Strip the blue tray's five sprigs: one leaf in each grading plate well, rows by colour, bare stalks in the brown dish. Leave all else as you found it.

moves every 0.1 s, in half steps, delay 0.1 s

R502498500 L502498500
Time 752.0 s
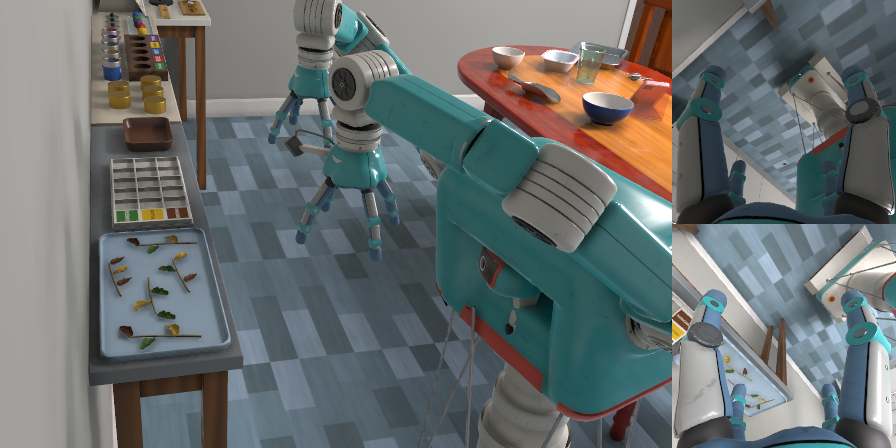C528 R496627569500600500545500411126t500427623i572500623m500572623r428500623e519600633 L514626483500600501454499589126t500573623i573500623m500427623r427500623e566586436

R502492502 L502492502
R502480502e494494501 L502480502e496496499
R504466501e492482501 L504466503e494486497
R504456501500500502500e494470501 L504454501e496476499
R502446502e494464497 L502446502e497470504
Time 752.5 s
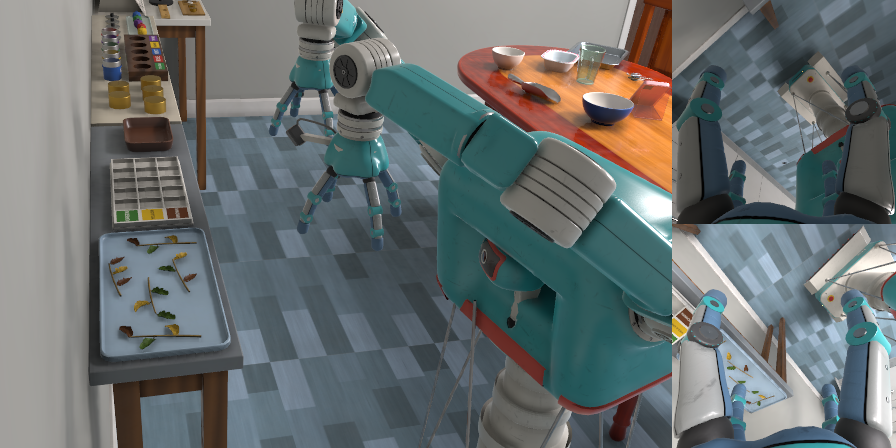C528 R497622569500600500545500411126t500427623i572500623m500572623r428500623e518598632 L514621484500600501454499589126t500573623i573500623m500427623r427500623e566585436

R500444502e494462497 L502444502e499468506
R500452502e498462498 L500452502e501468504
R502458500e498464498 L500458500e500468502
R502456500e496464499 L502458500e500466502
R500454500e496462499 L502456500e500464502
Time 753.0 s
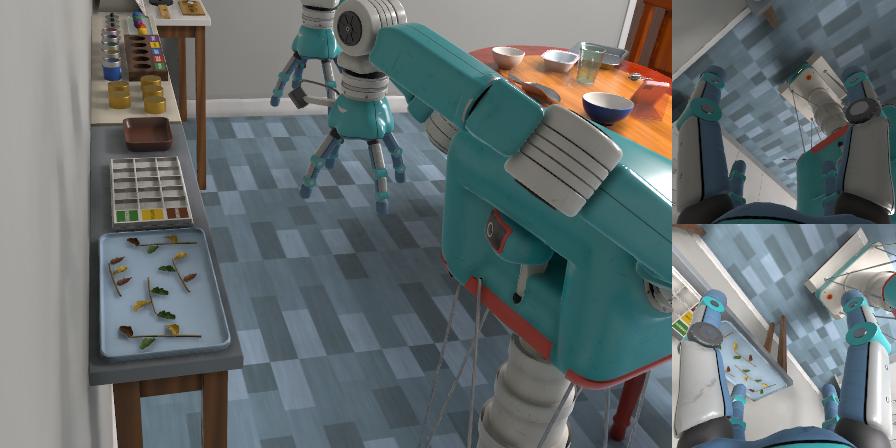C528 R497607569499600500545500411126t500427623i572500623m500572623r428500623e517586631 L514606484500600501454499589126t500573623i573500623m500427623r427500623e565574437

R500454500e496462499 L502454500e501464504
R502458500e496466499 L500458500e499468504
R502460500e494470497 L500460500e498470502
R500466500e494472499 L500466500e498472500
R500478502e494482501 L500478500e496480497
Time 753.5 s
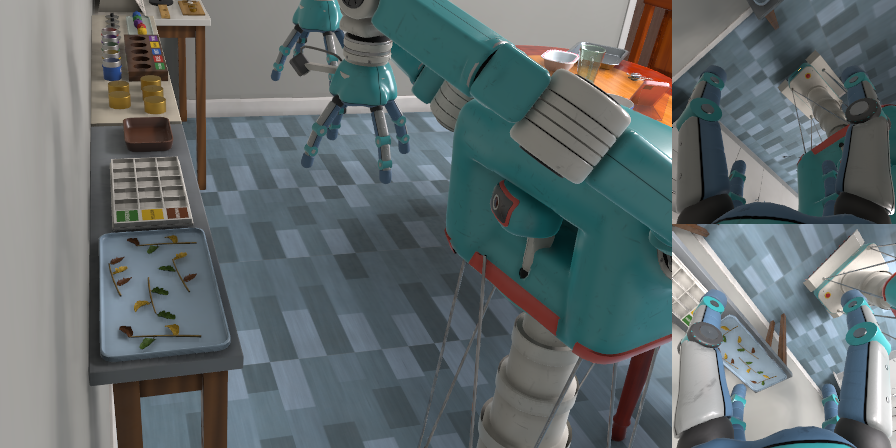C528 R496597569500600500545500411126t500427623i572500623m500572623r428500623e515577631 L514596483500600501454499589126t500573623i573500623m500427623r427500623e565565438

Re494496499 Le496496497
R500498500500500498500 L500500502
hold
R502494500500500500500
L504494501
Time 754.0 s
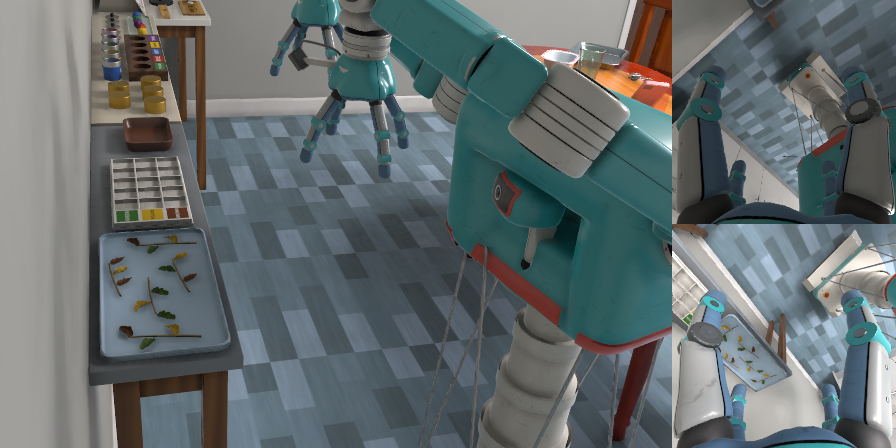C528 R496596569500600500545500411126t500427623i572500623m500572623r428500623e514576631 L513596483500600501454499589126t500573623i573500623m500427623r427500623e564565438

Ri501500500r499500500
Ri506500497r494500497
Ri512500494r488500494
R502498502i515500491r485500491
Ri515500491r485500491
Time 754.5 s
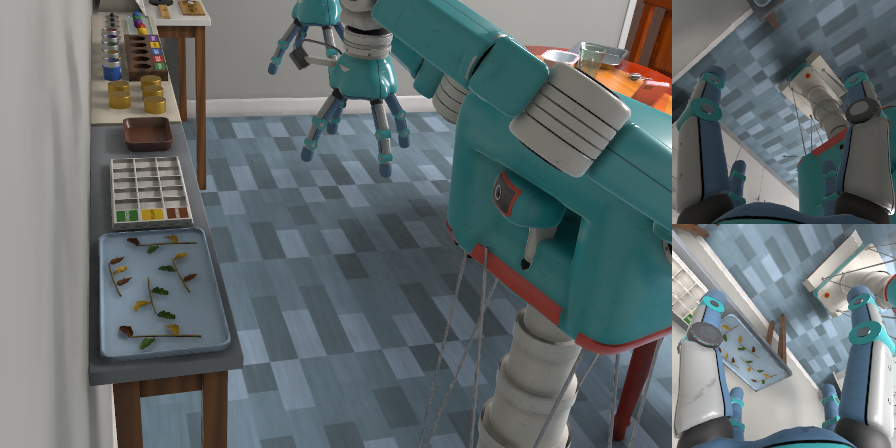C528 R496596569500600500545500411126t500427623i582500619m500572623r418500619e514576631 L514595483500600501454499589126t500573623i573500623m500427623r427500623e565564438

Ri513500491r487500491
Ri509500493r491500493
Ri506500495r494500495
hold
R502498500t500507500m500494500 L504498497
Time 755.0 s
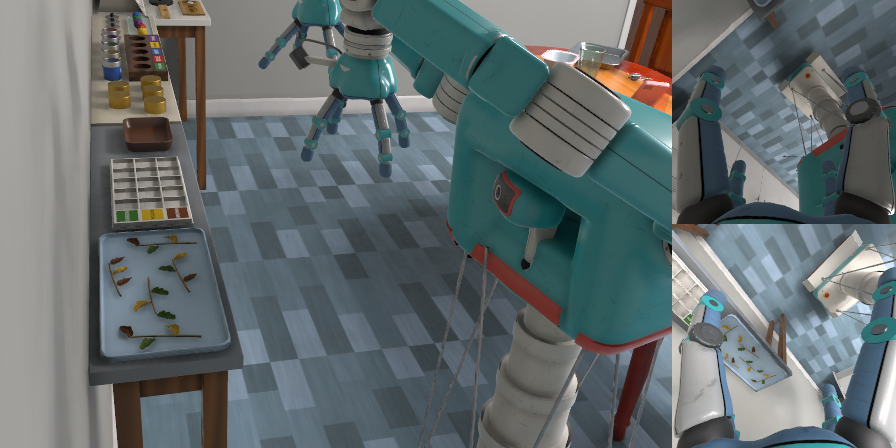C528 R496596569500600500545500411126t500427623i596500609m500572623r404500609e514576631 L514595483500600501454499589126t500573623i573500623m500427623r427500623e565564438

R502504500500498500500t500512500m500488500 L507498491
R500512500500494500500t500512500 L514498484e514488480
R500524498500492500500t500510499m500490499 L521500473e524482467
R499536496500488500500t500507500m500490500 L531502460
R499546494500484500500t500505500m500489500 L541504444
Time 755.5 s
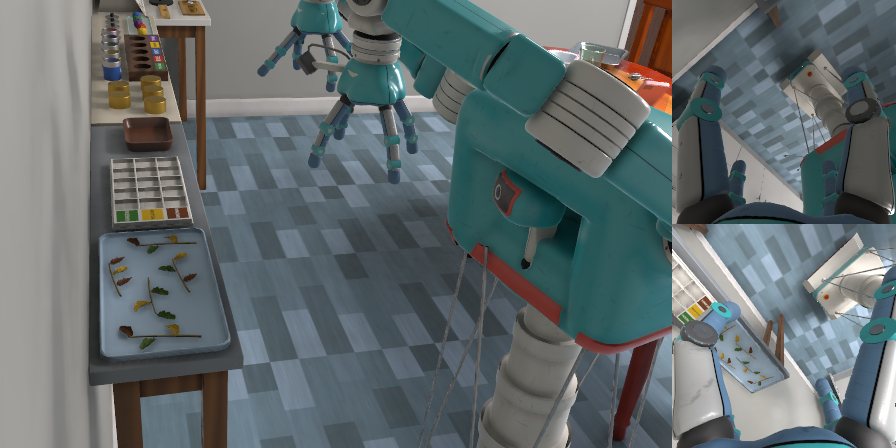C528 R496601569500600500549500413104t500442623i597500608m500559623r403500608e515577632 L517596479500600501454499589126t500573623i573500623m500427623r427500623e567562433

R499556494500480500500t500505500m500488500 L550506433
R499564494500478500500t500505500m500489500 L553506426
R499566494500478500500t500507500m500489496 L557506424
R497564494498478500500t500508500m500488493 L560508419
R497560494498478500500t500508500m500488489 L561508415
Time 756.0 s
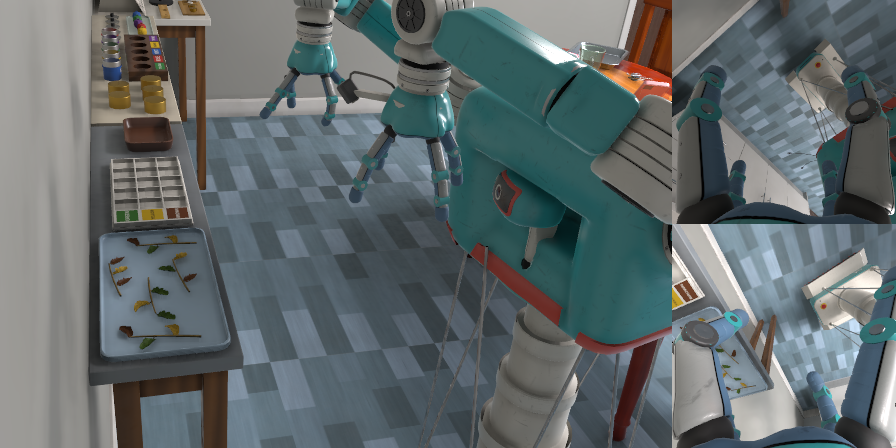C528 R495619567500600500567500426075t500452623i597500608m500540620r403500608e516582635 L532599457500600501454499589126t500573623i573500623m500427623r427500623e582565409

R499558494500480502500t500508498m500488491 L563508415
R499554494500482502500t500508495m500489494 L562508417e577514439
R499546494500484500500t500510492m500489497 L558508420502500498500e578514447
R499534496500488500500t500512490m500490499 L558506422e579516453
R500520498500492500500t500511492m500488499 L558508420
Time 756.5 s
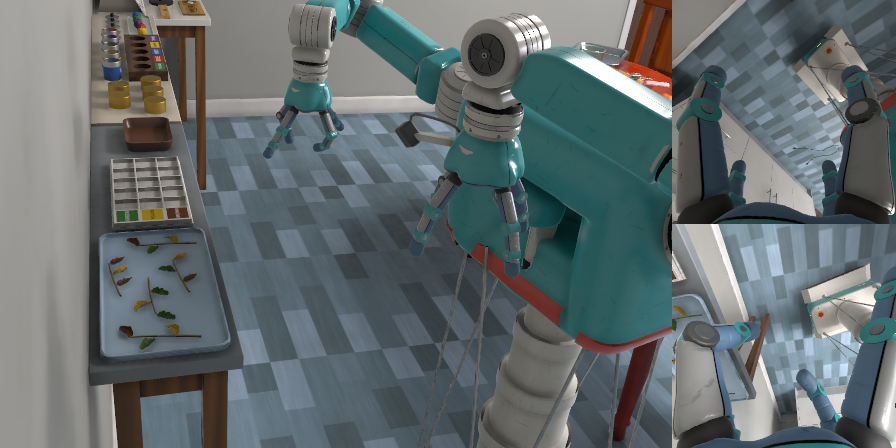C528 R494633565500600500577500437048t500464617i597500608m500525611r403500608e515584635 L547602436500600501454499589126t500573623i573500623m500427623r427500623e599568395

R502510500t500508495m500493500 L560508418
Rt500506498m500495500 L558506420
Rt500505500m500496500 L556506422
Rt500505500 L553508426
Rt500507500 L548506435
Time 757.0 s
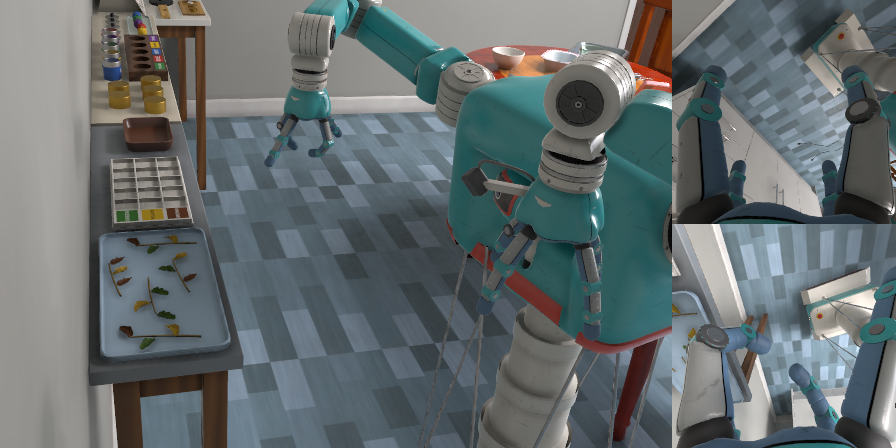C528 R494635565500600500579500439026t500476611i597500608m500515611r403500608e514585635 L562604415500600501454499589126t500573623i573500623m500427623r427500623e621574386

L540504448
Rt500505500 L529502462
Rt500504500 L519502475
Rt500504500 L510500487
Rt500501499i499500501m500497498r501500501 L505498493
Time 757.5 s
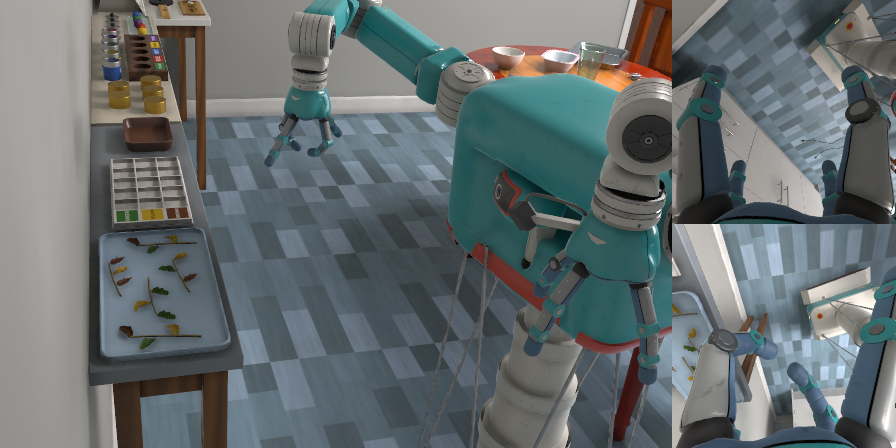C528 R494635565500600500579500439016t500484611i597500608m500514611r403500608e514585635 L571606403500600501454499589126t500573623i573500623m500427623r427500623e635577384

Rt500501500i499500500m500500501
Rt500501500m500500501
Rm500501501
hold
Ri502500498r500500499
Ri502500498 L502496502
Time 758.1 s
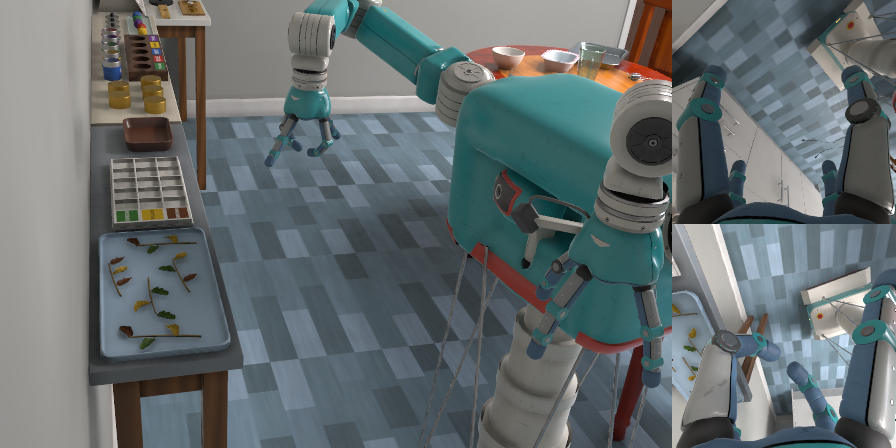C528 R494635565500600500579500439014t500486611i592500612m500513611r404500609e514585635 L571606403501600501454500589126t500573623i573500623m500427623r427500623e635577384

R502496502i502500498r499500499 L502494502
Ri504500496r498500498
Rr498500498
Rr497500497 L500498502
hold
B500500497
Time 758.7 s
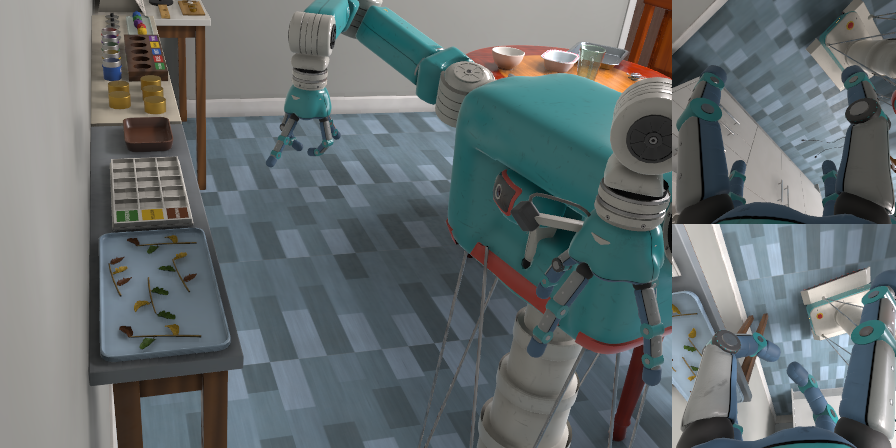C528 R495635565500600500579500439014t500486611i592500612m500513611r407500611e515585635 L571606403501600501454500589126t500573623i573500623m500427623r427500623e635577384

B500500489
B500500478
B500499468
B500499460
R500498502 L498498500 B500497453
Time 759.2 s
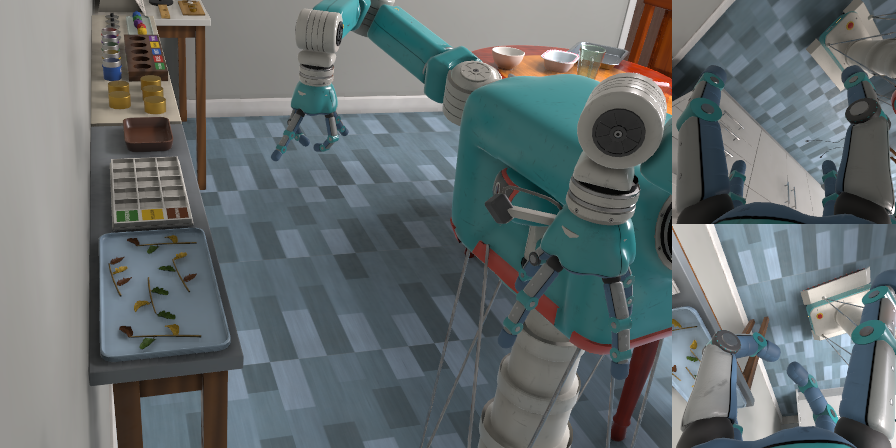C528 R499635574500600500573500432014t500486611i592500612m500513611r406500611e525585642 L561605406500600501462500592126t500573623i573500623m500427623r427500623e624577382

B500496445
L498498500500502500500 B500495438
B500493432
R500498502 B500492428
B500490424
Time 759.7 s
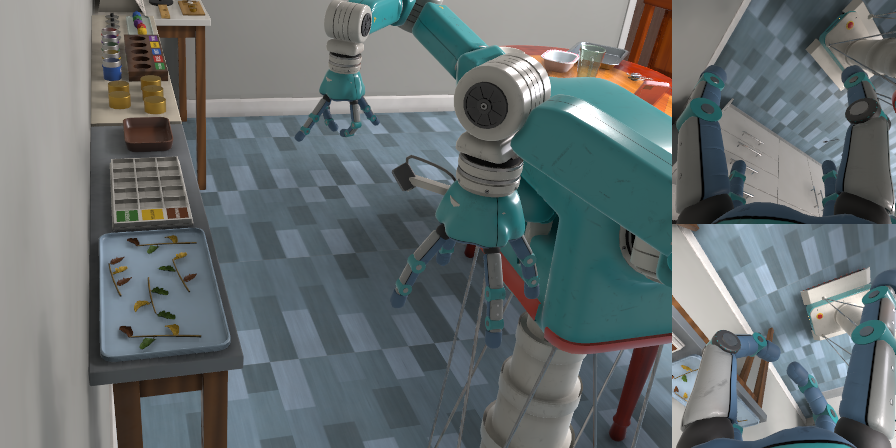C528 R514635597500600500556500417014t500486611i592500612m500513611r406500611e555585656 L535606418501600501485499599126t500573623i573500623m500427623r427500623e590577380

L500498502 B500488422
B501485422
B501483422
B501481424
B501478425
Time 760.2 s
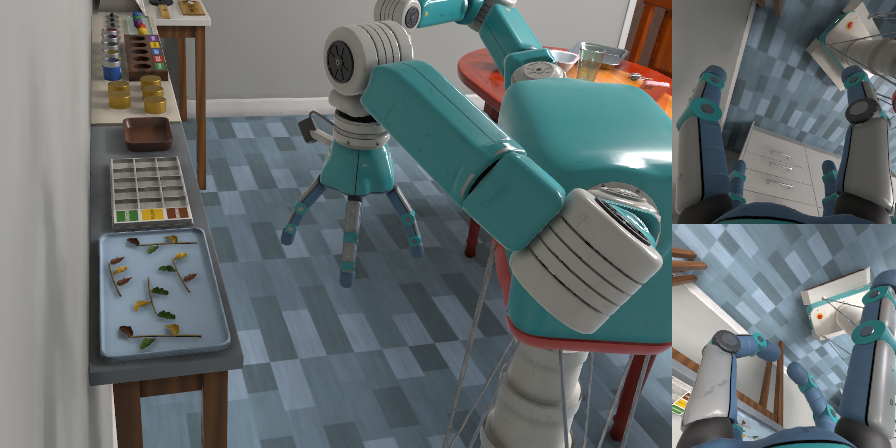C528 R539635618500600500529500404014t500486611i592500612m500513611r406500611e596585664 L507606442501600500515500599126t500573623i573500623m500427623r427500623e549577389

B502476426
B504474427
B505472434
B505471451
B504469464
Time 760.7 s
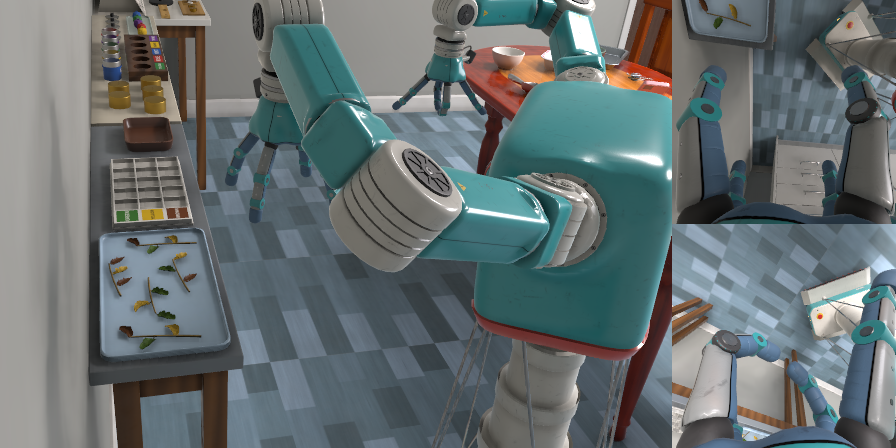C528 R567635632500600500502500400014t500486611i592500612m500513611r406500611e634585660 L488606471501600500541500591126t500573623i573500623m500427623r427500623e514577409

R500496498 L501498496 B503468465
B502466468
B502465474
L502498498 B502464481
R500498500 B501463493
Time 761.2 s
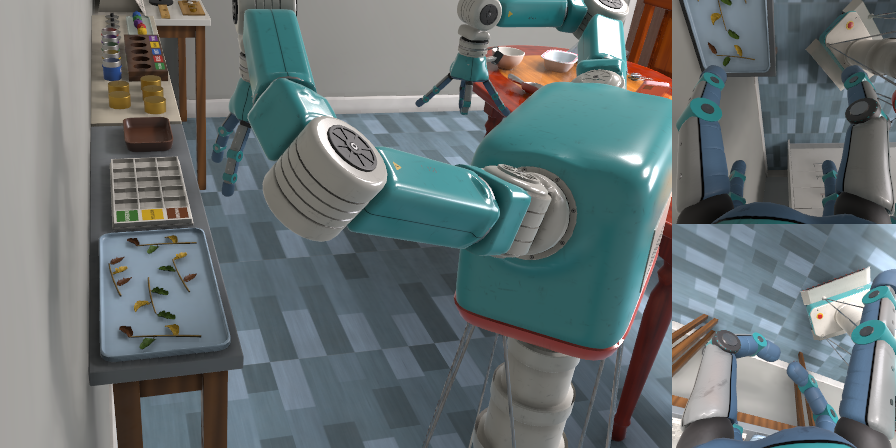C528 R578635636500600500491500400014t500486611i592500612m500513611r406500611e648585656 L482606484501600500551500586126t500573623i573500623m500427623r427500623e500577419

B505463499
L503496496 B515463498
R498500502 L498498502500498500500 B528463510
B540465519
B550466520
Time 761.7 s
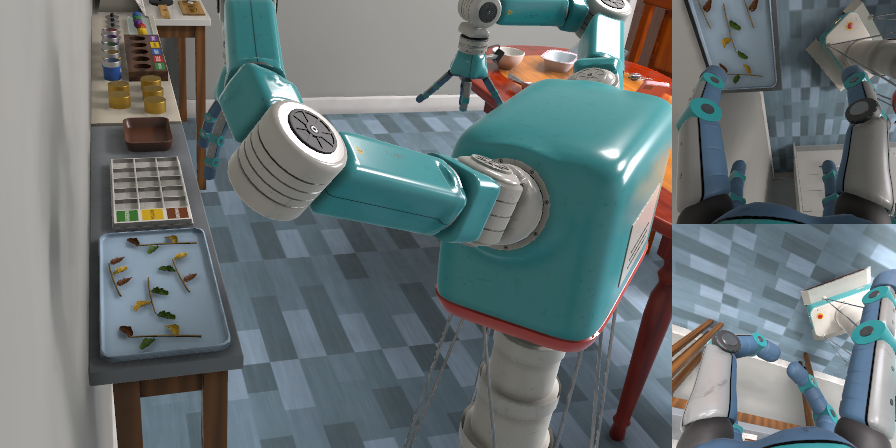C528 R573635643500600500487500401014t500486611i592500612m500513611r406500611e643585660 L471606495501600500553499585126t500573623i573500623m500427623r427500623e487577429

B557467521
R500498502 B560468521
B561469521
R500496498500498500500 B558470521
B552470522
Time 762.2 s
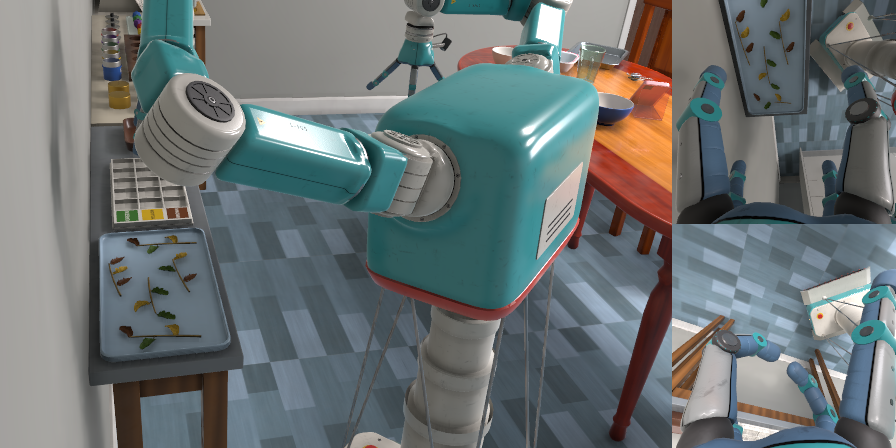C528 R546635660500600500487500401014t500486611i592500612m500513611r406500611e617585677 L444606512501600500554499584126t500573623i573500623m500427623r427500623e460577447

B542471523
L505496495 B529471523
B516471523
B506471526
B502472529
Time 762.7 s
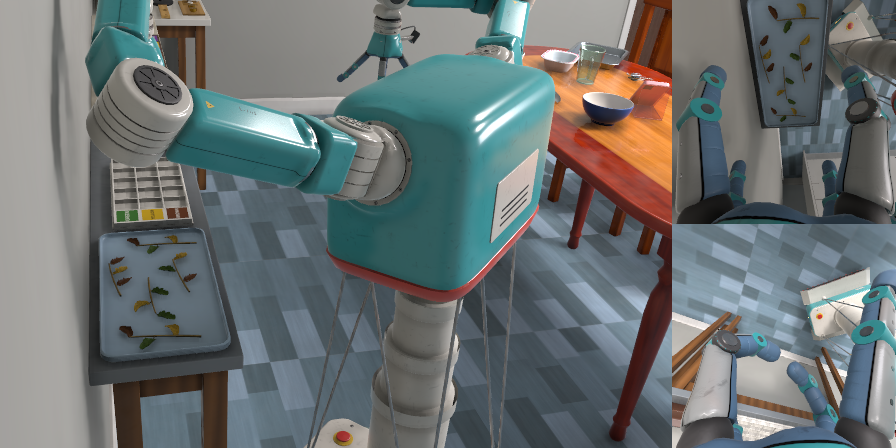C528 R532635666500600500490500400014t500486611i592500612m500513611r406500611e602585686 L435606516501600500551499586126t500573623i573500623m500427623r427500623e453577451

B501473524
B501474528
R500500500 B502475537
B502476543
B503477552
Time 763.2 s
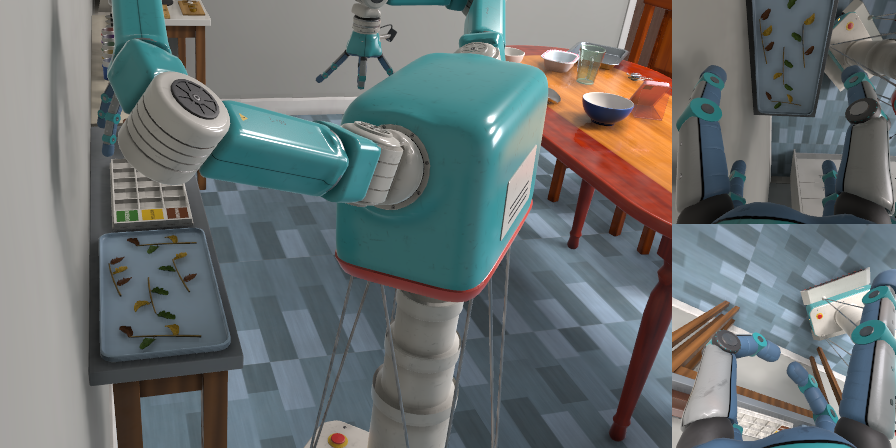C528 R519635664500600500501500400014t500486611i592500612m500513611r406500611e587585691 L439606503501600500541499591126t500573623i573500623m500427623r427500623e464577441

L500498498 B503478560
B504480568
R498496498 L502498498 B504481572
B505483576
B506485581
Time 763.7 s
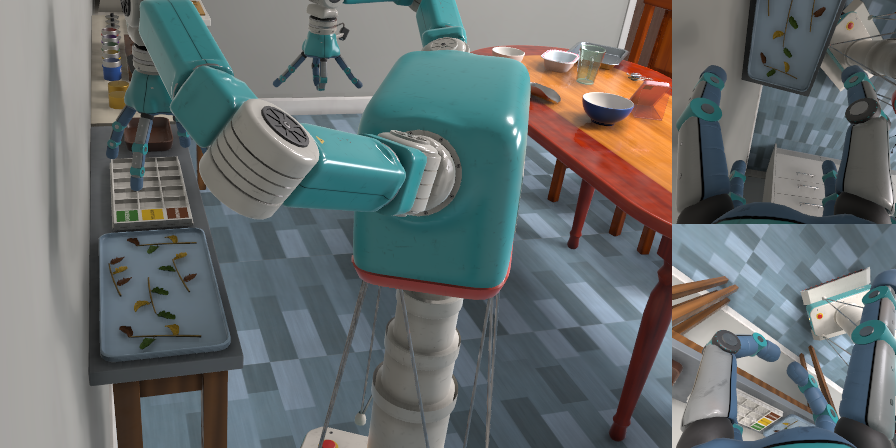C528 R493635654500600500525500403014t500486611i592500612m500513611r406500611e552585696 L453606479501600500519499598126t500573623i573500623m500427623r427500623e492577424

L500498498 B507487583
B507489587
R500498498 B507491589
B508494587
B509496585
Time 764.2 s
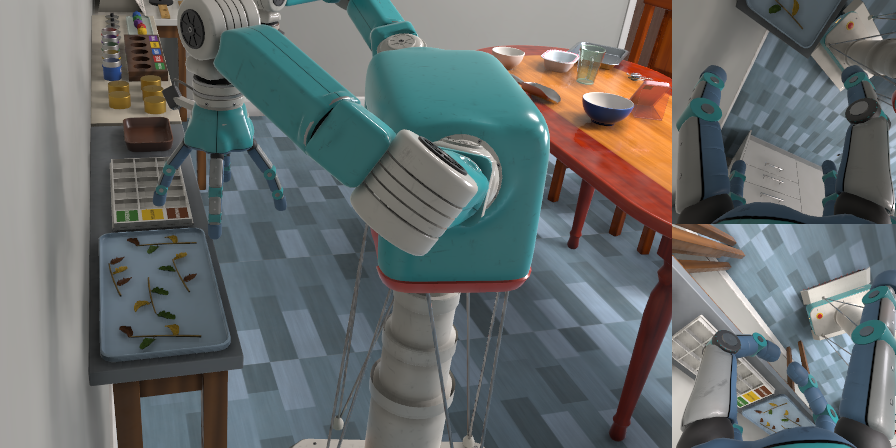C528 R467635635500600500549500413014t500486611i592500612m500513611r406500611e517585693 L475606456501600501492499600126t500573623i573500623m500427623r427500623e523577414

B509498584
B508499583
B508502577
B507504570
B506506564
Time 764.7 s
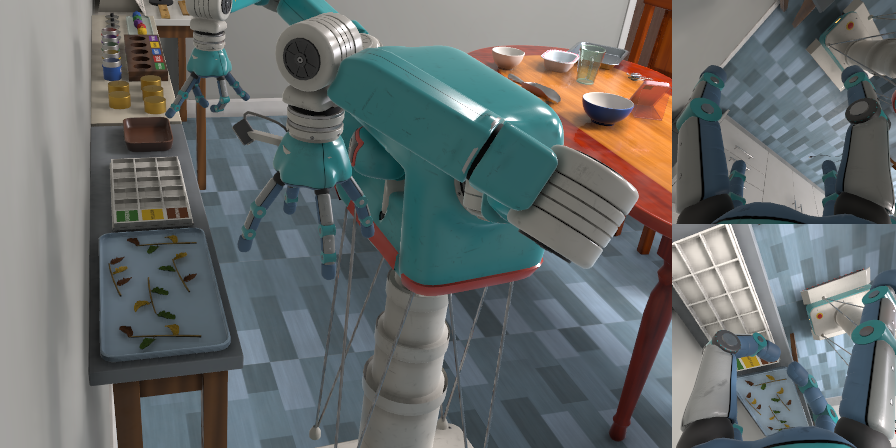C528 R442635605500600500574500432014t500486611i592500612m500513611r406500611e467585673 L504606437500600501462499593126t500573623i573500623m500427623r427500623e567577413

R502498502 B505508557
R502498502 B504510547
B503511537
B503513530
B502514523
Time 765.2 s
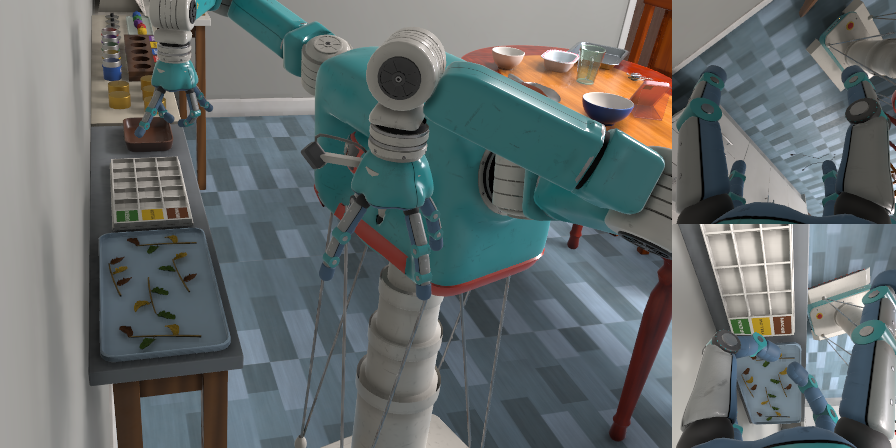C528 R432635587500600500584500446014t500486611i592500612m500513611r406500611e448585659 L522606431500600501447499585126t500573623i573500623m500427623r427500623e586577417

R502498502 L500498500 B502515515
R503498506 L499496504 B502515512
hold
hold
hold
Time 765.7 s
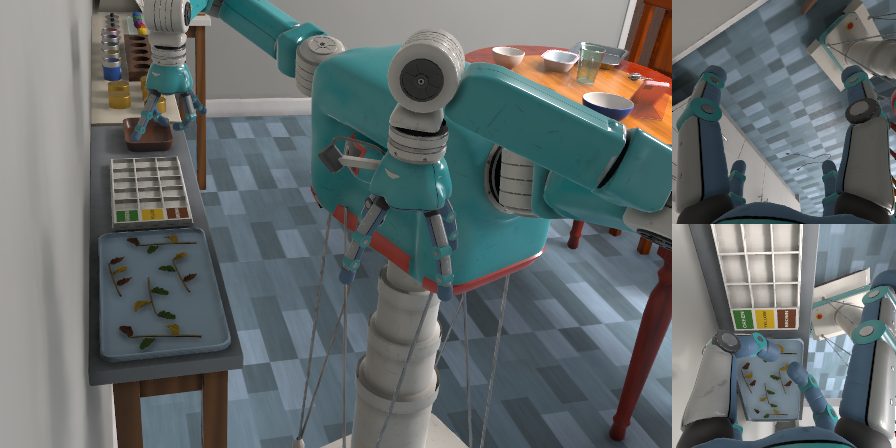C528 R431635583500600500586500449014t500486611i592500612m500513611r406500611e443585655 L526606431500600501444499583126t500573623i573500623m500427623r427500623e592577420

L502498500
hold
R502496502
hold
hold
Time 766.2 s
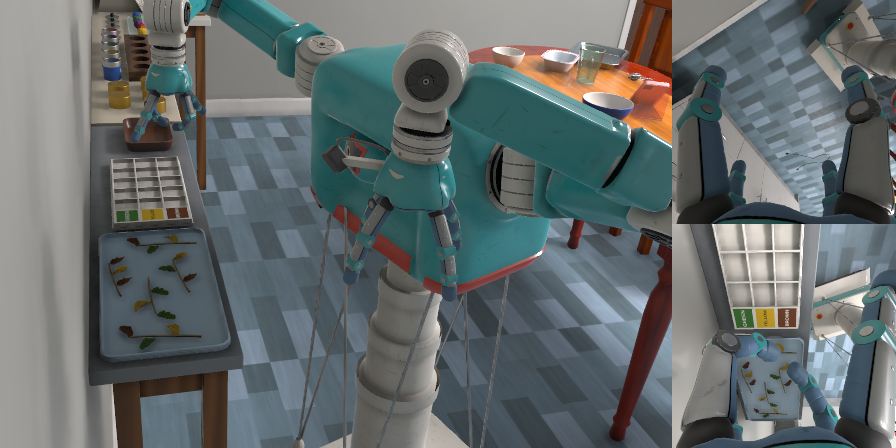C528 R431635583500600500586500449014t500486611i592500612m500513611r406500611e443585655 L526606431500600501444499583126t500573623i573500623m500427623r427500623e593577420

hold
R503490494500498500500t500501500m500499500r497500498 B500500500
R506488483500494500500i503500497r497500497
R512500466500486500500
R512518450500476500500r499500499 L498498500
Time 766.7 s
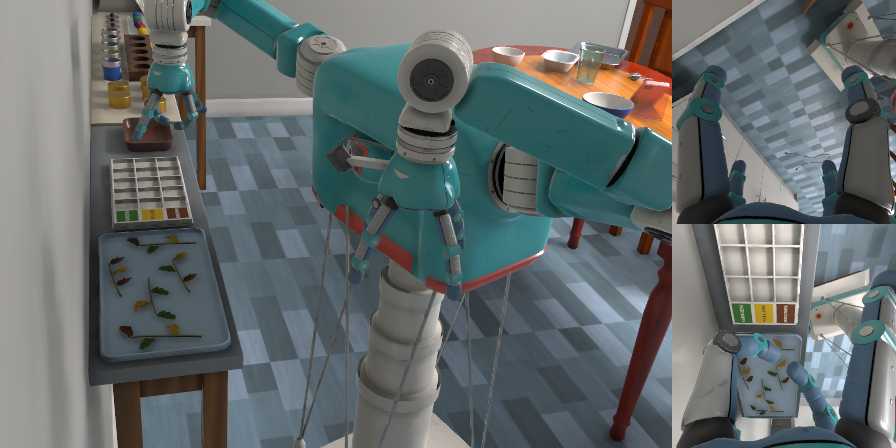C528 R433634581500600500588500452013t500487611i592500612m500513611r405500609e442585653 L528605432500600501443499582126t500573623i573500623m500427623r427500623e594577421

R513538432500468500500
R520548421498464500500
R524558408498462500500 L502496502
R523566400500460500500
R523572396500456500500
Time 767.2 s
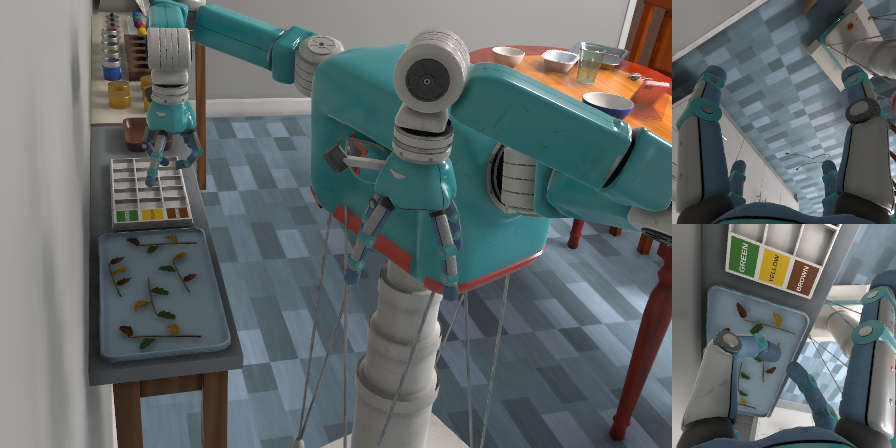C528 R437649556500600501599500487012t500487611i592500613m500513611r404500609e425596627 L526606431500600501444499583126t500573623i573500623m500427623r427500623e593577420

R523572400498456500500e475550390
R524570406498456500500e486546397
R521566413498458500500 L506498501
R517558427498462500500
R513548446498468500500
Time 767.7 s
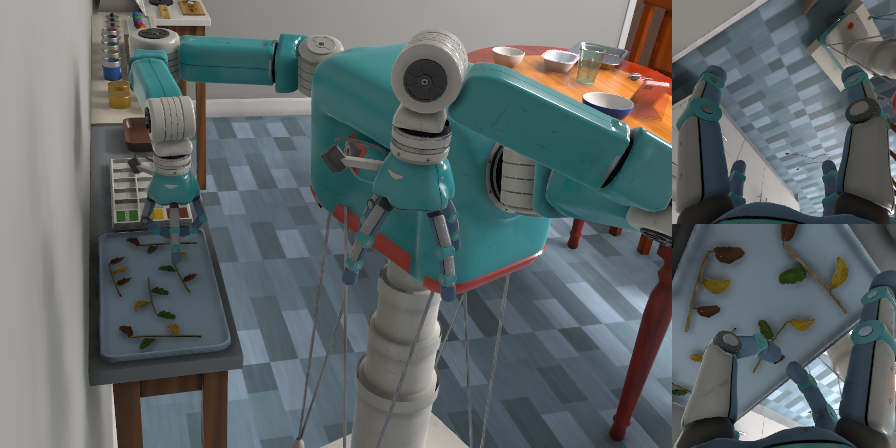C528 R442668531500600501596500526012t500487611i592500613m500513611r404500609e422609601 L526606431500600501444499583126t500573623i573500623m500427623r427500623e593577420

R510536468498478500500
R506528485498488500500
R503514494 L502496502
R502502498500498500500
hold
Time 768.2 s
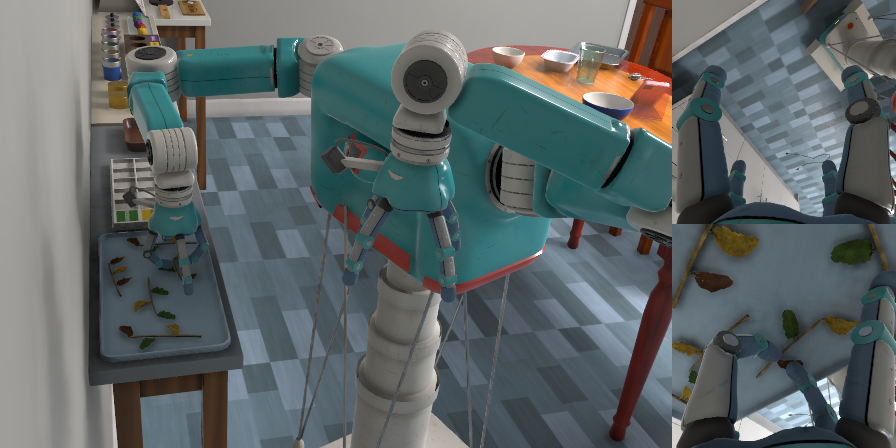C528 R443675526500600500593500538012t500487611i592500613m500513611r404500609e423614596 L526606431500600501444499583126t500573623i573500623m500427623r427500623e593577420

hold
R509508495498496502500
R519518489500494502500
R515514490513496506500
R506504497526498511500
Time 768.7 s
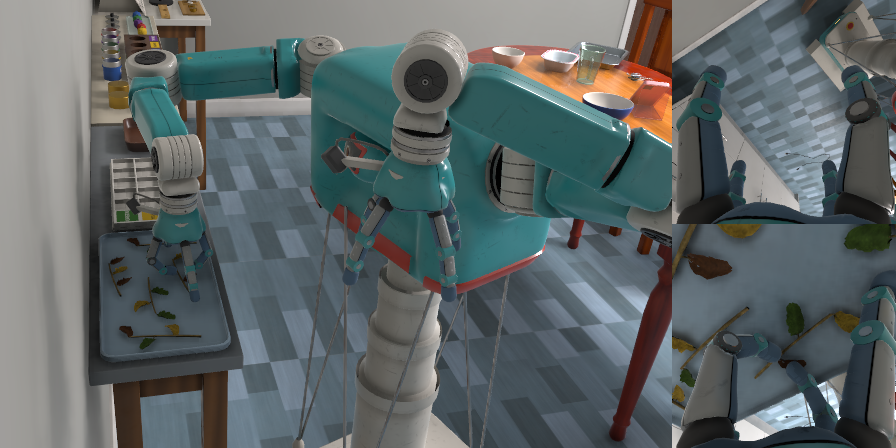C528 R446678525498600504591500541012t500487611i592500613m500513611r404500609e424615591 L526606431500600501444499583126t500573623i573500623m500427623r427500623e593577420

R499508508519500510500
R494518517
R492520519
R494516515r504500504
Rr506500506
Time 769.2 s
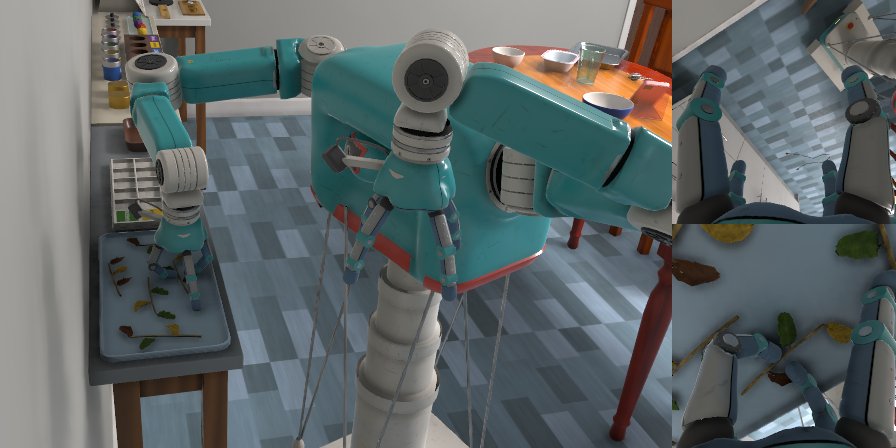C528 R445680527494599510591501541011t500487610i592500613m500512610r397500601e424615589 L526606431500600501444499583126t500573623i573500623m500427623r427500623e593577420

Rt500504501i505500496m500496501r507500508
hold
hold
Rt500504501m500496501
Rt500504501m500496501
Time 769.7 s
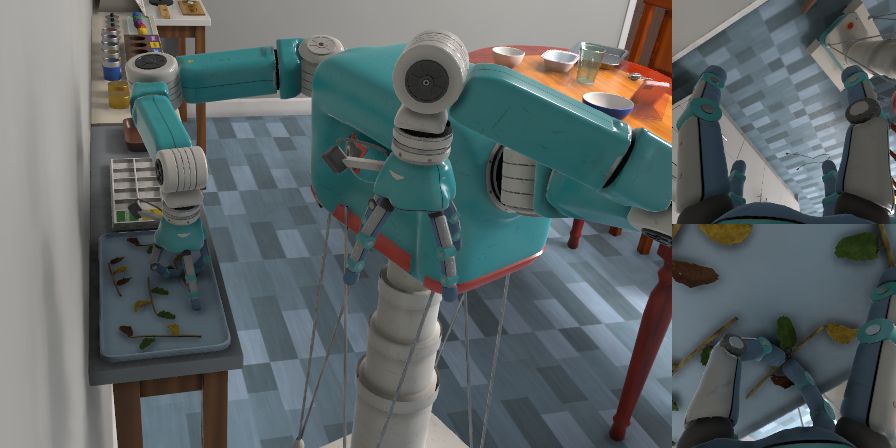C528 R445680527494599510591501541002t500492610i596500609m500507610r397500601e424615589 L527606431500600501444499583126t500573623i573500623m500427623r427500623e593577420

Rt500504501m500496501
Rt500499500m500499499
Rt500499499i499500501r508500508
Ri498500502
Rt500501500m500499499
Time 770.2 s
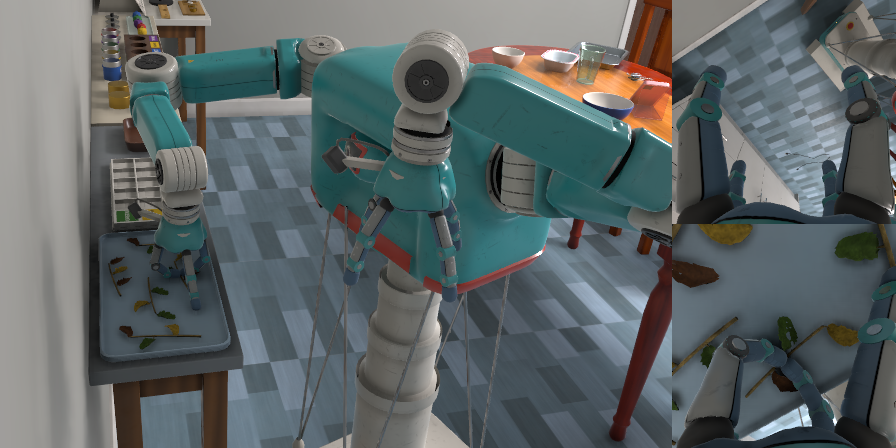C528 R445680527494599510591501541000t500494610i595500609m500506610r398500602e424615590 L526606431500600501444499583126t500573623i573500623m500427623r427500623e593577420

hold
hold
R497514508510500503500t500502499i499500501m500496498
R495520511514500500500t500504498i497500502m500493496
R495522511517502492500t500504497i496500503m500492495
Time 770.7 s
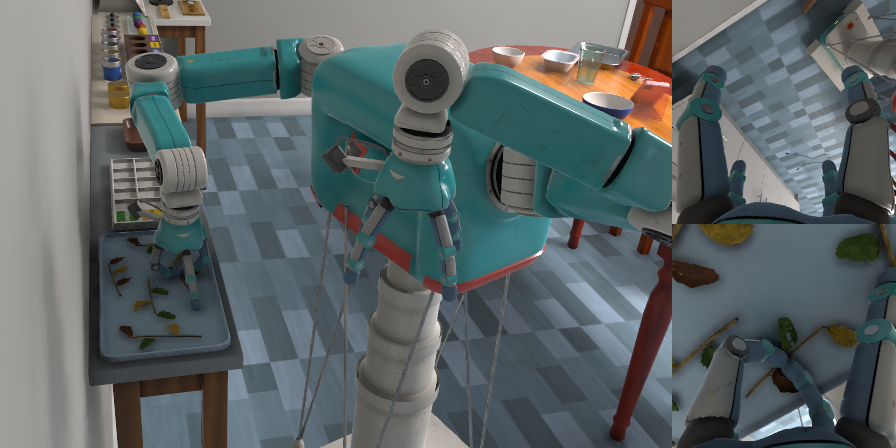C528 R445680527495599511591500541000t500494610i593500611m500506610r397500601e424615589 L527606431500600501444499583126t500573623i573500623m500427623r427500623e593577420

R495522509520504483500t500505497i496500503r508500508
R495522509519504479500i495500504m500491494
R497520508520504481500t500505497i494500504m500490493
R497520508517504490500
R497522510512504500500t500506496m500488491r508500508
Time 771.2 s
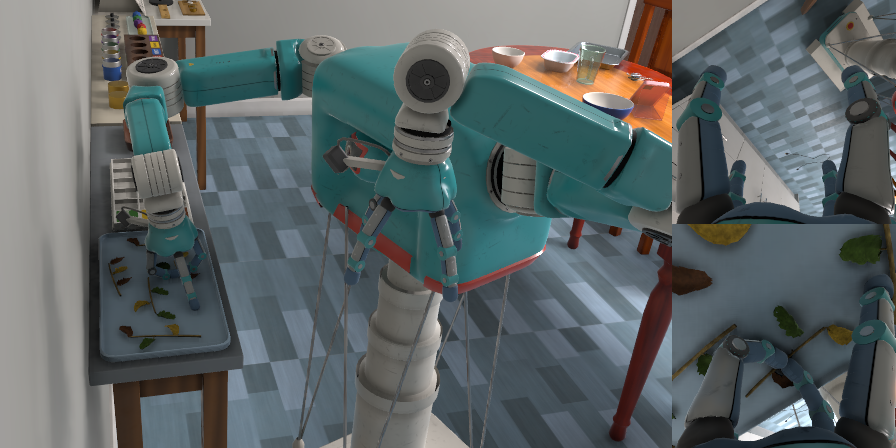C528 R444680527512598519590482540000t500495609i585500617m500507610r397500601e425617588 L527606431500600501444499583126t500573623i573500623m500427623r427500623e593577420

R499522510504502516500i495500503
R499522510499500526500i494500503
R499520510503502520500
hold
R497520510511502505500t500507496i495500502
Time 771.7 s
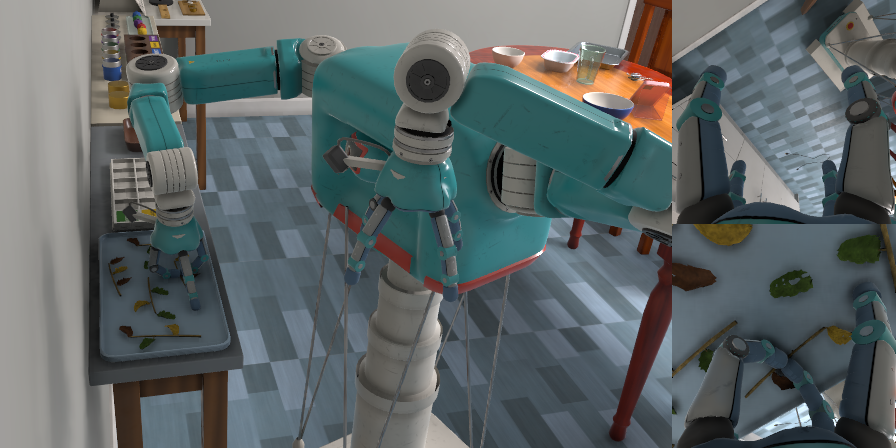C528 R444681527500599513591495541000t500495609i581500619m500506610r397500601e424616589 L527606431500600501444499583126t500573623i573500623m500427623r427500623e593577420

hold
Rt500505497i496500502m500491494r504500505
Rt500502499i500500501m500497498r502500502
Rt500499500i501500500m500501500r500500501
R499520508t500497500m500502500r501500501
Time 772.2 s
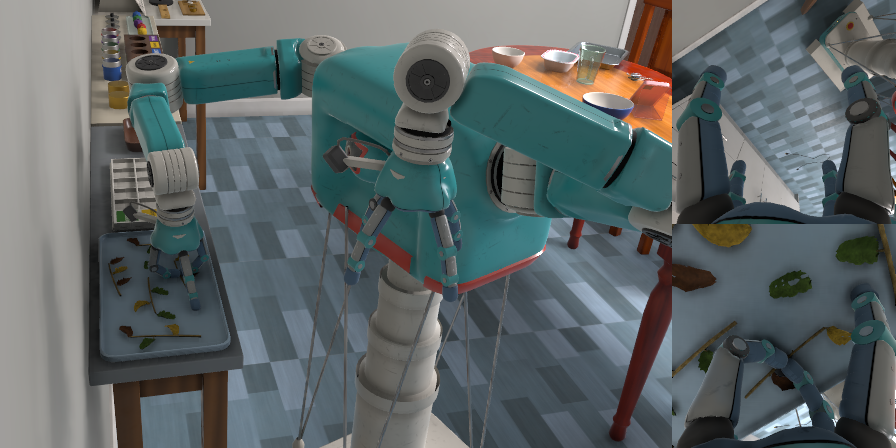C528 R444681528499599514591495541000t500495609i580500620m500507610r396500600e424616589 L527606431500600501444499583126t500573623i573500623m500427623r427500623e593577420

Rt500496501i501500499m500503501
Rt500495501m500504501r501500501
Rm500505501r501500501
Rt500495502i499500500
Rm500505502
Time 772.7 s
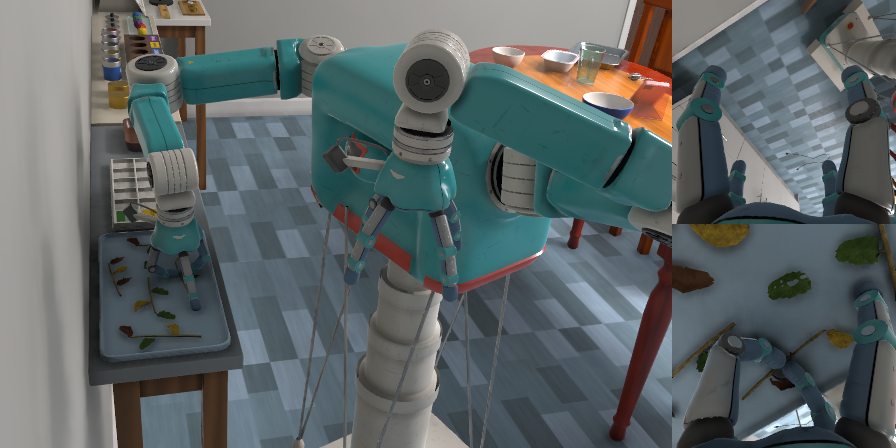C528 R444681528499599514591495541004t500492607i582500619m500509608r395500598e424616589 L527606431500600501444499583126t500573623i573500623m500427623r427500623e593577420

Rt500495503r503500503
R499514506i499500501m500504503r503500504
R499510506t500495504i498500501m500504503
R499504506t500491504i503500499m500508503r505500506
R499492510t500490505i507500496m500509503r507500508
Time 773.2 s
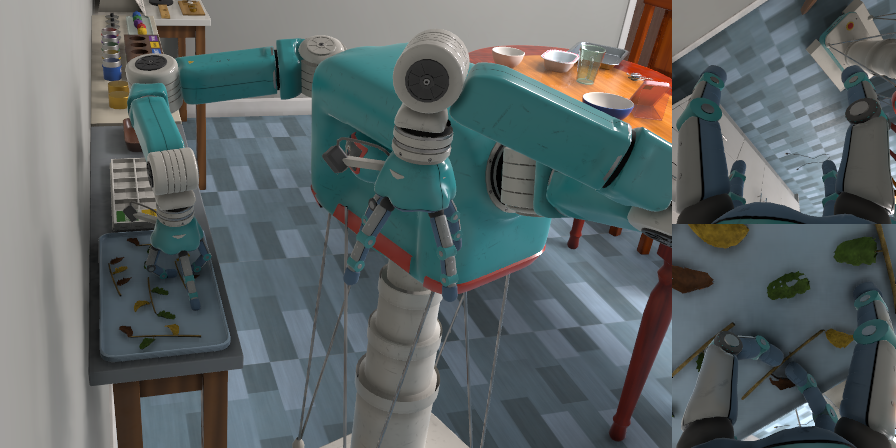C528 R444680528500599514591495541012t500488609i581500619m500513610r395500600e424616589 L527606431500600501444499583126t500573623i573500623m500427623r427500623e593577420

R500482514508498503500t500490504i510500494m500508502r511500511
R501480520504482499500t500497501i511500493m500501500r512500512
R503484524501460496500t500502499i509500493r511500510
R503488526499432490500t500504499i506500495m500497499r508500507
R503492524496410488500t500503499r500500499
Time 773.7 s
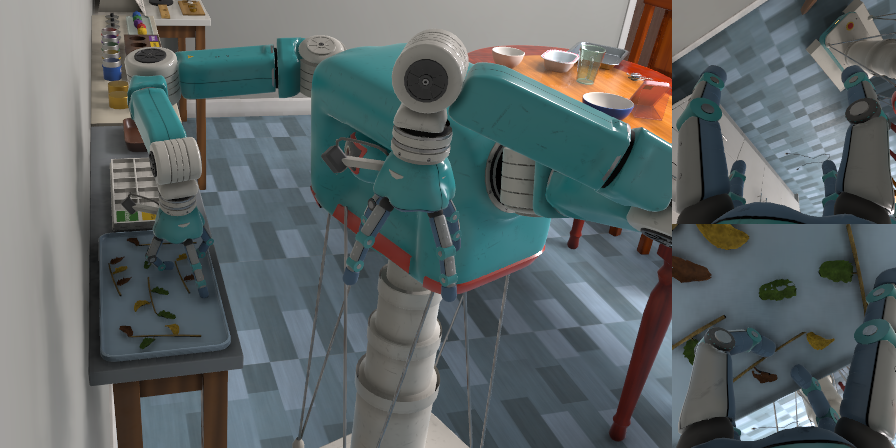C528 R444677533498599516575491566023t500482612i593500611m500518612r408500612e423613593 L526606431500600501444499583126t500573623i573500623m500427623r427500623e593577420

R503494522494398487500i503500497r496500497
R503496522494392487500i503500497e494488533
R503498520494392489500i503500497r496500497e496488529
R502498518493392491500i502500498
R502498516493394491500
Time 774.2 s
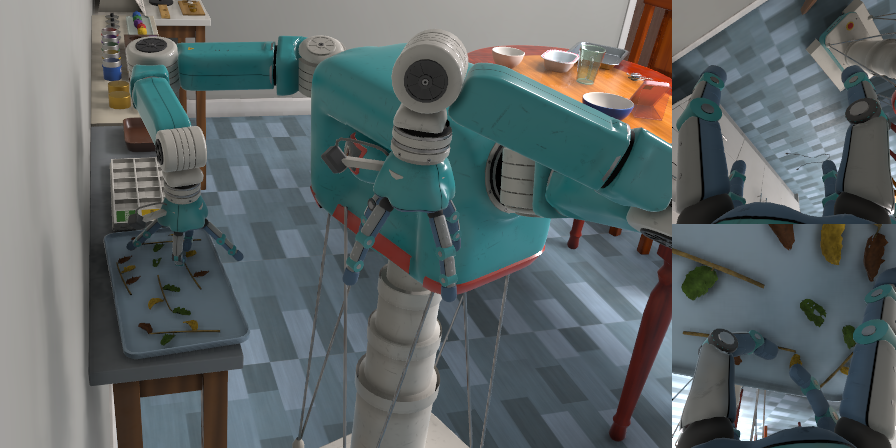C528 R445676538498600509486491599020t500483611i593500611m500517611r403500608e422610601 L526606431500600501444499583126t500573623i573500623m500427623r427500623e593577420

R502500514495400493500
R501502508496424497500i502500498
R501502506498450498500
R503500504500474498500i502500498
Ri502500498
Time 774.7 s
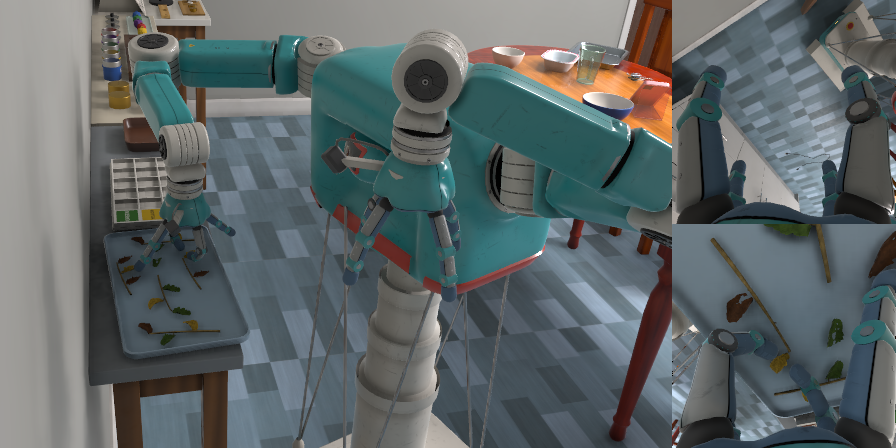C528 R445677540498600505431495572020t500483611i592500612m500517611r403500608e422610605 L526606431500600501444499583126t500573623i573500623m500427623r427500623e593577420

Ri502500498
Ri502500498
R500498502498498500500
R503498510496490501500
R506498517496482499500
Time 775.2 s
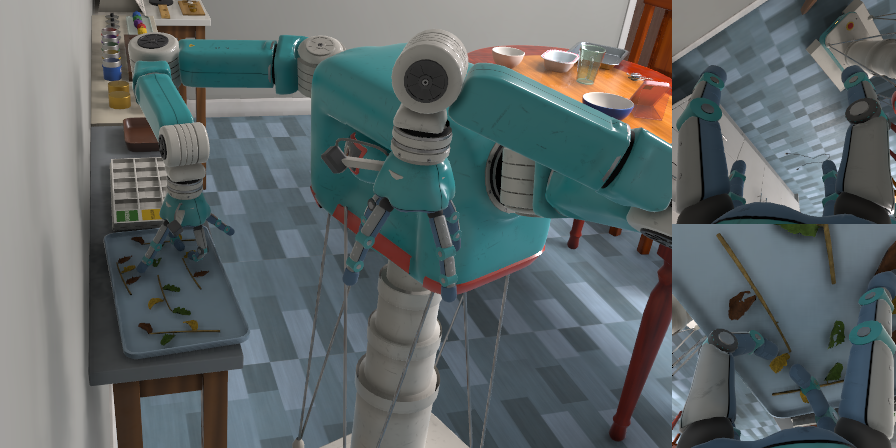C528 R445677541498600503428496570020t500483611i590500614m500517611r403500608e422610606 L526606431500600501444499583126t500573623i573500623m500427623r427500623e593577420

R509500523494478497500i504500497
R509502521494478497500
R506500513496486499500
Ri503500497
Ri503500497
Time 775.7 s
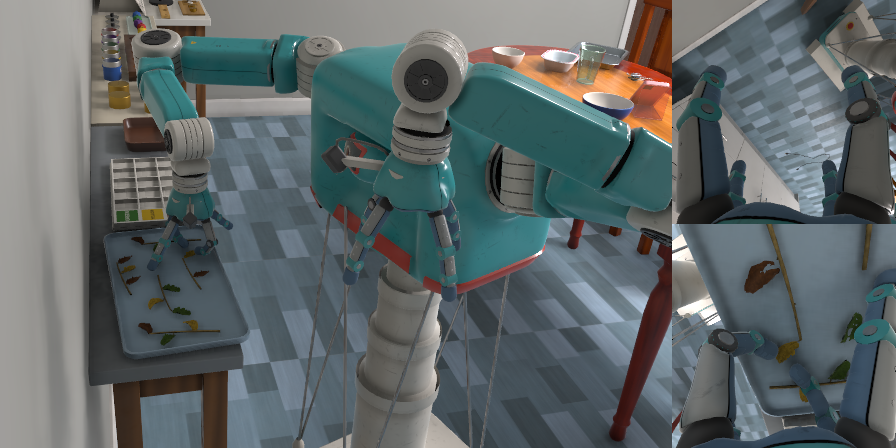C528 R447678545500600499419500559020t500483611i593500611m500517611r403500608e422610612 L526606431500600501444499583126t500573623i573500623m500427623r427500623e593577420

Ri503500497
Ri502500498
R502498502
R502500502502500500500
R502504502i502500498
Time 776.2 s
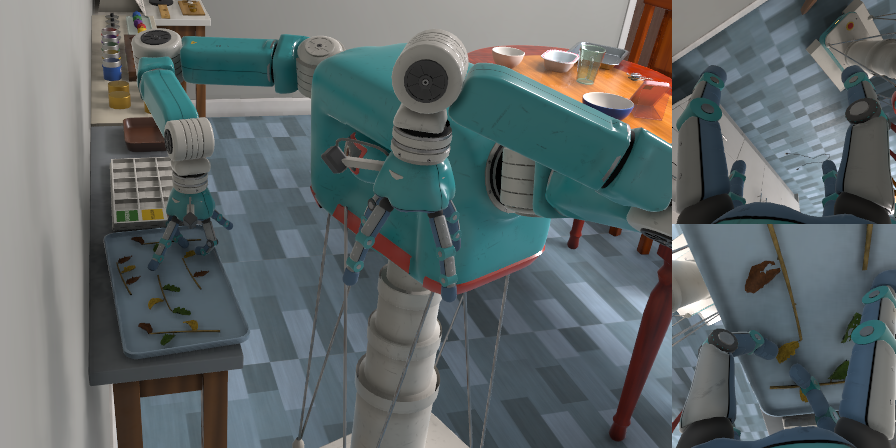C528 R447678545500600500419500559020t500483611i592500612m500517611r403500608e422610612 L526606431500600501444499583126t500573623i573500623m500427623r427500623e593577420

R502508502i502500498
R500508502i502500498
R500508500
R502508500
R502510500i504500496
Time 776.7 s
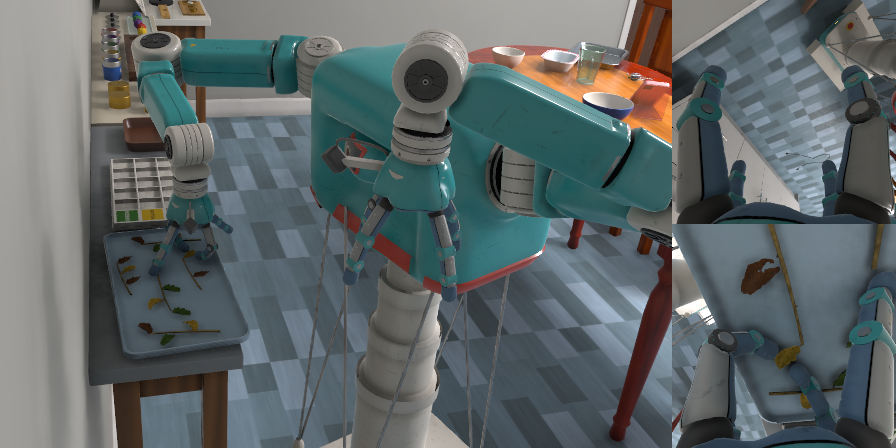C528 R447680545500600500419500559020t500483611i591500613m500517611r403500608e422612612 L526606431500600501444499583126t500573623i573500623m500427623r427500623e593577420

R500496500i505500496
hold
Ri505500496
R502498502
hold
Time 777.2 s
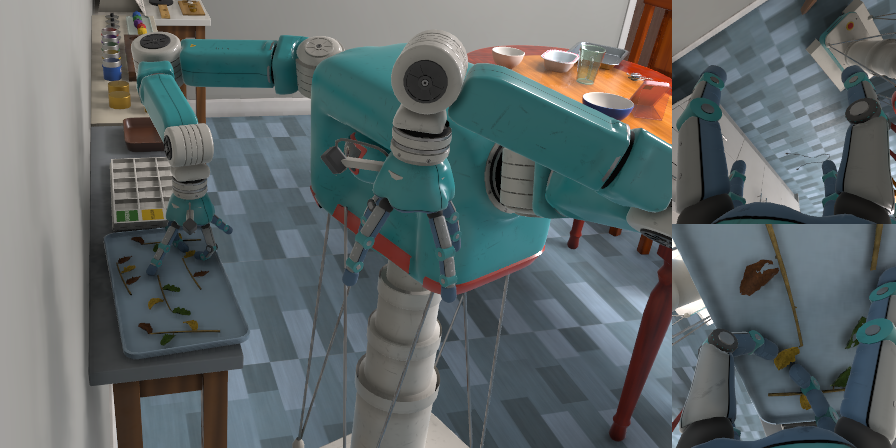C528 R447680545500600500419500559020t500483611i595500609m500517611r403500608e422612612 L526606431500600501444499583126t500573623i573500623m500427623r427500623e593577420

Ri501500499
hold
R502498502
R502498502498500502500t500505500m500495500
hold
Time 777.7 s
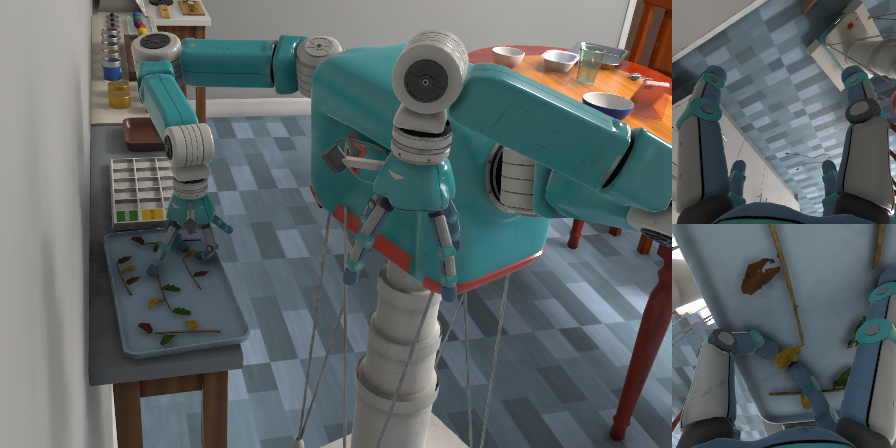C528 R447680545500600500419500559019t500484611i595500610m500516611r403500608e422612612 L526606431500600501444499583126t500573623i573500623m500427623r427500623e593577420

Rm500495500
Rt500505500m500495500
Rm500495500
Rt500505500m500495500
Rt500505500m500495500
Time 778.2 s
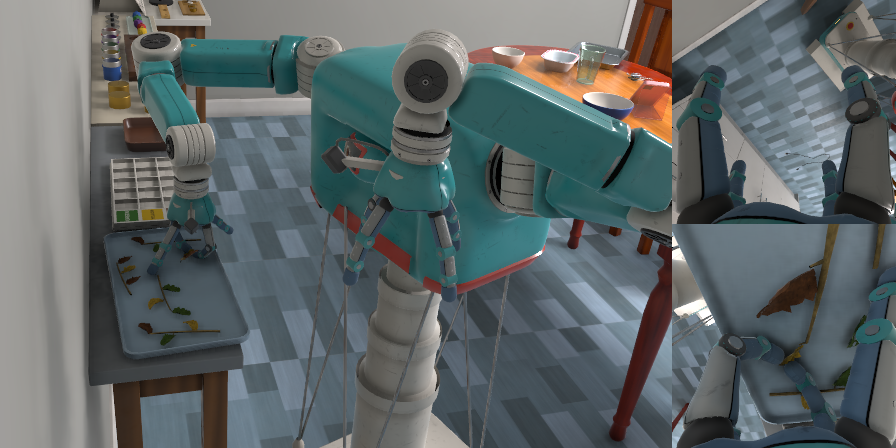C528 R447680545499600500419500559004t500492611i595500610m500509611r403500608e422612612 L526606431500600501444499583126t500573623i573500623m500427623r427500623e593577420

Rt500505500m500495500
Rt500500499m500499499
Rt500500499i499500500m500498498r502500501
Rt500500498r503500502
R502496500t500502499i499500501m500497498
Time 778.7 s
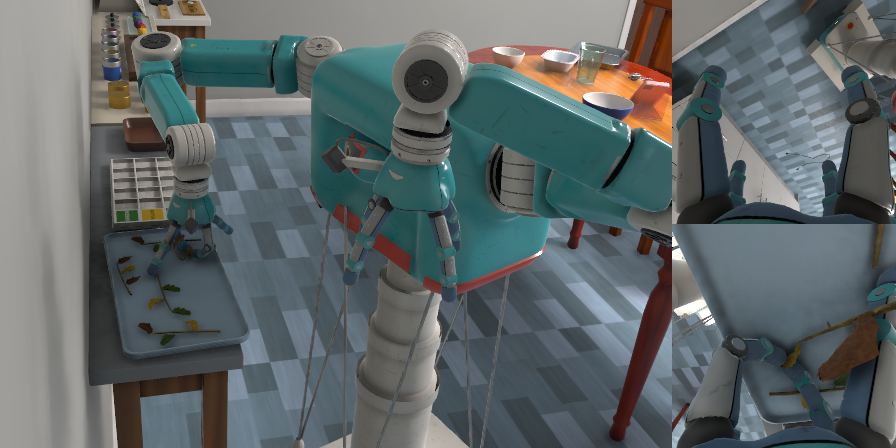C528 R447680545499600500419500559001t500493611i594500611m500507611r405500609e422612612 L526606431500600501444499583126t500573623i573500623m500427623r427500623e593577420

Rr503500503
hold
hold
Rt500501499m500499499r501500501
Rt500500499i499500501m500499500r498500498
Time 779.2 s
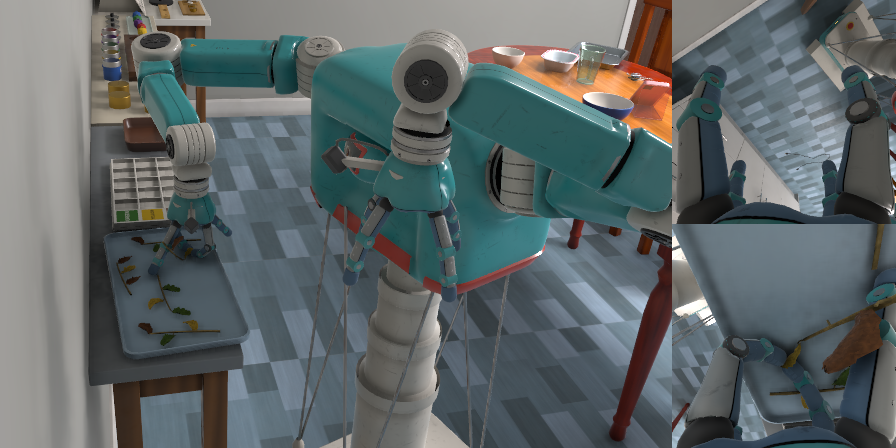C528 R447680545499600500419500559000t500493611i593500611m500507611r408500612e422612612 L526606431500600501444499583126t500573623i573500623m500427623r427500623e593577420

Rt500499500m500501500
Rt500497500m500503500r497500497
Rt500496500m500504500
Rt500493500i501500500m500507500r497500497
Rt500493500i502500498m500507500
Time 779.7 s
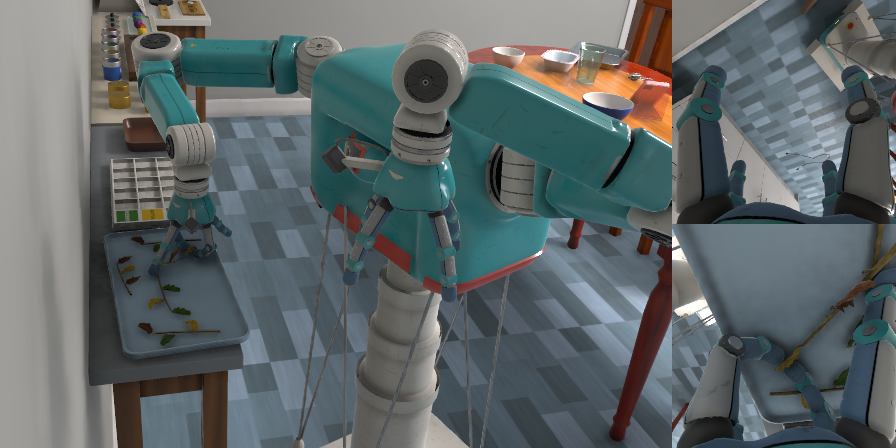C528 R447680545499600500419500559009t500489611i592500612m500511611r408500612e422612612 L526606431500600501444499583126t500573623i573500623m500427623r427500623e593577420

Ri503500497r494500495
Rt500497500
hold
Rm500501500r498500498
Ri505500495
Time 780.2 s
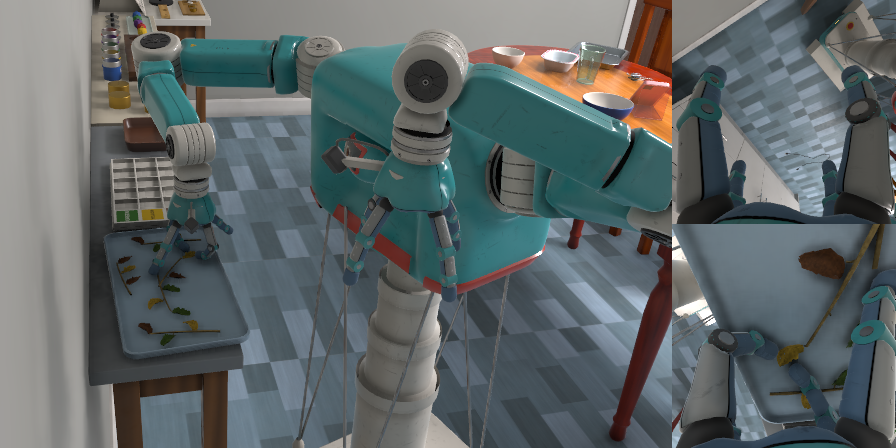C528 R447680545499600500419500559020t500483611i592500612m500516611r404500608e422612612 L526606431500600501444499583126t500573623i573500623m500427623r427500623e593577420

hold
hold
R500498502i503500497r498500498
R500500502i503500497
hold
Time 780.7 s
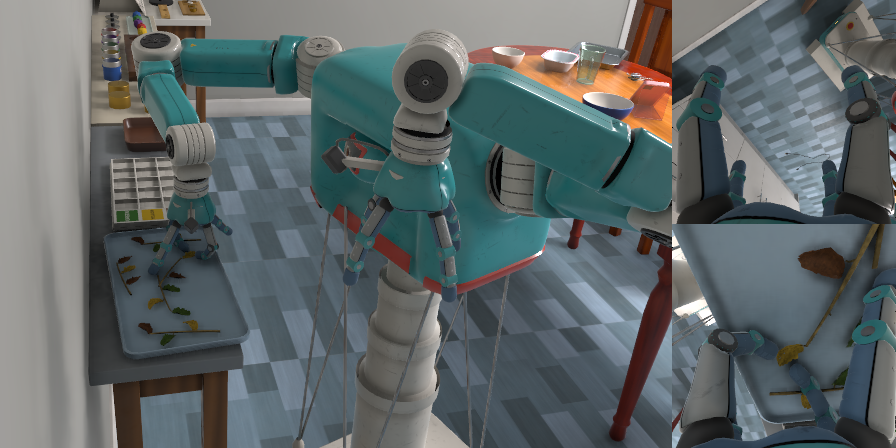C528 R447680545499600500419500559020t500483611i593500612m500517611r406500610e422612612 L526606431500600501444499583126t500573623i573500623m500427623r427500623e593577420

hold
hold
R499498494497504492500
R498496488492506487500
R499496492495504491500
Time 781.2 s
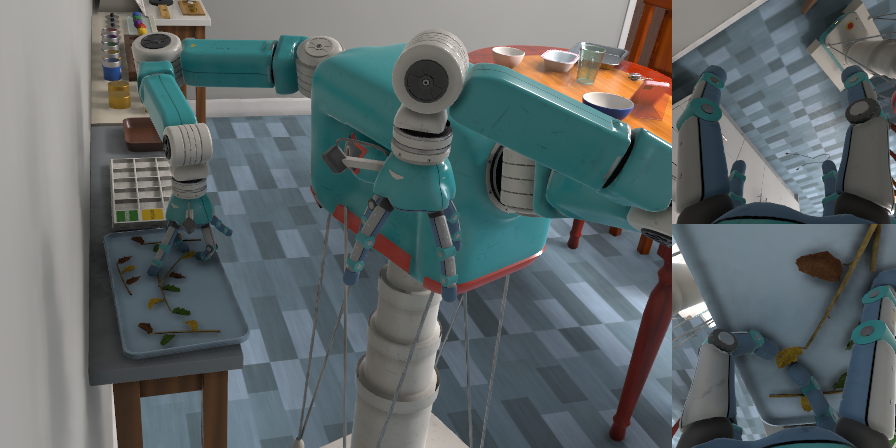C528 R447680544504600497421505560020t500483611i592500612m500516611r406500610e422612613 L526606431500600501444499583126t500573623i573500623m500427623r427500623e593577420

hold
R502500500
Rt500504500m500496500r498500498
Rt500505500
Rt500505500m500496501
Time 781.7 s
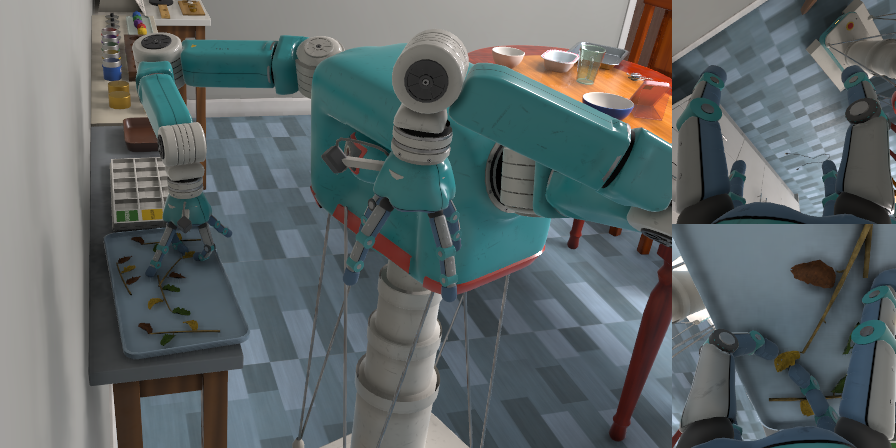C528 R447680543505600496421507561017t500485611i592500612m500515611r406500610e422613613 L526606431500600501444499583126t500573623i573500623m500427623r427500623e593577420

Rt500501500m500500501
Rt500501499i503500498m500498499r499500499
Ri502500498
Ri501500499r500500499
hold
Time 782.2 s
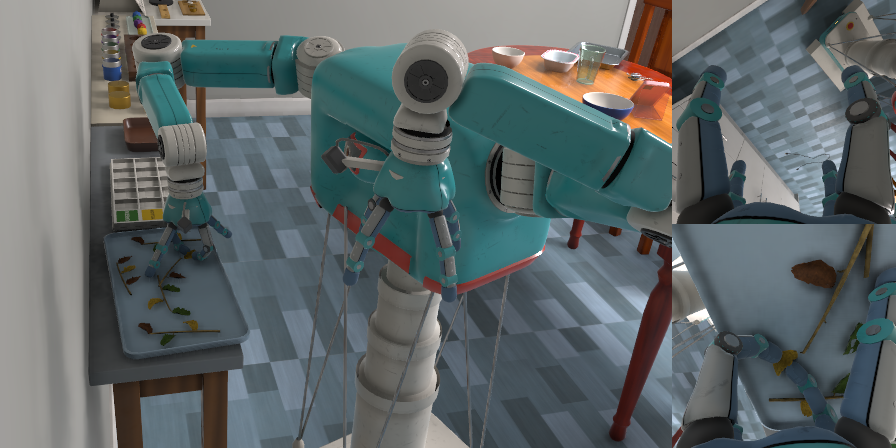C528 R447680543505600496421507561011t500488611i594500611m500512610r407500611e422613613 L526606431500600501444499583126t500573623i573500623m500427623r427500623e593577420

Ri497500502m500499500r500500499
hold
R502498502503502506500i497500502
R502496502508502511500
hold
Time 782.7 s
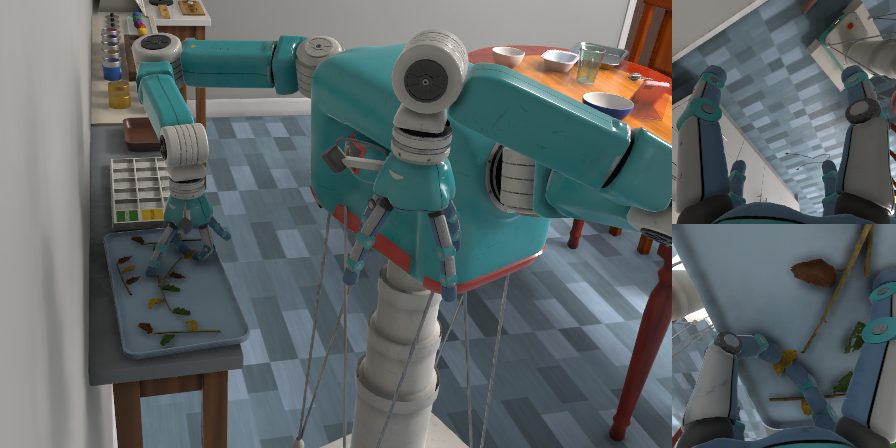C528 R447680543501600499421502562011t500488611i592500612m500512610r411500614e422612611 L526606431500600501444499583126t500573623i573500623m500427623r427500623e593577420

hold
R500496500
R500494500
hold
hold
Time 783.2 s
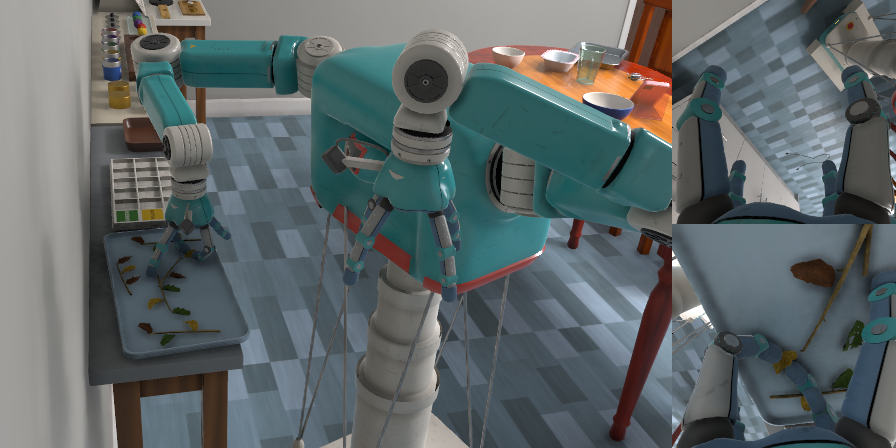C528 R447680543501600500421501562011t500488611i591500613m500512610r411500614e422612611 L526606431500600501444499583126t500573623i573500623m500427623r427500623e593577420

hold
R502496500500500502500
R502492500
R502490502
R500488502
hold
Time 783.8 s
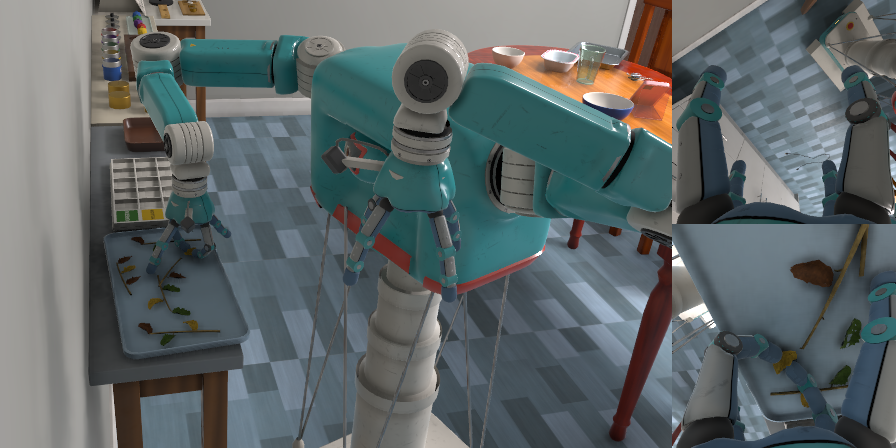C528 R447678543500600500421500562011t500488611i591500613m500512610r411500614e422611610 L526606431500600501444499583126t500573623i573500623m500427623r427500623e593577420

hold
hold
R495486507
R488476516
R472474534
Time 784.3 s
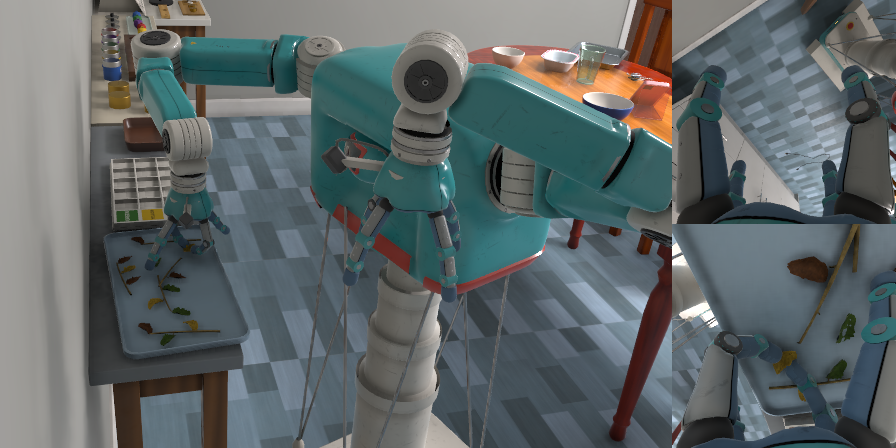C528 R446676544500600500421500562011t500488611i591500613m500512610r411500614e422610611 L526606431500600501444499583126t500573623i573500623m500427623r427500623e593577420

R457478556
R444482580
R438486599
R436488613
R434492626e558456615
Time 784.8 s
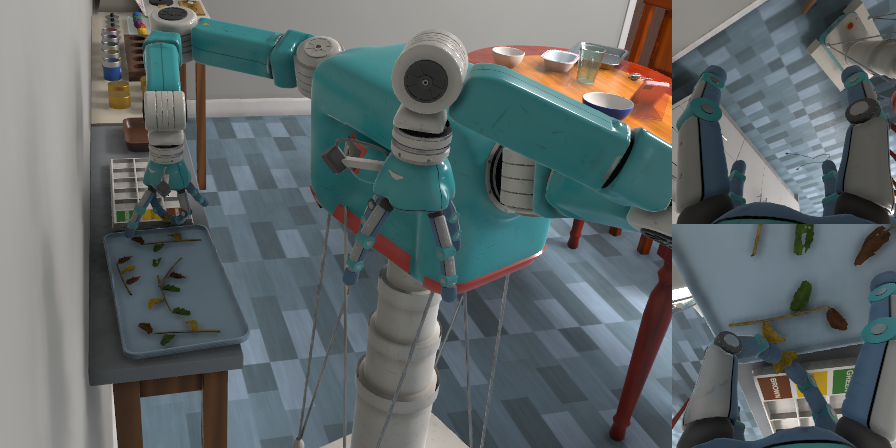C528 R430671568500600500421500562011t500488611i591500613m500512610r411500614e429601639 L526606431500600501444499583126t500573623i573500623m500427623r427500623e593577420

R436494629e566450604
R443494631
R447496632
R449500634
R453502631
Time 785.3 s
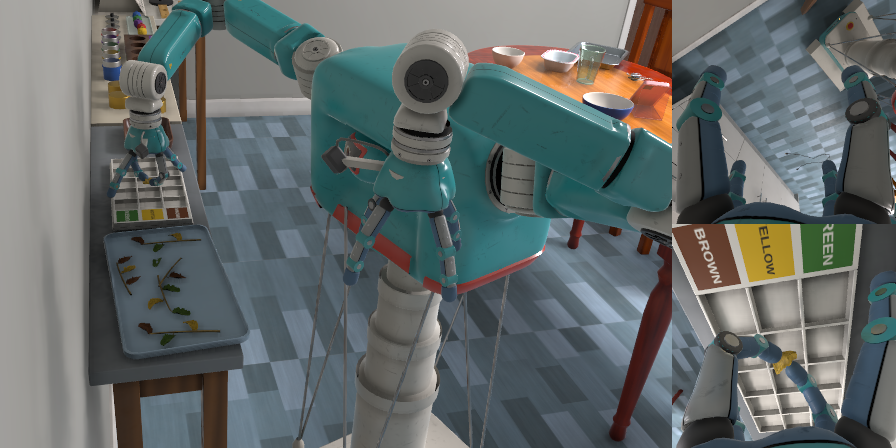C528 R415671604500600500421500562011t500488611i591500613m500512610r411500614e448589662 L526606431500600501444499583126t500573623i573500623m500427623r427500623e593577420

R460502624500500502500
R468504607
R477506588
R485510558
R493514535
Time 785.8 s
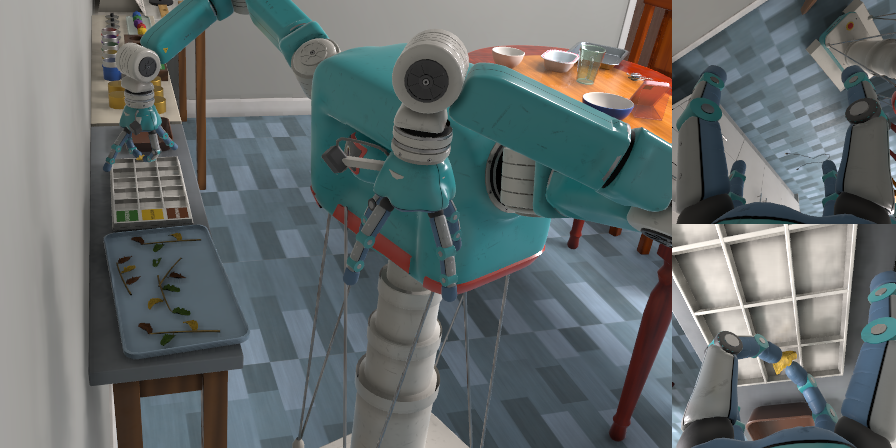C528 R407673630500600500422500562011t500488611i591500613m500512610r411500614e458584668 L526606431500600501444499583126t500573623i573500623m500427623r427500623e593577420

R496508517
hold
hold
hold
R503504508
R504510516
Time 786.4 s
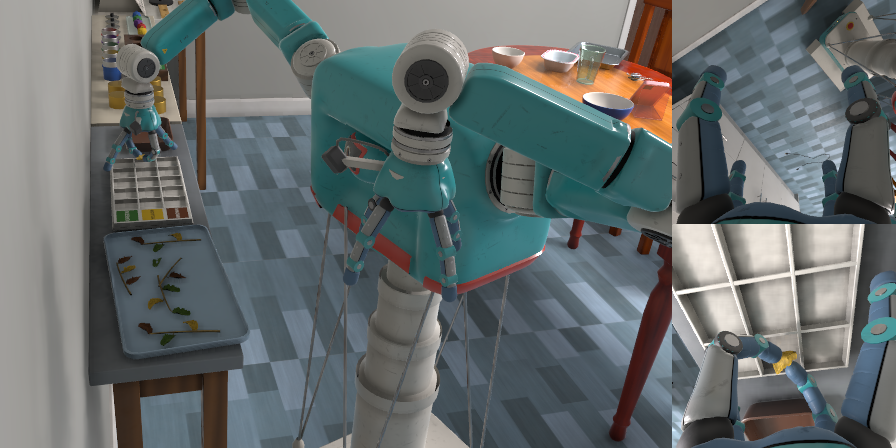C528 R406674633500600500421500562011t500488611i591500613m500512610r411500614e458584668 L526606431500600501444499583126t500573623i573500623m500427623r427500623e593577420

R504508512t500499500i501500499m500501500
R503504504t500496500i504500497m500504500
Rt500495501m500506501r492500493
R502496500i504500497
R503484494i503500498
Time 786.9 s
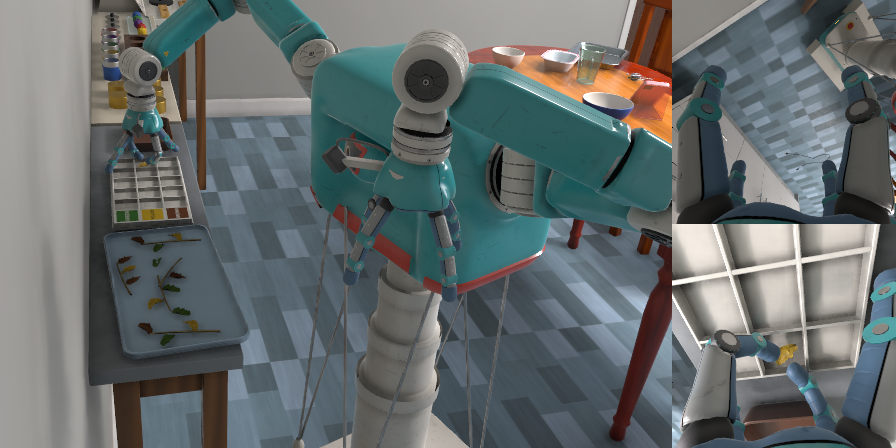C528 R407677635500600500421500562018t500484611i594500610m500516611r409500613e459584668 L526606431500600501444499583126t500573623i573500623m500427623r427500623e593577420

R506474481500498500500t500499500
R513474458500492500500
R519478433500484500500
R526482408500478500500
R532486387500474500500
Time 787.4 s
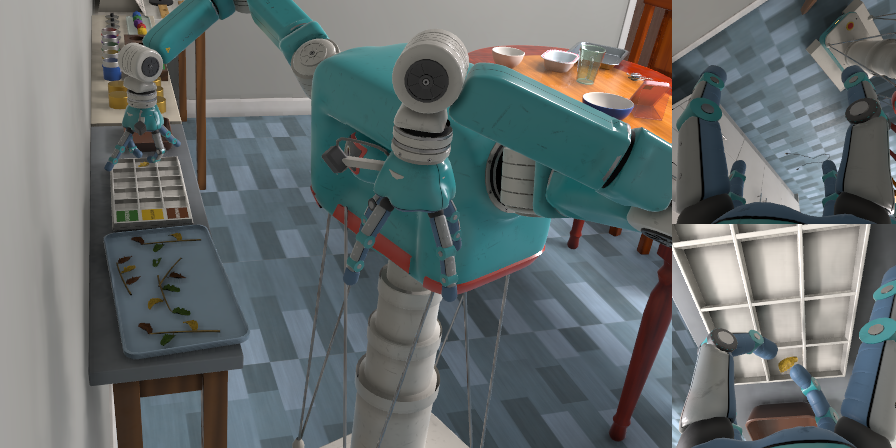C528 R409672626500600500418500557022t500483611i596500608m500518611r405500610e458584668 L526606431500600501444499583126t500573623i573500623m500427623r427500623e593577420

R536490372500472500500
R537494366500472500500e428538447
R538496362500472500500
R538496360500470500500
R538500362500470500500
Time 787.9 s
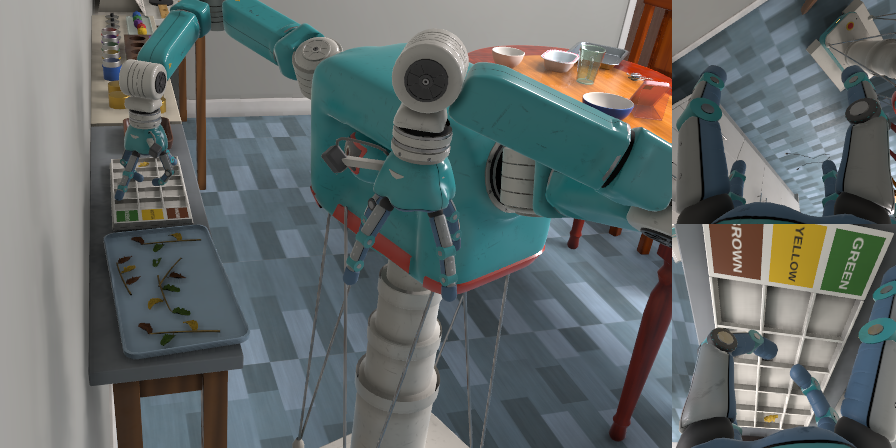C528 R419670587500600501405500531022t500483611i596500608m500518611r405500610e437596651 L526606431500600501444499583126t500573623i573500623m500427623r427500623e593577420

R538502362498470500500
R539504364498470500500e444536378
R536504374500470500500e458528378
R530506393500472500500e473526389
R525510412498474498500e486522409
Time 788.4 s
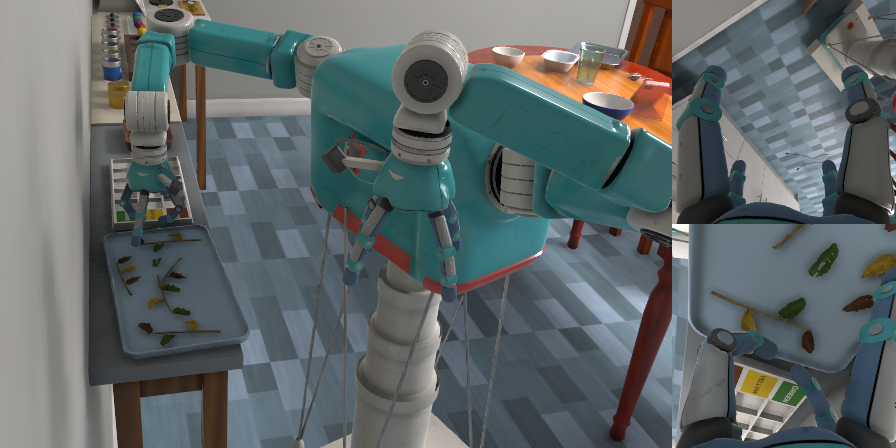C528 R429671550500600501400500503022t500483611i596500608m500518611r405500610e423606619 L526606431500600501444499583126t500573623i573500623m500427623r427500623e593577420

R517512441498480498500e494520438
R512514466498488500500e497516464
R506510487500494500500
hold
hold
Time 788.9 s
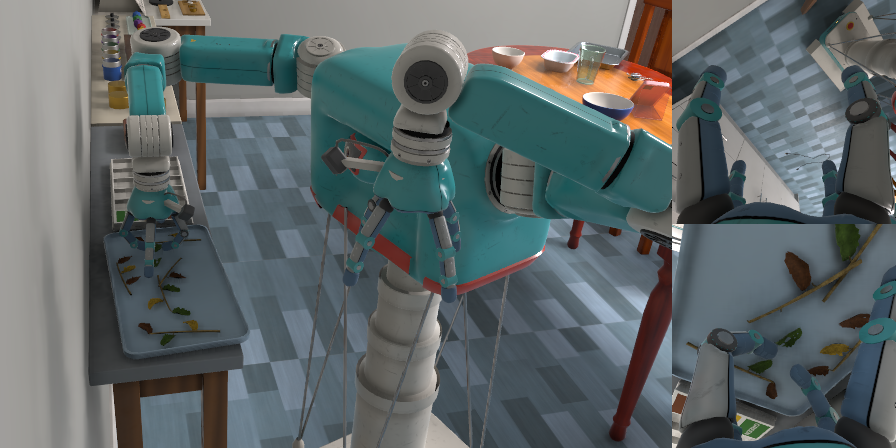C528 R432675539500600500400500490022t500483611i596500608m500518611r405500610e422609610 L526606431500600501444499583126t500573623i573500623m500427623r427500623e593577420

hold
R503506492498500502500
R504516483
R504520487
R501518496
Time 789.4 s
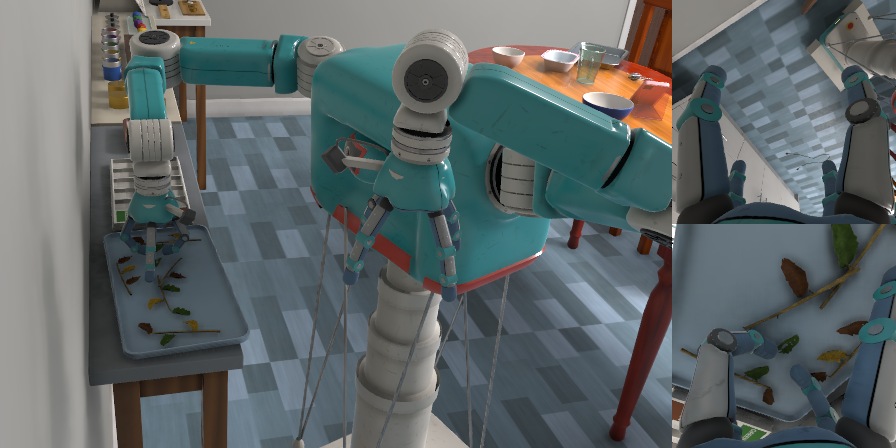C528 R432677537499600500401499490022t500483611i596500608m500518611r405500610e422610608 L526606431500600501444499583126t500573623i573500623m500427623r427500623e593577420

R502512502
R502506502
hold
R500498500
Rt500504500m500496500r498500498
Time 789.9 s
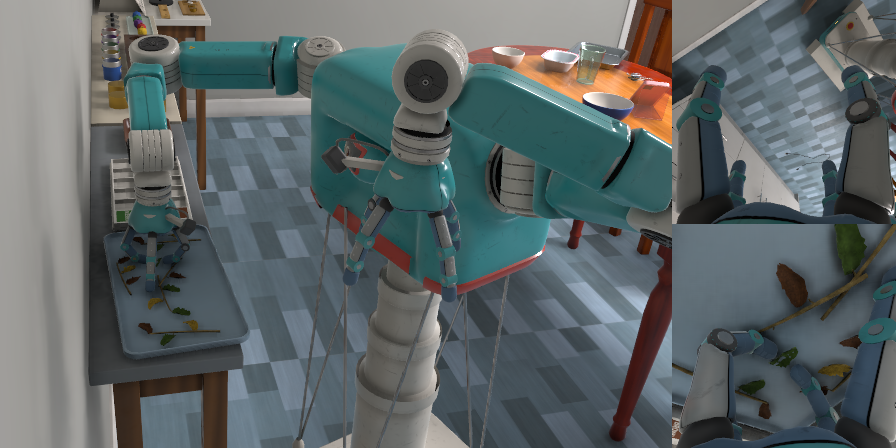C528 R433680536499600500401499490022t500483611i596500608m500518611r405500610e422612607 L526606431500600501444499583126t500573623i573500623m500427623r427500623e593577420

Rt500505500m500495500
Rt500505500m500495500
Rt500505500m500495500
Rt500505500m500495500r498500498
Rt500505500m500495500
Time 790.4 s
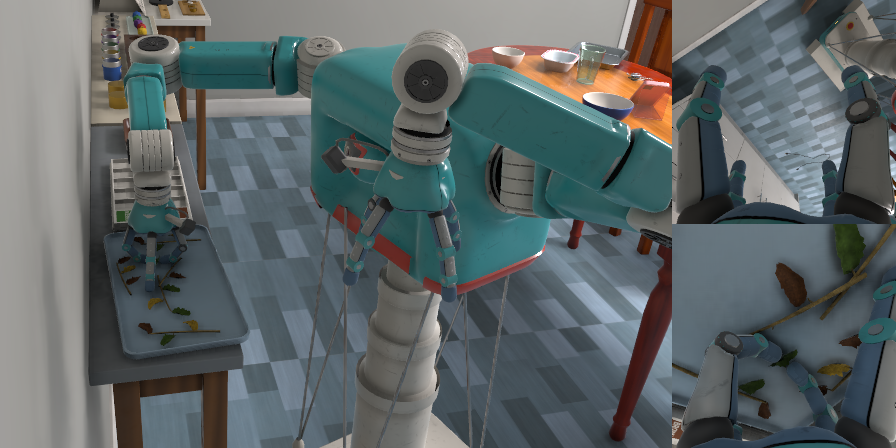C528 R432680536499600500401499490012t500488611i596500608m500513611r406500610e422612607 L526606431500600501444499583126t500573623i573500623m500427623r427500623e593577420

Rt500505500m500495500
Rt500501499m500498498r498500499
Ri498500501r499500499
Ri498500502r501500500
R502496502i498500502r502500501
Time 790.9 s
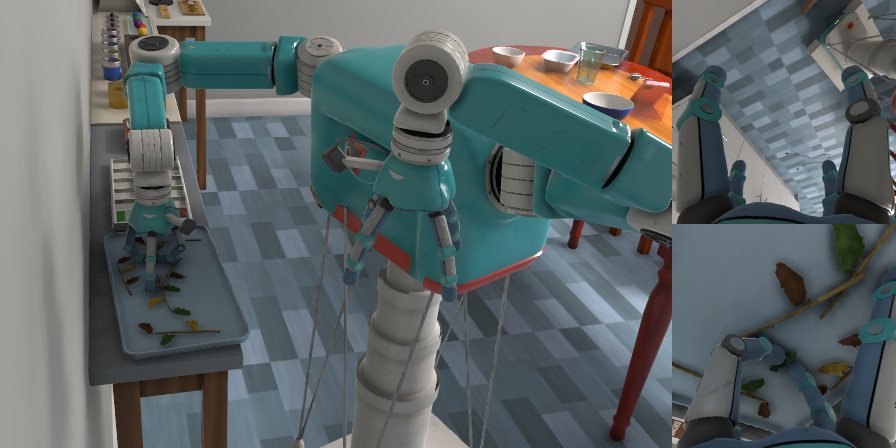C528 R432680536499600500401499490006t500491611i595500610m500510611r405500610e422612607 L526606431500600501444499583126t500573623i573500623m500427623r427500623e593577420

Ri496500503r503500503
R500496500i498500502m500498499
hold
Ri499500501r501500501
Ri500500499r500500499
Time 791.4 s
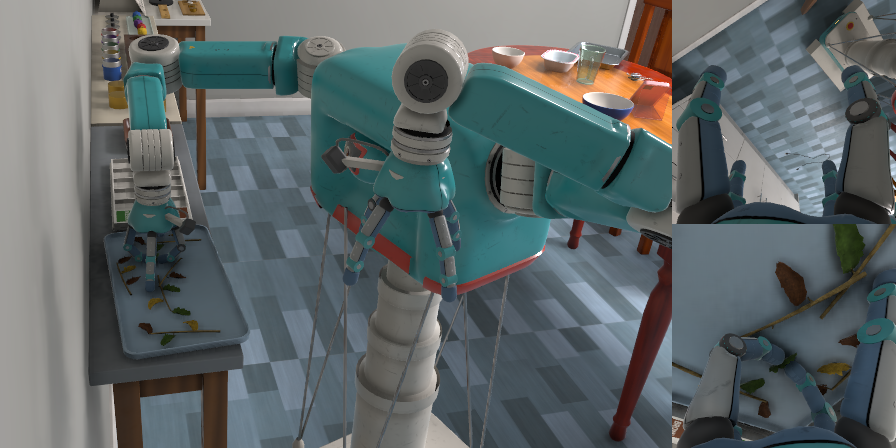C528 R432680536499600500401499490006t500491611i593500611m500510611r407500612e422612607 L526606431500600501444499583126t500573623i573500623m500427623r427500623e593577420

R502496502
R502494502
R499486504i499500501
R493478509
R483476524500502500500i499500501
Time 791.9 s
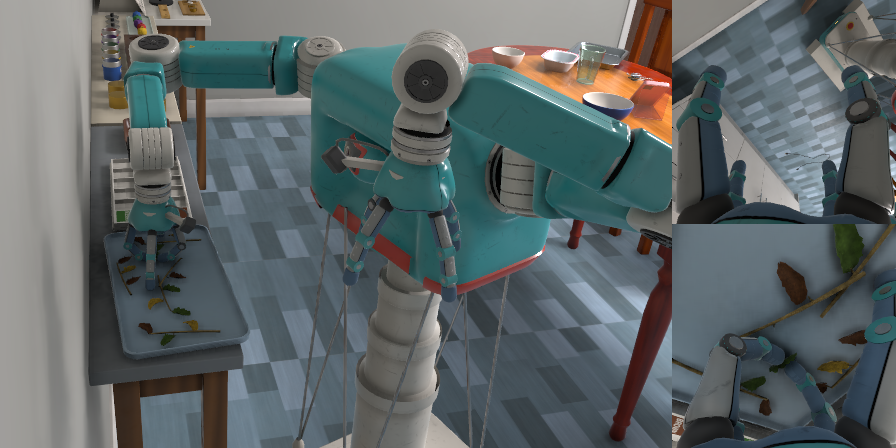C528 R432678537499600500401499490006t500491611i592500612m500510611r410500614e422610608 L526606431500600501444499583126t500573623i573500623m500427623r427500623e593577420

R473478544500506498500
R462480567502508498500
R457480586502510500500
R451482601502510500500i499500501
R448486614504512499500
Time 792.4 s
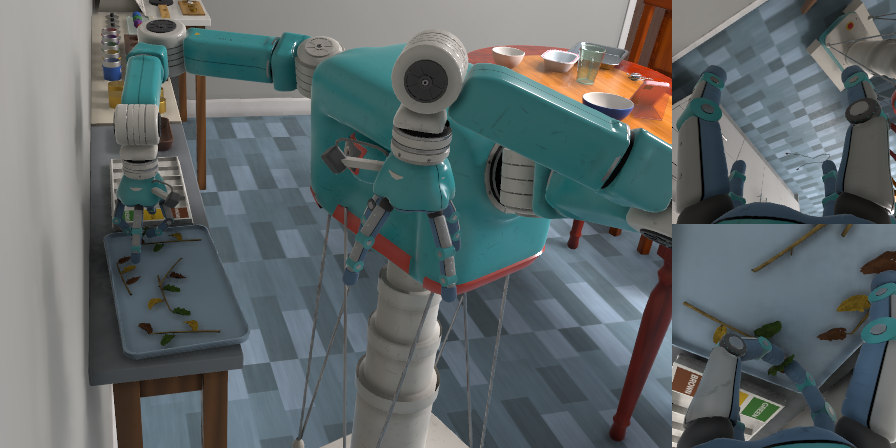C528 R423673554500600501400500497006t500491611i591500612m500510611r411500614e425605628 L526606431500600501444499583126t500573623i573500623m500427623r427500623e593577420

R449488620504512499500
R451490621504512499500e544464593
R454490623502512500500e549462582
R456492625504512499500
R458494627504514499500
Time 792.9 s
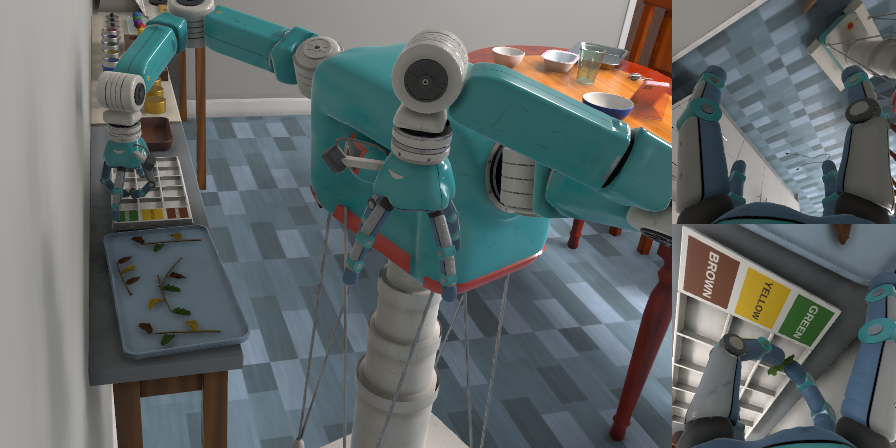C528 R410671583501600503400501507006t500491611i590500613m500510611r411500614e434597648 L526606431500600501444499583126t500573623i573500623m500427623r427500623e593577420

R458496625504514501500
R461496620502514502500
R466498613504512499500
R473500598504512499500
R478504582502512500500
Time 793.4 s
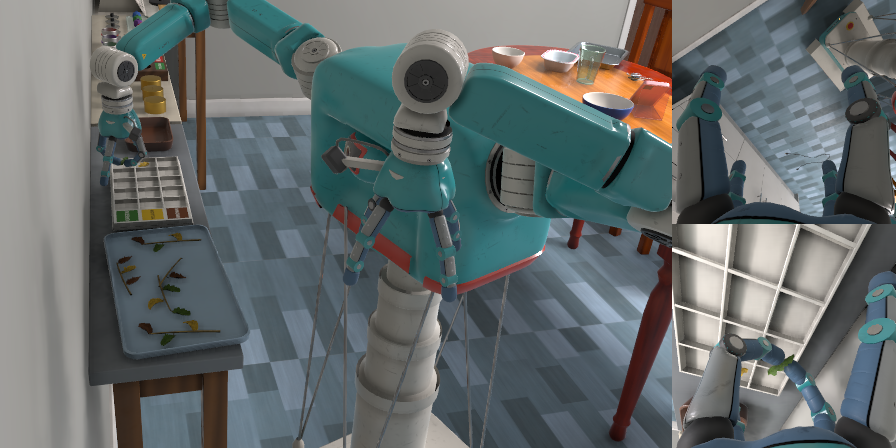C528 R399670620502600506402501520006t500491611i590500613m500510611r411500614e449590663 L526606431500600501444499583126t500573623i573500623m500427623r427500623e593577420

R486508560502510500500
R493510535
R496508517502502502500
R499502506
hold
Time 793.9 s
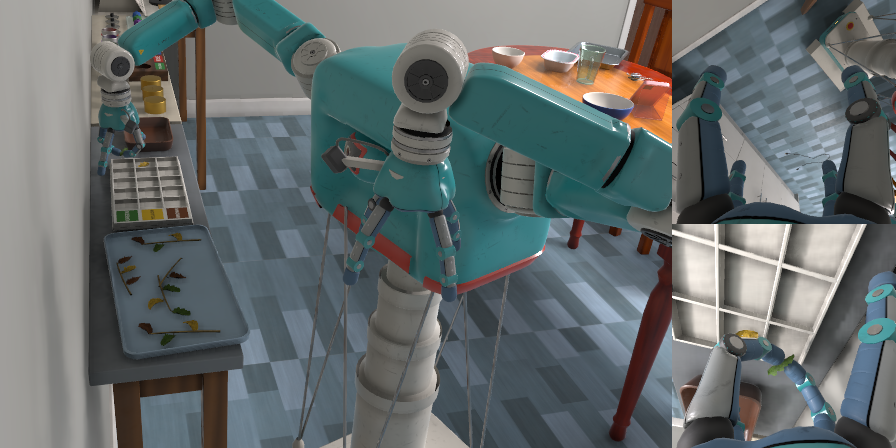C528 R396673631502600508403500526006t500491611i590500613m500510611r411500614e450589664 L526606431500600501444499583126t500573623i573500623m500427623r427500623e593577420

hold
R500504498
R497510494r497500498
R499508496m500499500r499500499
R500502500t500499500m500501500r499500500
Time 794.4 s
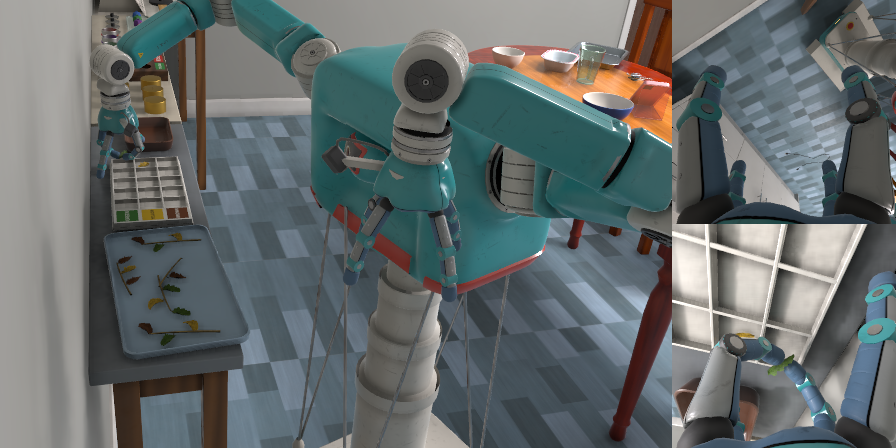C528 R396674631502600508403500526006t500491611i590500613m500510611r410500614e449590664 L526606431500600501444499583126t500573623i573500623m500427623r427500623e593577420

Rt500497500m500502500
R502496500t500499500m500501500
R504484497t500497500i501500499m500502500
R505472491t500493500i503500497m500507500r496500497
R514466470i505500496r495500496
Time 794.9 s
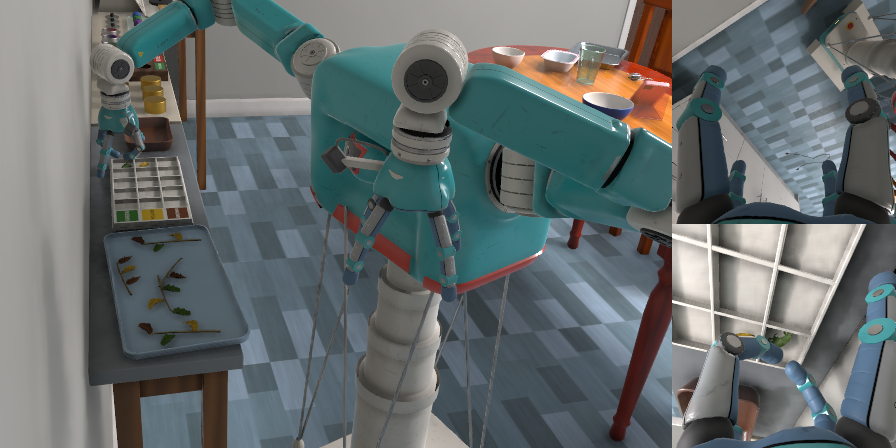C528 R396672630502600508403500526012t500487611i591500613m500513611r410500614e450589664 L526606431500600501444499583126t500573623i573500623m500427623r427500623e593577420

R525468446m500505500r495500496
R536474421r497500497
R545482399i502500499
R551488384r498500498e461516467
R555494378500502498500e449520450
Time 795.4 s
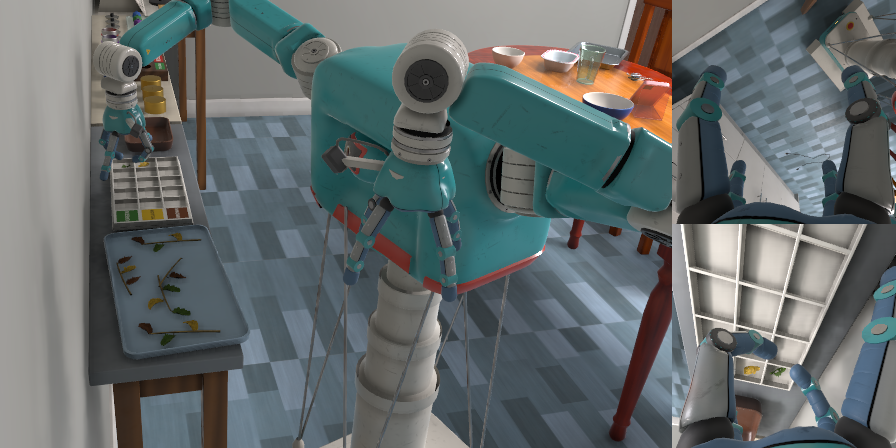C528 R406666607502600508403500526022t500482611i596500608m500517611r407500611e445591659 L526606431500600501444499583126t500573623i573500623m500427623r427500623e593577420

R558498373500510500500r498500498
R558500375500520500500i501500499r498500498
R558502373498534502500
R556504374499548504500r498500498
R556506374499562504500e450528396
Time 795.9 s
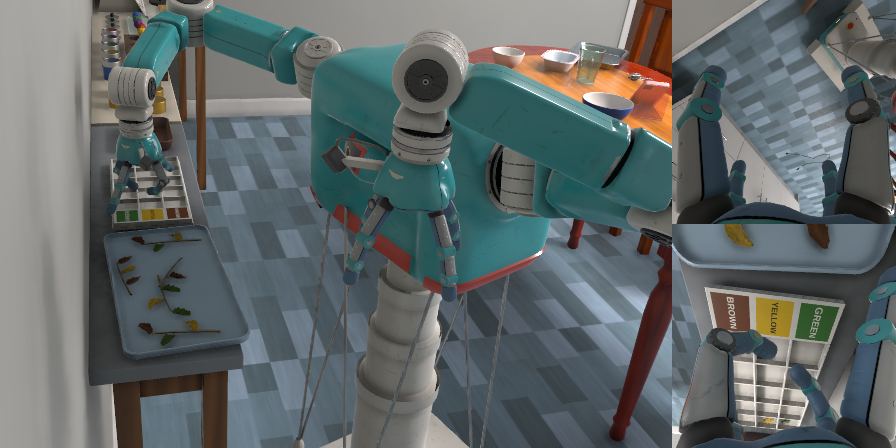C528 R421667572502600507413498548022t500482611i595500610m500518611r408500612e429600639 L526606431500600501444499583126t500573623i573500623m500427623r427500623e593577420

R556508374497576504500r496500496
R554508376497588504500
R555510380497598504500
R548512393497604504500
R544512405496604503500
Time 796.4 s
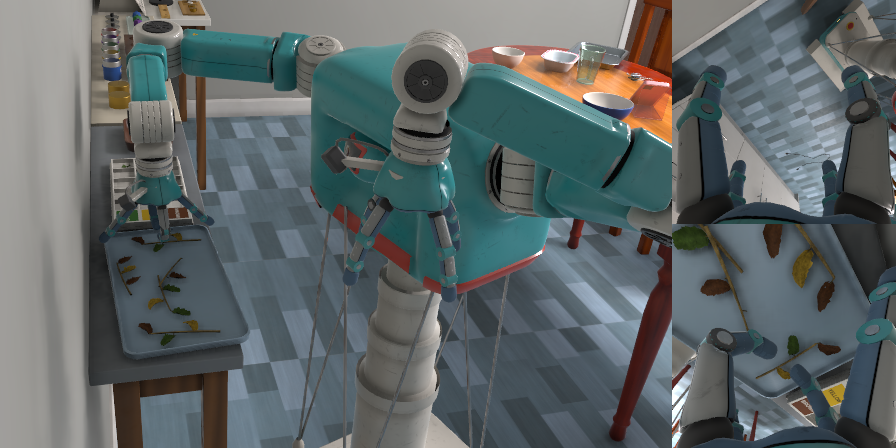C528 R435671538501600503476497597022t500482611i595500610m500518611r408500612e422607608 L526606431500600501444499583126t500573623i573500623m500427623r427500623e593577420

R534510423496598501500
R527510444496586501500
R518510465496562503500
R510512483498536500500
R503506494500516500500
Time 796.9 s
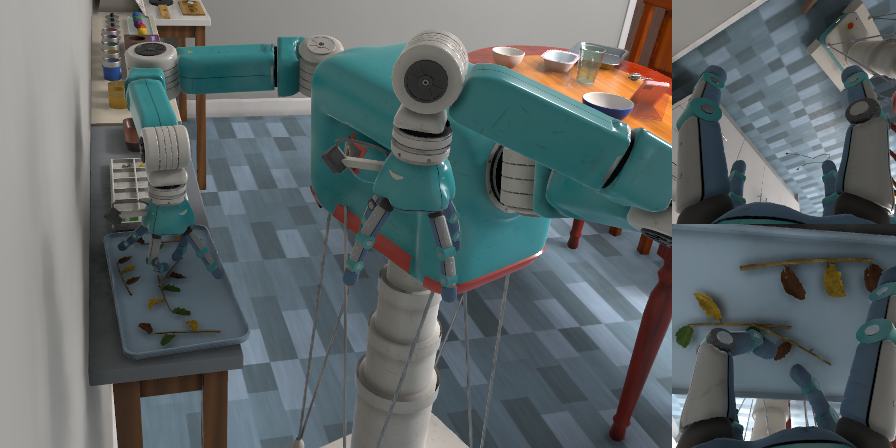C528 R442674524500600500542500591022t500482611i595500610m500518611r408500612e423612594 L526606431500600501444499583126t500573623i573500623m500427623r427500623e593577420

hold
R502498500
R502498502
R502500502500502500500
R509506507500516500500
R516514512500526500500
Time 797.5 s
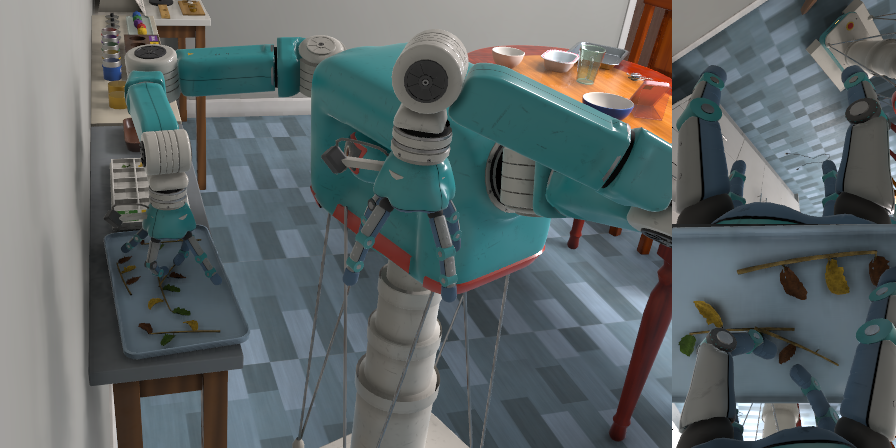C528 R442675524500600500544500590022t500482611i595500610m500518611r408500612e423613594 L526606431500600501444499583126t500573623i573500623m500427623r427500623e593577420

R511518511500520500500
R504518503
R502514500
R500508500
hold
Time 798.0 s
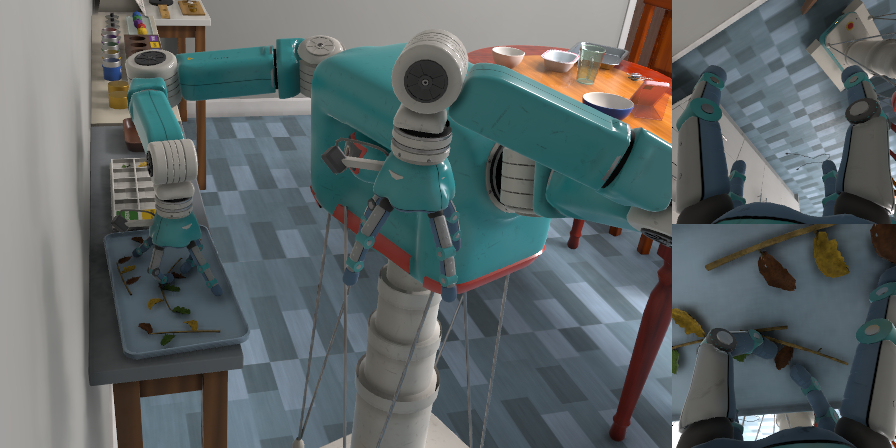C528 R444680525500600500556500583022t500482611i595500610m500518611r408500612e423615594 L526606431500600501444499583126t500573623i573500623m500427623r427500623e593577420

hold
Rt500504500m500496500
Rt500505500m500495500
hold
Rt500504500m500495500
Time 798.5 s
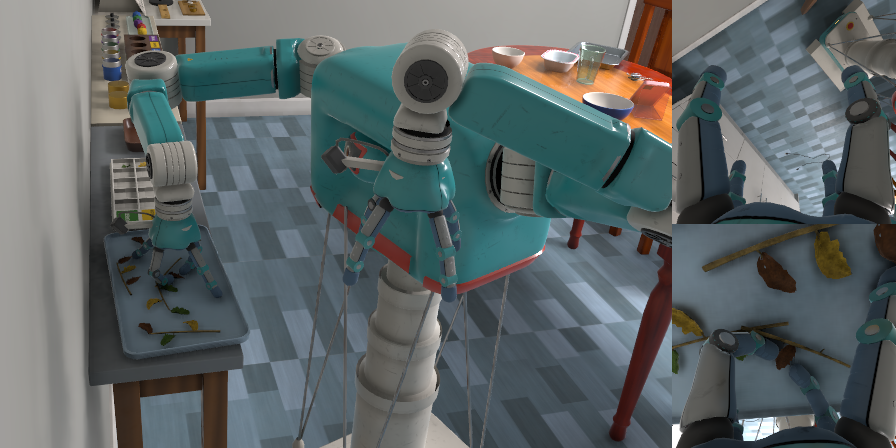C528 R443680525500600500556500583015t500486611i595500610m500514611r408500612e423616594 L526606431500600501444499583126t500573623i573500623m500427623r427500623e593577420

Rt500504500m500495500
Rt500499500m500499500
Rt500500499i500500499m500498498r497500497
R502498502i499500501r498500498
R502496502t500502499m500497498r498500499
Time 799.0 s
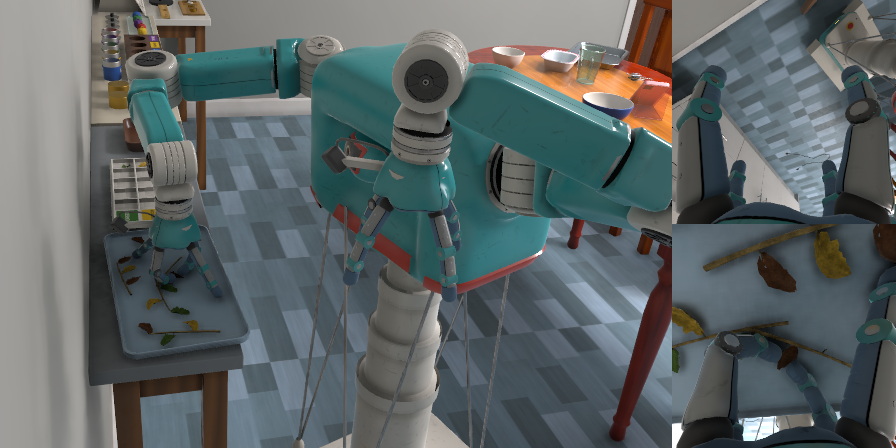C528 R443680525500600500556500583012t500487611i594500610m500512611r408500612e423616594 L526606431500600501444499583126t500573623i573500623m500427623r427500623e593577420

hold
hold
Ri499500500r499500499
Rt500502501i503500498m500499501r497500497
Rt500504501m500497501
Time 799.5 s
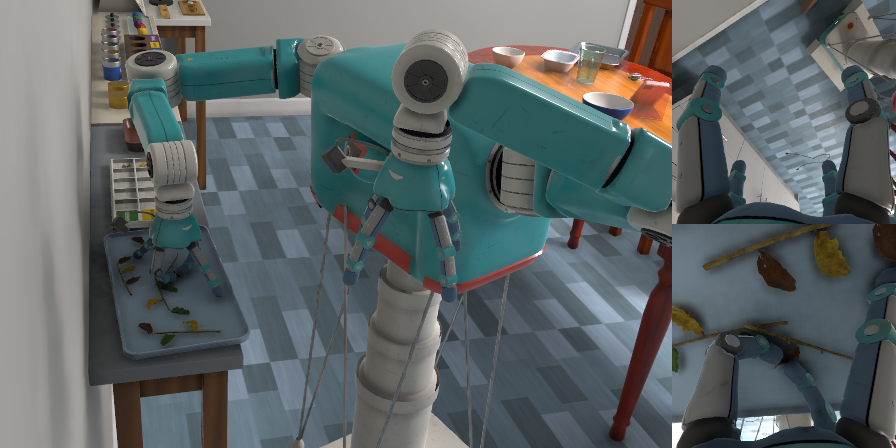C528 R444680525500600500556500583008t500489610i593500611m500510610r407500611e423616594 L526606431500600501444499583126t500573623i573500623m500427623r427500623e593577420

R500494500
R500492500t500500499i501500499m500499499r499500499
R500488502t500501499i498500502m500498499r502500502
R502486502i497500503m500498499
R502488502i496500503r503500503
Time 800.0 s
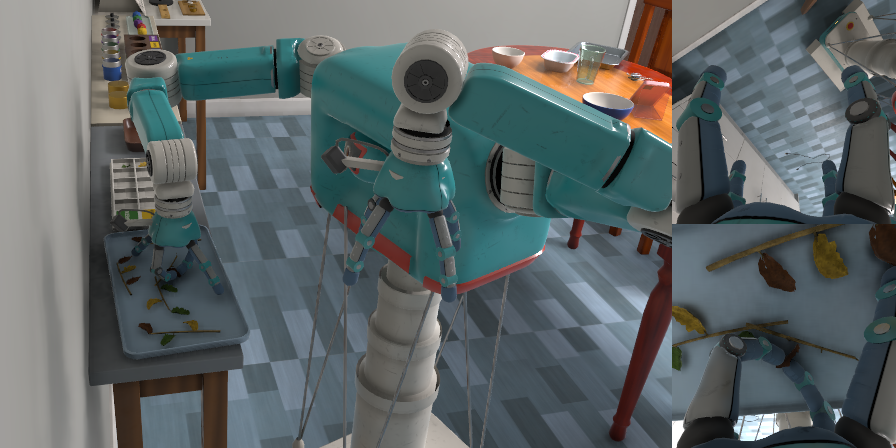C528 R443678525500600500556500583003t500491611i595500609m500508610r405500609e423615595 L526606431500600501444499583126t500573623i573500623m500427623r427500623e593577420

Ri497500502m500498499r504500503
Ri499500501r503500502
Ri499500501r501500501
R500496502r501500500
R501486508i499500501
R501478520
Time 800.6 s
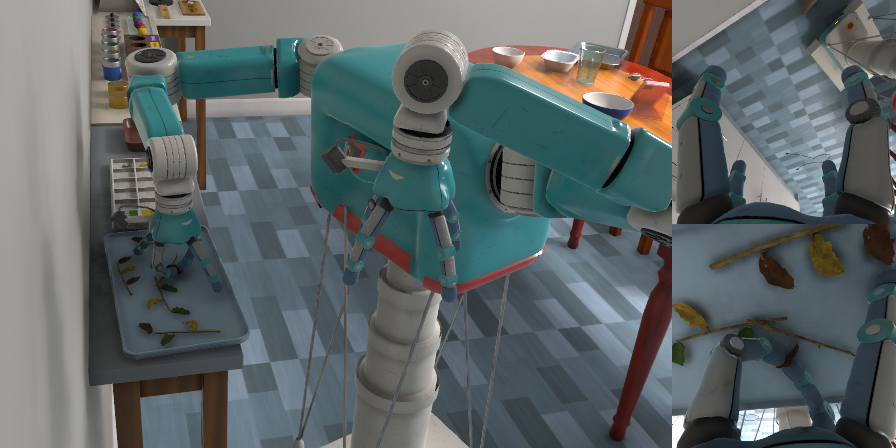C528 R444678526500600500556500583003t500492611i592500612m500508611r408500612e423614595 L526606431500600501444499583126t500573623i573500623m500427623r427500623e593577420

R496476545e494476543
R493478571i501500499
R487482599
R483488619500498500500
R479490634
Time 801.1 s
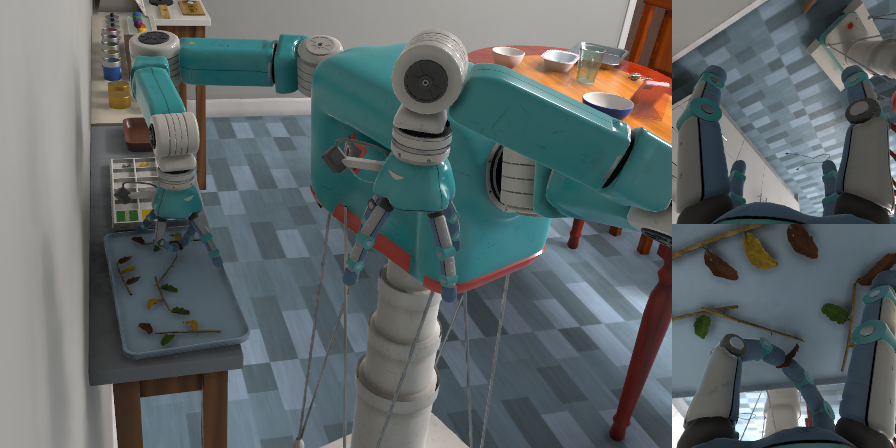C528 R441672544500600499556500583003t500492611i591500613m500508611r410500613e423608617 L526606431500600501444499583126t500573623i573500623m500427623r427500623e593577420

R476492640500498500500
R474494641
R472496641502498500500
R468496641502498502500
R466496642
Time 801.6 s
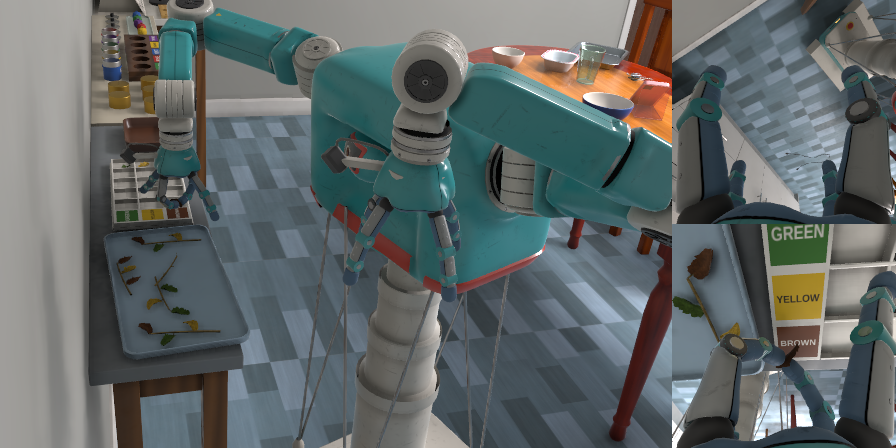C528 R434671582500600500554500584003t500492611i591500613m500508611r410500613e440595655 L526606431500600501444499583126t500573623i573500623m500427623r427500623e593577420

R468498639500498500500
R464500640
R463502636
R466504627500498502500e570460527
R470506609e549478518
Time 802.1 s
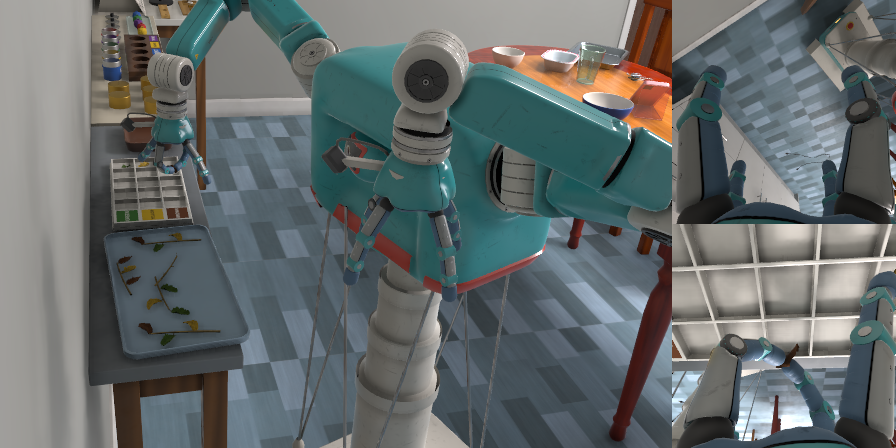C528 R425672620500600500553500585003t500492611i590500613m500508611r410500613e464579670 L526606431500600501444499583126t500573623i573500623m500427623r427500623e593577420

R475506588
R482510559
R489512536502498500500
R496508517
hold
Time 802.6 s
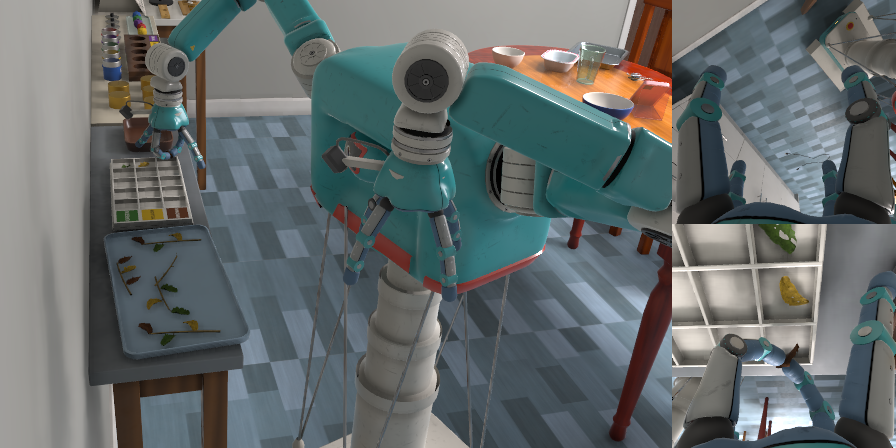C528 R420675638500600500552500585003t500492611i590500613m500508611r410500613e468578671 L526606431500600501444499583126t500573623i573500623m500427623r427500623e593577420

hold
hold
R504504497
R505508495
R505508495i501500499m500499500
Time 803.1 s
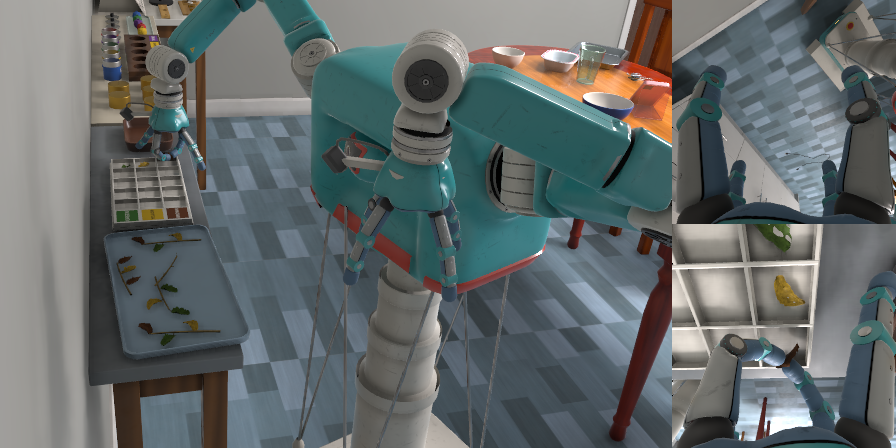C528 R421676638500600500552500586003t500492611i590500613m500508611r410500613e468578671 L526606431500600501444499583126t500573623i573500623m500427623r427500623e593577420

Rt500499500i501500500m500501500
Rt500497500m500502500
R500494500t500499500i501500499m500501500
R500482498t500499500m500502500
R503470492t500498500i503500498m500504500r497500498
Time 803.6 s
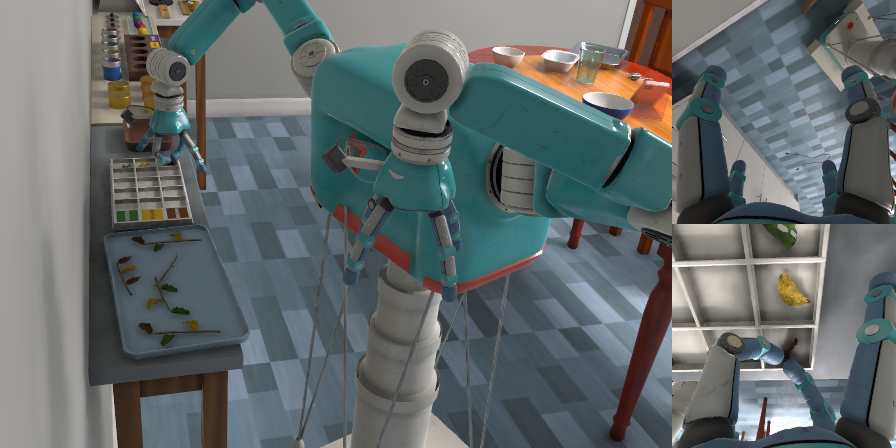C528 R421675637500600500552500585006t500490611i591500613m500509611r410500613e468578671 L526606431500600501444499583126t500573623i573500623m500427623r427500623e593577420

R508464471500508500500t500497500i504500497
R513464442500520500500i504500496r495500497
R517470413500530500500i503500497
R520478388500536500500r497500498
R524486374500542498500i502500498
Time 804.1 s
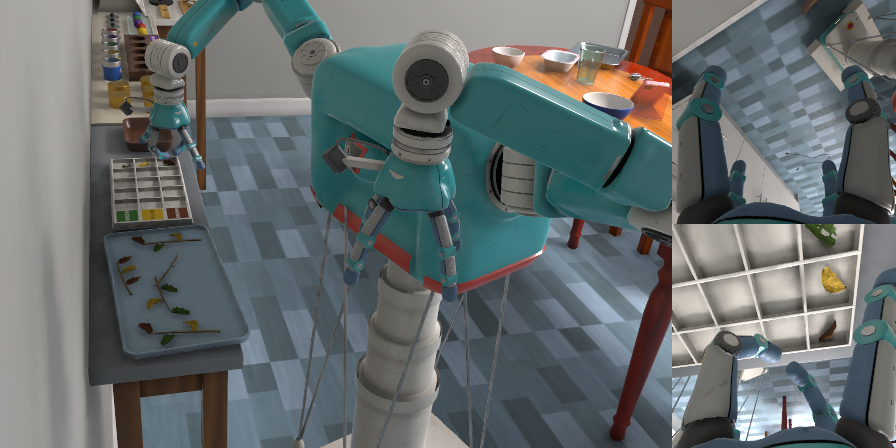C528 R424667619500600500568500573012t500487611i593500612m500513611r404500609e463580670 L527606431500600501444499583126t500573623i573500623m500427623r427500623e593577420

R525494366500546498500i502500498
R524498360500546500500
R526500359500546500500i502500498e397560419
R526502361498546500500i504500496e404556398
R524504360498546500500
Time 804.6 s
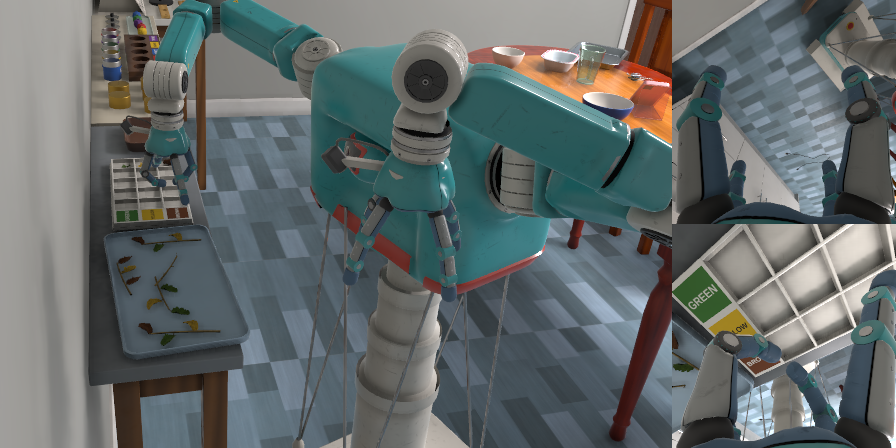C528 R430667580500600500592500540012t500487611i591500613m500513611r404500609e437596651 L526606431500600501444499583126t500573623i573500623m500427623r427500623e593578420

R524508360500546498500
R526510361500546498500
R527512365500548500500
R525512372498550500500
R522512390498546500500
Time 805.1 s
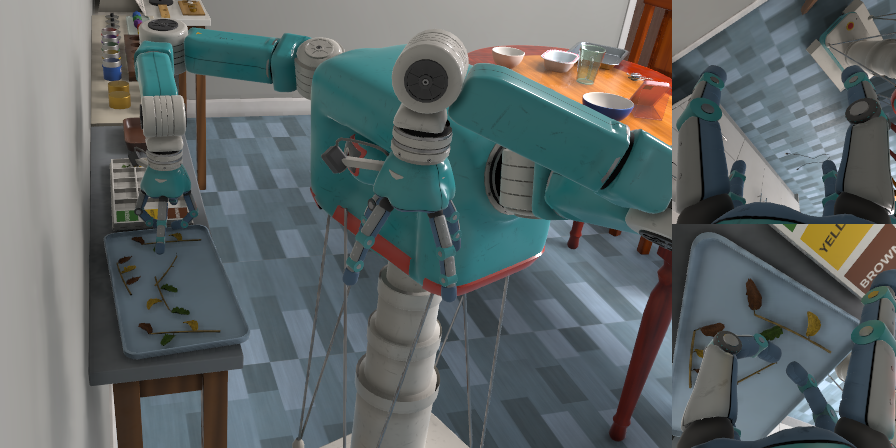C528 R437671543500600500600500497012t500487611i592500612m500513611r404500609e422609614 L526606431500600501444499583126t500573623i573500623m500427623r427500623e593578420

R517512413500540500500
R511514442500530498500
R508516467498518500500
R504510487498510500500
hold
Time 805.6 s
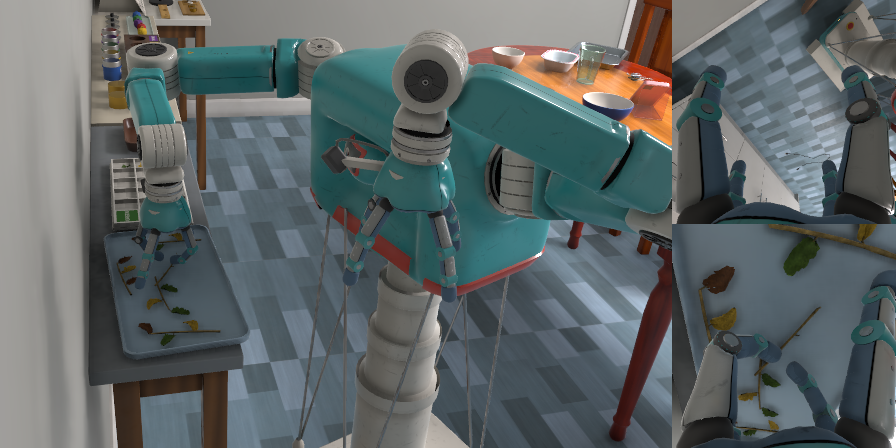C528 R439675529500600500596500473012t500487611i592500612m500513611r404500609e422614599 L526606431500600501444499583126t500573623i573500623m500427623r427500623e593578420

hold
hold
hold
R499504496
R497512494
R497518496
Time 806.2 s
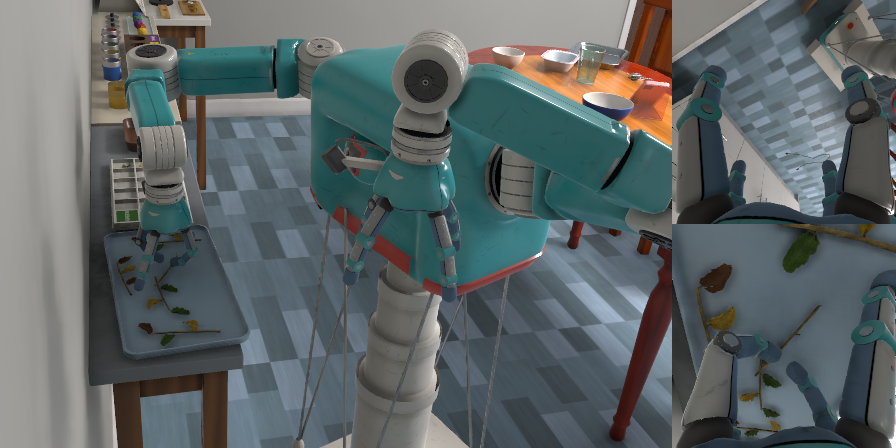C528 R439676528500600500596500472012t500487611i592500612m500513611r404500609e422614599 L526606431500600501444499583126t500573623i573500623m500427623r427500623e593578420

R500518500
R502512500
R502506500
hold
hold
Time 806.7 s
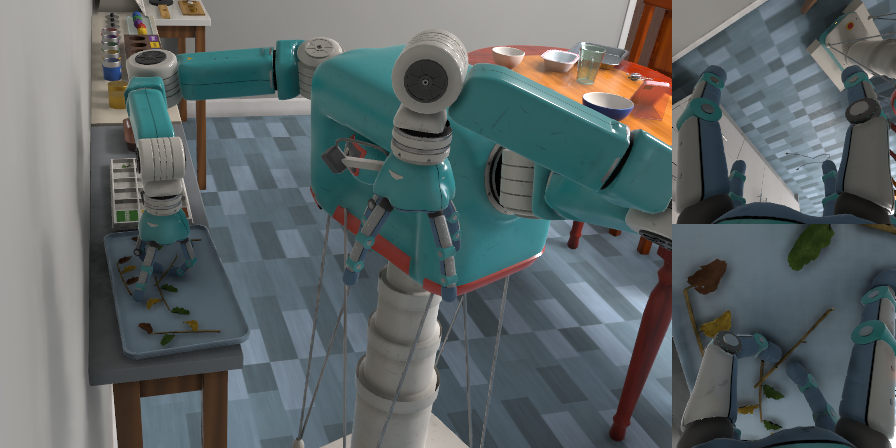C528 R439680528500600500596500472012t500487611i592500612m500513611r404500609e423616598 L526606431500600501444499583126t500573623i573500623m500427623r427500623e593578420

R500498502t500504500m500496500
Rm500495500
Rt500504500
Rt500504500m500495500
Rt500504500m500495500
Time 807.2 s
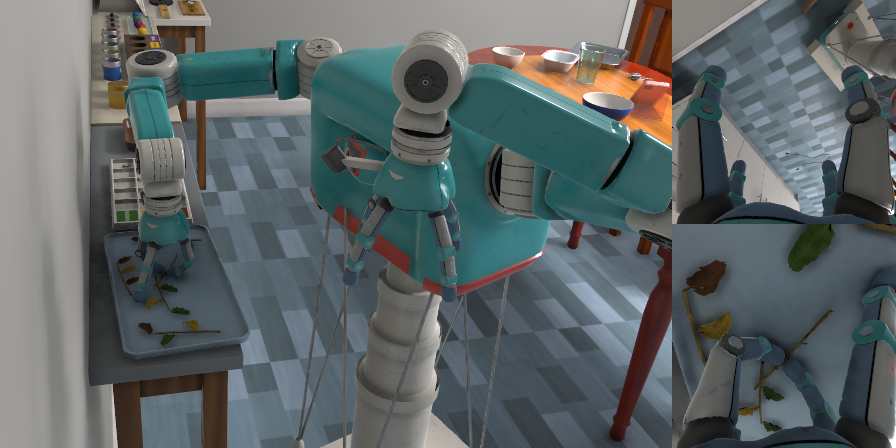C528 R439680528500600500596500472003t500492611i592500612m500508611r404500609e423616598 L526606431500600501444499583126t500573623i573500623m500427623r427500623e593578420

Rt500504500m500495500
Rt500501500m500499499
R500496500i503500498m500498498r501500501
Ri502500498r502500502
R502496500t500502499i501500499
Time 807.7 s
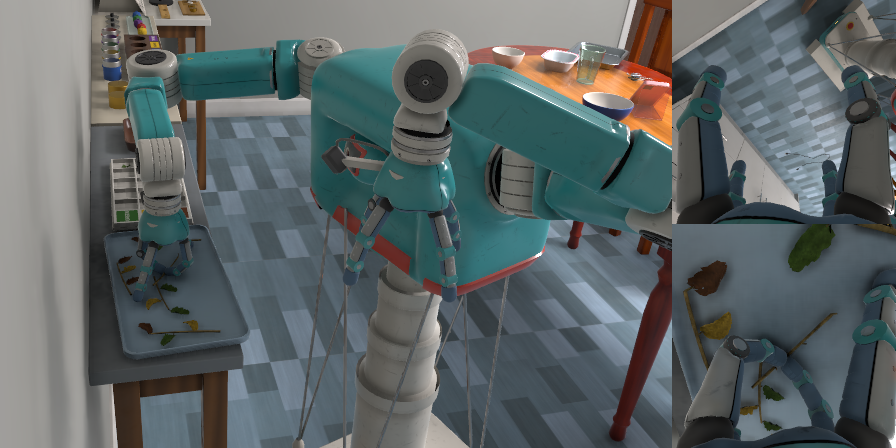C528 R438680528500600500596500472000t500494611i593500611m500506611r404500609e423616598 L526606431500600501444499583126t500573623i573500623m500427623r427500623e593578420

Rm500498499r502500502
Ri497500502
Rt500501499
hold
R500496502
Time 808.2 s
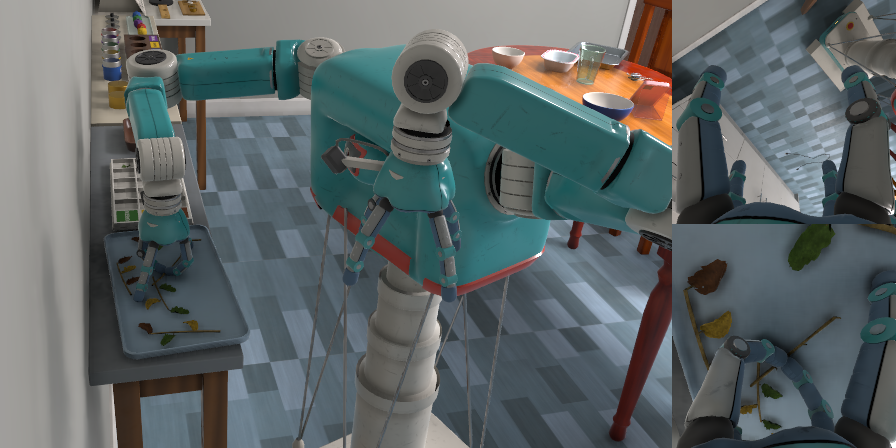C528 R439680528500600500596500472000t500494611i591500613m500506611r406500611e423616598 L526606431500600501444499583126t500573623i573500623m500427623r427500623e593578420

R500492502
R499484508
R496478519
R491476541500496502500
R484478563500492502500
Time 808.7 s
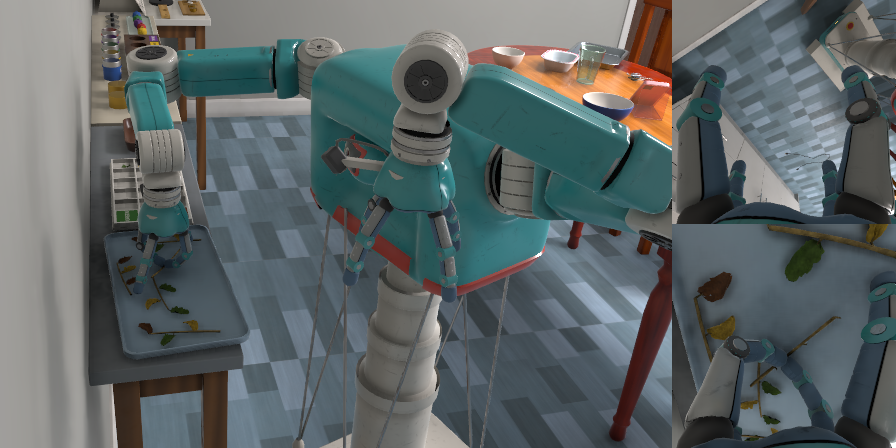C528 R437676532499600500596500473000t500494611i591500613m500506611r406500611e422614603 L526606431500600501444499583126t500573623i573500623m500427623r427500623e593578420

R477480586500490500500e502470589
R471482605500490500500
R468482621500488500500
R464484628500486500500
R463484632500486500500
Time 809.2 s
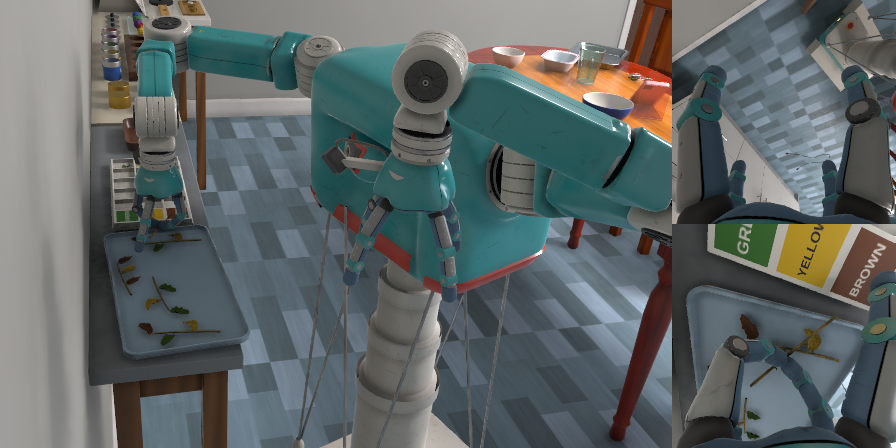C528 R429672561500600499599500484000t500494611i591500613m500506611r406500611e427605633 L526606431500600501444499583126t500573623i573500623m500427623r427500623e593577420

R465486632502488500500
R465488632502488500500
R463488632500486500500
R463488630500486500500
R463490632502488502500
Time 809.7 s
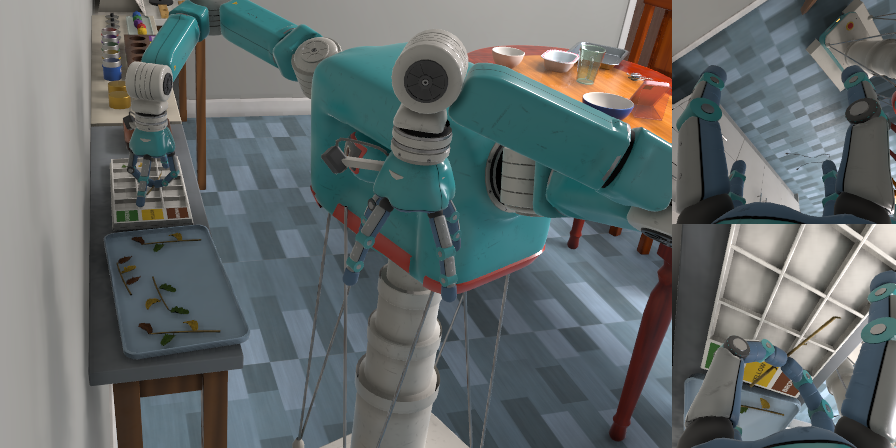C528 R419669598500600499600500496000t500494611i591500613m500506611r406500611e446591661 L526606431500600501444499583126t500573623i573500623m500427623r427500623e593577420

R463492632500488502500
R461492632500486500500
R461492630500486500500
R461492630500486500500e545476518
R463494632500484502500e534486514
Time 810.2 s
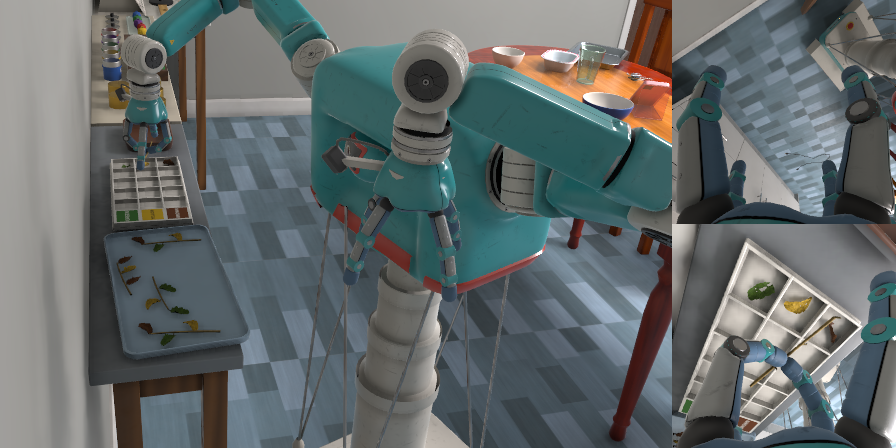C528 R410667630500600500600500506000t500494611i591500613m500506611r406500611e461581669 L526606431500600501444499583126t500573623i573500623m500427623r427500623e593577420

R463496630500484502500
R464500626500484500500
R465502618500484500500
R471504599500486502500
R478508580502488502500
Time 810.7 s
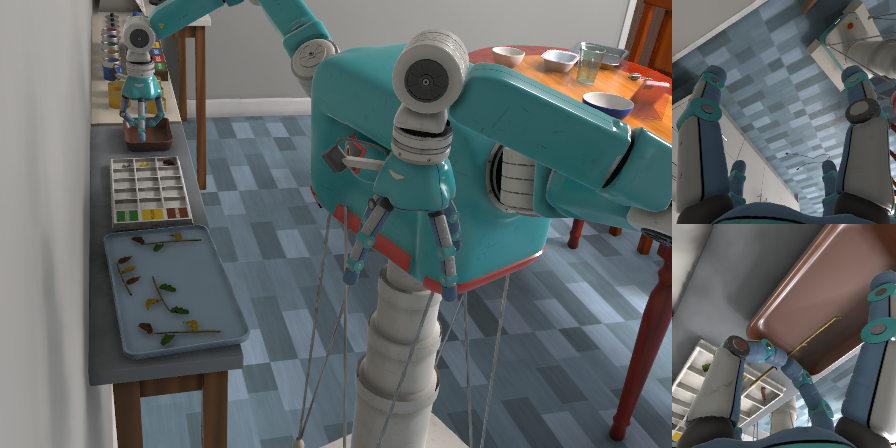C528 R400668667500600499598500521000t500494611i591500613m500506611r406500611e464580671 L526606431500600501444499583126t500573623i573500623m500427623r427500623e593577420

R485512552502490500500
R490516530500494500500
R498510514
R501502504
hold
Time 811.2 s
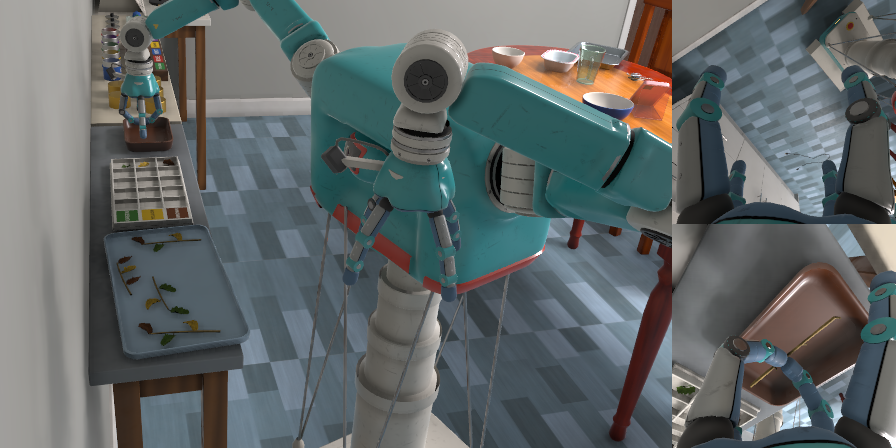C528 R398671675500600500597500526000t500494611i591500613m500506611r406500611e462582670 L526606431500600501444499583126t500573623i573500623m500427623r427500623e593577420

hold
R504508499
R506516501
R506516501
R502510502
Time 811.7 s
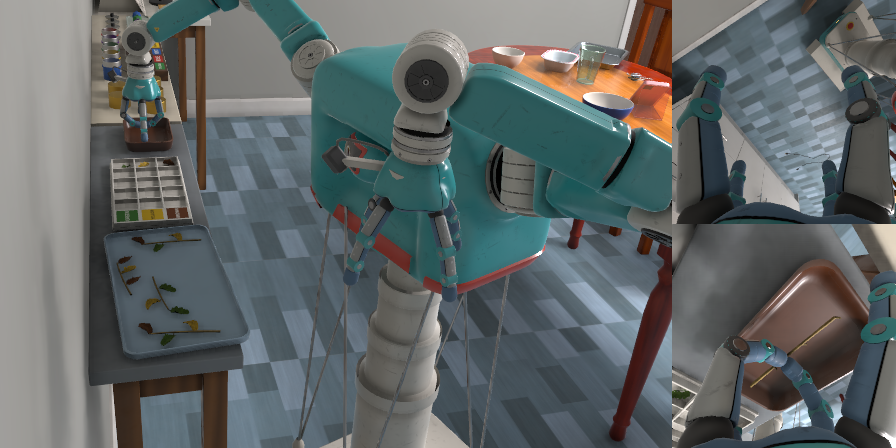C528 R399673675500600500597500526000t500494611i591500613m500506611r406500611e461583670 L526606431500600501444499583126t500573623i573500623m500427623r427500623e593577420

R500506500t500501500m500499500
Rt500499500m500501500
Rt500497500m500502500
R502494500t500496500m500504500
R503484496500498500500t500494500i502500498m500507500r499500499
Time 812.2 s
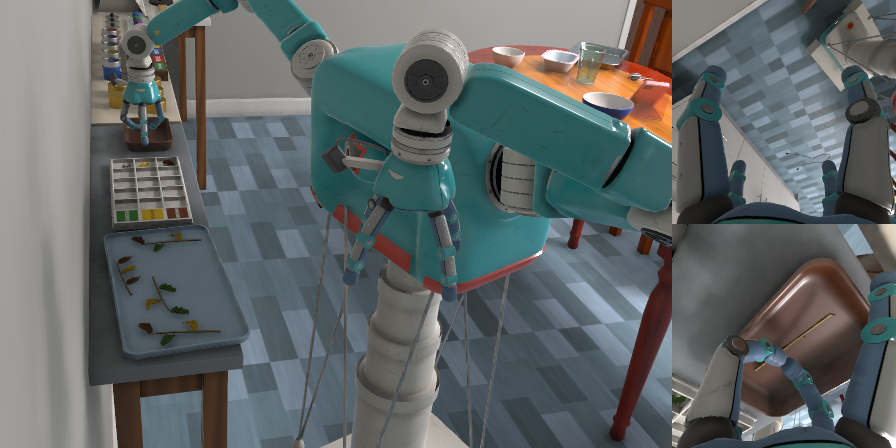C528 R399674675500600500597500526002t500492611i591500613m500507611r406500611e461583670 L526606431500600501444499583126t500573623i573500623m500427623r427500623e593577420

R505472489i504500497r498500498
R510468466m500504500
R517472441500498500500i503500498r497500497
R525476414i502500498
R530482393500496500500
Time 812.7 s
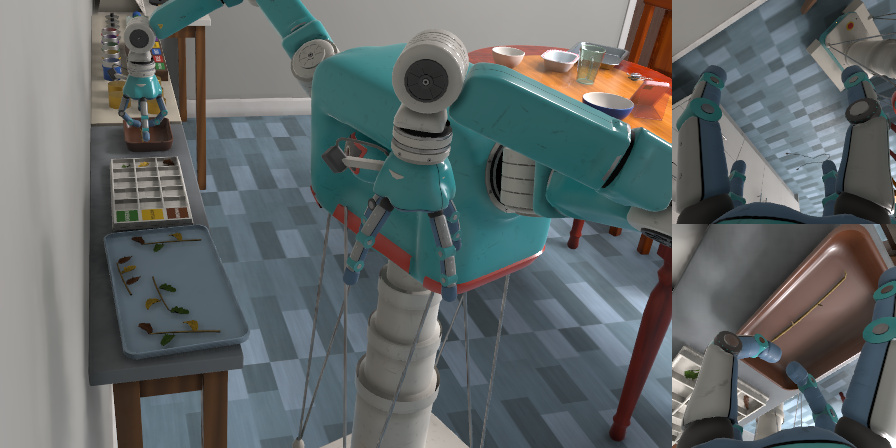C528 R402668662500600500596500527012t500487611i595500609m500513611r407500611e465579670 L526606431500600501444499583126t500573623i573500623m500427623r427500623e593577420

R534488378500494500500r498500498
R537492370e490510499
R537496368500496498500
R537496366500496498500r498500498
R539500366500496498500
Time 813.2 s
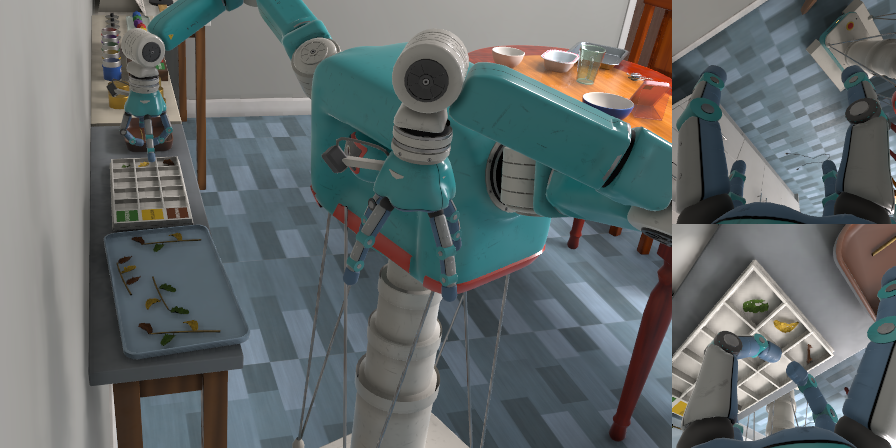C528 R410666630500600500595500532012t500487611i596500608m500513611r408500612e463580670 L526606431500600501444499583126t500573623i573500623m500427623r427500623e593577420

R539500366500496500500r498500498
R537502368500496500500r496500496
R537502368500496500500
R537504366500496500500
R535504368500496500500e418554412
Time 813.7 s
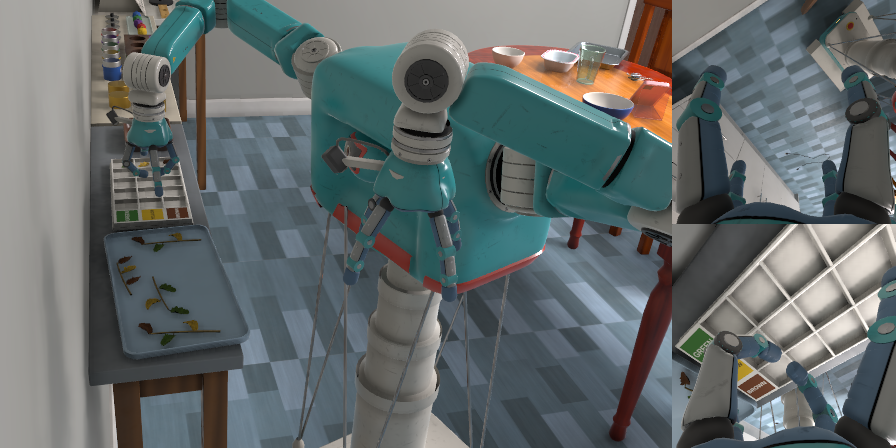C528 R420667590500600501593500536012t500487611i596500608m500513611r408500612e441594656 L526606431500600501444499583126t500573623i573500623m500427623r427500623e593577420

R537504366500496498500e422550395
R537504366498496498500e433544386
R537506366498496500500
R537508366500494500500
R537508366500494500500
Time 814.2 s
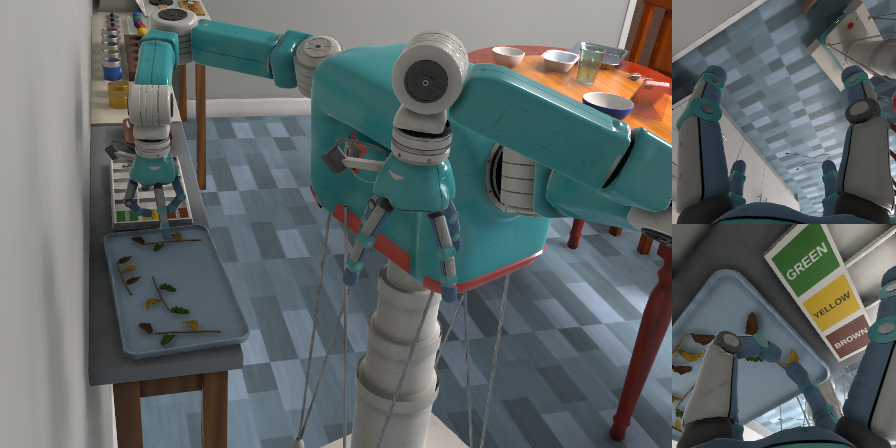C528 R429669556500600500592500539012t500487611i596500608m500513611r408500612e426604632 L526606431500600501444499583126t500573623i573500623m500427623r427500623e593577420

R537508366498494500500
R536508372498494500500
R535510380
R531510397500496500500
R524510418500494500500
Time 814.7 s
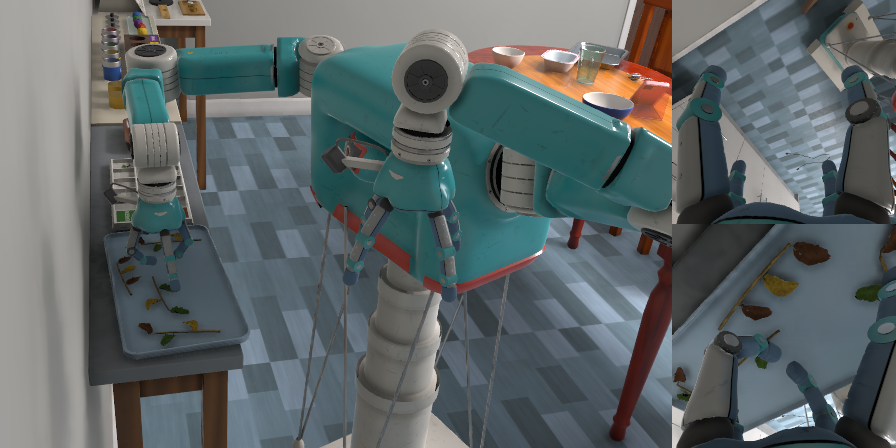C528 R439673519500600501590500544012t500487611i596500608m500513611r408500612e424613589 L526606431500600501444499583126t500573623i573500623m500427623r427500623e593577420

R515512446
R510512468498498500500
R506508487
hold
hold
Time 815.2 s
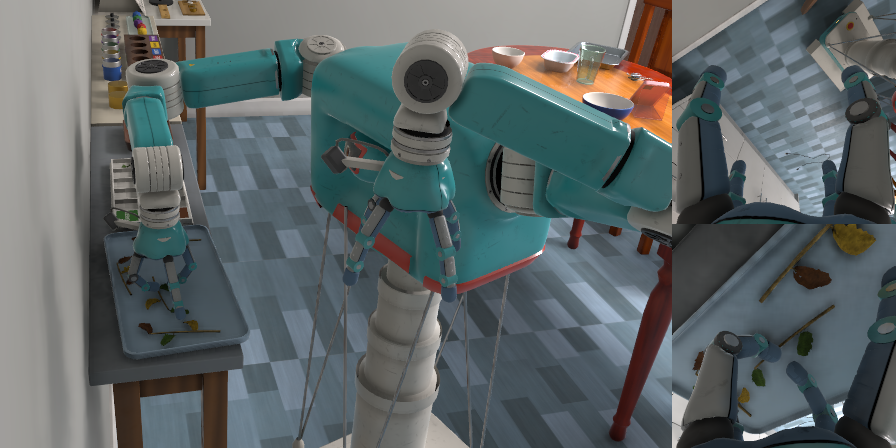C528 R441676511500600501589500546012t500487611i596500608m500513611r408500612e426615581 L526606431500600501444499583126t500573623i573500623m500427623r427500623e593577420

hold
R496500501498496500500
R490506499498494498500
R492512499
R498514500500498500500
R502510502
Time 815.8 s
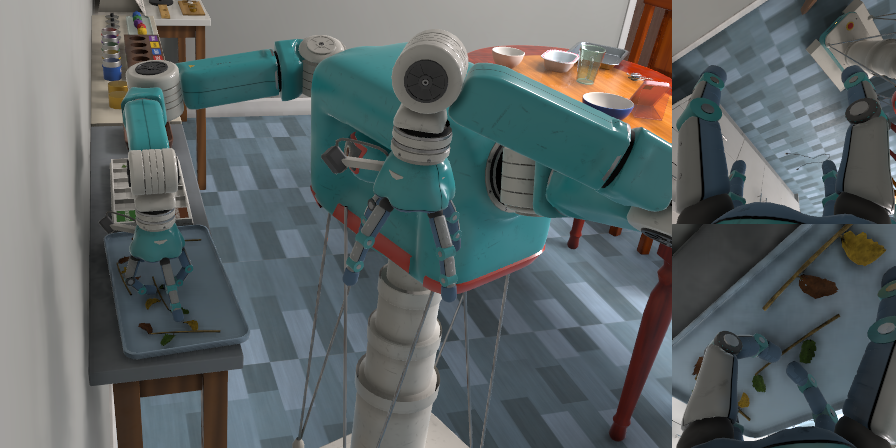C528 R439678510501600500587500549012t500487611i596500608m500513611r408500612e427617582 L526606431500600501444499583126t500573623i573500623m500427623r427500623e593577420

R502506502
hold
hold
Rt500504500m500496500
Rt500505500m500495500
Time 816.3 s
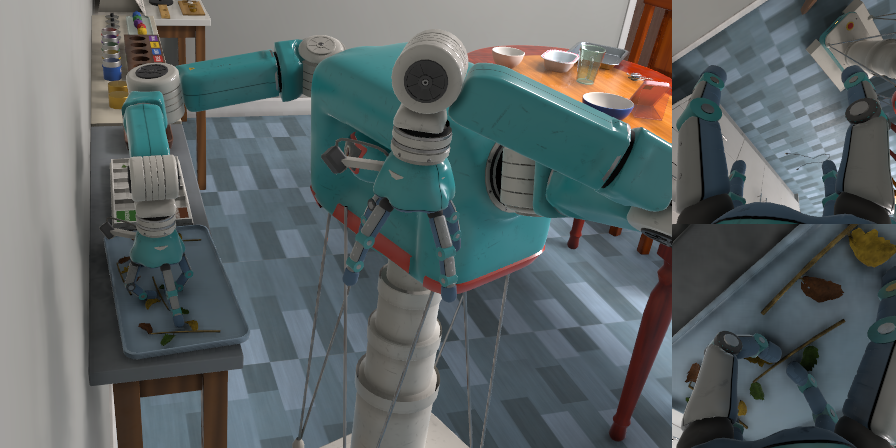C528 R440680510500600500587500549012t500487611i596500608m500513611r408500612e427617582 L526606431500600501444499583126t500573623i573500623m500427623r427500623e593577420

Rt500505500m500495500
Rt500505500m500495500
Rt500505500m500495500
Rt500502500m500498500
Rt500501499i500500501m500497498r497500497
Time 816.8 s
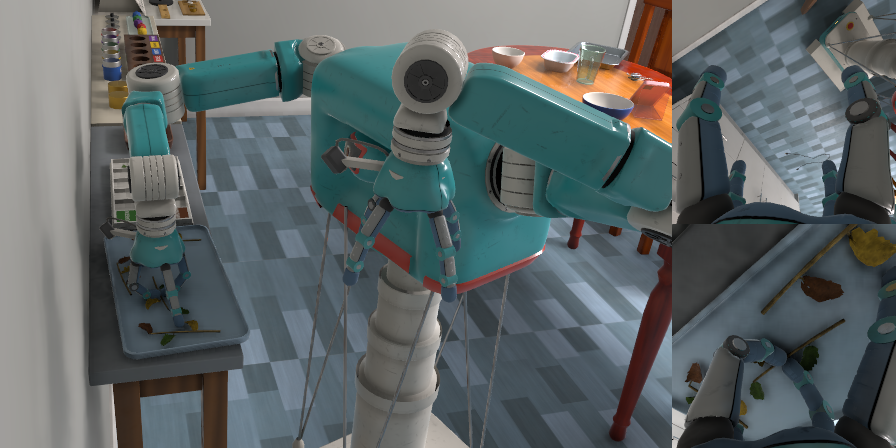C528 R440680510500600500587500549000t500495611i596500608m500506612r408500612e427617582 L526606431500600501444499583126t500573623i573500623m500427623r427500623e593577420

R500498500t500502499i499500501m500496498r498500498
Ri498500502m500497498
Rt500502499i495500504r498500498
Rr498500498
Rr497500497
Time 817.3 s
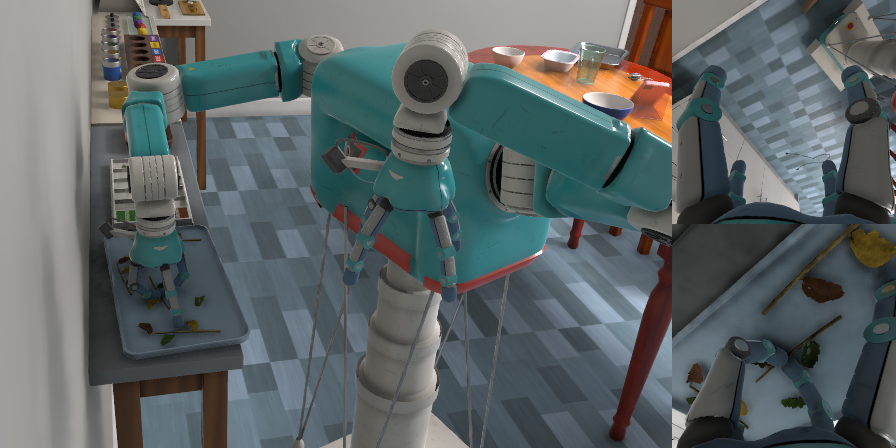C528 R439680510500600500587500549000t500495612i593500611m500506612r410500614e427617582 L526606431500600501444499583126t500573623i573500623m500427623r427500623e593577420

Rt500501499i501500500m500499499r498500499
Rt500499500i502500498m500501500r499500499
Rt500498500m500502500
Rt500496500m500503500
Rt500493500i502500499m500507500r497500498
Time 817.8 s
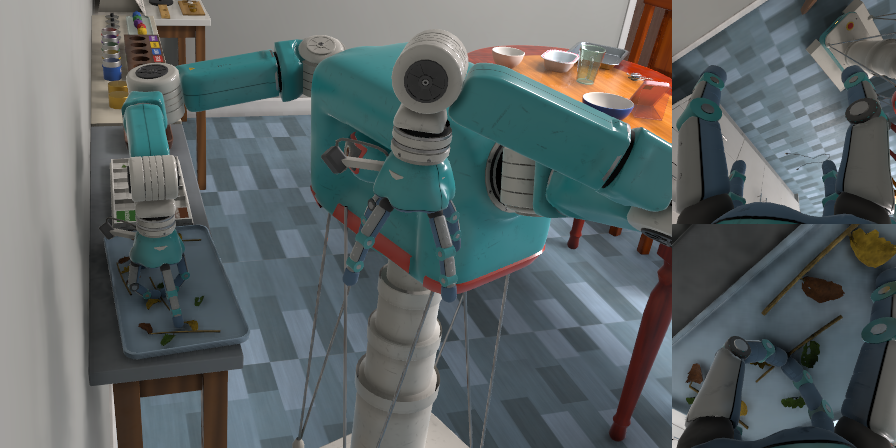C528 R439680510500600500587500549000t500494612i593500610m500507612r410500613e427617581 L526606431500600501444499583126t500573623i573500623m500427623r427500623e593577420

Ri502500499r496500497
Rm500504500r496500496
Rr497500497
hold
Rt500500499i500500499r498500498
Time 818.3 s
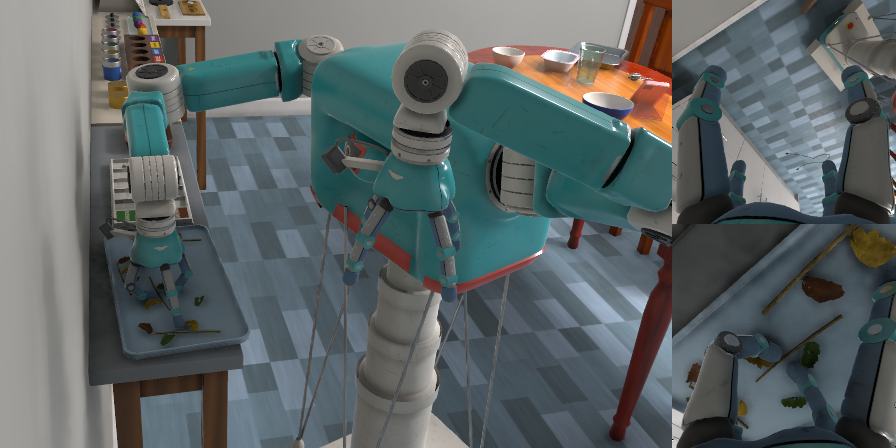C528 R439680510500600500587500549012t500487612i596500609m500513612r407500612e427617581 L526606431500600501444499583126t500573623i573500623m500427623r427500623e593577420

Rr498500498
R502496502i501500499r498500498
R502492502i502500498r498500498
R500486502t500499500i502500498m500502499r498500498
R498478498t500496500i503500497m500504499r498500498
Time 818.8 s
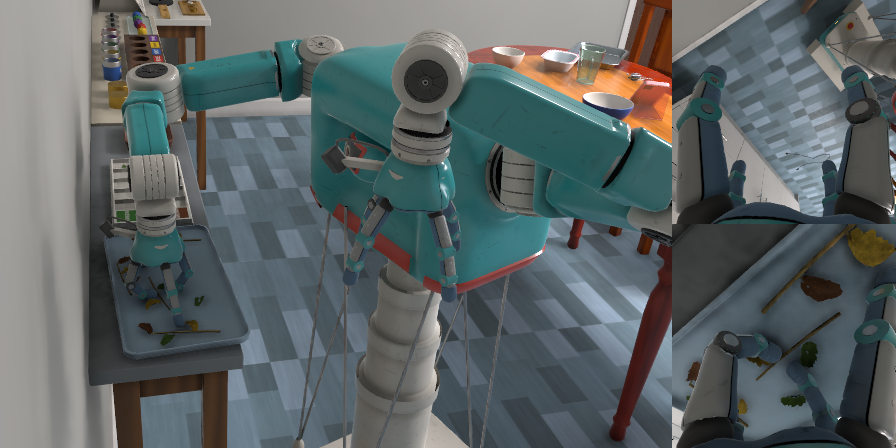C528 R440679510500600500587500549013t500487611i594500611m500513612r409500613e426617582 L526606431500600501444499583126t500573623i573500623m500427623r427500623e593577420

R497474496500502500500
R495478493500518500500m500503500
R493486491500542500500r496500497
R492492489500568500500
R492494487502588500500
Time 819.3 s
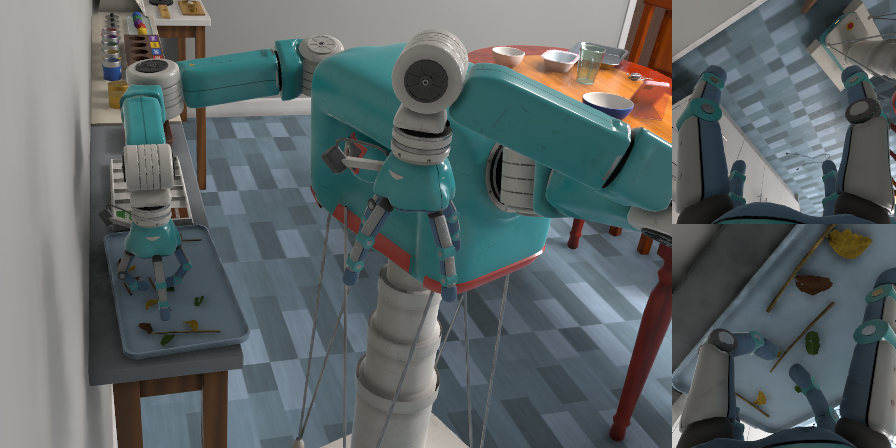C528 R438675509500600500596500529020t500483611i594500611m500516611r409500613e427615581 L526606431500600501444499583126t500573623i573500623m500427623r427500623e593577420

R492496489502598500500r497500497
R493500491502598500500r497500497
R497502494500582500500r497500497
R498500498500558500500r498500498
R500498500500534500500
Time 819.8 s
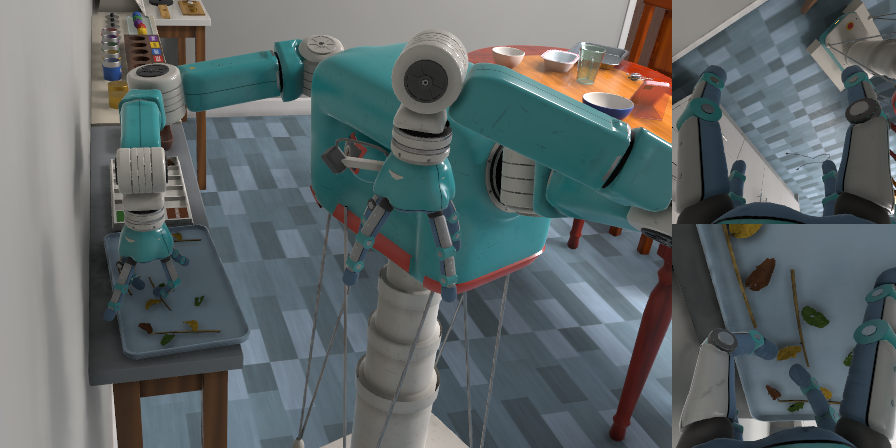C528 R436675506500600500584500446020t500483611i594500611m500517611r407500612e428616578 L526606431500600501444499583126t500573623i573500623m500427623r427500623e593577420

hold
Rr498500498
Rr498500498
R500498500500500500500r498500498
R502498500500508500500
R506498497500518500500
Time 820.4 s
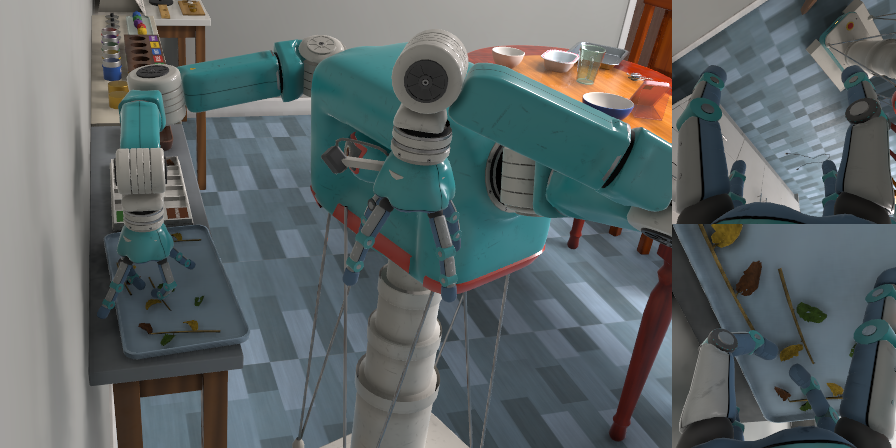C528 R436675506500600500580500441020t500483611i594500611m500517611r410500614e428617578 L526606431500600501444499583126t500573623i573500623m500427623r427500623e593577420

R508504497500526500500r496500497
R508510497500528500500e501500496
R506514497500520498500e501504496
R504514499r497500497
R502514502r497500497
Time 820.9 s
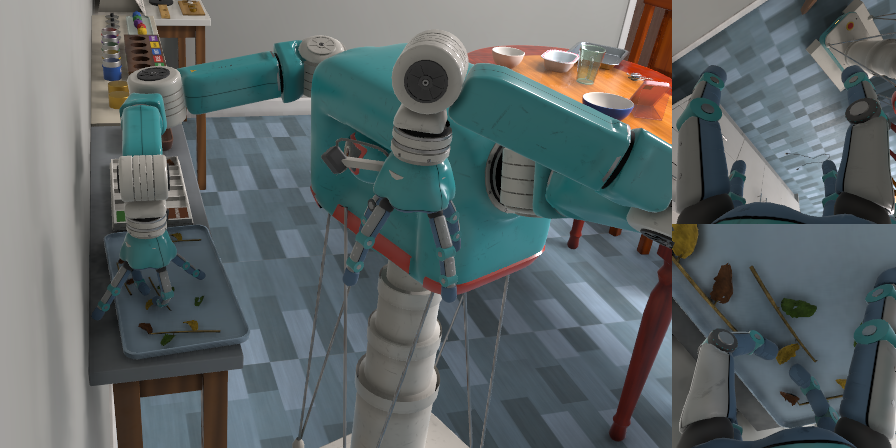C528 R437679505501600500567499426020t500483611i594500611m500517611r407500611e428618577 L526606431500600501444499583126t500573623i573500623m500427623r427500623e593577420

R502508500r497500497
R502504500r498500498
hold
hold
Rt500505500i502500498m500495500r496500496
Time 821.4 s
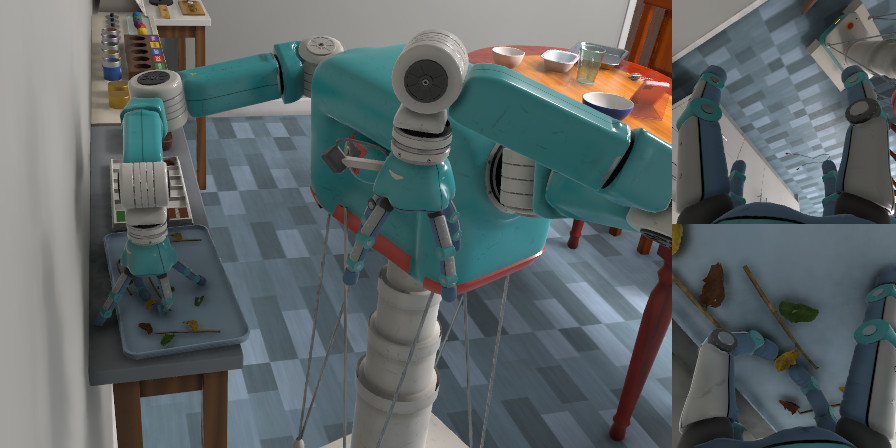C528 R437680505501600500567499426020t500483611i594500611m500517611r408500613e429619577 L526606431500600501444499583126t500573623i573500623m500427623r427500623e593577420

hold
hold
Rt500500499m500498499
Ri501500499r497500497
R500496502t500501500m500498499r498500498
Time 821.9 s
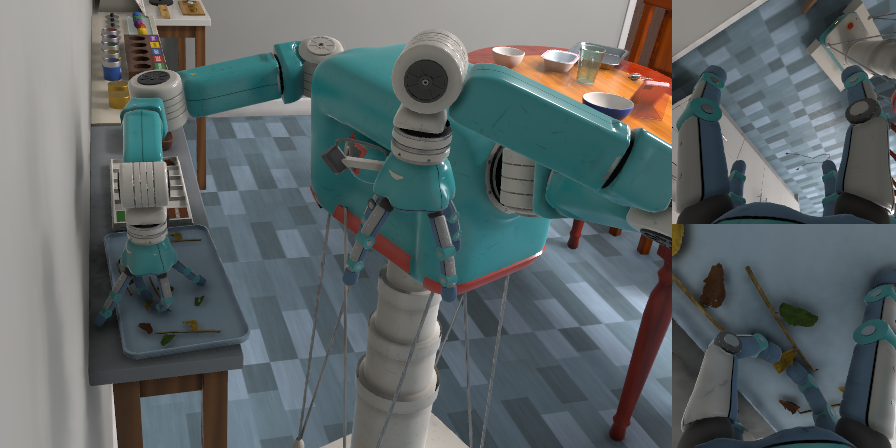C528 R437680505501600500567499426012t500487610i593500611m500512611r408500612e428619577 L526606431500600501444499583126t500573623i573500623m500427623r427500623e593577420

R500494502t500501500i500500499r498500499
hold
Rt500500501i504500496m500501501r495500496
Rt500501500i504500496m500499500r497500497
Ri504500497r500500499
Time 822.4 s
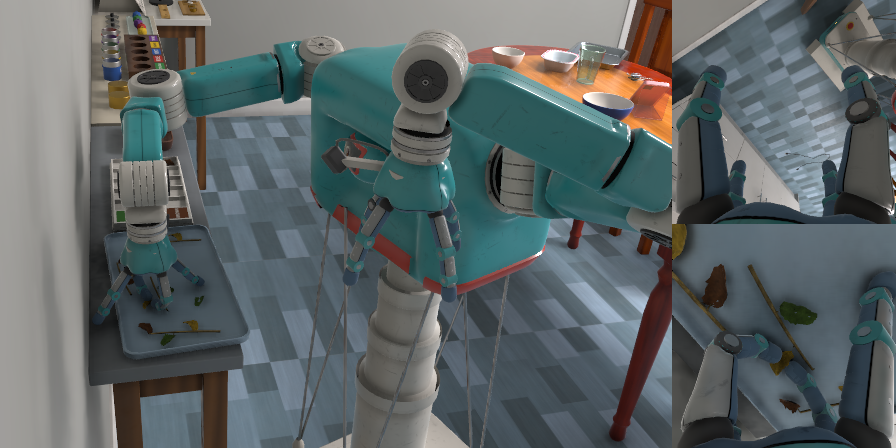C528 R437680505501600500567499426011t500488611i591500613m500512611r405500610e428619577 L526606431500600501444499583126t500573623i573500623m500427623r427500623e593577420

Ri503500498r501500501
R502494500i502500498r503500502
R502490502r503500502
R501482510r503500502
R499478522i498500502r501500501
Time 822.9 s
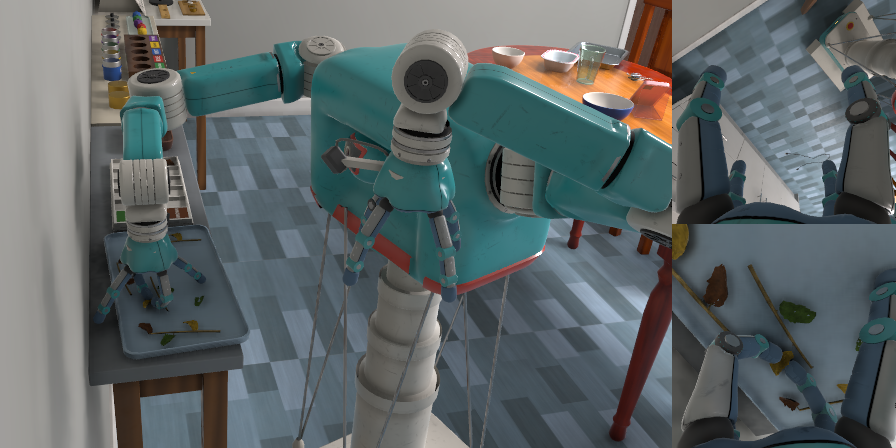C528 R437678506501600500567499426010t500488611i593500611m500511610r409500612e428618578 L526606431500600501444499583126t500573623i573500623m500427623r427500623e593577420

R496476545
R493480570500498502500
R488484594i500500499
R485486613
R480486626
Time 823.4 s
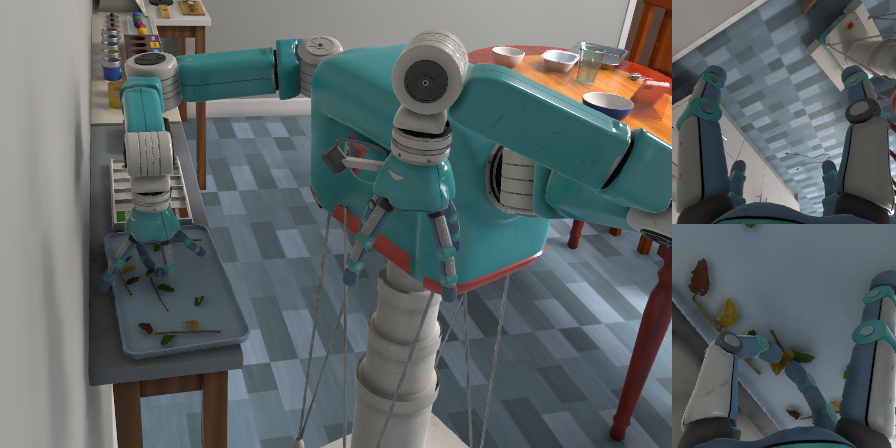C528 R435674526500600499568500426010t500488611i591500613m500511610r409500613e423614598 L526606431500600501444499583126t500573623i573500623m500427623r427500623e593577420

R477488632502498500500
R475492634
R473492635500498500500
R473494635500498500500
R471494633e549452625
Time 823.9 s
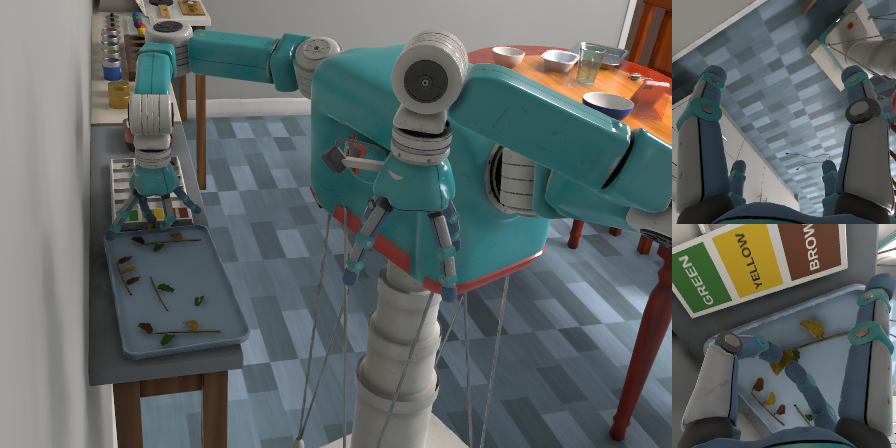C528 R428672562500600499569499428010t500488611i589500615m500511610r409500613e427607635 L526606431500600501444499583126t500573623i573500623m500427623r427500623e593577420

R469496633502498502500e562442617
R469496633e570444604 Le500500500
R469498633500498500500e576448589
R467498629e576442573
R466502624
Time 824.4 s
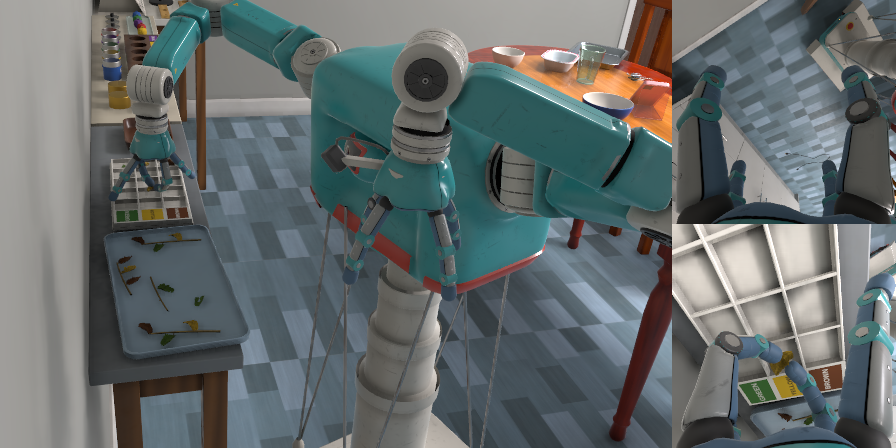C528 R419672599500600499570500429010t500488611i589500615m500511610r409500613e446592661 L527606431500600501444499583126t500573623i573500623m500427623r427500623e593577420

R468502613500498500500
R472504596
R478504576500498502500
R486508550
R491510527
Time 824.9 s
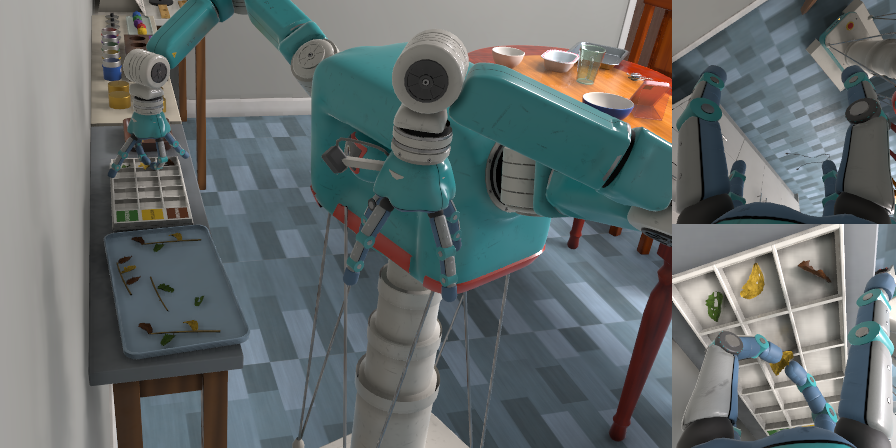C528 R413673623499600499571500429010t500488611i589500615m500511610r409500613e458583668 L526606431500600501444499583126t500573623i573500623m500427623r427500623e593577420

R495506511
hold
hold
R500504498
R499510494
R499508496t500499500i506500495m500501500r499500499
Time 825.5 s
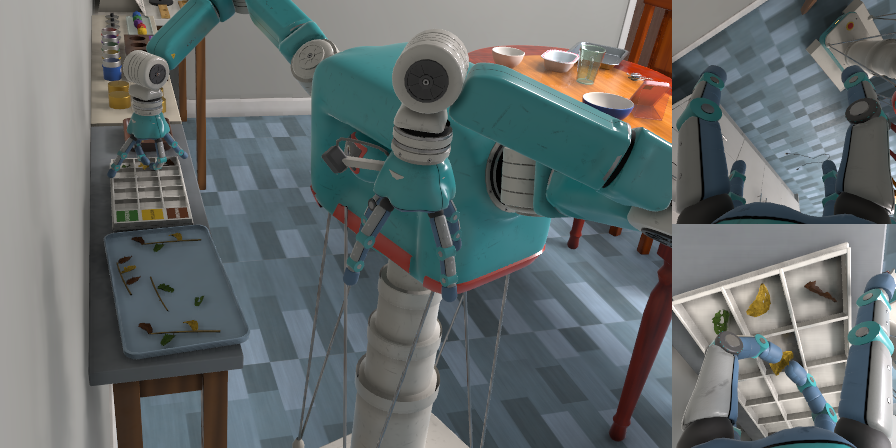C528 R412675624499600500571500430010t500488611i589500615m500511610r409500613e457584668 L527606431500600501444499583126t500573623i573500623m500427623r427500623e593577420

R500502500t500497500m500504500r496500497
Rt500495500i504500496m500506501r495500496
R502496500i503500497
R503486494i503500497r498500498
R506478485
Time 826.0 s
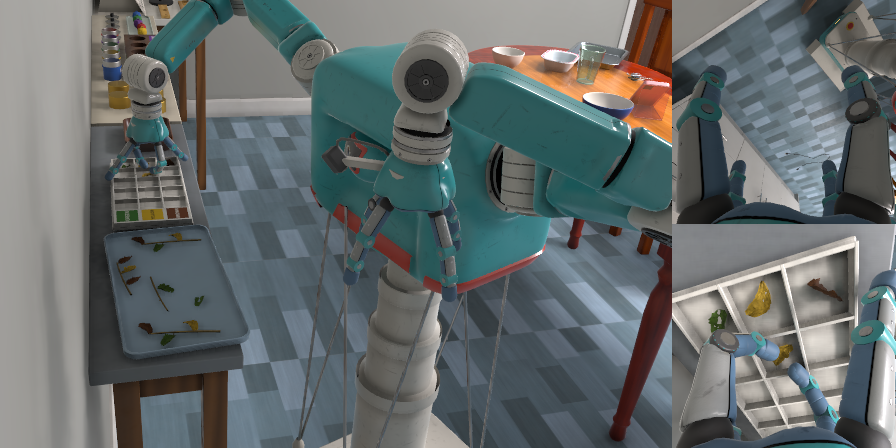C528 R412676623499600500571500430018t500484611i591500613m500515611r404500609e456585667 L526606431500600501444499583126t500573623i573500623m500427623r427500623e593577420

R515476464500498500500i504500497
R525478442502496500500r498500498
R534484419502494500500
R540488402500494500500i503500497r497500497
R546490387500494500500i503500497
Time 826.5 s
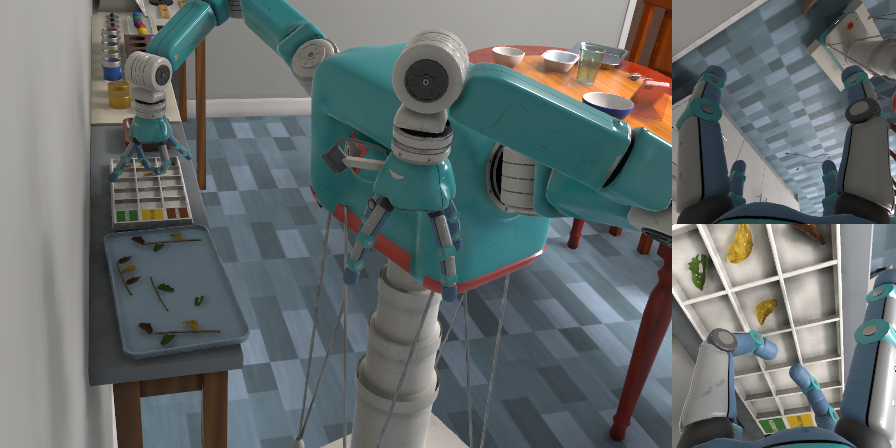C528 R418671608499600501573501432021t500483611i594500611m500517611r406500610e450589664 L526606431500600501444499583126t500573623i573500623m500427623r427500623e593577420

R548492377500494498500e428550443
R550494374500494498500r498500498
R550494372500494500500
R552498374500494500500
R550498374498494500500
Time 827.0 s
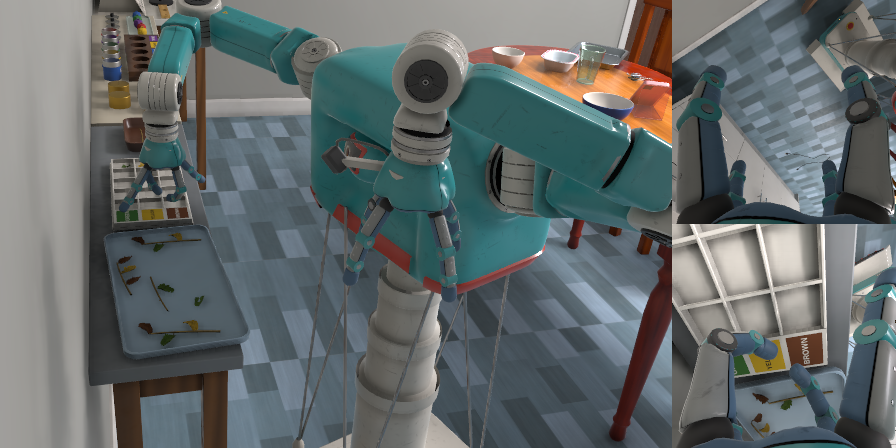C528 R431670573500600501577501436021t500483611i593500611m500517611r406500611e430604641 L526606431500600501444499583126t500573623i573500623m500427623r427500623e593577420

R550500374498494500500e453538369
R550502372500494498500
R552502372500494498500
R550504374500492500500
R549504381500492500500
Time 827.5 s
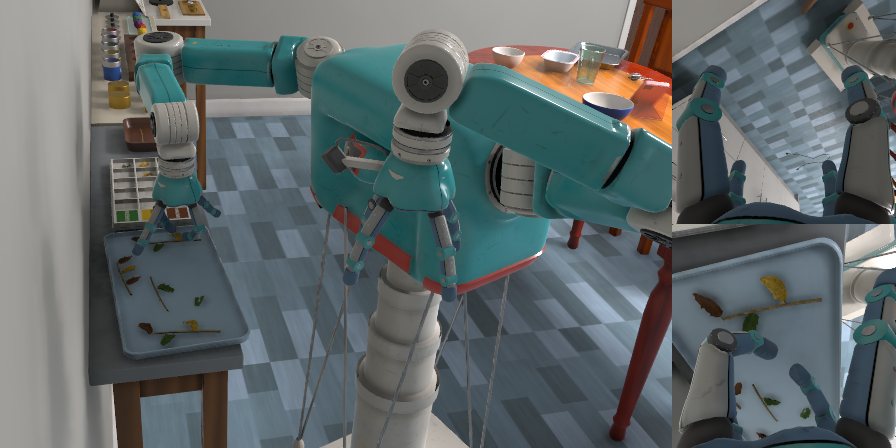C528 R444671538500600501581500441021t500483611i593500611m500517611r406500611e422614603 L526606431500600501444499583126t500573623i573500623m500427623r427500623e593577420

R548504387498492500500
R540508404498494498500
R531510425500494498500
R522512449
R514512470498498500500
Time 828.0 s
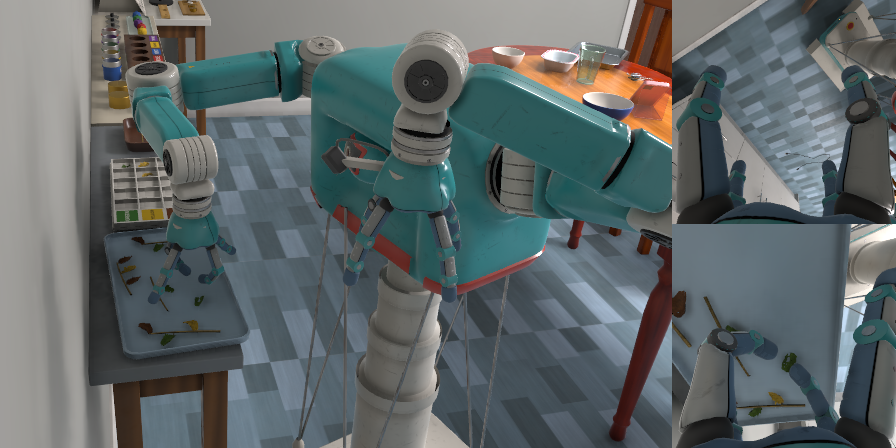C528 R454674512501600501584500446021t500483611i593500611m500517611r406500611e428618578 L526606431500600501444499583126t500573623i573500623m500427623r427500623e593577420

R506506487
hold
R500498502
hold
hold
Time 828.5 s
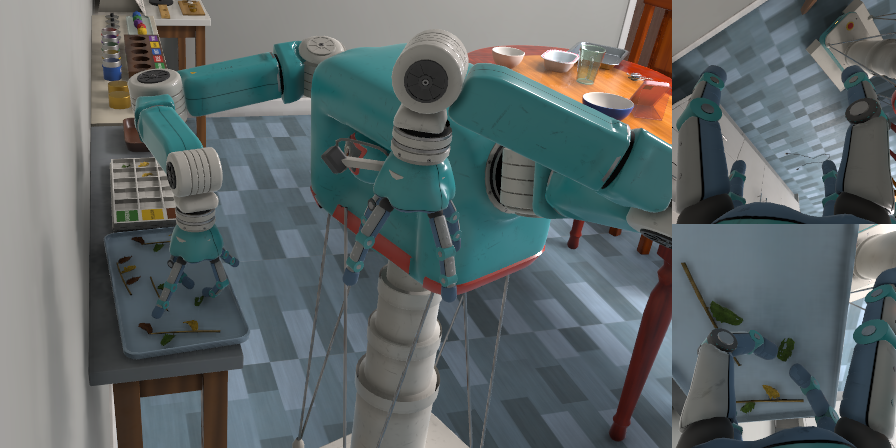C528 R455676509501600501585500447021t500483611i593500611m500517611r406500611e428618577 L526606431500600501444499583126t500573623i573500623m500427623r427500623e593577420

hold
R501498504500480502500
R501498506498458502500
R503498508498438500500
R503502508498426500500
R501504508498434502500
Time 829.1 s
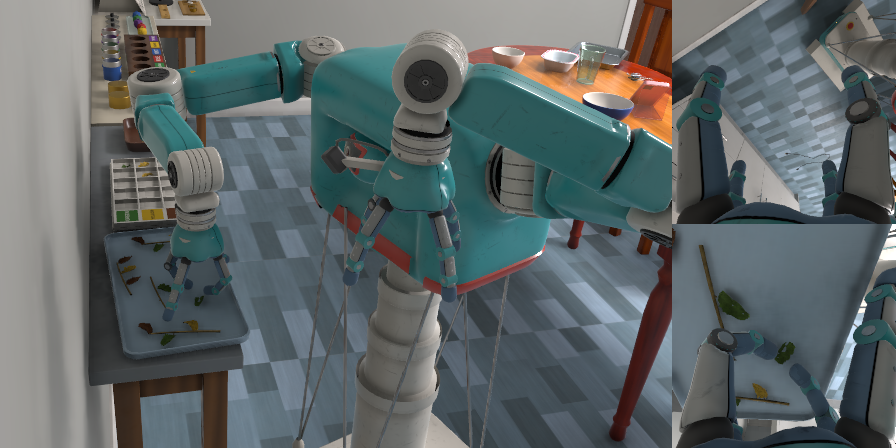C528 R455676511500600500598500479021t500483611i593500611m500517611r406500611e428618578 L526606431500600501444499583126t500573623i573500623m500427623r427500623e593577420

R501504506496450503500
R501500504484472500500
R501500504473490497500
R501510494479498497500
R504520483
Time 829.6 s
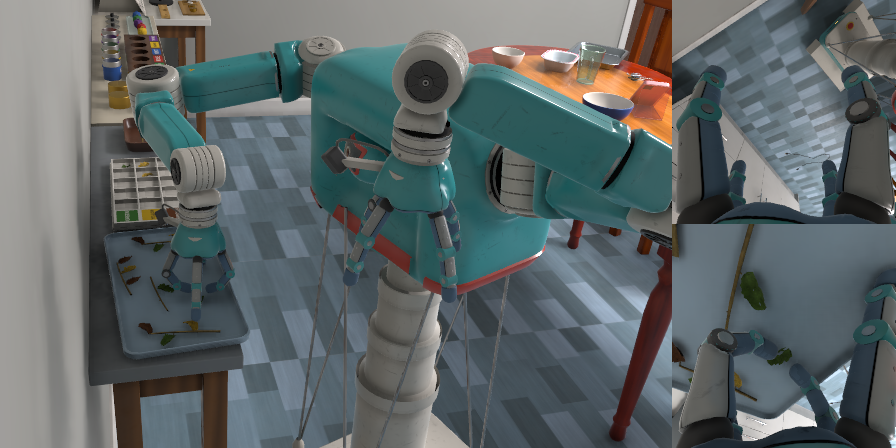C528 R455677511501599487599501511021t500483611i594500611m500517611r406500611e426620584 L526606431500600501444499583126t500573623i573500623m500427623r427500623e593577420

R506520481
R502516488t500504500m500495500
R501510494t500505500
R502506498496502501500m500495499
Rt500504500m500494499
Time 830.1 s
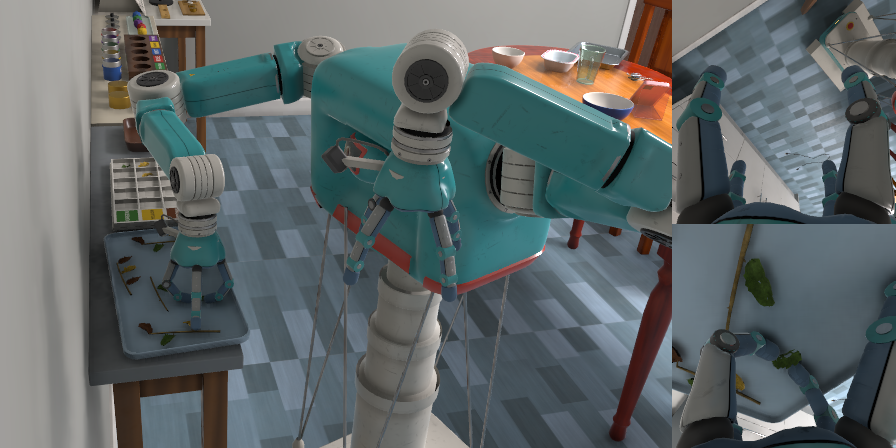C528 R456680508501599488599500511015t500486611i603500601m500514612r406500611e427621581 L526606431500600501444499583126t500573623i573500623m500427623r427500623e593577420

Rt500504500m500495500
Rt500504500m500495500
Rt500505500m500495500
Rt500501499m500499499
Ri492500508m500498498r499500499
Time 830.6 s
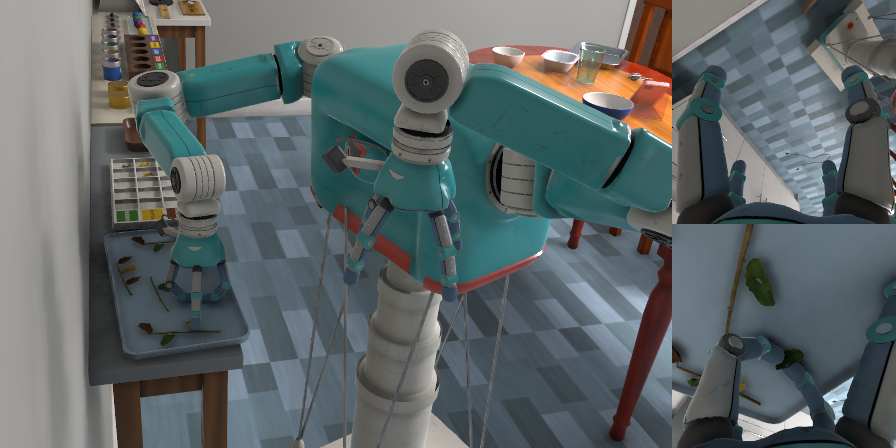C528 R456680508500599488599501511004t500491612i603500601m500508612r406500611e427621581 L527606431500600501444499583126t500573623i573500623m500427623r427500623e593577420

hold
R502504498r501500500
R502502498m500499499
R502500498
hold
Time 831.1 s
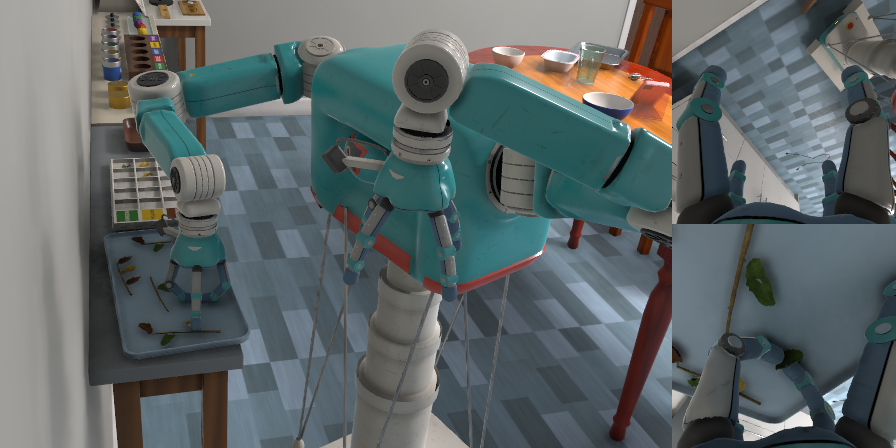C528 R456680508500599488599501511005t500490611i602500602m500508610r410500614e427621581 L526606431500600501444499583126t500573623i573500623m500427623r427500623e593577420

Ri492500508m500499500
hold
hold
hold
hold
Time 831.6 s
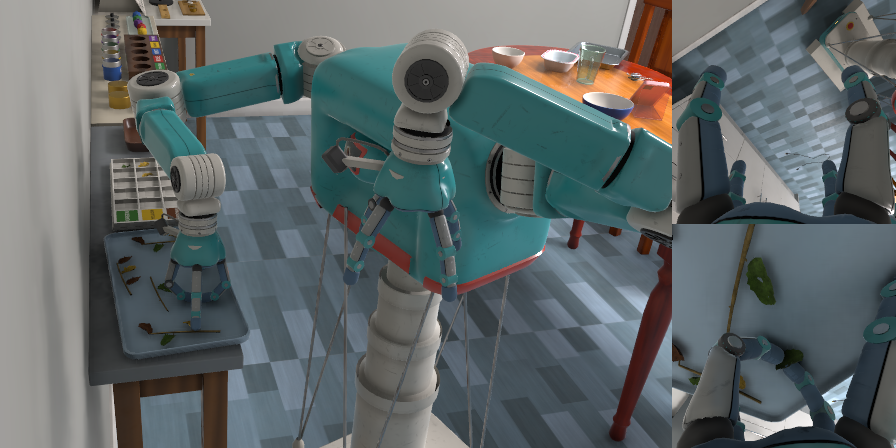C528 R456680508500599488599501511005t500490611i602500603m500508611r411500614e427621581 L526606431500600501444499583126t500573623i573500623m500427623r427500623e593577420

hold
R502498500498500500500
R500492502
R495486505498500500500t500502499i493500507
R485478512
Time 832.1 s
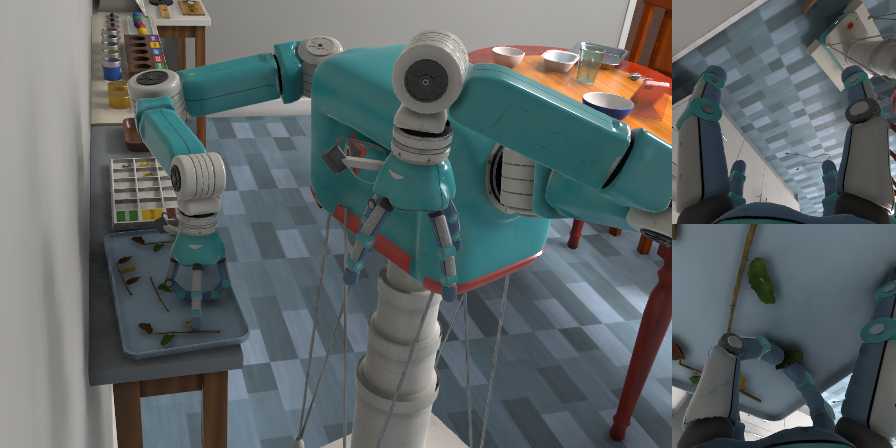C528 R455679508500599489599501511005t500490611i597500608m500508611r411500614e427620581 L526606431500600501444499583126t500573623i573500623m500427623r427500623e593577420

R467474527500502500500e486478534
R451472545500506500500e483474553
R438474567500508500500
R429476586502508500500
R425478603504510499500
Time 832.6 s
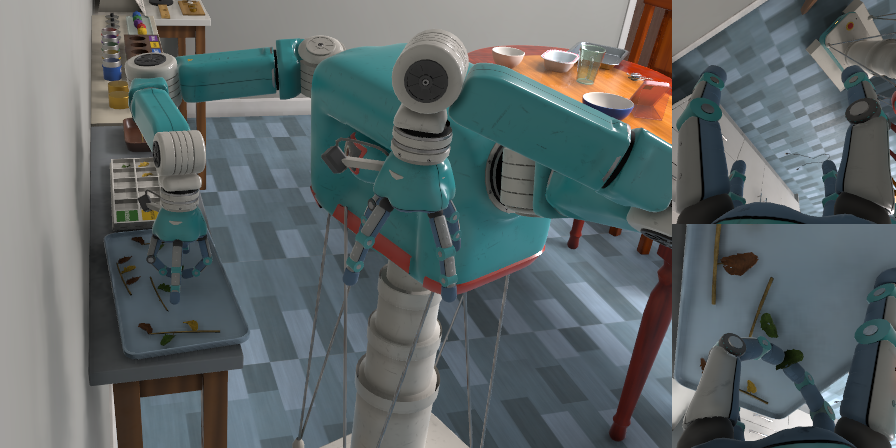C528 R443672520500599489600501507005t500491611i593500611m500508611r411500614e422614599 L526606431500600501444499583126t500573623i573500623m500427623r427500623e593577420

R424480615504510499500
R427484621504510499500
R431488622504510499500
R436492623504512499500
R440492625504512499500e536460604
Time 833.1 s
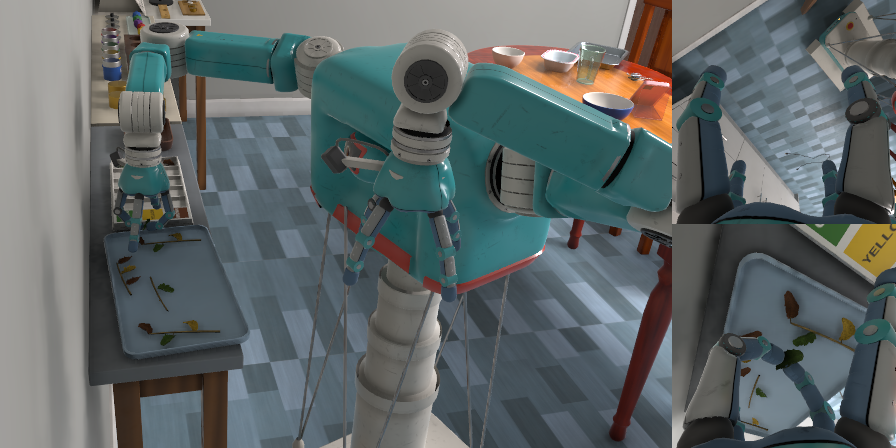C528 R423669552500600492600500497005t500491611i593500611m500508611r411500614e426606632 L526606431500600501444499583126t500573623i573500623m500427623r427500623e593577420

R442496629504510499500
R446498628504510499500
R448502630504512499500
R451504632504512499500
R456508629504512499500
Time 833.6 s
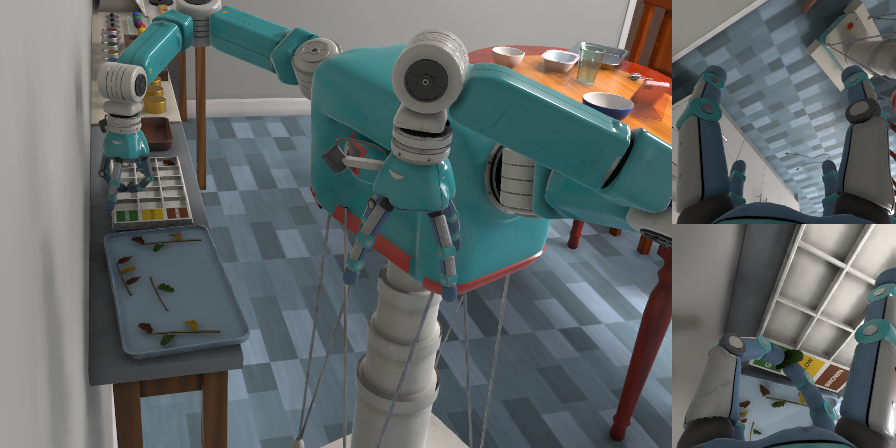C528 R408669588500600495599499486005t500491611i593500611m500508611r411500614e440596656 L526606431500600501444499583126t500573623i573500623m500427623r427500623e593577420

R463510620504512501500
R473512602504512501500
R479514583504512499500
R487516556504508499500
R494516533
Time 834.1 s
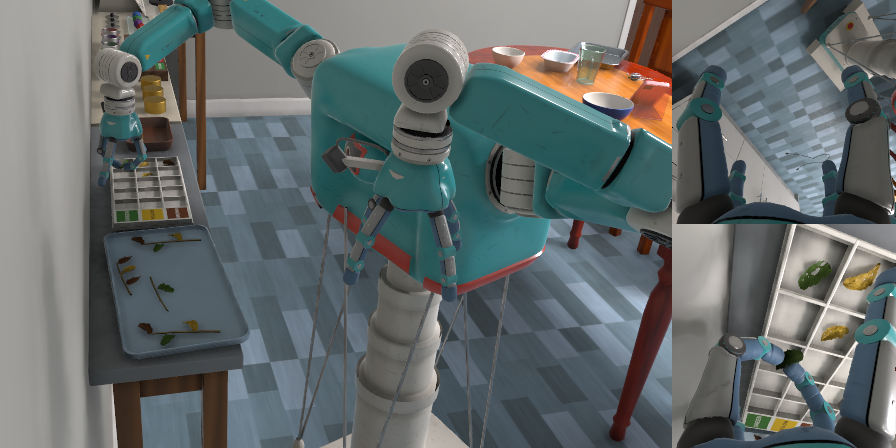C528 R400672616500600499597500475005t500491611i593500611m500508611r411500614e449591663 L526606431500600501444499583126t500573623i573500623m500427623r427500623e593577420

R498510514502502500500
hold
hold
hold
R502504500
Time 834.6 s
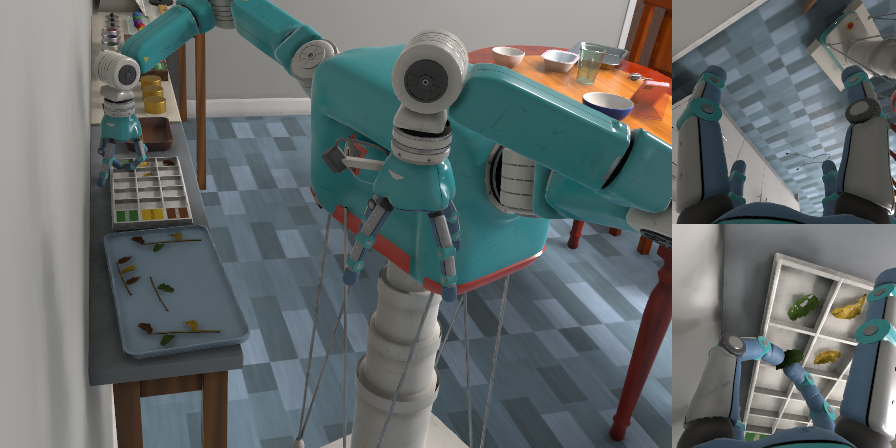C528 R399675619500600500597500474005t500491611i593500611m500508611r411500614e449591664 L526606431500600501444499583126t500573623i573500623m500427623r427500623e593577420

R502508500t500501499m500499500r497500498
R500508500m500499500r499500499
Rt500499500m500501500r499500500
Rt500498500m500502500
R502494500t500499500m500501500
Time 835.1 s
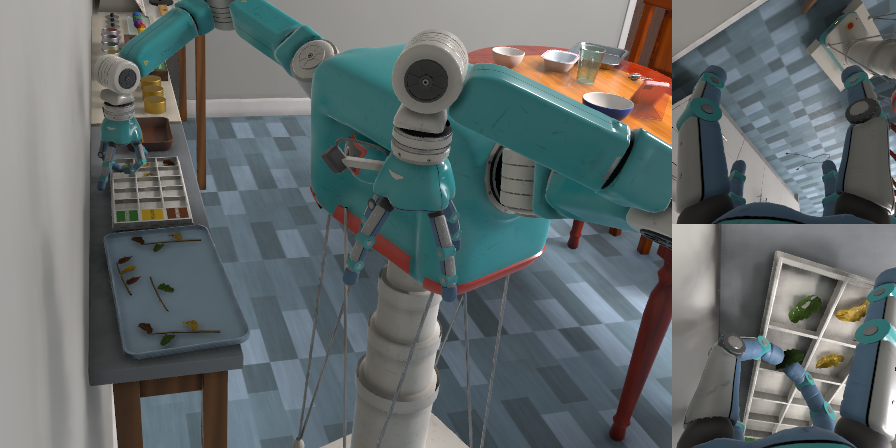C528 R399676619500600500597500474006t500490611i593500611m500509611r411500615e448592663 L526606431500600501444499583126t500573623i573500623m500427623r427500623e593577420

R505486493t500499500m500502500r500500501
R508476483500496502500t500493500i501500499m500508500r497500498
R517474461500484502500i502500498r495500496
R528478438500470500500r495500496
R539484412500456500500i503500497
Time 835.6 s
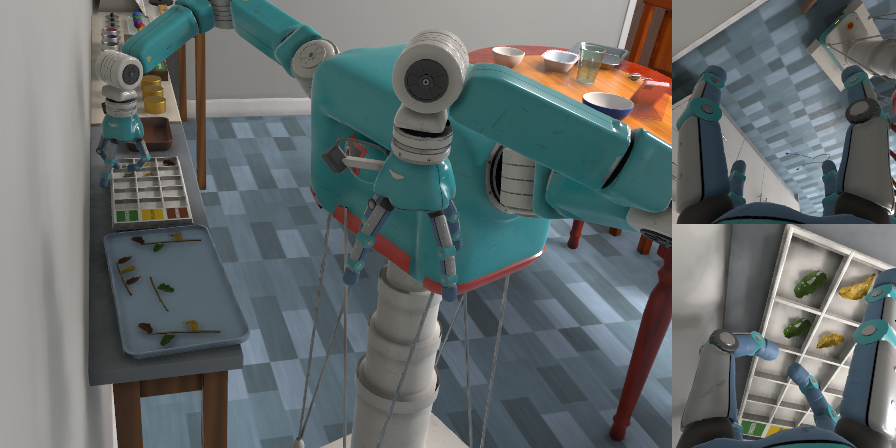C528 R403672611499600500599501486020t500483611i593500611m500516611r407500611e447592662 L526606431500600501444499583126t500573623i573500623m500427623r427500623e593577420

R545488395500448500500r497500497e459522463
R551490380500442500500e449528450
R554492372500440500500i502500498e441538433
R555496368500442500500r497500497e437546418
R553496368500442500500r498500498e439540401
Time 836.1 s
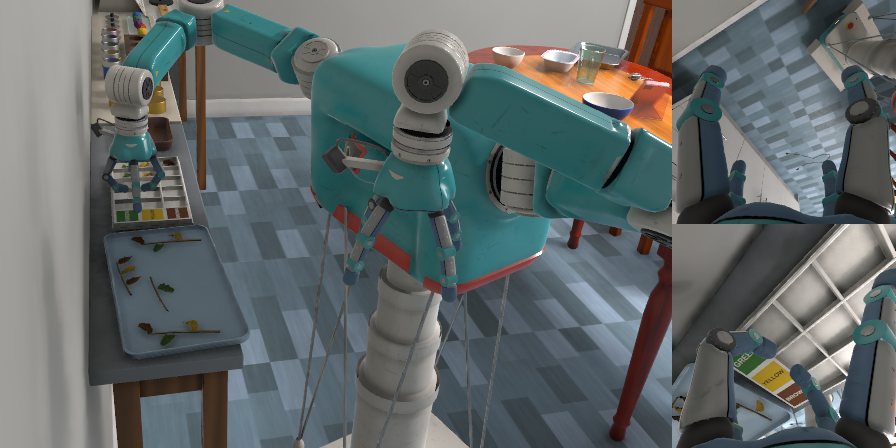C528 R416670577499600500593501538022t500482611i592500612m500518611r407500611e433601647 L526606431500600501444499583126t500573623i573500623m500427623r427500623e593577420

R554498370500442500500i502500498
R554500370500440500500i502500498
R553500368498440500500i502500498r498500498
R555502370498438500500i502500498
R554504374500436500500r498500498
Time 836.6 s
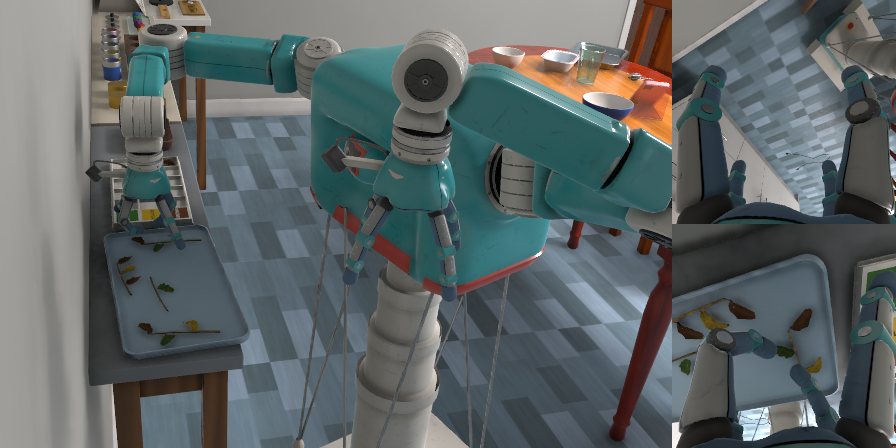C528 R429671545499600500562500578022t500482611i591500613m500518611r408500612e423609620 L526606431500600501444499583126t500573623i573500623m500427623r427500623e593578420

R551506380500436500500r496500496
R545508397498440500500i504500497
R536508419498446500500
R523512447498460500500
R514514468498474500500i503500497
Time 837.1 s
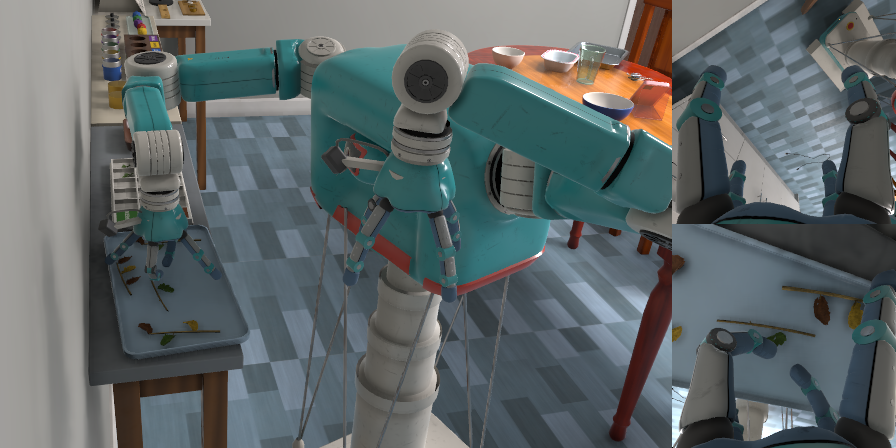C528 R440674516499600500509500600022t500482611i593500612m500518611r408500612e425615587 L526606431500600501444499583126t500573623i573500623m500427623r427500623e593578420

R506508487i503500497
Ri503500497
R500498502500500500500i502500498
hold
hold
R509504507500512500500i502500498
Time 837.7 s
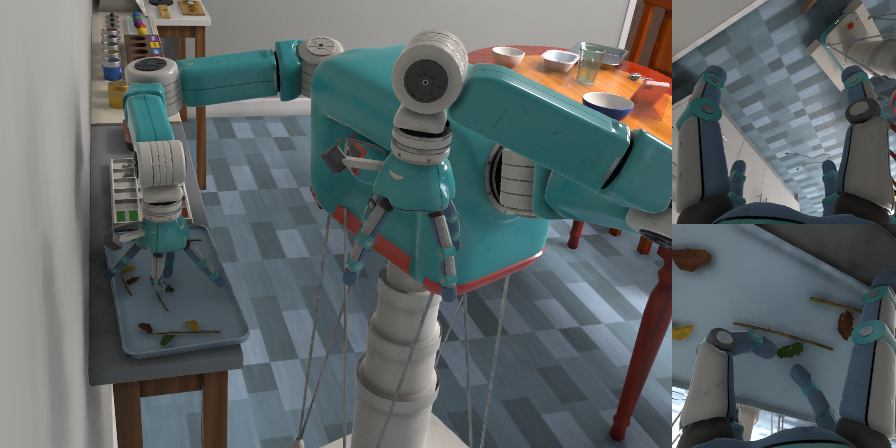C528 R441675514500600500503500600022t500482611i592500612m500518611r408500612e425616585 L526606431500600501444499583126t500573623i573500623m500427623r427500623e593578420

R515510510500522500500i502500498
R511510509501516510500i502500498
R504506503503506520500
R496510503502502516500
R488514502501500506500i504500497
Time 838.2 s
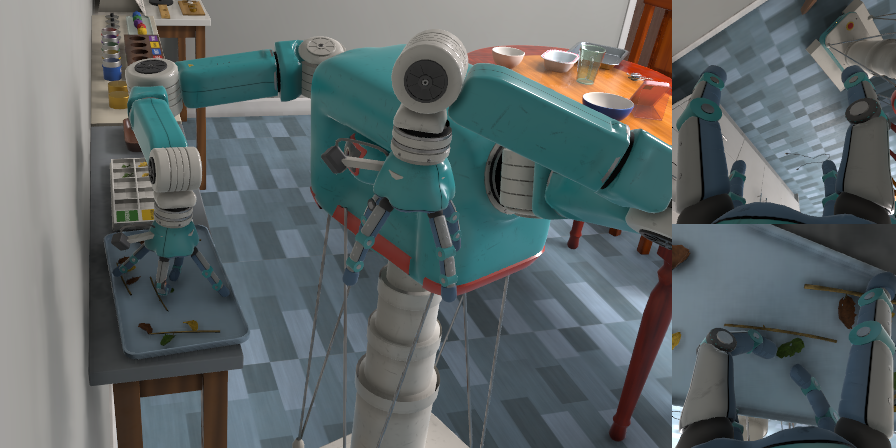C528 R442678515490600501514500599022t500482611i590500614m500518611r408500612e426616584 L526606431500600501444499583126t500573623i573500623m500427623r427500623e593578420

R488514504
R492512503r498500498
Ri503500497r502500502
Ri503500497r502500502
R498504502i503500497
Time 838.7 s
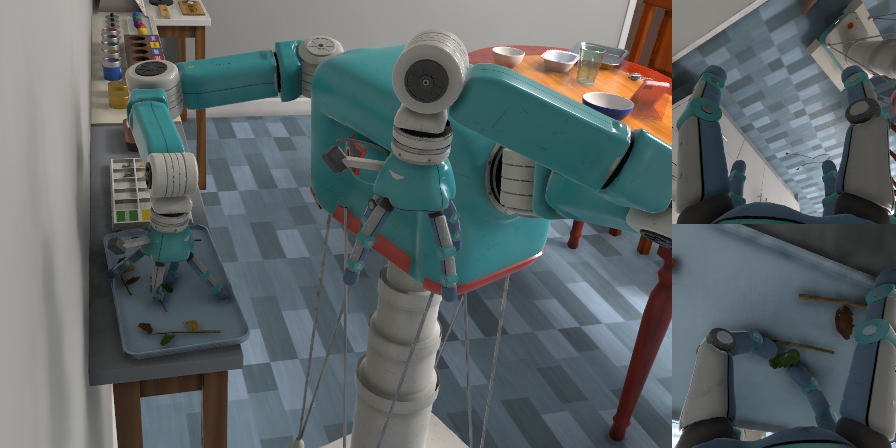C528 R441680516491600501514500599022t500482611i593500611m500518611r402500606e425617584 L526606431500600501444499583126t500573623i573500623m500427623r427500623e593578420

Rt500504500m500496500r502500502
Rt500505500m500495500
Rt500505500m500495500
Rt500505500m500495500
Rt500505500m500495500
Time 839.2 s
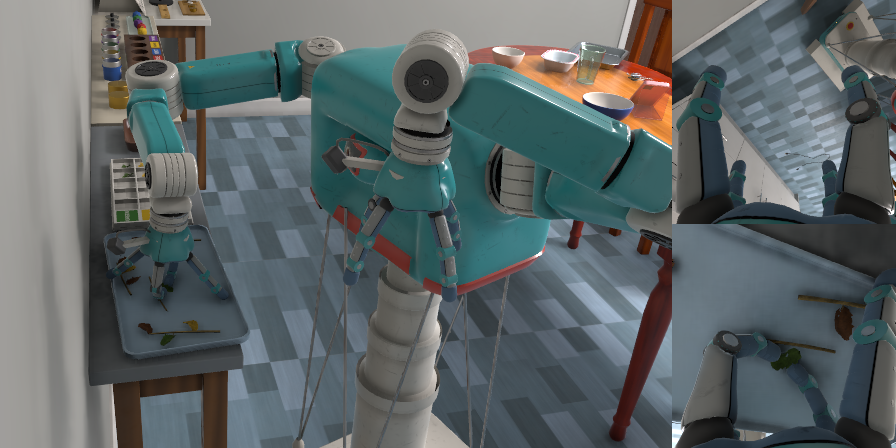C528 R440680516491600501514500599013t500487611i593500611m500513611r401500606e425617584 L526606431500600501444499583126t500573623i573500623m500427623r427500623e593578420

Rt500500499m500499499
Rt500501499i502500499m500497499r504500504
R500502502t500501499i501500499r505500505
R500500502
R500498502i499500501r506500505
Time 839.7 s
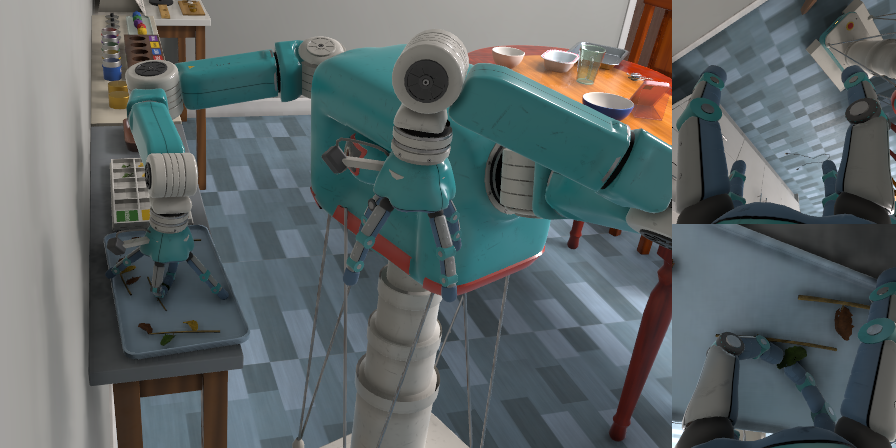C528 R440680516491600501514500599006t500490610i594500610m500509610r401500606e425617584 L526606431500600501444499583126t500573623i573500623m500427623r427500623e593578420

Ri497500502
Rr506500505
Ri498500501m500499500
Ri499500501r505500504
Ri499500501
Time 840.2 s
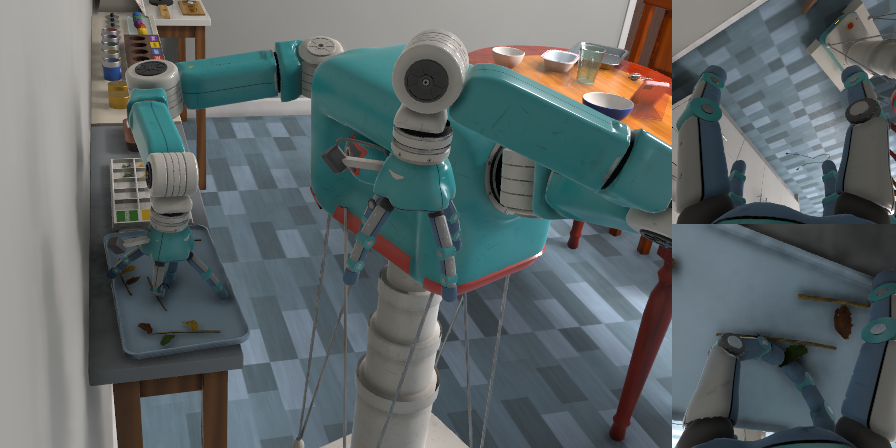C528 R440680516491600501514500599004t500491610i592500612m500508610r402500606e425617584 L526606431500600501444499583126t500573623i573500623m500427623r427500623e593578420

hold
R500496500
R500492502500500500500t500501500r504500504
R499484508500498500500
R497476521500494500500
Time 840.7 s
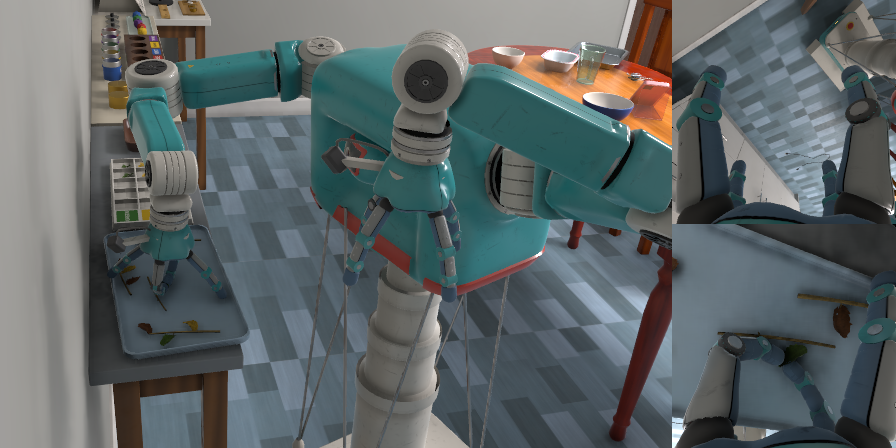C528 R440678516491600501514500599004t500491610i591500613m500508610r405500609e425616585 L526606431500600501444499583126t500573623i573500623m500427623r427500623e593578420

R488472544502478500500r504500503
R479476569502460498500m500499500r504500503
R468480595503446496500e485470599
R460484612503440496500
R454486625503436496500
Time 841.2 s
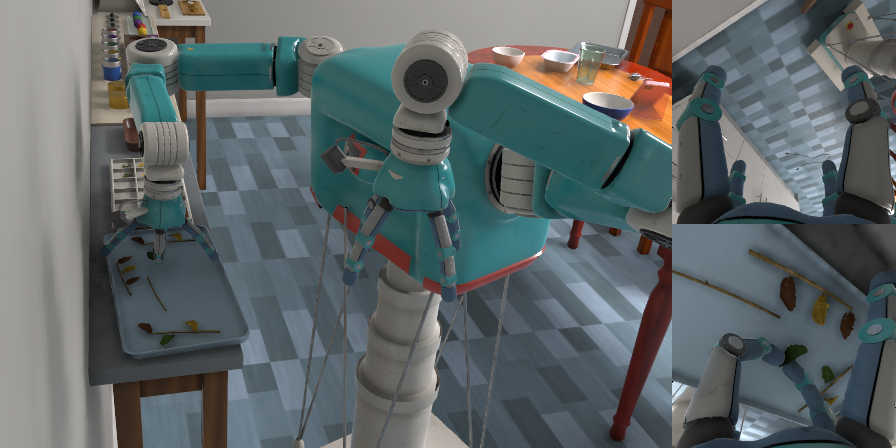C528 R433673537494600501475498597003t500491610i591500613m500508611r409500612e422609607 L526606431500600501444499583126t500573623i573500623m500427623r427500623e593577420

R449490634503436496500t500501500
R445492636501438496500
R445494636501442496500m500499499
R443494635501446496500
R443496633502450498500
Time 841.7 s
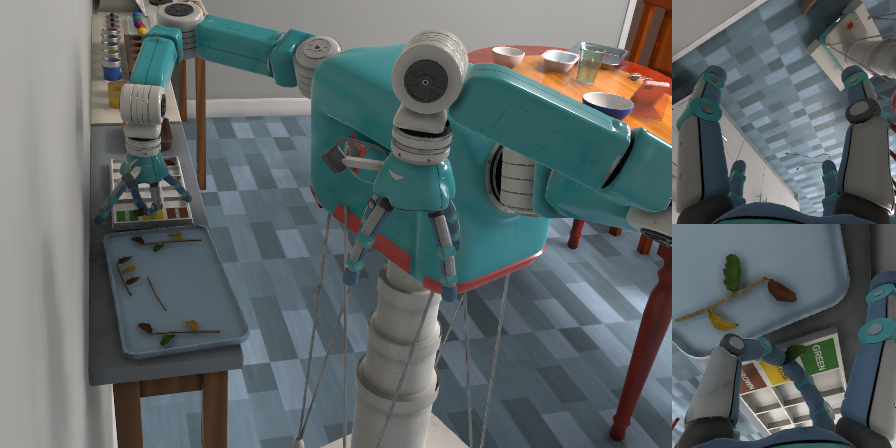C528 R419671574498600500428499569003t500492611i591500613m500507610r409500613e431601643 L526606431500600501444499583126t500573623i573500623m500427623r427500623e593577420

R444500628500458498500
R447502622500466498500
R455502605500478498500
R463504586
R475510558
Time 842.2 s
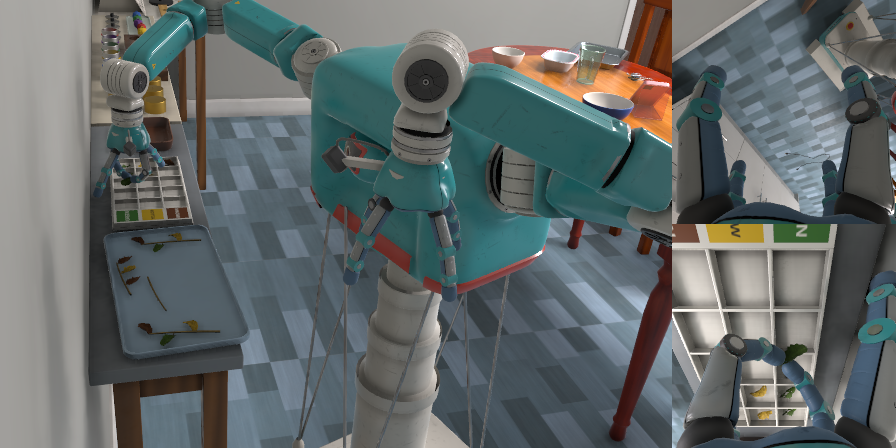C528 R406672604501600499413501549002t500492611i591500613m500507610r409500613e445593660 L526606431500600501444499583126t500573623i573500623m500427623r427500623e593577420

R486512534
R494508515
hold
hold
Rm500499500
R502498502
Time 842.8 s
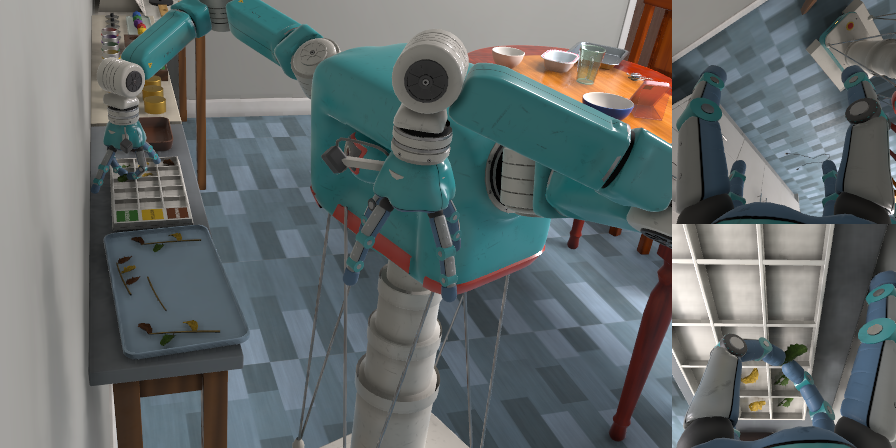C528 R404675609501600500413501549002t500492611i591500613m500507610r409500613e446593661 L526606431500600501444499583126t500573623i573500623m500427623r427500623e593577420

R503504506
R506508511
R505506509
R503502504t500499500m500501500
Rt500498500m500503500
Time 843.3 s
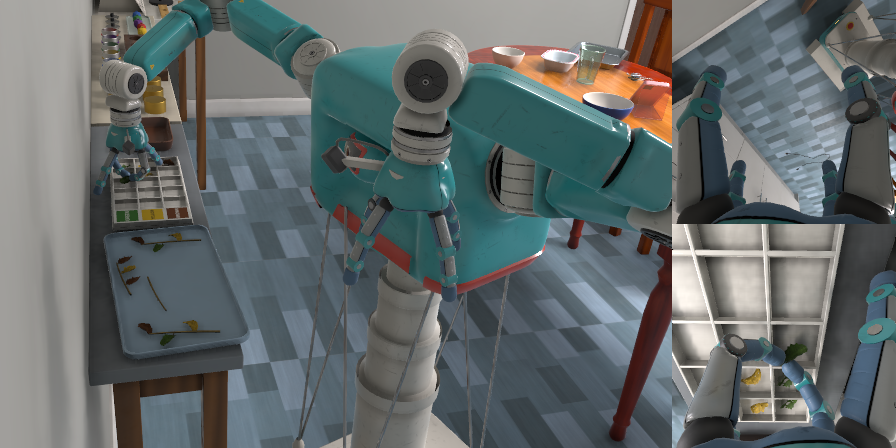C528 R405676611501600500413501549002t500492611i591500613m500507611r409500613e447593662 L526606431500600501444499583126t500573623i573500623m500427623r427500623e593577420

R500496498t500499500m500501500
R501486494t500497500i501500499m500503500r499500499
R506476487500498502500t500497500i503500498m500503500r497500498
R514474468500490502500i504500497m500504500r496500497
R521478445500484500500i504500497r496500497e482502482
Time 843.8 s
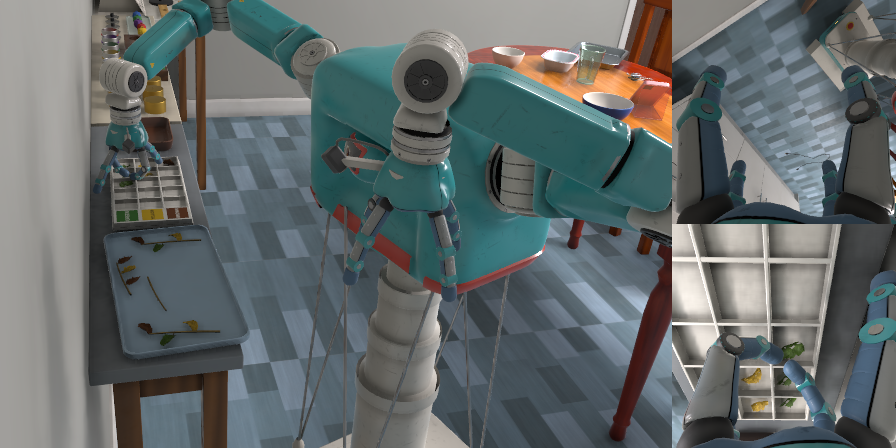C528 R405673608500600500412500548009t500488611i593500612m500510610r407500611e446592661 L526606431500600501444499583126t500573623i573500623m500427623r427500623e593577420

R530484419500478500500m500502501e465510464
R536488403500474500500
R542490390500470500500i501500499r499500499
R543492381500468500500
R544496375500468500500
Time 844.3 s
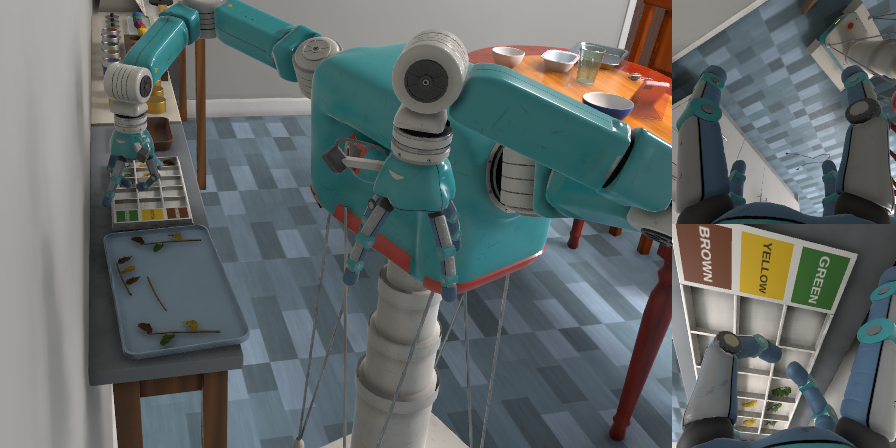C528 R414670583500600500403500525012t500488611i595500609m500513611r404500609e434598647 L526606431500600501444499583126t500573623i573500623m500427623r427500623e593577420

R546498375500468500500
R546498375500468500500i502500498
R546500375500468500500e464526378
R546502375500466500500e474520378
R544504375498466500500e486520375
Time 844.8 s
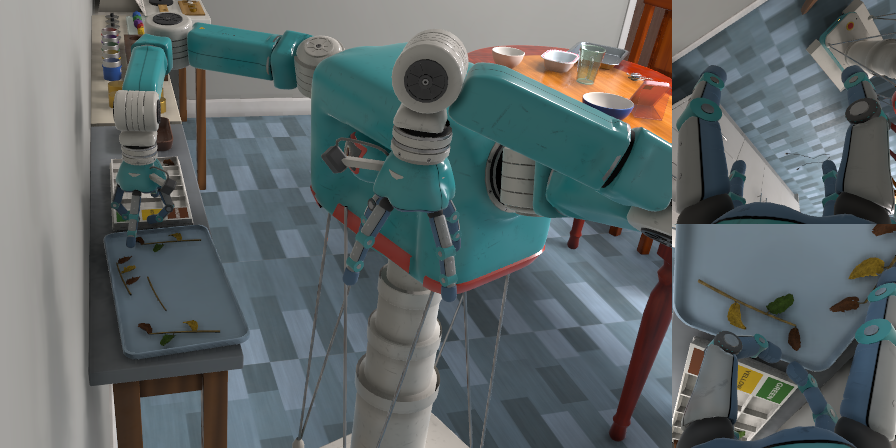C528 R425671551500600501400500498012t500488611i595500610m500513611r404500609e424605623 L526606431500600501444499583126t500573623i573500623m500427623r427500623e593577420

R543506381498466500500
R540504390498466500500
R536508406500468500500
R529508428500472500500
R518512451498480500500
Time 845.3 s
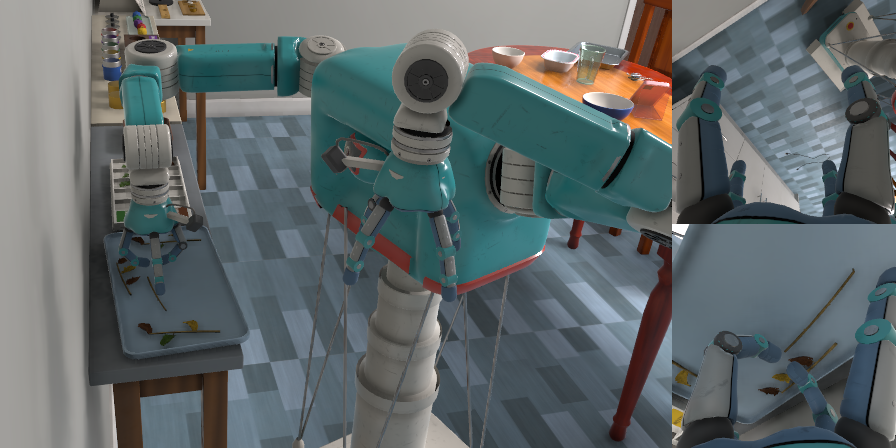C528 R436673518500600501407500464012t500488611i595500610m500513611r404500609e424611587 L526606431500600501444499583126t500573623i573500623m500427623r427500623e593577420

R510514472498488500500
R505508489500494500500
hold
hold
R502498502498500500500
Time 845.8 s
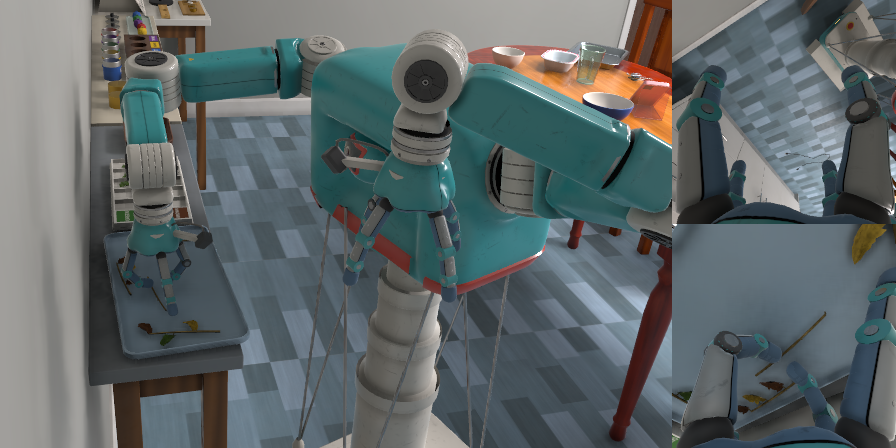C528 R438676513500600501410500456012t500488611i595500610m500513611r404500609e425612583 L526606431500600501444499583126t500573623i573500623m500427623r427500623e593577420

hold
hold
R492502501500496500500
R488508502500494500500
R492512501500496500500
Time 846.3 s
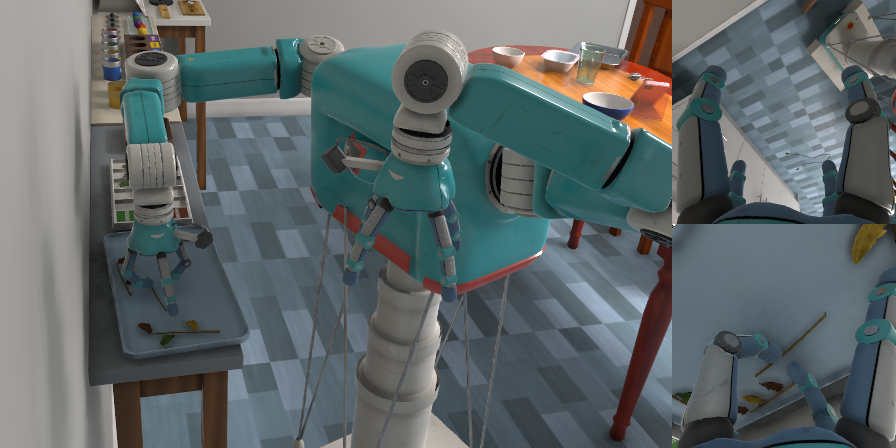C528 R437676513500600500411500455012t500488611i595500610m500513611r404500609e425613584 L526606431500600501444499583126t500573623i573500623m500427623r427500623e593577420

R498514500
R500512500
R500508502
hold
hold
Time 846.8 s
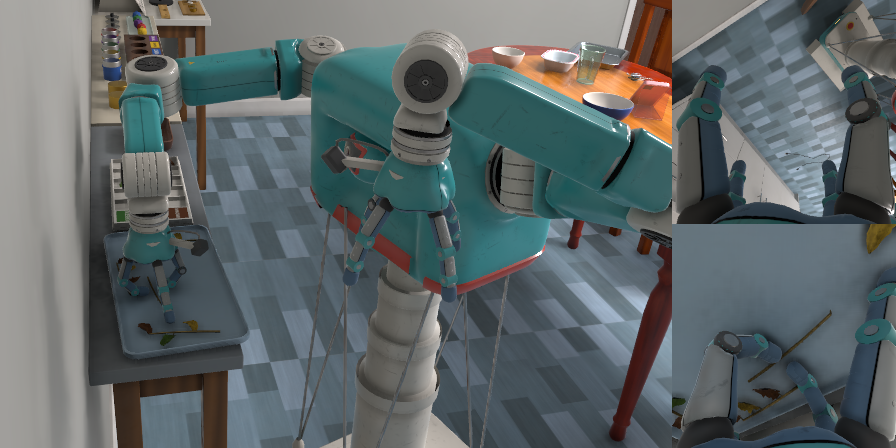C528 R436680513500600500411500454012t500488611i595500610m500513611r404500609e425615584 L526606431500600501444499583126t500573623i573500623m500427623r427500623e593577420

Rt500504501m500496500
Rm500495500
Rt500505501m500495500
Rt500505500m500495500
Rt500506500m500495500
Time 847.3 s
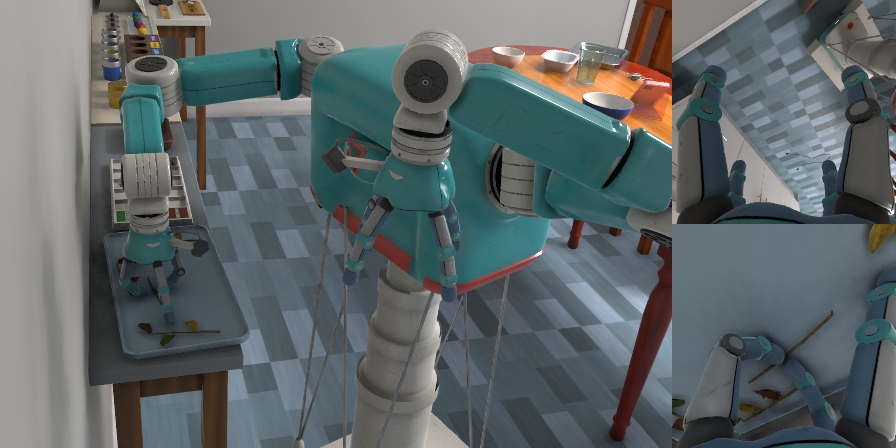C528 R436680513500600500411500454004t500492612i595500610m500509611r404500609e425615584 L526606431500600501444499583126t500573623i573500623m500427623r427500623e593577420

Rt500503499
Ri501500499m500497498r501500501
Rt500501498i499500500r503500503
R502496500r504500503
Rr504500503
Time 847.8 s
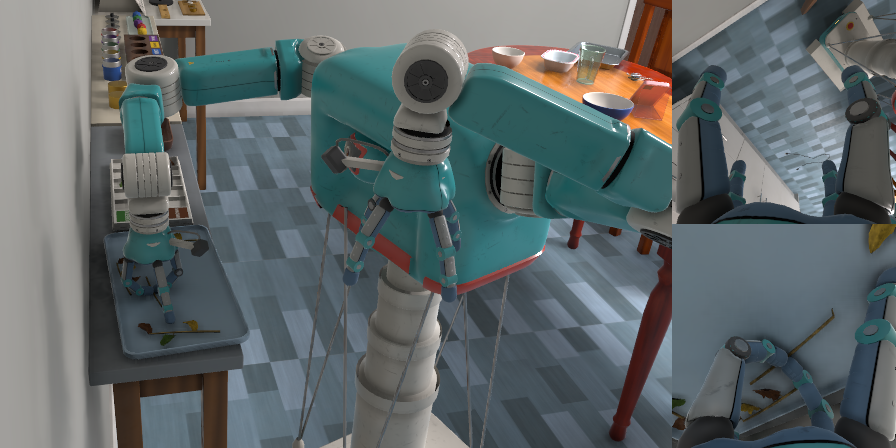C528 R436680513500600500411500454000t500495611i593500611m500506612r405500610e425615584 L526606431500600501444499583126t500573623i573500623m500427623r427500623e593577420

Ri501500499r502500501
Rr501500501
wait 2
R500494502
R500492502
R499486508
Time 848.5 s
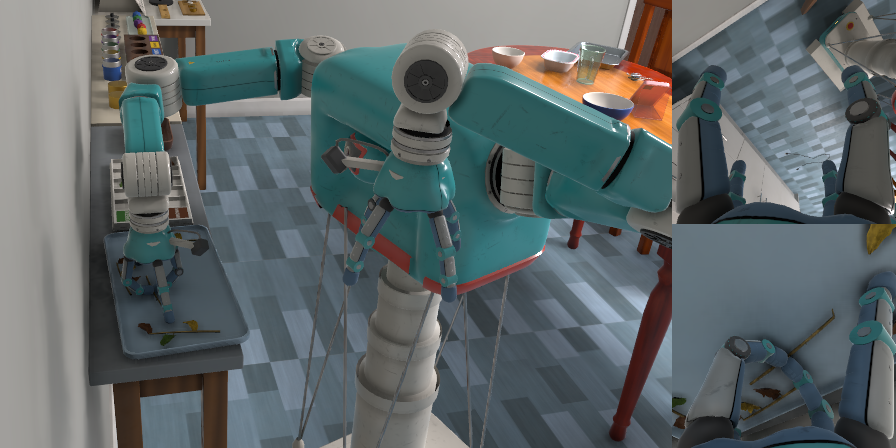C528 R436679513500600500411500454000t500495611i590500614m500506611r409500613e425615584 L526606431500600501444499583126t500573623i573500623m500427623r427500623e593577420

R497478521500504500500
R492476543500518500500
R488478564500534500500
R483480587500550500500
R480482608500562500500
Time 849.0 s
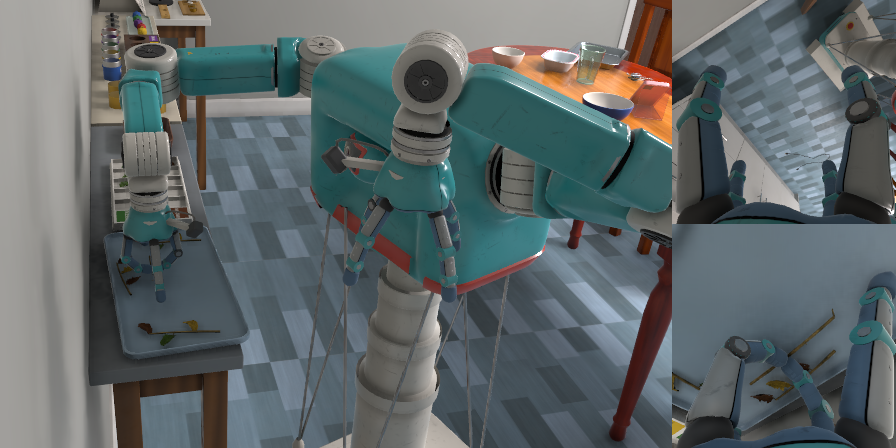C528 R433674527500600500403500476000t500495611i590500614m500506611r409500613e422611598 L526606431500600501444499583126t500573623i573500623m500427623r427500623e593577420

R476484622502570500500
R473484631502574500500
R473486635500576500500
R474486637500574500500
R472488637502574498500
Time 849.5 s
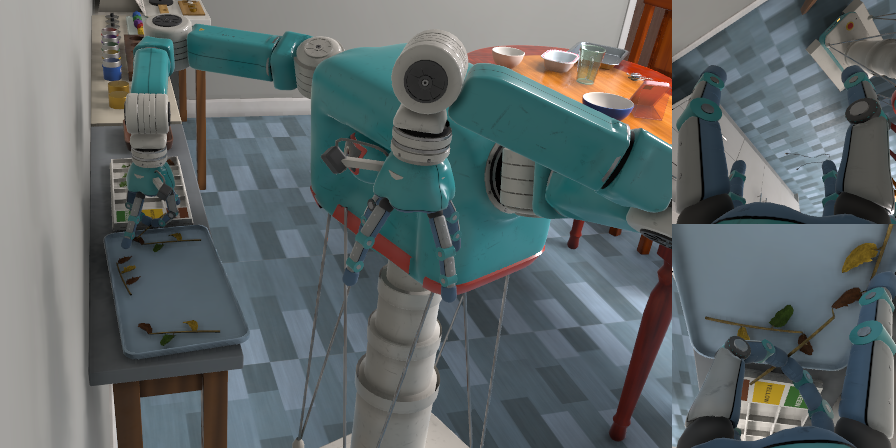C528 R426671562499600500410500543000t500495611i590500614m500506611r409500613e427604634 L526606431500600501444499583126t500573623i573500623m500427623r427500623e593577420

R473490633502572498500e562448617
R471490633500572500500
R471488633500570500500
R472490637502572500500
R473492635502572500500
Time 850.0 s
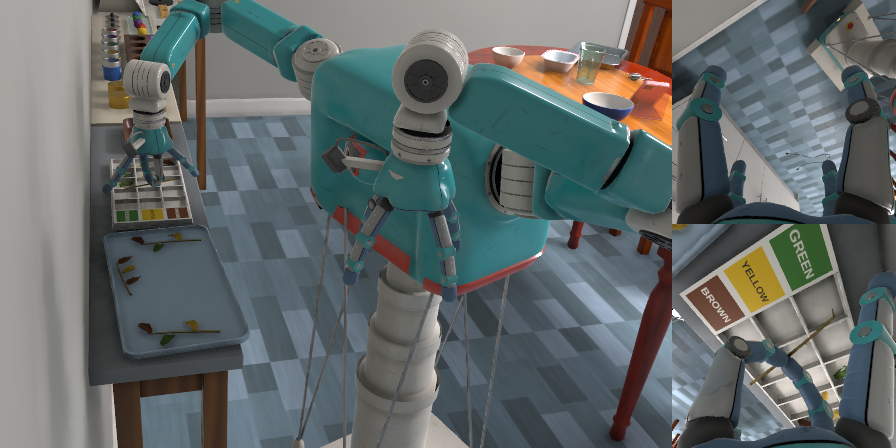C528 R419668599500600500457500590000t500495611i590500614m500506611r409500613e447590661 L526606431500600501444499583126t500573623i573500623m500427623r427500623e593578420

R471492633500574500500
R469492635500574500500
R471494633500574500500
R471496633500578500500
R469496633500582500500
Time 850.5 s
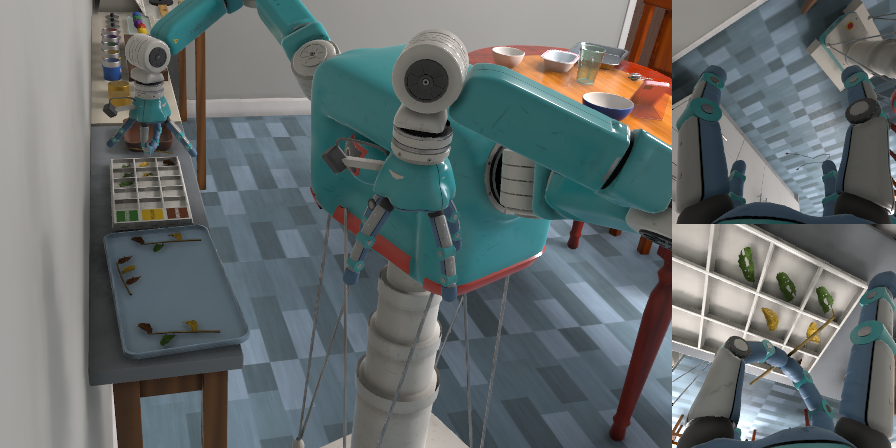C528 R412667632500600500520501598000t500495611i591500613m500506611r409500613e463581670 L526606431500600501444499583126t500573623i573500623m500427623r427500623e593578420

R469498633500584498500
R472500627500584498500
R475502614500584500500
R481504597500578500500
R484508575500566500500
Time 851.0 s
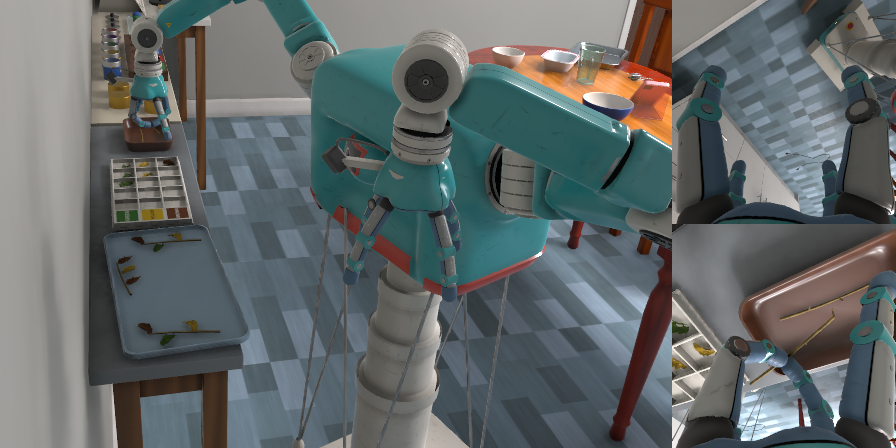C528 R404668669500600499588501548000t500495611i591500613m500506611r409500613e467578671 L526606431500600501444499583126t500573623i573500623m500427623r427500623e593578420

R488512548502546500500
R495514527502526500500
R500508512500510500500
hold
R500500500500500500500
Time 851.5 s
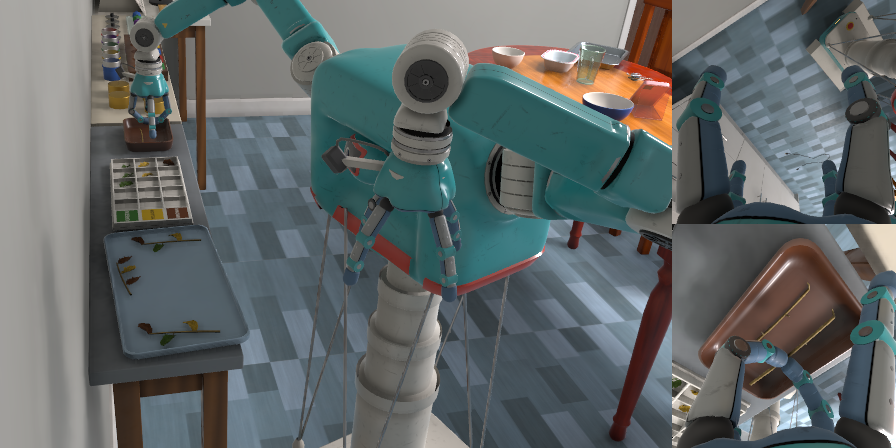C528 R403670676500600500597500526000t500495611i591500613m500506611r409500613e465580670 L526606431500600501444499583126t500573623i573500623m500427623r427500623e593578420

R500498498
hold
R502498500
R502508502
R502516502
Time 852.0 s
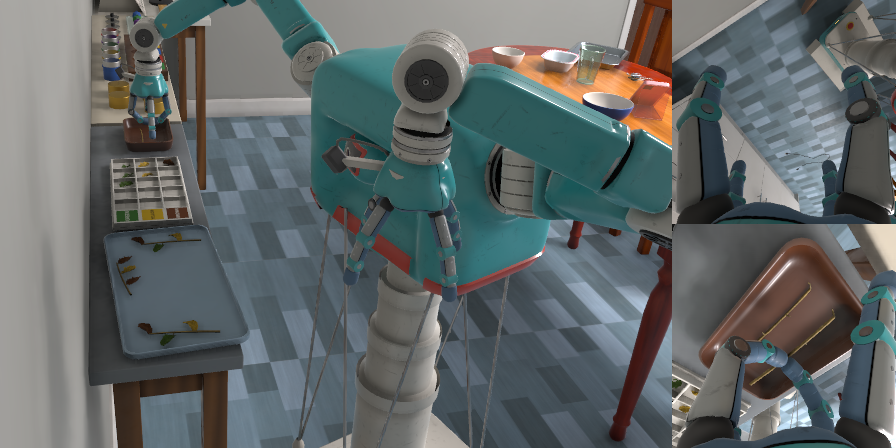C528 R403671676500600500597500526000t500495611i591500613m500506611r409500613e465580670 L527606431500600501444499583126t500573623i573500623m500427623r427500623e593578420

R500516500
R500510500t500501500i501500499r501500500
R500504500t500501500m500499500r501500500
R502502500t500499500i501500500m500501500r499500500
Rt500498500i501500499m500503500
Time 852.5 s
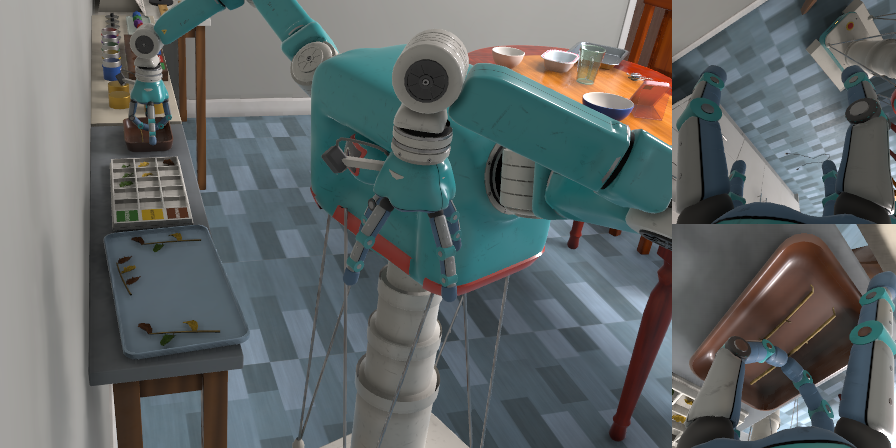C528 R403674676500600500597500526000t500495612i590500614m500506612r410500613e464581670 L526606431500600501444499583126t500573623i573500623m500427623r427500623e593578420

R502496500t500493500i503500498m500507500r498500499
R502482498i504500497r497500498
R505470491i504500497r497500497
R514464470502506498500i503500497m500502500r497500497
R523464447502514498500r498500498e525480507
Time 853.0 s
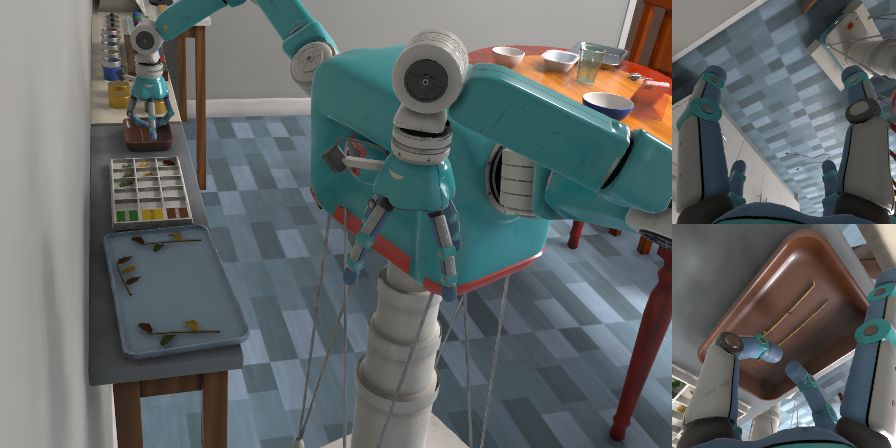C528 R404670673500600500597500524012t500488612i594500611m500513612r407500611e466578670 L526606431500600501444499583126t500573623i573500623m500427623r427500623e593578420

R536470421504524497500i502500498e527480507
R545478399505528495500i503500497e520482501
R553486384505532495500e508488497
R556488374505534495500r497500497e497496496
R558492373505534495500r497500497e481506494
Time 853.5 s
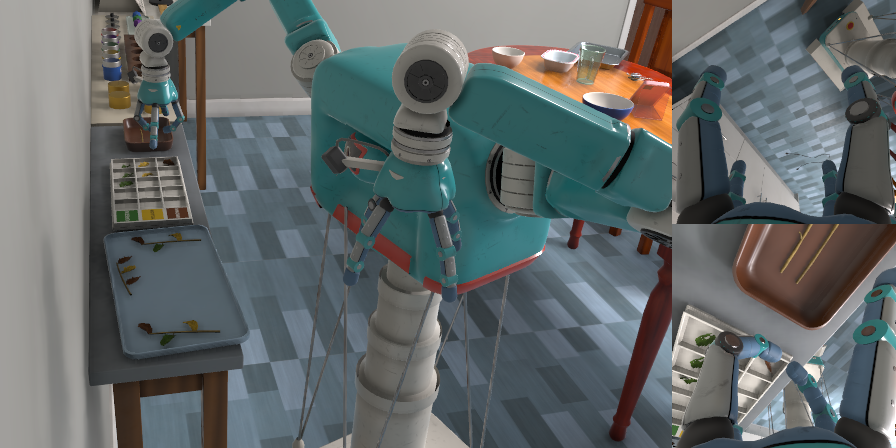C528 R414665648503600504600497501012t500488612i593500611m500513611r406500611e471575671 L526606431500600501444499583126t500573623i573500623m500427623r427500623e593577420

R558496371506534497500e465520493
R556500372506534497500r498500498
R556502374508536497500
R558504373508536497500
R556504374508538497500r498500498
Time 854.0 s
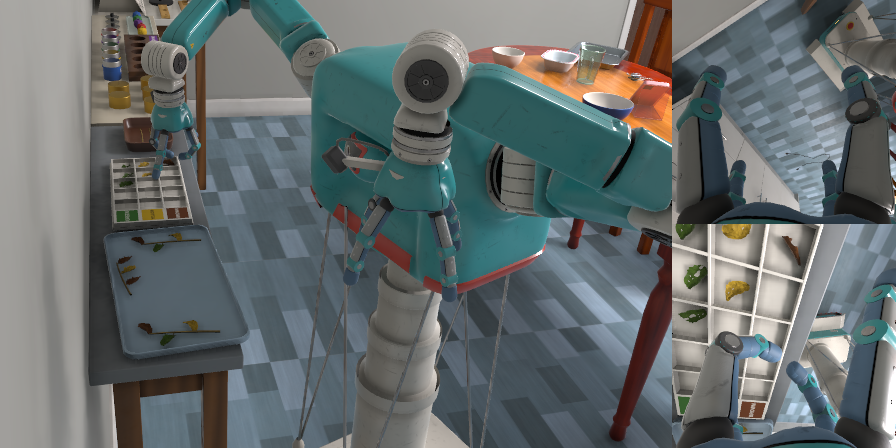C528 R431665609507599509594496467012t500488612i593500611m500513611r407500612e454585666 L526606431500600501444499583126t500573623i573500623m500427623r427500623e593577420

R553506378508538499500
R550508387508538499500r498500498
R544510401508534499500r498500498e422564411
R534510421508530499500r496500496e443546419 Le500502500
R525512448504524499500
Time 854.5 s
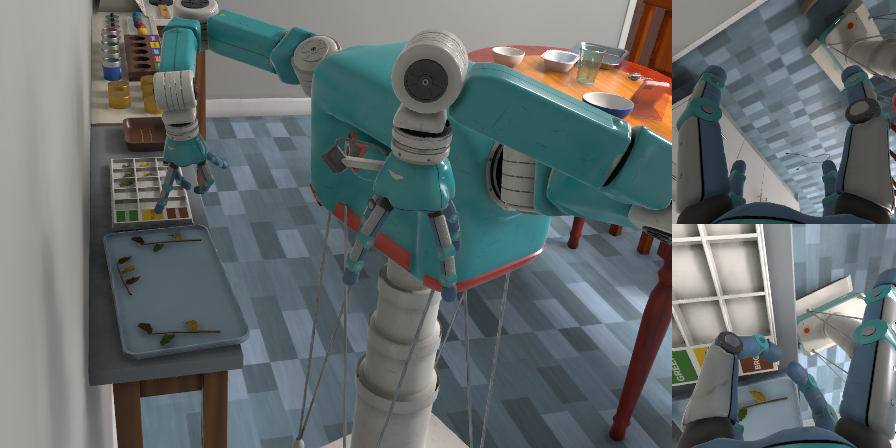C528 R442667582511598513581499441012t500488612i593500611m500513611r409500613e434601649 L526605431500600501444499583126t500573623i573500623m500427623r427500623e593576420

R514514470502516500500
R506506485502508500500
R504502497
hold
hold
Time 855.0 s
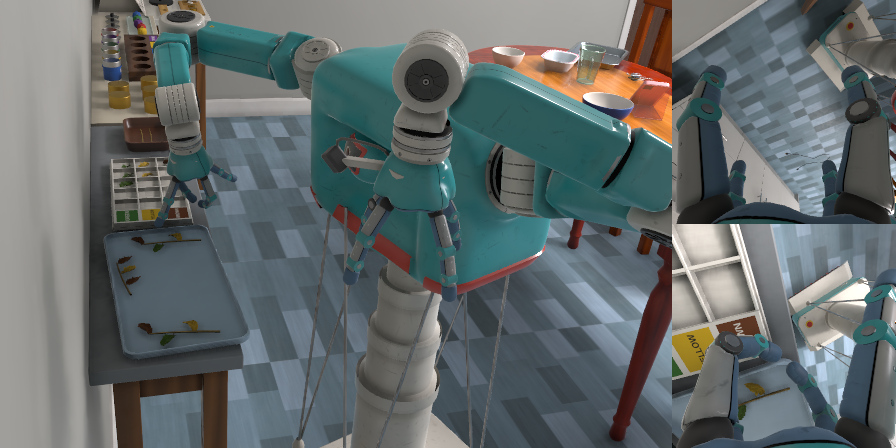C528 R445670576513598515575500433012t500488612i593500611m500513611r408500612e429607639 L526606431500600501444499583126t500573623i573500623m500427623r427500623e593577420

R507506489498500500500
R511516476
R508520481
R503516494
R502512500
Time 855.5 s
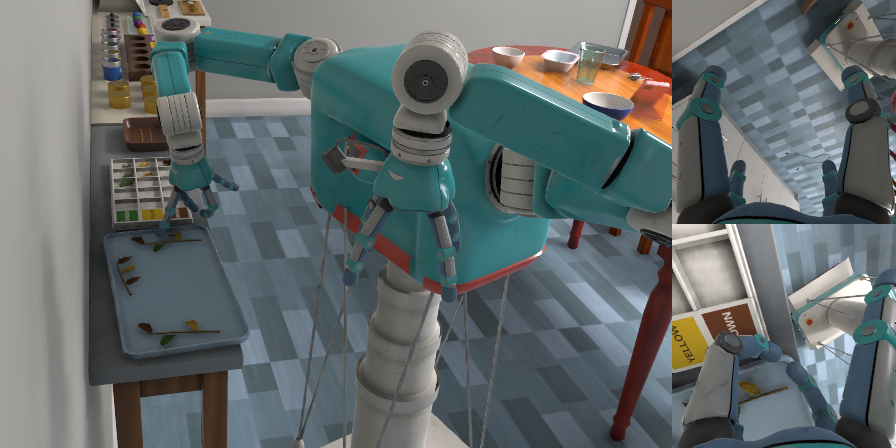C528 R446674572513598514575500433012t500488612i593500611m500513611r408500612e428610636 L526606431500600501444499583126t500573623i573500623m500427623r427500623e593577420

R502506500
R501502496
R503498492
R508498485
R511498476
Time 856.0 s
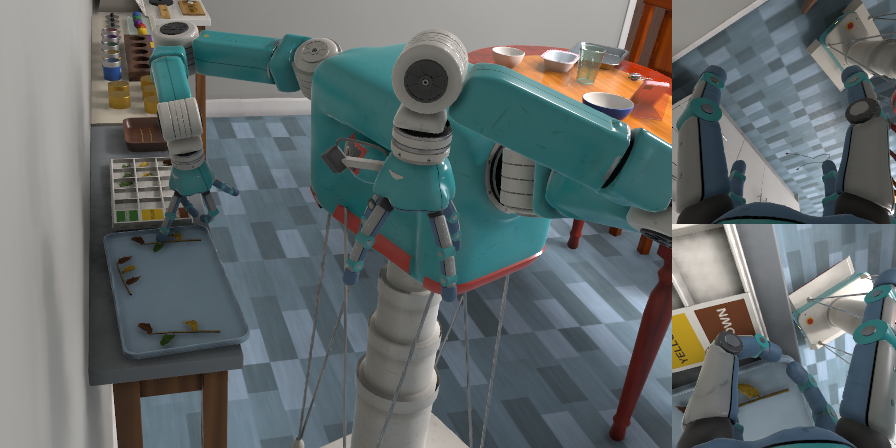C528 R447675570513598514575500433012t500488612i593500611m500513611r408500612e427612633 L526606431500600501444499583126t500573623i573500623m500427623r427500623e593577420

R511496474
R513496474
R515498476
R517498478
R517496480
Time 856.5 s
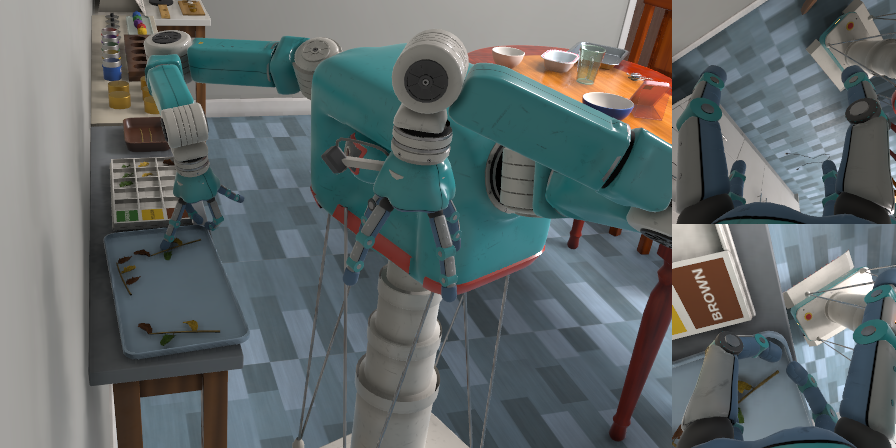C528 R450675564513598514575500433012t500488612i593500611m500513611r408500612e425614627 L526606431500600501444499583126t500573623i573500623m500427623r427500623e593577420

R518496482
R513494488
R504490497
R501480504
R499472506
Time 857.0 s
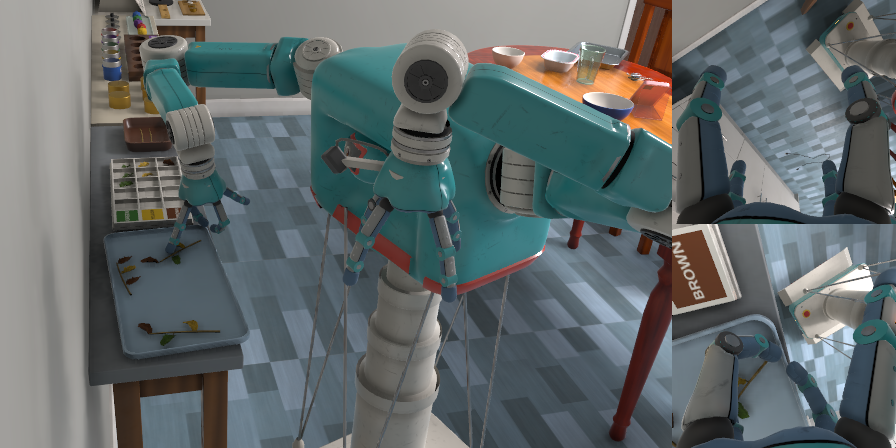C528 R453674561513598514575500433012t500488612i593500611m500513611r408500612e424616622 L526606431500600501444499583126t500573623i573500623m500427623r427500623e593577420

R499478504
hold
hold
hold
R497490494498496500500
R490486485494492503500
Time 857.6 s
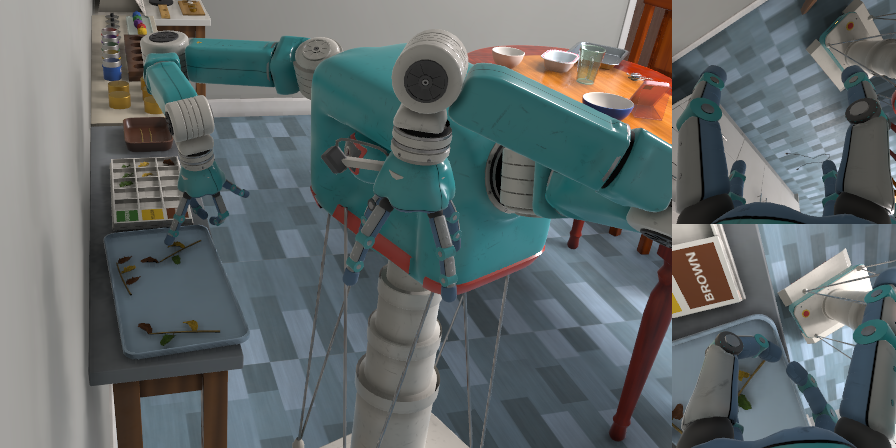C528 R452671561513598514575500433012t500488612i593500611m500513611r408500612e424613623 L526606431500600501444499583126t500573623i573500623m500427623r427500623e593577420

R476492469491484505500
R464504456487476508500
R457512449483472510500
R459518451483470510500
R471520463487476510500
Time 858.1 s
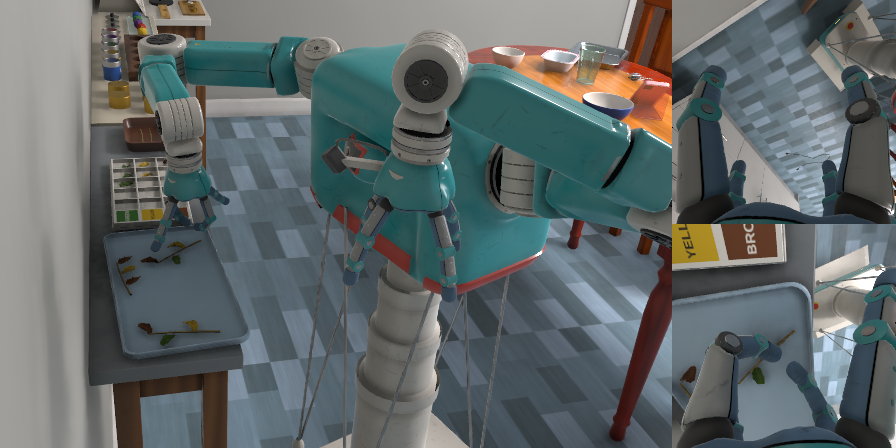C528 R445671552506600506585498447012t500488612i593500611m500513611r408500612e423614619 L526606431500600501444499583126t500573623i573500623m500427623r427500623e593577420

R483518478491484507500
R493508491
R500500500498498502500
hold
R500498502500500500500
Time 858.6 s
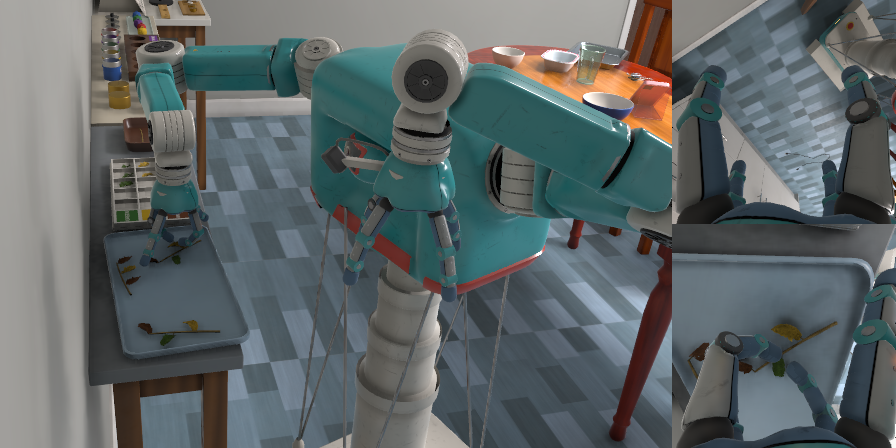C528 R440675546500600500591500459012t500488612i593500611m500513611r408500612e423617617 L526606431500600501444499583126t500573623i573500623m500427623r427500623e593577420

R500498500
hold
R502496500500502500500
R504498497500512500500
R503500496500522500500
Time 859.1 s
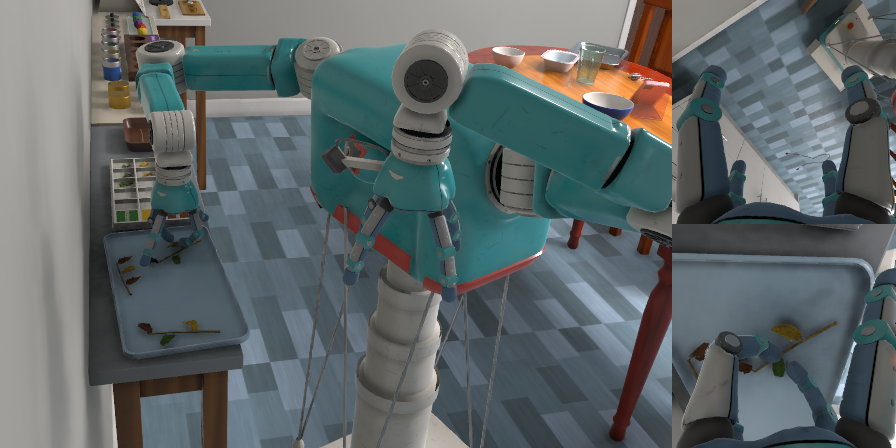C528 R440675546500600500591500459012t500488612i593500611m500513611r408500612e423617617 L526606431500600501444499583126t500573623i573500623m500427623r427500623e593577420

R505506495500526500500
R505510495500526500500
R504514497500516500500e501504492
R502514500
R500510500500500500500
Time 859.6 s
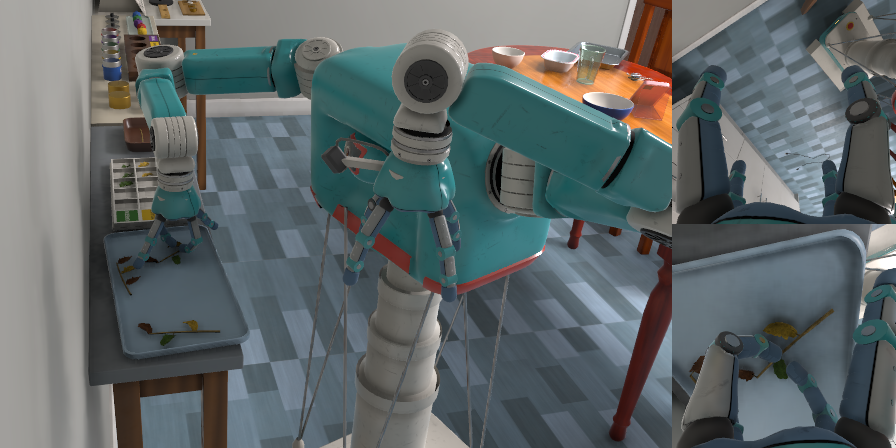C528 R441678545500600500581500441012t500488612i593500611m500513611r408500612e423618615 L526606431500600501444499583126t500573623i573500623m500427623r427500623e593577420

R500508500
hold
hold
Rt500505500i503500497m500495500
hold
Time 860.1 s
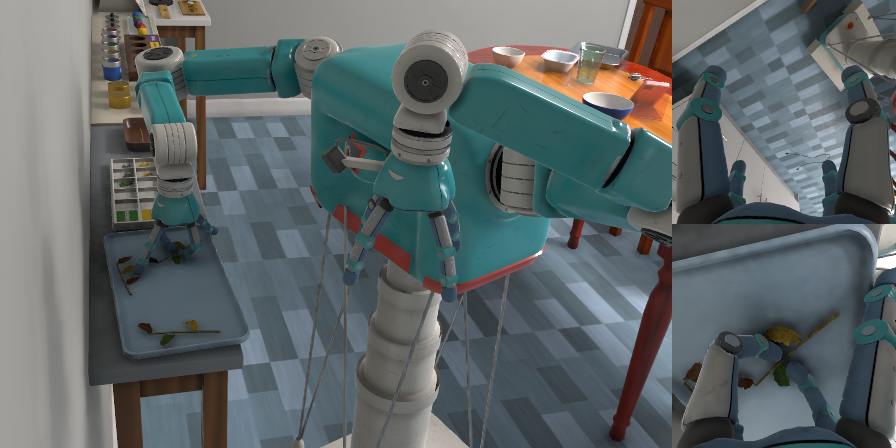C528 R441680545500600500581500441012t500488612i593500611m500513611r408500612e423619615 L526606431500600501444499583126t500573623i573500623m500427623r427500623e593577420

Rt500506500m500495500
Rt500506499m500494499
Rm500494500
Rt500502499i503500498m500498499
Ri501500499m500498498r497500498
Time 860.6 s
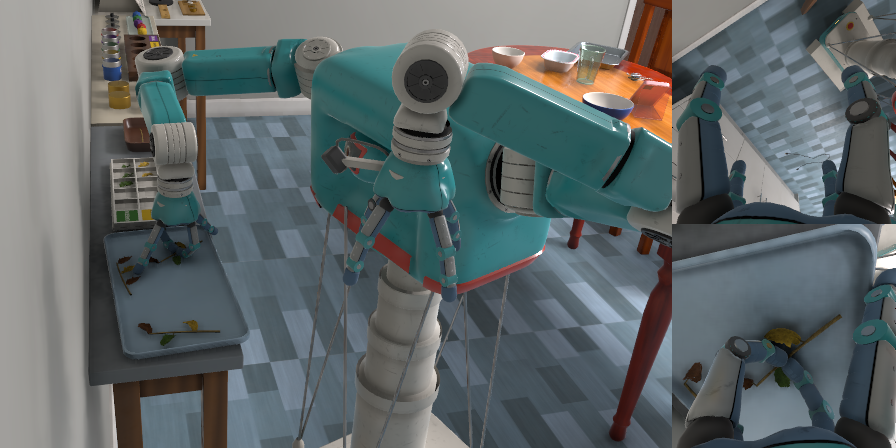C528 R441680545500600500581500441000t500495612i593500611m500506612r408500612e423619615 L526606431500600501444499583126t500573623i573500623m500427623r427500623e593577420

Rr498500498
Ri499500501r499500499
R502498502i497500502
Rt500500499i498500501m500499499
Rt500501500i500500499m500499500
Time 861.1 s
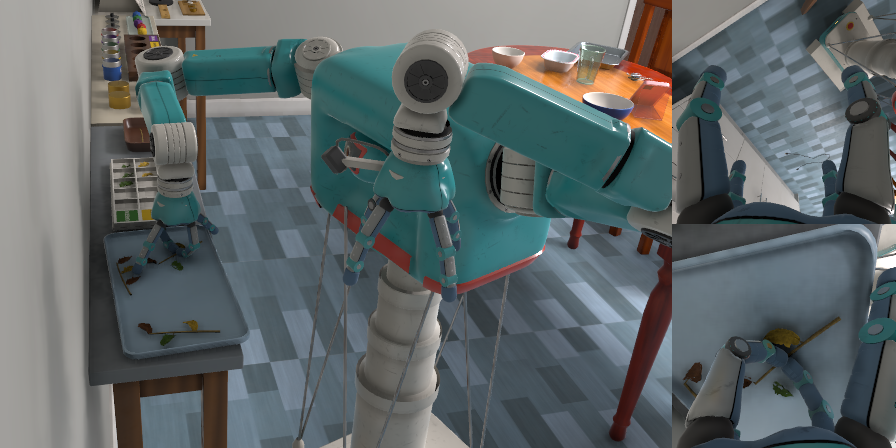C528 R441680545500600500581500441000t500495611i594500611m500506611r407500611e423619615 L526606431500600501444499583126t500573623i573500623m500427623r427500623e593577420

Rt500499500i502500498m500502500
Rt500497500i502500499m500503500
Rt500495500m500505500
Rt500493500i501500499m500505500r499500499
Ri501500499m500504500r498500498
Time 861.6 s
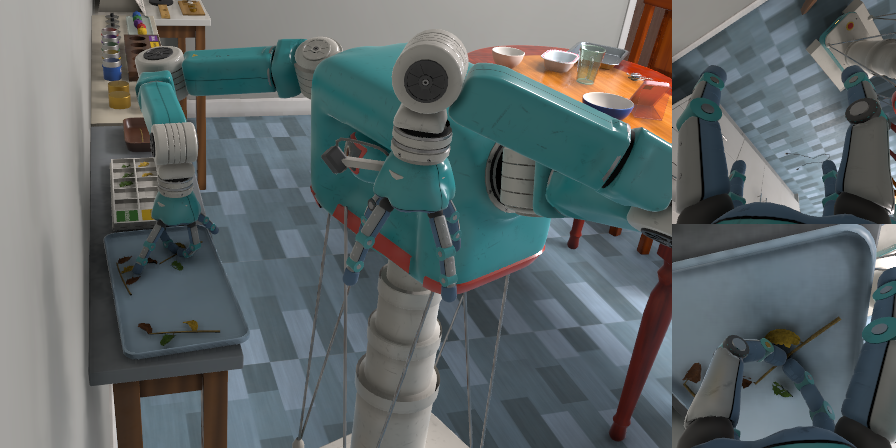C528 R441680545500600500581500441005t500491611i595500610m500509611r407500611e423619615 L526606431500600501444499583126t500573623i573500623m500427623r427500623e593577420

hold
Rr498500498
Ri501500499
hold
R500496500
R500492500
R502488502
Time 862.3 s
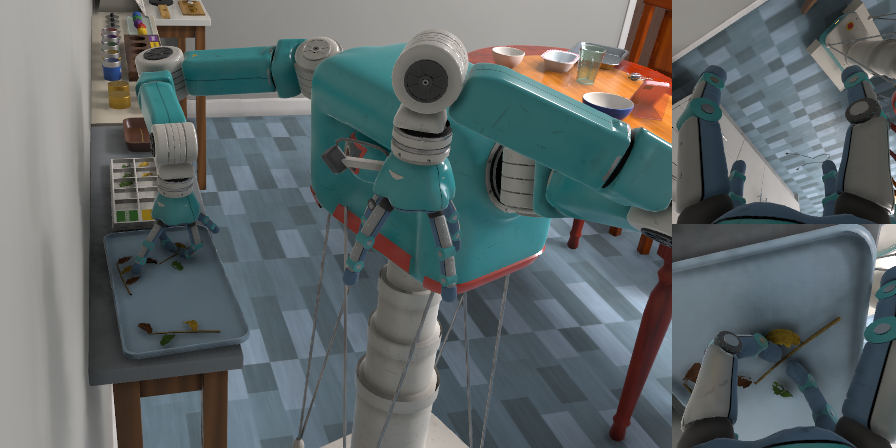C528 R441680545500600500581500441012t500487611i596500609m500513611r404500608e423619615 L526606431500600501444499583126t500573623i573500623m500427623r427500623e593577420

R502482500t500495500m500505500
R501474494
R502472486500490500500
R505480479500472500500
R507488475500446500500
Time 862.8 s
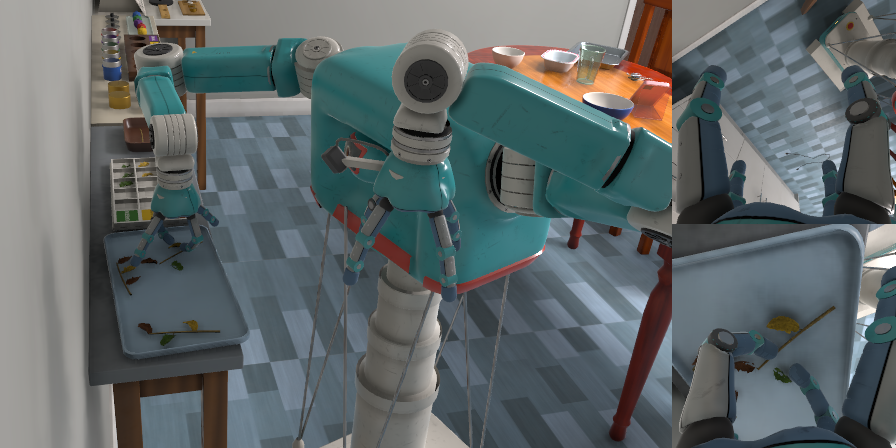C528 R441675543500600500584500446021t500483611i596500609m500517611r404500608e423617612 L526606431500600501444499583126t500573623i573500623m500427623r427500623e593577420

R507494473500418500500
R507496473498400500500
R505498475498392502500
R505500479498392502500
R504500483500396500500
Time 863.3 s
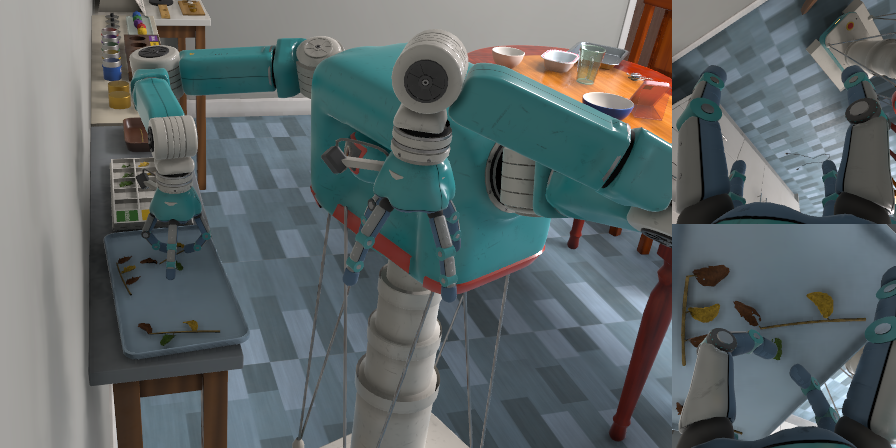C528 R442674535500600500596500527022t500482611i596500609m500517611r404500608e422616605 L526606431500600501444499583126t500573623i573500623m500427623r427500623e593577420

R504502487500408500500e500490482
R503502492498432500500
R501502496498458500500
R500500500500482500500
hold
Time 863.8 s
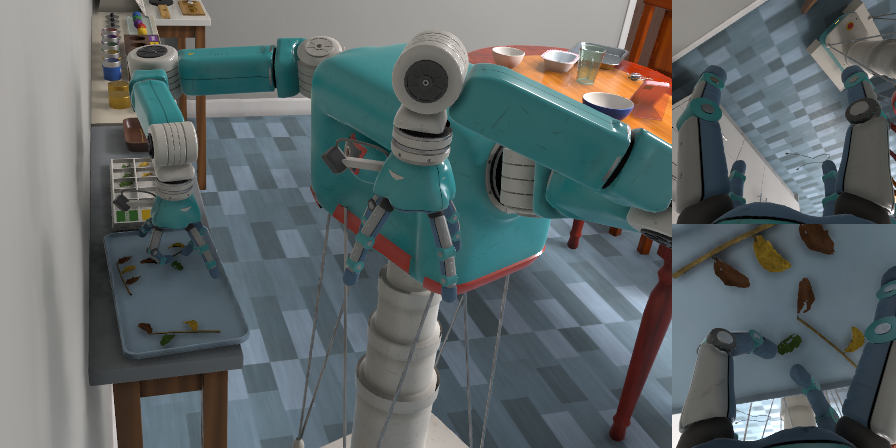C528 R443675533500600500561500579022t500482611i596500609m500517611r404500608e422615602 L526606431500600501444499583126t500573623i573500623m500427623r427500623e593577420

hold
R501504504498492502500
R497512508498486502500
R497516506500490502500
R498516502
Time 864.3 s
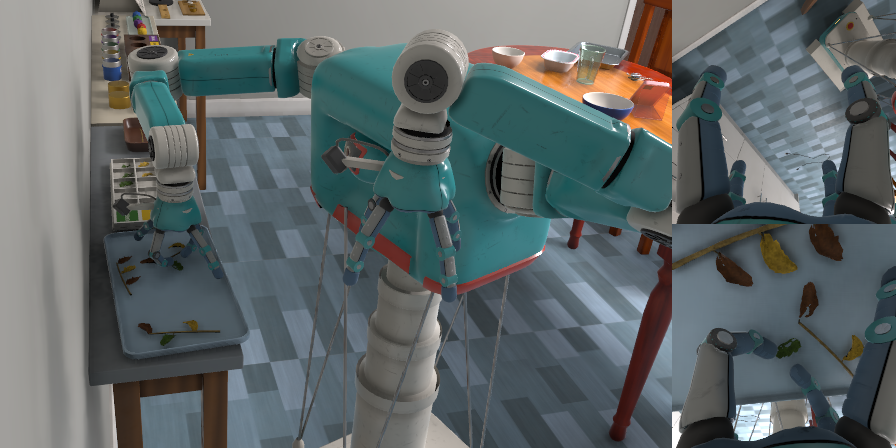C528 R442677534500600500556500583022t500482611i596500609m500517611r404500608e422616603 L526606431500600501444499583126t500573623i573500623m500427623r427500623e593577420

R502512500
R502508502
hold
hold
Rt500505500m500496500
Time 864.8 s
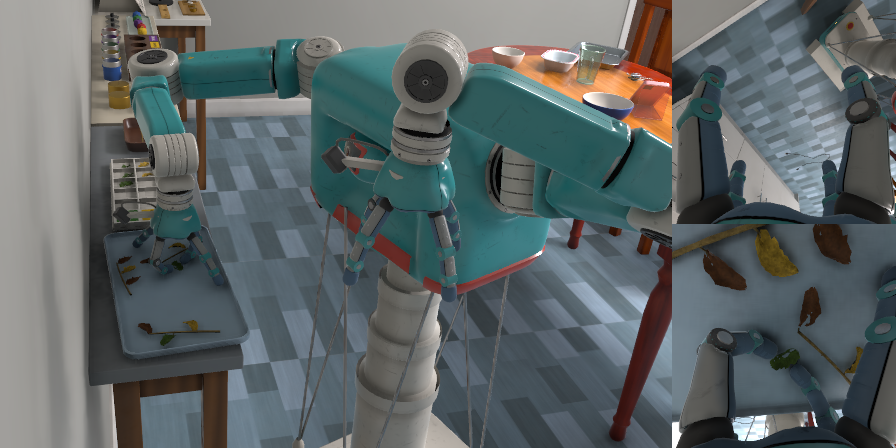C528 R442680534499600500555500583022t500482611i596500609m500517611r404500608e423617603 L526606431500600501444499583126t500573623i573500623m500427623r427500623e593577420

Rm500495500
Rt500505500m500495500
Rt500505500m500495500
Rt500505500m500495500
Rt500505500m500495500
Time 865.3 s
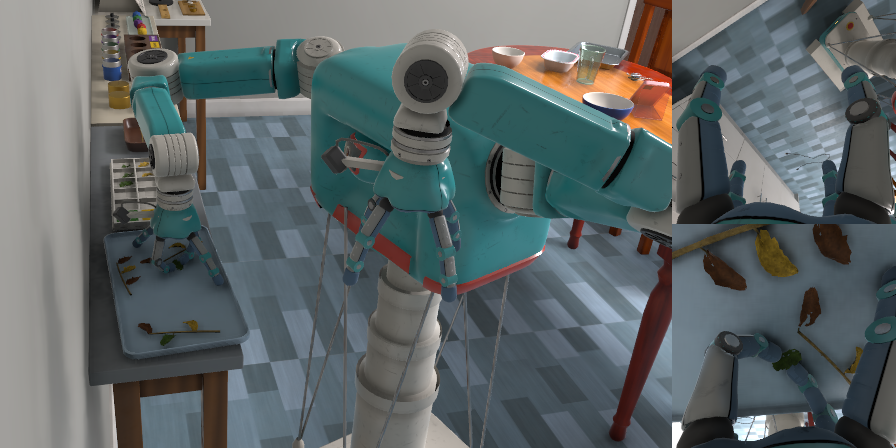C528 R442680534499600500555500583010t500489611i596500609m500512611r404500608e423617603 L526606431500600501444499583126t500573623i573500623m500427623r427500623e593577420

Rt500505500m500495500
Rt500501499m500498499r500500501
Ri498500502m500498498r502500502
Ri497500503
R502496500i496500503m500499498r504500504
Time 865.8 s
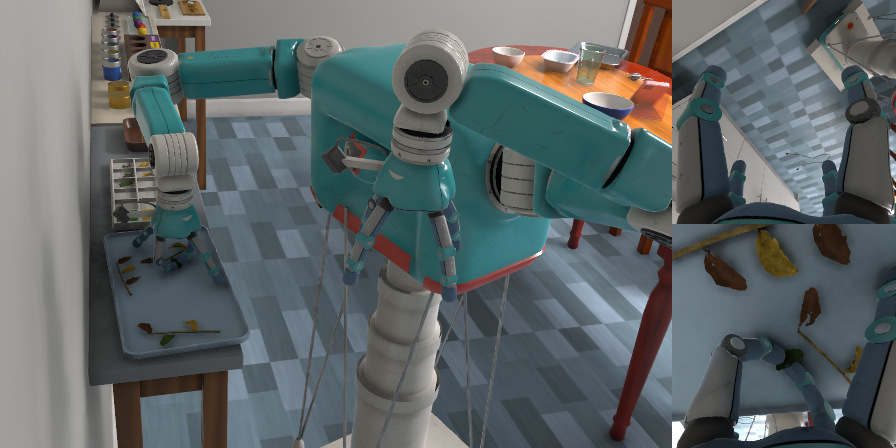C528 R442680534499600500555500583005t500491612i595500609m500509611r405500609e423617603 L526606431500600501444499583126t500573623i573500623m500427623r427500623e593577420

Ri496500503r504500503
hold
hold
R500494502
R500492502
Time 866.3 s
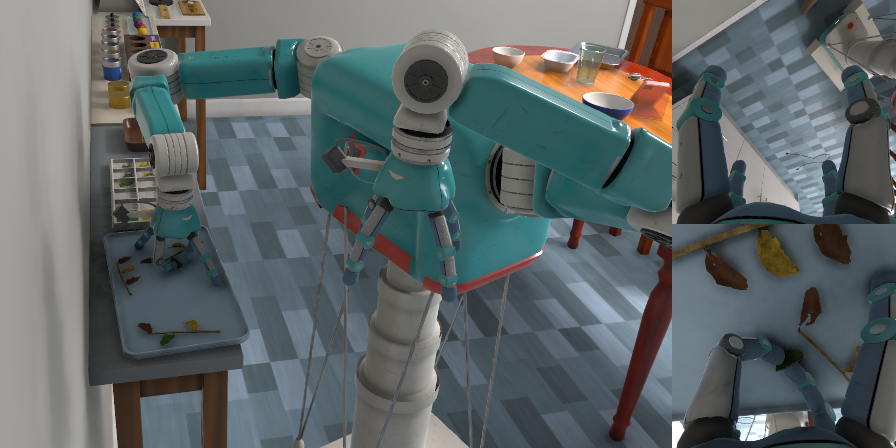C528 R442680534499600500555500583005t500491611i591500612m500509610r409500613e423617603 L526606431500600501444499583126t500573623i573500623m500427623r427500623e593577420

R495484505500502500500
R487478508500508500500
R474476520498528498500
R460478532498552498500
R444482552500578498500
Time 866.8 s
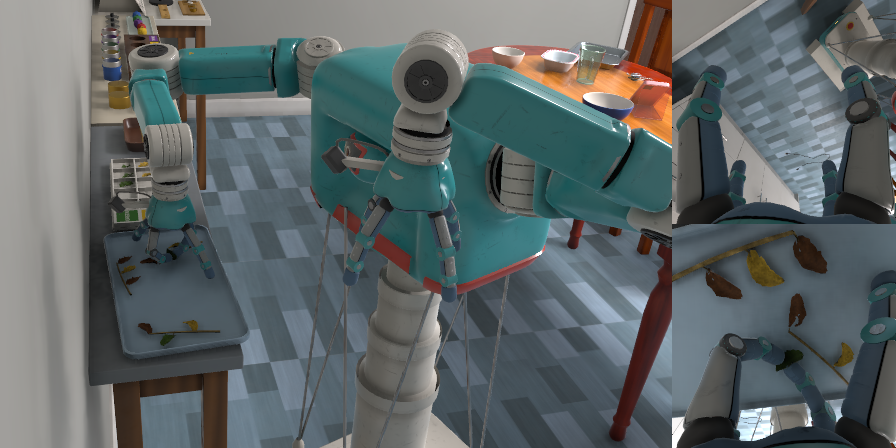C528 R438675537500600499567501574005t500491611i591500613m500509610r409500613e422614609 L526606431500600501444499583126t500573623i573500623m500427623r427500623e593577420

R434484569502596498500t500502499i499500501m500499501
R429484588502602500500
R429488604500598500500
R432492614500582500500
R439494617500562498500
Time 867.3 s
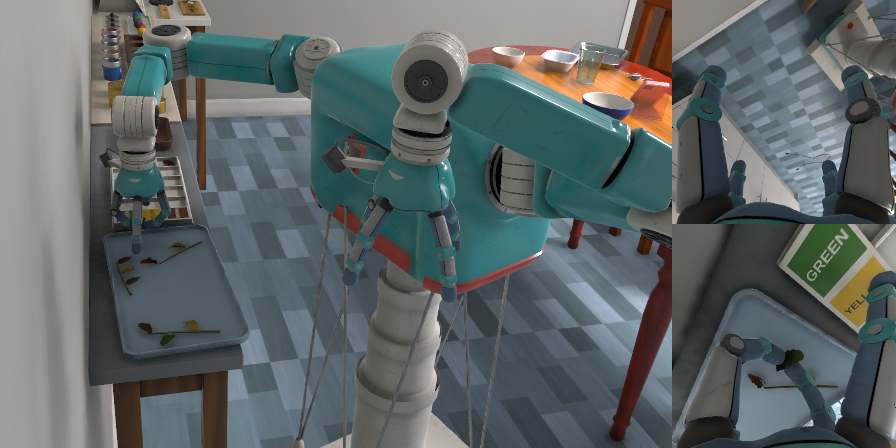C528 R419672559500600499600500496005t500491611i590500613m500510612r409500613e427608634 L526606431500600501444499583126t500573623i573500623m500427623r427500623e593577420

R447496618502536500500e542460591
R455498615502512500500e544460577
R467502601500502500500e543466563
R479508583
R487510556
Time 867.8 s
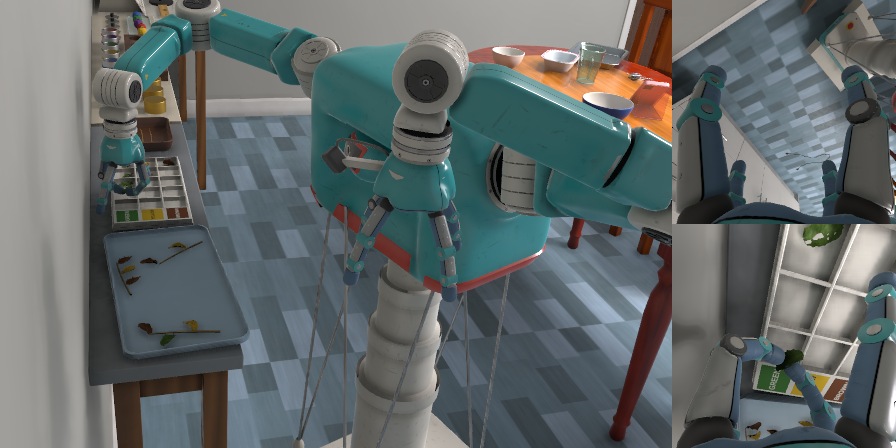C528 R407673589501600499596499473005t500491611i590500613m500510612r409500613e438599654 L526606431500600501444499583126t500573623i573500623m500427623r427500623e593577420

R492512531
R498508514
R501502504
hold
hold
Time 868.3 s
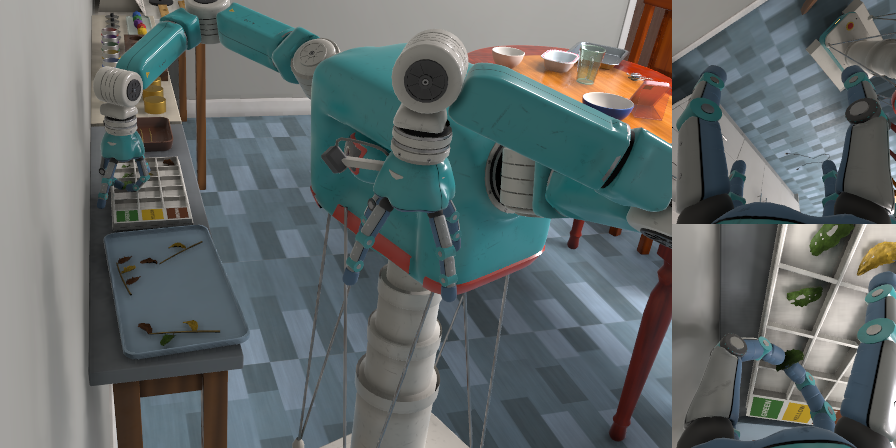C528 R406675596500600500596499473005t500491611i590500613m500510612r409500613e440599656 L526606431500600501444499583126t500573623i573500623m500427623r427500623e593577420

R502504498
R502508498m500499499
R502508498t500501500
Rt500499500m500501500
Rt500497500m500503500
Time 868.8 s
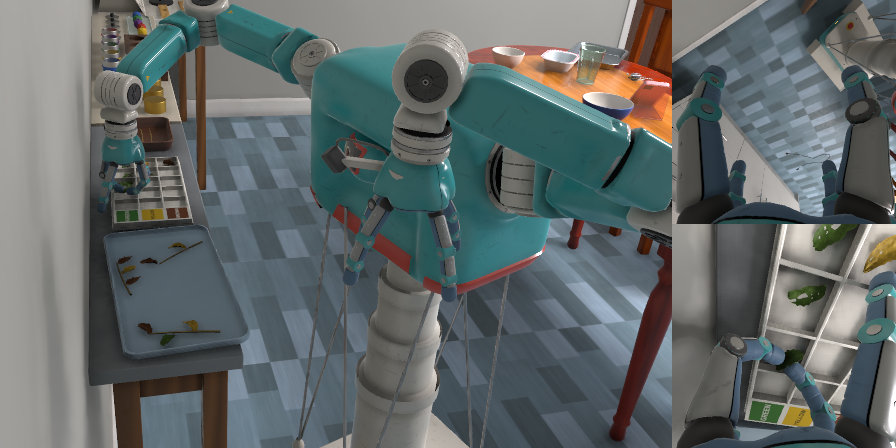C528 R406677595500600500596499474005t500491612i591500613m500510611r409500613e440600656 L526606431500600501444499583126t500573623i573500623m500427623r427500623e593577420

R500496502t500499499m500501500
R504486497t500498500m500502500
R509474491500492500500t500494500i501500500m500506500
R523470475500472500500i503500498r497500498
R539472459498448502500i504500497r496500497
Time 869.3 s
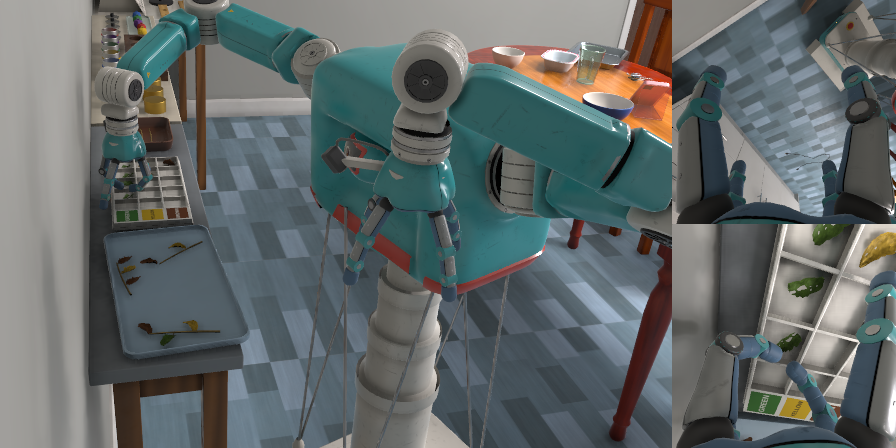C528 R408673593501600500598499482016t500485612i592500612m500515611r409500612e439599655 L526606431500600501444499583126t500573623i573500623m500427623r427500623e593577420

R558480438500424502500i503500497m500502500r496500497
R570486420500408502500i503500497r497500498
R579492409500400500500
R581498409500396500500i502500498e456528427
R581502411500394500500i502500498
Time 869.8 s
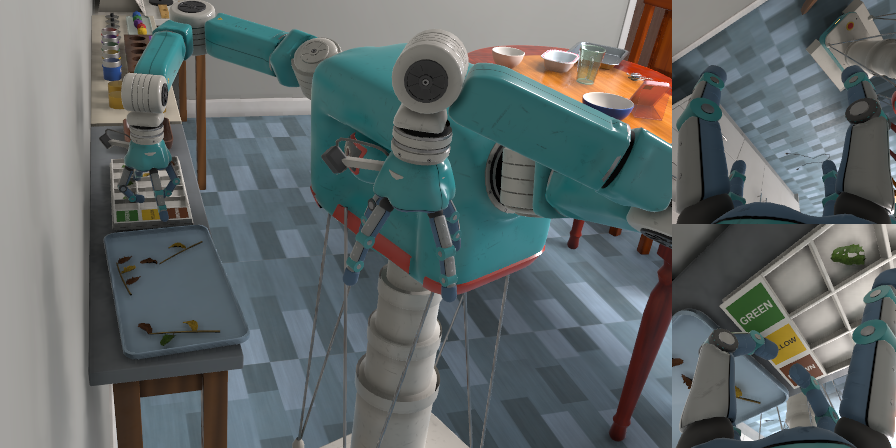C528 R427670571500600500578500563020t500483611i593500612m500517611r405500609e431604642 L526606431500600501444499583126t500573623i573500623m500427623r427500623e593577420

R576504415500396500500r499500499
R563508427498404500500i502500498
R549512445498418500500i504500496
R532516468500442500500
R516514482500466500500
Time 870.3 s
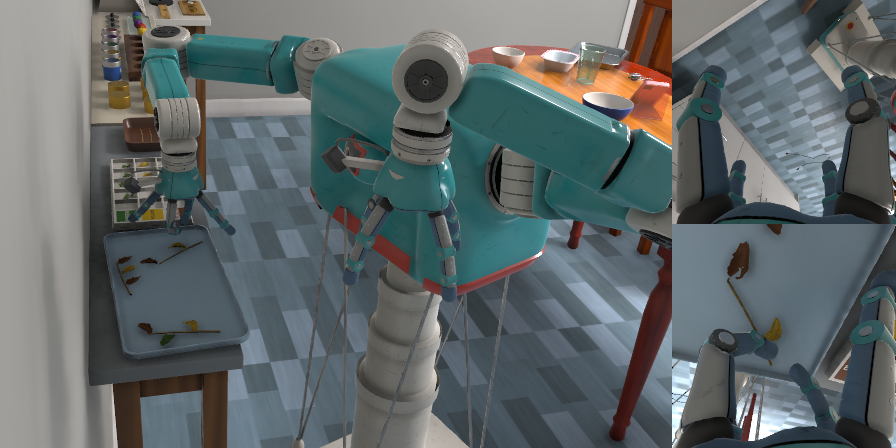C528 R441673554500600500512500599020t500483611i592500613m500517611r405500610e424611625 L526606431500600501444499583126t500573623i573500623m500427623r427500623e593578420

R507508493498486500500
hold
R500498502500500500500
hold
hold
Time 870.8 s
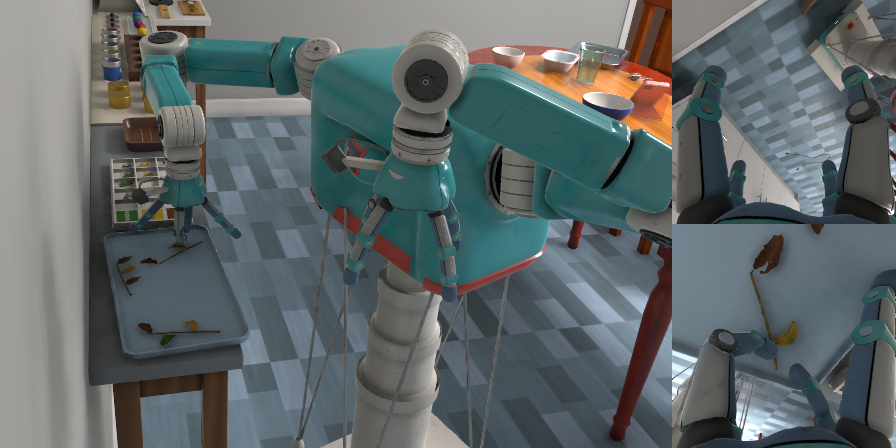C528 R442675552500600500501500600020t500483611i592500612m500517611r405500610e424613622 L526606431500600501444499583126t500573623i573500623m500427623r427500623e593578420

R492506497
R481516492
R485520494
R496518499
R502512502
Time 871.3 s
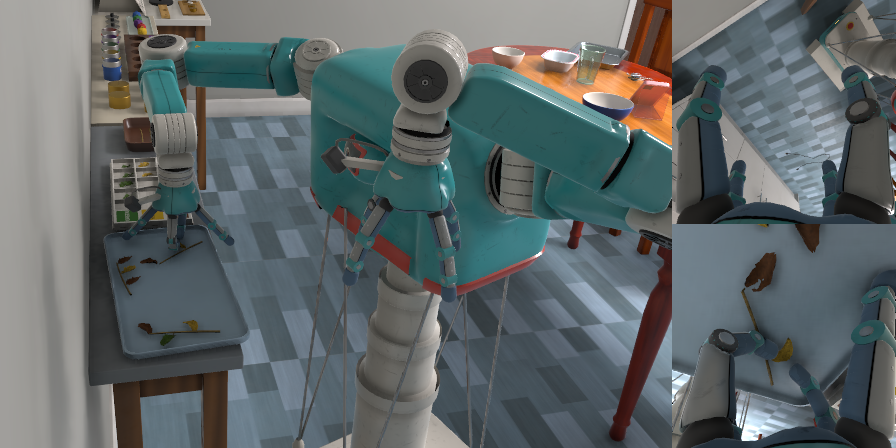C528 R440679551500600500501500600020t500483611i592500612m500517611r405500610e424616621 L526606431500600501444499583126t500573623i573500623m500427623r427500623e593578420

R502506500
R500502500
Ri504500496
Rt500504500m500496500
Rt500505500m500495500
Rt500505500
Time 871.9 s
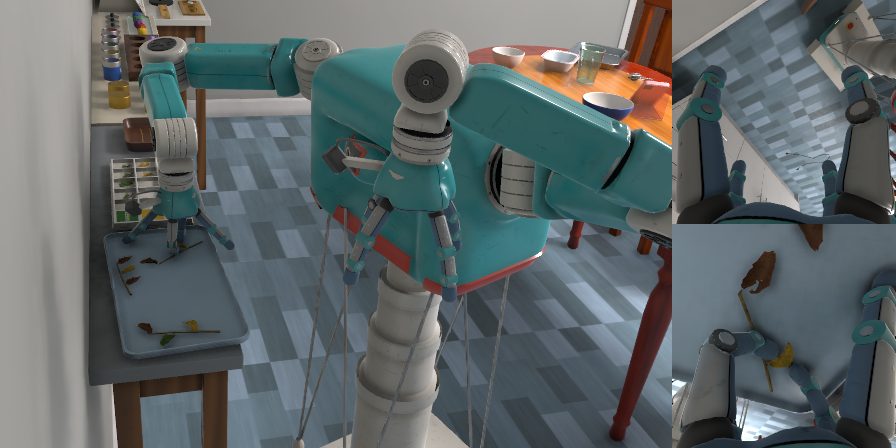C528 R440680551500600500501500600017t500485611i593500612m500515611r405500610e424616621 L526606431500600501444499583126t500573623i573500623m500427623r427500623e593578420

Rt500501499i503500497m500498499r499500499
Ri502500498r501500500
R502498500i501500499
R502496500t500502499m500498499r501500501
hold
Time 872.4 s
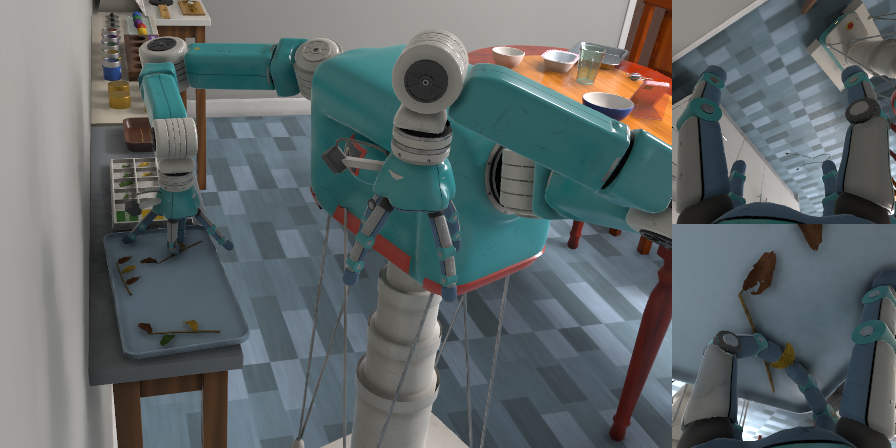C528 R440680551500600500501500600013t500487611i592500612m500513611r408500612e424616621 L526606431500600501444499583126t500573623i573500623m500427623r427500623e593578420

Ri501500499
Rt500501500
hold
Rm500497499
hold
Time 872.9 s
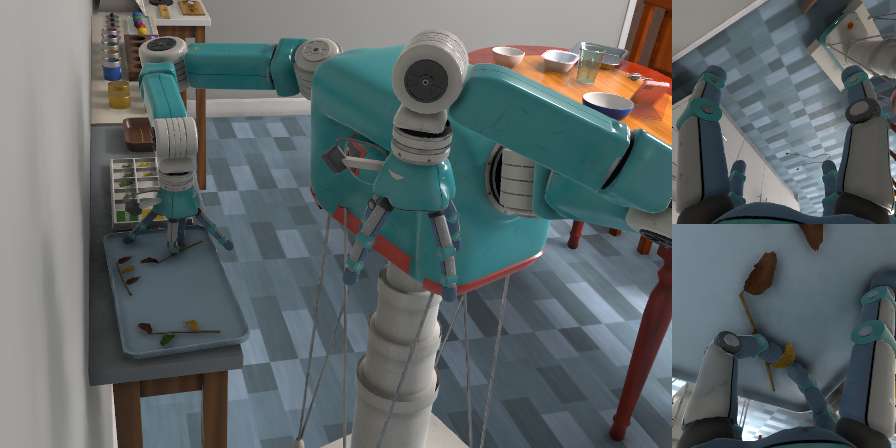C528 R440680551500600500501500600012t500488611i592500612m500513611r407500611e424616621 L526606431500600501444499583126t500573623i573500623m500427623r427500623e593578420

Rm500498499
hold
Rt500501499
hold
hold
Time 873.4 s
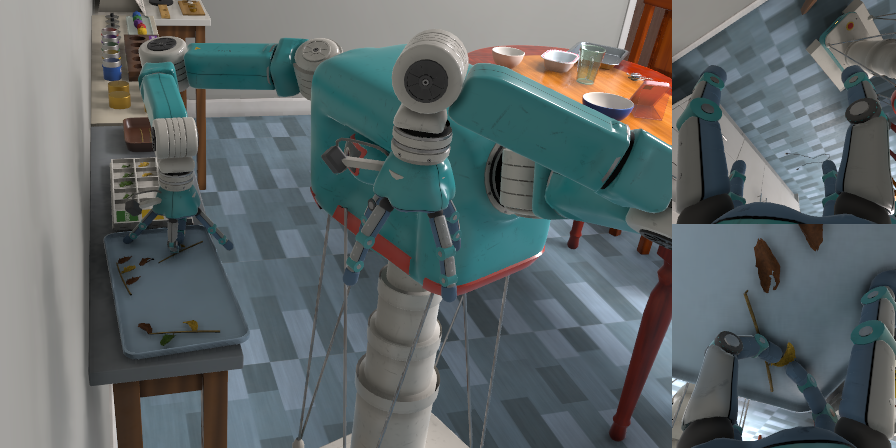C528 R440680551500600500501500600011t500488611i592500613m500512611r407500611e424616621 L526606431500600501444499583126t500573623i573500623m500427623r427500623e593578420

R500494502t500501500
R498490502
R495480507
R486474520500502500500
R473472540500506500500i502500498
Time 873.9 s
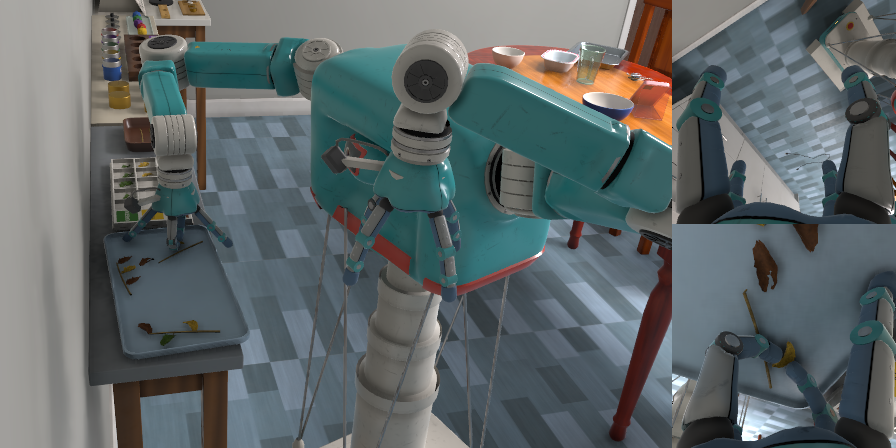C528 R439677552500600500501500600011t500488611i591500613m500512611r407500611e424614624 L526606431500600501444499583126t500573623i573500623m500427623r427500623e593578420

R460476564500508500500m500498499e519464568
R451480587500510500500e530452593
R446484608500512500500
R445488622500514498500
R448490628500514500500
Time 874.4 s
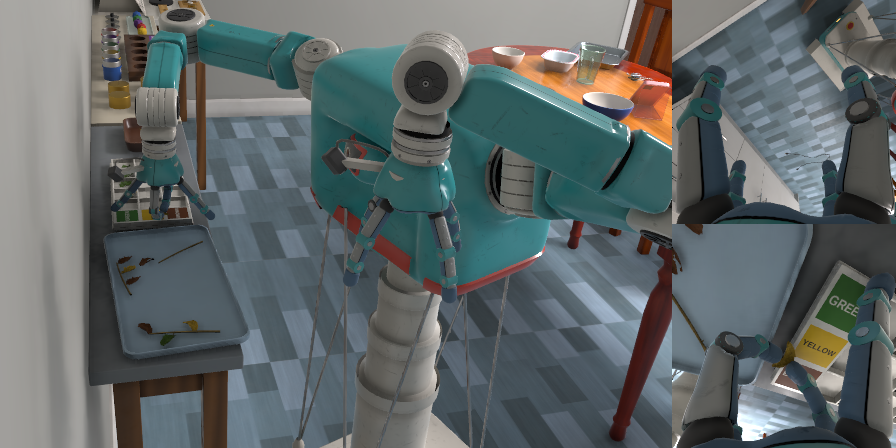C528 R426672574500600500511500599011t500488611i589500615m500512611r407500611e434602648 L526606431500600501444499583126t500573623i573500623m500427623r427500623e593578420

R454496627500514500500
R461498618500514500500
R471502599500512500500
R480508577502510500500
R486514550502508500500
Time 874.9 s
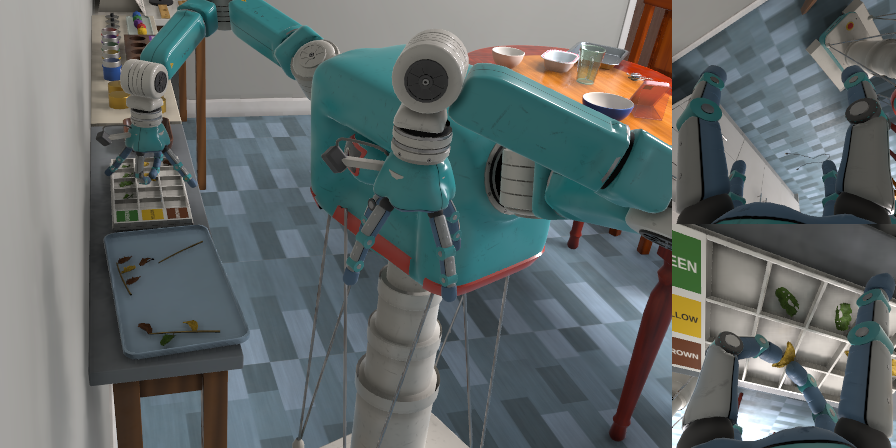C528 R416672606501600500523500597011t500488611i589500615m500512611r407500611e450590664 L526606431500600501444499583126t500573623i573500623m500427623r427500623e593578420

R493514527
R497506510
hold
hold
R504504501
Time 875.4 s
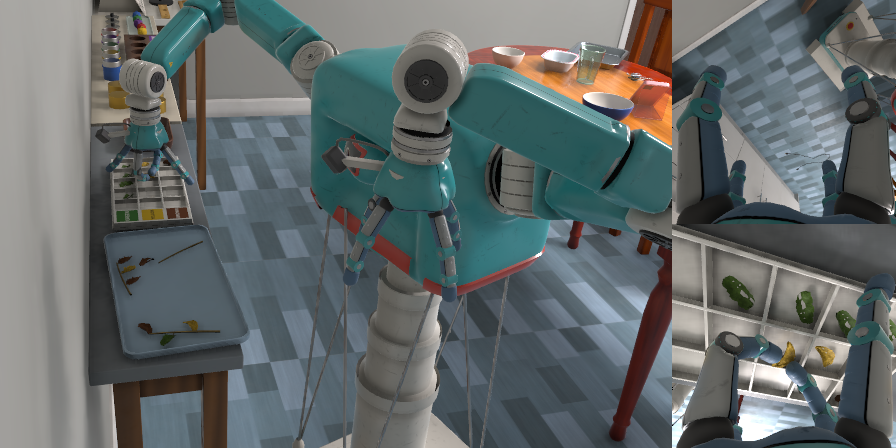C528 R414675611501600500526500597011t500488611i589500615m500512611r407500611e451590665 L526606431500600501444499583126t500573623i573500623m500427623r427500623e593578420

R506508501i503500497
R504506499i501500499m500499500
R502502500t500499500i501500500m500501500
Rt500497500m500502500
R502498500t500496500m500504500
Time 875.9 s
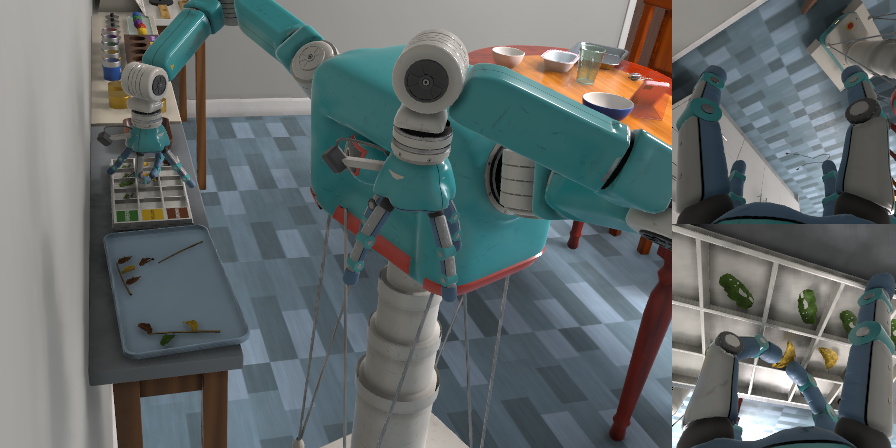C528 R415676611500600500525500597012t500487611i590500614m500513611r407500611e451590665 L526606431500600501444499583126t500573623i573500623m500427623r427500623e593578420

R501486496t500496500i501500499m500504500
R502476488500498500500i502500498
R508472467498486500500i501500499r499500499
R513476442498474500500t500499500i503500497m500501500r498500498
R517482417500464500500i504500497
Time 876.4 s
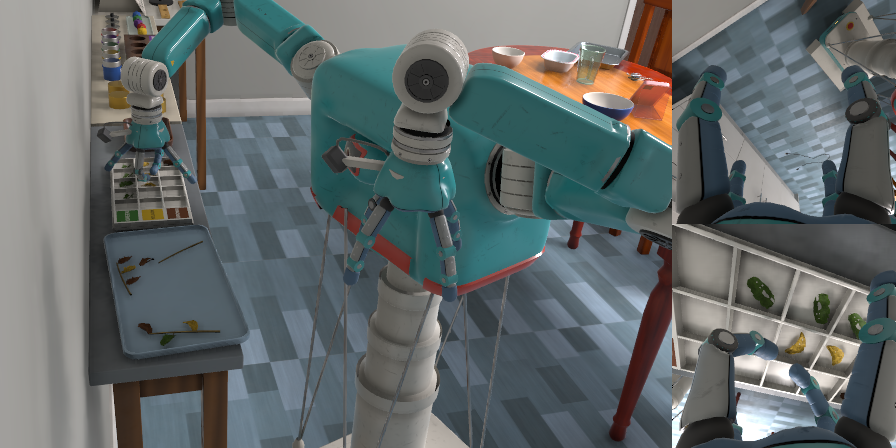C528 R416672606501600500519500598020t500484611i591500613m500516611r407500611e450590664 L527606431500600501444499583126t500573623i573500623m500427623r427500623e593578420

R521486398500456502500i504500497r497500497e441538449
R523490382500450502500i503500497e430544430
R525494372500446500500e425552407
R527498369500446500500e432554396
R527500369498444500500i503500497e442550385
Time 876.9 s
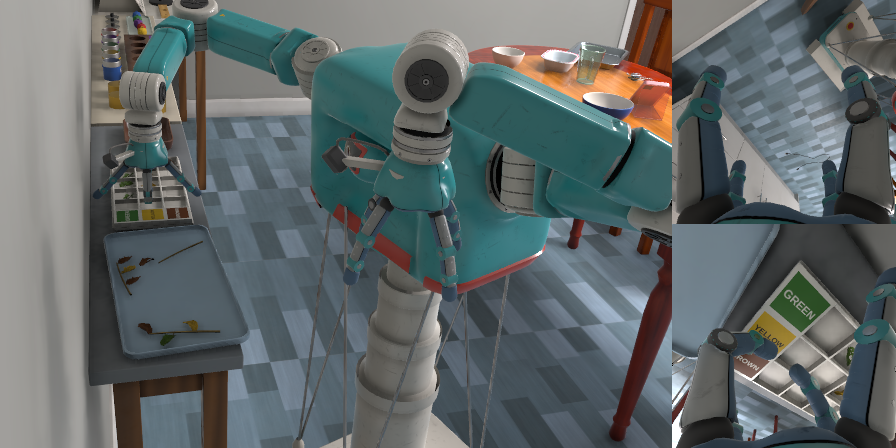C528 R422670575500600500474500597021t500483611i594500611m500517611r407500612e434601648 L526606431500600501444499583126t500573623i573500623m500427623r427500623e593577420

R526502374498444500500i503500497e454540381
R525506384498446500500
R521508400500450502500
R516510421500458502500
R512514450498468500500
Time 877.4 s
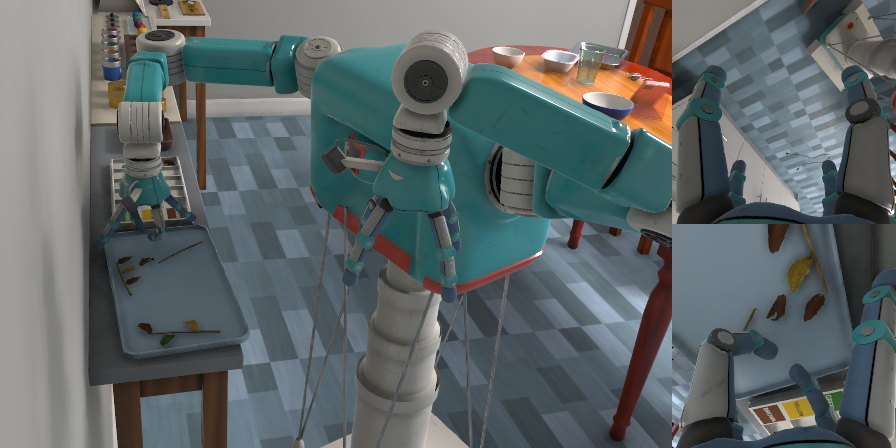C528 R428672543500600501431499572021t500483611i593500612m500517611r407500612e423611618 L526606431500600501444499583126t500573623i573500623m500427623r427500623e593577420

R507514473498480500500
R504508487498490500500
hold
hold
R500498502
hold
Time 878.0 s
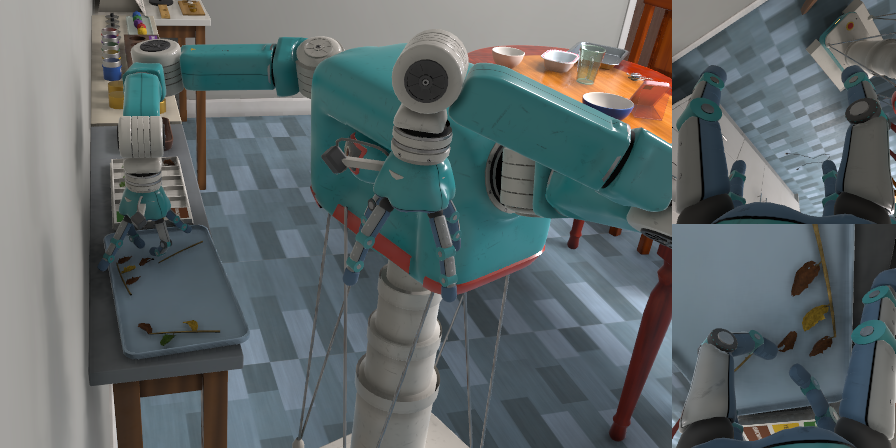C528 R429675538500600500422500563021t500483611i592500612m500517611r407500612e422614610 L526606431500600501444499583126t500573623i573500623m500427623r427500623e593577420

hold
R500504498500508500500
R499512496502514500500
R500518498
R500518500500502500500
R500512502
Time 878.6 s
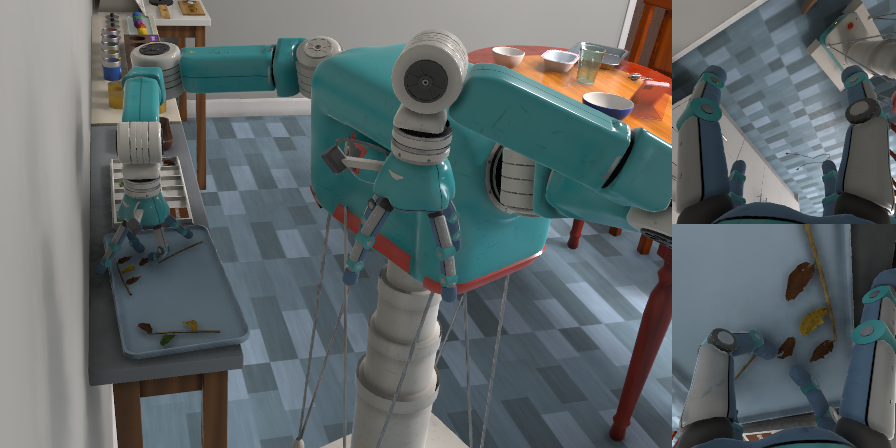C528 R428678537500600501426499567021t500483611i592500612m500517611r407500612e422616609 L526606431500600501444499583126t500573623i573500623m500427623r427500623e593577420

R502506502
R502502500
hold
hold
Rt500504500m500496500
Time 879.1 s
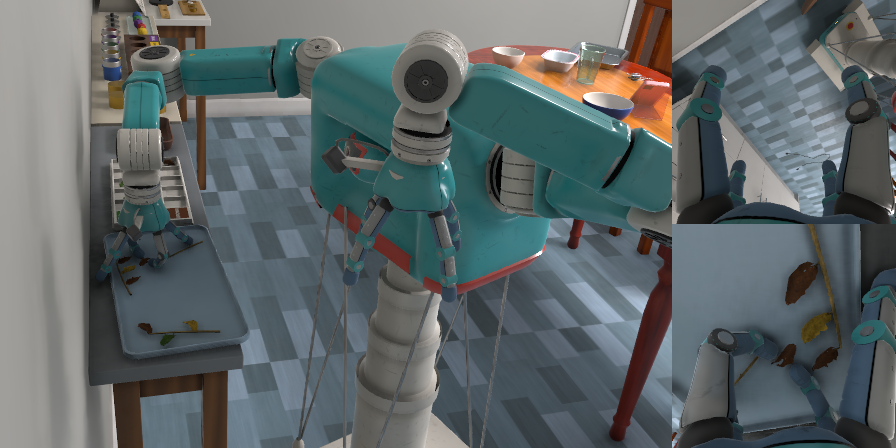C528 R428680537500600500426500567021t500483611i592500612m500517611r407500612e422617609 L526606431500600501444499583126t500573623i573500623m500427623r427500623e593577420

Rt500505500m500495500
hold
Rt500504500m500495500
Rt500504500m500495500
Rt500504500m500495500
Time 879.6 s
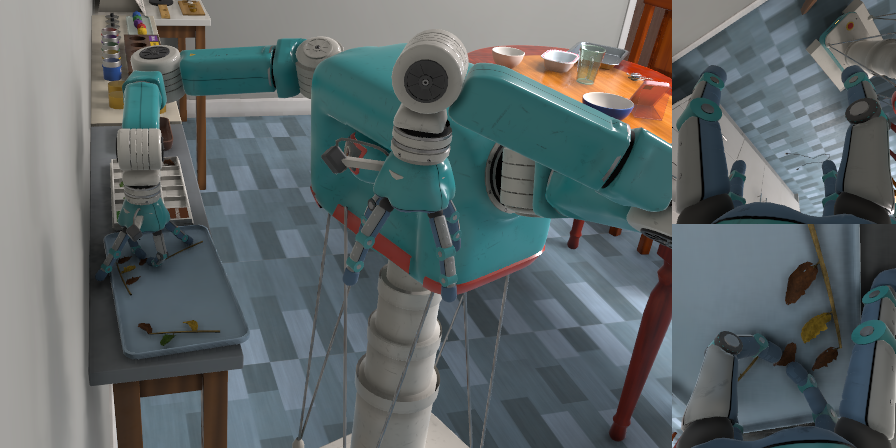C528 R428680537500600500426500567010t500489611i592500612m500511611r407500612e422617609 L526606431500600501444499583126t500573623i573500623m500427623r427500623e593577420

Rt500505500m500495500
Rt500501499m500498498
Rt500500499i502500498r498500498
Rr499500499
R500496502i501500499
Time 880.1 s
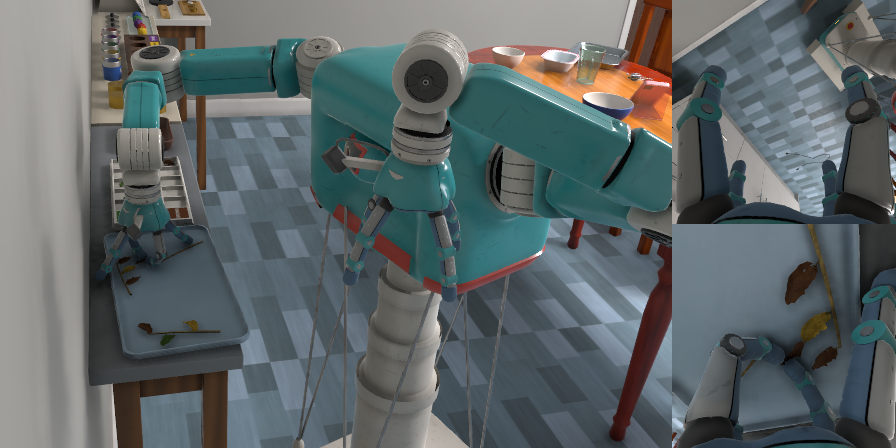C528 R428680537500600500426500567005t500491611i592500612m500509611r408500612e422617609 L526606431500600501444499583126t500573623i573500623m500427623r427500623e593577420

hold
hold
hold
R502494500
R502490500
R500488500
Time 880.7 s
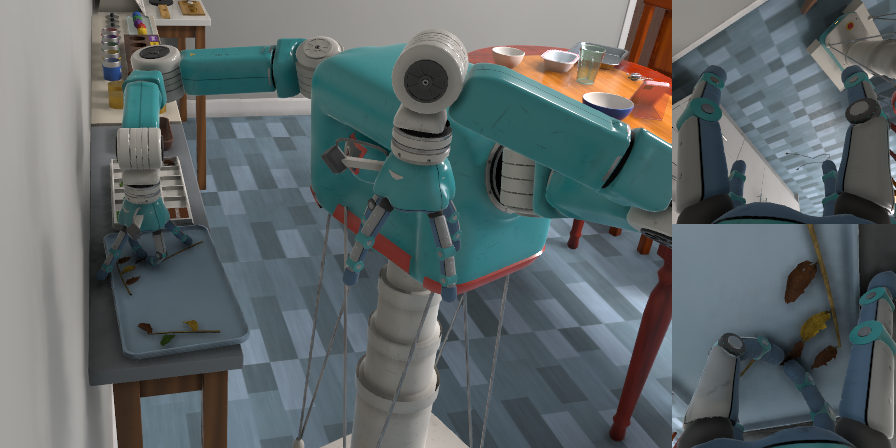C528 R428679537500600500426500567006t500490611i591500613m500509611r409500613e422617609 L526606431500600501444499583126t500573623i573500623m500427623r427500623e593577420

R500486502
hold
R502494502
hold
hold
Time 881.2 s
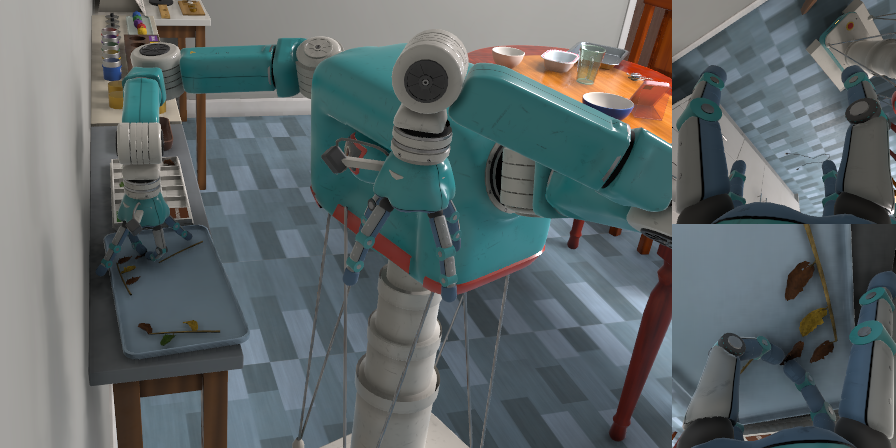C528 R428678537500600500426500567006t500490611i591500613m500509611r409500613e422616609 L526606431500600501444499583126t500573623i573500623m500427623r427500623e593577420

R505488507
R508478517
R515476538
R520478562
R520482588
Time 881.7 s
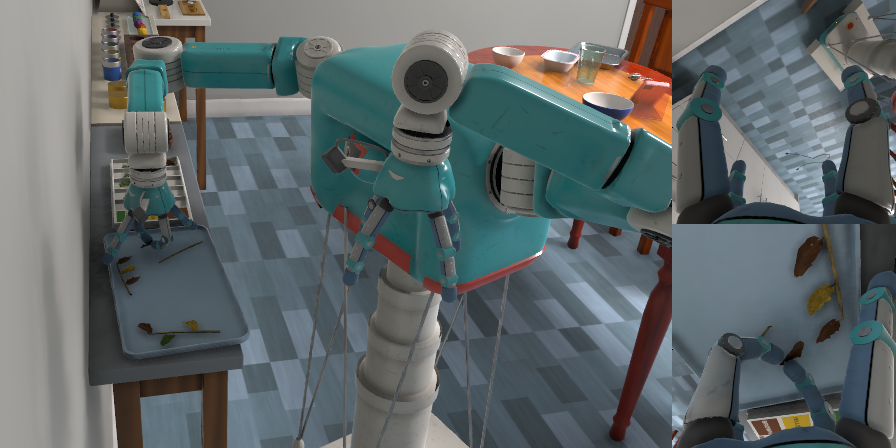C528 R431673545500600500426500567006t500490611i591500613m500509611r409500613e423613617 L526606431500600501444499583126t500573623i573500623m500427623r427500623e593577420

R518486609
R514490625
R508492636
R500494637
R494494636
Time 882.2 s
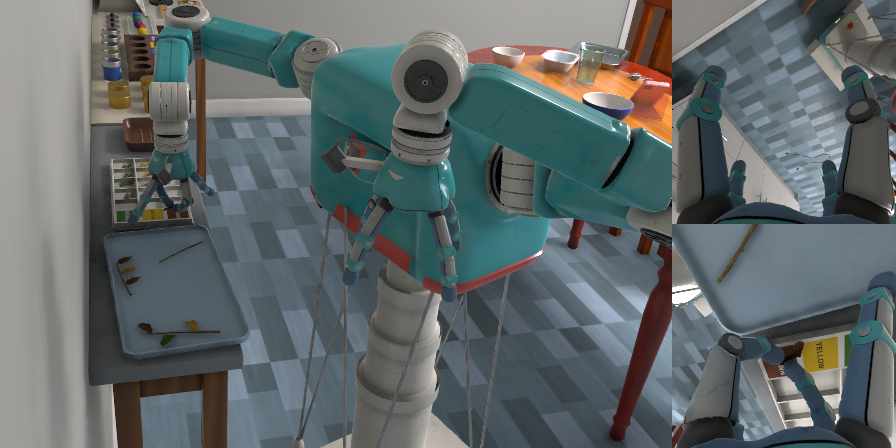C528 R434671575500600500426500567006t500490611i591500613m500509611r409500613e431605643 L526606431500600501444499583126t500573623i573500623m500427623r427500623e593577420

R488496637
R481500636
R477502630
R473504620t500502499m500499500r498500498
R473504600
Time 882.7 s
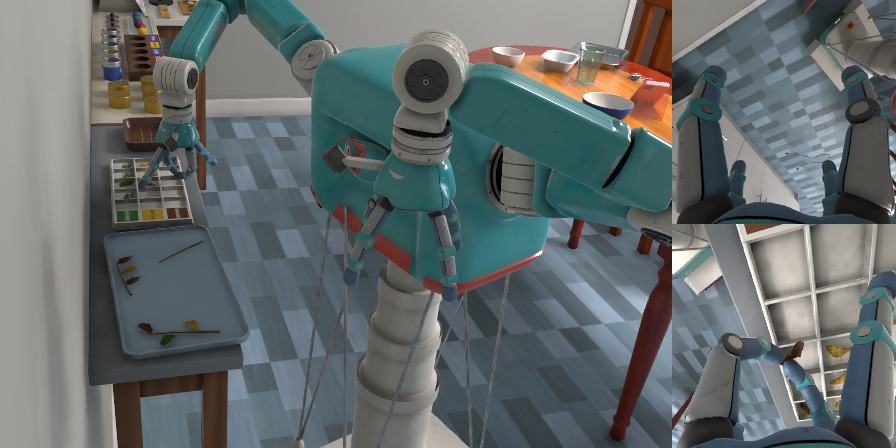C528 R429672615500600500426501567006t500490611i591500613m500509611r409500613e460581668 L527606431500600501444499583126t500573623i573500623m500427623r427500623e593577420

R474506580e538478515
R483512555500500500500e519494510
R488514532
R496508515
hold
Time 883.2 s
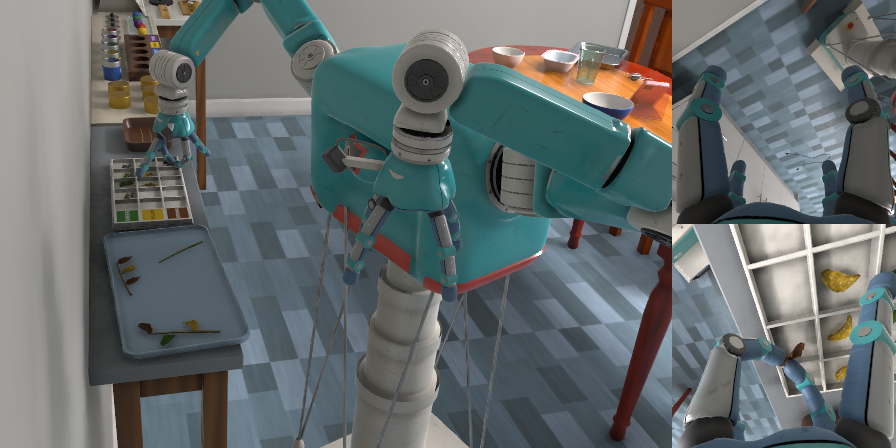C528 R425675628501600500426501567005t500491611i591500613m500510612r411500614e465578670 L526606431500600501444499583126t500573623i573500623m500427623r427500623e593577420

hold
R500504498
R497508496i502500498r497500498
R498506498t500501500i501500499m500499500r499500499
R498502500t500499500i501500500m500501500r499500500
Rt500497500m500502500
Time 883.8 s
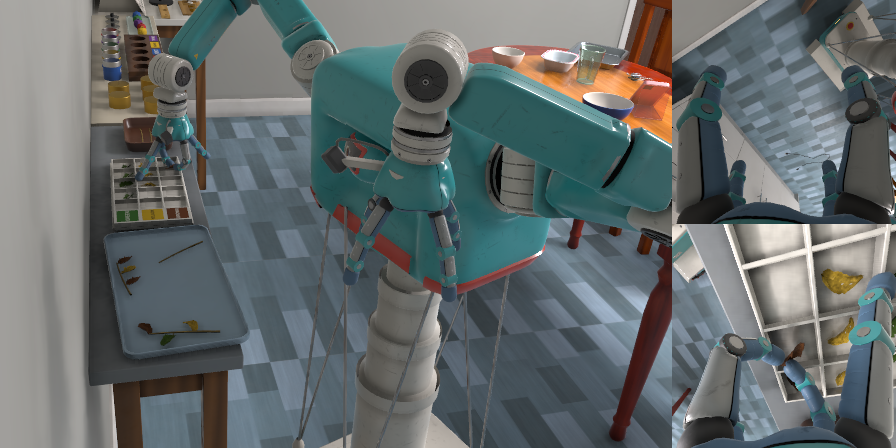C528 R424676628501600500426501567005t500491611i589500615m500510612r411500614e464579670 L526606431500600501444499583126t500573623i573500623m500427623r427500623e593577420

R500496500t500499500m500500499
R503486494t500499500m500501500r500500501
R506474483t500498500i501500499m500502500r499500500
R511472460i504500497r496500497
R517476433500498500500i504500496r495500496
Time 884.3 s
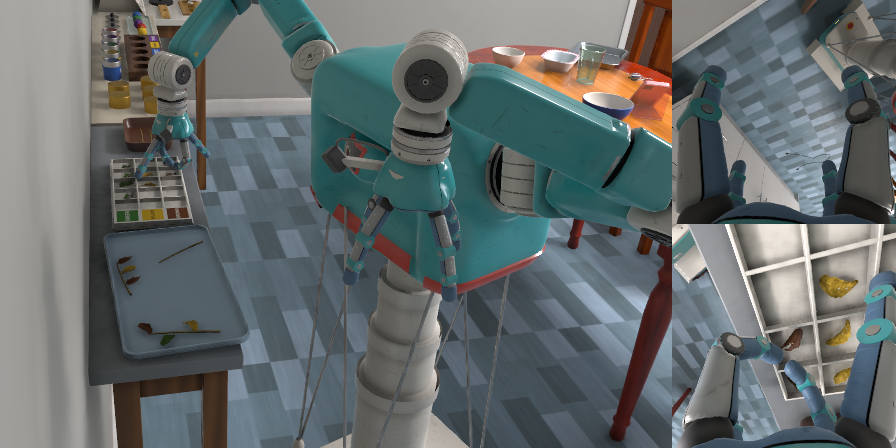C528 R425673625500600500426500567010t500489611i591500613m500511612r410500614e464579670 L527606431500600501444499583126t500573623i573500623m500427623r427500623e593577420

R522482406500496500500i504500496r495500495
R527488385500494500500i502500498r496500497
R531492371i503500497
R530494363500496500500i503500497r497500497
R532498359500494500500r498500498e394580403
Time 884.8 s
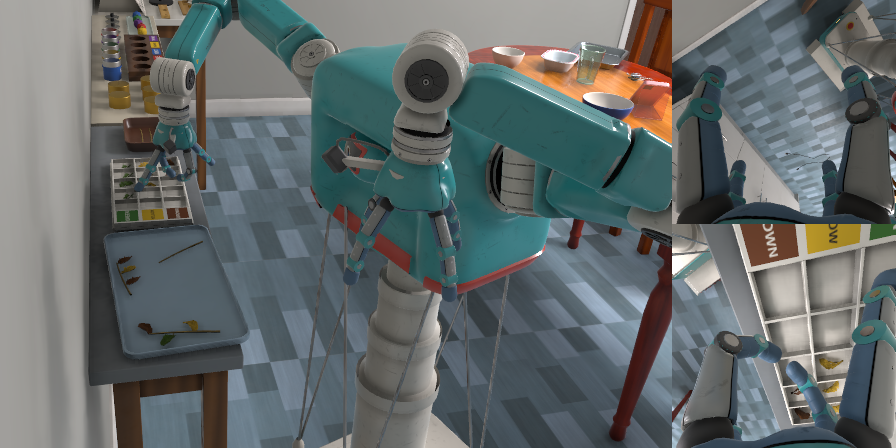C528 R431670595500600500424500565012t500488611i593500612m500513612r405500610e444594659 L526606431500600501444499583126t500573623i573500623m500427623r427500623e593577420

R532502361e404574384
R532504363498496502500e421566371
R530506373498494500500
R526508390
R523510412500496500500
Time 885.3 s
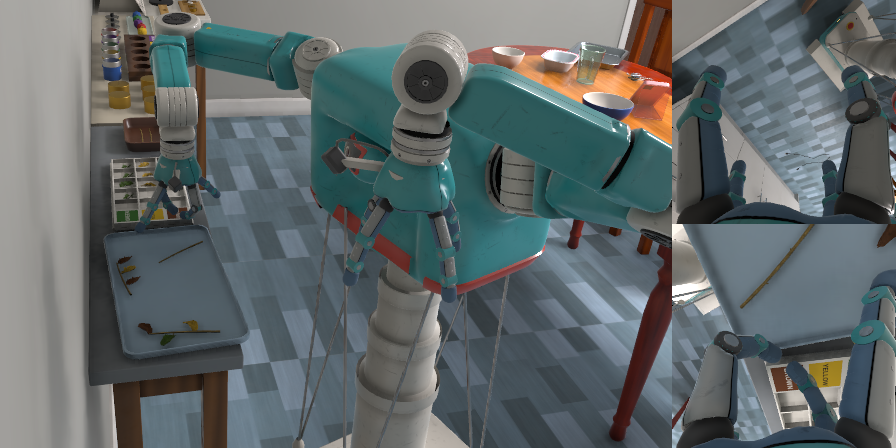C528 R439671558500600500421500561012t500488611i592500612m500513612r404500608e424611626 L526606431500600501444499583126t500573623i573500623m500427623r427500623e593577420

R517514441
R507516465
R504510485
hold
hold
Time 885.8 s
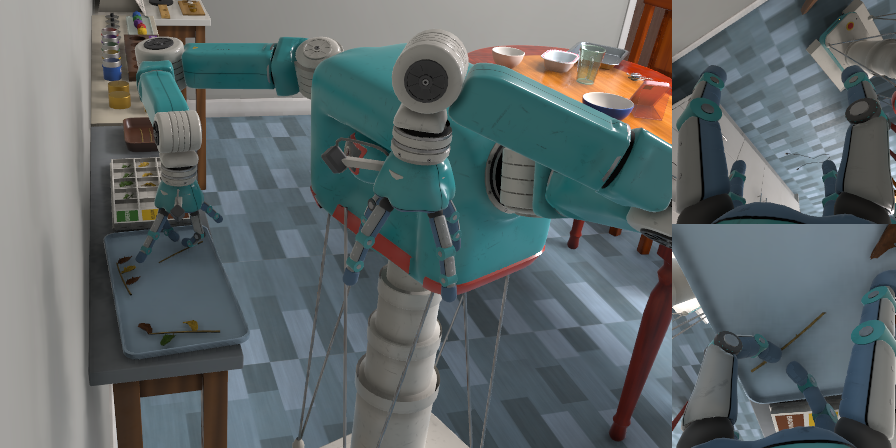C528 R442675546500600500420500560012t500488611i592500612m500513612r404500608e423615616 L526606431500600501444499583126t500573623i573500623m500427623r427500623e593577420

R500498502
R500498502500498500500
hold
R503502506500502500500
R506508513500506500500
R508514515500506500500
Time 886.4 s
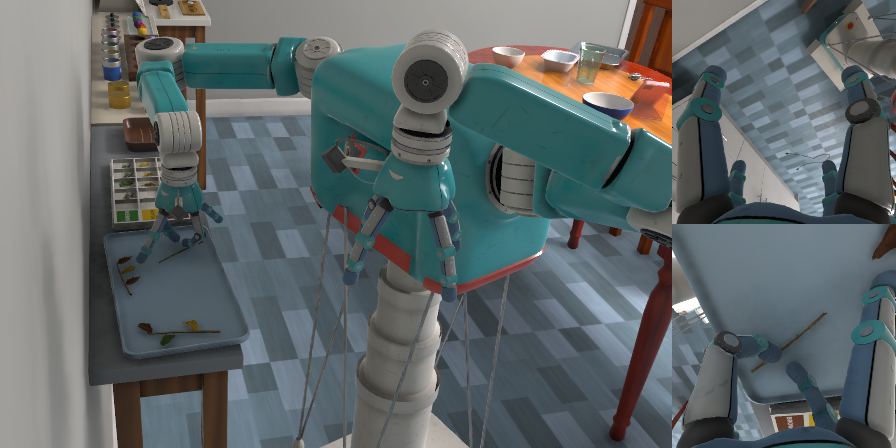C528 R442676547500600500420500560012t500488611i592500612m500513612r404500608e423615617 L526606431500600501444499583126t500573623i573500623m500427623r427500623e593577420

R505516509
R503514504
R502510500
R502504500
hold
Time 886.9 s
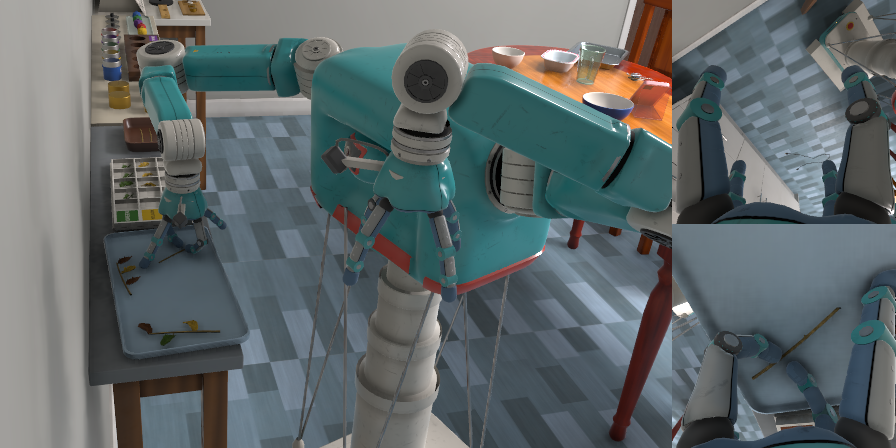C528 R443680549500600500421500562012t500488611i592500612m500513611r404500608e423617618 L526606431500600501444499583126t500573623i573500623m500427623r427500623e593577420

Rt500504501i504500496m500495500
hold
Rt500505501m500495500
Rt500505500m500495500
Rt500505500m500495500
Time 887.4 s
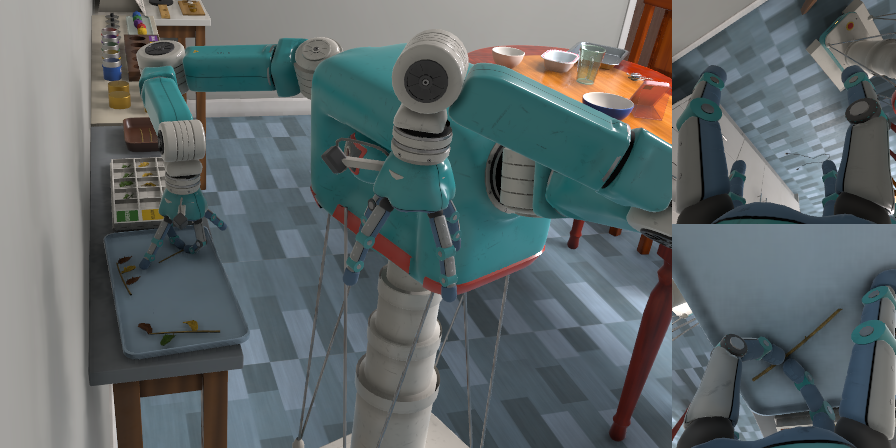C528 R443680549500600500421500562001t500493612i592500612m500507611r404500608e423617618 L526606431500600501444499583126t500573623i573500623m500427623r427500623e593577420

Rt500502498m500497498r501500501
Ri502500498m500498498r503500502
Rr504500503
R500496500i501500499r504500503
Rt500501500
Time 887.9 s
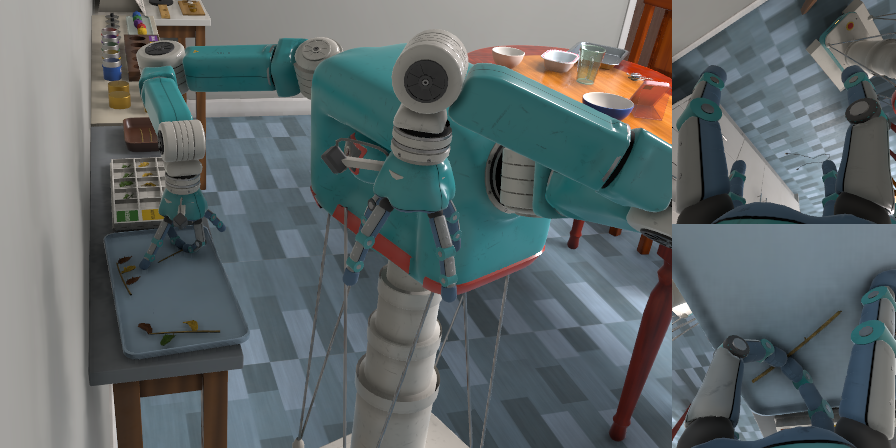C528 R443680549500600500421500562000t500494610i592500613m500506611r407500611e423617618 L526606431500600501444499583126t500573623i573500623m500427623r427500623e593577420

hold
hold
R500496502r501500501
R500492502
R499484508500502500500r501500501
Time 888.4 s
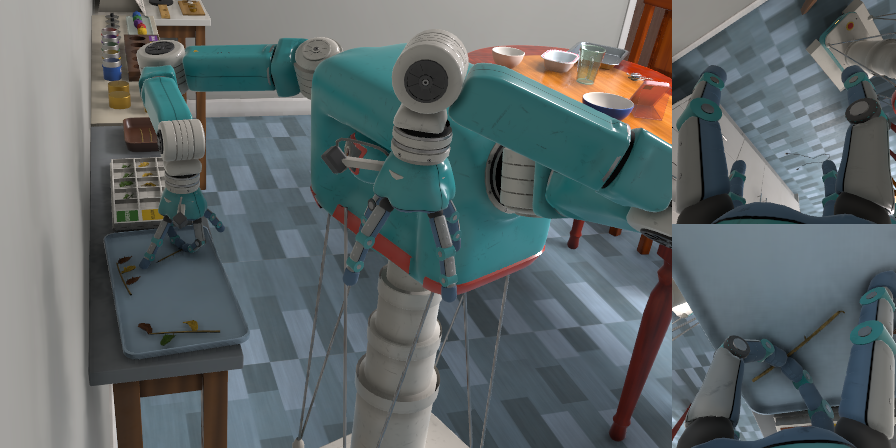C528 R443679549500600500421500562000t500494611i591500613m500506611r409500612e423617618 L526606431500600501444499583126t500573623i573500623m500427623r427500623e593577420

R496478517500504500500
R489476536500514500500
R480478559500528500500
R472480582500540500500
R467480599500548500500
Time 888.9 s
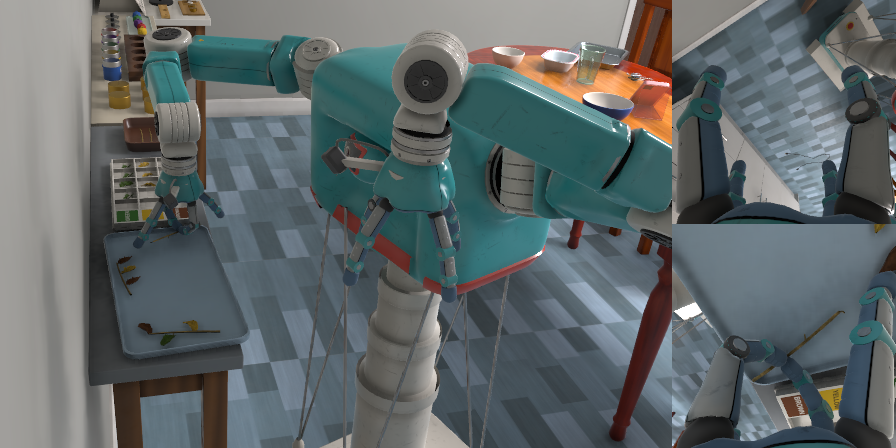C528 R439675559500600500432500573000t500494611i590500613m500506611r409500613e425613627 L526606431500600501444499583126t500573623i573500623m500427623r427500623e593577420

R460482612500554500500
R456484623500558500500
R454484627500560500500
R456486625500558500500
R454488625500558500500
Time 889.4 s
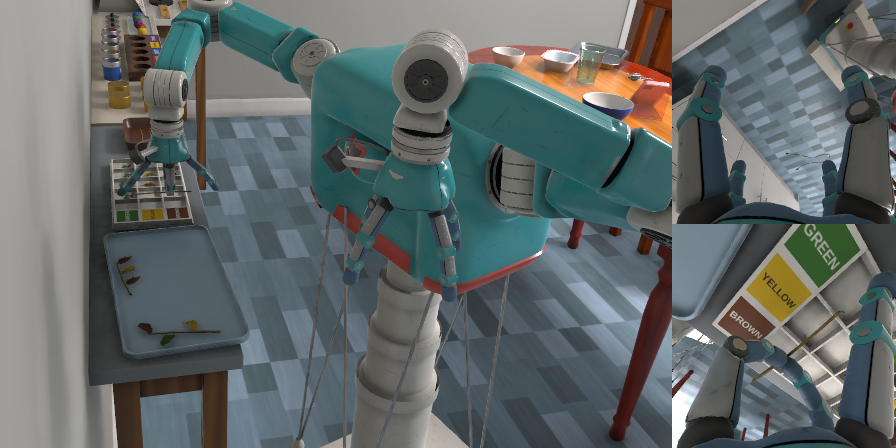C528 R427670594500600500483500599000t500494611i590500613m500506611r409500613e445593661 L526606431500600501444499583126t500573623i573500623m500427623r427500623e593577420

R452488627502558500500
R452490627502558500500
R454490625500558498500
R452492625498560500500
R452494627500560500500e534480512
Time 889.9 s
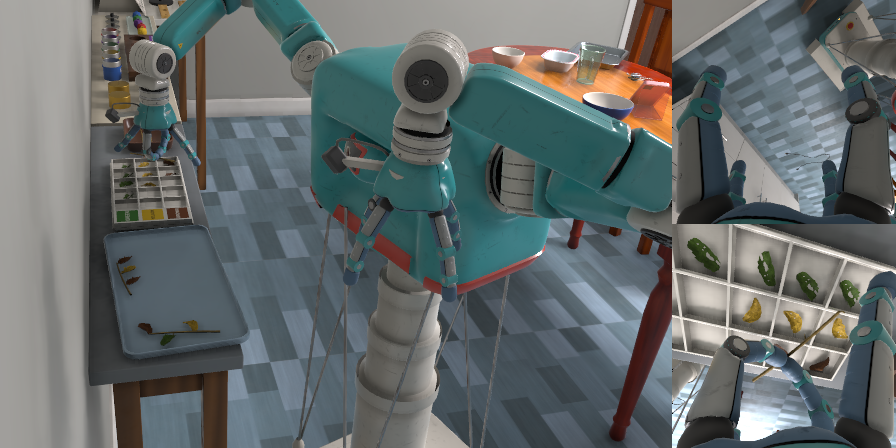C528 R414668629500600499538501592000t500494611i590500613m500506611r409500613e463578669 L526606431500600501444499583126t500573623i573500623m500427623r427500623e593577420

R454494627500562500500
R452496625500564500500
R455500619500564498500
R458500610500566498500
R466504595502562500500
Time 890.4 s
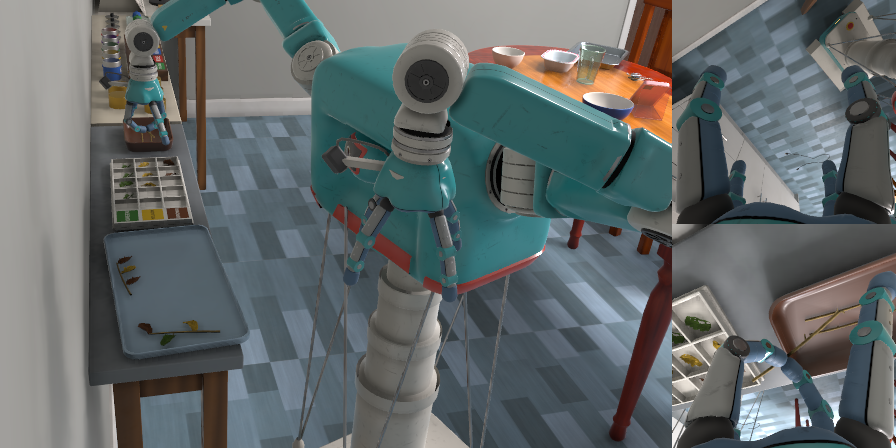C528 R403668660501600499581500559000t500494611i590500613m500506611r409500613e465577670 L526606431500600501444499583126t500573623i573500623m500427623r427500623e593577420

R473508574502552500500
R482512549500538500500
R489516526500522500500
R495510511
R499502504500502502500
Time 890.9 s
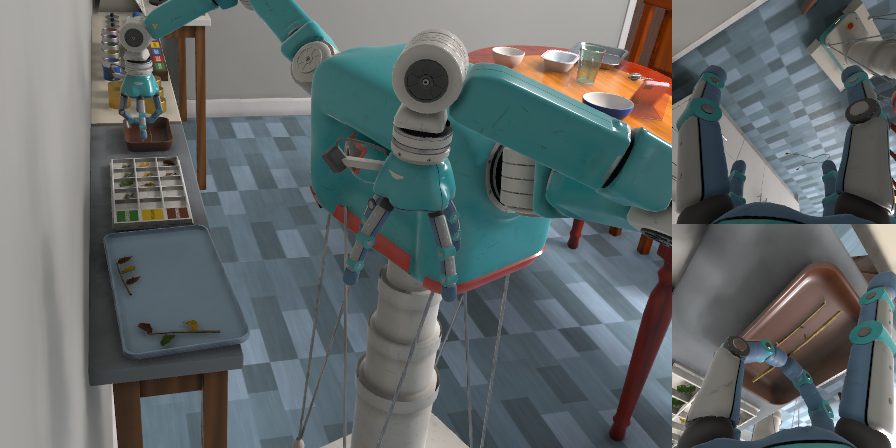C528 R398671675501600499597500526000t500494611i590500613m500506611r409500613e461582669 L526606431500600501444499583126t500573623i573500623m500427623r427500623e593577420

hold
hold
R500504498
R496512499
R496514499
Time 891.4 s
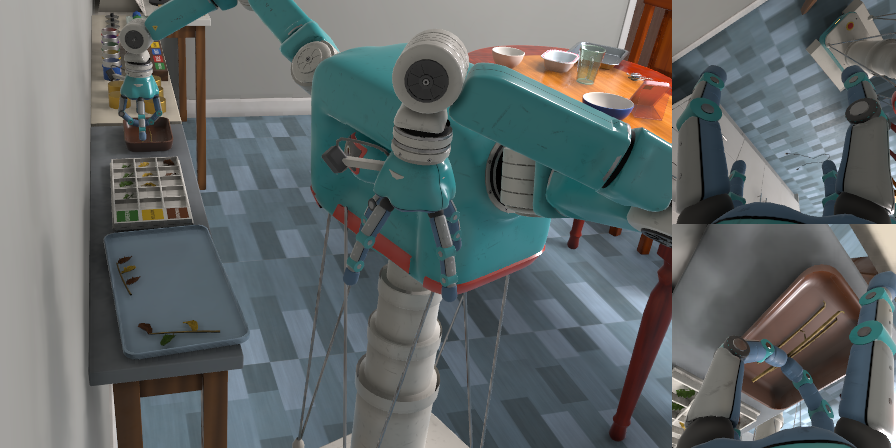C528 R397672675500600499597500526000t500494611i590500613m500506611r409500613e461582669 L526606431500600501444499583126t500573623i573500623m500427623r427500623e593577420

R500510500i504500497m500499499r499500499
R502506500m500499500r497500497
Rt500496500m500504500r496500497
Rt500493500i504500497m500507500r496500497
R500494500r497500498
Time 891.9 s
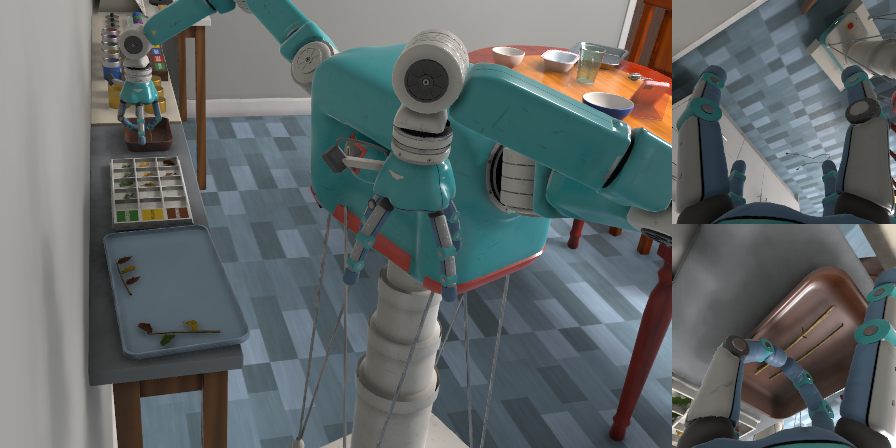C528 R397675674500600499597500526004t500491611i594500611m500508611r405500610e459584669 L526606431500600501444499583126t500573623i573500623m500427623r427500623e593577420

R502484498
R505474489i502500498r499500499
R512468468502504500500
R521468445502506498500
R530472421502508498500i503500497
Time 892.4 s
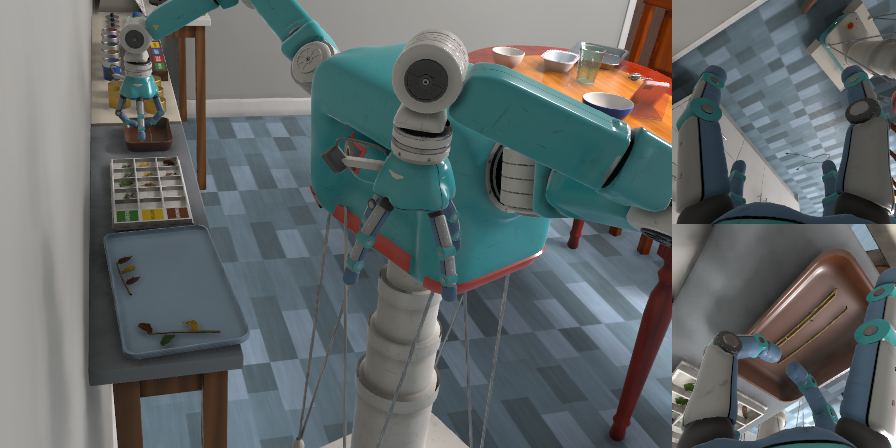C528 R399669667500600500597500524012t500487611i594500611m500513611r404500609e463580669 L526606431500600501444499583126t500573623i573500623m500427623r427500623e593577420

R536478403504512497500
R541484386504514497500
R544486377504516497500i502500498
R546488373504516497500
R546492371504516497500
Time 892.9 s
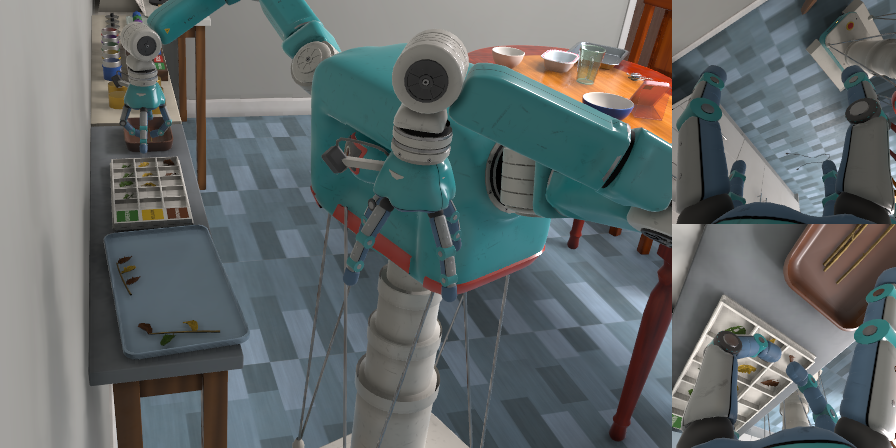C528 R410665636502600504599498511012t500487611i594500611m500513611r404500608e463577668 L526606431500600501444499583126t500573623i573500623m500427623r427500623e593577420

R546494375504516497500
R546494375504516497500
R546496373504516499500i502500498
R544496371504516499500e422562456
R544498373502516498500e417562434
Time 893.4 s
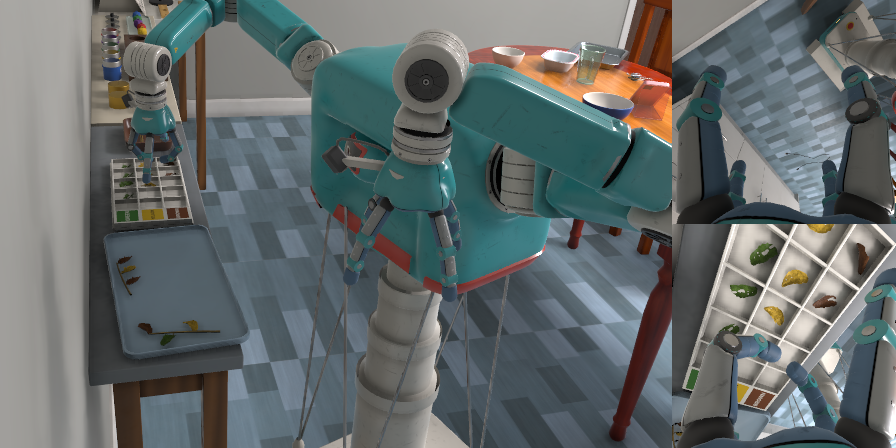C528 R420664604503600507600497498012t500487611i593500611m500513611r404500608e451588665 L526606431500600501444499583126t500573623i573500623m500427623r427500623e593577420

R546496371504516497500i502500498
R544500375504516499500
R544500373504516499500
R546500371504516499500i502500498
R546500371504514499500i504500496
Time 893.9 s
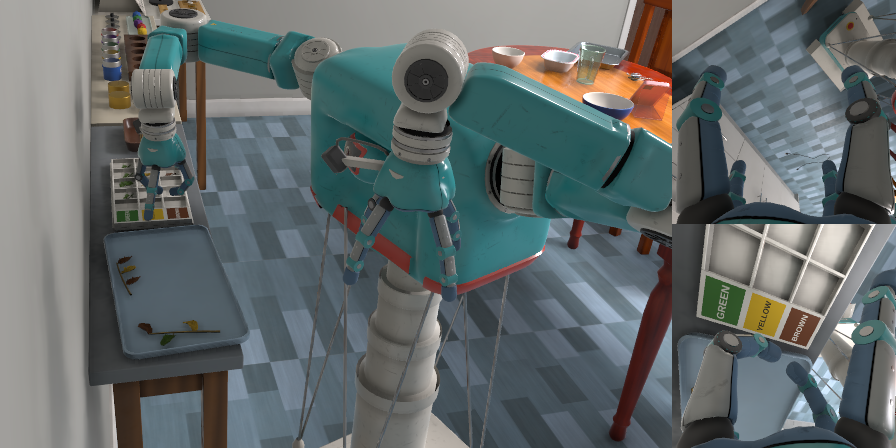C528 R433664565505599510598497482012t500487611i592500612m500513611r404500608e426608632 L526606431500600501444499583126t500573623i573500623m500427623r427500623e593577420

R546500371504516499500
R546502371504516497500
R546502371504516499500
R544502373504516499500
R544504377504518499500
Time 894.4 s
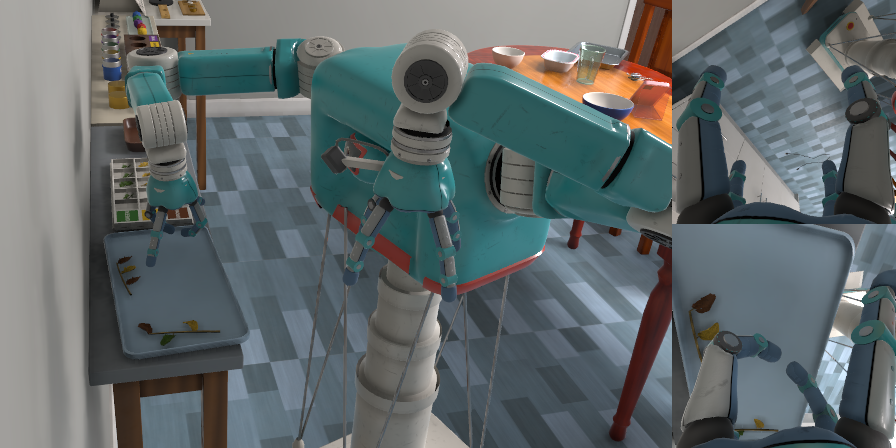C528 R445665530507599514595498468012t500487611i592500612m500513611r404500608e423615593 L526606431500600501444499583126t500573623i573500623m500427623r427500623e593577420

R543506385504518499500
R536506403504516501500
R528506424502514502500
R520508449502510500500
R512510468500506500500
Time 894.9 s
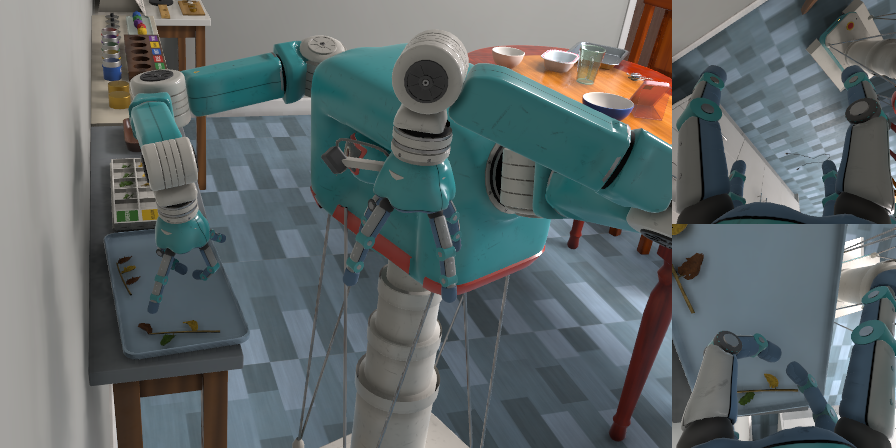C528 R453668506509598518589500455012t500487611i592500612m500513611r404500608e433616568 L526606431500600501444499583126t500573623i573500623m500427623r427500623e593577420

R506508485
hold
R500498502500500500500
hold
hold
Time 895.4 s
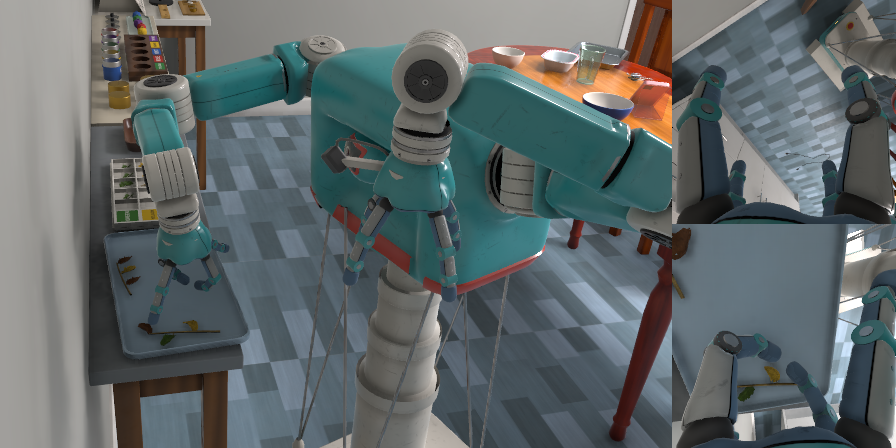C528 R454669504509598517589500454012t500487611i592500612m500513611r404500608e434617566 L526606431500600501444499583126t500573623i573500623m500427623r427500623e593577420

R510496503
R523498505
R535504505
R541510505
R537514503
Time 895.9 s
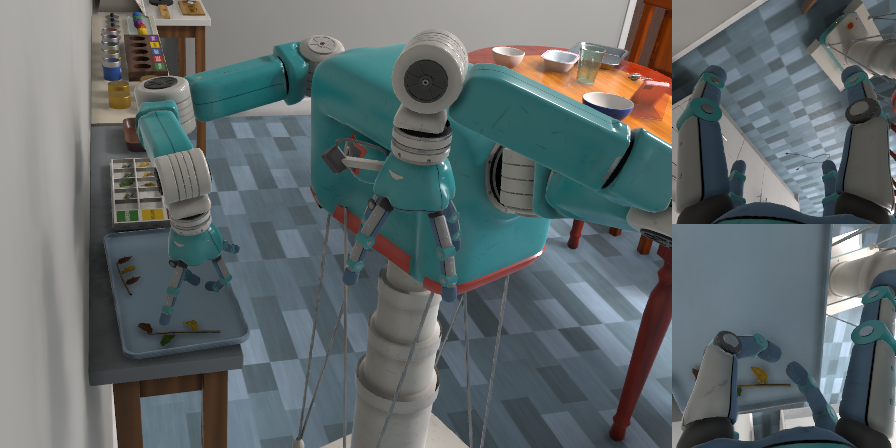C528 R459670505509598517589500454012t500487611i592500612m500513611r404500608e434617565 L526606431500600501444499583126t500573623i573500623m500427623r427500623e593577420

R529518502
R514518502
R506516501
R502512502
R500508502
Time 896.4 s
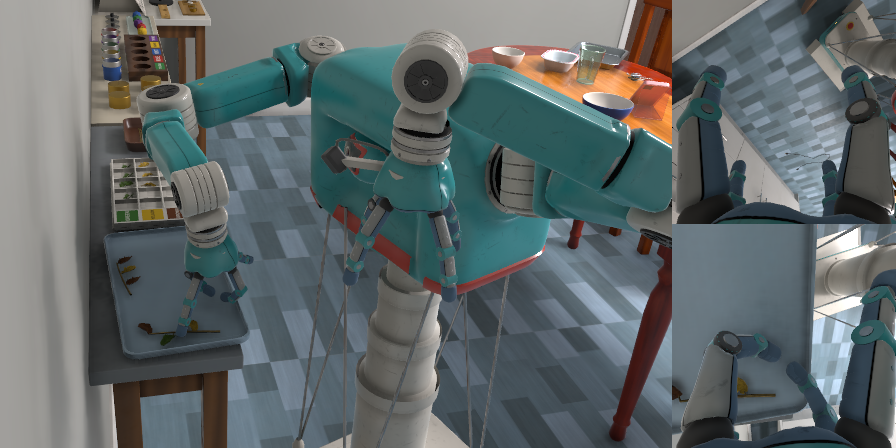C528 R464676505509598517589500454012t500487611i592500612m500513611r404500608e435621564 L526606431500600501444499583126t500573623i573500623m500427623r427500623e593577420

R499502506
R499498510
R501496520
R500496528
R498498531
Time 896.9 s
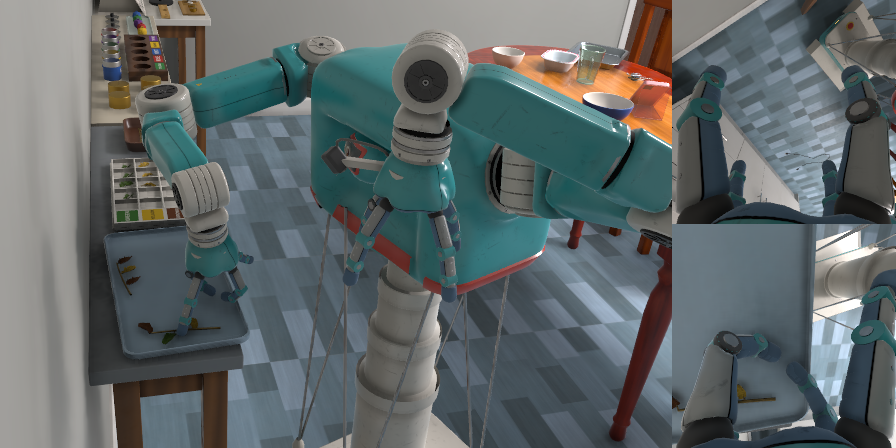C528 R464676509509598517589500454012t500487611i592500612m500513611r404500608e433622568 L526606431500600501444499583126t500573623i573500623m500427623r427500623e593577420

R500498530
R500498530
R496496531
R494496531
R494498529500500502500
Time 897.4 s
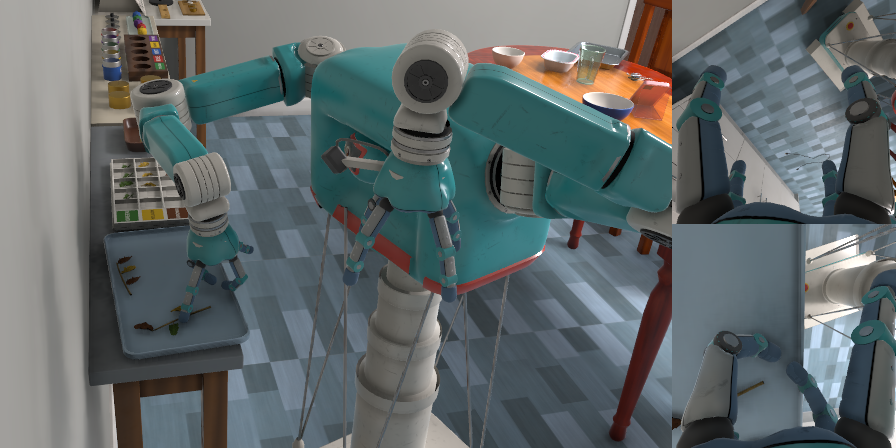C528 R463676517509598517589500454012t500487611i592500612m500513611r404500608e430622575 L526606431500600501444499583126t500573623i573500623m500427623r427500623e593577420

R494498529
R492498529
R492498529
R490498528
R487496526
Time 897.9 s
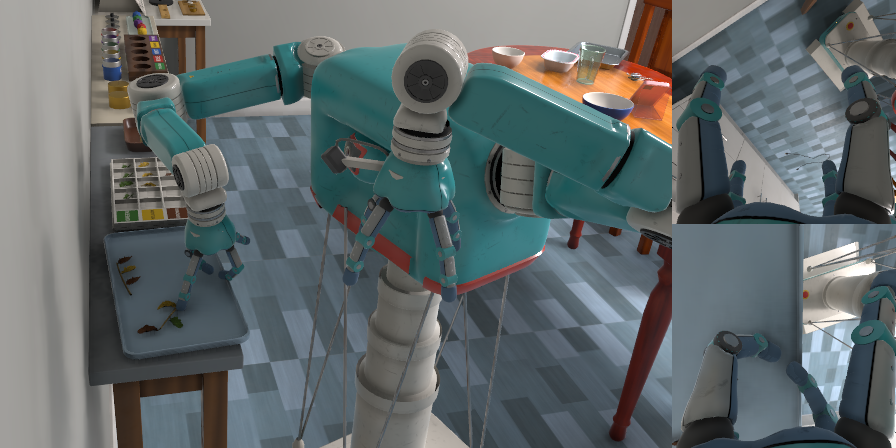C528 R460676525509598517589500454012t500487611i592500612m500513611r404500608e427622582 L526606431500600501444499583126t500573623i573500623m500427623r427500623e593577420

R489496526
R494494515
R499490504
R504480497
R504472497
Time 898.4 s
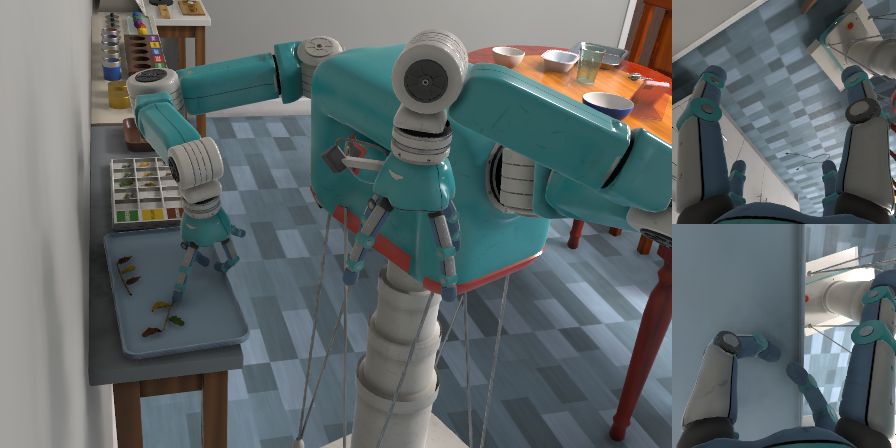C528 R459674528509598517589500454012t500487611i592500612m500513611r404500608e426620586 L526606431500600501444499583126t500573623i573500623m500427623r427500623e593577420

R504478499
R502490500
R500496500
hold
R500496500
R499488496498498500500
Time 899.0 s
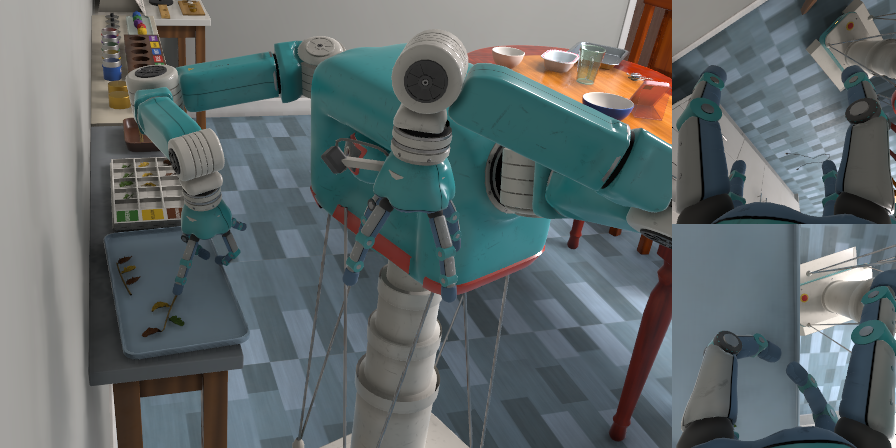C528 R459672527509598517589500454012t500487611i592500612m500513611r404500608e426619585 L526606431500600501444499583126t500573623i573500623m500427623r427500623e593577420

R494478487496496501500
R483480466494492501500
R474490443490486503500
R466502422486480504500
R460512412484478504500
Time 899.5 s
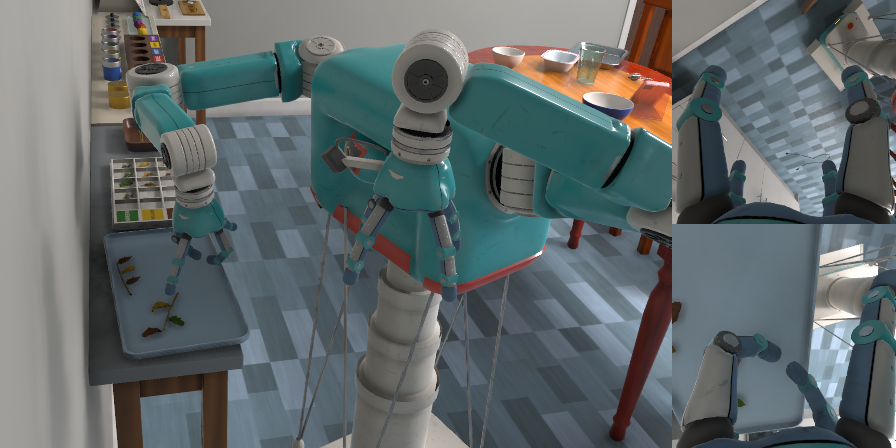C528 R454669518506599512592499461012t500487611i592500612m500513611r404500608e428617579 L526606431500600501444499583126t500573623i573500623m500427623r427500623e593577420

R461516418483478506500
R467518432485480506500
R478520454489484506500
R488518473493490505500
R494510489496496503500
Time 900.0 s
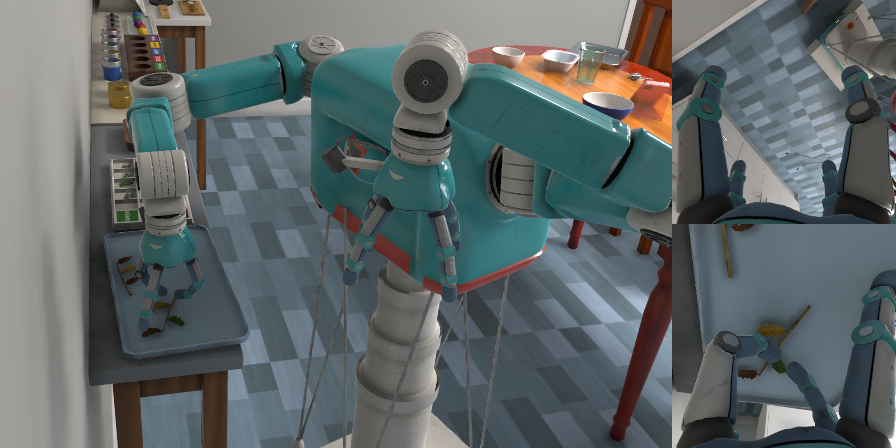C528 R445674500501600501598500479012t500487611i592500612m500513611r404500608e431619570 L526606431500600501444499583126t500573623i573500623m500427623r427500623e593577420

R500502498
hold
hold
R503498506498490500500
R505500509498478500500
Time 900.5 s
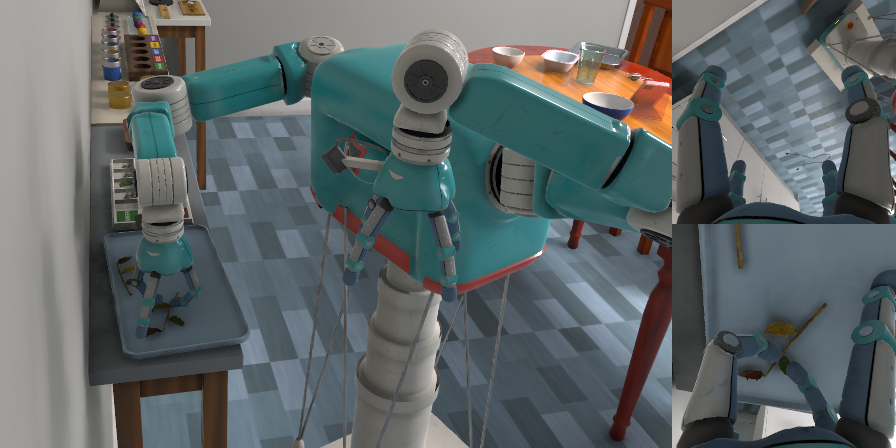C528 R445675499500600500598500483012t500487611i592500612m500513611r404500608e431619571 L526606431500600501444499583126t500573623i573500623m500427623r427500623e593577420

R506506511500474500500
R506510511498478500500
R503508508488486502500
R501504504480496501500
R501506496484500500500
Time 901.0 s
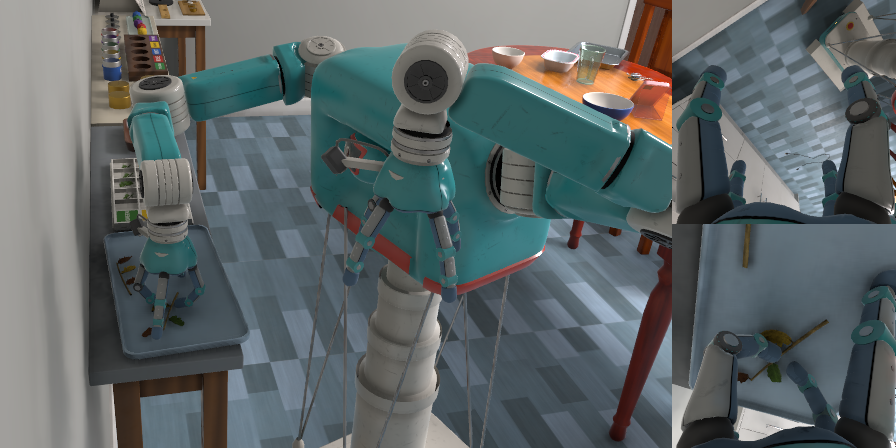C528 R445678501500600492600500499012t500487611i592500612m500513611r404500608e429621576 L526606431500600501444499583126t500573623i573500623m500427623r427500623e593577420

R500512488
R502514486i503500497
R501512490i498500502
Ri498500502
Ri497500503
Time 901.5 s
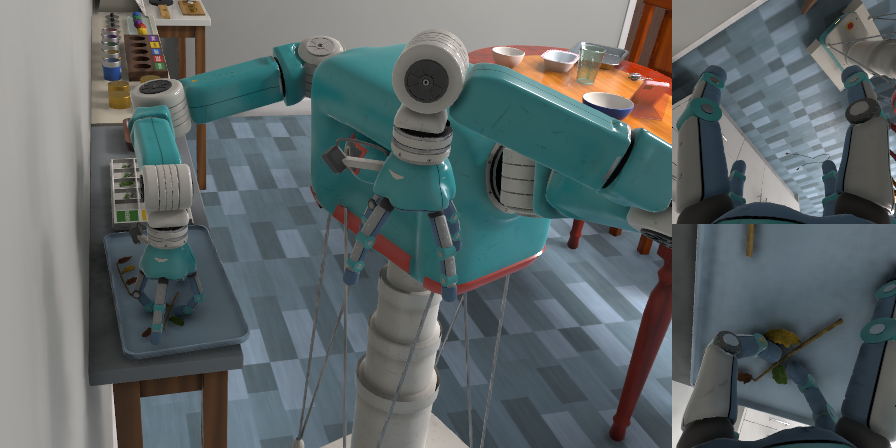C528 R445680498500600491600500499012t500487611i600500605m500513611r404500608e430622574 L526606431500600501444499583126t500573623i573500623m500427623r427500623e593577420

hold
Rt500505500m500495500
hold
Rt500505500
Rt500505500m500495500
Rt500505500m500495500
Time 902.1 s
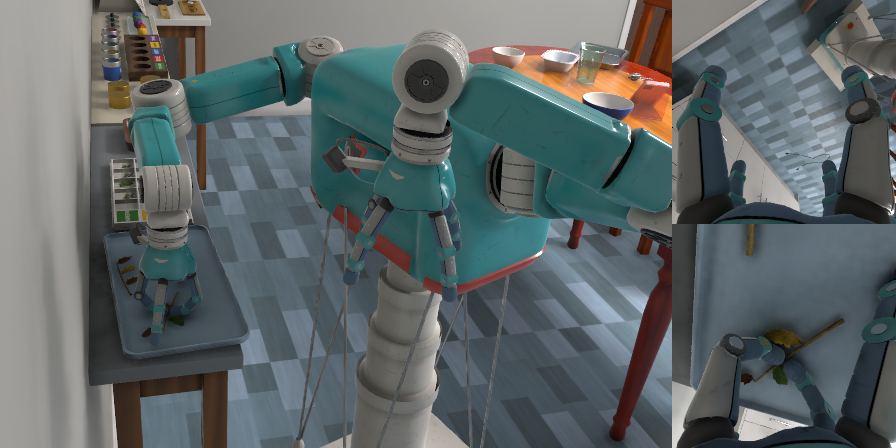C528 R445680498500600491600500499003t500492611i600500604m500508611r404500608e430622574 L526606431500600501444499583126t500573623i573500623m500427623r427500623e593577420

Rm500495500
Rt500501499i495500505m500498498r501500501
Ri494500506r503500503
Rr504500504
Ri493500506
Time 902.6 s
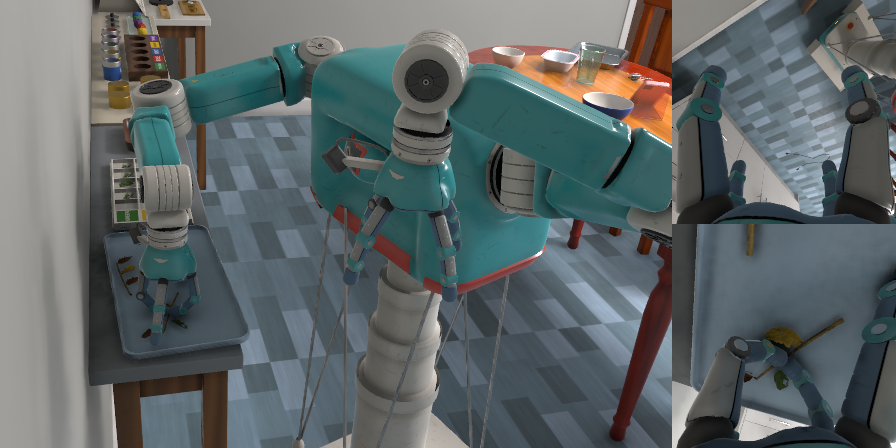C528 R445680498500600491600500499000t500495611i600500605m500506611r404500609e430622574 L526606431500600501444499583126t500573623i573500623m500427623r427500623e593577420

Rt500502499m500498499r501500501
Rt500501500i496500504m500499500
R502500502498500500500t500501500i501500500r499500499
R502498502t500498500i501500499m500501500r499500499
Rt500497500m500503500
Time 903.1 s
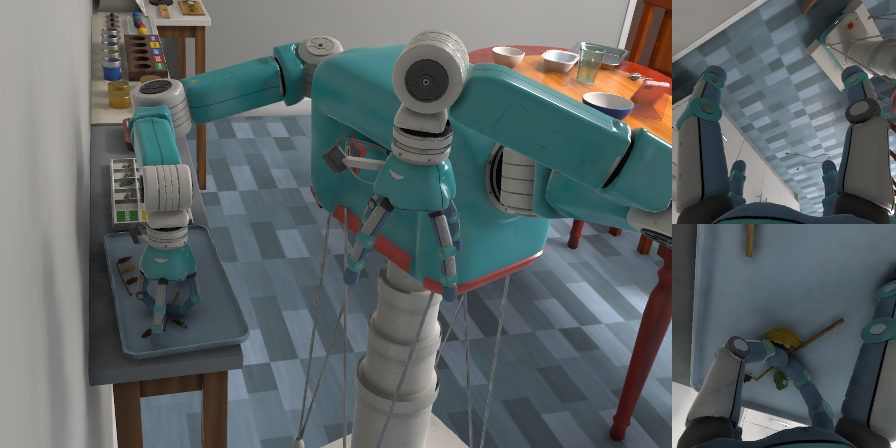C528 R445680499500600491600500499000t500495611i600500605m500506611r407500611e430622574 L526606431500600501444499583126t500573623i573500623m500427623r427500623e593577420

R501494504t500495500i499500501m500504500
R501488508t500494500i499500501m500505500r498500498
R501484510i497500503m500504500r497500497
R501478510i497500503m500503500
R499476508500502500500t500495500i497500503m500506500
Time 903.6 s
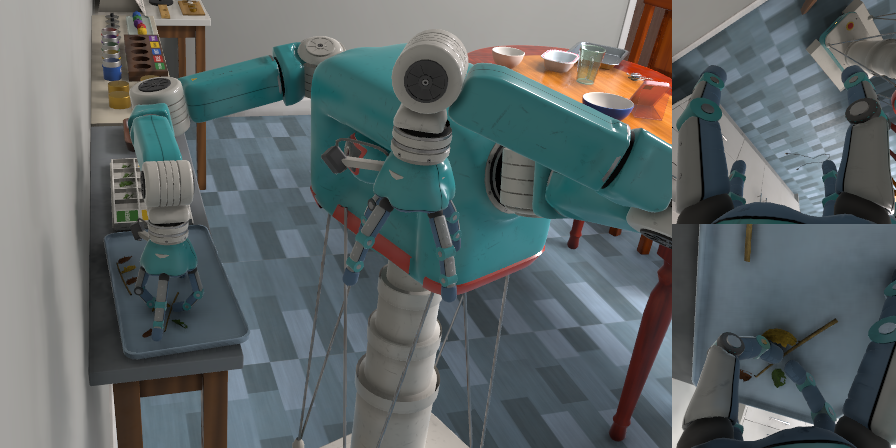C528 R446678500500600490600500499010t500488611i599500605m500511611r408500612e429621576 L526606431500600501444499583126t500573623i573500623m500427623r427500623e593577420

R493480507502506500500m500505500r496500496
R487486508504520497500
R483492506505546495500i499500501
R483496506507572495500
R485500506509588495500
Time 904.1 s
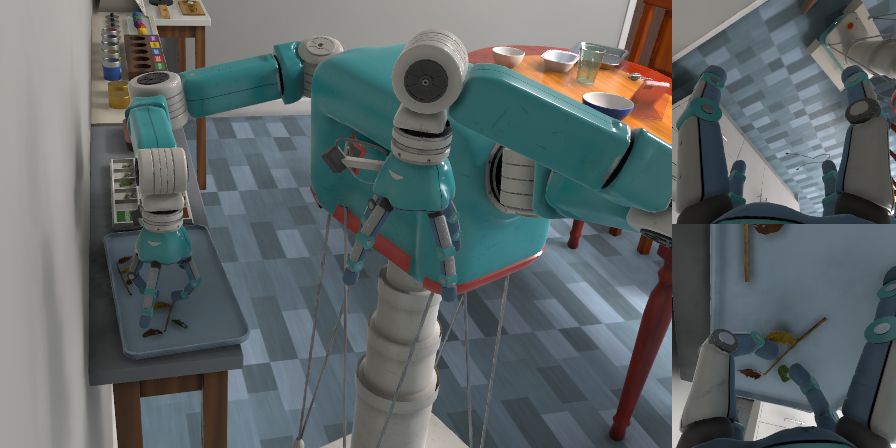C528 R442674502500600493596498474020t500484611i597500608m500516611r408500612e429620577 L526606431500600501444499583126t500573623i573500623m500427623r427500623e593577420

R486500504509586495500
R490500503508568497500
R496500503506544499500
R500500502504522499500
hold
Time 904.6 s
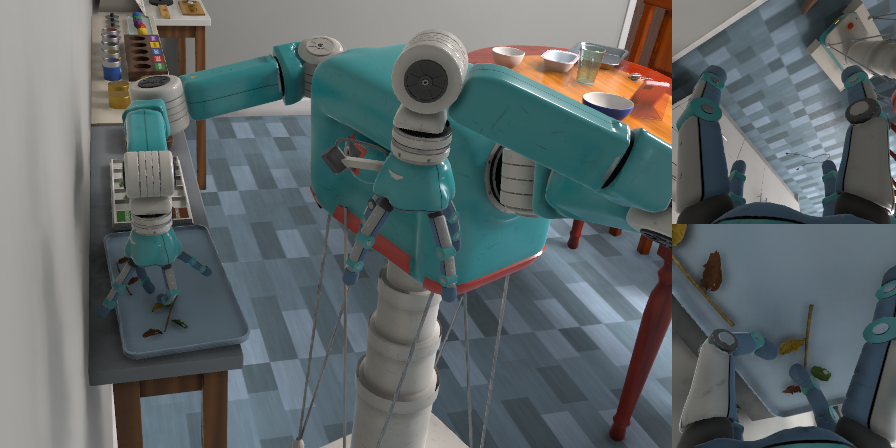C528 R440675503500600500564500423020t500484611i596500608m500517611r408500612e430621575 L526606431500600501444499583126t500573623i573500623m500427623r427500623e593577420

hold
R506504501498502502500
R508512503498504502500
R506516503500504500500
R504516503
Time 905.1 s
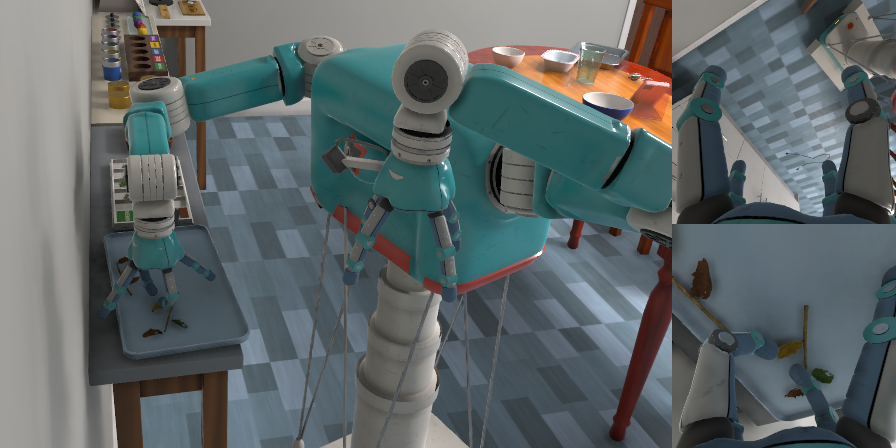C528 R440677503499600499561500421020t500484611i596500608m500517611r408500612e430622575 L526606431500600501444499583126t500573623i573500623m500427623r427500623e593577420

R502512502
R502508502
hold
hold
R500496500t500504500m500496500
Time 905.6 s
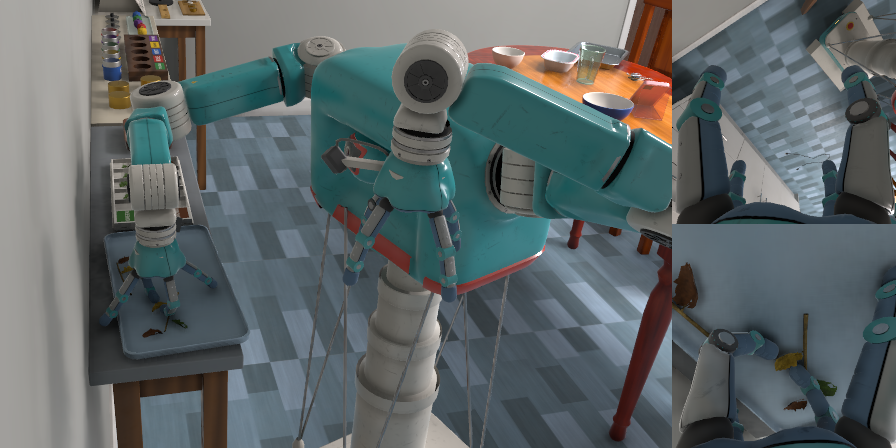C528 R441680503500600500561500421020t500484611i596500608m500517611r408500612e430623575 L526606431500600501444499583126t500573623i573500623m500427623r427500623e593577420

Rt500505500m500495500
Rt500505500m500495500
Rt500501499i499500501m500498498
Ri497500503r497500498
Ri496500503m500499498r498500498
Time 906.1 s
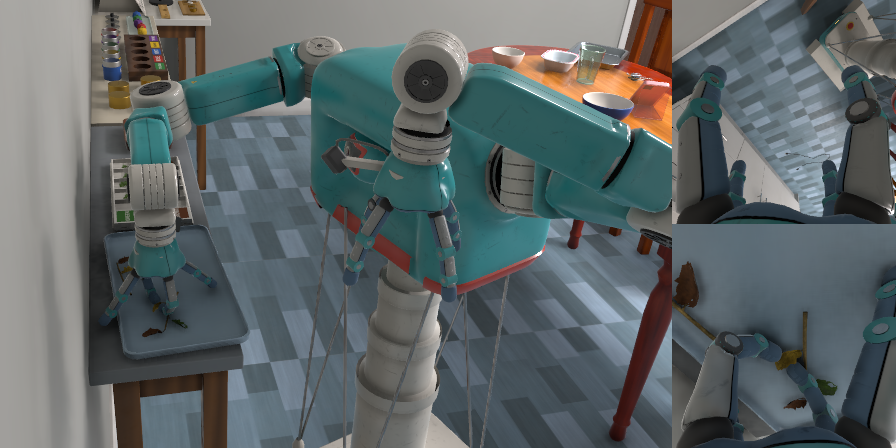C528 R441680503500600500561500421013t500487611i596500609m500513611r408500612e430623575 L526606431500600501444499583126t500573623i573500623m500427623r427500623e593577420

R502496500t500502499m500498499r499500499
Rm500498500
Ri498500501r502500502
R500496502
Ri499500501
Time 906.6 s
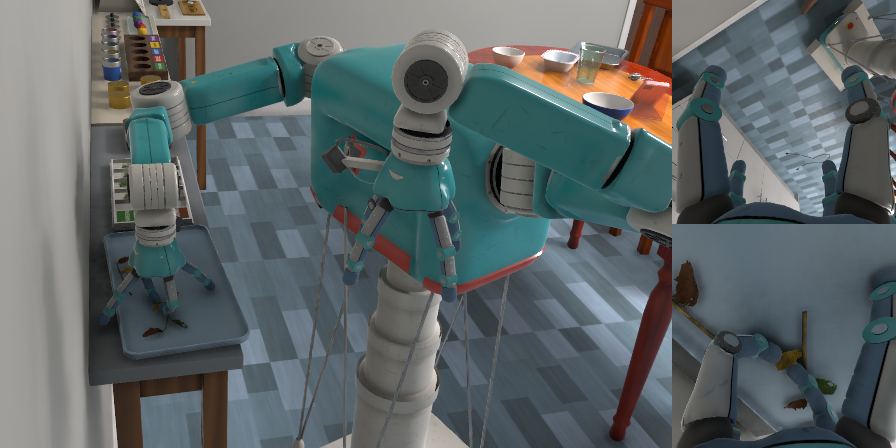C528 R441680503500600500561500421013t500488611i591500612m500513611r407500612e430623575 L526606431500600501444499583126t500573623i573500623m500427623r427500623e593577420

Rr499500499
Rr499500499
hold
R502494502
R502490502
R500486500
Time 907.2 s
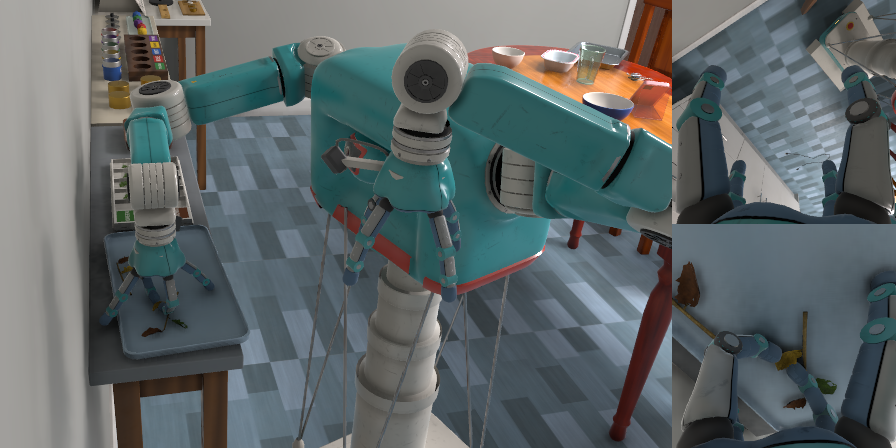C528 R441679503500600500561500421013t500488611i591500613m500513611r409500613e430623575 L526606431500600501444499583126t500573623i573500623m500427623r427500623e593577420

R500488500
hold
R502496502
hold
hold
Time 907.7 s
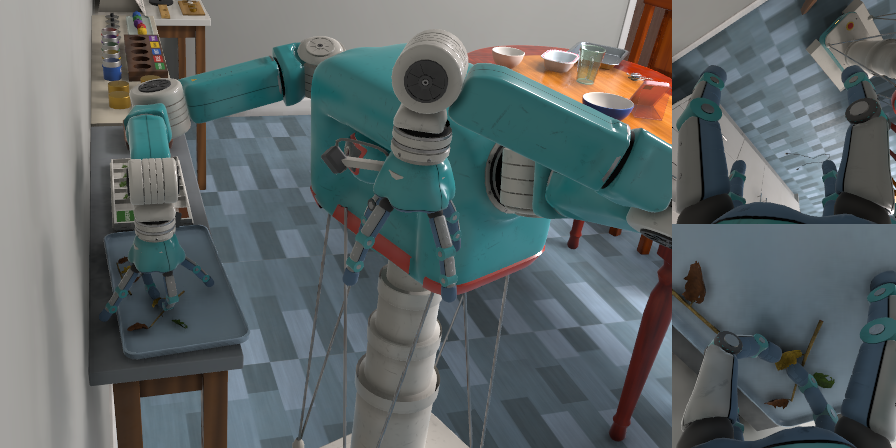C528 R441678503500600500561500421013t500488611i591500613m500513611r410500614e430622575 L526606431500600501444499583126t500573623i573500623m500427623r427500623e593577420

R507498509
R514498516
R520498526
R524500529
R522504527
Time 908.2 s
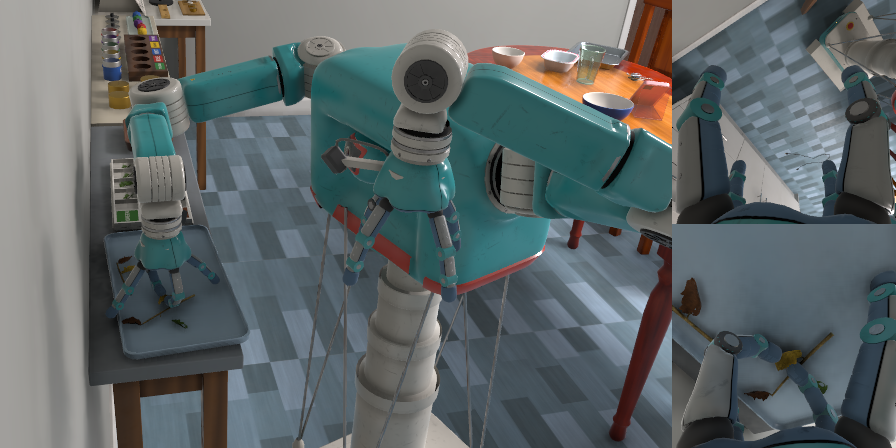C528 R444678507500600500561500421013t500488611i591500613m500513611r409500613e428623579 L526606431500600501444499583126t500573623i573500623m500427623r427500623e593577420

R517506520
R510508513
R505508507r497500497
Rt500501500m500499500r499500500
R503506504500500502500t500499500m500501500
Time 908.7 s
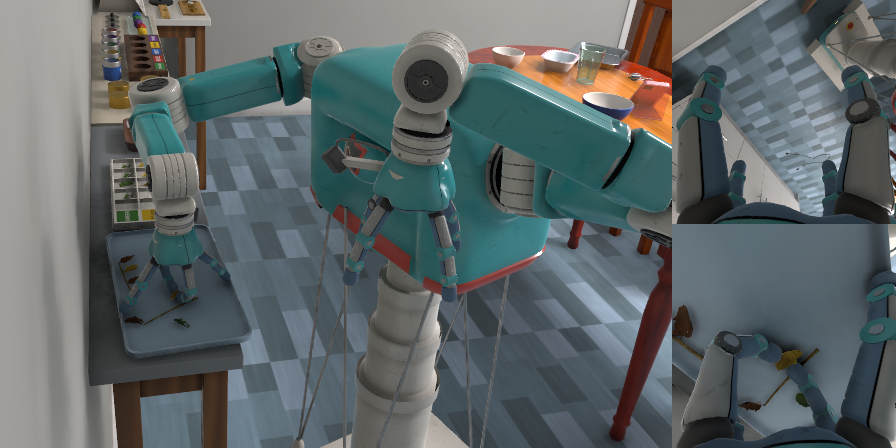C528 R447679511500600499561499421013t500488611i590500613m500513611r409500613e428624581 L526606431500600501444499583126t500573623i573500623m500427623r427500623e593577420

R503506504t500498500m500502500
Rt500496500m500503500r501500501
Rt500497500
Rm500502500r501500501
hold
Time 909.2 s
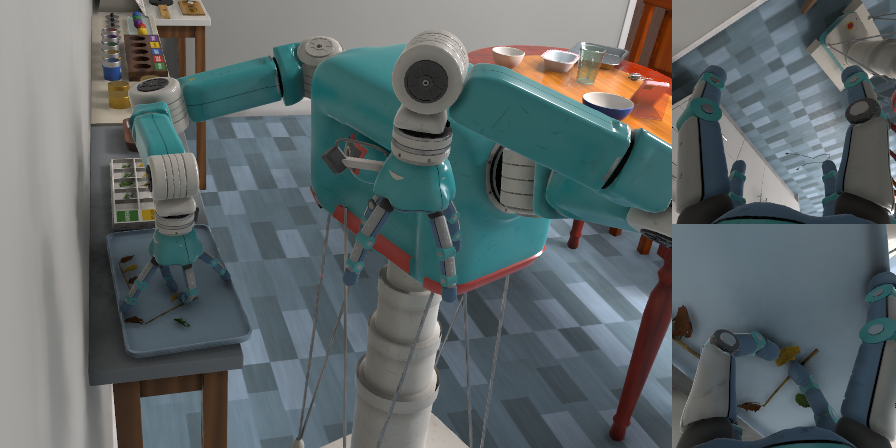C528 R447679511500600500561500421019t500484611i590500613m500516612r410500614e428624581 L526606431500600501444499583126t500573623i573500623m500427623r427500623e593577420

Ri501500499r500500499
R503502504
R503496504r499500499
R502484502i501500499
R502474500
R500478500i502500499r496500497
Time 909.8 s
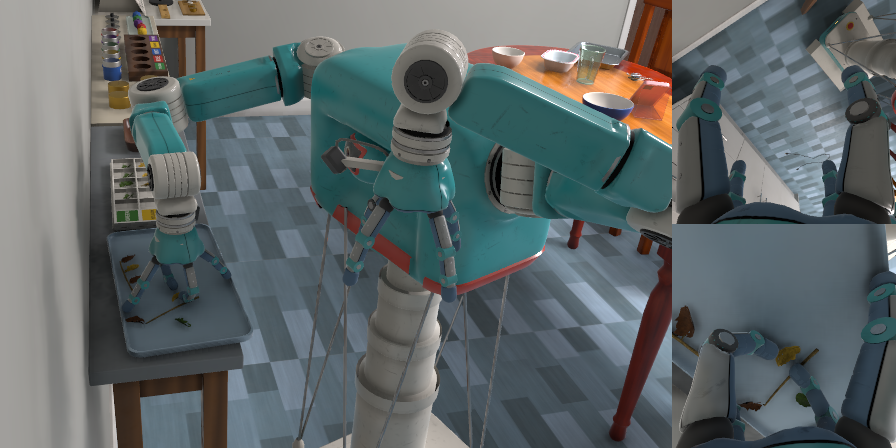C528 R447677511500600500561500421020t500484611i591500613m500517611r411500615e428622581 L526606431500600501444499583126t500573623i573500623m500427623r427500623e593577420

Ri503500498
Ri504500497r494500495
hold
R502496500500498500500t500504500i503500497m500496500r495500496
R501492494500490500500t500501499i501500500m500497498r497500497
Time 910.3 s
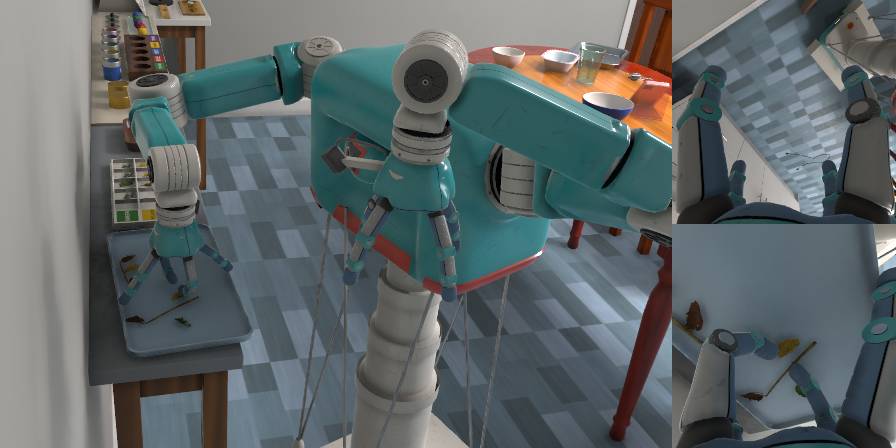C528 R447675511499600500561500421020t500484611i595500610m500517611r407500612e427622581 L526606431500600501444499583126t500573623i573500623m500427623r427500623e593577420

R502488486500480500500t500503500i501500499m500497500r497500497
R500492470500460500500t500501499i500500501m500498499r499500499
R499498460500444500500i498500502r502500501
R502504466500448500500i501500500r499500500
R501504478500462500500i499500501m500499499r501500501
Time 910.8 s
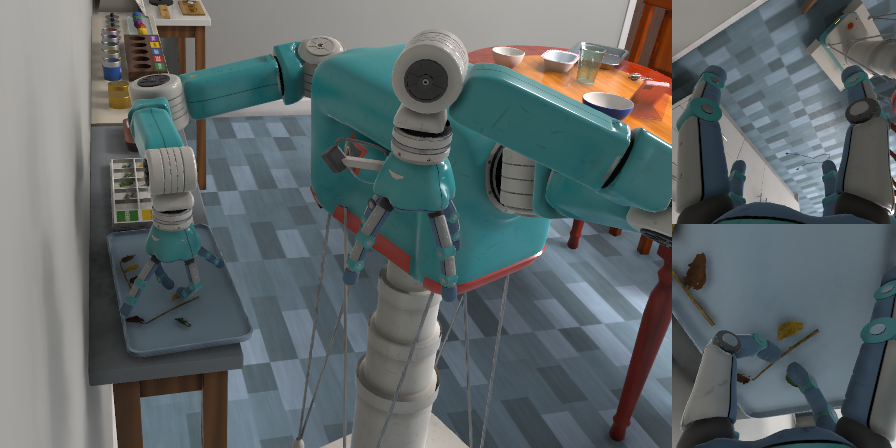C528 R447674504500600500584500445013t500487610i595500610m500513611r406500610e430620574 L526606431500600501444499583126t500573623i573500623m500427623r427500623e593577420

R501502492500480500500i501500499r498500499
Ri499500500r501500501
R502498500m500499500r503500502
Ri499500501r503500502
Rr503500502
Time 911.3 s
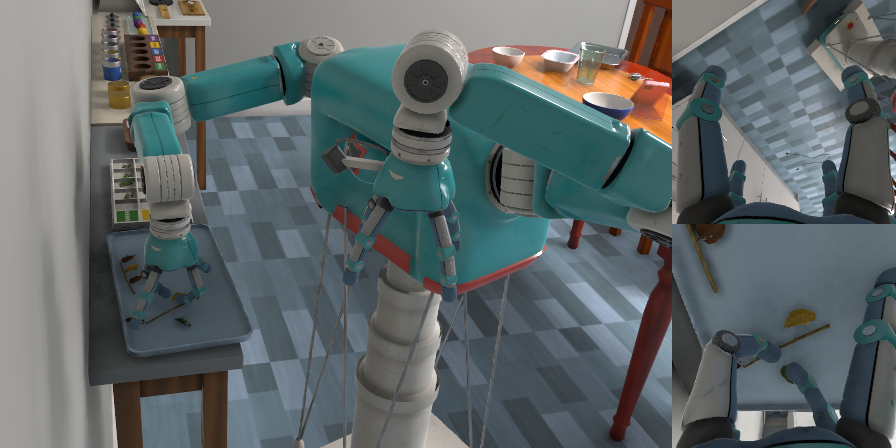C528 R447675502500600500590500456012t500487610i592500612m500512610r407500611e431620573 L526606431500600501444499583126t500573623i573500623m500427623r427500623e593577420

R500504502498500500500r502500502
R500510502i501500499
R500516502
R500516502
R500512502i499500501
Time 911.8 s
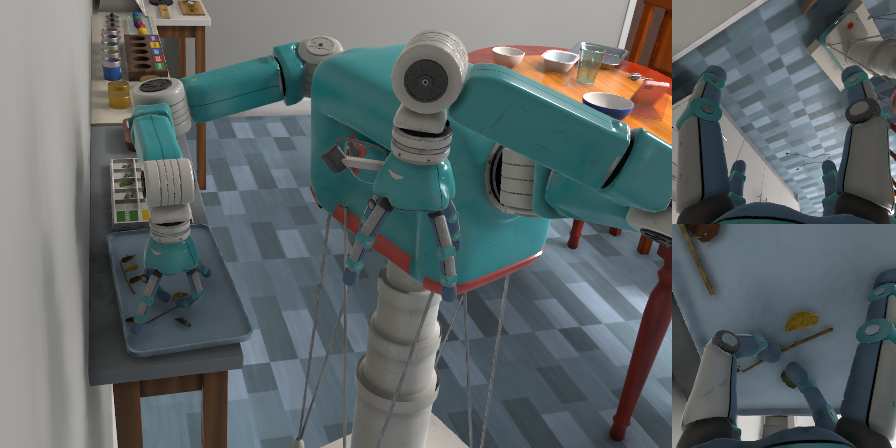C528 R446678502500600500590500457012t500487610i593500612m500512610r409500613e431621573 L526606431500600501444499583126t500573623i573500623m500427623r427500623e593577420

R502506500i498500501
R502502500i499500501
hold
Ri499500501
Ri500500499
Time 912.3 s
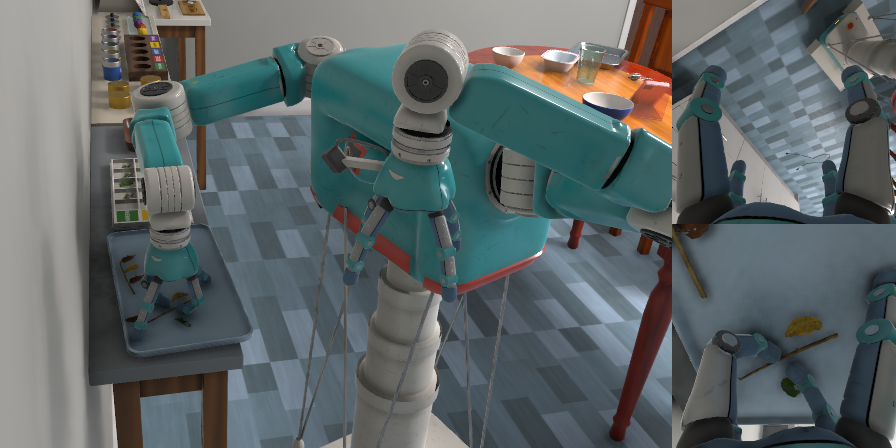C528 R446680502500600500590500457012t500487610i592500612m500512610r409500613e431623573 L526606431500600501444499583126t500573623i573500623m500427623r427500623e593577420

hold
Ri500500499
Ri498500501
Ri499500501
Ri500500501
hold
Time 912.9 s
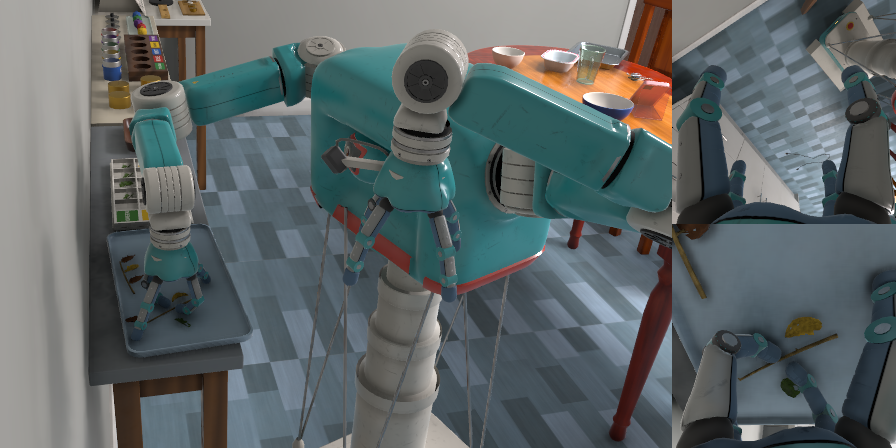C528 R446680502500600500590500457012t500487610i592500612m500512610r409500613e431623573 L526606431500600501444499583126t500573623i573500623m500427623r427500623e593577420

Ri498500501
Ri499500501
hold
Ri499500501
Ri499500500
Ri501500499
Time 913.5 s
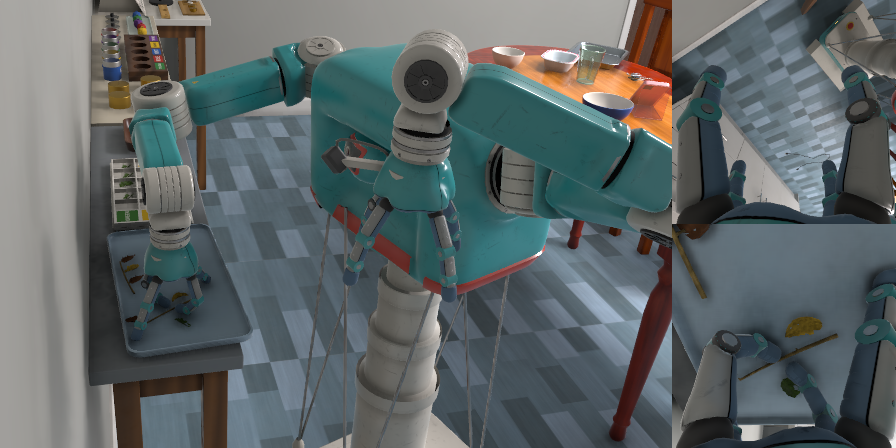C528 R446680502500600500590500457012t500487610i592500612m500512610r409500613e431623573 L526606431500600501444499583126t500573623i573500623m500427623r427500623e593577420

Ri499500500
Ri498500501
hold
hold
Ri499500501
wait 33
R500496502
hold
hold
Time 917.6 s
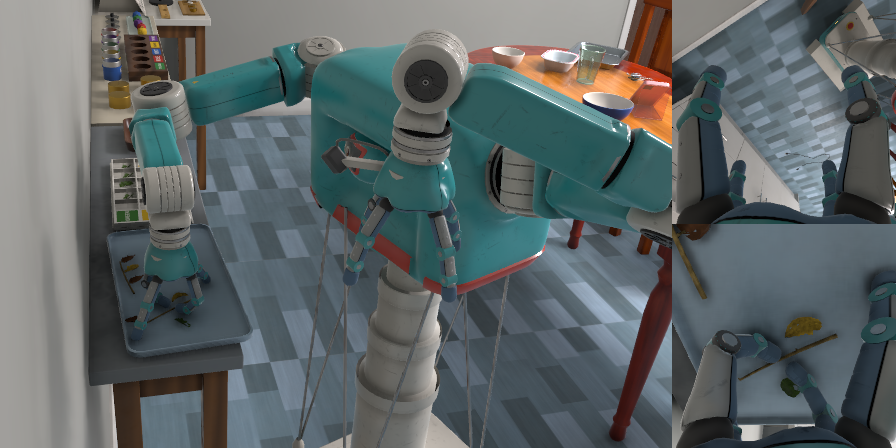C528 R446680502500600500590500457012t500487610i591500613m500512610r409500613e431622573 L526606431500600501444499583126t500573623i573500623m500427623r427500623e593577420

hold
R502494500
R502490500
R502484500
R500482502
R500486502t500504501i506500496m500496501r495500495
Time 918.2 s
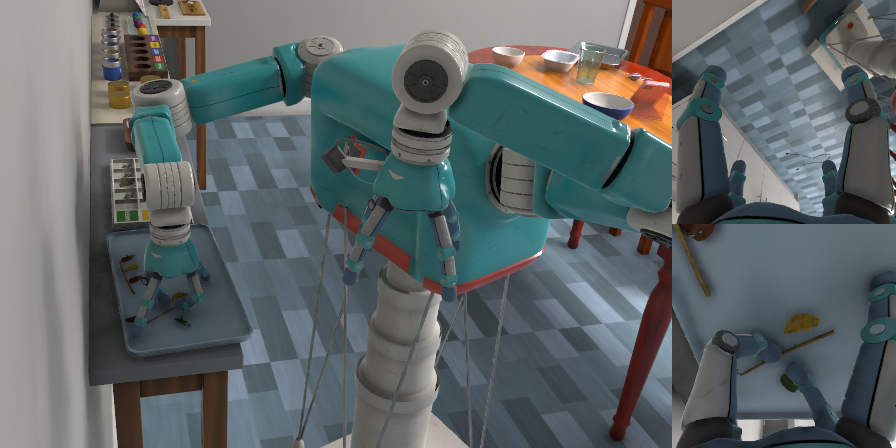C528 R446678502500600500590500456012t500487610i591500613m500512610r409500613e431621573 L526606431500600501444499583126t500573623i573500623m500427623r427500623e593577420

hold
Rt500504501
R502498500t500505500m500495500
Rt500496500m500504500r499500500
R500500500m500505500
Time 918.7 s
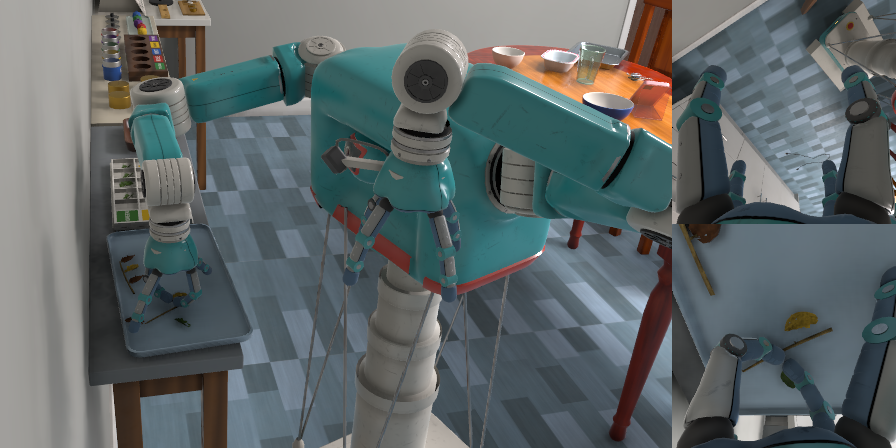C528 R446677502500600500590500456002t500492611i596500609m500507611r404500608e431621573 L526606431500600501444499583126t500573623i573500623m500427623r427500623e593577420

R500504500t500495500m500506500
R500506500
R500504500
R500504500
R502506500r500500499
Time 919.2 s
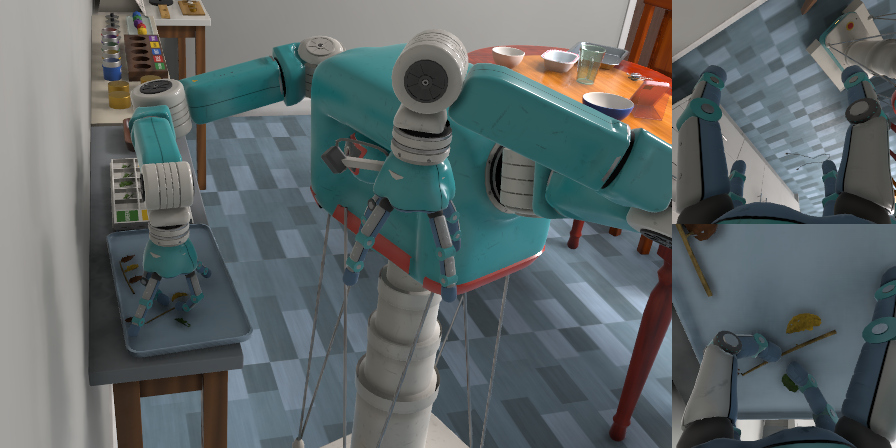C528 R446679502500600500590500457013t500487611i596500609m500513611r404500609e431622573 L526606431500600501444499583126t500573623i573500623m500427623r427500623e593577420

R502506502
R500504502
hold
Rr498500498
Rt500504500m500496500r497500497
Rt500505500m500495500
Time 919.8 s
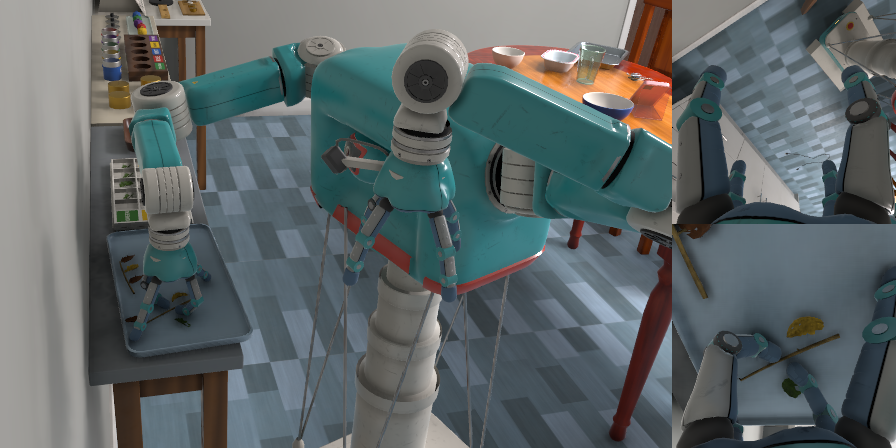C528 R446680502500600500590500457012t500488611i596500609m500513611r407500612e431623573 L526606431500600501444499583126t500573623i573500623m500427623r427500623e593577420

Rm500495500
Rt500505500m500495500
Rt500505500m500495500
Rt500505500m500495500
Rt500501499i499500500m500497498
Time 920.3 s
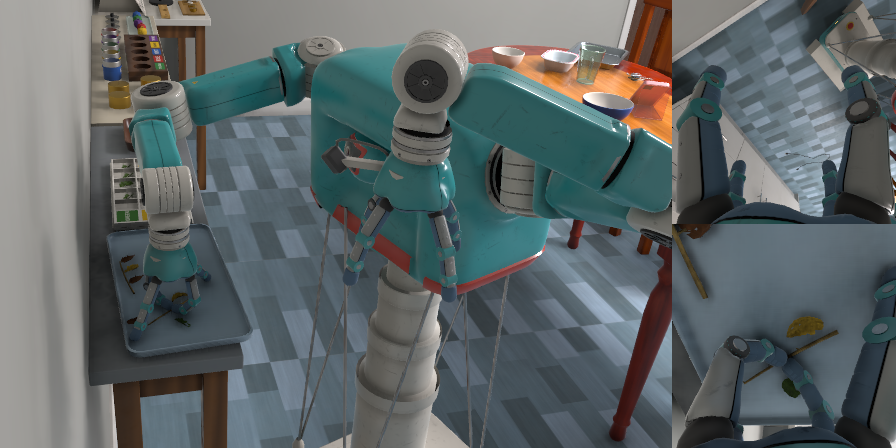C528 R446680502500600500590500457000t500495612i596500609m500506612r408500612e431623573 L526606431500600501444499583126t500573623i573500623m500427623r427500623e593577420

Ri497500502r498500498
Ri497500503
Rt500501499i499500502r499500499
R502496500i498500502m500499499
hold
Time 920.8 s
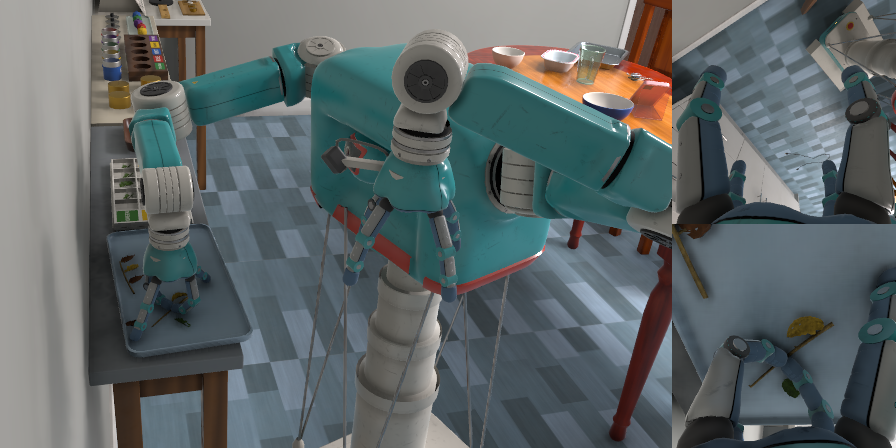C528 R446680502500600500590500457000t500494611i593500611m500506611r409500613e431623573 L526606431500600501444499583126t500573623i573500623m500427623r427500623e593577420

Ri499500500
hold
hold
R502494502
R502490502
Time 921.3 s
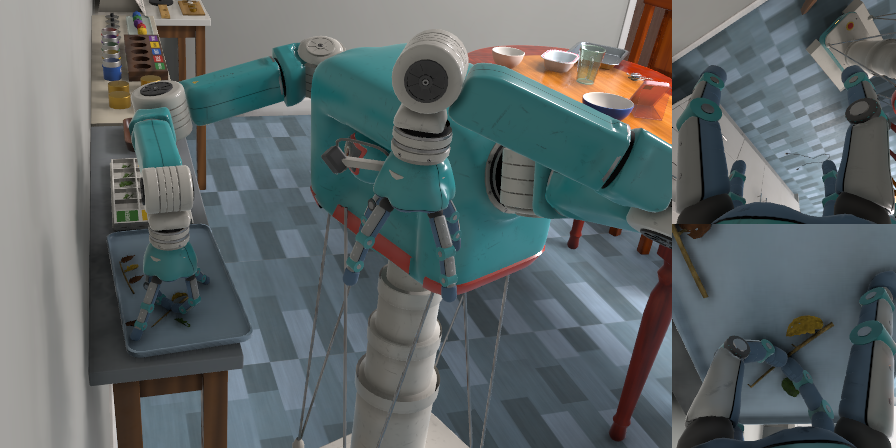C528 R446680502500600500590500457000t500494611i590500613m500506611r409500613e431622573 L526606431500600501444499583126t500573623i573500623m500427623r427500623e593577420

R500486500
R500482500500498500500
hold
R502494502500500500500
R502496502
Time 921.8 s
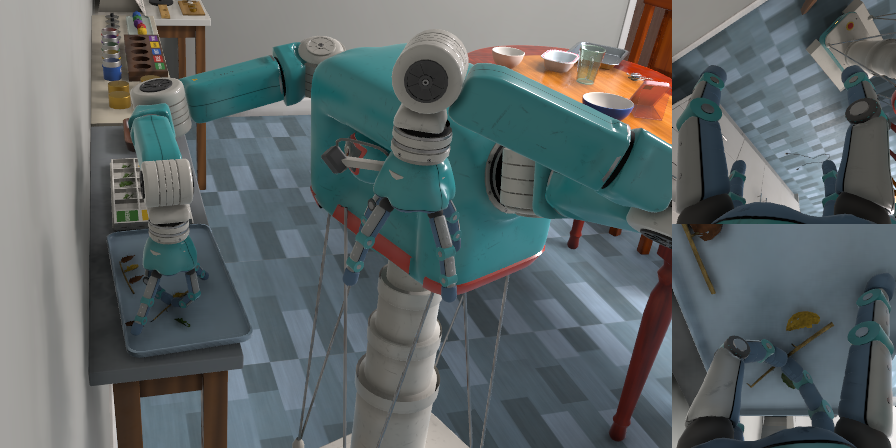C528 R446677502500600500590500457000t500494611i589500614m500506611r410500613e431621573 L526606431500600501444499583126t500573623i573500623m500427623r427500623e593577420

hold
R500496502
R499488508
R496480519
R491478541500496500500
R486480564500494500500
R481482585500490500500
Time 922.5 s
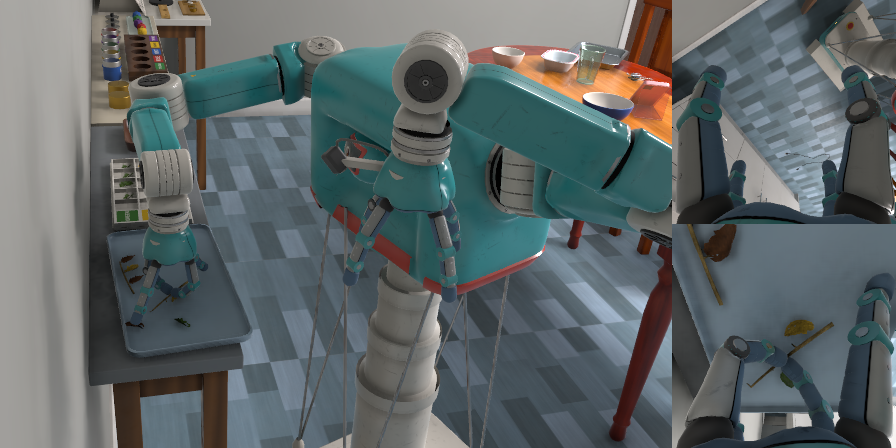C528 R445674508500600500591500459000t500494611i589500614m500506611r410500614e427619581 L526606431500600501444499583126t500573623i573500623m500427623r427500623e593577420

R475484602500488502500
R473486618500486502500
R471486629500486500500
R469488633502486500500
R471488631502486500500e512466634
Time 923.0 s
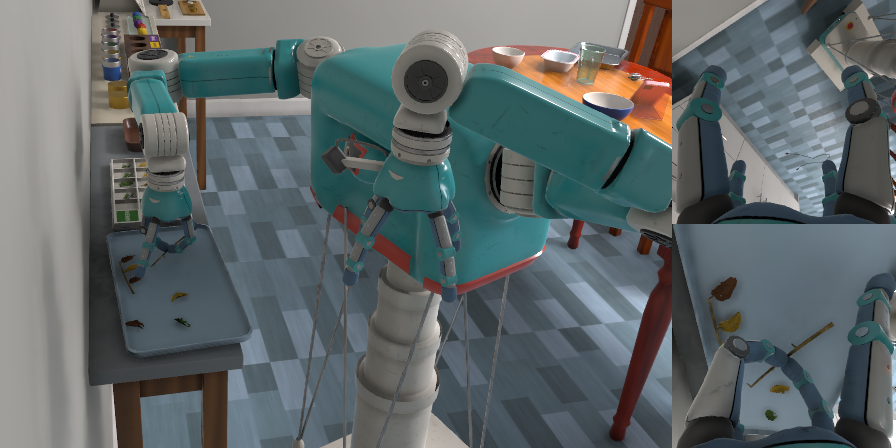C528 R437670539500600499595500469000t500494611i589500614m500506611r410500614e423615614 L526606431500600501444499583126t500573623i573500623m500427623r427500623e593577420

R471490631500486500500e526458638
R469490631500486500500
R469492633502486500500
R469492631502486500500
R469492629500486500500
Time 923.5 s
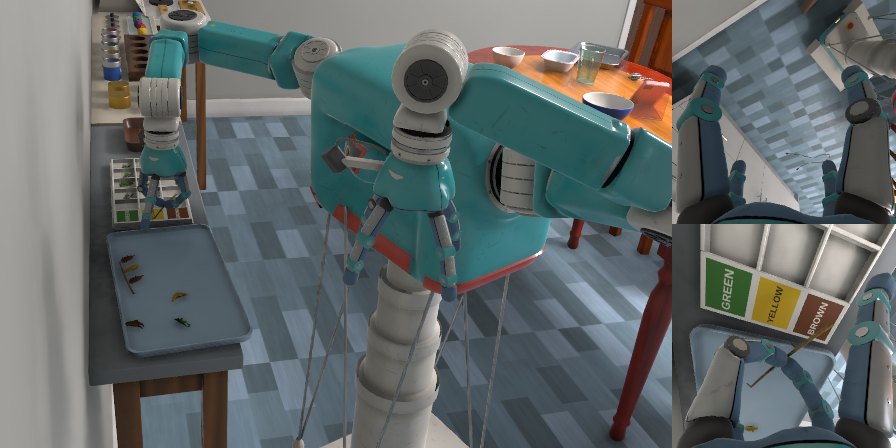C528 R429668575500600500598500483000t500494611i589500614m500506611r409500613e435602650 L526606431500600501444499583126t500573623i573500623m500427623r427500623e593577420

R469492629500486502500
R469492631500486502500
R469492631500486500500
R467494631500486500500
R467496631500484500500
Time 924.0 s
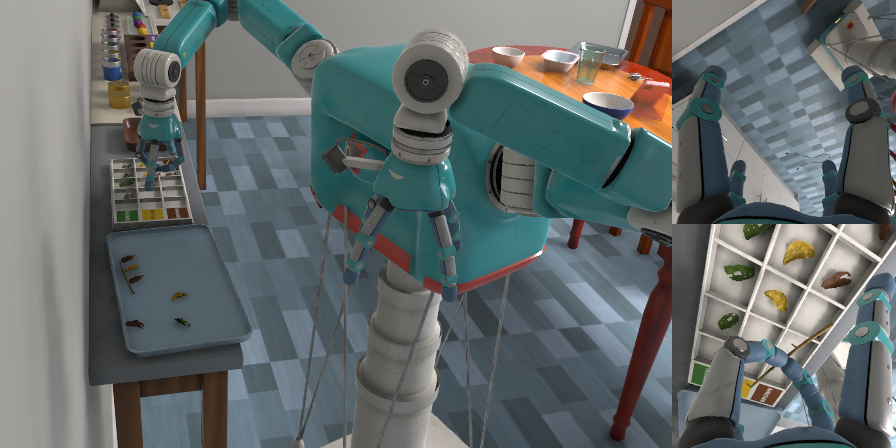C528 R421667611500600499600500495000t500494611i589500614m500506611r409500613e459582668 L526606431500600501444499583126t500573623i573500623m500427623r427500623e593577420

R467496629500484502500
R467496629500484502500e544472512
R467496631500484500500e532486510
R467498629500482500500e519494506
R468502625502482502500e508500503
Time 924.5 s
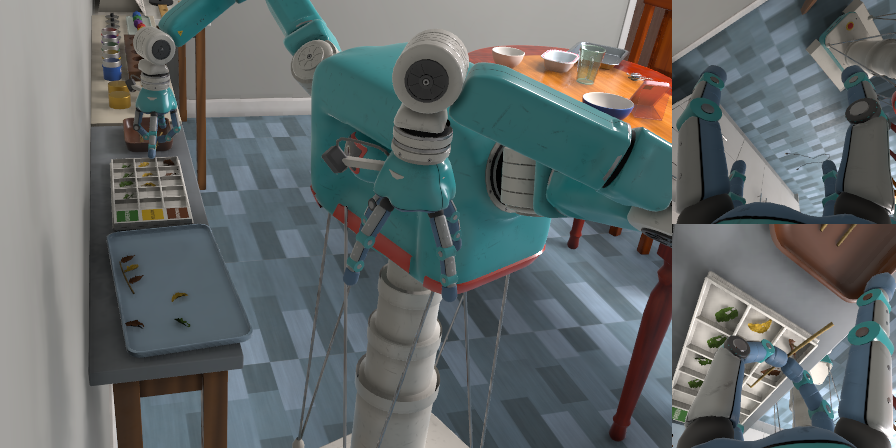C528 R413666643500600499600500508000t500494611i589500614m500506611r409500613e469574670 L526606431500600501444499583126t500573623i573500623m500427623r427500623e593577420

R471504615502482502500
R477506600500482500500
R482508577500486500500
R486512550500490502500
R492514529500494502500
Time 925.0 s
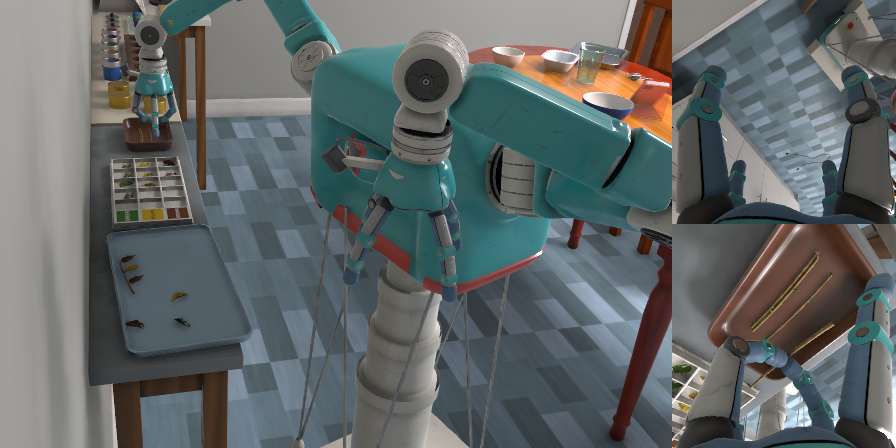C528 R406668673500600500597500523000t500494611i589500614m500506611r409500613e468577671 L526606431500600501444499583126t500573623i573500623m500427623r427500623e593577420

R498510512
R501502504502498500500
hold
R500498500500500500500
R500498500
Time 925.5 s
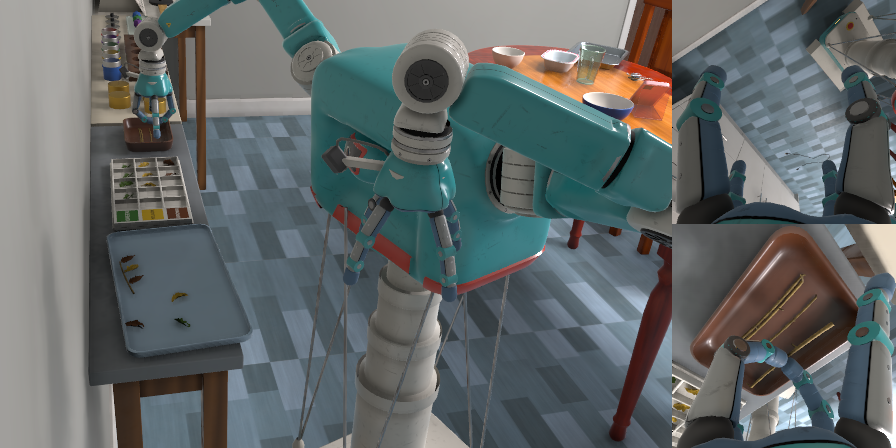C528 R405670677500600500597500526000t500494611i589500614m500506611r409500613e466578671 L526606431500600501444499583126t500573623i573500623m500427623r427500623e593577420

R502500500
R502508500
R502518502
R500518500
R500512500r499500499
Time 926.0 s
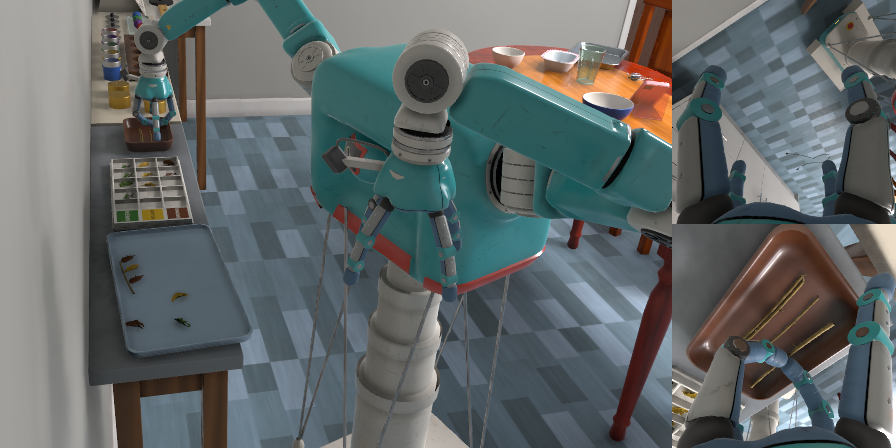C528 R405673677500600500597500526000t500494611i589500614m500506611r409500613e465579670 L526606431500600501444499583126t500573623i573500623m500427623r427500623e593577420

Ri501500499m500499500
R500500500t500499500i501500500m500501500r499500500
Rt500497500m500502500r499500499
R502496500t500499500i501500499m500501500r499500499
R503484496t500496500i503500498m500505500r498500498
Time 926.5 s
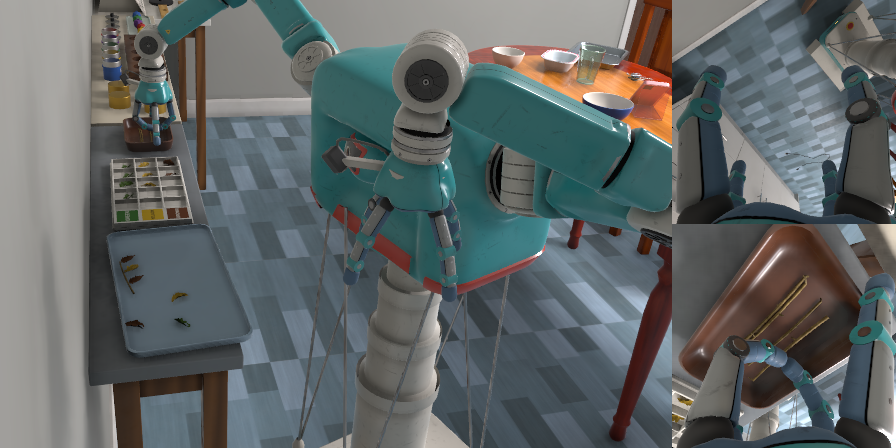C528 R405675676500600500597500526001t500493611i589500615m500507611r409500613e465580670 L526606431500600501444499583126t500573623i573500623m500427623r427500623e593577420

R504472487t500490500i505500496m500511500r497500497
R511468464500498500500i505500496m500510500r496500497
R518472437500494500500i505500496r496500497
R524476410500490500500
R532482389500490500500r499500499
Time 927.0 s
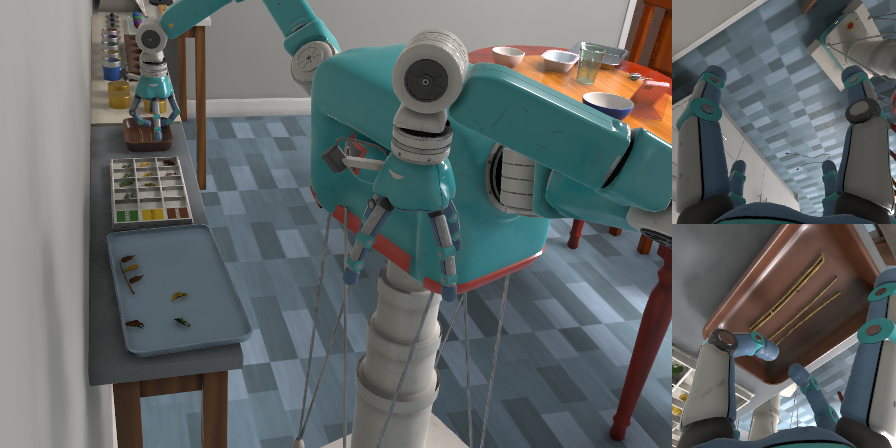C528 R407669669500600500596500528020t500483611i594500611m500516611r405500609e468576670 L526606431500600501444499583126t500573623i573500623m500427623r427500623e593577420

R536488374500488498500i501500499e502498502
R537490366500488498500
R537492364500488500500
R539496364500488500500i501500499r498500498
R537498364500488500500i502500498
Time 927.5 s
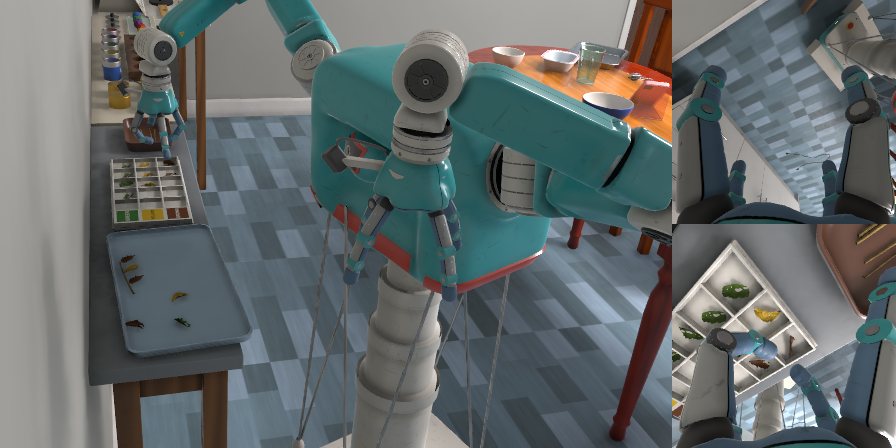C528 R417666630500600501592500539022t500482611i595500610m500518611r406500610e465577669 L526606431500600501444499583126t500573623i573500623m500427623r427500623e593577420

R537500364500488500500
R537500364498488498500
R537500364498488498500
R535500364500488500500e404576426
R535502366500490500500e407574403
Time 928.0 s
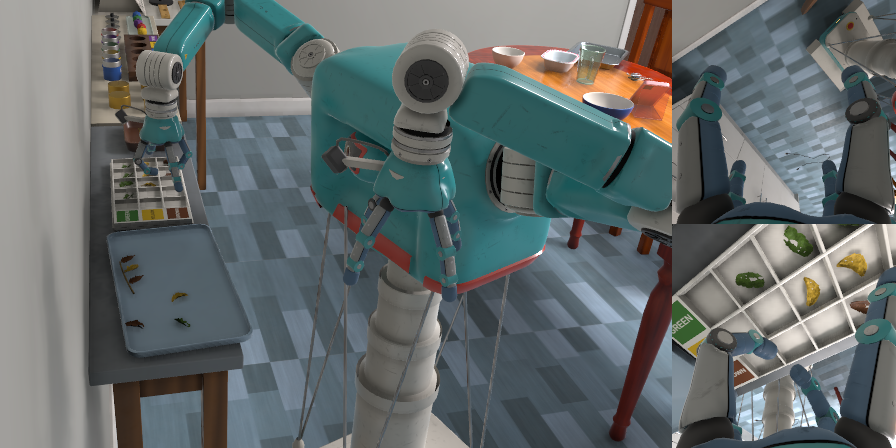C528 R426667592500600500587500550022t500482611i595500610m500518611r405500610e442595657 L526606431500600501444499583126t500573623i573500623m500427623r427500623e593577420

R537502364500490500500e415566388
R537504364498488500500
R536504362498486500500
R536504362500488498500
R536504362500488500500
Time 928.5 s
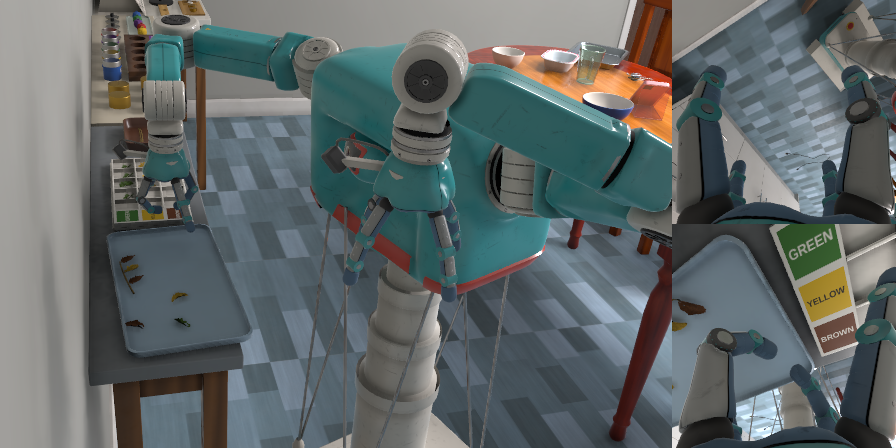C528 R435668554500600500580500560022t500482611i595500610m500518611r405500610e424611622 L526606431500600501444499583126t500573623i573500623m500427623r427500623e593577420

R536504362498486500500
R538506362498486500500
R539508364498486500500
R537508368498484500500
R534508375498484500500
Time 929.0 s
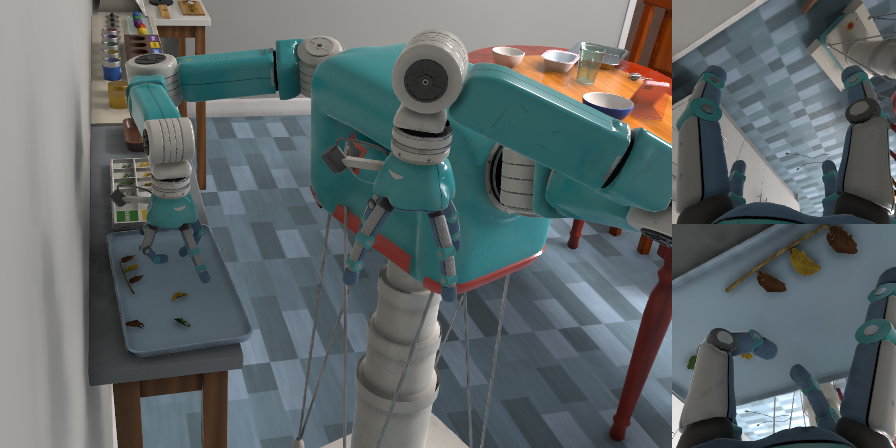C528 R445671517500600500572500569022t500482611i595500610m500518611r405500610e426617583 L526606431500600501444499583126t500573623i573500623m500427623r427500623e593577420

R530508393500486500500
R525510414500488500500
R517512441498492498500
R510512466498494500500
R504506485498498500500
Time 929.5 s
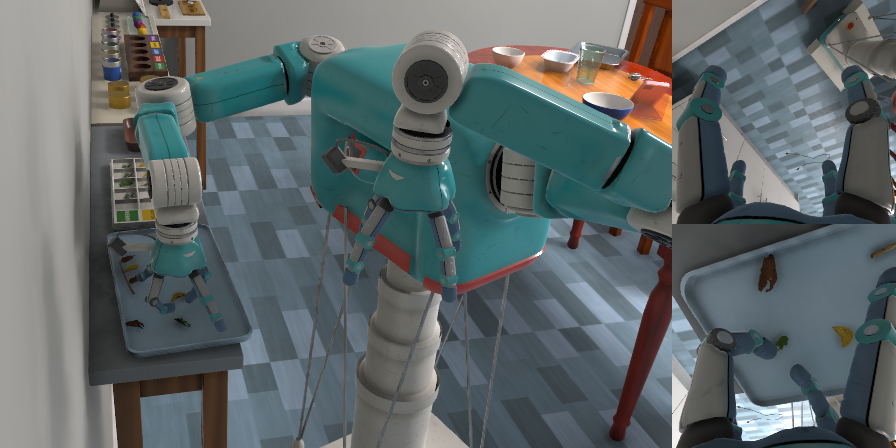C528 R451674494500600501564499576022t500482611i595500610m500518611r405500610e435618565 L526606431500600501444499583126t500573623i573500623m500427623r427500623e593577420

hold
hold
hold
hold
R503508508
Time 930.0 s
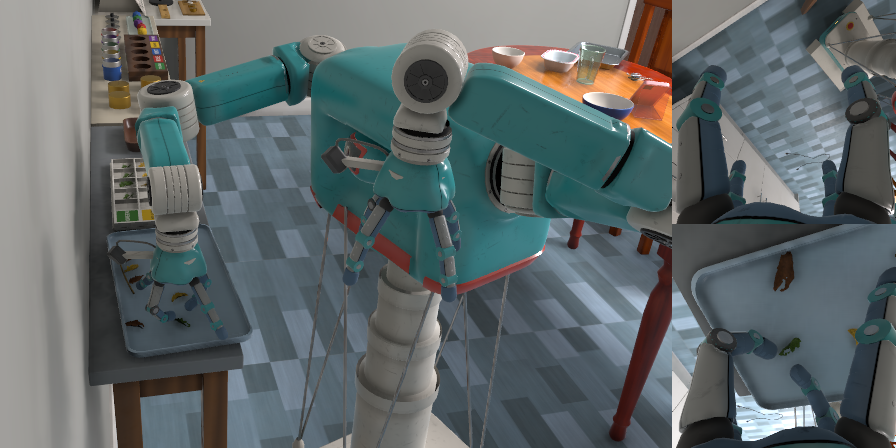C528 R451675492500600500564500577022t500482611i595500610m500518611r405500610e436618563 L526606431500600501444499583126t500573623i573500623m500427623r427500623e593577420

R504516514
R502520512
R503516504
R502512500
R502508500
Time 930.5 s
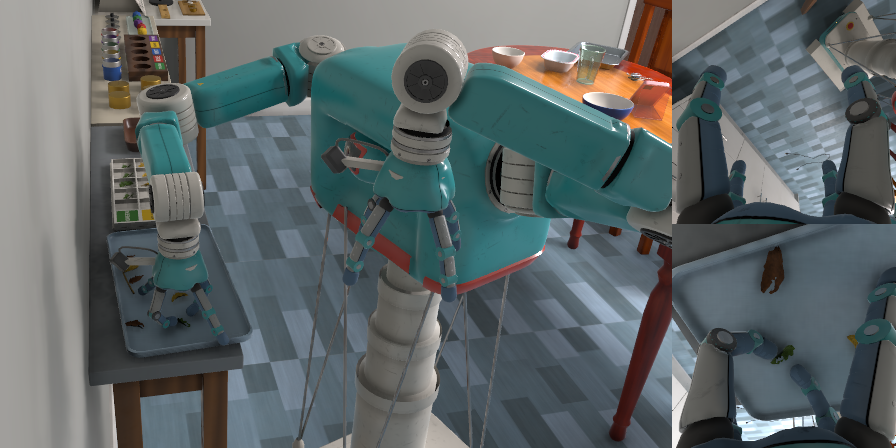C528 R451679494500600500564500577022t500482611i595500610m500518611r405500610e435621564 L526606431500600501444499583126t500573623i573500623m500427623r427500623e593577420

hold
hold
Rt500504500m500496500r498500498
Rt500505500m500495500
hold
Rt500504500m500495500
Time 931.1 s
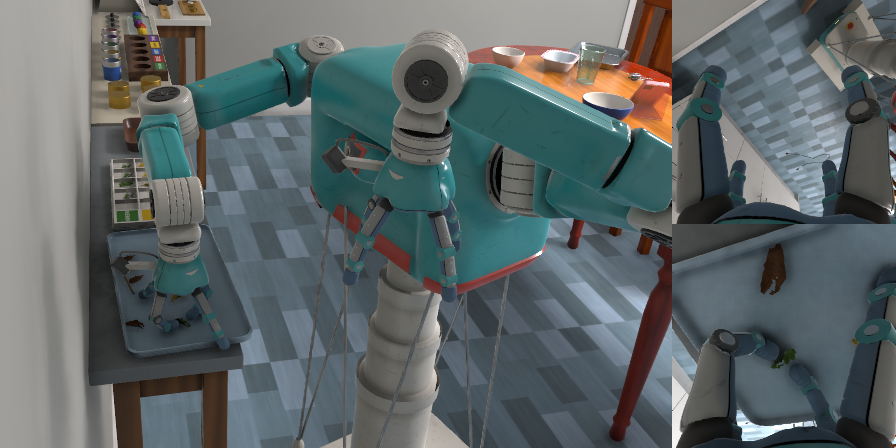C528 R451680493500600500564500577015t500486611i595500610m500514611r406500610e436621564 L526606431500600501444499583126t500573623i573500623m500427623r427500623e593577420

Rt500504500m500495500r498500498
Rt500504500m500495500
Rt500504500m500495500
Rt500505500m500500499
Rt500500499i501500499m500498498r498500498
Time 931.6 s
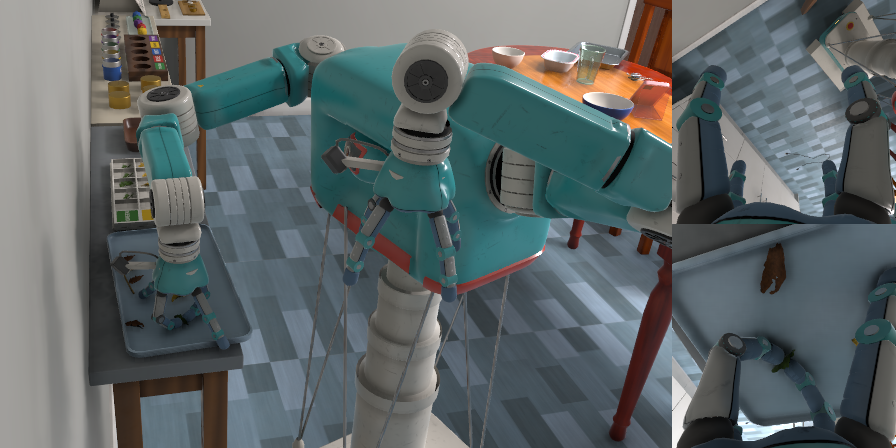C528 R451680493500600500564500577004t500491611i595500610m500509611r406500611e436621564 L526606431500600501444499583126t500573623i573500623m500427623r427500623e593577420

Rt500500499i499500500r499500499
Rt500499499r500500499
R500496502t500501499i499500501m500497499
Rr499500500
hold
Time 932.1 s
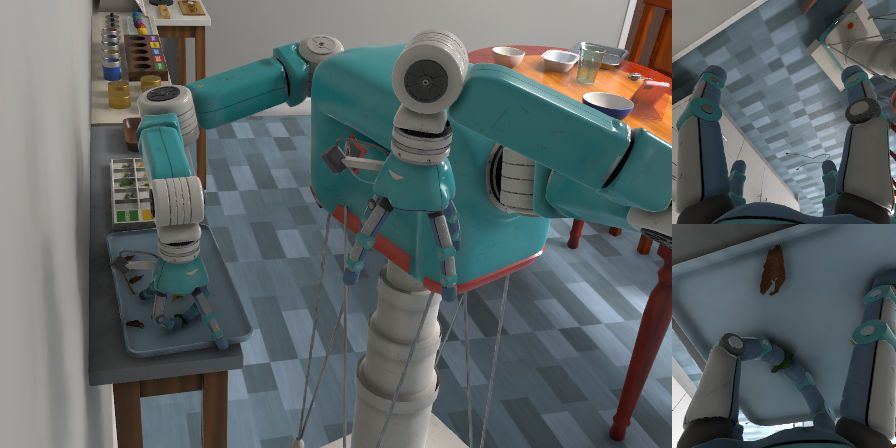C528 R451680494500600500564500577005t500491611i593500612m500509611r409500613e435621564 L526606431500600501444499583126t500573623i573500623m500427623r427500623e593577420

R502496500
Rr500500499
Rr502500501
hold
R502496502
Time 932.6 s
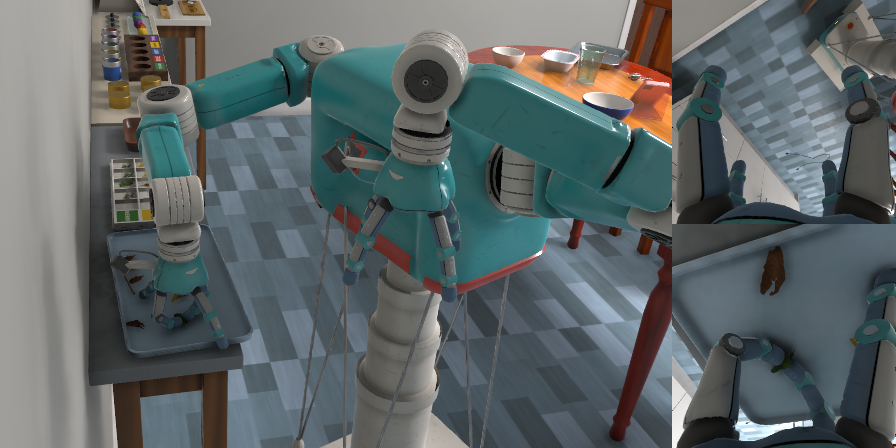C528 R451680493500600500564500577004t500491611i593500611m500509611r409500612e435621564 L526606431500600501444499583126t500573623i573500623m500427623r427500623e593577420

R500492502
R495484507
R489478511500504502500
R477476527500522500500
R461478543500542500500
R450482565500560500500
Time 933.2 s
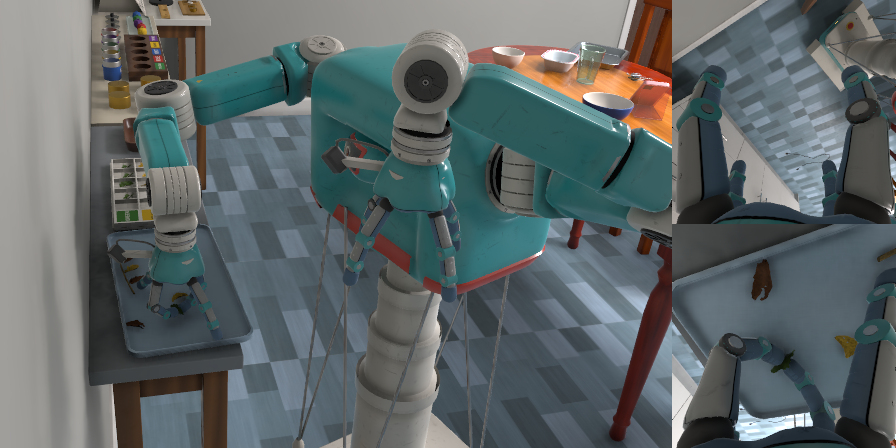C528 R447676498500600500572500569004t500491611i593500611m500508611r409500613e432619570 L526606431500600501444499583126t500573623i573500623m500427623r427500623e593577420

R442484582502572500500
R438484599502576500500
R438488611500574500500
R439490617500568500500
R441492621500560500500
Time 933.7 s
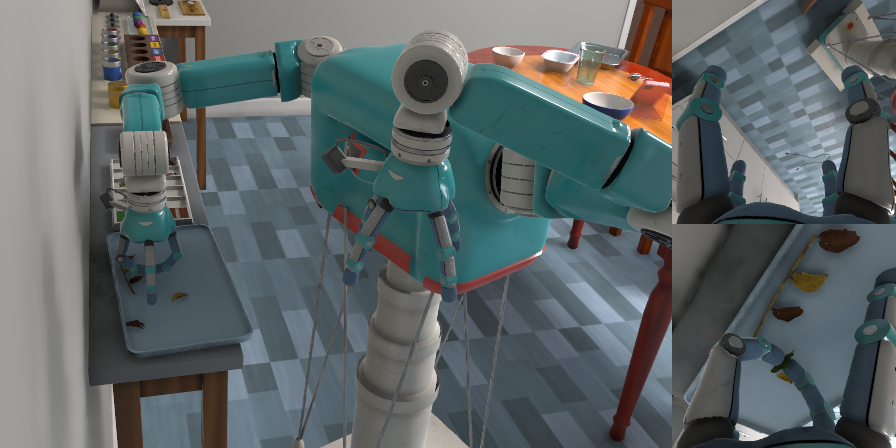C528 R431672523499600499599501510004t500491611i593500611m500508611r409500613e423618599 L526606431500600501444499583126t500573623i573500623m500427623r427500623e593577420

R447492622500548500500
R450494624502536500500
R454496623502522500500
R456498623500510500500
R461500618
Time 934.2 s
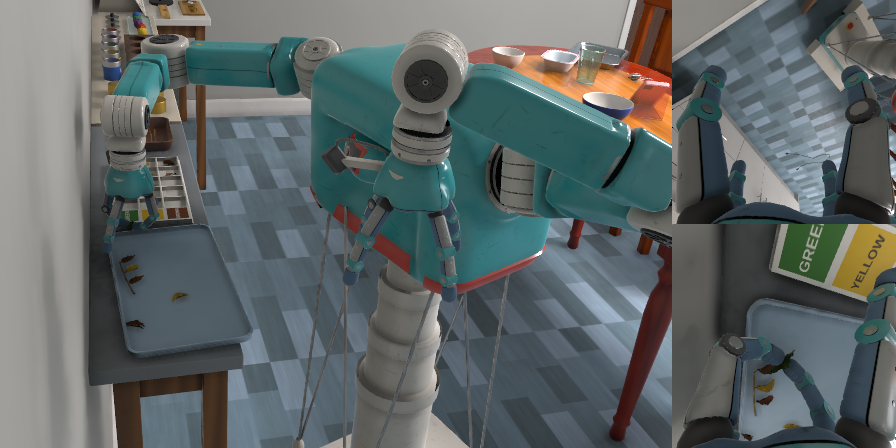C528 R417671557499600500597500475004t500491611i593500611m500508611r409500613e426612632 L526606431500600501444499583126t500573623i573500623m500427623r427500623e593577420

R466502611
R476504594502500500500
R482504575
R488508550500500500500
R494512531e511488519
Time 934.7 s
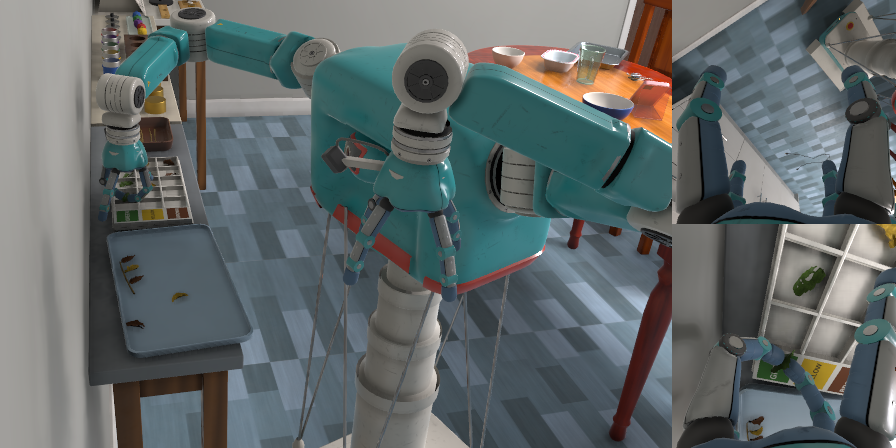C528 R410673581500600500597500474004t500491611i593500611m500508611r409500613e434606649 L526606431500600501444499583126t500573623i573500623m500427623r427500623e593577420

R498508514
hold
hold
hold
R502504498
R502508498m500499500
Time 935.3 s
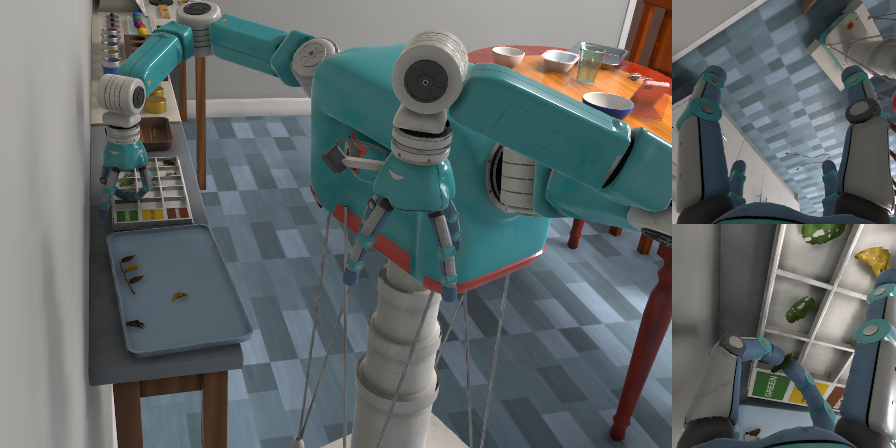C528 R409675585500600500597500474004t500491611i593500611m500508611r409500613e436605651 L526606431500600501444499583126t500573623i573500623m500427623r427500623e593577420

R502508500t500501500
Rt500499500m500501500
Rt500497500m500502499
R502494498t500499500m500500499
R501484496t500499500m500501500
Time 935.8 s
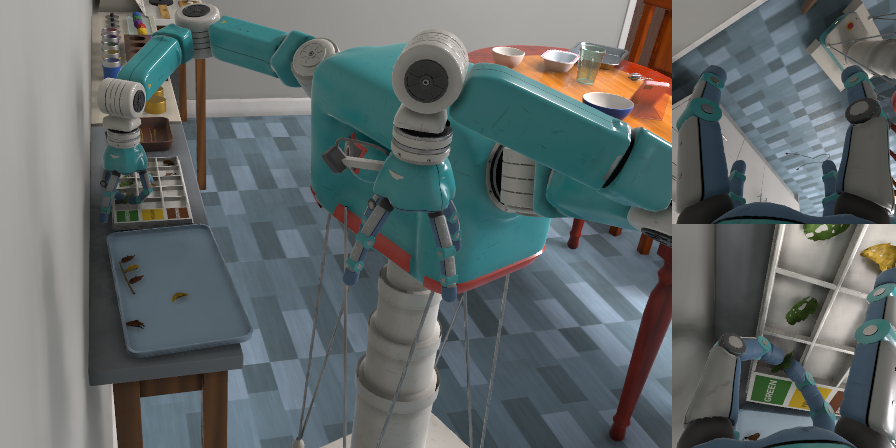C528 R409676585500600500597500474007t500489611i593500611m500510611r409500613e435606651 L526606431500600501444499583126t500573623i573500623m500427623r427500623e593577420

R504472487500498500500t500497500i501500499m500504500r498500498
R513468462504494499500i502500498r496500497
R522468435508488501500
R528474406510484501500i503500497
R533482385512480498500r498500498
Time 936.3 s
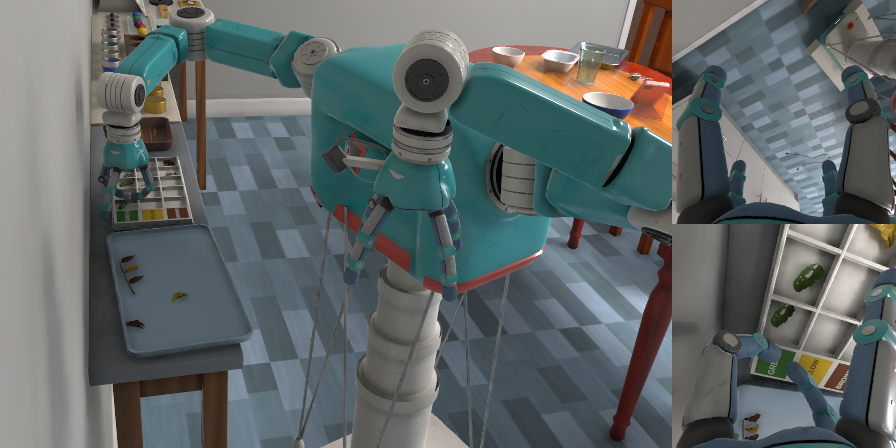C528 R412670577500600503598501479013t500487611i593500611m500513611r406500610e432607644 L526606431500600501444499583126t500573623i573500623m500427623r427500623e593577420

R538490374514478498500
R538494374514478498500i502500498
R534500389512480498500r499500500
R529506412510484499500
R520514441508488499500i502500498
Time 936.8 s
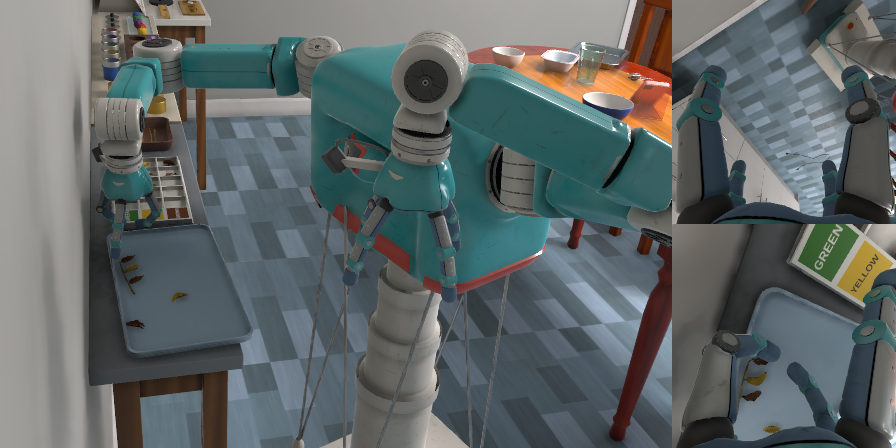C528 R421669542499599516600501500014t500486611i592500612m500514611r403500608e422615604 L526606431500600501444499583126t500573623i573500623m500427623r427500623e593577420

R512516466504492499500i502500498
R504510485
R502502498500498500500i502500498
hold
hold
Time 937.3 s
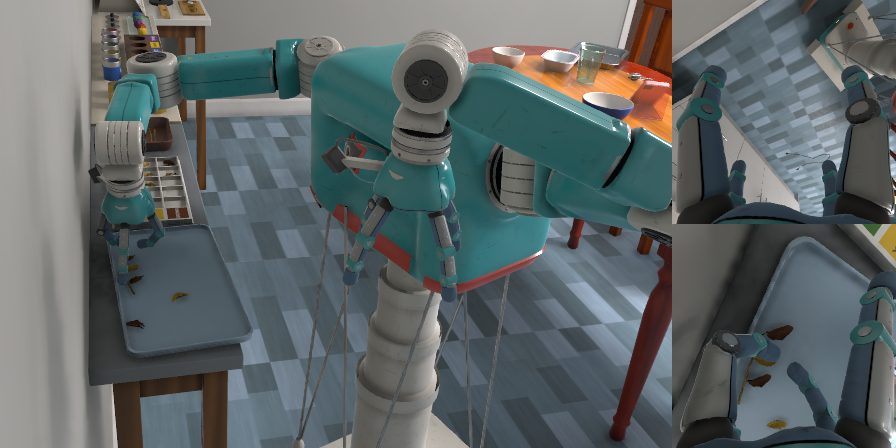C528 R423672535499598519600500505014t500486611i591500613m500514611r404500609e423616598 L526606431500600501444499583126t500573623i573500623m500427623r427500623e593577420

R504508501498500500500i504500497
R506518503
R504518503
R501512506i503500497
R496504515i503500497
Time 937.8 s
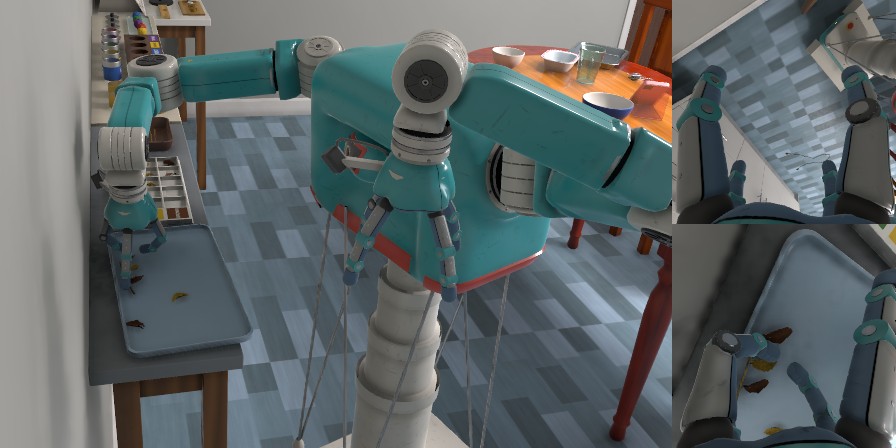C528 R424675536499598519600500505014t500486611i593500612m500514611r404500609e423618598 L526606431500600501444499583126t500573623i573500623m500427623r427500623e593577420

R491500525i503500497
R490498534i502500498
R491496536
R490496534
R494498531i502500498e498488533
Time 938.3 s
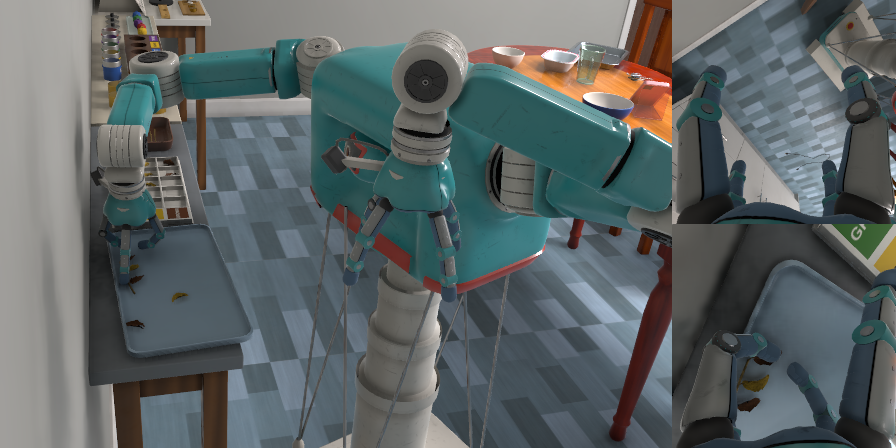C528 R422676543499598519600500505014t500486611i592500612m500514611r404500609e423618607 L526606431500600501444499583126t500573623i573500623m500427623r427500623e593577420

R501498526i502500498
R509496519i502500498
R516496514
R520498512
R513498506i504500497
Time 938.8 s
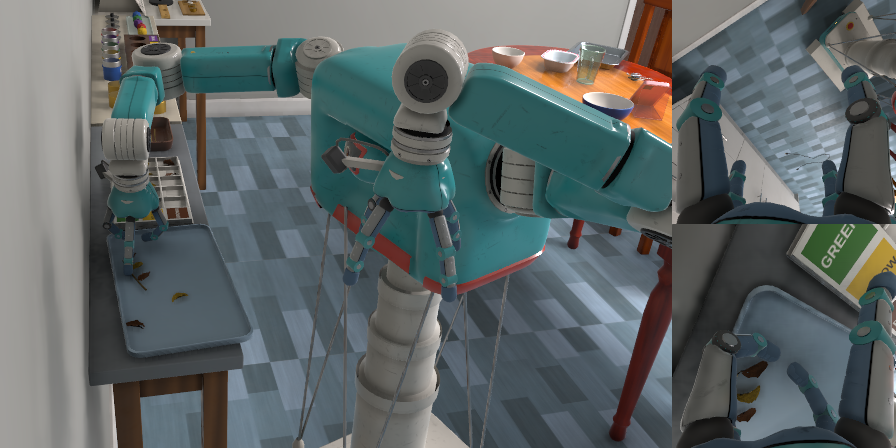C528 R423676549499598519600500505014t500486611i590500614m500514611r404500609e422616611 L526606431500600501444499583126t500573623i573500623m500427623r427500623e593577420

hold
R502498502
Ri503500497
R500496502i503500497
R495496505i503500497
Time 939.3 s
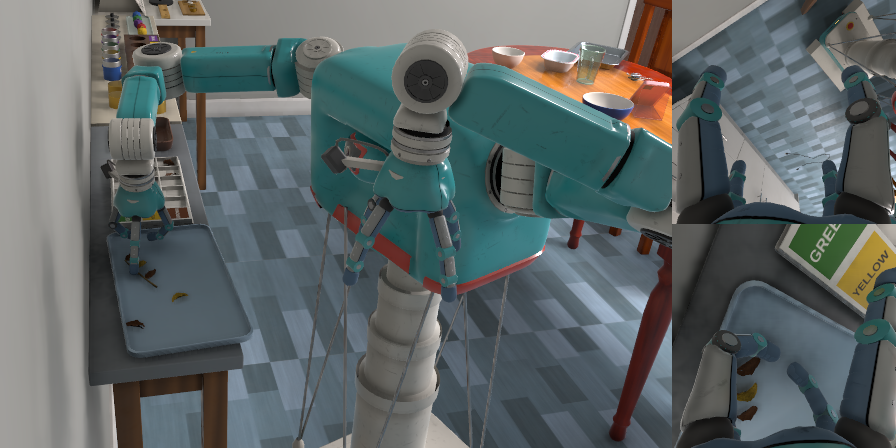C528 R424676550499598519600500505014t500486611i593500611m500514611r404500609e423616612 L526606431500600501444499583126t500573623i573500623m500427623r427500623e593577420

R489496508i502500498
R489498511
R494498515
R504498516i502500498
R514496514i504500496
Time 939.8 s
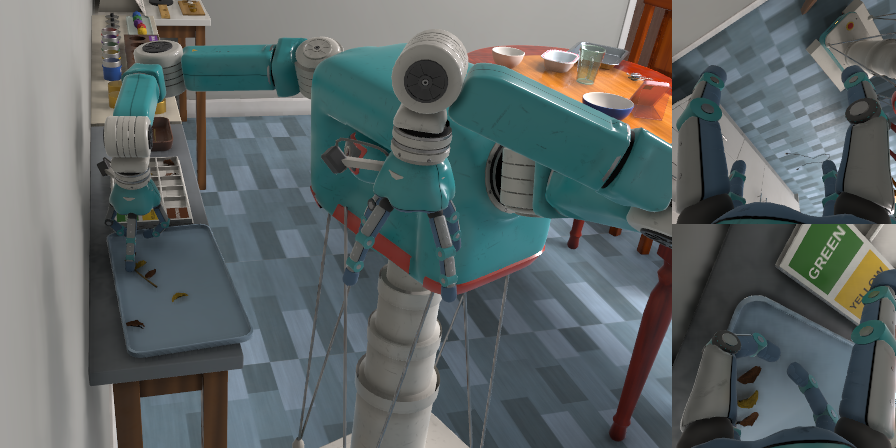C528 R422676552499598519600500505014t500486611i592500612m500514611r404500609e423616615 L526606431500600501444499583126t500573623i573500623m500427623r427500623e593577420

R522496513
R524498513
R524498513
R522498511
R515498506
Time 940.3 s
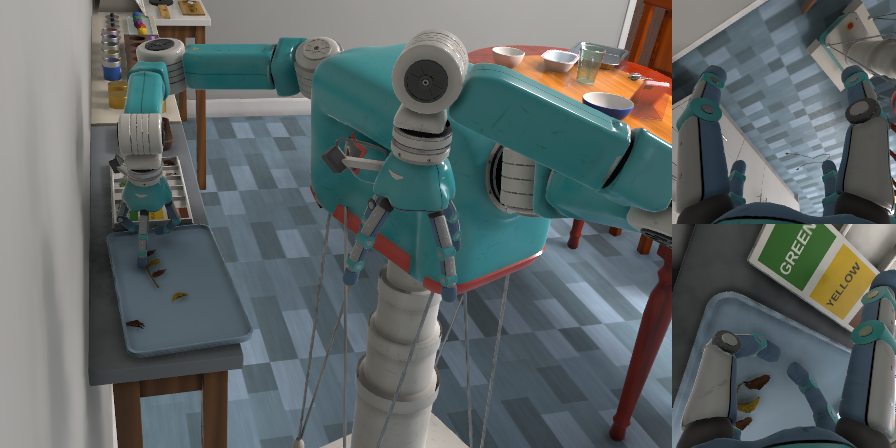C528 R428676556499598518600500505014t500486611i592500612m500514611r404500609e423616618 L526606431500600501444499583126t500573623i573500623m500427623r427500623e593577420

hold
hold
hold
R503498492502500500500
R506498483
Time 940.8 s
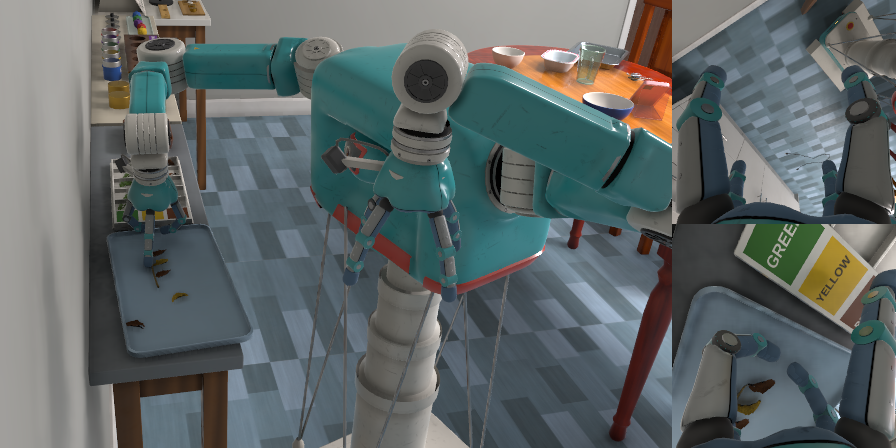C528 R429676556499598519600500505014t500486611i592500612m500514611r404500609e423616618 L526606431500600501444499583126t500573623i573500623m500427623r427500623e593577420

R511496489
R516496498
R519496504
R519498508
R513498506
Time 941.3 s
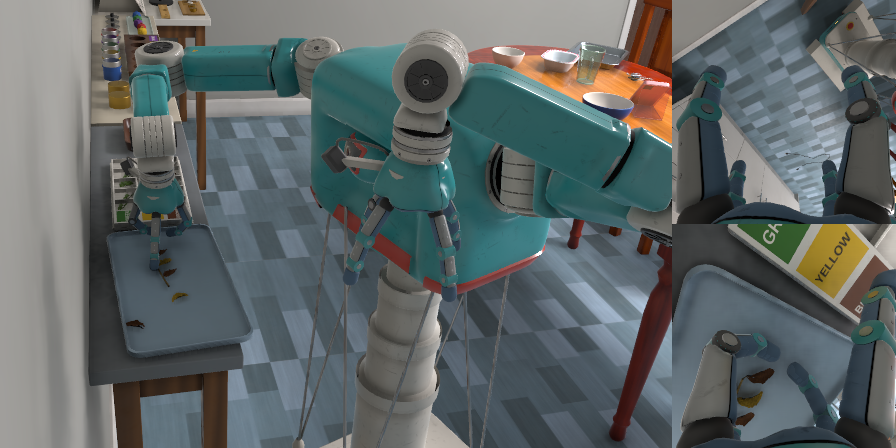C528 R433676554499598519600500505014t500486611i592500612m500514611r404500609e423617616 L526606431500600501444499583126t500573623i573500623m500427623r427500623e593577420

hold
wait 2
R500494500
R500490498
R501482492
R502478482
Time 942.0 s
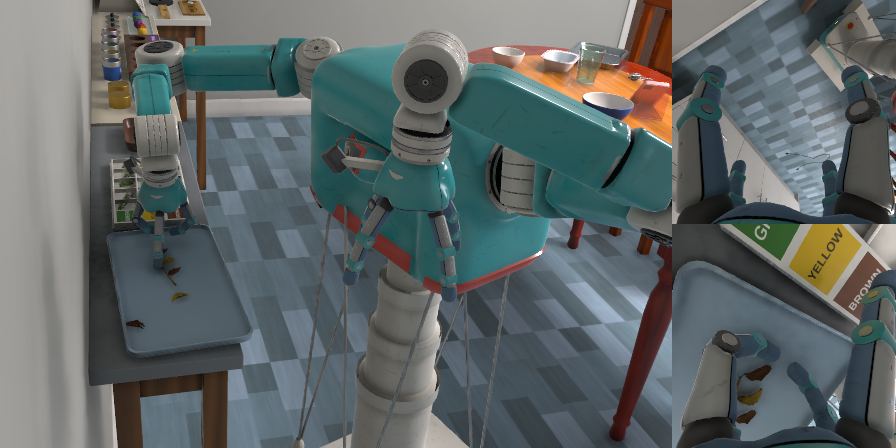C528 R433675554499598519600500505014t500486611i592500612m500514611r404500609e423616615 L526606431500600501444499583126t500573623i573500623m500427623r427500623e593577420

R501480462
R500484439
R501486415
R501490399
R501496387
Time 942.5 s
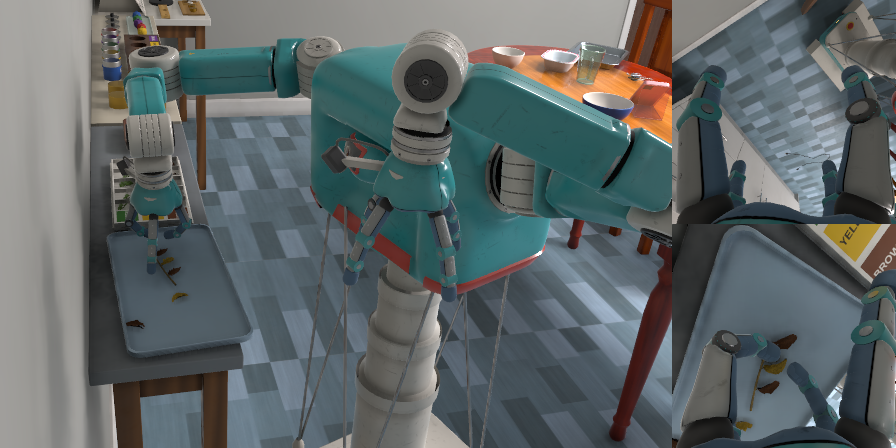C528 R433671538499598520600500505014t500486611i592500612m500514611r404500609e423616596 L526606431500600501444499583126t500573623i573500623m500427623r427500623e593577420

R503500387
R503502403
R502504421498500500500
R501508445
R500510470
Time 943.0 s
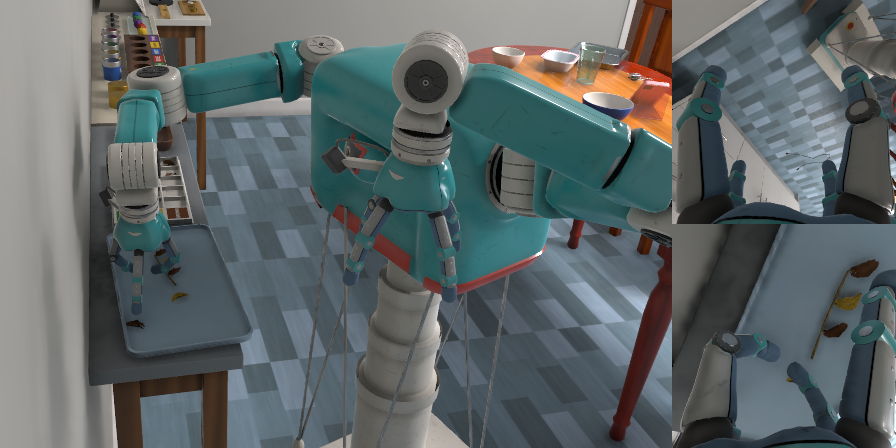C528 R433672512499598520600500505014t500486611i592500612m500514611r404500609e430617573 L526606431500600501444499583126t500573623i573500623m500427623r427500623e593577420

R500506488
hold
hold
hold
R500504502
R500510502
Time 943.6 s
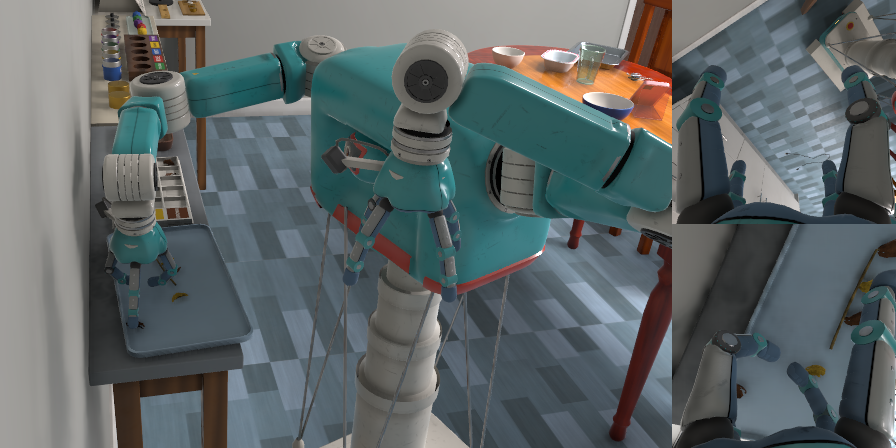C528 R433674509499598519600500505014t500486611i592500612m500514611r404500609e431618572 L526606431500600501444499583126t500573623i573500623m500427623r427500623e593577420

R499510504
R499506506
R498502514
R495500521
R493498523
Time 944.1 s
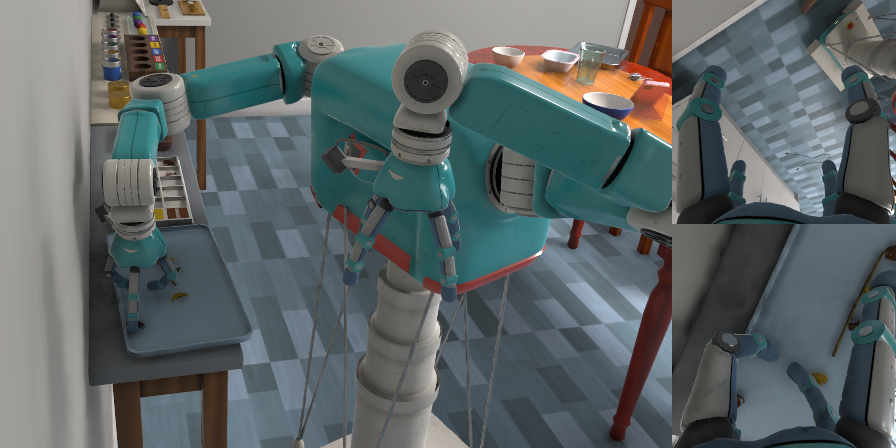C528 R432676511499598519600500505014t500486611i592500612m500514611r404500609e430619574 L526606431500600501444499583126t500573623i573500623m500427623r427500623e593577420

R493496523
R498496514
hold
hold
hold
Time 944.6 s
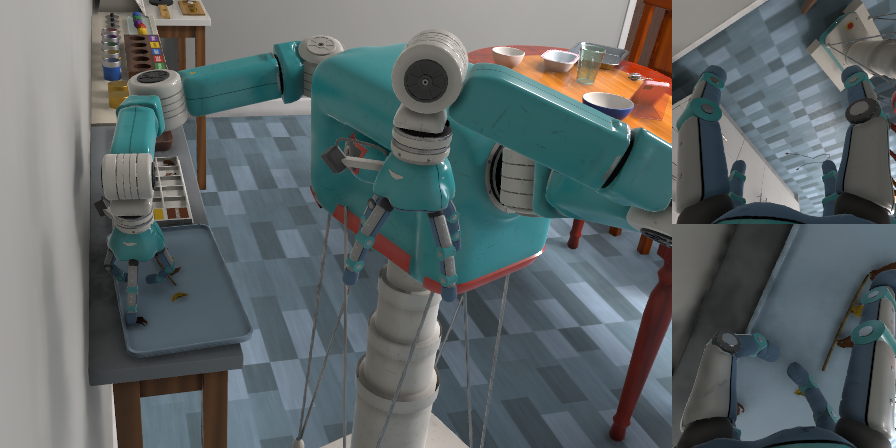C528 R431676515499598519600500505014t500486611i592500612m500514611r404500609e428619577 L526606431500600501444499583126t500573623i573500623m500427623r427500623e593577420

R503498506
R505498509
R514496512
R524496513
R528496512
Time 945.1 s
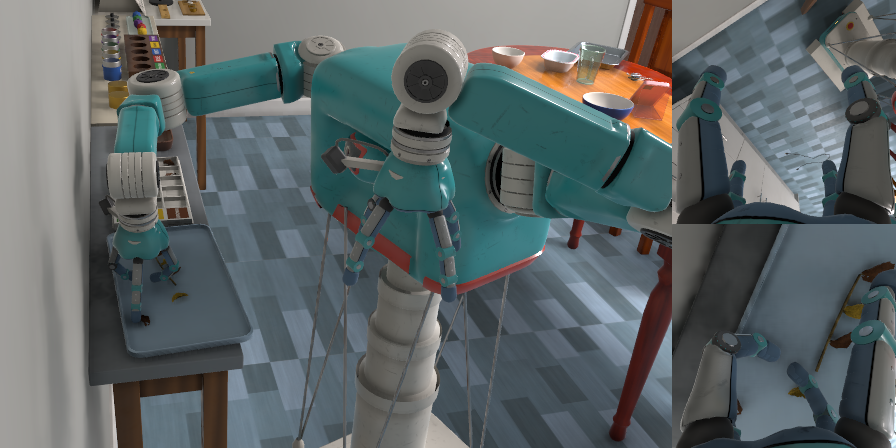C528 R434676517499598519600500505014t500486611i592500612m500514611r404500609e428619579 L526606431500600501444499583126t500573623i573500623m500427623r427500623e593577420

R526498513
R515498510
hold
R502496500
hold
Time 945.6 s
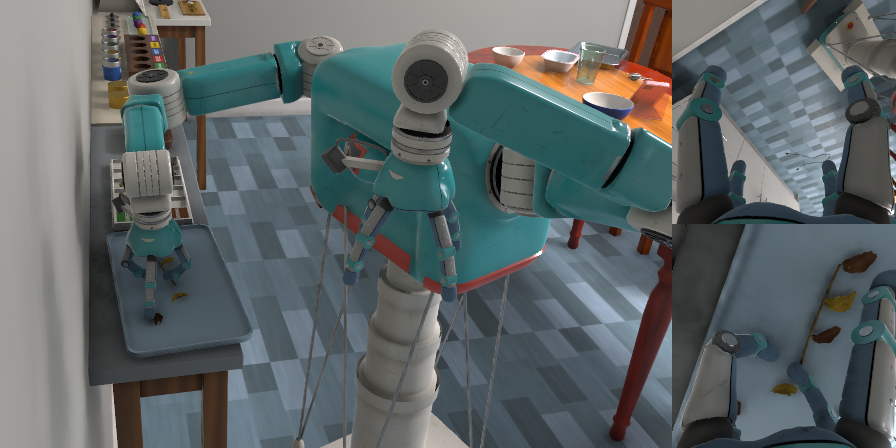C528 R437676519499598519600500505014t500486611i592500612m500514611r404500609e427619580 L526606431500600501444499583126t500573623i573500623m500427623r427500623e593577420

hold
hold
R500494500
R500488498t500497500m500504500
R501480492
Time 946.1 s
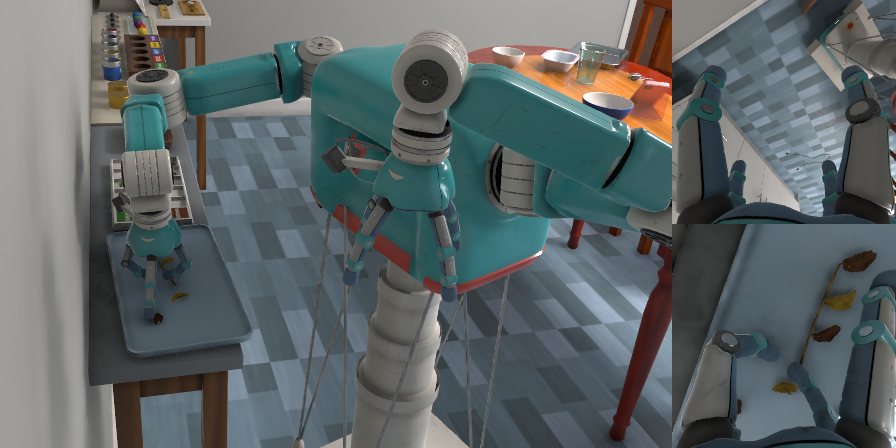C528 R437676518499598519600500505014t500486611i592500612m500514611r404500609e427619580 L526606431500600501444499583126t500573623i573500623m500427623r427500623e593577420

R503476479m500503500
R508480453496498499500
R513488428490494497500
R515500415482490498500
R515508417478488499500
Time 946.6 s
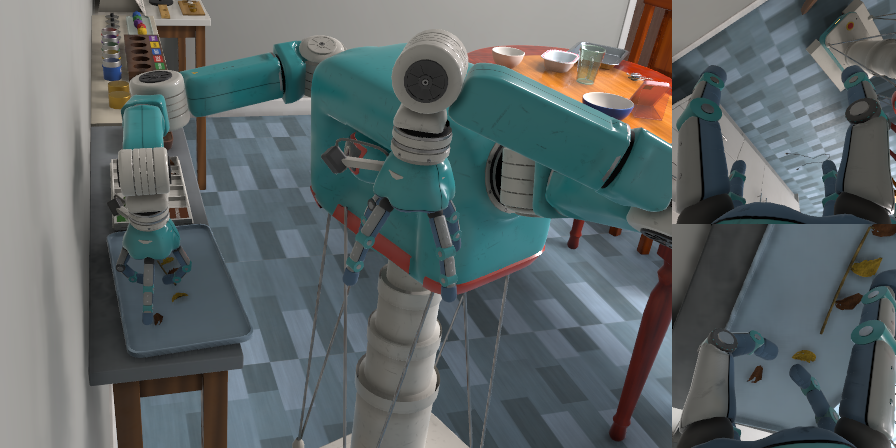C528 R439672504500599512600499509021t500483611i592500612m500517611r404500609e432617569 L526606431500600501444499583126t500573623i573500623m500427623r427500623e593577420

R512510436480488499500
R509512461484490498500
R504508483490496499500
R501500496
hold
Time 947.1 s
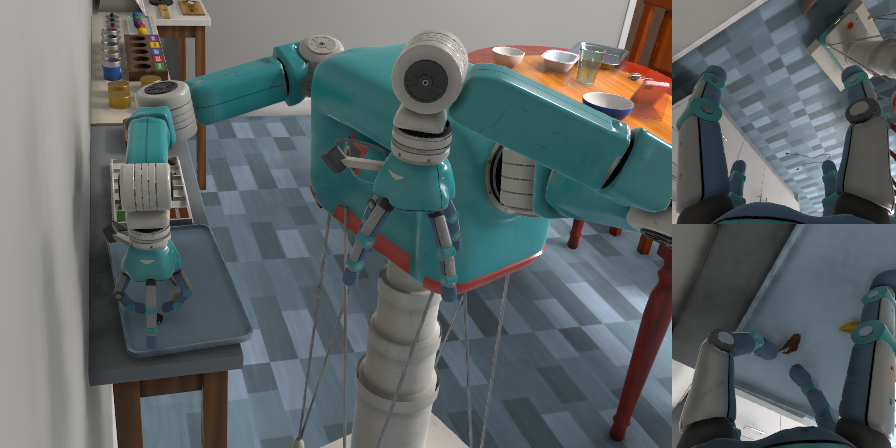C528 R441675493500600500599500516021t500483611i592500612m500517611r404500609e434619565 L526606431500600501444499583126t500573623i573500623m500427623r427500623e593577420

hold
R504506512498492502500
R505514520498484502500
R502516516494488499500
R501512506488496498500
R502508498
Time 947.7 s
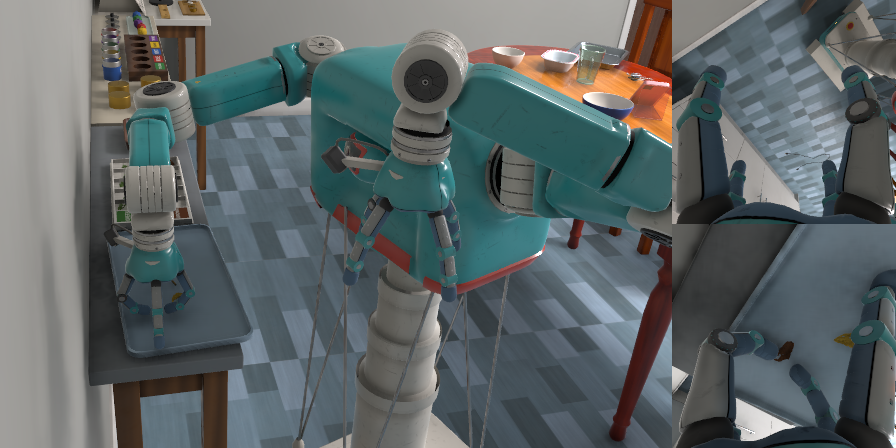C528 R441678496500600497597500524021t500483611i592500612m500517611r404500609e432622570 L526606431500600501444499583126t500573623i573500623m500427623r427500623e593577420

R505508493
R505508493i504500496
R503506496498500498500
R502504498i498500502
Ri498500501
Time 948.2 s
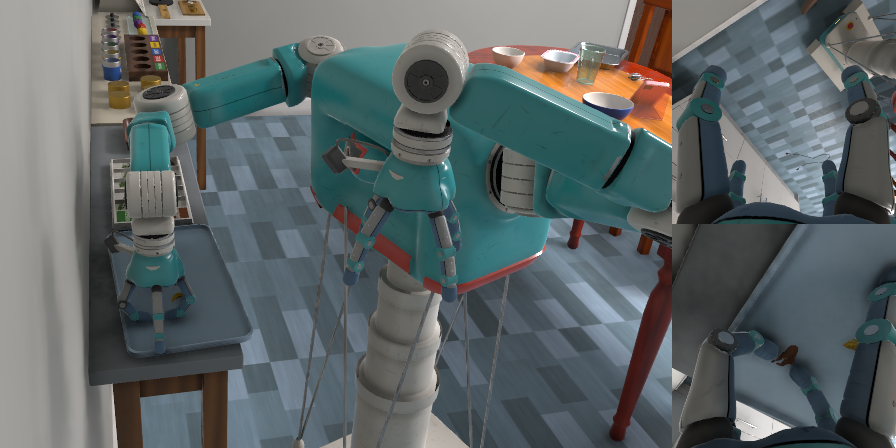C528 R442680494501600495597501524021t500483611i596500608m500517611r404500609e433623569 L526606431500600501444499583126t500573623i573500623m500427623r427500623e593577420

Ri498500501
Rt500504500i499500500m500496500
Rm500495500
Rt500504500
Rt500504500i499500501m500495500
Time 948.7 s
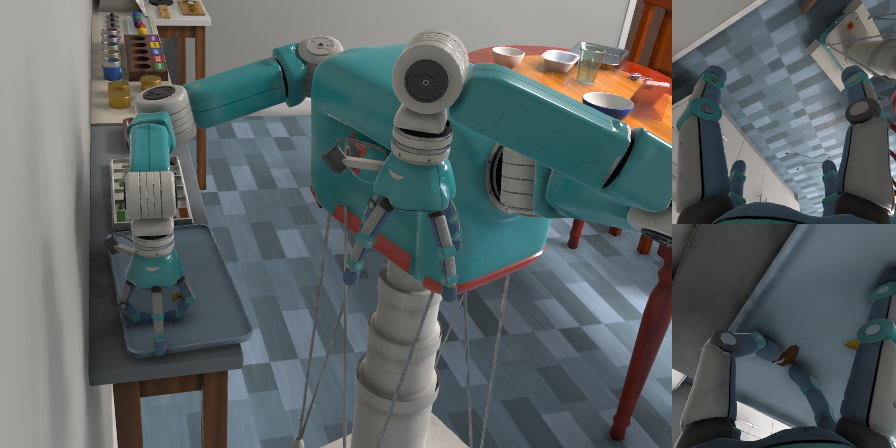C528 R442680494501600495597500524014t500487611i597500608m500514611r404500609e433623569 L526606431500600501444499583126t500573623i573500623m500427623r427500623e593577420

Rt500504500m500495500
Rt500501500m500499500
Rt500500499i498500502m500498498r501500501
Ri497500503r502500501
R500500502r502500502
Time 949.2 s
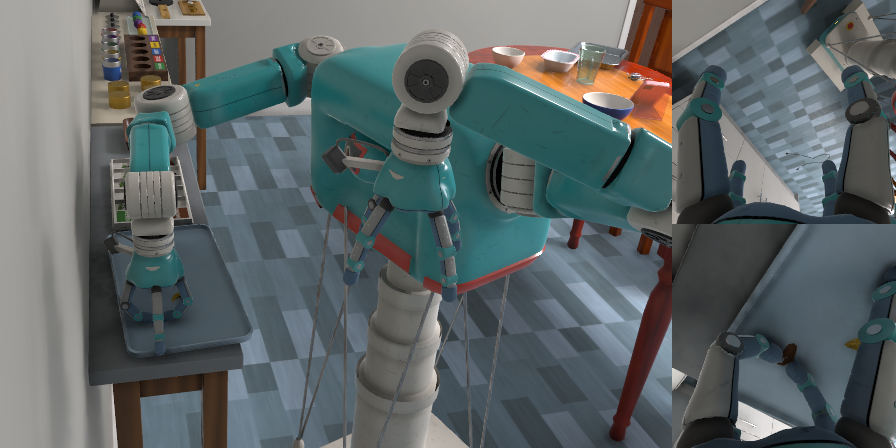C528 R442680494501600495597500524011t500488611i597500607m500512611r404500609e433623569 L526606431500600501444499583126t500573623i573500623m500427623r427500623e593577420

R500498502i496500504m500498499
Rr503500502
R502498500t500501500m500499500r502500501
hold
Rr501500501
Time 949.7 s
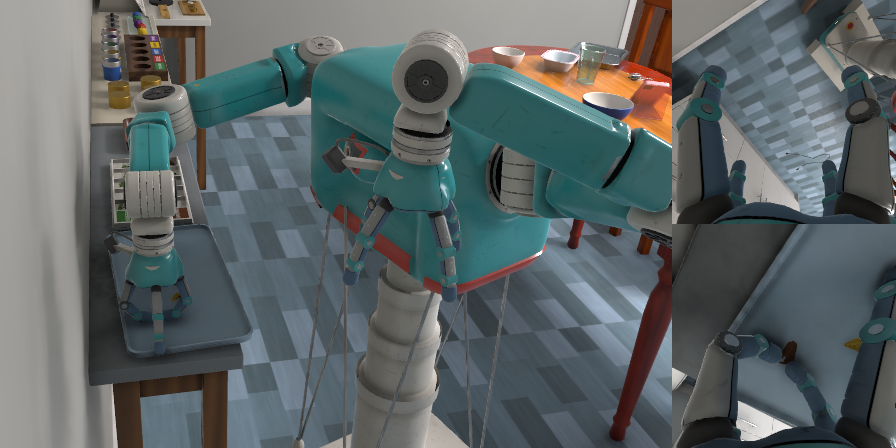C528 R442680494501600494597500524010t500488611i597500608m500511611r408500612e433623569 L526606431500600501444499583126t500573623i573500623m500427623r427500623e593577420

hold
hold
R502496502
R502494502
R503486508
R504478518i497500503
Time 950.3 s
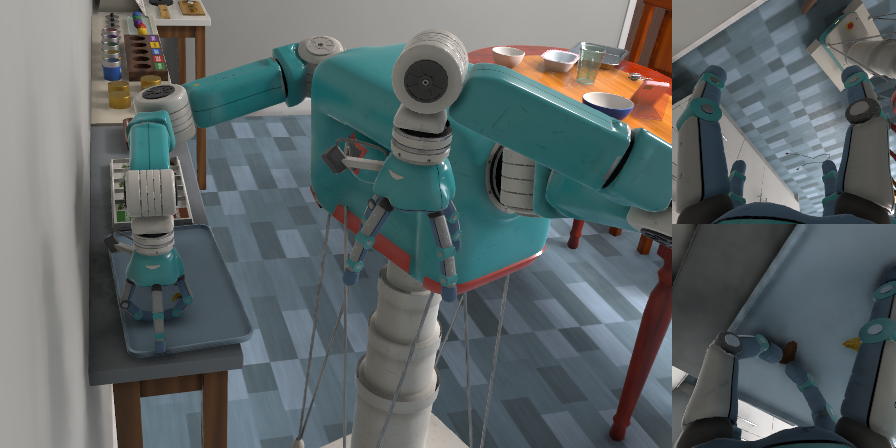C528 R442679494501600494597500524010t500488611i596500609m500511611r409500613e432622570 L526606431500600501444499583126t500573623i573500623m500427623r427500623e593577420

R505476540
R506480564
R506482588502500502500
R502484607
R498488621
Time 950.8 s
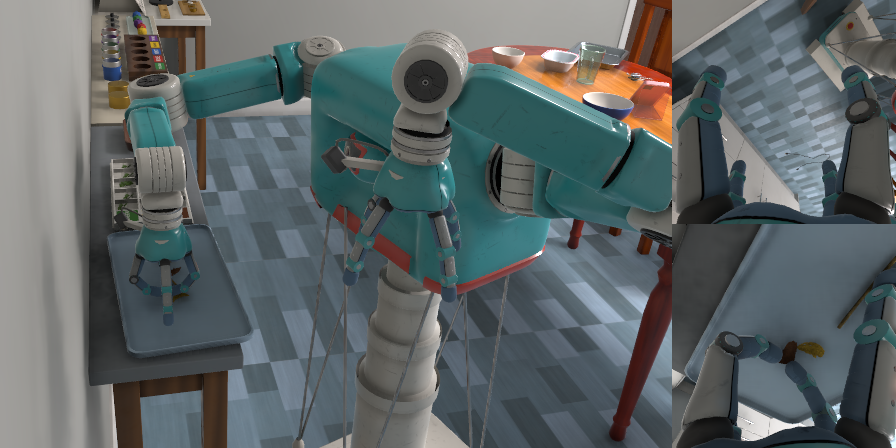C528 R443675508501600494597501524010t500488611i593500612m500511611r409500613e427621582 L526606431500600501444499583126t500573623i573500623m500427623r427500623e593577420

R493490632502500500500
R489492635504500499500
R487494635
R485494635
R481494634502500502500
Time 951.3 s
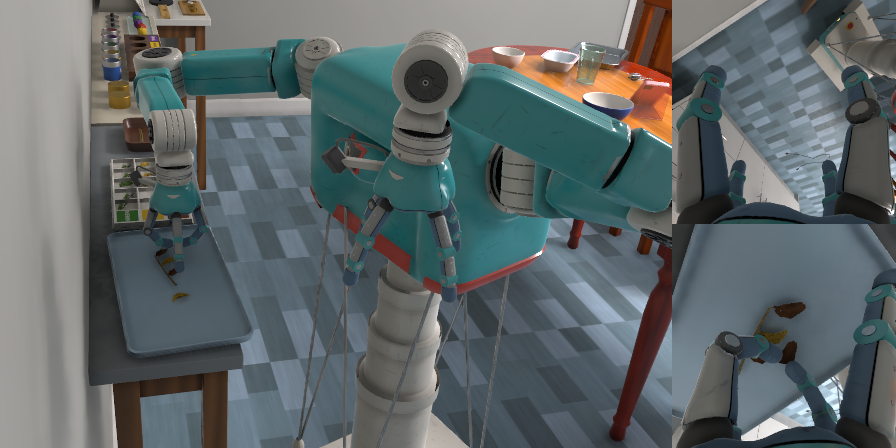C528 R441673543501600495597500523010t500488611i593500612m500511611r409500613e423618616 L526606431500600501444499583126t500573623i573500623m500427623r427500623e593577420

R479496634504500501500
R477498634
R473500631
R471500631502500500500
R470500625
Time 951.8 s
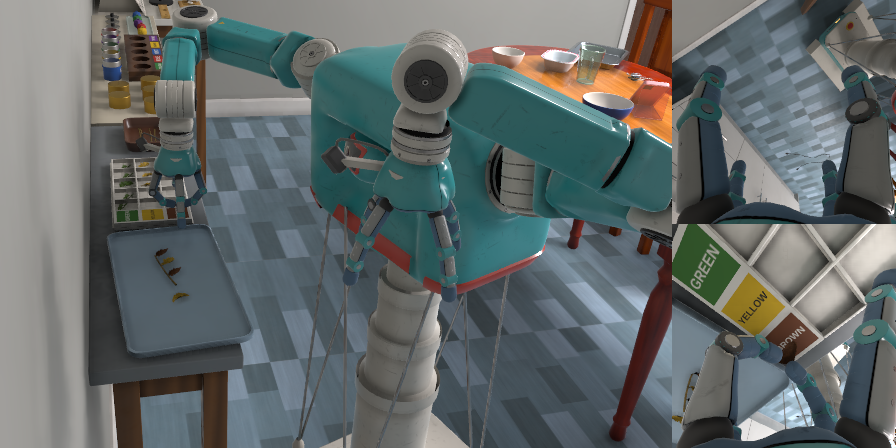C528 R435672579501600497597500523010t500488611i592500612m500511611r409500613e436604652 L526606431500600501444499583126t500573623i573500623m500427623r427500623e593577420

R470502613504500501500
R472504596
R476506578
R483508553
R490510530
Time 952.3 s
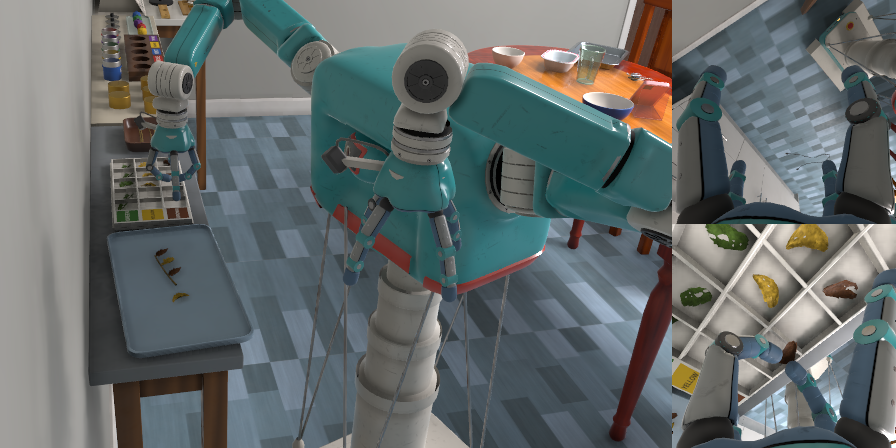C528 R427674609500600499597500523010t500488611i592500612m500511611r409500613e456585667 L526606431500600501444499583126t500573623i573500623m500427623r427500623e593577420

R496508515
hold
hold
hold
R500504500
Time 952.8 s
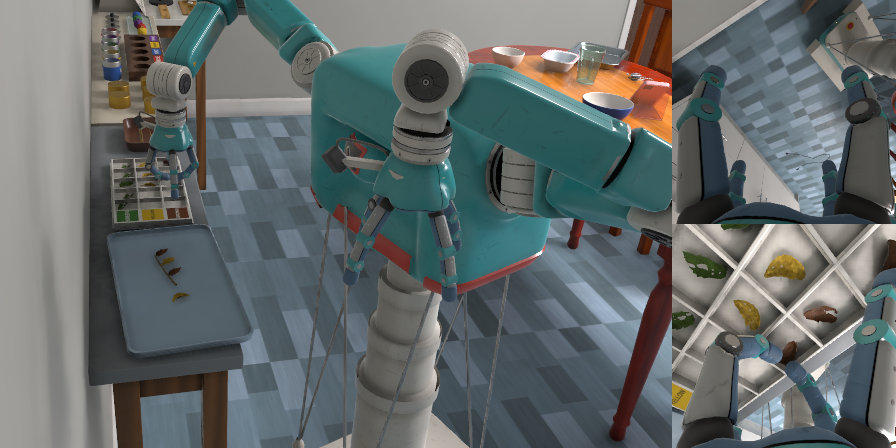C528 R426676612500600499597500523010t500488611i592500612m500511611r409500613e456584667 L526606431500600501444499583126t500573623i573500623m500427623r427500623e593577420

R500508500
R500508500
Rt500499500m500501500
Rt500497500m500503500
R502496500t500499500m500501500
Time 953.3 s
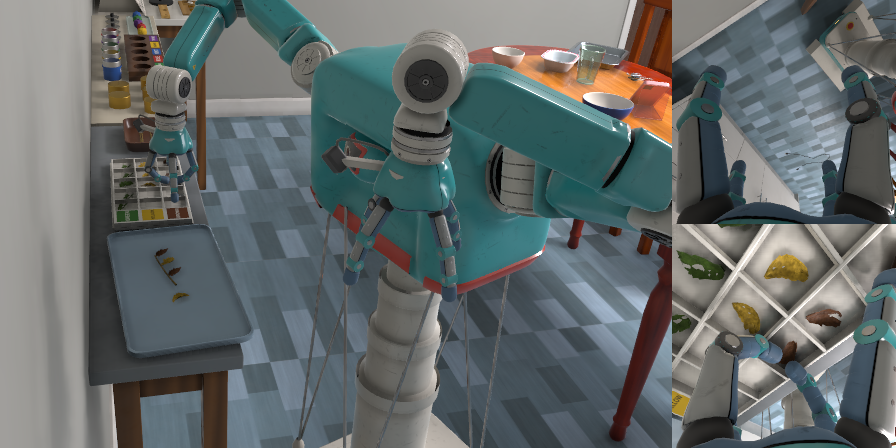C528 R426677612500600499597500523011t500488611i592500612m500512611r409500613e456585667 L526606431500600501444499583126t500573623i573500623m500427623r427500623e593577420

R503486496t500496500i501500499m500505500r499500499
R504476487t500496500i502500498r497500497
R508474467500506500500i503500497m500504500r496500496
R513476444502514500500r496500496
R516480421502520500500r497500497
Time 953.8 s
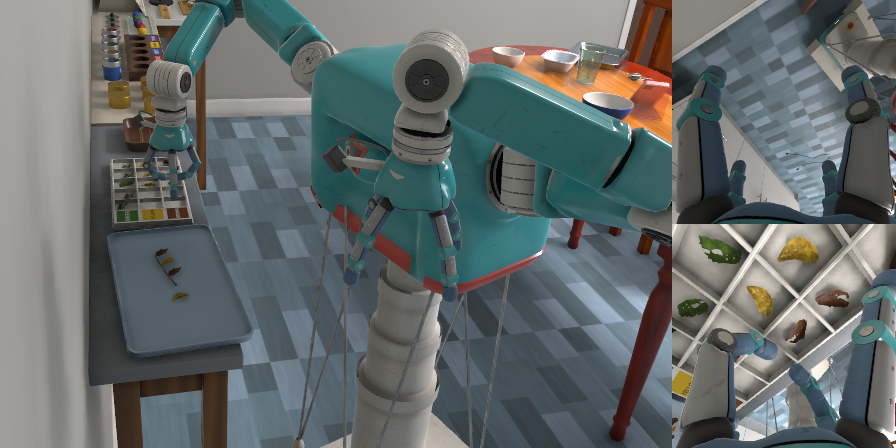C528 R428673605500600500598500518021t500483611i592500612m500517611r406500610e453588666 L527606431500600501444499583126t500573623i573500623m500427623r427500623e593577420

R519484401500522500500i502500498r498500499e431562453
R523488386500524500500i504500496e421570434
R526490374500528500500e413576407
R525494370500530500500
R525496370500530500500
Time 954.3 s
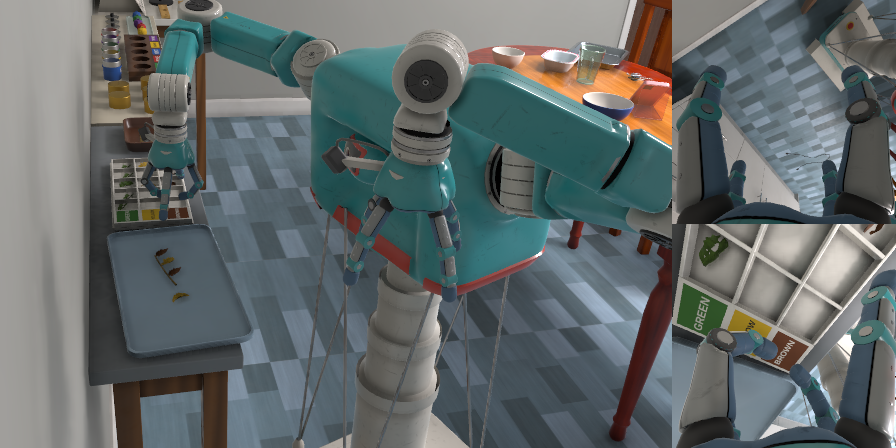C528 R433670573500600500600500495022t500482611i592500612m500517611r404500609e432607645 L526605431500600501444499583126t500573623i573500623m500427623r427500623e593577420

R527500369500528500500
R527500369500528500500
R529502369500530498500r500500499
R527502369498530500500
R526504376498530500500
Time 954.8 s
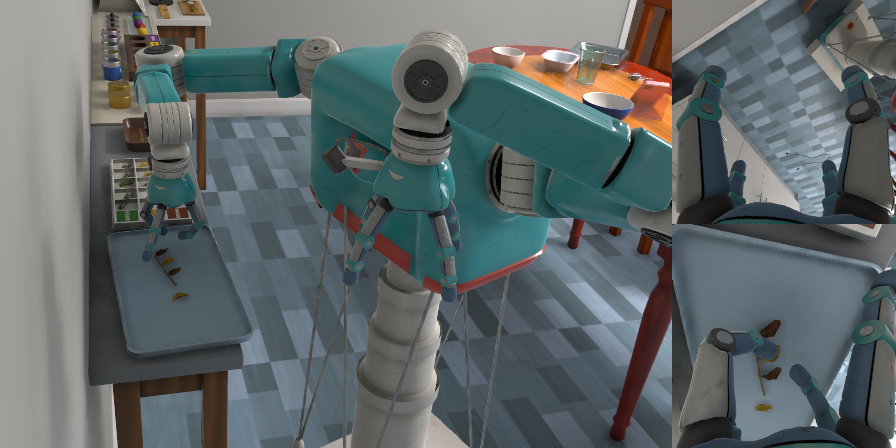C528 R440671537500600501595500468022t500482611i592500612m500517611r406500610e423619607 L526606431500600501444499583126t500573623i573500623m500427623r427500623e593577420

R525506386500530500500
R522508404500528500500r498500498
R518510423500524500500r498500498
R511512448498518500500r498500498
R506512471498510500500r498500498
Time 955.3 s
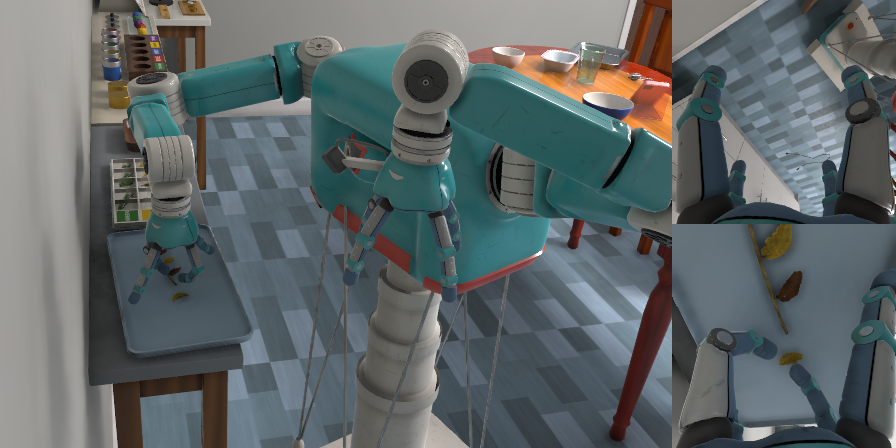C528 R445674513500600501584501446022t500482611i592500612m500517611r408500612e427623583 L526606431500600501444499583126t500573623i573500623m500427623r427500623e593577420

R503508490r496500496
R502500498500502500500
hold
hold
R510504501498496500500
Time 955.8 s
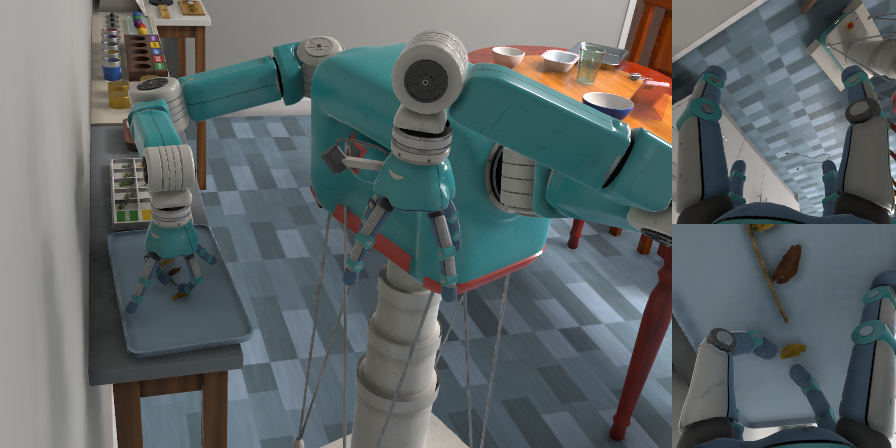C528 R445675511500600501583501444022t500482611i592500612m500517611r408500612e428623581 L526606431500600501444499583126t500573623i573500623m500427623r427500623e593577420

R516510502498492500500
R512516502498494500500
R504516501
R502514500
R500508500
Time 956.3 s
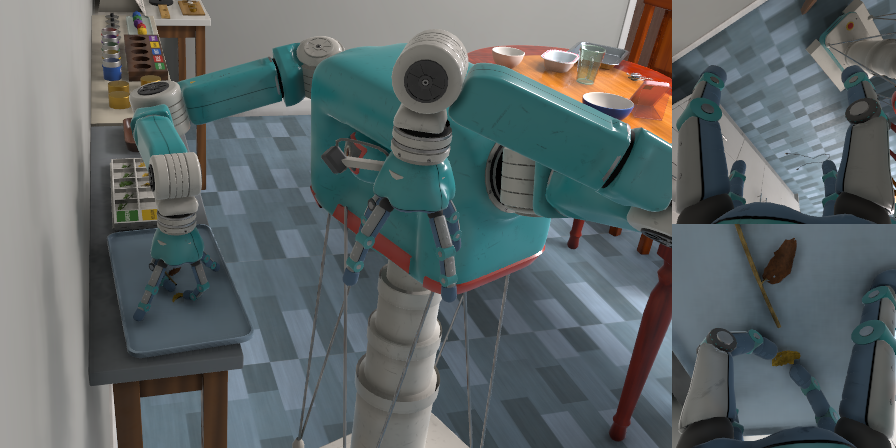C528 R447680511500600500585500447022t500482611i592500612m500517611r408500612e428626581 L526606431500600501444499583126t500573623i573500623m500427623r427500623e593577420

hold
hold
Rt500504500m500496500
Rt500505500m500495500
hold
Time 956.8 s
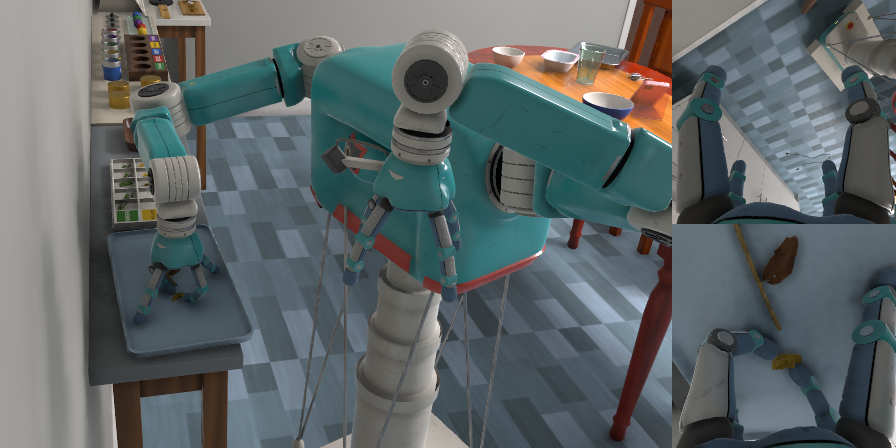C528 R447680511500600500585500447017t500485611i593500612m500515611r408500612e428626581 L526606431500600501444499583126t500573623i573500623m500427623r427500623e593577420

Rt500504500m500495500
Rm500497500
Rt500500499i503500498m500498498r497500497
Ri502500498r498500498
Ri501500499
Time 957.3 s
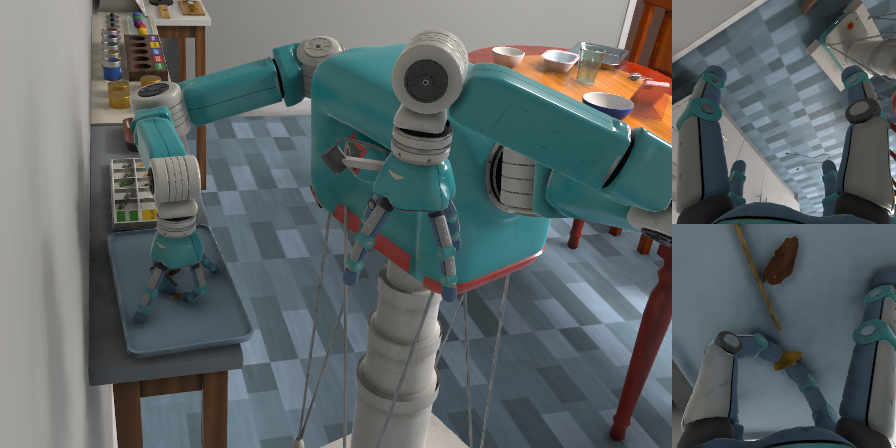C528 R447680511500600500585500447012t500487611i594500611m500512610r408500612e428626582 L526606431500600501444499583126t500573623i573500623m500427623r427500623e593577420

R502496502t500501500m500498500r498500499
Ri497500502
Rm500499500
hold
Rt500502499i499500501m500498499r501500500
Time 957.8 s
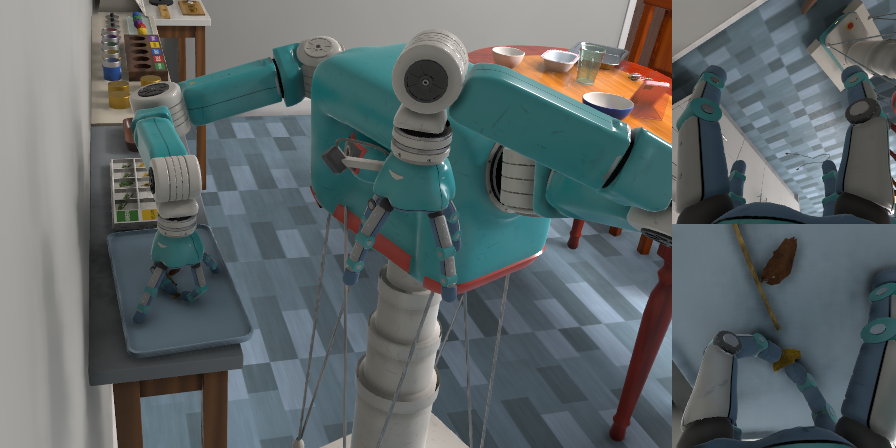C528 R447680511500600500585500447011t500487611i591500612m500511611r407500611e428626582 L526606431500600501444499583126t500573623i573500623m500427623r427500623e593577420

Rr501500501
R500496500r502500502
R500492502
R499484506r501500500
R494476515r499500499
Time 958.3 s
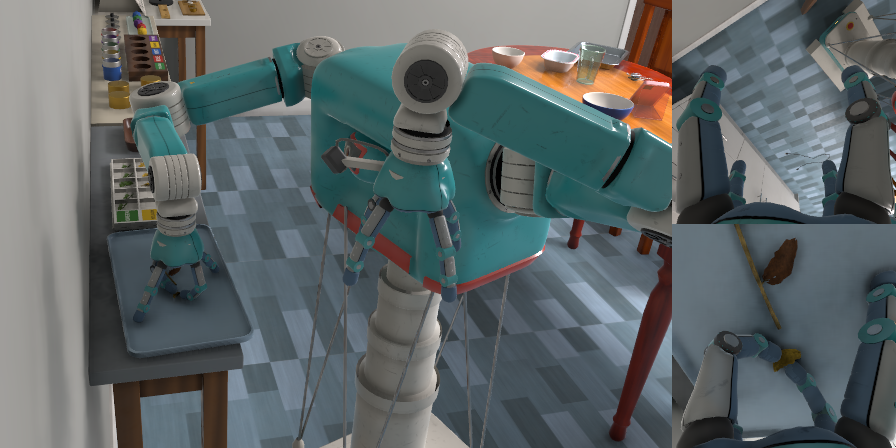C528 R447679511500600500585500447011t500487611i591500613m500511611r408500613e428626582 L526606431500600501444499583126t500573623i573500623m500427623r427500623e593577420

R483474537
R474476560
R465482583
R459484602
R455486617e488474623
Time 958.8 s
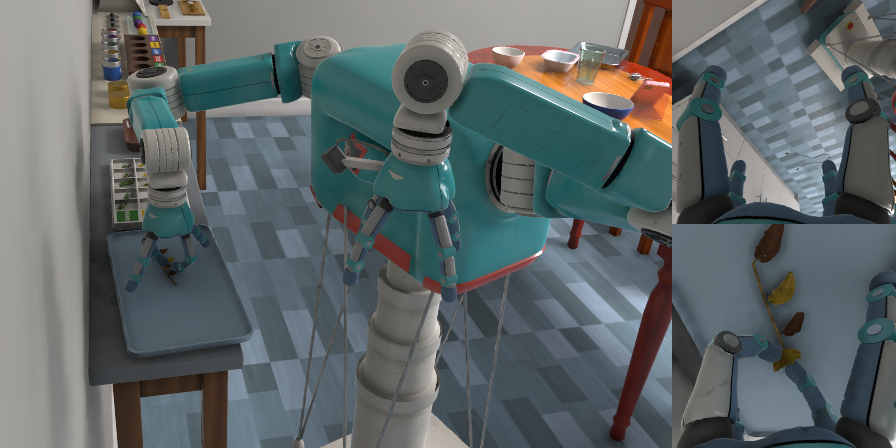C528 R439673530500600499585500447011t500487611i591500613m500511611r410500614e423622601 L526606431500600501444499583126t500573623i573500623m500427623r427500623e593577420

R454488627
R457490631
R459494630
R459496632502502502500
R461496632
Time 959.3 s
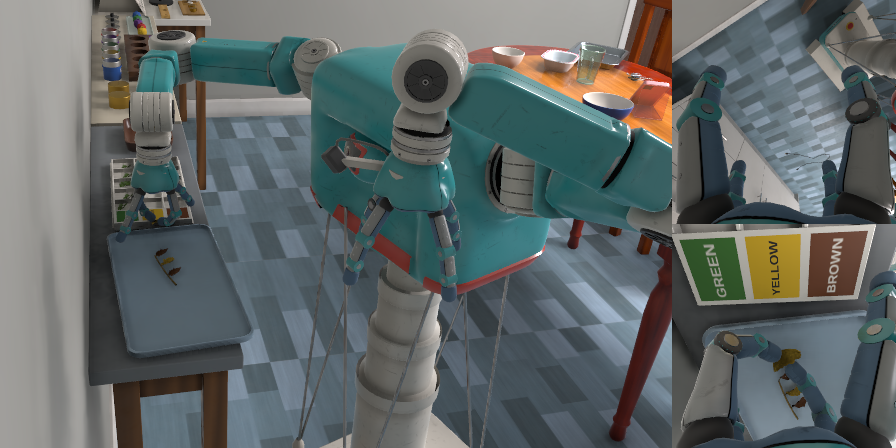C528 R427672565500600500585500447011t500487611i591500613m500511611r410500614e428612638 L526606431500600501444499583126t500573623i573500623m500427623r427500623e593577420

R462498626
R465500618
R473502600
R478506580
R485510554
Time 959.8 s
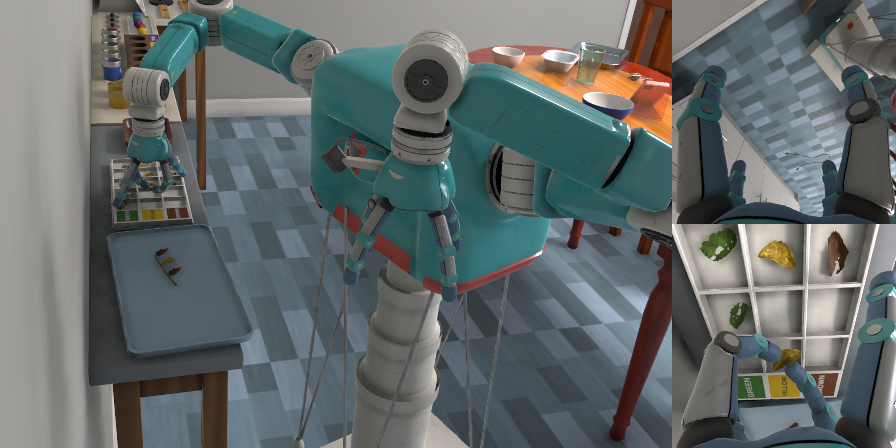C528 R419673594500600500584500446011t500487611i591500613m500511611r410500614e443598660 L526606431500600501444499583126t500573623i573500623m500427623r427500623e593577420

R492512533
R496508515
hold
hold
hold
R502502500
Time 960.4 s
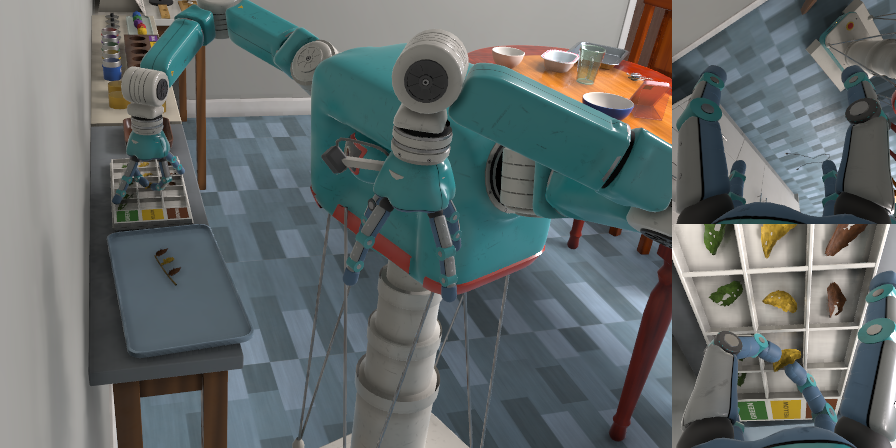C528 R417675599500600500584500446011t500487611i591500613m500511611r410500614e445597661 L526606431500600501444499583126t500573623i573500623m500427623r427500623e593577420

R500508498t500501499m500499499r497500497
R500508498t500500499i501500499m500501500
Rt500498500i504500497m500504501
R502498502t500496500i505500496m500506501r496500497
R502496502t500499500i505500496m500503500
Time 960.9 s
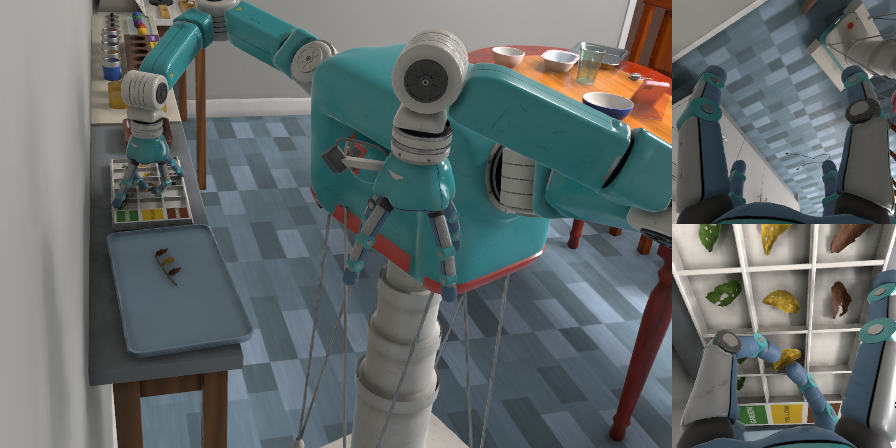C528 R417676599500600500584500446015t500486611i594500610m500514611r410500614e445598661 L526606431500600501444499583126t500573623i573500623m500427623r427500623e593577420

R504486497m500501500
R505476489500498500500t500501500r497500497
R510474468500488500500r497500497
R517476447500476500500r497500497e472514471
R522480424500464500500r498500498
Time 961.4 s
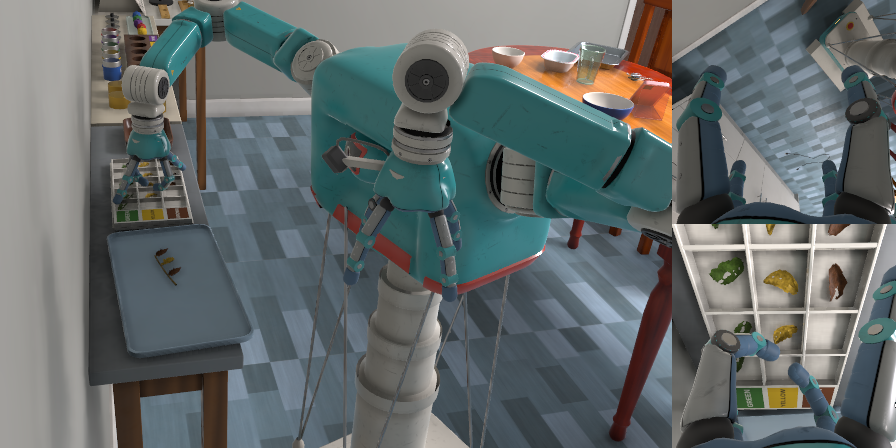C528 R419672592500600500589500454016t500485611i596500608m500515611r407500612e442599658 L526606431500600501444499583126t500573623i573500623m500427623r427500623e593577420

R528486406500458500500
R532492391498454500500
R535494380498450502500r496500496
R538498376500448500500
R538502374500446500500
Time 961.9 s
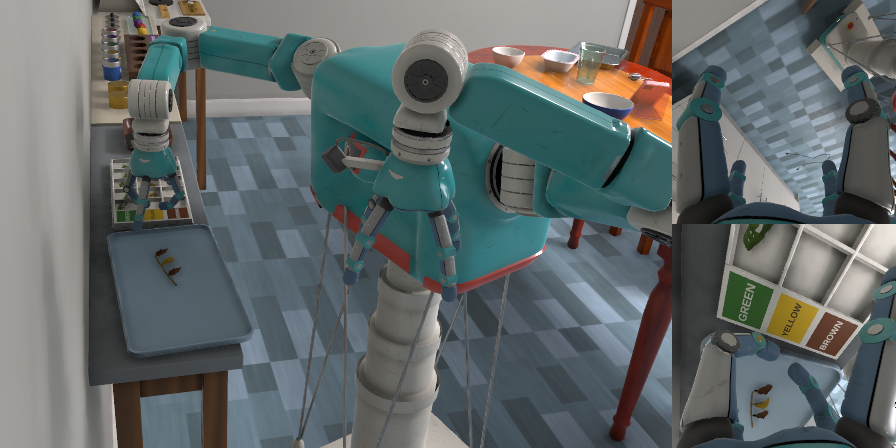C528 R428670561500600500600500497016t500485611i596500608m500515611r408500612e427613634 L526606431500600501444499583126t500573623i573500623m500427623r427500623e593577420

R535504382498448500500
R532506393498450500500
R528508410498452500500
R523510426500458502500
R514514454500470502500
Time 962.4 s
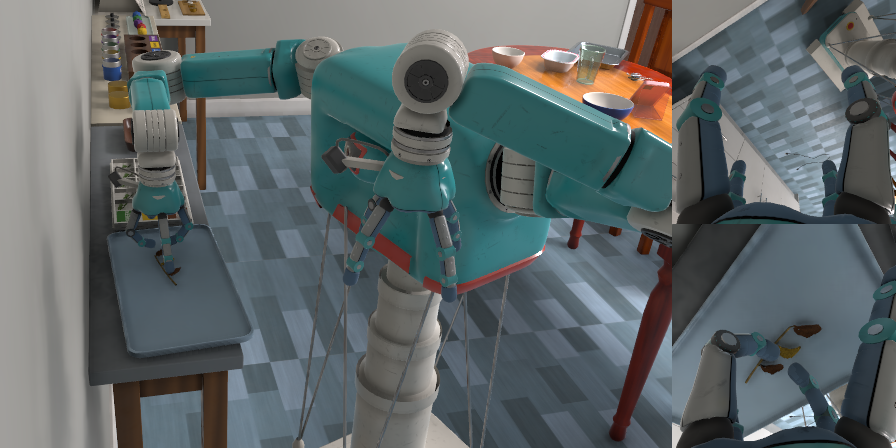C528 R436673534500600500591500542016t500485611i596500608m500515611r408500612e423620605 L526606431500600501444499583126t500573623i573500623m500427623r427500623e593577420

R509514475498482500500
R505510489498492498500
R502502498
hold
hold
R501504504500500502500
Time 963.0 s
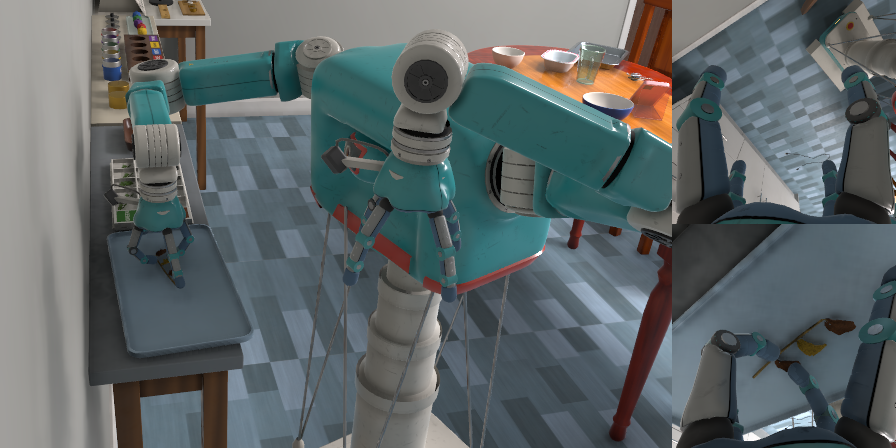C528 R437675530500600500587500550016t500485611i596500608m500515611r408500612e423621602 L526606431500600501444499583126t500573623i573500623m500427623r427500623e593577420

R501510506502500498500t500502499i499500501m500497498r497500497
R499514504512500480500t500502500i499500500m500498500r496500496
R498514500520500465500t500502499i499500501m500497499r497500497
R500510500515500474500i498500502m500498499r498500499
R502504500i502500498m500499500r496500496
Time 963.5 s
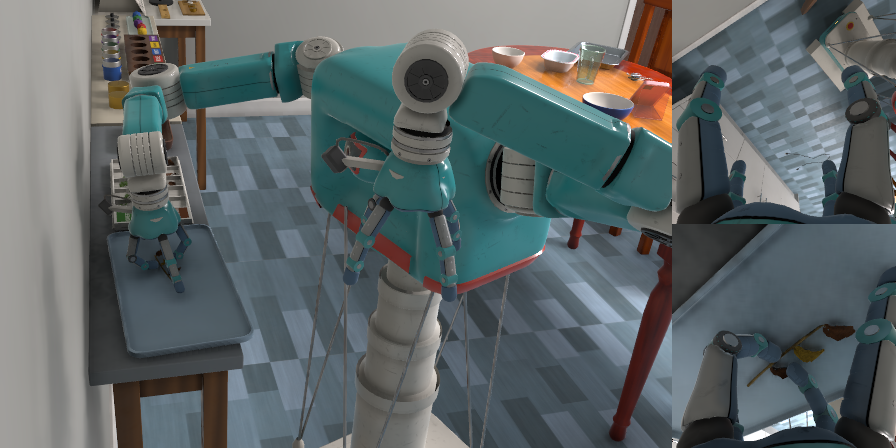C528 R437679531516598509585482549012t500487611i594500610m500513610r408500612e424624599 L526606431500600501444499583126t500573623i573500623m500427623r427500623e593577420

R502500502t500501499i500500499m500498499r498500498
R502498502500500500500t500504501i502500498m500497501r496500497
Rm500496501
R500498500
Rt500504500m500496500
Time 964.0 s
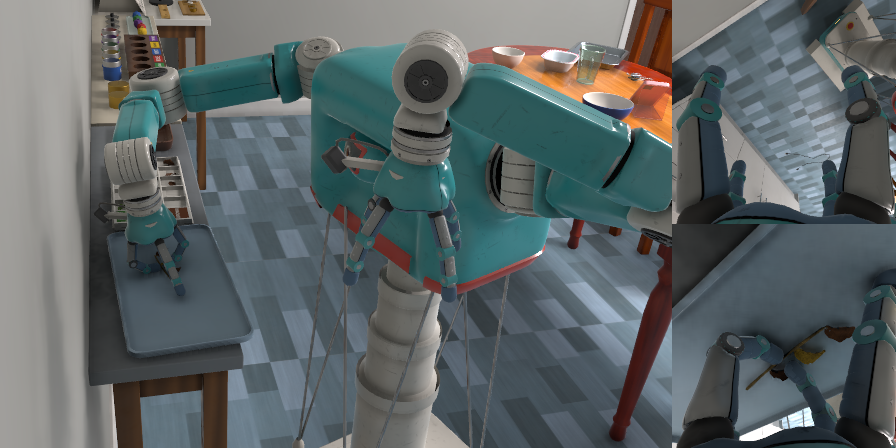C528 R437680531518598510585479549005t500491611i593500611m500509611r404500609e424624599 L526606431500600501444499583126t500573623i573500623m500427623r427500623e593577420

Rt500505500m500495500
Rt500505500m500495500
Rt500501499m500498499
Rt500502498i501500499m500496497r503500503
Ri499500501r505500504
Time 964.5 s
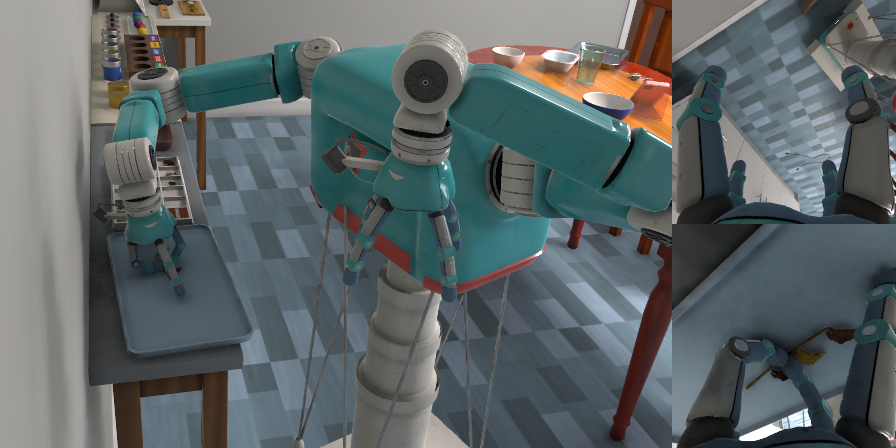C528 R437680531518598510585480549000t500495612i594500611m500506612r404500608e424624598 L526606431500600501444499583126t500573623i573500623m500427623r427500623e593577420

Rt500503498i498500501r505500504
Ri498500501
R502498502498500502500t500504498i499500501m500494497r504500503
R502498502492500515500t500506496i495500504m500492494r505500504
R503500504486500528500m500491494r506500504
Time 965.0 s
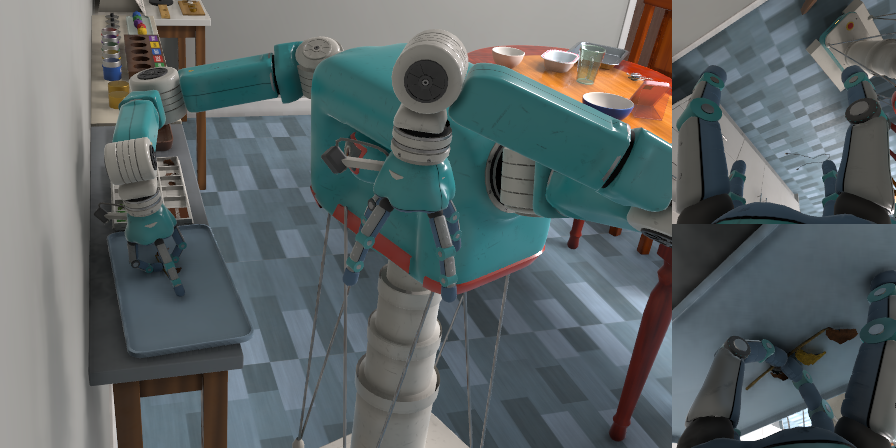C528 R437680531516598509585482549000t500495612i592500612m500506612r410500613e424624600 L526606431500600501444499583126t500573623i573500623m500427623r427500623e593577420

R503502504482500533500r506500504
R503502504482500533500i495500504r506500504
R502502502482502529500e498494518
R502502502485502524500
R502502502492500515500
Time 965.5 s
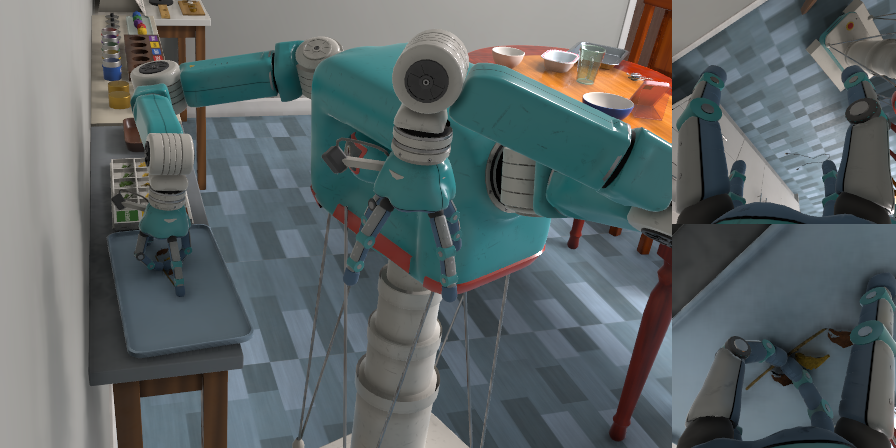C528 R437680531489599494586512549000t500495612i590500614m500506612r413500616e423622604 L526606431500600501444499583126t500573623i573500623m500427623r427500623e593577420

R500502502498500502500r506500504
R500502500508500485500
R500502500515500476500
R500502500512500480500r504500502
hold
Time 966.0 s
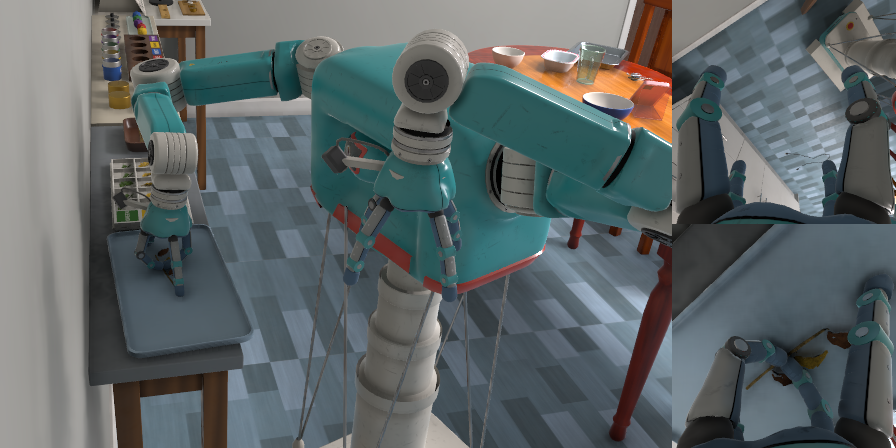C528 R437679531493600497587507549000t500495612i588500615m500506612r414500617e423622603 L526606431500600501444499583126t500573623i573500623m500427623r427500623e593577420

hold
Rr506500503
Rm500493495
R500498502500500500500t500505496
R500492502502500498500i498500502m500494496
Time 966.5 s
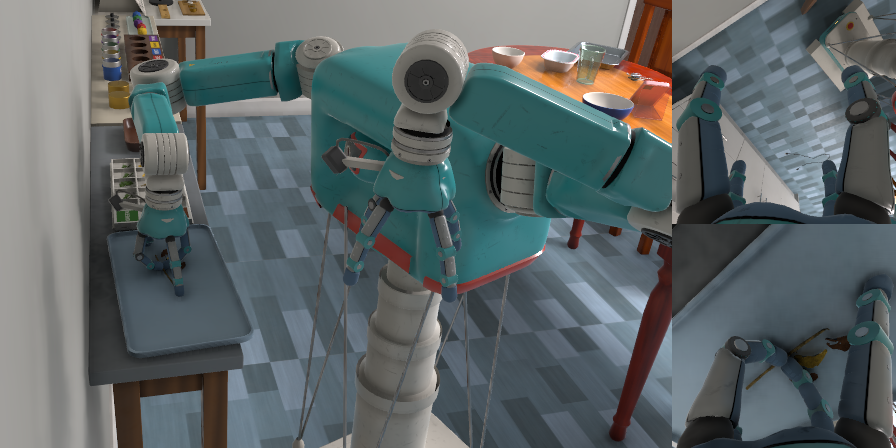C528 R437679531495600498587506549000t500495612i588500615m500506612r415500617e423622603 L526606431500600501444499583126t500573623i573500623m500427623r427500623e593577420

R500486502505500493500t500504497i499500501r505500503
R500484500505500491500i501500499m500495496r502500501
Ri502500498r499500500
Ri502500498r497500499
Rm500495497r497500498
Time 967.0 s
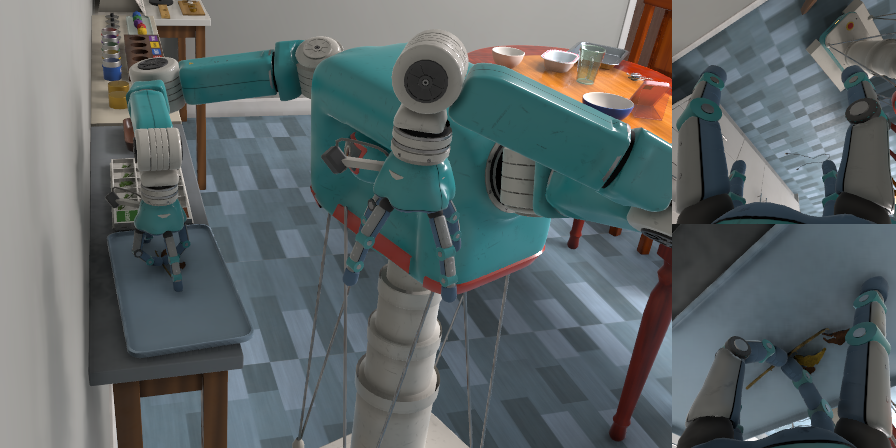C528 R437677531499600500587501550000t500495612i585500617m500506612r419500619e423621603 L526606431500600501444499583126t500573623i573500623m500427623r427500623e593577420

Ri505500497r498500498
R501496496501500496500r498500498
R503496479505500491500i505500496
R503498463508500487500
R504502453510498483500t500503498i501500499r499500499
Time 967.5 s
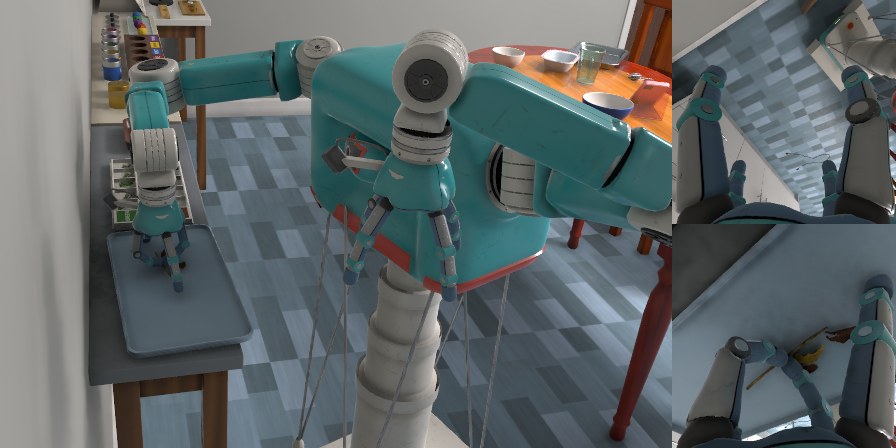C528 R437677528504600503587495549000t500495612i589500615m500506612r415500617e424621597 L526606431500600501444499583126t500573623i573500623m500427623r427500623e593577420

R504504455510500481500i498500501r499500500
R504506469510500483500
R502506482506500487500
R501506494i498500501
R502504500t500502499i499500500m500497498
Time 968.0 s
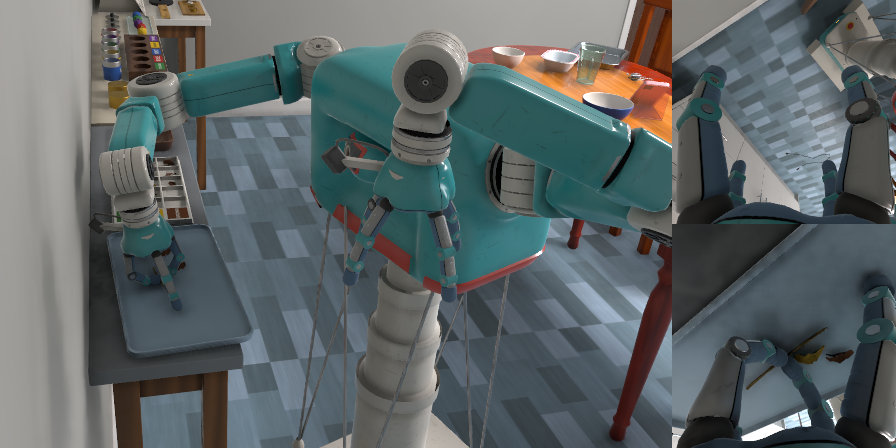C528 R438679520519598511585479549000t500495612i587500615m500506612r414500616e426624587 L526606431500600501444499583126t500573623i573500623m500427623r427500623e593577420

Rt500501500i500500501m500499500
Rt500499500m500501500
Rt500497500i499500501m500503500
Rt500495500i499500500m500505500
Rt500493500i500500499m500507500r498500499
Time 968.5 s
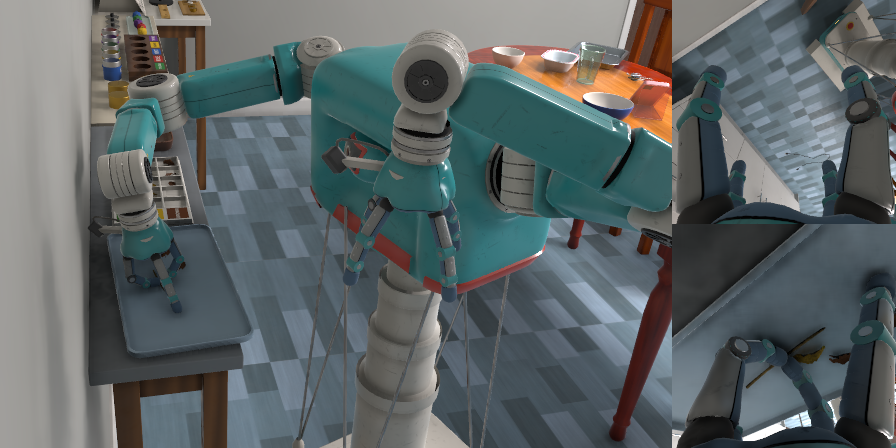C528 R438679520518598511585479549000t500494612i589500615m500507612r414500616e426624587 L526606431500600501444499583126t500573623i573500623m500427623r427500623e593577420

Ri504500497m500505499r496500497
Rt500497499i505500496r494500496
Ri508500493r493500494
Ri508500493r493500495
Rt500499500i508500492
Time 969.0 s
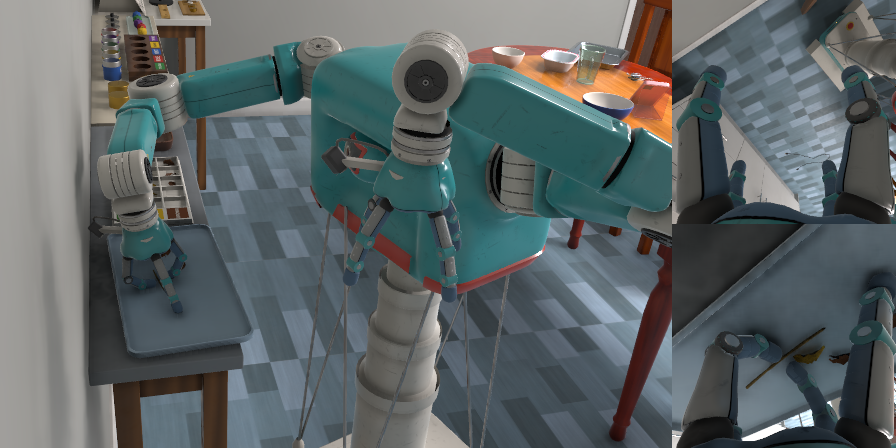C528 R438680520518598511585479548012t500488611i591500613m500513611r408500612e426624587 L526606431500600501444499583126t500573623i573500623m500427623r427500623e593577420

Ri506500494
Ri504500496
Ri502500498r498500498
Rr498500498
hold
R502498500497500506500t500499501i502500498
R506498497490500515500
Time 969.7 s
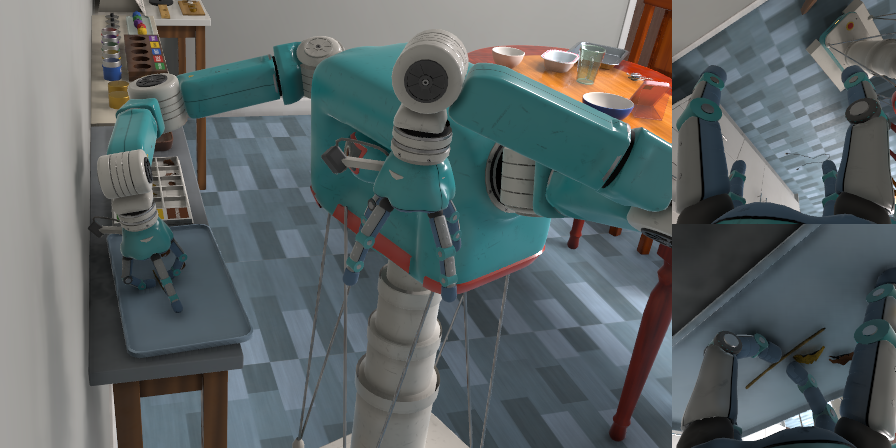C528 R438680520518598510585479549012t500487611i594500610m500513611r405500610e426624587 L526606431500600501444499583126t500573623i573500623m500427623r427500623e593577420

R509498495487500522500
R509500495487500524500i502500498
R505500495490500517500
R502498498495500509500t500501500
R502498500i499500500
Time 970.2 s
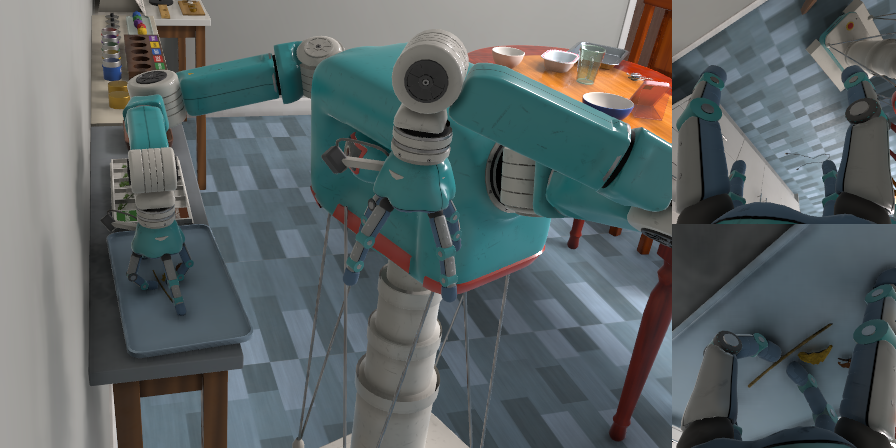C528 R439680518501600500587499550013t500487611i594500611m500513611r406500610e425623589 L526606431500600501444499583126t500573623i573500623m500427623r427500623e593577420

Ri503500497m500499500
Rt500505500i503500497m500495500
Rt500505500
Rt500505500m500495500
Rt500505500m500495500
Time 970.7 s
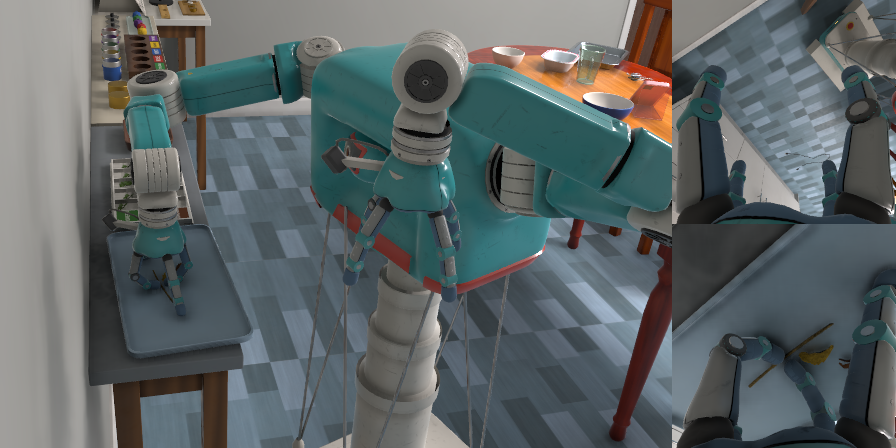C528 R439680518500600500587500550003t500492611i593500611m500509611r406500610e425623589 L526606431500600501444499583126t500573623i573500623m500427623r427500623e593577420

Rt500505500m500495500
Rt500501499m500498499
Rt500501499i502500498m500498498r500500499
R500496502i501500499r501500500
R500490502t500502499m500497499
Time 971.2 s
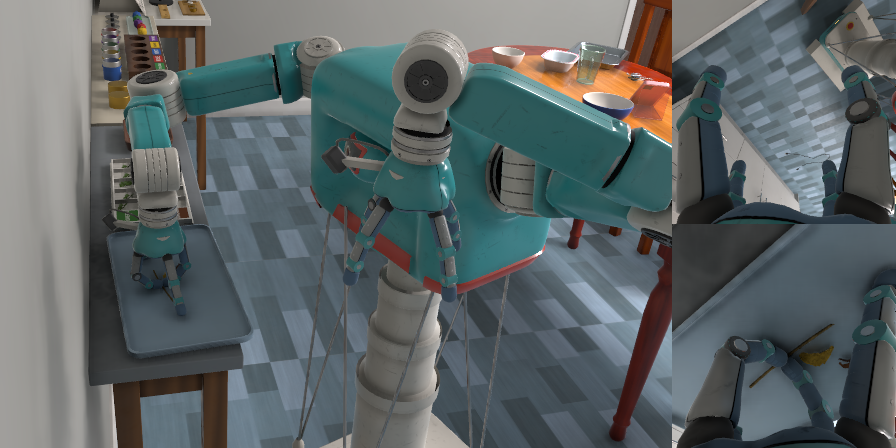C528 R439680518500600500587500550000t500495611i593500612m500506611r407500612e425623589 L526606431500600501444499583126t500573623i573500623m500427623r427500623e593577420

R500486500i501500499r499500499
R502488500
R502492502
hold
hold
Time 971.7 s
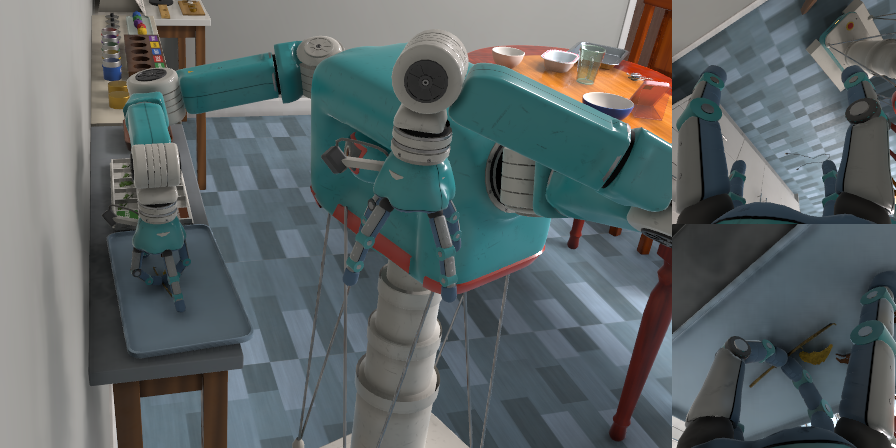C528 R439678518500600500587500550000t500495612i591500613m500506612r409500613e425622590 L526606431500600501444499583126t500573623i573500623m500427623r427500623e593577420

R500498500
R500504500497500506500t500504497i501500499m500494496r498500498
R500508500493500511500t500506496i499500501m500492494r501500501
R502506502490500515500i497500502m500492493r503500502
R502504502490502517500i497500502m500491493r503500502
R502502502490502515500i495500503r503500502
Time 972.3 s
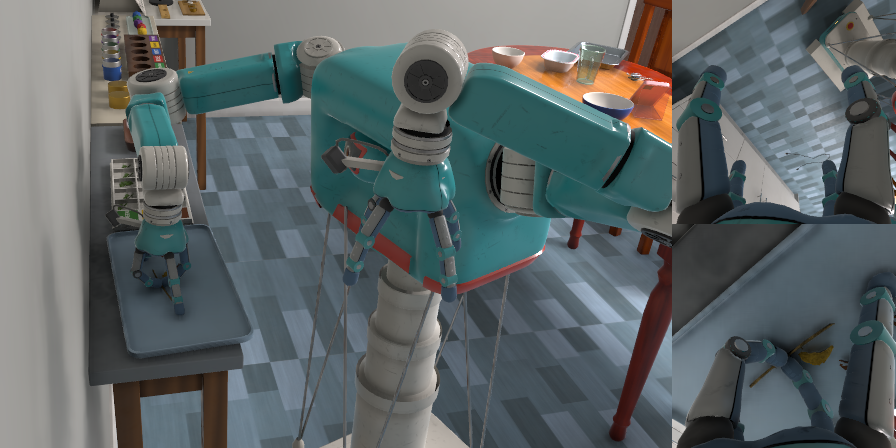C528 R439680518493600496586508550000t500495612i590500614m500506612r411500615e425622591 L526606431500600501444499583126t500573623i573500623m500427623r427500623e593577420

R502500502492500513500i494500504r505500503
hold
R502502500498500502500t500506495r506500504
R500502500
hold
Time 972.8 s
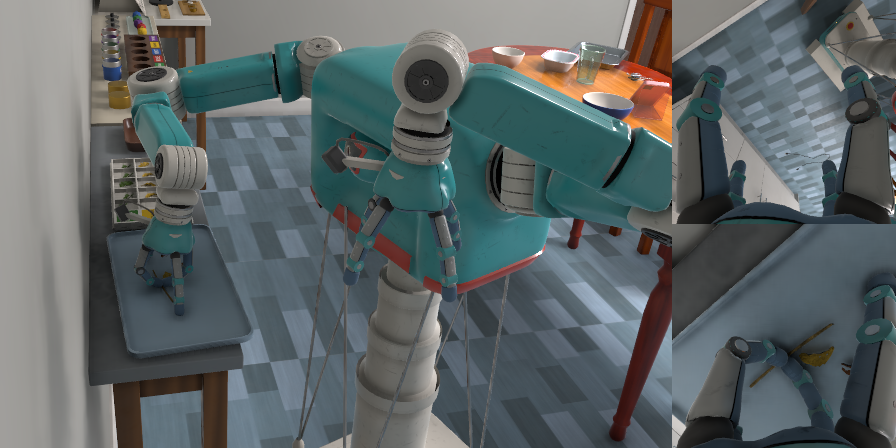C528 R439680518483598490585519549000t500495612i590500614m500506612r413500616e425622592 L526606431500600501444499583126t500573623i573500623m500427623r427500623e593577420

hold
R500498500505500493500t500505496m500492494
R500494500508500485500m500493495r504500502
R500492500513500478500t500504497i494500504m500494495r503500502
R500488500515500476500r501500501
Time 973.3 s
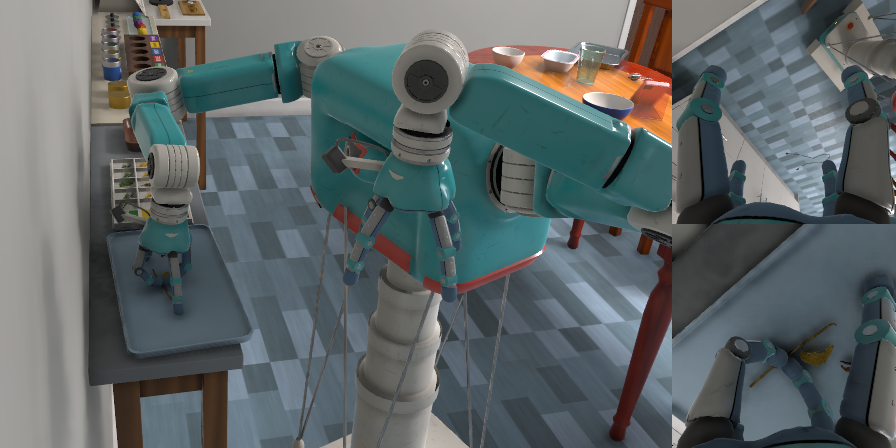C528 R439679518493600496587508549000t500495612i587500616m500506612r416500618e425622591 L526606431500600501444499583126t500573623i573500623m500427623r427500623e593577420

R500490500508500483500m500494496r501500501
Rt500503497m500495496r499500499
Ri500500499r496500497
Ri501500499
Rt500503498r498500499
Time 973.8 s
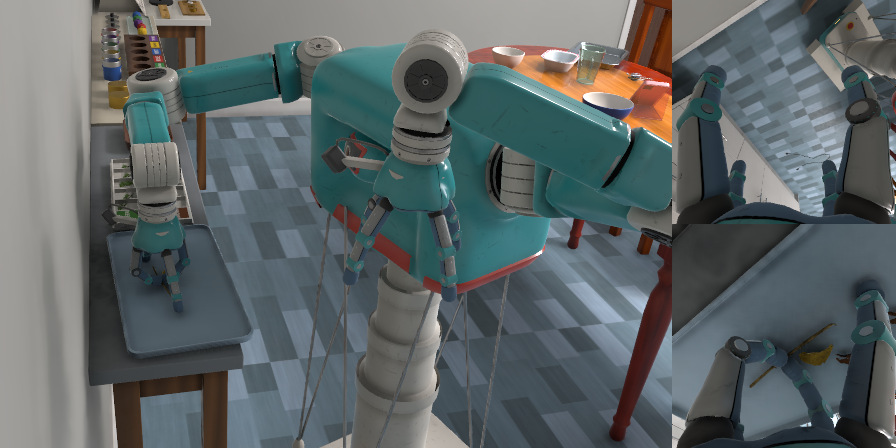C528 R439678518500600500587500549000t500495612i583500618m500506612r413500616e425622590 L526606431500600501444499583126t500573623i573500623m500427623r427500623e593577420

R502500500505500493500i502500499
R502504500512500482500r500500499
R500504498513498478500i501500499r497500498
R500504498513498478500m500496497
R500504500510500485500t500501499m500498499r498500498
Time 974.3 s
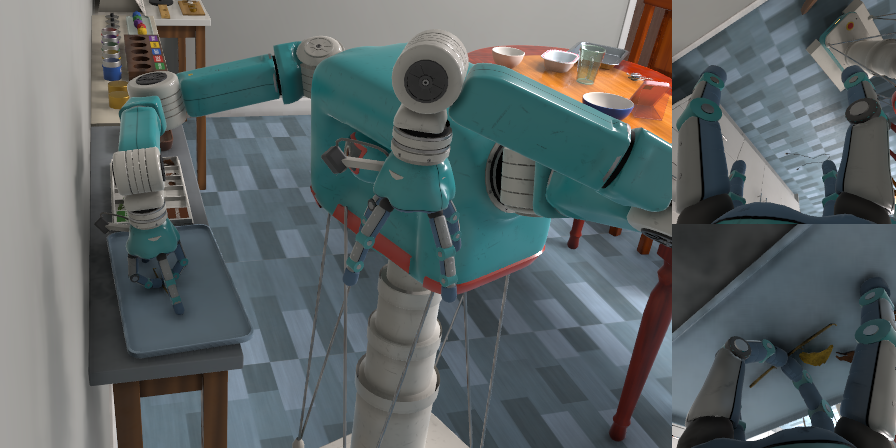C528 R439679518515598509585483549000t500495612i586500616m500506612r412500615e426623586 L526606431500600501444499583126t500573623i573500623m500427623r427500623e593577420

Rt500499500i499500501m500501500r501500500
R502500502500500498500t500498500i499500501m500502500
Rt500497500m500503500
R500500502t500495500i498500501m500505500r499500499
hold
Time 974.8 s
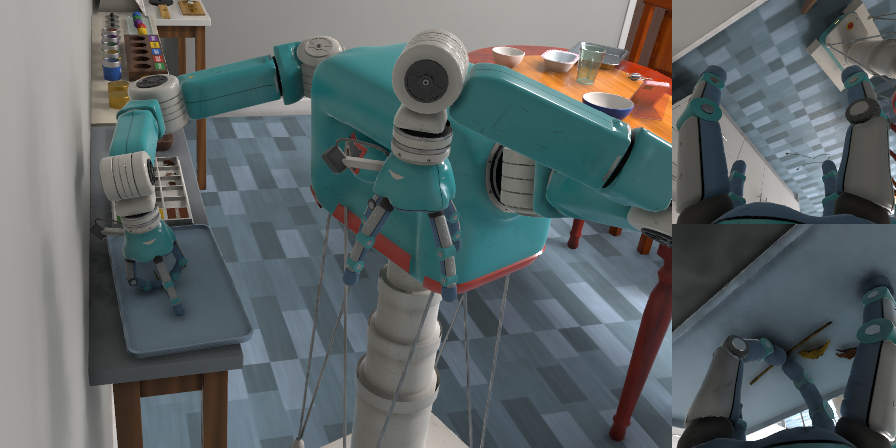C528 R439679518518598511585479549004t500492612i587500616m500508612r414500617e427623585 L526606431500600501444499583126t500573623i573500623m500427623r427500623e593577420

Ri497500502
Rt500501500i503500498m500499500r496500497
Rt500506500i510500493m500494500r489500491
hold
Rt500506499m500494499
Rt500502499i502500498m500497498
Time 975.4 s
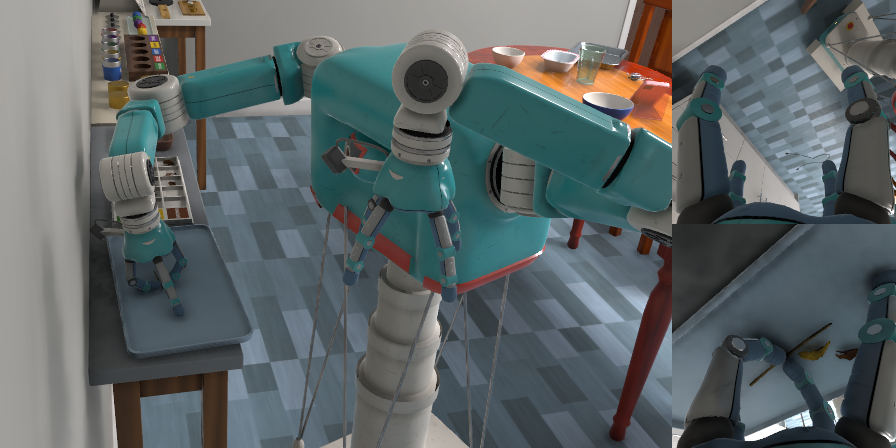C528 R439680518518598511585479548000t500494612i594500611m500507612r409500613e427624585 L526606431500600501444499583126t500573623i573500623m500427623r427500623e593577420

Rt500503498i499500501m500495497r498500499
Ri497500503r501500500
Ri497500502r502500501
Ri497500502r503500502
Rr504500503
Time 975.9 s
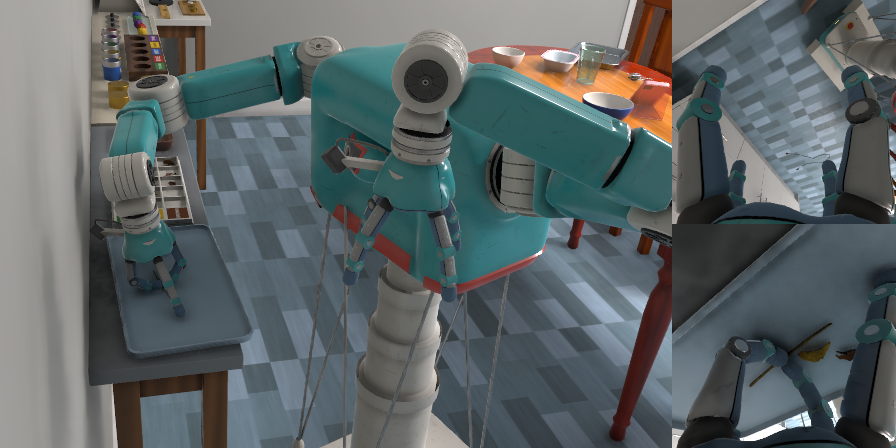C528 R439680518518598511585479548000t500495612i592500612m500506612r408500612e427624585 L526606431500600501444499583126t500573623i573500623m500427623r427500623e593577420

R502498502495500509500i496500503
R503500504487500522500i495500503r504500503
R503502506482500531500
R503504506482502533500
R503504504482502531500
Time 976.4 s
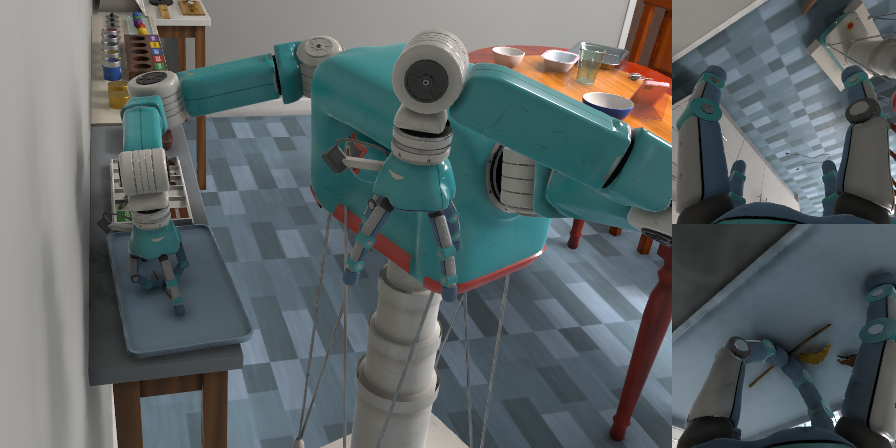C528 R439680518501600501587499550000t500495612i589500614m500506612r412500615e425622590 L526606431500600501444499583126t500573623i573500623m500427623r427500623e593577420

R502504502482500529500i498500502
R502504502486500520500
R500506502493500509500
R500506500
hold
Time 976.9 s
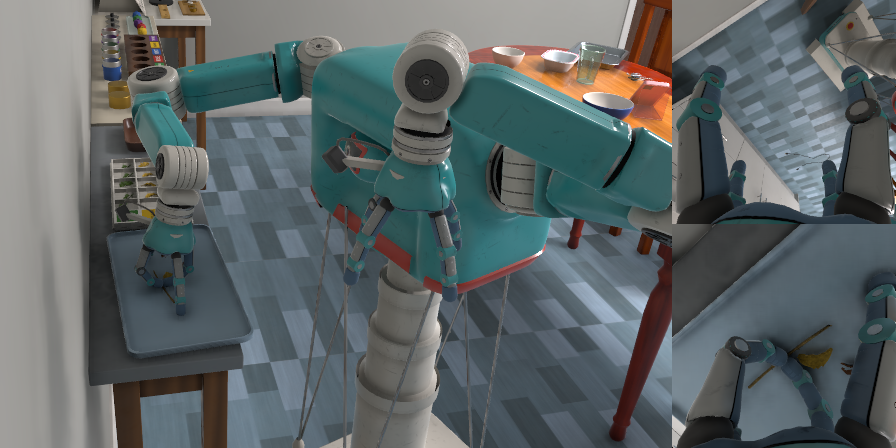C528 R439680518483598490585520549000t500495612i590500614m500506612r412500615e425622592 L527606431500600501444499583126t500573623i573500623m500427623r427500623e593577420

hold
hold
R500500502501500496500
R500496500505500489500
R498492500511500478500
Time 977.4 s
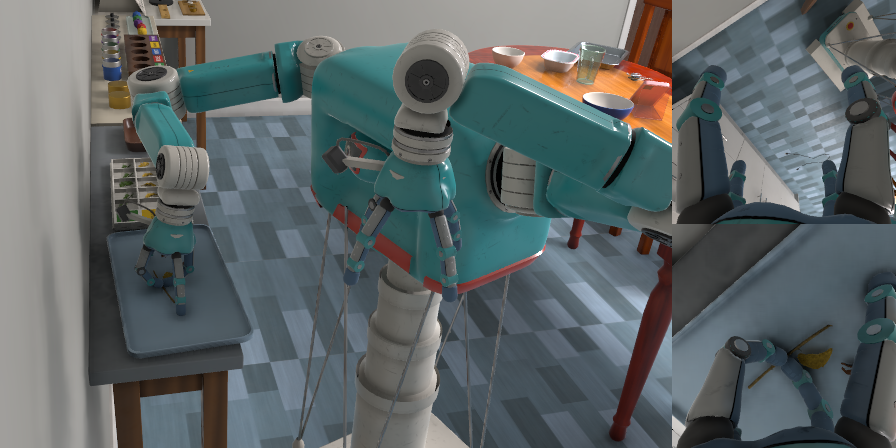C528 R439680518484598491585518549000t500495612i589500614m500506612r412500615e425622592 L526606431500600501444499583126t500573623i573500623m500427623r427500623e593577420

R498488500516500472500
R500490498511500478500
hold
R502496502
hold
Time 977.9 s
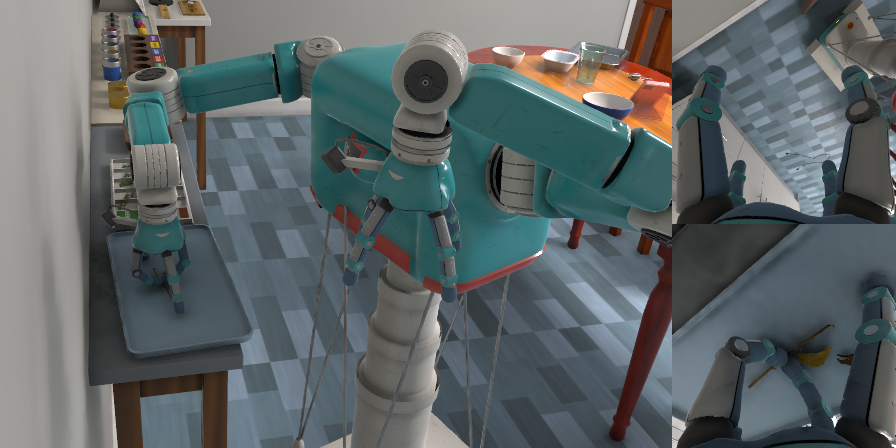C528 R439678518500600500587500550000t500495612i587500615m500506612r413500616e425621589 L526606431500600501444499583126t500573623i573500623m500427623r427500623e593577420

hold
R500502500
R500508500m500496497
hold
R502502502t500502498m500497498r499500500
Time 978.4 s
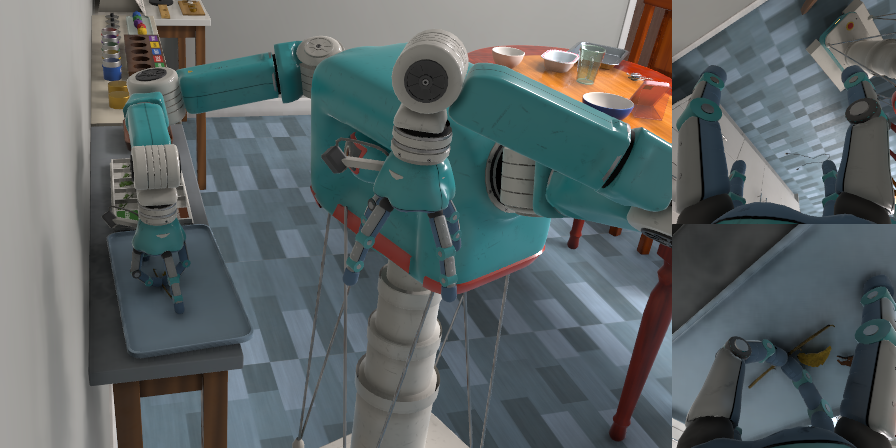C528 R439679518500600500587500550000t500495612i588500615m500506612r413500616e425622590 L526606431500600501444499583126t500573623i573500623m500427623r427500623e593577420

Rt500501499m500499499r499500500
Rt500499500m500501500r501500500
Rt500498500m500502500r500500499
R500500502498502500500t500496500m500504500r501500500
Rt500495500m500505500
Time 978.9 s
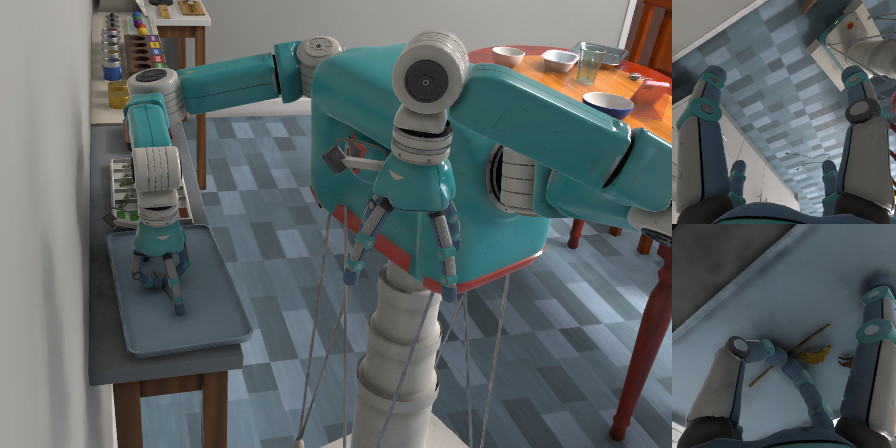C528 R439680518500600500587500550000t500494612i588500615m500506612r413500615e425622589 L526606431500600501444499583126t500573623i573500623m500427623r427500623e593577420

Rt500490500i504500497m500510500r496500498
Ri505500496r494500496
Rt500494499i506500496m500506499r493500495
Ri506500495
Ri505500495r497500497
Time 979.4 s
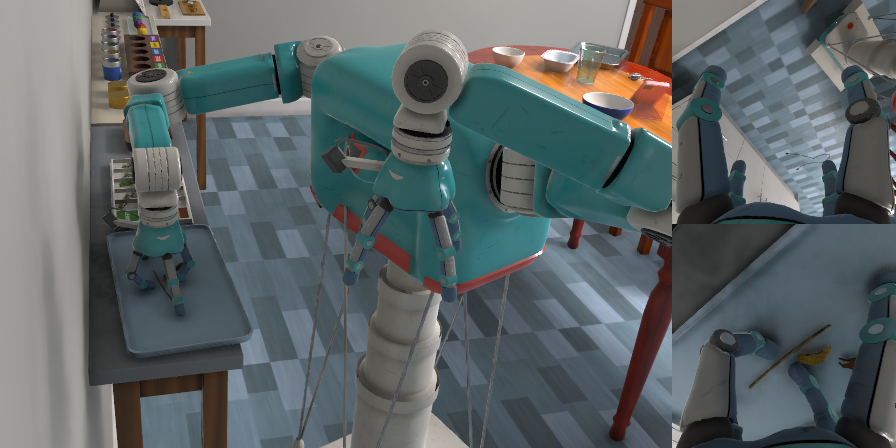C528 R439680518500600500587501549019t500484612i592500612m500516612r407500612e425622590 L526606431500600501444499583126t500573623i573500623m500427623r427500623e593577420

Ri503500498
Rr498500498
R502496500r497500497
R502494500
R502490500
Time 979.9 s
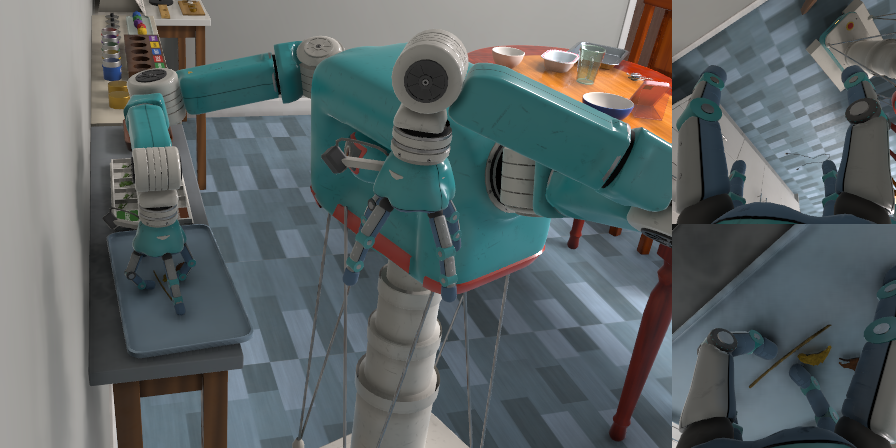C528 R439680518500600499587501549021t500483611i597500608m500517611r406500611e425622590 L526606431500600501444499583126t500573623i573500623m500427623r427500623e593577420

R500484502
R501478506
R502476512500506500500
R500482518500526500500
R501488520500548500500
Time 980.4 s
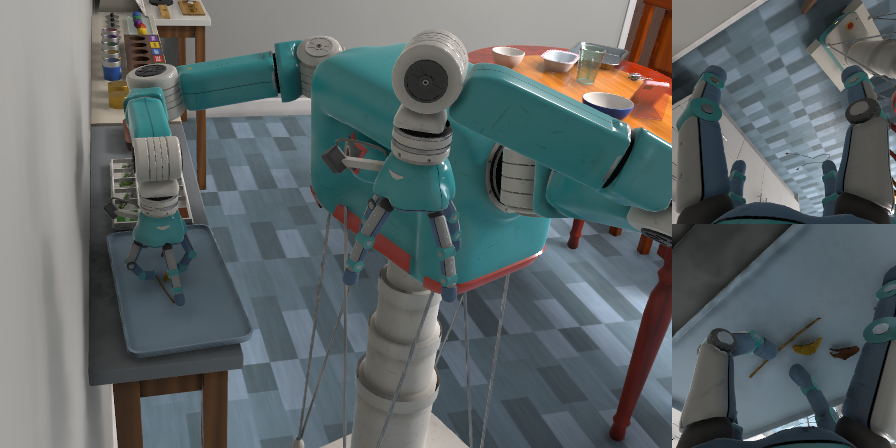C528 R439675520500600499591501542021t500483611i597500608m500517611r406500611e424620592 L526606431500600501444499583126t500573623i573500623m500427623r427500623e593577420

R501494522502568500500
R503496522502580500500
R502498516500570500500
R501500508500548500500
R501500504500524500500
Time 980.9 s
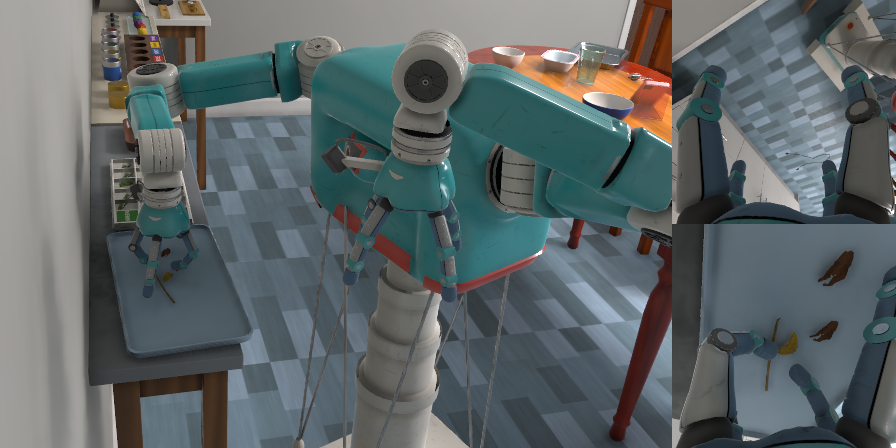C528 R439675525499600500599501483021t500483611i597500608m500517611r406500611e424622596 L526606431500600501444499583126t500573623i573500623m500427623r427500623e593577420

R500498502500508500500
hold
hold
R506506503500500498500
R513514504
R510518503
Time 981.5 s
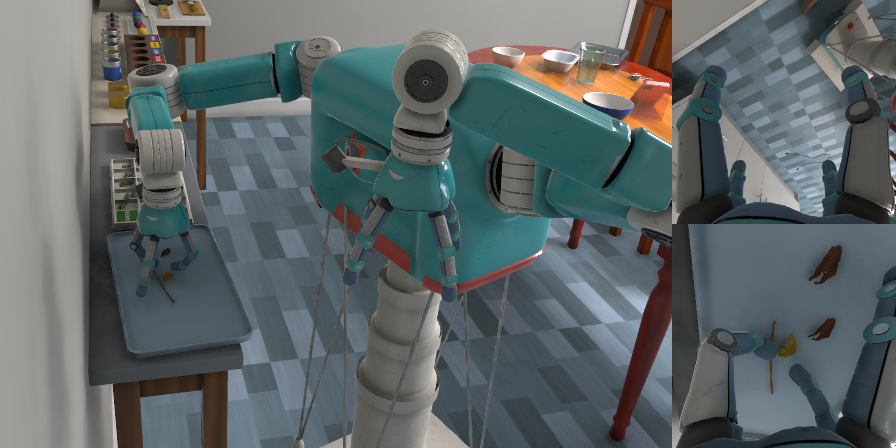C528 R440676525500600500598500479021t500483611i597500608m500517611r406500611e424623596 L526606431500600501444499583126t500573623i573500623m500427623r427500623e593577420

R504516499
R500512500
R500508500
hold
R502500502t500500501
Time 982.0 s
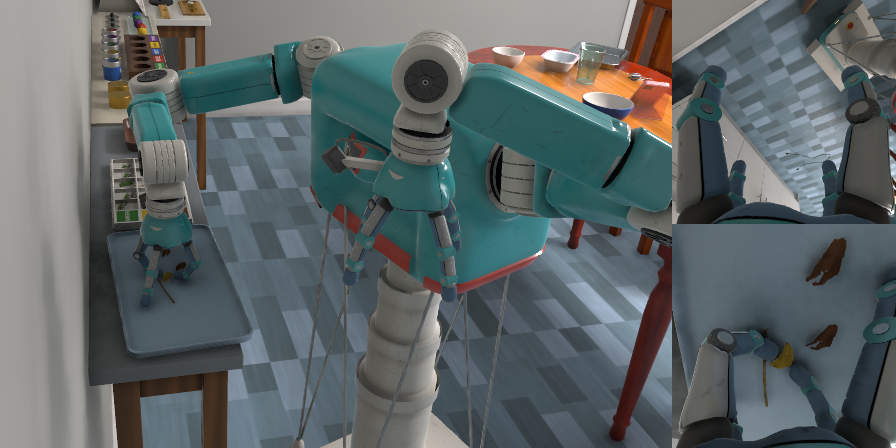C528 R440680525500600500598500480020t500483610i597500608m500517611r406500611e425625596 L526606431500600501444499583126t500573623i573500623m500427623r427500623e593577420

hold
Rt500504500m500495500r497500498
Rt500505500
hold
Rt500499500m500499500
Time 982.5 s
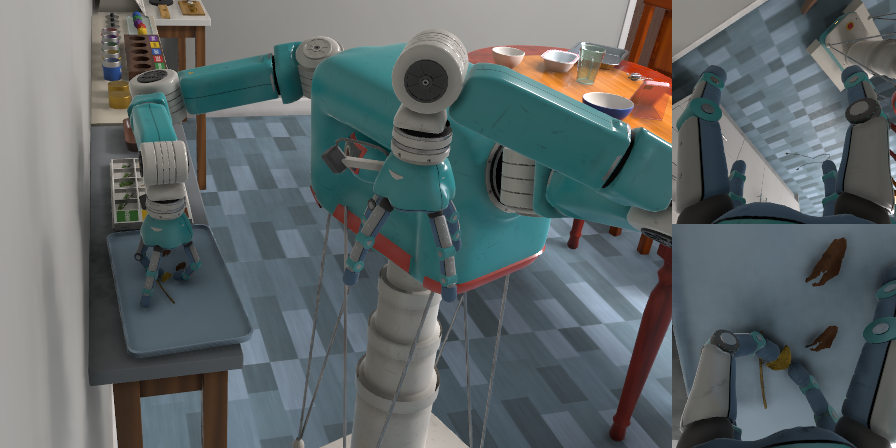C528 R440680525500600500598500480013t500487611i597500608m500513611r405500609e425625596 L526606431500600501444499583126t500573623i573500623m500427623r427500623e593577420

Rt500500499i497500502m500498499r501500501
Rt500501500i496500503m500498499r503500503
R502496500t500502500i496500504
Rr502500502
R502494500i497500502
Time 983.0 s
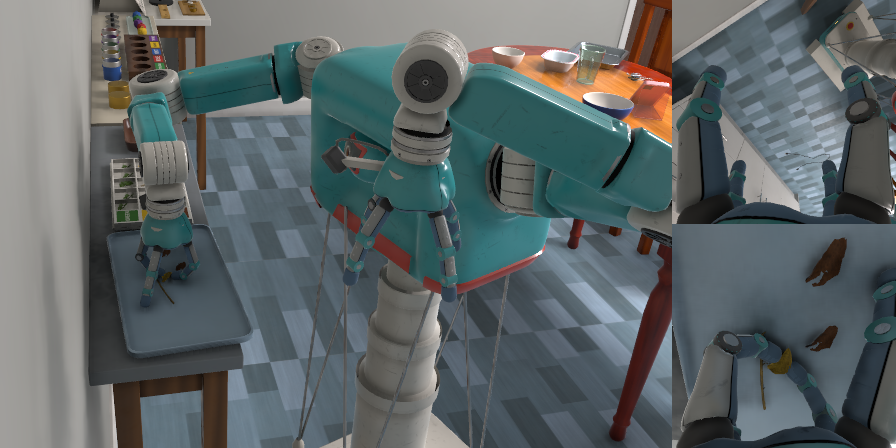C528 R440680525500600500598500480011t500488611i594500611m500512611r406500611e425625596 L526606431500600501444499583126t500573623i573500623m500427623r427500623e593577420

Ri498500501m500498499
hold
Rt500501499i499500501
Rm500499500
R500498502i499500501m500499500
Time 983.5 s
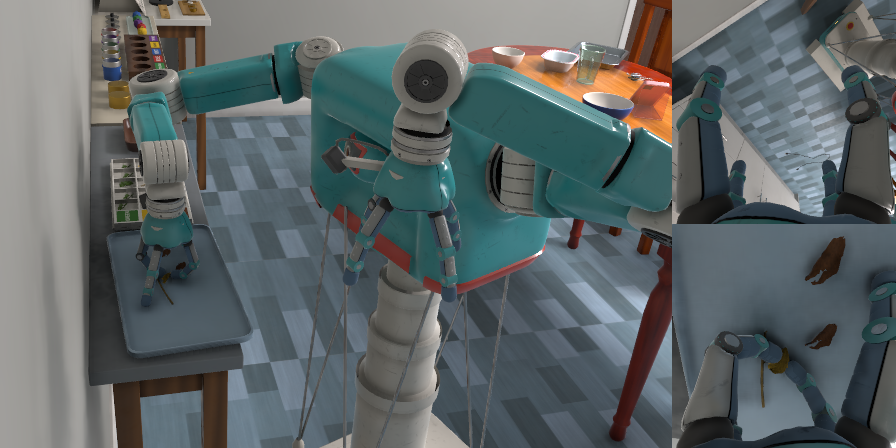C528 R440680525500600500598500480009t500488611i591500612m500510610r407500611e425625596 L526606431500600501444499583126t500573623i573500623m500427623r427500623e593577420

hold
hold
R502494500
R502490500
R500486500
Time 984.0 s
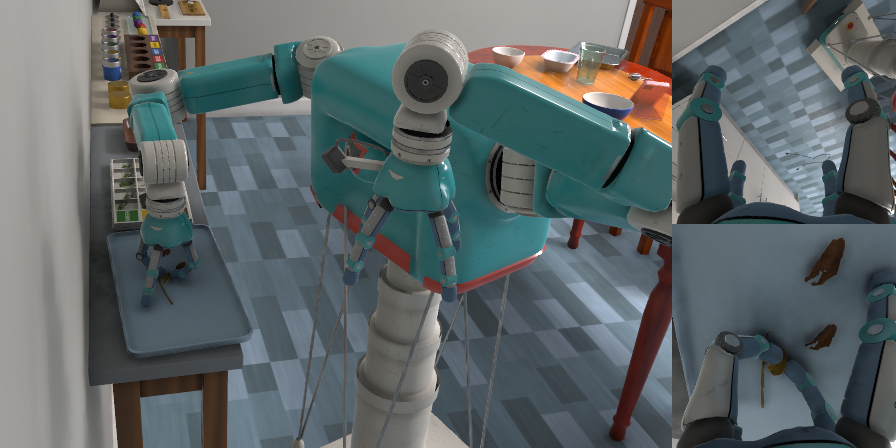C528 R440680525500600500598500480008t500489610i591500613m500510610r407500611e424624596 L526606431500600501444499583126t500573623i573500623m500427623r427500623e593577420

R500486502
R502490502t500504501i506500495m500496501r497500497
hold
Rt500504501m500496501
Rt500505500m500495500
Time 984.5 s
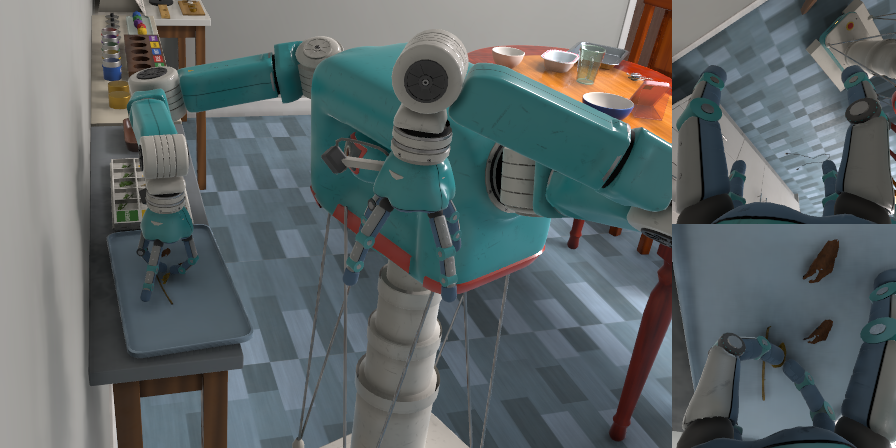C528 R440677525500600500598500480002t500492611i595500610m500507611r406500611e424623596 L526606431500600501444499583126t500573623i573500623m500427623r427500623e593577420

Rt500505500
Rt500501499i499500501m500498498r498500498
Rt500502499i497500503m500496498r499500499
Rt500502498i496500504
Ri496500503r499500499
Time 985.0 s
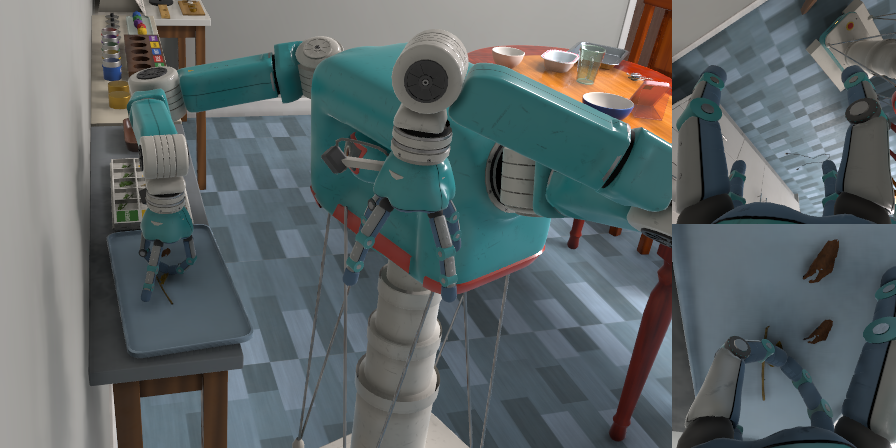C528 R440677525500600500598500480000t500494611i595500610m500505612r407500612e424623596 L526606431500600501444499583126t500573623i573500623m500427623r427500623e593577420

Ri499500501r499500499
Rt500502499m500497498r498500498
R500494500t500498499i502500498m500502498r497500497
Rt500492500i502500498m500508499r494500495
R502492502t500490500i503500498m500511499
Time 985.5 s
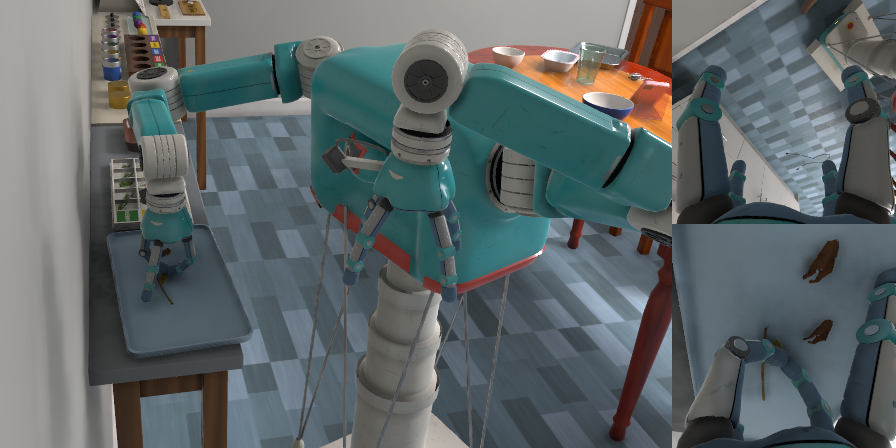C528 R440677525500600500598500480000t500493611i593500611m500505611r409500613e424623596 L526606431500600501444499583126t500573623i573500623m500427623r427500623e593577420

R502492502i502500498r494500495
Ri503500497r498500498
Ri502500498
R500496502
hold
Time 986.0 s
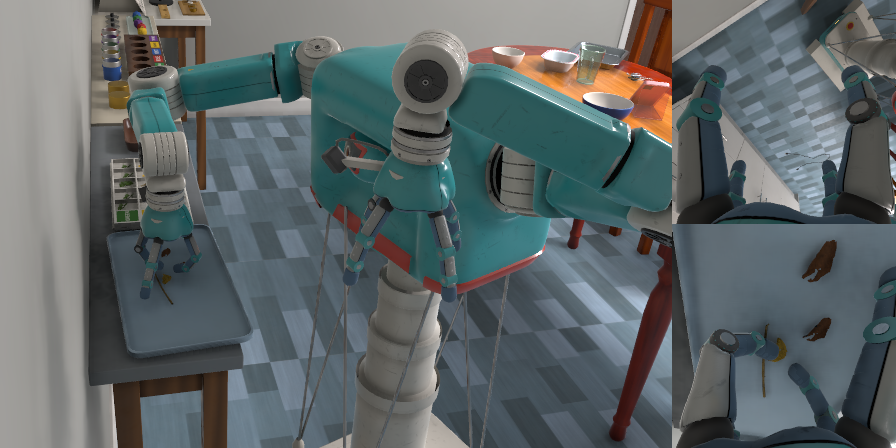C528 R440676525500600500598500480018t500484612i596500609m500516611r404500609e424623596 L526606431500600501444499583126t500573623i573500623m500427623r427500623e593577420

hold
R501498494500488500500t500502500m500499501
R500498488500474500500t500502499m500498499
R499498480500456500500t500504497i497500503m500495497r503500503
R500498472500444502500t500501499i501500500m500499499r499500500
R500498470498438502500t500502499i499500501m500497499r502500501
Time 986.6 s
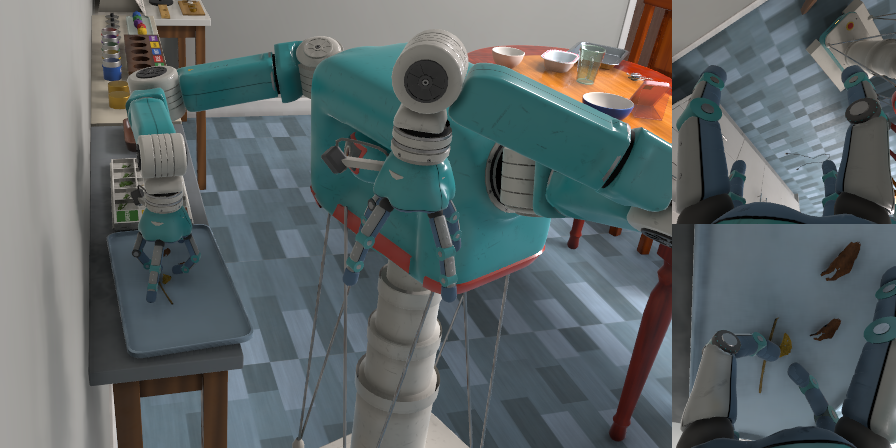C528 R440676522500600500600500504013t500487610i595500609m500513610r405500609e425622592 L526606431500600501444499583126t500573623i573500623m500427623r427500623e593577420

R498500472498440500500t500503498i497500503m500495497r503500503
R499500478500452500500t500500501i501500499m500500501r499500499
R500502484502466498500t500500501m500499500
R499506490510482481500t500498502m500503503
R497510496518494465500
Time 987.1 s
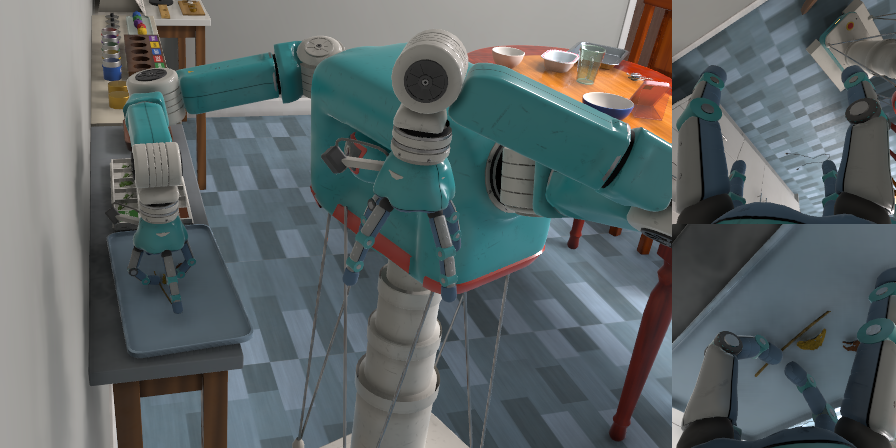C528 R440677516503600502589497546010t500488610i595500610m500511609r405500610e426622585 L526606431500600501444499583126t500573623i573500623m500427623r427500623e593577420

R500510500512500472500r499500499
R502506502505500489500t500504501m500497501
Rm500495500
Rt500505500m500495500
R500498500t500505500m500495500
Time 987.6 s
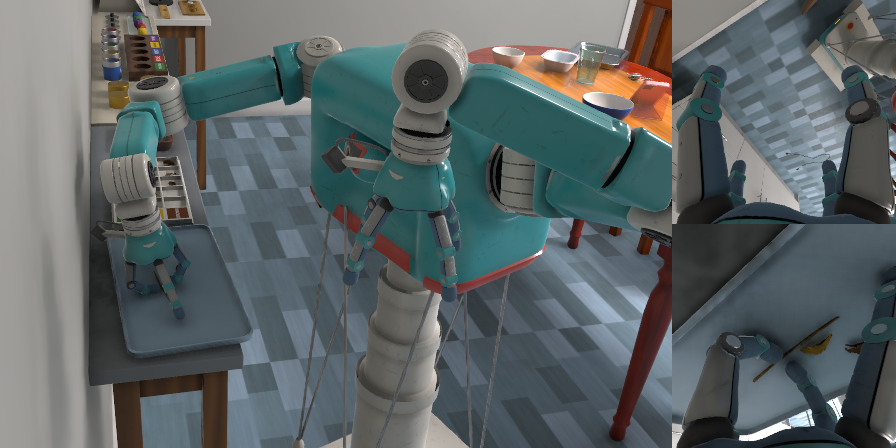C528 R440680516518598510586479546006t500491612i596500609m500510611r404500609e427624583 L526606431500600501444499583126t500573623i573500623m500427623r427500623e593577420

Rt500505500m500495500
Rt500505500m500495500
Rt500502498i499500500m500496497r501500501
Rt500505496i497500503m500493494r504500504
Rt500506495i495500504m500491493r505500504
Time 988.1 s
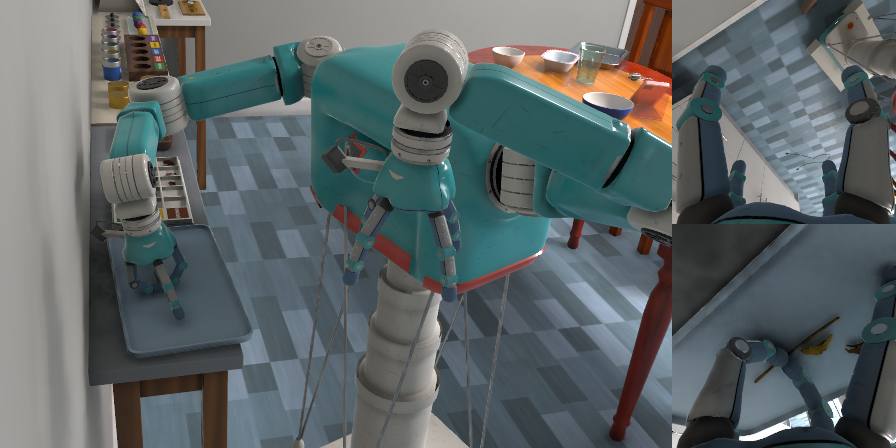C528 R440680516518598510586479546000t500495612i595500609m500506612r404500609e427624583 L526606431500600501444499583126t500573623i573500623m500427623r427500623e593577420

Rt500506496i495500504r505500504
Ri495500504r505500504
Ri495500504r505500504
R502496502495500509500i494500504r506500504
R503496504490502517500
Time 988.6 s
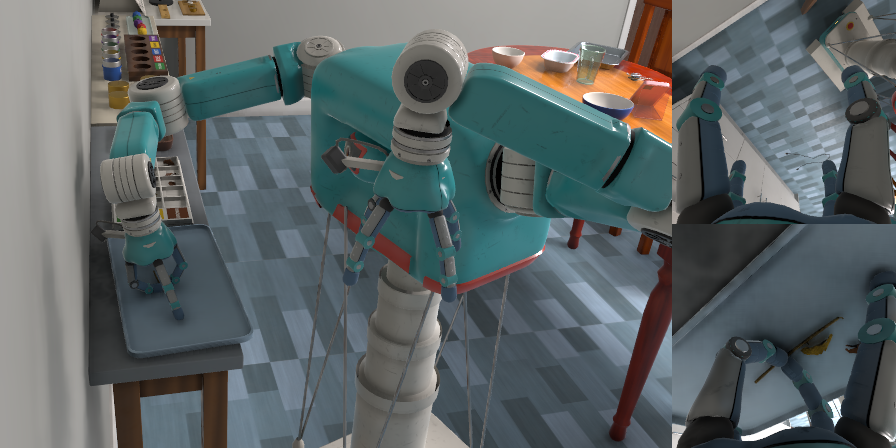C528 R440680516518598510586480546000t500495612i590500613m500506612r410500614e427624583 L526606431500600501444499583126t500573623i573500623m500427623r427500623e593577420

R504496503487502524500t500506495i494500504r505500503
R504500503486500528500i494500504r506500503
R502500502484500530500
R502502502484500528500
R502502502487500524500i494500503r506500503
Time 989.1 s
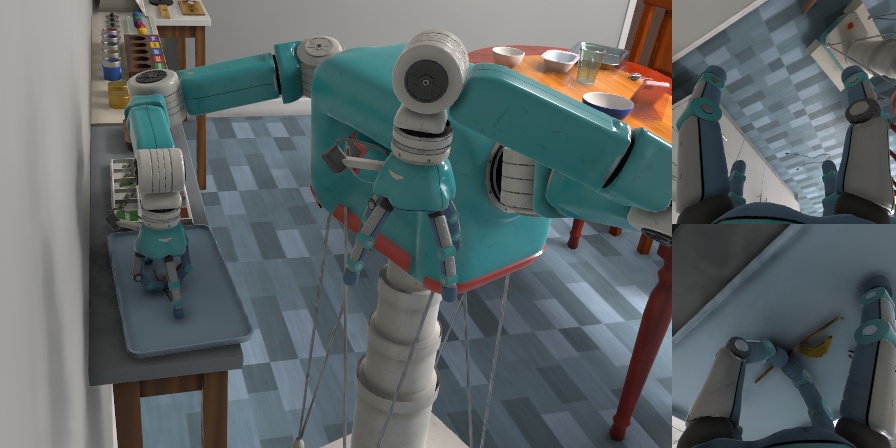C528 R440679516495600498588505547000t500495612i587500616m500506612r416500617e426622587 L526606431500600501444499583126t500573623i573500623m500427623r427500623e593577420

R502504502490500519500
R500504502493500511500
R500504502497502504500
hold
hold
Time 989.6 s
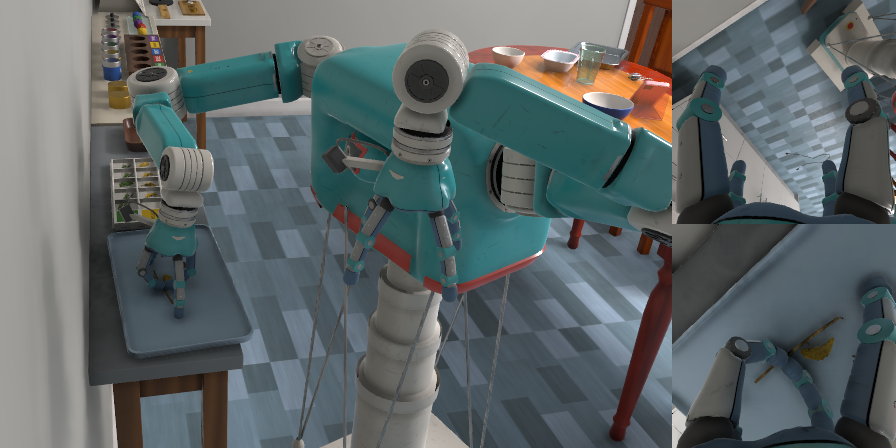C528 R440679516480597490586522545000t500495612i586500616m500506612r417500618e425621589 L527606431500600501444499583126t500573623i573500623m500427623r427500623e593577420

R500500500505500491500m500492495r505500503
R498494500510500483500t500505496m500493496
R498490500515500474500m500494496
R498488500516500472500t500504496m500495496r503500502
R500490500510500481500r499500500
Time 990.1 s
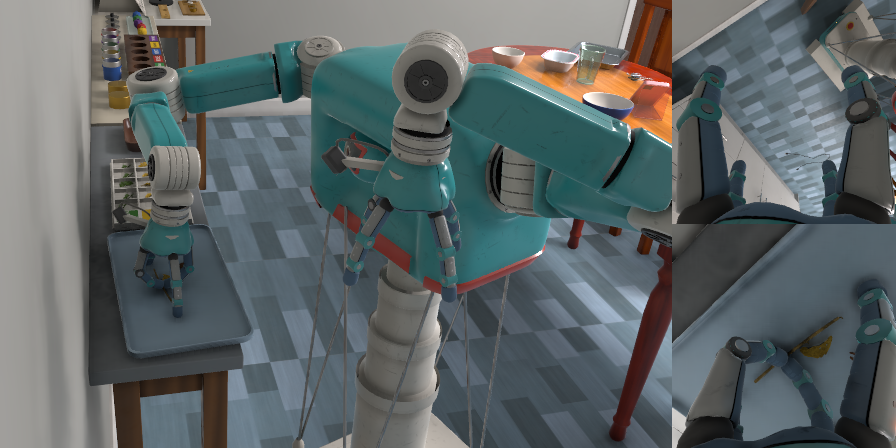C528 R440678516492600496588509546000t500495612i583500618m500506612r420500620e425621588 L526606431500600501444499583126t500573623i573500623m500427623r427500623e593577420

Rt500504497i500500501m500495497r497500498
Rt500503498i501500500r496500498
Ri502500499r497500498
Ri502500498r497500498
Rr498500498
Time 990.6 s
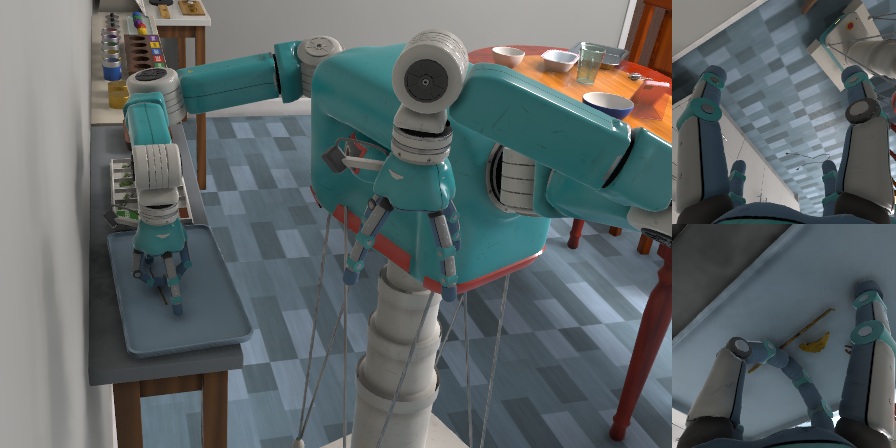C528 R440677516500600500589500546000t500496611i582500619m500505612r418500619e426621587 L526606431500600501444499583126t500573623i573500623m500427623r427500623e593577420

Ri502500499r498500499
Ri502500499r498500499
hold
Ri501500499
Ri501500499m500496497r499500499
R498496500t500499499i504500497m500500498r496500497
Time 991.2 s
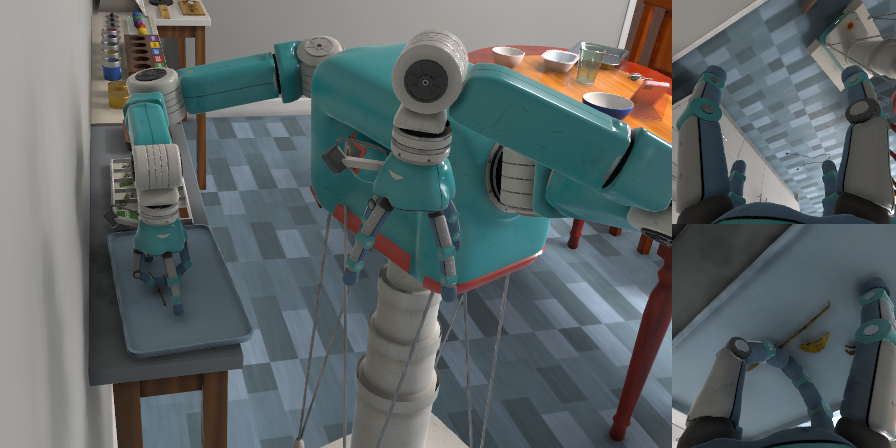C528 R440677516500600500589500546000t500496611i585500617m500505612r415500617e426621587 L526606431500600501444499583126t500573623i573500623m500427623r427500623e593577420

R494498501t500494500i509500494m500505499r492500494
R492500501500506500500t500491500i510500493m500508500r491500493
R494502501500510500500
R496504501t500496500m500504500r495500496
R500506500
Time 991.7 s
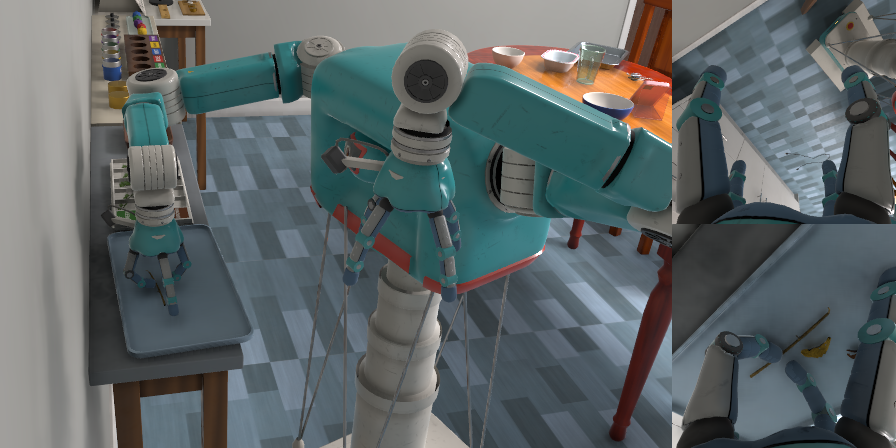C528 R438678516500600500591500542012t500487611i595500609m500512611r406500610e426621587 L526606431500600501444499583126t500573623i573500623m500427623r427500623e593577420

R502508502i501500499
R502506502
hold
hold
R500498500t500501500m500499500
R500500500t500505500m500496500
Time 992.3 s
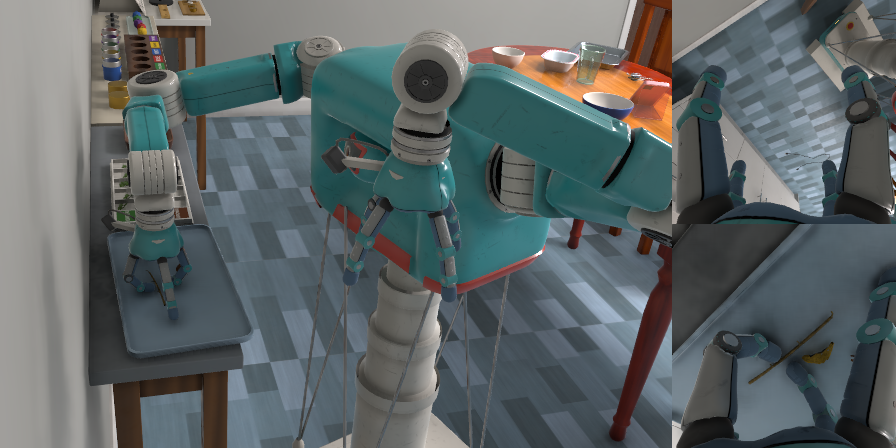C528 R438680516500600500591500542012t500487611i595500610m500513611r404500608e426622587 L526606431500600501444499583126t500573623i573500623m500427623r427500623e593577420

R500498500
R502494500t500505500m500495500
R502490502t500505500m500495500
R502488502t500505500m500495500
Rt500504500m500495500
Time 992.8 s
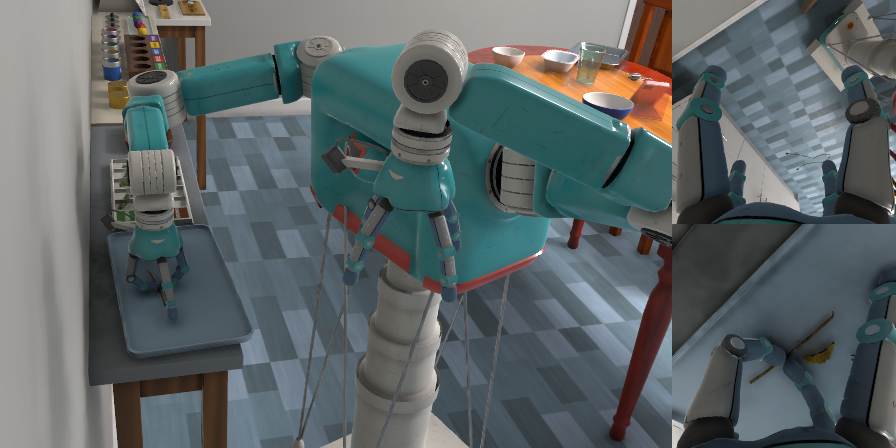C528 R438680516500600500591500542002t500493611i595500610m500508611r404500608e426622587 L526606431500600501444499583126t500573623i573500623m500427623r427500623e593577420

R500494500t500501499i500500499m500498498r501500501
Rt500502499i499500500m500497498r503500503
Ri499500501m500497498r504500504
Ri502500498
R502498502t500499499m500499499r502500501
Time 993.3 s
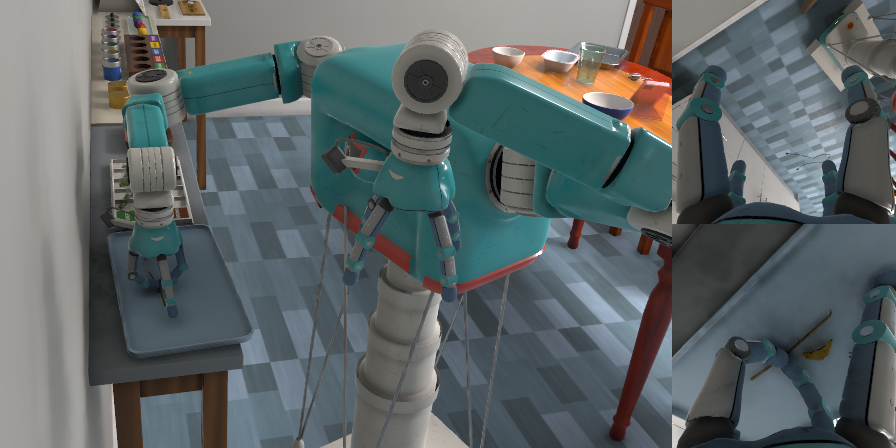C528 R438679516500600500591500542000t500495611i592500612m500506612r406500611e426622587 L526606431500600501444499583126t500573623i573500623m500427623r427500623e593577420

Rt500495499m500504499r499500499
R500500502t500492500i502500498m500507500r497500497
R500502502r494500495
R500504502i502500498
R502506502i502500498m500502500r497500497
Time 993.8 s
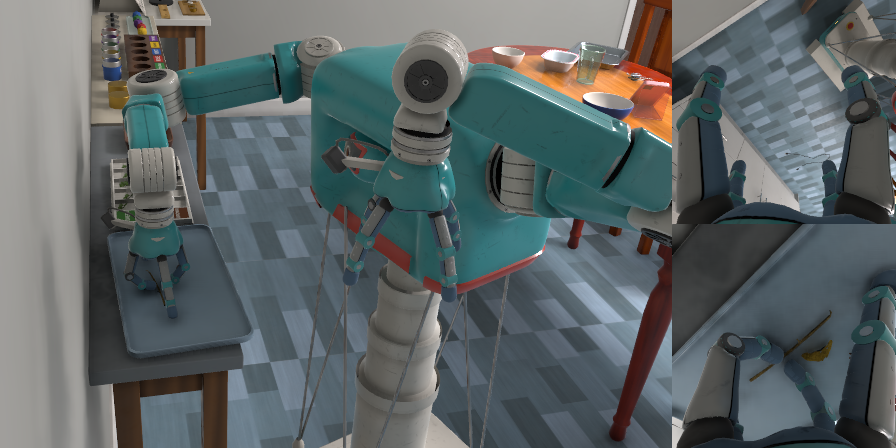C528 R438679516500600500591500542009t500489611i592500612m500511611r407500612e426622587 L526606431500600501444499583126t500573623i573500623m500427623r427500623e593577420

Ri502500498r498500498
Ri503500497
R502500500498502500500i504500497r497500497
Ri504500496r497500497
Ri504500496
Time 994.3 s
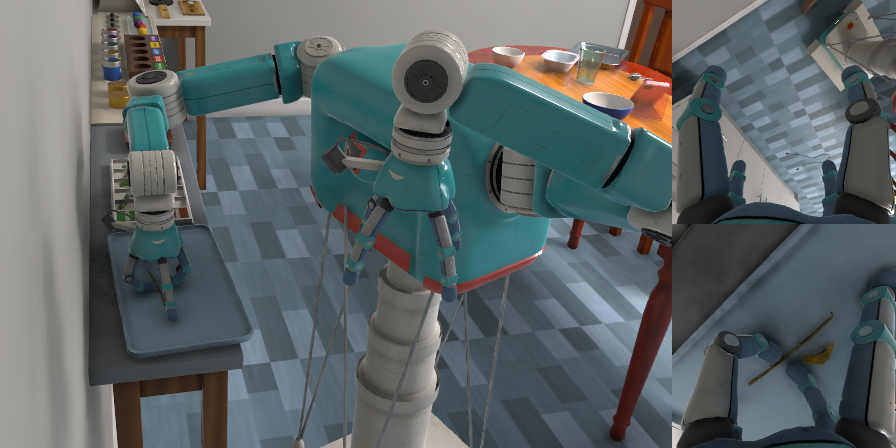C528 R438680516500600500591500542012t500487611i593500611m500512611r406500610e426622587 L526606431500600501444499583126t500573623i573500623m500427623r427500623e593577420

R500498502t500503500i504500496m500497500r498500498
Rt500505500i503500497m500495500
Rt500505500
Rt500505500m500495500
Rt500505500m500495500
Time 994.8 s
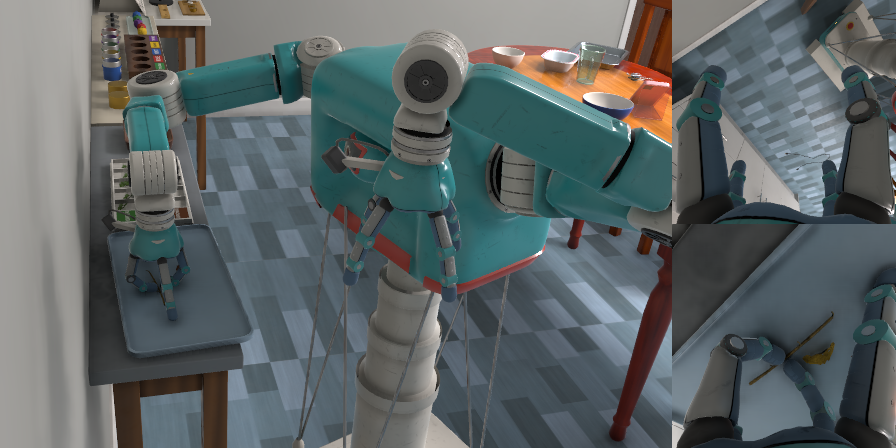C528 R438680516500600500591500542002t500493611i594500611m500508611r406500611e426622587 L526606431500600501444499583126t500573623i573500623m500427623r427500623e593577420

Rt500505500m500495500
Rt500501499i502500498m500498498r498500499
Ri501500499r499500499
R502496502r501500500
R502492502i500500499r502500501
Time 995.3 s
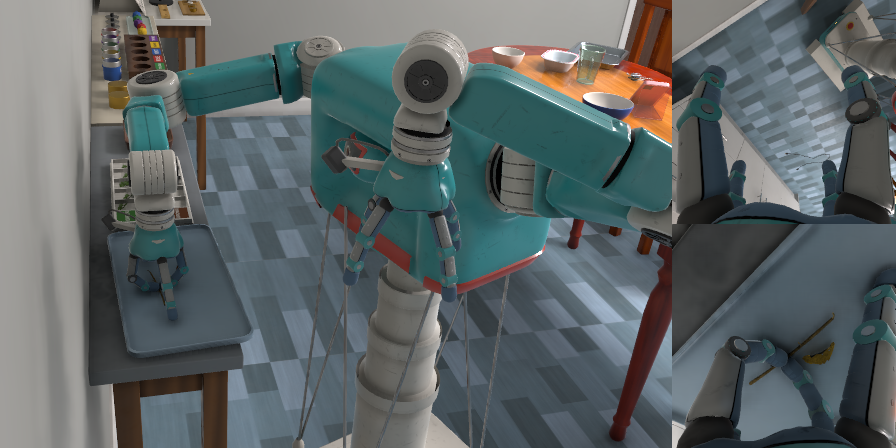C528 R438680516500600500591500542000t500495611i593500611m500506611r406500610e426622588 L526606431500600501444499583126t500573623i573500623m500427623r427500623e593577420

R500488500m500498499r503500502
R500490500
hold
hold
hold
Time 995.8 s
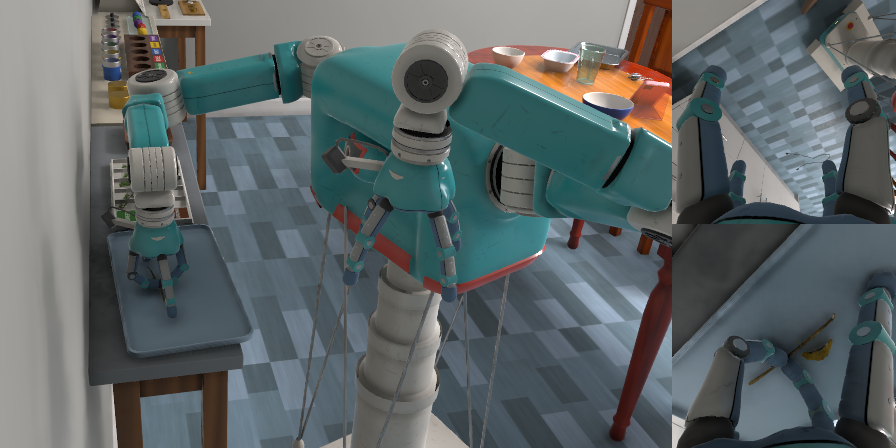C528 R438679516500600500591500542000t500494611i590500614m500506611r408500612e426622588 L526606431500600501444499583126t500573623i573500623m500427623r427500623e593577420

R500492502
R499484508
R496478519
R493478539
R488478562
R481480585500502500500
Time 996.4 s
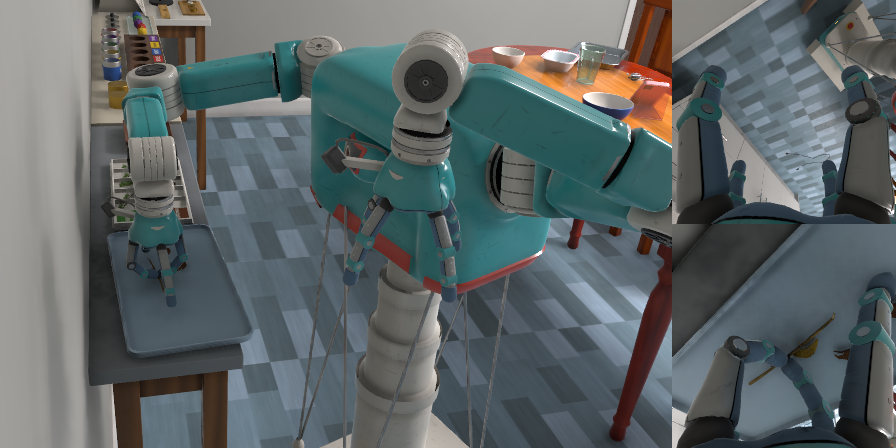C528 R437675522500600499591500542000t500494611i590500614m500506611r409500612e423619596 L526606431500600501444499583126t500573623i573500623m500427623r427500623e593577420

R475482602502504500500
R473484617
R472486627500502500500
R471486633500504500500
R471488633e537454628
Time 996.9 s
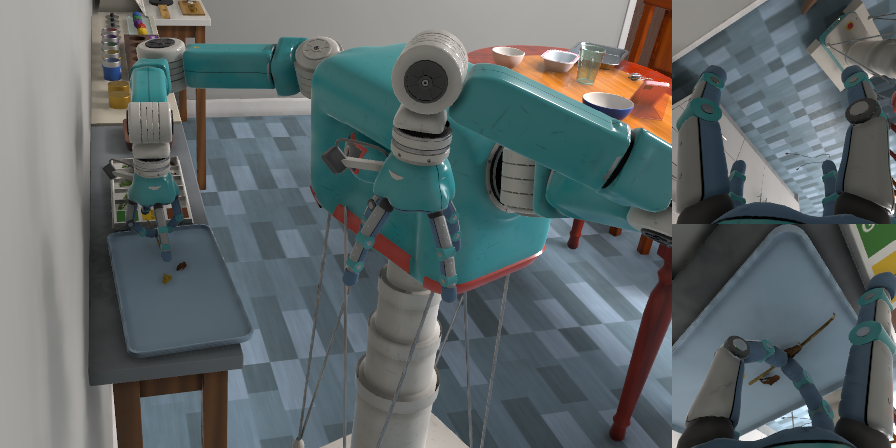C528 R429671552500600499592500539000t500494611i590500614m500506611r409500612e425612629 L526606431500600501444499583126t500573623i573500623m500427623r427500623e593577420

R469488631500504500500e551446624
R469488631500504500500e561440615 Le502496502
R469490631502504500500e570432600
R469492631502504500500e576432585
R469490629500504502500
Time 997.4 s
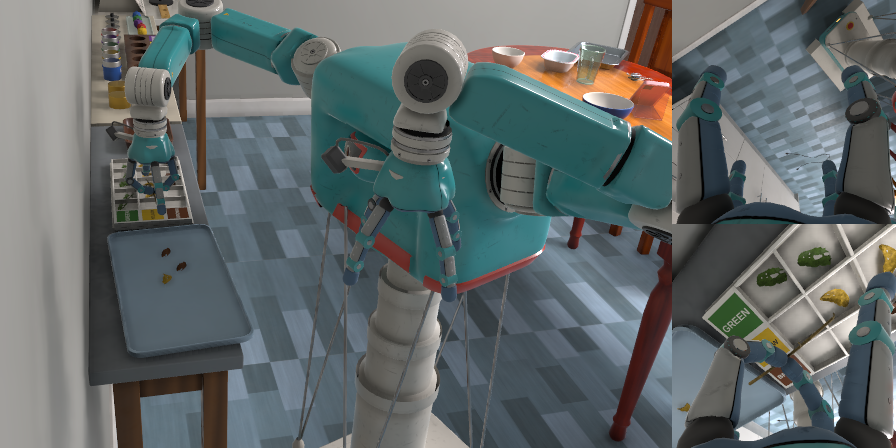C528 R422669585500600500593500536000t500494611i590500614m500506611r409500612e438599654 L526606431500600501444499583126t500573623i573500623m500427623r427500623e593577420

R469492629500504502500
R467492631
R467492629500504500500
R467494629500504500500
R467496631500504500500
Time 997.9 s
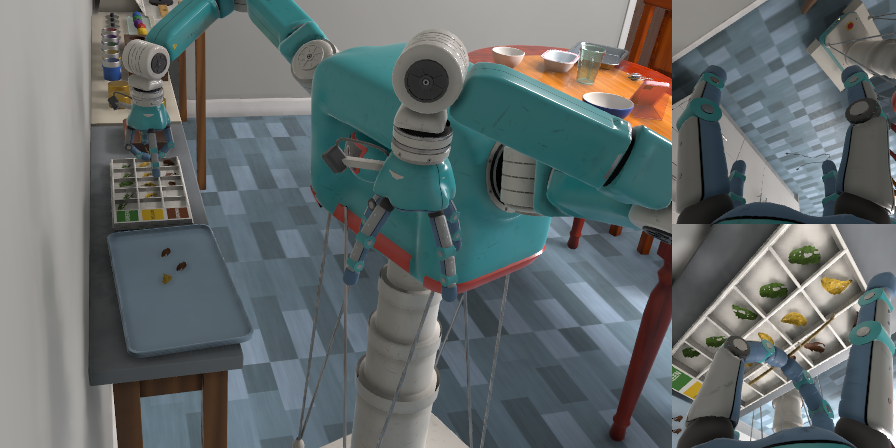C528 R412667624500600499595500532000t500494611i590500614m500506611r409500612e462579668 L526606431500600501444499583126t500573623i573500623m500427623r427500623e593577420

R469496629
R469498629500502500500
R470500623500504500500
R471502615500504502500
R477506598502504502500
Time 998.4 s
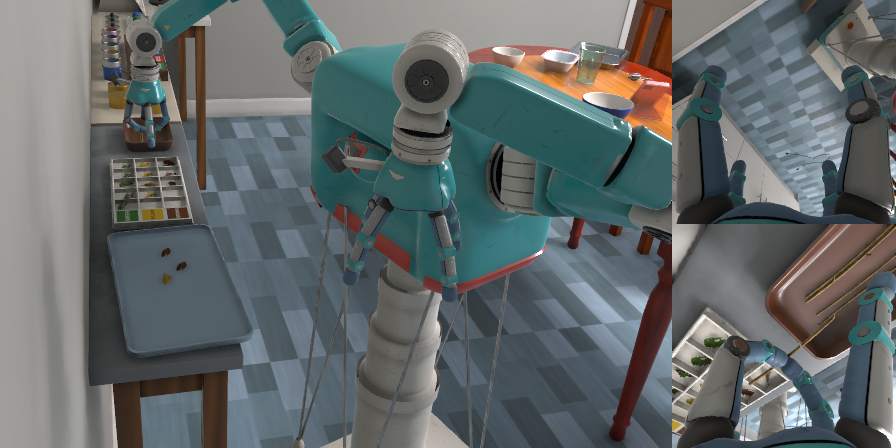C528 R404667659500600499596500528000t500494611i590500614m500506611r409500612e466576669 L526606431500600501444499583126t500573623i573500623m500427623r427500623e593577420

R480508577
R486512550500502500500
R494516529
R498510514
hold
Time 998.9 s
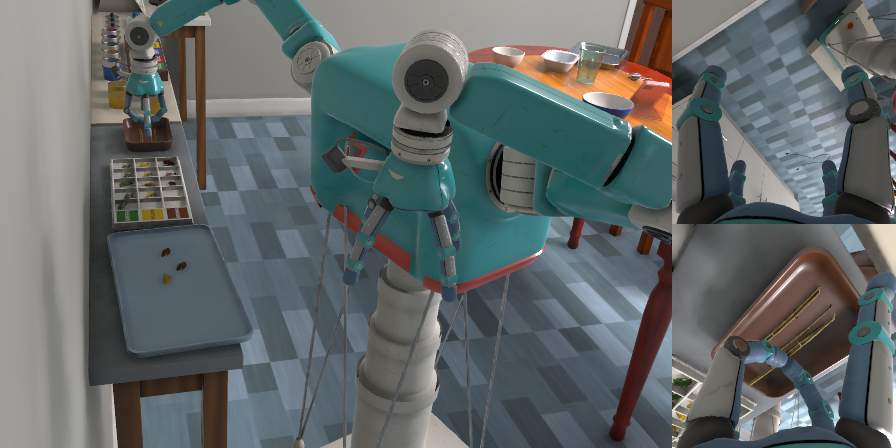C528 R400670675500600500596500527000t500494611i590500614m500506611r409500612e463580669 L526606431500600501444499583126t500573623i573500623m500427623r427500623e593577420

hold
hold
R502508500
R502518498
R500518498
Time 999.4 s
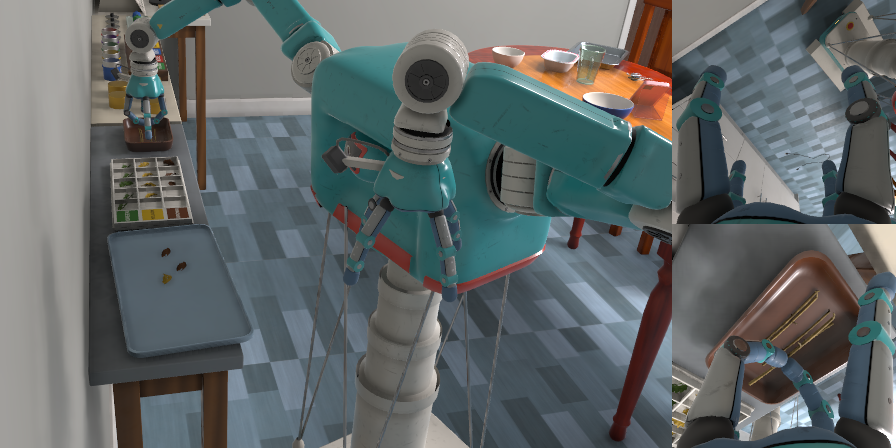C528 R400672675500600500596500527000t500494611i590500614m500506611r409500612e462580669 L526606431500600501444499583126t500573623i573500623m500427623r427500623e593577420

R500510500i503500498m500499499r501500501
R500506500i501500499
Rt500499500i501500500m500501500r499500500
Rt500497500i499500501m500502500r500500499
R502494500t500499500m500501500
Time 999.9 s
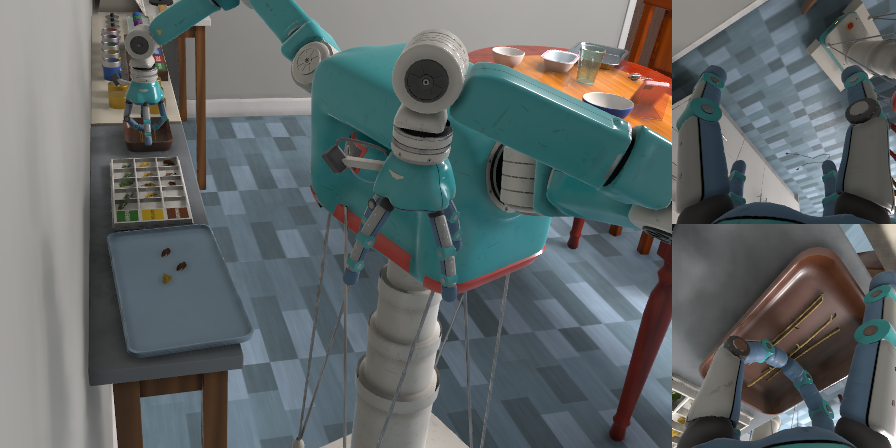C528 R400675675500600500596500527000t500494611i591500613m500506611r408500612e461581669 L526606431500600501444499583126t500573623i573500623m500427623r427500623e593577420

R502484498t500492500i502500498m500508500r498500498
R505474491t500490500i504500496m500510500r496500497
R510468468500502500500i504500497r498500499
R517468445500506500500i506500495r498500499e523480503
R526476422500508500500i506500495r498500499e521484503
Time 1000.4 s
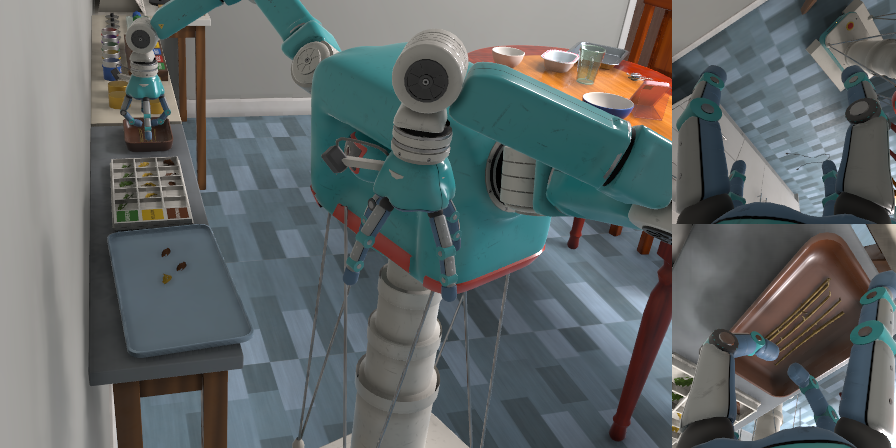C528 R402669668500600500597500525020t500483611i592500612m500516611r406500610e465578670 L526606431500600501444499583126t500573623i573500623m500427623r427500623e593577420

R533482401500512500500i503500497
R537488386502514498500i502500498r499500499
R542492375502514498500
R542496373500514498500
R542498373498514500500
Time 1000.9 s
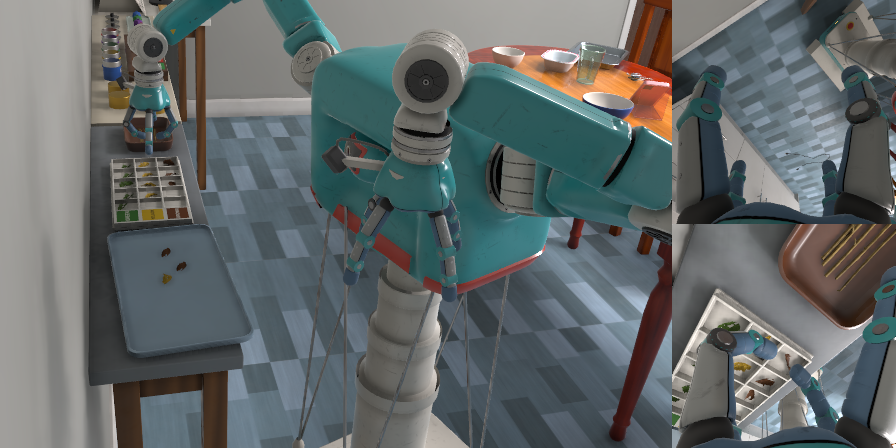C528 R412666637500600501599500513022t500483611i596500609m500517611r405500610e465576669 L526606431500600501444499583126t500573623i573500623m500427623r427500623e593577420

R542500371500514500500r498500498
R542502371500514498500
R540502374500514498500
R540504374500514500500
R540504374500514500500e416576446
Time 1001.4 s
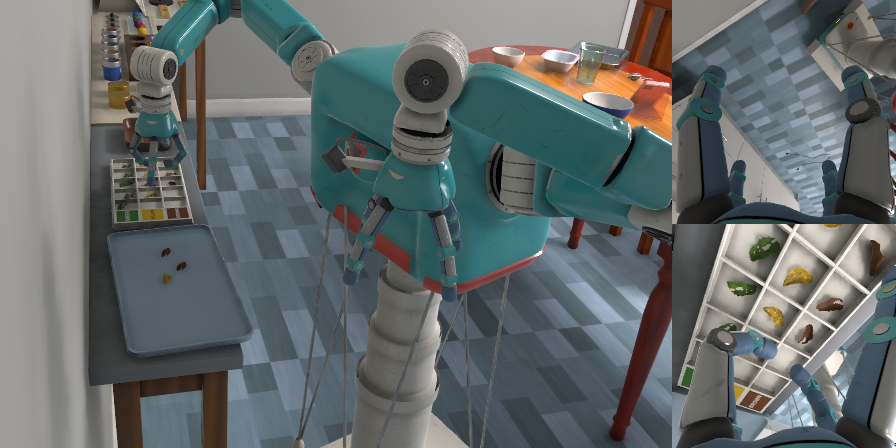C528 R421667605500600501600500502022t500483611i596500608m500517611r405500610e454586666 L526606431500600501444499583126t500573623i573500623m500427623r427500623e593577420

R540504372498514500500
R538506372498514500500
R540508372500516500500
R540508372500516500500
R540510372500516498500
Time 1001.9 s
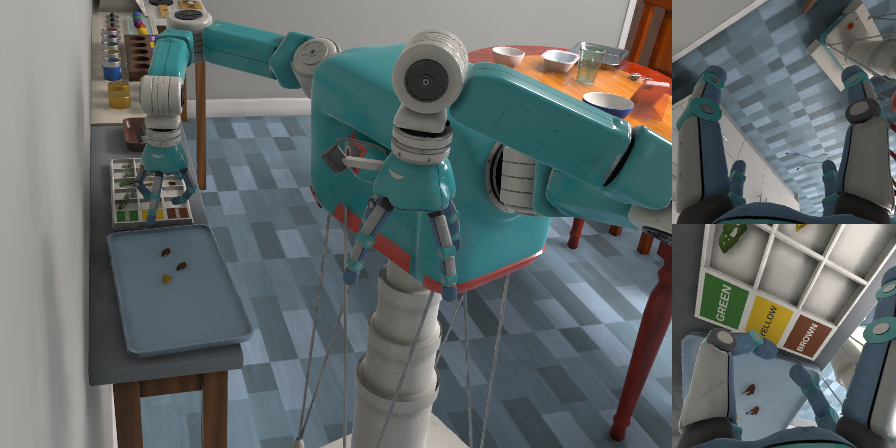C528 R432670566500600501599500488022t500483611i596500608m500517611r405500610e428611638 L526606431500600501444499583126t500573623i573500623m500427623r427500623e593577420

R538510378500516498500e463542374
R537510386498516500500
R532510405498514500500
R524512424500512500500
R518512449500508500500
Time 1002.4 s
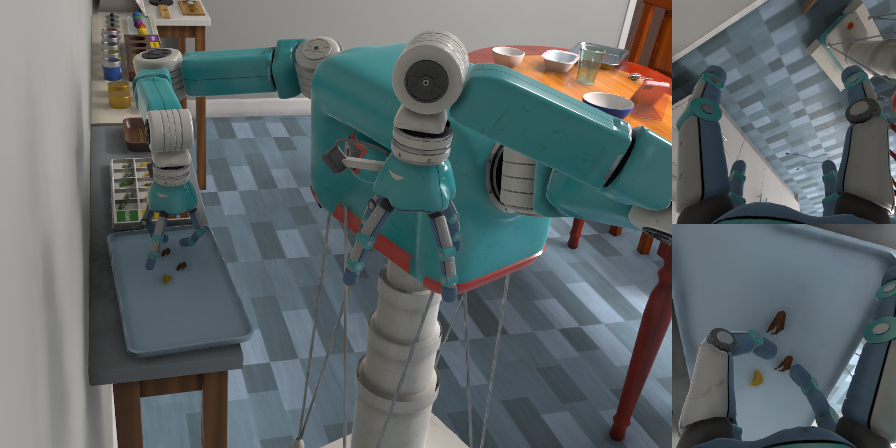C528 R441673537500600501597500474022t500483611i596500608m500517611r405500610e423620607 L526606431500600501444499583126t500573623i573500623m500427623r427500623e593577420

R510512470498506500500
R504506487
R502502498
hold
hold
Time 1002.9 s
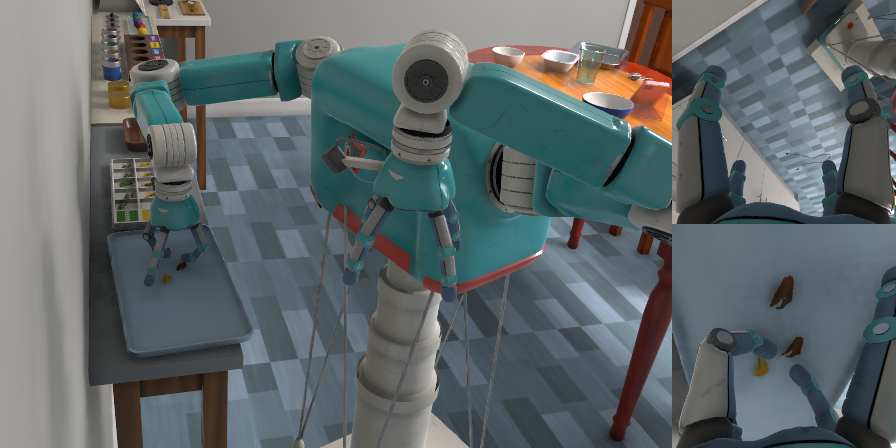C528 R442676533500600500596500472022t500483611i596500608m500517611r405500610e423622603 L526606431500600501444499583126t500573623i573500623m500427623r427500623e593577420

R510502503500488500500
R517508504500478500500
R514514502500482500500
R506516501
R502512502
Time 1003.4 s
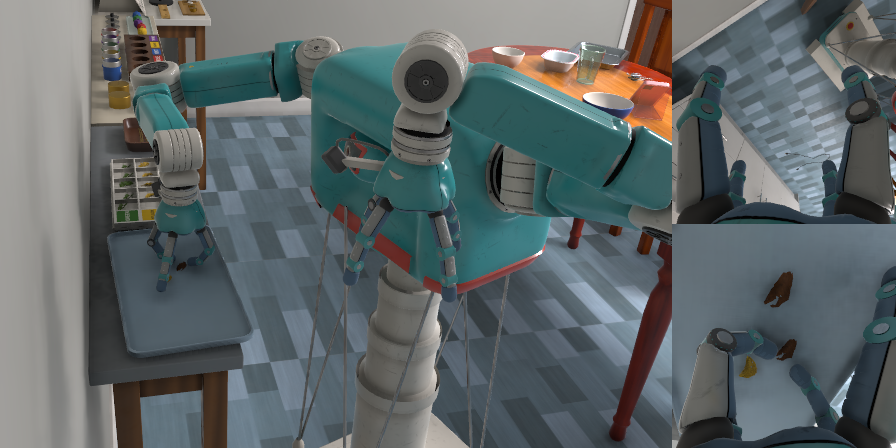C528 R445678533500600501598500483022t500483611i596500608m500517611r405500610e424623603 L526606431500600501444499583126t500573623i573500623m500427623r427500623e593577420

R500508500
hold
hold
Rt500504500m500496500r498500498
Rt500505500m500495500
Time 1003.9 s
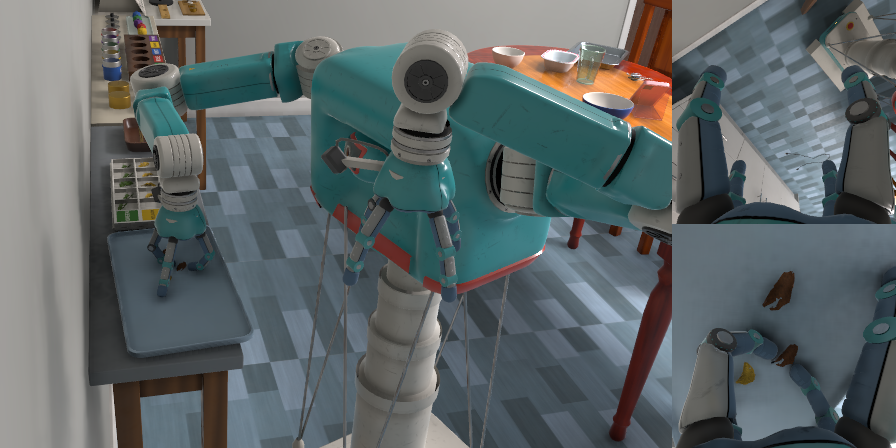C528 R445680533500600500598500483021t500483611i596500608m500517611r405500610e424624603 L526606431500600501444499583126t500573623i573500623m500427623r427500623e593577420

hold
Rt500504500m500495500
Rt500504500m500495500r498500498
Rt500502500m500497500
Rt500500499i499500501m500498498r499500499
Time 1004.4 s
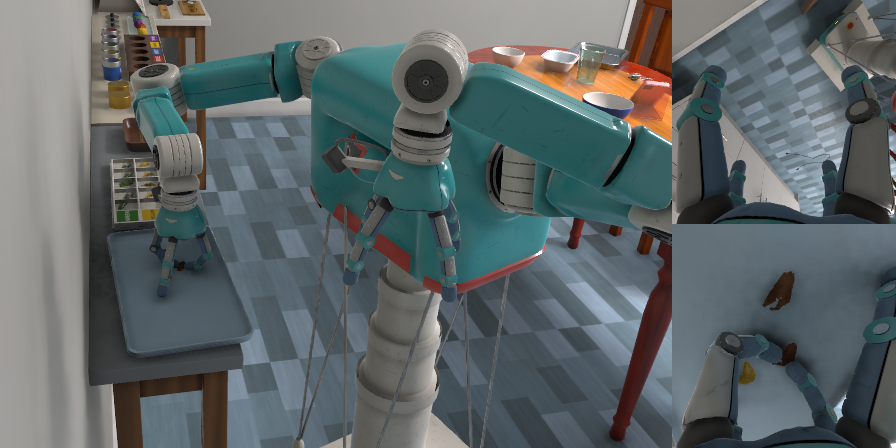C528 R445680533500600500598500483010t500489611i596500608m500512612r406500610e424624603 L526606431500600501444499583126t500573623i573500623m500427623r427500623e593577420

Ri497500503r500500499
Ri496500504
Rt500501500m500498499r500500499
R502496502i499500501r499500499
hold
R500496502
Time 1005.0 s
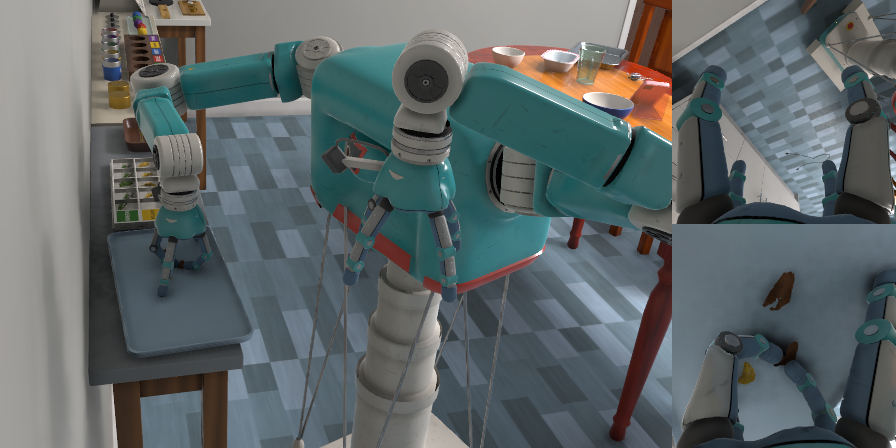C528 R445680533500600500598500483009t500489611i593500612m500511610r409500613e424624603 L526606431500600501444499583126t500573623i573500623m500427623r427500623e593577420

hold
hold
R502494500
R502492502
R501482508
R496474519
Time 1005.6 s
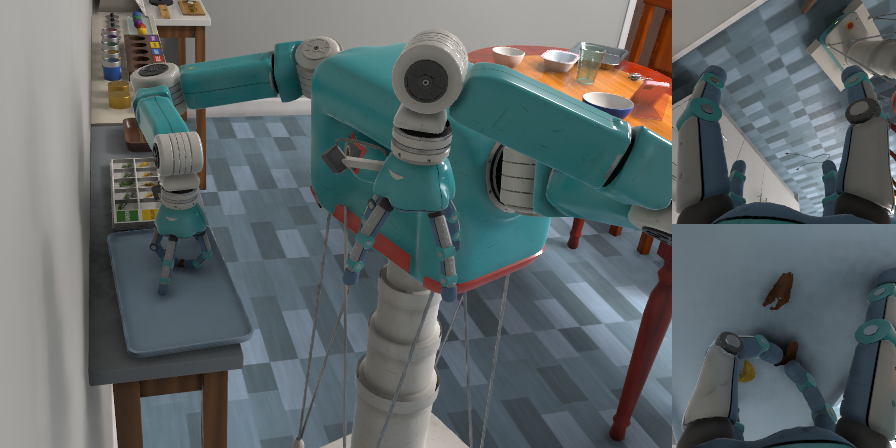C528 R445679534500600501598500483009t500489611i593500611m500511611r409500613e424623604 L526606431500600501444499583126t500573623i573500623m500427623r427500623e593577420

R492472543500502500500
R487474570500504500500
R481480599500504500500
R475484618500504500500
R469488631500504500500
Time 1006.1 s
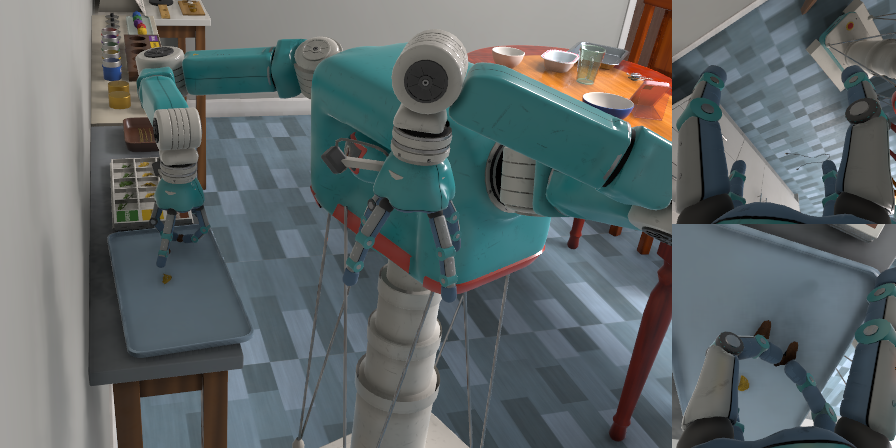C528 R441673552500600500598500480009t500489611i593500611m500511611r410500613e425616626 L526606431500600501444499583126t500573623i573500623m500427623r427500623e593577420

R468490639500506500500
R468494637500506500500e570424634 Le500500500
R467498631500506500500e580416615
R470502613502504500500e574426585
R476506590502504500500
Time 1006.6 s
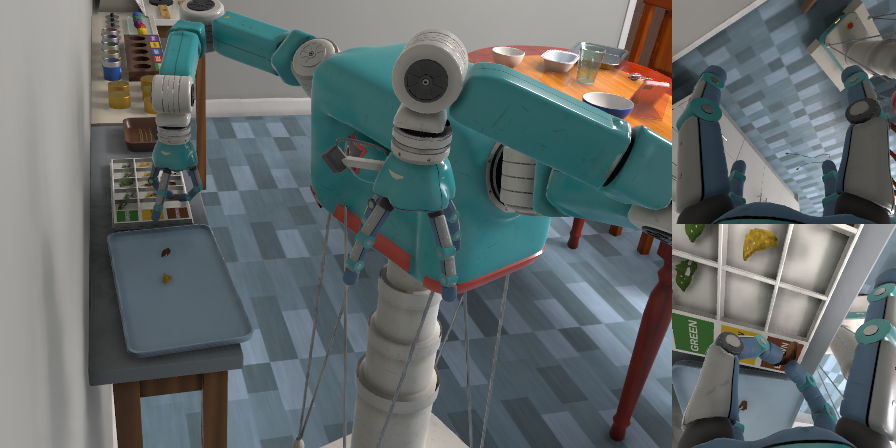C528 R432672588500600499597500475009t500489611i593500611m500511611r410500613e443597659 L526606431500600501444499583126t500573623i573500623m500427623r427500623e593577420

R482510561
R489514538500502502500
R496508517
R501502504500502500500
hold
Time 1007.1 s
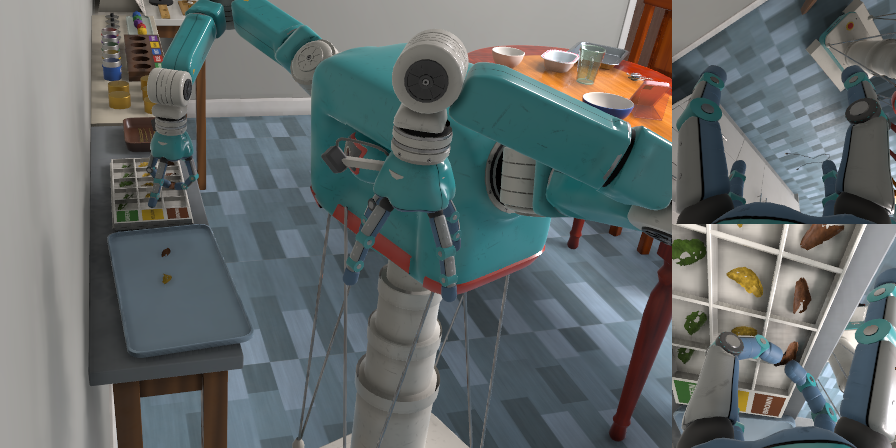C528 R429675600500600500596500473009t500489611i593500611m500511611r410500613e449592664 L526606431500600501444499583126t500573623i573500623m500427623r427500623e593577420

hold
R500502502
R500506502r496500497
R500506502t500499500m500500499
R500504502t500497500i502500498m500503500
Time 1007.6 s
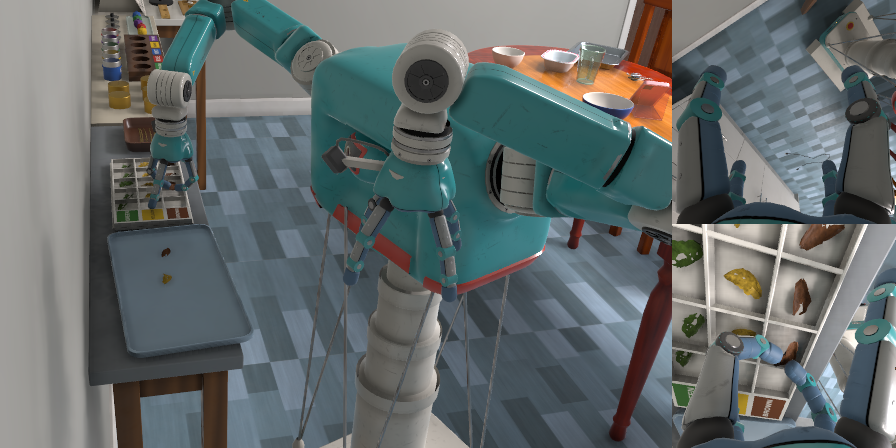C528 R429676600500600500596500473009t500489611i593500611m500511611r409500613e449592664 L526606431500600501444499583126t500573623i573500623m500427623r427500623e593577420

Rt500495500i503500497m500506500r497500497
R500496500m500505501r497500497
R501484494i503500497m500505501
R504474485500498500500t500498500i502500498
R507472463500496500500
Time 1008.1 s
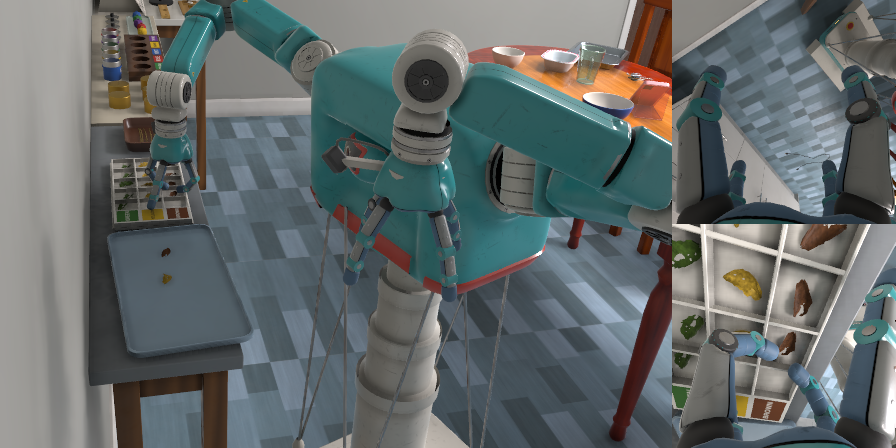C528 R429675600500600500596500473019t500484611i594500611m500516611r407500611e448592663 L526606431500600501444499583126t500573623i573500623m500427623r427500623e593577420

R510476438500494500500
R511482412500492500500i502500498
R514488393500492500500
R516492379500490500500i502500498e426566395
R519494368500490500500i502500498e431560374
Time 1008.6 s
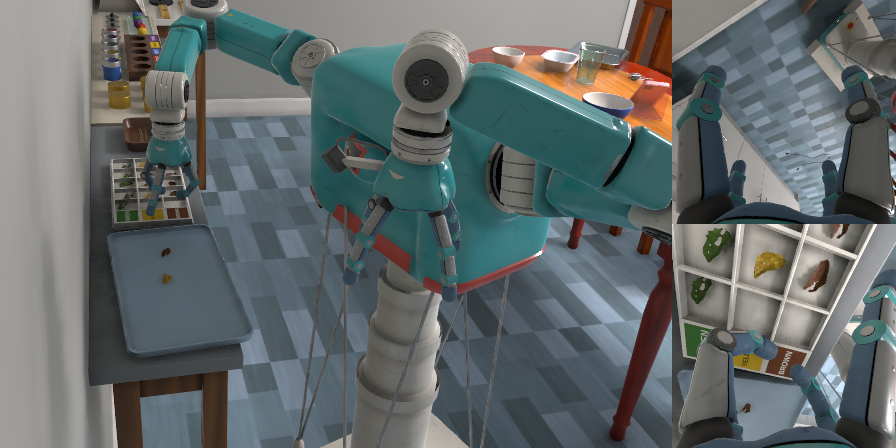C528 R431670581500600500598500478022t500483611i592500612m500517611r407500611e436604652 L526606431500600501444499583126t500573623i573500623m500427623r427500623e593577420

R519496364500490500500e444550364
R520500364500490500500i502500498
R521504368498488500500
R520506376498488500500
R516508395498490500500
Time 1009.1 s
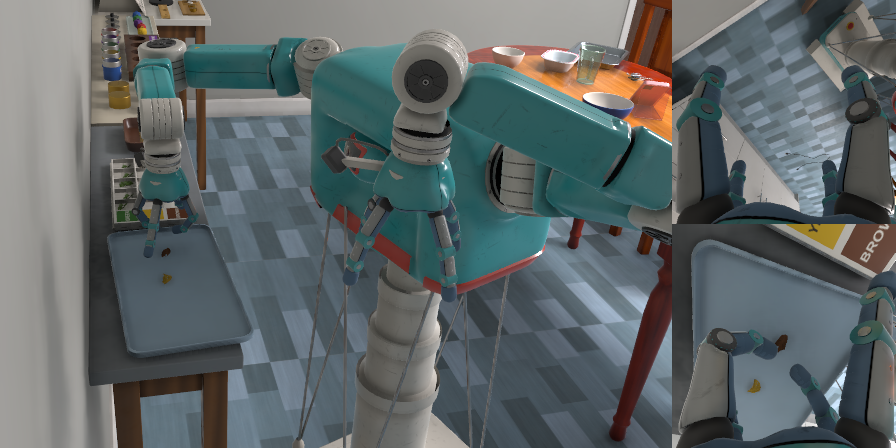C528 R436671544500600501599500488022t500483611i591500613m500517611r407500611e423617616 L526606431500600501444499583126t500573623i573500623m500427623r427500623e593577420

R513510418500492500500
R509514446500494500500
R504516469498496500500
R502510488
hold
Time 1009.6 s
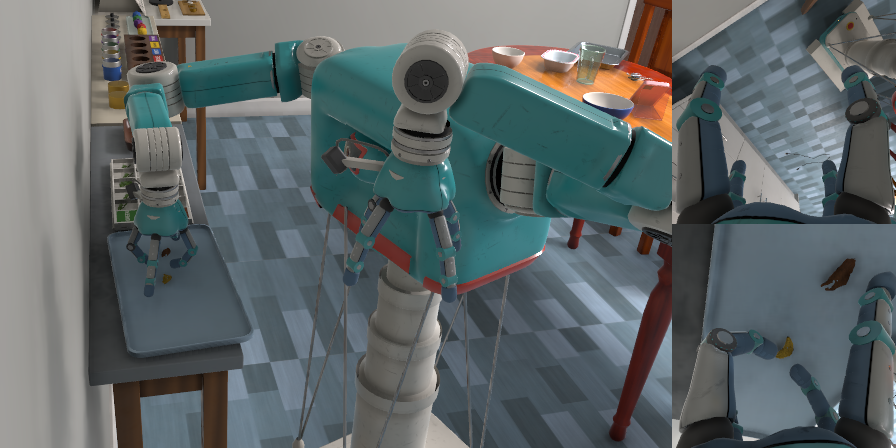C528 R438675524500600500600500495022t500483611i590500614m500517611r407500611e424621595 L526606431500600501444499583126t500573623i573500623m500427623r427500623e593577420

hold
hold
R508504501
R512512500
R510518501
R504516501
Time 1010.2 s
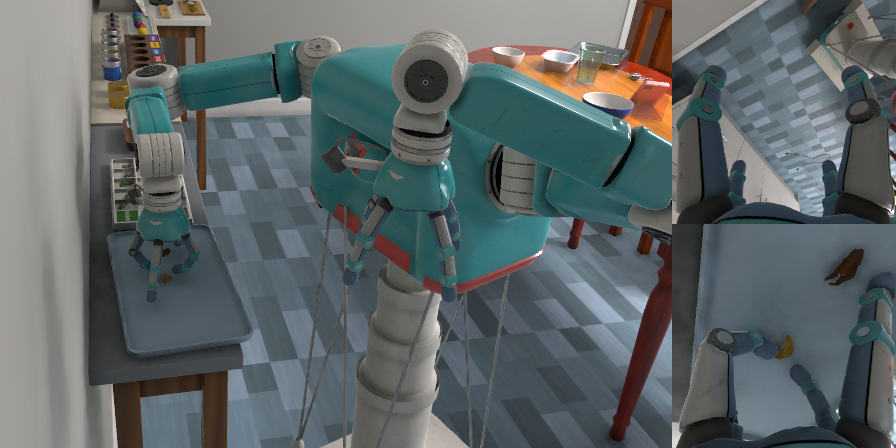C528 R440677524500600500600500496022t500483611i590500614m500517611r407500611e424623595 L526606431500600501444499583126t500573623i573500623m500427623r427500623e593577420

R502512502
R500508500
R500502500500500502500i504500496
Ri505500496
Ri505500496
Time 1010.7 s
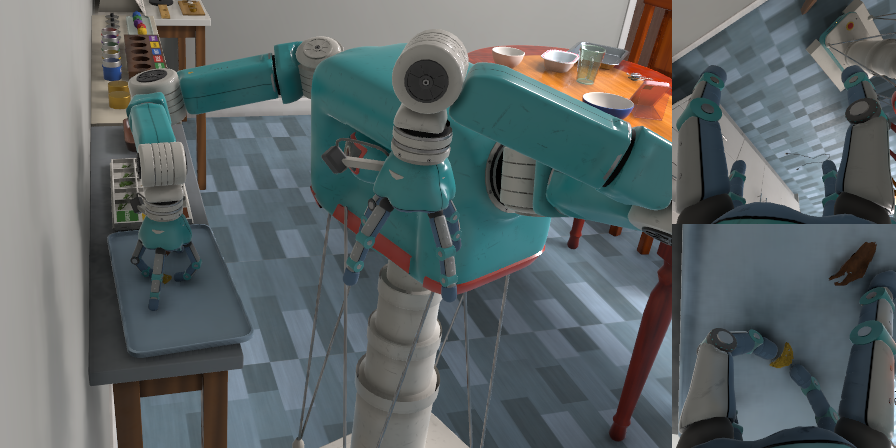C528 R440680524500600501600500496022t500483611i591500613m500517611r407500611e425624594 L526606431500600501444499583126t500573623i573500623m500427623r427500623e593577420

Rt500504501i506500495m500495500
Ri503500497
Rt500505500m500495500
Rt500505500m500494500
Rt500505500m500494500
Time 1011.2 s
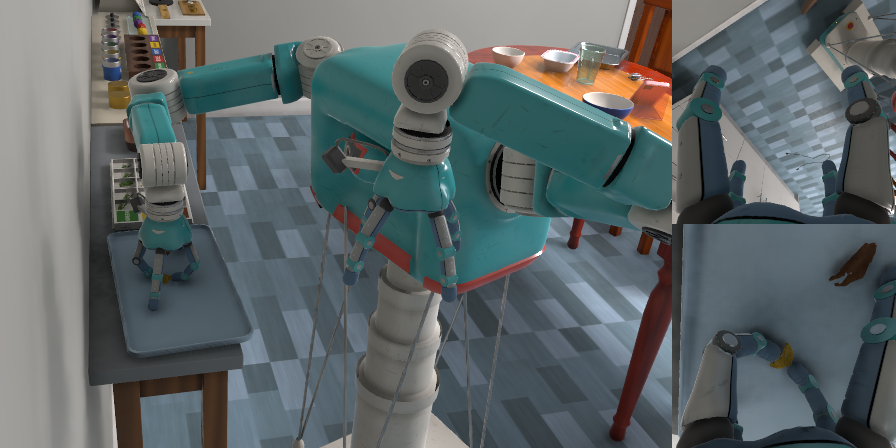C528 R440680524500600500600500496014t500486612i596500609m500513612r407500611e425624595 L526606431500600501444499583126t500573623i573500623m500427623r427500623e593577420

Rt500501499i500500501m500497498
Ri497500502r499500499
Ri496500503
R502496502t500502499i497500502m500497499
hold
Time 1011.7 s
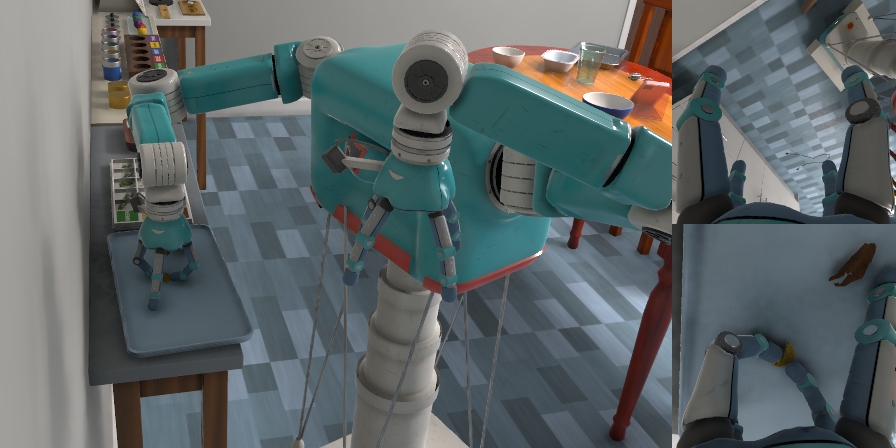C528 R440680524500600500600500496011t500488611i592500612m500511611r408500612e425624595 L526606431500600501444499583126t500573623i573500623m500427623r427500623e593577420

Rr499500499
hold
hold
R500496500
R500492502
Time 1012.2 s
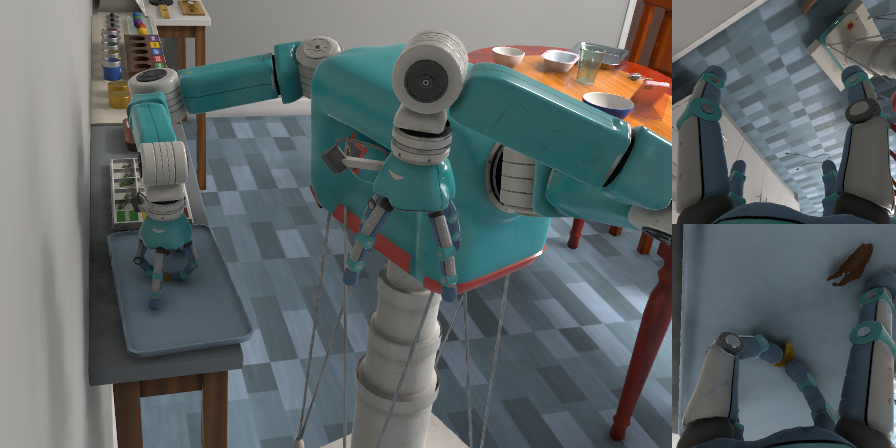C528 R440680524500600500600500496010t500489611i590500613m500511612r409500613e425624595 L526606431500600501444499583126t500573623i573500623m500427623r427500623e593577420

R499482506
R494474517
R485472538500504500500m500497497
R476474564500508500500
R467480589500510500500
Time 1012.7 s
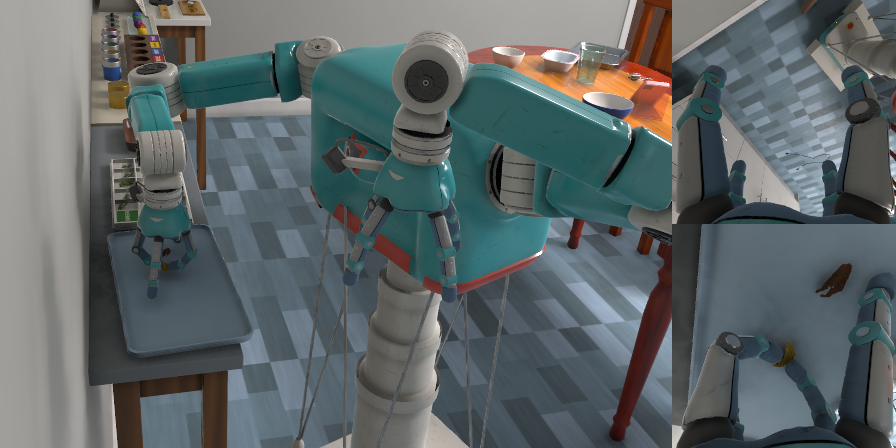C528 R438675530500600500600500493010t500489611i590500614m500511612r409500613e423620603 L526606431500600501444499583126t500573623i573500623m500427623r427500623e593577420

R462484610500510500500
R460488624500512500500
R459490632500512500500
R461494632500514500500
R464498626500514500500
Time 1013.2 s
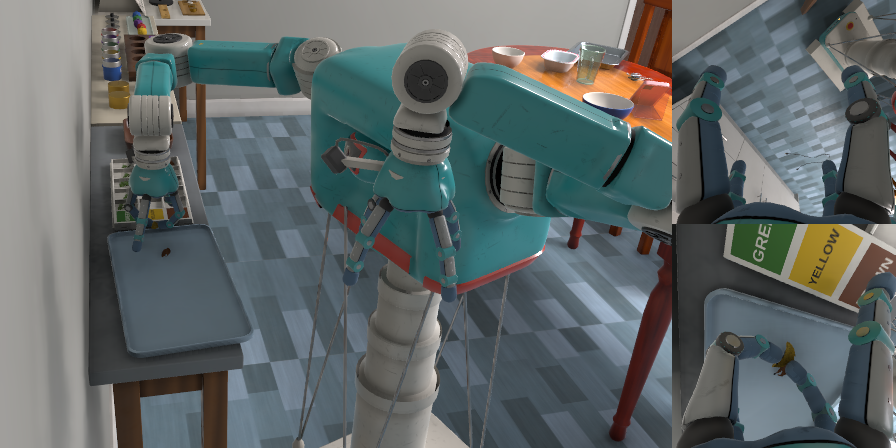C528 R427672562500600500598500483010t500489611i590500614m500511611r409500613e428612638 L526606431500600501444499583126t500573623i573500623m500427623r427500623e593577420

R472502607500512500500
R477506584502510500500
R485510556502508500500
R490514534500506500500
R496510517
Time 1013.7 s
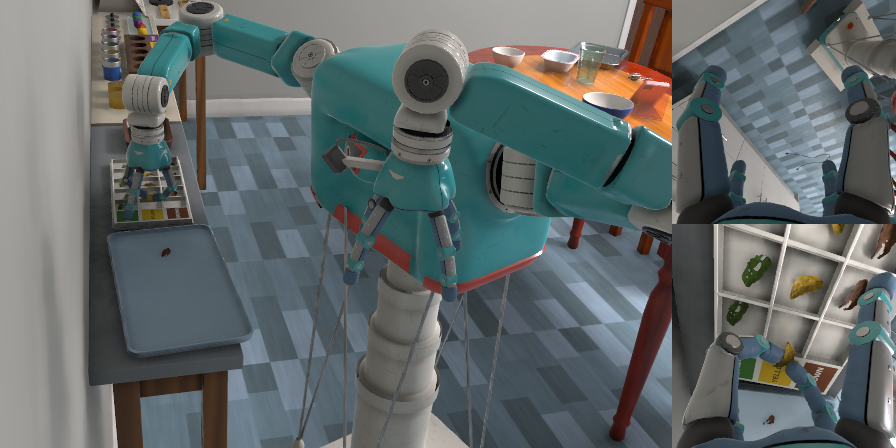C528 R421674585500600500596500473010t500489611i590500614m500511611r409500613e438604654 L526606431500600501444499583126t500573623i573500623m500427623r427500623e593577420

hold
hold
hold
R502502500
R502508502t500501500i503500498m500497498r498500499e500498500
R502508502t500501500i501500499m500499499r499500499e497496496
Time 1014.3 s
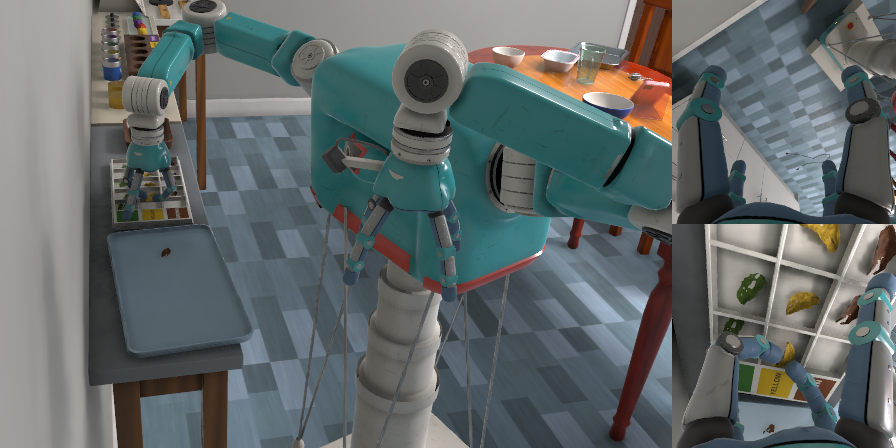C528 R420675586500600500596500472010t500489611i590500614m500511611r409500613e438604655 L526606431500600501444499583126t500573623i573500623m500427623r427500623e593577420

Rt500499500i501500500m500501500r499500500e500498498 Le500500498
Rt500498500m500502500
R502498502t500499500m500501500r501500501
R502484498t500498500i502500499m500501500r501500501
R505474489t500496500i500500501m500504500
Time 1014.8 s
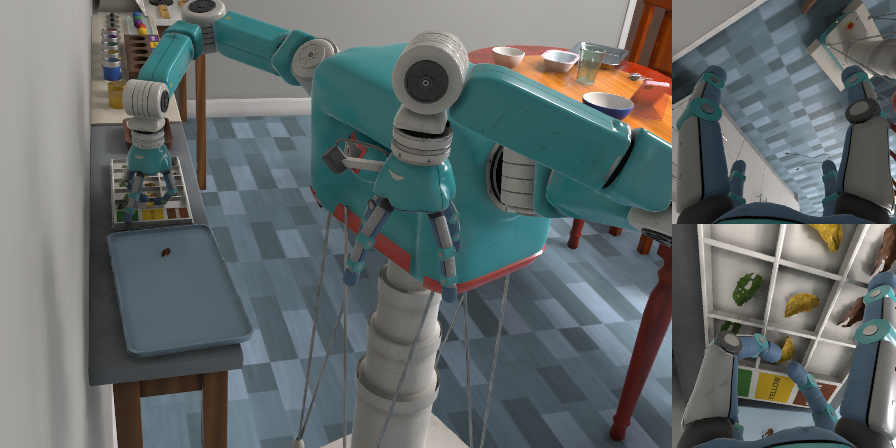C528 R420676586500600500596500472013t500487611i590500614m500513612r409500614e438603654 L526606431500600501444499583126t500573623i573500623m500427623r427500623e593577420

R512470468500496500500i502500499r497500498
R521472445500494500500i503500498r496500497
R528480420500492500500i505500496r496500496
R533488401500490500500r496500497
R538496390500490500500i502500498r497500497
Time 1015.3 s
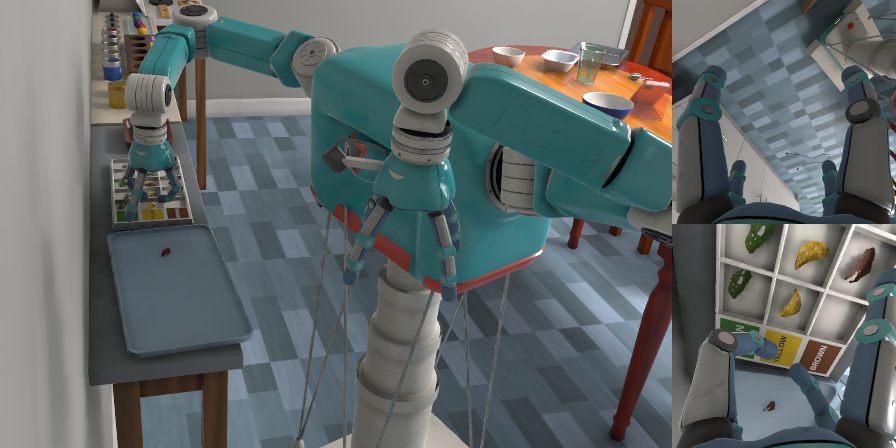C528 R424670575500600500597500476020t500483611i594500611m500516612r407500612e433607646 L526606431500600501444499583126t500573623i573500623m500427623r427500623e593577420

R538502390500490500500i502500498
R534508405500490500500
R528512424500490500500i503500498r499500499
R518516451
R510518472498496500500i502500498
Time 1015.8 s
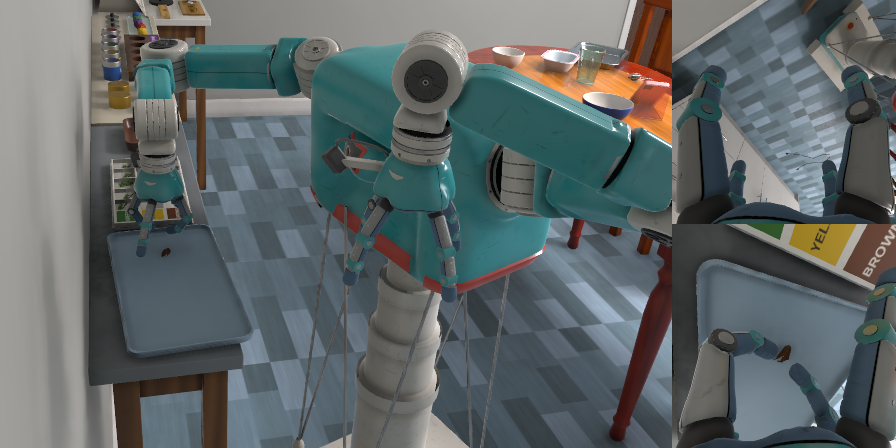C528 R434673546500600501599500486020t500483611i595500610m500517612r404500609e423618617 L526606431500600501444499583126t500573623i573500623m500427623r427500623e593577420

R505512489
hold
hold
hold
R505504493500508500500
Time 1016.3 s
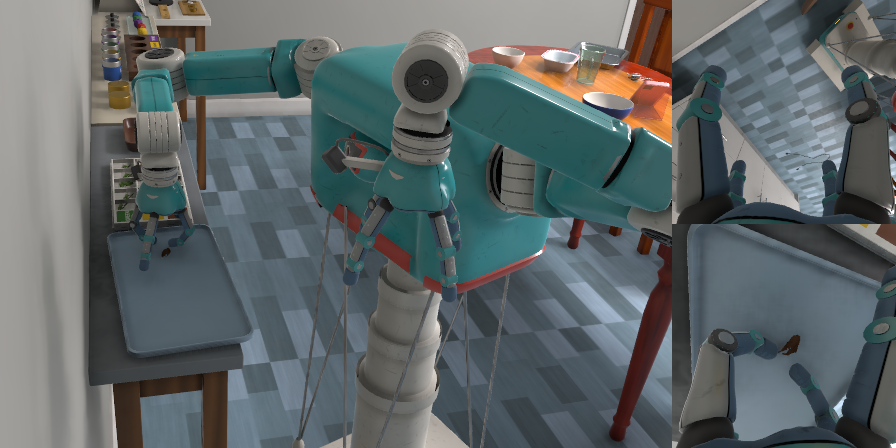C528 R434675544500600500599500487020t500483611i596500608m500517612r404500609e423620616 L526606431500600501444499583126t500573623i573500623m500427623r427500623e593577420

R507512489502514500500
R505512491512510496500
R502506498520504495500
R503508506514502498500
R504514514506500499500
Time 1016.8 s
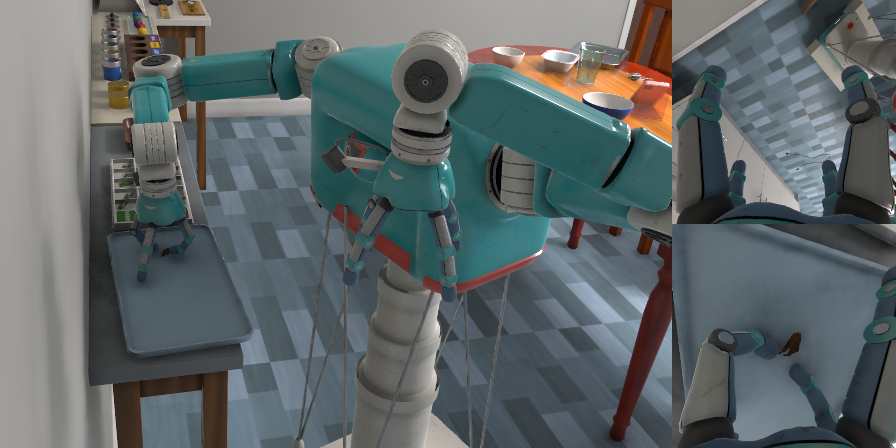C528 R435678543502600510598500480020t500483611i596500608m500517612r404500609e423622609 L526606431500600501444499583126t500573623i573500623m500427623r427500623e593577420

R504514516
R503510510500500500500
Rr502500502
hold
Rm500501500
Rt500505500m500495500r504500504
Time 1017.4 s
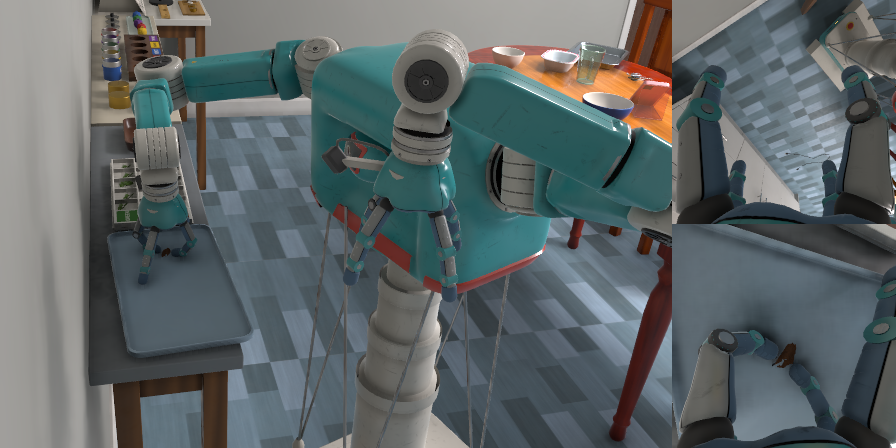C528 R436680544502600509598500480020t500483611i596500608m500516611r400500604e424623611 L526606431500600501444499583126t500573623i573500623m500427623r427500623e593577420

hold
hold
Rt500504500m500495500
Rt500500499m500499500
Ri498500502m500498499r505500505
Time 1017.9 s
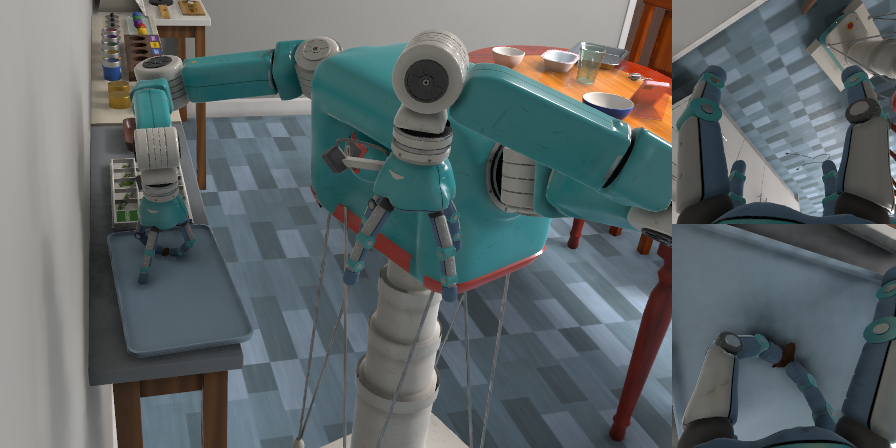C528 R436680544502600509598500480010t500489611i596500608m500512611r400500604e424623611 L527606431500600501444499583126t500573623i573500623m500427623r427500623e593577420

Rt500500499i496500503
Rt500501500i496500504m500498499
R500498502
Ri498500502
R502498502i499500501
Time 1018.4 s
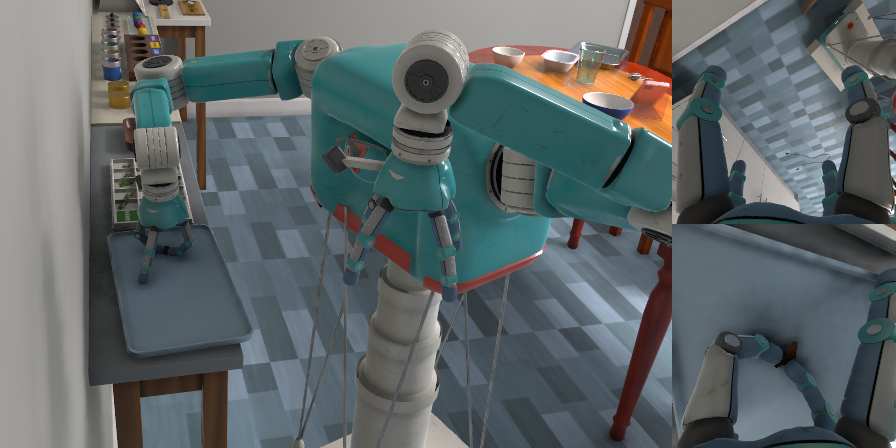C528 R436680544502600509598500480009t500489611i593500612m500511611r400500605e424622611 L526606431500600501444499583126t500573623i573500623m500427623r427500623e593577420

Rt500501500r505500505
Ri501500499
Rr506500505
Rr507500506
R500498502i501500499m500498499r506500506
Rr505500505
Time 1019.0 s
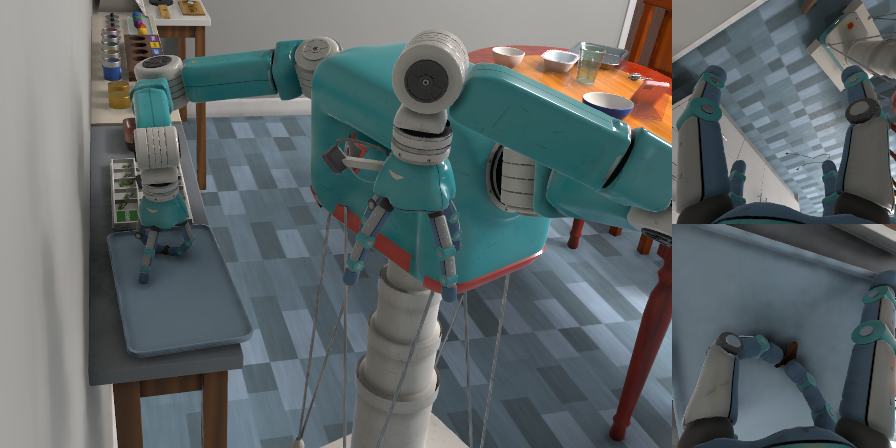C528 R436680544502600509598500480009t500489611i591500613m500511611r401500606e424622611 L526606431500600501444499583126t500573623i573500623m500427623r427500623e593577420

R503490506
R503480510r506500505
R505472524r505500504
R508468547498502502500
R506472574496504503500r503500502e506466580
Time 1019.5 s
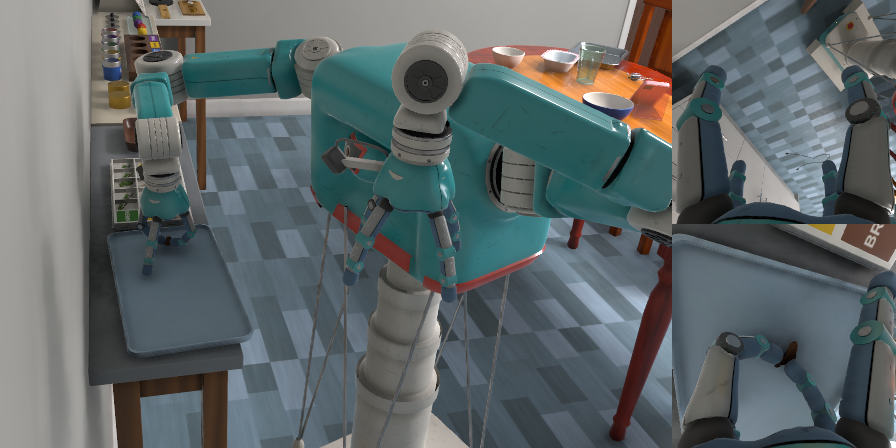C528 R437675550502600509598500480008t500489611i591500613m500510611r407500611e424619617 L526606431500600501444499583126t500573623i573500623m500427623r427500623e593577420

R501478597494504501500
R494484612494504501500
R489490618494504503500
R484494609494504503500
R481500589496504501500
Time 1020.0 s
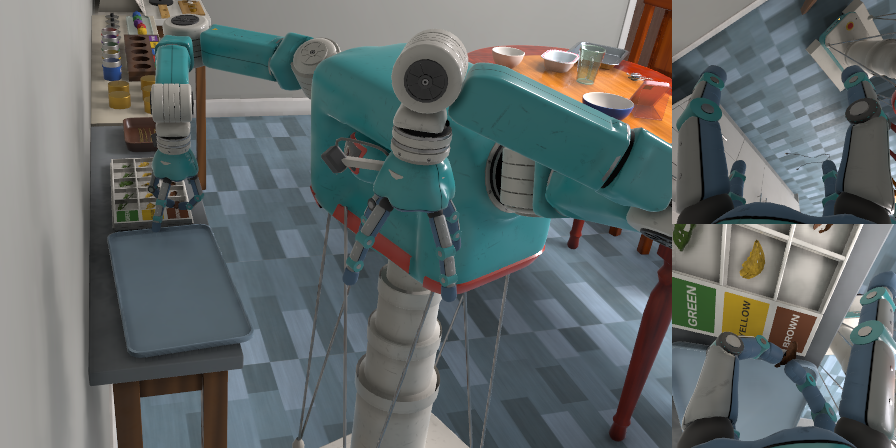C528 R435672576500600504597501476008t500489611i591500613m500510611r409500613e431609643 L526606431500600501444499583126t500573623i573500623m500427623r427500623e593577420

R484506565496504501500
R489514540
R493512521
R497506508
hold
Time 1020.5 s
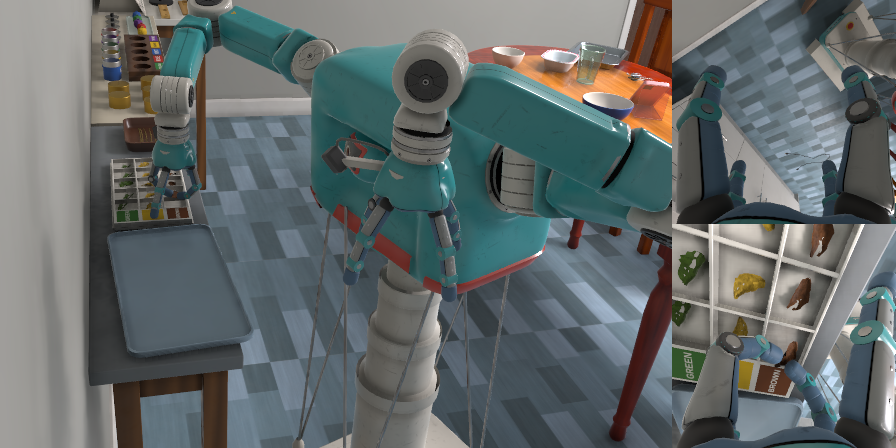C528 R432674589500600501597500474008t500489611i591500613m500510611r409500613e441600658 L526606431500600501444499583126t500573623i573500623m500427623r427500623e593577420

hold
hold
R500502500
R500508500
R500508500i501500499m500499500
Rt500499500i501500500m500501500
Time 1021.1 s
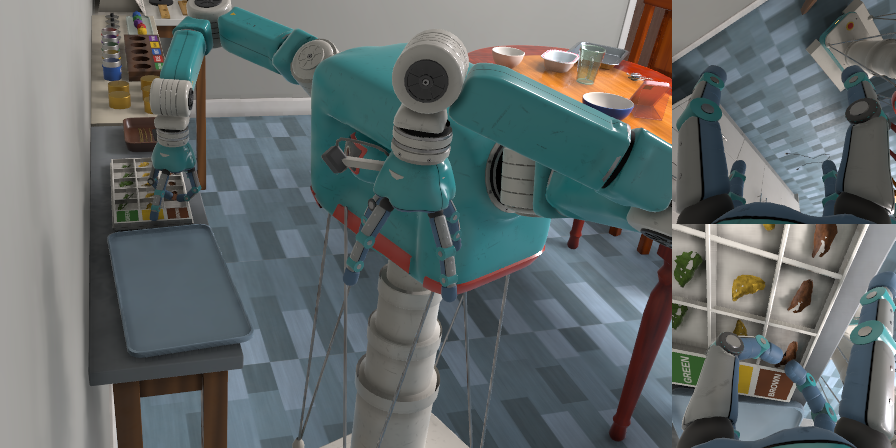C528 R432676589500600501597500474008t500489611i590500614m500510611r409500613e441602657 L526606431500600501444499583126t500573623i573500623m500427623r427500623e593577420

Rt500497500m500502500
R502496500t500496500i501500499m500504500
R501484496t500496500i501500499m500505500r499500500
R502474486i503500497r497500498
R505470461502500500500i504500497r496500497
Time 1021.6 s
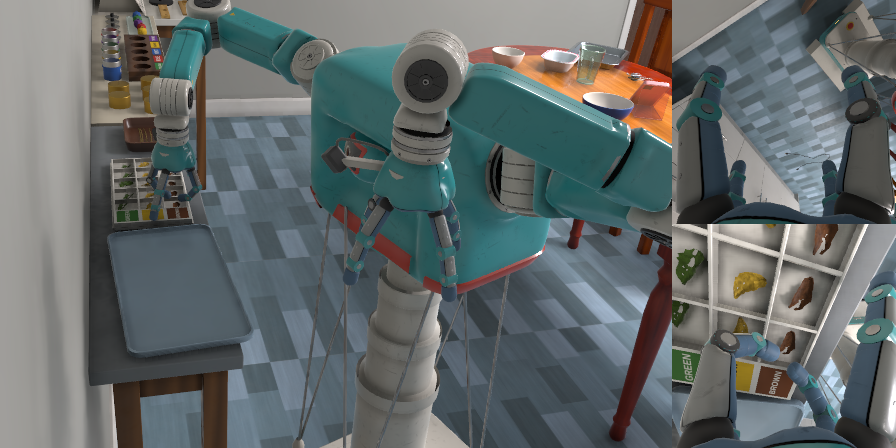C528 R432673587500600502597500474017t500484611i591500613m500515611r407500612e440601656 L526606431500600501444499583126t500573623i573500623m500427623r427500623e593577420

R507472432504500497500i505500496
R510480404506500497500r497500497e439546403
R513486383508500499500e435546373
R515490367510500499500
R514494359510500497500r498500498
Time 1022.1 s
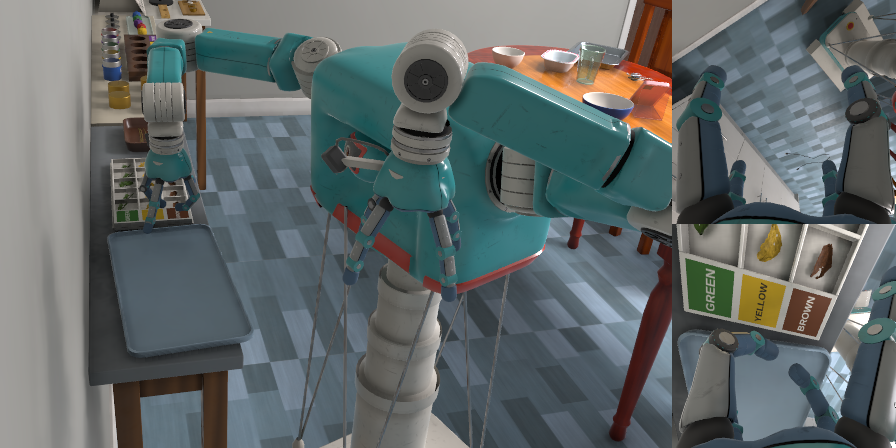C528 R434669560502600508597500474019t500484611i596500609m500516611r407500612e425613628 L526606431500600501444499583126t500573623i573500623m500427623r427500623e593577420

R514498361508500497500r498500498
R517504369508500497500r498500498
R515508387508500497500r496500496
R512510408508500497500
R508514438
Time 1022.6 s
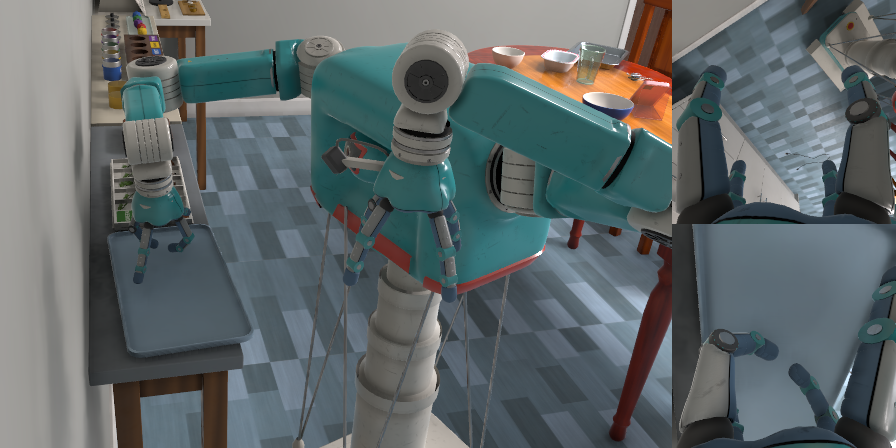C528 R438671528505598517596500474019t500484611i596500609m500516611r408500612e424618591 L526606431500600501444499583126t500573623i573500623m500427623r427500623e593577420

R504516465502500500500
R496516484
R491512489
R487506492
R485500494
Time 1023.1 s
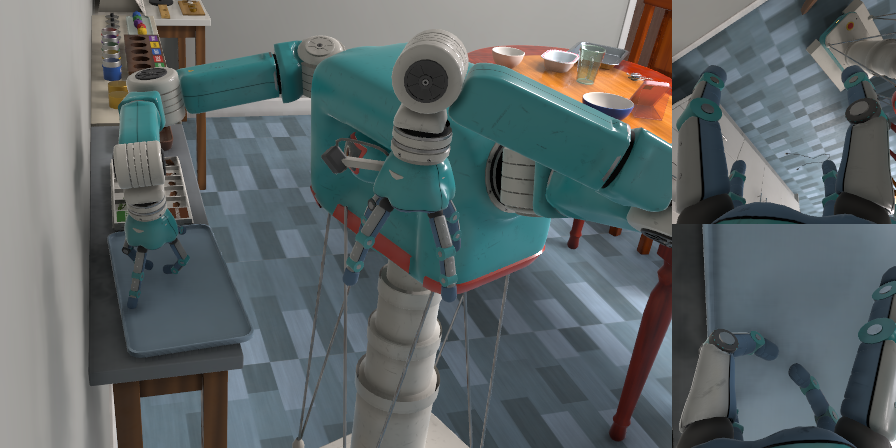C528 R436675522505598518596500474019t500484611i596500609m500516611r408500612e426620585 L526606431500600501444499583126t500573623i573500623m500427623r427500623e593577420

R483496494
R483496492
R481496490r495500495
R481498490
R483498490r494500494
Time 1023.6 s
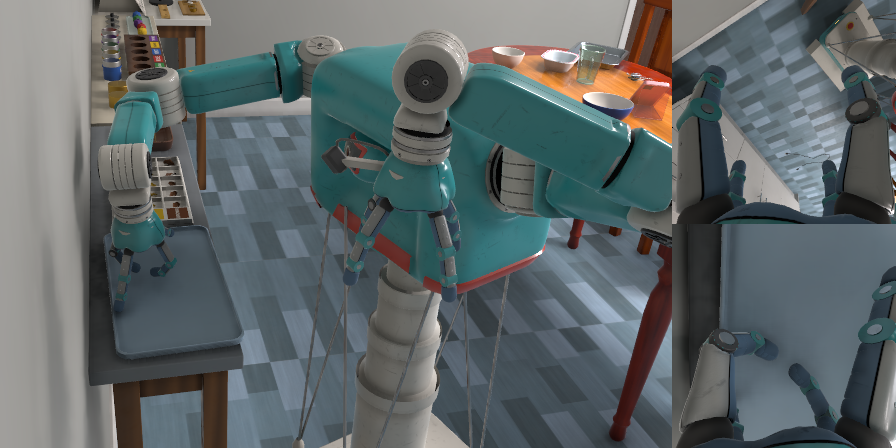C528 R431675519505598518597500474019t500484611i596500609m500516611r408500613e427619582 L526606431500600501444499583126t500573623i573500623m500427623r427500623e593577420

R487498492r493500494
R491496495r493500493
Rr493500493
Rr496500496
Rr499500499
hold
R504496503
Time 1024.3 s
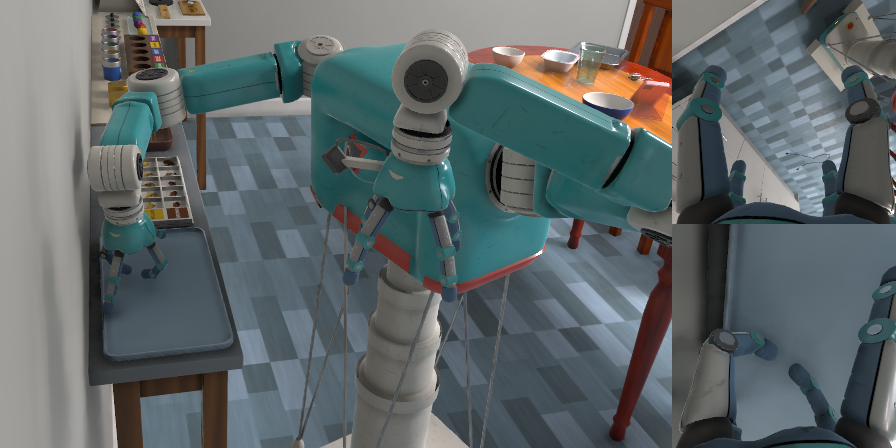C528 R429675518505598518596500474019t500484611i596500609m500516611r404500609e427619581 L526606431500600501444499583126t500573623i573500623m500427623r427500623e593577420

R508490503r498500498
R508480503
R506470503
R513458510498500500500
R527446519496502503500t500496500m500504500e489468524
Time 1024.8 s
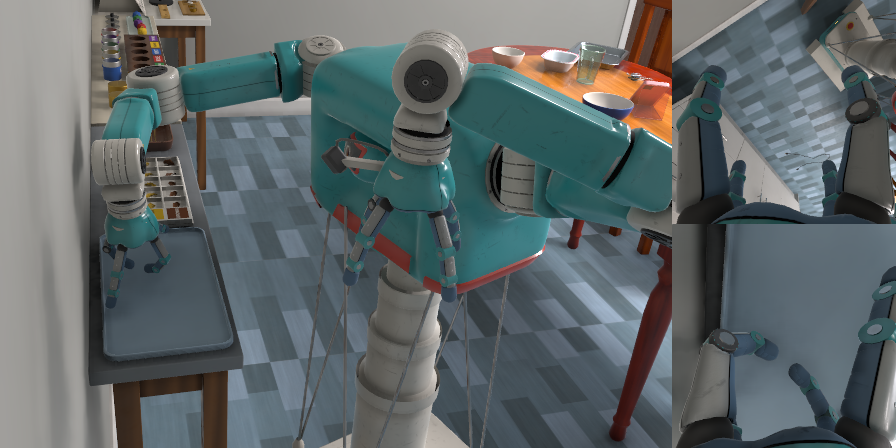C528 R430670519505598518596500474019t500484611i596500609m500516611r405500610e426616583 L526606431500600501444499583126t500573623i573500623m500427623r427500623e593577420

R547440532492504503500t500487501m500513500e486464534
R564440544490504503500t500483504m500521507
R575444551488504504500t500481510m500522511
R578450554488506504500t500485510m500516510
R571460549488506504500
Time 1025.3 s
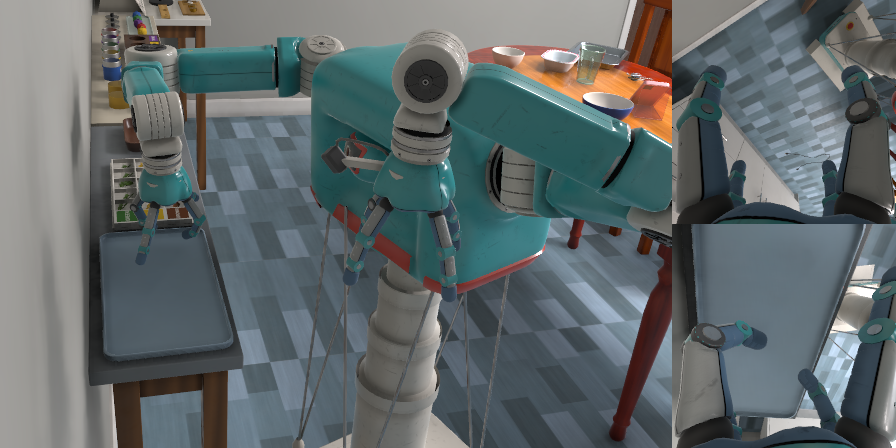C528 R445655528502600508595501470058t500465618i596500609m500536619r405500610e423609594 L526606431500600501444499583126t500573623i573500623m500427623r427500623e593577420

R560470541490506503500
R542476529492504501500
R529482518494502501500
R513490510
R504496503
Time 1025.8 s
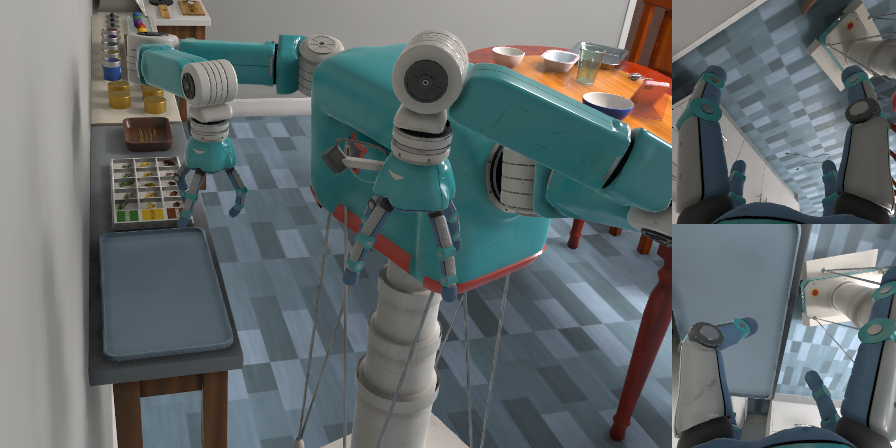C528 R458649536500600500594500466070t500459622i596500609m500542622r405500609e422606599 L526606431500600501444499583126t500573623i573500623m500427623r427500623e593577420

R502498500500500500500
hold
hold
hold
hold
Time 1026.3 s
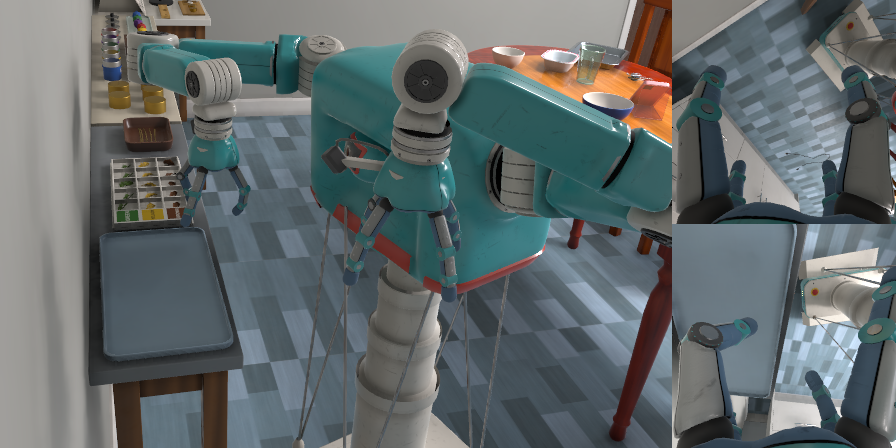C528 R458649536500600500594500466070t500459622i596500609m500542622r405500609e422606599 L526606431500600501444499583126t500573623i573500623m500427623r427500623e593577420

hold
hold
hold
hold
hold
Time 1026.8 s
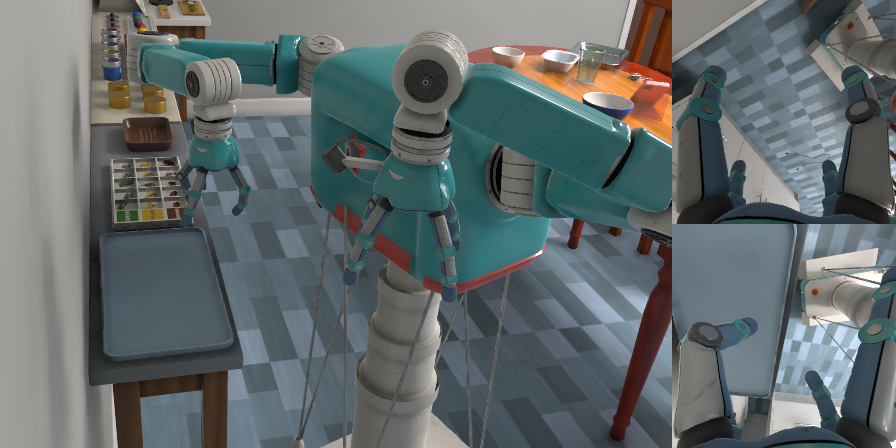C528 R458649536500600500594500466070t500459622i596500609m500542622r405500609e422606599 L526606431500600501444499583126t500573623i573500623m500427623r427500623e593577420

done
